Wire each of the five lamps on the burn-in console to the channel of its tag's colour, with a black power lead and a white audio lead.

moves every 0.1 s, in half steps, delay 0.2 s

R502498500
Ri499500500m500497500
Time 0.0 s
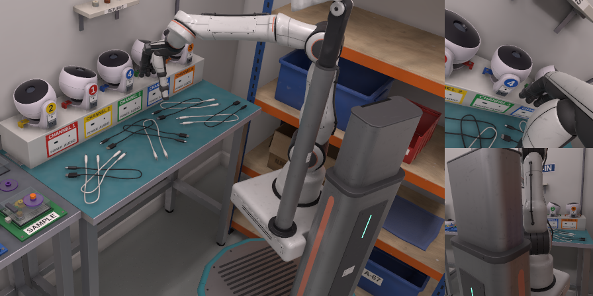C536 R467719637500600501447499585136t521485675i530648677m506649678r482650673l460647646e587642583

Ri497500500m500473498r500485502l500497502
Ri494500500m501437479r501441491l502469509
Ri493500499m502423446r502416458l509424494
Rm503443439r503428424l511413455
Rm502476455r501466433l506444432
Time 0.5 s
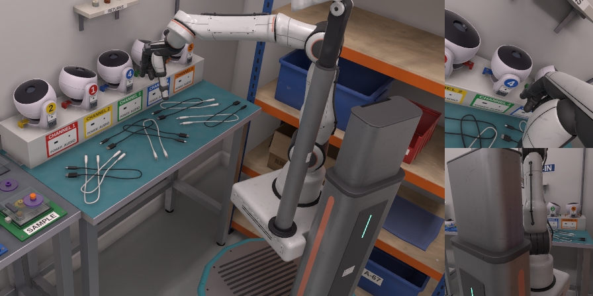C536 R467719637500600501447500585119t521485675i525648677m506602667r483610671l461628653e587642583

Rm501495482r501493464l502483451
Rm500498491r501500491l501500480
Ri499501500m500500494r501500497l501501493
R509504504497500503500t500506501i499496500l501501494
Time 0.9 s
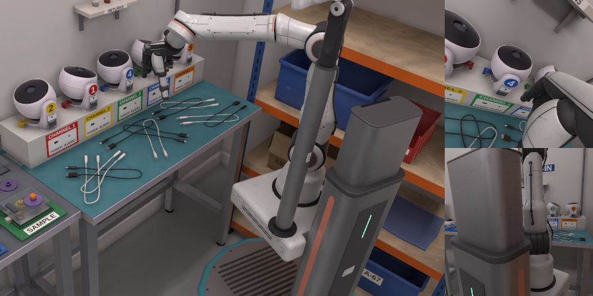C536 R467719637500600501447500585097t521484675i522643678m509562611r485557596l469554591e587642583

R520510513496502507500t500511501i500490500
R533520524492502515500t500513501i500488500
R549532536489502520500t500513500i500489500
R561540546486504523500t500512500i500488500
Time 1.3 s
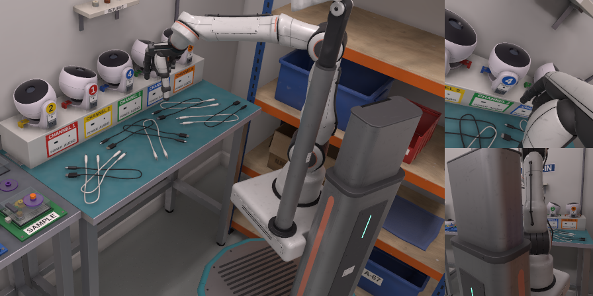C536 R469721639496600498448500585085t522493676i521635678m509562606r486557594l470555585e589642582

R566546551484504525500t500513500i500488500
R566546549486504525500t500513500i500489500
R559542545489504522500t500512500i500488495
R549532536492504517500t500510499i500488489
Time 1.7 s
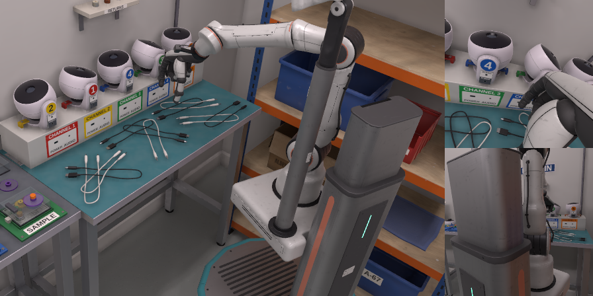C536 R481730648479597487449501586062t522508677i521621678m509562606r486557594l470555585e599641578

R537524527495504511500t500509494i501488482
R524516518498502508500t500510487i502489483
Rt500509485i502490490
R503502503t500504491i502490496
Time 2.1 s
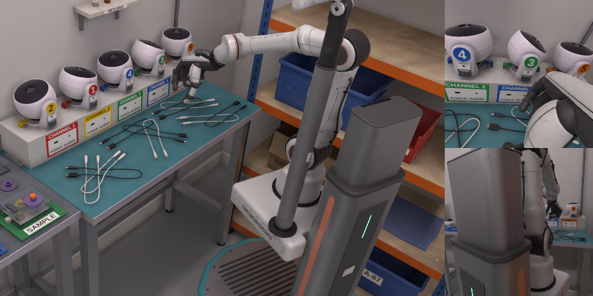C536 R489736654468593482451500587042t522521675i522606667m509562606r486557594l470555585e602642575

R502498500t501505490i501490500
Rt502510493i501488500
Rt502511494i500495500
Rt502509498i501495499
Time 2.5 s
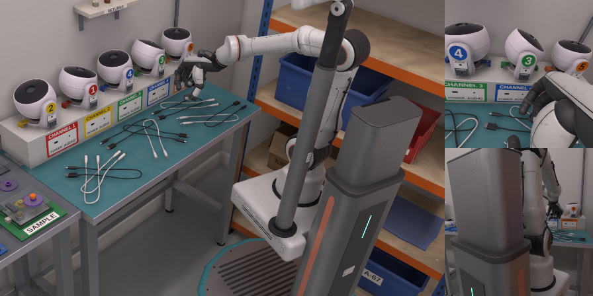C536 R490737655467593482451499587024t523531658i524592657m509562606r486557594l470555585e602642575

Rt501506499
R502498499t500508500
Rt500500499i501496498m500500499
Rt501509496i502487494m500500496r500501497l500501497
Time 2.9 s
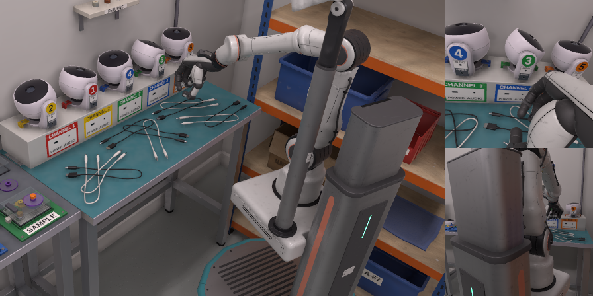C536 R490737655467593482451499587010t525542654i525586657m509562606r486557594l470555585e602642574

Rt500502500i499500500m500499500r500501500l500501500
Rt500504501i499503502m500500501l500500501
Rt500503500i500501501m500500501r500500501l501500501
Rt500501501i500502501m500501501r500500501l501500501
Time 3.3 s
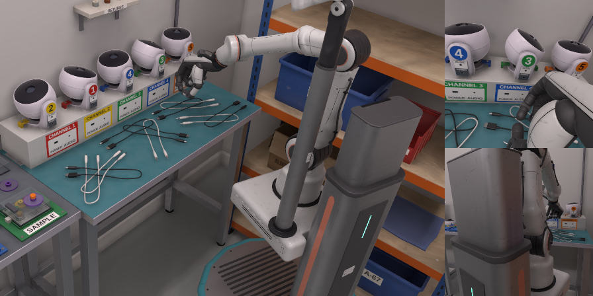C536 R491737655467593482451499587001t525548653i526580654m509561604r486557593l469556583e602642574

hold
Rm500500501
hold
hold
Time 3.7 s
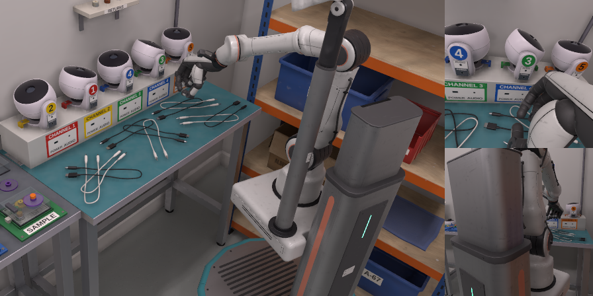C536 R491737655467593482451499587002t525549654i526584656m509562605r486557594l470556585e602642574

R502500500500504500500t500497500i499503500
R500502498500508500500
R500508498500514500500
R498514500500518500500
R496520499498520500500
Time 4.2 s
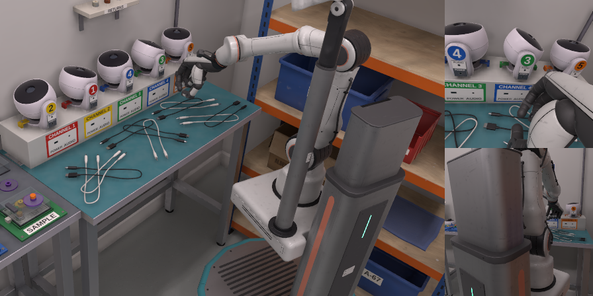C536 R490738655467593483453499589005t525547655i525586656m509562606r486557594l470556585e602642574

R494524499500520500500
R492528500500522500500
R491532502500522500500
R491534504500522498500
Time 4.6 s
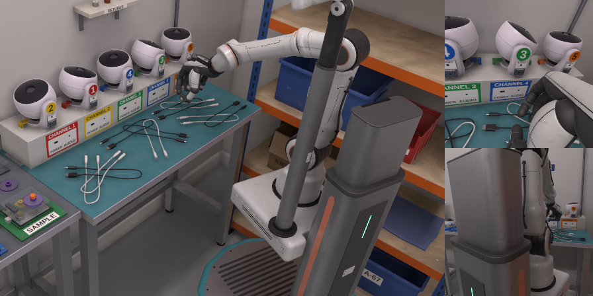C536 R489742655465593488467500594006t525546655i525587656m509562605r486557594l470556585e601642576

R491536504500520498500
R491530504500516500500
R495524503500512502500
R498514501501508502500
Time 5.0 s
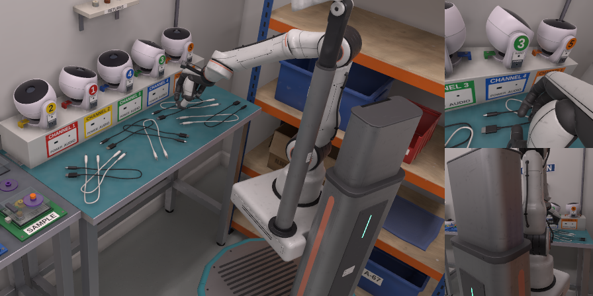C536 R487748656464593493481500598006t525546655i525587656m509562605r486557594l470556585e596641580

R500506500
hold
hold
R498506500
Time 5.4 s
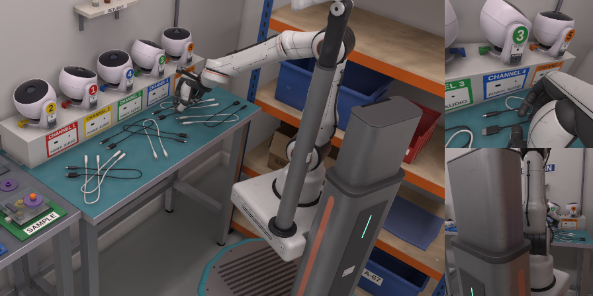C536 R486753657462593496489500599006t525546655i525587656m509562605r486557594l470556585e593641582

R492516500
R482526500500502500500
R478532499
R484534498
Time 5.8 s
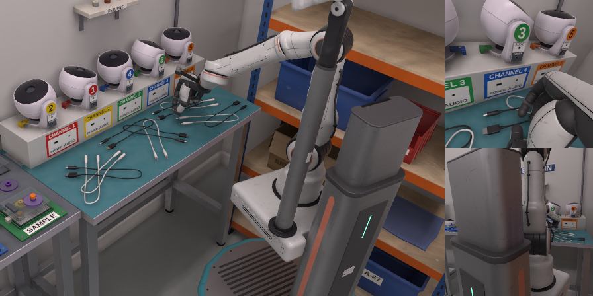C536 R485755657463593496489500599006t525546655i525587656m509562605r486557594l470556585e591641583

R490528500
R496518499
R500508500500502500500
hold
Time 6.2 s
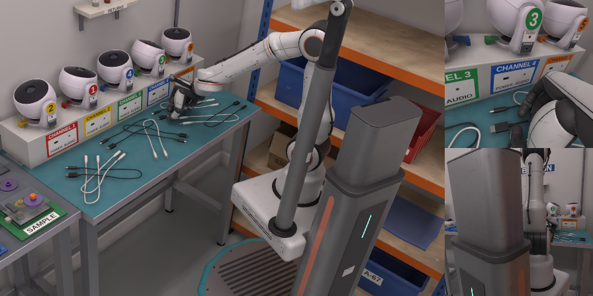C536 R481762657463593496489500599006t525546655i525587656m509562605r486557594l470556585e584642586

R502502500
Rt499500501i500501501
hold
Rt499503501i500498501
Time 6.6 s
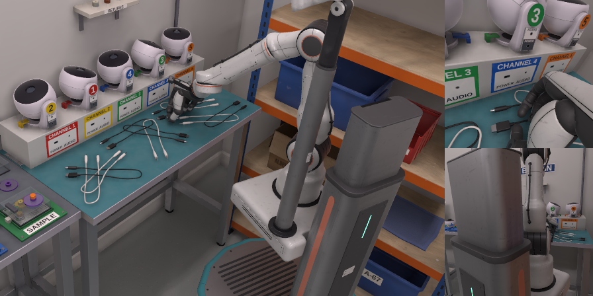C536 R480763657463593497490500600006t525546654i525587656m509562605r486557594l470556585e583642587

Rt499505500i500496500
Ri500495500
Rt500503500i501495500
Rt500502500i501495500
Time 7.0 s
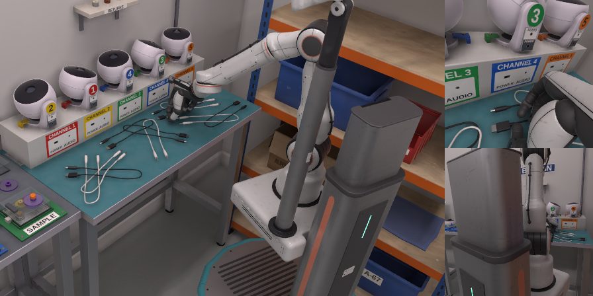C536 R480763657463593497490500600002t525550654i525584656m509562605r486557594l470556585e583642587

Rt500502500i501495500
Rt500503500i500495500
Ri500495500
Rt499503500i500495500
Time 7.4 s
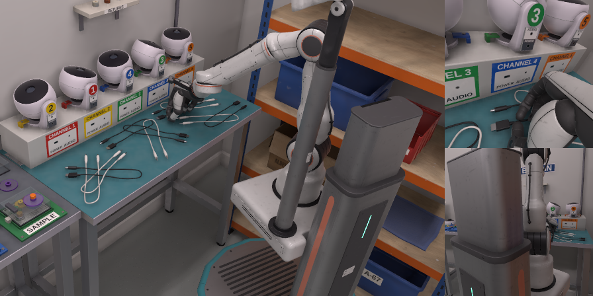C536 R480763656463593497490500600000t525552654i527579657m509561605r486557594l470556585e583642587

Rt499498501i500495500
Ri501495499
Rt500500501i500500499
Rt500505499i501496498m500500498r500500498l500500498
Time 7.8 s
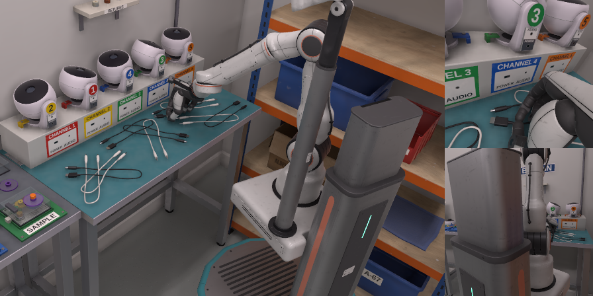C536 R480763657463593497490500600000t525554654i526574657m509561605r486557594l470556585e583642587

Rt500509497i501493496m500500495r500500496l500500496
Rt501511495i502490494r500500496l501500496
R502500500t501511495i502490494m500500495r500500496l501501496
R502496500m500500495r500500496l501501496
R502486500r500500496
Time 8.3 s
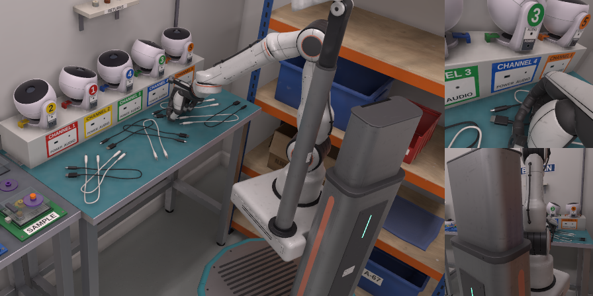C536 R480763656463593497490500600000t525555654i527572656m509562601r486557591l470556582e583642587

R502478500t500509496i501491495m500500496r500501496l500501497
R502472500t500506498i501494497m500500496r500501496l500501497
R502470500t500505498i501495498m500500496r500501496l500501497
R502474500m500500496r500501496l500501497
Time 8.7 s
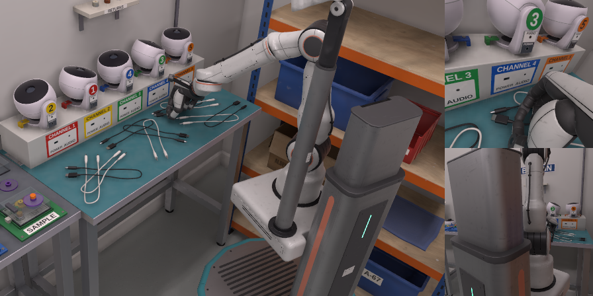C536 R480761656463593497490500600000t525555654i527572656m509562596r486557586l470557578e585642586

R500484500i501495497m500501497l500501497
R500490500m500501497r499502498
Rm500502498r499502498l500501499
hold
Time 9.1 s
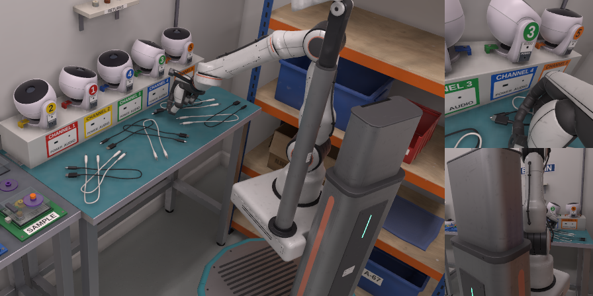C536 R480756657463593497490500600000t525555655i527573657m509562591r486558581l469559574e588642585

R502500500r500502499
R504498501t500507497i501494496
R511494505500506502500t501509496i502491495m500500501r500501500
R518488511499514504500t501510495
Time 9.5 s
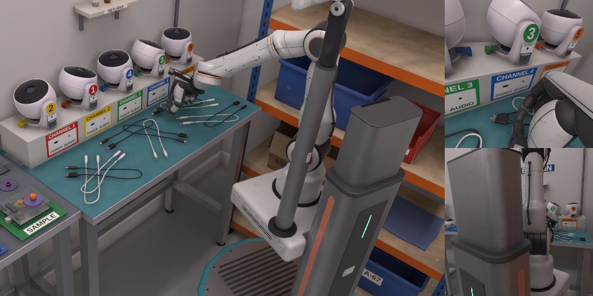C536 R480756657463593497490500600000t525555655i527573657m509564589r486560580l469560572e588642584

R534484521499526506500
R550482531499538506500t500511495i501490494m500500499
R562484542500548508500
R570488552500554510500t500513493i501488492
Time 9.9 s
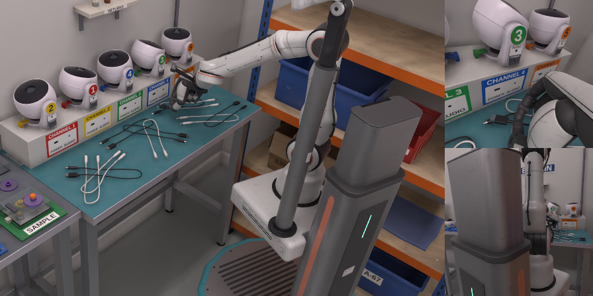C536 R484753659460592500502500600000t526556655i528572657m509564590r486561580l469560572e590642583

R568492560502554511500t500515492i501485491
R559496562502552509500t501517491i502484489
R543500560502548507500t502519490i504482488
R529502558503540505500t503521488i505480486
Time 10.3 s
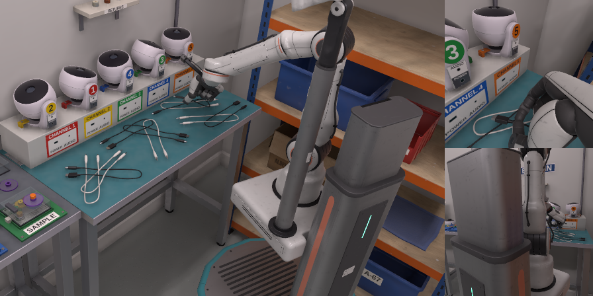C536 R498750671456588516538503592000t525556655i527573657m509564589r486561580l469560572e593641582

R513504550503528503500i504480486
R500504541504518501500r499500499
R491502529502510500500
R489502520t502519489i504481487
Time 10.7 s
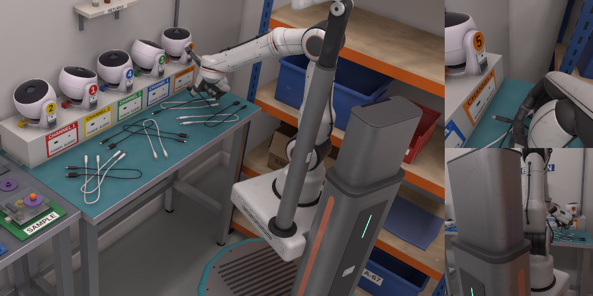C536 R505751684458586530563504578000t525556655i527573657m509564589r486561580l469560573e586642587

R493500513500502500500t502515492i503485490m500501499r500501498l500500499
R496500507t501510495i502489494l500501498
R498500501502500500500i502490494r500501499l500500499
R500498500l501500500
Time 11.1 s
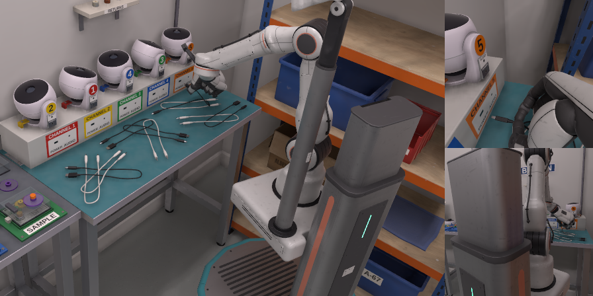C536 R503751689459586532567504574000t525556655i527573657m509564588r485561579l468560572e581643590

Rm500499501
R502498500r500500501
hold
hold
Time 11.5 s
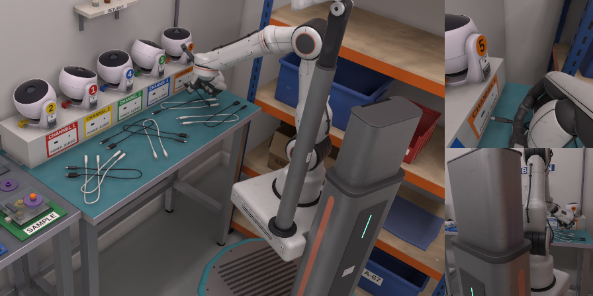C536 R502751690459585533567503574000t525556655i527573657m509565588r486562578l468560571e581643591

R500498500502500499500l501500501
R500498498507502496500
R499498498513502491500
R499498498515502487500
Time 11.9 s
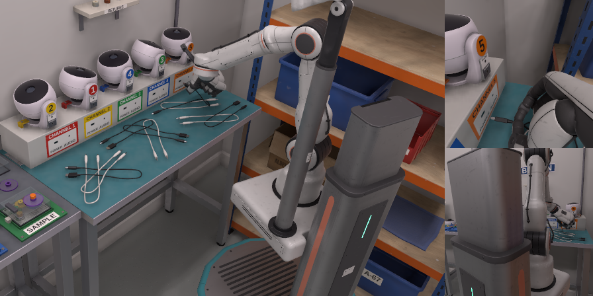C536 R502751690460585533567503574000t525556655i527573657m509564589r486562579l468560572e580643591

R498498500518504486500t501511494i502489493
R496498499520504484500t501513493i502487492
R496500499520502484500t501515492i502485490
R496498499520502484500t500517491i501484489
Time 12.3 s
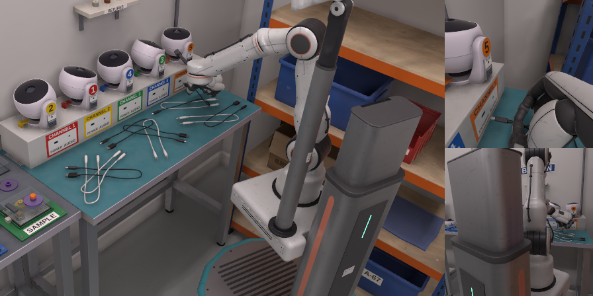C536 R502751690467585542568491573000t525556655i527573657m509564589r486562579l469560572e576644592

R496498499520502484500t502519489i503482487
R496500499520502484500t502521488i504480486
R498500500520502484500t503521488
R498500500520502484500
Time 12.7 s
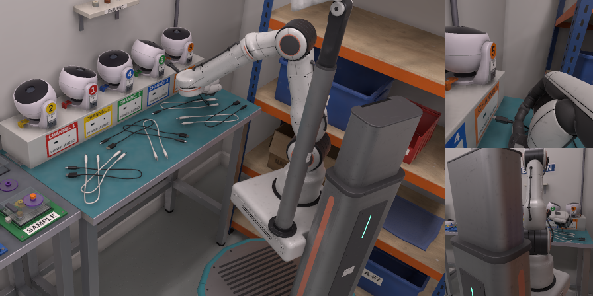C536 R501750690479580556566469568000t525556655i527573657m509564589r486562579l469560572e568647594

R498500501520502484500
R496500501520502484500
R498500500520502484500
R498502500520502484500
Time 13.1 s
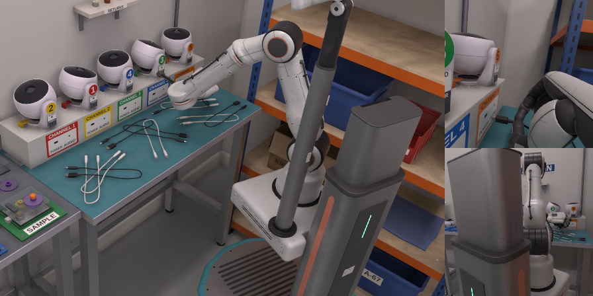C536 R501750691489573568562452562000t525556655i527572657m509564589r486562579l469560572e559651596

R498502501520502484500
R498502501519502482500
R500502502519502482500
R500502502518502484500
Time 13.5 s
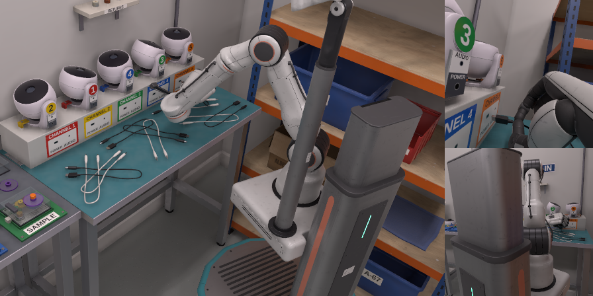C536 R500749691499563578556436553000t525556655i527573657m509564589r486562579l469560572e550656597

R500500502516502485500
R500500502513500489500
R500500502508500494500
R501500502505500497500t502519490i504482488
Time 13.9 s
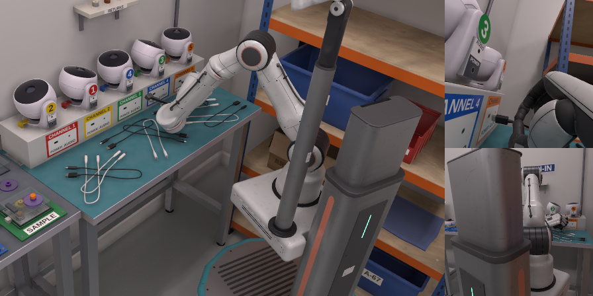C536 R499749692507552585548423543000t525556655i527573657m509564589r486562579l469560572e543662600

Rt502514493i503486491m500501499r500500498l500500499
Rt501510495i502490494r500501498
Rr500500499
hold
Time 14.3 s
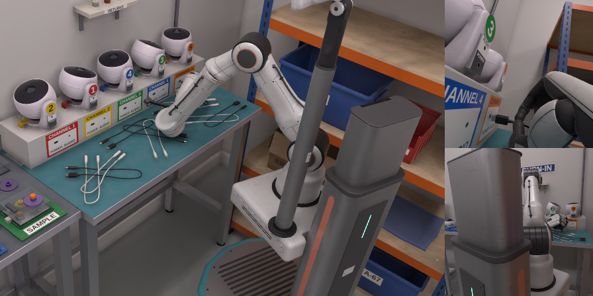C536 R499749693509548587545420540000t525556655i527573657m509564588r486562579l469560572e540664601

Rm500499501l501500501
hold
hold
R502496500497502503500
R500496500492504508500r499500500
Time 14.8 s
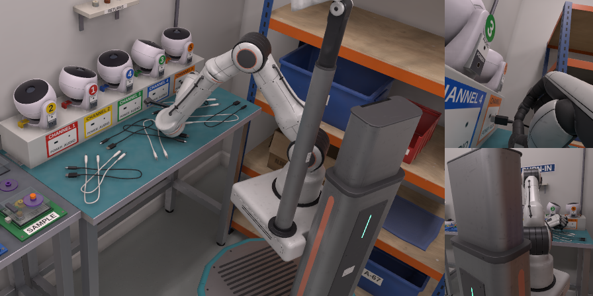C536 R499749693509548587545420540000t525556655i527573657m509564588r486562579l468560572e540664601

R500496500485504511500
R502494499482504514500i502489493
R504492501480506516500t501513493i502487492
R502492500479506518500t501515492i502485490
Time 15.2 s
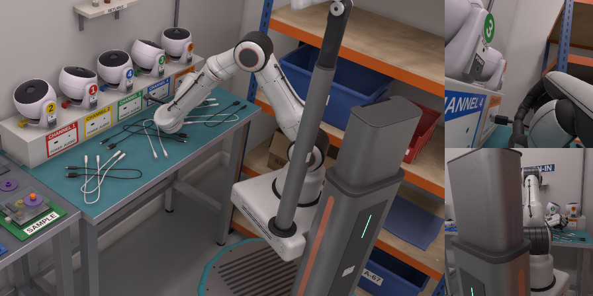C536 R499749693508554584550425543000t525556655i527573657m509564589r485561579l468560572e542662600

R502494500479504518500t500517491i501483489
R502494500479504518500t502519489i503482487
R503494503477506517500t502521488i504480486
R503494503478504515500t503521488
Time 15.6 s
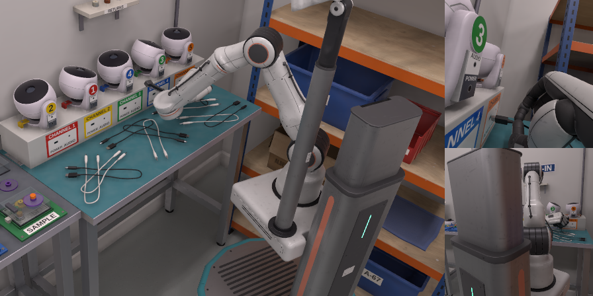C536 R499749692504566575560439551000t525556655i527572657m509564589r485561579l468560572e549657598

R504494501478504515500
R504494501477504517500
R503494503479504518500
R504494501480504516500
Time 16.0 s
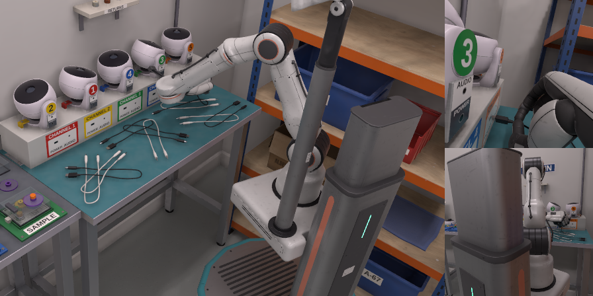C536 R499749692497577563569455557000t525556655i527572657m509564589r485561579l468560572e555653598

R506494501477502517500
R505496503477502517500
R505494503479502518500
R503494503480502516500
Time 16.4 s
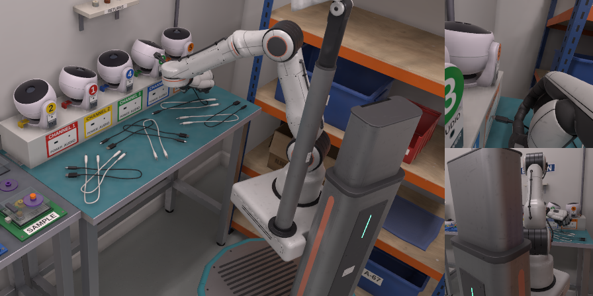C536 R499749692488586550575474561000t525556655i527572657m509564589r485561579l468560572e562650597

R503496503478502515500
R503498503477502517500
R506496501479502518500
R506496501479500518500
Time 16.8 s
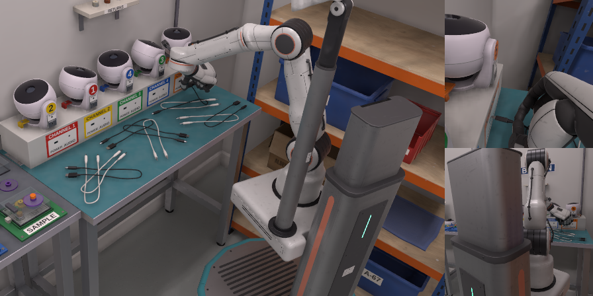C536 R498749692480590538578491562000t525556655i527572657m509564589r485561579l468560572e567648597

R503496503479500518500
R505498503479500518500
R505498503479500518500
R505498503480500516500
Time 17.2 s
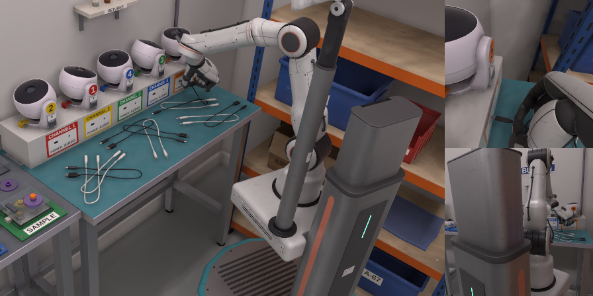C536 R498749692466592522578514561000t525556655i527572657m509564589r485561579l468560572e572646597

R505498503480500516500
R506498501481500518500t502520488
R506498501481498518500
R506500501479498518500t502521488
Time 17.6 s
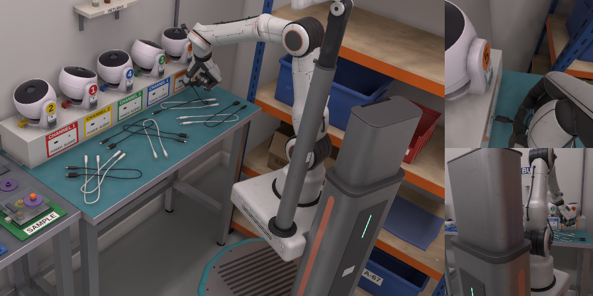C536 R498749692455589508576533557000t525556655i527572657m509564589r485561579l468560572e575646599

R505500503479498518500
R505500503481498518500
R505500503481498518500
R506502501481498518500
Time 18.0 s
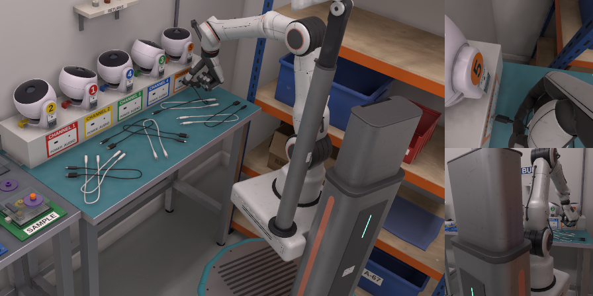C536 R498749692443582495569551551000t525556655i527572657m509564589r485561579l468560572e578646601

R506502501481498520500
R504500501483498521500t502520488
R503502503483498521500
R504502501483498519500t502521488
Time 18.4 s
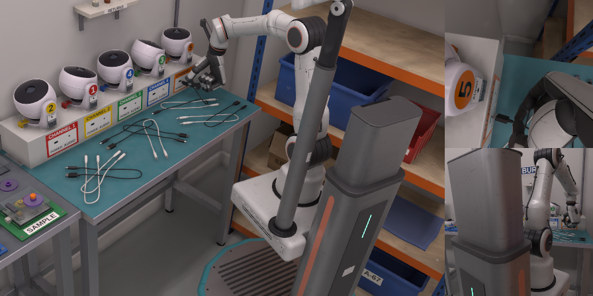C536 R498749692433572483560567543000t525556655i527572657m509564589r485561579l468560572e579646604

R504502501486498515500
R503500503489498512500t502519489i504481487
R501500502492498508500t502516491i503484489
Rt501512494i502488493m500501498r500501499l500500499
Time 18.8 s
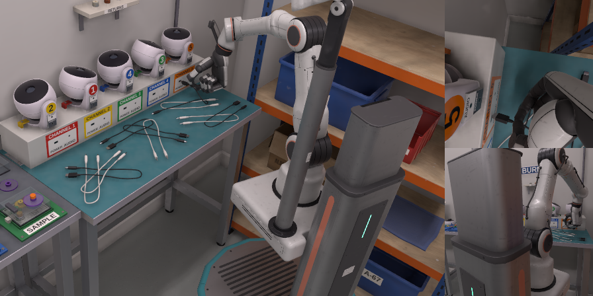C536 R498749692424559474550579535000t525556655i527572657m509564589r485561579l468560572e579648609

R500498498t501510495i502490494m500501499
Rt500512493i501488492l501500500
Rt500514492i501486491m500500501
Rt500517491i501484489r500499501
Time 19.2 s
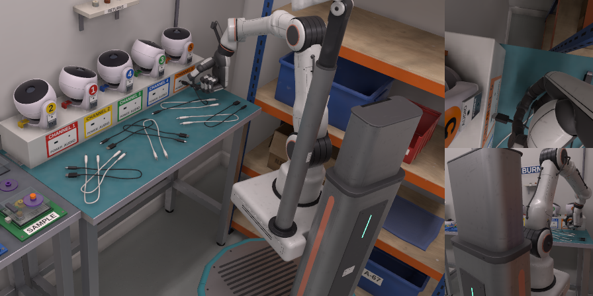C536 R498749692422555471547582532000t526556655i529572657m509565587r485562578l468560571e579648611

Rt499519490i499483489m500499501
Rt502517491i503484489
Rt501512493i502488492m500500499r500501499
Rt501512494i502488493
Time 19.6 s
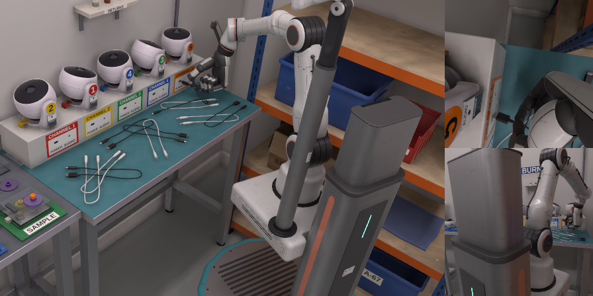C536 R498749692422556471547582532000t525556655i527572657m509564588r485561579l468560572e579648611

R500498498t500511494i500489493m500501500r500500499
R498498500t498514493i495490493m500500501
R503500497505498495500t499512494i496492495
R505496495509498490500t501510495
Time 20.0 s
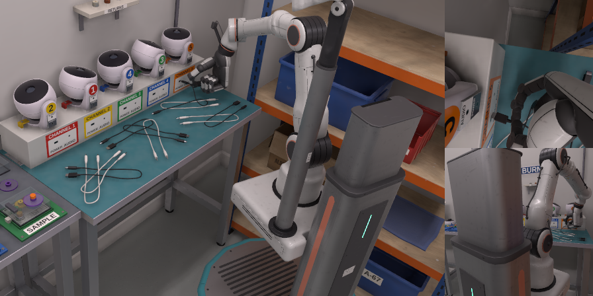C536 R498749692422555471547582532000t527555655i533570656m509564588r486562579l469560572e580648610

R503494495513498487500t500507496i497494496m500499501r500500501l501499501
R503496497516498485500m500499503r500499503l501499503
R501496496518498484500t500506497i498495497m500499504
R499496498519498482500i501495497m500499505r500498504l501499504
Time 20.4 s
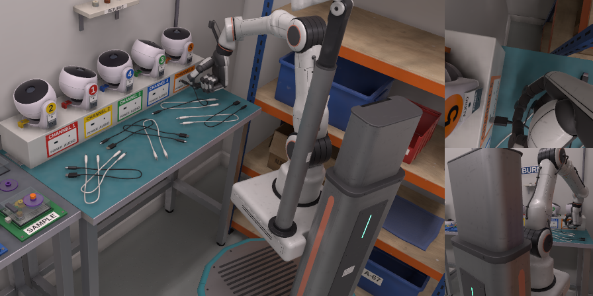C536 R499749691425561473550578536000t525556655i531571657m509564589r486561579l469560572e580647608

R499496496519496482500i501494497
R499496498520496484500t502507497i501494496l501499502
R499496498520496484500i502493496
R499498496520496484500t503508496
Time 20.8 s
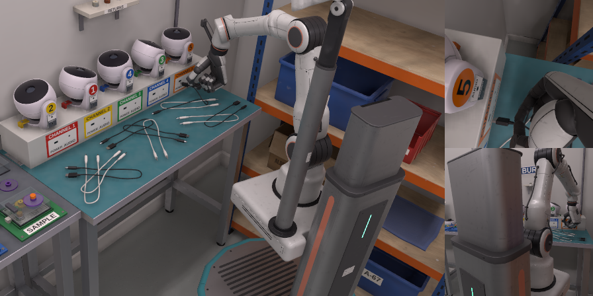C536 R499750691434573480558566548000t523555655i527572657m510563593r486560583l469558575e579646603

R501500496520496484500t503509496i502492495
R501498496522496485500
R499498496522496487500t502510495i500491494
R499498496522496487500m500500501r500500501
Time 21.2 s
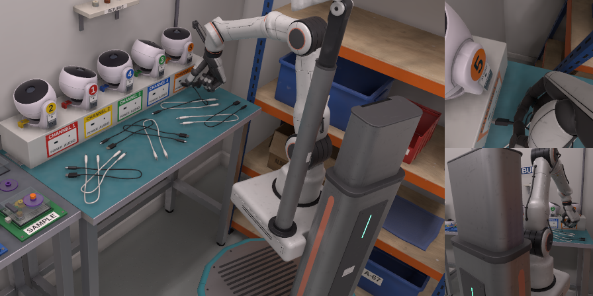C536 R499750691445583492564548560000t524556655i528572657m509563594r486559584l469558576e579645600

R501500496522496487500t502511495i501490494
R501500496522496487500t503512494i502489493
R501500496522494487500
R501500496524494487500t504513493i503488492r500500499
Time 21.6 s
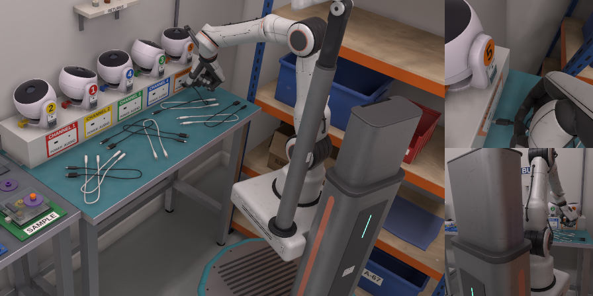C536 R499750692454588503566532568000t522556655i527572657m510562595r486559585l469558577e579645596

R501500496523494489500m499500500
R501500494523494489500t504514493i503487492m499500499
R501500496523494489500l500500499
R501502496523494489500t504515492i503486491r499500499
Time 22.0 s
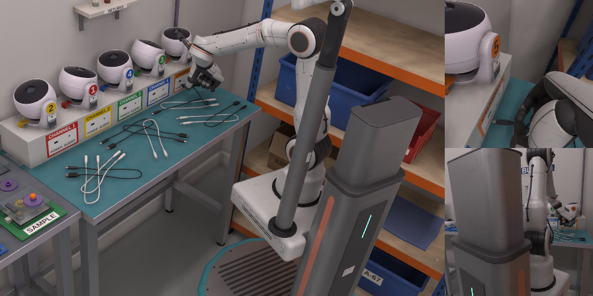C536 R500750692463591518564511576000t522556655i527572657m509562595r486559584l469557577e578644594

R501502496523494489500t504516492m500500499
R501502496523492491500t504516491i503485490r500501499l501501499
R501502496520492493500t504517491m500501498r500501499
R500500498518494494500i503484489r500501498
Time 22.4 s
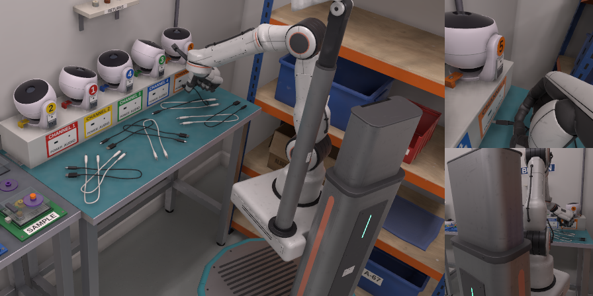C536 R500750692469589533560492579000t523556655i527572657m509562594r486559584l469557576e576644593

R502500500513498497500t504518490l500500499
R502500500507498498500i503483489m500500499
Ri503484489m500500498r500501498l500501498
Rt503513493i502488492m500501497r500501497l500501498
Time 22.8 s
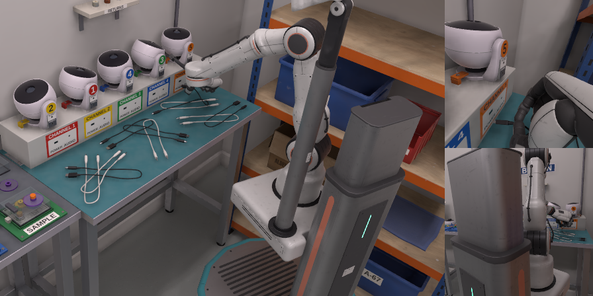C536 R500751692472586543556479580000t523556655i527572657m509563592r486560582l469558575e575645593

R502500500t503511495i502490494m500501497l500501498
hold
hold
hold
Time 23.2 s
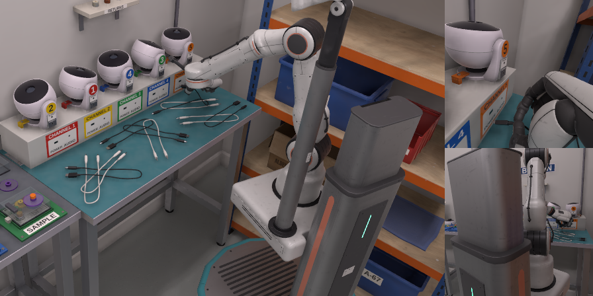C536 R500751692472586543555477580000t524556655i529572657m509564589r486561580l469559572e575645593

hold
hold
R502498499498502501500
R502496499493502504500
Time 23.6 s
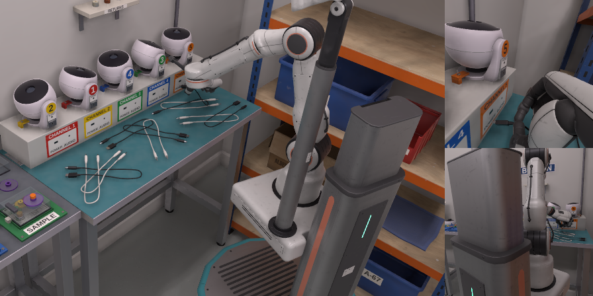C536 R500751692472586543555477580000t523556655i528572657m509564589r486561579l468560572e574645593

R504496501487504509500
R506496501483506510500t503512494i502489493
R508494500481506512500
R508494500480504514500t502514492i500487491
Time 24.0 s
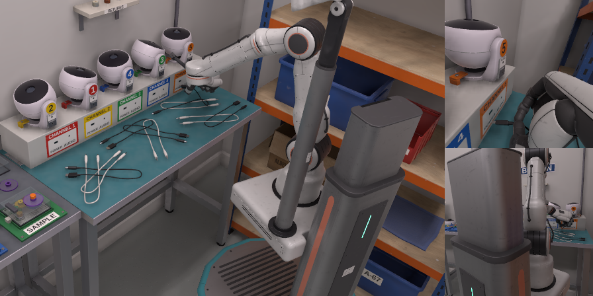C536 R500751692471587541557482580000t523556655i528572657m509564589r486561579l468560572e576644593

R508494500480504514500t499516491
R506496499480506516500t500518490i496486490
R506496499480506516500t505520488i503482487
R508496500478506513500t506522487i505480485
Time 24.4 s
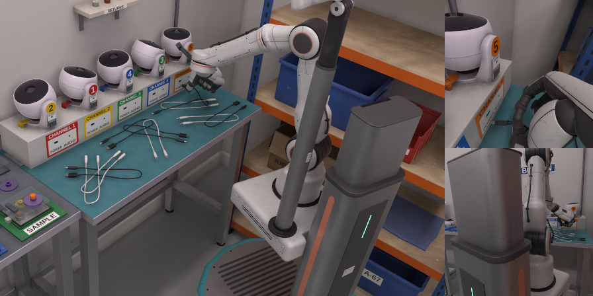C536 R501750691463588528562501579000t523556655i528572657m509564589r486561579l468560572e580644592

R508494502480504514500
R506496501480504516500i505480486
R506498501480504516500
R506498501480502516500
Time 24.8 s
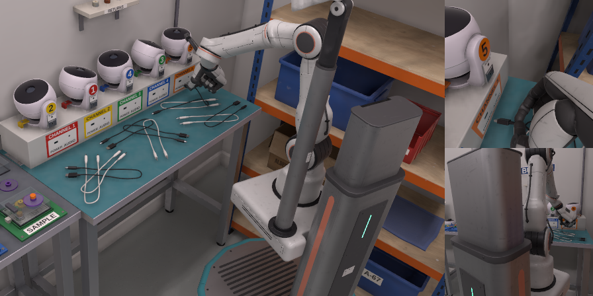C536 R501750691454587516564520574000t522557655i527572657m509564588r486561579l468560572e582643592

R504498501478500515500
R503498503478500515500
R503500503480500516500t505520489i504482488
R505500503480498516500t506521487i505480486
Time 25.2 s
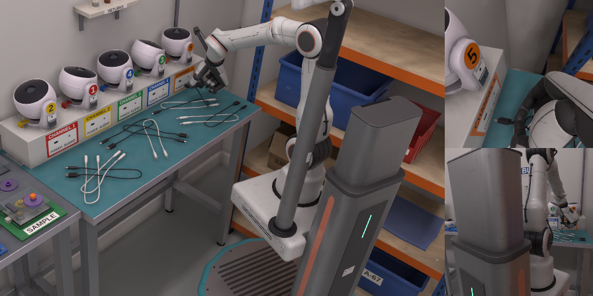C536 R501750690444583504562539568000t522557655i527572657m509564588r486561579l468560572e584643593

R506500501480498516500
R504500501480500516500
R502500500480500514500t506522487
R502502500483498512500t505520488i504482487
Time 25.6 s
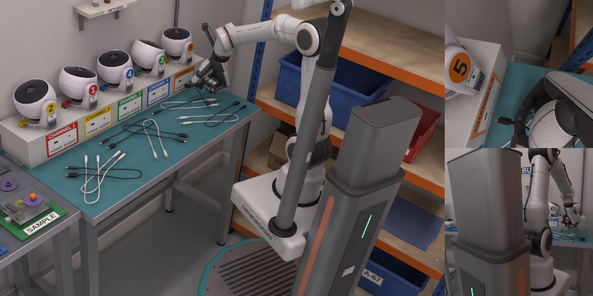C536 R501750690435575491556556561000t522557655i527572657m509564588r486561579l468560572e584644596

R503500503487498511500t506522487i505480486
R504498501492500508500t505520488i504481487
R502498499t505518490i504483489
Rt505514493i503487492m500500499r499501498l500501499
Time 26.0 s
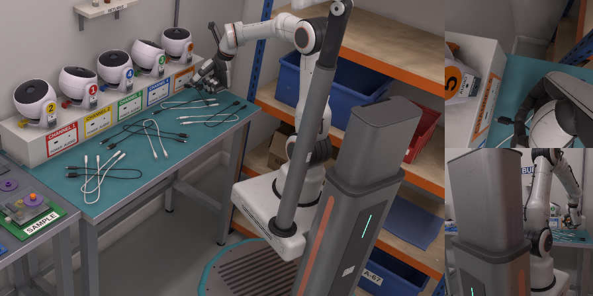C536 R501750690428567481550569553000t522557655i527572657m509564588r486561579l468560572e583644600

Rt504511494i502490493r499501499
Rl501500500
Rm500500501
R502498499502500499500t504512494i502488493r500500501
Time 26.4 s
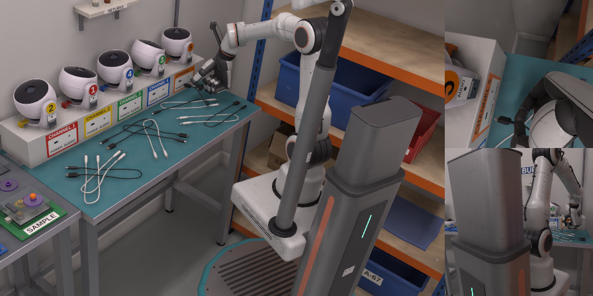C536 R501749690427565481549570552000t522556656i527572657m509564588r486561578l468560571e583645600

R500498498513500489500t505514492i503486491
R499496496528500478500
R498494493538500472500t501518490i498485490
R498494493540500472500t504520488i502482487
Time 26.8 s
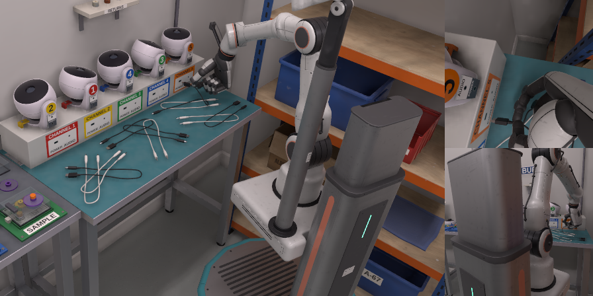C536 R501750690429568483551567554000t525556656i532571657m509564589r485561579l469560572e583644599

R496496493538500472500t505523487i504479485
R498496493538500472500t506525485i505477483
R497496495540502471500t507528482i506475480
R497498495540502471500t507529481i506474479
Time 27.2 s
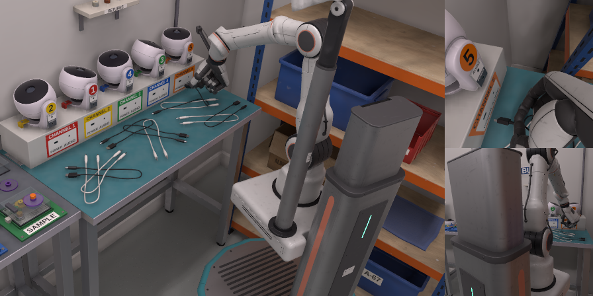C536 R502750690445583504562537569000t522556655i527572657m509564589r485561579l469560572e584643593

R495500495540500471500
R497500495542500471500
R498502493550500465500
R498502493554502462500
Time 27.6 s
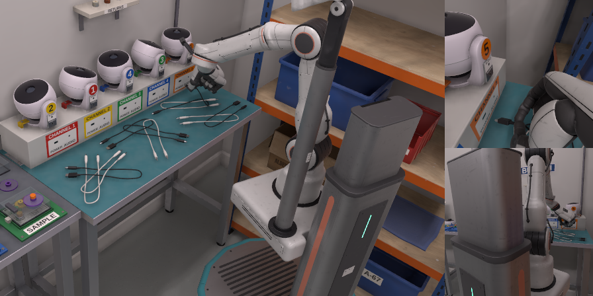C536 R502749691464589529566502575000t522557655i527572657m509564589r485561579l469560572e580644592

R493502494552500465500
R495502497532500479500
hold
hold
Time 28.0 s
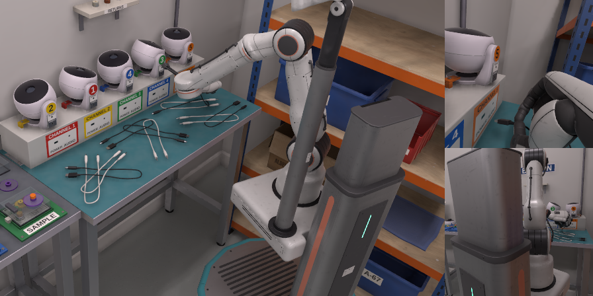C536 R502749691484581557562463569000t522557655i527572657m509564589r485561579l469560572e566648594

Rt506525485i505477483m500500499r500501499
Rt505521488i504481486m500501497r500502497l500501498
Rt505517491i503484490
Rt504515492i502487491m500500499r500501499l500500499
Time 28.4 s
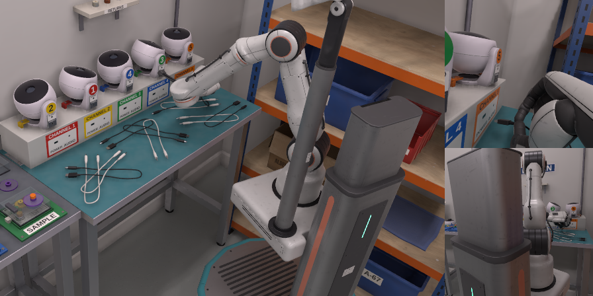C536 R502749691489576564560453565000t522556655i527572657m509564589r486561579l469560572e563649595

Rm500499501r500500501l501499501
Ri502486491m500499502r500499501
hold
Rr499499501l501500501
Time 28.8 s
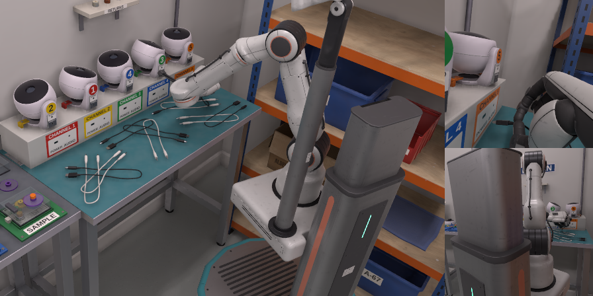C536 R502749691489576564560453565000t523556656i529572657m509565586r486562578l468560570e563649595

Rm500500501
hold
hold
R502498500498500501500t504512493i502489492
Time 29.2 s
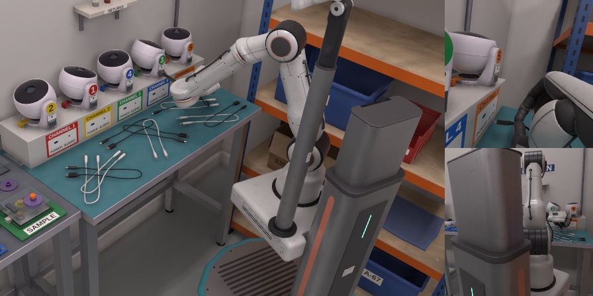C536 R502749691489576564560453565000t522556656i527572657m509564588r485561579l468560572e563649595

R502496500493500504500t504510495i502490494
R504496501486502507500t502509495i500492494
R503496503479502511500i497493495
R503496505474502514500t502508496
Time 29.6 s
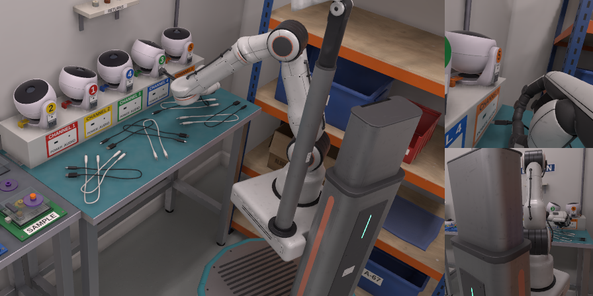C536 R502749691488577562560456566000t525556656i532571657m509564589r485561579l468560572e564648595

R503494503470502515500t504509496
R503494503468502515500t504510495i502491494
R503494503470500515500i502490494
R505498503469500517500t504511495
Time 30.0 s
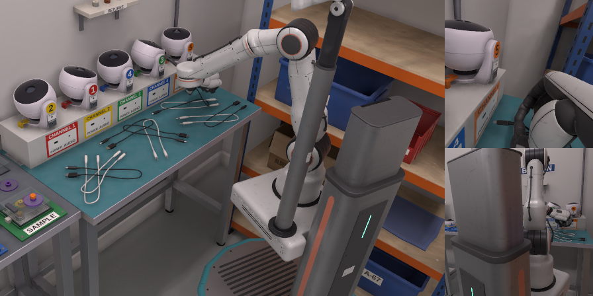C536 R502749691480587545566478572000t522556655i527572657m509564589r485561579l468560572e570646594

R505496505469498517500t503512494i501489493
R505496505468498515500t503511494
R503496505468498515500
R503498503470498515500
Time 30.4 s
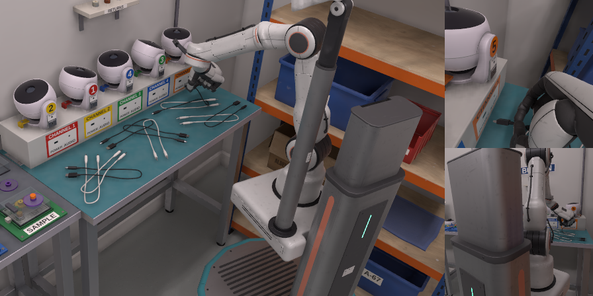C536 R502750691469592524567503575000t522556655i527572657m509564589r485561579l468560572e577644594

R505498503470498515500i502490494
R505498505470498515500
R503500505470498515500
R503500503470498515500
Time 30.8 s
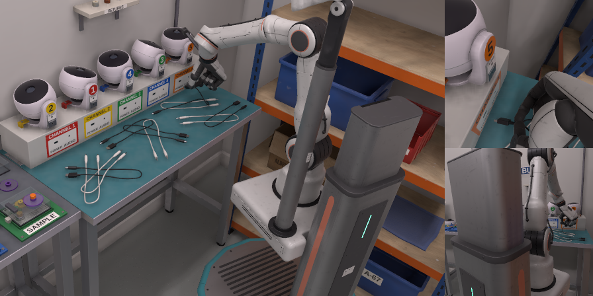C536 R502749691459591502564528572000t522556655i527572657m509564589r485561579l468560572e579644596

R503500503470498515500
R505502503470498515500
R505502503469496517500
R504502501471494518500
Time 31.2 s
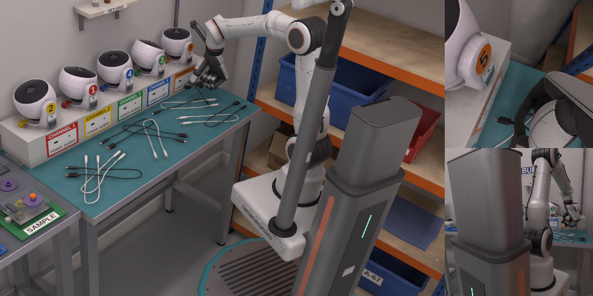C536 R501750690450585483560548564000t522556655i527572657m509564589r485561579l468560572e579645601

R503502503473496516500
R503500503478496513500
R504500501486496509500
R502498499492498506500t504509495i502491494
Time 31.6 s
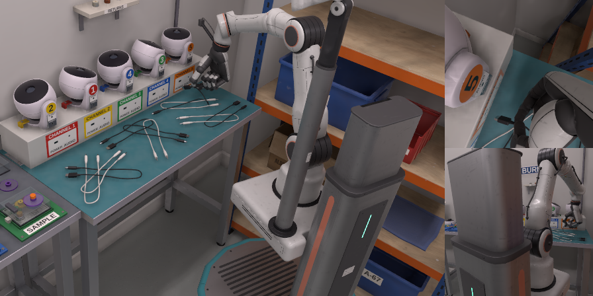C536 R501750690441572464551568553000t522556655i527572657m509564589r485561579l468560572e578648609

Rt503507497i501494496
Rt503506497i501495497
Rm500500501l501499501
Rr500500501
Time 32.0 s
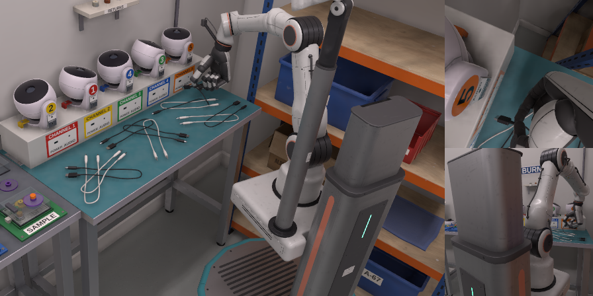C536 R501749690438566458546574549000t522556655i527572657m509564589r485561579l468560572e577649612

hold
Rm500500501
Rt503508496i501493495m500499502r500499501l501500501
Rt504512494i502489493
R502498499507502498500t505515492i503486491m500500501
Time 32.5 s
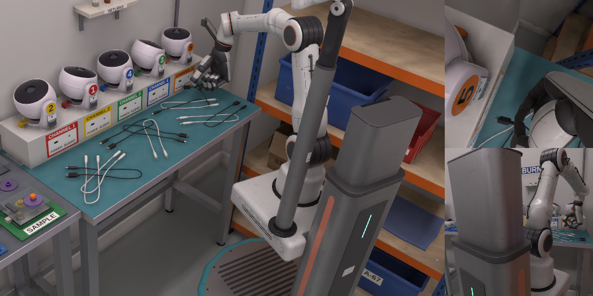C536 R501749690438566458546574549000t522556655i527572657m509564589r485561580l469559573e577649612

R501498494526506488500m500501499r500501499
R500494490546510480500t505516492i503485491l500501499
R498492489555512476500t505518490i504484489r500501498
R498494491552510480500t505520488i504481487
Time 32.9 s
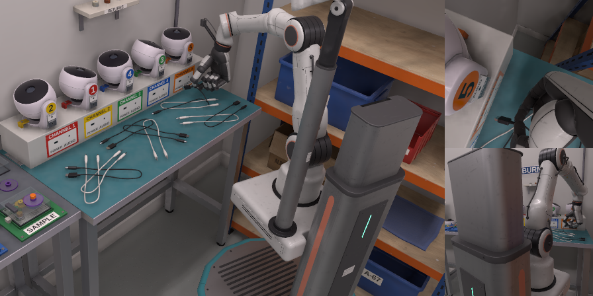C536 R502750690440572465550568554000t522556655i527572657m509563590r485560581l469559574e578648608

R498498491547508483500t506523487i505479485
R500498492545506484500t506526485i505477483m500500499
R498498491547504485500t507529481i506474479
R498500491547504483500
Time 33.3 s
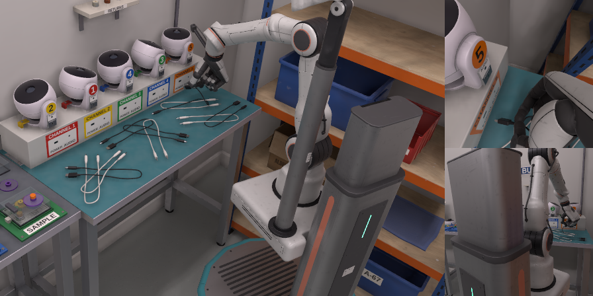C536 R502750691451587500562535570000t522556655i527572657m509564590r486561580l468560572e581644595

R499502494547502483500
R499502494547502485500
R499502494546500486500
R499502496533500490500
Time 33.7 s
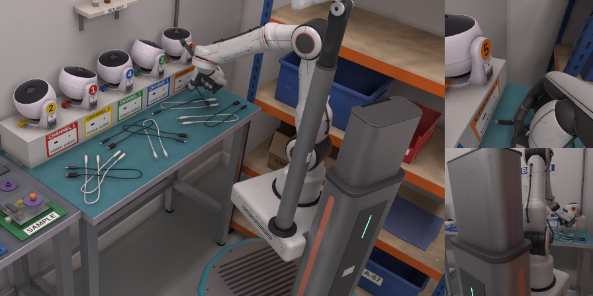C536 R502749691461588528566506575000t522557655i527572657m509564589r486561580l468560572e580643591

hold
R502500500
R502498500502500500500t506526484i505476482l501500499
Rt505522487i504479485m500501498r500501497l500501498
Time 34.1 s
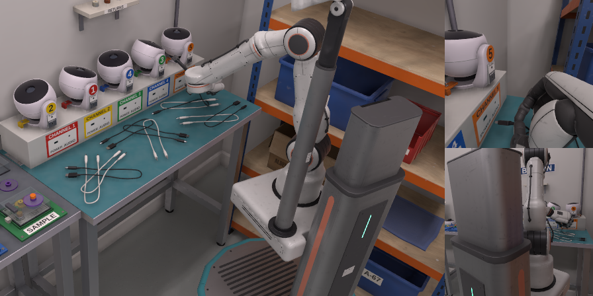C536 R502749691468580551565479573000t522557655i527572657m509564589r486561580l468560572e575645592

Rt505518490i504483489m500501497
Rt504514492i502486491m500501498
Rm500500501r499500500
Ri503486491r500500501l501499501
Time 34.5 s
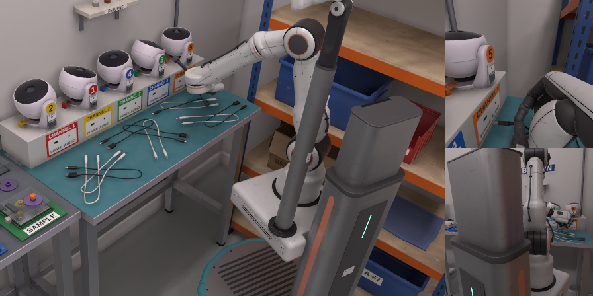C536 R502749691468580551565479573000t522556655i527572657m509565588r486562578l468560571e575645592

Rm500499502
Rr500500501
Rl501500501
hold
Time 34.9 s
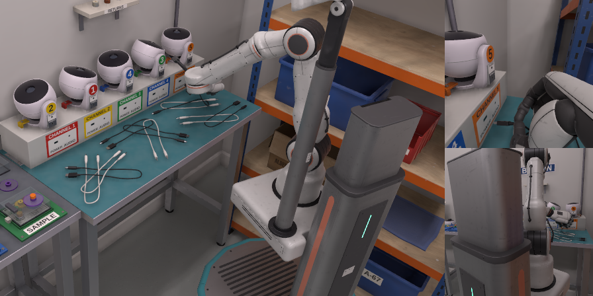C536 R502749691468580551565479573000t522556655i527572657m509565588r486562578l468560571e575645592

R502498499
R505490495498494501500
R506482491498488501500
R506466483496478501500t505516491i504485490
R502452474494466501500t505515492i503487491
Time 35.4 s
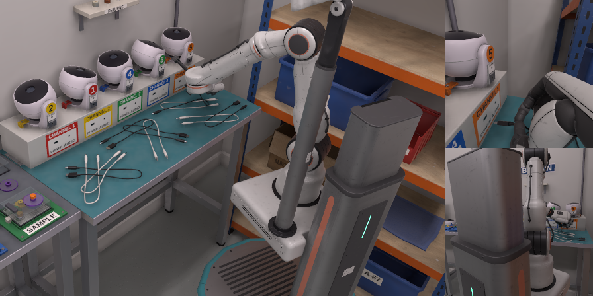C536 R502749691467580550564479574000t522556655i527572657m509564588r486562579l468560572e576644591

R500440467494456501500t505518490i504484489
R496434464492452498500t505521488i504482487
R492436463492452498500t506523487i505479485
R490444465492452498500t507526484i506476482
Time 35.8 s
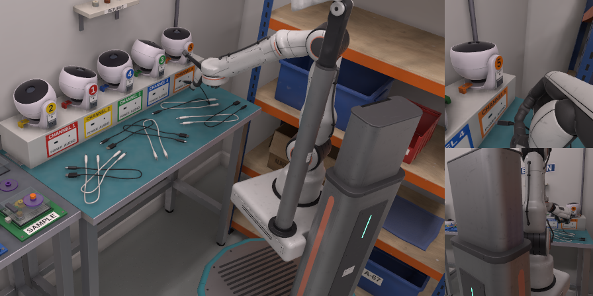C536 R501740685457582538544482588000t522556655i527572657m509564588r486562579l468560572e592641582

R489458471494458499500t507529482i506474480
R487470476496466499500t507529481i506474479
R489480479497472497500
R490486481497474497500
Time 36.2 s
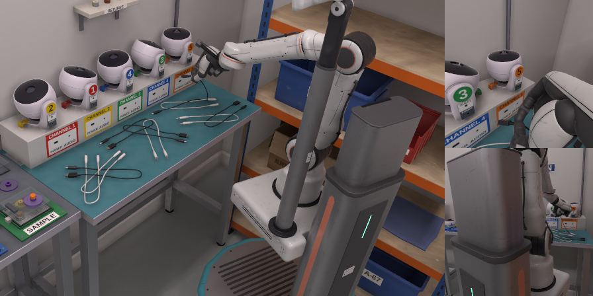C536 R499728676449584517511487598000t522556655i527571657m509564588r486562579l468560572e606642572

R490492483496476499500
R490496483496476499500
R490502483497476497500
R490506481497478497500
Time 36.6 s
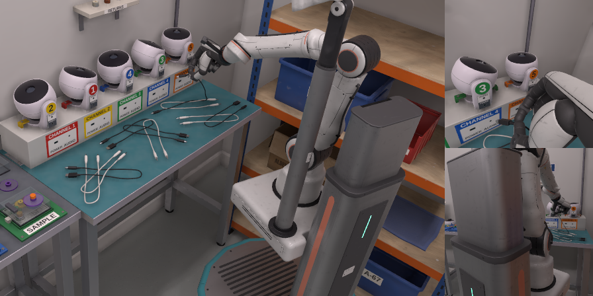C536 R496725671449586505491489599000t522557655i527571657m509564588r486562579l468560572e608643569

R490512481497478497500
R489514479497476497500
R487518478497474497500
R485526478497474497500
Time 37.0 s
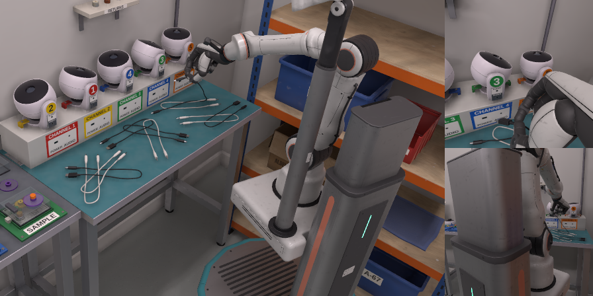C536 R494727666451587495474491596000t522557655i527571657m509564588r486562579l468560572e606643569

R483534475497472497500
R480546471497468497500
R477558466497464497500
R477564466497464495500
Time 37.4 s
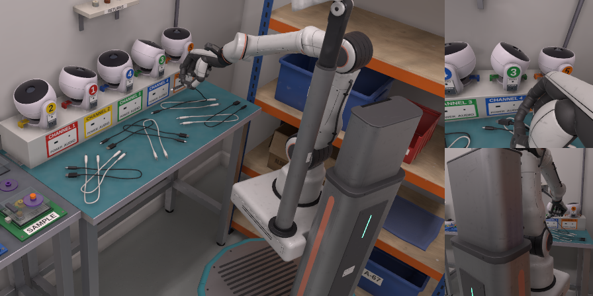C536 R491732661456588484455494589000t522557655i527571657m509564588r486562579l468560572e602642573

R479566466497466495500
R481564469499470498500
R484560473499476498500
R485552476499482498500
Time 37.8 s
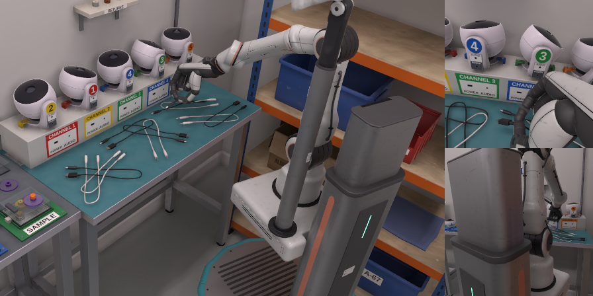C536 R486746653466590472433498574000t522557655i527571657m509564588r486562579l468560572e593641583

R488542481498490500500
R492534484500494500500
R495526486500496500500
R497516489t507527483i506475481
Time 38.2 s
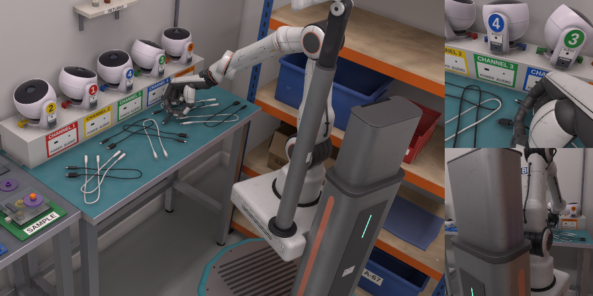C536 R483758648472590467423500564000t522557655i527571657m509564588r486562579l468560572e586642590

R498508493t506523486i505479484m500501499r500501499l500500499
R501504496t505519489i504482488m500501497r500501497l500501498
Rt504515492i503486491m500501498r500501498
Rm499500500l501500500
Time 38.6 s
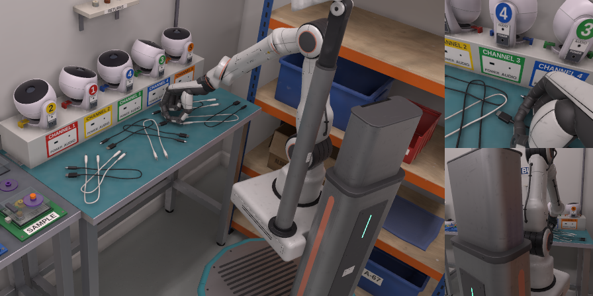C536 R481762646473590466422500562000t522556655i527571657m509564588r486562579l468560572e584643592

Rm500499502r500500501
Rl501499502
Rt504512493i502489492m500499503r500499502
Rt503504496i500499496m500499507r499500505l501499504
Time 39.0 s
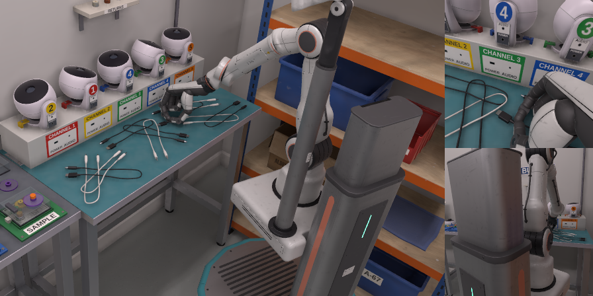C536 R482762646473590466422500562000t522556656i527571657m509564587r486562578l468560571e584643592

Rt502495499i498510499m500497512r500494509l502496507
Rt500493499i495513500m500499509r500496513l501497507
Rt501491501i497513502m500500509
Rt500495500i499506501m500502505r500500506l500499503
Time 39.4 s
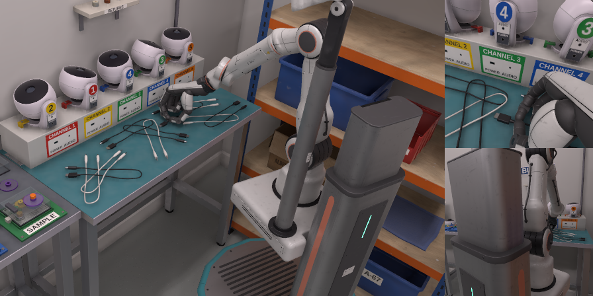C536 R482762646473590466422500562000t524555654i527576655m509562597r486558585l469557576e584643592

Rt500499500i500501500m500500503l500500502
Rm500500503r500500501l501500502
Rl501500502
R500498500l501500502
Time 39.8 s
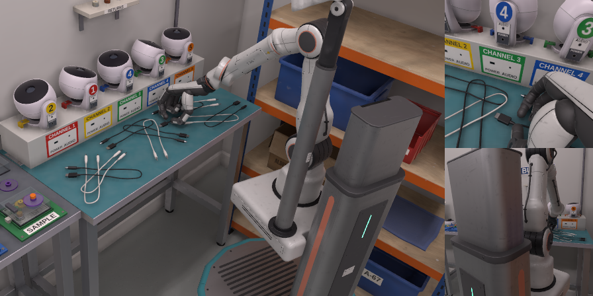C536 R482762645473590466422500562004t524548654i525586657m509562603r486557593l469556581e584643592

R500496500l500500503
R502492500l500500502
R502482500
R502472500500502500500
R504462499500508500500
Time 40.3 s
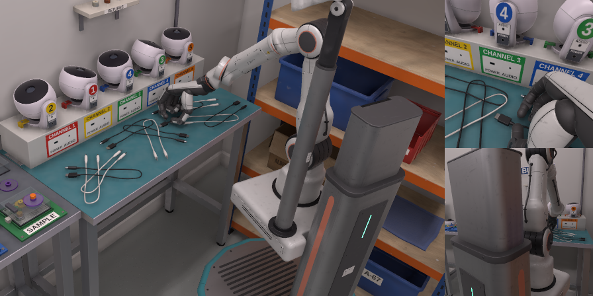C536 R481762646473590466422500562003t524549654i525585657m509562605r486557594l469556584e584643592

R508456500500516500500
R511456498500522498500
R513462499500528498500
R512468501500528498500
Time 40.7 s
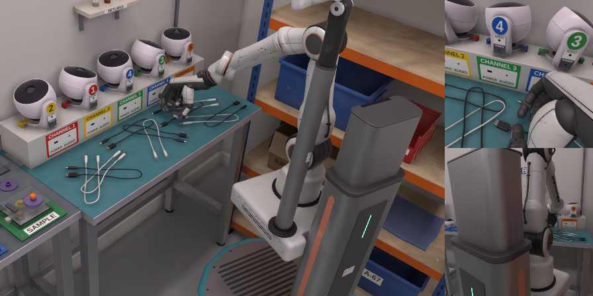C536 R482756646471590467425500566003t524549654i525585657m509562605r486557594l469556584e589642586

R508474502500526498500
R508480502500524498500
R508482502500520498500
R508482502499520498500
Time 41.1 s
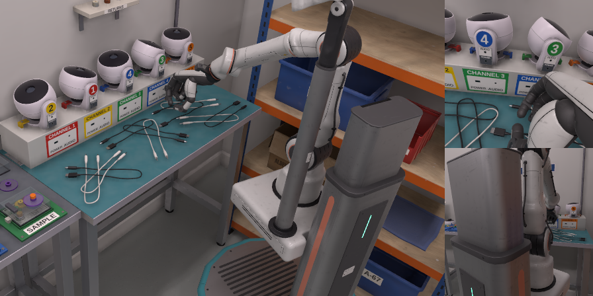C536 R484747646465590475442500582003t524549654i525585657m509562605r486557594l469556584e597641579

R508482502499522498500
R507482504499522498500
R507480504499522498500
R507480504501526496500
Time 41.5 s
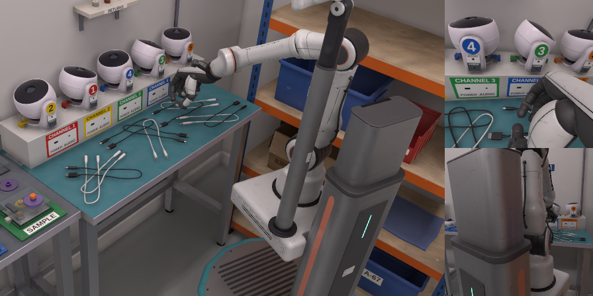C536 R485744647463591480454501589003t524549654i525585657m509562605r486557594l469556584e602642575

R511476505501532496500
R511472507499536498500
R514468510499544496500
R518460512497558495500
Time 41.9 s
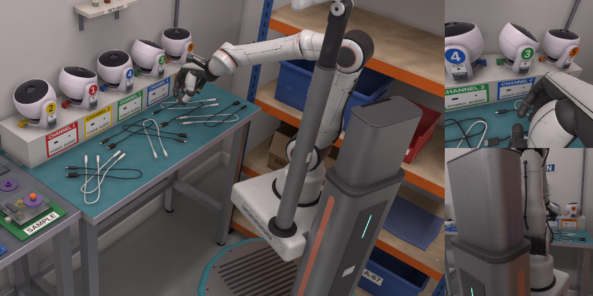C536 R487740648461591487472502596003t524549654i525585657m509562605r486557594l469556584e605642574

R519454515497568495500
R521458517497574495500
R518466519495574495500
R518472519493574494500
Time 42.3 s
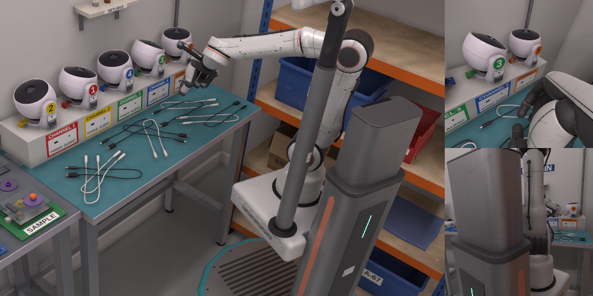C536 R491730652460592504517503598003t524549654i525585657m509562605r486557594l469556584e605642576

R518480519493576494500
R518488519495574497500
R518496521495574497500
R519504523492576498500
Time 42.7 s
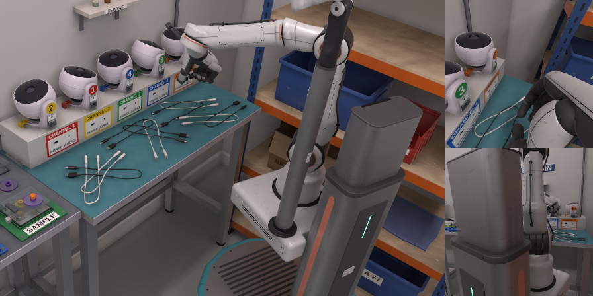C536 R495723658469593522568506573003t524549654i525585657m509562605r486557594l469556584e591642582

R519514523492576498500
R519520525494576499500
R517530525494576501500
R519538525493576502500
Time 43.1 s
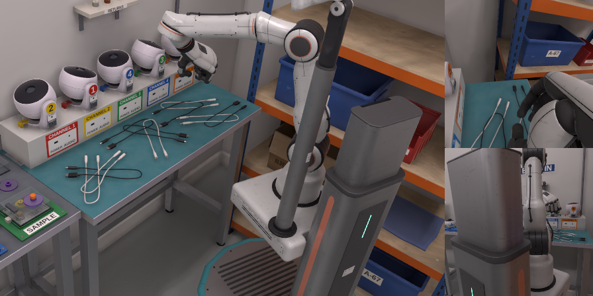C536 R500722663485594532597507524003t524549654i525585657m509562605r486557594l470556584e572645590

R521546526495574503500
R521552526497574503500
R520560527497574505500
R520566527497572505500
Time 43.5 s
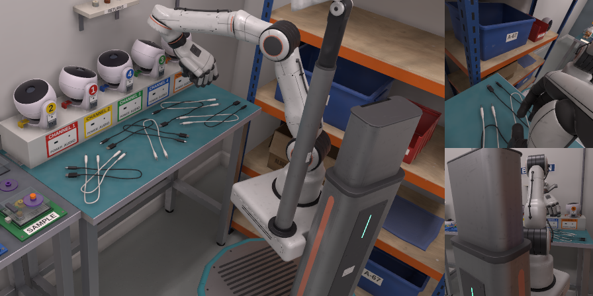C536 R505730669502594533594509468003t524549654i525585657m509562605r486557594l470556584e558653602

R519566525497562505500
R517564523499550506500
R513550515499534506500
R510536509499520504500
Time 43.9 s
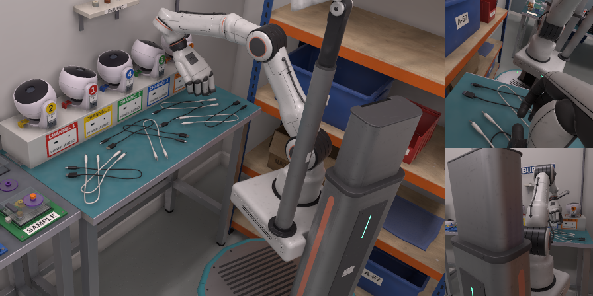C536 R509744675517595527564511424003t524549654i525585657m509562605r486557594l470556584e552662616

R507522504499510504500
R502508500
hold
hold
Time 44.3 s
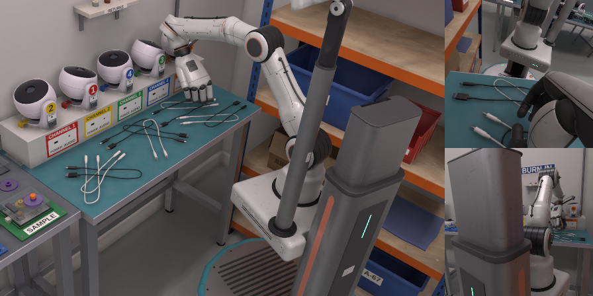C536 R511753677520595523548511413003t524549654i525585657m509562605r486557594l470556584e551665621

hold
R508502502
R511508505500502500500
R519518509500506500500
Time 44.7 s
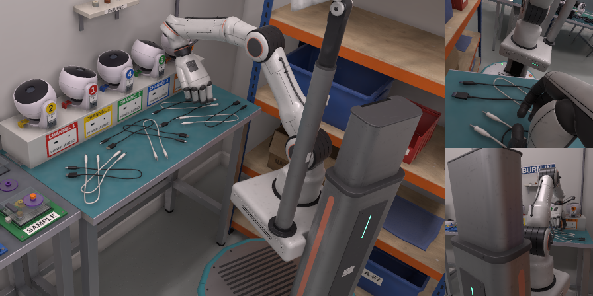C536 R511753677519595523548512413003t524549654i525585657m509562605r486557594l470556584e552664621

R522524511500506500500
R522528511502506500500
R520528509
R515524506500502502500
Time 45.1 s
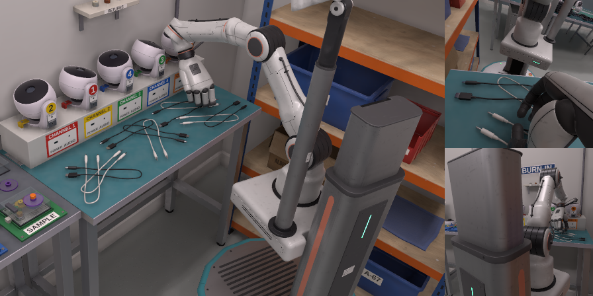C536 R515758679520595523545512411003t524549654i525585657m509562605r486557594l470556584e552665622

R508518502
R504510501500500500500
R502506499
hold
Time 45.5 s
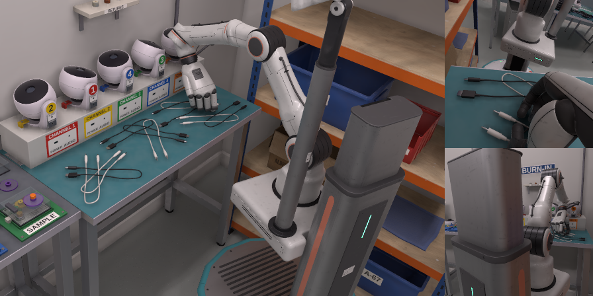C536 R517763680520595522543512411003t524549654i526584656m509562605r486557594l470556584e553665624

R502504500
Ri499501502
hold
Rt500502500i499499502
Rt500505500i500497501
hold
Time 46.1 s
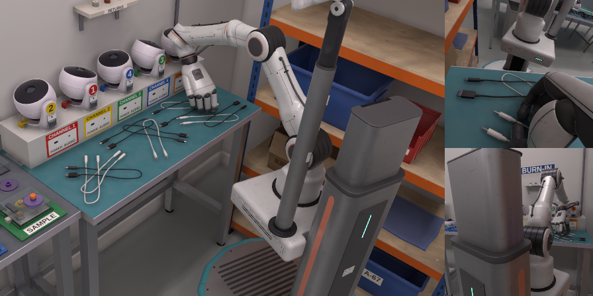C536 R517763680520595522543512411002t524549654i526584655m509562605r486557594l470556584e553666624

Rt500504500i500496501
Rt500503500i500497501
Rt500503500i500497501
Rt500503500i500496501
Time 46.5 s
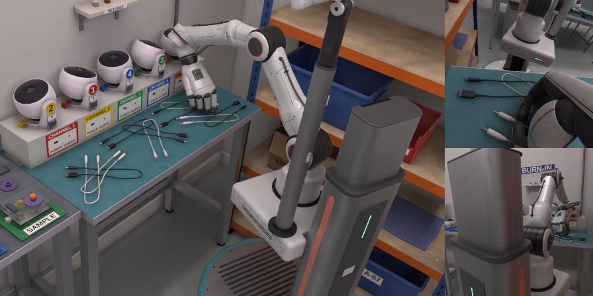C536 R517763680520595522543512411000t524554654i526580656m509562605r486557594l470556584e553666624

Rt500504500
Ri500496501
R502500500t500504500i500496501
R502494499t500504500
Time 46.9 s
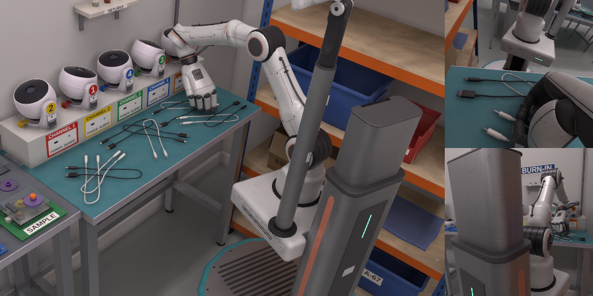C536 R517763680520595522543512411000t524557655i526577656m509562605r486557594l470556584e553666624

R501482494t500501499i500499500
R499466485500498500500t501508496i501493496m499500498r500500498l501500499
R494446472498494500500t502512493i503489493m500499495r500500496l501501496
R489434458496492499500t501509495i502492495r500500496
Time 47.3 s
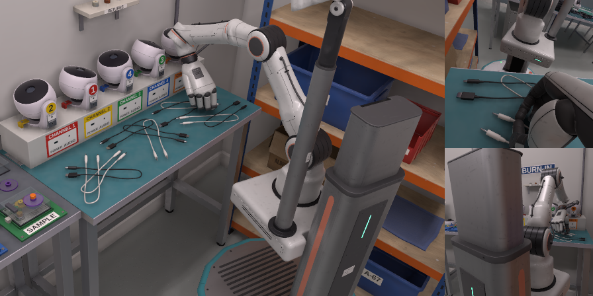C536 R517761680520595522543512411000t524557656i526576658m509562605r486557594l470556584e553665623

R487432443497490497500t501510495i502490495m500500495r500500496l501501496
R483436432495488495500t501512494i501489494m500500495r500500496l501501497
R480448421495488495500t501513493i501488493r500501496l500501497
R479468415493486494500t501515492i502487492m500500496r500501496l500500497
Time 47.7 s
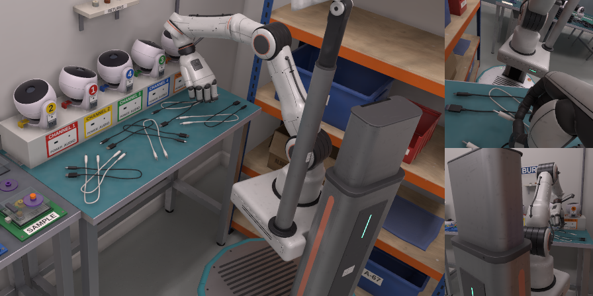C536 R514747669519596522550510414000t525558656i527575657m509562599r486557589l470557580e556660616

R480494413493486494500t502516491i503485491m500500496r500501496l500501497
R481518417493486494500m500500496r500501496l500501497
R482542428493488496500t501516490m500500496r499501496l500501497
R487556441494490499500m500501497l500501497
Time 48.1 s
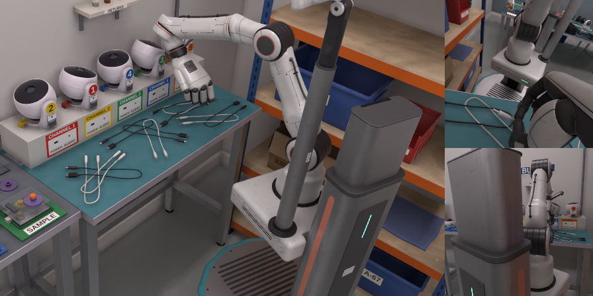C536 R510742653520596520558505419000t526559656i528575657m509562595r486558584l470558576e556655607

R490562454496492499500m500501497r499502498
R494558466496496499500m500502498
R497550477496498499500r500502499
R499536485498498501500
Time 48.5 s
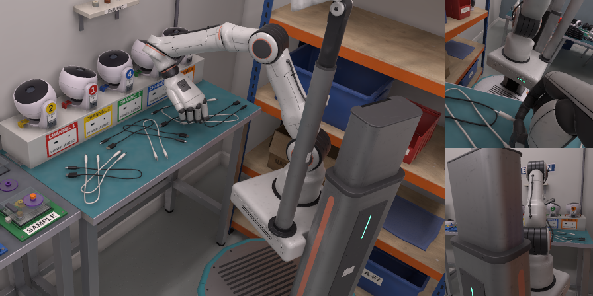C536 R506755639522596519565501424000t524559656i526575657m509563590r486560580l469559572e552656604

R500522492
R501512496
Rt502515492i503486492
R502500500t501510495i502490495r500501499
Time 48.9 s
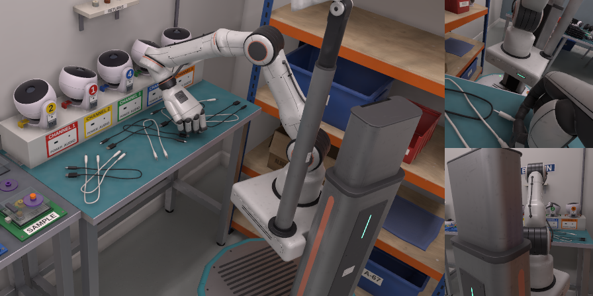C536 R506762636522596519566500425000t524559656i526575657m509564589r486561580l469559572e549658604

Rt501508496i502492496
hold
Rt501510494i502491494
Rt501508495i501492495
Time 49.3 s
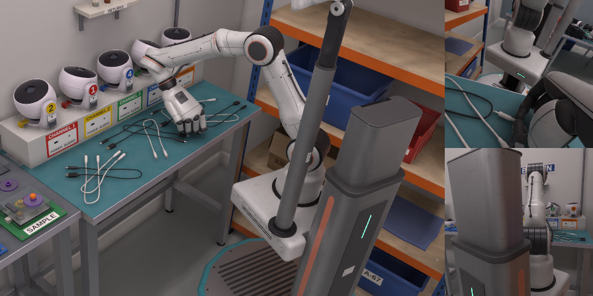C536 R505763636521596518566500425000t525558656i527575658m509564589r486561579l469559572e549658604

Rt500503497i500497497m500499504r500499502l501499502
Rt500494499i499506499m500499508r500498505l501497507
Rt499488499i498512499m500498514r500495510l501498508
Rt500487500i498513500r500497511l501498510
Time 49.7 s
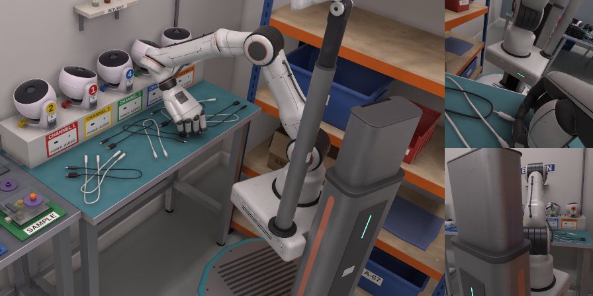C536 R505763636521596518566500425000t525558655i527576657m509563591r486561580l469559573e549658604

Rt500491500i499508500m499500507
Rm499500503r500501505l501499504
Rm500500502r500500502
hold
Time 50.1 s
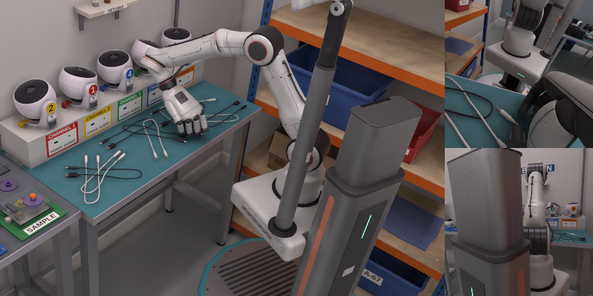C536 R505763636521596518566500425008t525545655i525588656m509562604r486557592l470556584e549658604

Rm500500501
R502498500
R502494500t499500500
R502490500
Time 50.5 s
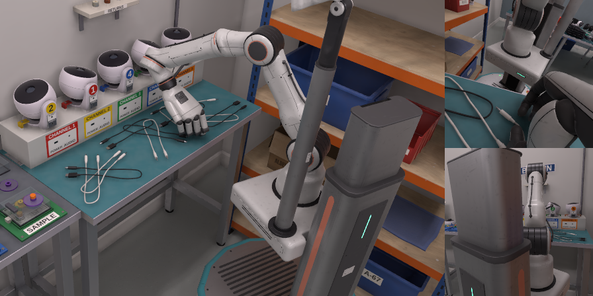C536 R505763636521596518566500425009t525545654i525589656m509562605r486557594l470556585e549658604

R504482501
R505472503500498500500
R507464514504492501500
R509458529506488501500
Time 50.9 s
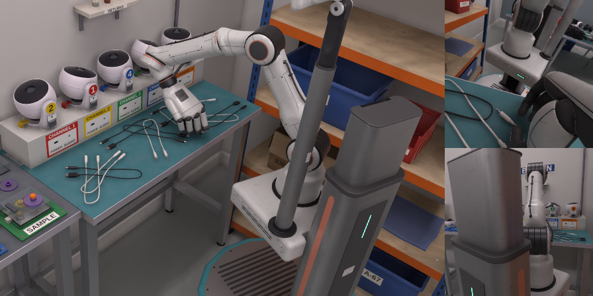C536 R506760636521596518566500425009t524545654i525589656m509562605r486557594l470556585e550658604

R515462551508482502500
R515468574510476502500
R516480588512474503500
R515490600514472503500
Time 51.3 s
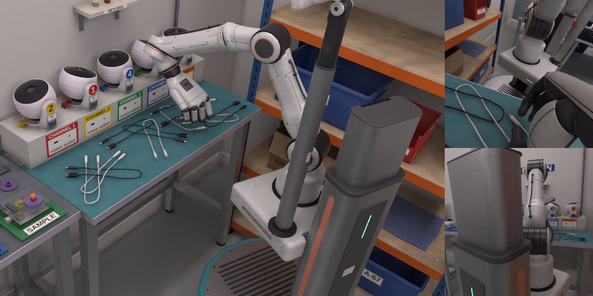C536 R507752645517596525574504433009t524545654i525589656m509562605r486557594l470556585e553655602

R512498606513472505500
R511504601513474505500
R510508589511478505500
R507512572509484504500
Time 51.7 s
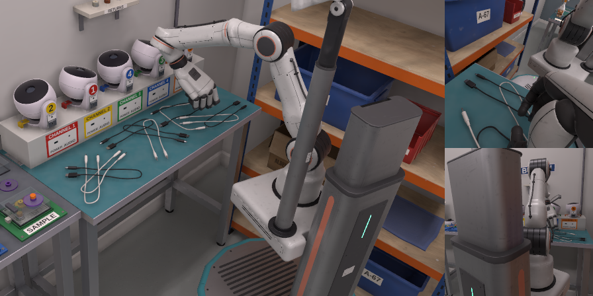C536 R509750668507594535586512451009t524545654i525589656m509562605r486557594l470556585e556655605

R506512553507488504500
R505510532505492503500
R503506513
hold
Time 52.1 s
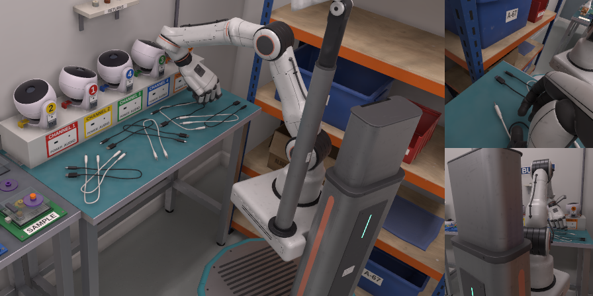C536 R510753683501592540591516461009t524545654i525589656m509562605r486557594l470556585e556656608

R502498499
hold
hold
hold
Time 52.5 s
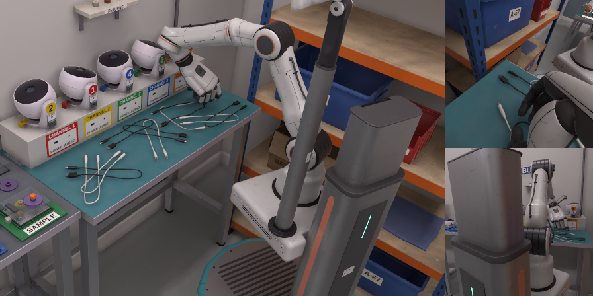C536 R510753684500591541591517462009t524545654i525589656m509562605r486557594l470556585e556656609

R503504503
R508510508
R513518513500502500500
R514522518
R514526520
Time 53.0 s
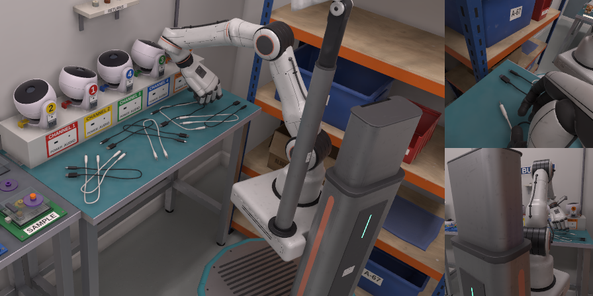C536 R511755685500591541591517462009t524545654i525589656m509562605r486557594l470556585e556656609

R514528518
R512524511
R507518504
R504510501
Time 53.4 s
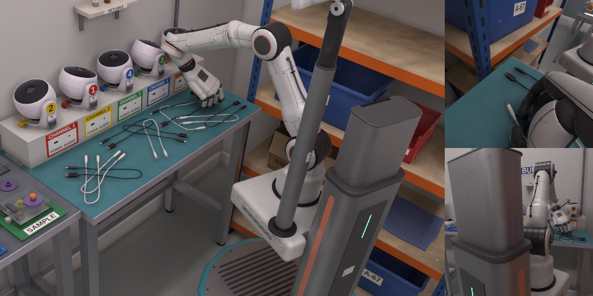C536 R514761689500591540591517461009t524545654i525589656m509562605r486557594l470556585e555658612

R502508500
Ri499501502
Ri499501503
hold
Ri499502503
Ri499502503
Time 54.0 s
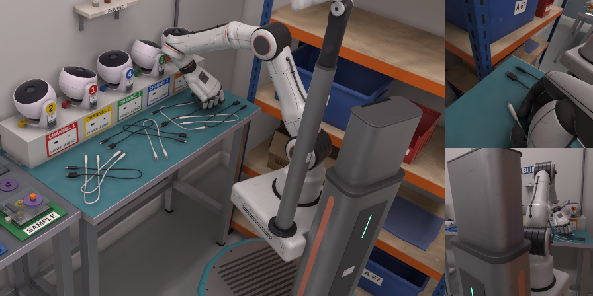C536 R514762689501591540591517461008t524545654i525587655m509562605r486557594l470556585e555658613

Ri499502504
R500504502i498503504
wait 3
Rt500505500i500495500
Ri501495500
Ri501495500
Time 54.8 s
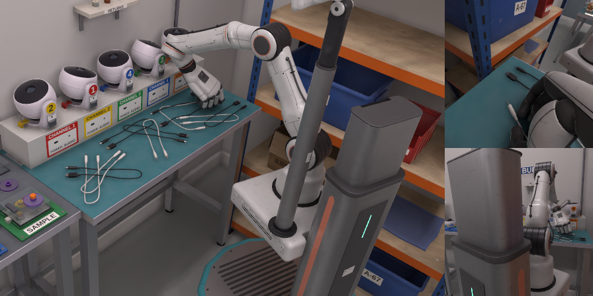C536 R514762689501591540591516461008t524545654i525588657m509562605r486557594l470556585e555658613

Rt500503500i500495500
Ri500496501
Rt500503500i500496501
Rt500504500i500496501
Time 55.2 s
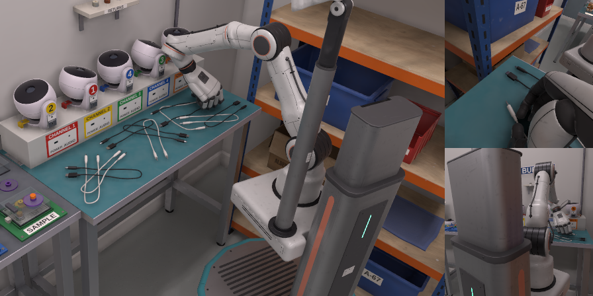C536 R514762690501591540591517461001t524550654i526582656m509561605r486557594l470556585e555658613

Rt500504500i500496501
Rt500504500i500496501
Rt500504500i500496500
Rt500504500i500496500
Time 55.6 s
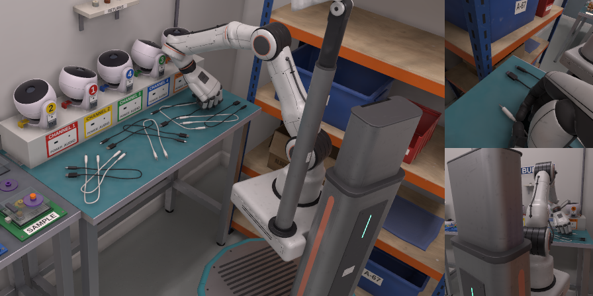C536 R514763690500591541591517461000t524553655i526577656m509561605r486557594l470556585e555658613

R502498499500502500500t500505500i500501500
R502492499t501505499i500501500
R502484499t501506499
R502474500t500506499
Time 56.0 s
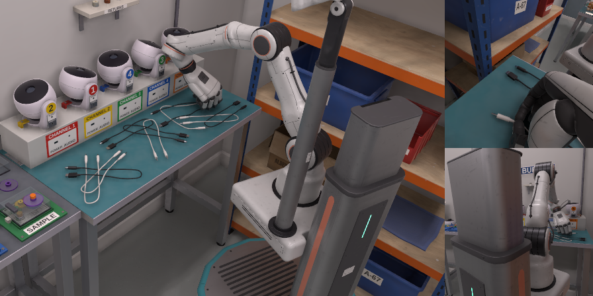C536 R514763690501591541591517461000t524557656i526575657m509561605r486557594l470556585e555658613

R502468500t501504497i501495498m500500498r500500499l500500499
R502472499t502508495i502490495m500499495r500500496l500500496
R502480499t502512493i502487493l501500496
R502488499m500500495r500500496l501501496
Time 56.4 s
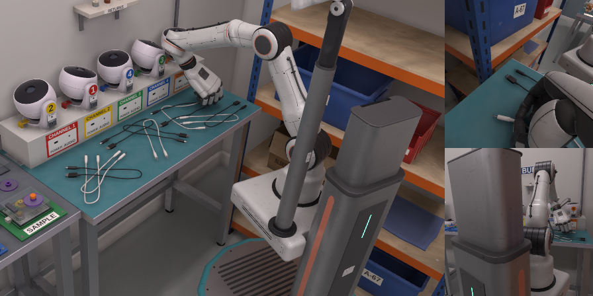C536 R514758690501591540590517461000t524560656i526577657m509562605r486557594l470556584e556657612

Rm500500495r500500496l501501496
Rt502512493r500500496
Rm500500496r500501496l500501497
Rm500500496r499501496l500501497
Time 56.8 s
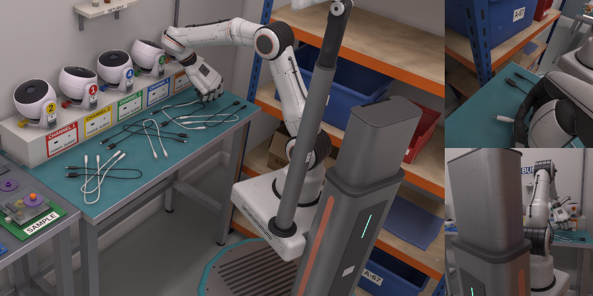C536 R514755690501591540590517461000t524559656i526576657m509562599r486557588l470556579e557657611

R502496500502496500500t503518490i504483490m500500496r499501496l500501497
R502494500502488499500t503521487i504480487m500500496r499501497l500501497
R504492501503476495500t504521487m500501497r500501497l500501497
R503490503506464493500m500501497r500502498l500501498
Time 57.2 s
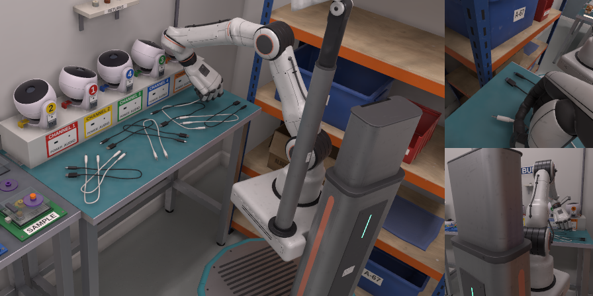C536 R514755690500591541591517462000t524559656i526575657m509561594r486557583l470558575e557657611

R505488505508452492500i504480487m500502498
R506488510512442493500r499502499
R505488512514436493500r499502499
R505490514514436493500
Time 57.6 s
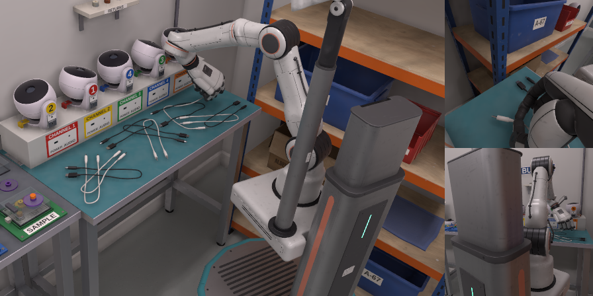C536 R514753691493590544598513488000t525559655i527575657m509563590r486559580l469559573e561653606

R504492517515436495500
R501492521517434498500
R499494522516438500500
R494496523514444501500
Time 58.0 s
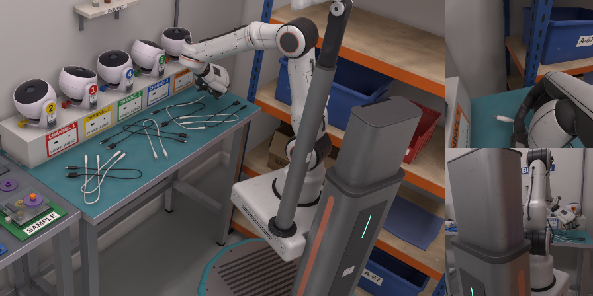C536 R513752695476586545593507537000t524559655i526575657m509564589r485561580l469559572e573646597

R491496520510456502500
R489496518508468502500
R490498516506482501500
R493500513504492501500
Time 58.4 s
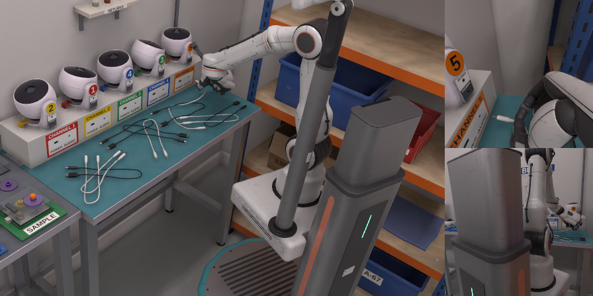C536 R511751699458582539569502573000t524559655i526575657m509564589r485561580l469559572e582643591

hold
hold
hold
hold
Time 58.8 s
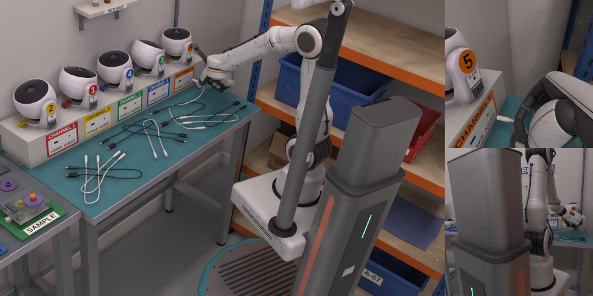C536 R508751701454581536562500579000t524559655i526575657m509564589r485561580l469559572e583643592

hold
R498496501
R495496503
R495496505
R493496504
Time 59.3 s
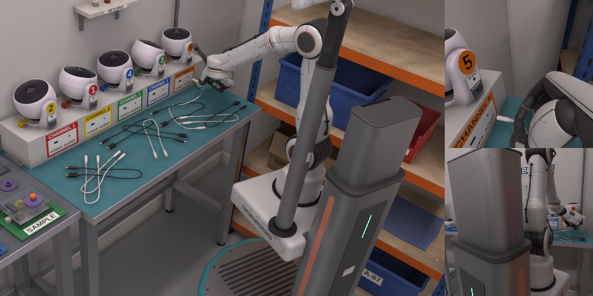C536 R508751702454581537562500578000t524559655i526575657m509564589r485561580l469559572e583643592

R493496504
R495498503
R497498503
hold
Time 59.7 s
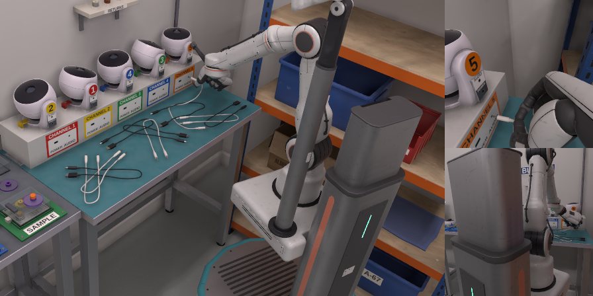C536 R506750703454581537562500578000t524559655i526575657m509564589r485561580l469559572e581643593

R500498500t503519488i504482488m500501499r500501499
Rt502515491i503486492r500501498l500501499
Rt502511494i502490495m500501498
Rt502510494i502491495m500500499r500501499
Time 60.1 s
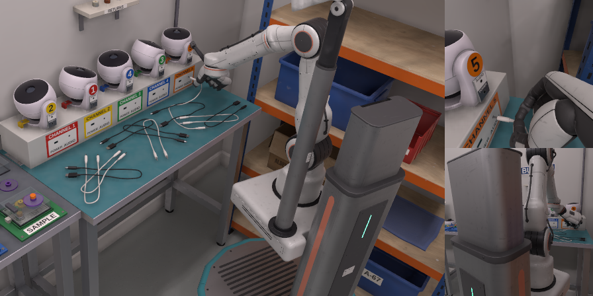C536 R506750703454581537562500578000t524559655i526575657m509564589r485561580l469559572e581644593

Ri502490495m500499501r500500501l501499501
R500500500t502511494i502489494m500499502
R500502502t502512493m500499503r500499502l501499502
R497504503t502513493i502488493m500499504r500499503l501499503
R495502505l501499502
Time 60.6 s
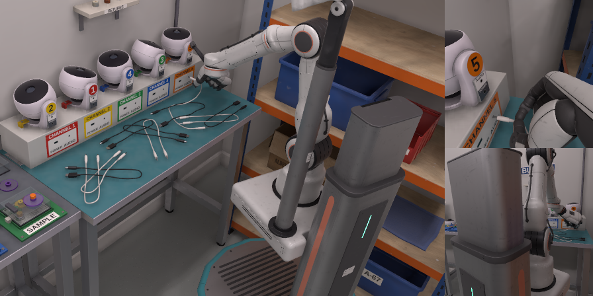C536 R506750703454581537562500578000t524559656i526575657m509564589r486561580l469559572e581644593

R490500508t502514492
R487498509i503487492m500500501l501500501
R488500507m500500502r500499501
R483498510t502511494i502490495m500500503r500499502l501499502
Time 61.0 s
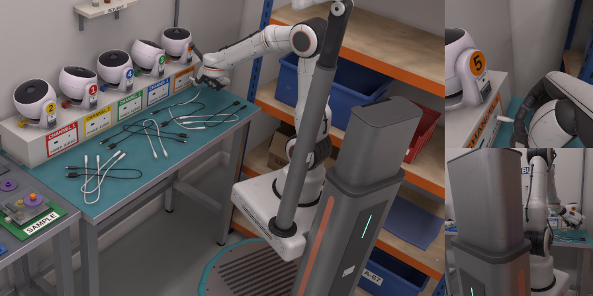C536 R505751704454581537562500578000t524559655i526575657m509563592r486560582l469558575e580644595

R481496512t500508496i499493497m500500503r500499503l501499502
R481498512t499505498i498496499m500500504r500499503l501499503
R483500510500498500500m500499504r500499503l500499503
Rt501506497i501495498r500499503
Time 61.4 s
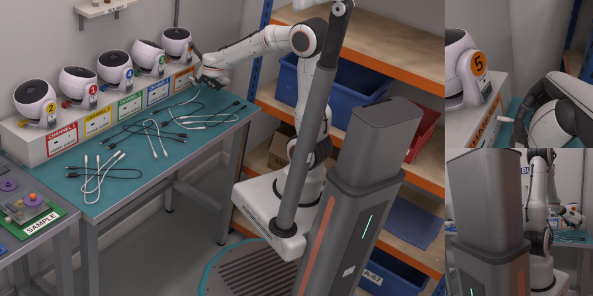C536 R504751704454580537563500578000t524559655i527575656m509562595r486559585l470557577e579644595

R490500506t501505498m499500502l500500502
R493500504m499500502r500500502
Ri501495499l501500501
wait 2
Rt501504498i501496499m500501501r500500501l500500501
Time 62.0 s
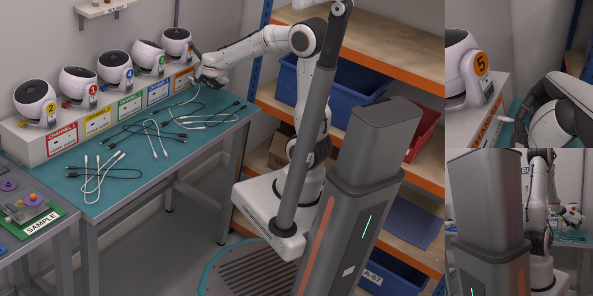C536 R504751705454580537562500578000t524558655i527576657m509561600r486558589l470556581e579644595

Rt500498499i499502500m500501503r500499502l500499502
Rt500492500i499508500m500500503r500500503l500500502
Rt500490500i498510501m500500503r500500503l500500503
Rt500491500i498510501m500500503r500500503
Rt500496500l501499502
Ri500501500
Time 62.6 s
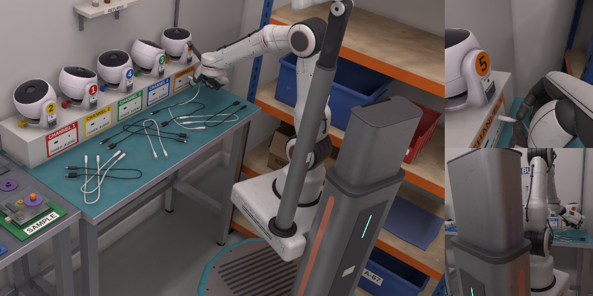C536 R503751705453580537562500578000t524554655i526579656m509562603r486558592l469556583e578644596

hold
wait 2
R502498499
R504496499
R505492497
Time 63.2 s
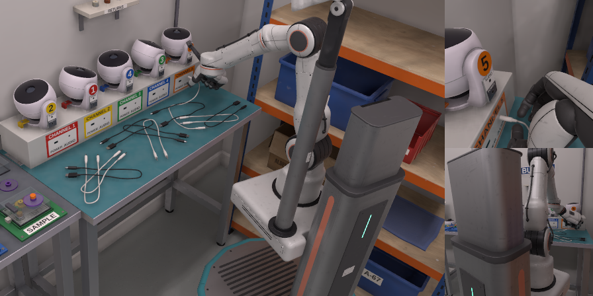C536 R503751705454581537562500578004t524548655i525586657m509562605r486557594l470555585e578645596

R507488496
R513482491500498500500
R519474482500496500500
R518468467499488498500
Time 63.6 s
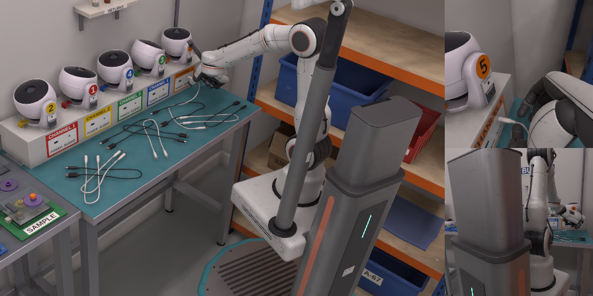C536 R504749705454581537562500579004t524548655i525586657m509562605r486557594l470555585e579644595

R514472452496476493500
R501478435493462488500
R485486418492448484500
R470496404492440482500
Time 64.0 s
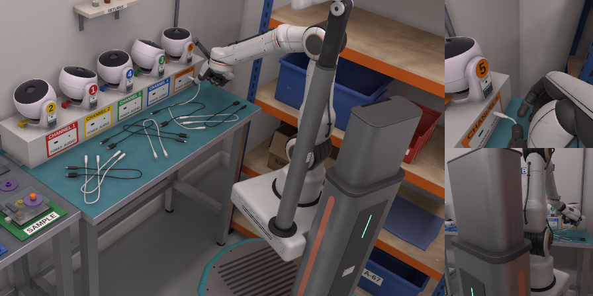C536 R506744696452583529551499586004t524548655i525586657m509562605r486557594l470555585e588642587

R460506400494438480500
R453514396497436479500
R451520398496438481500
R453526404498444483500
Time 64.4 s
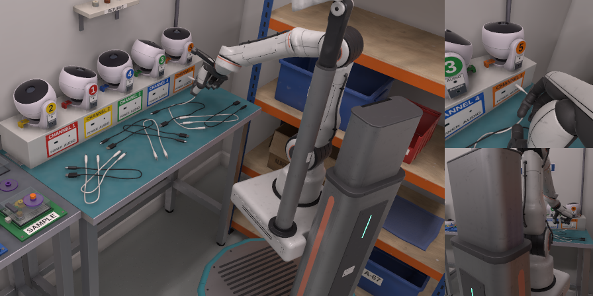C536 R500744674458591506509498600004t524548655i525586657m509562605r486557594l470555585e598641578

R460528418501452486500
R470526437500464490500
R480522456499476494500
R490516475499488498500
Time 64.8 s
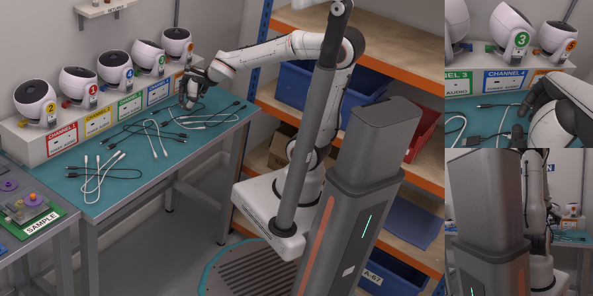C536 R491750654472596493471498596004t524548655i525586657m509562605r486557594l470555585e599641578

hold
hold
hold
R497504497
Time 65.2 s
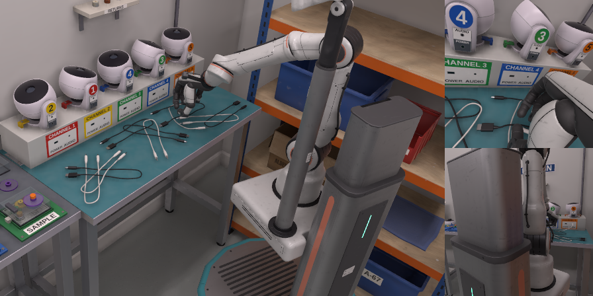C536 R489753649474596491464499593004t524548655i525586657m509562605r486557594l470555585e598641579

R493510494
R488520491500502500500
R484528490498504500500
R482532489
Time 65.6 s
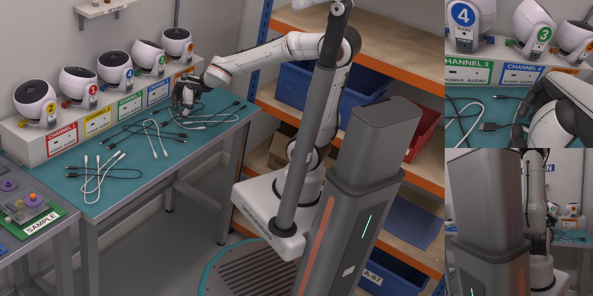C536 R488754648474596491464499593004t524548655i525586657m509562605r486557594l470555585e597641579

R486530490500502500500
R492524492
R497518497
R498512500
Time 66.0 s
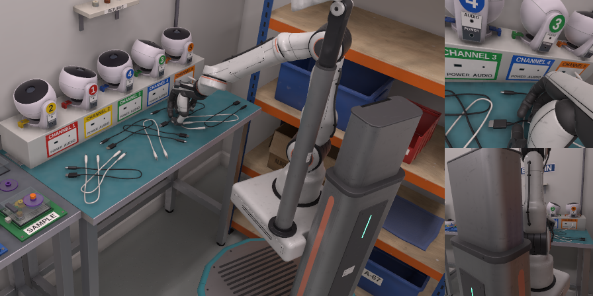C536 R484761646475596491466500594004t524548655i525586657m509562605r486557594l470555585e591642583

R500506500
hold
hold
Rt500503500i500497500
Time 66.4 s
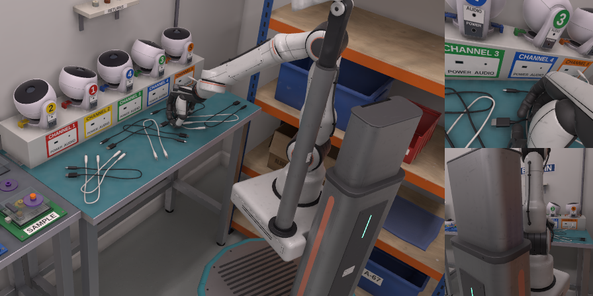C536 R483763646474596491466500594004t524548654i525586657m509562605r486557594l470555585e589642584

Rt500505500i500495500
hold
Ri500495500
Rt500502500i501495500
Rt500502500
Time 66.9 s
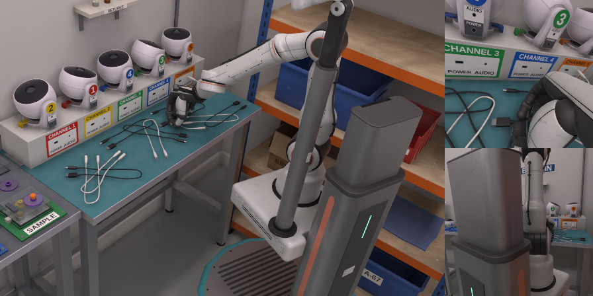C536 R483763646474596491466500594000t524553654i526582656m509562605r486557594l470555585e589642584

Rt500503500i501495500
Ri500495500
Rt500504500i500495500
Ri501495499
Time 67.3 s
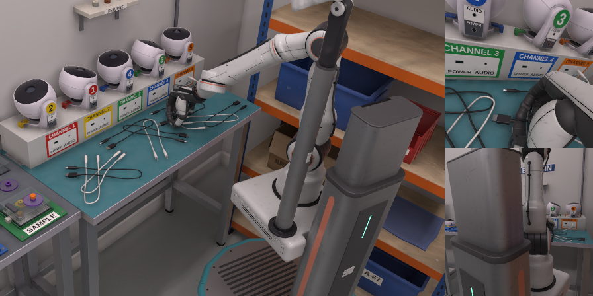C536 R483763646474596491466500594000t525554654i527577657m509561605r486557594l470555585e589642584

Rt500504500i501495499
Rt500500499i500499499
Rt500504498i500495497m500500499r500500498l500501498
Rt501509496i502491495m500500495r500500496l501500496
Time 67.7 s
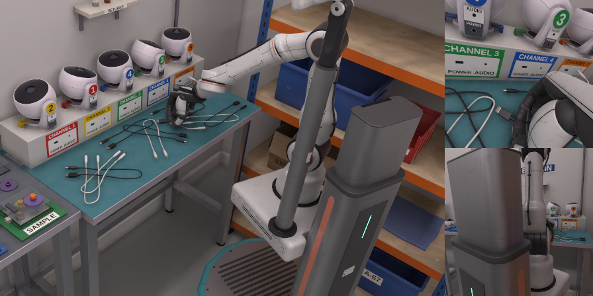C536 R483763646474596491466500594000t525555655i527575657m509562605r486557594l470555585e589642584

Rt501512495i502488494
R502498500m500500495r499500496l501501496
R502494500m500500496r499500496l501501496
R502486500t501509496i502492495m500500496r500500496
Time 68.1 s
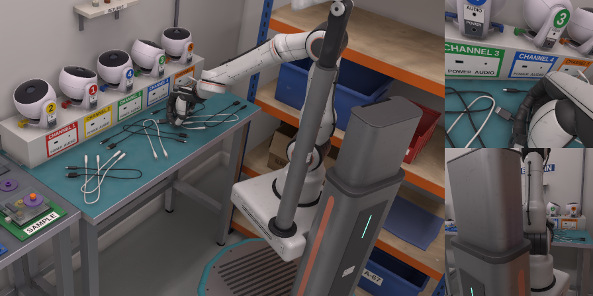C536 R483764646474596491466500594000t525556654i527573656m509562601r486557591l470555582e589642584

R502478500t500505498i501495498m500500496r500501496l500501497
R502472500t500504498i501496498m500500496r500501496l500501497
R502470500m500500496r500501496l500501497
R500474500t500505498m500500496r500501496l500501497
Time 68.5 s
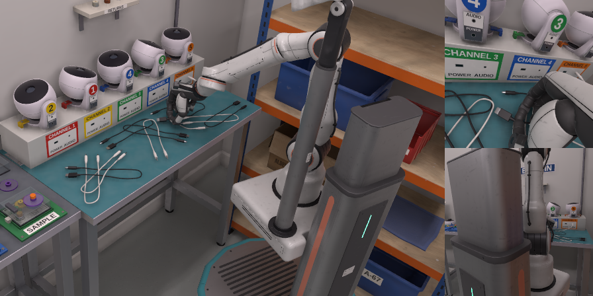C536 R483761646474596491466500594000t525556654i527573656m509562596r486557586l470557578e591642583

R500482500m500501496l500501497
R502492500r499502498
Rm500502498r499502498l500501499
Rl500501499
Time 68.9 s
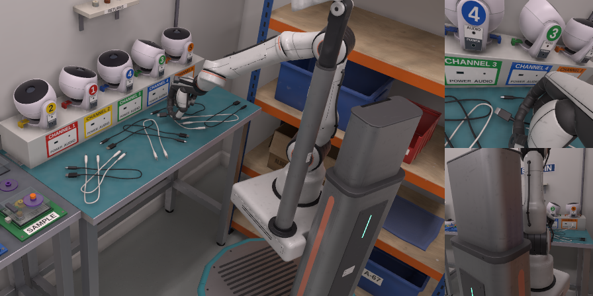C536 R483756646474596491466500594000t525556654i527573657m509562590r486558581l469558573e593641581

Rr500502499
R502498500t501506497i501494496m500500501
R505488505500504502500t501510495i502490494r500500501l501499501
R509474513500506502500t501513494i502488493
R518456521499510504500r499500500
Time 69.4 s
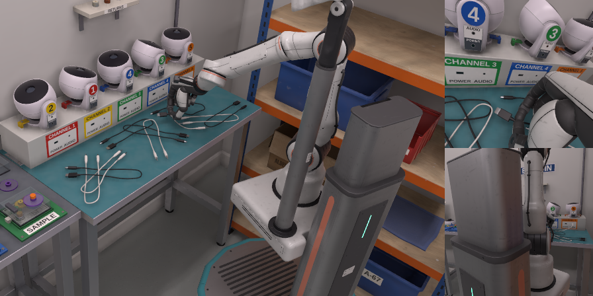C536 R483756646474596491466500594000t525556654i527573656m509564589r486561580l469560572e594641581

R524440530499514504500m500500499l500501500
R529422540499518506500t501512494i502488493l500501499
R535408550499522506500t503515492i503485490r500501499
R538398554499524506500t503516492i503484490
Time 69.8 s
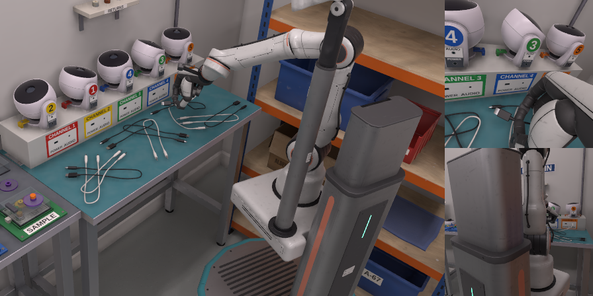C536 R487745652470595493475500597000t524558654i527573657m509564590r485561580l469559573e599641578

R538394556499526506500t504517491i504483489m500500501l501500500
R539392559499530504500r500500501l501499501
R539394561501532502500t504518490i504482488m500500502r500499501l501499502
R536396562501534502500m500500502r500499502
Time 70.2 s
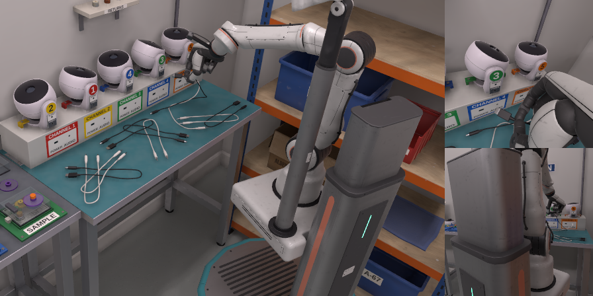C536 R495722664464593497494500600000t523558654i527573656m509564589r486561580l469560572e606642573

R536396564500536500500t504519490i504481488
R536400564500538498500i504481487
R536398566502540499500t504520489i504480487
R534400566500540498500i504480486
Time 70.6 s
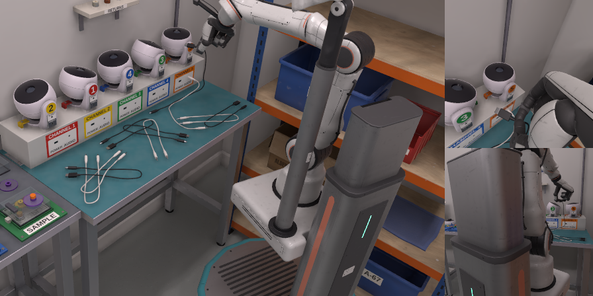C536 R503699678463593507520501598000t523558654i527573656m509564591r486560582l469559574e605642573

R533398568500540498500t504521488i504479486
R531404567500538498500
R530410563502538499500t504522487i504478485r500500499
R524424553502534499500
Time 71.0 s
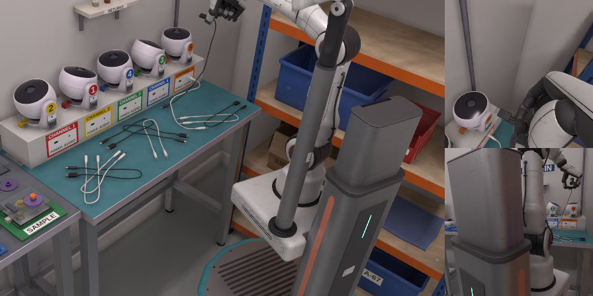C536 R511677693466593518548501588000t524558654i527573656m509564591r486560582l469559574e596641580

R518440543500528498500t505523487i505478484m500500499
R512458534500520498500i505477484l500500499
R509474523500512498500t505524486i505477483r500501499
R506486510502506499500
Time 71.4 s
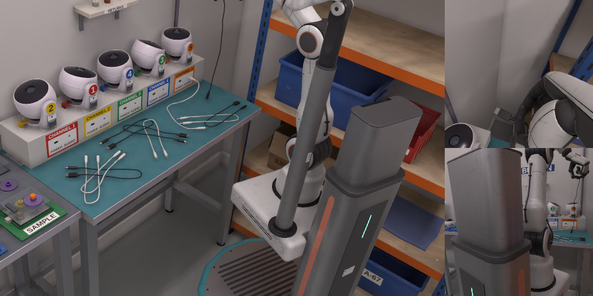C536 R516662704472593525567501574000t523558654i527572656m509564591r486560581l469559574e584643591

Rt505525485i505476482
Rm500500499r499500499
R502498500t505526485i505475482l501501499
Rt505526484
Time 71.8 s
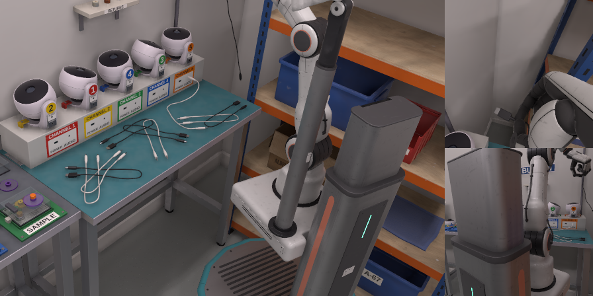C536 R517660706473593526570500571000t524558653i527572656m509564591r486561581l469559573e581644595

Rr500501499
hold
Rm500500499
hold
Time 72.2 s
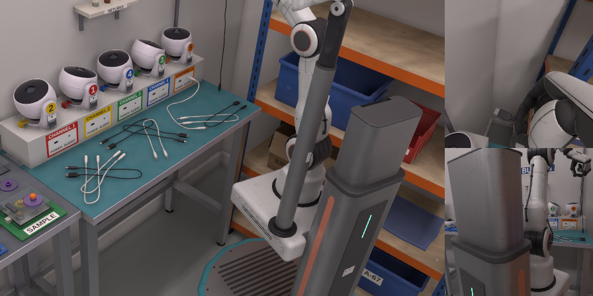C536 R517660706473593527570500571000t524559653i527572656m509564590r485561580l469559572e581644595

hold
hold
hold
hold
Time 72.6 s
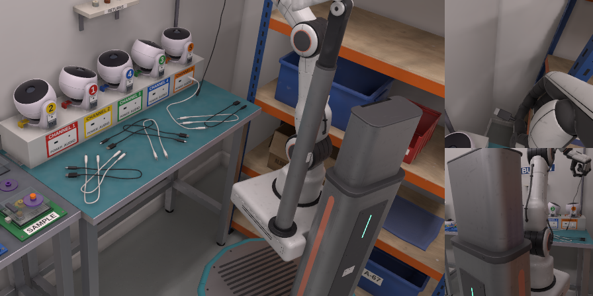C536 R517660706473593527570500571000t524559653i527572656m509564589r486561580l469560572e581644595

hold
hold
hold
hold
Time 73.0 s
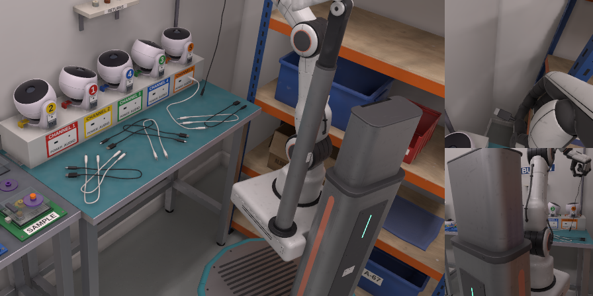C536 R517660706473593527570500571000t524559653i527572656m509564589r486561580l469560572e581644595

R503500497
R509506490t505524486i505477483
R515512479t505522487i505478484
R523524464500498500500t504521488i504479485
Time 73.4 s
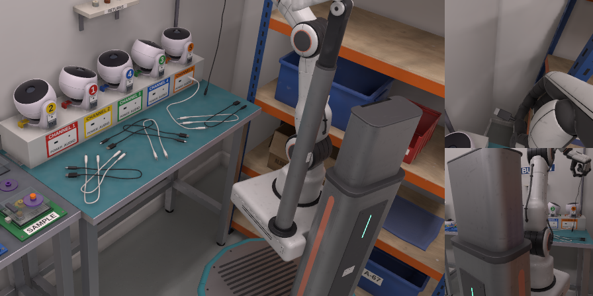C536 R517660705473593527570500571000t524559653i527572656m509564589r486561580l469560572e581644595

R530538452500496500500i504479486
R533556440500496500500t504518490i504482488r500500499
R531572431500496500500t504520489i504480487
R521584429500496500500
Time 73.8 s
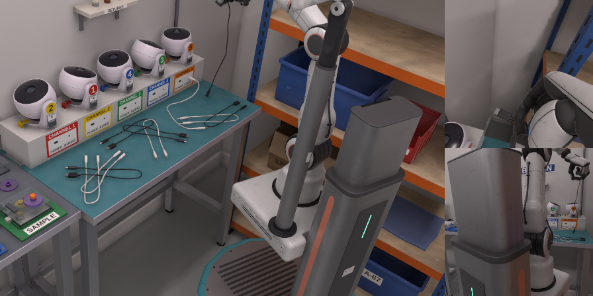C536 R522667697473593526569499573000t524558653i527573656m509564589r486561580l469560572e589642586

R514592433498494500500t504519489
R503598443i504481487
R498604450498496500500
R489608460498494500500
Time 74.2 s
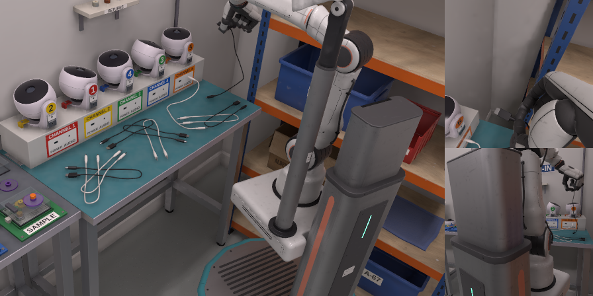C536 R526684684471592526566499575000t523558654i527573656m510564589r486561579l469560572e604642573

R484606472498494500500
R478608482496494499500
R473608493498494500500t504519490
R470606507498494501500
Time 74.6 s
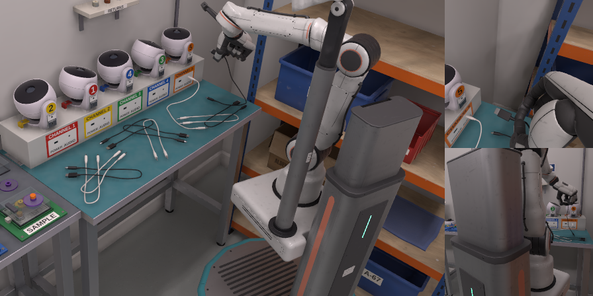C536 R522710675471592525563499578000t523558654i527573656m509564589r486561579l469560572e609643571

R469600517497494503500
R471590528495494505500
R471580536495494505500
R469570544497494505500
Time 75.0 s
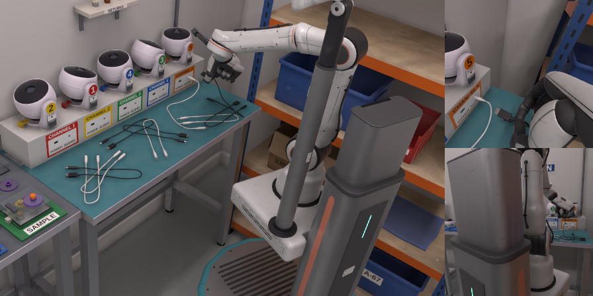C536 R516731676469593522559500581000t523558654i527573656m509564589r486561579l469560572e601642577

R466558545497494505500
R467540542
R469526536499498504500
R473514528
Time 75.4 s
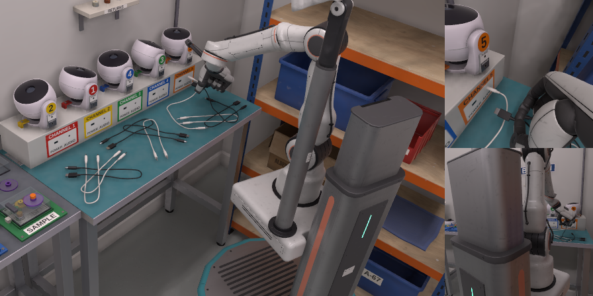C536 R509747684465592517555506583000t523558654i527573656m509564589r486561579l469560572e589642586

R481506520
R487500513t504517491i504482489
R492498508t503513494i503486492m500501499r500501499l500500499
R497496505502500500500t502509496i502490494m500501498r500501498l500501499
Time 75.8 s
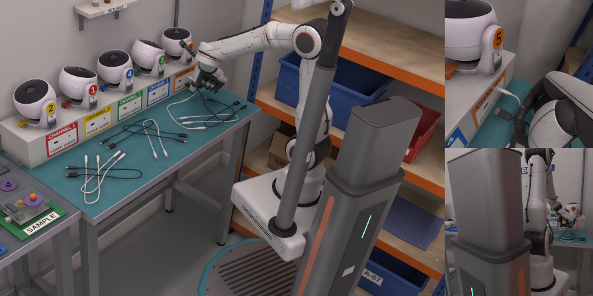C536 R502752690464592515554507584000t523558654i527573656m509564589r486561579l469560572e581643592

Rt502508496i502491494m500501499r500501499
Rl501500500
Rm500500501r499500501l501499501
hold
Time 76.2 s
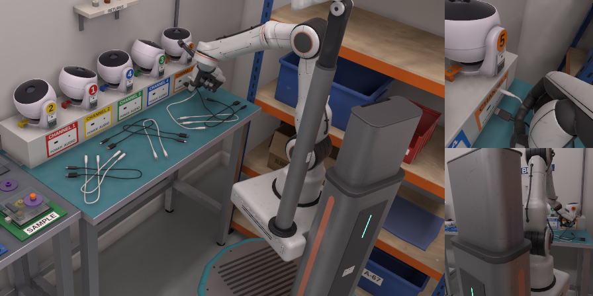C536 R501752691464592516554507584000t523558654i527573657m510565587r486562578l468560571e580644593

R500498500499502504500
R498498500494504507500
R498498500489506510500
R496498501489506512500
R493498502489506512500t503511495i503489493m500499501
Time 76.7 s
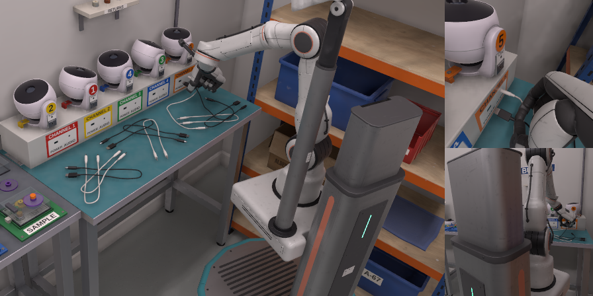C536 R500752691462591515555510583000t523558654i527573657m510565588r485562579l469559572e580644593

R493498502489506512500t502509496i502490494
R496498501494504509500t502511495i500489493
R498498500497502505500t501510495i497490494
Rt502509496i501490494
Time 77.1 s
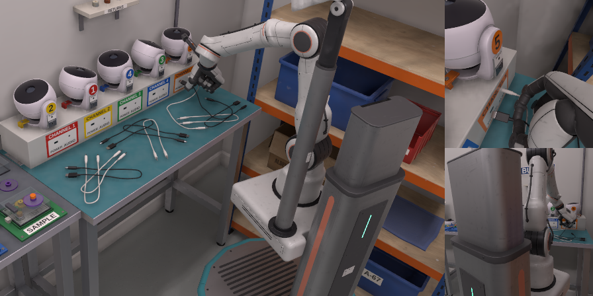C536 R499752691456589510558520579000t525558654i532572657m510564589r485562579l469559572e580644594

hold
hold
hold
hold
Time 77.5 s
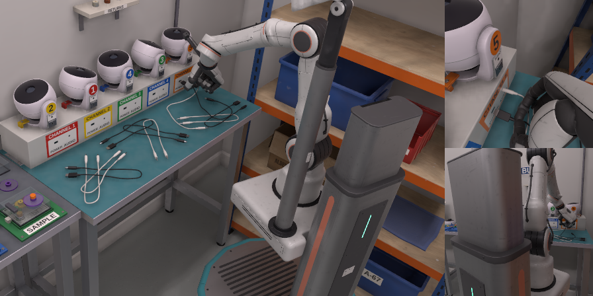C536 R498752691453588508558524578000t523558654i527573657m510564589r485562579l469559572e580644594

R502498500
R500500502
R499500504
R497500505
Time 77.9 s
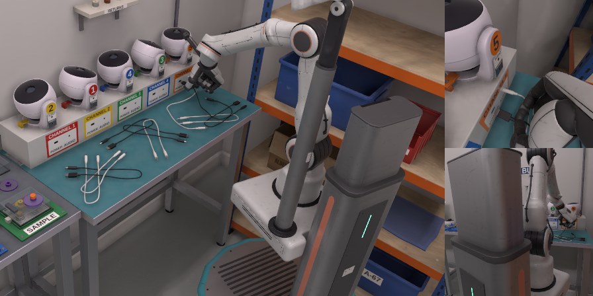C536 R498752691453588509558524578000t523558654i527573657m510564589r485562579l469559572e580644594

R497500505
R497500503
R498498501
R498498501
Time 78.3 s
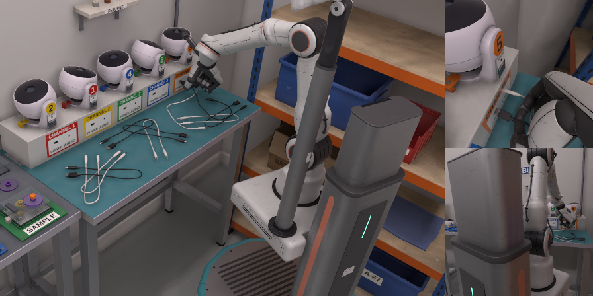C536 R497752692453588508558524578000t523558654i527573657m510564589r485562579l469559572e579644595

Rt503511495i502488493
Rt503513494i503486492
Rt503515492i503485490
Rt504517491i504483489
R500498502t505521488i505479485
R500496502t505526485i505475482
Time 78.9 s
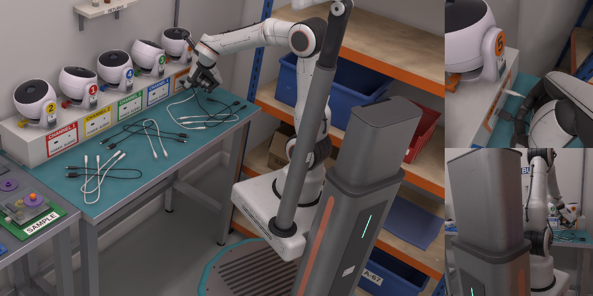C536 R497752692453588509558524578000t523558654i527573657m510564589r485562579l469559572e579644595

R501496504t506526484i506474481
R499496506
R494496509
R491496510
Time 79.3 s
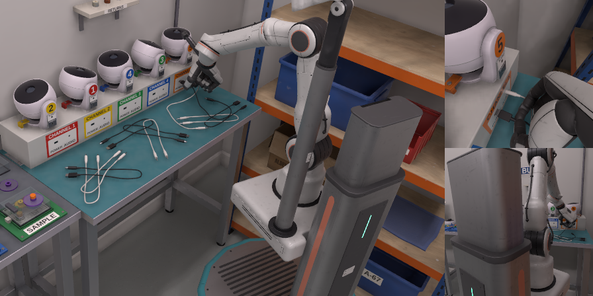C536 R497752693453588509558524578000t523558653i527573656m510564589r485562579l469559572e579644595

R489496512
R485496511500500500500
R487498509
hold
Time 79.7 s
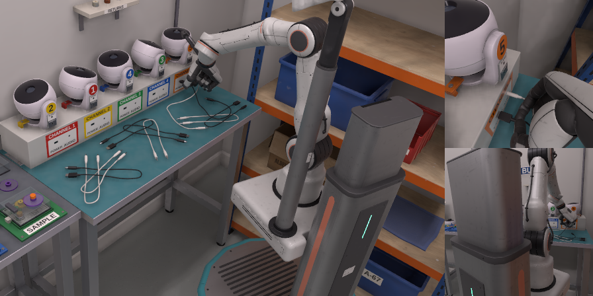C536 R496751694453588509559524577000t523559653i527572656m510564589r485562579l469559572e578645596

hold
R495496503
R498498501
hold
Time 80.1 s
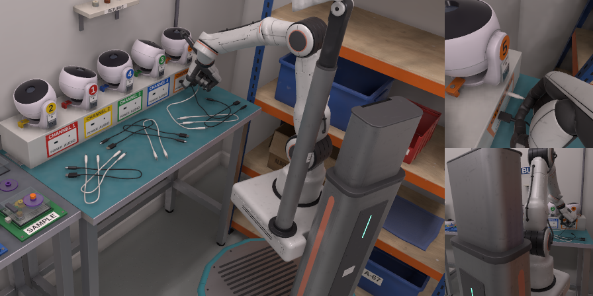C536 R495752694453588509559524577000t523559653i527572656m510564589r485562579l469559572e578645597

hold
Rt506525485i506476482
Rt505518490i504483488m500500503r500499502l501499502
Rt503502498i501499497m499498510r501497508l502497508
R498496501t502492501i499511500r500498509l501498508
Rt501490502i498513501m499499512r500498506l501498509
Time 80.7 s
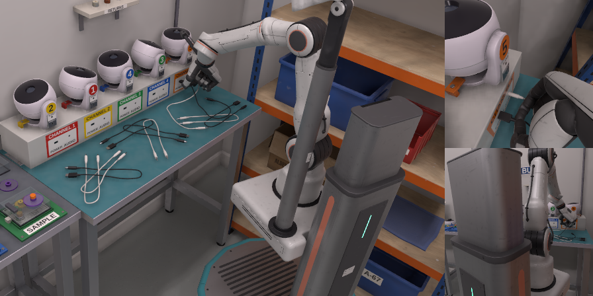C536 R495752694453588509559524577000t523559653i527572656m510564589r485562579l469559572e578645597

Rt502489503i498512501r500500503
Ri498509502m500499505r500500503l501499504
Rt500499500m500500503r500500503
Rr500500503
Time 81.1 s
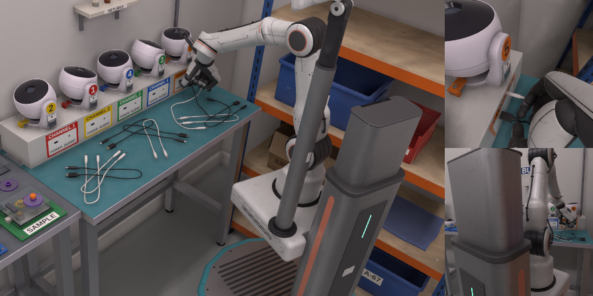C536 R495751694453588509558524578000t524551654i526582656m509561602r486559588l470556582e577645597

Rm500501501r500499502
Rt500501500r500499502
R506498501i499503501
R508496500r500499501
R511490498i499502501
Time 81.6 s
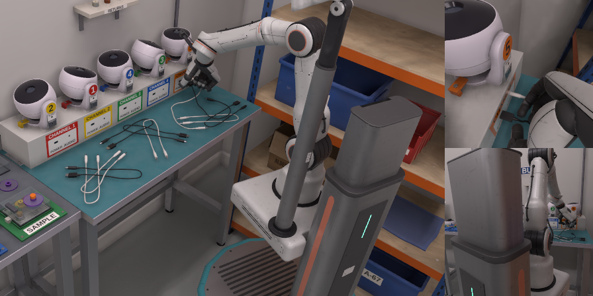C536 R494751694453588509558524578004t524548654i525586656m509562606r486558593l470556584e577645597

R515484497
R525476492500500500500
R534470486502498499500i499500500
R552474480505496495500i500498499
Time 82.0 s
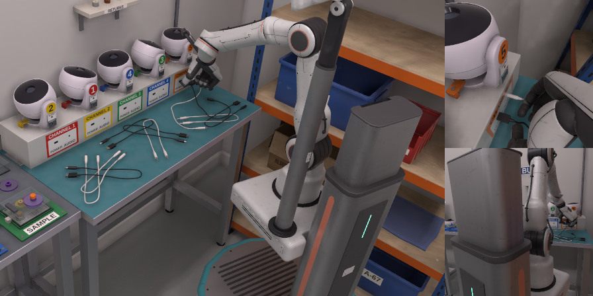C536 R497749694453588509558524578004t524549654i525587657m509562606r486557594l470556584e579644596

R571480478509492490500i500497499
R589496482512488486500
R598512485514484483500i500498500
R591528489516486483500
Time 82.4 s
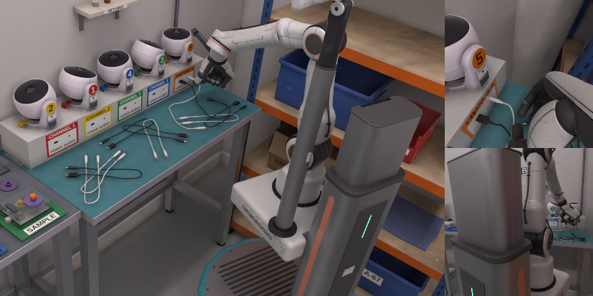C536 R510744690457590511556516581004t524549655i525586657m509562606r486557594l470556584e588642588

R575534495513490487500
R552532498509492490500
R532524497506496493500
R515512497
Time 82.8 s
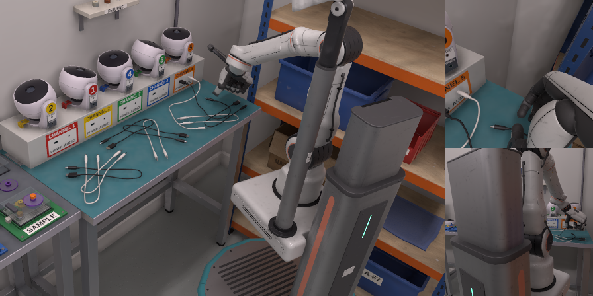C536 R528751688465592516548502588003t524549655i525585657m509562606r486557594l470556584e597641579

hold
hold
R500500500500500500500
R500500500
R500500500
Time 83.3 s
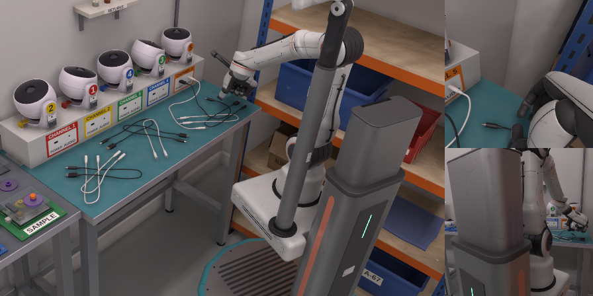C536 R531753688467593518547500588003t524549655i525585657m509562606r486557594l470556584e598641578

R495506503i501499499
R490516506m499500500
R484528508
R481534510i499500500m500501500
R484534506m501500500
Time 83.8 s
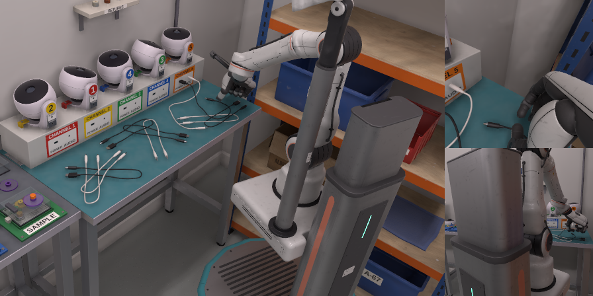C536 R530755689467593518547500588003t524549655i526585656m509562606r486557594l470556584e596641580

R491528504
R495518503
R500508502
R500502498
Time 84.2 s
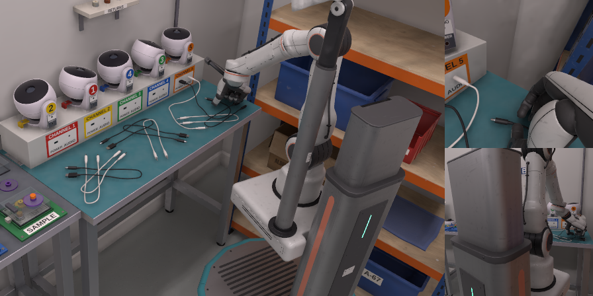C536 R526762690467593518547500588003t524549655i525585656m509562605r486557594l470556584e590642586

R502502499
hold
hold
Rt500502501i500498501
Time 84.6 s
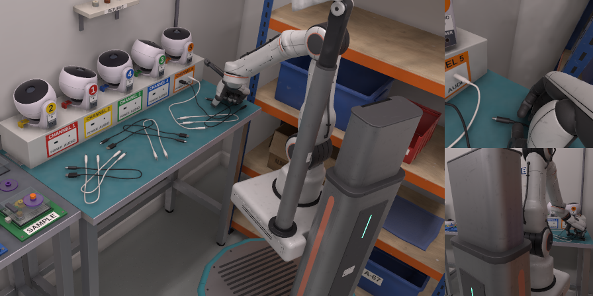C536 R526763691467593518547500588002t525549654i525585656m509562605r486557594l470556584e590642587

Rt500504501i501496501
Ri501495500
Rt499504500i500495500
Rt499503500i500495500
Rt499503500i500495500
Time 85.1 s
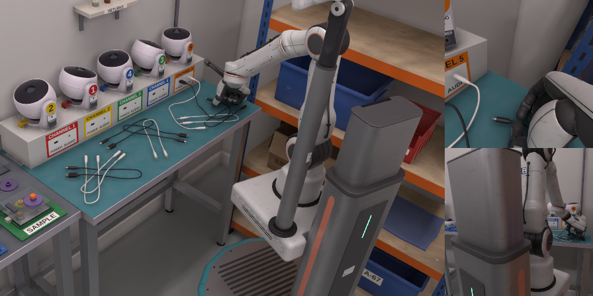C536 R526763691467593518547500588000t525553655i526581657m509562605r486557594l470556584e590642587

Rt500503500i501495500
Rt500503500i501495499
Rt500504500i501495499
Ri500495499
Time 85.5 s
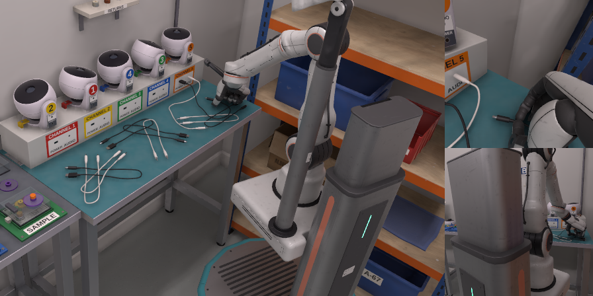C536 R526763691467593518547500588000t525556654i526576657m509561605r486557594l470556584e590642587

Rt499500500i500499500
Rt500504498i501495497m500500499r500500499l500500499
Rt501508496i502491495m500500496r500500496l500500496
Rt501512494i502488493m500499495l501500496
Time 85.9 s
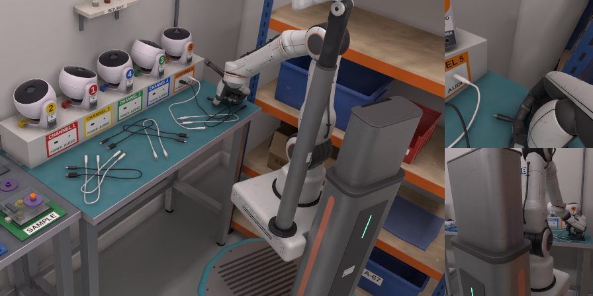C536 R526763691467593518547500588000t525556655i526575658m509561605r486557594l470556584e590642587

Rm500500495r500500496l501501496
R502498500m500500495r500500496l501501496
R502496500m500500495r500500496
R500488500t500509496i502491495m500500496r500501496l500501497
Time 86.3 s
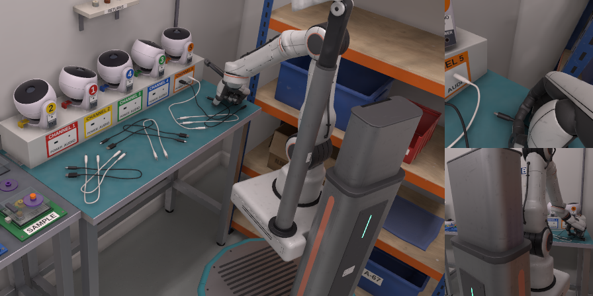C536 R526763691467593518547500588000t525557654i527573657m509561600r486557589l470556580e590642587

R500478500t500506498i501494497m500500496r500501496l500501497
R500472500500498500500t500505498i501495497m500500496r500501496l500501497
R502470499m500500496r500501496l500501497
R502474499m500501496l500501497
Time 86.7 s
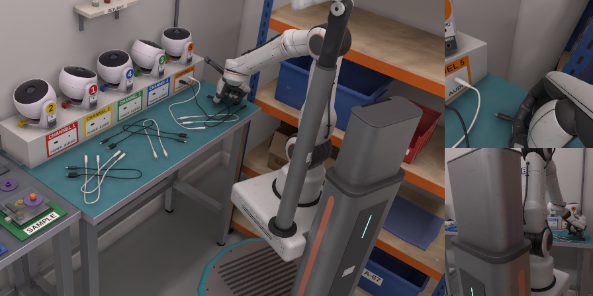C536 R526760691467593518547500588000t525557655i527574657m510562594r486558584l470558576e591642586

R502484500r499502498l500501498
R500492500m499502498l500501499
Rr499502499
Rr500502499
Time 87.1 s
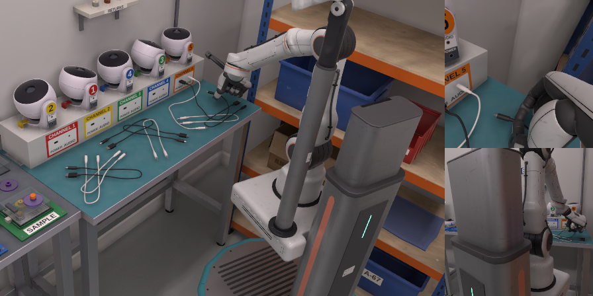C536 R526756691467593518546500589000t525557655i527574657m510563590r486559580l469559573e593641583

hold
R502498500t500506497i501493496
R500488500501502502500t500509495i502491494
R496476501501504502500i502490494
R488458505503508505500
R483446512504512507500
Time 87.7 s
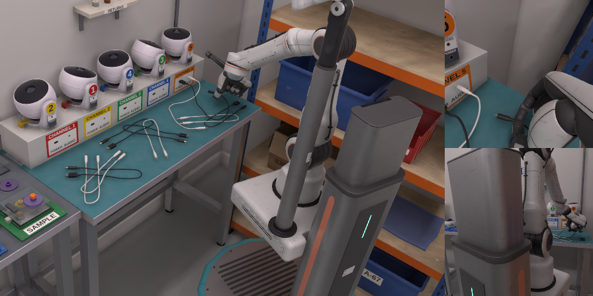C536 R526755691467593518546500589000t525557655i527574657m509564589r486561580l469559572e594641582

R473438518504514509500t500510495i502489494
R461438524504516509500t501512494i503488493
R456450529504514507500t501514492i503486491
R458468529505510505500t501516491i502484489
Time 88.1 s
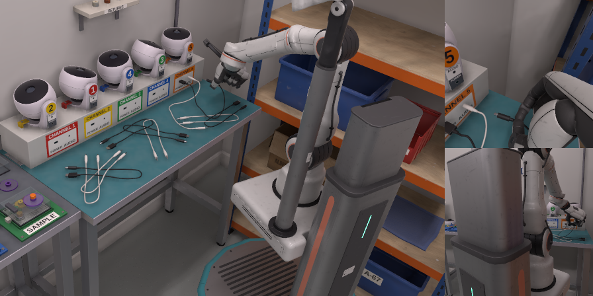C536 R522743693463590524554500584000t525557654i527574657m509564589r486561580l469559572e595641581

R462482528t499517490
R468490523501502502500t501518490i502483489
R475494519t502517490
R483498512t502519489i503482488
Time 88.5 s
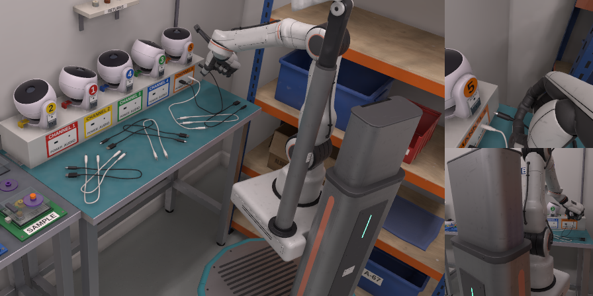C536 R513736699462588529561500580000t526557654i528573657m509564589r486561580l469559572e589642586

R490500508t503518490i504483489
R495498505t502514493i503487492m500501499r499501499
Rt501509496i502491495l500500499
R500498500t501509495
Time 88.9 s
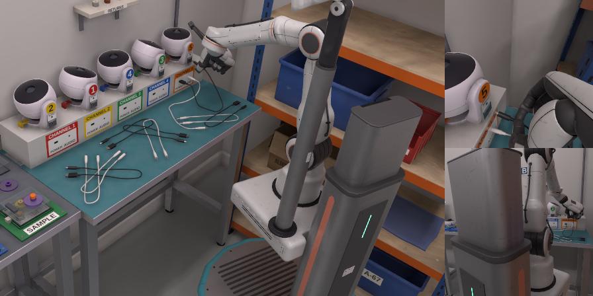C536 R508735703462588529561500579000t525557654i527573657m509564589r486561580l469559572e585642590

Rt501510495i502490494
Rl501500500
hold
Rm500500501
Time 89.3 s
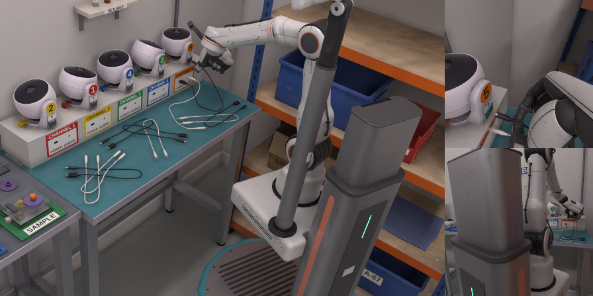C536 R507735704462587530561500579000t525557655i527573657m509565588r485562579l468559571e585643590

R502498500
R502496500499502498500
R500496502495502495500
R497494503493504488500
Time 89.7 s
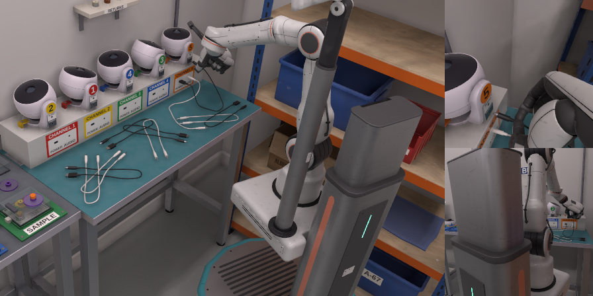C536 R507735704462588530561500579000t525557655i527573657m509564589r485562579l468560571e585643590

R497492503489504485500
R495492503487504485500t501511494i502489494
R495494505489504487500t502513493i503487492l501500501
R495496503494502492500t501511494i502489494
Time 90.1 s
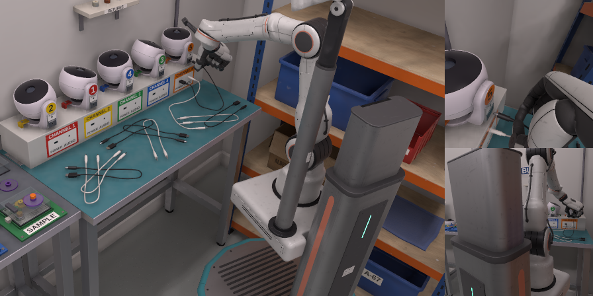C536 R507734704471592525563500577000t525557655i527573657m509564589r485562579l468560571e581643593

R498498500497500497500t501510495i502490494
hold
R502498500
hold
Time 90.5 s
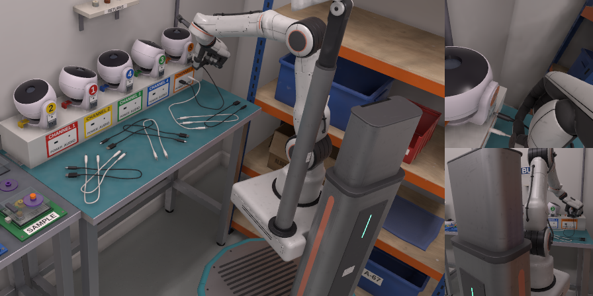C536 R506733705476595521565500576000t525557655i527573657m509564589r485562579l469560572e577645596

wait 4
R502498500
R500500502
R497500503
R497498503
R498496501
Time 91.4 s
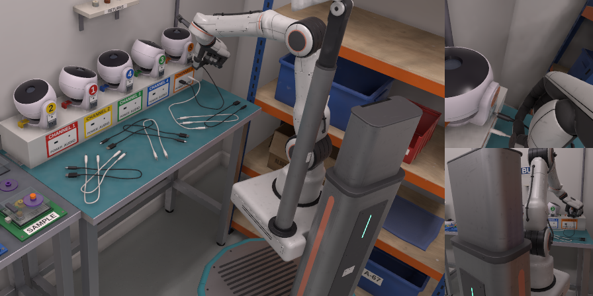C536 R506734705476595521564500576000t525557655i527573657m509564589r485562579l469560572e577645597

Rt501511494i502489494
Rt502513493i503487492
Rt502515492i503485491
Rt502517490i503484489
Rt503522487i504479486
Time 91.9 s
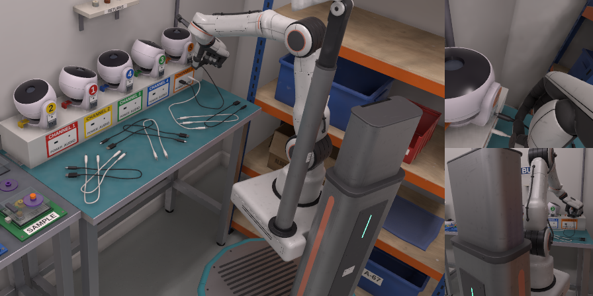C536 R506733705476595521564500576000t525557655i527573657m509564589r485562579l469560572e577645597

R498498501t504527483i505474481
R497498503t504528482
R492498506i505474480
R490498508
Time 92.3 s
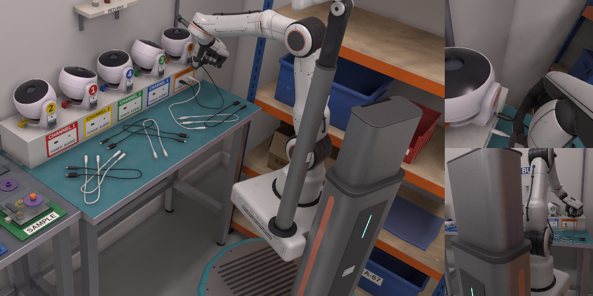C536 R505734705476595521564500576000t525557655i527573657m509565589r485562579l469560572e577645597

R487498509
R486498509
R486498509
R486496509
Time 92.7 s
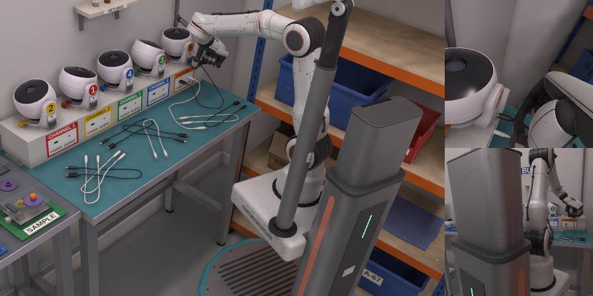C536 R505734706476595520565500576000t525558655i527574657m509565589r485562579l469560572e575646598

hold
hold
R493498504
R495498503
hold
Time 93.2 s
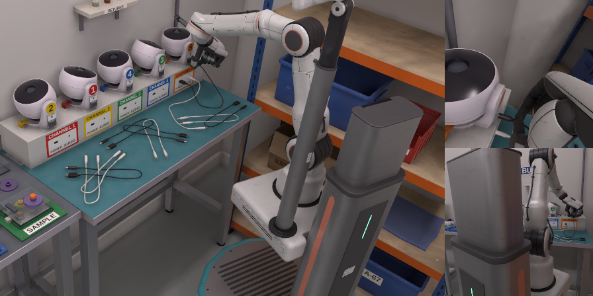C536 R504734707476595521565500576000t525557655i527573657m509565589r485562579l469560572e575646599

hold
Rt504524484i505477483m500499501r500499501l501499501
Rt502510492i502491492m500498506r501497504l502497504
Rt500494499i499508498m500498512r500498508l502497510
Rt500487501i498515500m500498513r500498508l501498507
Rt500486502i498516501r500499505l500499504
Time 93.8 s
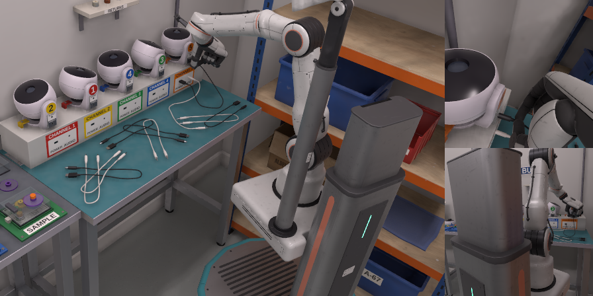C536 R504734707476595521565500576000t525557655i527573657m509564590r485561580l469559572e575646599

Rt500491501i499510502m500499505r500500503l500500502
Rt500498500i500502501m500500503r500500503l500500502
Rm500501502l500500502
Ri500498500r500500503l500500503
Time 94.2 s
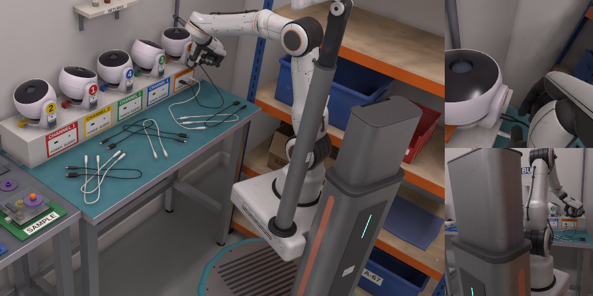C536 R503734707476595521564500577008t525545655i525589656m509561603r486558588l469556580e574646599

Rr500499502l501500502
R502496499r500499502
hold
R505492497r500499501
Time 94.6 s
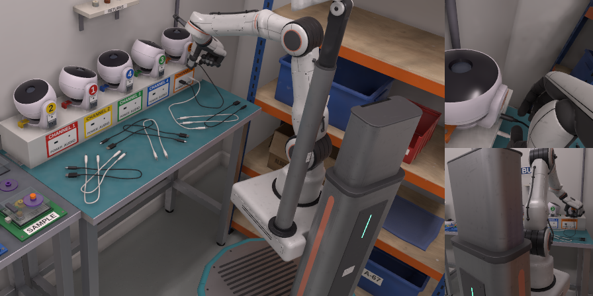C536 R503734707476595521564500577009t525545655i525589657m509562605r486558592l469556584e574646599

R507490496
R510484492
R515478487
R521474474500508500500
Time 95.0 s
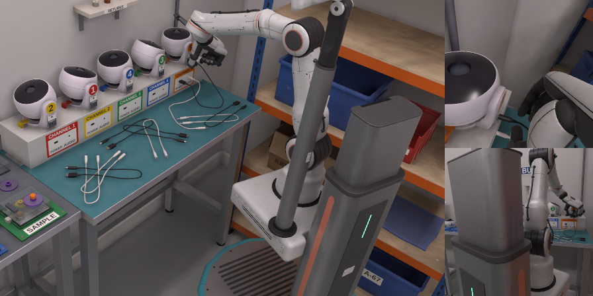C536 R504732707476595521564500576009t525545655i525589657m509562605r486557594l470556584e575646598

R522476460500518500500
R516488440498530500500
R511500420496544499500
R503514404496556501500
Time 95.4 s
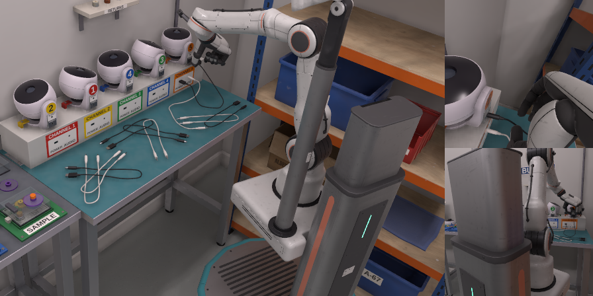C536 R508727700477595523571500570009t525545655i525589657m509562605r486557594l470556584e579644595

R492524397496562501500
R486534394494564501500
R485538391494562501500
R484542393494560501500
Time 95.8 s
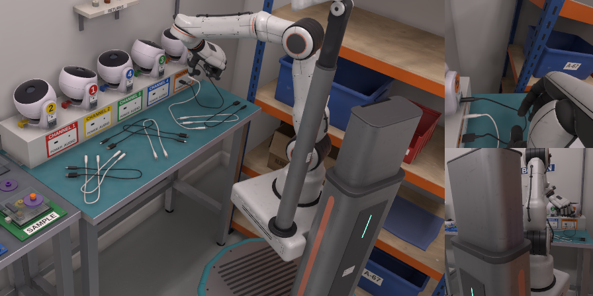C536 R508730682485595529592502540009t525545655i525589657m509562605r486557594l470556584e574645593

R484544393493560502500
R486544398495558503500
R485546400495556503500
R485548408495550503500
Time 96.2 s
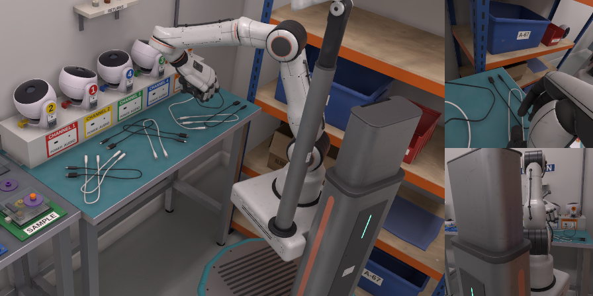C536 R505740656499595531599505489009t525545655i525589657m509562605r486557594l470556584e563649595

R489544425495540503500
R493536443497528503500
R497526460497518503500
R499516477496510501500
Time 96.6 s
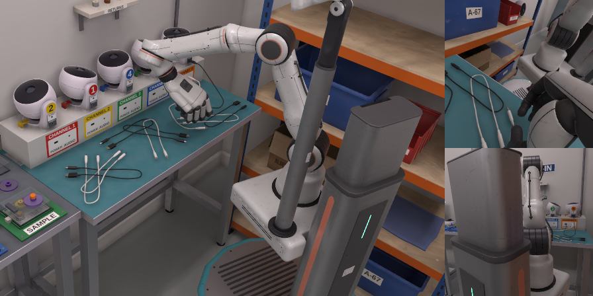C536 R502750638507595529590507456009t525545655i525589657m509562605r486557594l470556584e556652595

hold
hold
R502498500500500502500
hold
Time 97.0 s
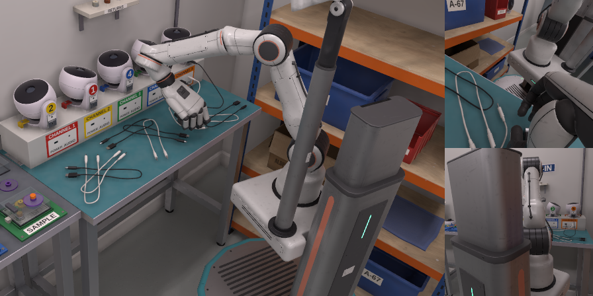C536 R501753634509596528587506450009t525545655i525589657m509562605r486557594l470556584e554653595

hold
R505506505
R508516510500502500500
R512526517500506500500
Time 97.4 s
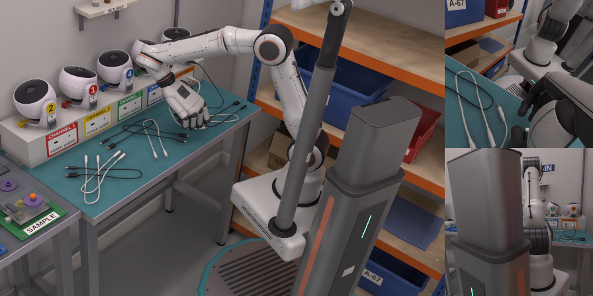C536 R501753634508596528587507450009t525545655i525589657m509562605r486557594l470556584e555653595

R514534520500506502500
R514534518500504502500
R510528511500502500500
R505518505500502500500
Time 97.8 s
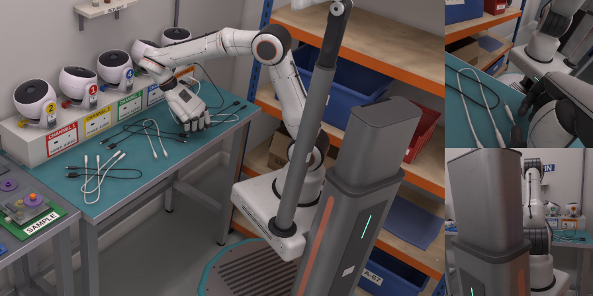C536 R504760638509596527585507447009t525545655i525589657m509562605r486557594l470556584e553654597

R504508501
R502502500
hold
hold
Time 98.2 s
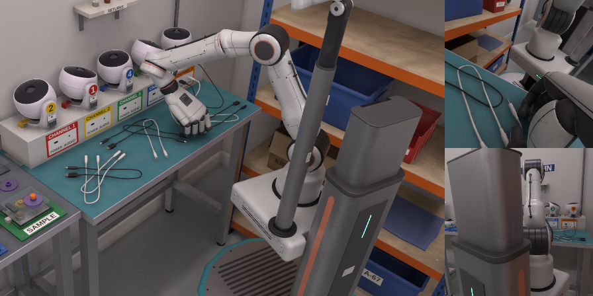C536 R504763639510596527584507446008t525545655i525588656m509562605r486557594l470556584e552655599

Rt500503500i500498501
Rt500505500i500496501
hold
Rt500504499i500495500
Rt500503500i501495500
hold
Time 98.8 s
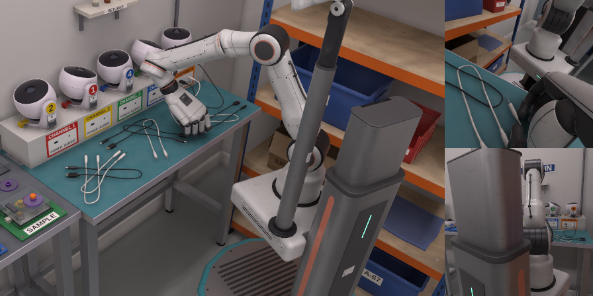C536 R504763639510596527584506446003t525549655i525585656m509562605r486557594l470556584e552655599

Rt500503500i501496500
Rt500503500i500496501
Rt500503500i500496501
Rt500504500i500496501
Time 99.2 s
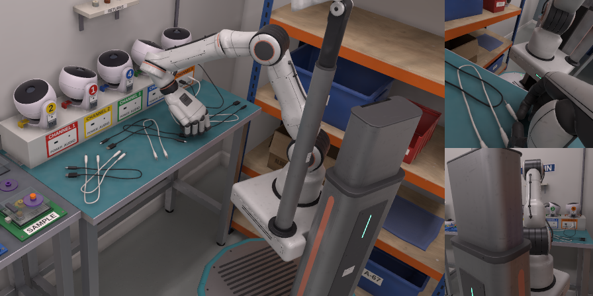C536 R504763639510596527584507446000t525552655i526581656m509562605r486557594l470556584e552655599

Rt500504500i500495500
Rt499504500i500495500
Rt500504500i501495499
Rt500505500i501495499
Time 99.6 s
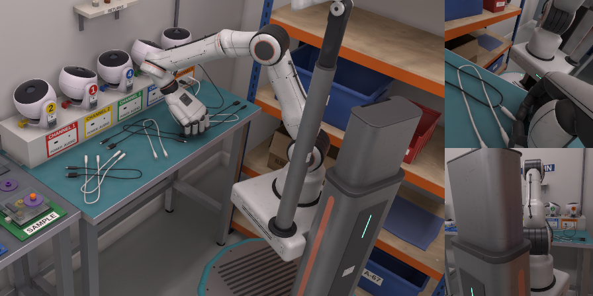C536 R504763639510596527584507446000t525555655i527576657m509562605r486557594l470556584e552655599

Rt500501499
Rt500504497i500495497m500500499r500500499l500500499
Rt501509495i502491494m500499495r500500496l500500496
Rt501513494i502488493l501500496
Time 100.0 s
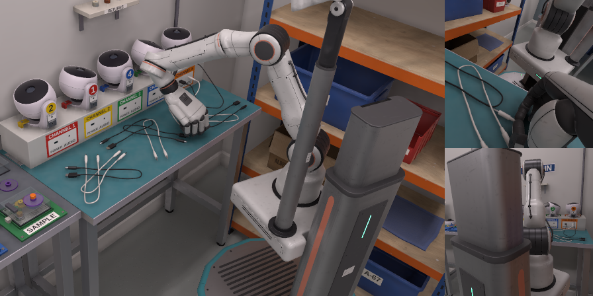C536 R504763639510596527584507446000t525557656i527575658m509562605r486557594l470556584e552655599

Rm500500495r500500496l501501496
R502498500t501512494m500500495r500500496l501501496
R502496499r500500496
R502488499m500500496r500501496l500501497
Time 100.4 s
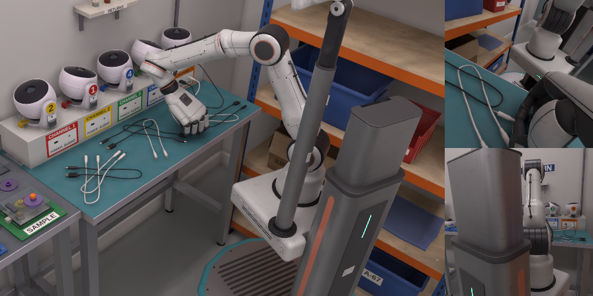C536 R504763639510596527584507446000t525557655i526574657m509561600r486557590l470556580e552655599

R502478499t501509496i502492495m500500496r500501496l500501497
R502470500t500506497i501494497m500500496r500501496l500501497
R502470500m500500496r500501496l500501497
R502476500m500501496l500501497
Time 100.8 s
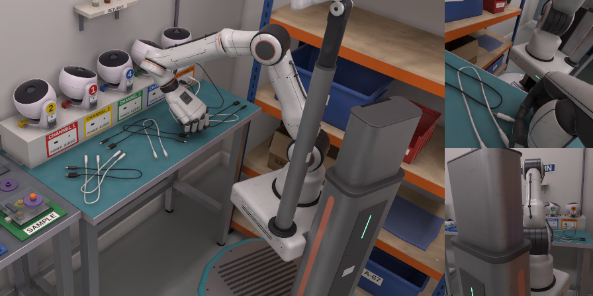C536 R504761639510596527584507446000t525557655i526574657m509562595r486557585l470558576e553654598

R502484500r499502498l500501498
R502490500m500502498
Rr499502499
Rr500502499
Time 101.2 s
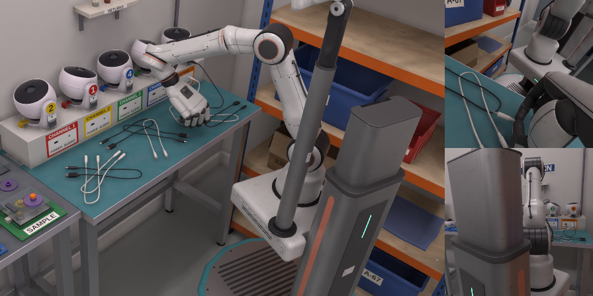C536 R504756639509596527584507446000t524556655i526574657m509562590r486558581l469559573e555653598

hold
Rt501507497i502493496
R502488500500496498500t501510495i502491494
R501472502500492498500i502490494
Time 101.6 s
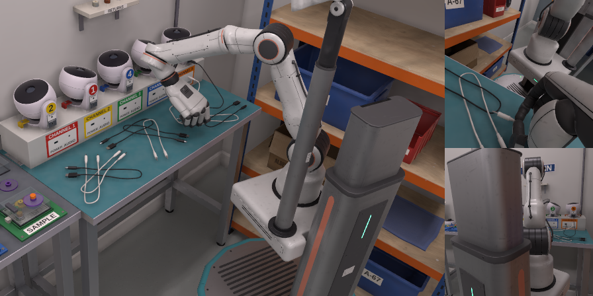C536 R504755639510596527584507446000t524556655i526574657m510564589r486561580l469559572e555653598

R499452506503486497500
R498436510504480493500t501510495
R495418511506474491500t501512494i502488493
R496406516506468491500t502514492i503486491
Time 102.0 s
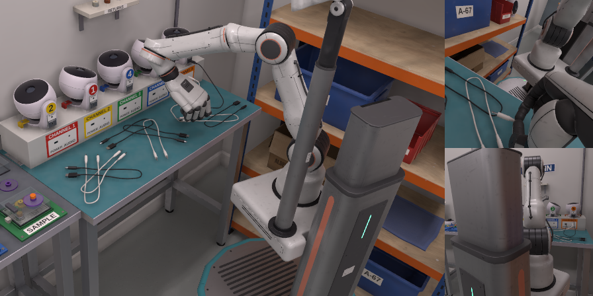C536 R504750640509595528587506452000t525557655i527574657m510564589r486561579l469559572e556652596

R502408525506462491500t502516491i503484490
R508418537508456492500t503518490i504483489
R513434548507452496500t503520488i504481487
R521450559505448497500t503521488i504480487
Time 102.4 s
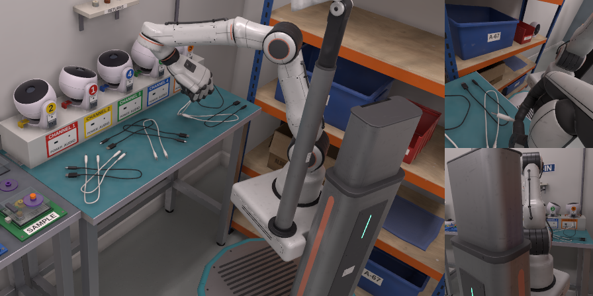C536 R503728645506594534598502479000t525557655i527574657m509564589r486561579l469559572e560650593

R528464571505444497500t503521488
R531474577502442499500
R530484581502444500500
R529494583502448500500
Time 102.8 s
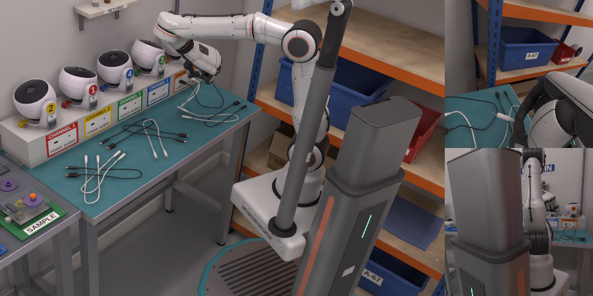C536 R507718659493593536598500519000t525557655i527573657m510564589r486561579l469559572e573645589

R527504585502450500500
R525512584500452500500
R523520586500456500500
R519526583502462500500
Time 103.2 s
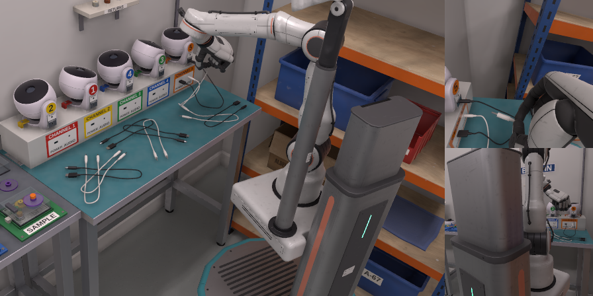C536 R512718677480593530583500556000t525557655i527573657m510564589r486561579l469559572e587642585

R510526577502468499500
R501524566502476499500
R491520555502484500500
R486516542502490500500
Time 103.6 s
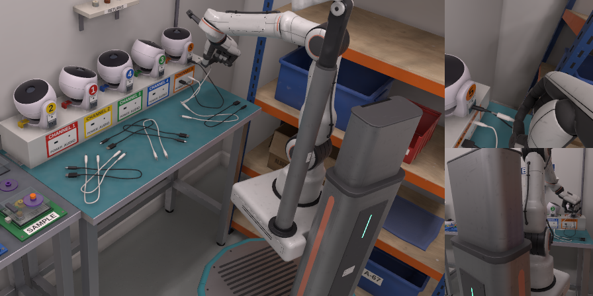C536 R514724694474594522565500576000t525557655i527573657m510564589r486561579l469559572e589642585

R483510527502494500500
R482506516
R487502509t503520489i504482488m500500499
R492500506t502515492i503486491m500501498r499501498l500501499
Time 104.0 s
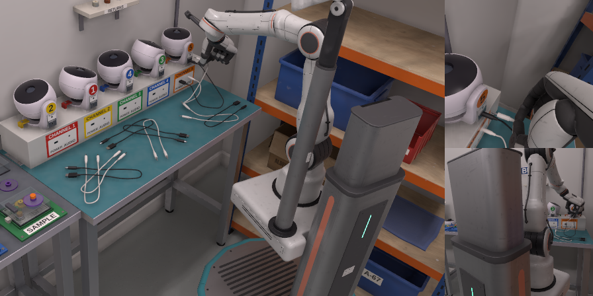C536 R511727702473594520559500581000t525557655i527573657m510564589r486561579l469559572e585643590

Rt501511495i502490494
Rt501510495
Rm500500501r500501500
Rr500500501l501499501
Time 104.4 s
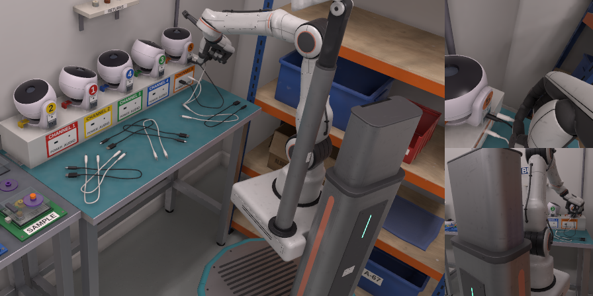C536 R509728703473594520559500581000t525557655i526574657m510565587r485561578l468560571e583643592

hold
R502496500
R500494502
R497490505
R494490507
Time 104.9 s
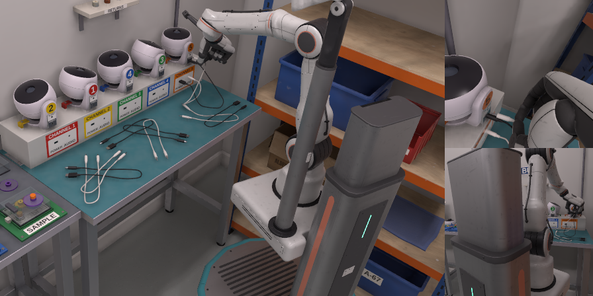C536 R509727703473594520559500581000t525557655i526574657m510565588r486561579l469559572e583643592

R495492505
R495496505
R497498503
R498500501
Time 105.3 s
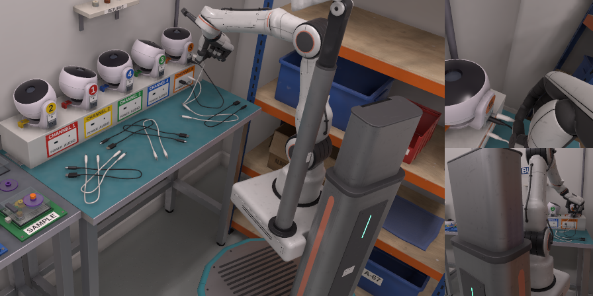C536 R507726704473594520559500580000t525557655i526574657m510565588r486561579l469559572e582643593

R500498500
hold
hold
hold
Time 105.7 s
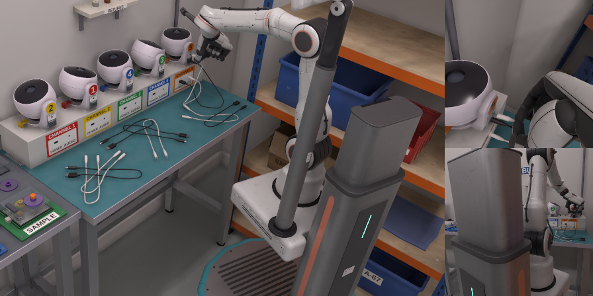C536 R507726705473594520559500580000t525557655i526574657m510565588r486561579l469559572e581644594

R500502500t501512494i502489493m500499501
R500504500t502514493i503487492
R498506500
R496506501
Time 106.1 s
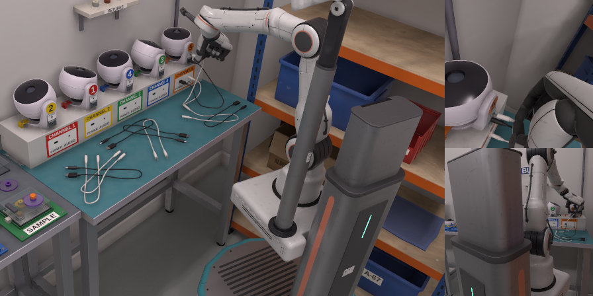C536 R507726705473594520559500580000t525557655i526574657m510564589r486561579l469559572e581644594

R493506504t502517491i503484490
R490502508t503520489i504482488
R487498509t502518490i503483489l501500501
R485496511m500500501r500499501
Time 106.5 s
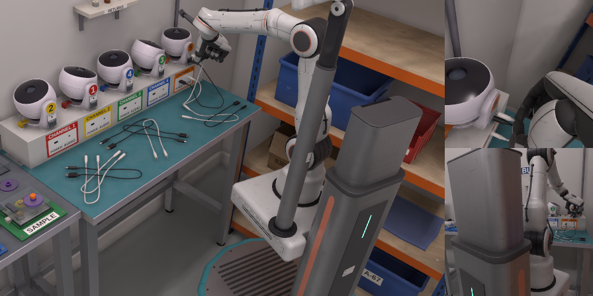C536 R505728706473594520559500581000t525557655i527574657m510564589r486561579l469559572e580644594

R485496511t502519489i503482488m500500502r500499502l501499502
R487498511i503481488m500499503r500499502l501499502
Rt503520488i504481487
Rt503521488r500500501
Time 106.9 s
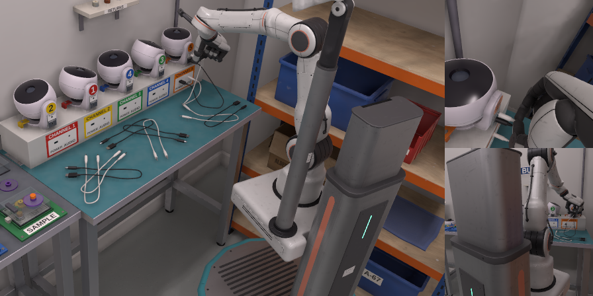C536 R504728706473594520560500580000t524557655i527574657m510564591r486560581l469559573e579644596

R490498506i504480487
R493498504t504522487i504480486
Ri505479486
Rt505523486i505479485
Ri505478485r500500499
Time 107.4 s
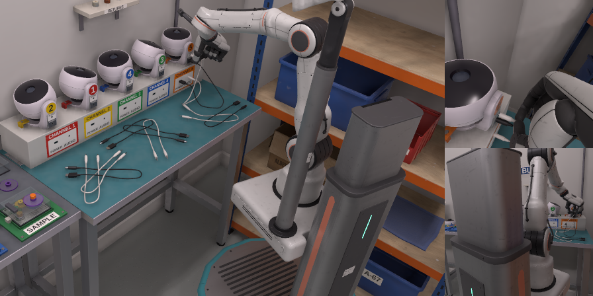C536 R504728707473594521559500580000t524557655i527574657m510563592r486560582l469558574e579644596

Rt505524485m500501499
Ri505477484
R491494504t505525485l500500499
R488490505t505525484i505476483
R490492508t505526484r499501499
R494500509i505475482m500500499
R494500507t505527483r500501499
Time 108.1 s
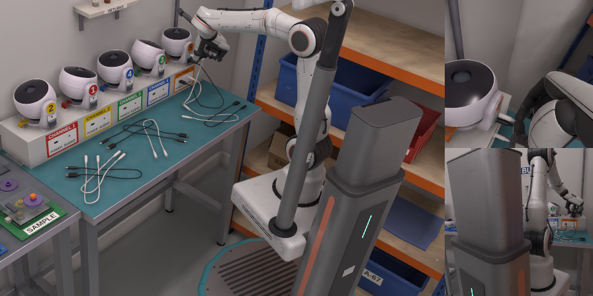C536 R504727707473594521559500581000t524557655i527573657m510564591r486560582l469558574e579644596

R492504506i505475481l501501499
R489502503t505528482r500500499
R487500501t505527483i505475482m499500499
R487496503t505524486i505477485
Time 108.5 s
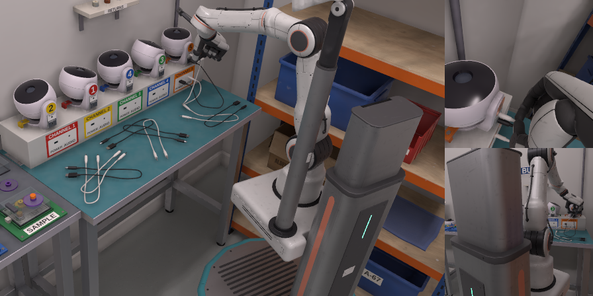C536 R503727707473594521559500580000t524557655i527573657m510564590r486561581l469559573e578645596

R488492505t504521488i504480487m500500501l500500501
R489492510t504519490i504482489r500500501l501499501
R491496512t504519489i504482488m500500502r500499502l501499502
R491500512t504520488i504481487m500500502
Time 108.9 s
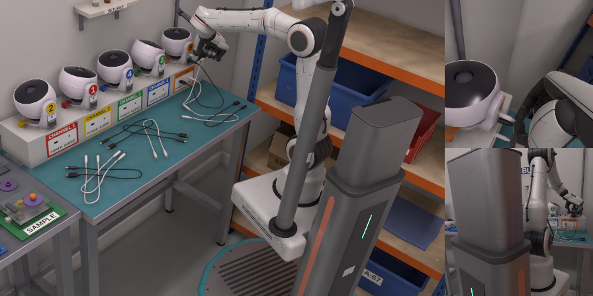C536 R503727707473594521560500580000t523557655i527574657m509564590r486561580l469559573e578645596

R489502512
R487504511t504521488i504480487
R484504508t504522487i504480486
R484502508i504479486
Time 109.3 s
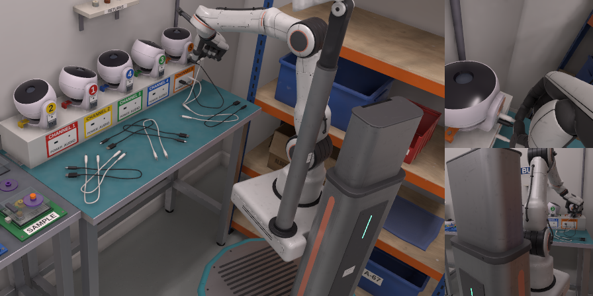C536 R503727707473594521560500580000t523557655i527574657m509563592r486560582l469558574e578645596

R486498509t504523487
R490498508t505523486i505478485r500500499
R493498504t505524486m500500499
Rt505524485i505477484r500501499l500500499
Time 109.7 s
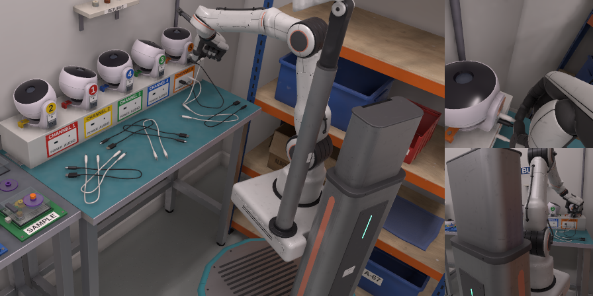C536 R503727707473594521560500580000t523557655i527574657m509563592r486560582l469558574e578645596

Rt505525485
Ri505476483
Rt505526484m500500499r500500499l501501500
Rl500501500
Rt504518489i504484488m500499503r500499502l501499502
Rt502503496i501499496m500499507r500498506l501497504
Rt501493499i499510499m499499512r500497511l501497509
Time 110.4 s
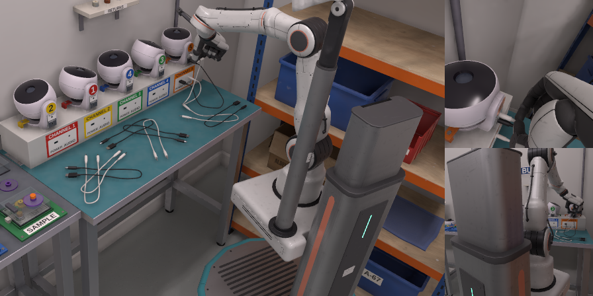C536 R503727707473594521560500580000t524557655i527574657m509563591r486560581l469559574e578645596

Rt501491500i498511500m499500510
Rt502490502i498511502m499500507r500499507
Rt500495501i499504501l501500503
Rt500499500m500500502
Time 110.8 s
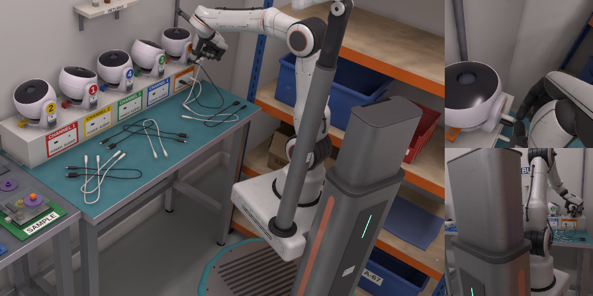C536 R502727707472594521559500581000t524555653i527579655m509562600r486558589l470556580e578645597

Rt500501500i500499500
Ri500499500
R504498499
R504496499
hold
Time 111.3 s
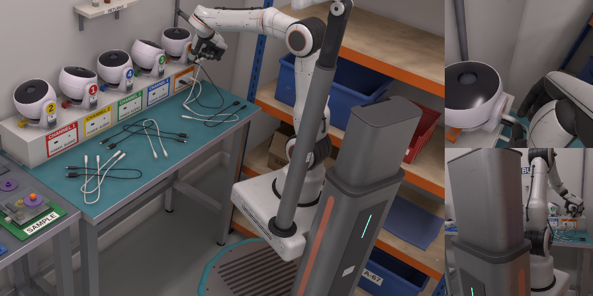C536 R502727708473594520559500581004t525548655i525586657m509562605r486557594l470555584e577645597

R505492497
R508486494
R515480489
R522476485500504500500
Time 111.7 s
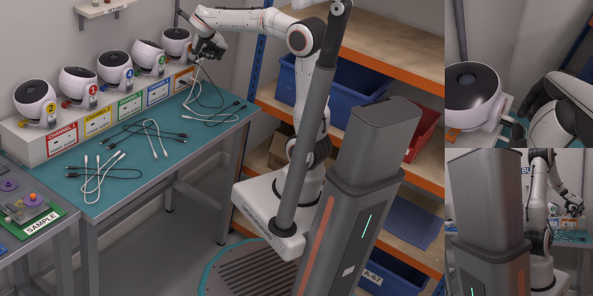C536 R502726707473594520559500581004t525548655i525585657m509562605r486557594l470555584e578645596

R532474477500514500500
R540476471500526500500
R548484464499540498500
R553494461497554497500
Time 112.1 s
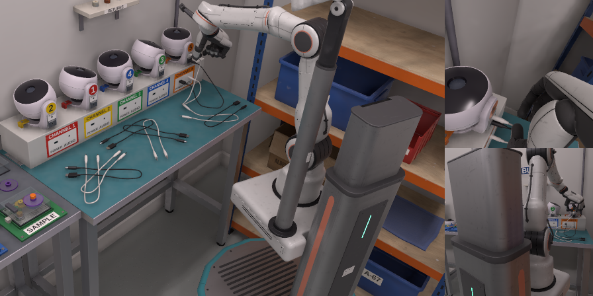C536 R507722704474594522563500578004t525548655i525585657m509562605r486557594l470555584e581643593

R552504463497566497500
R549510467497572497500
R548516470495576497500i501499500
R543516475494576499500
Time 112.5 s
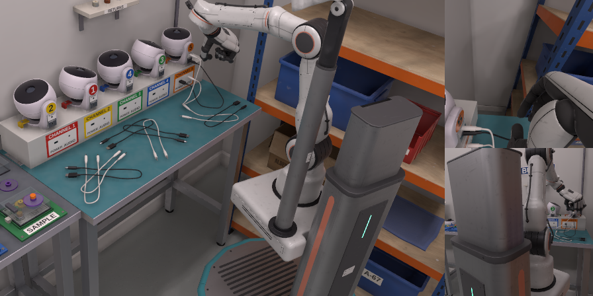C536 R518720697484594530588500548004t525548655i525585657m509562605r486557594l470555584e580644593

R537520482494576499500
R529520489494576499500i499500500
R524522493494576499500i499500500
R519520498494572499500
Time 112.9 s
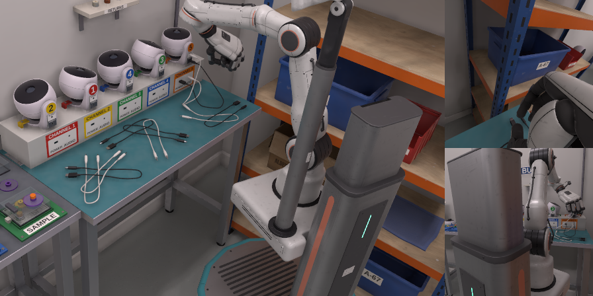C536 R528723691501595532600501494003t525549655i526585657m509562605r486557594l470555584e571647601

R514520503496564499500
R509518504498554501500
R505514503498540501500
R503508503498524500500
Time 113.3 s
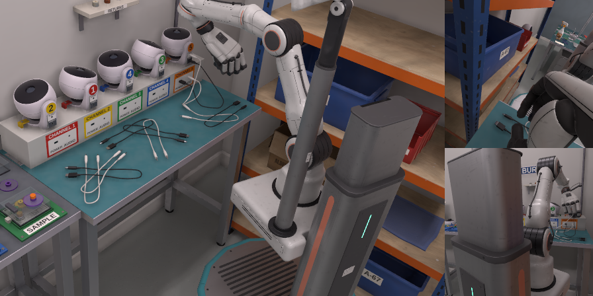C536 R533727690515596525585500448003t525549655i525585657m509562605r486557594l470555584e563655615

R503504503500512500500
R502500500
hold
hold
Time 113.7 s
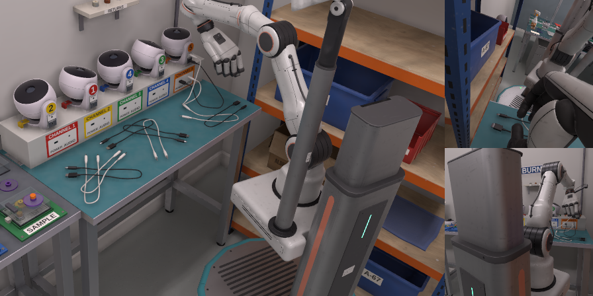C536 R534730691521596519568500427003t525549655i525585657m509562605r486557594l470555584e561659621

hold
B498505500
B494515500
B489526500
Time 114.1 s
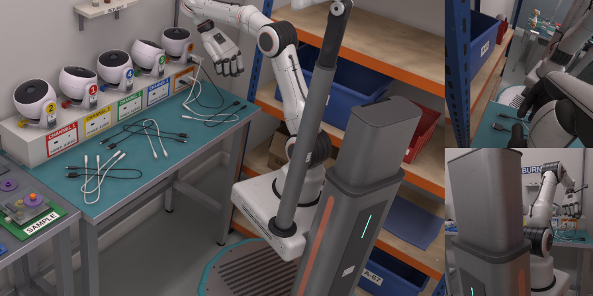C536 R534730691521596519568500427003t525549655i525585657m509562605r486557594l470555584e561659621

B485535500
B481543500
R500498498 B478550500
B476555500
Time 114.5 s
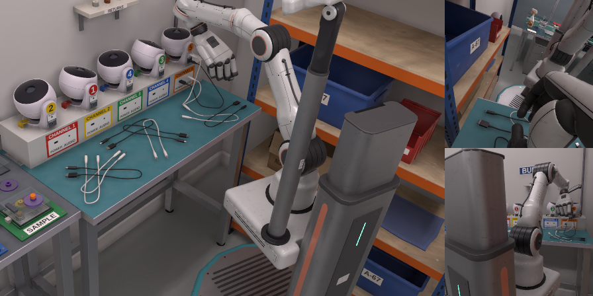C536 R528730682520596519568500427003t525549655i525585657m509562605r486557594l470555584e554659612

B475558500
B474559500
B475559500
B476557500
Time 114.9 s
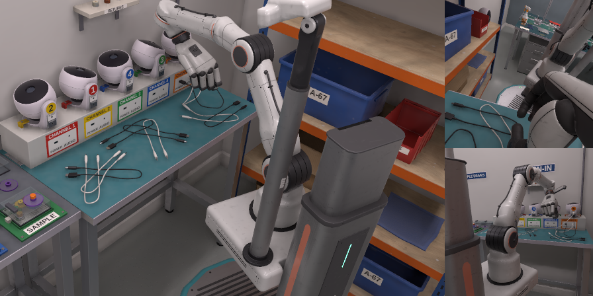C536 R511730657521596519568500427003t525549655i525585657m509562605r486557594l470555584e540659590

B477554500
B479549500
B482542500
B486533500
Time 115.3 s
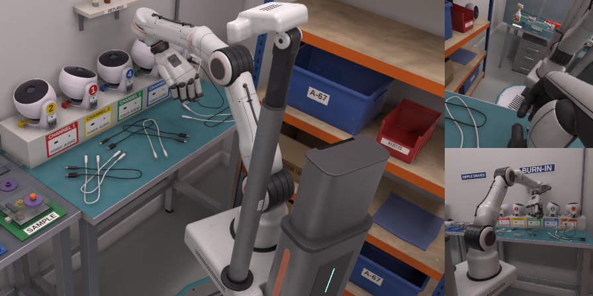C536 R496730635521596520568500427003t525549655i525585657m509562605r486557594l470555584e524659568

B490524500
B494514500
hold
hold
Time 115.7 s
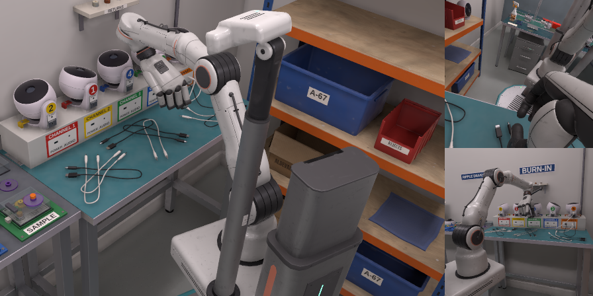C536 R487730623521596520568500427003t525549655i525585657m509562605r486557594l470555584e515659554

hold
hold
hold
hold
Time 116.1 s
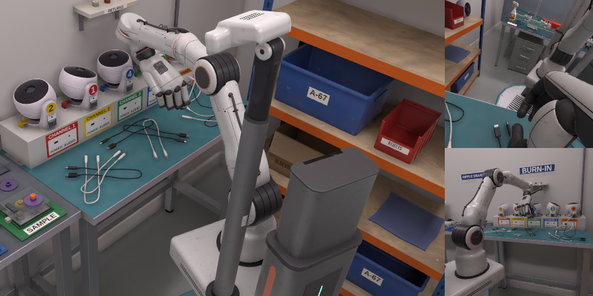C536 R487730623521596519568500427003t525549655i525585657m509562605r486557594l470555584e514659553

hold
R507502496500510500500
R512508493500520502500
R514520493497536503500
R512534495497550503500
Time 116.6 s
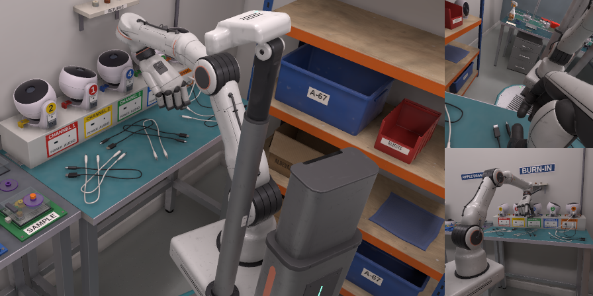C536 R487730623521596519567500426003t525549655i525585657m509562605r486557594l470555584e514660554

R499554506497562503500
R486568517499568506500
R473570526499558506500
R466562529501546506500
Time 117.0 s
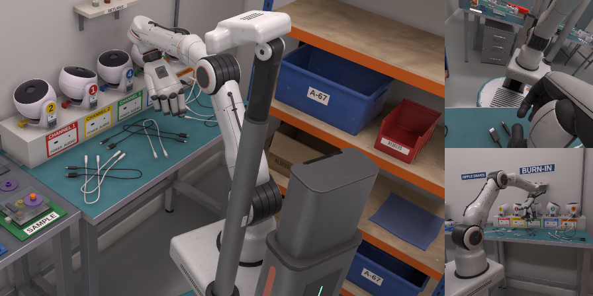C536 R489738622525596509535500406003t525549655i525585657m509562605r486557594l470555584e515664561

R472544522502530507500
R482528516503516505500
R492512508
R497502503501500504500
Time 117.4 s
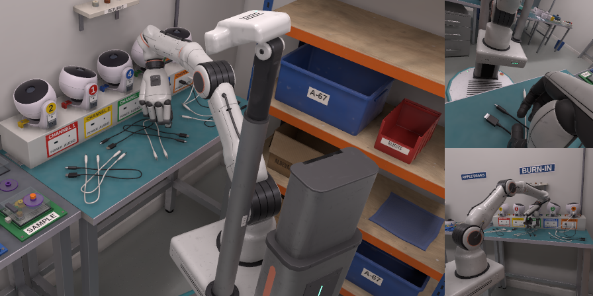C536 R483752627525597499499500400003t525549655i525585657m509562605r486557594l470555584e514675572

hold
hold
R505502497
R511508497
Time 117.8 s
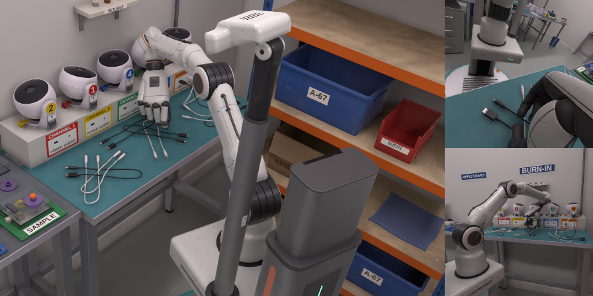C536 R481754628523597499496500400003t525549655i525585657m509562605r486557594l470555584e514676573

R519518496502502500500
R524524493500504500500
R524526493500504500500
R521526497
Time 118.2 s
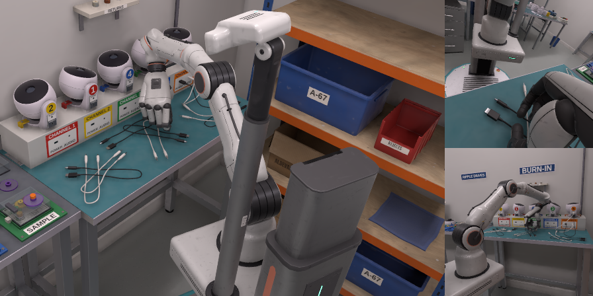C536 R483755628523597500496500400003t525549655i525585657m509562605r486557594l470555584e515675573

R515524497500502502500
R509520496
R503510497
R502504499
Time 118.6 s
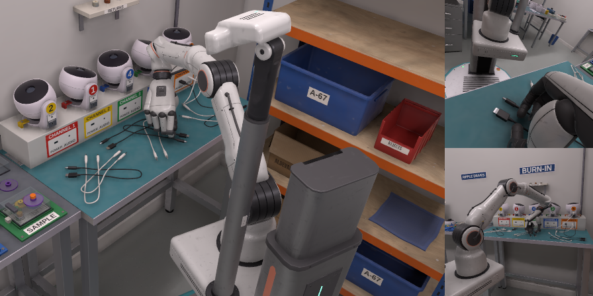C536 R487761627523597499494500400003t525549655i525585657m509562605r486557594l470555584e517674573

hold
hold
Ri500499500
Rt500504500i501495500
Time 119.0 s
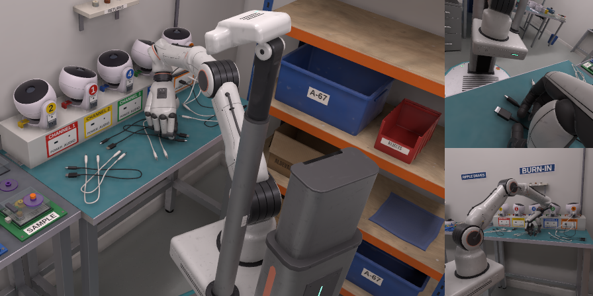C536 R488763626522597499493500400003t525549654i525585657m509562605r486557594l470555584e517674573

hold
Ri500495500
Rt500503500i500495500
hold
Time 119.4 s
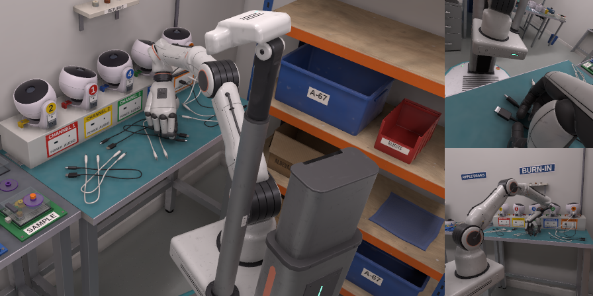C536 R488763626522597499493500400000t525551654i526581656m509562605r486557594l470555584e517674573

Rt499503501i500496501
Rt499503501i500496501
Rt499503501i500495500
Rt500504500i501495499
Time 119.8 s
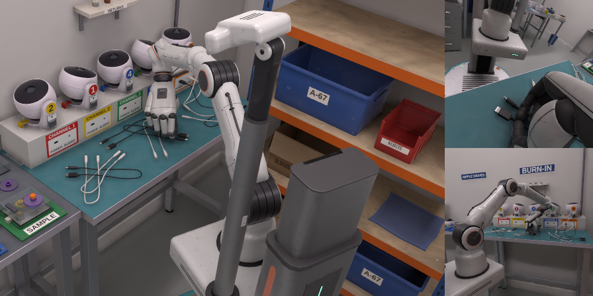C536 R488763626522597499493500400000t525554654i526577656m509562605r486557594l470555584e517674573

R502504500t500504500i501495499
Rt500501500i500499500
Rt500503498i500495497m500500499r500500499l500500499
Rt501507496i502491495m500500496r500500496l500501497
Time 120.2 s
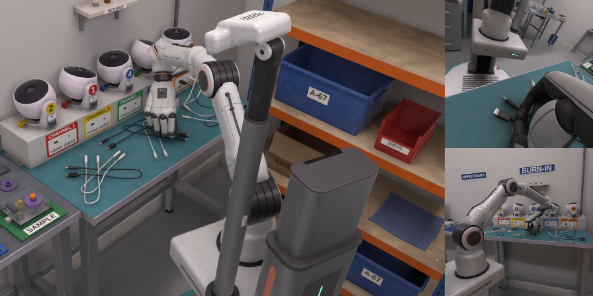C536 R488763626522598499493500400000t525557655i527575658m509562605r486557594l470555584e517674573

Rt502511494i503487493m500499495l501500496
R502502499m500500495r500500496l501501496
R502498499m500500495r500500496l501501496
R502490499t500511495m500500496r500500496
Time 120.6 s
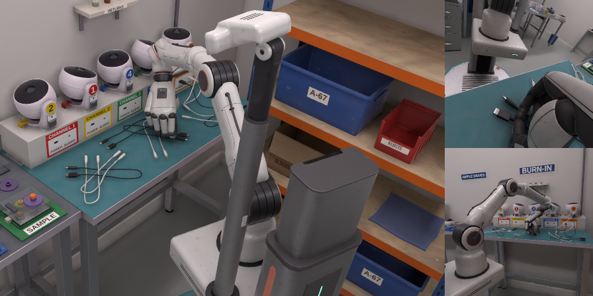C536 R488763627522598499493500400000t525557654i528574657m509562602r486557591l470556582e517674573

R502482499i499490494m500500496r500500496l500501497
R502474499t499508497i498493496m500500496r499501496l500501497
R502470500t499505498i498495497m500500496r499501496l500501497
R500472500m500500496r500501496l500501497
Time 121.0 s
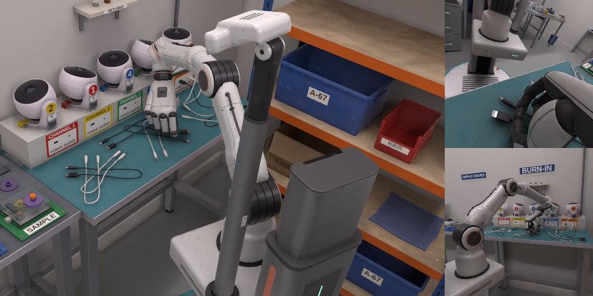C536 R488762626522597499493500400000t526557655i529574657m509562596r486557586l470557577e517673573

R500480498m500501496r500501497l500501497
R500488498r500501497
Rm500502498r499502498
R502500499500500498500
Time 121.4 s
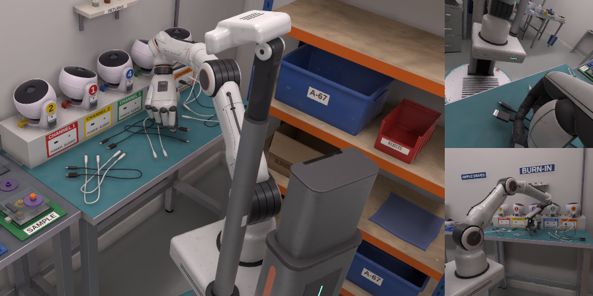C536 R488756627522598499493500400000t524556655i526574657m509562591r486558582l469559574e518672572

R502500499m500501499r499502499
Rr500502499
hold
Rt501507497i502493496m500500501r500501500
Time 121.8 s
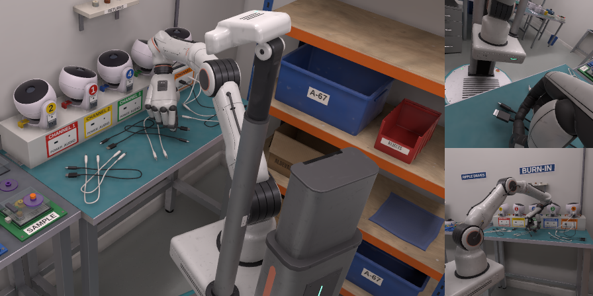C536 R488756626523597499493500400000t524556655i526574657m509564589r486559580l469559572e517672572

R502496500500494500500t501511495i502489494r500500501l501500501
R502492500500484500500t502514493i503487492
R501490502500472500500
R503488503500460498500t502515492i503485491r499501499l500500499
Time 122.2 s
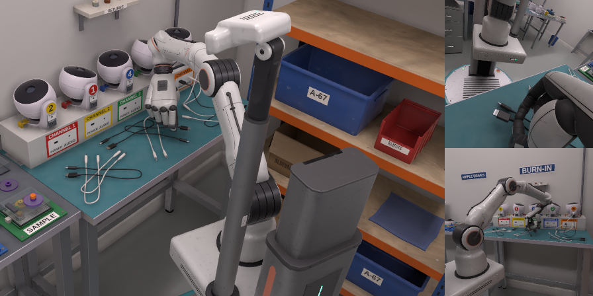C536 R488756627523597499495500400000t525557655i527574657m509564590r486561580l469559572e517672572

R506488508499450498500m500500499
R508488510499440498500t502518490i503482488
R507490512501436496500t503520488i504480486
R507492512501434496500t503523486i504478484
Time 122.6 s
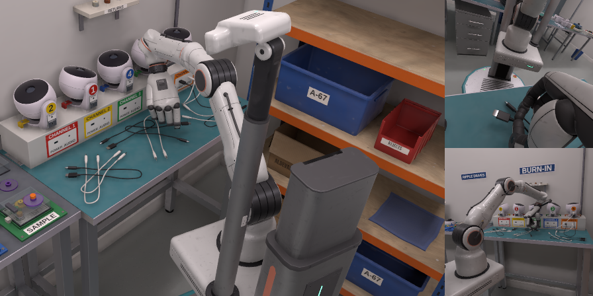C536 R489753628522597506524500403000t525557655i528574657m509564590r485561580l469559572e514672569

R509492514501434496500t504526484i505476482
R508494516501436496500t505528482i506474480
R508494516503436497500
R508494516503436497500i506473480
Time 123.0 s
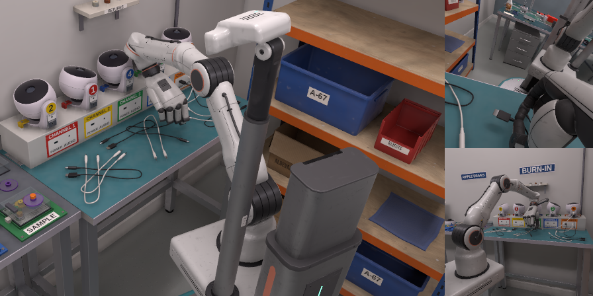C536 R490752632518597516568499426000t524558655i527574657m509564589r485561580l469559572e512667562

R508494518502434499500
R507496520502436499500
R507496522502436499500
R505496524502434499500
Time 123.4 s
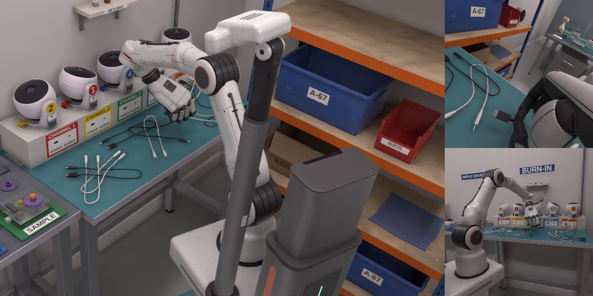C536 R491751637510597524594498467000t524558655i527574657m509564589r485561580l469559572e515659553

R504496526504434499500
R502496525504434501500
R499496529504436501500
R497498530504436501500
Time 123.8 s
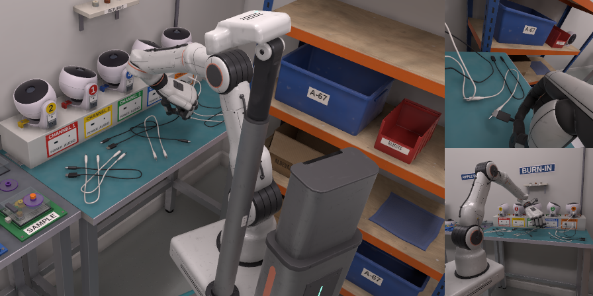C536 R491751643499596527599497516000t524558655i527574657m509564589r485561580l469559572e522651543

R494500534504438501500
R490498535503446503500
R486498534503458503500
R483500529503470503500
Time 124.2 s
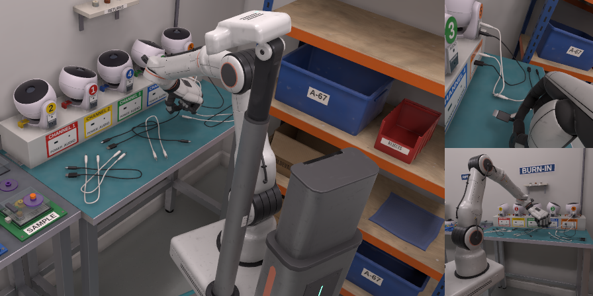C536 R489751649487596524580496560000t525558655i527574657m509564589r485561580l469559572e531647536

R482500522503482503500
R486500517503492503500
R489500512t504527483i506474481r500500499
R494500507t504523486i505478484m500501499r500501498l500501499
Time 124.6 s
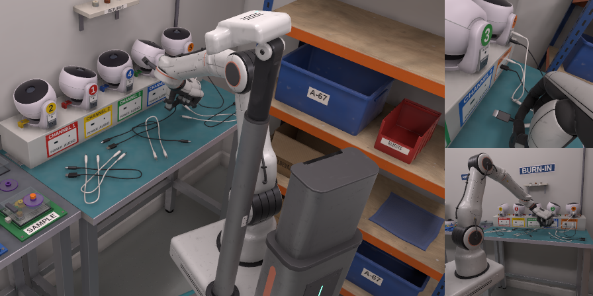C536 R486751655481596521563496578000t525558655i527574657m509564589r485561580l469559572e532646537

R498498501t503519490i504482488m500501497r500501497l500501498
Rt502514492i503485491l500501498
Rt502513493i503486492m500500499r500500499l501500500
Rm500500501r500500501
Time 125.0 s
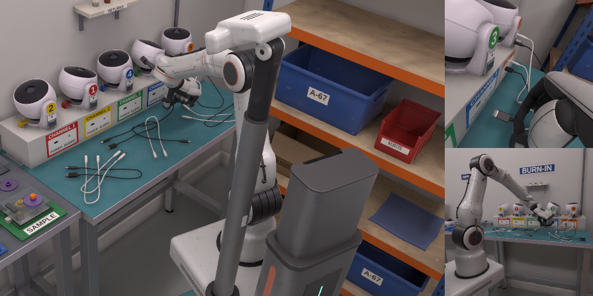C536 R483752658480596521562496579000t524558655i527574657m509565588r485562578l468560571e531647538

Rm500499502l501499502
Ri503486491
hold
Rm500500501
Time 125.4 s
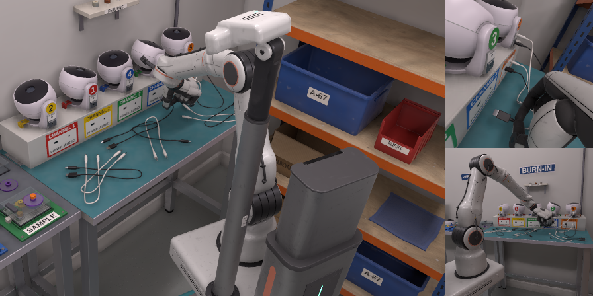C536 R483751658480596521562496579000t524557655i526574658m509565587r486562578l468560571e531647538

hold
hold
R500498502496500501500
R499498504491500504500
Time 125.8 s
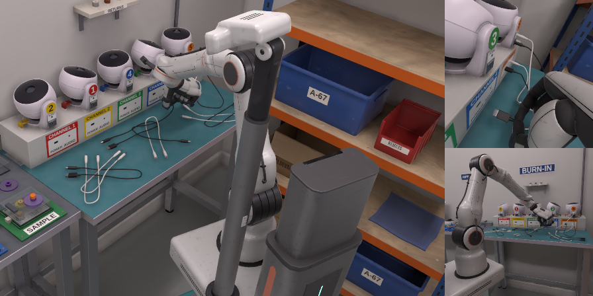C536 R483751658479595521562496579000t525557655i527574658m509564588r486562579l468559572e531647538

R497496505486500509500
R496496507483500512500t502517490i503484489
R495496511478500513500t502515491i503485490
R493496513476500515500t502518490i503482488
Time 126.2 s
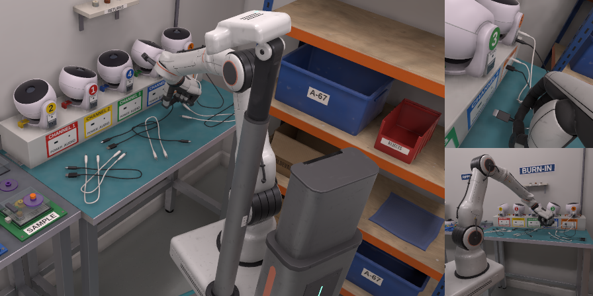C536 R482751658476596515562503578000t525557655i527574658m509564589r486562579l468559572e531648540

R493496511478500515500t503521488i504480486
R494498509478500515500t504523486i505478484
R493498511476500515500t504526484i505475482
R493496511478500515500t504528482i505473480
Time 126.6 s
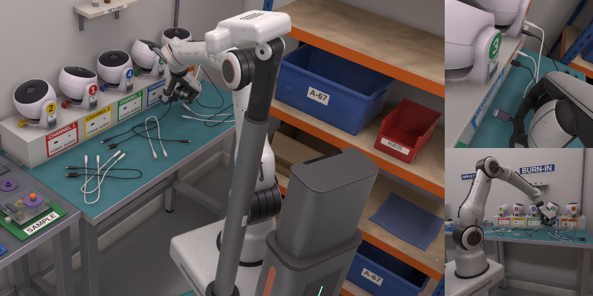C536 R480751660467594499561522576000t525557655i527574657m509564589r486562579l468559572e531650546

R494496509480498514500i506473480
R494496509483498512500
R494498507490500508500
R497500503495500505500
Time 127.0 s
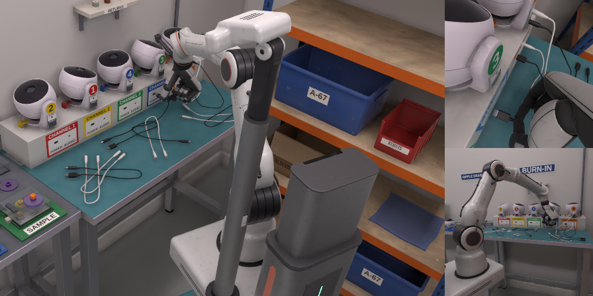C536 R478751661457589483557541571000t525558655i527574657m509564589r486562579l468559572e530654554

Rt504526483i506475481
Rt504522486i505478484m500501499r500500499l500501499
Rt503518490i504482488m500501497r500501497l500501498
Rt502514492i503486491r500501498
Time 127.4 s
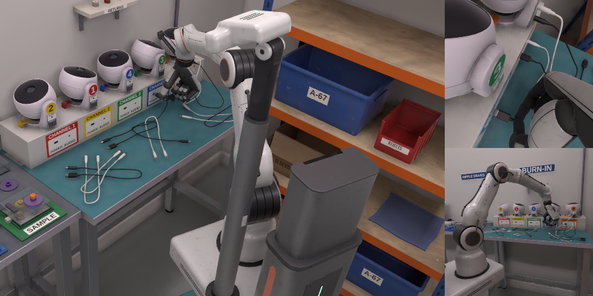C536 R476751662453586478555548568000t524558655i527574657m509564589r486562579l468559572e530656557

Rt502514493m500500499l501500500
Rm500500502r500500501
Rm500499502l501499502
Rm500499502r499499501
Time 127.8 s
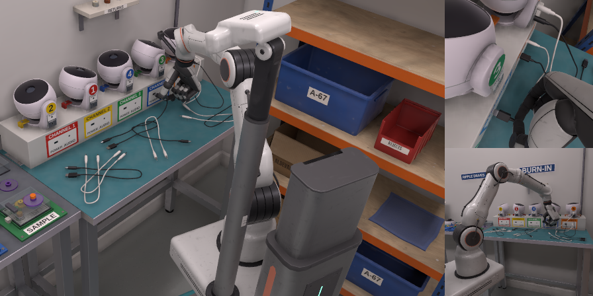C536 R476751662453586478555547568000t525557655i527574657m509565586r486562577l468560570e530656557

R503498497
R503500497r500500501
R503504495
R503508495
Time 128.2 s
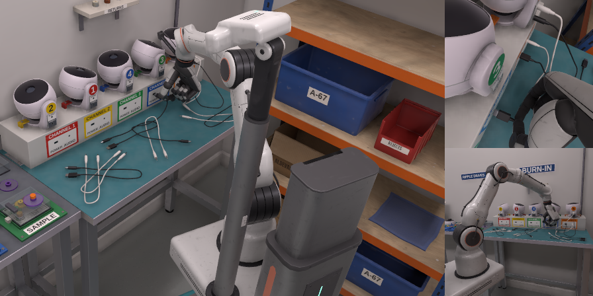C536 R477751662453586478555547569000t525557655i527574658m509564588r485561579l468559572e530656557

R501506496
R499502498
R498502500
hold
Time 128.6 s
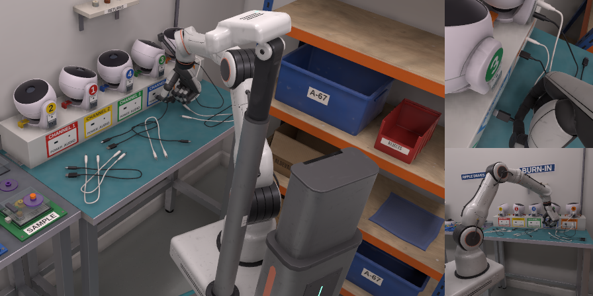C536 R477752661453586478555547568000t525557655i527574658m509564588r486562579l468559572e530655557

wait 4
R502498499
hold
R500500498
R498502500
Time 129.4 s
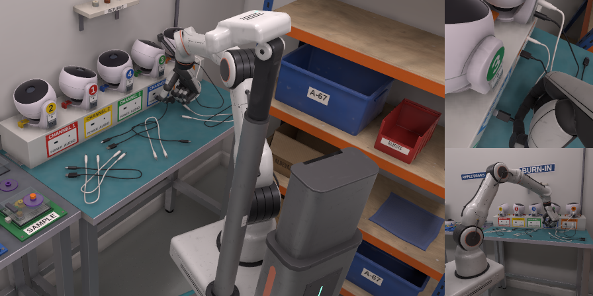C536 R477753661453586478555547568000t525557655i527574658m509564588r486562579l468559572e530656557

R496500501
R495498503
R497498503
R498498501
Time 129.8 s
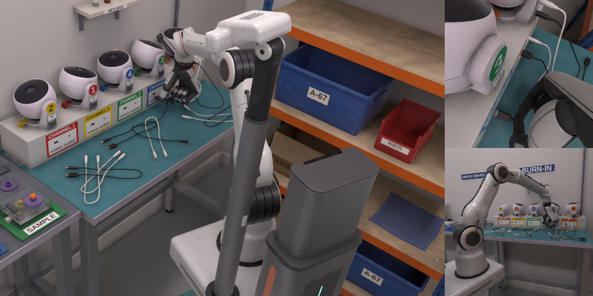C536 R476753662453586478555547568000t525557655i527574658m509564588r486562579l468559572e530656557

Rt502515491i503485490
Rt503518490i504482488
Rt503521488i504480486
Rt504523486i505477484
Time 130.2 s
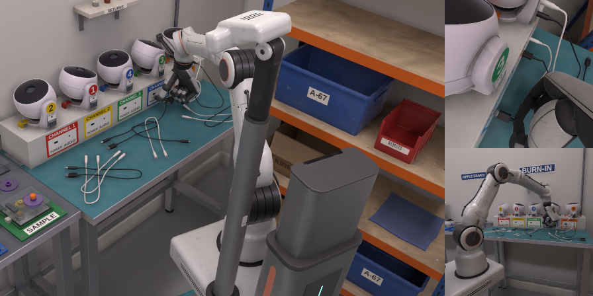C536 R476753662453586478555547568000t524557655i527574657m509564588r486562579l468559572e530656558

Rt504526484i506475482
Rt504528482i506473480
R500496498
R502496499t505528482
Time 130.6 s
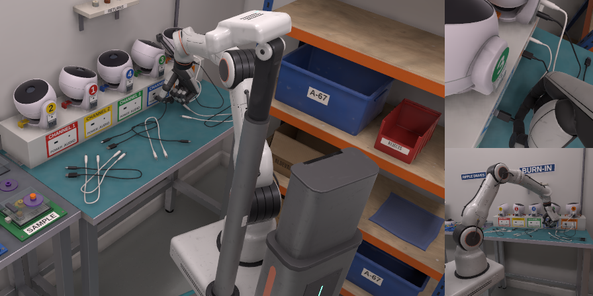C536 R476753662453586478555547568000t524558655i527574657m509564588r486562579l468559572e530656558

R505498497
R507498496
R508498494t504524485i505477483m500501499r499500499
Rt503520489i504480487m500501498r499501497l500501498
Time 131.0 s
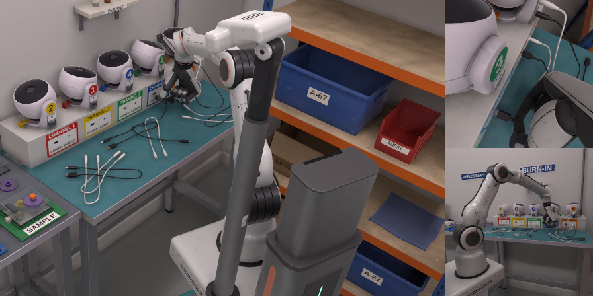C536 R476753662453586478555547569000t524558655i527574657m509564588r486562579l468559572e530656557

Rt502515491i503484490
Rt502514492i503486491r500501499l501501499
Rm500500501r500500501l501500501
Rl501499502
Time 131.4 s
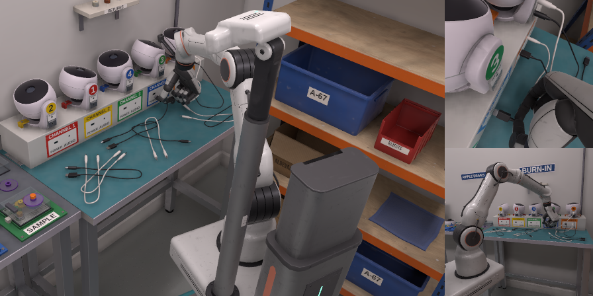C536 R477753661453586478555547569000t525557655i527574658m509565587r485562577l468560570e530656557

Rm500499502r500499501
hold
R500496498
hold
R498496500
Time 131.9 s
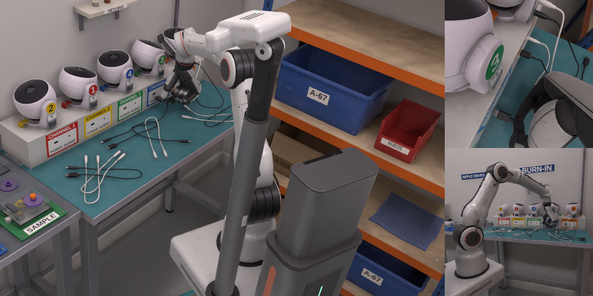C536 R477753661453586478555547568000t524557655i526574657m509564588r486561579l468560572e530656557

R496496501
R495498503
R495498503
R497498503
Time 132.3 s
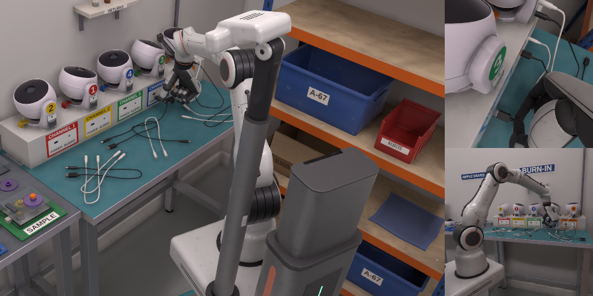C536 R476753661453586478555547568000t524557655i526574657m509564588r486561579l468560572e530656557

hold
Rt502516491i503484490
Rt503519489i504482488
Rt503521487i504479485
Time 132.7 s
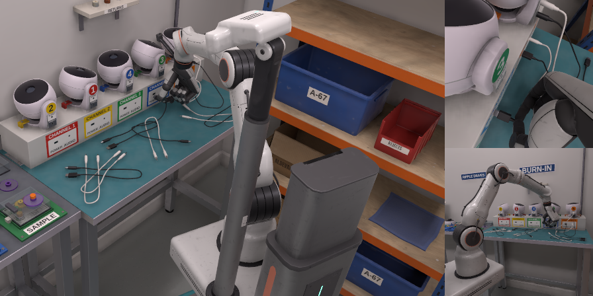C536 R476753662453586478555547568000t524557655i526574658m509564588r486561579l468560572e530656558

Rt503524485i504477483
Rt504527483i505474481
Rt505528482i506473480
hold
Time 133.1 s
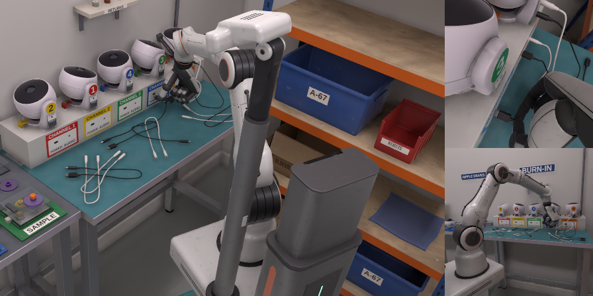C536 R476753662453586478555547568000t525558655i527574657m509564588r486561579l468560572e530656558

R500496498
Rt505528482
R505498495
R508498494
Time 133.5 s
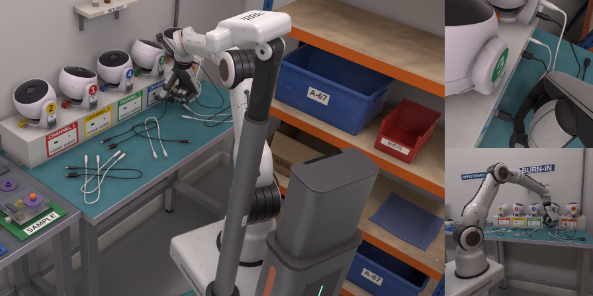C536 R476753662453586478555547568000t524558655i526574657m509564588r486561579l468560572e530656558

Rt504525484i506475482
R503498497t504521487i505479485m500501498r500501498l500501499
Rt503517490i504483489m500501497l500501498
R502498499t502514492i503486491m500501498l500501499
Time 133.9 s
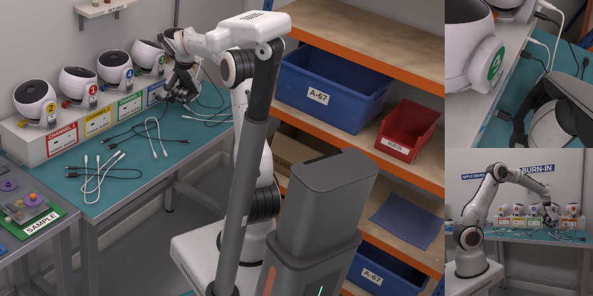C536 R476753661453586478555547569000t524558655i526574657m509564588r486561579l468560572e530655557

Rm500500501l501500500
Rr500500501l501499501
hold
Rm500500501l501499501
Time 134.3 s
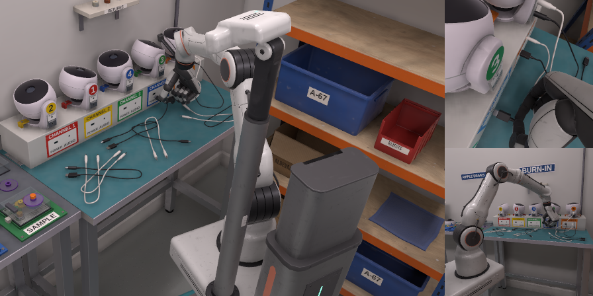C536 R477753661453586478555547568000t525557655i527574657m509565587r486562577l468560570e530655557

Rl501500501
R502498499495500503500r499500501
R502498500490500506500
R503496503487502511500t502515491i503485490
R504496501484502515500t502514492i503486491
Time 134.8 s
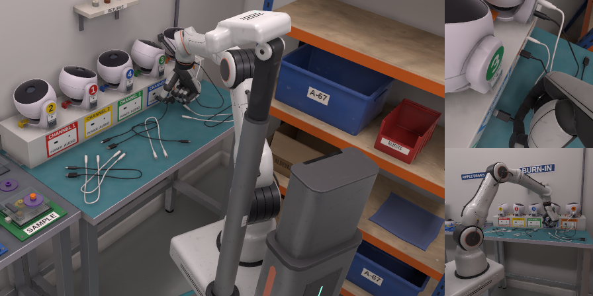C536 R477753661453585477555549568000t525557655i527574657m509565588r486562579l468560571e530656557

R504496501482500514500t502517490i503483489m500499501
R503496503482500516500t502515491i503485490
R503498503482500516500t502515492r500500499
R504498501482500516500t502517490i503483489
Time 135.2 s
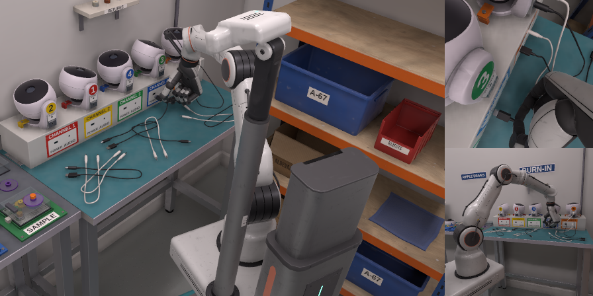C536 R477752661445577468551561561000t524557655i526574657m509564588r485562579l468560572e531659562

R502496500482500516500t501515491i502485490
R504496501482500516500t502518490i503482488
R502498500485500513500m500501499
R502500500489500510500
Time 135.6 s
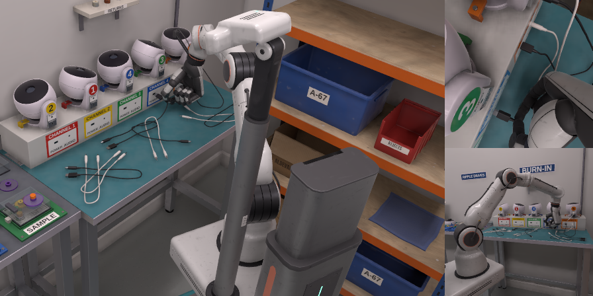C536 R477751661437565458543574551000t524557655i527574657m509564589r485562579l468560572e533664569

R498498500t502514492i503486491
R500498500498500501500
hold
Rm500500501
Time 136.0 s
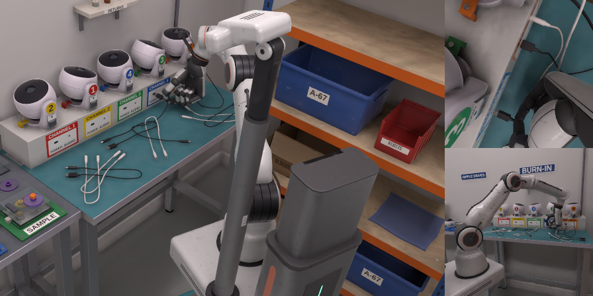C536 R476751661432557453537581545000t524557655i526574657m509565588r485562579l468560572e534667574

hold
hold
R500498498505498497500
R500496498510496492500
R502494499517492488500t502515491i503485490
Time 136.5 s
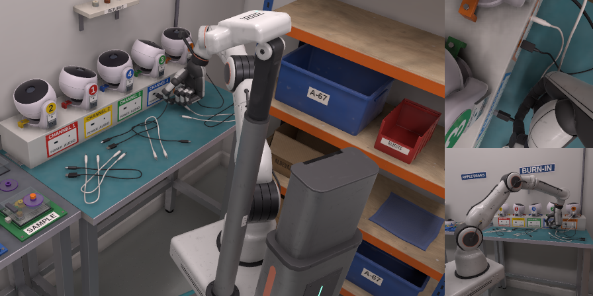C536 R476751661432556453537582544000t525557655i527574657m509565589r485562579l468560572e534668574

R502496499523488483500t502514492i503486491
R504494499527486480500t502515491i503485490
R502494499532484479500t503518490i504482489
R502496499532484479500t503521488i504480486
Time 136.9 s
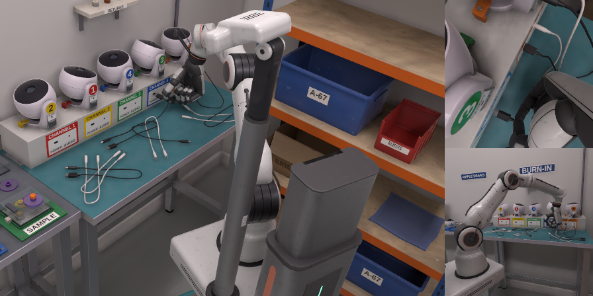C536 R477751662440567456541572556000t524557655i526574657m509565589r485562579l468560572e533664570

R502496499532484479500t504523486i505478484
R501496502533482481500t504526484i506475482
R501496502533480483500t505528482i506473480
R501498502532480485500
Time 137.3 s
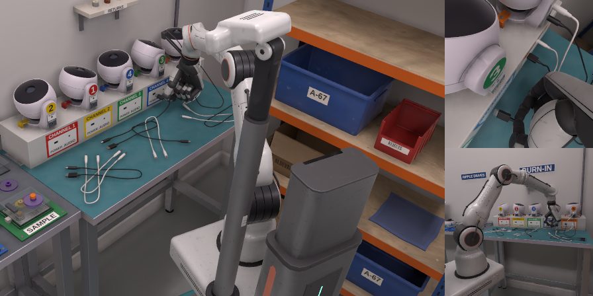C536 R479751662457584467542551575000t525557655i527574657m509565589r485562579l468560572e531658561

R501498504532480487500t505528482
R501498504531482489500
R503498503529484491500
R502498500522488493500
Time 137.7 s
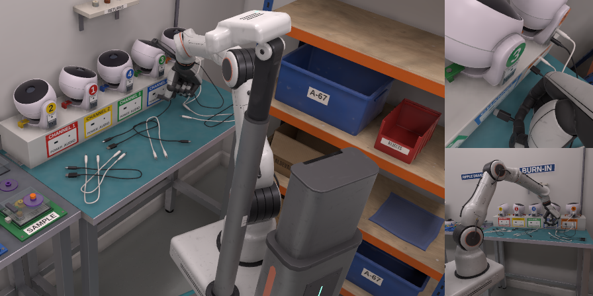C536 R479751664471594483533526591000t524558655i527573657m509565589r485562579l468560572e531653553

R500498500515492497500
R502500500506496499500t504526483i506475481
Rt504523486i505478484m500500498r500501499l500500499
Rt503519489i504482488m500501497r500501497l500501498
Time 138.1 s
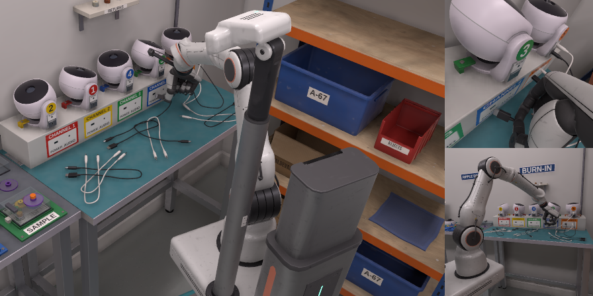C536 R480751666477597497525509597000t524558655i527574657m509565589r485562579l468560572e532650547

Rt502514492i503485491r500501498
Ri503486491m499500500l501500500
Rm500499502r500500501
Rl501499502
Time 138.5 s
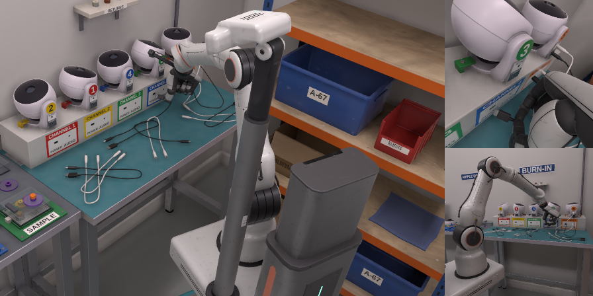C536 R480751666477597498524508597000t525557655i527574657m509565586r486562577l468561570e533650547

Rr500499501
hold
R500498500498500501500
R502498500491500504500m500500501
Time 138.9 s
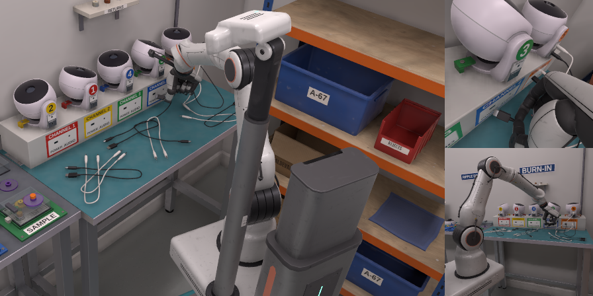C536 R480751666477597497524508597000t524557655i526574657m509564588r486562579l468560571e533650547

R501498502482500506500
R501498504475500508500t502515491i503485490r499500500
R501500504471500509500
R503498505468500513500t502517490i503483489
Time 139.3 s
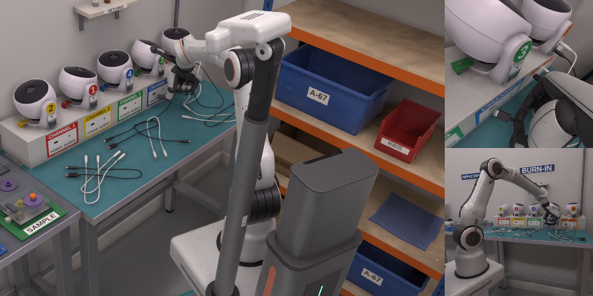C536 R480751666474596488524518595000t524557655i526574657m509564589r486561579l468560572e532651550

R501498504466502512500t502520489i503481487
R501500504466502512500t502522487i503479485
R501502504469500511500t503525485i504476483
R501502502471500511500t504527483i505474481
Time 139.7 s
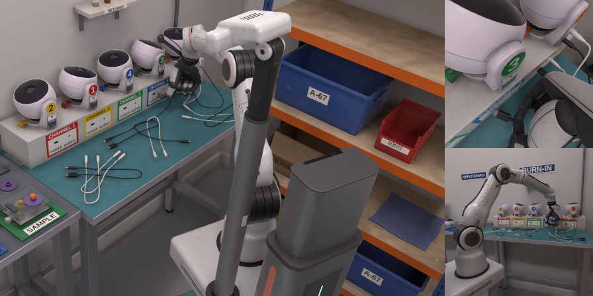C536 R479751666466588466523543588000t525557655i527574657m509564589r485561579l468560572e532657560

R502500500477502509500t505528482i506473480
R502498500485500505500
R502498500493500502500t504527483i506474481
Rt504524485i505476483
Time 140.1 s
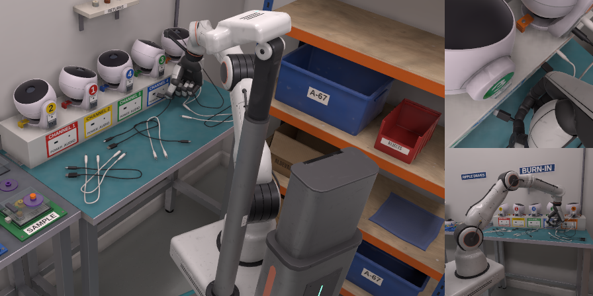C536 R479751666460577450520560577000t525558655i527573657m509564589r485561579l468560572e531666571

Rt503520488i504480486m500500498r500501498l501501499
Rt502516491i503484490m500501497l500501499
R500498498t502514493i503486492m500500498r500501499
Ri502486491m500500501l501500501
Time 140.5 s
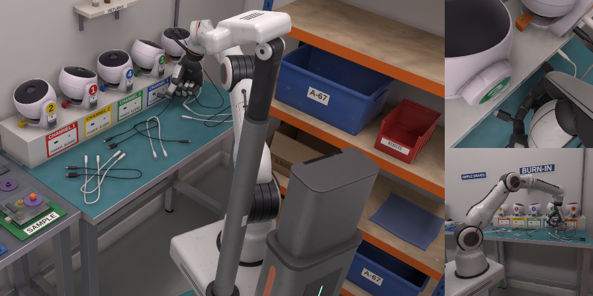C536 R479751666460576449519562576000t525558655i527574657m509564589r485561579l468560572e531668573

R499502496r500500501l501499501
R499504496t502514492
R499504496
R499500498
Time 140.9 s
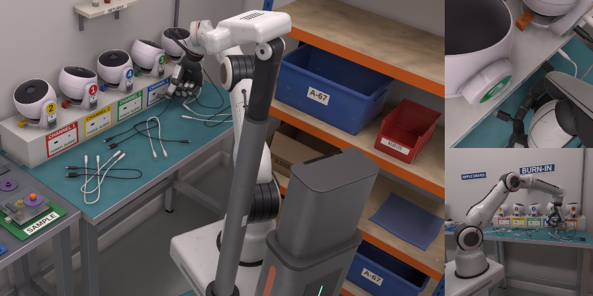C536 R479752666460576449519562576000t525557655i528574658m509565588r485562578l468560571e531668573

R499500498
hold
R498498500r500499500
hold
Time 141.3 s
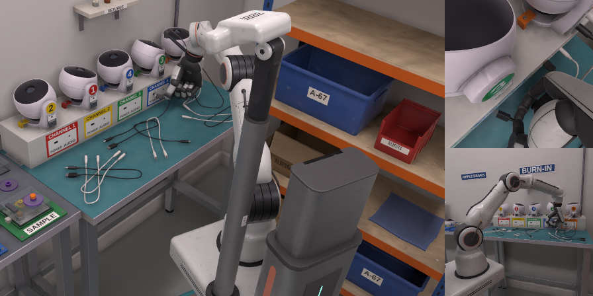C536 R478753665460576449519562576000t525557655i528574658m509565588r485562579l468560571e531667573

R500498500m500499501
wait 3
R500496498
R500494498
R500494498
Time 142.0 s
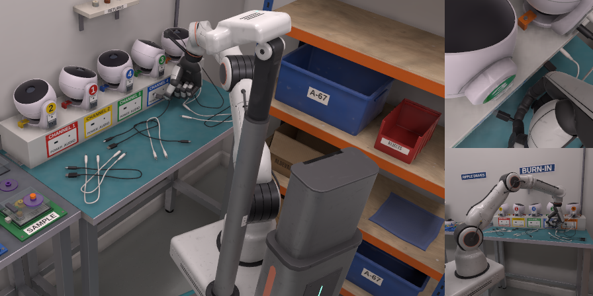C536 R478752666460576449519562576000t525557655i528574658m510564589r486561579l468560572e531668573

R500494498
R500494498
hold
R500496500
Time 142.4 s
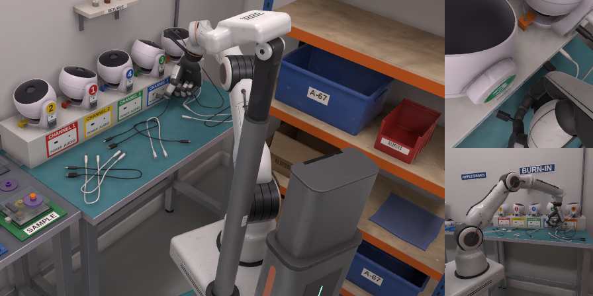C536 R478752666460576449519562576000t525557655i528574658m510564589r486561579l468560572e531668573

hold
hold
hold
hold
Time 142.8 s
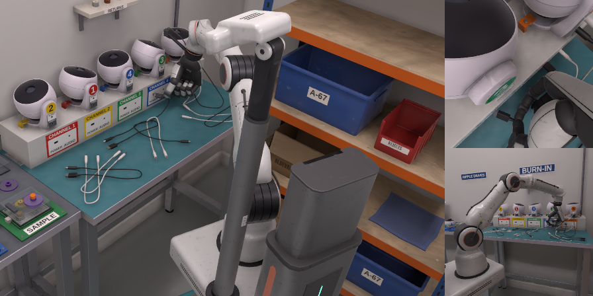C536 R478751666460576449519562576000t525557655i528574658m510564589r486561579l468560572e531668573

hold
hold
hold
hold
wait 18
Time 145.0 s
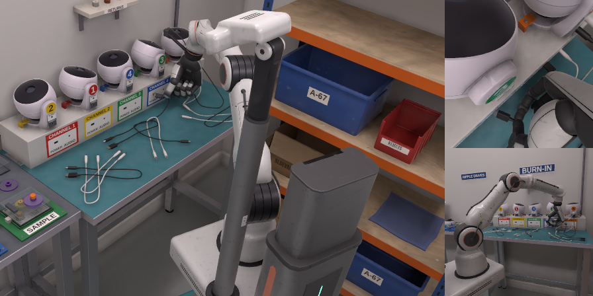C536 R478751666460576449519562576000t525557655i528574658m510564589r486561579l468560572e531668573

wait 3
R502496499
R502494499
R500494498
R500494498
R500494498
R500492498
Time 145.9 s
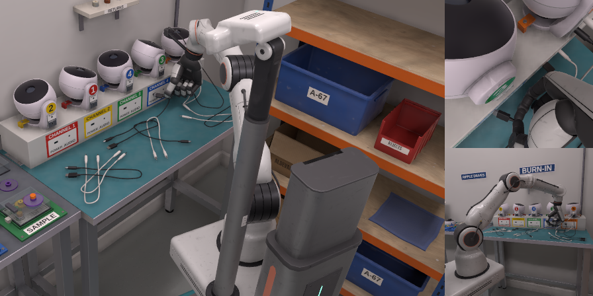C536 R478751666460576449519562576000t525557655i528574658m509564589r486561579l468560572e531668573

hold
hold
hold
R503500497
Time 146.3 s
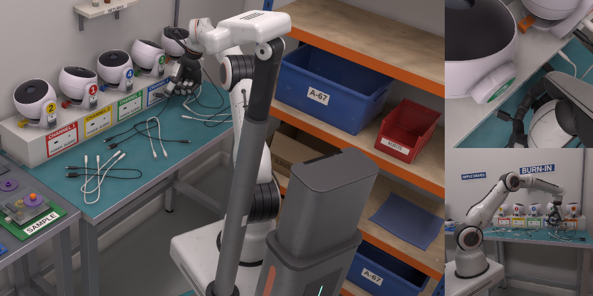C536 R478750666460576449519562576000t525557655i528574658m510564589r486561579l468560572e531667573

R506502491504504499500
R510506484513510499500
R508508475523518497500t501515491i502485490l501500501
R506512468530526493500t502518490i503482488
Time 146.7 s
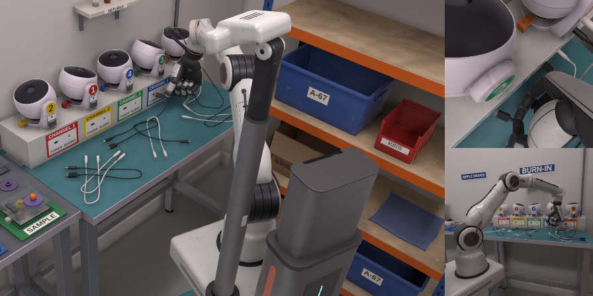C536 R479750665459577450520561577000t525557655i528574658m509564589r486561579l468560572e531666571

R504514466535528490500t503522487i504479485
R501514469535526490500t504524485i505477483
R498512473531524489500t504527483i506474481
R496512474528522488500t505528482i507473480
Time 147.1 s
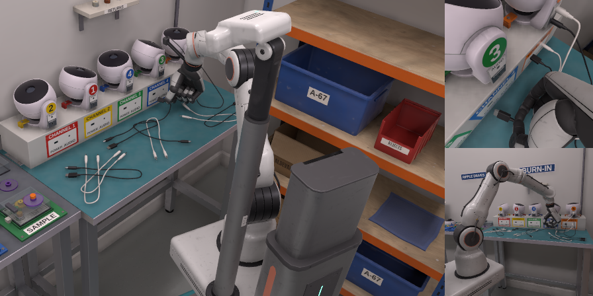C536 R480754661456586474536543583000t524557655i526574657m510564589r486561579l468559572e534654555

R494514474526522488500i506473480
R493516476524520487500
R491518477524520487500
R493518480523520489500
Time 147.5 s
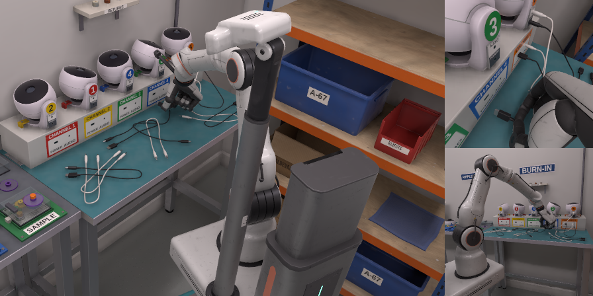C536 R479757657461592501553522582000t524558655i527574657m510564589r486561579l468559572e533648543

R494520482519516488500
R495518486513512491500
R498512493507506496500
R501506496502502499500t504525484i505476482m500501499r500501499l501500499
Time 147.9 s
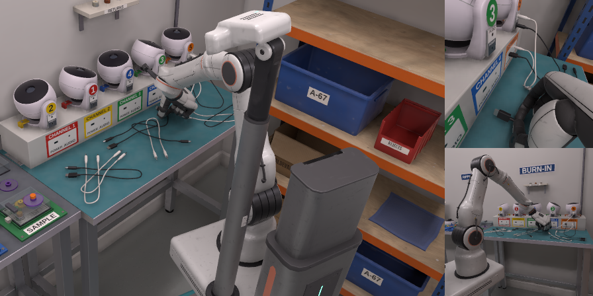C536 R478761654470593521565504576000t524558655i527574657m510564589r486561579l468559572e530648540

Rt503521488i504479486m500501498r500501498l500501499
Rt503520488i504480486m500501499r500501499
Rt503523486i504477484l501500500
Rt504526484i505475482
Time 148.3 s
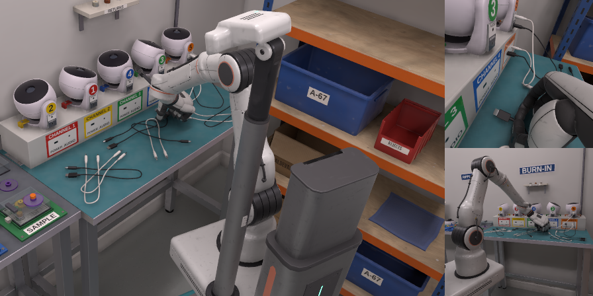C536 R478763653472593525567500574000t525558655i527574657m509565588r486562578l468560571e528648540

Rt503523486i504477484m500499502r500499501l501499501
Rt502512492i502489491m500498507r500496504l501500504
Rt500498498i499504498m499499511r500496507l502496509
Rt500491500i499511500m499498514r500497512l501497507
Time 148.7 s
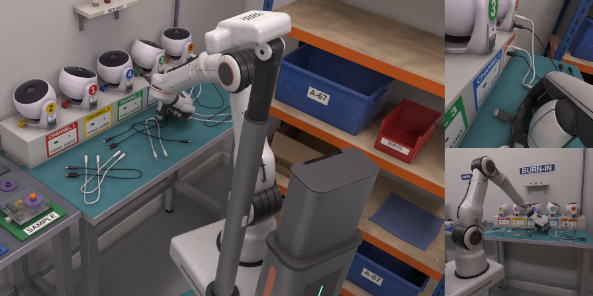C536 R478763653472593525567500574000t525558655i527574657m509565588r486562578l469560571e528648540

Rt500490500i499511500r500499510
Rt500490502i499509501m500498506l500500502
Rt499493501m500500503r500500503l500500502
Ri499503501r500500502l500500502
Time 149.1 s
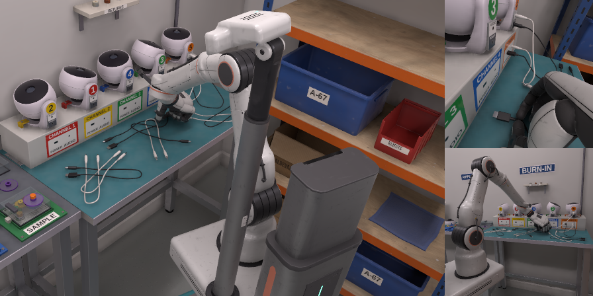C536 R478763653473593525567500574000t525552654i526582656m509562603r486557590l469556579e528648540

Rl500500502
Rt499498502l501500502
Rt500504500i500498499m500500499l501499502
Rt501510497i501492497m500500496r500500496l501500499
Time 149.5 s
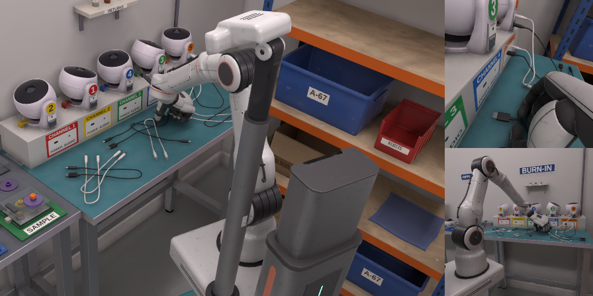C536 R478763653473593525567500574006t524546654i525586656m509561606r486557593l469556582e528648540

Rt502517493i503486493m500499495l501501496
Rt502517493i503485493m500500495r500500496l501501496
Rt499493503i499505503m500500503r500500503l500500503
Rt498489505i497509505m500500503r500500503l500498504
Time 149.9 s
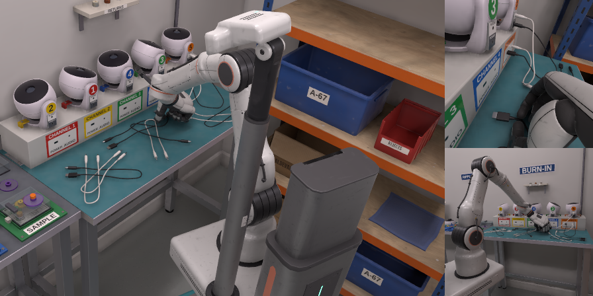C536 R478763653473593525567500574000t525552653i526582655m509561603r486557592l470556582e528648540

Rt498487505i497510505m500500503
Rt499494503i499504502m500501502r500500501l500500502
hold
Rt500498501
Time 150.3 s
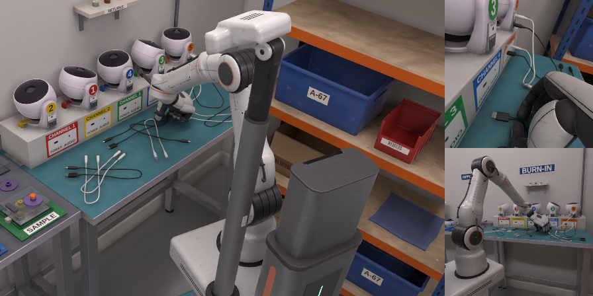C536 R478763653472593525567500574001t524550654i525584656m509561604r486557593l470555584e528648540

hold
hold
R502496499
R502494500500498500500
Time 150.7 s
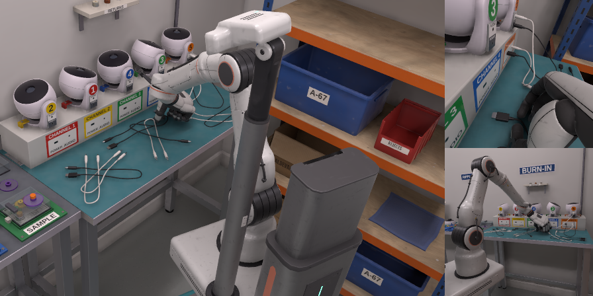C536 R478763653472593525567500574004t524548655i525585657m509562605r486557594l470556585e528648540

R501494504500494500500t499500500
R501496506502490500500t500502499i500499499
R502498509501488502500
R502500507501490502500
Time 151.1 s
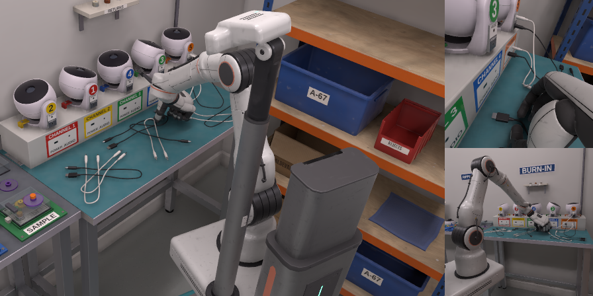C536 R478763653472593524566500575005t524547655i525586657m509562605r486557594l470556585e529648540

R501502502
R502504499
R502502499500500500500
hold
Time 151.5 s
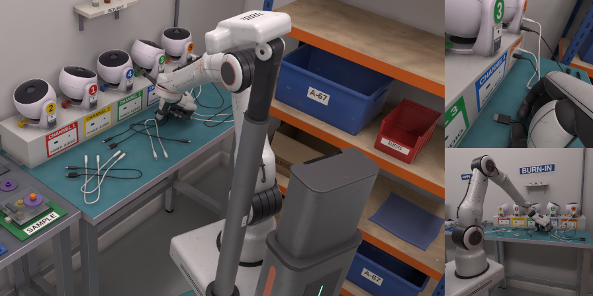C536 R478763655470593523560500580003t524549654i525585657m509562605r486557594l470556585e530648540

hold
hold
hold
Rt500500501
hold
Ri500499501
Ri500499500
hold
hold
hold
Rt499500500
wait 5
Rt499499500
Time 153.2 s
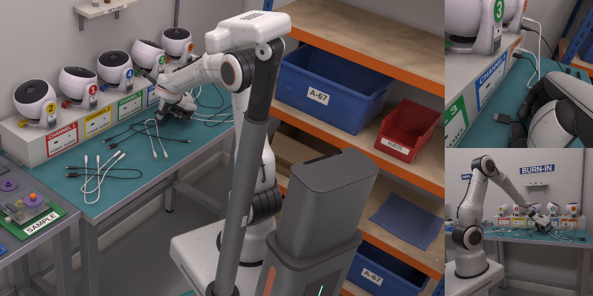C536 R478763655470593523560500580003t525549654i525584656m509562605r486557594l470556585e530648540

hold
hold
hold
hold
hold
hold
Rt500499501
hold
hold
hold
hold
hold
hold
hold
Rt499500501
hold
hold
Rt499499501
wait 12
Rt499498501
hold
hold
hold
hold
R500498498
R500494498
R500484500
R500476500t501500500
R502470500t501501499
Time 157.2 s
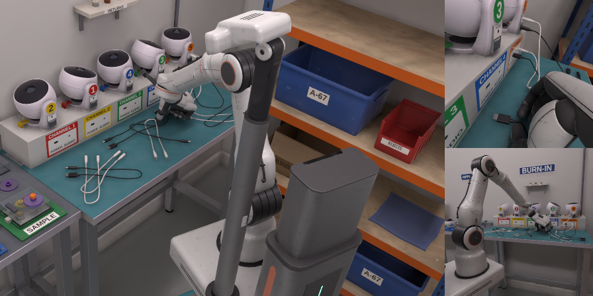C536 R478763655470593523560500580004t524548655i525584657m509562605r486557594l470556585e530648540

R502470499
R502476499
R500484500
hold
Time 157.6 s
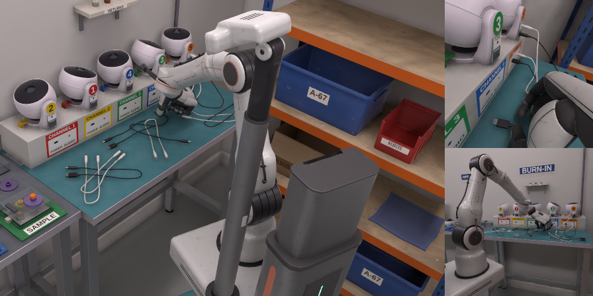C536 R478757655470593523560500580004t524548655i525584657m509562605r486557594l470556585e532647538

hold
hold
hold
hold
hold
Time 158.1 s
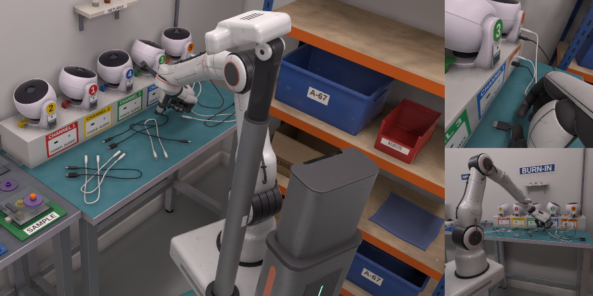C536 R478755655470593523560500580003t524548655i525584657m509562605r486557594l470556585e532647537

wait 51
R502504499
R502512499
R504524499
R502528500
R502526500
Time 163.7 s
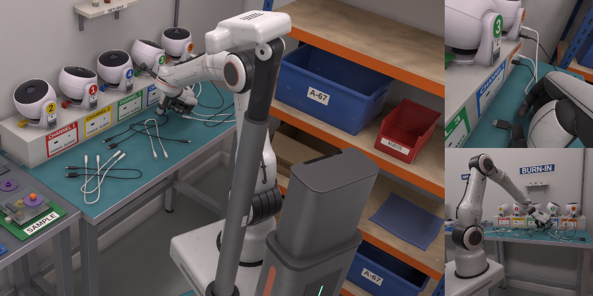C536 R478758655470593523560500580003t524548655i525584657m509562605r486557594l470556585e532647538

R500520500
R502514499
R502506499
R502504499
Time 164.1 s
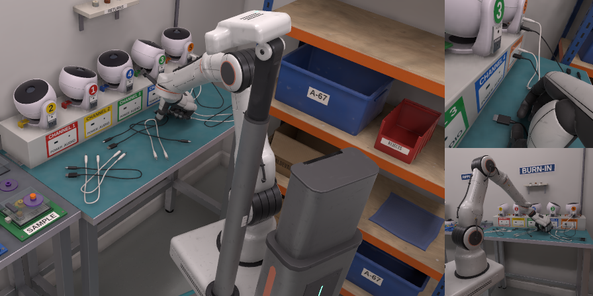C536 R478763655470593523560500580003t524548654i525584656m509562605r486557594l470556585e530648540

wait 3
Ri500501501
Rt499501501
hold
hold
Rt499500501
Ri499500501
hold
hold
R502500499t499496501i499504500
R502496499i499505500
Rt499495501
Ri500501500
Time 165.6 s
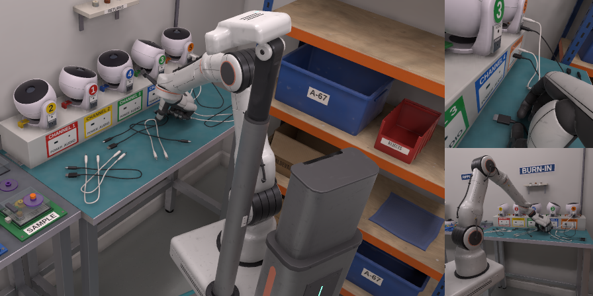C536 R478763655470593523560500580003t525549655i525585657m509562605r486557594l470556585e530648540

Ri500499500
hold
Rt500499500
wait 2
R500502500t500501500
R502504500
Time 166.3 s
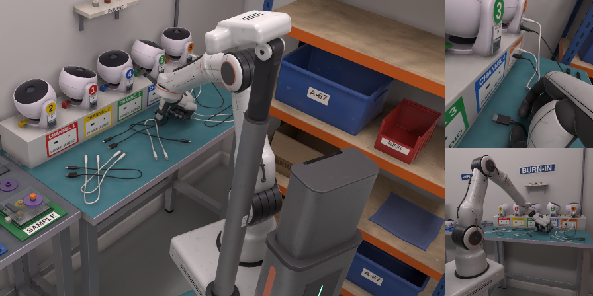C536 R478763655470593523560500580009t524544655i525588657m509562605r486557594l470556585e530648540

R502504499t501501500
Rt501501500
Ri500499500
Rt500501500
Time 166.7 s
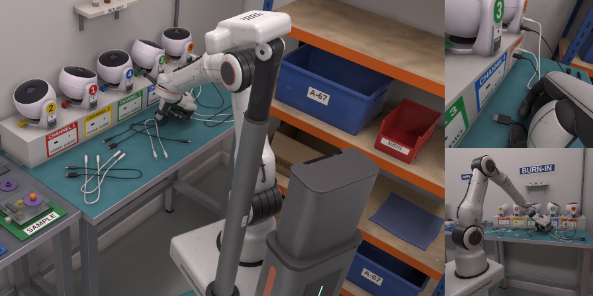C536 R478763655470592523560500580008t524545655i525588657m509562605r486557594l470556585e530648540

Rt500502500i500497500
Rt500504500i501495500
hold
Rt499503500i500495500
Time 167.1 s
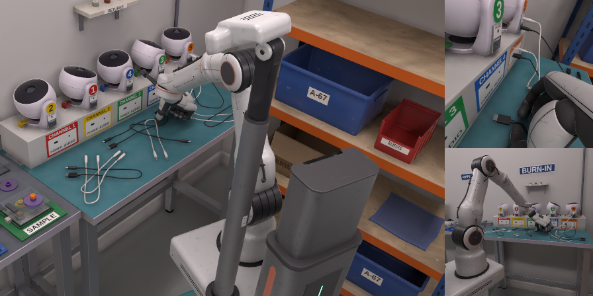C536 R478763655470592523560500580006t525546654i525586656m509562605r486557594l470556585e530648540

Rt499503500i500495500
hold
Rt500503500i501495500
Rt500503500i501495500
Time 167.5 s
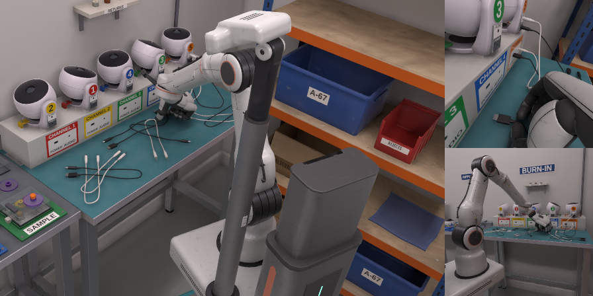C536 R478763655470592523560500580000t525550654i526580656m509562605r486557594l470556585e530648540

Rt500503500
Rt499503500i500497500
Rt499504500i500498500
Ri500496500
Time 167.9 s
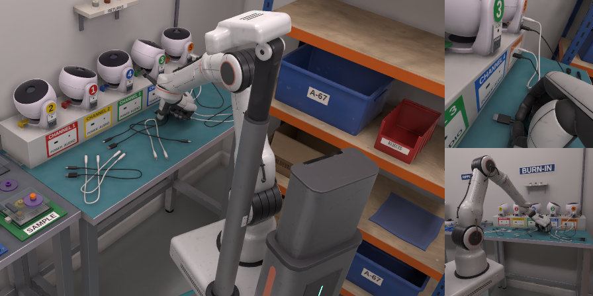C536 R478763655470592523560500580000t525553654i527576657m509562605r486557594l470556585e530648540

Rt499504501
Ri501495499
Rt500503498i501496497m500500499r500500499l501500499
Rt501508496i502491495m500500496r500500496l501500496
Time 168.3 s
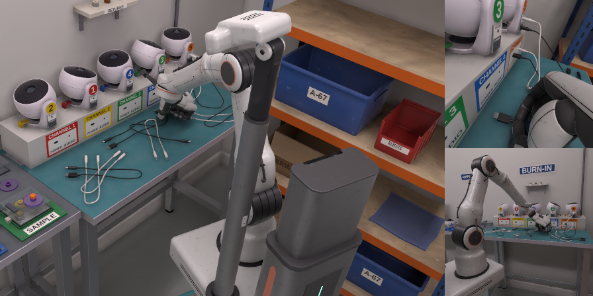C536 R478763655470592523560500580000t525556655i526574658m509562605r486557594l470556585e530648540

Rt501512494i502488492m500500495
Rm500500495r500500496l501501496
Rm500500495r500500496l501501496
Rm500500496r500500496
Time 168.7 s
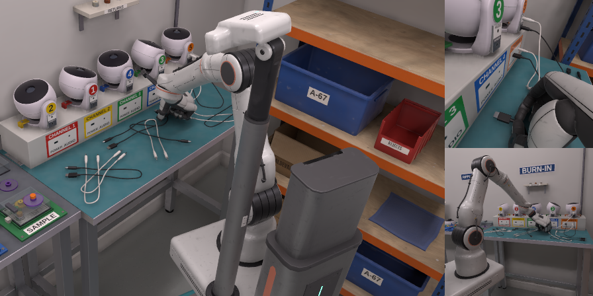C536 R478763655470592523560500580000t525556654i526574657m509562601r486557590l470556581e530648540

Rm500500496r500501496l500501497
Rt501514493i503486491m500500496r499501496l500501497
R502500499t503522487i505478485m500500496l500501497
R502496500t504527484i506474481m500500496r499501497l500501497
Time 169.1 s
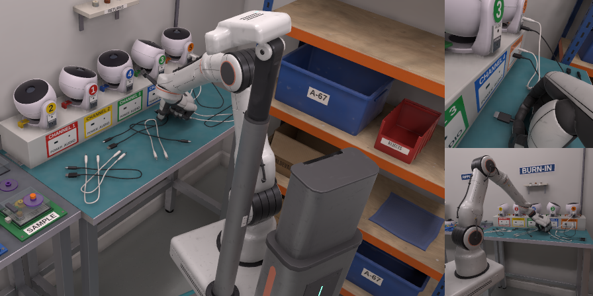C536 R478763655470592523560500580000t525556654i527574657m509562596r486557585l470557577e530648540

R500488500t504526485i506475482m500501496r500501497l500501497
R500478498t503521488i505479485m500501496r500501497l500501497
R500472498t502517490i504482488m500501496r500501496l500501497
R502470500t501513493i503486491m500501497r500502497
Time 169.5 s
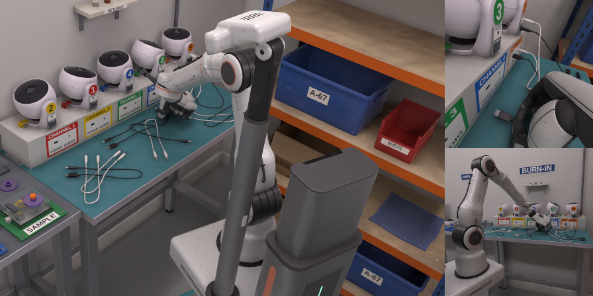C536 R478762655470593523560500580000t525557654i527574657m509563590r486558581l469559574e530648540

R502476500m500501499r499502499l500501499
R502482499i503486492r499503500
Rm500500501
R500496500l501499501
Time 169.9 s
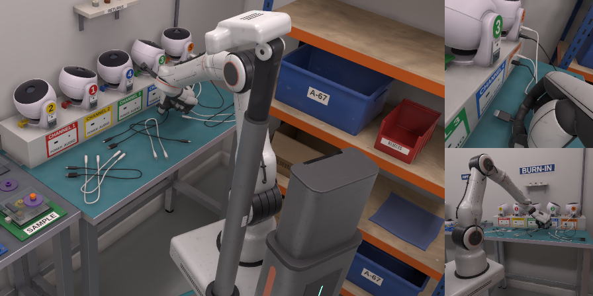C536 R478756655470593523560500580000t525557655i527574657m510564587r486560578l468560571e532647538

Ri503486491
Rm500500501
hold
hold
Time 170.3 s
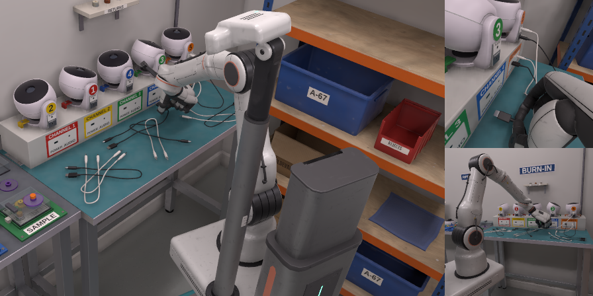C536 R478756655470593523560500580000t525557655i527574658m510564588r485562579l469559572e532647537

hold
hold
hold
hold
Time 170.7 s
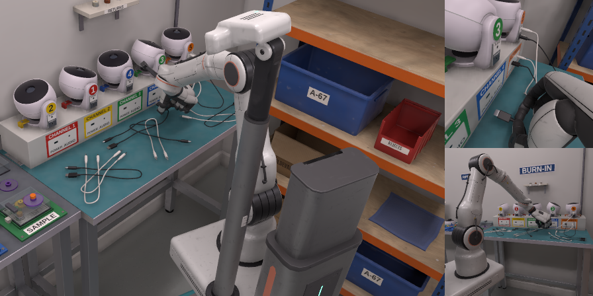C536 R478756655470593523560500580000t525557655i527574658m510564589r485562579l469559572e532647537

hold
hold
hold
hold
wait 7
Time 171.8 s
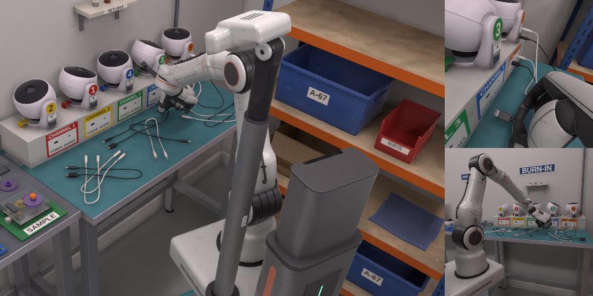C536 R478756655470593523560500580000t525557655i527574658m510564589r485562579l469559572e532647537

R501496502495500503500
R502494507488500505500
R503488513479500509500t501515492i503485490
R502484519472500512500t501514492
R501482523468500515500t502516491i504483489
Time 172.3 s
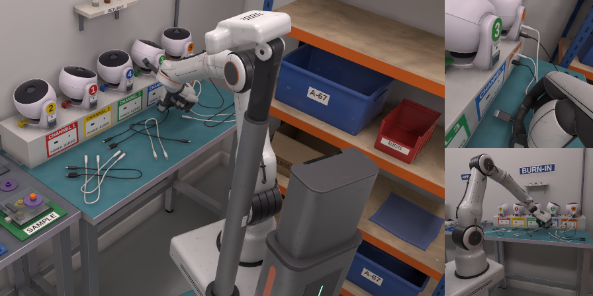C536 R478755656467593517560506580000t525557655i527574658m510564589r485562579l469559572e532647538

R501484523467500517500t502519489i504481487
R499484522471498518500t503521488i505479485
R496488518476498515500t503524486i505476483
R497492512486498509500t504526484i506474481
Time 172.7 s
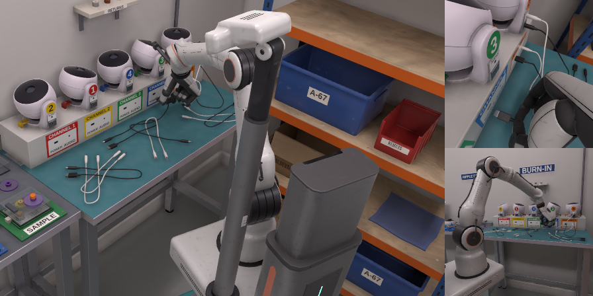C536 R477752660457590496558531575000t525557655i527574657m510564589r485562579l469559572e532650546

R499496506492500506500t504527483i506473480
R500496502t504526484i506474481
Rt503522487i505478484m500501498r500501499l500501499
Rt502518490i504481488m500501497r500501497l500501498
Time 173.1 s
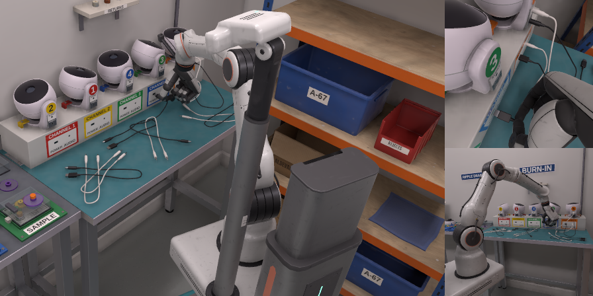C536 R476751662451586486555543571000t525557655i527574658m510564589r485562579l469559572e532653552

Rt501514493i503485491r500501498
Rt501513493i503486491m499500500l501500500
Rm500500502r500500501
Rm500499502l501499502
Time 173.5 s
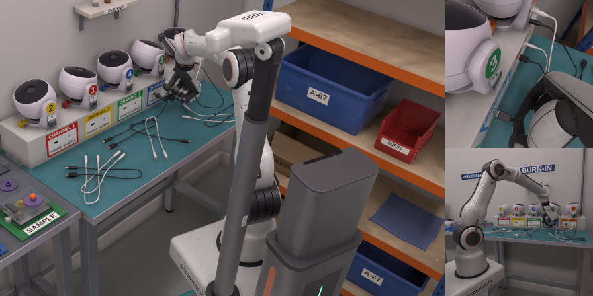C536 R476751662451586486555543571000t525557655i527574658m510565586r486562577l468560570e532653553

R500498500r500499501
R498498501
R495498503m500500501
R495498503
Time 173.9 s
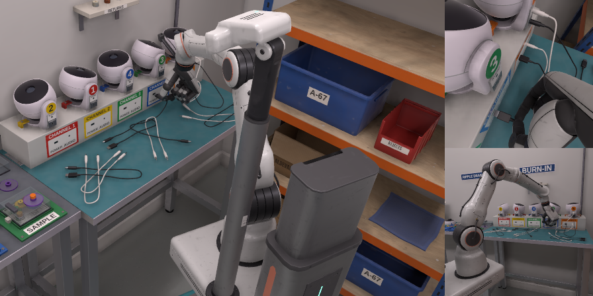C536 R476751662451586486555543571000t525557655i527574658m509564588r486561579l468560572e532653553

hold
R498498501t502516491i504483489
Rt502519489i504480487
Rt503522487i505478484
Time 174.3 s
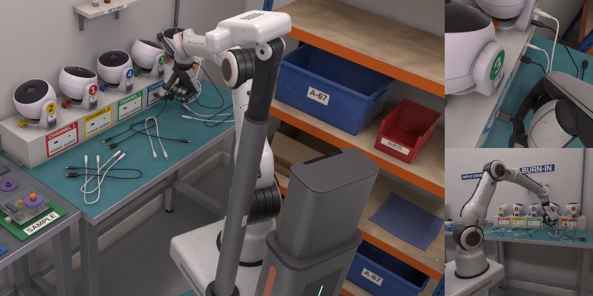C536 R475751663451586486555543571000t525557655i527574658m509564589r486561579l468560572e531653553

Rt504524485i506476482
Rt504527483i506474480
Rt504528482i506473479
R498498501
R495498503
R490498506
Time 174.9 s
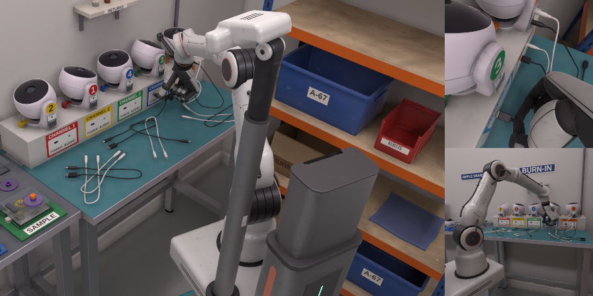C536 R475751663451586486555543571000t525557655i526574658m509564589r486561579l468560572e531653553

R486496509
R486496509
R488496505
R491498504
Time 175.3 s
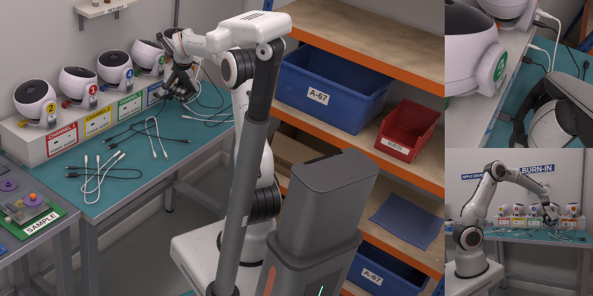C536 R474751663451586486556543571000t525558655i527574658m509564589r486561579l468560572e530654554

hold
R493498502
R495498503
R497498503
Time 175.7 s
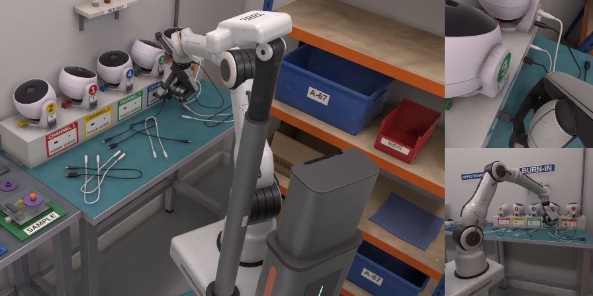C536 R473751664451586486556543571000t525557655i527574658m509564589r486561579l468560572e530654555

hold
hold
hold
hold
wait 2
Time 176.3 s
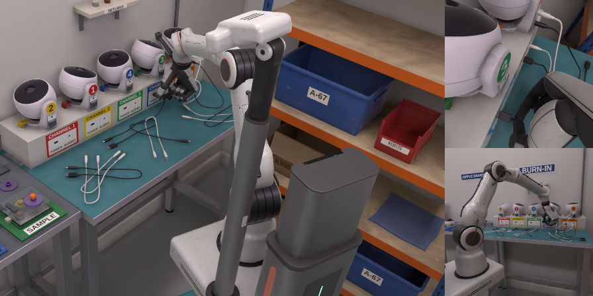C536 R473751664451586486555543571000t525557655i527574658m509564589r486561579l468560572e530654555

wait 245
Rt504525484i506476481m500500501r500500501l501499501
Rt502512492i503489490m500497505r500500505l501498505
Rt500497498i500505497m500497509r500496511l502497510
Rt499492500i499510499m499499514r500497507l501498507
Rt498491501i495511500m499500512r500499504l500499503
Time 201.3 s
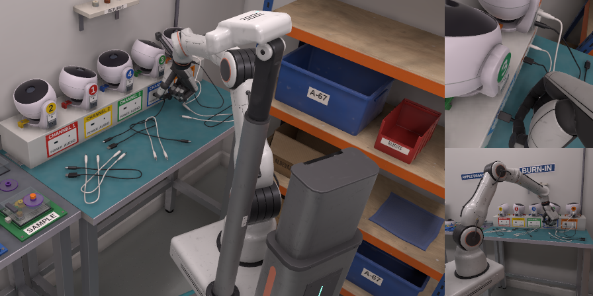C536 R473751664451586486555543571000t525557655i527574658m509564589r486561579l469559572e530654555

R500498498i496508501r500500503l500500502
Rt500497500i499502500
Rl501500502
Rt500501500i500499500r500500503l500500502
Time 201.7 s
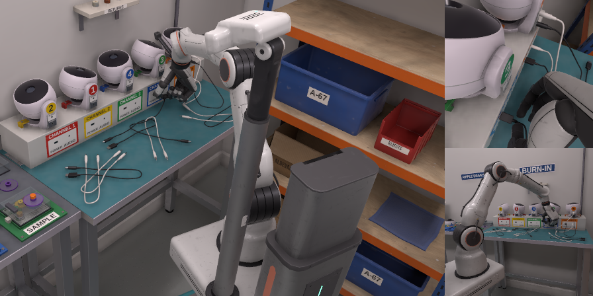C536 R473751664451586486555543571003t524549655i526585656m509561605r486558589l469556580e530655555

hold
R502496499r500499502l500500502
Rr500499501l501499501
R504494499
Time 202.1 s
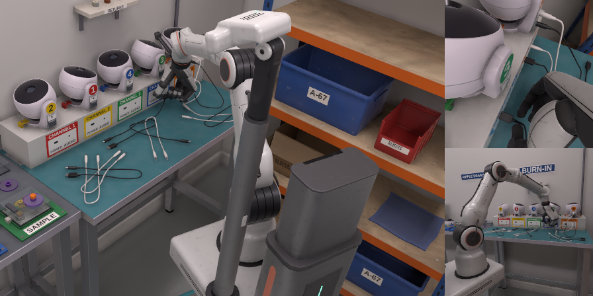C536 R473751664451586486555543571003t524549655i525585656m509561605r486558593l469556583e530654555

R506492499
R511484497
R518478492500498500500
R521474482502492499500
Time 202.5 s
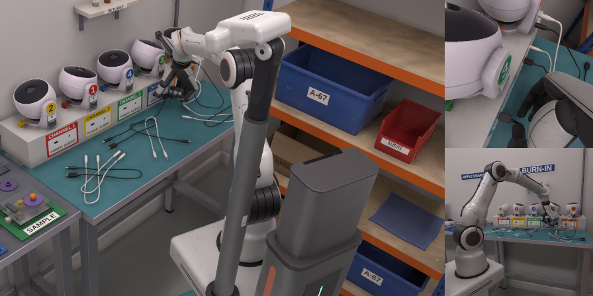C536 R474750664451586486555543571003t524549655i525585656m509561605r486557594l470555584e530654554

R516474469507484498500
R501476453511472497500
R485482435517458496500
R469490423522448495500
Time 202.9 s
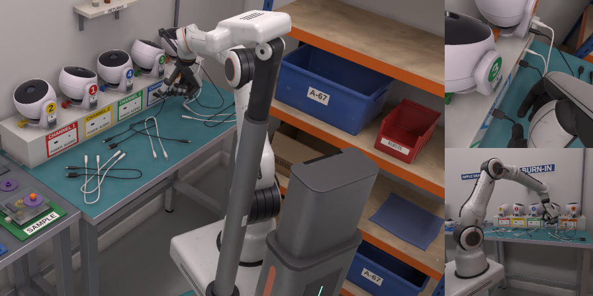C536 R477745660453587485551540576003t524549655i525585656m509561605r486557594l470555584e533651549

R455498415523440497500i501500500
R446506409524436502500
R444512408523438506500
R448512418521444507500
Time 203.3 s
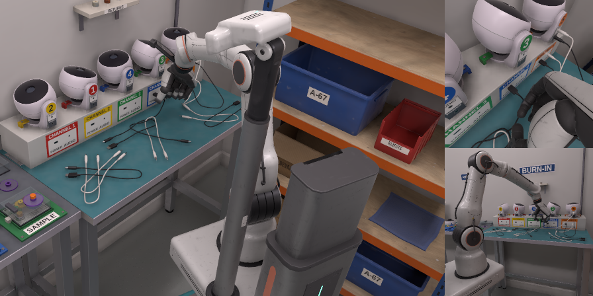C536 R471743644462591483519526595003t524549655i526585656m509561605r486557594l470555584e538645535

R453514429519452509500i499499500
R461514439514458512500
R464514444510462511500
R467514451508466510500
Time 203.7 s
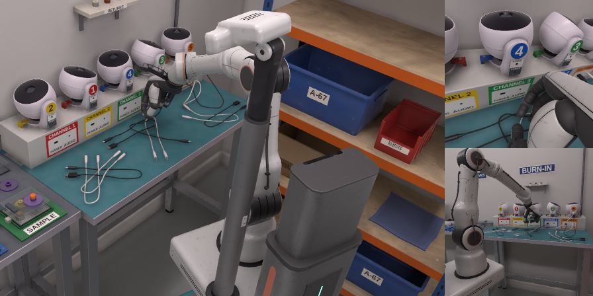C536 R459746626467593483476509597003t524549655i526585656m508561605r486557594l470555584e541643525

R468518453508468510500
R471520458505472512500
R477518468504480509500
R485514478502488507500
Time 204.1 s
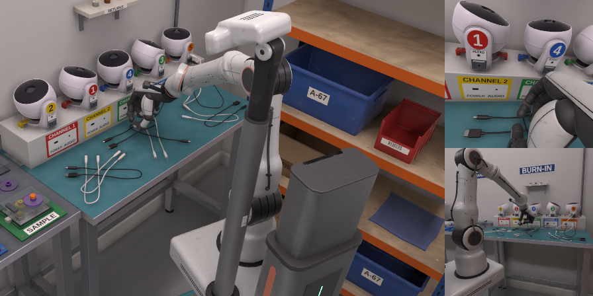C536 R452750615467593482450499587003t524549655i525585657m509561605r486557594l470555584e542642524

R493508488
hold
hold
hold
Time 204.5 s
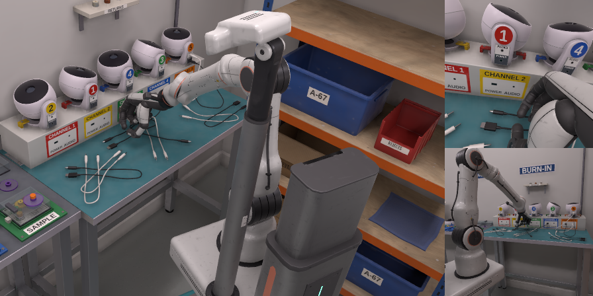C536 R448754609465592481441495581003t524549655i525585657m509561605r486557594l470555584e541643525

hold
R495506495
R490514489
R485526486500498500500
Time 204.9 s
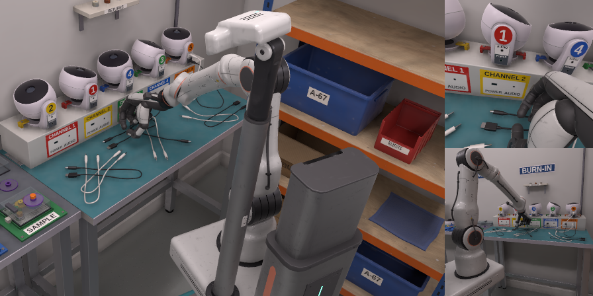C536 R448754609465591481442495581003t524549655i525585657m509561605r486557594l470555584e541643525

R481534483
R483536484
R490528489
R497518495
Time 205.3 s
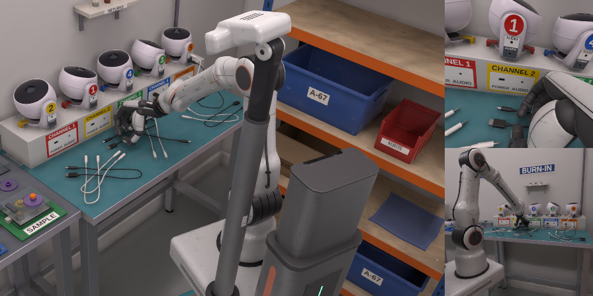C536 R444760606465592480441495580003t524549655i525585657m509561605r486557594l470555584e538643528

R500508498
hold
R500504500
hold
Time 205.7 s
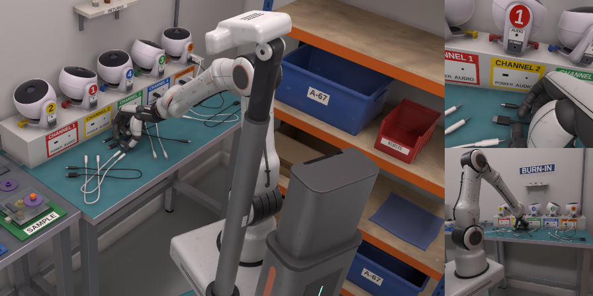C536 R443763605465591480441495580002t525549654i525585657m509561605r486557594l470555584e536644529

Rt500499501i501500500
Rt500501501i501497500
Rt500503501i501495500
Ri500495500
Rt499503501i499495500
Rt499503501i500495500
Ri500495500
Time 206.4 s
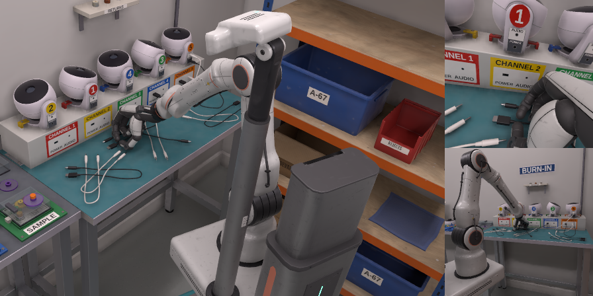C536 R443763605465591480441495580000t525551654i527581657m509561605r486557594l470555584e536644530

Rt499503501i501494500
R502504500t499503500i501495499
Rt499503501i501495499
Rt499501499i500497498m500501500
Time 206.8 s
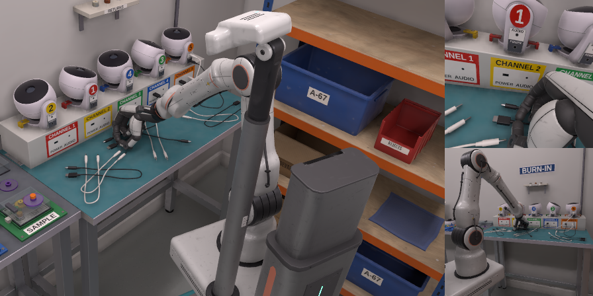C536 R443763605465591480441495580000t525554654i526577657m509561605r486557594l470555584e536644530

Rt499504498i500495497m500501497r500501497l500501498
R500502500t499505498i501494497m500500496r500500496l501501496
R502496500i501494497m500500495r500500496
R501488502t499506498m500500495r500500496l501501496
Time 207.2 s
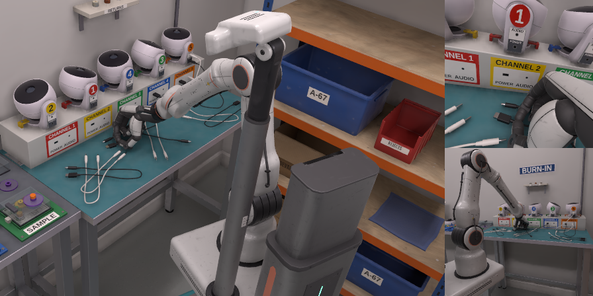C536 R443763605465591480441495580000t526555654i527573657m509562604r486557593l470555584e536644530

R500478502t499507497i501493495m500500495r500500496l500501497
R500470500t500506498i502493496m500500496r500500496l500501497
R502470499t499505498i501494496m500500496r499501496l500501497
R502476499m500500496r499501496l500501497
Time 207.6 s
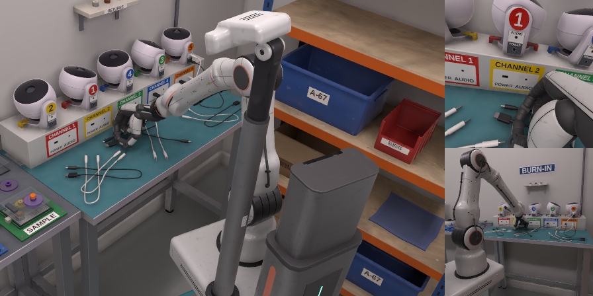C536 R443761605465591480441495580000t526555654i527573657m509562598r486557588l470557579e537644528

R502482500t499505498m500500496r500501496l500501497
Rm500500496r500501497l500501497
Rm500501497r500502497l500501497
R500498498m500501497
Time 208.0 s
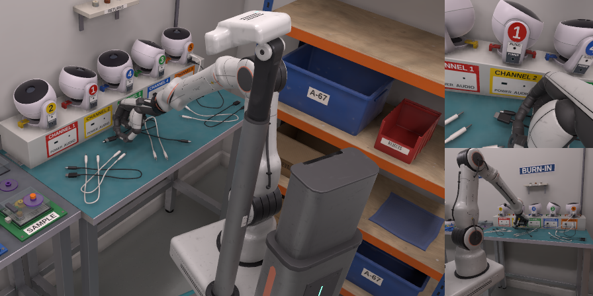C536 R443756605465591480441495581000t525555654i527573657m509562593r486558583l469558575e539643526

Rm500502498r499502499
Rr499502499
hold
R504498501t500506497i502492495m500500501r500501500l501500501
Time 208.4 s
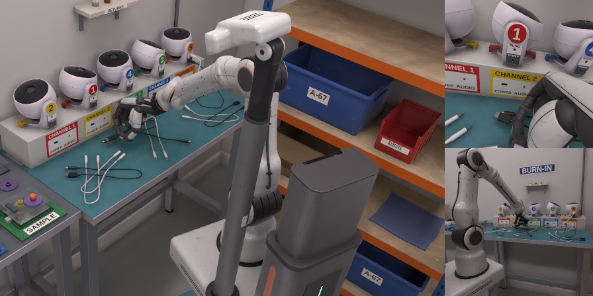C536 R443756605465591480441495580000t525555654i527573657m509563589r486560580l469559572e539643526

R514492503498496500500t500511495i502489493m500499502r500500501
R525484508498494500500t501513494i503487492m500500501
R542474514499490498500t501514493i503485491r500500499
R557466518499486496500t501512494i503486492l500500499
R577456523499484496500t501514493i503485490m500500499
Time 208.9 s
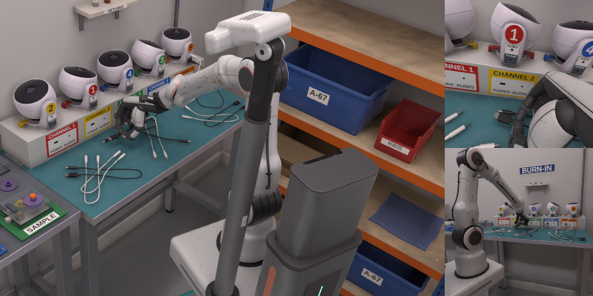C536 R445754606466591479439496579000t525556654i526574657m509563590r486561581l469559573e540643525

R590448526499484494500t501517491i503483488
R598444528499488494500i504482488l501500500
R601446526t501518490i503481487m500500501r500500501l501500501
R603444525497502497500t501519490m500500502l501499502
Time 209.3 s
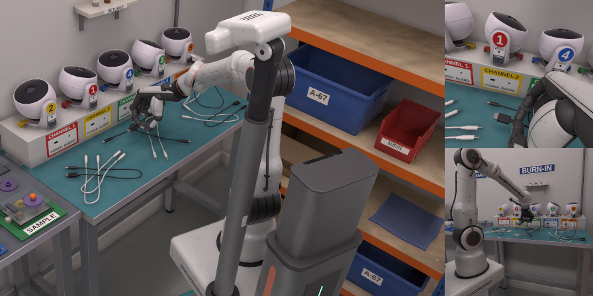C536 R459747610470592476432497573000t526556655i527573658m509564589r486561580l469559572e545642522

R604446523497506497500i504480486m500499503r500500502
R604446523499510498500t502520489
R604446523499512498500l501500501
R605444523499514498500t502521488i504479485
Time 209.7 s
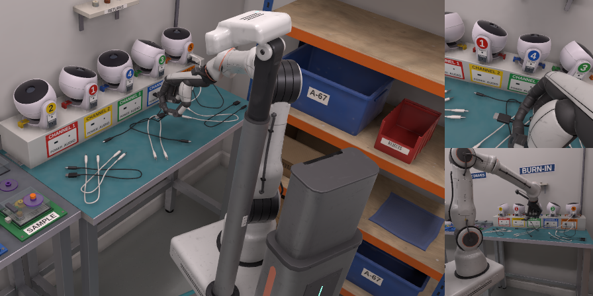C536 R484734616472593475431499573000t526556655i527573658m509563591r486560581l469559574e548641516

R598448521499514498500i505478484
R580458517499516498500t502522488
R555472511499520498500
R520492503499524498500t502522487i505477483
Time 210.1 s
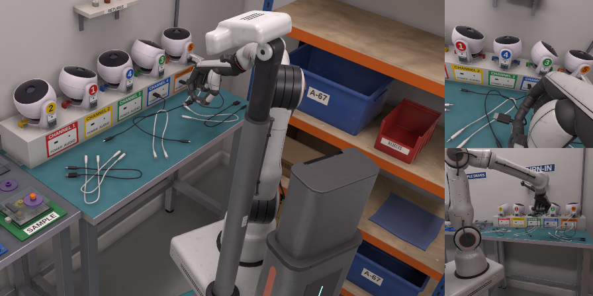C536 R506722621469593478440499580000t526556655i527573658m509563592r486561582l469559574e549641511

R482510496499528498500t503523487m500501500
R444530486500532498500t503523486i506476482m500501499r500500499l500500499
R422542481500534498500t503524486
R424540482502534499500t503524485i506475481
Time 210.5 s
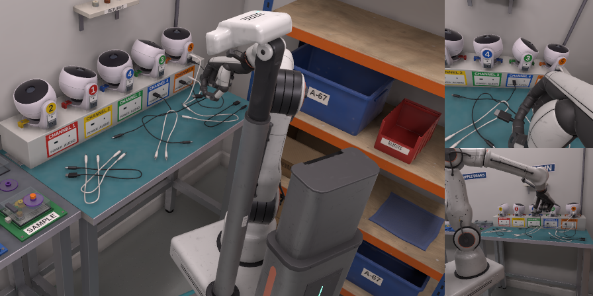C536 R512719623466592482453500588000t526557655i527573658m509563592r486561582l469559574e549642505

R437534487504530499500t503525485r499500499
R443530488506528501500t503525484i506474480m500500499
R456524494506524501500t503526484
R470516497506518501500i506473479r500501499
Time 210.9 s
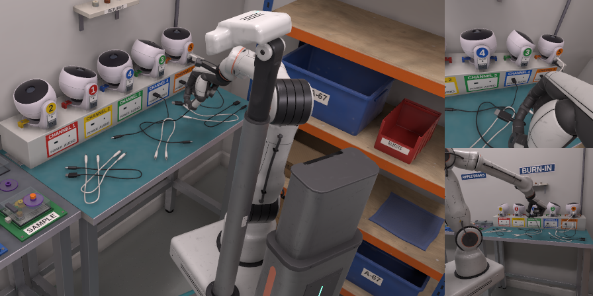C536 R495728620464593492478500598000t526557655i527573658m509564591r486560581l469559573e553643497

R478512499506514501500t503527483m500500499l500501499
R478512499506514501500
R478514499506514501500r500501499
R478514499504514501500
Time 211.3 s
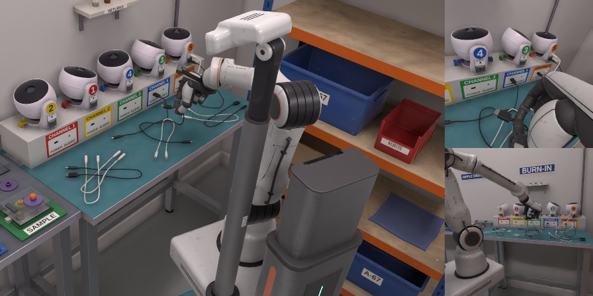C536 R488733620463593501493496600000t526557655i527573658m509564590r486561580l469559573e556643496

R480512499503514503500t503525484i506474480r500500499
R482512500506514501500
R484512500506516501500
R483512502504516501500t502521487i505477484m500501499r500501499l501500499
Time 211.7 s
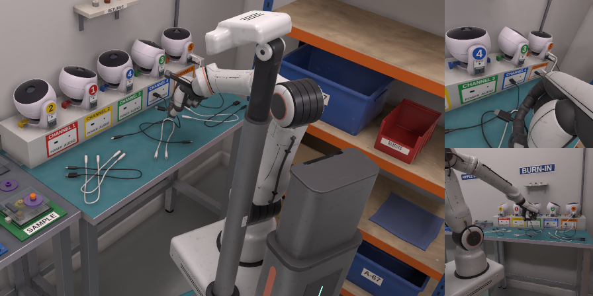C536 R483736620462592508504493600000t526557654i527573658m509564589r486561580l468560572e557643498

R483510502506514501500t503523486i506476482
R485510503506514499500t503526484i506474480l501500500
R485510503506516499500t503525484
R483510504506516501500t502521487i505477484
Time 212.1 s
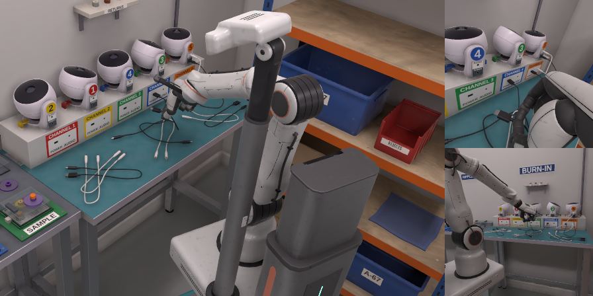C536 R479738621463591516515488598000t526557655i527573658m509564588r486562579l469560572e557642501

R476516505508520500500t503524485i506475481
R463526510513532497500
R450532513517540496500
R443532515517540496500t503527483i506473479r499500500
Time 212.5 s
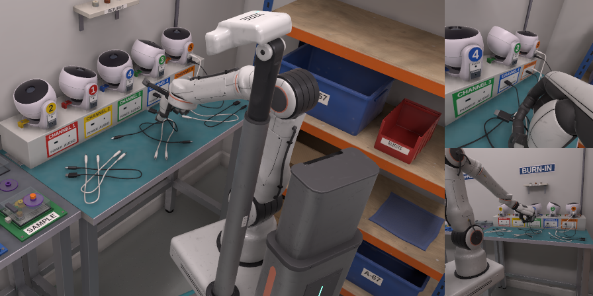C536 R475741622466590526528483595000t526557655i527573658m509565588r486562579l469560572e554642507

R444534519513534497500
R450530521509526496500
R458522521507518498500
R469512519
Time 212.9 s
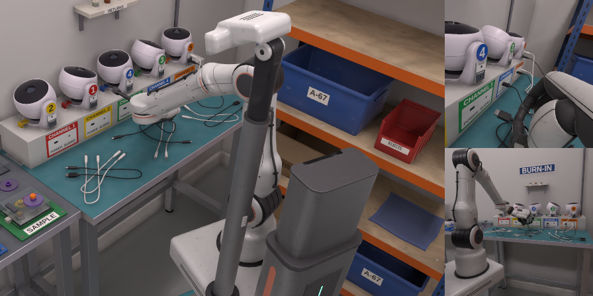C536 R463747626478587545552472580000t526557654i527573658m509565588r485562579l469560572e534643522

R480508516m500499501
R489502510
R495498505
R500498502500500500500t502523486i505476482m500501499r500500499
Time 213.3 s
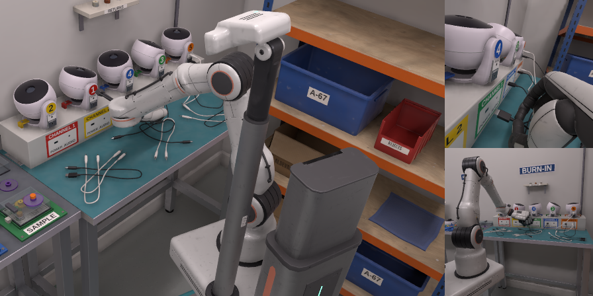C536 R456751631483586549558469575000t526557655i527573658m509564588r485562579l469560572e522647529

Rt502519489i505479486m500501497r500501497l500501498
Rt501515492i503483489
Rt501512493i503486490r500501499l500500499
Rm500500501r500500501l501499501
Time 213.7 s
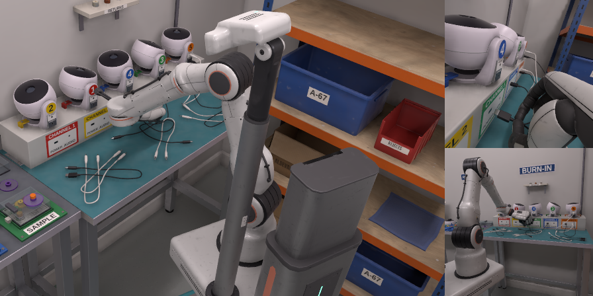C536 R455751632483586549558469575000t526557655i527573658m509565588r485562579l468560571e521648530

hold
Rm500500502
Rl501500501
hold
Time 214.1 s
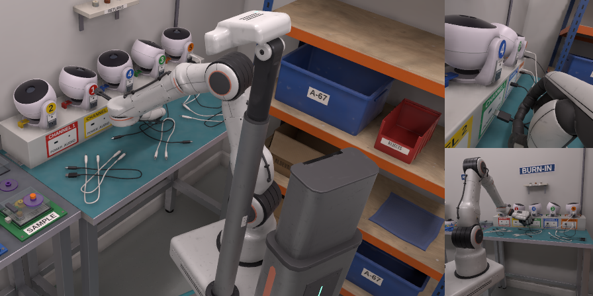C536 R455751632483586549558469575000t526557655i527573658m509565587r486562578l468560571e521648530

hold
Rr500499500
hold
hold
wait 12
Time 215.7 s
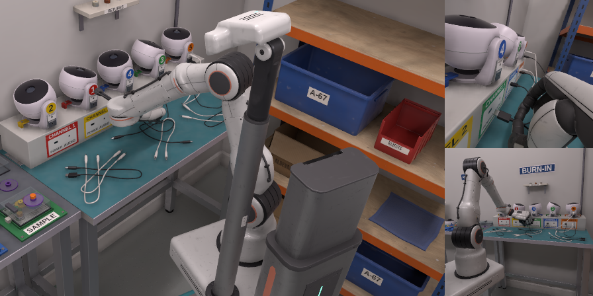C536 R455751632483586549558469575000t526556655i527573658m509565588r486561579l469560572e521648530

hold
hold
hold
hold
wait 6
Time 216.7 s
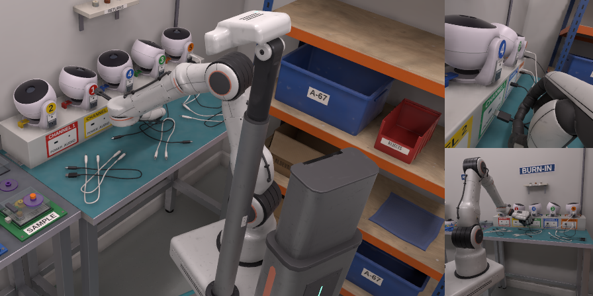C536 R455751632483586549558469575000t526556654i527573658m509565588r486561579l469560572e521648530

hold
hold
hold
hold
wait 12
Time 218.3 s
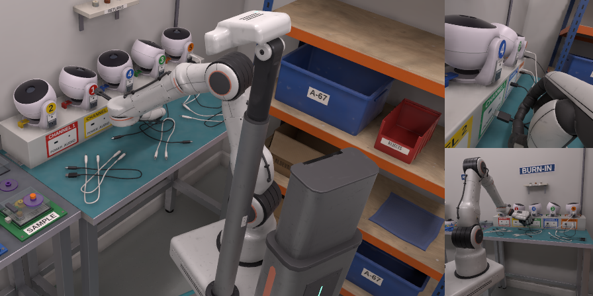C536 R455751632483586549558469575000t526556654i527573658m509565588r486561579l469560572e521648530

hold
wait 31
R500498500496500501500
R500496502492502500500
R499494504485506501500
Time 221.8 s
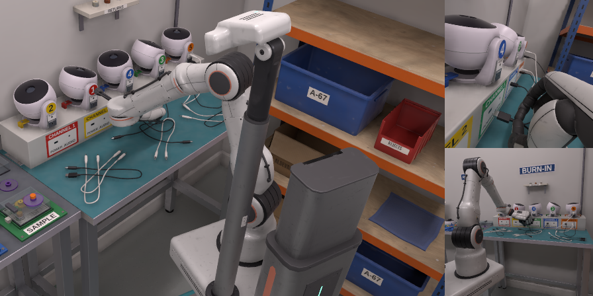C536 R455751632483586548558469575000t526557654i527573658m509565588r486561579l469560572e521648530

R499494506481506502500
R498494508481506502500t501514493i503484490m500499501
R497494505481504502500t501517491i503482488
R497494503487502501500t501514493i503484490
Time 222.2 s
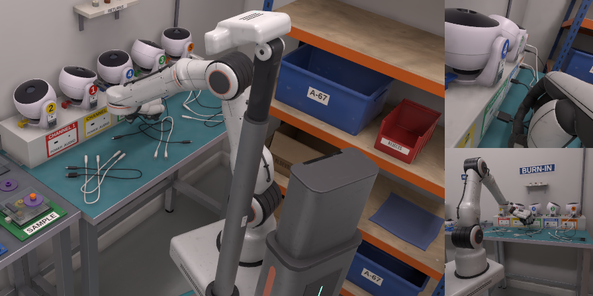C536 R454751632484591539562478576000t526557654i527573658m509565588r486561579l469560572e521648531

R500494502t501517491i504482488
R500498500498500501500m500501499r500501500
Rt501513493i503486490
hold
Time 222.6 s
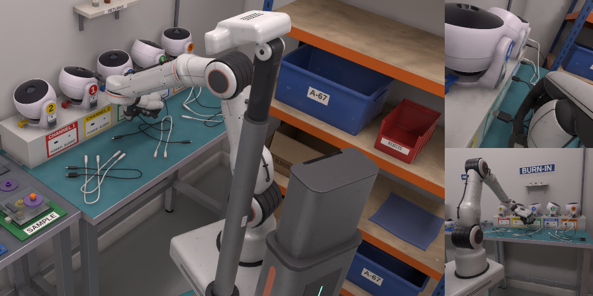C536 R454750633485594532563484576000t526557655i527573658m509564589r486561579l469560572e521648532

hold
hold
Rm500499501r499500500
hold
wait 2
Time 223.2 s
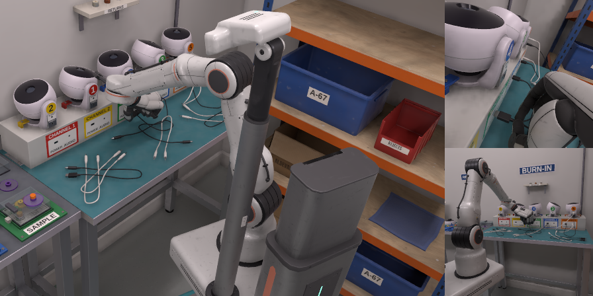C536 R453750633484594531563485576000t525557654i526573658m510564589r485562579l469560572e521648532

hold
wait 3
R502496499
hold
hold
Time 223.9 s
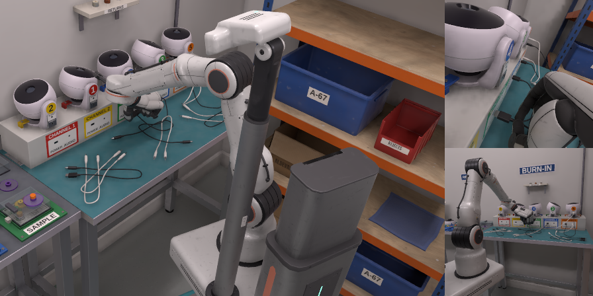C536 R453750633484594531563485576000t525557655i526573658m510564589r485562579l469560572e521648532

R500496500
R498496501
R495498503
hold
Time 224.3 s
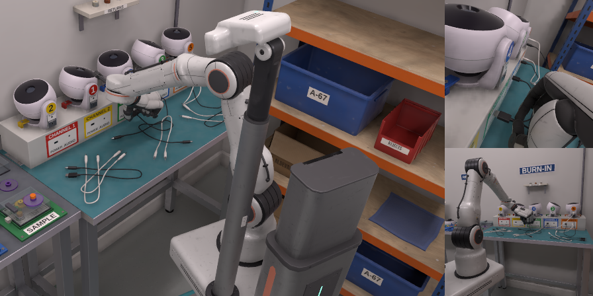C536 R453750633484594531563485576000t525557655i526573658m510564589r485562579l469560572e521648532

R500498502
Rt501516492i504483489
Rt502518490i505480487
Rt502521488i505478484
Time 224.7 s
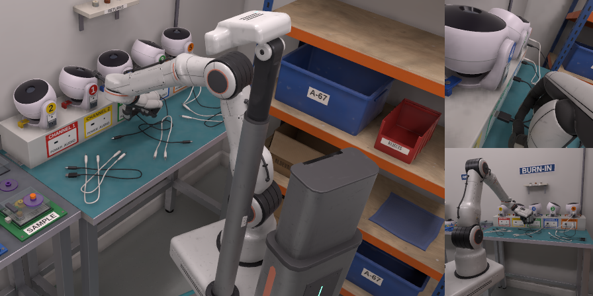C536 R452750633484594531563485576000t525557655i526573658m510564589r485562579l469560572e520648532

Rt503523486i506476482
Rt503526484i506474480
Rt504527483i507473479
hold
hold
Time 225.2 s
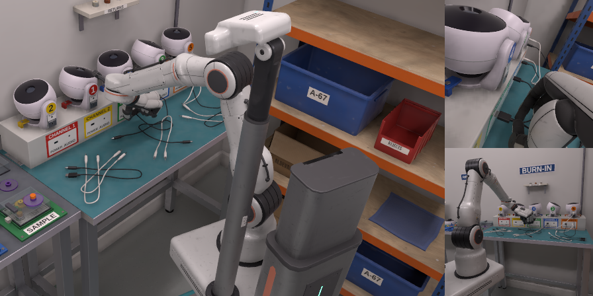C536 R452750633484594531563485576000t525557654i526573658m510564589r485562579l469560572e520648532

R498498501
R495498505
R492500508
R489500510
R487498511
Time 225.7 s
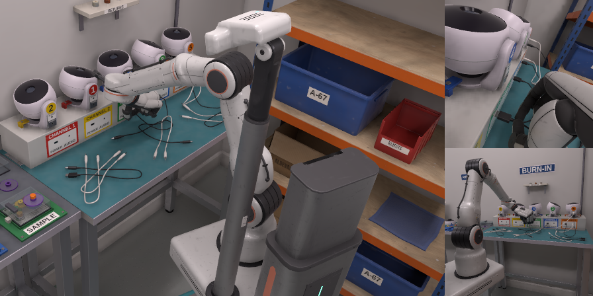C536 R452750633484594531563485576000t525557654i526573658m510564589r485562579l469560572e520649533

R487496509
hold
hold
R495496505
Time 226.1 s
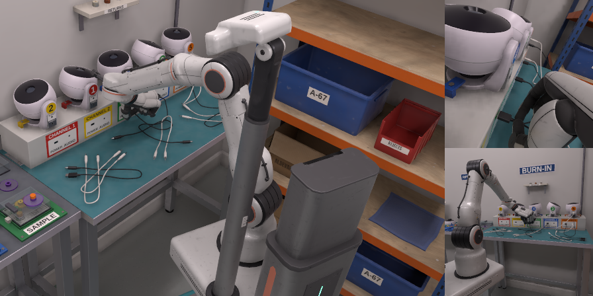C536 R451750634484594531563485576000t525557654i526573658m510564589r485562579l469560572e519649534

R497496503
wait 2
Rt503524485i506476481m500500501r500499501l501499501
Rt501512492i503489490m500497505r500497505l501498505
Rt500497498i500505497m499500508r501496510l501497509
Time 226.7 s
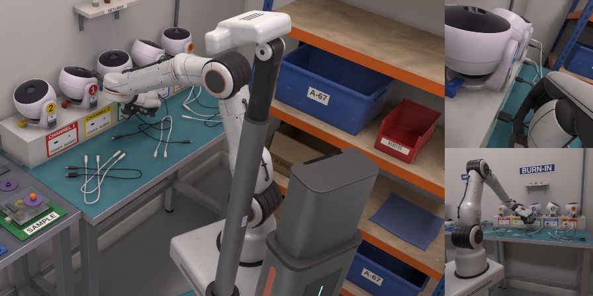C536 R451750634484594531563485576000t525557654i526573658m510564589r485562579l469560572e519649533

Rt498492500i498511499m499499509r500497511l501498507
R495494503t498491501i497511500m499500509
Ri498508501m500499508r500499504l500500502
Rt500498501i499502500m500499505r500500503l500500502
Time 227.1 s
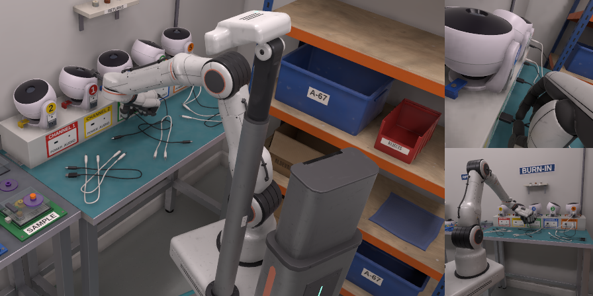C536 R450750635484594531563485576000t525553653i526581656m509562598r486557590l469556580e519649534

Rm500500503l500500502
Rl501500502
Ri500499500
Rm500501501l501499502
R502496499
R505494497
R505490495
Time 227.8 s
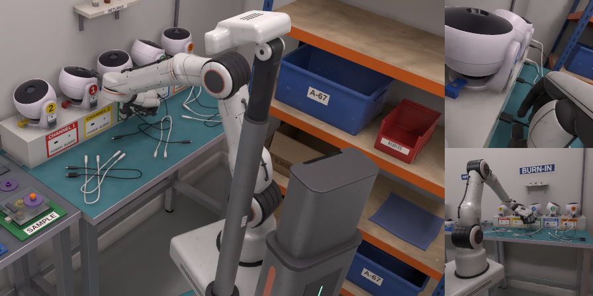C536 R450750635484594531563485576003t524549655i525586657m509561605r486557594l469556583e519649534

R508484492
R515478489
R527474490500502500500
R540472495500506502500
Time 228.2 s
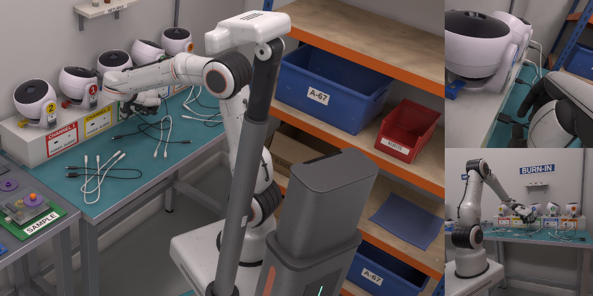C536 R451748634484594531563485576003t524549655i525586657m509562605r486557594l470555584e520649533

R556476505499510504500
R573482522497514505500
R583494539496516507500
R590502555496518507500
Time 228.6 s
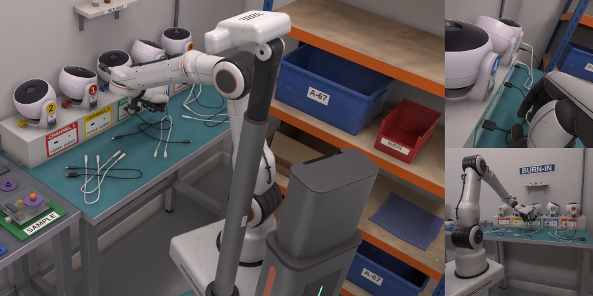C536 R459743633484593532566486574003t524549655i525586657m509562605r486557594l470555584e527646529

R588510560496520507500
R590514563498520508500
R589520565499520506500
R587524564499520506500
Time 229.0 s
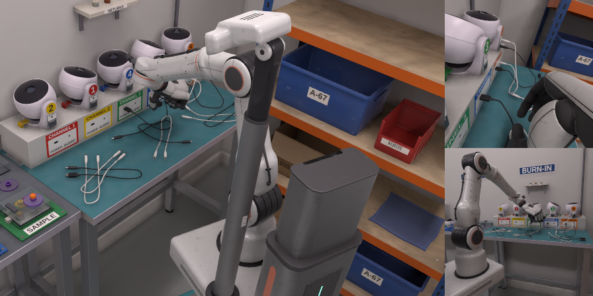C536 R478743644482593531576493565003t524549655i525586657m509562605r486557594l470555584e532645531

R577526558501518506500
R564526548501514504500
R549524536501510502500
R533520524501508502500
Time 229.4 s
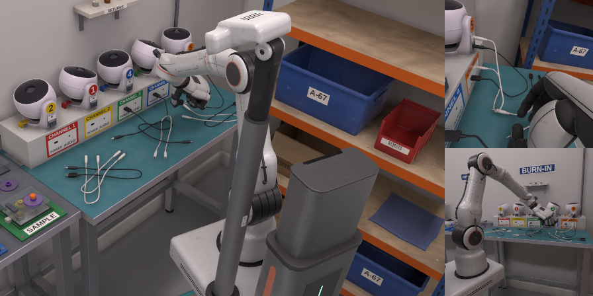C536 R496749658481593531584499554003t524549655i525586657m509562605r486557594l470555584e533646537

R518510512
hold
hold
hold
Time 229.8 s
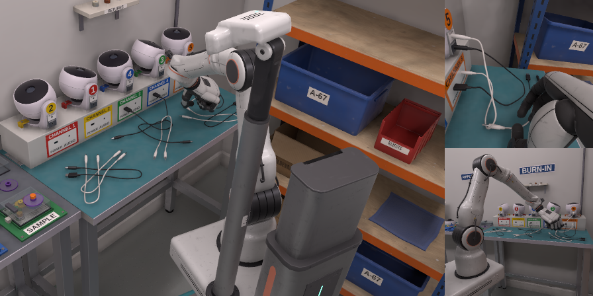C536 R504753664481593532587501549003t524549655i525586657m509562605r486557594l470555584e533648542

hold
R499506504500494500500
R496516507500486500500
R495528511500480498500
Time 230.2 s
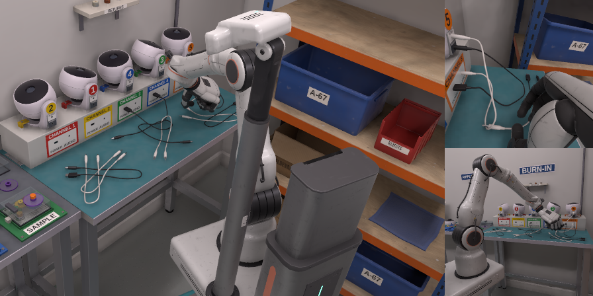C536 R504753664481593533587500549003t524549655i525586657m509562605r486557594l470555584e533648542

R493534513502476499500
R496534509502482500500
R497528505500490502500
R498518501
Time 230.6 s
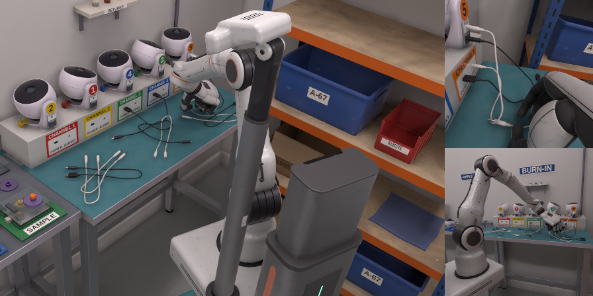C536 R502759666478593530579499561003t524549655i525586657m509562605r486557594l470555584e533649544

R500508500502498500500
hold
hold
Rt499499500
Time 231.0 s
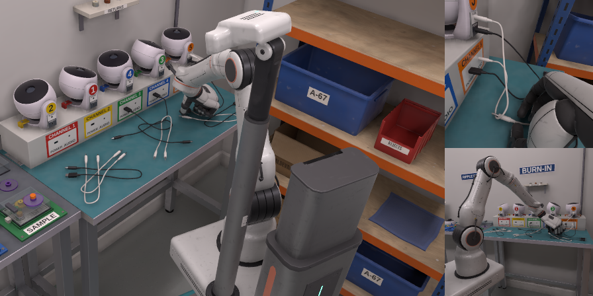C536 R501763667475593529576500565003t525549655i525586657m509562605r486557594l470555584e533649546

Rt499502500i500497500
Rt499504500i500495500
hold
Rt499503500i501495500m499500500
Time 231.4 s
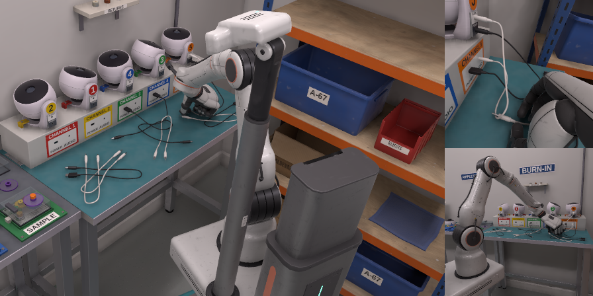C536 R502763667475593529576501565002t525550654i525585657m509562605r486557594l470555584e533649546

Rt499503500i501495500
Ri501495500
Rt499503500i500495500m500500501
Rt500503500i500496500
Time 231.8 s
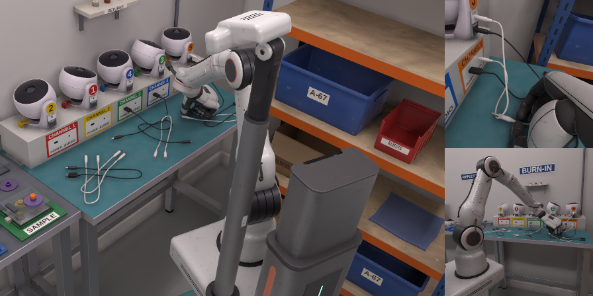C536 R501763667475592529576500565000t525554654i526579657m508561605r486557594l470555584e533650546

Rt500503501i500495500
Rt500504500i501495499
Ri501495499
Rt499500499i500498499
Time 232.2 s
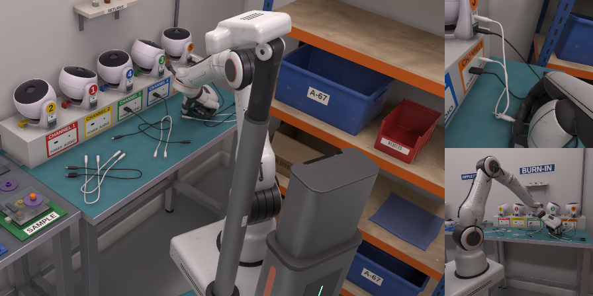C536 R501763667476592529576500565000t525557655i526576657m508561605r486557594l470555584e533649546

Rt500504498i501494497m500501498r500500498l501500499
Rt500509495i501491494m501500495r500500496l501500496
R503502497t501512494i502488493r500500496
R503500495m500500495r500500496l501501496
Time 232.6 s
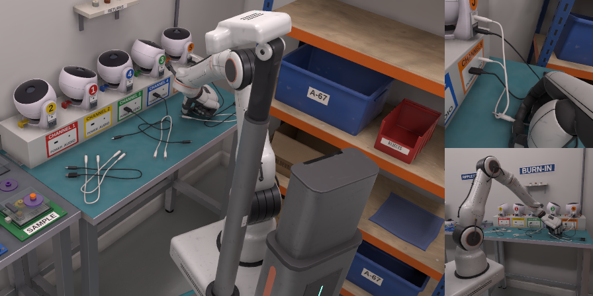C536 R502763668476592529576500565000t525557655i527575657m508561605r486557594l470555584e533649546

R506498493m500500495r500500496l501501496
R511494488r500500496
R514490483t501510495i502490494m500500496r500501496l500501497
R518484478t500506497i501493496m500500496r500501496l500501497
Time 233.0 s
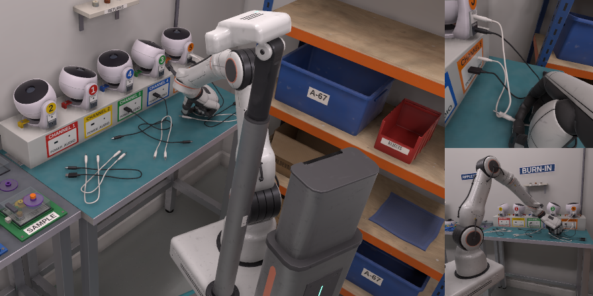C536 R502763667476593529576500565000t525557654i526574657m509562599r486557589l470556579e533649545

R520480476t500505498i501495497m500500496r500501496l500501497
R519474482m500500496r500501496l500501497
R513472487m500501496l500501497
R508476492i501494497r499502498l500501498
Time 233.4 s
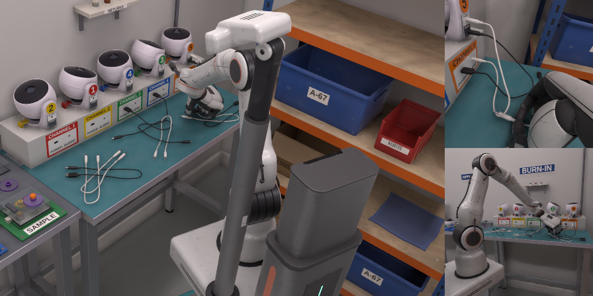C536 R505760663476592529576500565000t525557655i526574657m509562594r486558584l470558575e536647540

R503482495m500502498r499502498l500501499
hold
R500496498r500502499
hold
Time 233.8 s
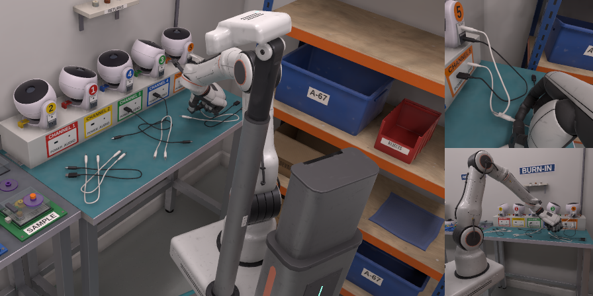C536 R507755661476592529576500565000t525557655i526575657m509563590r486559580l469559572e538645536

hold
R501498496500508500500t500506497i501493496
R500498492500516500500t501509495i502491494
R497498485500528500500t501510495i502490494
R496498481500540500500t501512494i502488493
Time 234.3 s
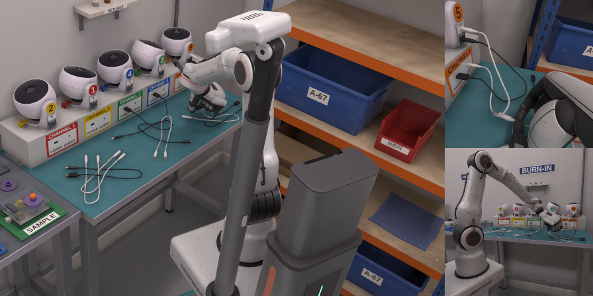C536 R507755660476593530578500563000t525557655i526575657m509564589r486561580l469559572e538645536

R495498478498548500500t502514493i503486492
R494498474498554500500t502516492i503485491
R489498469498554500500t502517490i504483489
R484498463498548500500t502519489i504481488
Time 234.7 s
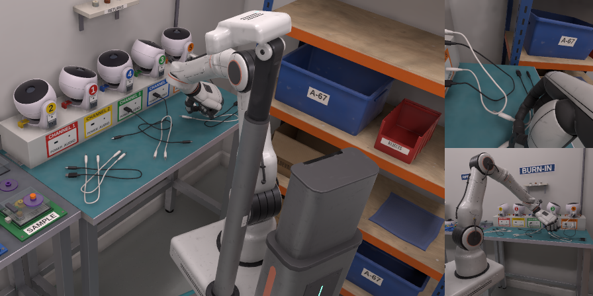C536 R507754657485592535592500539000t525557655i526574657m509564589r486561580l469559572e533647539

R481496458498540500500t502520488i504480486
R481496458498532500500
R485498468498522500500
R489498477500514500500
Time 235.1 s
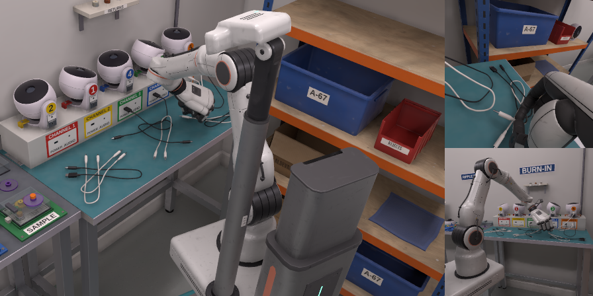C536 R505754649499592538600500503000t525558655i527574657m509564589r486561580l469559572e526650544

hold
Rt502516491i503483490m500500499r499501499l500500499
R502498499t502514493i503486492
Rt501509495i502490494r500501498l500501499
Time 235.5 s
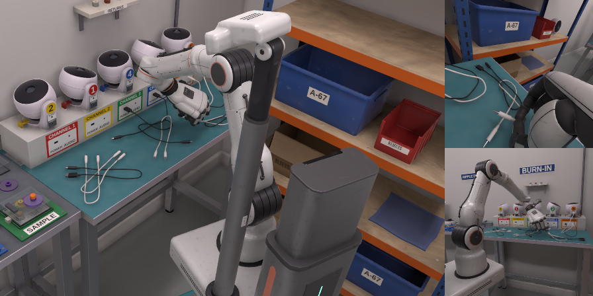C536 R502753644503592539600500492000t525558655i527574657m509564589r486561580l469559572e524651544

Rr500500499l501500500
Rt501510495
hold
Rm500500501
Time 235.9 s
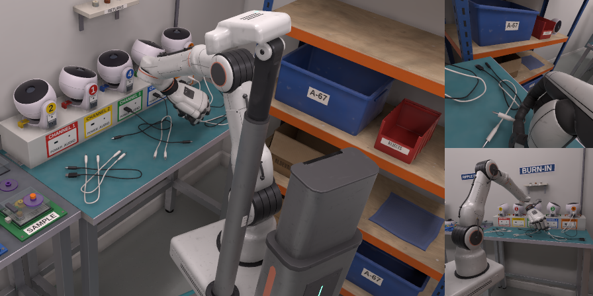C536 R502753644503592538600500492000t525557655i527574657m510564588r486562578l468560571e524651544

hold
hold
hold
hold
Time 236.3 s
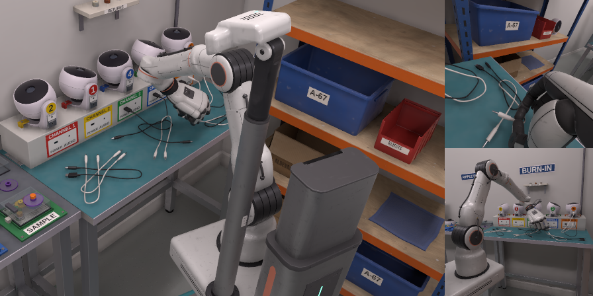C536 R502753644503592538600500492000t525557655i528574657m510564589r486562579l469559571e524651544

hold
hold
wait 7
R497496495500494500500
R490494491500486500500
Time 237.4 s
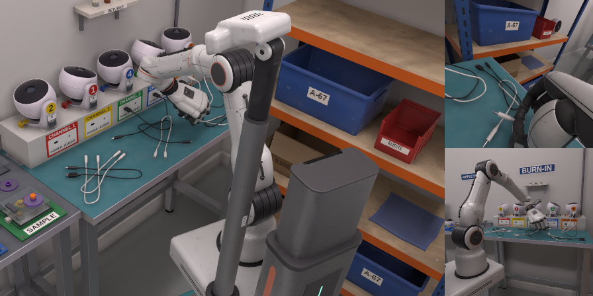C536 R502753644503592538600500492000t525557655i528574657m509564589r486562579l469559571e524651544

R483490486500476500500
R474484481500468500500
R464480477500458502500t501512494i502488493r500500501
R459480476497450503500t501514492i502486491
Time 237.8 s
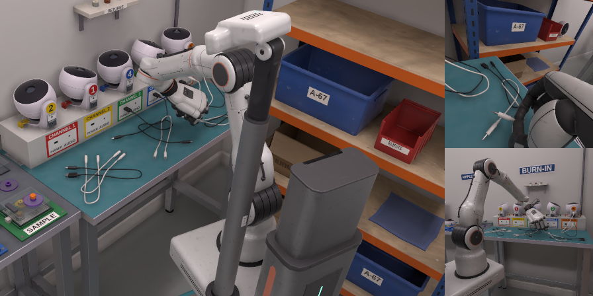C536 R500753643499592538600500502000t525557655i528574657m509564589r486562579l469559571e525649541

R452484478495444505500t501516491i502484490
R446488483490444508500t500518489i500482488
R441492490486446509500t503520488i504481487
R441496498483450510500t503521488i505480487
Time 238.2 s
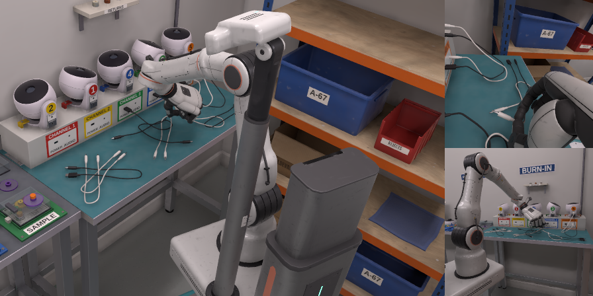C536 R491749638487593534594501533000t526557655i528574657m509564589r486561579l469559572e532645531

R441500506484456508500
R445504514486464507500
R451508517488476505500
R460506519493486504500
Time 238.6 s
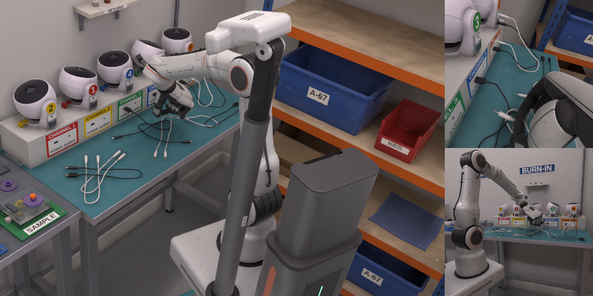C536 R475749636471595513572512569000t525558655i526574657m510564589r486561580l469559572e535644529

R471506518
R480504516500498502500
R487502509t503519489i504481488r500500499
R495500505t502515492i503485491m500501499
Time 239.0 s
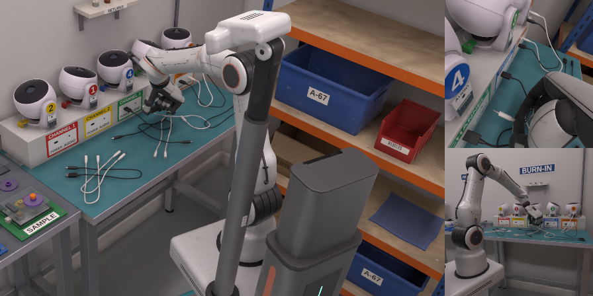C536 R466751639468595503562518576000t525558655i526574657m510564589r486561580l469559572e530646535

Rt501510495i502489494m500501498r499501498l500501499
Ri502490494m500500499l500501500
Rr499500500
Rl501499501
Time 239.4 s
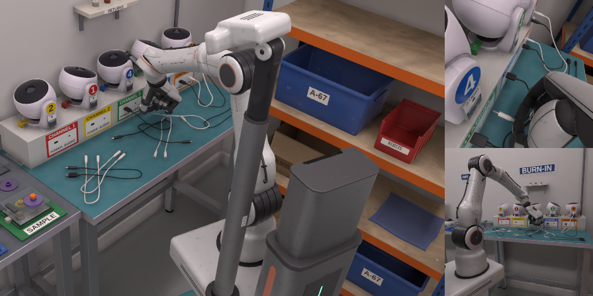C536 R464751641468595503562519576000t525557655i527574657m510565588r486562579l469560571e529647537

Rm500500501
R500496502
R497496503
R493496504
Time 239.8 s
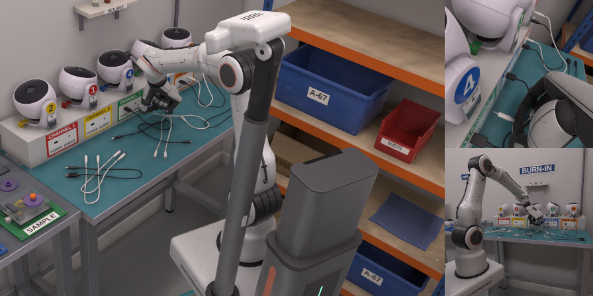C536 R464751641468595503562519576000t525557655i527574658m510564588r485561579l468559572e529647536

R493496504
R493496504
R495498505
R497498503
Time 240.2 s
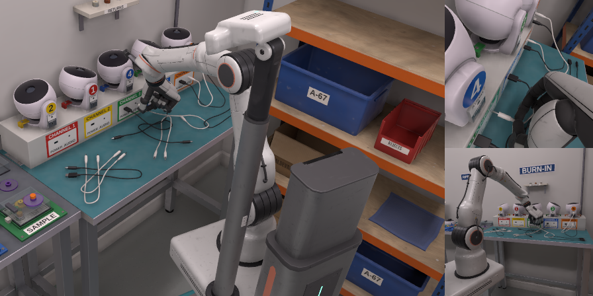C536 R463751642468595503562519576000t525557655i527574658m510564589r485561579l468559572e528648537

R497496503t501511494i502489493
R498496501t501513493i502487492
Rt501515491i502485490
Rt500515492i500486491
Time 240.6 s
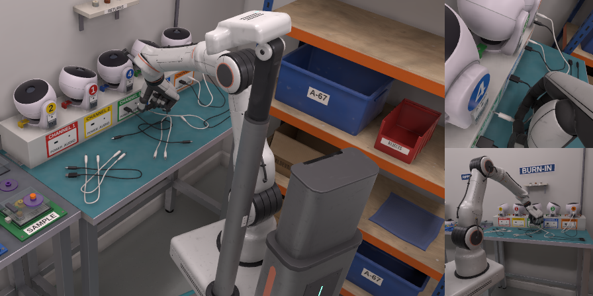C536 R462751643468595503562519576000t525557655i528575658m510564589r485561579l468559572e527648538

Rt500516491i500485490
Rt501511494i502489493m500500499
Rt501510495i502490494
Rt502512494i503488493m499500500
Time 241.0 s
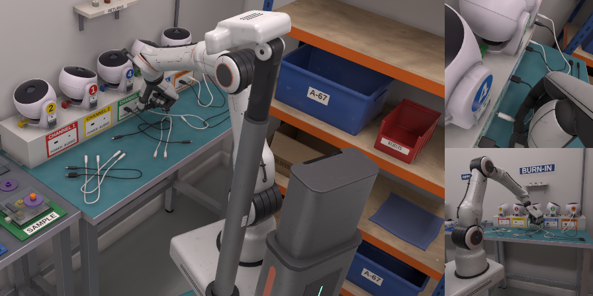C536 R461751643468595503562519576000t524557655i526574657m510564589r485561579l468559572e527648538

R500498500t502513493i503487492
R498498501i502486492m500500501
R492498506t500515491i499485490
R488498507t499519489i497484489
R486496509t500521488i497482488
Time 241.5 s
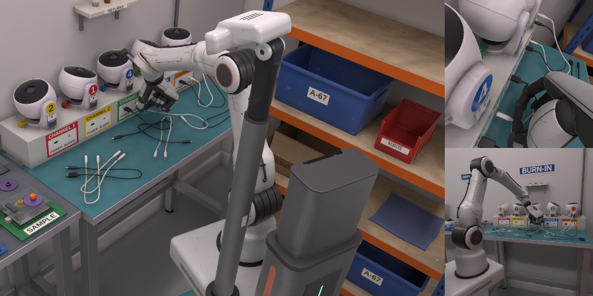C536 R461751643468595503562519576000t527557655i532574658m509564588r485561579l468559572e527648539

R486498509i500481487l501500501
R487498509t502517490i502483489m500499502r500499501
R490498508m500499503r500499502l501499502
Rt503518490m500499503r500499503l501499503
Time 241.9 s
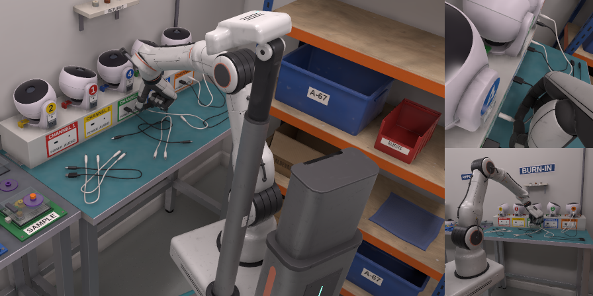C536 R459751644468595503562519576000t524557655i527574657m509564589r485561579l468559572e525649540

Ri503482488m500499502
R496498501t503519489m500500502
R498498501t503520489i503481488
Rt503520488i503481487
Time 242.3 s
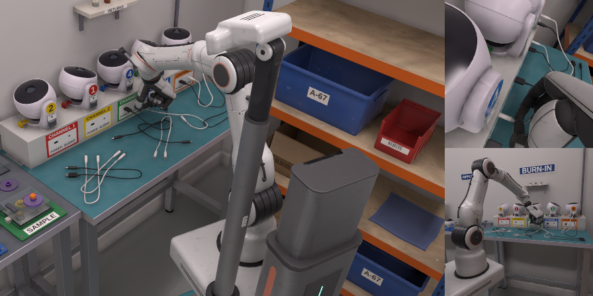C536 R459751645468595503562519576000t524557655i527574657m509563592r485560583l469558575e525649541

R498498501t504521488i504480487
Ri504480486m500500499
Rt504522487i504479486l501500500
Rt504521487i505480486
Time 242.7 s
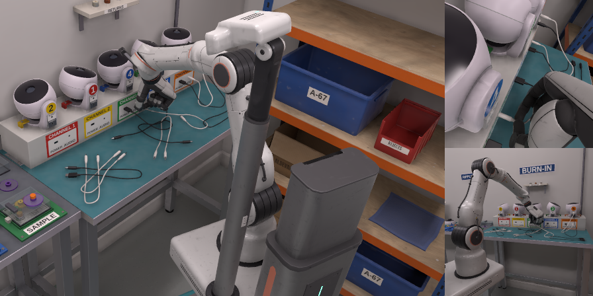C536 R459751645468595503562519576000t524557655i527574657m509563593r485560583l469558575e525649540

Rt503514492i503488491m500500503r500499502l501499502
Rt501500497i500502497m499502506r500501505l500500504
Rt500491500i498510499m499500508r500499506l500499505
Rt500490500i497511500m500500508r500499505
Rt500490501i497510501m500499504r500499503l500500503
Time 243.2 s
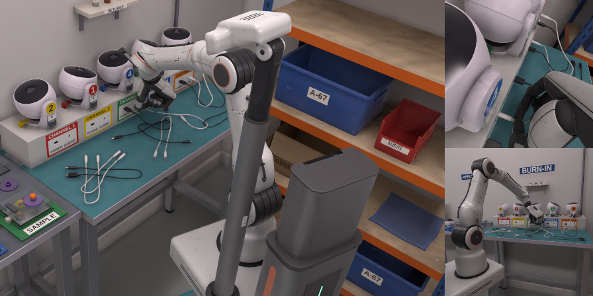C536 R459751645468595503562519576000t524557654i528576656m509564597r485560586l469558578e525649540

Rt500496501i499504501m500500503r500500503l501500502
Rt500499500m500499502r500500503l501500502
Rt500501500i500499500r500499502l501500502
Rm500499502l501499502
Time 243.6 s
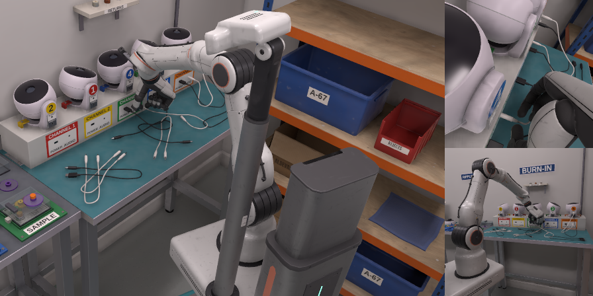C536 R458751645468595503562519576006t524547655i525586656m509563603r485559590l469557581e525649541

Rr500499501
R502496499r500499501
R505494497r500499501l501499501
R507490498
R509486496l500500501
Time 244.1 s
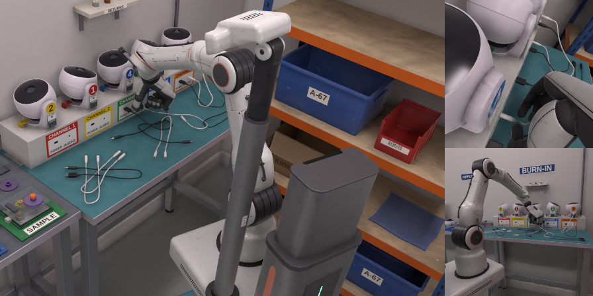C536 R458751645468595503562519576005t524548655i525586657m509562605r486558593l470556584e525649541

R517478490
R525474483500506500500
R535472473502516499500
R542476463504528499500
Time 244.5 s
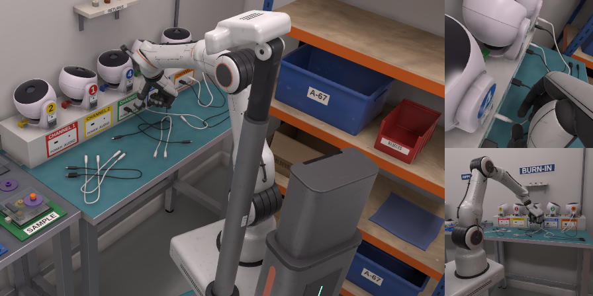C536 R461747643468595503562519576005t524548655i525586657m509562605r486557594l469556585e527648539

R547480450505544497500
R551488442505558495500
R549498440505568495500
R548506437506574493500
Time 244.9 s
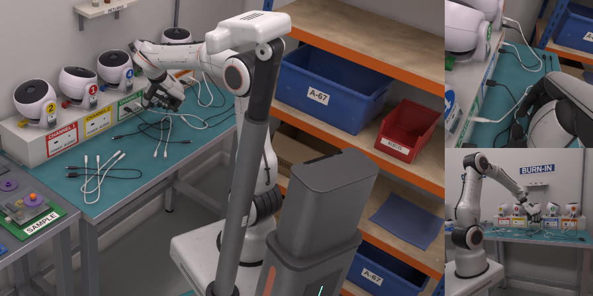C536 R470743635471594515580516557004t524548655i525586657m509562605r486557594l469556585e532645531

R541510440504576491500
R533512446502576490500
R528516453502576490500
R522520458500576490500
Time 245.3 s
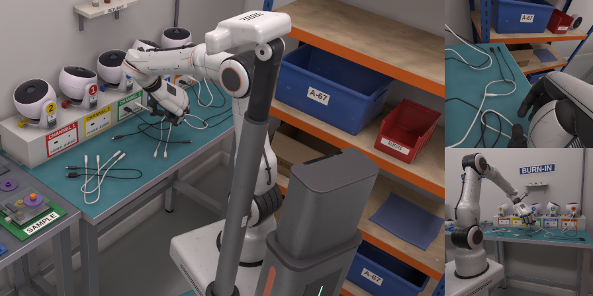C536 R481743623487594532599511507004t524548655i525586657m509562605r486557594l469556585e529645530

R515522464498576489500
R509526471498574489500
R505528479498562491500
R502528484498550493500
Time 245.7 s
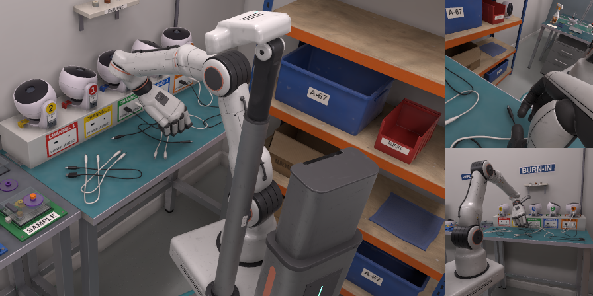C536 R486747615510593535591506458004t524548655i525586657m509562605r486557594l469556585e519651539

R500522490497534495500
R501516494499520498500
R503508497
hold
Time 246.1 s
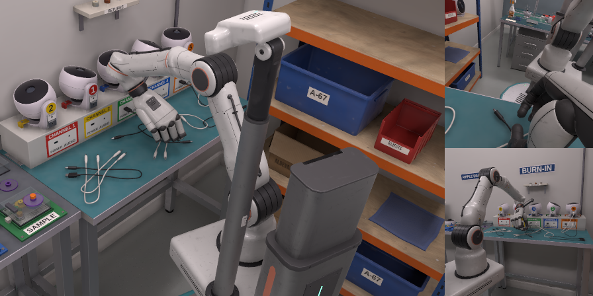C536 R487753611528592526567500426004t524548655i525586657m509562605r486557594l469556585e512658548

hold
hold
R508506502
R513514505500502502500
R520524509
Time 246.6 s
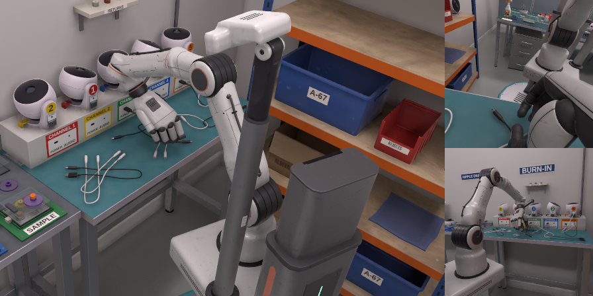C536 R487754611529592525566500425004t524548655i525586657m509562605r486557594l469556585e512658549

R523532514500502500500
R518534511500502500500
R513526507
R508516502
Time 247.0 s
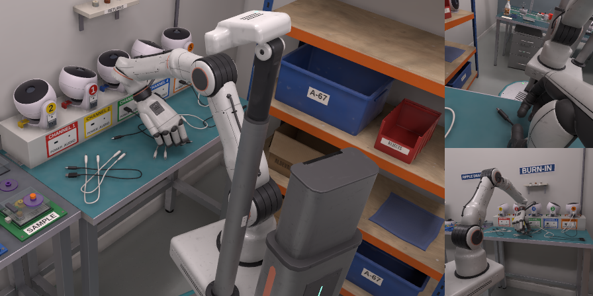C536 R491759613529593525565500424004t524548655i525586657m509562605r486557594l469556585e512659551

R504508499
hold
hold
Rt500504500i501495500
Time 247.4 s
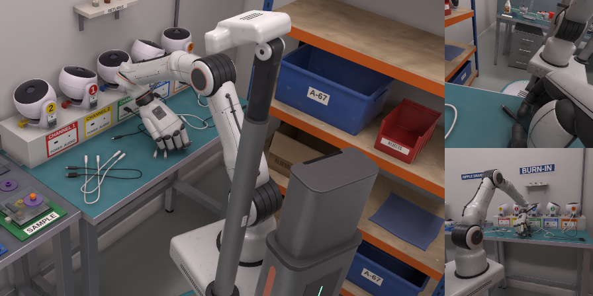C536 R492763614529593525565501424004t525548654i525586656m509562605r486557594l469556585e512660552

hold
hold
R502502499t499503501i500496501
Ri500496501
Ri500496501
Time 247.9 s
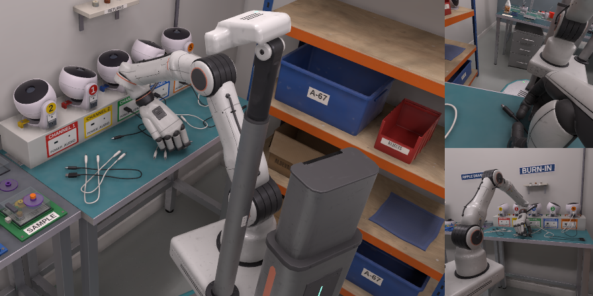C536 R492763614528593525565501424000t525551654i526581656m509562605r486557594l469556585e512660552

Rt499503500i500495500
Rt499504500i500495500
Ri501495499
Rt500504500i501495499
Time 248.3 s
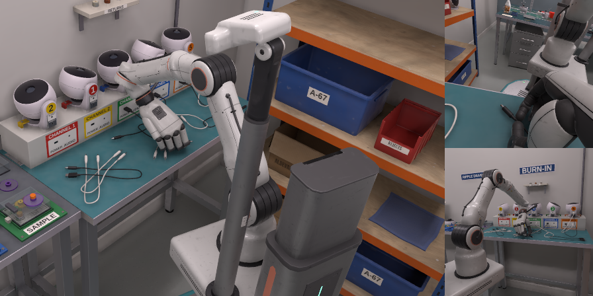C536 R492763614528593525565501424000t525553654i526577657m509562605r486557594l469556585e512660552

Rt500504500i501495499
hold
Rt500502499i500497498l501500499
Rt500507497i501493496m500500496r500500496l501500497
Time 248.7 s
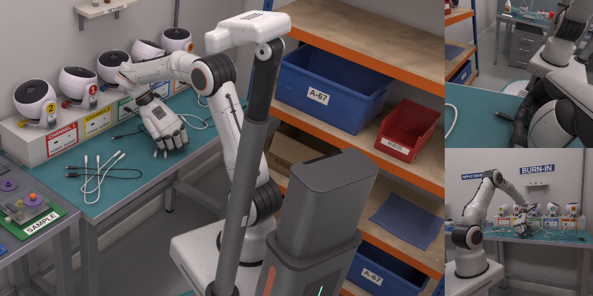C536 R492763614528593525565501424000t525555655i527574657m509562605r486557594l469556585e512660552

Rt501511495i502489493l501501496
Rt501511495m500500495r500500496
Rm500500495r500500496l501501496
R503500497r500501496
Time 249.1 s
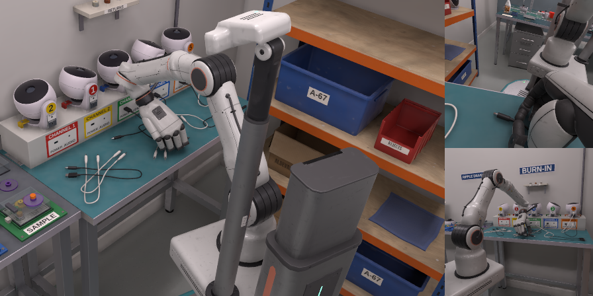C536 R492763614528593525565501424000t525556654i527572657m509562602r486557591l470556582e512660552

R503492497m500500496r500501496l501501497
R502484499m500500496r500501496l500501497
R502474499t501508497i502493496m500500496r500501496l500501497
R502470499t500505498i501495497m500500496r500501496l500501497
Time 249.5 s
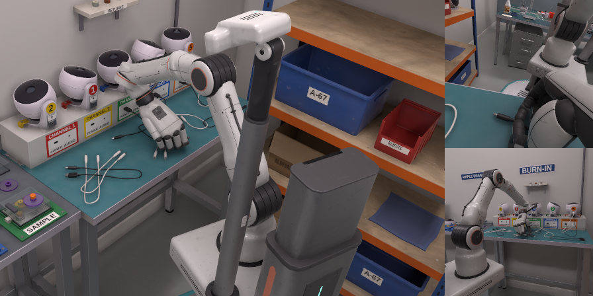C536 R492763614529593525565500424000t525556654i527572657m509562597r486558586l470557578e512660552

R502472500m500500496r500501496l500501497
R502480500m500501496l500501497
R502488499r499502498
R500494498m500502498
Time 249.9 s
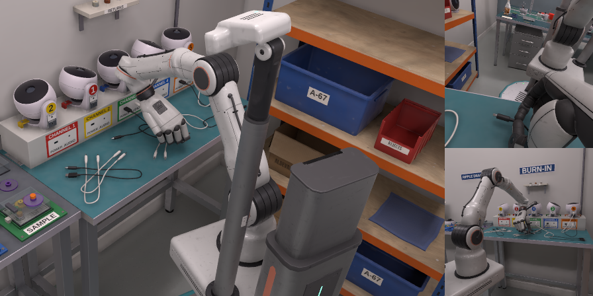C536 R492757614528593525565501424000t525556654i527573657m509562592r486559582l469559574e513658551

Rm500501499r499502499
hold
hold
R502492500500494500500t501507496i502492495m500500501
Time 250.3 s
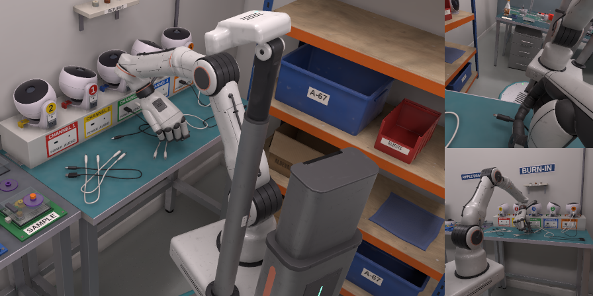C536 R492756614529593525565500424000t525556654i527573657m509564589r485561580l469559572e513658551

R500486502500484500500t501509496i502491495
R493478502502468499500i502490494
R488474505502456499500
R484468508502446499500t501510495i502489494m500500499
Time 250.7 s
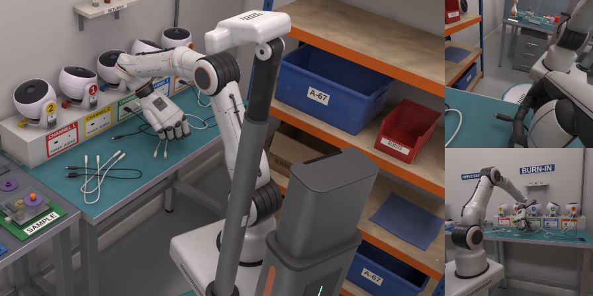C536 R492754614527593527571500430000t525556654i527573657m509564590r485561579l469559572e514657549

R483466512502438499500t501512494i502488492
R478466513504434499500t501514493i502486491
R475468517504434499500t500516492i500485490
R473470520504434499500t499513494i499487492m500500501l501500501
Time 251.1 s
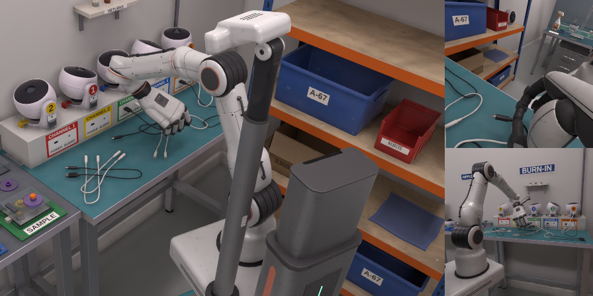C536 R487747617513592537594500467000t527556654i531572657m509564589r485561579l469559572e517652540

R472472522504434501500t501513493m500499502r500500501l501499502
R467472525504432501500t502514493i503486491m500499503r500499502
R464472528504434501500
R461474532503434503500t502515492i503485490
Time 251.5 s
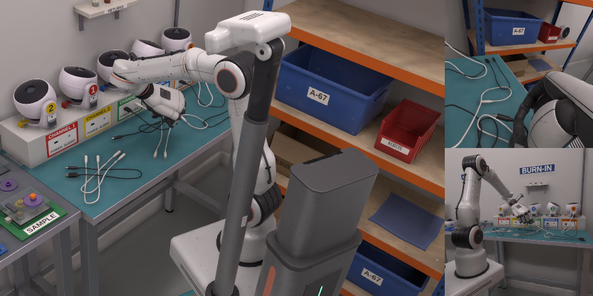C536 R479741622493591541599500517000t525557654i527572657m510564590r485561580l469559573e526646530

R461476534503440503500t502516492
R459480535503448503500t502516491i503484489
R459484533503458503500t502517491i503483489
R466488531503470505500r500501499
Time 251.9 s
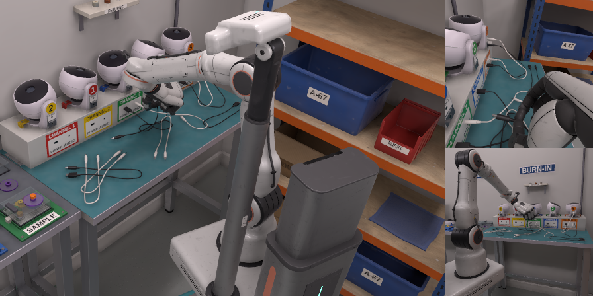C536 R469736629475590535580499560000t525557654i528573657m510563592r486560582l469558574e535643523

R471492526501482504500t502518490i503482488m500500499
R476496521501492502500l500500499
R482498514t502517491i504483489m500501498r500501499l500501499
R489498510t502516491r500501498
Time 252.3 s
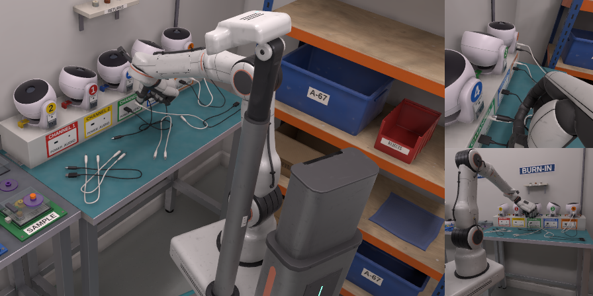C536 R462734635468590529567500575000t525557654i527573657m510563592r486560581l469558574e536643524

R494500507t502512494i503487492m500501497r500501497l500501498
Rt501509495i502490494
R500498500m500500499
Rr499500500l501500500
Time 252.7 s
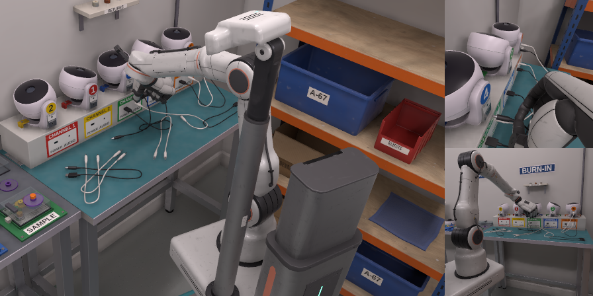C536 R458735637467590530566500575000t525557654i527573657m510564589r486561579l468560572e534644526

R502498499500498500500
hold
hold
hold
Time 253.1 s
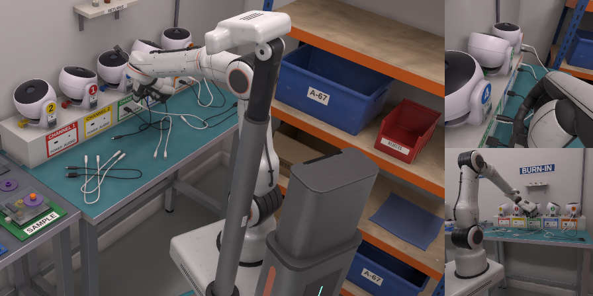C536 R458735637467590529565500576000t525556654i527572657m510564588r485561579l468560572e534644526

R501498502
R501498506
R498498510
R495498511
R496498509
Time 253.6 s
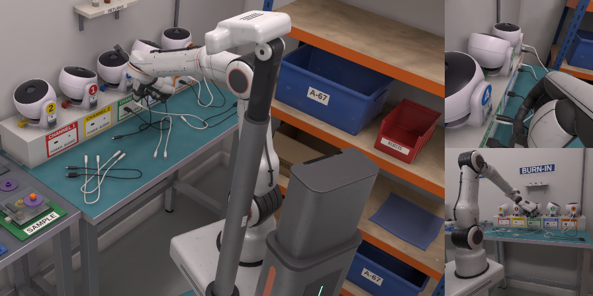C536 R458735638467590529565500576000t525556654i527572657m510564588r485561579l468560572e533644526

R495498505
R497498503
R498498501
hold
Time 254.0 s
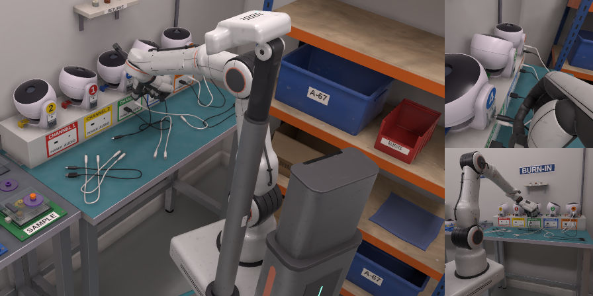C536 R457734640467590529565500576000t525556654i527572657m510564588r485561579l468560572e532644528

Rt501511494i502488493
R500498500t502513493i503487491l501500501
Rt501515492i502485490
Rt498513493i497488492m500500502r500500501l501499501
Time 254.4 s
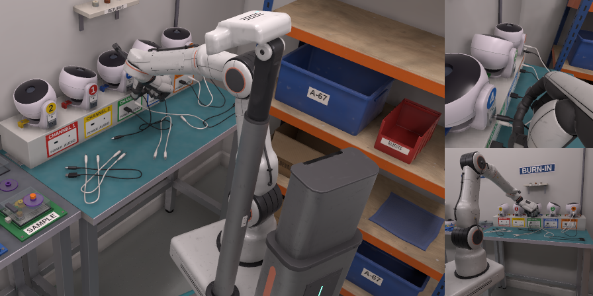C536 R457735640467590529565500576000t527556654i531572657m510564588r485561579l468560572e532645528

Rt501511494i501489493m500499503r500499502l501499502
Rl501499501
Rt501510495i501490494m499500500r500500499
Rt502513494i503488492r500501499
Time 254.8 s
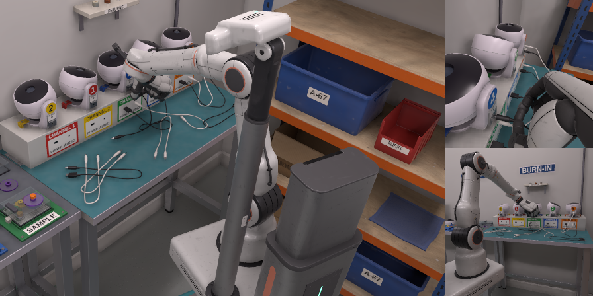C536 R456735640467590529565500576000t525556654i527572657m510564590r485560581l469559573e531645528

R500500498i502487492l500501499
R499500498m500500499r500501499
R494500499
R489496503t501514493i501486491
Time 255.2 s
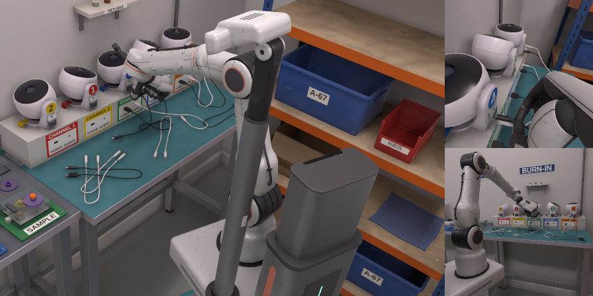C536 R456735640467590529565500576000t525556654i528572657m509564590r486561580l469559573e531645528

R486496507t500513494i500487492
R486498509t500510495i500490494m500500502r500499501l501499501
R487498509m500499504r500498503l502498503
R487496509t501507496i502492495m500499505r500498504l502498504
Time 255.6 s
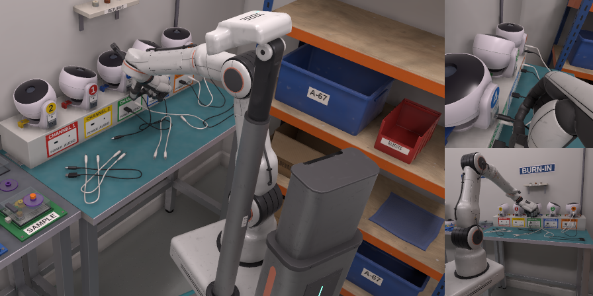C536 R455735640467590529566500575000t524557654i527573657m509564589r486561580l468560572e530645529

Rt501508496i501491495m500499505r500499504l501499504
R490500506r500499503
R495500503t501509496i501490495m500500503r500499502
Rt501510496l501500501
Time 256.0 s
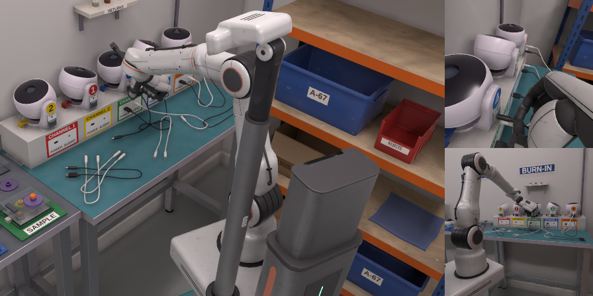C536 R454735641467590529566500575000t525557654i528573656m509563594r486559584l470557576e530645529

R495500503i502489494m500500501
Rt501511495
Rt501510495
Rt501511495i501488493
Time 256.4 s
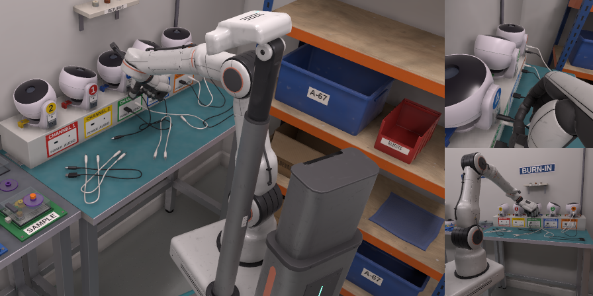C536 R454734641466589530566500576000t525557654i527573657m509562597r486558586l470557578e530645529

Rt500509496i500490495
Rt499506498i499493497r500500501
Rt500504498i500494497m500500501l501499501
Rt500500499i500501498m500500503r500500503l500500502
Rt500494500i499509500m500498506r500498505l501499506
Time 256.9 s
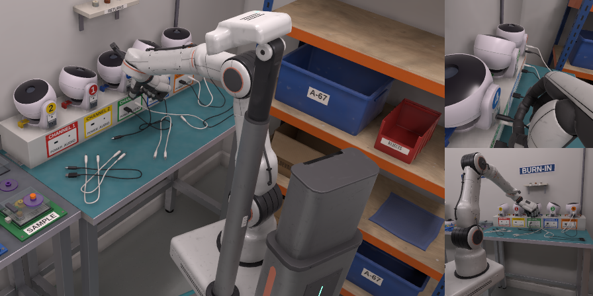C536 R454735641466589530566500576000t525557654i527573657m509562597r486558586l470557578e530645529

Rt499493500i498511500m500498506r500498505l500499506
Rt500492501i498511501m500499505r500499504l501498504
Ri499505500m500501503r500500503l500500501
Rt500499500r500501502
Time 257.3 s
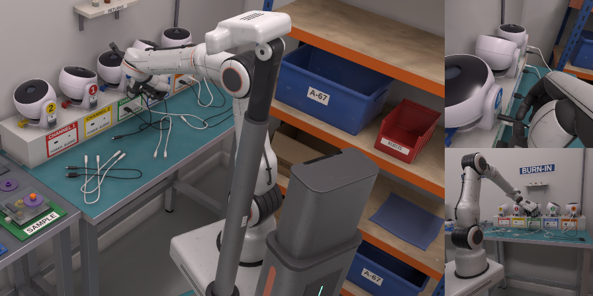C536 R454735641466589529565500576000t524552654i526580656m509561602r486557591l470556583e530645530

Ri500499500
hold
R502496499
hold
R502496499
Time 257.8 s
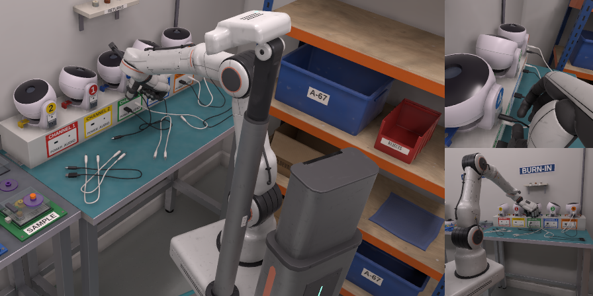C536 R453735641467590529565500576003t524549654i525585657m509561605r486557594l470556584e529645530

R505494497
R507490496
R510484494
R515478489
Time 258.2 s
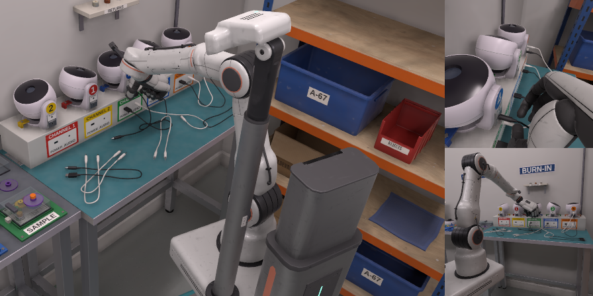C536 R454734641467590529565500576003t524549654i525585657m509561605r486557594l470556584e530645529

R525476481500492500500
R535476475500482500500
R542480471500470500500
R545488468498456500500
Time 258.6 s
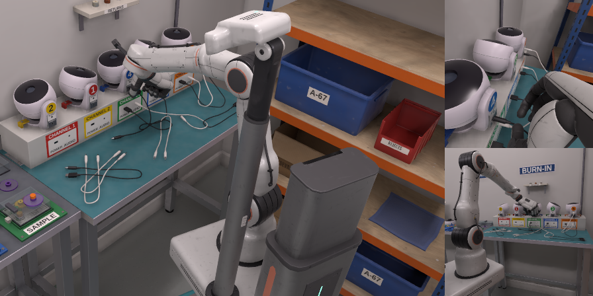C536 R456731639466590529565500576003t524549654i525585657m509561605r486557594l470556584e534644526

R542494469498452500500
R535500473500454498500
R530506478500458498500
R525508481498464500500
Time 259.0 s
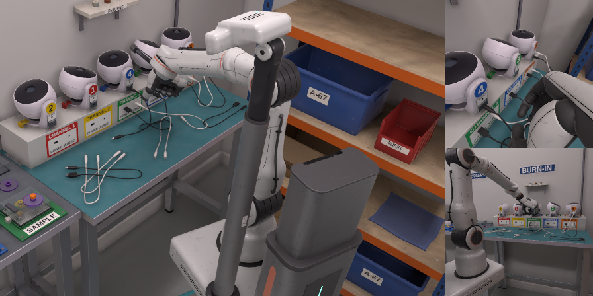C536 R464728632461590519542500591003t524549654i525585657m509561605r486557594l470556584e547641514

R520506484500470500500
R518506486500472500500
R517506488500472500500
R517508488500472498500
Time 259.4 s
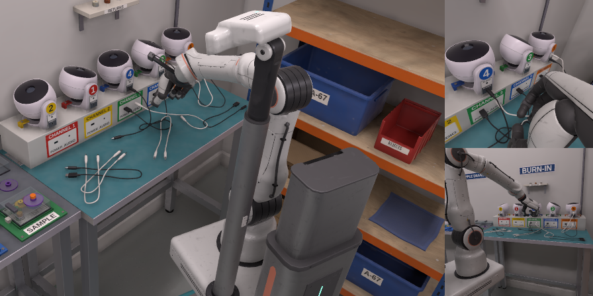C536 R470730626458591505511499599003t524549654i525585657m509561605r486557594l470556584e552642508

R517508488500472498500
R515508487498472500500
R513510487498472500500
R514512485500468500500
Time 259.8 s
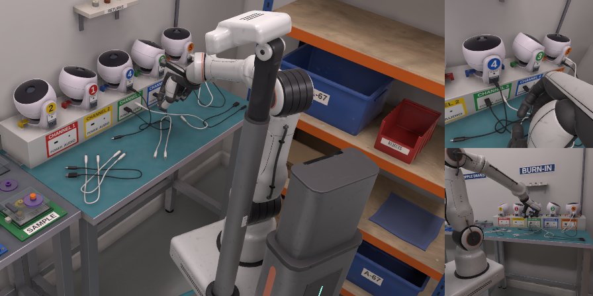C536 R474732623459591496489499599003t524549654i525585657m509561605r486557594l470556584e552642506

R516514485500464498500
R516516485500460498500
R514518483500454500500
R515522481500448500500
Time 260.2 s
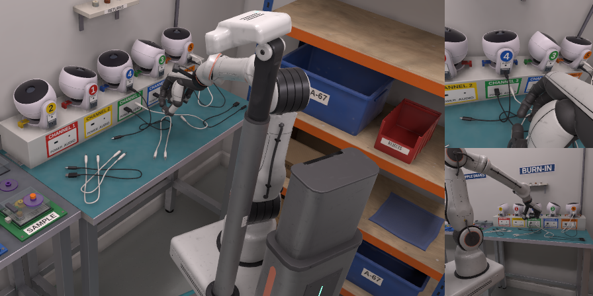C536 R477735619462592487466500594003t524549654i525585657m509561605r486557594l470556584e551641508

R513528480500440498500
R511534480500432498500
R509540481500428498500
R504542482500428500500
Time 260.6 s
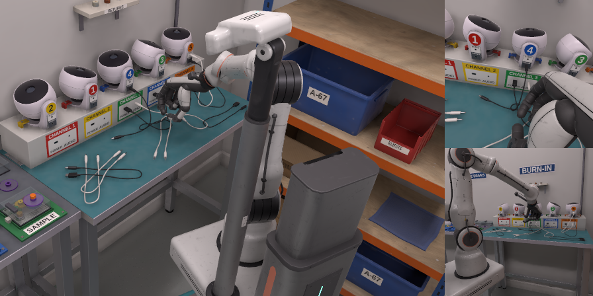C536 R481739615471592474432499574003t524549654i525585657m509561605r486557594l470556584e548642518

R502542484500438500500
R501538486500452498500
R500530490499466498500
R501522494498480500500
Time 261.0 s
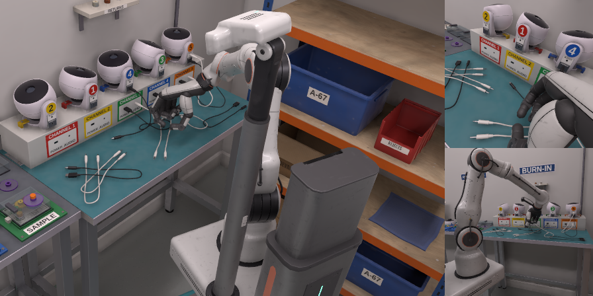C536 R482747611486593466407499535003t524549654i526585657m509561605r486557594l470556584e543645537

R501510496500492500500
R501502496500498500500
hold
hold
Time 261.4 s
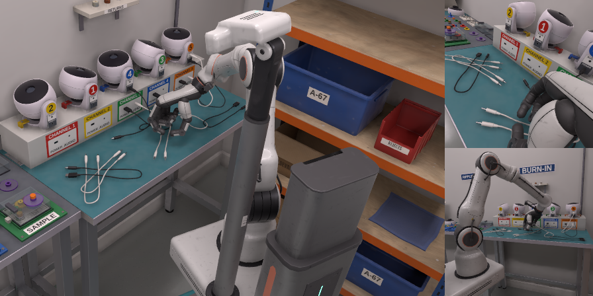C536 R483753609495593464401500514003t524549654i525585657m509561605r486557594l470556584e541648544

R501504494
R501510488
R499518479
R498524473498500500500
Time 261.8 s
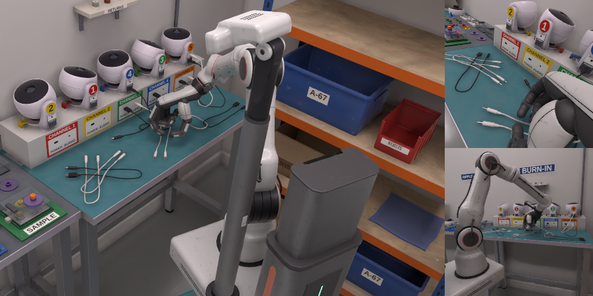C536 R483754608495593464401500514003t524549654i525585657m509561605r486557594l470556584e541648544

R501528471
R502528476
R500524484
R500520490
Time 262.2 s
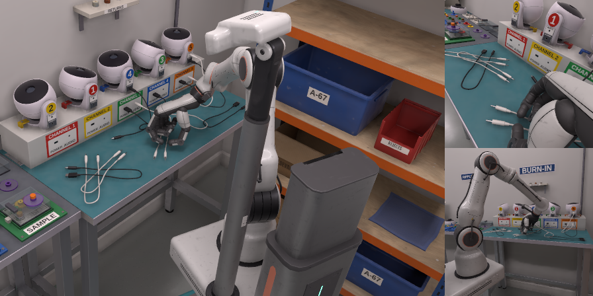C536 R482759604495593462401501514003t524549654i525585657m509561605r486557594l470556584e541647543

R501512496
R500506498
Rt500500501
hold
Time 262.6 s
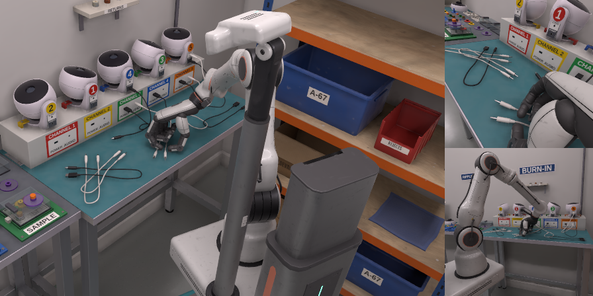C536 R482764601495593463401500514003t524549654i526585656m509561605r486557594l470556584e541647544

hold
Rt500504501i500495501
hold
hold
Rt500503500i501495500
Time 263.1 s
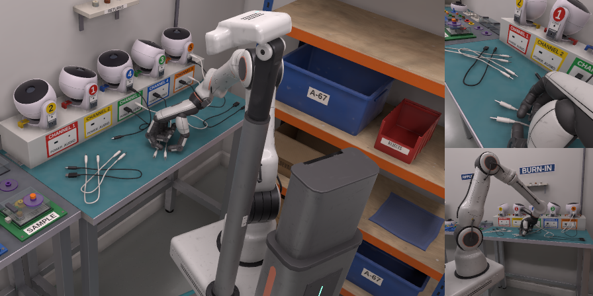C536 R482763601495593463401500514000t525550654i526582657m509561605r486557594l470556584e541647544

Rt500503500i501495500
Rt499503500i500495500
Rt499503500i500495499
Rt499503500i500495499
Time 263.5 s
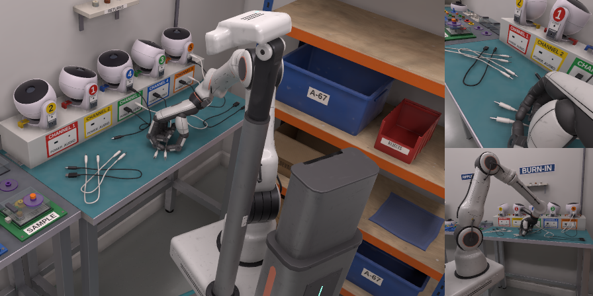C536 R482764601495593463401500514000t525554654i527577657m509561605r486557594l470556584e541647544

R502504499t499498500i501495499
Rt499500500i500498499
Rt500505498i501494497m500500497r500500497l500500498
Rt501510496i502491495m500499495r500500496l501500496
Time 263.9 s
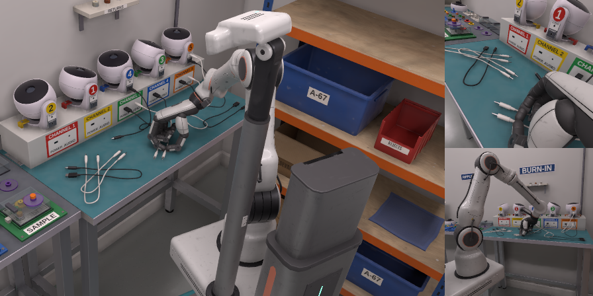C536 R482764601495593463401500514000t525555654i527574657m509561605r486557594l470556584e541647544

R502502499t501511495i502490494r500500496l501501496
R502500499m500500495r500500496l501501496
R501494496m500500495r500500496l501501497
R500484498i502490494r500500496l501501497
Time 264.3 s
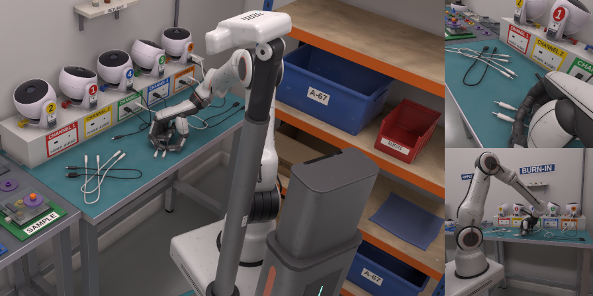C536 R482764601495593463401500514000t525556654i527573657m509561601r486557590l470556580e541647544

R502474499t500507497i501493496m500500496r500501496l500501497
R502468500t500504498i501495497m500500496r499501496l500501497
R500472500m500500496r499501496l500501497
R500480500t500505498m500501496r499501496l500501497
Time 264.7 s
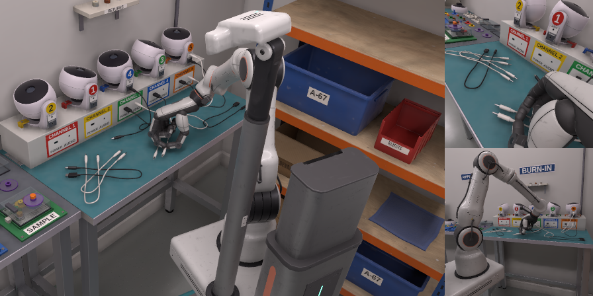C536 R482760601495593463401500514000t525556654i527573657m509561595r486558585l470558576e541647542

R500488498l500501497
Rm500502498r500502498
Rm500502498
R502498500r500502499
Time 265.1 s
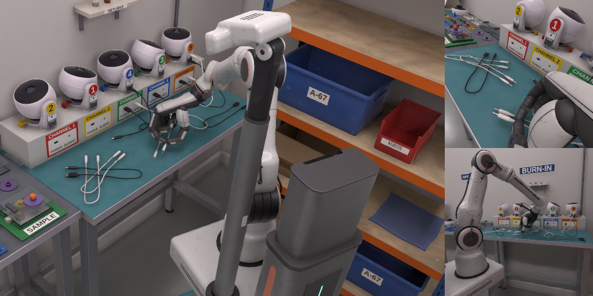C536 R482756601495593463401500514000t525555654i527574657m510562591r486558581l469559573e542646540

Rr499502499
R501496502500504500500t500507497i501493496
R503492505498510500500t501509496i502491495
R507484514499522498500
R512478526499534498500t500509496
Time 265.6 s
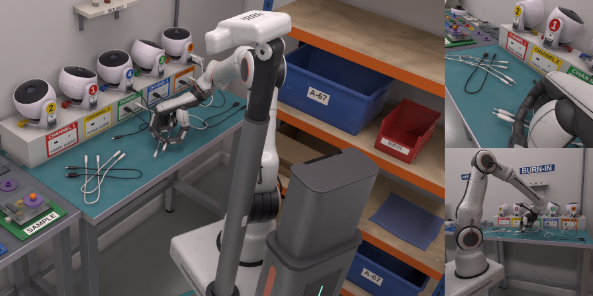C536 R482756602495593463401501515000t525555654i527574657m510564589r485561580l469559572e542646540

R516474535499546498500t501510495i502490494
R518472545497556497500t501512494i502488492
R520472554497560497500t501514493i502486491
R521474559497562497500t501516492i503484490
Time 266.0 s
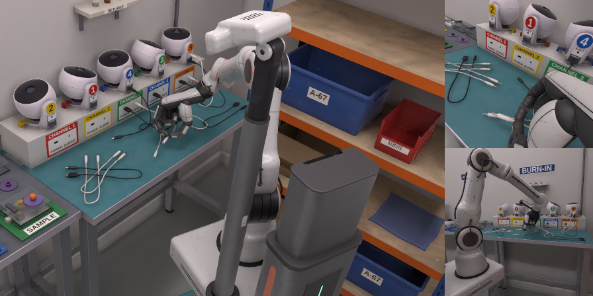C536 R484752607487592463408503539000t526556654i527574657m510564589r485561579l469559572e544644534

R520478560498564500500t502518490i504482488
R520482562498564500500t502520489i503480487
R519488564496564499500t502520489
R517494566496564499500
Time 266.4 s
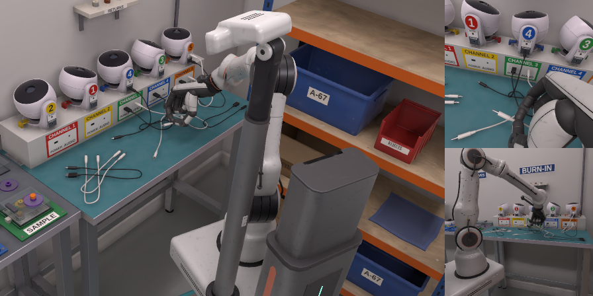C536 R487746620472591469436506576000t525557654i527573657m510564589r485561579l469559572e546643527

R514496563498560500500
R511498556500552500500
R508502551500546498500
R505504547499542498500
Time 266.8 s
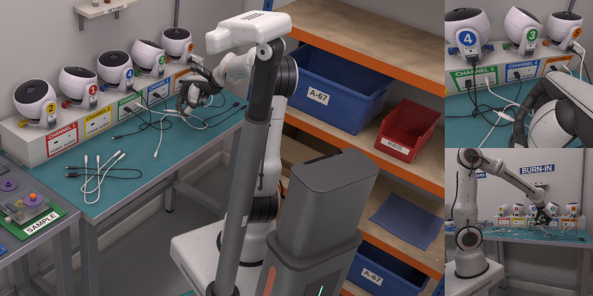C536 R491745635459589481478510597000t525557654i527573657m510564589r485561579l469559572e547642525

R504506544498540500500
R504508544500538500500
R500510541500534500500
R498510541500534500500
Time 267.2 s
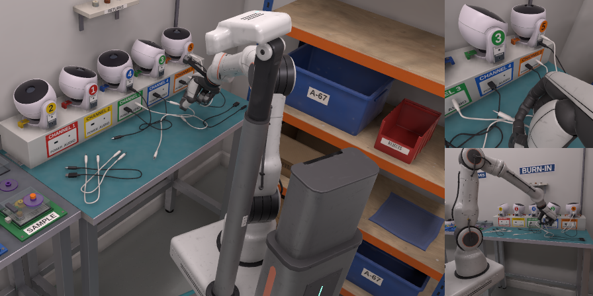C536 R492745647455589494511513599000t525557654i527573657m510564589r485561579l469559572e545643527

R496510542500534502500
R494510544500534502500
R492512541500530500500
R491512539500526500500
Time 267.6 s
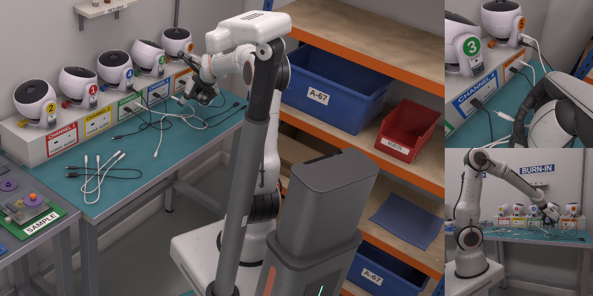C536 R492748657453588505536514592000t525557654i527573657m510564589r485561579l469559572e542644533

R485510536500518500500
R485508529500512498500
R486506523
R488504516502502500500t502517491i504483489r500501499
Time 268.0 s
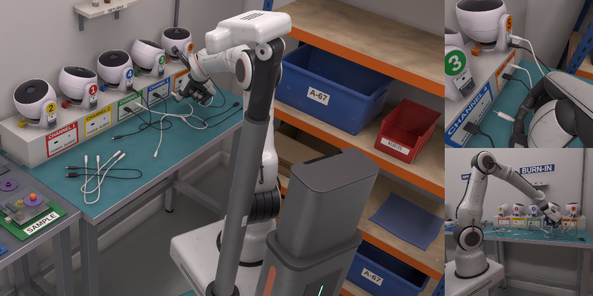C536 R489750667453588513553516583000t525557654i527573657m510564589r485561579l469559572e538647541

R491500510t501513494i503487492m500501498r500501498l500501499
R495498505t501509496i502490494
R500498502m500500499r500500499
Rm500500501l501499501
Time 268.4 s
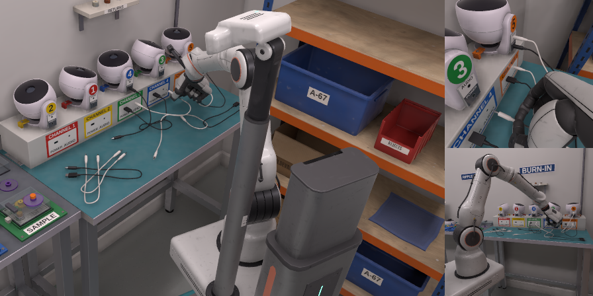C536 R487751671454588515555515582000t525557654i527573657m510564588r485561579l469560572e536648545

Rr500500501
R500498498
hold
R498500500
R496500501
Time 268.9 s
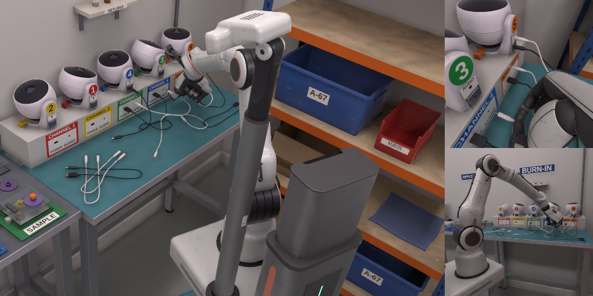C536 R486751671454588515555515582000t525557655i526574657m510565588r486561579l469560572e536649545

R493500502
R493500502
R493500502
R493500502
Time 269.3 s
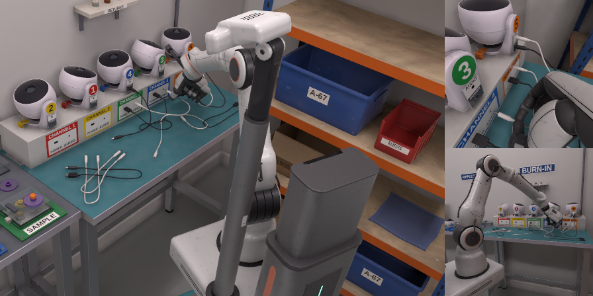C536 R485752672454588515555515582000t525557655i526574657m510565588r486561579l469560572e535649546

R496498501
R498498501
hold
hold
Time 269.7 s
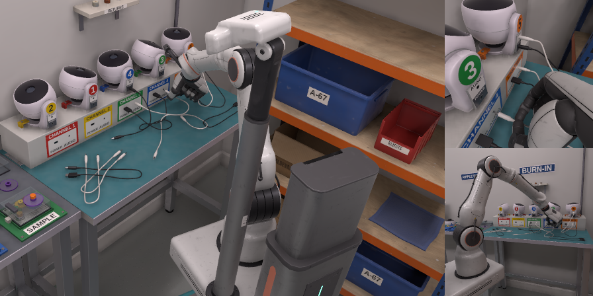C536 R484752673454588515555515582000t525557655i526574657m510565588r486561579l469560572e534650547

hold
R499494498t501511494i503488492m500499501
R498492500t501513493i503487491
R493492502t501515492i502485490
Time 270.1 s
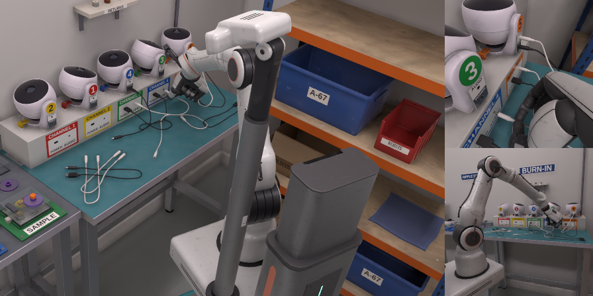C536 R484752673454588515555515582000t525557655i526574657m510565588r486561579l469560572e534650547

R490494508t500518490i500483488
R487496509t502520489i504480487
R487498509t503523487i505478485
R486496507t504525485i506476482
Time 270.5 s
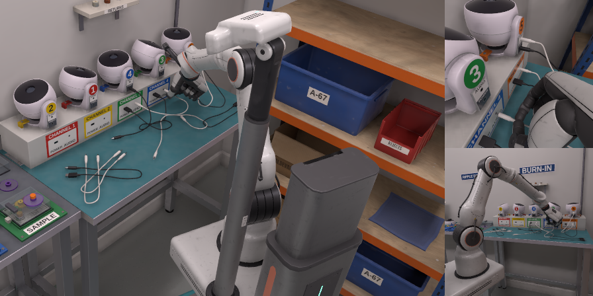C536 R483751674454588515555515582000t525557654i527573657m510564589r486561579l469560572e534650547

R486496507t504527483i506473480
hold
R493496504500500500500
R495498503
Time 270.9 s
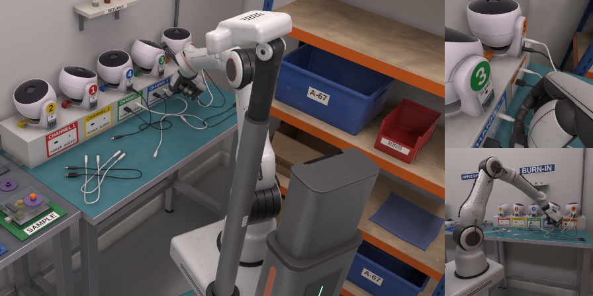C536 R481751675454588515555515582000t525557654i527573657m510564589r486561579l469560572e533651549

R498498501
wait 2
Rt503524485i505477482m500500501r500500501l501499501
Rt502512492i503489491m499499507r500499502l500500504
Rt500497499i500505498m499499512r500498507l500499507
Rt499492500i498511499m499500511r500497508l501497507
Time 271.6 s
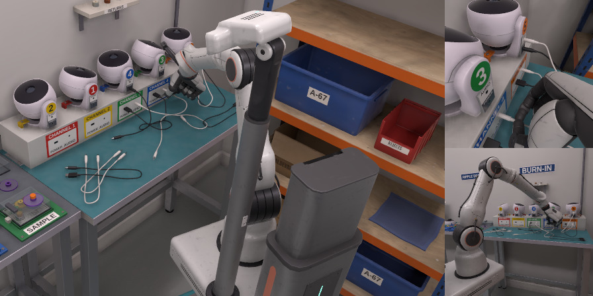C536 R481751675454588515556515582000t525557654i527573657m510564589r486561580l469559572e533651549

Rt497491501i494512500m500500509r500498506l501498505
Rm500499506l501499503
Rt499498501i498502501m500500503r500500503l500500502
Rm500500501l500500502
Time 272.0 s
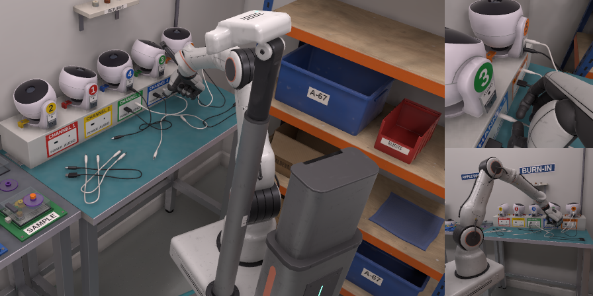C536 R480751675454588515555515582001t525551654i527583656m509563602r486558588l469556580e533651549

R503496497t500501500i500499500r500500503l501500502
Rr500500503l501500502
hold
R502498499r500499502l500499501
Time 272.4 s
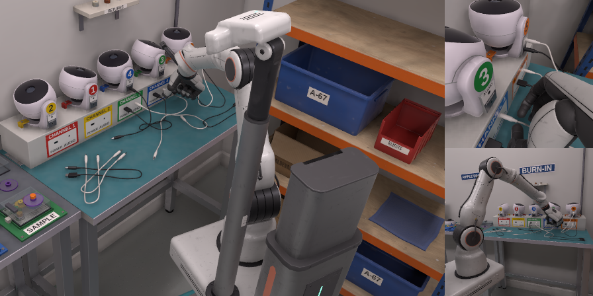C536 R480751675454588515555515582004t524548655i525586657m509562605r486558590l469557582e533651549

R504494499
R507490498l501499501
R510484494
R515478489
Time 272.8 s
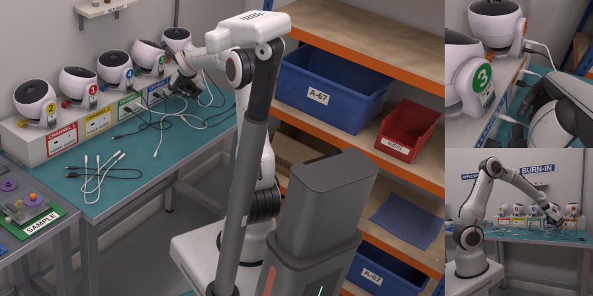C536 R481750675454588515555515582004t524549655i526585656m509562605r486557594l469556584e533651548

R521472480500494500500
R525470471500486498500
R527474463502478499500
R525480457502468499500
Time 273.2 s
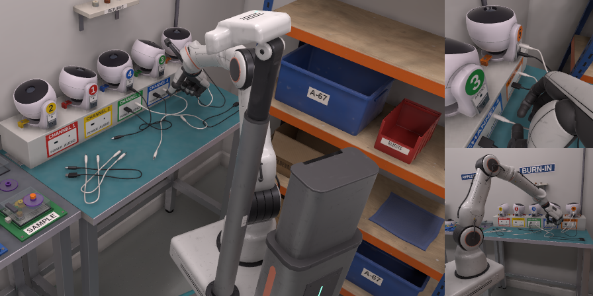C536 R484747672454588514554515583004t524549655i526585656m509562605r486557594l470555585e536649545

R518486453501462496500
R511492453501462496500
R509498455500464498500
R507500454502462499500
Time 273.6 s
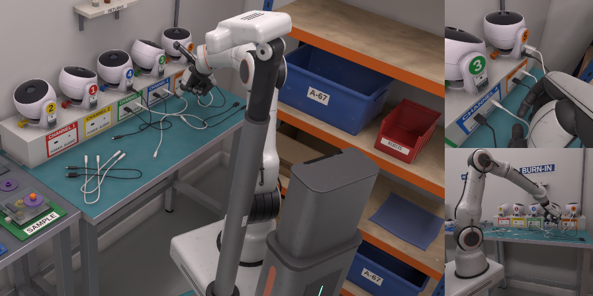C536 R489742662454589504531512594004t524549655i526585656m509562605r486557594l470555585e541645536

R503500451502462499500
R502500449502460499500
R501502445502456499500
R498502442502452500500
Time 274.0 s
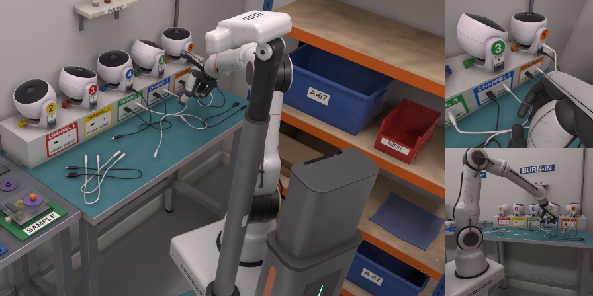C536 R490743652456590494508510599004t524549655i526585656m509562605r486557594l470555585e544643530

R491506434502446500500
R486508429504440499500
R481510424506434499500
R475514418504430501500
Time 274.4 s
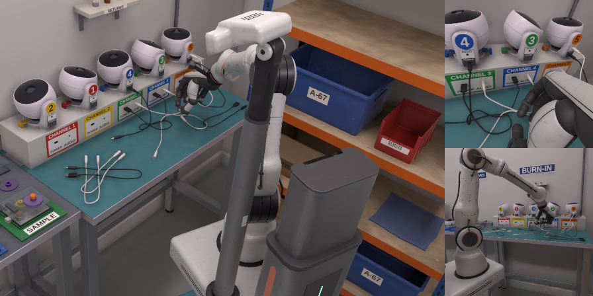C536 R489744636464591480467507594004t524549655i526585656m509562605r486557594l470555585e546643527

R466520418503426503500
R461522421503426503500
R464524434501436502500
R466524445499448504500
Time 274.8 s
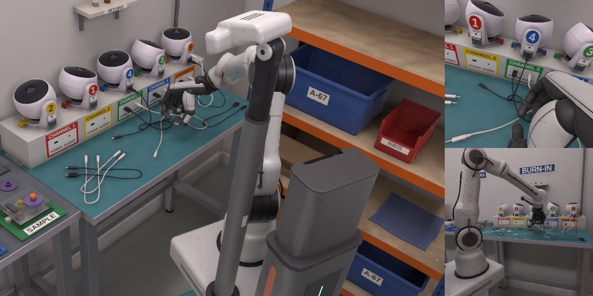C536 R484748619478593470423502564004t524549655i526585656m509562605r486557594l470555585e546643529

R475520459499464504500
R484516472500478502500
R493510486
hold
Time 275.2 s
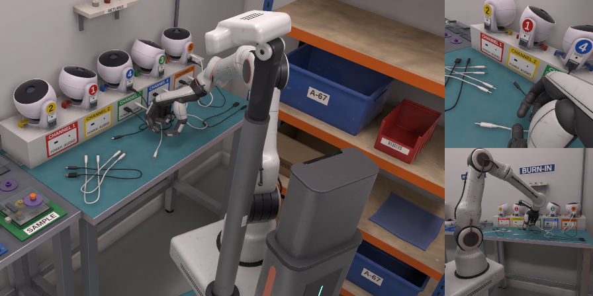C536 R478752608487593466406500535003t524549655i526585656m509562605r486557594l470555585e543645535

R500500498498500501500
hold
hold
R499502496
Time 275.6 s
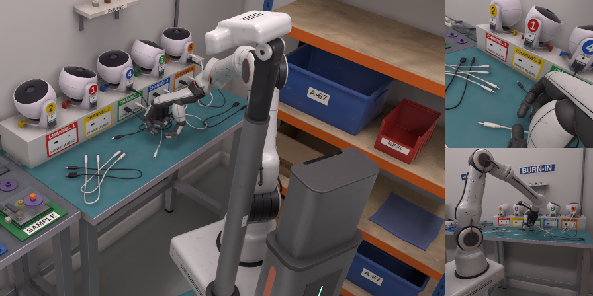C536 R477753607488593465405500532003t524549655i526585656m509562605r486557594l470555585e542645537

R498508491
R498516483
R495524476
R495528476500500500500
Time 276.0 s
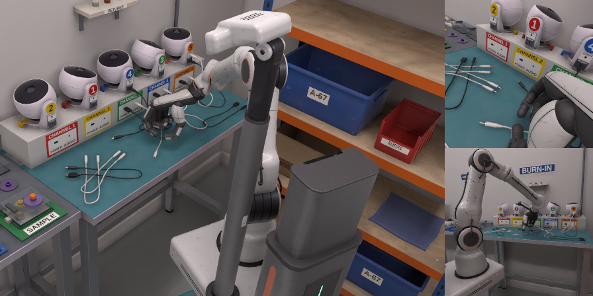C536 R477755606488593465405500532003t524549655i526585656m509562605r486557594l470555585e542645537

R497530479
R497526485
R498522489
R499512496500500500500
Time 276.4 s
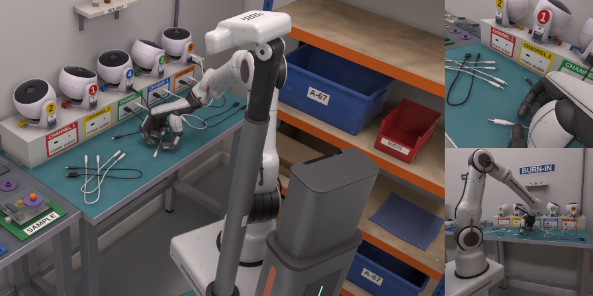C536 R476761601488593464405500532003t524549655i526585656m509562605r486557594l470555585e542645537

R500506498
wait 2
Rt500503500i500496500
Rt500504500
Ri500495500
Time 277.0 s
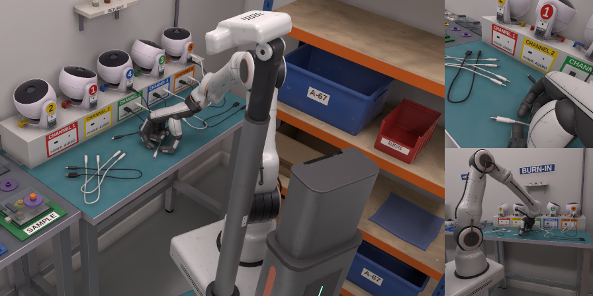C536 R475764600488593464405500532003t525549654i526585656m509562605r486557594l470555585e541645538

Rt499503501i500496501
Ri500496501
Rt499503500i500495500
Rt500503500i501495500
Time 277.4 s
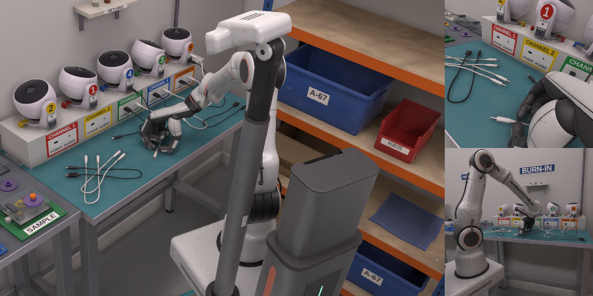C536 R475764600488593464405500532000t525552654i526581656m509562605r486557594l470555585e541645538

Rt500504500i501495500
hold
Rt499503500i500495499
Rt499500500i500498499
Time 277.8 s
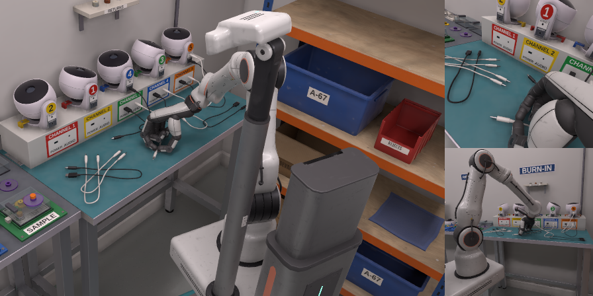C536 R475764600488593464405500532000t525555654i526576657m509562605r486557594l470555585e541645538

Rt500505498i501494497m500500498r500500497l500501497
Rt501509495i502490494m500500495r500500496l501500496
Rt501511494i502489493r500500496
Rt501511495m500500495r500500496l501501496
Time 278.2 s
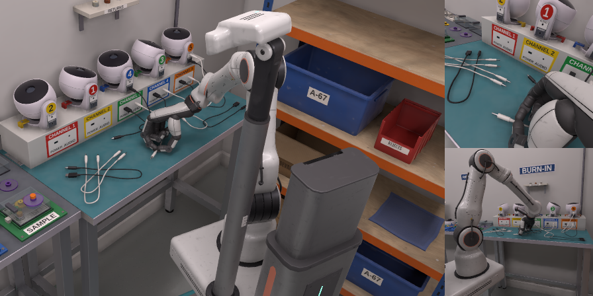C536 R475764600488593464405500532000t525556654i527575657m509562604r486557593l470555584e541645538

R502500499m500500496r500500496l501501496
R502494499i502489494m500500496r500500496
R502486499t501510495m500500496r500501496l500501497
R500476498t501508496i502491495m500500496r500501496l500501497
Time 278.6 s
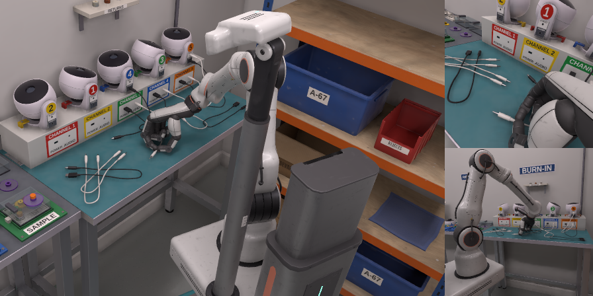C536 R475764600488593464405500532000t525557654i527574657m509562598r486557588l470557579e541645538

R500470500t500505498i501494497m500500496r499501496l500501497
R500470500m500500496r499501496l500501497
R502476500m500501496
R500484498r500502498l500501498
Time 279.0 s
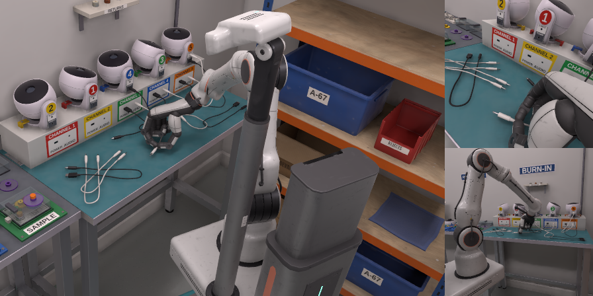C536 R475759600488593464405500532000t525556654i527574657m509562593r486558583l470558575e542645535

Rm500501498r500502499l500501499
Rm500501499
R502500500r499502499
hold
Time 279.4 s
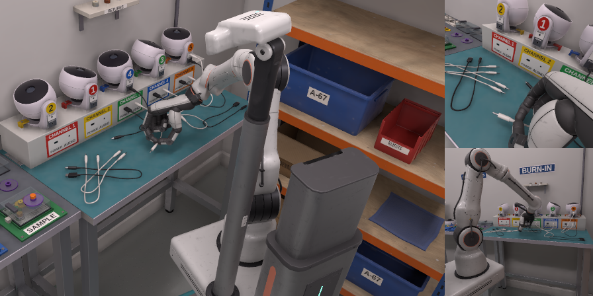C536 R475756600488593465405500532000t525556655i526574657m509563589r486559580l469559573e542644533

hold
R502492500500506500500
R501486504498516500500t501507496i502492495m500500501
R502478509498528500500t501509495i502490494
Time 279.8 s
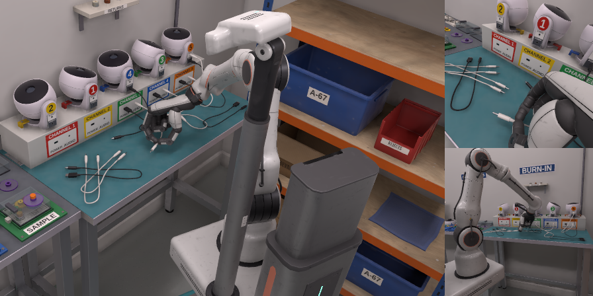C536 R475756600488593464405500532000t525556655i526574657m509564589r485561579l469559572e542644533

R503472513500540502500t501511494i502488493
R504466517500552502500t501513493i503486491
R503462523498560501500t501515492i503485490
R500460527500562502500t502517491i504483489
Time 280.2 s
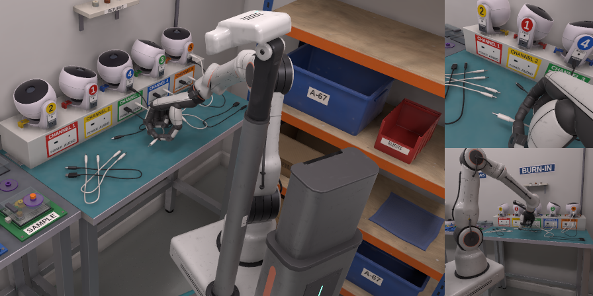C536 R475752602481592466414501551000t525556654i526574657m509564589r485561579l469559572e545643526

R498464526500560502500t502519489i504481487
R499470522500554502500t502520489i504480487m500500499
R497474520502548500500
R497478520502540500500
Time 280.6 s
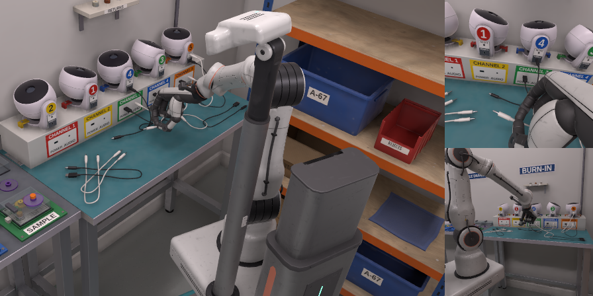C536 R474744609466591476445501584000t525557654i527574657m509564589r485561579l469559572e549641512

R496480518502534500500
R496482516500530500500
R495484513500528500500i505480486
R495486513502526500500
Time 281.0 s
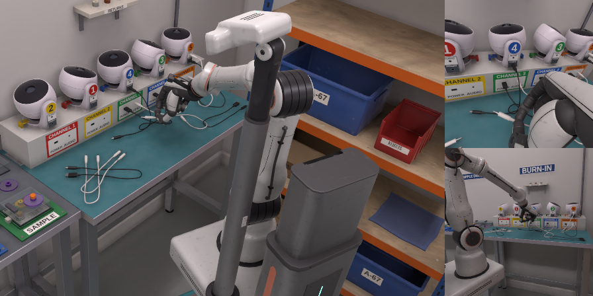C536 R473739614459590489475501597000t525557654i526574657m509564589r485561579l469559572e553642505

R495486513502524500500
R495488513500524500500
R494488515500526502500
R492488517500528502500
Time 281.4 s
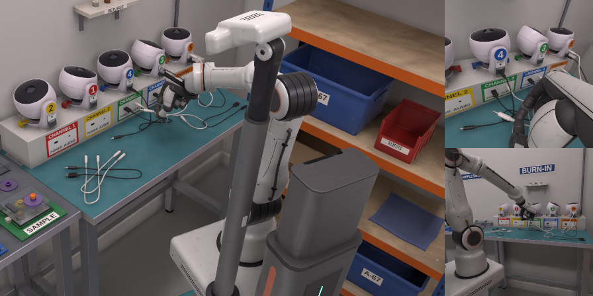C536 R472736617457590497494500600000t525557654i526574657m509564589r485561579l469559572e554642503

R491486519500528500500
R489484522502532500500
R483482527501540502500
R478480534500544502500
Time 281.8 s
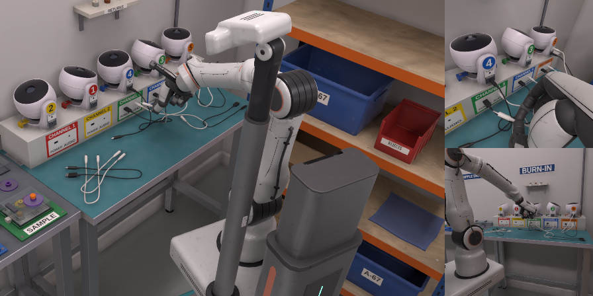C536 R470733621456590506515500599000t525557654i526574657m509564589r485561579l469559572e554642505

R475482535500542500500
R473486535502536500500
R475492529502524500500
R478496523500514500500
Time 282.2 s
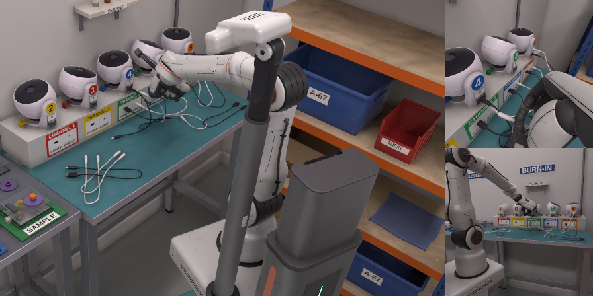C536 R466729629459589520544500590000t525557654i526574657m509564589r485561579l469559572e548641513

R481498518500508500500
R487498513
R492498508i504481487
R497498505t502515492i504484490m500500499r500501499l500500499
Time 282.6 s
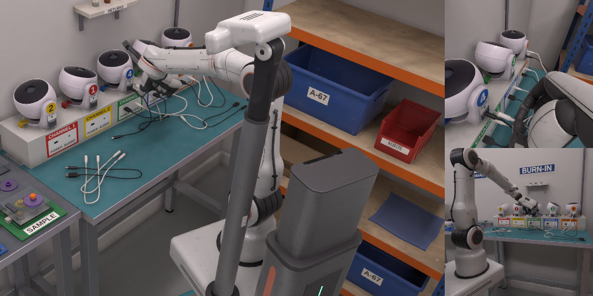C536 R460728635462589526556500583000t525557654i526574657m509564589r485561579l469559572e541642520

R500498502t501511495i502488493m500501498r500502498l500501498
Rt501509496i502490494m500500499r500501499l500500499
hold
Rt501510495m500500501
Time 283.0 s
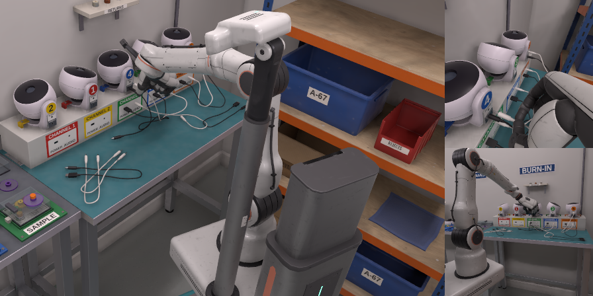C536 R459728636462589526556500583000t525557655i526574657m509564588r486561579l468560571e540642521

Rm500500501l501500501
R500498500r500500501
R498500501
R495500503m500500501
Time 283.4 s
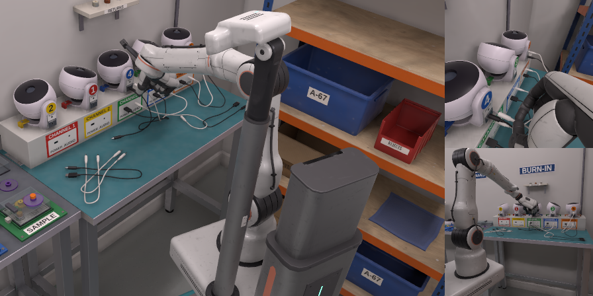C536 R459728636462589526556500583000t525557655i526574658m509564588r486562578l468560571e540642521

R493500504
R492500506
R494500507
R495498505
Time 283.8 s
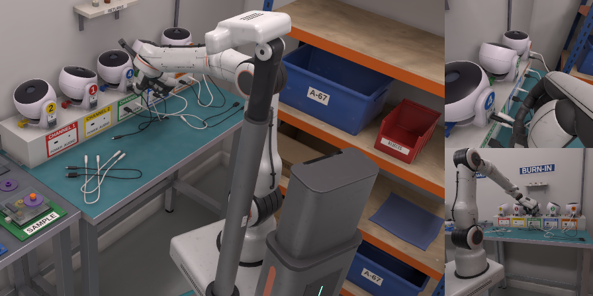C536 R457728637462589526556500583000t525557655i526574658m509564589r486562579l468560572e539643522

hold
R500498500
hold
hold
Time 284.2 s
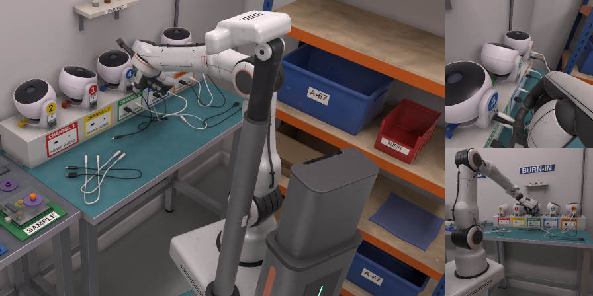C536 R456728638462589526556500583000t525557655i526574658m509564589r486562579l468560572e537643524

hold
R502496500t501512494i503487492
Rt501513493i503486491
R497494503
R495494505
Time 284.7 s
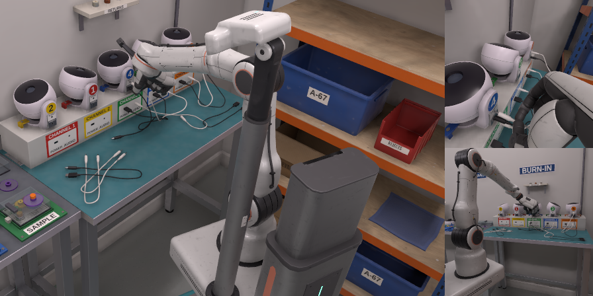C536 R456728638462589526556500583000t525557655i526574658m509564589r486562579l468560572e537643524

R492496506t502516491i504484489
R490496508t502519489i504481487
R487498509t503521487i505479485
R487496509t503524486i505477483
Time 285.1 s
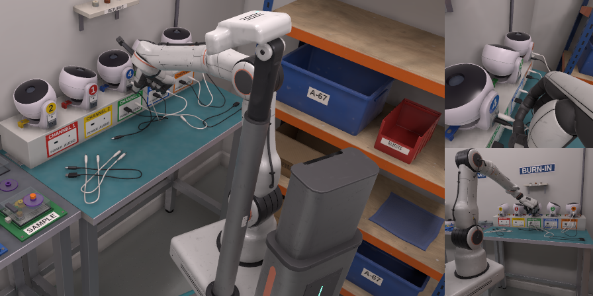C536 R455727639462589526556500583000t525557655i526574657m509564589r486562579l468560572e537643524

R487498509t504526484i506474481
R488498507t504527483i506473480
hold
hold
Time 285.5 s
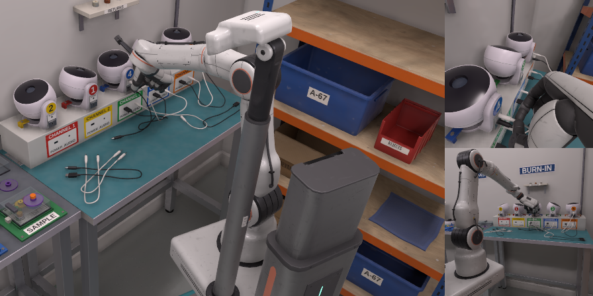C536 R454727641462589526556500583000t525557654i527574657m509564589r486562579l468560572e535643526

R495498503
R496498501
R498498501
hold
hold
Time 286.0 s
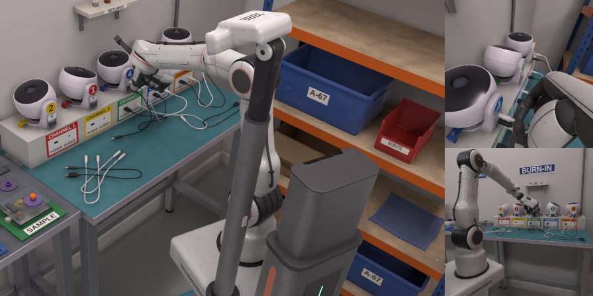C536 R454727641462589526556500583000t525557654i527574657m509564589r486562579l468560572e535643526

Rt503524485i505477482m500499501r500499501l501499501
Rt501510493i502491491m500497505r499500504l502497504
Rt500493500i499509498m499499509r500495508l501498507
Rt499486502i498516499m499499510r500498507l501498507
Rt500484503i498517501
Rt500490501i499510502m500500503r500500503
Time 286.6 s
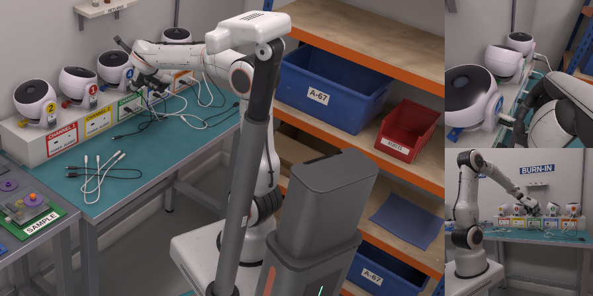C536 R454727641462589526556500583000t525556653i526577655m509562595r486558585l469557577e535643526

Rt500498499i500502500m500500503r500500503l500500502
Ri500499500m500500503l500500502
Rm500500503r500500503l500500502
Ri500499500m500500503r500500503l501500502
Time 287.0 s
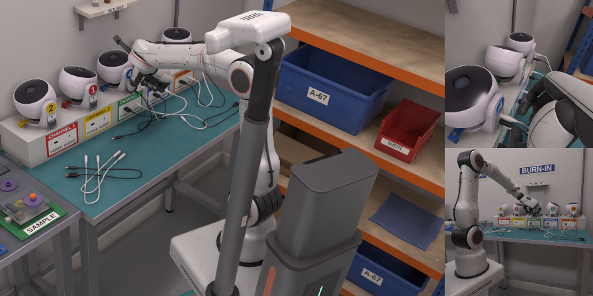C536 R453727641462589526556500583012t525543655i525591656m509562601r486558590l469556581e535644526

R502496499m500500503l501500502
Rr500499502
R505492497l500499501
R505488495
R511484490
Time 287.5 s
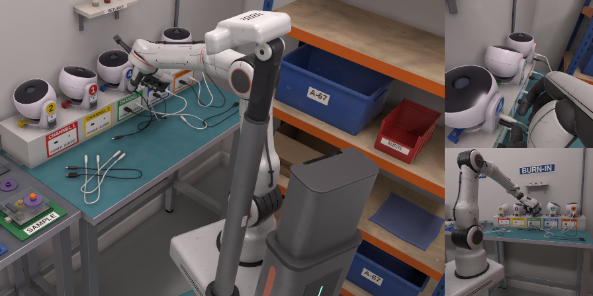C536 R453727641462589526556500583011t524544655i525590656m509562605r486558593l470556584e535643526

R518478486
R520482476l501500500
R519496463500496500500
R512520451500492498500
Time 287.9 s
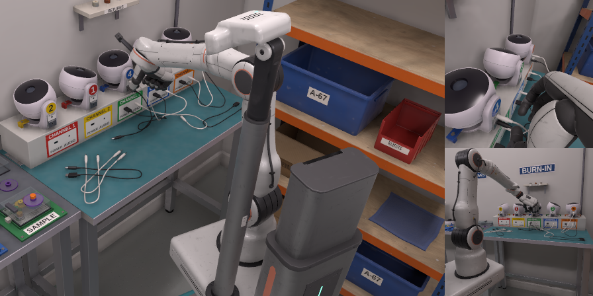C536 R455724639462589526556500583011t524544655i525590656m509562605r486557594l469555584e538643523

R503544443499486498500
R491570442499478496500
R484586447499472496500
R483588453497472495500
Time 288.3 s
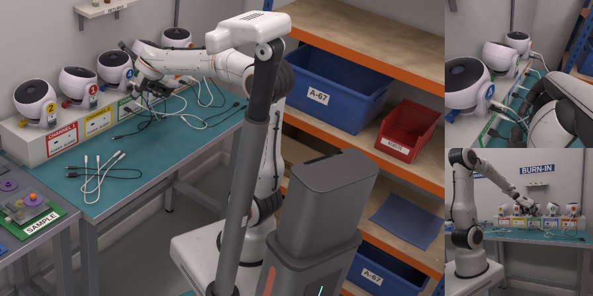C536 R458728629461589524551499586011t524544654i525590656m509562605r486557594l470555584e543642518

R485578461497474495500
R488562472499478496500
R494544484500486498500
R498524493500494500500
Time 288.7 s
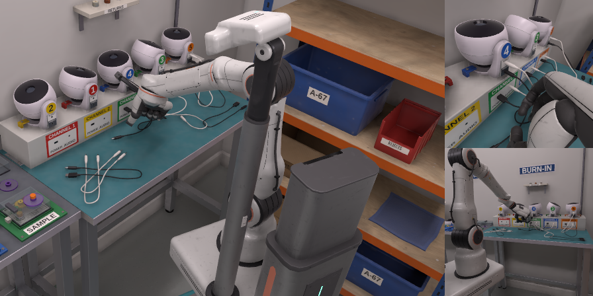C536 R454746618461591515532498595011t524544654i525590656m509562605r486557594l470555584e542642518

hold
hold
R502498499
hold
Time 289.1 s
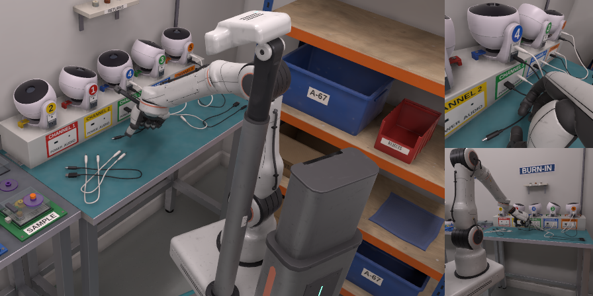C536 R452753616461591513526498597011t524544654i525590656m509562605r486557594l470555584e541642519

R498502500
R493510502
R486522505
R478532505
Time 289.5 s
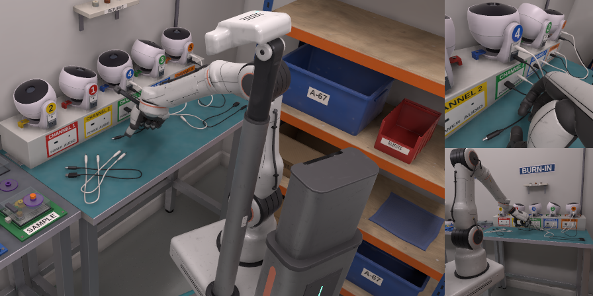C536 R452754616461591513526498597011t524544654i525590656m509562605r486557594l470555584e540642519

R479534503
R487532501
R494524501
R498514500
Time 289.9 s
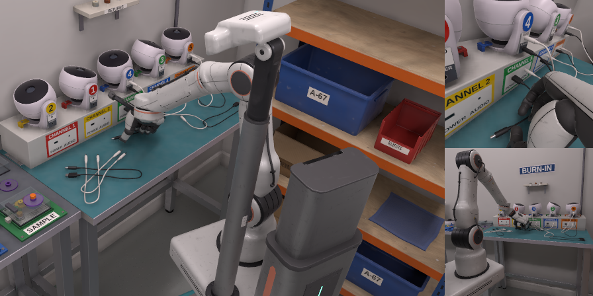C536 R448761617461591512526498597011t524544654i525590656m509562605r486557594l470555584e534643524

R500504500
R502504500
hold
Rt500499501i500499500
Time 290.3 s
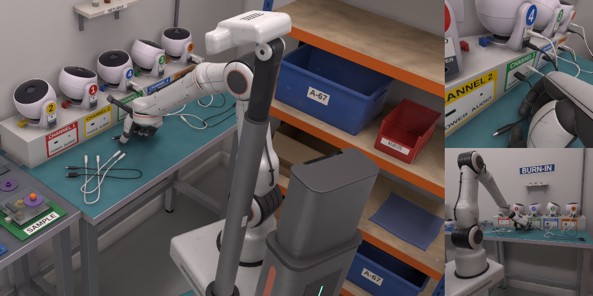C536 R447763617461591513526498597010t524544654i525590656m509562605r486557594l470555584e532644526

hold
Rt500504501i500495500
hold
hold
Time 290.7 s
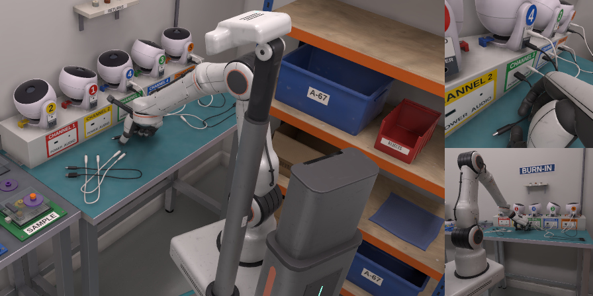C536 R447763617461591513526498597010t525544654i525590656m509562605r486557594l470555584e532644526

Rt499503500i500495500
Ri501495500
Ri501495500
Rt499503500i500495500
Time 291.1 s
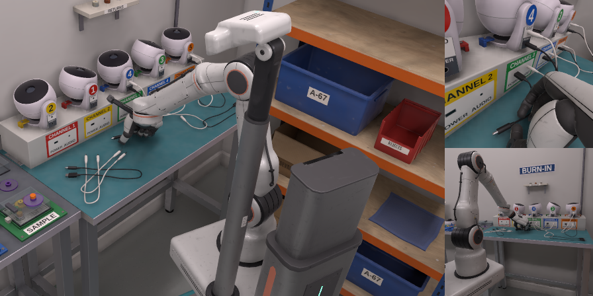C536 R447763617461591512526498597004t525548654i525585657m509562605r486557594l470555584e532644526

Ri500495500
Rt499503501i500495500
Rt500504501i501495500
Ri501495500
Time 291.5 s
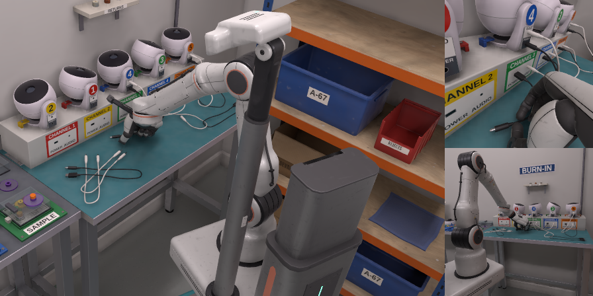C536 R447763617461591513526498597000t525550654i526580657m509561605r486557594l470555584e532644526

Rt500504500i501494499
Rt499504500i500495499
Rt499504500i500495499
Rt499504500
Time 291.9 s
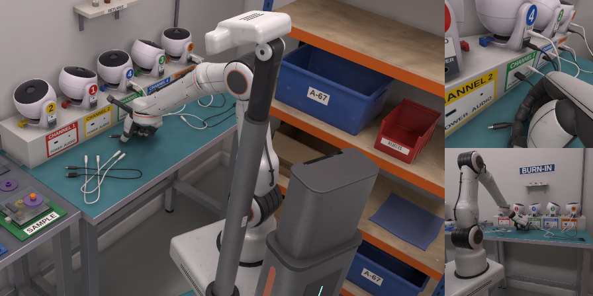C536 R447763617461591512526498597000t526553655i527574657m509562605r486557594l470555584e532644526

Rt499505500
hold
Rt499502499i501497498
Rt500506496i502492495m500500497r500501497l500500498
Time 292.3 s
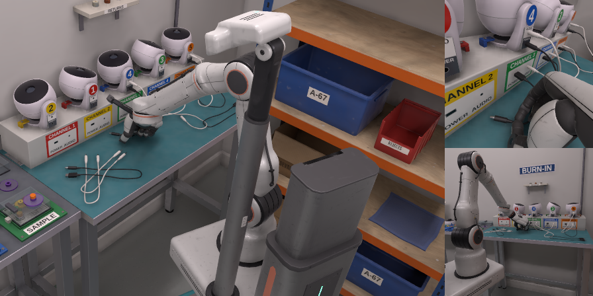C536 R447763617461591512526498597000t526554655i527573657m509561605r486557594l470555584e532644526

Rt500510494i502489492m500499495r500500496l501500496
R504502501t500512494i502488492r500500496
R508500500m500500495r500500496l501501496
R515494497m500500495r500500496l501501496
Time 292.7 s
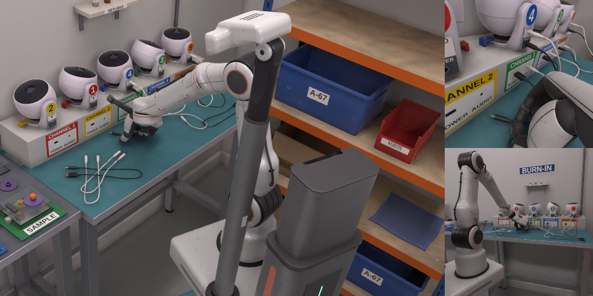C536 R447763617461591512526498597000t526555654i527572657m509561602r486557591l470556582e532644526

R524488493i500488493r500500496
R529478492t498509496i499490494m500500496r500501496l500501497
R529470492t497506497i497493496m500500496r500501496l500501497
R522470495t496505498i496495497m500500496r499501496l500501497
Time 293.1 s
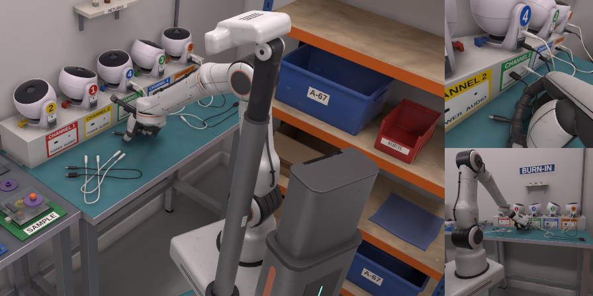C536 R450762616461591513526498597000t529555655i532572657m509561596r486557586l470557577e534643524

R513474497i500494496m500501496r499501496l500501497
R506484499
Rm500502498r500502498l500501498
Rm500502498l500501499
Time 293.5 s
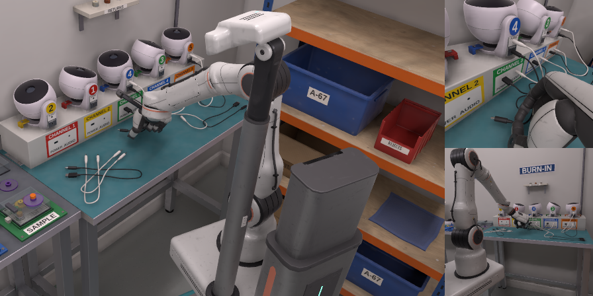C536 R454756615461591513526498597000t526555655i527573657m509562591r486558581l469558573e540642520

Rr500502499
Rr499502499
R507496496t500509496i502491494m500500501r499501500l501500501
R516492492498500500500t501513493i503487491
R532484487499504498500
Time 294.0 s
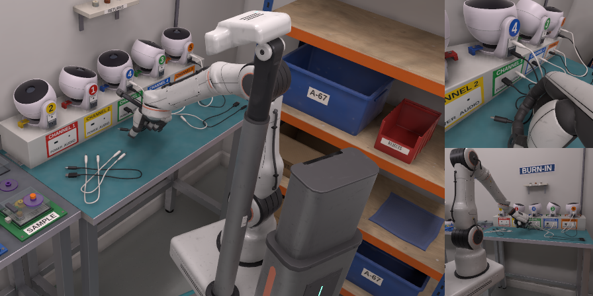C536 R454756615461591513526498597000t526555655i527573657m509564589r486560580l469559572e541642519

R549478483499506498500
R566470483497508497500t501516492i504484490
R583464489497512497500m500500499r500501498l500500499
R591462505497514497500
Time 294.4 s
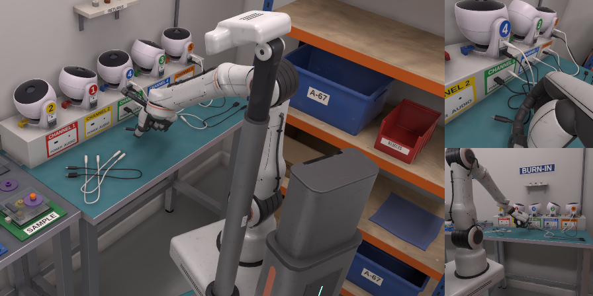C536 R461753613462592513528498596000t526555655i527572657m509564590r485561580l469559573e546641515

R593462524499516498500t501518490i504481487r500501499
R588464546499518498500t502521488i505479485
R577466564498518500500t503524486i506477483
R563466581500516500500t503526484i506475481
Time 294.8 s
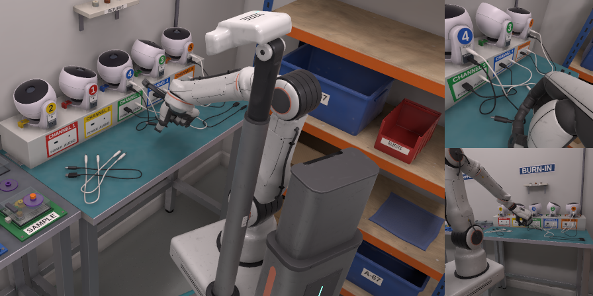C536 R480745614465592515538499593000t526556655i527572657m509564589r485561579l468559572e557642504

R550468592500516498500t503528483i506474480
R536470599502516499500
R519474601506518501500
R503478599507520506500i506473479
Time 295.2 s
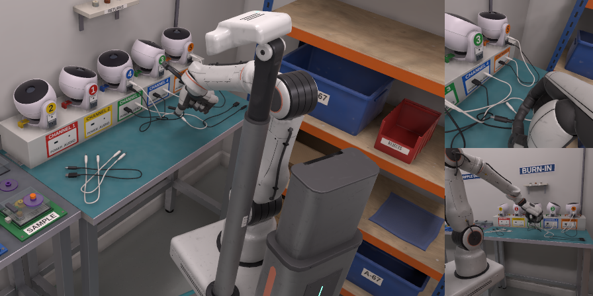C536 R494738630466592518549501587000t526556655i527572657m509564589r486561579l468559572e553642506

R488482594508520508500
R477488585510520509500
R470496573510518509500
R464500563509514506500
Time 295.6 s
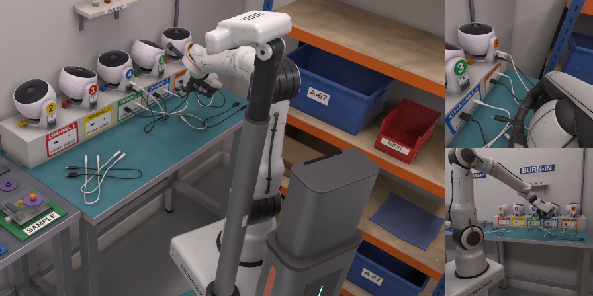C536 R496733649466591523558501581000t526556655i527572657m509564589r486561579l468559572e545642520

R465502551507510504500
R469504536505506503500
R476504523
R484502515
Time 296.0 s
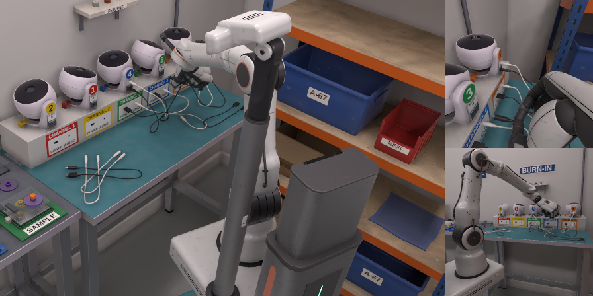C536 R488733666464588532568500574000t526556655i527572657m509564589r486561579l468559572e538644532

R490502508t502524486i505476483m500501499r500500499
R495500503t502520489i505480486m500501497r500501497l500501498
Rt501516491i503484489m500501497
Rt501513493i503486491m500500499r500501499l500501499
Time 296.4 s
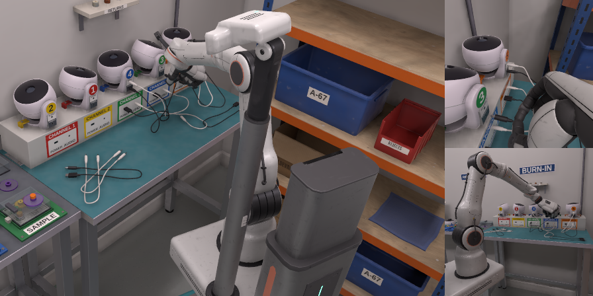C536 R484734670464587534568500573000t526556655i527572657m509564589r486561579l468559572e535646536

Rm500500501l501500501
Rm500500502r500500501
hold
Rr500499501l501499501
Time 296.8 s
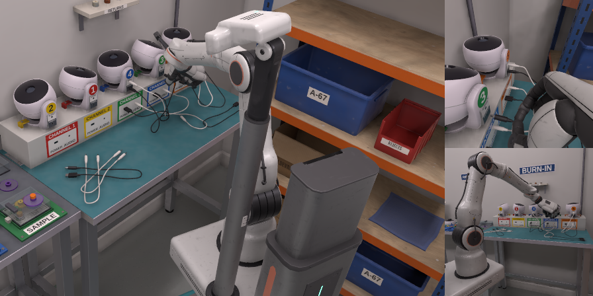C536 R483734670464587534568500573000t526556655i527572657m509565586r486562577l468560570e535646537

R500498500m500499501
R498498501
R496500501
R495502503
R495500503
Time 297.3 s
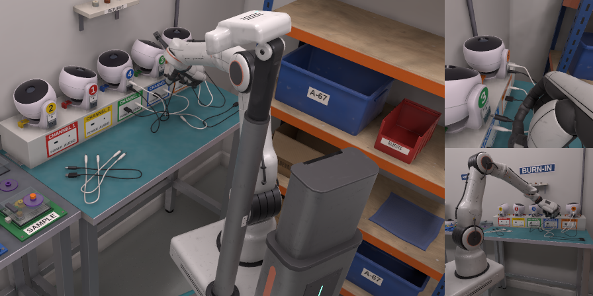C536 R483734670464587534568500573000t526556655i527572657m509564588r486561579l469559572e535646537

R495498503
R495498503
R498498501
hold
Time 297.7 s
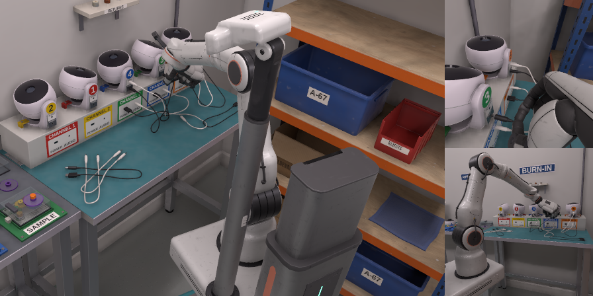C536 R482734671464587534568500573000t526556655i527572657m509564588r486561579l469559572e534646538

Rt501517491i504483489
Rt502519489i505480486
Rt502522487i505478484
Rt503526484i506475481
R500496500t503528482i506473479
R500494502t503527483
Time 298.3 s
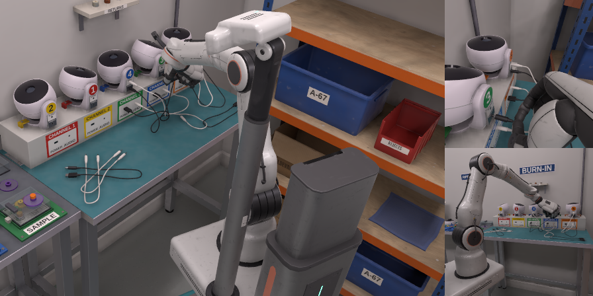C536 R481734671464587534568500573000t526556655i527572657m509564588r486561579l469559572e534647538

R498494501
R495494503i506473479
R490496506
R488496507
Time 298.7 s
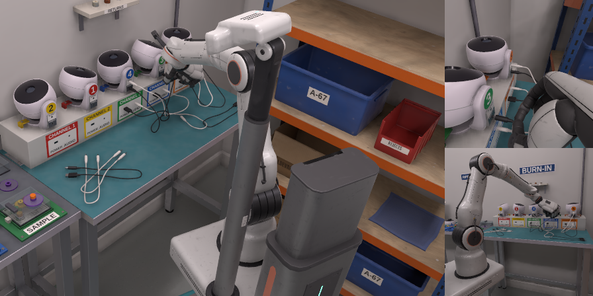C536 R481734672464587534569500573000t526556655i527572657m509564588r486561579l469559572e534647538

R487498509
R485496511
R483498510
R486498509
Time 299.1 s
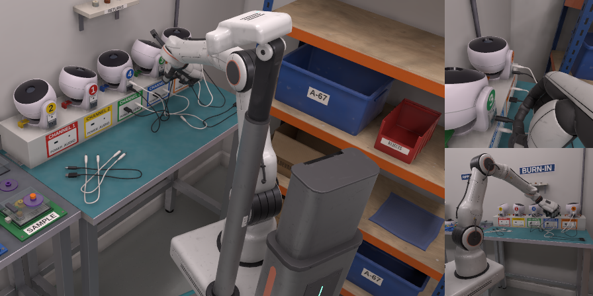C536 R480734673464587534569500573000t526556654i527572657m509564588r486561579l469559572e533647539

hold
hold
R488496505
R491496504
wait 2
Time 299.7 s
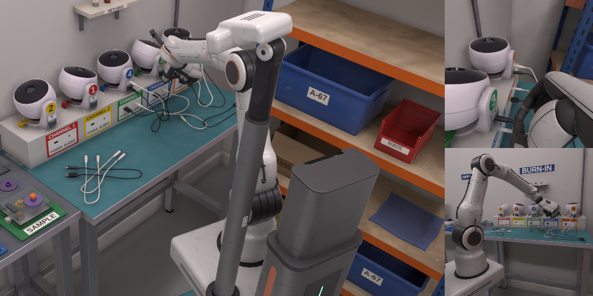C536 R479734673464587534569500573000t525557654i527572657m509564588r486561579l469559572e533647540

R491496504t503526484i506474481m500500501r499500500l500500501
Rt502516490i504485488m500499505r500498503l501500503
Rt500501497i500502496m500496509r500497509l502496506
Rt499493500i499511499m499500510r500495510l501498508
Rt499491501i498512501m500500507r500498510l500498505
Rt500490503i498511502m500500504l500499503
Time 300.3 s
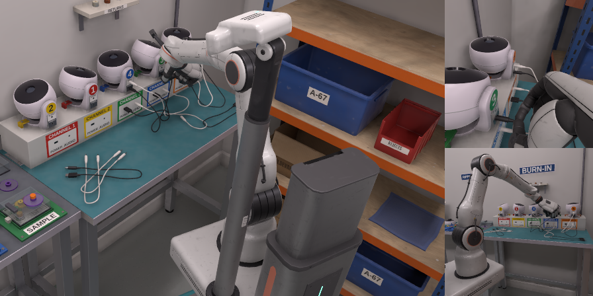C536 R479734673464587534569500573000t525557653i527575655m509561595r486558585l470557576e533647540

Rt500495501i499504501m500500503r500500503l500500502
Rt500499500i500499500m500500503r500500502l501500502
Rt500501500i500498500m500500503l501500502
Rm500500503l501500502
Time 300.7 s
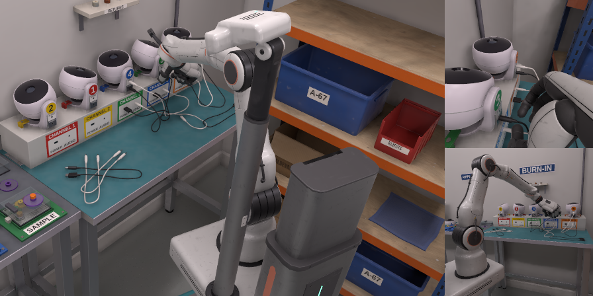C536 R478733674464587534568500573005t524547655i525586657m509562601r486557593l469556581e532648541

R504496499m499500503l500500502
Rl500500502
R503494497
R505490495m500501501
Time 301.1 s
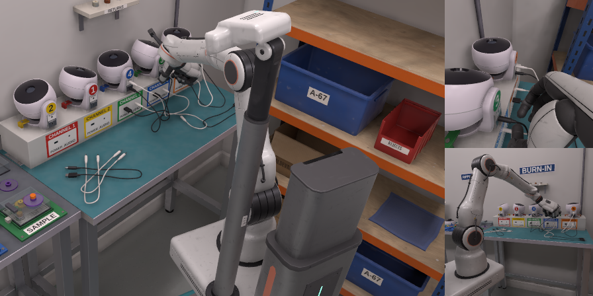C536 R478733674464587534568500573003t524548655i525585657m509561605r486557594l469556583e532648541

R510484492
R518476486
R526474476
R538484464497500497500
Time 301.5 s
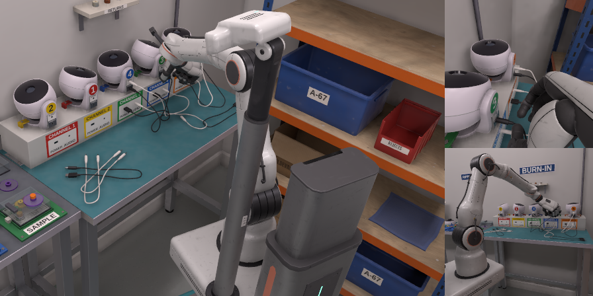C536 R480731673464587534568500573004t524548655i525585657m509562605r486557594l469556584e533647539

R547500452495500495500
R553522441494502492500i501499500
R555542433492502492500m499500500
R554562431492502492500
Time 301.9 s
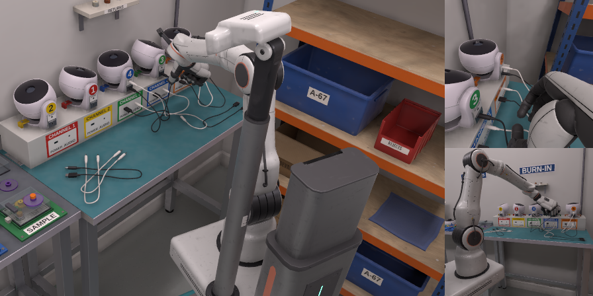C536 R488729664466588533569500573004t524548655i525585657m509562605r486557594l469556584e538644531

R548572436492502492500
R540572446492502492500i499500500m501500500
R528560459494502492500
R519544474495502495500
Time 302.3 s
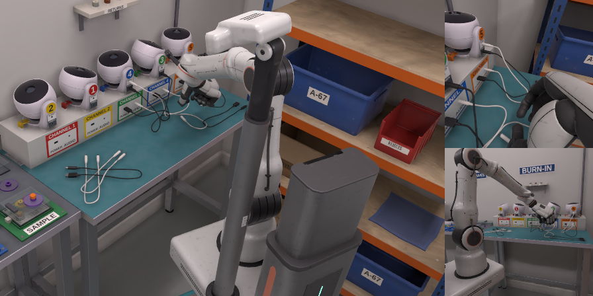C536 R499742651471591529570500572003t524548655i526584657m508562605r486557594l469556584e543642523

R512528484
R506512493
hold
hold
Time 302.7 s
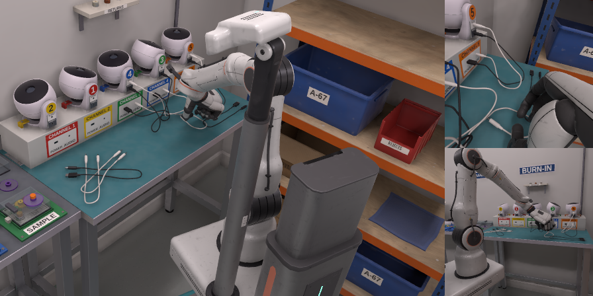C536 R503753644474593526570499571003t524548655i525585657m509562605r486557594l469556584e543642523

R496506501
R491516504
R484528508
R479536509
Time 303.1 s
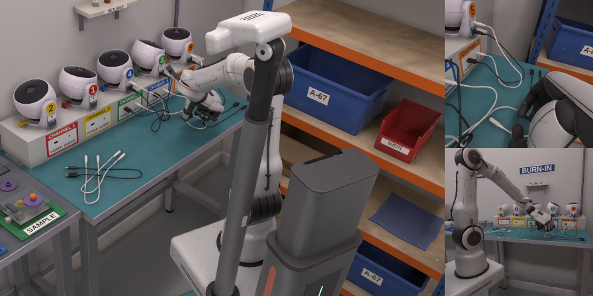C536 R503754644475593526570500571003t524548655i525585657m509562605r486557594l469556584e543642524

R484538508
R490530506
R495518503
R500508500
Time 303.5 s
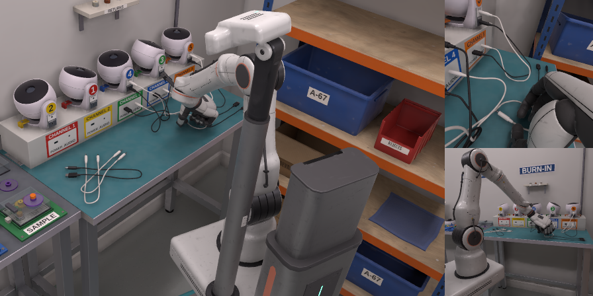C536 R499762646475593526570500571003t524548655i525585657m509562605r486557594l469556584e538644530

R502504499
hold
hold
Rt500504500i500495500
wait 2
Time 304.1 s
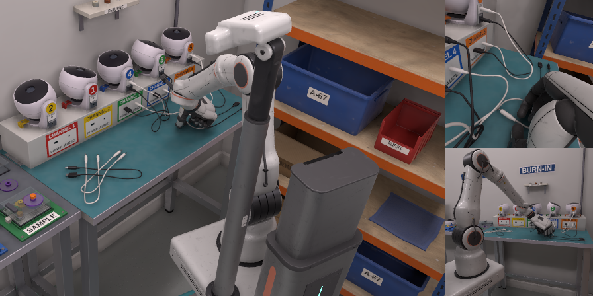C536 R498763647474593526570499571003t524549654i525584657m509562605r486557594l469556584e537644532

Rt500503500i501495500
hold
Rt500503500i501495500
Ri500496500
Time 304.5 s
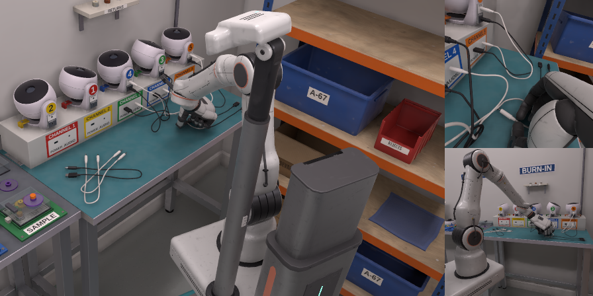C536 R498763647474593526570500571000t525552654i526580656m509562605r486557594l469556584e537644532

Rt500503501
Rt499503501i500496500
Rt499504500i500496499
Ri501495499
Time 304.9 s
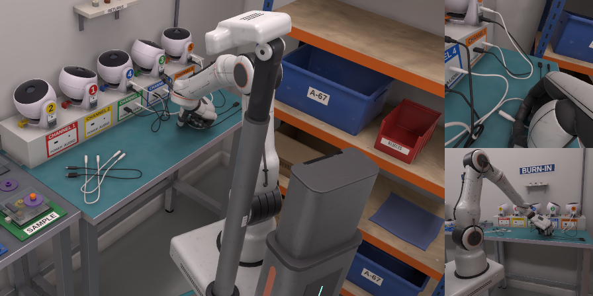C536 R498763647474593526570500571000t525555654i527575657m509562605r486557594l469556584e537644532

Rt500504500
Rt500502499i501497498
Rt501508496i502491495m500500496r500501497l501500497
Rt501514493i502486491m500499495r500500496
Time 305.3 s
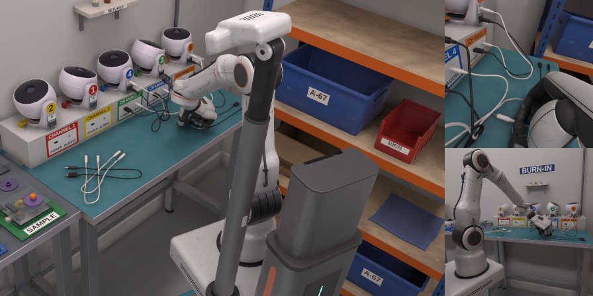C536 R498763647474593526570500571000t525556655i527574657m509562605r486557594l469556584e537644532

Rt501515492i502485490r500500496l501501496
R502500499m500500495r500500496l501501496
R503498497498498500500i499486491m500500495r500500496
R511492490496494499500t499513493i499487492r500501496l501501497
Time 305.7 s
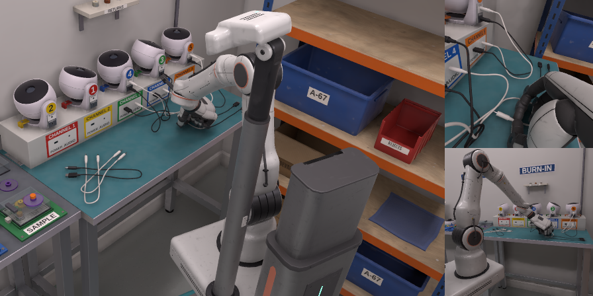C536 R499763647474593526570500571000t527556655i531573657m509561601r486557590l470556581e537644532

R518486484492486500500t500509496i500491495m500500496r500501496l500501497
R521482480488476499500t500507497i501493496m500500496r500501496l500501497
R519484480488468499500i499492495m500500496r500501496l500501497
R517484481488464499500m500501496r499501496l500501497
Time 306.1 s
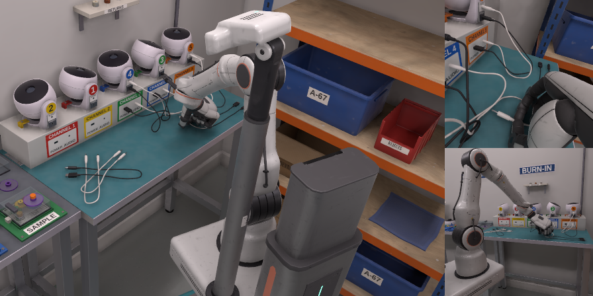C536 R500762644474594521566502575000t526556655i529573657m509561596r486557585l470558577e540643529

R514486483490464500500t501509495i502490494r499501497l500501497
R512490486494466499500t501511494i502489493m500502498r499502498
R509494490496468499500t502512493i503488492m500502499l500500499
R507496489496468499500t502514493i503486491r500502499
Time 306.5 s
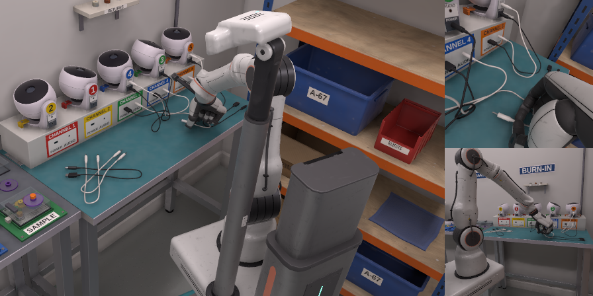C536 R504759639471596505545509589000t525556655i527574657m509562590r486558581l469559573e545642523

R506494491496468499500t501515492i502485490r500502499
R506496491498468500500t499515492
R504498491498468501500
R505498489498468501500
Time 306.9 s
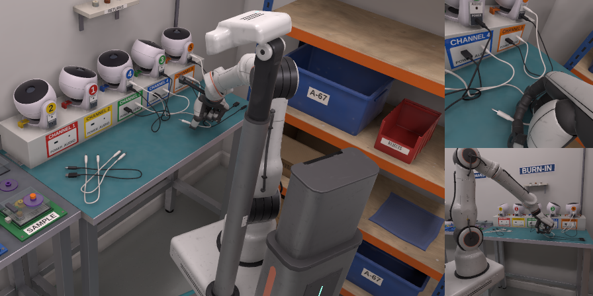C536 R505758637473596496523511597000t526557655i529573657m509564589r486560580l469559572e546642521

R504498491500466500500
R503498488502466500500
R503498488501466502500
R503500488500464502500
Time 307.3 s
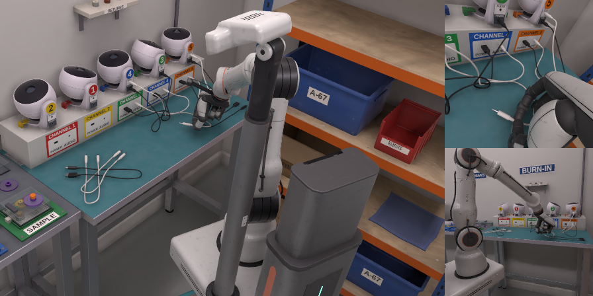C536 R506758634475596488498512599000t526557655i529573657m509564589r486561579l469559572e547642522

R502502490501460504500
R502504490502458507500
R502504490502458509500
R500506490503452513500
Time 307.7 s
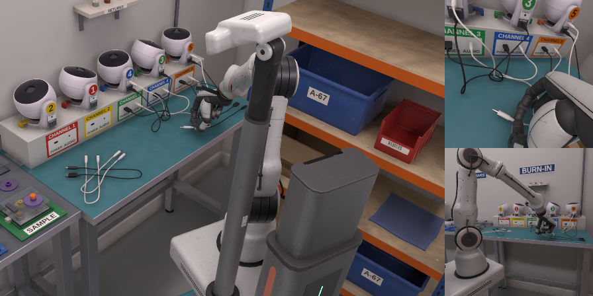C536 R507758632478596482470511595000t526557655i529573657m509564589r486561579l469559572e547642525

R500510490503448515500
R500514492501454515500
R500516492499462514500
R499514494498474510500
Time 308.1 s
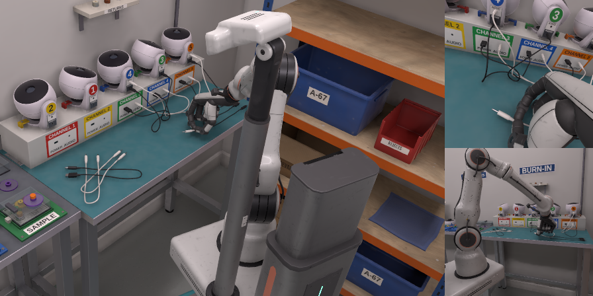C536 R507760629478595477438505579000t526557655i529573657m509564589r486561579l469559572e548644534

R501510496499486506500
hold
R501502496
Rt500511494i500488493m500500499
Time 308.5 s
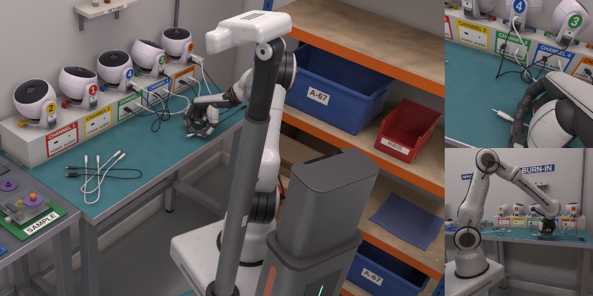C536 R507762628477593472423500564000t526557655i529573657m509564589r486561579l469559572e549647543

Rt499507497i499493496
hold
hold
hold
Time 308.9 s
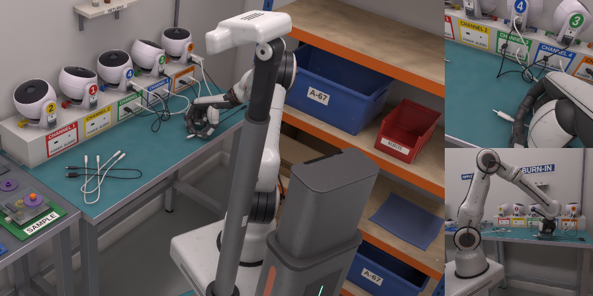C536 R507763628476593472423500564000t525556655i527574657m509564589r486561579l469559572e549647544

hold
Rt501506497m500500501
Rt500502498i500499497m500501504r500498503l501499502
Rt500496499i499507499m500496509r500497509l501497507
Rt500493500i499510499m499499511l501497511
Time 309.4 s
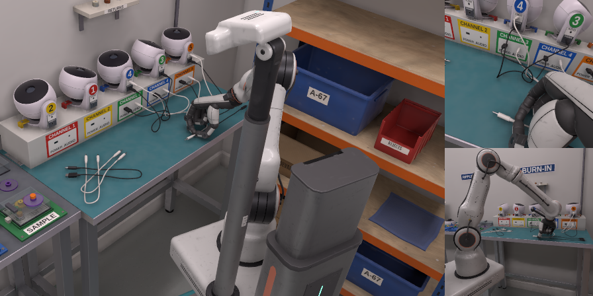C536 R507763628476593472423500564000t525556655i526574657m509564589r486561579l469559572e549647544

Rt500492500i499510500m500499507r500499506l501498509
Rt500495501m500500504r500500503
Ri500502500m500500503r500500503l500500502
Rm500500503r500500503l500500502
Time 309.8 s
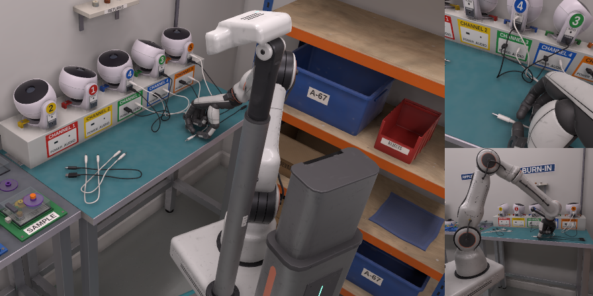C536 R507763628476593471423500564001t525550654i526583656m509562599r486558588l469556582e549647544

Rm500500503r500500503
Rm500500503r500500503
R500496500m500500503r500499502l501500500
R500494500
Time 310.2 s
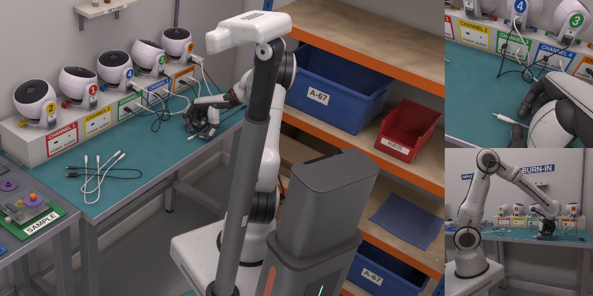C536 R507763628476593471423500564004t525548655i526585656m509562603r486558592l469556585e549647544

R500488498
R500476498
R500466500500504500500
R499460506500512500500
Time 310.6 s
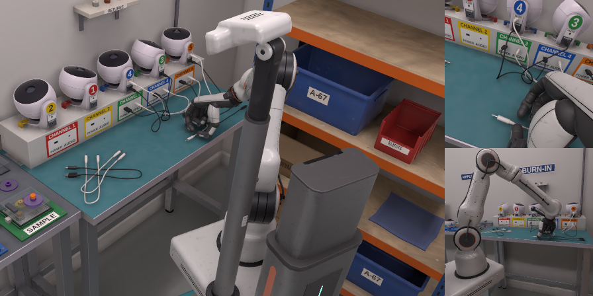C536 R507761628476593471423500564004t525548655i526585656m509562605r486557594l470556585e549647543

R499458512500524500500
R499462522500540500500
R494470532500552500500
R493480539500562500500
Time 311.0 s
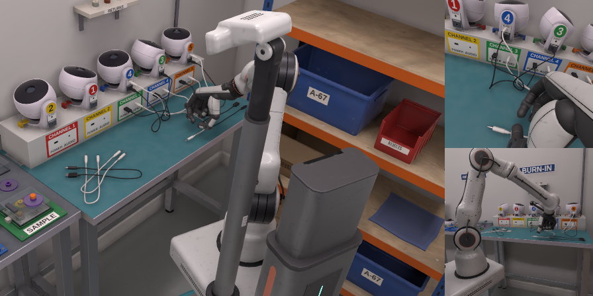C536 R506753631472593475433500574004t525548655i526585656m509562605r486557594l470556585e549645537

R492490543502564500500
R492494541502558499500
R494496535500550498500
R493498529502540499500
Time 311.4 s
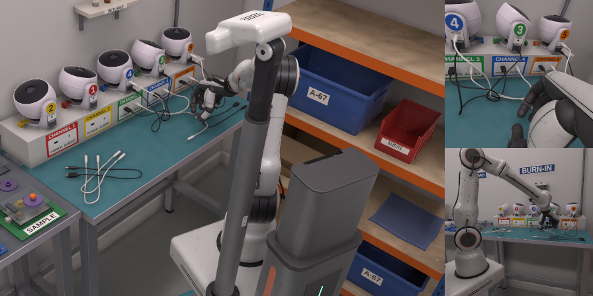C536 R504749640464592489472501596004t525548655i526585656m509562605r486557594l470556585e548643527

R494498525503534497500
R497498522502530499500
R497496520502526499500
R498498516500524498500
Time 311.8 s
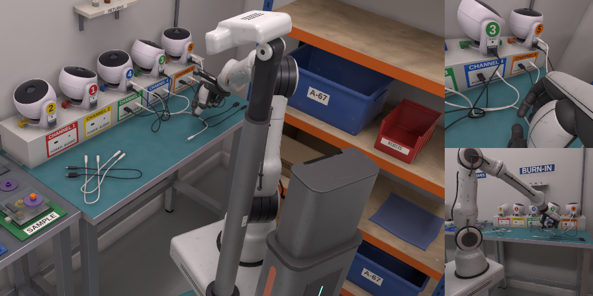C536 R503749647463593500502501600004t525548655i526585656m509562605r486557594l470556585e547642525

R498498516500522498500
R499500514500520500500
R501500515502522500500
R501500515500524498500
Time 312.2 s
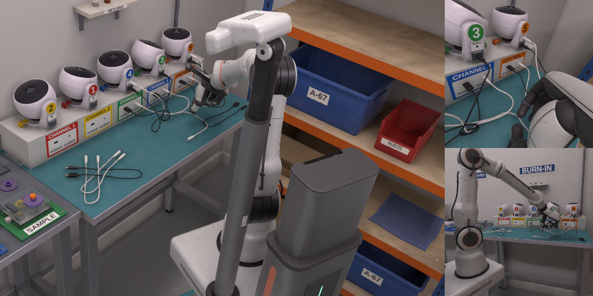C536 R502748652464593507519501598004t525548655i526585656m509562605r486557594l470556585e546642525

R500498516500524498500
R502498519500528500500
R505498522500534500500
R507500524500542500500
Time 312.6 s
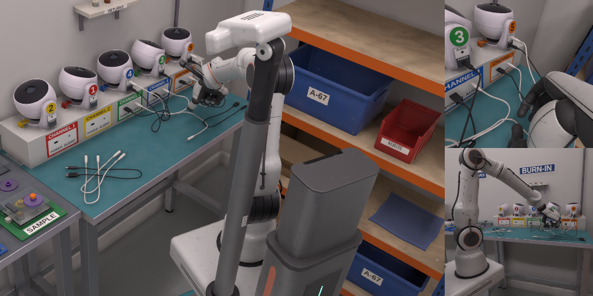C536 R502748656466593513537500593004t525548655i526585656m509562605r486557594l470556585e544643527

R509500529500550498500
R514500534500560498500
R518500535500570498500
R525502535500574498500
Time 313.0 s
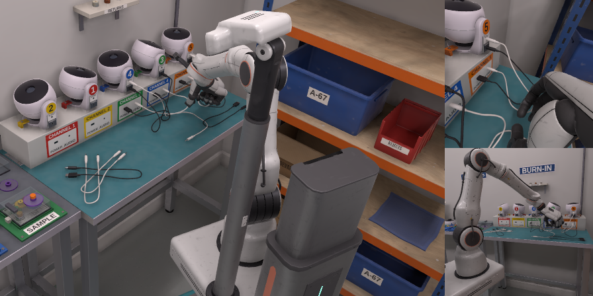C536 R504748663472593524566500575004t525548655i526585656m509562605r486557594l470556585e541644532

R531504532500574498500
R536506529498574500500
R543508525498576500500
R551508520498574500500
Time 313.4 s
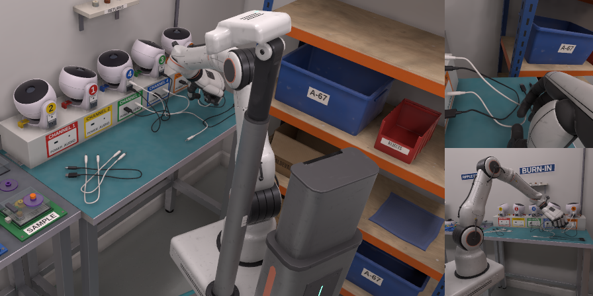C536 R510748670487593535593500536004t525548655i526585656m509562605r486557594l470556585e532650546

R556510516498574500500
R560512515498574500500
R559516512498566500500
R554518507498554500500
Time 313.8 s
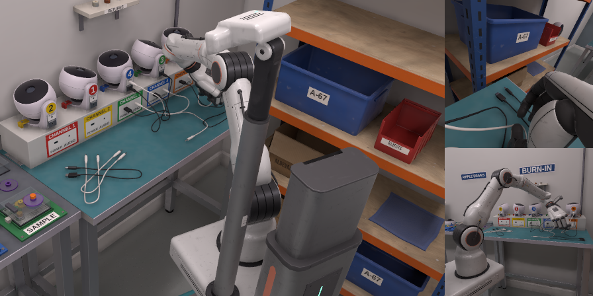C536 R523749676510593536596500474004t525548655i526585656m509562605r486557594l470556585e525662564

R545516503500538500500
R534512502500524500500
R518508500498514500500
hold
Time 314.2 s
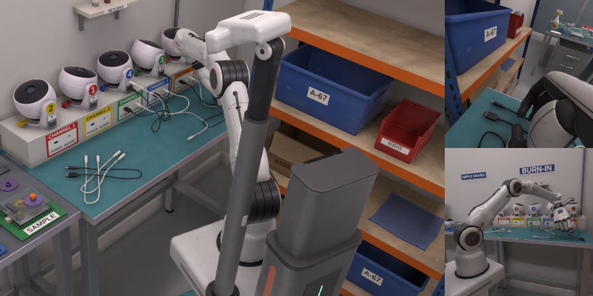C536 R535753677522593531581500441004t525548655i526585656m509562605r486557594l470556585e525674577

R502500499500500500500
hold
R500498498
hold
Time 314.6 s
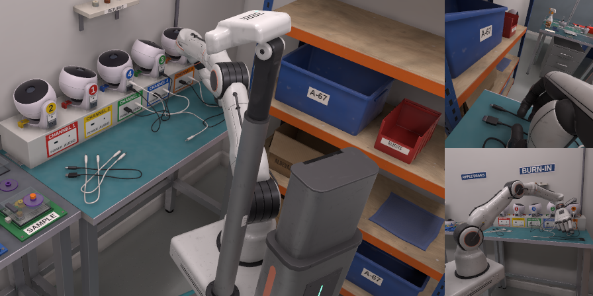C536 R537753677524593529578499438004t525548655i526585656m509562605r486557594l470556585e525677580

R502500499
R506504501
R513512507
R517520514
R521524515
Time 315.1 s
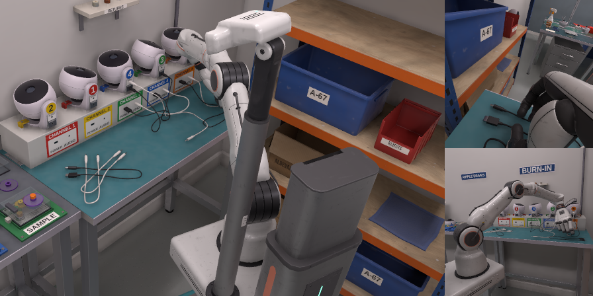C536 R537754678524593529578499438004t525548655i526585656m509562605r486557594l470556585e526677580

R519526515
R514524510
R507522506
R504512501
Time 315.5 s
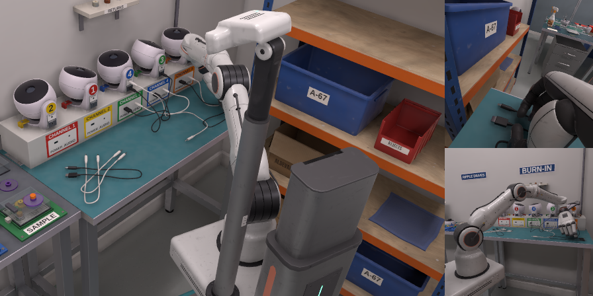C536 R541760682524593529578499438004t525548655i526585656m509562605r486557594l470556585e527681583

R502506499t500501499
R502504499
hold
Rt500502500
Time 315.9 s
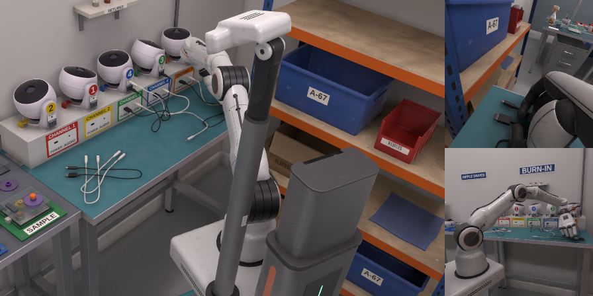C536 R542763682524593529578500438004t525548655i526585656m509562605r486557594l470556585e527682584

Ri499499501
hold
Rt499505500i500495500
Rt500505500i501495500
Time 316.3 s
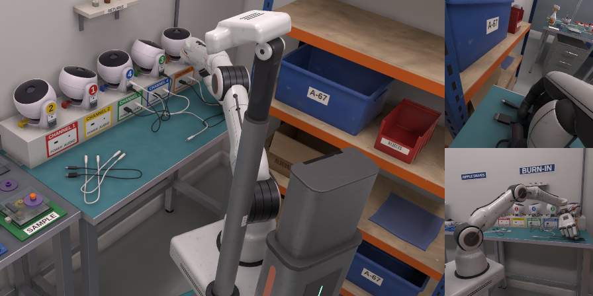C536 R542763682523593529578500438003t525548654i525585656m509562605r486557594l470556585e527682584

Ri501495500
Rt500504500i501495500
Ri501495500
Rt499504500i500495500
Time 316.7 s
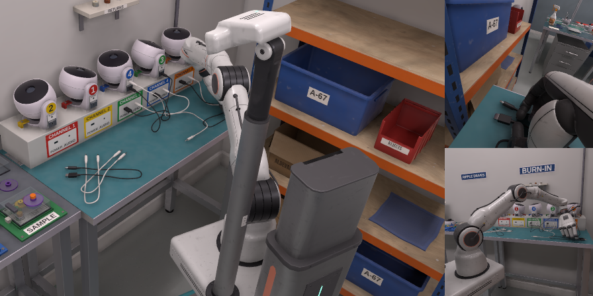C536 R542763682523593529578500438000t525552655i526580657m509562605r486557594l470556585e527682584

Rt499504499i500495499
Rt499505500i500495499
Rt500505500i501495499
R502498499
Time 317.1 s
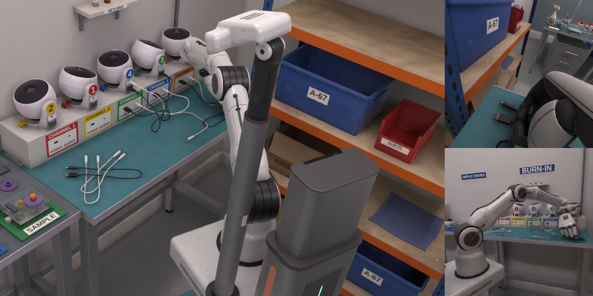C536 R542763682523593529578500438000t524554655i526574657m509562605r486557594l470556585e527682584

R502494499t500503498
R502486499t501508496i501492495m500500496r500501497l500500497
R500474498t501511494i502489493m500499495r500500496l501500496
R500468498t501508496i502492495r500500496
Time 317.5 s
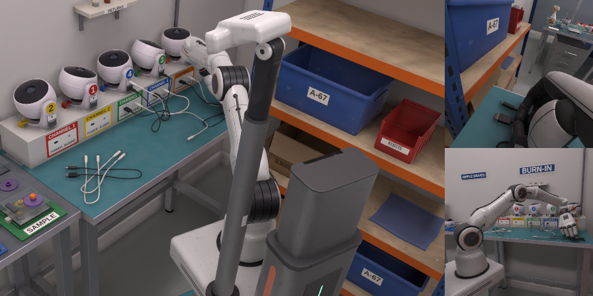C536 R542762682523593529578500438000t524555656i527573658m509562605r486557594l470556585e527682584

R500470498t501507497i502494496m500500495r500500496l501501496
R500480498i501494496m500500495r500500496
R500488498r500500496l501501497
R500494498m500500496r500501496l500501497
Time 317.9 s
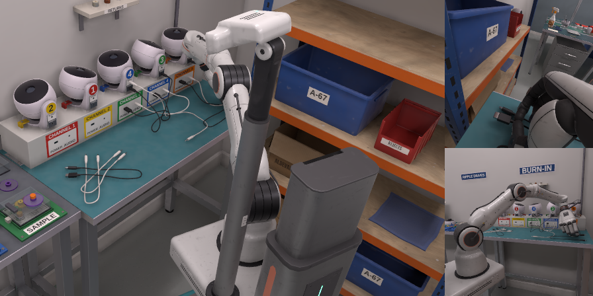C536 R542756682523593529578500438000t525555656i528573658m509561599r486557588l470556580e527681583

Rm500500496r500501496l500501497
hold
Rm500501496r499501496l500501497
R498498493500498500500t501510495i501490494m500502498r499502498
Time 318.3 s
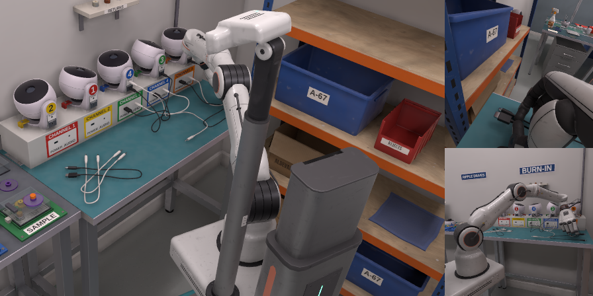C536 R542755682524593529578500438000t524555656i527573657m509561594r486558584l470558576e527681583

R490494483500492500500t502514492i503486491r499502498l500501498
R477488468502484500500t502515492i503486491m500501499r500502499
R465482450502476500500t502516491i503485490r500502498
R452480435500468500500t503519489i504482488m500501499
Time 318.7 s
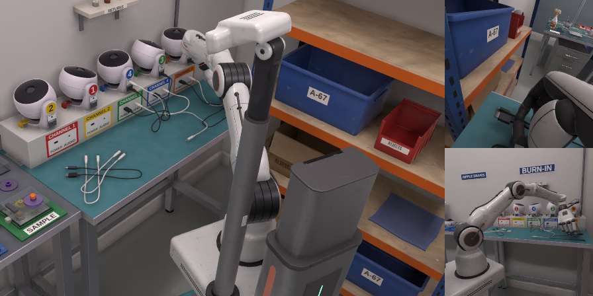C536 R540755680522593530581499442000t524555656i527573657m510563591r486560581l469559573e527678581

R437480419500460500500t503522488i504480486l500500499
R428482413500456500500t503524485i504477483
R423484409498456500500t504527483i505475481
R421486411498456501500t505529481i506473479
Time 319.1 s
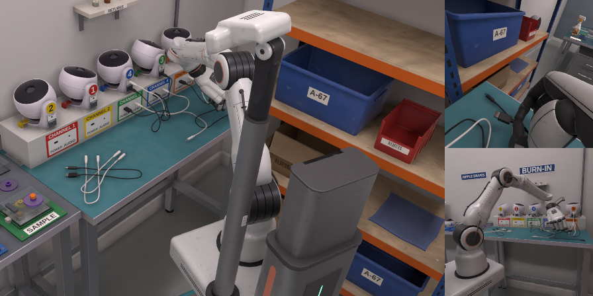C536 R528751666513592536594500465000t524556656i527573657m510564590r486561580l469559572e527661564

R422488413498458501500m500500499
R424492414498458500500
R422494413498456500500
R424494414498456501500
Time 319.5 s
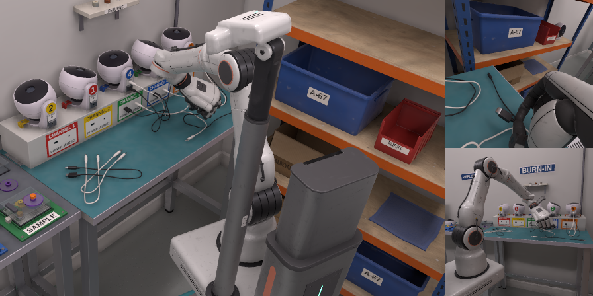C536 R509749647501592539600500499000t524556655i527572657m510564589r486561579l469559572e529649543

R426496412498456501500
R426498412498458501500
R425498412498458501500
R422498415498458501500
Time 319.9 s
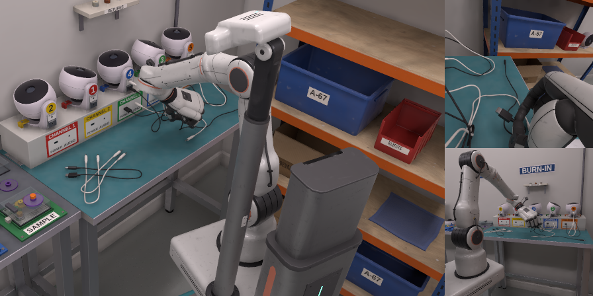C536 R494748630490592537596499528000t524556655i527572657m510564589r486561579l469559572e534644527

R418500423498462501500
R413500428496464501500
R411502433496468501500
R406500445493470502500
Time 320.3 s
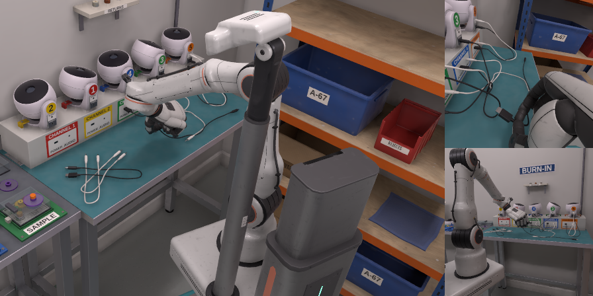C536 R473748609479592532581498558000t524556655i527572657m510564589r486561579l469559572e540642518

R407498461489474502500
R411498478488482499500
R417502496486486499500
R427504511487490501500
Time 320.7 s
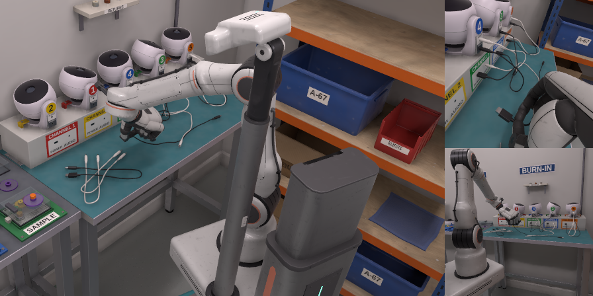C536 R455748598474594524568500573000t524556655i527572657m510564589r486561579l469559572e536643518

R440504520489494502500
R456504522
R468504521
R481502518
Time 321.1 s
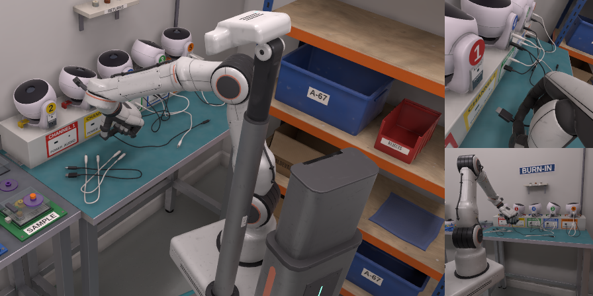C536 R438749598474596514563506578000t524556655i527572657m510564589r486561579l469559572e524646523

R489500512t504527483i506475481
R497498505t504523486i505478485m500501499r499501498l500501499
R500498502t503519489i504482488m500501497r499501497l500501498
Rt502515492i503486491r499502498l500501498
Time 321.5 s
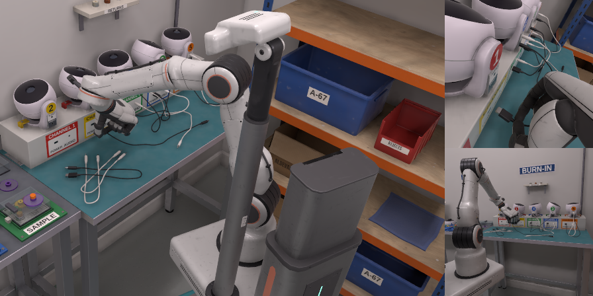C536 R433750601474596513563507578000t524556656i527572657m510564589r486561579l469559572e519648526

Rt502514492m499500500r500501500l501500500
Rr500500501
Rm500499502
Rl501500501
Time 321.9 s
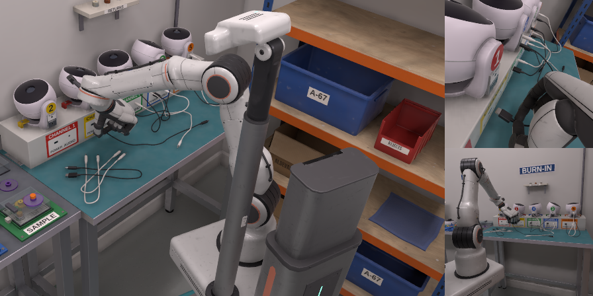C536 R432751602474596513563507578000t524556656i527572657m509565586r485562577l468560570e519648526

R504498501r500500501
Rm500500501
hold
hold
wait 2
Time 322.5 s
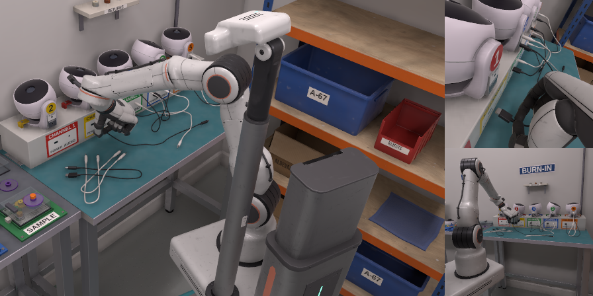C536 R433750602474596513563507578000t524556656i527572657m509564589r486562579l469560572e519648526

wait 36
Rt502515492
hold
hold
hold
hold
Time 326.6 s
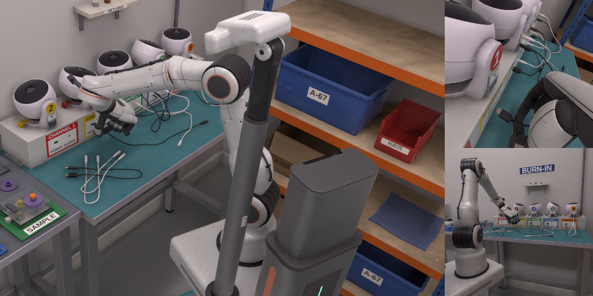C536 R433751602474596513563507578000t524556656i527572657m509564589r486562579l469560572e519648526

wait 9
R502498500501498496500
R500498500502496492500
R498500501503494488500
R497502503506492485500
R495502505506492485500
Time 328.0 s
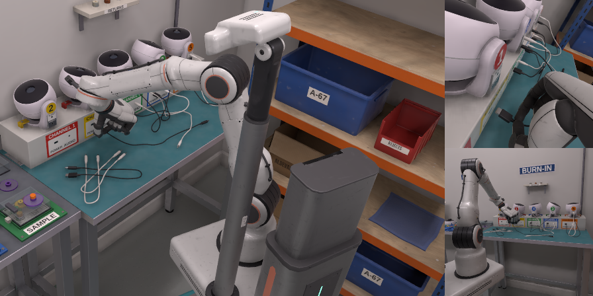C536 R433750602477596514561503579000t524556656i527572657m509564589r486562579l469560572e518648526

R495502505505494487500t502516491i503485490
R497500503504496491500t502515492i503486491
R500500502
hold
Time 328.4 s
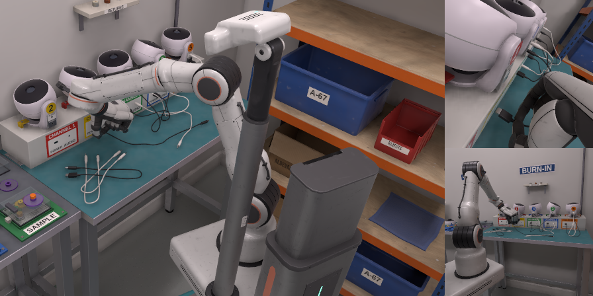C536 R432751603487598516557494582000t525556656i527572657m509564589r486562579l469560572e513650527

R502498500
hold
hold
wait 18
R500498500
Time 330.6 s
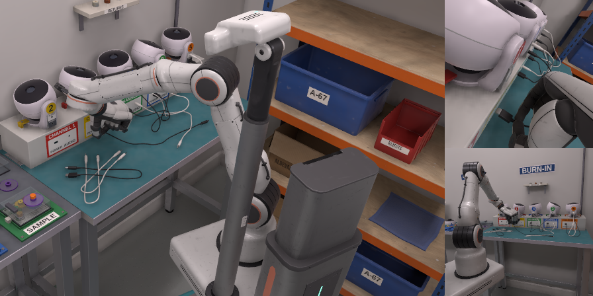C536 R431751603488598517556493582000t524556656i527572657m509564589r486562579l469560572e512651527

R498498501
R497498503
R497498503
R497498503
hold
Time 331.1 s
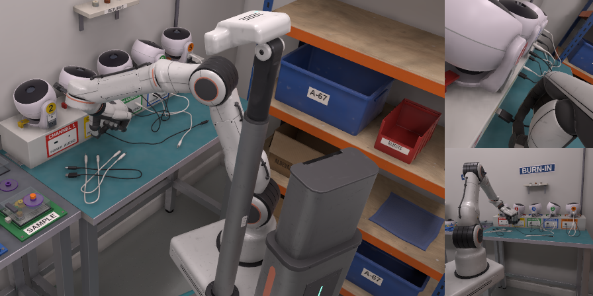C536 R431751604488598517557493582000t524556656i527572657m509564589r486562579l469560572e512651527

hold
Rt503518490i504484489
Rt503520488i504481487l501499500
Rt504523486i505479485
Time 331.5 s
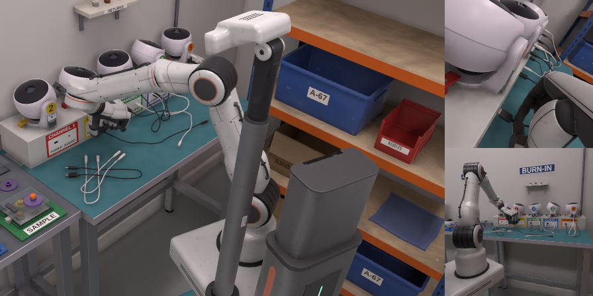C536 R430751604488598517557493582000t524556656i527572657m509564589r486562579l469560572e511651528

Rt504525484i506477483
Rt504528482i506474480
Rt505529481
hold
R502496500
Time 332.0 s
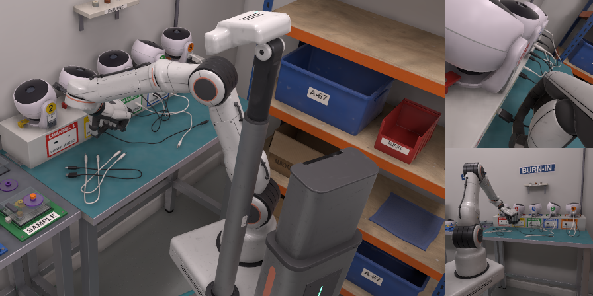C536 R430752604488598517557493582000t524556656i527572657m509564589r486562579l469559572e511651528

R502494500i506473479
R500490500
R500488500
R498488501
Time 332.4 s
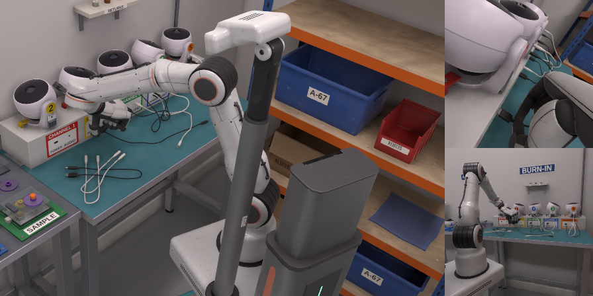C536 R430751604488598517557493582000t524556656i527572657m509564589r486562579l469559572e511651528

R495490505
R492494508
R489494510
R489494510
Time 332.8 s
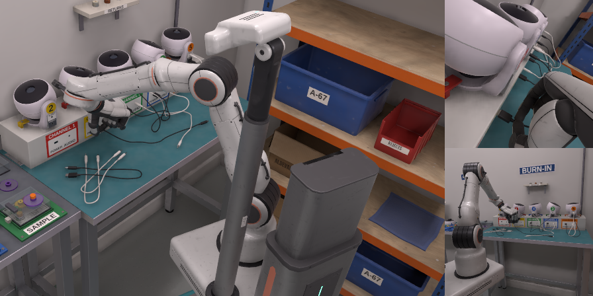C536 R430750604488598517557493582000t524556656i527572657m509564589r486562579l469559572e511651528

R492496508
hold
hold
R493492504
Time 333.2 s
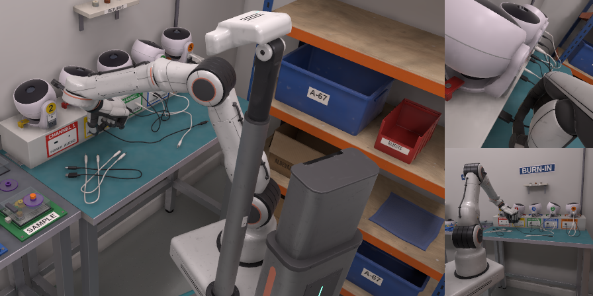C536 R429750605488598516557493582000t524556656i527572657m509564589r486562579l469559572e510652528

R498492501
hold
hold
hold
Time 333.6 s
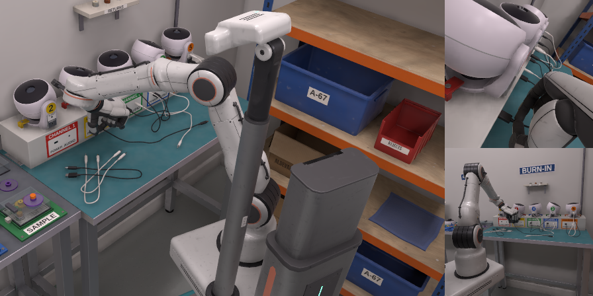C536 R429750605488598517557493582000t524556656i527572657m509564589r486562579l469559572e510652528

Rt504523485i505479484m500500503r500499502l501499502
Rt501508493i501495493m500496506r500497506l501499504
Rt500495499i499510499m500498513r500498508l501497510
R498494501t500491500i498513500m499499513r500497511l501498507
Rt500490500i498513501l500499504
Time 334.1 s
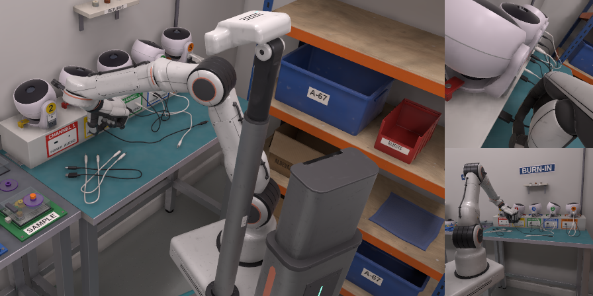C536 R429750605488598517557493582000t524556655i527574656m509562593r486559583l469558575e510652528

Rt500494500i499506501r500498505l500500502
Rt500499500i500501500m500500502r500500503l500500502
Rl501500502
Ri500499500l501500502
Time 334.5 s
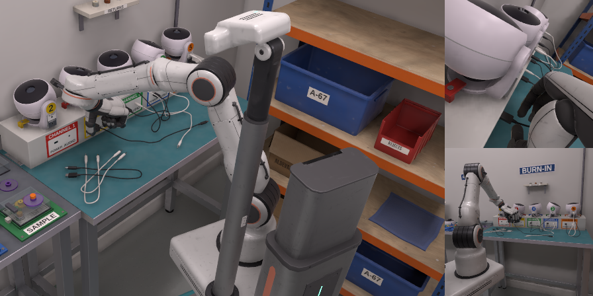C536 R428749605488598517556493582006t524547654i525587657m509562604r486557592l469556581e510652528

hold
R502496499l500499502
hold
R505492497
R507490496
R510484492
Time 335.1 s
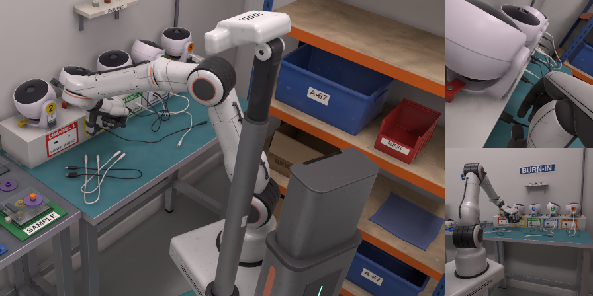C536 R428749605488598517557493582004t524548655i525586657m509561605r486557594l470555585e510652528

R515478489
R521474480500508502500
R527472472501516504500
R532480460501528506500
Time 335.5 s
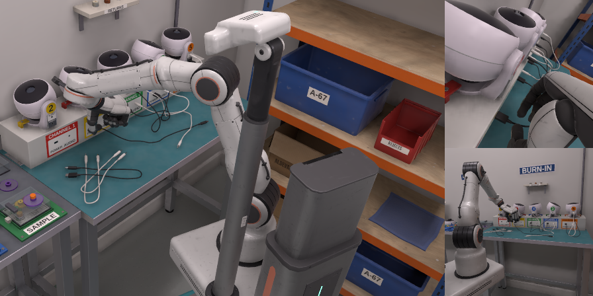C536 R430746603488598517556493582004t524548655i525586657m509561605r486557594l469555585e513650527

R536488453500542508500
R532500444502556511500
R529512439505566514500
R526524436505568514500
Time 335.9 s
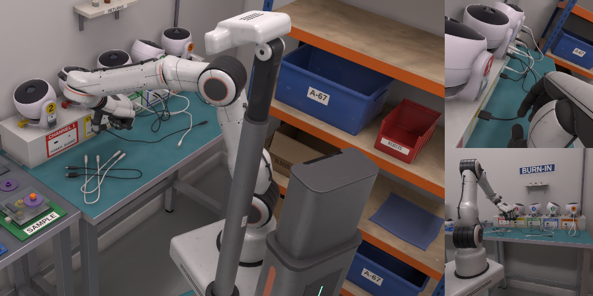C536 R436742596486597520573496569004t524548655i525586657m509561605r486557594l469555585e517648524

R523534438505568512500
R517536445506560510500
R515536454506548508500
R512530468505534505500
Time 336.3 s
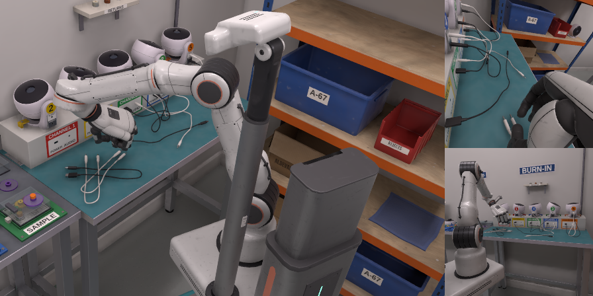C536 R442746583488594532597503525004t524548655i525586657m509561605r486557594l469555585e511650523

R509522480501520502500
R504512491498510500500
R503502497498504500500
hold
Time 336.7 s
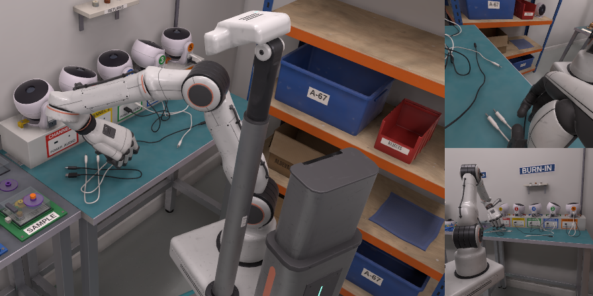C536 R444753576494592539600507499004t524548655i525586657m509561605r486557594l469555585e507653523

hold
R502506507
R503514513
R504524517
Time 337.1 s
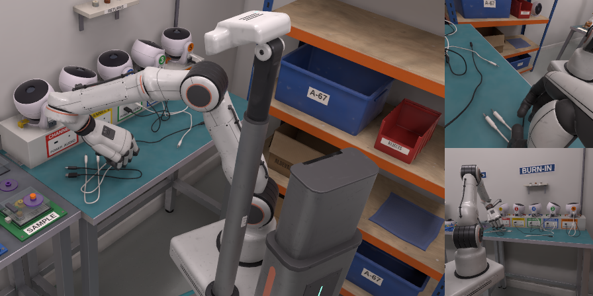C536 R444753575495592539600507497004t524548655i525586657m509561605r486557594l469555585e506653523

R503530521
R504530517
R503524511
R503514505
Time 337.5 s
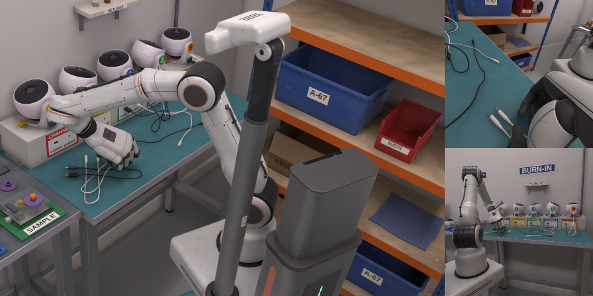C536 R445757578495592538600507497004t524548655i525586657m509561605r486557594l469555585e504655525

R502508500
R502502500
hold
hold
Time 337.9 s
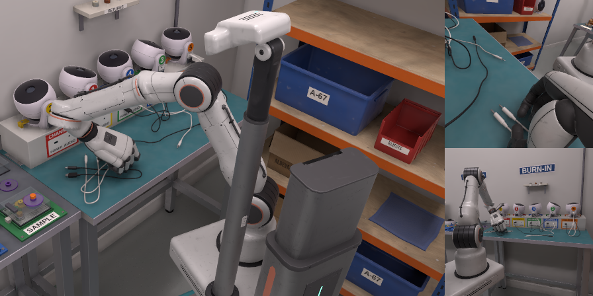C536 R445762580495592538600507497004t524548655i525586657m509561605r486557594l469555585e502656526

hold
hold
Rt500505500i500495500
hold
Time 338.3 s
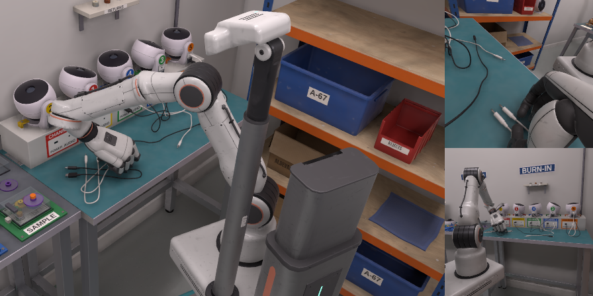C536 R445762581495592538600507497004t524548655i525586657m509561605r486557594l469555585e502656526

Ri500495500
Rt500503500i501494500
Rt500503500
Rt500503500i501494500
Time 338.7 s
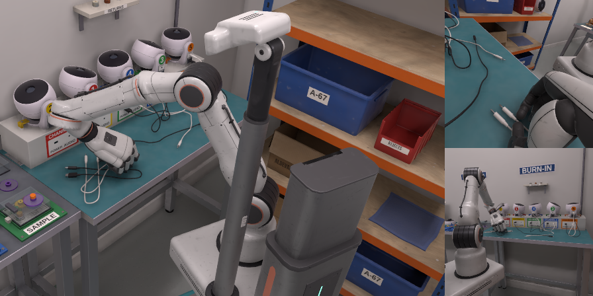C536 R445762581495592538600507497000t524552655i525582657m509561605r486557594l469555585e503656526

Rt500504499i500494499
Rt500504500i500494499
R502498499t500504499i501494498
R505494497t500505499
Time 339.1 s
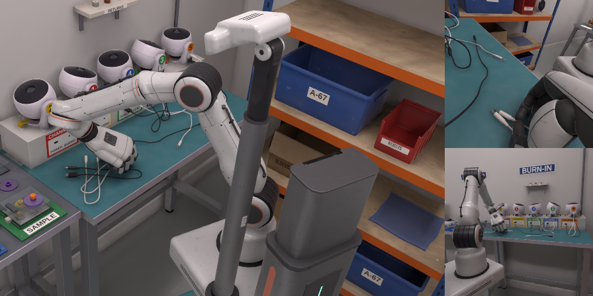C536 R445762581495592538600507497000t524555655i526576658m509561605r486557594l469555585e502656526

R512490495500502500500t500501499i500499499
R520484493500506498500t501506497i501493496m500500498r500500498l501501498
R529482491499510496500t502512493i502488492m500500495r500500496l501501496
R536484488499512496500t502516491i503484490r500500496
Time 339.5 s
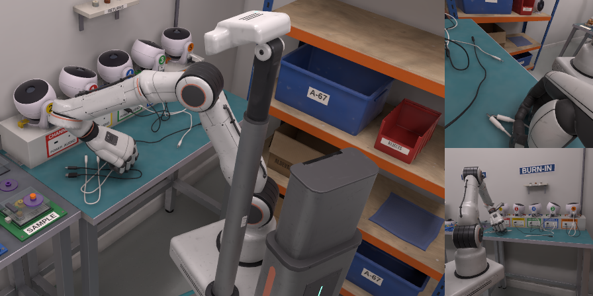C536 R446761580496592538600507496000t524557655i526575658m509561605r486557594l469555585e503655526

R535492490499514496500m500500495r500500496l501501496
R531500491499514496500m500500496r500500496l501501496
R528508494499514496500m500500496r500500496
R526512496501512496500t501513493i501487492m500500496r500501496l500501497
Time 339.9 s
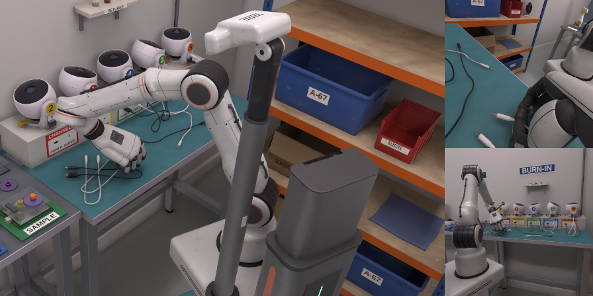C536 R454759577502592538599504486000t525557655i528574657m509562599r486557589l470556580e506653525

R523514497501510496500t501512494i501489493m500500496r500501496l500501497
R519512496499510498500t500507496i500493495m500500496r499501496l500501497
R515510497499508498500i501493496m500500496r499501496l500501497
R511506498m500501496r499501496l500501497
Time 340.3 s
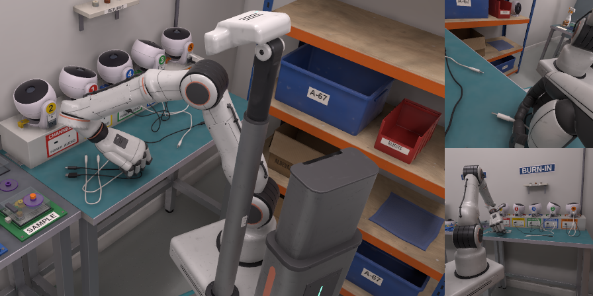C536 R459762576507592538597501478000t526557655i529574657m509562594r486558584l470558576e506654526

R507502498500502500500t501508496
Ri501492496m500502498r500502498l500501499
hold
Rr500502499
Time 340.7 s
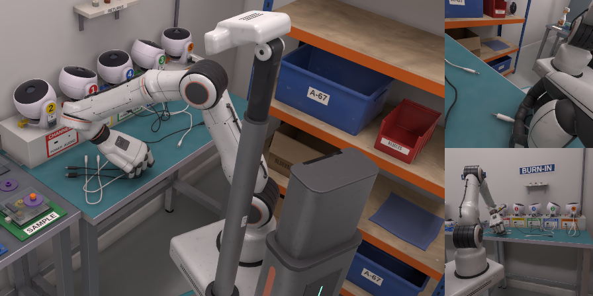C536 R461763576509592537597500475000t524557655i527574657m509563590r486559580l469559572e506654527

hold
hold
Rt501506497i501495497m500500502r500500501l501499501
Rt501499498i500502498m500500506r500499502l501498505
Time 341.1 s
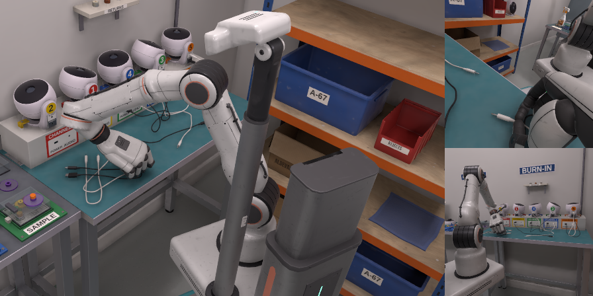C536 R461763576509592537597500475000t524557655i527574657m509564589r486561579l469560572e506654527

Rt500494499i498509499m500500509r500498507l501498507
Rt500492500i498510500m500499509r500497512l501497510
Ri499509501
Ri499503500m500501505l501498504
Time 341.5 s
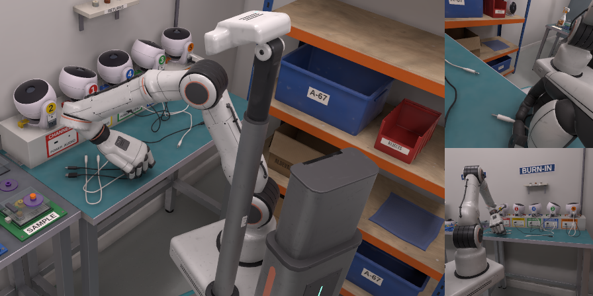C536 R461763576509592537597500475000t524553654i526579656m509564596r486559584l469557578e506654527

Ri500501500m500500503r500500503l500500502
Rm500500503l500500501
Rm499500502
R502498500m499500502
R502496500m500499502
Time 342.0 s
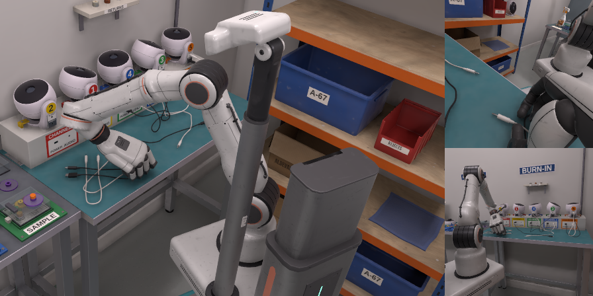C536 R461763576509592537597500475004t524548655i525585657m509563603r486557594l469556584e506654527

R502494500m500499502
R502486500
R502478500t500501500
R492468498
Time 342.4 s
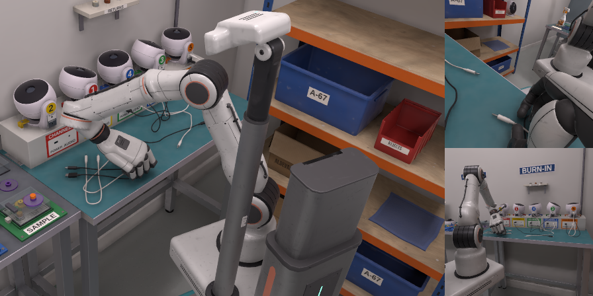C536 R461762576509592537597500475004t524548655i525585657m509562605r486557594l470556584e506654527

R480462499500496500500
R460462503500494500500
R443470507500492500500
R434484511500492500500
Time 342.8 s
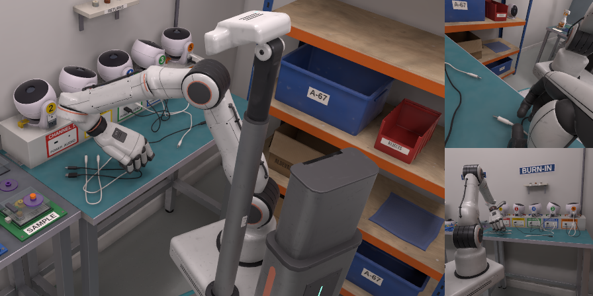C536 R457755576508593537597500477003t524549655i525585657m509562605r486557594l470556584e507653526

R436498511502492500500
R449504508502492500500
R466506504
R485506503
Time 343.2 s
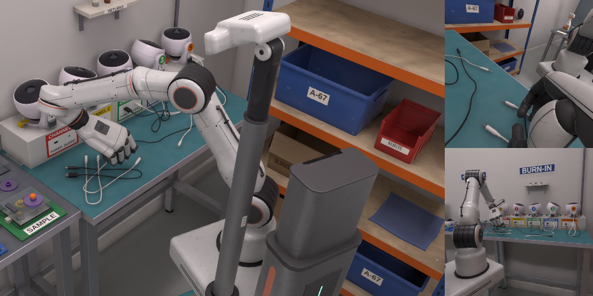C536 R443752578507593537598500482003t524549655i525585657m509562605r486557594l470556584e499658527

R496502501
hold
R502498500
hold
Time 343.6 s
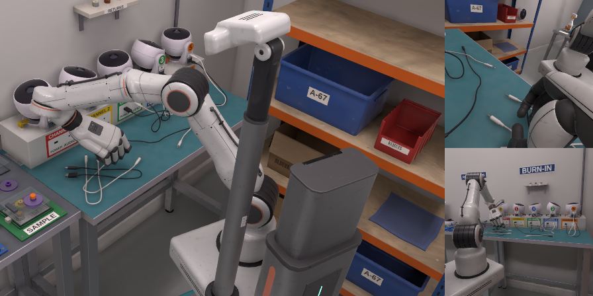C536 R440753579506592538599500483003t524549655i525585657m509562605r486557594l470556584e495661528

R503504503
R504510509
R506522516
R507532522
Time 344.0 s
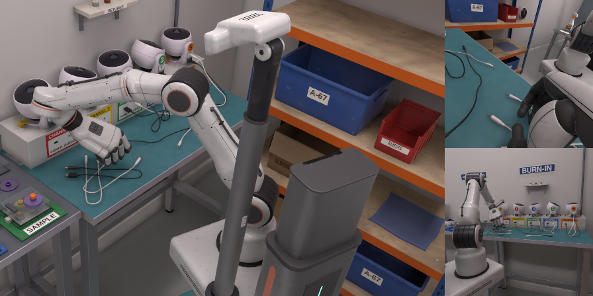C536 R440754579506592538599500483003t524549655i525585657m509562605r486557594l470556584e495661528

R506534520
R505530514
R504520507
R503510503
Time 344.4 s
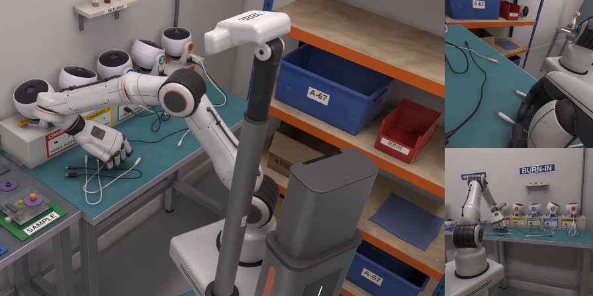C536 R440761583506592538599500483003t524549655i525585657m509562605r486557594l470556584e493663530

R502508500t500499500
hold
Rt499498501
Rt499497501
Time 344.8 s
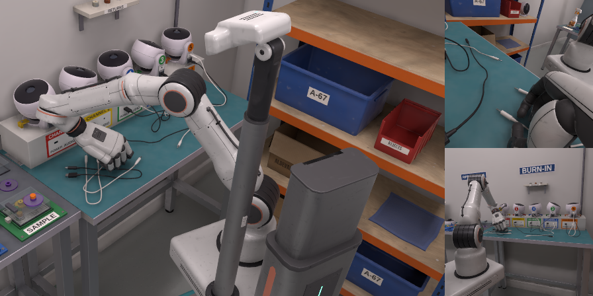C536 R440763584505592538599502483001t525550654i525585657m509562605r486557594l470556584e493664531

Rt499499501i500499500
Rt499503501i500495500
Rt499504501
Ri500495500
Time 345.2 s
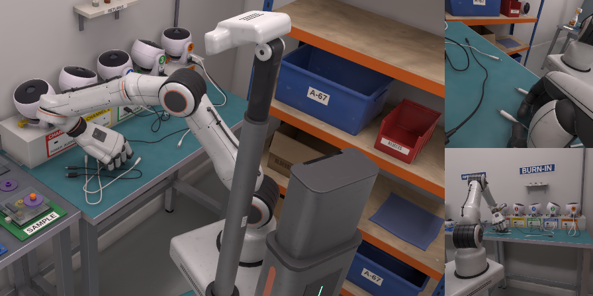C536 R440763584505592538599502483002t525550654i525585657m509562605r486557594l470556584e493663531

Rt499503501i501495500
Ri501495500
Rt498503500i501494499
Rt498504500i500495499
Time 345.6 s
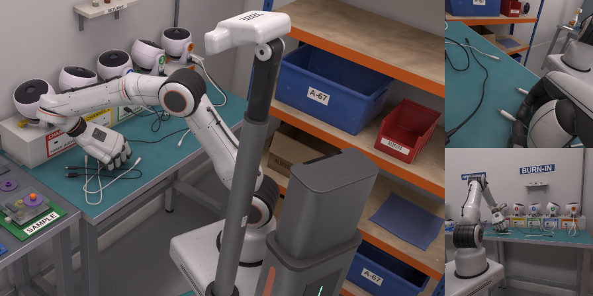C536 R440763584505592538599502483000t526555655i526579657m509562605r486557594l470556584e493663531

Ri500498500
R504504499t498505500i500500499
R504502499t498505499i500500499
R505494497t498506499
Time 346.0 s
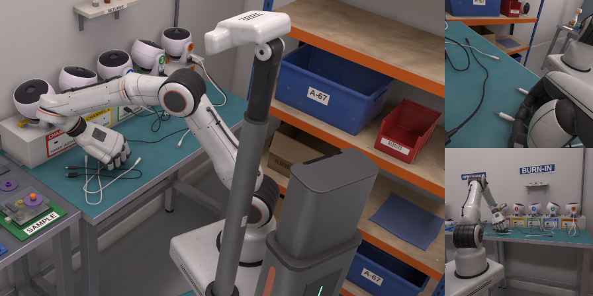C536 R440763584505592538599502483000t526557655i526576657m509562605r486557594l470556584e493664531

R503484497t498501499i500497499
R502474499t499504497i501494497m500500498r500500498l501500498
R500470500t500504497m500500496r500500496l501501496
R502472500i501494497m500500495r500500496
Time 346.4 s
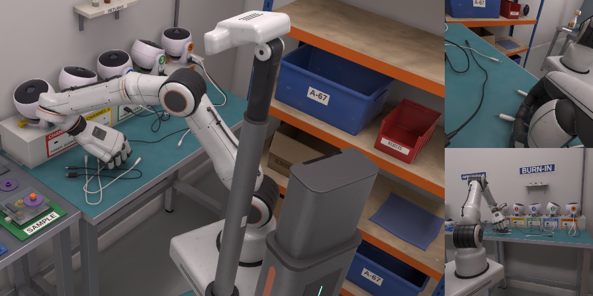C536 R441761584506592538599501483000t525560656i526578658m509562605r486557594l470556584e493663531

R502480499t500506497m500500495r500500496l501501496
R502488499i501494497m500500496r500500496l501501497
Rm500500496r500500496l501501497
Rm500500496r500501496l500501497
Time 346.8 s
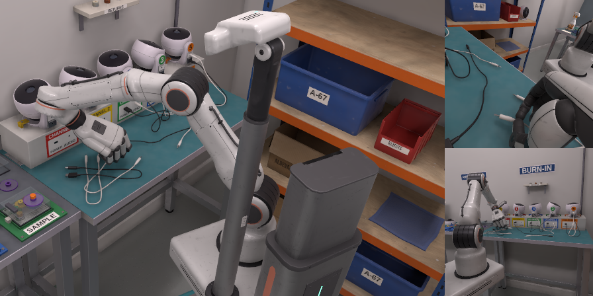C536 R441756584506593537599501483000t525559656i526577657m509562600r486557589l470557580e495662530

Rm500500496r500501496l500500497
Ri501493497m500500496r499501496l500501497
R506494501502494500500t501509495i502491495m500500496r499501497l500501497
R507490506501486502500t501510494i502490494m500501496r499501497
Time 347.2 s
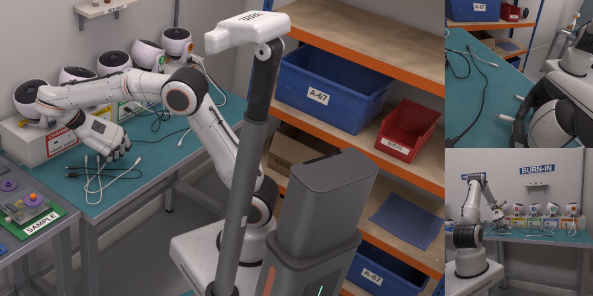C536 R441756584506592538599500483000t525559656i526577657m509562594r486558584l470558576e495662530

R514486512503474505500r500502498l500501498
R518482519506460508500t501511494i502489494m500501498
R524480526510448511500t501512493r500502499
R528480536509440513500i502488493m500500501l500500501
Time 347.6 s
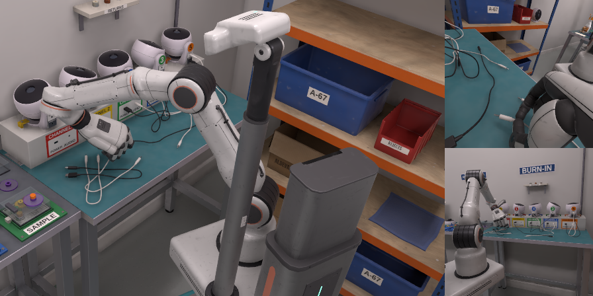C536 R442754586498592540600503498000t525559656i526577657m509563590r486559581l469559573e499658528

R527484543507436514500t501513493i503487493r499500501l501499501
R523488551507434514500t501514492m500500502l501499502
R514494555505438514500i503486492m500500502r500500502
R505496557503444513500t501515491
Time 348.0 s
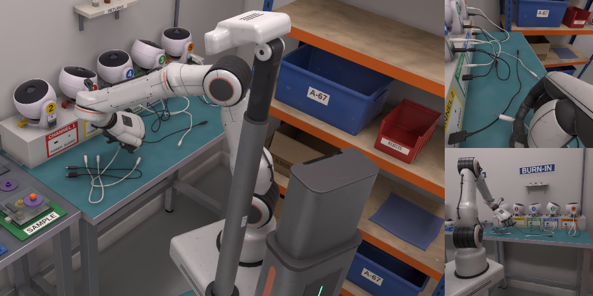C536 R445751595471588538589511543000t525559656i527577657m509563591r486560581l469559573e519647522

R498496553502458511500i501485491r500500501
R491498545502470509500t502516490i502484490
R485500536501482506500
R486500525501490502500t503517490i504483490r500500499
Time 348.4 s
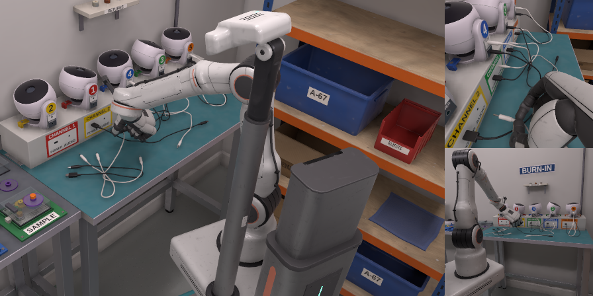C536 R444750606451584524566517574000t524559655i526577658m509563592r486560582l469558575e535643520

R489498518
R493500511t503518489i504482489m500500499r500501499l500500499
Rt502516491i503485491m500500498r500501498l500501498
R500498502t502511494i503489494m500501497r500501497
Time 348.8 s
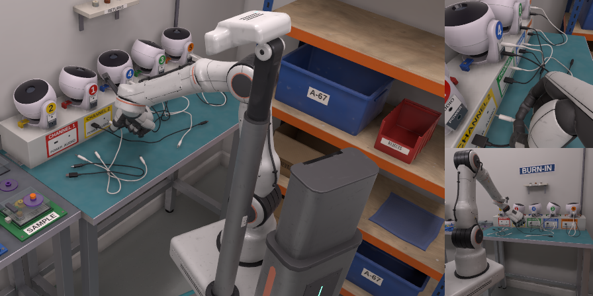C536 R441751611449583521560517578000t524559655i526577658m509563592r486560582l469558575e534643522

Ri502490494r500501497l500501498
hold
Ri501489494
hold
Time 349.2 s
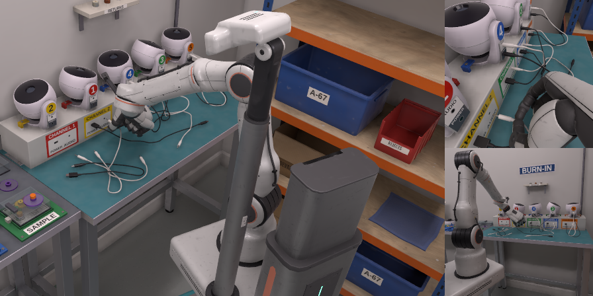C536 R440751611449583521560517578000t525559656i527577658m509564589r486561579l469560572e533643522

hold
R500500500
R497502503
R494504507
R494504509
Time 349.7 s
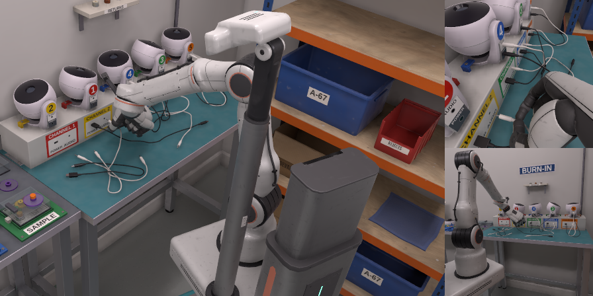C536 R440751611449583521560517578000t524559656i526577658m509564589r486561579l468560572e533643522

R494500507
R495498505
R497498503
R500498502
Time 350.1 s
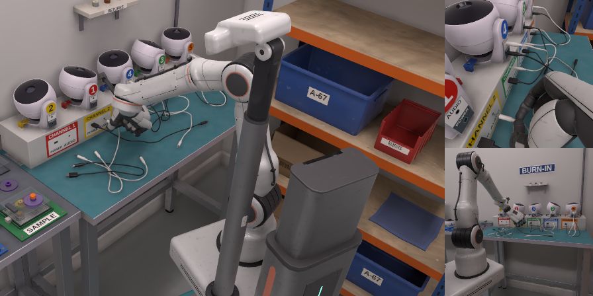C536 R438752613449583521560517578000t524559656i526577658m509564589r486561579l468560572e531644524

hold
hold
hold
R500498500t502512493i503488493r499500500
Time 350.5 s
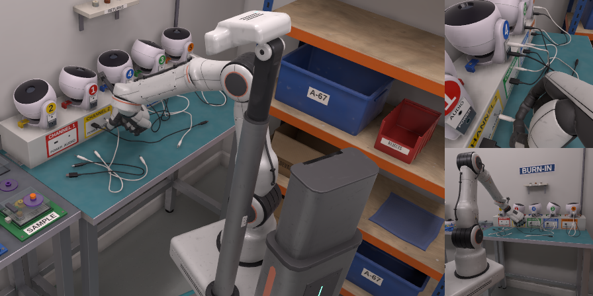C536 R438752613449583521560517578000t524559656i526577658m509564589r486561579l468560572e530644524

R500496500t502514492i503486492
R498492501
R495492503t502516491i502485491
R493494504t502518489i502482489
R490496506t503522486i501479486
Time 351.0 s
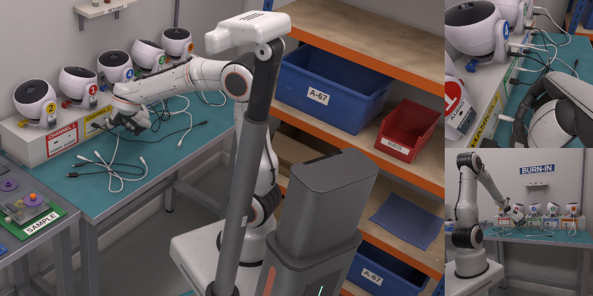C536 R437751613449583521560517578000t525559656i527577658m509564589r485561579l468560572e530644524

R488496507t505525483i497480486
R490500508t506522486i501481487r500501500
R494500507t506518490i502484491m500500499r500501499
R497500505t506515493i502487493r500501500
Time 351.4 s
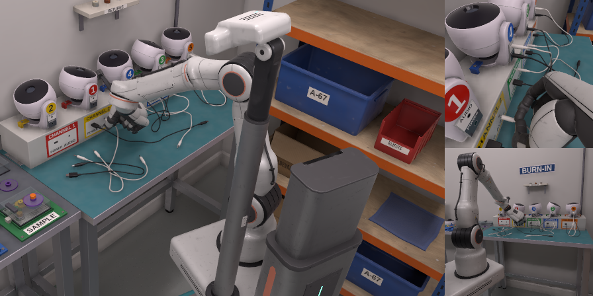C536 R435750614449583521560517578000t521561654i527574655m509564589r485561579l468560572e529645525

Rt506514493i502488493m500499502r500499502l501499502
Rm500499504r500499503
R504502499t506515492i501487493m500499504r500499503l501499503
R507504496t506516491i503486492m500499503r500499502l501499502
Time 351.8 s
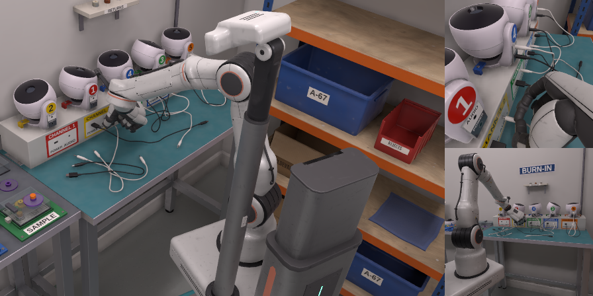C536 R434750615449583521560517578000t521560654i529573656m509564589r486561579l468560572e528645525

R507504496t506517491r500499502l501499502
Ri503485491
Rt506518490
Rt507518490
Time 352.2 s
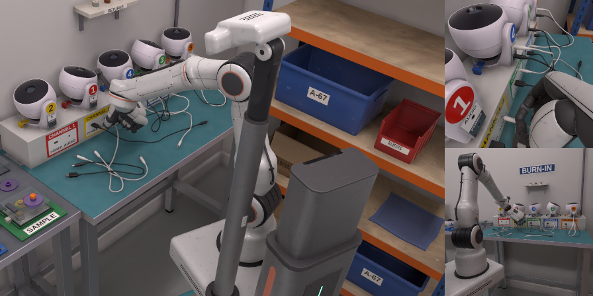C536 R435750615449583521560517578000t520560654i527574656m509562593r486560583l469558575e528645525

Rt507519489i503484490
R497500505i503483490r500500499
R494500509i503483489m500501500l501500499
R496502509t507520488
R501506506t507521488i504482489m500501499r500501499
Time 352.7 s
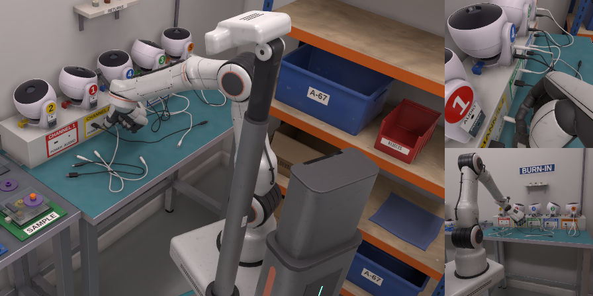C536 R435750615449583521560517578000t520560654i527574656m509562593r486559584l469558576e528645525

R501510504i504482488l500501499
R501512502t508522487i504481488
R500510500r500500499
R499510498t508523486i504480487m500500499
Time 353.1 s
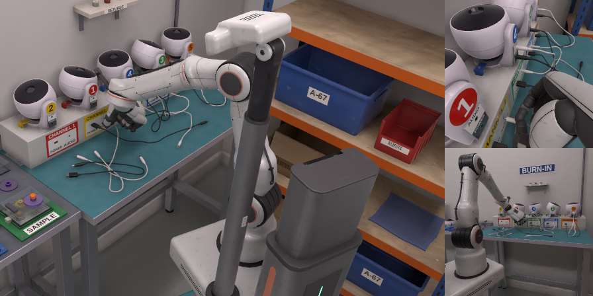C536 R434750616449583521560517578000t520560654i527573656m509563593r486560583l470558575e527645526

R498506500
R498504500t508524486
R501502504i504479486r499501499
R502504507t508525485m500500499l501500499
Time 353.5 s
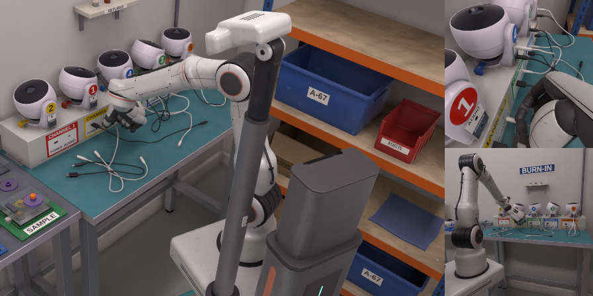C536 R434750616449583522560517578000t520560654i527573655m509563591r486560582l469558574e527645526

R503506505i504478485
R503510505r500500499l500501499
R501512502t509526484i505477484m500500499
R500512500t509527484r500501499
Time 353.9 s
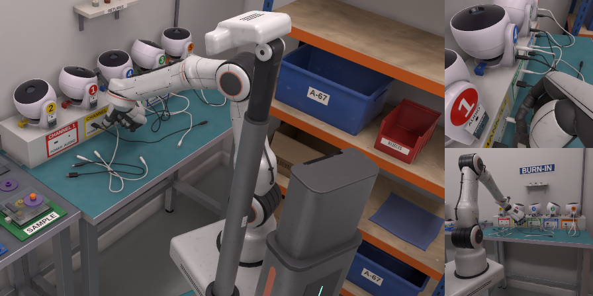C536 R434750616449583521560517578000t520560654i527573655m510563591r485561581l469558573e527645526

R500510500t509527483r500501499
R500508502m500501499l501500499
R499508504r500500499
R497508503
hold
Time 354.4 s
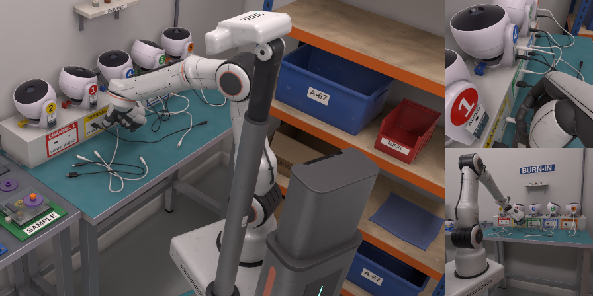C536 R434750616449583522560517578000t520560654i527573655m510563590r486561580l468559573e527645526

hold
Rt509524486i505479486m500499501r500500501l500500501
Rt506511493i502491493m499498506r500497504l500500504
Rt505494499i499506499m499498512r500499507l501497509
R497506503t504489501i498511501m499499513r500498508l501497510
Ri498511503m500500509
Ri498510505m500499505l501498504
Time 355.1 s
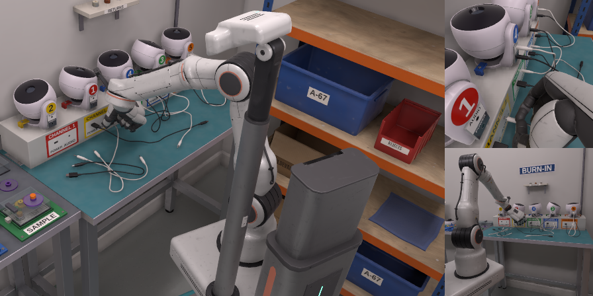C536 R433750616449583522560517578000t520560653i527573655m509562593r486559582l468559574e527645526

R502504500i498509505m500500503r500500503l501500502
Ri498508505r500500503l501500502
Ri500502501r500500503
Ri500498499r500499502
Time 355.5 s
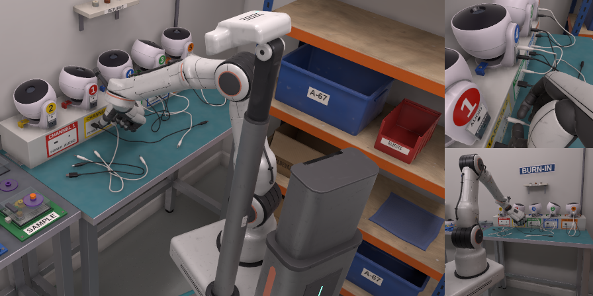C536 R433750616449583521560517578002t524550654i525584657m509561605r486558589l470555584e526645526

Rr500499502
R504496499i500498499
R504492499
R505488497
R508486494498500500500
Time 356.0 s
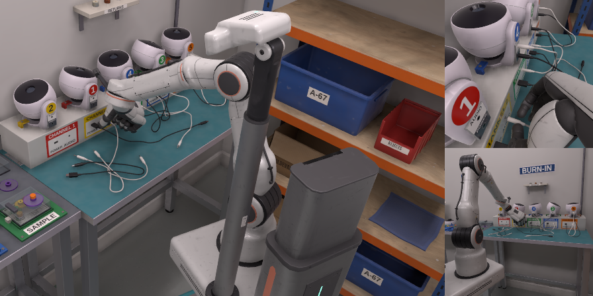C536 R433751616449583521560517578003t524549654i525586657m509562605r486557593l470556585e526645526

R511484490497498495500
R512484486494496490500
R513486480493496488500
R513488480493496486500
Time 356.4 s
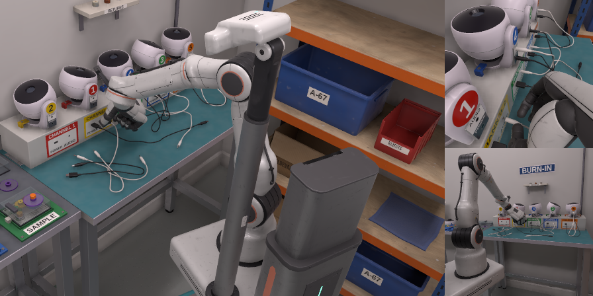C536 R434748615450584520560517578003t524549654i525586657m509562605r486557593l470556585e528645525

R512490482493496488500
R510494486492496490500
R509496490494498492500
R505498495
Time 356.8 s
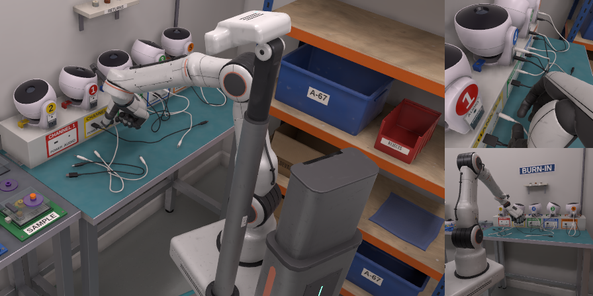C536 R437746611458589514559516579003t524549654i525586657m509562605r486557593l470556585e529644524

hold
hold
Rt501504500i501494500
hold
Rt500504500
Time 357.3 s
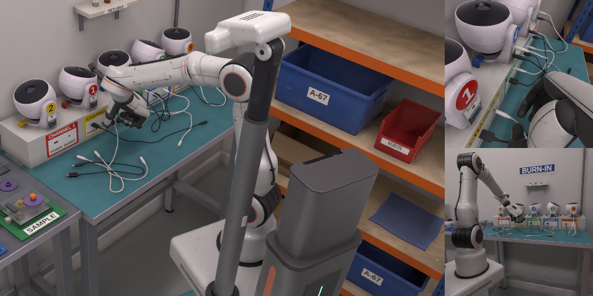C536 R438746609461591511559516579003t524549654i525586657m509562605r486557593l470556585e529644524

Rt500503500i501494499
Rt500503500
Rt500503500i500495500
Rt500504500i500497500
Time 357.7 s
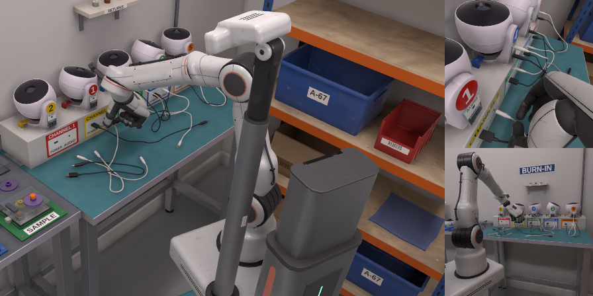C536 R438746609461591511559516579000t524553655i526579657m509562605r486557593l470556585e529644524

Rt500504500
R502500499t500502499i500497499l500500499
Rt501505497i501493497m500499495r500500496l501500496
R502504500t500501498i500496498
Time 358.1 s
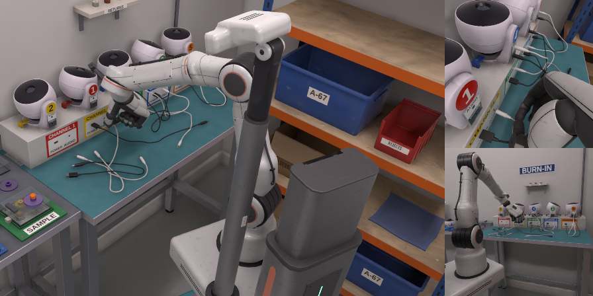C536 R438746609461591511559516579000t524557655i527575657m509562605r486557593l470556585e529644524

R502508500t500501499m500500495r500500496l501500496
R500512500m500500496r500500496l500500496
R500516498m500501497r500501497l500501497
R498518500i500499499m500501497
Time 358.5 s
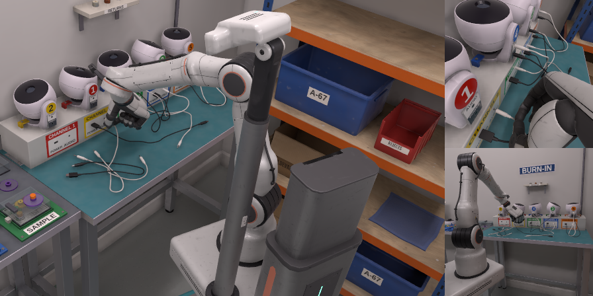C536 R438747609461591511559516579000t524556654i527574657m509561601r486557590l470556581e529645524

R498516501r499502499l500501499
R495512503t501506497i501494497m499500500
R495506505t502517491i503484490m499500500
R492500506t504526485i505476484m500500498r500501498l500500498
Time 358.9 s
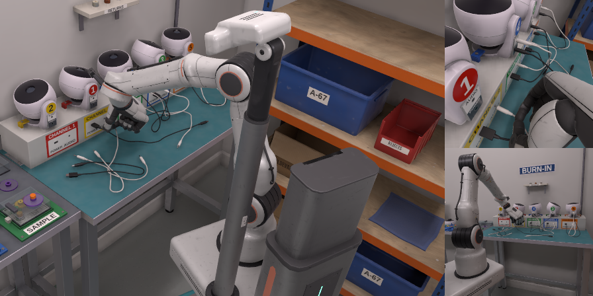C536 R437751609461591511559516579000t524556654i527574656m509562597r486558587l470557578e527645525

R495498505t505527484i506475482m501500496r500501496l500501497
R495496505i505475482m501500496l501501497
Rt505527483m500500496r500501496l501501497
Rm500501497r500501497l500501498
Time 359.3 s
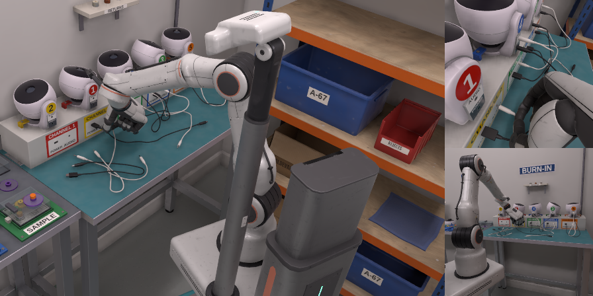C536 R436752610461591511559516579000t524558654i527573656m509562595r486559584l469557576e526646526

Rm500501497r500501497l500501498
Rm500502498r500501498
hold
R499494504
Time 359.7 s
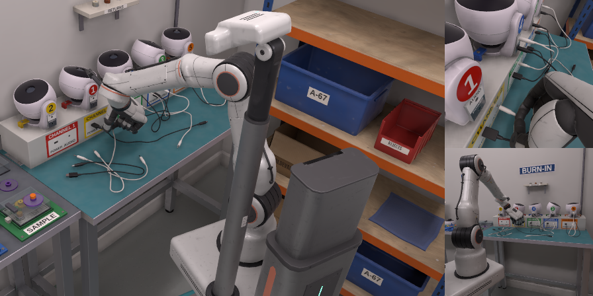C536 R436752610461591511559516579000t524559653i527573656m509563590r486560580l469559573e525646526

R501492504
R501492504
R501492504
R499492504
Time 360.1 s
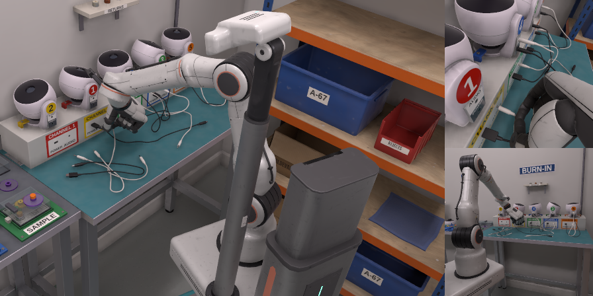C536 R436751610461591511559516579000t524559653i527573656m509564589r486561580l469559572e526646526

R497494505
R496498507
R497500505
R495500503
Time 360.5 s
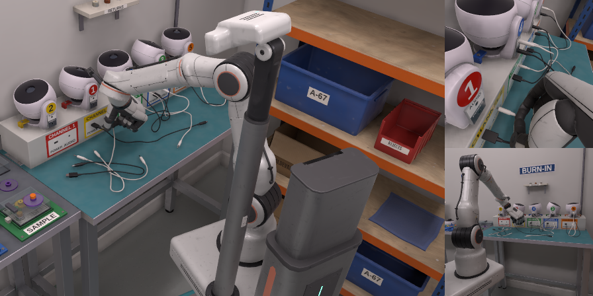C536 R436751611461591511559516579000t524559653i527573656m509564589r486561580l469559572e526646526

R494500501
R492496500
R493492502
R495492505
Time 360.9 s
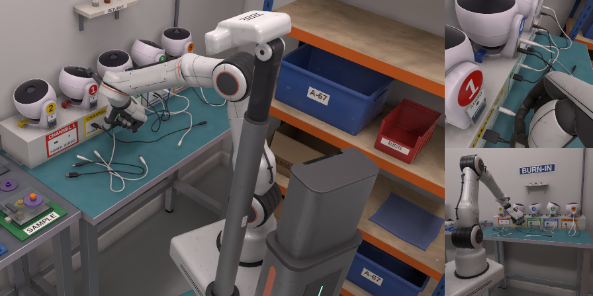C536 R436752611461591511560516579000t524559653i527573656m509564589r486561580l469559572e525646527

R496494509
R496496509
R496500507
R493500504
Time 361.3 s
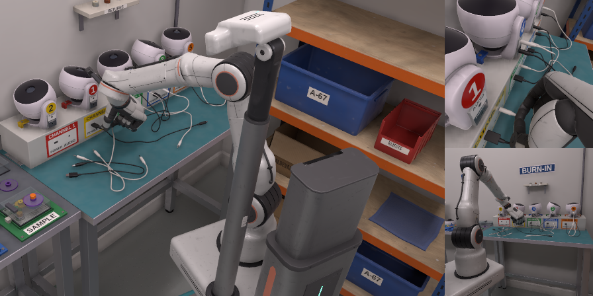C536 R436751612461591511560516579000t524559653i527573656m509564589r486561580l469559572e525646527

hold
hold
R500494500
R505494495
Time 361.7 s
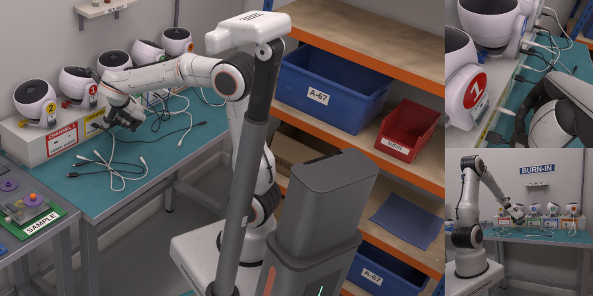C536 R435751612461591511560516579000t524559653i527573656m509564589r486561580l469559572e524646527

R508496494500498498500
hold
R504498499
hold
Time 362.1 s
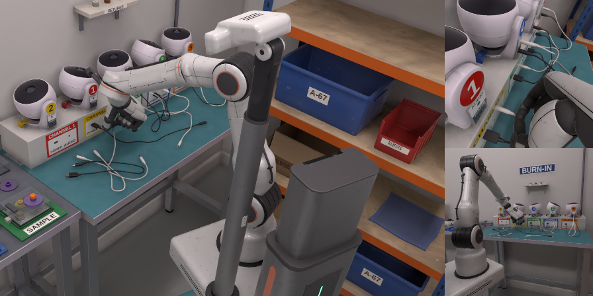C536 R436751611461591511559515579000t524559653i527573656m509564589r486561580l469559572e525646526

hold
R503496497t505522487i505478485m500499501r499500501l500500501
R505496495t502509494i502492493m500501504r500499502l502497503
R510492494t501492500i499509499m500496510r500497509l501498506
R512486493t500486502i498516501m500498508r500498507l501498507
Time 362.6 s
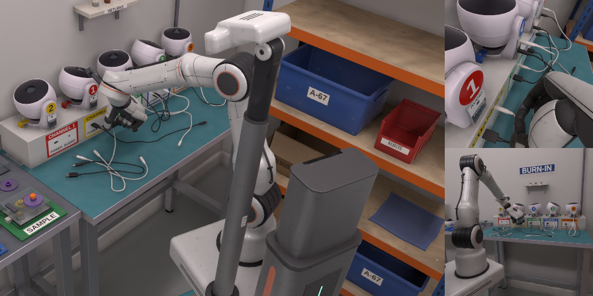C536 R436751611461592511559515579000t524559653i527573656m509564590r486560580l469559573e526646526

R517476488500498500500t500486502m500499506r500499505l500499505
R519470482500494500500m500500503r500500503
R515468473500482498500t500498500m500500503r500500503l500500502
R505472464501470494500m499500503l501500502
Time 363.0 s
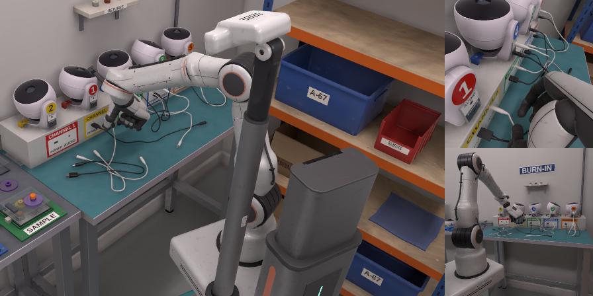C536 R439748609461592511559515580005t524548654i525586656m509562599r486558588l469556580e529644524

R490480454502454490500i500499500m499500503r500500503l501500502
R478490447503442488500m500500503r500500503l501500503
R464500438505432489500m500500503
R454510433507428489500r500499502l500499502
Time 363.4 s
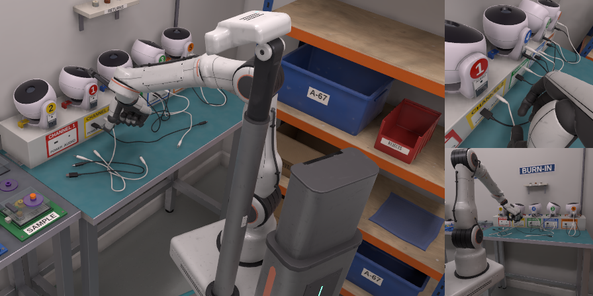C536 R439743601464593504540512591008t524545654i525589657m509562602r486558591l470556582e537642519

R450520433511428490500
R448526434510430492500
R454528442507440496500
R462528452506452499500
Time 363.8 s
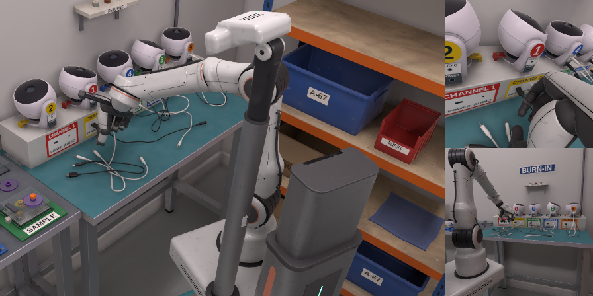C536 R430745586475597493489504599008t524546654i525588657m509561605r486557594l470555585e540642517

R475524465504466501500
R485518478502480500500
R494508490
hold
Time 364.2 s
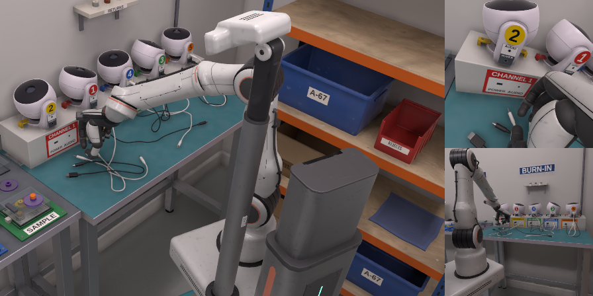C536 R422752575482598490453500588008t524546654i525588657m509561605r486557594l470555585e537642518

R502500500500500502500
hold
hold
R499502498
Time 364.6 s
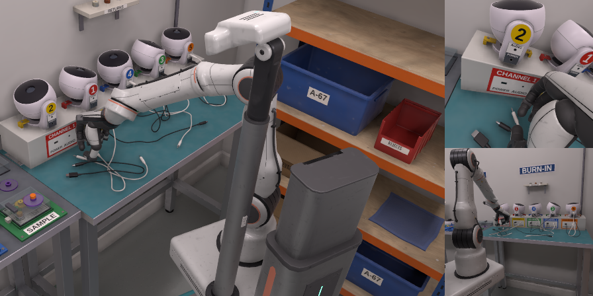C536 R421753574482598490449499586008t524546654i525588657m509561605r486557594l470555585e537642518

R495510495
R490518491
R486526488
R484530488
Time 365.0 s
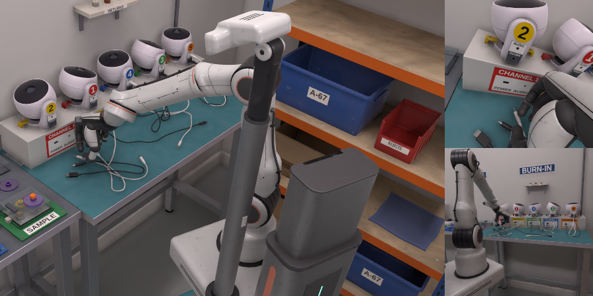C536 R420755573482598490450500586008t524546654i525588657m509561605r486557594l470555585e536643518

R486532488
R492524492
R497518497
R500510500
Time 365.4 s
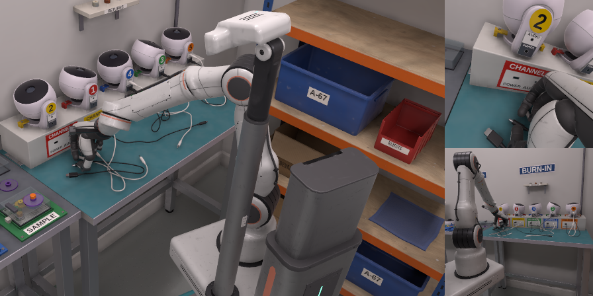C536 R416762571482598490450500586008t524546654i525588657m509561605r486557594l470555585e530644520

R502504500
hold
R502502499498500500500t501504499i501496498m500500498r500500497l501501498
Rt501508497i501492496m500500495r500500496l501501496
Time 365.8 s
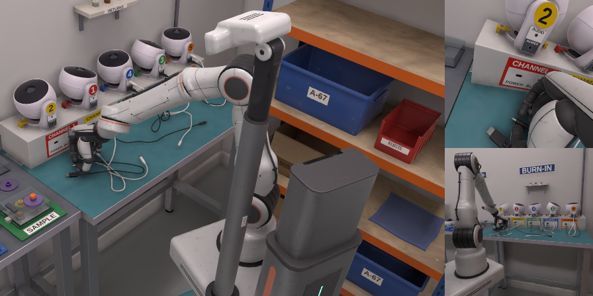C536 R416763571482598490449499586007t524546654i525588657m509561605r486557594l470555585e528644520

Rt501509497i501490496r500500496
Rt500497502i499503502m500501503r500500502l500500502
Rm500500503l500500503
Rt499492503m500500503
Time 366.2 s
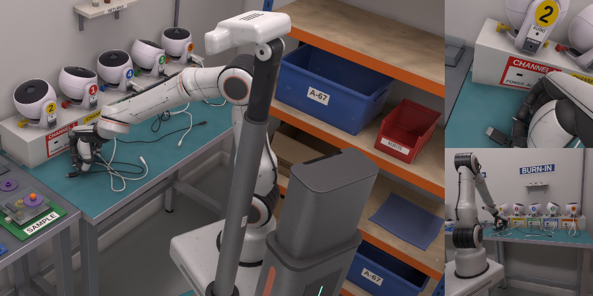C536 R416764570482598489449500586000t525552652i526581653m509561600r486557590l470556581e528644520

R504502501i499504502m500500502l500500501
R504504501t499496501
R504506501t499496502
hold
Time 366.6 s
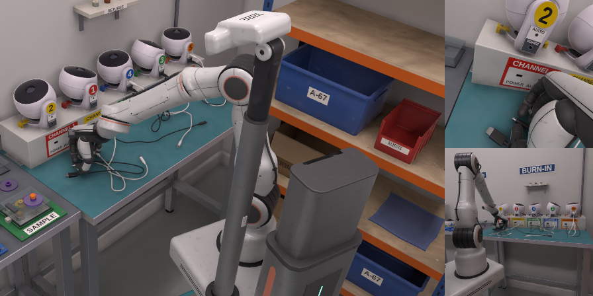C536 R415763570482598489449500586005t525547654i525586656m509561605r486557594l470556584e528644520

hold
Rt500501501i500499501
Rt500504501i501496501
Rt500505501
Ri501495500
Rt500503500i500495500
Ri500495500
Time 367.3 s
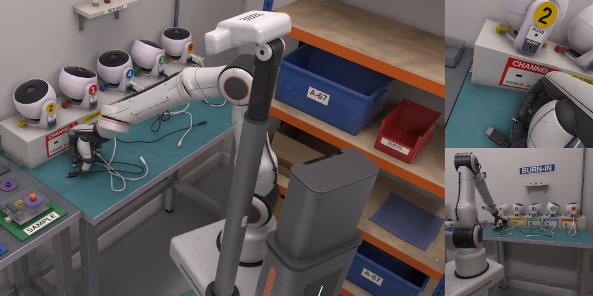C536 R416763571482598490449500586002t525549654i526584657m509561605r486557594l470556585e528644520

Rt499502500i500496500
Rt500498500i499500500
Rt500504499i501495498m500500498r500500498l501500498
Rt501509496i502491495m500499495r500500496l501500496
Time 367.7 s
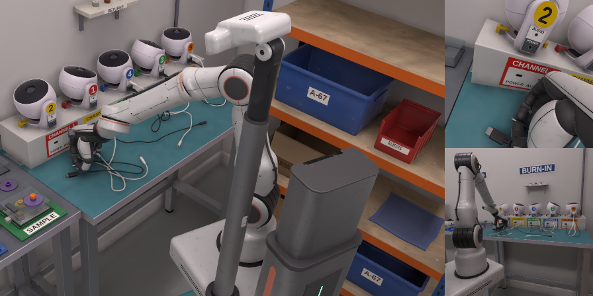C536 R416764571482598489449500586000t525552654i526579656m509561605r486557594l470556585e528644520

Rt501513495i502488494r500500496
Rt501511496m500500495r500500496l501501496
Rt500508497i501492496m500500495r500500496l501501496
R502500500498504500500t500505498i501495498r500500496
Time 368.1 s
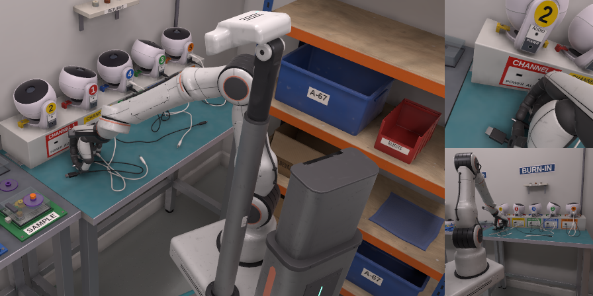C536 R416764570482598489449500586000t525553653i527577655m509561601r486557590l470556581e528644520

R502498499498508500500t500502500i500498500m500501496r499501497l500501497
R502492499494518501500m500501499r499502499l500501500
R502488499491528502500m500501501r499502501l500500501
R503492497489540502500t500503499i500497499m500500503r500501502l500499502
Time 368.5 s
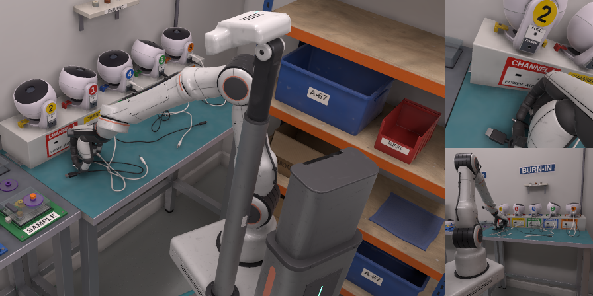C536 R416764570482598489452501588000t524553653i526577656m509561596r486557586l470557577e528644520

R501496494487550501500
R501500494489554503500i501496498
R501502494491550504500t501504499i501495498
R503506497496536501500t501505498
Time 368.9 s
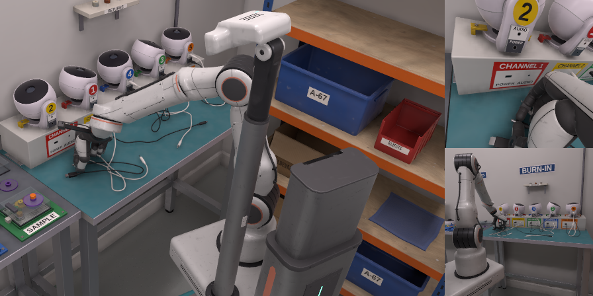C536 R416762570477596487480508598000t524553654i526578657m509562598r486558587l469557579e526645520

R500506498498520500500t501506498i501494497m500500499r500500499l501500499
Rt501507497i501494497m500501498
R502502499500502500500i501493497r500501498l501501498
Rt501508497m500501498
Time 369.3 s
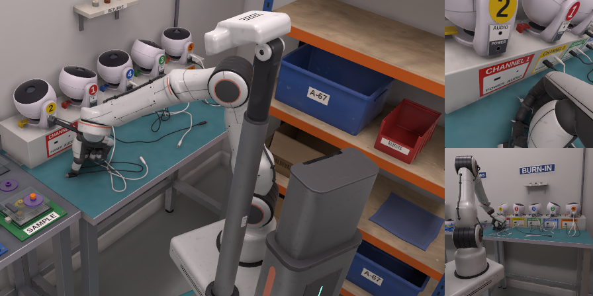C536 R415763569471595491507512599000t524553654i526577657m509562598r486558587l469557579e522646519

Ri501492496r499501498
Rt501509496m500500498l500500499
Rt501510495i502491495r499501498
Rt501506497i501494497r500500499l500500499
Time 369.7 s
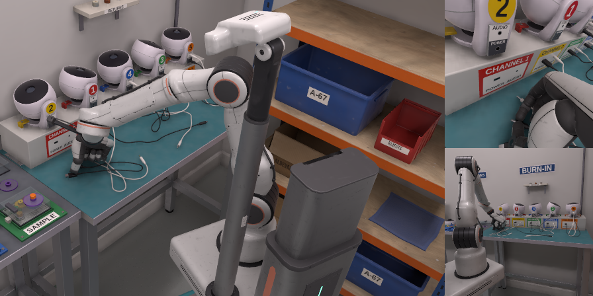C536 R415763569471595491508512599000t524553654i526577657m510563595r486559585l470558577e521646519

Rt500501499i500499499m500500501r501500500l501500500
Rt500499500i500501500r500500501
Rt500498500i500502500r500500501
Rt500498500i499503500l500500501
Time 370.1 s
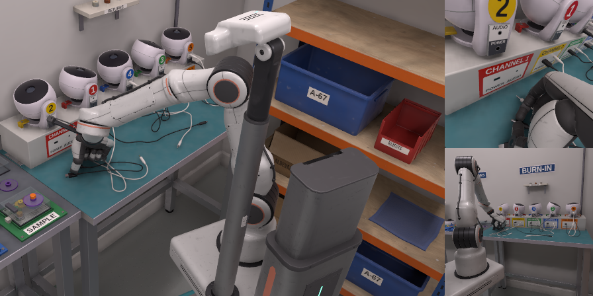C536 R415763569471595491508512599000t525553654i526577657m510563594r486559584l469558576e521646519

Rt500497500i499504501
Rt500494500i499509501m500500503r500499502l500499502
Rt500495500i498510501m500498505r500500503l500500502
Rt500498500i498510501m499499507r500501505l500500502
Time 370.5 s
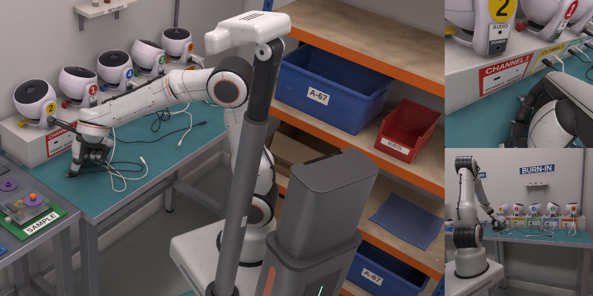C536 R415763569471595491508512599000t524550654i526578656m510563595r486559585l469558577e521646519

Rt500501500i499508502m499499505r500501504l500500502
Ri499506502r500500503l500500502
R501500502m500500503r500499502l500500502
R501500502i499504503r500499502l501500502
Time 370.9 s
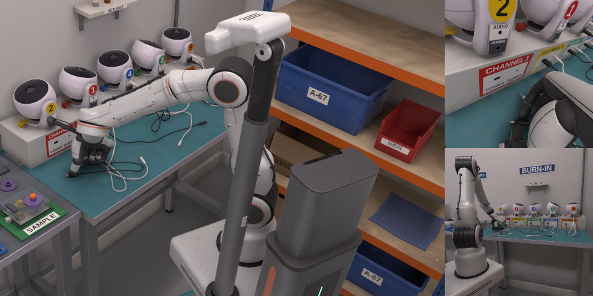C536 R415763569471595491508512599006t524546654i525586655m509561602r486559589l469557579e521646519

R501496502i499503503l501500502
R506492501i499502503r500499502
R513484499501500502500l500499502
R523476497503500503500i500498500
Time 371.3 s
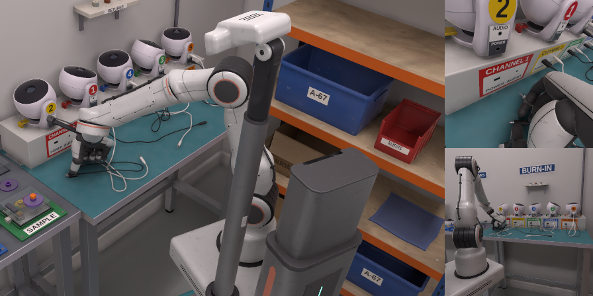C536 R415762569471595491508511599006t524547654i525589657m509561605r486558592l469557582e522646519

R536472496509500506500i501496498
R546472497510500509500l501499501
R550474496512500509500
R548480495511500507500
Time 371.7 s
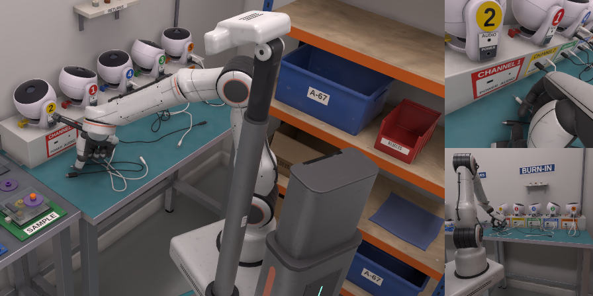C536 R420758569469595495508508599006t524547654i525588658m509561605r486558593l469556584e528644517

R536488496509500504500i500499500
R521492499505502503500
hold
R504498501
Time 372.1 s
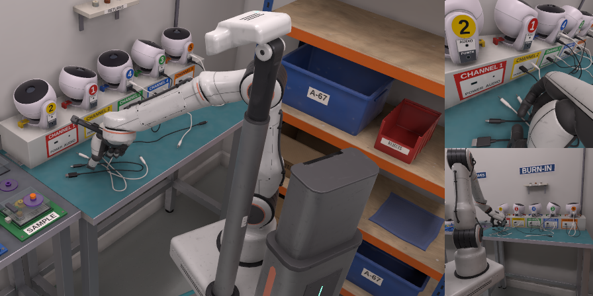C536 R428754568464593501508501600005t524547654i525586657m509561605r486558593l470555585e540642514

hold
hold
R498504501
R493510504502502500500
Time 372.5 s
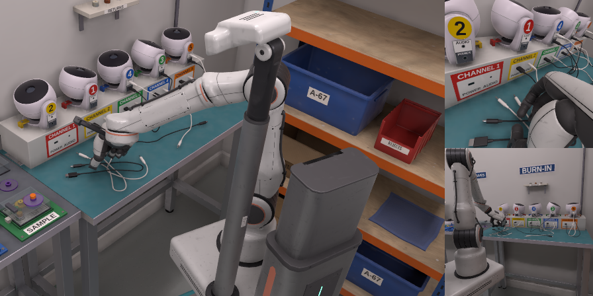C536 R430753568463593503509500600005t524548654i525586657m509561605r486558593l470555585e542642514

R486518509504506501500
R481522510504508499500
R479526509504506499500
R481528510504506501500
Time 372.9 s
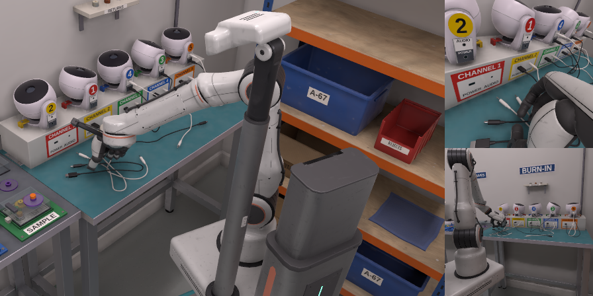C536 R428755569463593505510499600005t524548654i525586657m509561605r486558593l470555585e538642515

R490526506
R495518503
R500510502
R502504500
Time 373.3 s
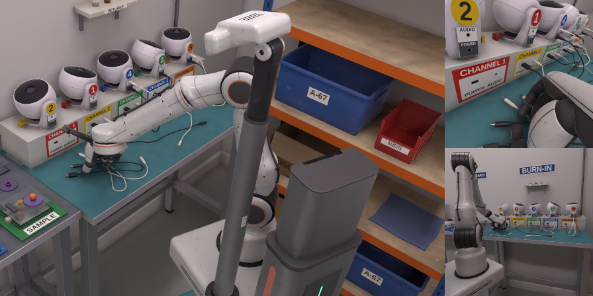C536 R424762571463593509515496599005t524548654i525586657m509561605r486558593l470555585e528644516

hold
R502502500t500500501
hold
hold
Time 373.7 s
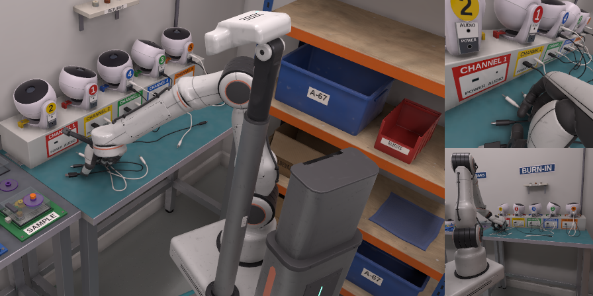C536 R423763571463592509515496599004t525548654i525586657m509561605r486558593l470555585e527644517

hold
Rt500504501i501495500
hold
Ri500495500
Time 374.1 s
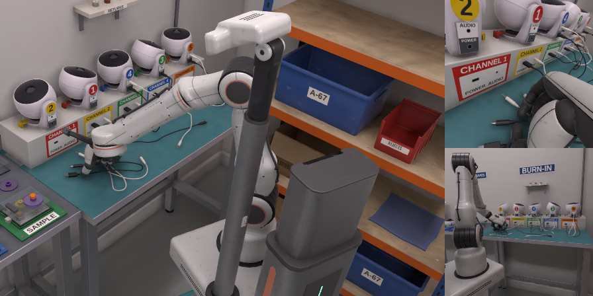C536 R423763571463592509515496599004t525548654i525586657m509561605r486558593l470555585e527644517

Rt499503500i500495500
Rt499503500i500495500
Rt499503500i500494500
Rt500503500i501494499
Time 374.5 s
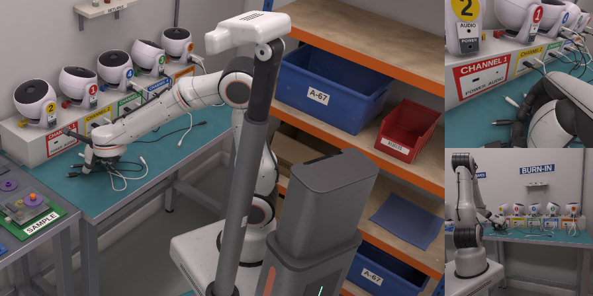C536 R423763571463592509515496599000t525552655i526580657m509561605r486558593l470555585e527644517

Rt500504500i501494499
Ri501494499
Rt499504500
Rt499501500i500498499
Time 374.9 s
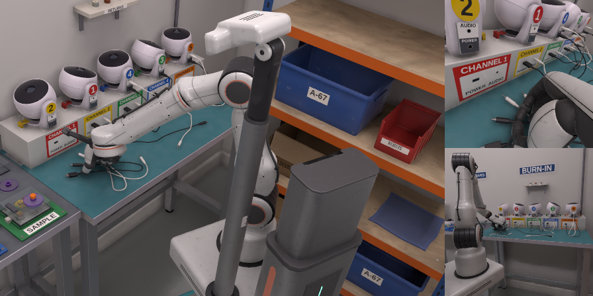C536 R423763571463592509515496599000t525554655i527575657m509561605r486558593l470555585e527644517

Rt500505497i501494496m500501499r500500499l500501499
Rt500510495i502490494m500500496r500500496l501500496
Rt501512494i503488492m500500495l501501496
Rm500500495r500500496l501501496
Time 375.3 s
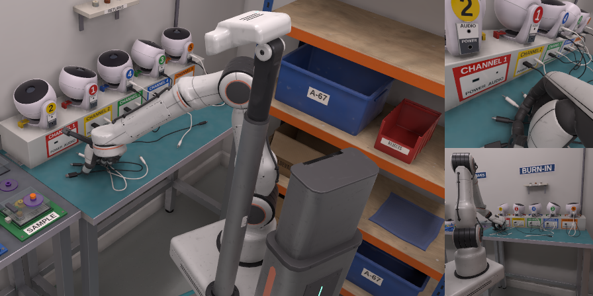C536 R423763571463592509515496599000t525554655i527574658m509561605r486557593l470555584e527644517

R504498501t500509496i500491494m500500495r500500496l501501496
R502492500t499506498i495496497m500500496r500500496
R502482500t498503499i494498498m500500496r499501496l500501497
R502474500m500501496r499501496l500501497
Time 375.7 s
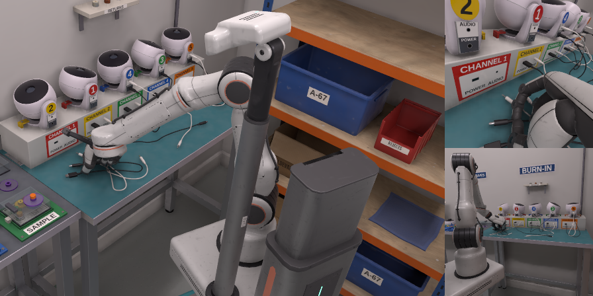C536 R423763571463592509515496599000t526556654i533571656m509562598r486557588l470557579e527644517

R502468500t502503499i500496498
R502472500t502504499i501495498m500501497r500501497l500501498
R502480500i501495497m500501497l500501498
R500488500m500501497r500502498l500501498
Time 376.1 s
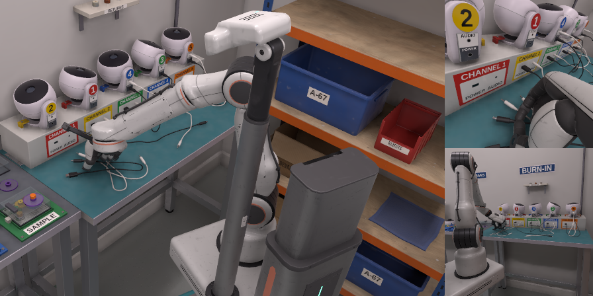C536 R423758572463592509515496599000t523556654i527573656m509562593r486558583l470558575e530643516

Ri501495497r500502498
R502496500
Rm500500499r499502498l500500499
hold
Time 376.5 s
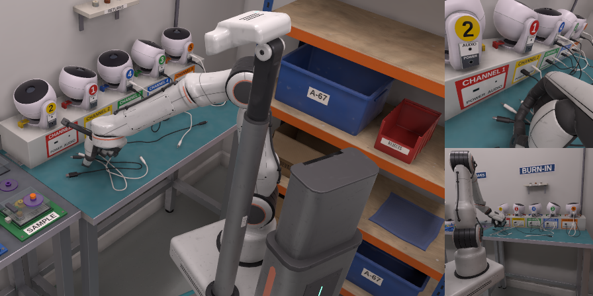C536 R423756572463593509515496599000t523556654i527572657m509564590r486560581l469559573e532643516

Rt502505498
R507492496500502500500t503509496i502491494m500500501r500500501l501500501
R516484492498506500500t503510496i502490494m500500502r500499501
R530468485498510500500t503510495
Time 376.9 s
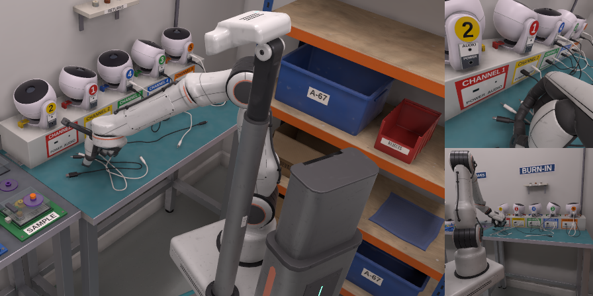C536 R423755572463592509515496599000t523556654i527572657m509564589r485561579l469559572e532643516

R544454478498514501500t503511495i502489493
R559442479498518501500i502488493
R569436488496522499500t502512494i500488492m500500501r500500501l501499501
R574438508496524499500m500499502r500499502l501499502
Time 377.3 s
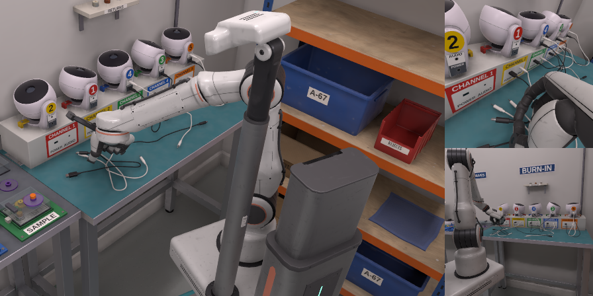C536 R431747568463592511524498597000t525557654i532572657m509564591r486560581l469559573e539642514

R573448530496522499500r500499502
R572458559498522500500i500487492m500499502r500499502l501499502
R573464581499520498500t502513493i500486491m500500502
R571470591500520498500t502514493r500500501
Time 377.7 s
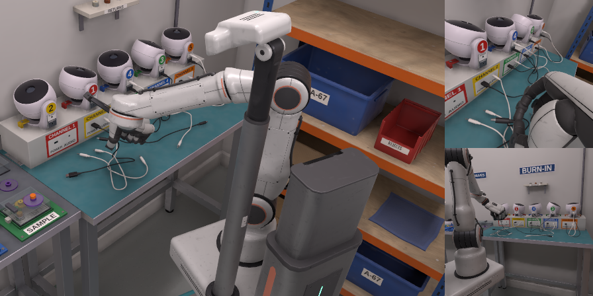C536 R447735571464592515540500592000t524557654i530572657m509563593r486559583l469558575e554642512

R568472594500520498500
R555476587502520499500t503515492i502485490
R538482575504520501500
R508492553506520501500t504516492i503484490
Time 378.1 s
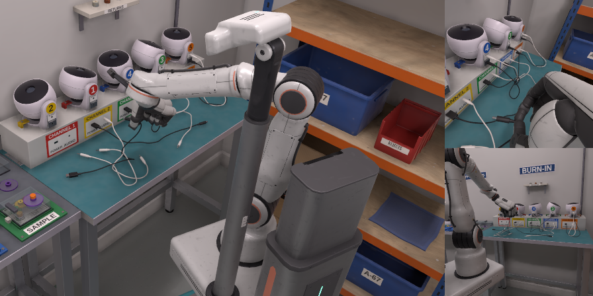C536 R460729589467593518551501586000t523557654i527572657m509563594r486559584l470557576e560642508

R478502532506518501500i502483489
R446510512505518503500t504517491m500500499r500500499l500501500
R423516494507516506500
R416518490507514506500t503514493i502486491
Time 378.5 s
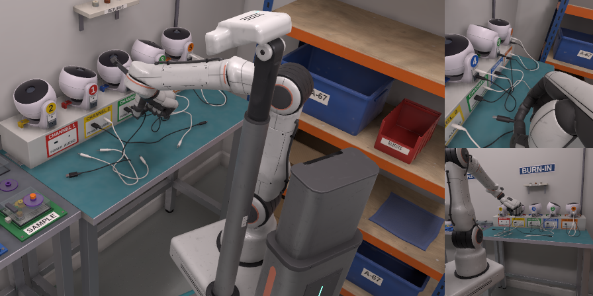C536 R461727601468591525563501577000t523557654i527572657m509563595r486559584l470557576e553641510

R419520495505512505500t503511495i502489493m500500501r500500501
R429520504503508505500t502508497i501491495m500500502l501499501
R442516511503504503500t502505498i501494497m500499503r500499502l501499502
R459510515501502502500i501493496m500499503r500499503l501499502
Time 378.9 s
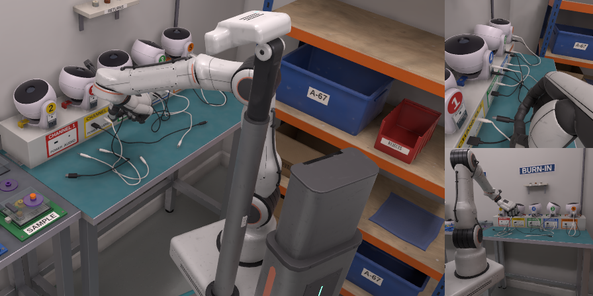C536 R443732600468589532571500570000t523557654i527572657m509563594r486559584l469558576e536643518

R473506516t502506497m500500503l501500502
R485502513t502507497i501492495
R492500506t503508497
R497498503t503508496i502491494m499500500r500500499
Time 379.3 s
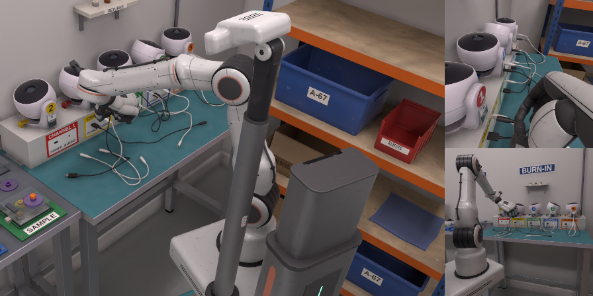C536 R434734604469589534573500569000t523557654i527572657m510562597r486558587l470557578e525645521

Rt503509496m500500498r500500498l500500498
Ri502490494m500500496r499501497l500501497
Rt503510496r499501497
Rt503511495i502489493m500501496r500501497l500501497
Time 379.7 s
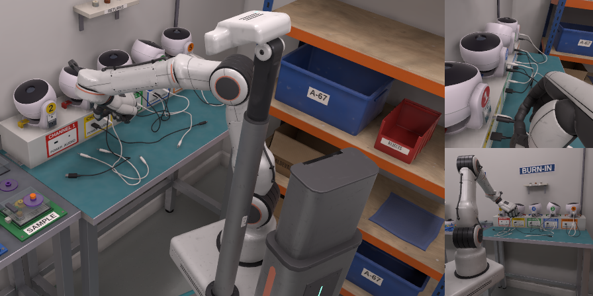C536 R433734604468588534572500569000t523557654i527572657m509562597r486558586l470557578e523646522

Rr500501497
R501498502t503512494i502488492m500501497r500501497
R501498504i503488492l500501498
R499498506m500500498r500501498
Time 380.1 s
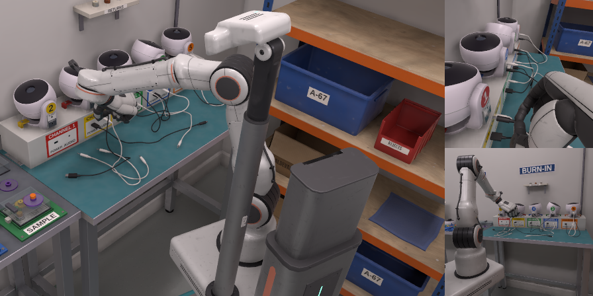C536 R433734604468588534572500569000t523557654i527572657m510563592r486560582l469558574e523646522

R498498508t501509496i499490494
R496498507r500501500l501500500
R496496507m500500501r500500501l501499501
R497496505t503510495i502489493
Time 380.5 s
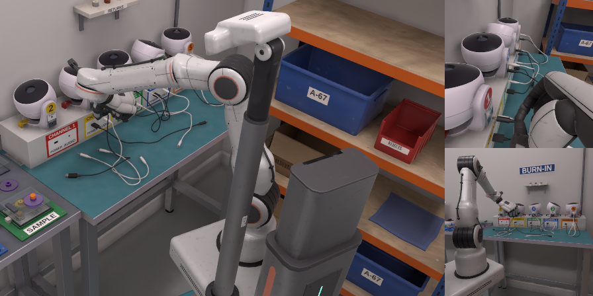C536 R432734606468589534572500569000t523557654i527572657m510563590r486561580l469559573e523646523

R499498504t503511495
R500498502t503508496i502491494
Rt502505498i501494496m499500502r500499502l501500502
Rt502503499i501496498m499499505r500499504l501499503
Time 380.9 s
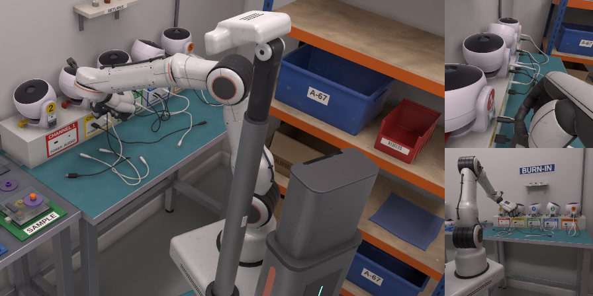C536 R431734607468588534573500569000t522557654i527572657m510563591r486560581l469558574e521646523

Rm500499506r500498505l501499505
Rm500499506r500499505l501499504
R502498500m500500505l501499503
R505498497r500499502l500499502
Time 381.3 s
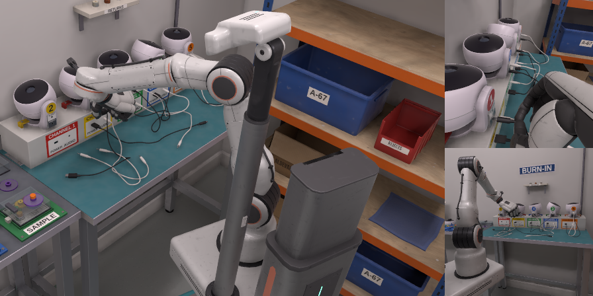C536 R431734606468588534573500569000t522557654i527573657m509562595r486559585l470557577e522646523

R507498496r500499502
R507498496i500495497
R507498498t503505498i501494496m500500499r499500500
Rm500500498r499501498l501501499
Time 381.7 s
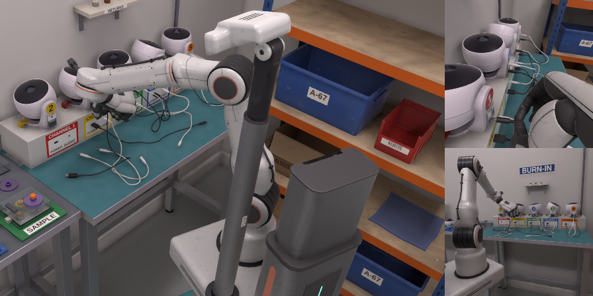C536 R432734606468588534572500569000t523557654i527572657m509562600r486557589l469556580e522646523

Rt503506498i502493496m500500497r500501497l501501498
Rr500501497l501501497
Rt503507497i501492495m500500497r500501497
Ri501491495l500500498
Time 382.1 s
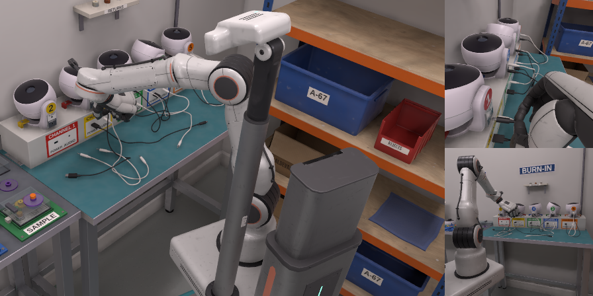C536 R432734606468588534572500569000t523557654i528572657m509562597r486558587l470557579e523646523

Rt503508496m500501498r500501498
Ri502490494m500501498r500501498l500501498
Rt503509496m500501498r500501498
Rt502510495i500489493m500500498r500501498
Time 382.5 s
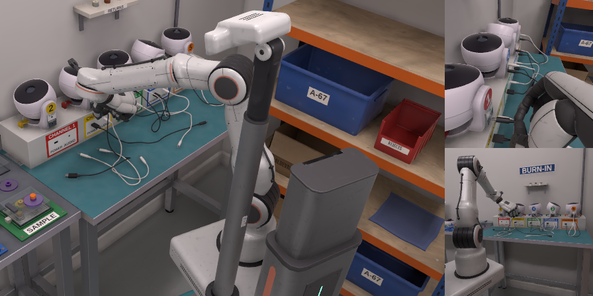C536 R432734606468588534572500569000t523557654i528572657m509563595r486559584l469557577e523646523

Rt502510495m500500498l501500499
Rt503511495r499501498
Ri503488493m500500498l500501499
Rt504512494i503488492l500501499
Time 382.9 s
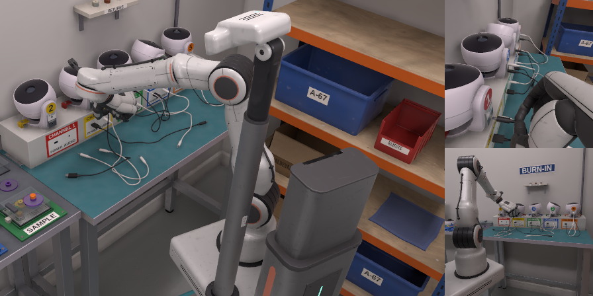C536 R432734606468588534572500569000t523557654i527572657m509563592r486560583l469558575e523646523

Ri503487492m500501498r500501498l500501498
R504500501
R503500503
R501500504m500500499r500500499
R499500506
R497498505
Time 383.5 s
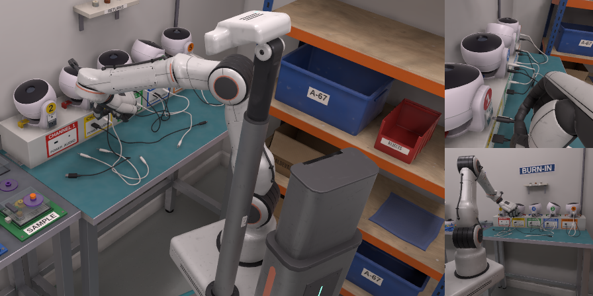C536 R432734606468588534572500569000t523557654i527572657m509564590r486561580l469559573e523646523

R497498503
R500498502
Rt503511495i502489493
Rt503508497i502492495m500500501r500500501l501500501
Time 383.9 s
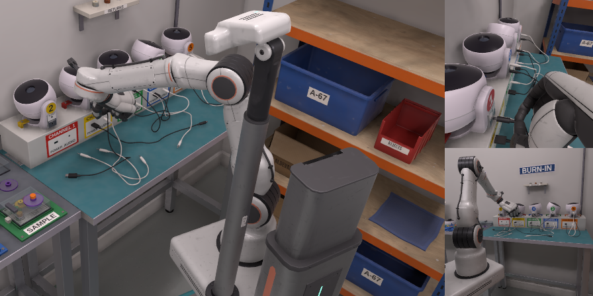C536 R431734607468588534572500569000t523557654i527572657m509564589r486561580l469559572e521646523

Rt502505498i501494497m500499503r500499502l501499502
Rt502503499i500496498m500499506r500498505l501498504
Rm500499507r500498505l501498505
R500498500m500499506r500499505l501498505
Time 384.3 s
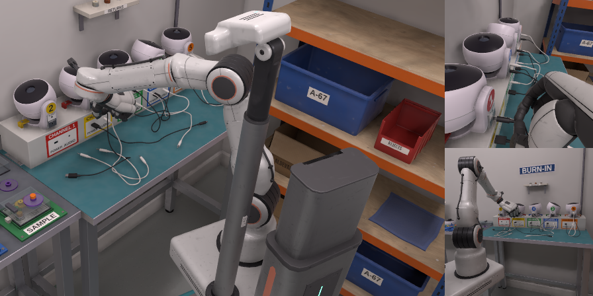C536 R431734607468588534572500569000t523557654i528572657m509564590r486561581l469559573e521646523

Rt502504498i500495497
R498498501t502503499
R493498502m500500502r500499501
R490498506r500499501l500500501
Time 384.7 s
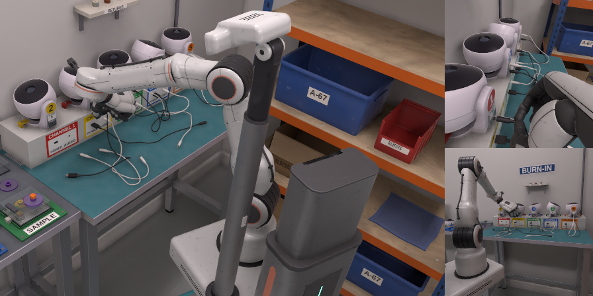C536 R431734607468588534572500569000t523557654i527572657m509562598r486559587l470556579e521646523

R490498508r500499502
R492498508m499500502
R492496508l501500501
hold
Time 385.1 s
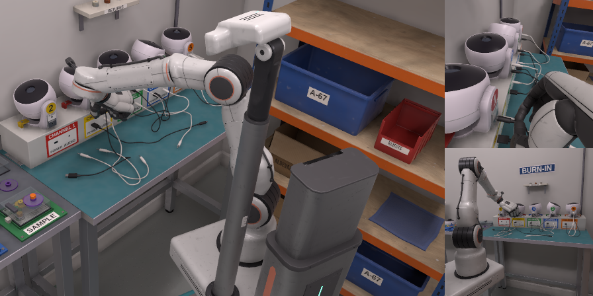C536 R430734608468588534573500569000t522557654i527572657m510562599r486558588l469556580e520647524

Ri501496498
R497500503
R500500502
R500498500t503504499i501495497
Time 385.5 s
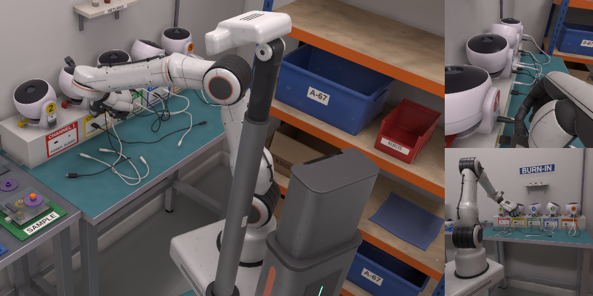C536 R429734608468588534573500569000t522557654i527572657m509561600r486558589l470556581e519647524

R500498500500500500500
Rt502503499
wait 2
Rt502501499i500498498m500500501r500500501l500500501
Rt502497500i499504499m500500503r500500503l500500502
Rt502493501i498510500l500500503
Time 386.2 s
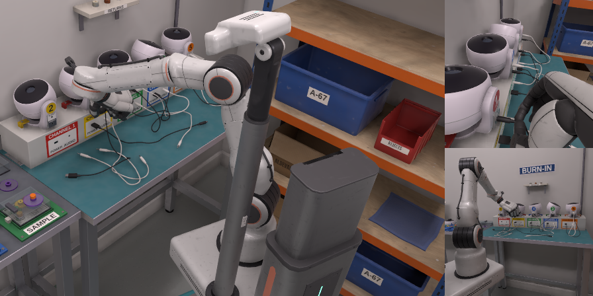C536 R429734608468588534573500569000t522557654i527572657m509562601r486558589l470556581e520647524

Rt502492501i498511500m500500503r500500503
Rt501493501i498510501m500500502
Rt500497500i499504500l501499501
Ri500501500
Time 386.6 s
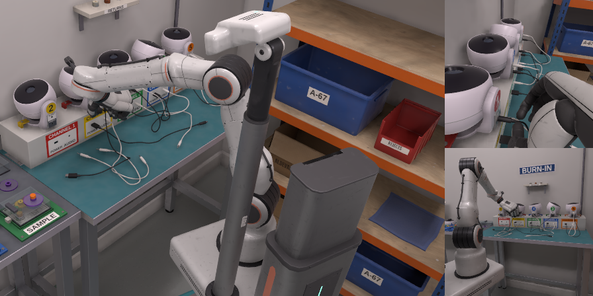C536 R429734608468588534573500569001t524550654i526583656m509561604r486558593l469556584e520647524

Ri500499500
Rt500501500
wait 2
R504496499
R507492498
R507486496
R512480493
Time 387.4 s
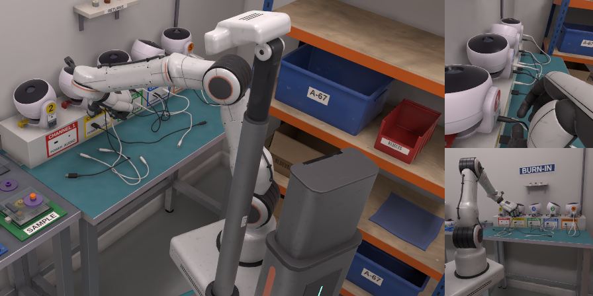C536 R429734608468588534573500569003t524549654i525585657m509561605r486557593l470555585e520647524

R518476486500498500500
R524478471498488500500
R523482454498476500500
R517496438499464498500
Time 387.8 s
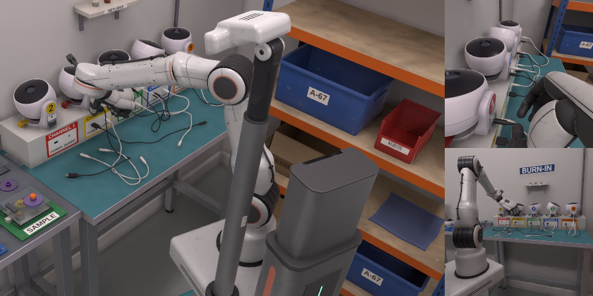C536 R431730606468588534572500569003t524549654i525585657m509561605r486557593l470555585e523646522

R510514422497452497500
R500532414495444497500
R492544412495440495500
R487554410495440495500
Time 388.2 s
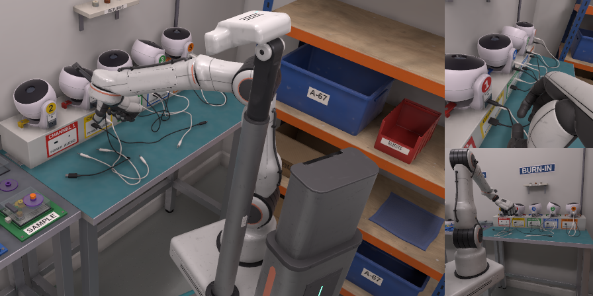C536 R434730595463589525556500583003t524549654i525585657m509561605r486557593l470555585e538642516

R484558412495444495500
R485558424495452495500
R486554437497460497500
R490542454497470497500
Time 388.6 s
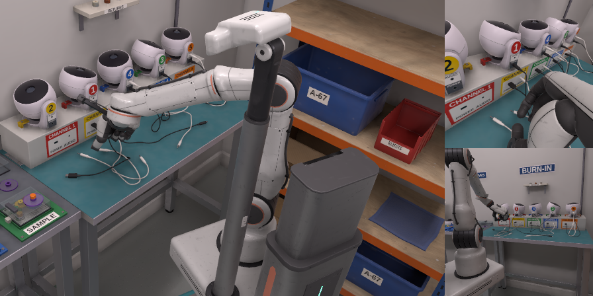C536 R431742572460592503510501600003t524549654i525585657m509561605r486557593l470555585e548641513

R495530470496482499500
R497516487498492501500
hold
hold
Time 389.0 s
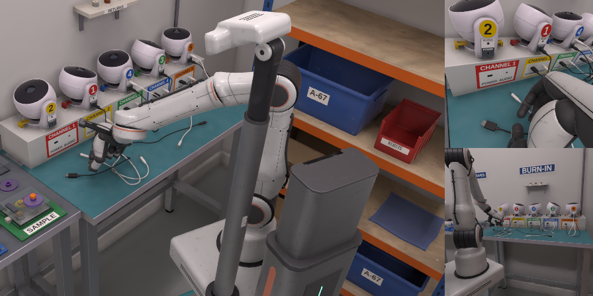C536 R428752560463593493487502599003t524549654i525585657m509561605r486557593l470555585e548641513

hold
R502498500
R500500500
R498504500
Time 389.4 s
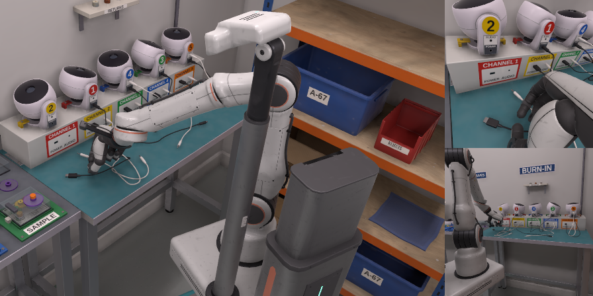C536 R428753560463593492486503599003t524549654i525585657m509561605r486557593l470555585e548641513

R492512498
R486520497
R481528495
R481530495
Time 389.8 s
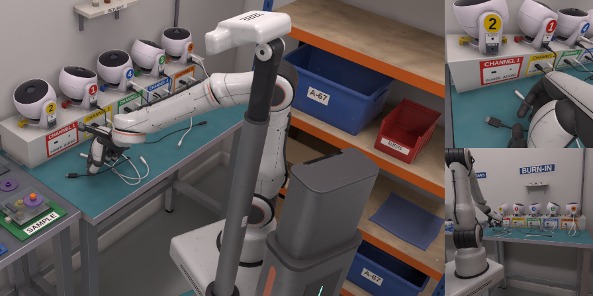C536 R427755560463593492486503599003t524549654i525585657m509561605r486557593l470555585e546641513

R484530496500500500500
R492524498
R498516500
R500508500
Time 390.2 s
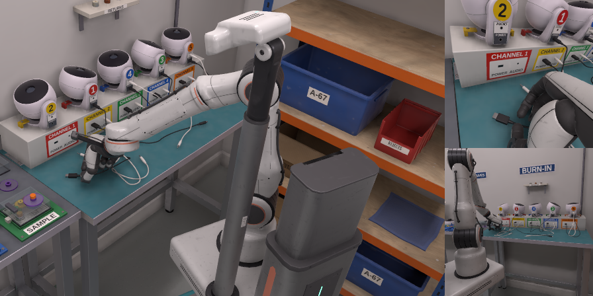C536 R423762559463593492486503599003t524549654i525585657m509561605r486557593l470555585e538642515

R502504499
R502502499
hold
hold
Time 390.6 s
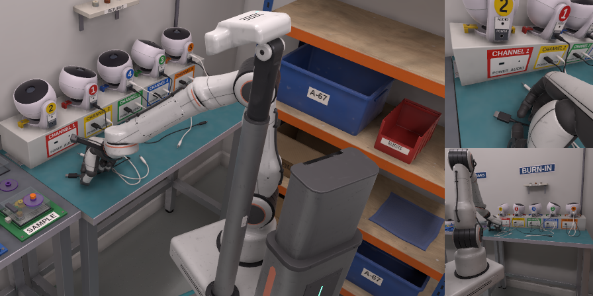C536 R422763558463593492486503599002t524549654i525585656m509561605r486557593l470555585e536642515

Rt500503500i500497500
Rt500504500i500495500
Rt500504500
Rt500503500i501496500
Rt500503500i501496500
Rt500503500i501496500
Rt500503500i500496500
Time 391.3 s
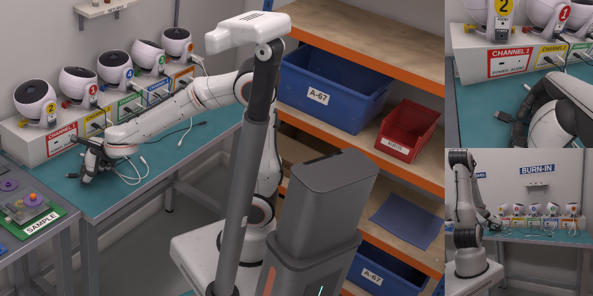C536 R422763558463593492486503599000t525553654i526580656m509561605r486557593l470555585e536642515

Rt500503500i500496500
Rt500503500i500496500
Rt499503500i500496500
R502502500t500504500i501495499
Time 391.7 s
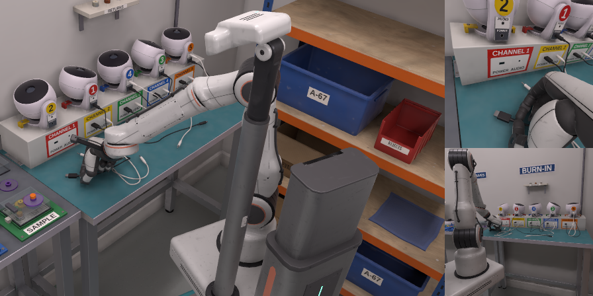C536 R422763558463593492486503599000t525556654i527576656m509561605r486557593l470555585e536642515

hold
Rt500507497i501493496m500501500r500500499l500501499
Rt502517490i503483489m500500496r500500496l500501497
Rt504526483i506474481l501500496
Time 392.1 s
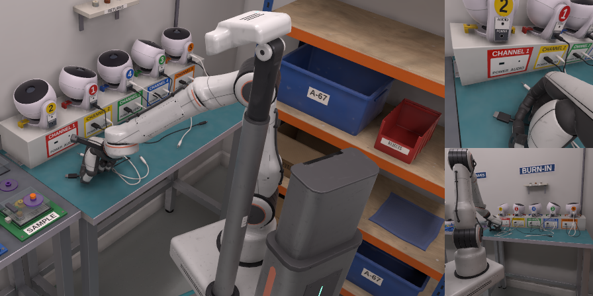C536 R422763558463593492486503599000t525557655i527575658m509561605r486557593l470555585e536642515

Rt504528482i506473480m500500495r500500496l501501496
Ri506474481m500500495r500500496l501501496
R502500500t504527483r499500496
R502494500m500500496r499501496l500501497
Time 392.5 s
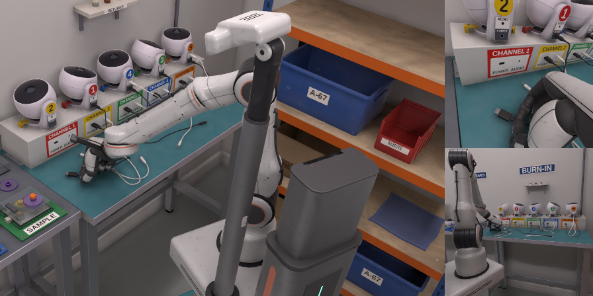C536 R422763558463593492486503599000t525558654i527574657m509562600r486557589l470556580e536642515

R502486500m500500496r500501496l500501497
R502476500t504525485i506476483m500500496r500501496l500501497
R502470500t503521488i505480486m500500496r500501496l500501497
R502470500t502517490i503483489m500500496r500501496l500501497
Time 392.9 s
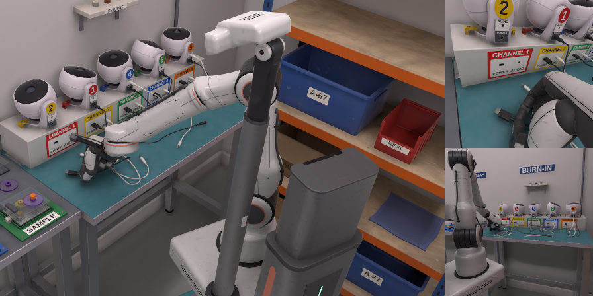C536 R422761558463593492486503599000t525558654i527574657m509562595r486558584l470558576e537642515

R502478500t502513493i503487492m500501496r500501496l500501497
R502484500m500501497r499502498
Rt501513493m500502498l500501499
Rr499502500
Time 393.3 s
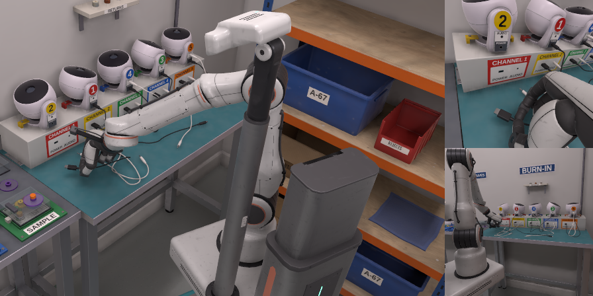C536 R422756558463593492486503599000t525557655i527574657m509562590r486559579l469559572e540642514

hold
hold
R500486498500506500500m500500501
R501472494500514500500
R500454492502524500500t502515492i503486491
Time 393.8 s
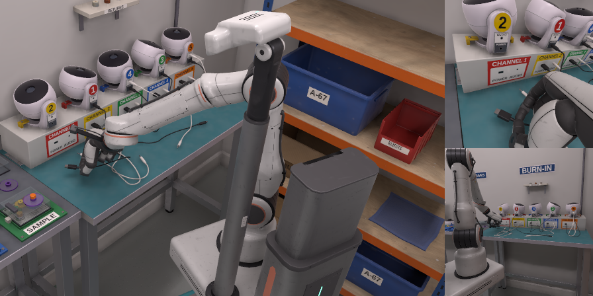C536 R422756558463593492486503599000t525557655i527574657m509564588r485561579l468560572e541642514

R498442491504532499500t502517490i503483489
R494442492505542497500t503520488i504481487
R492454500507548496500t503523487i505478485
R487480511508550492500t503525484i504476482
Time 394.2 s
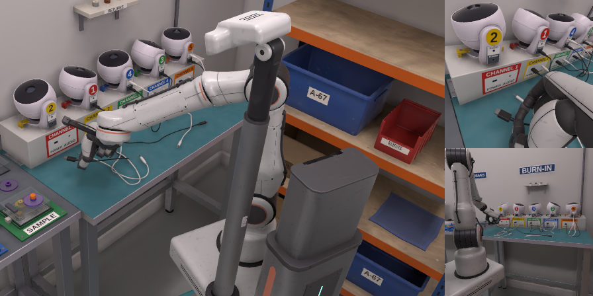C536 R422746557462593500503501600000t525558655i527574657m509564589r485561579l468560572e541642513

R482506522509548488500t504527482i506474480
R476530533509542488500
R472544541507534489500
R472540539504524491500
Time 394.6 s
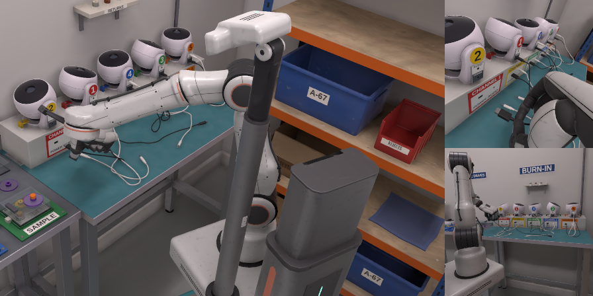C536 R420741560470594518539494592000t525558655i527574657m509564589r485561579l468560572e526645513

R472530532503514495500i506474481
R477516525502506499500
R481508518
R487500509
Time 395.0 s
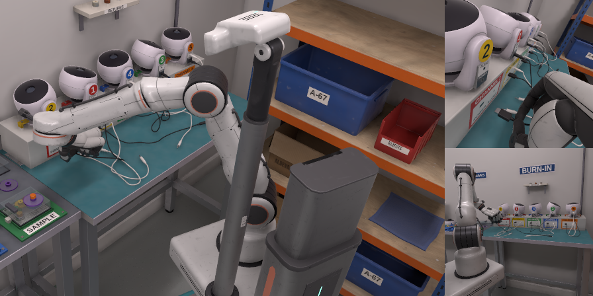C536 R414749568481595526555488582000t525558655i527574657m509564589r485561579l468560572e506653515

R492498506t503524486i505477484m500500499r500501499
R499498504t503520488i504480487m500501497r500502498l500501499
Rt502516491i503484490r500502497l500501498
Rt502513493i503487492m500501499r500501499l500500499
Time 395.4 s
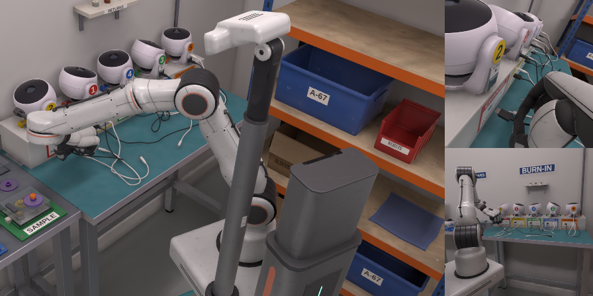C536 R410751571482595527556488582000t525558655i527574657m509564589r485561579l468560572e502655516

Rt501513493m500500501l501499501
Rr500499501
Rm500499502
Rr500499501
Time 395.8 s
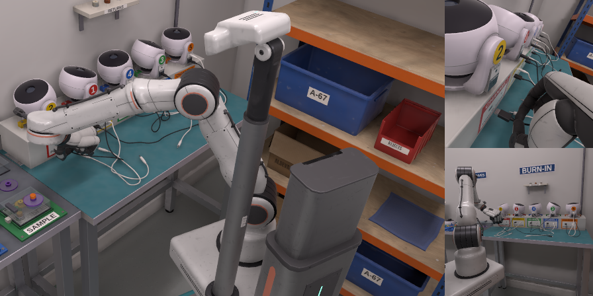C536 R410751572481595527556488582000t525558655i526574657m509565587r486562577l468560570e502655516

hold
hold
hold
hold
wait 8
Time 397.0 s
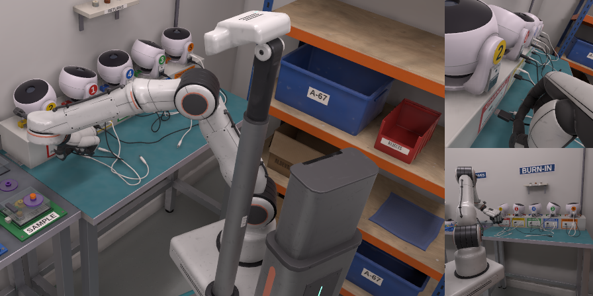C536 R410751572481594527556488582000t525558655i526574657m509564588r486561579l468560571e502655516

hold
hold
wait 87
R500496502
R495496503
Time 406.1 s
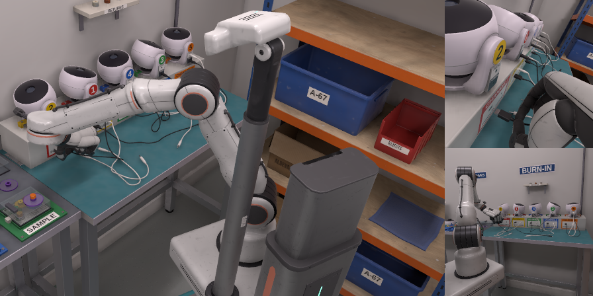C536 R410751572481594527556488582000t525558655i526574657m509564588r486561579l468560571e502655516

R493496504
R492496506
R494498507
R495498505
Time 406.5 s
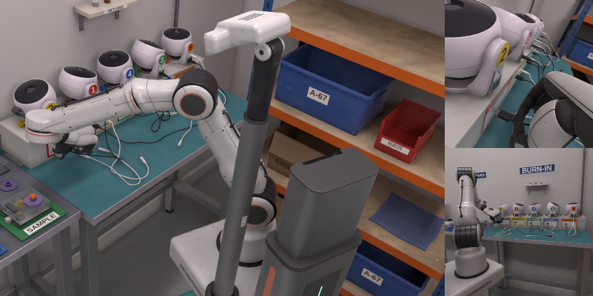C536 R409750572481594527556488582000t525558655i526574657m509564588r486561579l468560571e501655516

R495498503
R497498503
hold
Rt502516491i503484490
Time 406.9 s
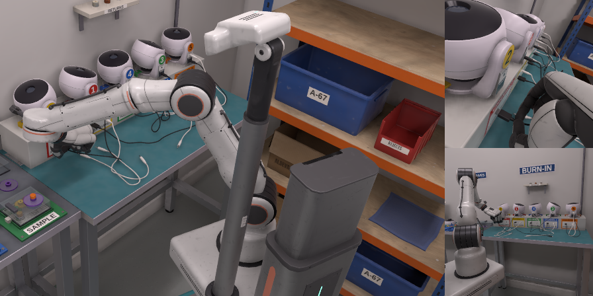C536 R407750573482595527556488582000t525558655i526574657m509564588r486561579l468560571e500656517

Rt503519489i504481488
Rt503521487i504479485
Rt504525484i505475482
R500496502t504528482i506473480
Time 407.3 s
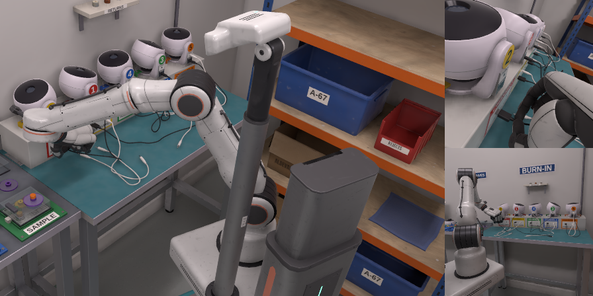C536 R407750573482595527556488582000t525558655i527574658m509564589r486561579l468560571e500656517

R497496503
R492496506
R489498510
R489496510
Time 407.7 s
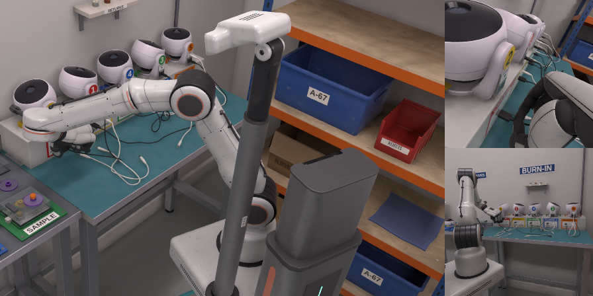C536 R407750574482595527556488582000t525558655i526574657m509564589r486561579l468560571e500656517

R492496508
R492496506
hold
R495496505
R497496503
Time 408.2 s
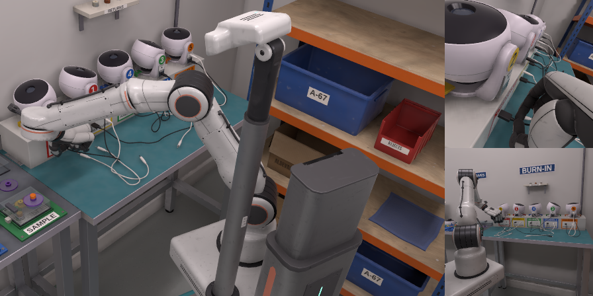C536 R406750574482595527556488582000t525558655i526574657m509564589r486561579l468560571e498657518

hold
hold
R497496503t504525484i506476482m500500502r499500501l501499502
Rt502512492i503489491m500498507r499500504
Rt500496498i500504497m499498512r500497511l502495507
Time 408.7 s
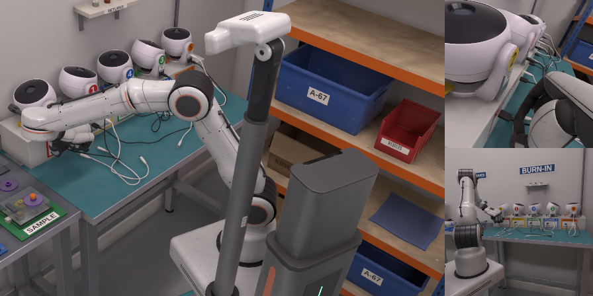C536 R406750575482595527556488582000t525558655i526574657m509564589r486561579l468560572e499657517

Rt499491500i498510499m499498513r500496512l501497511
Rt499490500i498511500m499500510l501498509
Ri498508502m500499504
Rt500497501i499502501m500500502r500500502l501500502
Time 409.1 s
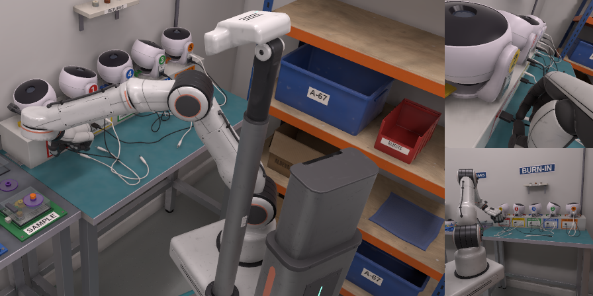C536 R405750575481594527556488582000t524553654i526581655m509561602r486557591l470555581e499657518

hold
Rt500501501i500499500
R502496499t500501500
hold
R504496499
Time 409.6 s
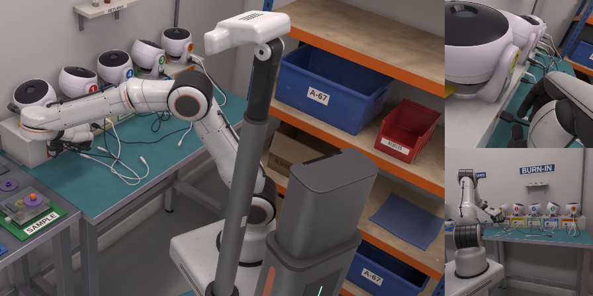C536 R405750575481594527556488582004t524548655i525585657m509561605r486557594l470555584e498657518

R505494497
R505490497
R508486494
R515480489
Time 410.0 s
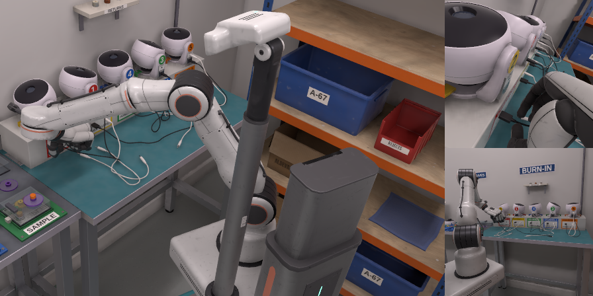C536 R406749575481594527556488582003t524549655i525585657m509561605r486557594l470555584e499657517

R528474488500496502500
R541472493499490504500
R559480504496482507500
R574490516493472511500
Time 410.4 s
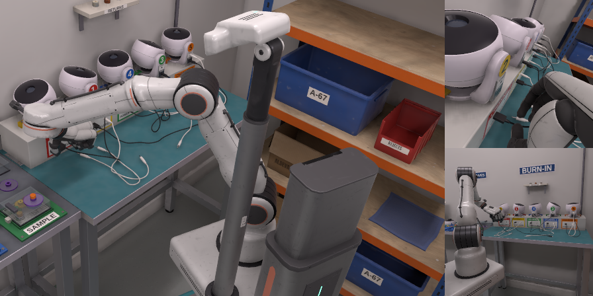C536 R409745573481594527555488583003t524549655i525585657m509561605r486557594l470555584e504654516

R580504525493468513500
R573514530493470511500
R555520528494476509500
R537518519495484505500
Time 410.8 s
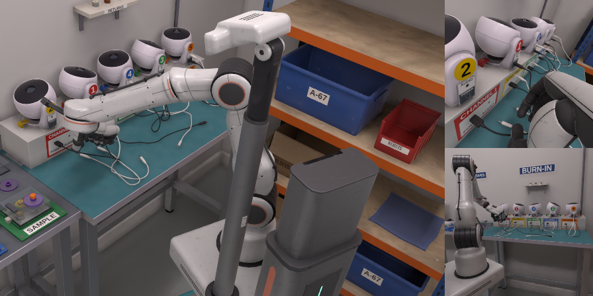C536 R420743574471594520541494591003t524549655i525585657m509561605r486557594l470555584e526644516

R520510511498492501500
R509502504
hold
hold
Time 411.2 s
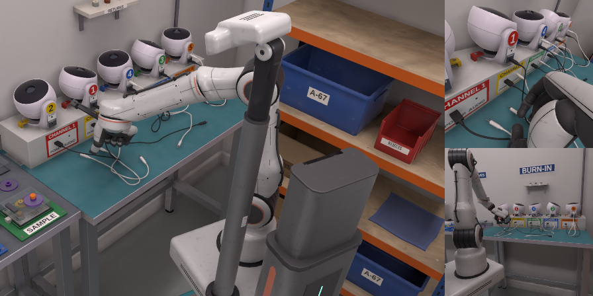C536 R430748579463592510525500597003t524549655i525585657m509561605r486557594l470555584e538642515

hold
hold
R493502502
R487506503
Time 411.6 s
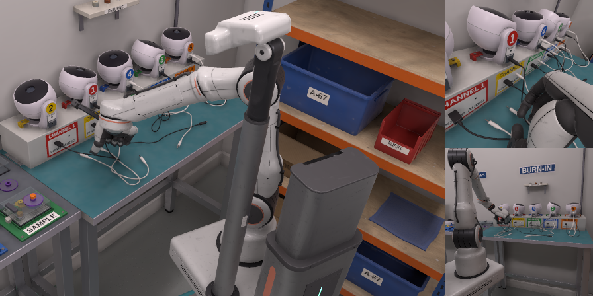C536 R431748579463592510525500597003t524549655i525585657m509561605r486557594l470555584e538642515

R483514504
R480520506
R485530505
R493536502
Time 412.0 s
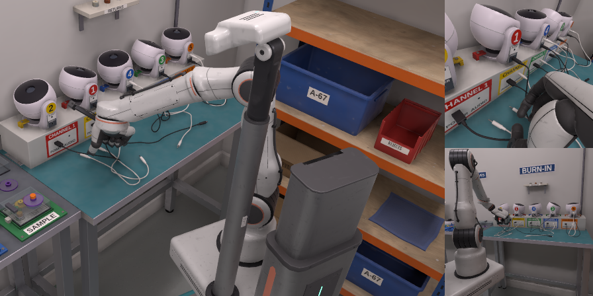C536 R428750580464593510526500597003t524549655i525585657m509561605r486557594l470555584e535643516

R498538500
R502536500
R504530501
R504522501
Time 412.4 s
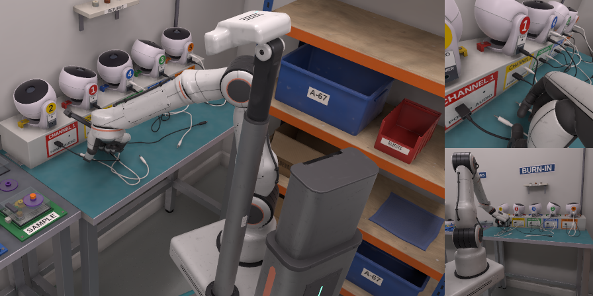C536 R425758580464593510526500597003t524549655i525585657m509561605r486557594l470555584e528644518

R502514499
R502506500
R502502500
hold
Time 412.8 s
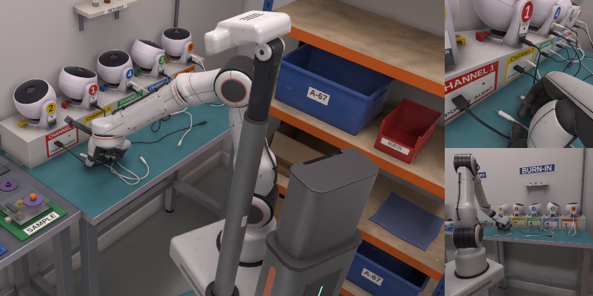C536 R425763580463593510526500597003t524549655i525585657m509561605r486557594l470555584e525645519

Ri500499500
hold
Rt500502500i500497500
Rt500504500i501495500
hold
Rt499504500i500495500
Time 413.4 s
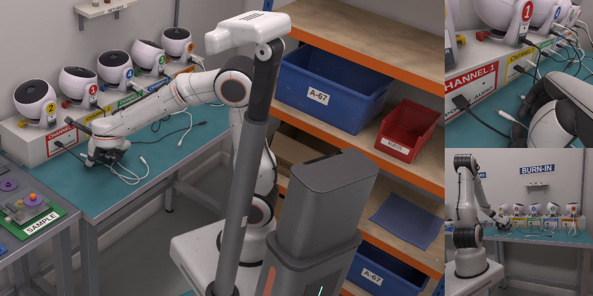C536 R425763580463592510525500597002t525549654i526584657m509561605r486557594l470555584e525645519

Rt499503500i500495500
Rt499503500i500495500
Rt500503500i501495500
Rt500503500i501495499
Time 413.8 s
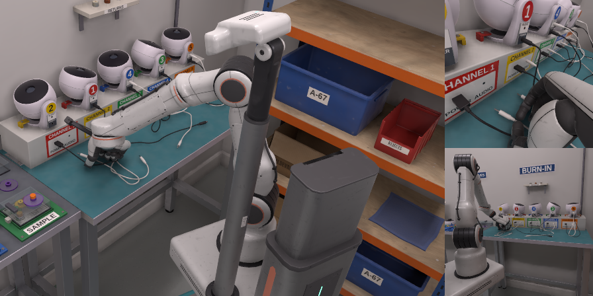C536 R425763580463592510525500597000t525554654i526579657m509561605r486557594l470555584e525645519

Rt500504500i501495499
Ri500495499
R502502500t499504500
Rt499502499i500497498
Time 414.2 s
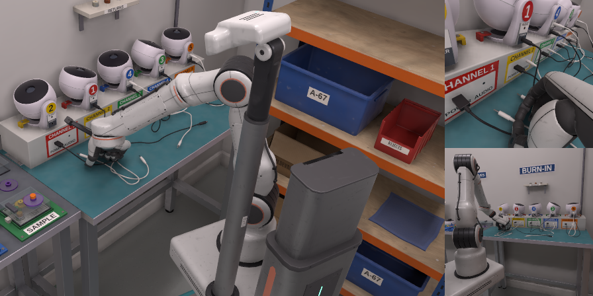C536 R425763580463592510525500597000t525556654i527575657m509561605r486557594l470555584e525645519

Rt500506497i501493496m500501497r500500497l500501497
Rt501510494i502489493m500500495r500500496l501500496
Rt501511494i502488493r500500496l501501496
R504500501m500500495r500500496l501501496
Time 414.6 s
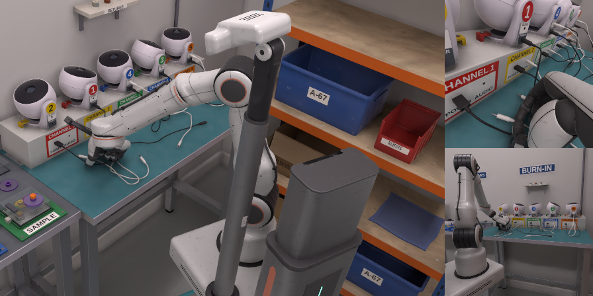C536 R425763580463592510525500597000t525556655i526574657m509561604r486557593l470556584e525645519

R504496501m500500496r500501496
R502488500m500500496r500501496l500501497
R500478500t501508496i502492495m500500496r500501496l500501497
R502470500t500505498i501494497m500500496r500501496l500501497
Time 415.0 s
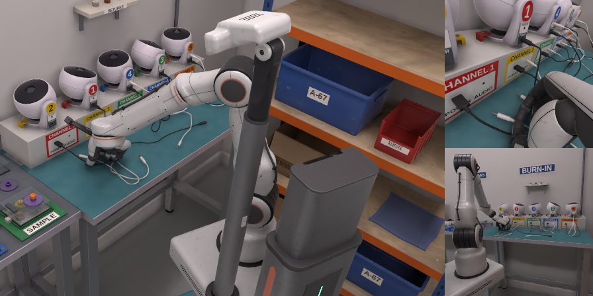C536 R425763580463593510525500597000t525556654i526574657m509562598r486557587l470557579e525645519

R502468500m500500496r500501496l500501497
R502476500m500500496r500501496l500501497
R502484499m500501497r500501497
R502490499m500501497r500502498l500501498
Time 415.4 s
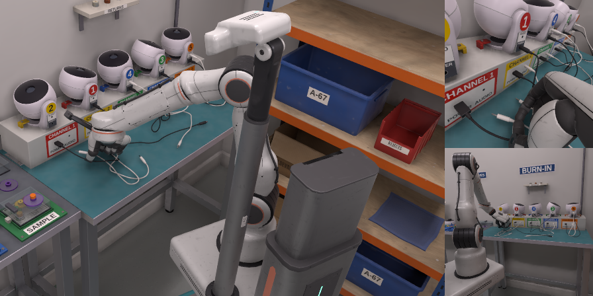C536 R425758580463592510526500597000t525556655i526574657m509562593r486558583l469558575e528644518

R502496500m500502498r499502499
Rr499502499
hold
hold
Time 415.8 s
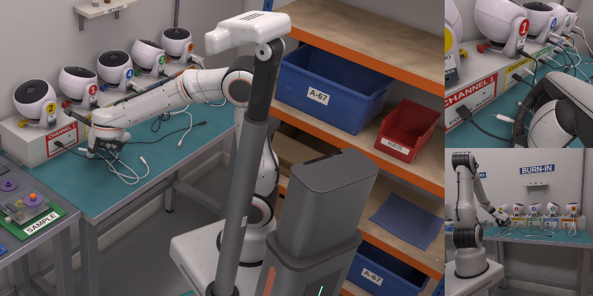C536 R425755580463593510525500597000t524556655i526574657m509563589r486560580l469560572e530644518

R503494497498506501500t501507497i502493496
R504490493495514505500t501509495i502490494m500500501l501499501
R503484488491524510500t501510495
R503480486489532512500t501512494i502488493
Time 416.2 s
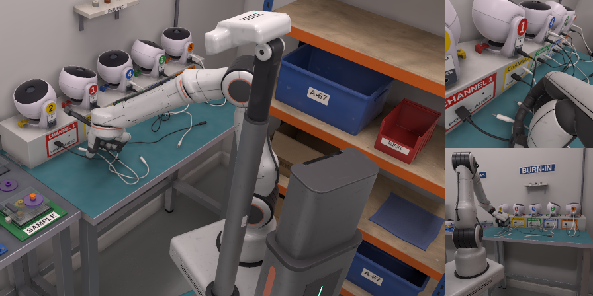C536 R426755580463592510529501596000t525556655i527574657m509564589r485561579l469560572e530644518

R501480488488536514500t502514493i503486492
R494484492488536514500t502516492i503484490
R485490501491530512500t503518490i504483488
R479496509494520509500t503520489i504481487m500500499
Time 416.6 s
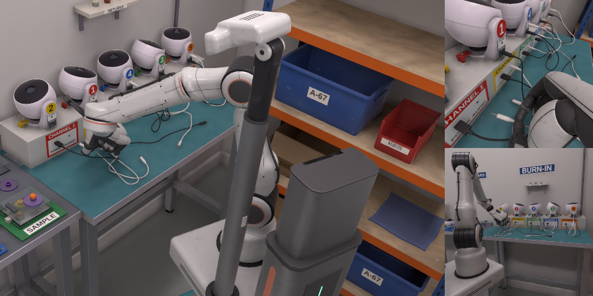C536 R425751577457589513550512585000t525556655i527573657m509564589r485561580l469559573e529644517

R480502514497510503500t503521488i504480486
R482502516
R487502511
R492500506t502517491i503483489r500501499l500501499
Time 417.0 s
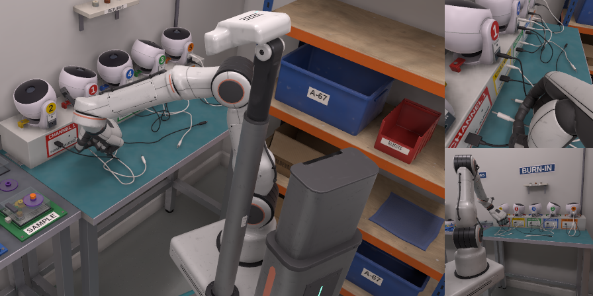C536 R421751579454587516561518577000t525557655i527573657m509564589r485561580l469559573e524645518

R497500503t502513493i503487492m500501498r500501498l500501498
Rt501510495i502490494m500501499l500501499
Rr500500499
Rm500499501
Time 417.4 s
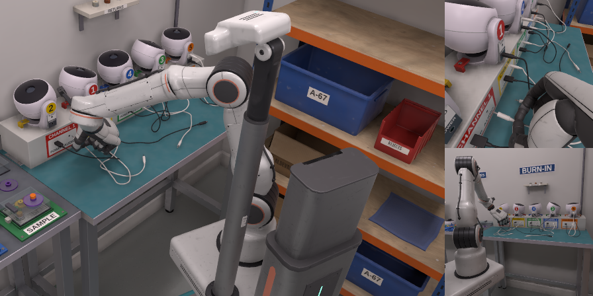C536 R419751581454587516561518577000t525557655i527574657m509564588r486562579l468560572e521646519

Rr500500501
Rl501499501
R500498502m500500501
R497500503
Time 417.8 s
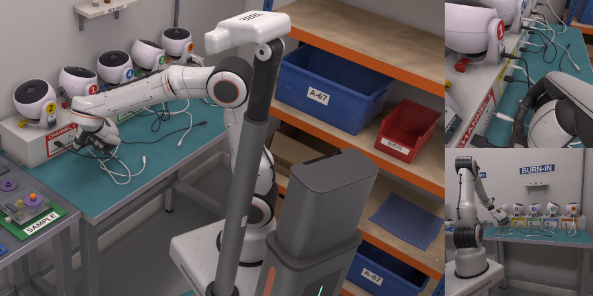C536 R419751581454587516561518577000t525557655i528574658m509564588r486561579l468560571e521646519

R495502505
R495504505
R494502507
R495500505
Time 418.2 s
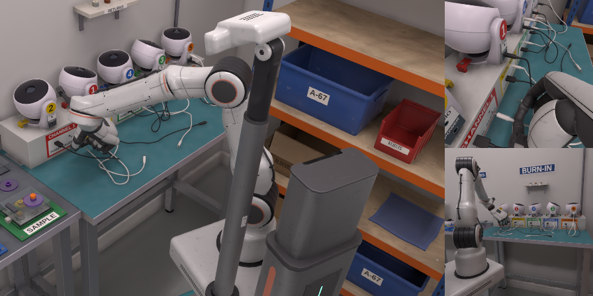C536 R417752582454587516561518577000t525557655i528574658m509564589r486561579l469559572e520646520

R497498503
R500498502
hold
hold
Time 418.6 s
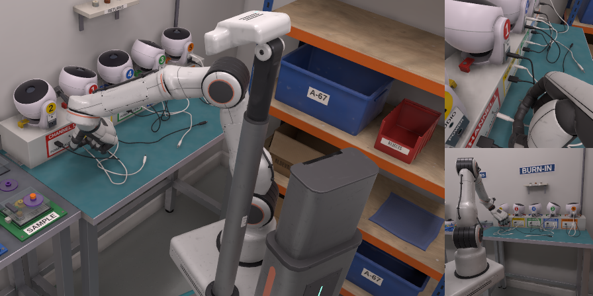C536 R416752583454587516561518577000t525557655i528574658m509564589r486561579l469559572e519647520

R502496500t501513493i502487492
R501494502i502486491
R499494504t501514493
R497494505
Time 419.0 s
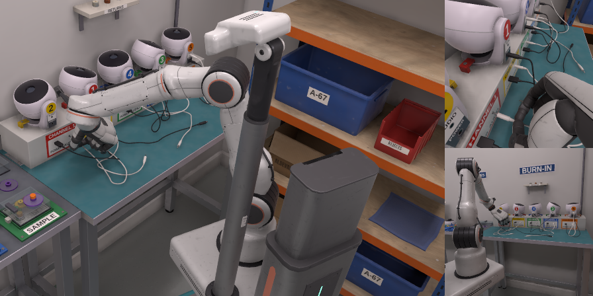C536 R416752583454587516561518577000t525557655i527574657m509564589r486561579l469559572e518647520

R492496506
R490498508t502516491i503484489
R489498510t503519489i504481487
R489496510t503522487i505479485
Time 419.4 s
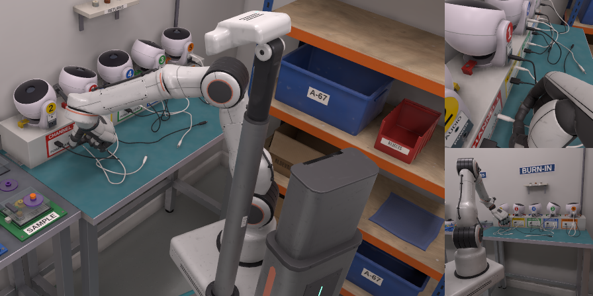C536 R415751584454587516561518577000t524557655i526574657m509564589r486561579l469559572e518647521

R487496509t503524485i504476483
R490500508t504527484i506474481
Rt504528483i506473480
hold
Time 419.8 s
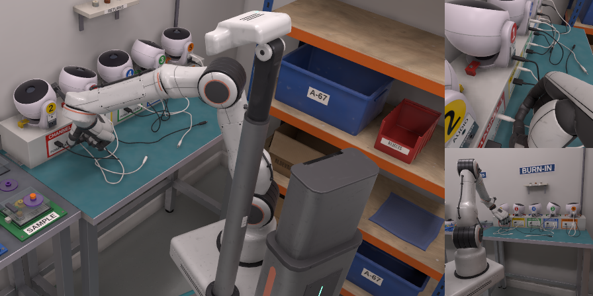C536 R413751585454588516561518577000t525557655i527573657m509564589r486561579l469559572e516648521

R497498505
R499498504
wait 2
Rt504524484i505476482m500500501r500499501l500500501
Rt502511492i503490491m500500503r500499502l500500504
Rt500496499i499506498m500499509r500498507l501497509
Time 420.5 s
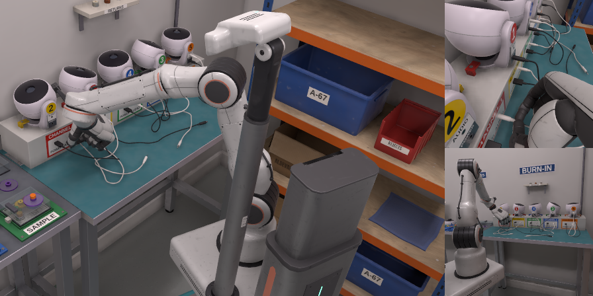C536 R413751585454587516561518577000t525557655i527574657m509564589r486561579l469559572e516648521

R497498503t499490501i498512500m499500511r500497508l502497510
Rt498489501i496514501r500498506
Ri497509501m500499508l501499504
Rt500498500i499502500r500500503
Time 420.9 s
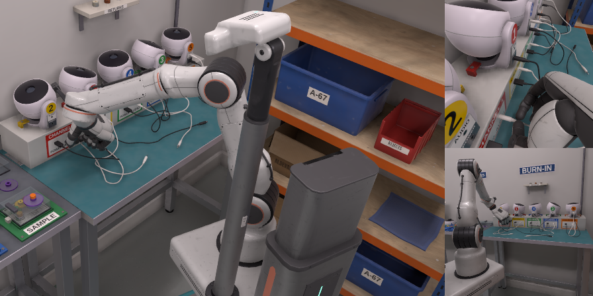C536 R413751585454587516561518577000t525552654i526582656m509563599r486558587l469556581e516648521

hold
Rr500500503l500500501
R502496499r500500503
hold
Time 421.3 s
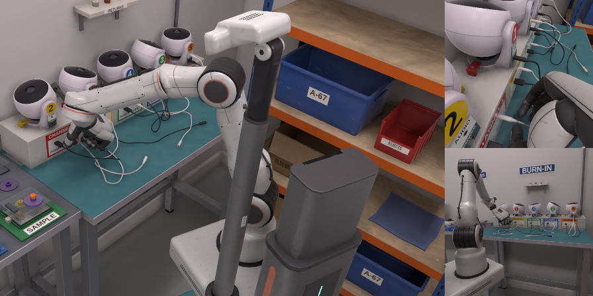C536 R413751585454587516561518577006t524547655i525587657m509562605r486558591l470555584e516648521

R502496499r500499502
R504494499
R506490499
R512484495
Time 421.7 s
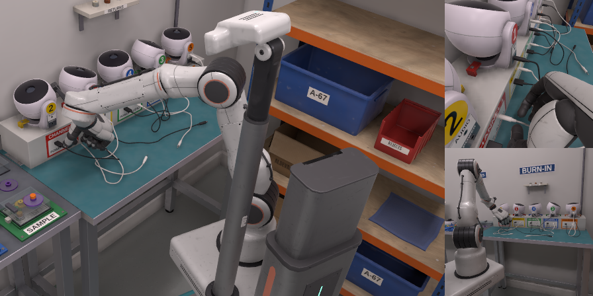C536 R413751585454587516561518577006t524547655i525587657m509562605r486557594l469556585e516648521

R519478490
R533474483500504498500
R547472476501510496500
R561478467504518493500
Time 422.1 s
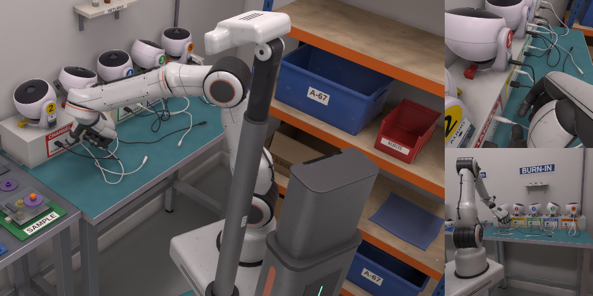C536 R416747584454587516561518577006t524547655i525587657m509562605r486557594l469556585e519647520

R577490463505526489500
R586504459504534484500
R592518460502538482500
R587530465502536482500
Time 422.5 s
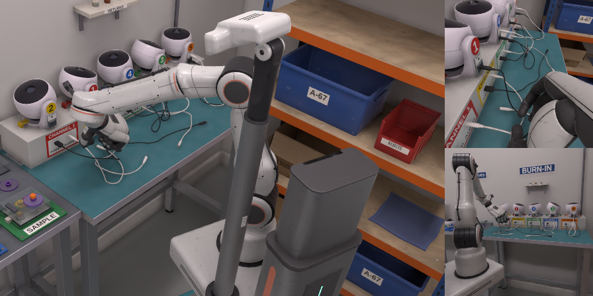C536 R431744577462589525573512567006t524547655i525587657m509562605r486557594l469556585e526644517

R574534473501530486500
R556532481501524488500
R538526487500516492500
R520516493499508496500
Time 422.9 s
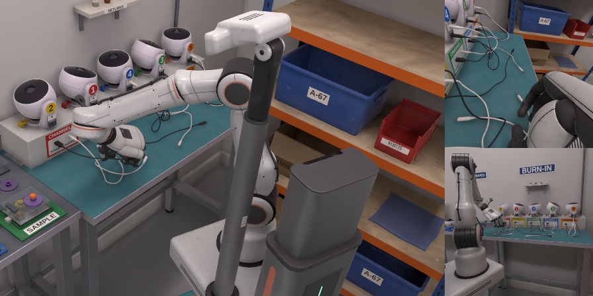C536 R449750570479592534588503548006t524547655i525587657m509562605r486557594l469556585e526644516

hold
R504502501
hold
hold
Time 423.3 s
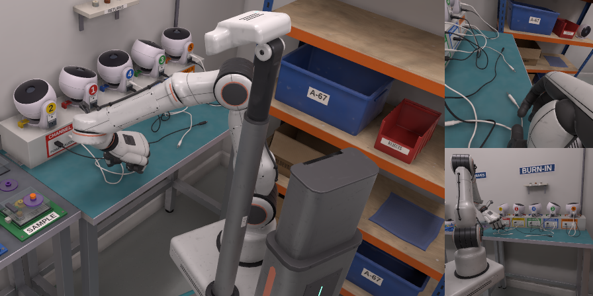C536 R453753569483592535590500543006t524547655i525587657m509562605r486557594l469556585e524645516

hold
R499504506
R495512513
R491524520
R490532522
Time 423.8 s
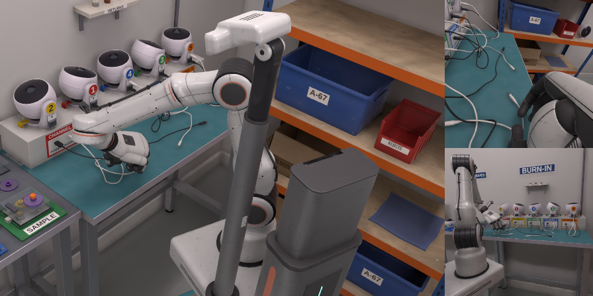C536 R452754570483592535590500543006t524547655i525587657m509562605r486557594l469556585e524645516

R493532519
R497526514
R499516506
R502508500
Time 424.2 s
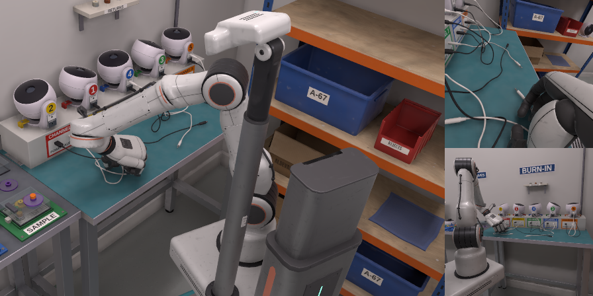C536 R450761574484592535590500543006t524547655i525587657m509562605r486557594l469556585e518647518

R502502499
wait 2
Rt500503500i500497500
Rt500505500i500495500
Ri501495500
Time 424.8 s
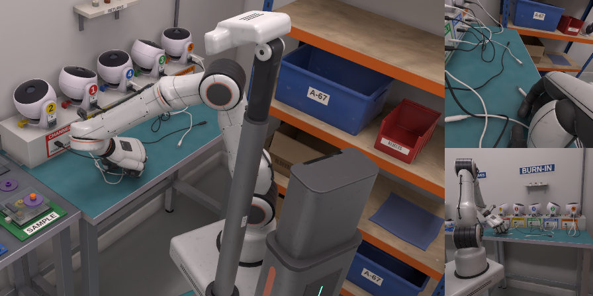C536 R450763574483592535590500543005t524547655i525587657m509562605r486557594l469556585e517648518

Rt500504500i501495500
Rt500503500i501495500
Rt500503500i500495500
Rt500503500i500495500
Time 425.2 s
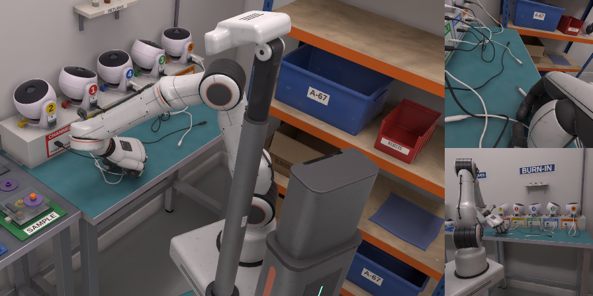C536 R450763574483592535590500543000t524552655i526581657m509562605r486557594l469556585e517648518

Rt500504500i500495500
Rt500504500i501495499
Rt500505499i501494498
Rt500506499
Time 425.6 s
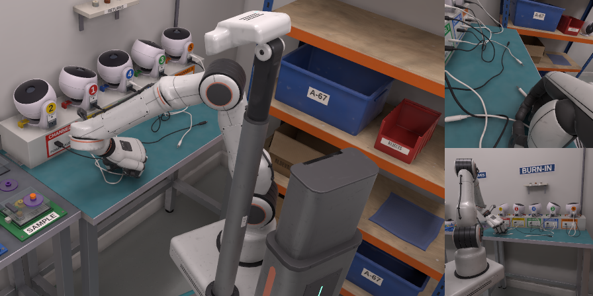C536 R450763574483592535590500543000t524555655i526576658m509562605r486557594l469556585e517648518

R504498499t500503498i500497498
R505496495t500506496i501493496m500500497r500501497l501500497
R510492486500502500500t501510494i502489494m500499495r500500496l501501496
R512490474500504500500r500500496
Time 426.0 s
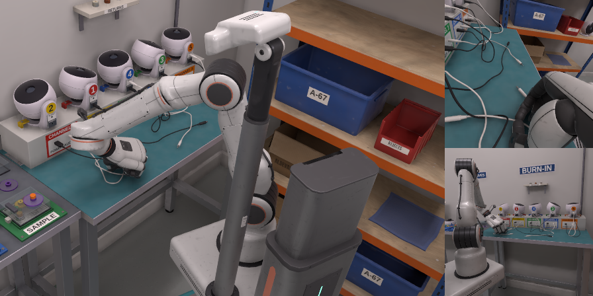C536 R450763574483592535590500543000t525557656i526575658m509562605r486557594l469556585e517648518

R517488465500508500500m500500495r500500496l501501496
R519486457500510500500m500500495r500500496
R516490450498512500500t501511494i502490494r500500496l501501497
R513492446498516500500m500500496r500501496l500501497
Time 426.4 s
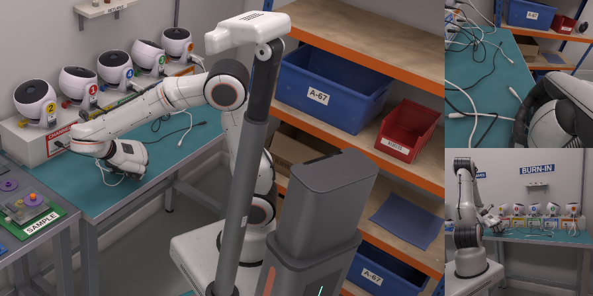C536 R453760568485592536592500539000t525557655i527573657m510562599r486557588l470557579e519647517

R508494449498518500500m500500496r499501496l500501497
R505498454496516499500m500500496r499501496l500501497
R503500464496512499500m500501496r499501496l500501497
R502498476498508500500l500501497
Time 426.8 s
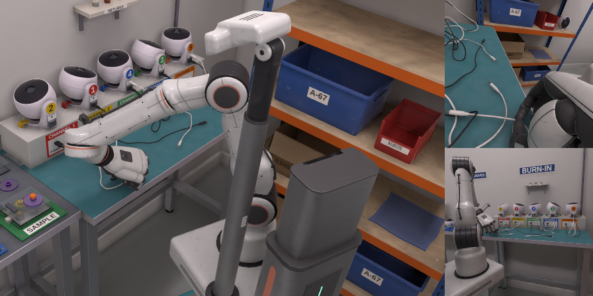C536 R455759556489592537596500528000t525557655i527573657m510562593r486558584l470558576e519646514

R503498488498504500500m499502498r500502498
hold
Rm500501499r500502499
Rr499502499
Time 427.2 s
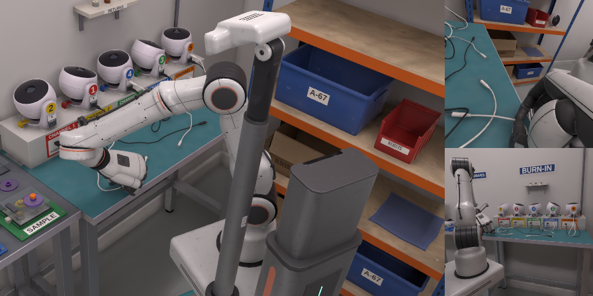C536 R456759552491593536597500523000t525557655i527573657m510563590r486559580l469559573e518647513

hold
hold
R500500502
hold
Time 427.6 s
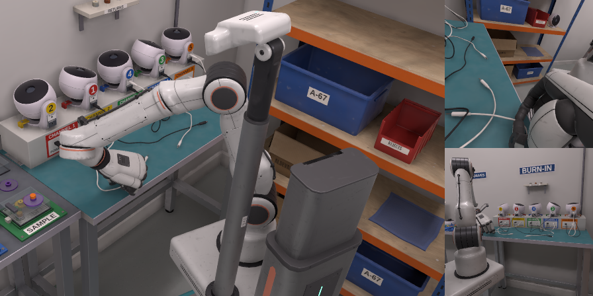C536 R456759552491593536597500523000t525557655i527573657m510564589r485561579l469559572e518647513

hold
hold
R498498493500502500500
R494498482500506500500
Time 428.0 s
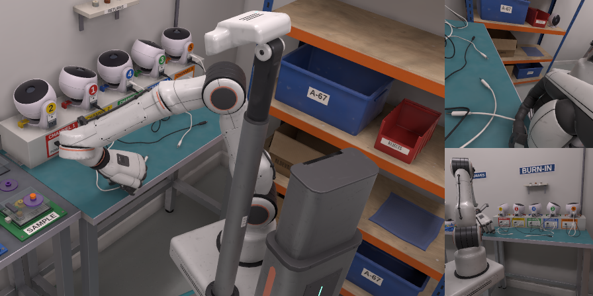C536 R455759552491593536597500523000t525557655i527573657m510564589r485561579l469559572e517647513

R489500469498512500500
R483502459498516500500
R479500452498518500500
R477502449498518500500
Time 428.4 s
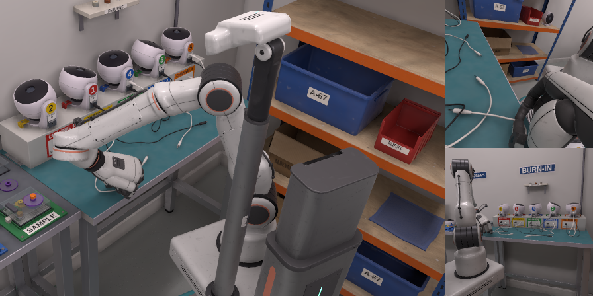C536 R453759547494593536599500516000t525557655i527573657m510564589r485561579l469559572e515648513

R480506456498518501500
R483510461496516501500
R489510471496510501500
R493512480498506501500
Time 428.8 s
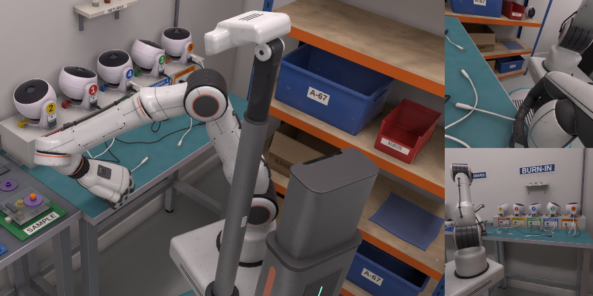C536 R449760536499594535600500502000t525557655i527573657m510564589r485561579l469559572e507652511

R495510486498504501500
R498506491498504501500
hold
R502500500
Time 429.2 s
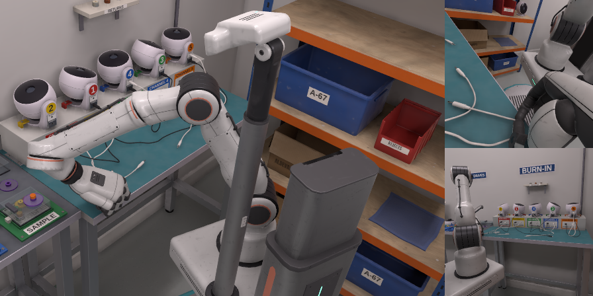C536 R447763532501594534600500497000t525557655i527573657m510564589r485561579l469559572e503654510

hold
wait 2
Rt500506496i501495496m500500503r500499502l501499502
Rt500498499i500504499m499499506r500499506l501498504
Rt500492500i499510500m499496512r501495510l501497510
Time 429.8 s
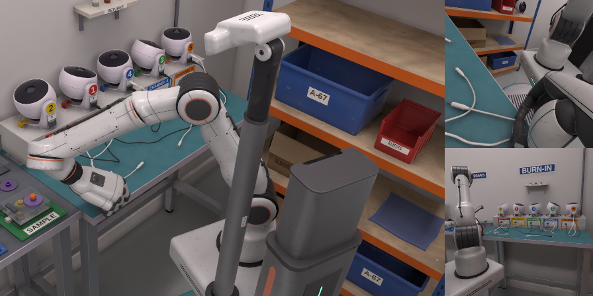C536 R447763532501594534600501497000t525557655i527573657m510564589r485561579l469559572e503654510

Rt499491501i498511501m499498512r500497511l501498506
Rt499492501i498509501l500499503
Rt499497500i499503500m500502505r500501504l500500502
Rm500501503r500501502
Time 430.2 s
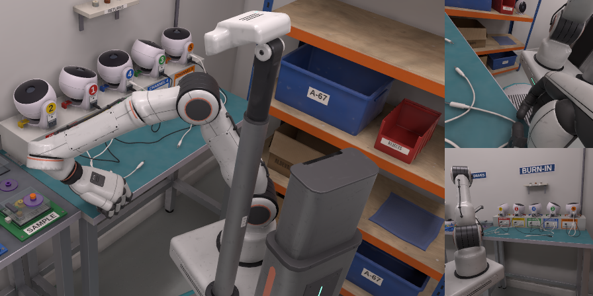C536 R447763532501594533600501497001t525550655i525583657m509561602r486556591l470556581e503654510

R502498500l501500502
Ri500499500m500500501l501500502
Rt500501500l501500502
R502496500
R502492500
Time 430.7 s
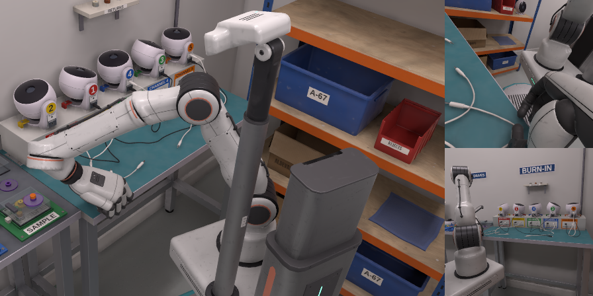C536 R447763532501594534600501497004t524548654i525586657m509562605r486557594l470556583e503654510

R500484502
R501478504l500499501
R501472515500498500500
R500468525502494500500
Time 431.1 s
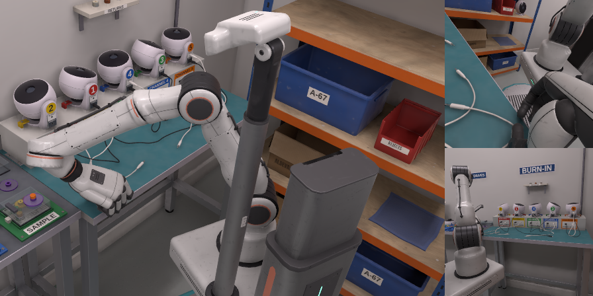C536 R446761532500594533600501497003t524549654i525586657m509562605r486557594l470556584e504654510

R498470541504490499500
R496478550504486499500
R496488552504484499500
R498494549506484501500
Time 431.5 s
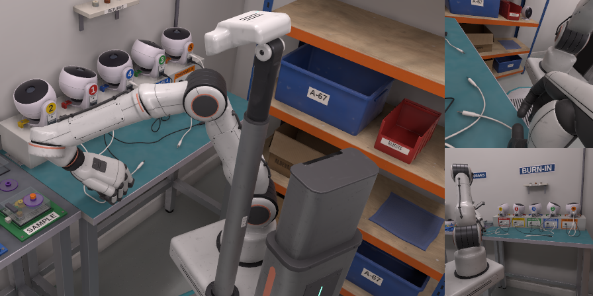C536 R446755537499594534600501501003t524549654i525585657m509562605r486557594l469555585e507652512

R499498539506488501500
R498498524504492501500
R499498512
R501498504502498500500
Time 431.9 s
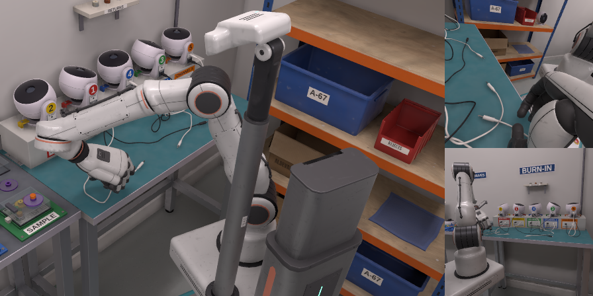C536 R445753548495593537599501513003t524549654i525585657m509562605r486557594l469555585e509651513

hold
hold
R503504505500502500500
R503510511500504500500
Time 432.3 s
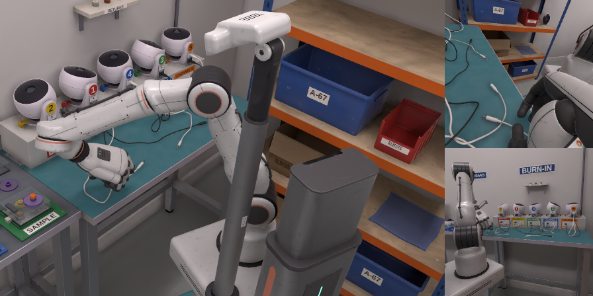C536 R444753549494593537599501515003t524549654i525585657m509562605r486557594l469555585e509651513

R504518519500508500500
R505524524500510500500
R503526523500508500500
R503526521500506500500
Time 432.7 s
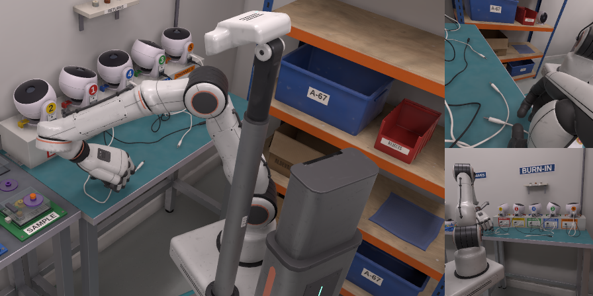C536 R445755552495592538599500511003t524549654i525585657m509562605r486557594l469555585e507652514

R503524515500504500500
R502518507
R501510502
R502504500
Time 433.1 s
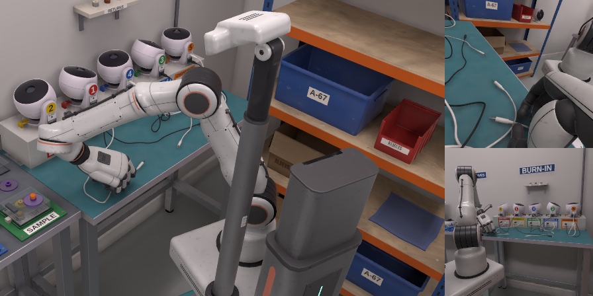C536 R445762556498592538600500506003t524549654i525585657m509562605r486557594l469555585e503654517

hold
Ri500499500
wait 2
Rt500504500i500495500
hold
Ri500495500
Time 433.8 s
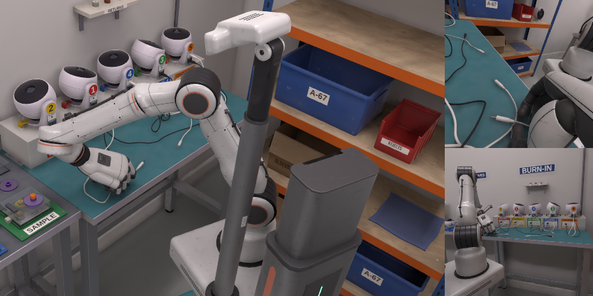C536 R445763556498592538600500506003t524549654i525585657m509562605r486557594l469555585e503654517

Rt500503500i501495500
Ri501495500
Rt500503500i501495500
Rt500503501i500495500
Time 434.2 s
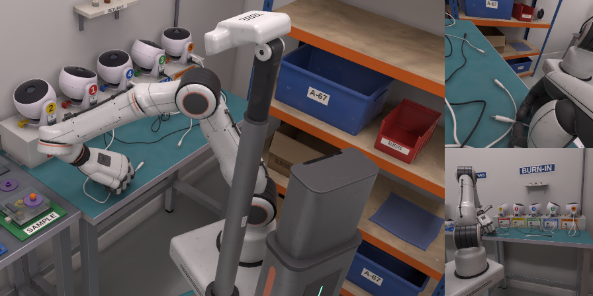C536 R445763556498592538600500506000t524553654i526580657m509562605r486557594l469555585e503654517

Rt500503501i500495500
Rt499503500i500495499
Rt500504500
Ri500499499
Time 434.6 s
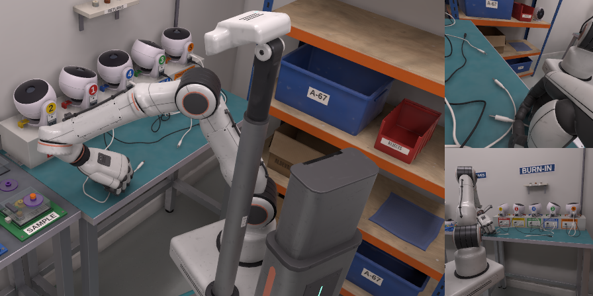C536 R445763556498592538600500506000t525556655i526575657m509562605r486557594l469555585e503654517

Rt500501499i501497498
Rt500505497i501493496m500500497r500500497l501501497
Rt501509495i502489494m500499495r500500496l501501496
Rt501511494i502488493r500500496
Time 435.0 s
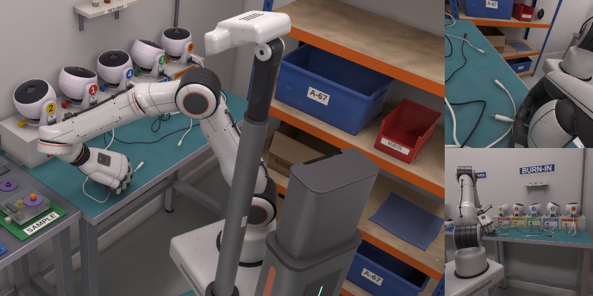C536 R445763556498592538600500506000t525557655i526575657m509562605r486557594l469555585e503654517

R502498500m500500495r500500496l501501496
R502492500m500500495r500500496
R502482500r500500496l501501497
R502474500t501508496i502492495m500500496r500501496l500501497
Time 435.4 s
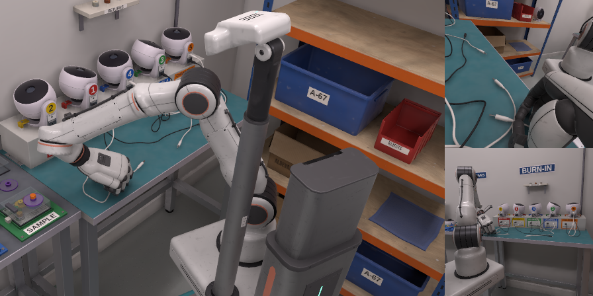C536 R445763556498592538600500506000t525556654i526574657m509561601r486557590l470556581e503654517

R502470500t500505498i501494497m500500496r500501496l500501497
R502472500m500500496r500501496l500501497
R502478500m500500496r500501496l500501497
R502488500m500501497l500501497
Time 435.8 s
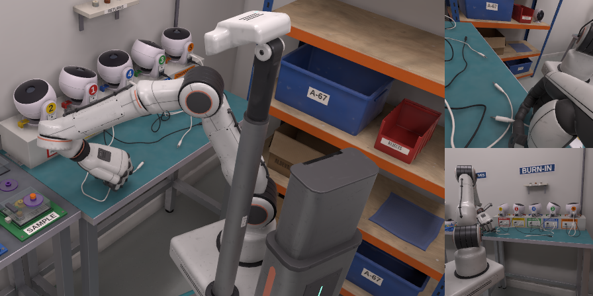C536 R445758557498593538600500506000t525556655i527574657m509561595r486558584l470558576e505653517

Rr499502498l500501498
Rm500502498r499502498
hold
Rr500502499
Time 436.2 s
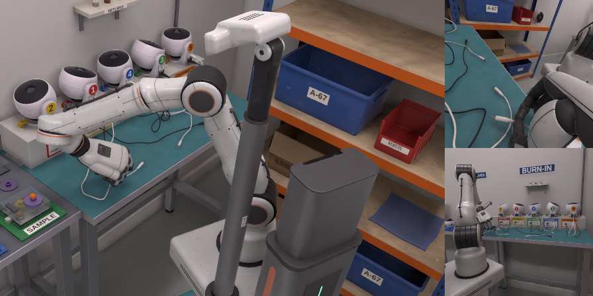C536 R445755557498593538600500506000t525556655i526574657m509562590r486559581l469559573e506653516

R503492503500498500500t501508496i502492495r500501500
R504480509500492500500t501510495i502490494
R508464518500484502500
R511446529502474500500
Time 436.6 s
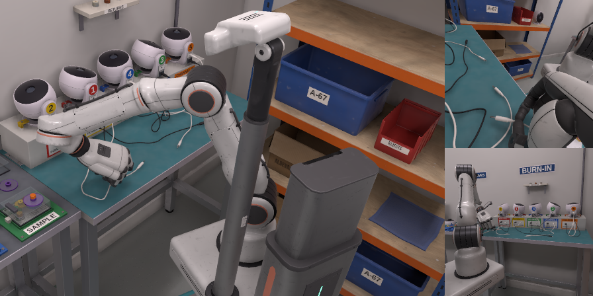C536 R445755557498593538600500507000t525556655i526574657m509564589r486561580l469559572e506652516

R513428542502464500500t501511495i502489494
R510420552504456501500t501513493i503487492
R507422563508454502500t501515492i503485491
R503434573511456505500t502517491i504483490
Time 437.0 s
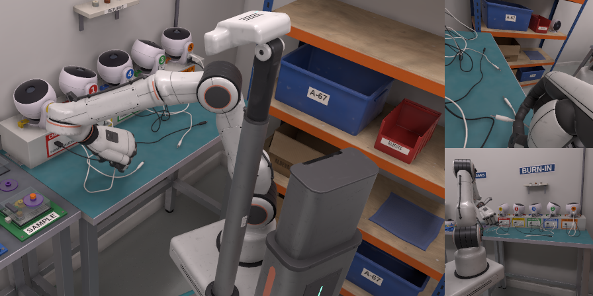C536 R447744563490592537597501526000t525557655i526574657m509564589r486561580l469559572e517647516

R497450582515460508500t502518490i504482488
R493466587518462511500t502520488i504480486
R488480585518466512500t502521488
R483488580516472512500
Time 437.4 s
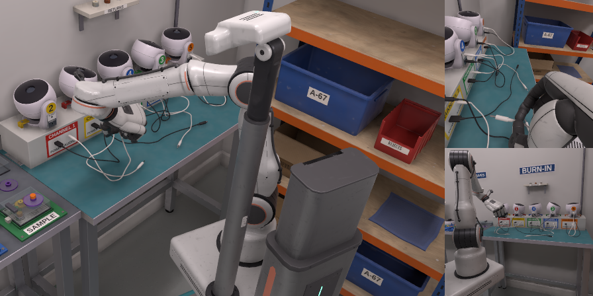C536 R446731576476590536584501554000t525557655i526574657m509564589r486561580l469559572e534643515

R477496571512480511500
R474500556510486509500
R474504541507492506500
R477504527
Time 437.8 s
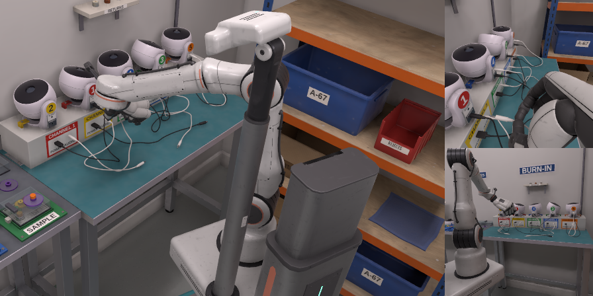C536 R441726596459583538568500573000t525557655i527574657m509564589r486561580l469559572e540642515

R482504516501500502500
R490502508t502519489i504481487r499501499
R497500505t501514492i503485491m500501499r499501498l500501499
Rt500510495i502489494m500501498
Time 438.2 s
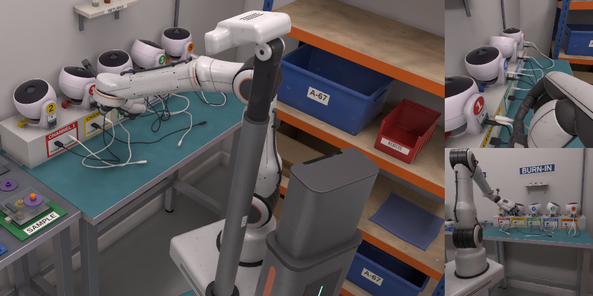C536 R436727603456581538565500576000t525557655i527574657m509564589r486561580l469559572e536642517

Ri502490494m500501499l500500499
hold
Rm500500501r500500501l501499501
hold
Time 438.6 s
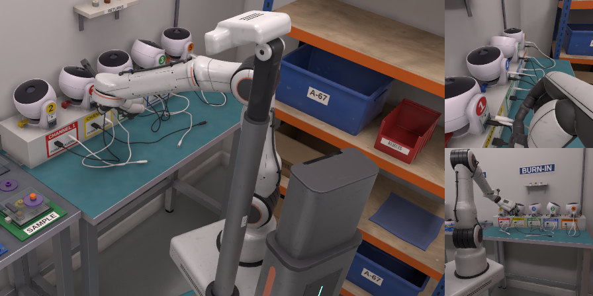C536 R435728603456581538565500576000t525557655i526574657m509564588r485562578l468560571e535643517

R500498500
R498498501
R495498503
R495498505
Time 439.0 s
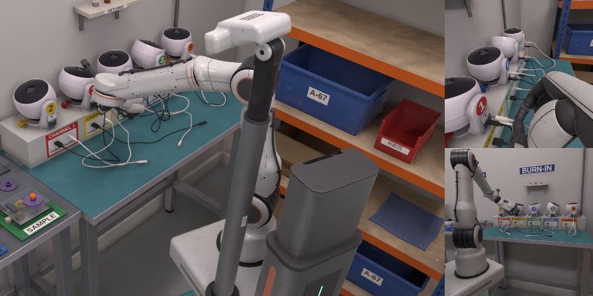C536 R435727603456581538565500576000t525557655i526574657m509564588r485561579l468559572e535643517

R494498507
R494498507
R495498505
hold
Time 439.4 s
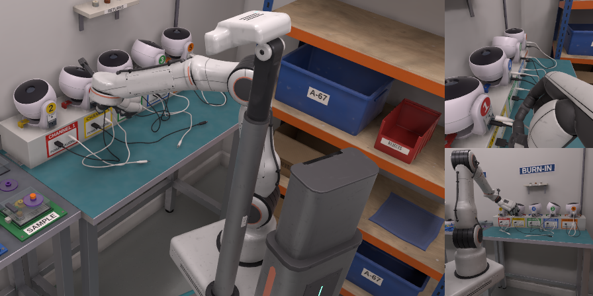C536 R433727605456581538565500576000t525557655i526574657m509564588r485561579l468559572e534643518

hold
R502498500
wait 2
R500498502t501511494i503488493
R497498503t501513493i503487492
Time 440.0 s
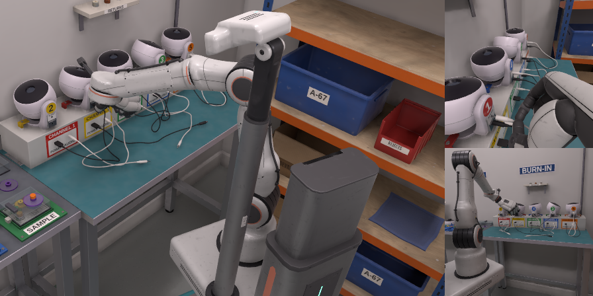C536 R432727605456581538565500576000t525557655i526574657m509564588r485561579l468559572e533643519

R495498505i502486491
R492498506t499517491i499484490
R489498510t500519489i499482488
R489498510t502522487i503479485
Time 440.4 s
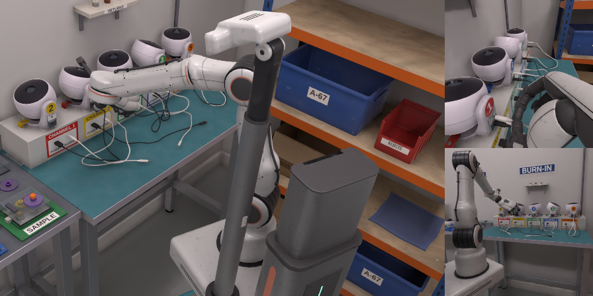C536 R431727606456581538565500576000t528557655i531573657m509565588r485561579l468559572e532643519

R489498510t503524485i505477483
R487498511t504527483i506474481
R489498512t504528482i506473480
R490498508
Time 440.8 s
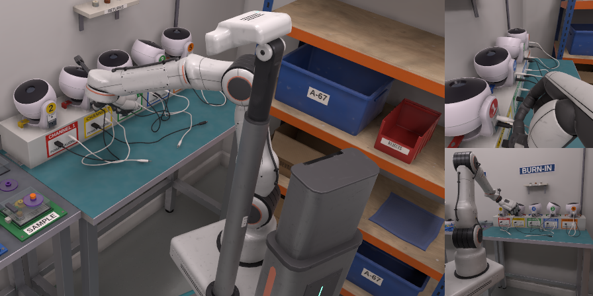C536 R430727607456581538565500576000t525557655i527573657m509565588r485561579l468559572e530644520

R490498508
hold
R492498506
R495498505
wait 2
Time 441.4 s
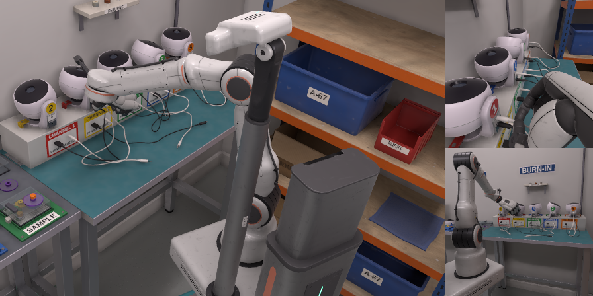C536 R429727607456581539566500576000t525558654i527573657m509565588r485561579l468559572e529644520

Rt504524485i506477483m500499502r500499501l501499501
Rt502512492i503489491m499501505r500500504l501499502
Rt500497499i499505498m499498512r501495508l501498506
Rt499491500i498511500m499500511r500498507l501498507
Rt499490501i495512501m500500508
Rt501490502m500500503r500500503
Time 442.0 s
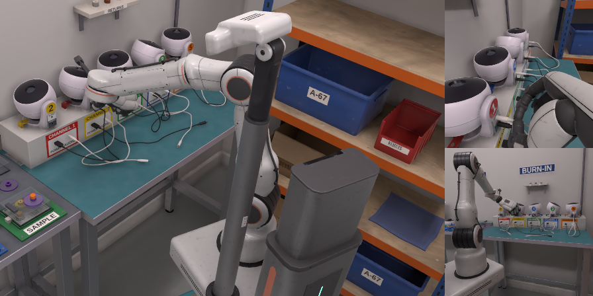C536 R429727607456581539566500576000t526557653i531575656m509564594r486560583l469558575e530644520

R502498500t500497501i499502500m500500502r500500503l500500502
Rt500501500m500499502r500500503l500500502
Rt500502500m500499502r500500503l500500502
Ri500499500r500500503l501500502
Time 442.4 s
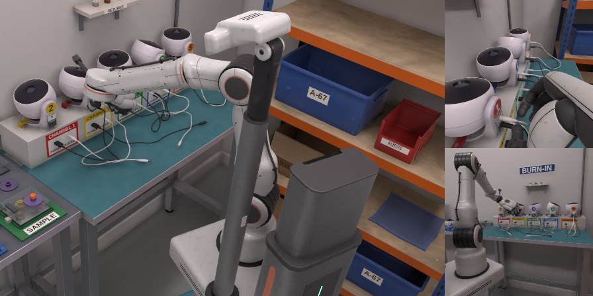C536 R428727608456581538565500576006t524547654i526586657m509563602r486558589l469557580e529644520

R504498499m500499502l501500502
R504496499i500499500r500499502
R504492499l500499501
R505490497l500499501
R512484495
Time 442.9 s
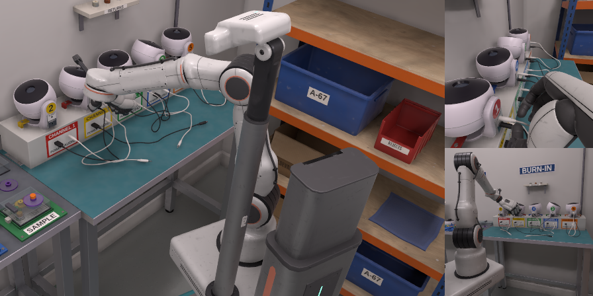C536 R428727608456581538565500576003t525549654i525586657m509562605r486558593l470556583e529644520

R519478490500498500500
R530472487500492500500
R546472486499480498500
R563476493497468495500
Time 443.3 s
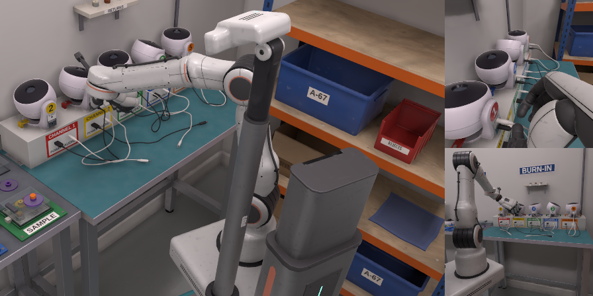C536 R430725607456581538565500576003t525549654i525585657m509561605r486557594l469555584e532643519

R577482498497456495500
R575490504497450495500
R568496508497454495500
R559500510499460496500
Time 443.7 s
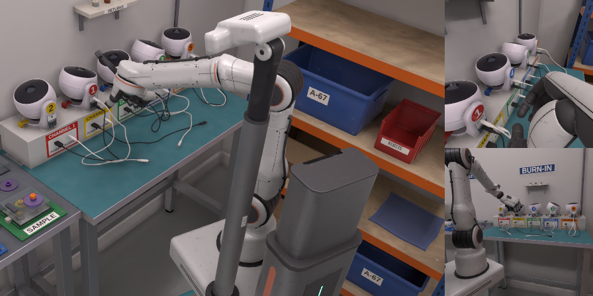C536 R442720604450583526546499589003t525549654i525585657m509561605r486557594l469555584e551641511

R549502510501466496500
R541502510501472496500
R536504511499474496500
R533506510499476496500
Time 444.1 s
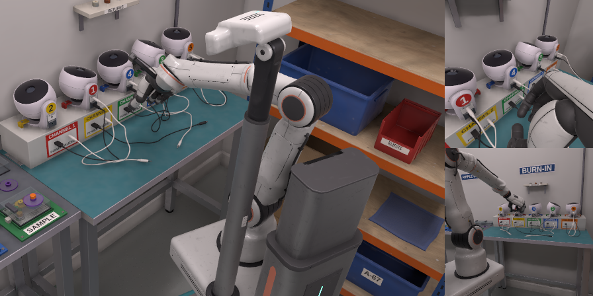C536 R455720605448585508515500599003t525549654i525585657m509561605r486557594l469555584e563643500

R531506509500480498500
R531506509500480498500
R529508509501478496500
R528510511501478496500
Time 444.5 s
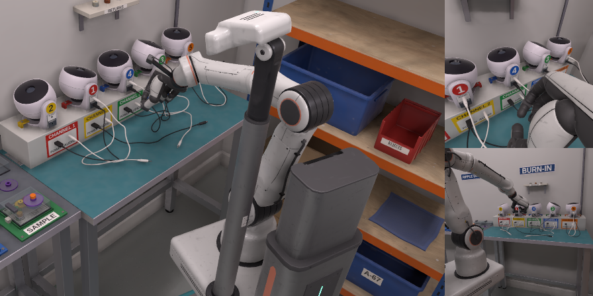C536 R461721606449586499498500600003t525549654i525585657m509561605r486557594l469555584e562644496

R530512511501478496500
R532512514501474496500
R532514514500472498500
R535518519503470497500
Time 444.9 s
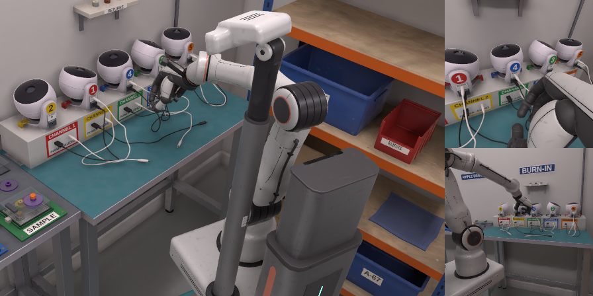C536 R469724608453588491480500598003t525549654i525585657m509561605r486557594l469555584e558643496

R538524520503466497500
R541530524503460497500
R544536529503454495500
R547544534505450495500
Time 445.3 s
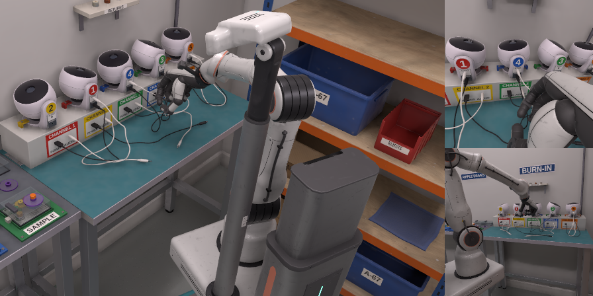C536 R477728611458589481458500591003t525549654i525585657m509561605r486557594l469555584e552642502

R550556539505444495500
R551566543505442495500
R545566542505448495500
R535560533505458497500
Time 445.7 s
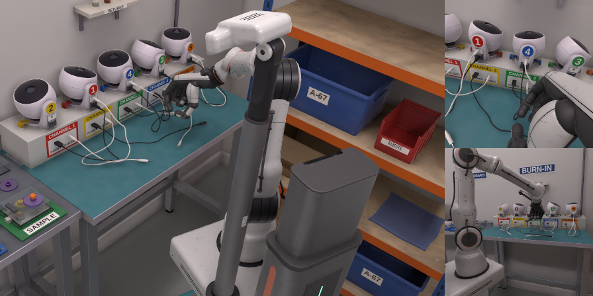C536 R487738618471591471427499568003t525549654i525585657m509561605r486557594l469555584e547642524

R525546523503472497500
R516530512502484499500
R507512504
hold
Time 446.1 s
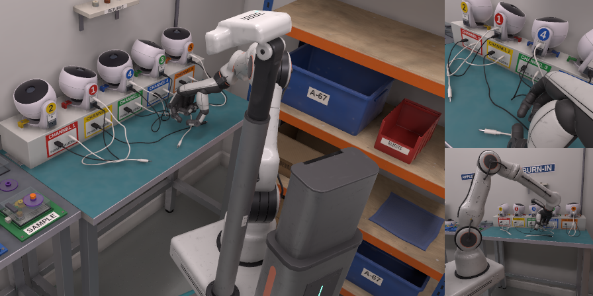C536 R496751626484593466409499541003t524549654i525585657m509561605r486557594l469555584e546648546

hold
hold
hold
hold
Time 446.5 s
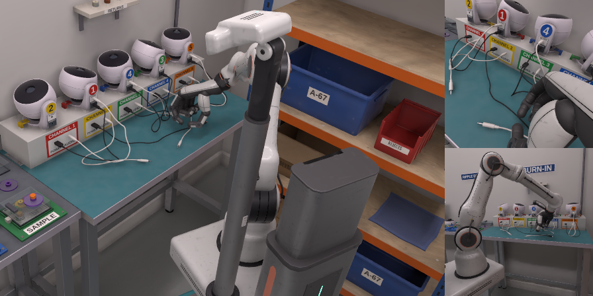C536 R497753626485593466408499539003t524549654i525585657m509561605r486557594l469555584e546649548

hold
R499498498
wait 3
R501504494
R499510487
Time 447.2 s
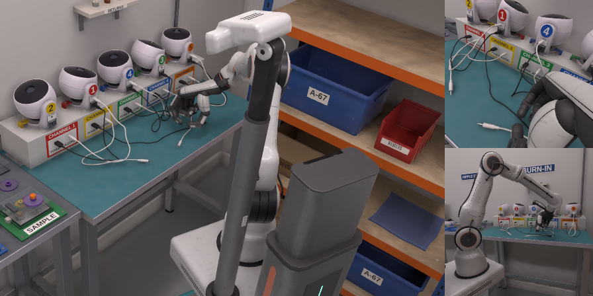C536 R497753626485593466408499539003t524549654i525585657m509561605r486557594l469555584e546649548

R496518481499500498500
R493526476
R494532474
R495530476
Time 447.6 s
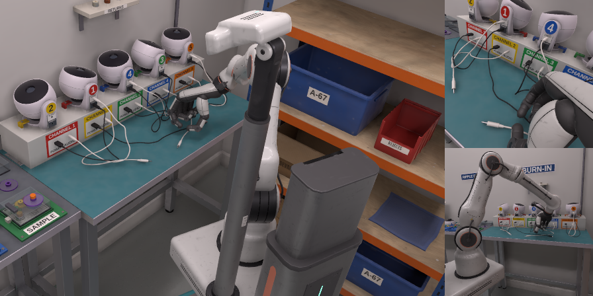C536 R496755624486593466408500539003t524549654i525585657m509561605r486557594l469555584e546649547

R497526485
R498520491
R501512496
R501506496
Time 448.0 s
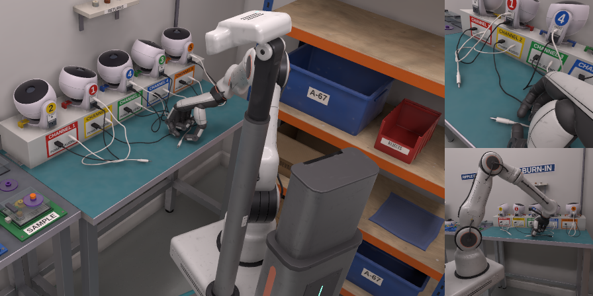C536 R495763619486593466408501539003t524549654i525585657m509561605r486557594l469555584e545648547

hold
Ri500499500
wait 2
Rt500504501i500495501
hold
Ri500495500
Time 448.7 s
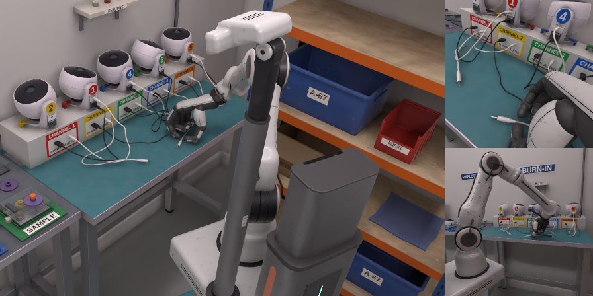C536 R495764619486593466408500539002t525549654i526585656m509561605r486557594l469555584e545649547

Rt500503500i501495500
Rt499503500i500495500
Ri500495500
Rt499503500i500496500
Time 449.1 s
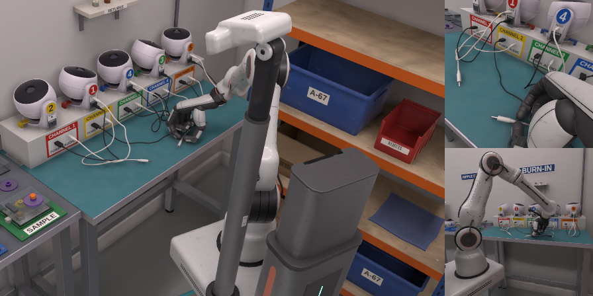C536 R495764619486593466408500539000t525553654i526579657m509561605r486557594l469555584e545649547

Rt500503500i501495499
Rt500504500i501495499
Ri501495499
Rt499501499i500497498r500500499
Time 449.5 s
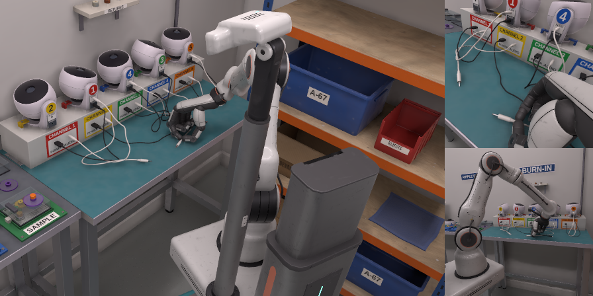C536 R495764619486593466408500539000t525556654i527575657m509561605r486557594l469555584e545649547

Rt500506497i501493496m500500497r500501496l501501497
Rt501510495i502489494m500500495r500500496l501501496
Rt501511495i502489494r500500496
Rm500500495r500500496l501501496
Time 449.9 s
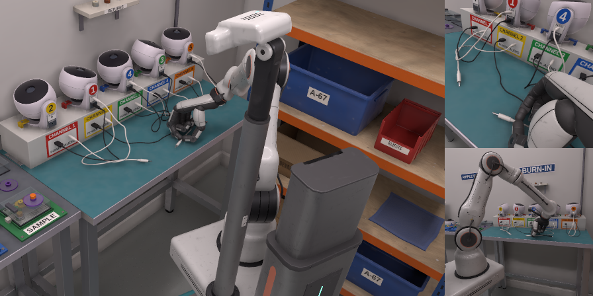C536 R495764619486593466408500539000t525556654i527574657m509562603r486557592l470556583e545649547

R500500498m500500496r500500496
R500494498m500500496r500501496l501501497
R500484498m500500496r500501496l500501497
R500474500t500508496i501492495m500500496r500501496l500501497
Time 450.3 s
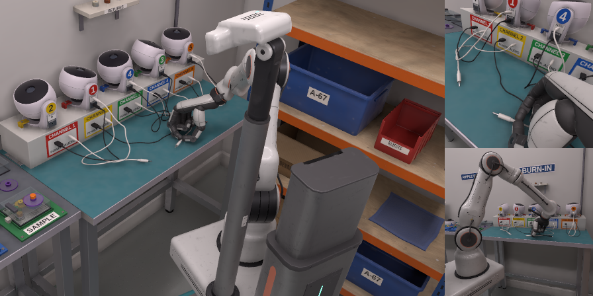C536 R495763619486593466408500539000t525556654i527574657m509562597r486557587l470557578e545649547

R500468500t500505498i501495497m500500496r499501496l500501497
R502472499m500500496r499501496l500501497
R502480499m500501497
R500486500m500501497r500502498l500501498
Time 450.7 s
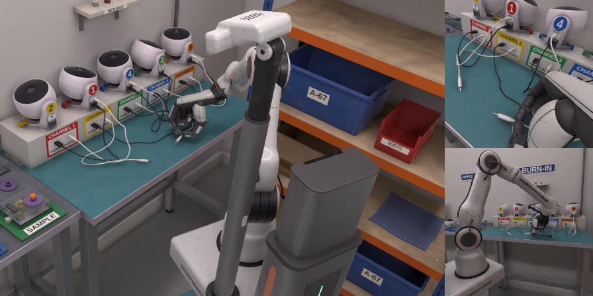C536 R495759619486593466408500539000t525556654i526574657m509562593r486558583l470558575e546648545

Rm500502498
Rr500502499
hold
Rr499501499
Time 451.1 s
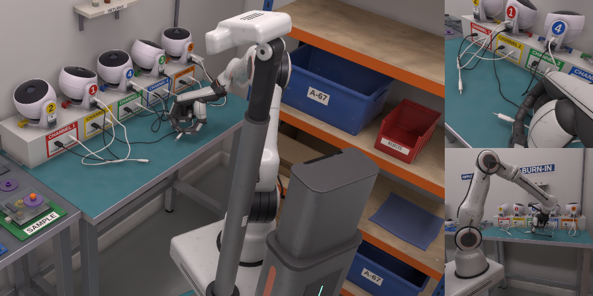C536 R495756619486593466408500539000t525556655i526574657m509564589r486560580l469560572e546647544

R502496500500502500500t500508496i501492495m500500501r499501500
R505490503500508500500t501509495i502491494
R508480510500520498500i502490494
R509470514502530499500
R511460521503540497500t501511494i503489493
R516452527501552496500t501514493i503487492
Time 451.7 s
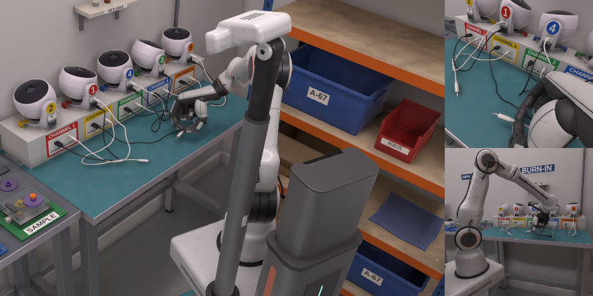C536 R496754620484593467411501546000t525556654i527574657m509564589r485561580l469560572e546646541

R516448528501558494500t501516492i502485490m500500499
R515444530501560494500t500518491i501483489
R513446532501558494500t502519489i503481487
R508454535501554496500t501520489i502480487
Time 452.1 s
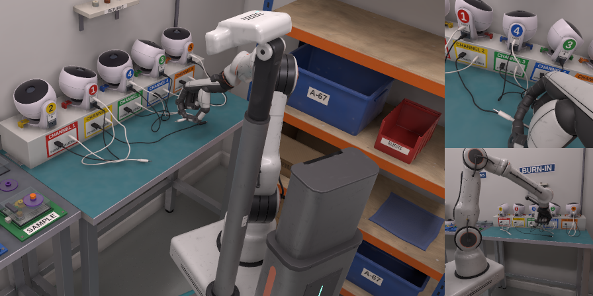C536 R498745627476594475434503575000t526557654i528574657m509564590r485561580l469560572e548643528

R504462536500550498500i504480487
R497468536502548500500
R495474540501546502500
R491480539501542502500t502520488
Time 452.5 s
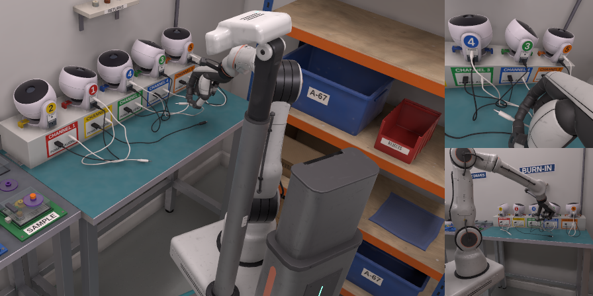C536 R500734635469594486470505595000t525557655i527574657m509564589r485561580l469560572e548642517

R488484540503540505500
R486486540505538505500
R484488539505538505500
R483490537505536505500
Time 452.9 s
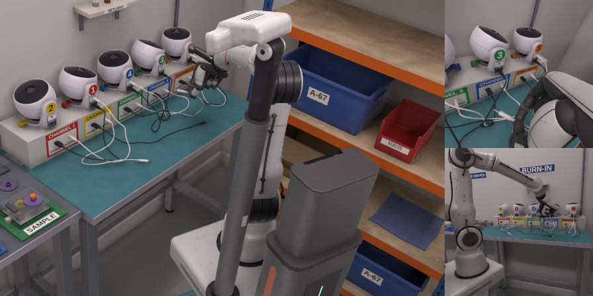C536 R498730645463593498503504600000t525557655i527574657m509564589r485561580l469560572e548641517

R483490537505534505500
R482490539503536503500
R478492542503536503500
R472496547505536503500
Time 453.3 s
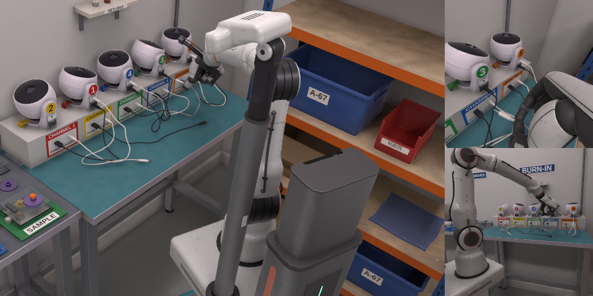C536 R494727654459591511530502595000t525557655i527574657m509564589r485561580l469560572e546642520

R469500544505528503500
R468502538505520503500
R473504528504512501500
R477506517
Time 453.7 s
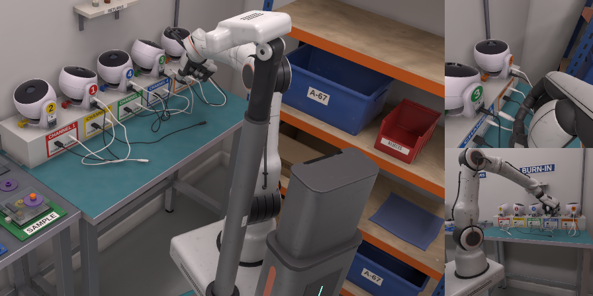C536 R489726665461589524553501585000t525557655i527574657m509564589r485561580l469560572e542643528

R485504511500500500500t502519489i504481487r500501499
R493500504t501515492i503485490m500501499r500501498l500500499
Rt501510495i503489494m500501498
Rt500509495i501490494m500500499
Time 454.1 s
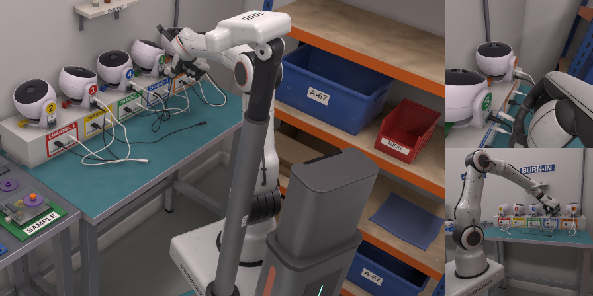C536 R484727669462589527557500582000t525557655i527574657m509564589r485561580l469560572e538645534

Ri500490494
Rm500500501r500500501l501500501
R502498500t501511494i503489493m500500501
Rt501510495i502490494
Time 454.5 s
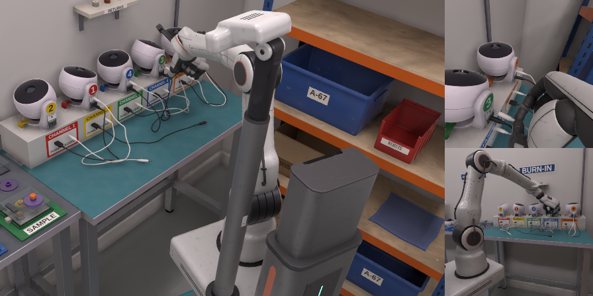C536 R483727670462589527557500582000t525557655i526574657m509564587r486562578l468560571e538645534

Rm500500501
R500502498
R498504500
R495506503
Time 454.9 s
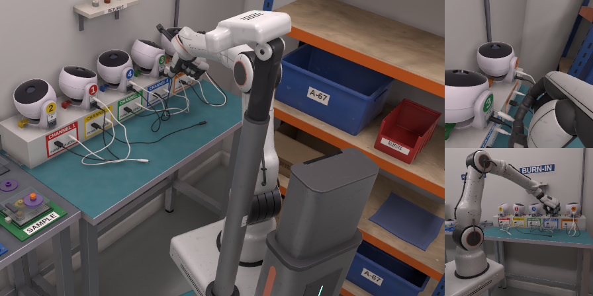C536 R483727670462589527557500582000t525557655i527574657m509564588r486561579l469560572e538645535

R495504505
R493502502
R493500502
hold
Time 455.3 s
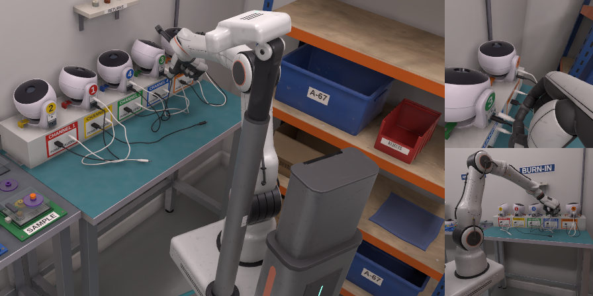C536 R482728671462589526557500582000t525557655i526574657m509564589r486561579l469560572e537645536

R500498502
hold
hold
hold
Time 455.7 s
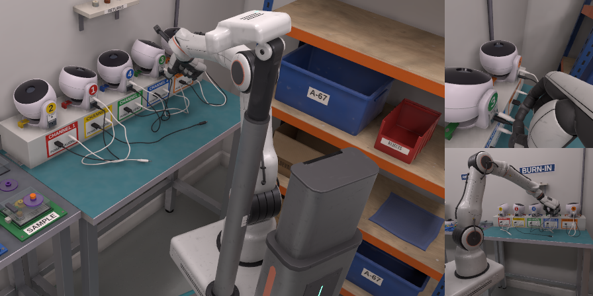C536 R481729672462589527557500582000t525557655i526574657m509564589r486561579l469560572e536646537

R500496498t501512493i503487492
R498494500t501513493
R498492501
R495492503t501515492i503485491
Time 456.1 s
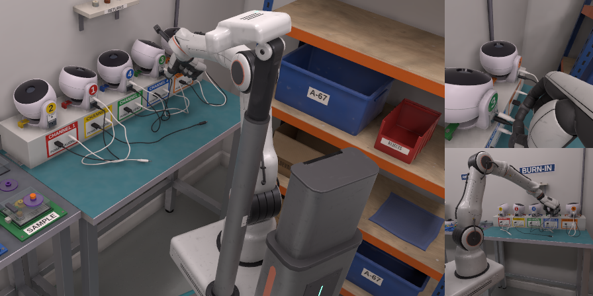C536 R481728672462589527557500582000t525557655i526574657m509564589r486561579l469560572e536646537

R493494504t502517491i504483489
R488498505t502520489i504480487
R488498507t503523486i505478484
R487496509t504525484i506475482
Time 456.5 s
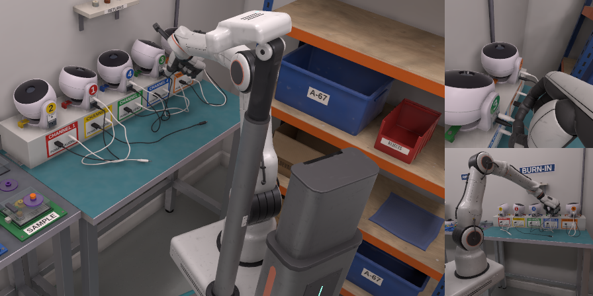C536 R480727672462589527557500582000t525557655i526574657m509564589r486561579l469560572e536646537

R486496507t504527482i506473480
R488498505
hold
hold
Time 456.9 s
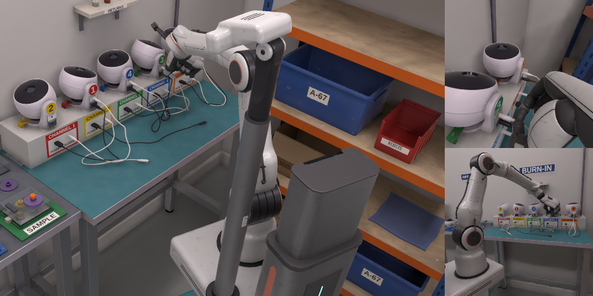C536 R479727673462589527557500582000t525557655i527574657m509564589r486561579l469560572e535647539

R496498501
R496498499
R498498500
hold
hold
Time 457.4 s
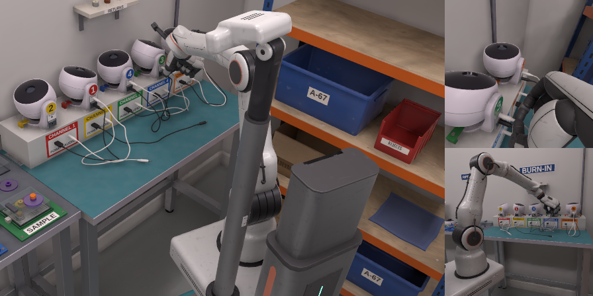C536 R479727673462588527557500582000t525557655i527574657m509564589r486561579l469560572e535646539

Rt503525485i505476483m500499502r500499501l501499501
Rt501512492i502489491m500497505r500499502l501499502
Rt500497498i500505498m500499509r500498507l502495507
Rt499492500i499511499m500499509r500498508l501497511
Rt499490501i498511500l501498509
Rl500500505
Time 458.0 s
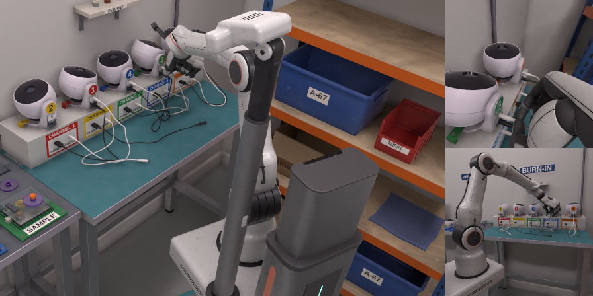C536 R478727674462588527557500582000t525556653i526576655m509562595r486559584l470556577e535646539

Rt500498501i500502501m499500503r500500503l500500502
Rm499500503
Ri500499500m500500503r500500503l501500501
Rm500500503r500500503
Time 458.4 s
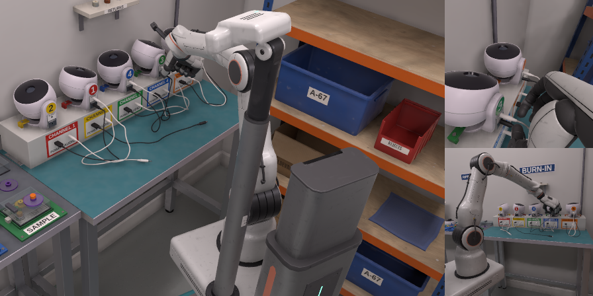C536 R478727674462589527557500582004t524548655i525586657m509562601r486558590l469556584e535647539

R502496499m500500503r500499502
R503494497i500499500m500500503r500499502
R503492497
R505488495
R513482491
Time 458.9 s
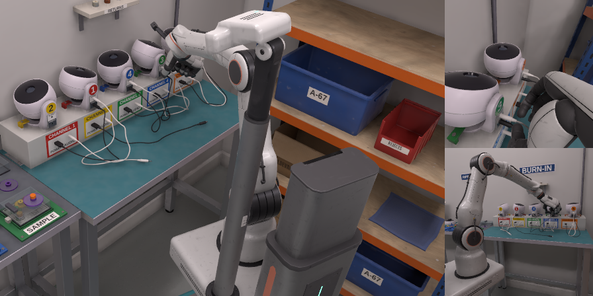C536 R478727674462589527557500582003t524549655i525585657m509561604r486558593l470555585e535646539

R521474482500502500500
R529474472500512500500
R538482460499526498500
R545498449497540497500
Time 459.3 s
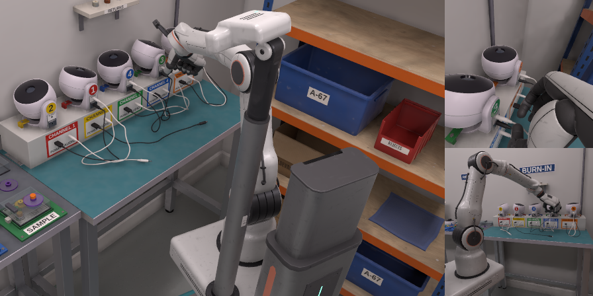C536 R480724672462589527557500582003t524549655i525585657m509561605r486557594l470556585e537645536

R549514440495556497500
R548530436493568494500
R544540437493574494500
R537552439493576496500
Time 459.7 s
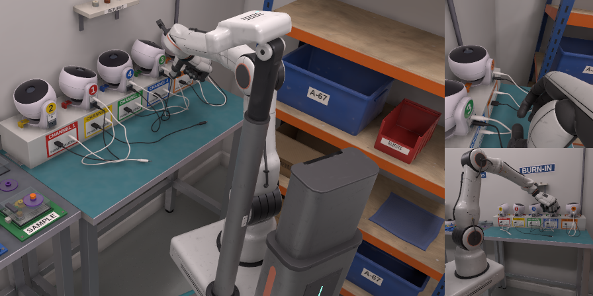C536 R491723661472589535579500561003t524549655i525585657m509561605r486557594l470556585e538644530

R530558445491578496500
R522566452488578497500
R512570460490578500500
R507570469492570500500
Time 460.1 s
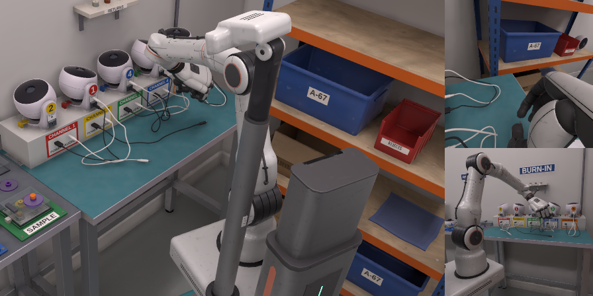C536 R501733649496591541600500509003t524549655i525585657m509561605r486557594l470556585e530647536

R504566476492558500500
R500554482494544501500
R498538489496528501500
R501522494498514501500
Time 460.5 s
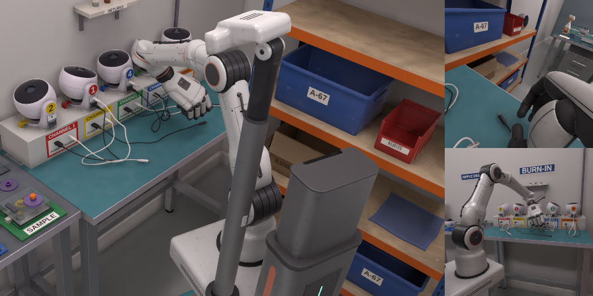C536 R503748641515593533591500458003t524549655i525585657m509561605r486557594l470556585e520656551

R503510497500506502500
hold
hold
R505504503
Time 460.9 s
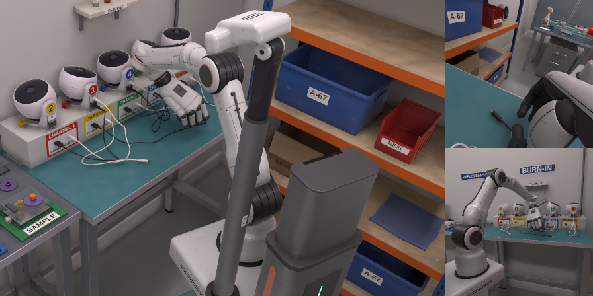C536 R503753639519594530584500446003t524549655i525585657m509561605r486557594l470556585e517660556

R510512509
R515524514
R517530516
R513530513
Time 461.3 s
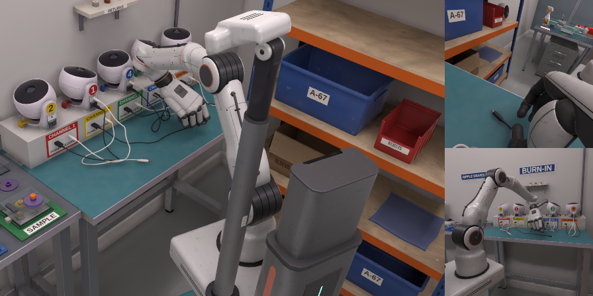C536 R504754640519594530584500446003t524549655i525585657m509561605r486557594l470556585e517660557

R510524509
R505516503
R504508501
hold
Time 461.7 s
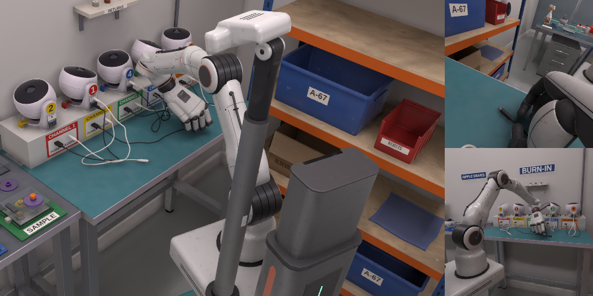C536 R507761643519594529584500446003t524549655i525585657m509561605r486557594l470556585e517662560

hold
hold
Rt500505500i500495500
hold
Ri501495500
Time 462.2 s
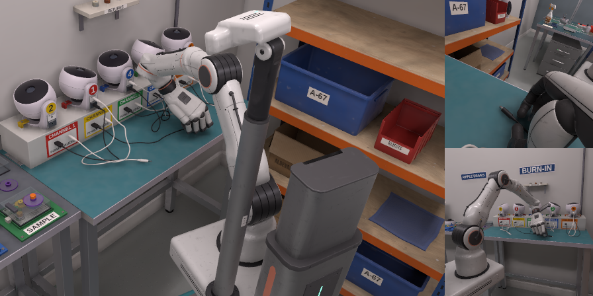C536 R507763644519594529584500446003t524549655i525585657m509561605r486557594l470556585e517663560

Rt500504500i501495500
Ri501495500
Rt500504500i500495500
Rt500504499i500495499
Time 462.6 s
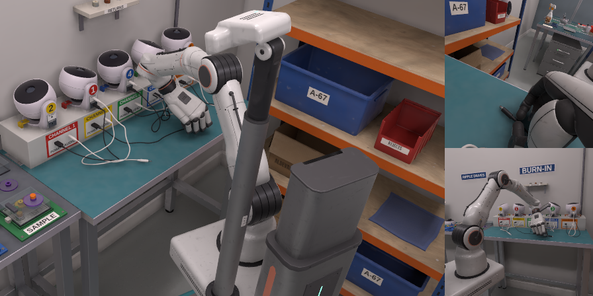C536 R507763644519594530584500446000t524554655i526580657m509561605r486557594l470556585e517663560

Rt500505499i500500499
Rt500505499
Rt500500499i500498499
Rt501503497i501493497m500500498r500500498l500500499
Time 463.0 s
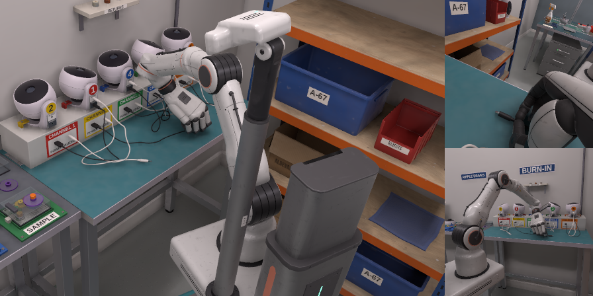C536 R507763644519594529584500446000t524557655i526576657m509561605r486557594l470556585e517663560

Rt502507495i502489495m500499495r500500496l500500496
Rt502511494i503488493r500500496l501500496
Rm500500495r500500496l501501496
Rt501509496i501490495m500500495r500500496l501501496
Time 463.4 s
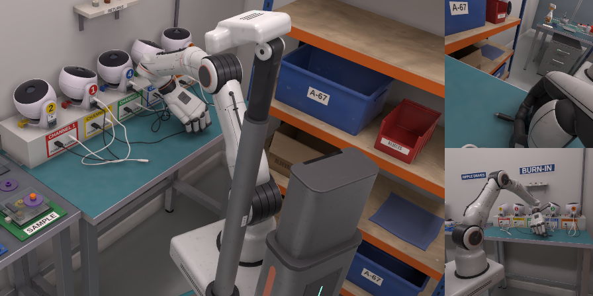C536 R507763644519594530584500446000t524557654i526576657m509561603r486557592l470556583e517663560

R500496500t500510495r500500496
R500490500m500500496r500501496l501501497
R500482498i502490494m500500496r500501496l500501497
R502474499m500500496r499501496l500501497
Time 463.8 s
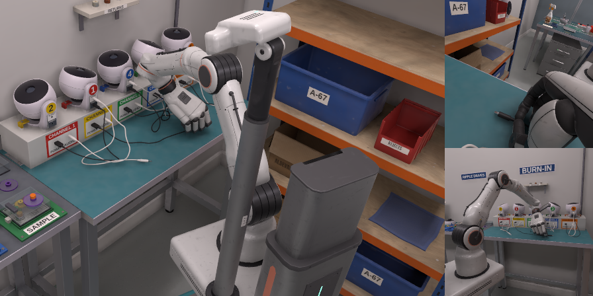C536 R507762644519594530584500446000t524557655i526575657m509561597r486557587l470557578e517663560

R502470499m500500496r499501496l500501497
R502472499m500501497l500501497
R500480500r500502498l500501498
R500486500m500502498l500501499
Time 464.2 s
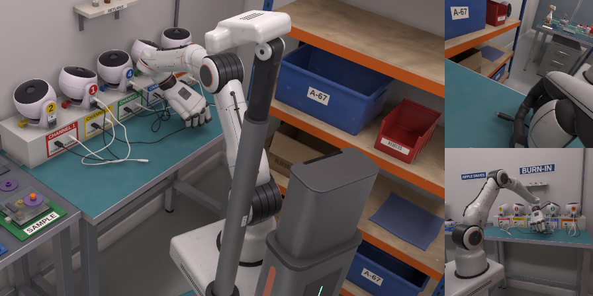C536 R507758644519594530584500446000t524557655i526575657m509561592r486558582l470558574e518661559

Rr500502499
hold
Rm500501499
hold
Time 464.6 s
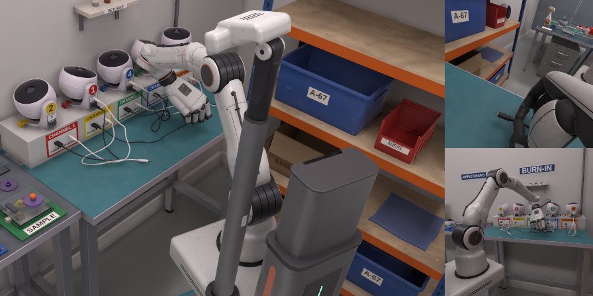C536 R507755644519594529584500446000t524557655i526575657m509563590r486560580l469559572e518661558

R499494496500498500500t502515492i503485491m500500501
R495486488500494500500t503519490i504482489m500500501
R485474476500490500500t503519489i504482488
R474462463500484500500i503481488m500500499
R465448450502478499500t503520488i504480487
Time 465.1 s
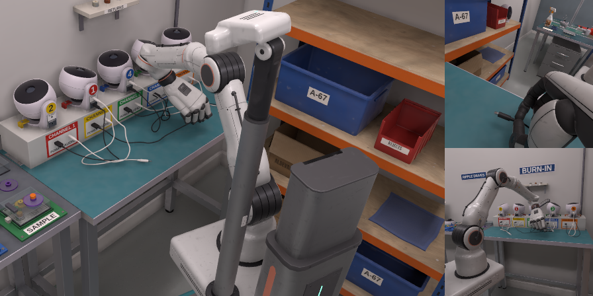C536 R506753643518594530585500448000t525558655i527575657m509564590r486560580l469559572e518660557

R457434438502472499500
R451426431502468499500i504480487
R447424428500468498500
R446428427500466498500
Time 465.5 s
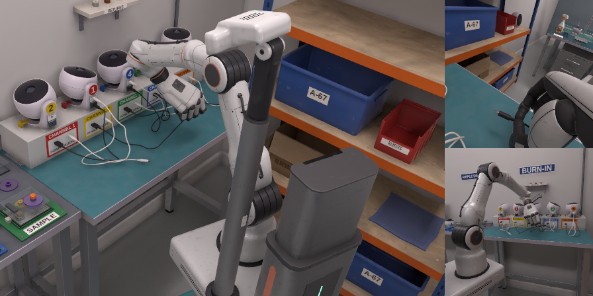C536 R498743633514593534593500463000t525558655i527575657m510564589r486560580l469559572e521652545

R444434427500464500500
R440440426500464500500
R434448424500462500500
R430458423500460500500
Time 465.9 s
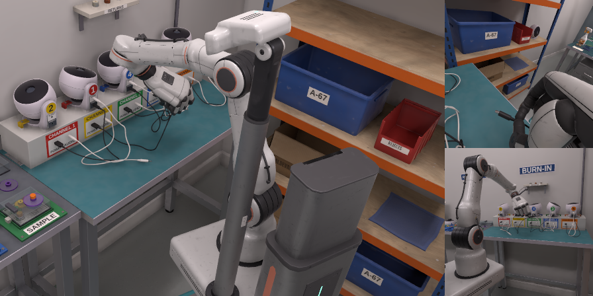C536 R485727617505593538599500488000t524558655i526575657m510564589r486560580l469559572e527646530

R426462423500460500500
R426466423498458501500
R426470425498458501500
R425478428498460501500
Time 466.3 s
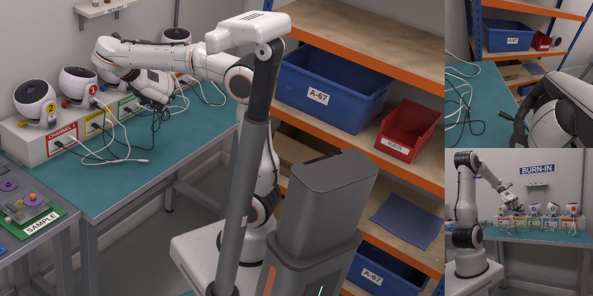C536 R469717600494592538598499518000t524558655i526575657m510564589r486560580l469559572e532643520

R423490434498462501500
R425504443498466501500
R427518452498470501500
R427532460498472501500
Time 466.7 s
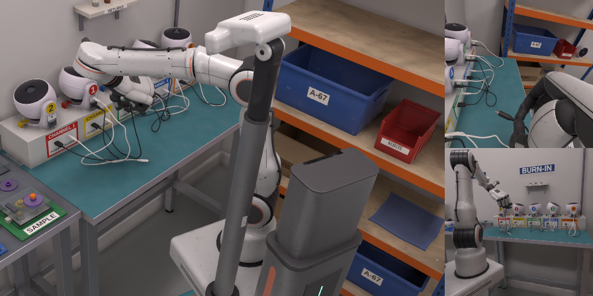C536 R453712586485593534590499544000t524558655i526575657m510564589r486560580l469559572e534643516

R428544464498474501500
R430548467498476501500
R429548469498478501500
R434544476498480501500
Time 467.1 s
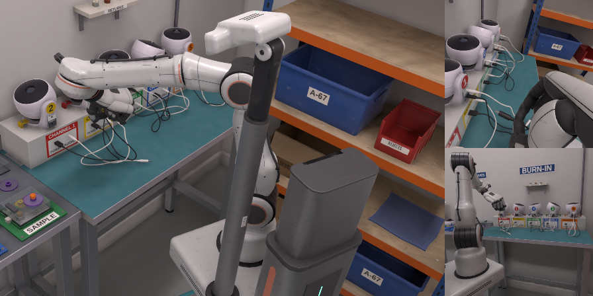C536 R435719574478593529576498565000t524558655i526575657m510564589r486560580l469559572e527644516

R436540485498482501500
R444534495498486501500
R452526505497490503500
R462518513
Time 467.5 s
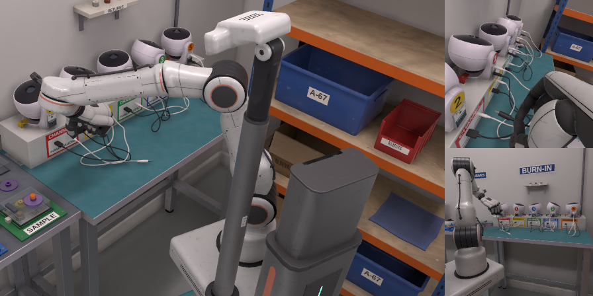C536 R419729568475594524566498575000t524558655i526575657m510564589r486560580l469559572e517647515

R475510519500498502500
R484506517
R491502510
R497500505
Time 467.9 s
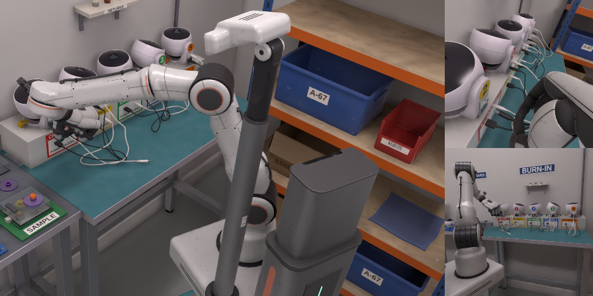C536 R410733569474594522562499578000t524558655i526575657m510564589r486560580l469559572e510650516

R500498502
hold
hold
hold
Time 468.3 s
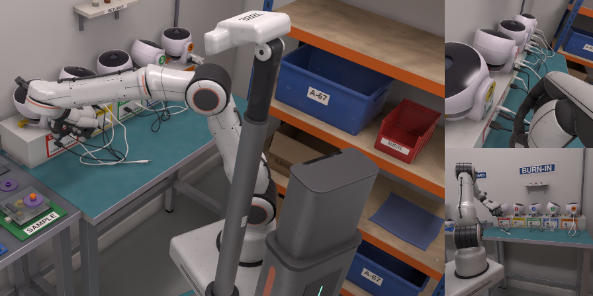C536 R408733571473594522562499578000t524558655i526574657m510564589r486560580l469559572e509651517

hold
hold
R504498501
hold
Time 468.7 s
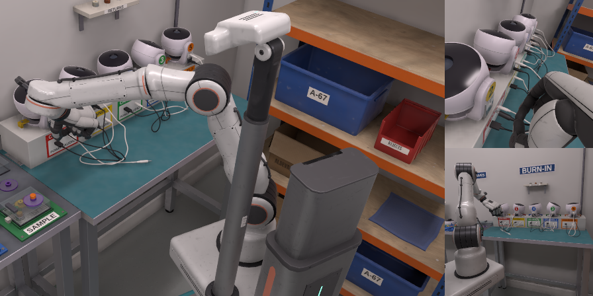C536 R408733571473594522562499578000t524558655i526574657m510564589r486560580l469559572e509651517

R504498501
hold
hold
R500500502
R495500503
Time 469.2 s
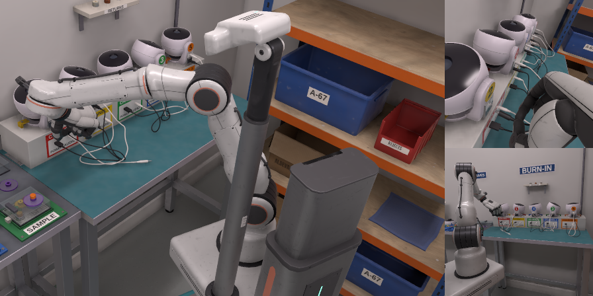C536 R409733571473594522562499578000t524558655i526574657m510564589r486560580l469559572e509651517

R492500506
R492500508
R492500508
R495500505
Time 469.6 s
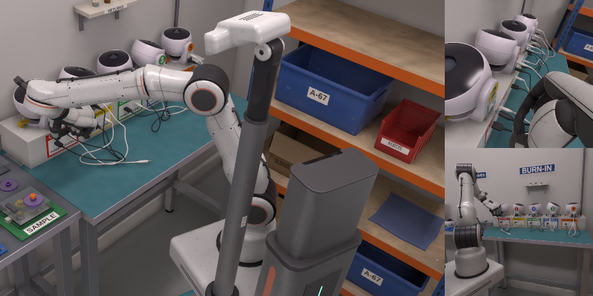C536 R407734572473594522562499578000t524558655i526574657m510564589r486560580l469559572e508652517

R497498503
R499496504t503519489i504482488r499501499
Rt503520489i504481488
R500498502t503521488i504480487
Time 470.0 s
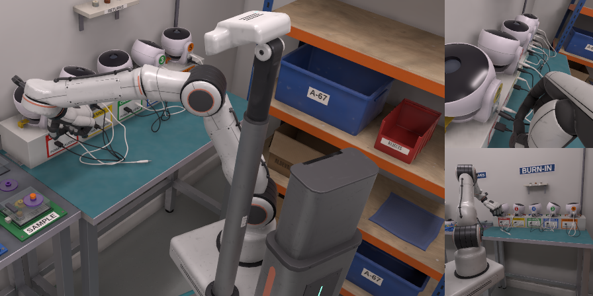C536 R406734573473594522562499578000t524558655i526574657m510564589r486560580l469559572e506653517

hold
hold
hold
hold
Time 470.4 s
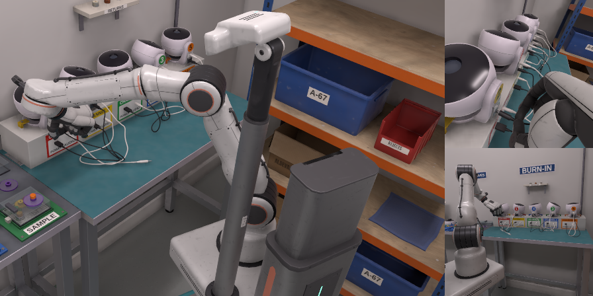C536 R406734573473594522562499578000t525558655i527575657m510564589r485561579l469559572e506653517

hold
R501496502
R503494505t504526483i505475482
R501494506t504527482i505474481
R496496507t504528482
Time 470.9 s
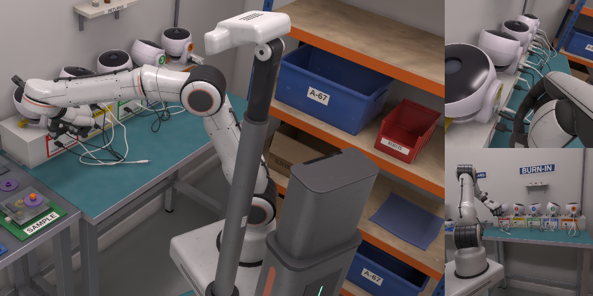C536 R405734573473594522562499578000t525558655i527575657m510564589r485561579l469559572e506653518

R492496508
R491496512
R491496510
R492498508i506473481
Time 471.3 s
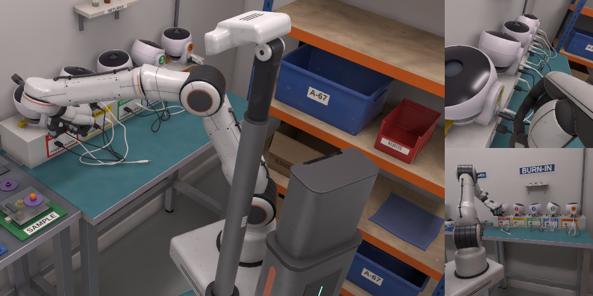C536 R405734574473594522562499578000t525558655i527575657m510564589r485561579l469559572e505653518

hold
hold
R497498505
R499498504
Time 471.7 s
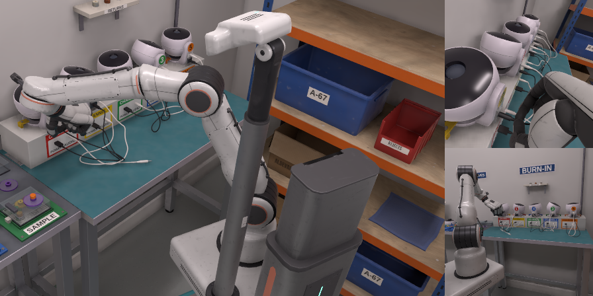C536 R404733574473594522562499578000t524558655i526575657m510564589r485561579l469559572e504654518

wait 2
Rt504524484i505476483m500500502r500500501l500500501
Rt502511492i503489491m499501505r501497504l501499502
Rt501495499i500505498m499499512r500499507l501498506
Rt499489501i498511500m499498513r500498508l501497506
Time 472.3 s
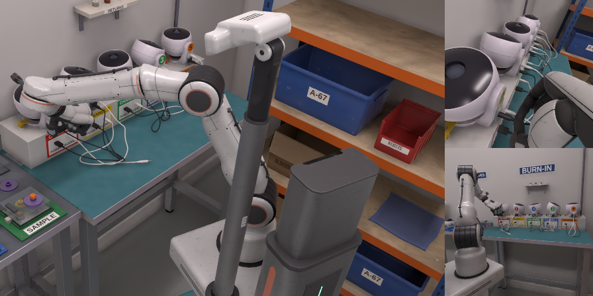C536 R404733574473594522562499578000t524558655i526575657m510564589r485561580l469559572e505653518

Rt499488501i497512501m500498511r500499506l500498505
Rm500499505r500500503
Rt500498500i499502500m500500502r500500503l501500502
Rm500500501r500500503l501500502
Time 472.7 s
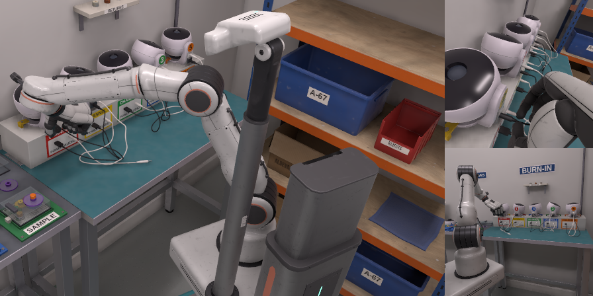C536 R404733575473594522562499578000t525552654i526582656m509562602r486559587l469557578e504654518

Rr500500503l501500502
Ri500499500r500500502l500500502
R502496499r500499502l500500502
Rl500500502
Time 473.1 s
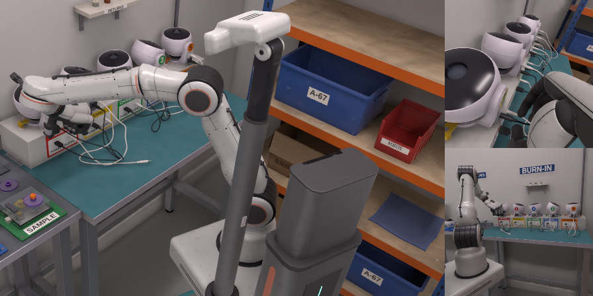C536 R404733575473594522562499578005t524547655i525587657m509561605r486558592l469556582e504654518

R504494499
R507490498l501499501
R512484493
R517478488
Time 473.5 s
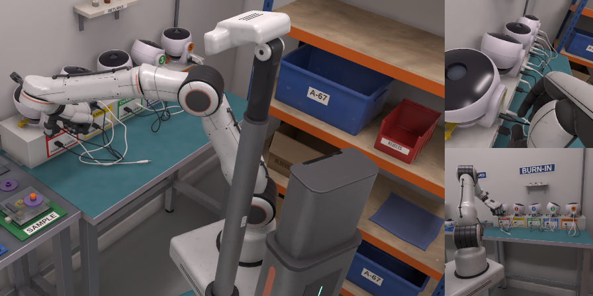C536 R404733575473594522562499578005t524547655i525586657m509561605r486557593l469556584e505653518

R526474486500508500500
R540474481500518500500
R553480478498530500500
R567488479498546500500
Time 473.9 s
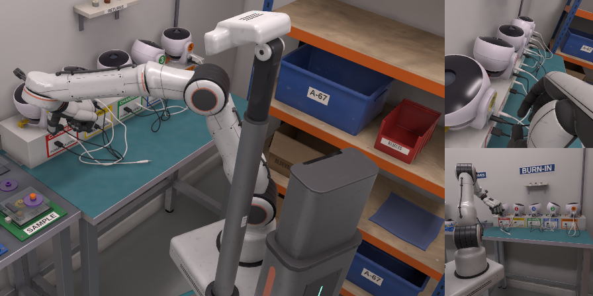C536 R409728572474594523565499576005t524547655i525586657m509561605r486557593l470555584e508652517

R574500483499560498500
R578512490499568498500
R579522496499574498500
R578526502497576497500
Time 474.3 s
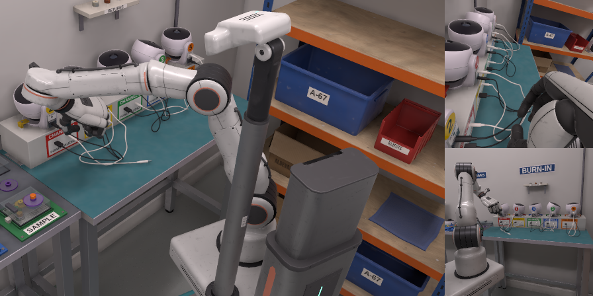C536 R421726569481594530585501553005t524547655i525586657m509561605r486557593l470555584e509651517

R570528509497576497500
R566532516496576499500
R558534522496574499500
R553538527496572499500
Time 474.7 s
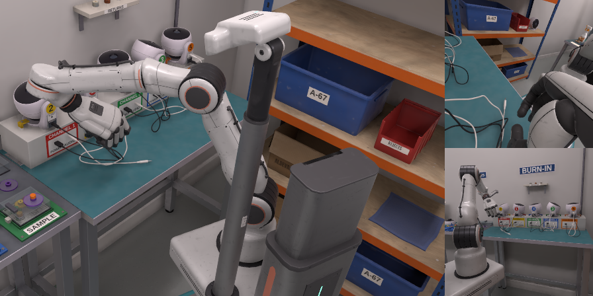C536 R440732569501594534600501492005t524547655i525586657m509561605r486557593l470555584e505653521

R544538529496566499500
R537538527498554500500
R526530521498540501500
R517522514500524502500
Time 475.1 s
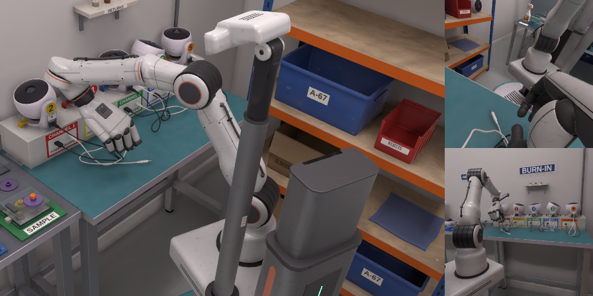C536 R452741575518595527583501444005t524547655i525586657m509561605r486557593l470555584e502657531

R510512509500512502500
hold
R504500501500500500500
R502498499
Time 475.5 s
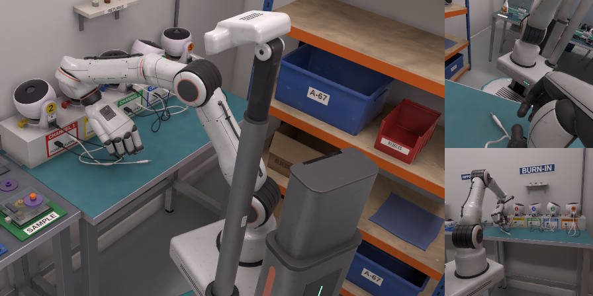C536 R455745577521595523572501430005t524547655i525586657m509561605r486557593l470555584e502659536

hold
R504502501
R506510501
R509524504
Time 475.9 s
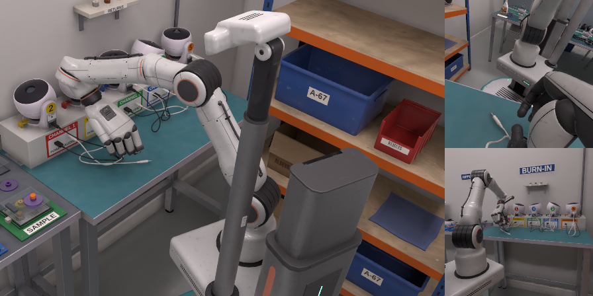C536 R455746577522595523572501431005t524547655i525586657m509561605r486557593l470555584e502659536

R515538508
R518548511
R519548509
R515542508
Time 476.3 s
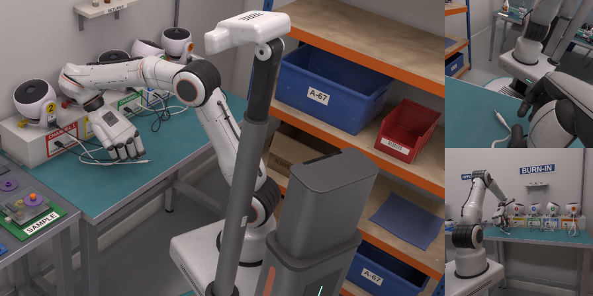C536 R457753579522595523572501431005t524547655i525586657m509561605r486557593l470555584e502659537

R511536505
R505524503
R504512501
R504504499
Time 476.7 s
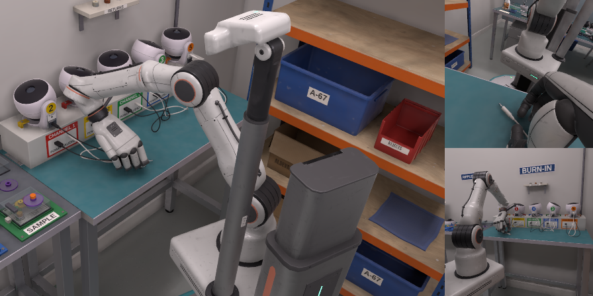C536 R459762580522595523572500431005t524547655i525586657m509561605r486557593l470555584e500661539

Rt500501499
R502500500
hold
hold
R502500499i500499500
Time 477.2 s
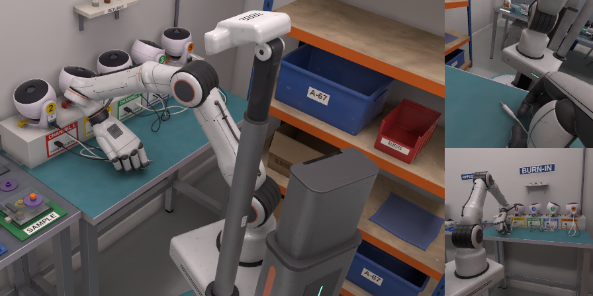C536 R459763581521595523572501431005t524548654i525586657m509561605r486557593l470555584e500661539

Rt500504500i501495500
hold
Ri500495500
Rt500503500i500495500
Rt500503500i500495500
Rt500503500i501495500
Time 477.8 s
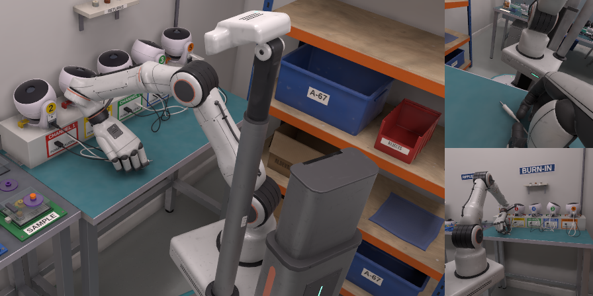C536 R459763580521595523572501431000t525551654i526582657m509561605r486557593l470555584e500661539

Rt500504500i501495500
Rt500504500i501495500
Ri500495499
Rt499504500i500495499
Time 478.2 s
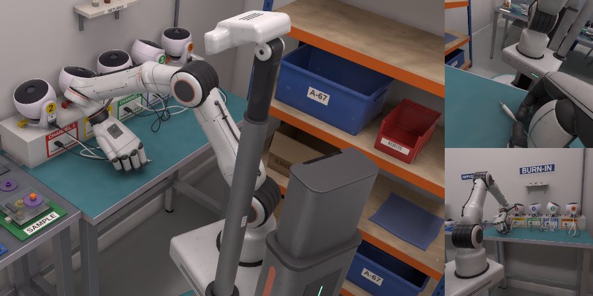C536 R459763580521595523572501431000t525553654i527577657m509561605r486557593l470555584e500661539

hold
Rt500500499i500499499
Rt500504498i501495497m500500499r500500499l500501499
Rt501509495i502491494m500500496r500500496l501501496
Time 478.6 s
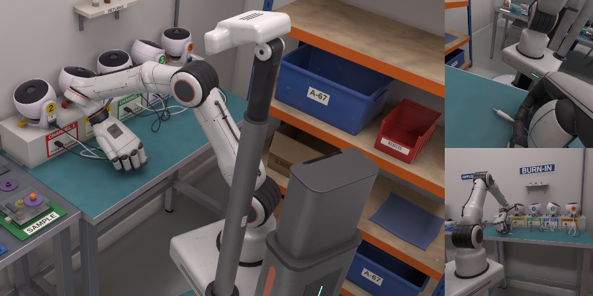C536 R459763581521595523572501431000t524555655i526574657m509561605r486557593l470555584e500661539

Rt501512495i502488493m500499495
Rm500500495r500500496l501501496
R502498499m500500495r500500496l501501496
R502496500m500500495r500500496
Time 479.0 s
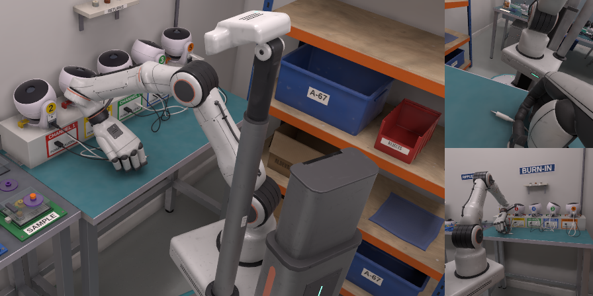C536 R459763580521595523572501431000t525555654i527573657m509561602r486557590l470556581e500661539

R502490500m500500496r500501496l500501497
R502482500t501508496i502492495m500500496r500501496l500501497
R502474499t500505498i501494497m500500496r500501496l500501497
R502470499m500500496r499501496l500501497
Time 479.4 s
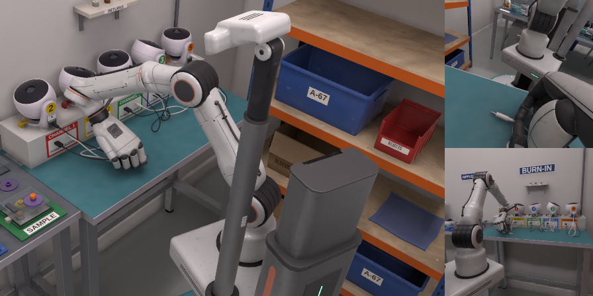C536 R459762580521595523572501431000t525556655i527573657m509561596r486557586l470557577e500661539

R502472500m500501496l500501497
R502478500r499502498
R504488501m500502498r500502498l500501499
R502494499
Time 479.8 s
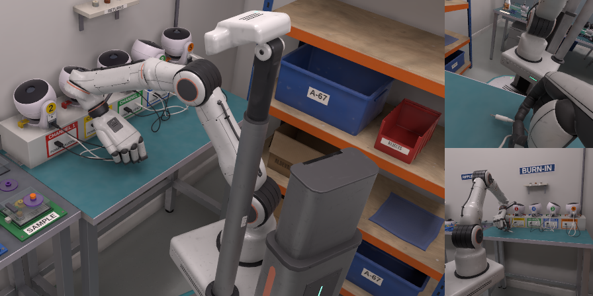C536 R459757580521595523572501431000t525555655i527573657m509562591r486558581l469559573e502659538

Rr500502499
hold
hold
R502490492500494500500
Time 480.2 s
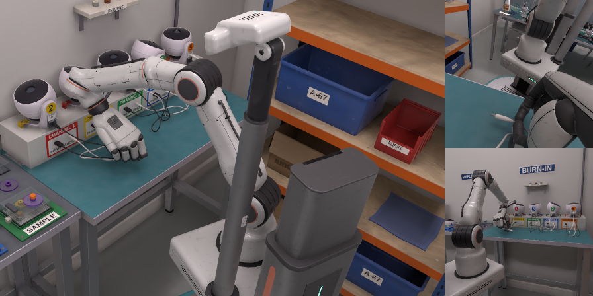C536 R459755580521595523572501431000t525555655i527573657m509564589r486560580l469560572e502659538

R500480482500484500500t501508496i502492495
R497466468502472499500t501510495i502490494
R493456459502462499500t501511494i502489493
R485444451502450499500
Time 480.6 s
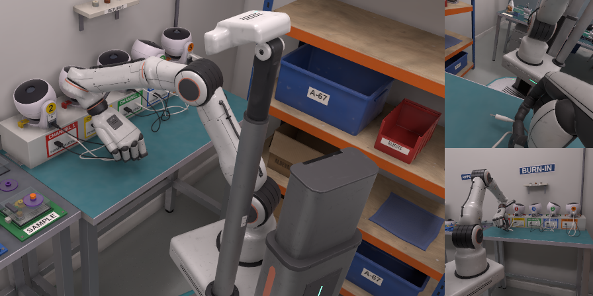C536 R459753579520595524576501435000t525555655i527573657m509564589r486561579l469560572e503658536

R479438450505442497500t502513494i503487492
R470436452505438497500t502515492i503485490
R466440461505438497500t502517491i504484489
R463442466505438497500t502519490i504482488
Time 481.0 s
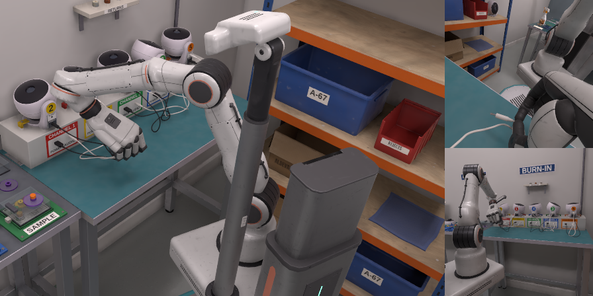C536 R455742569510594532594501467000t525556655i527573657m509564589r486561579l469560572e509652525

R460446470504438499500t502521488i504480486
R451454480506438501500
R445466489508440502500
R436480503507440504500
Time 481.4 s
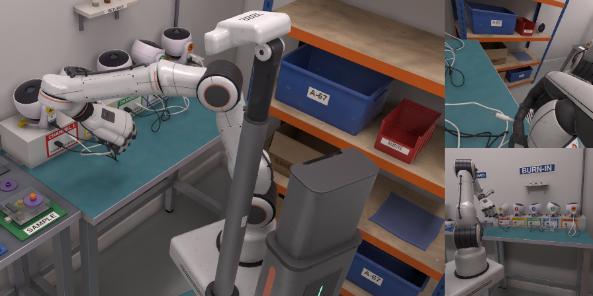C536 R445729562494593536599500515000t525556655i527573657m509564589r486561579l469560572e516648516

R429492514507440506500
R426502523507448506500
R427508528506456508500
R437510530504468507500
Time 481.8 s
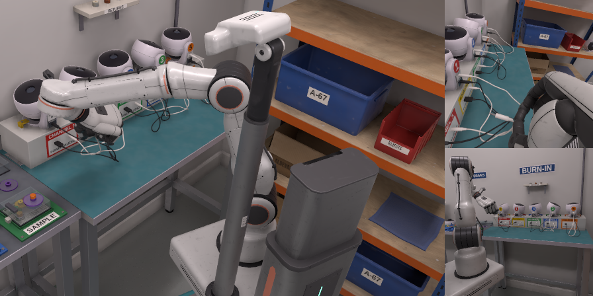C536 R430724562477591534582499558000t525557655i527573657m509564589r486561579l469560572e521646513

R450510529502478507500
R463508526503488505500
R476506521
R486504515t502519489i504481487
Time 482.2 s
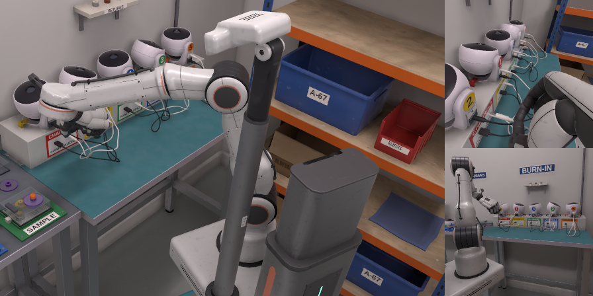C536 R415726567466589530564499577000t525557655i527573657m509564589r486561579l469560572e519647514

R492502508t501515492i503485490m500501499r499501499l500500499
R499500504500500502500t501510495i502489493m500501498r499501498
Ri502490494m500501499
Rt501510495r500500499
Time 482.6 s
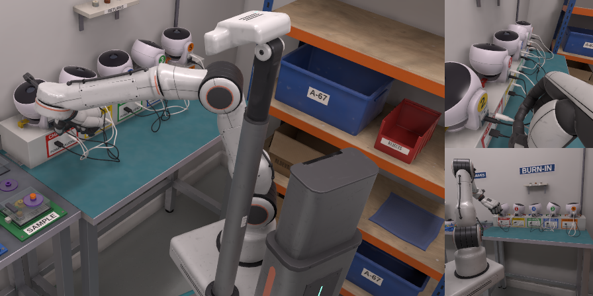C536 R410727570465589530563499578000t525556655i527573657m509564589r486561579l469560572e516648515

Rm500500501r500500501l501500501
hold
R500498502
R497500503
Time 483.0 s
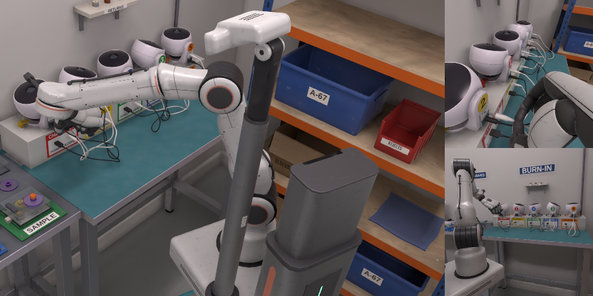C536 R410727571464589530563499578000t525556655i527573657m509565588r485562578l468560571e516648515

R495500505
R492500506
R494498507
R494498507
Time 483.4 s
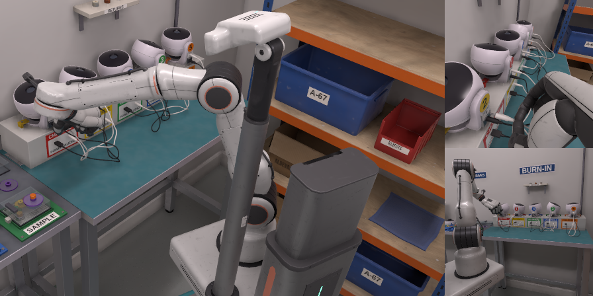C536 R409728571464589530563499578000t525556655i527573657m509565588r485562579l469560572e515648515

hold
R500500502
R501498502
hold
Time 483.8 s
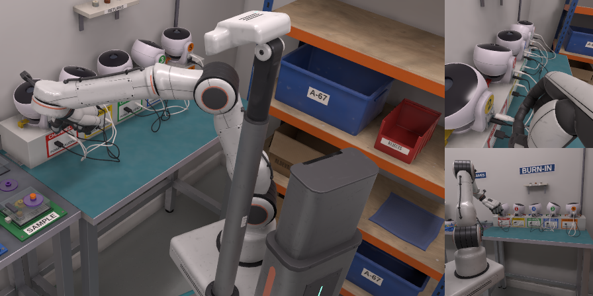C536 R408728572464589530563499578000t525556655i527573657m509565588r485562579l469560572e513649516

hold
hold
R500500500t501511494i502488492m500499501
Rt501513493i503487491
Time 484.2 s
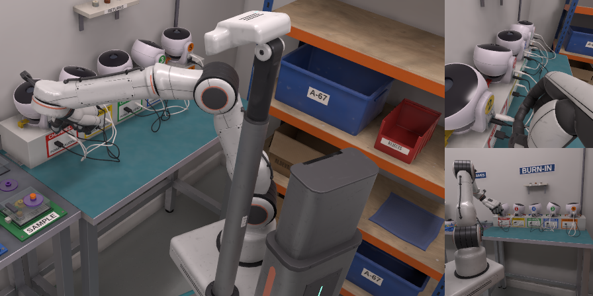C536 R408728573464589530563499578000t525556655i527573657m509565588r485562579l469560572e513649516

R495502503i503486491
R493502504
R492500508t501515492i503485490
R489498510t502517490i504483488
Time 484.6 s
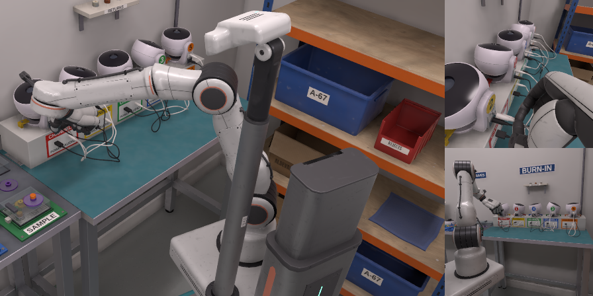C536 R407728573464589530563499578000t525556655i527573657m509564589r485562579l469560572e512649516

R489498510t502520488i504480486
R487498509t503523487i505478484
R489496510t503525485i505476482
R492498508l501499500
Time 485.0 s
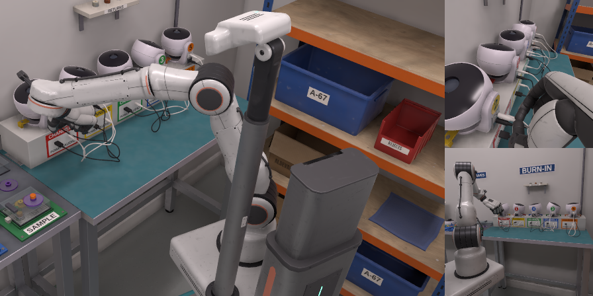C536 R405728574464589530563499578000t525557655i527573657m509564589r485562579l469560572e510650516

R494498507r500499500l501499501
Rt503522487i505478485m500500501r500499501
R497500505t502519489i504480487m500500502
R497500503t502516491i504483489r500500502l501499502
R498498501t501514493i503485491m500499503r500499502l501499502
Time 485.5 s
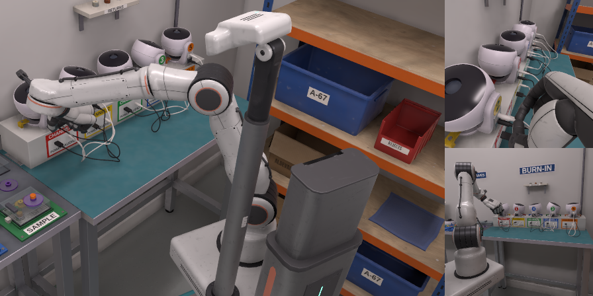C536 R404728575464588530563499578000t525557654i527573657m509564590r486561580l469559573e510651516

Rt501513493i503486491m500499503r500499503l501499502
R497500503m500499503l501499502
Rt501510495i502488493m500500503r500499502
Rt501509495i502490494l501500502
Rt500505497i501495496m499500503r500499503l501499502
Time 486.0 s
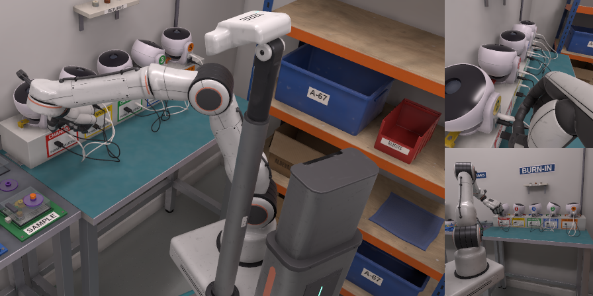C536 R404728575464588530563499578000t525557655i527573657m510562593r486560583l469558575e510650516

Rt500498499i500504498m499500503r500501505l501498504
Rt500493500i499510500m500500503r500500505l501497505
Rt500492500i499511500m500500503r500501505
Rt500492501i498509501m500500503r500500503l500500503
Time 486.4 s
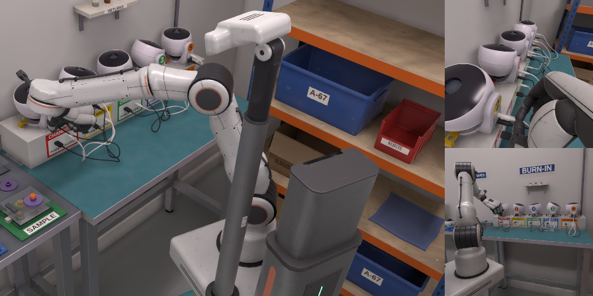C536 R404728575464588530563499578000t524556654i527575656m509562597r486559588l470556579e510651516

Rt500497500i499503500m500500503r500499502
Rm500500503r500499502l500501502
Rt500501500m500500503
Rm500500503r500499502
R502496499m500500503
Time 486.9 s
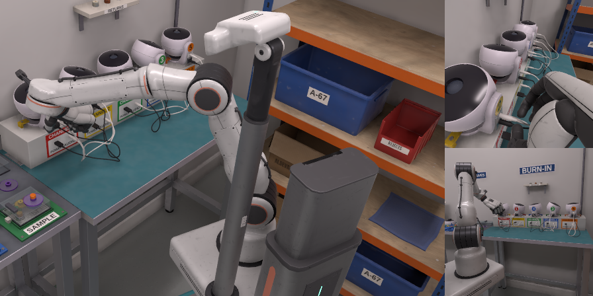C536 R404728575464588530563499578004t525548654i525585657m509562602r486558593l470555584e509651517

hold
R504494499
R506492499
R509488496
R514480491
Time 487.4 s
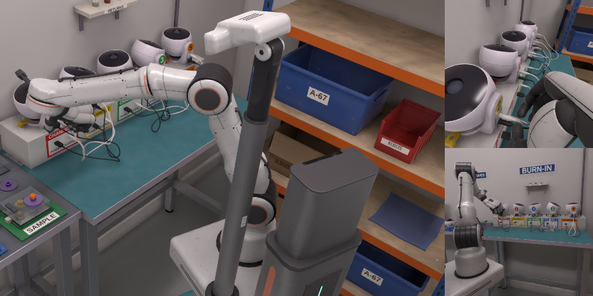C536 R404728575464589530563499578003t524548654i525585657m509562605r486557594l470555584e510651516

R522472485
R536466478500496500500
R552462471499492498500
R570460463497488497500
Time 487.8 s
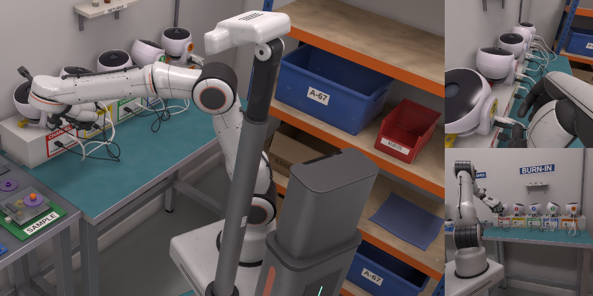C536 R406725574464588530563499578003t524548654i525585657m509562605r486557594l470555584e513649516

R582460458495482495500
R590462458496478493500
R594464461496478493500
R587468465496480493500
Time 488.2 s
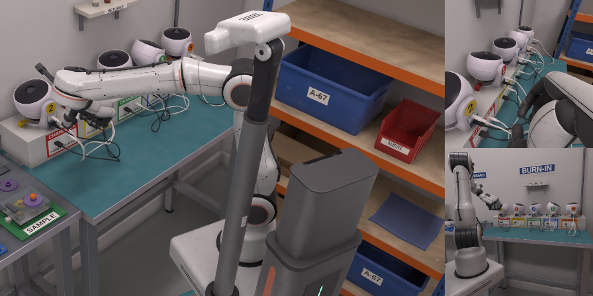C536 R418717566463589526556500583003t524548654i525585657m509562605r486557594l470555584e532643513

R571474472496482493500
R550484479498488493500
R534490488499492496500
R516494494
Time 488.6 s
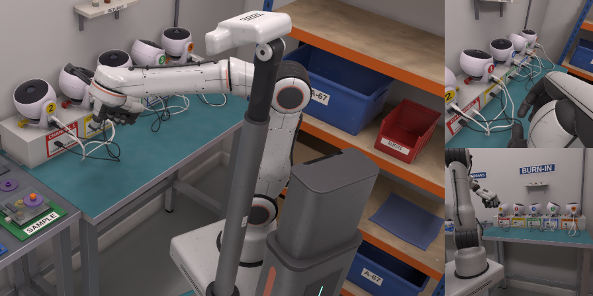C536 R439709557463592516540500592003t524548654i525585657m509562605r486557594l470555584e556642512

R504498499499500498500
hold
hold
R501498502
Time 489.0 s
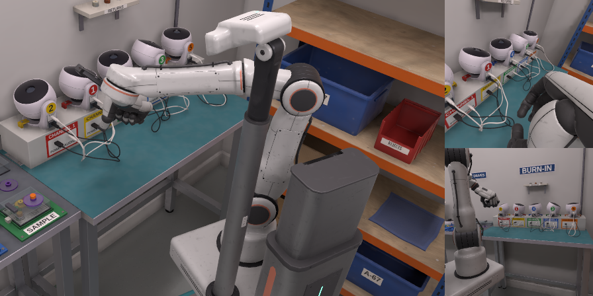C536 R444708555464592515537499593003t524548654i525585657m509562605r486557594l470555584e561642512

hold
hold
R501498502
hold
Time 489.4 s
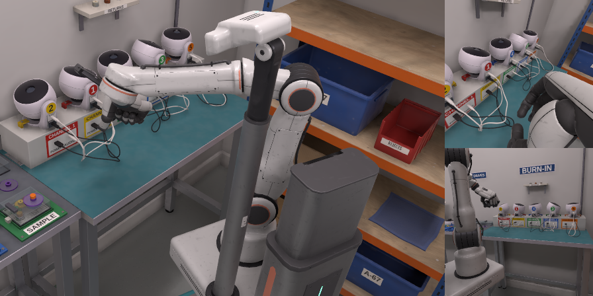C536 R443708555465593515537499593003t524548654i525585657m509562605r486557594l470555584e561642512

hold
hold
hold
hold
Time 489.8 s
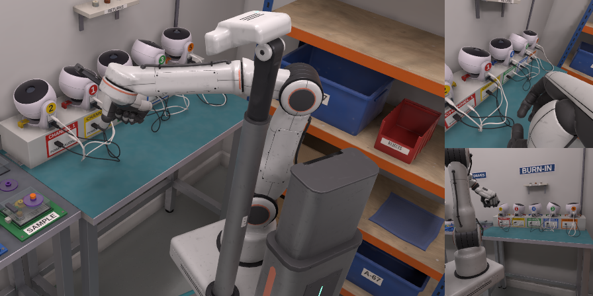C536 R443708555465593515537499593003t524548654i525585657m509562605r486557594l470555584e561642512

done
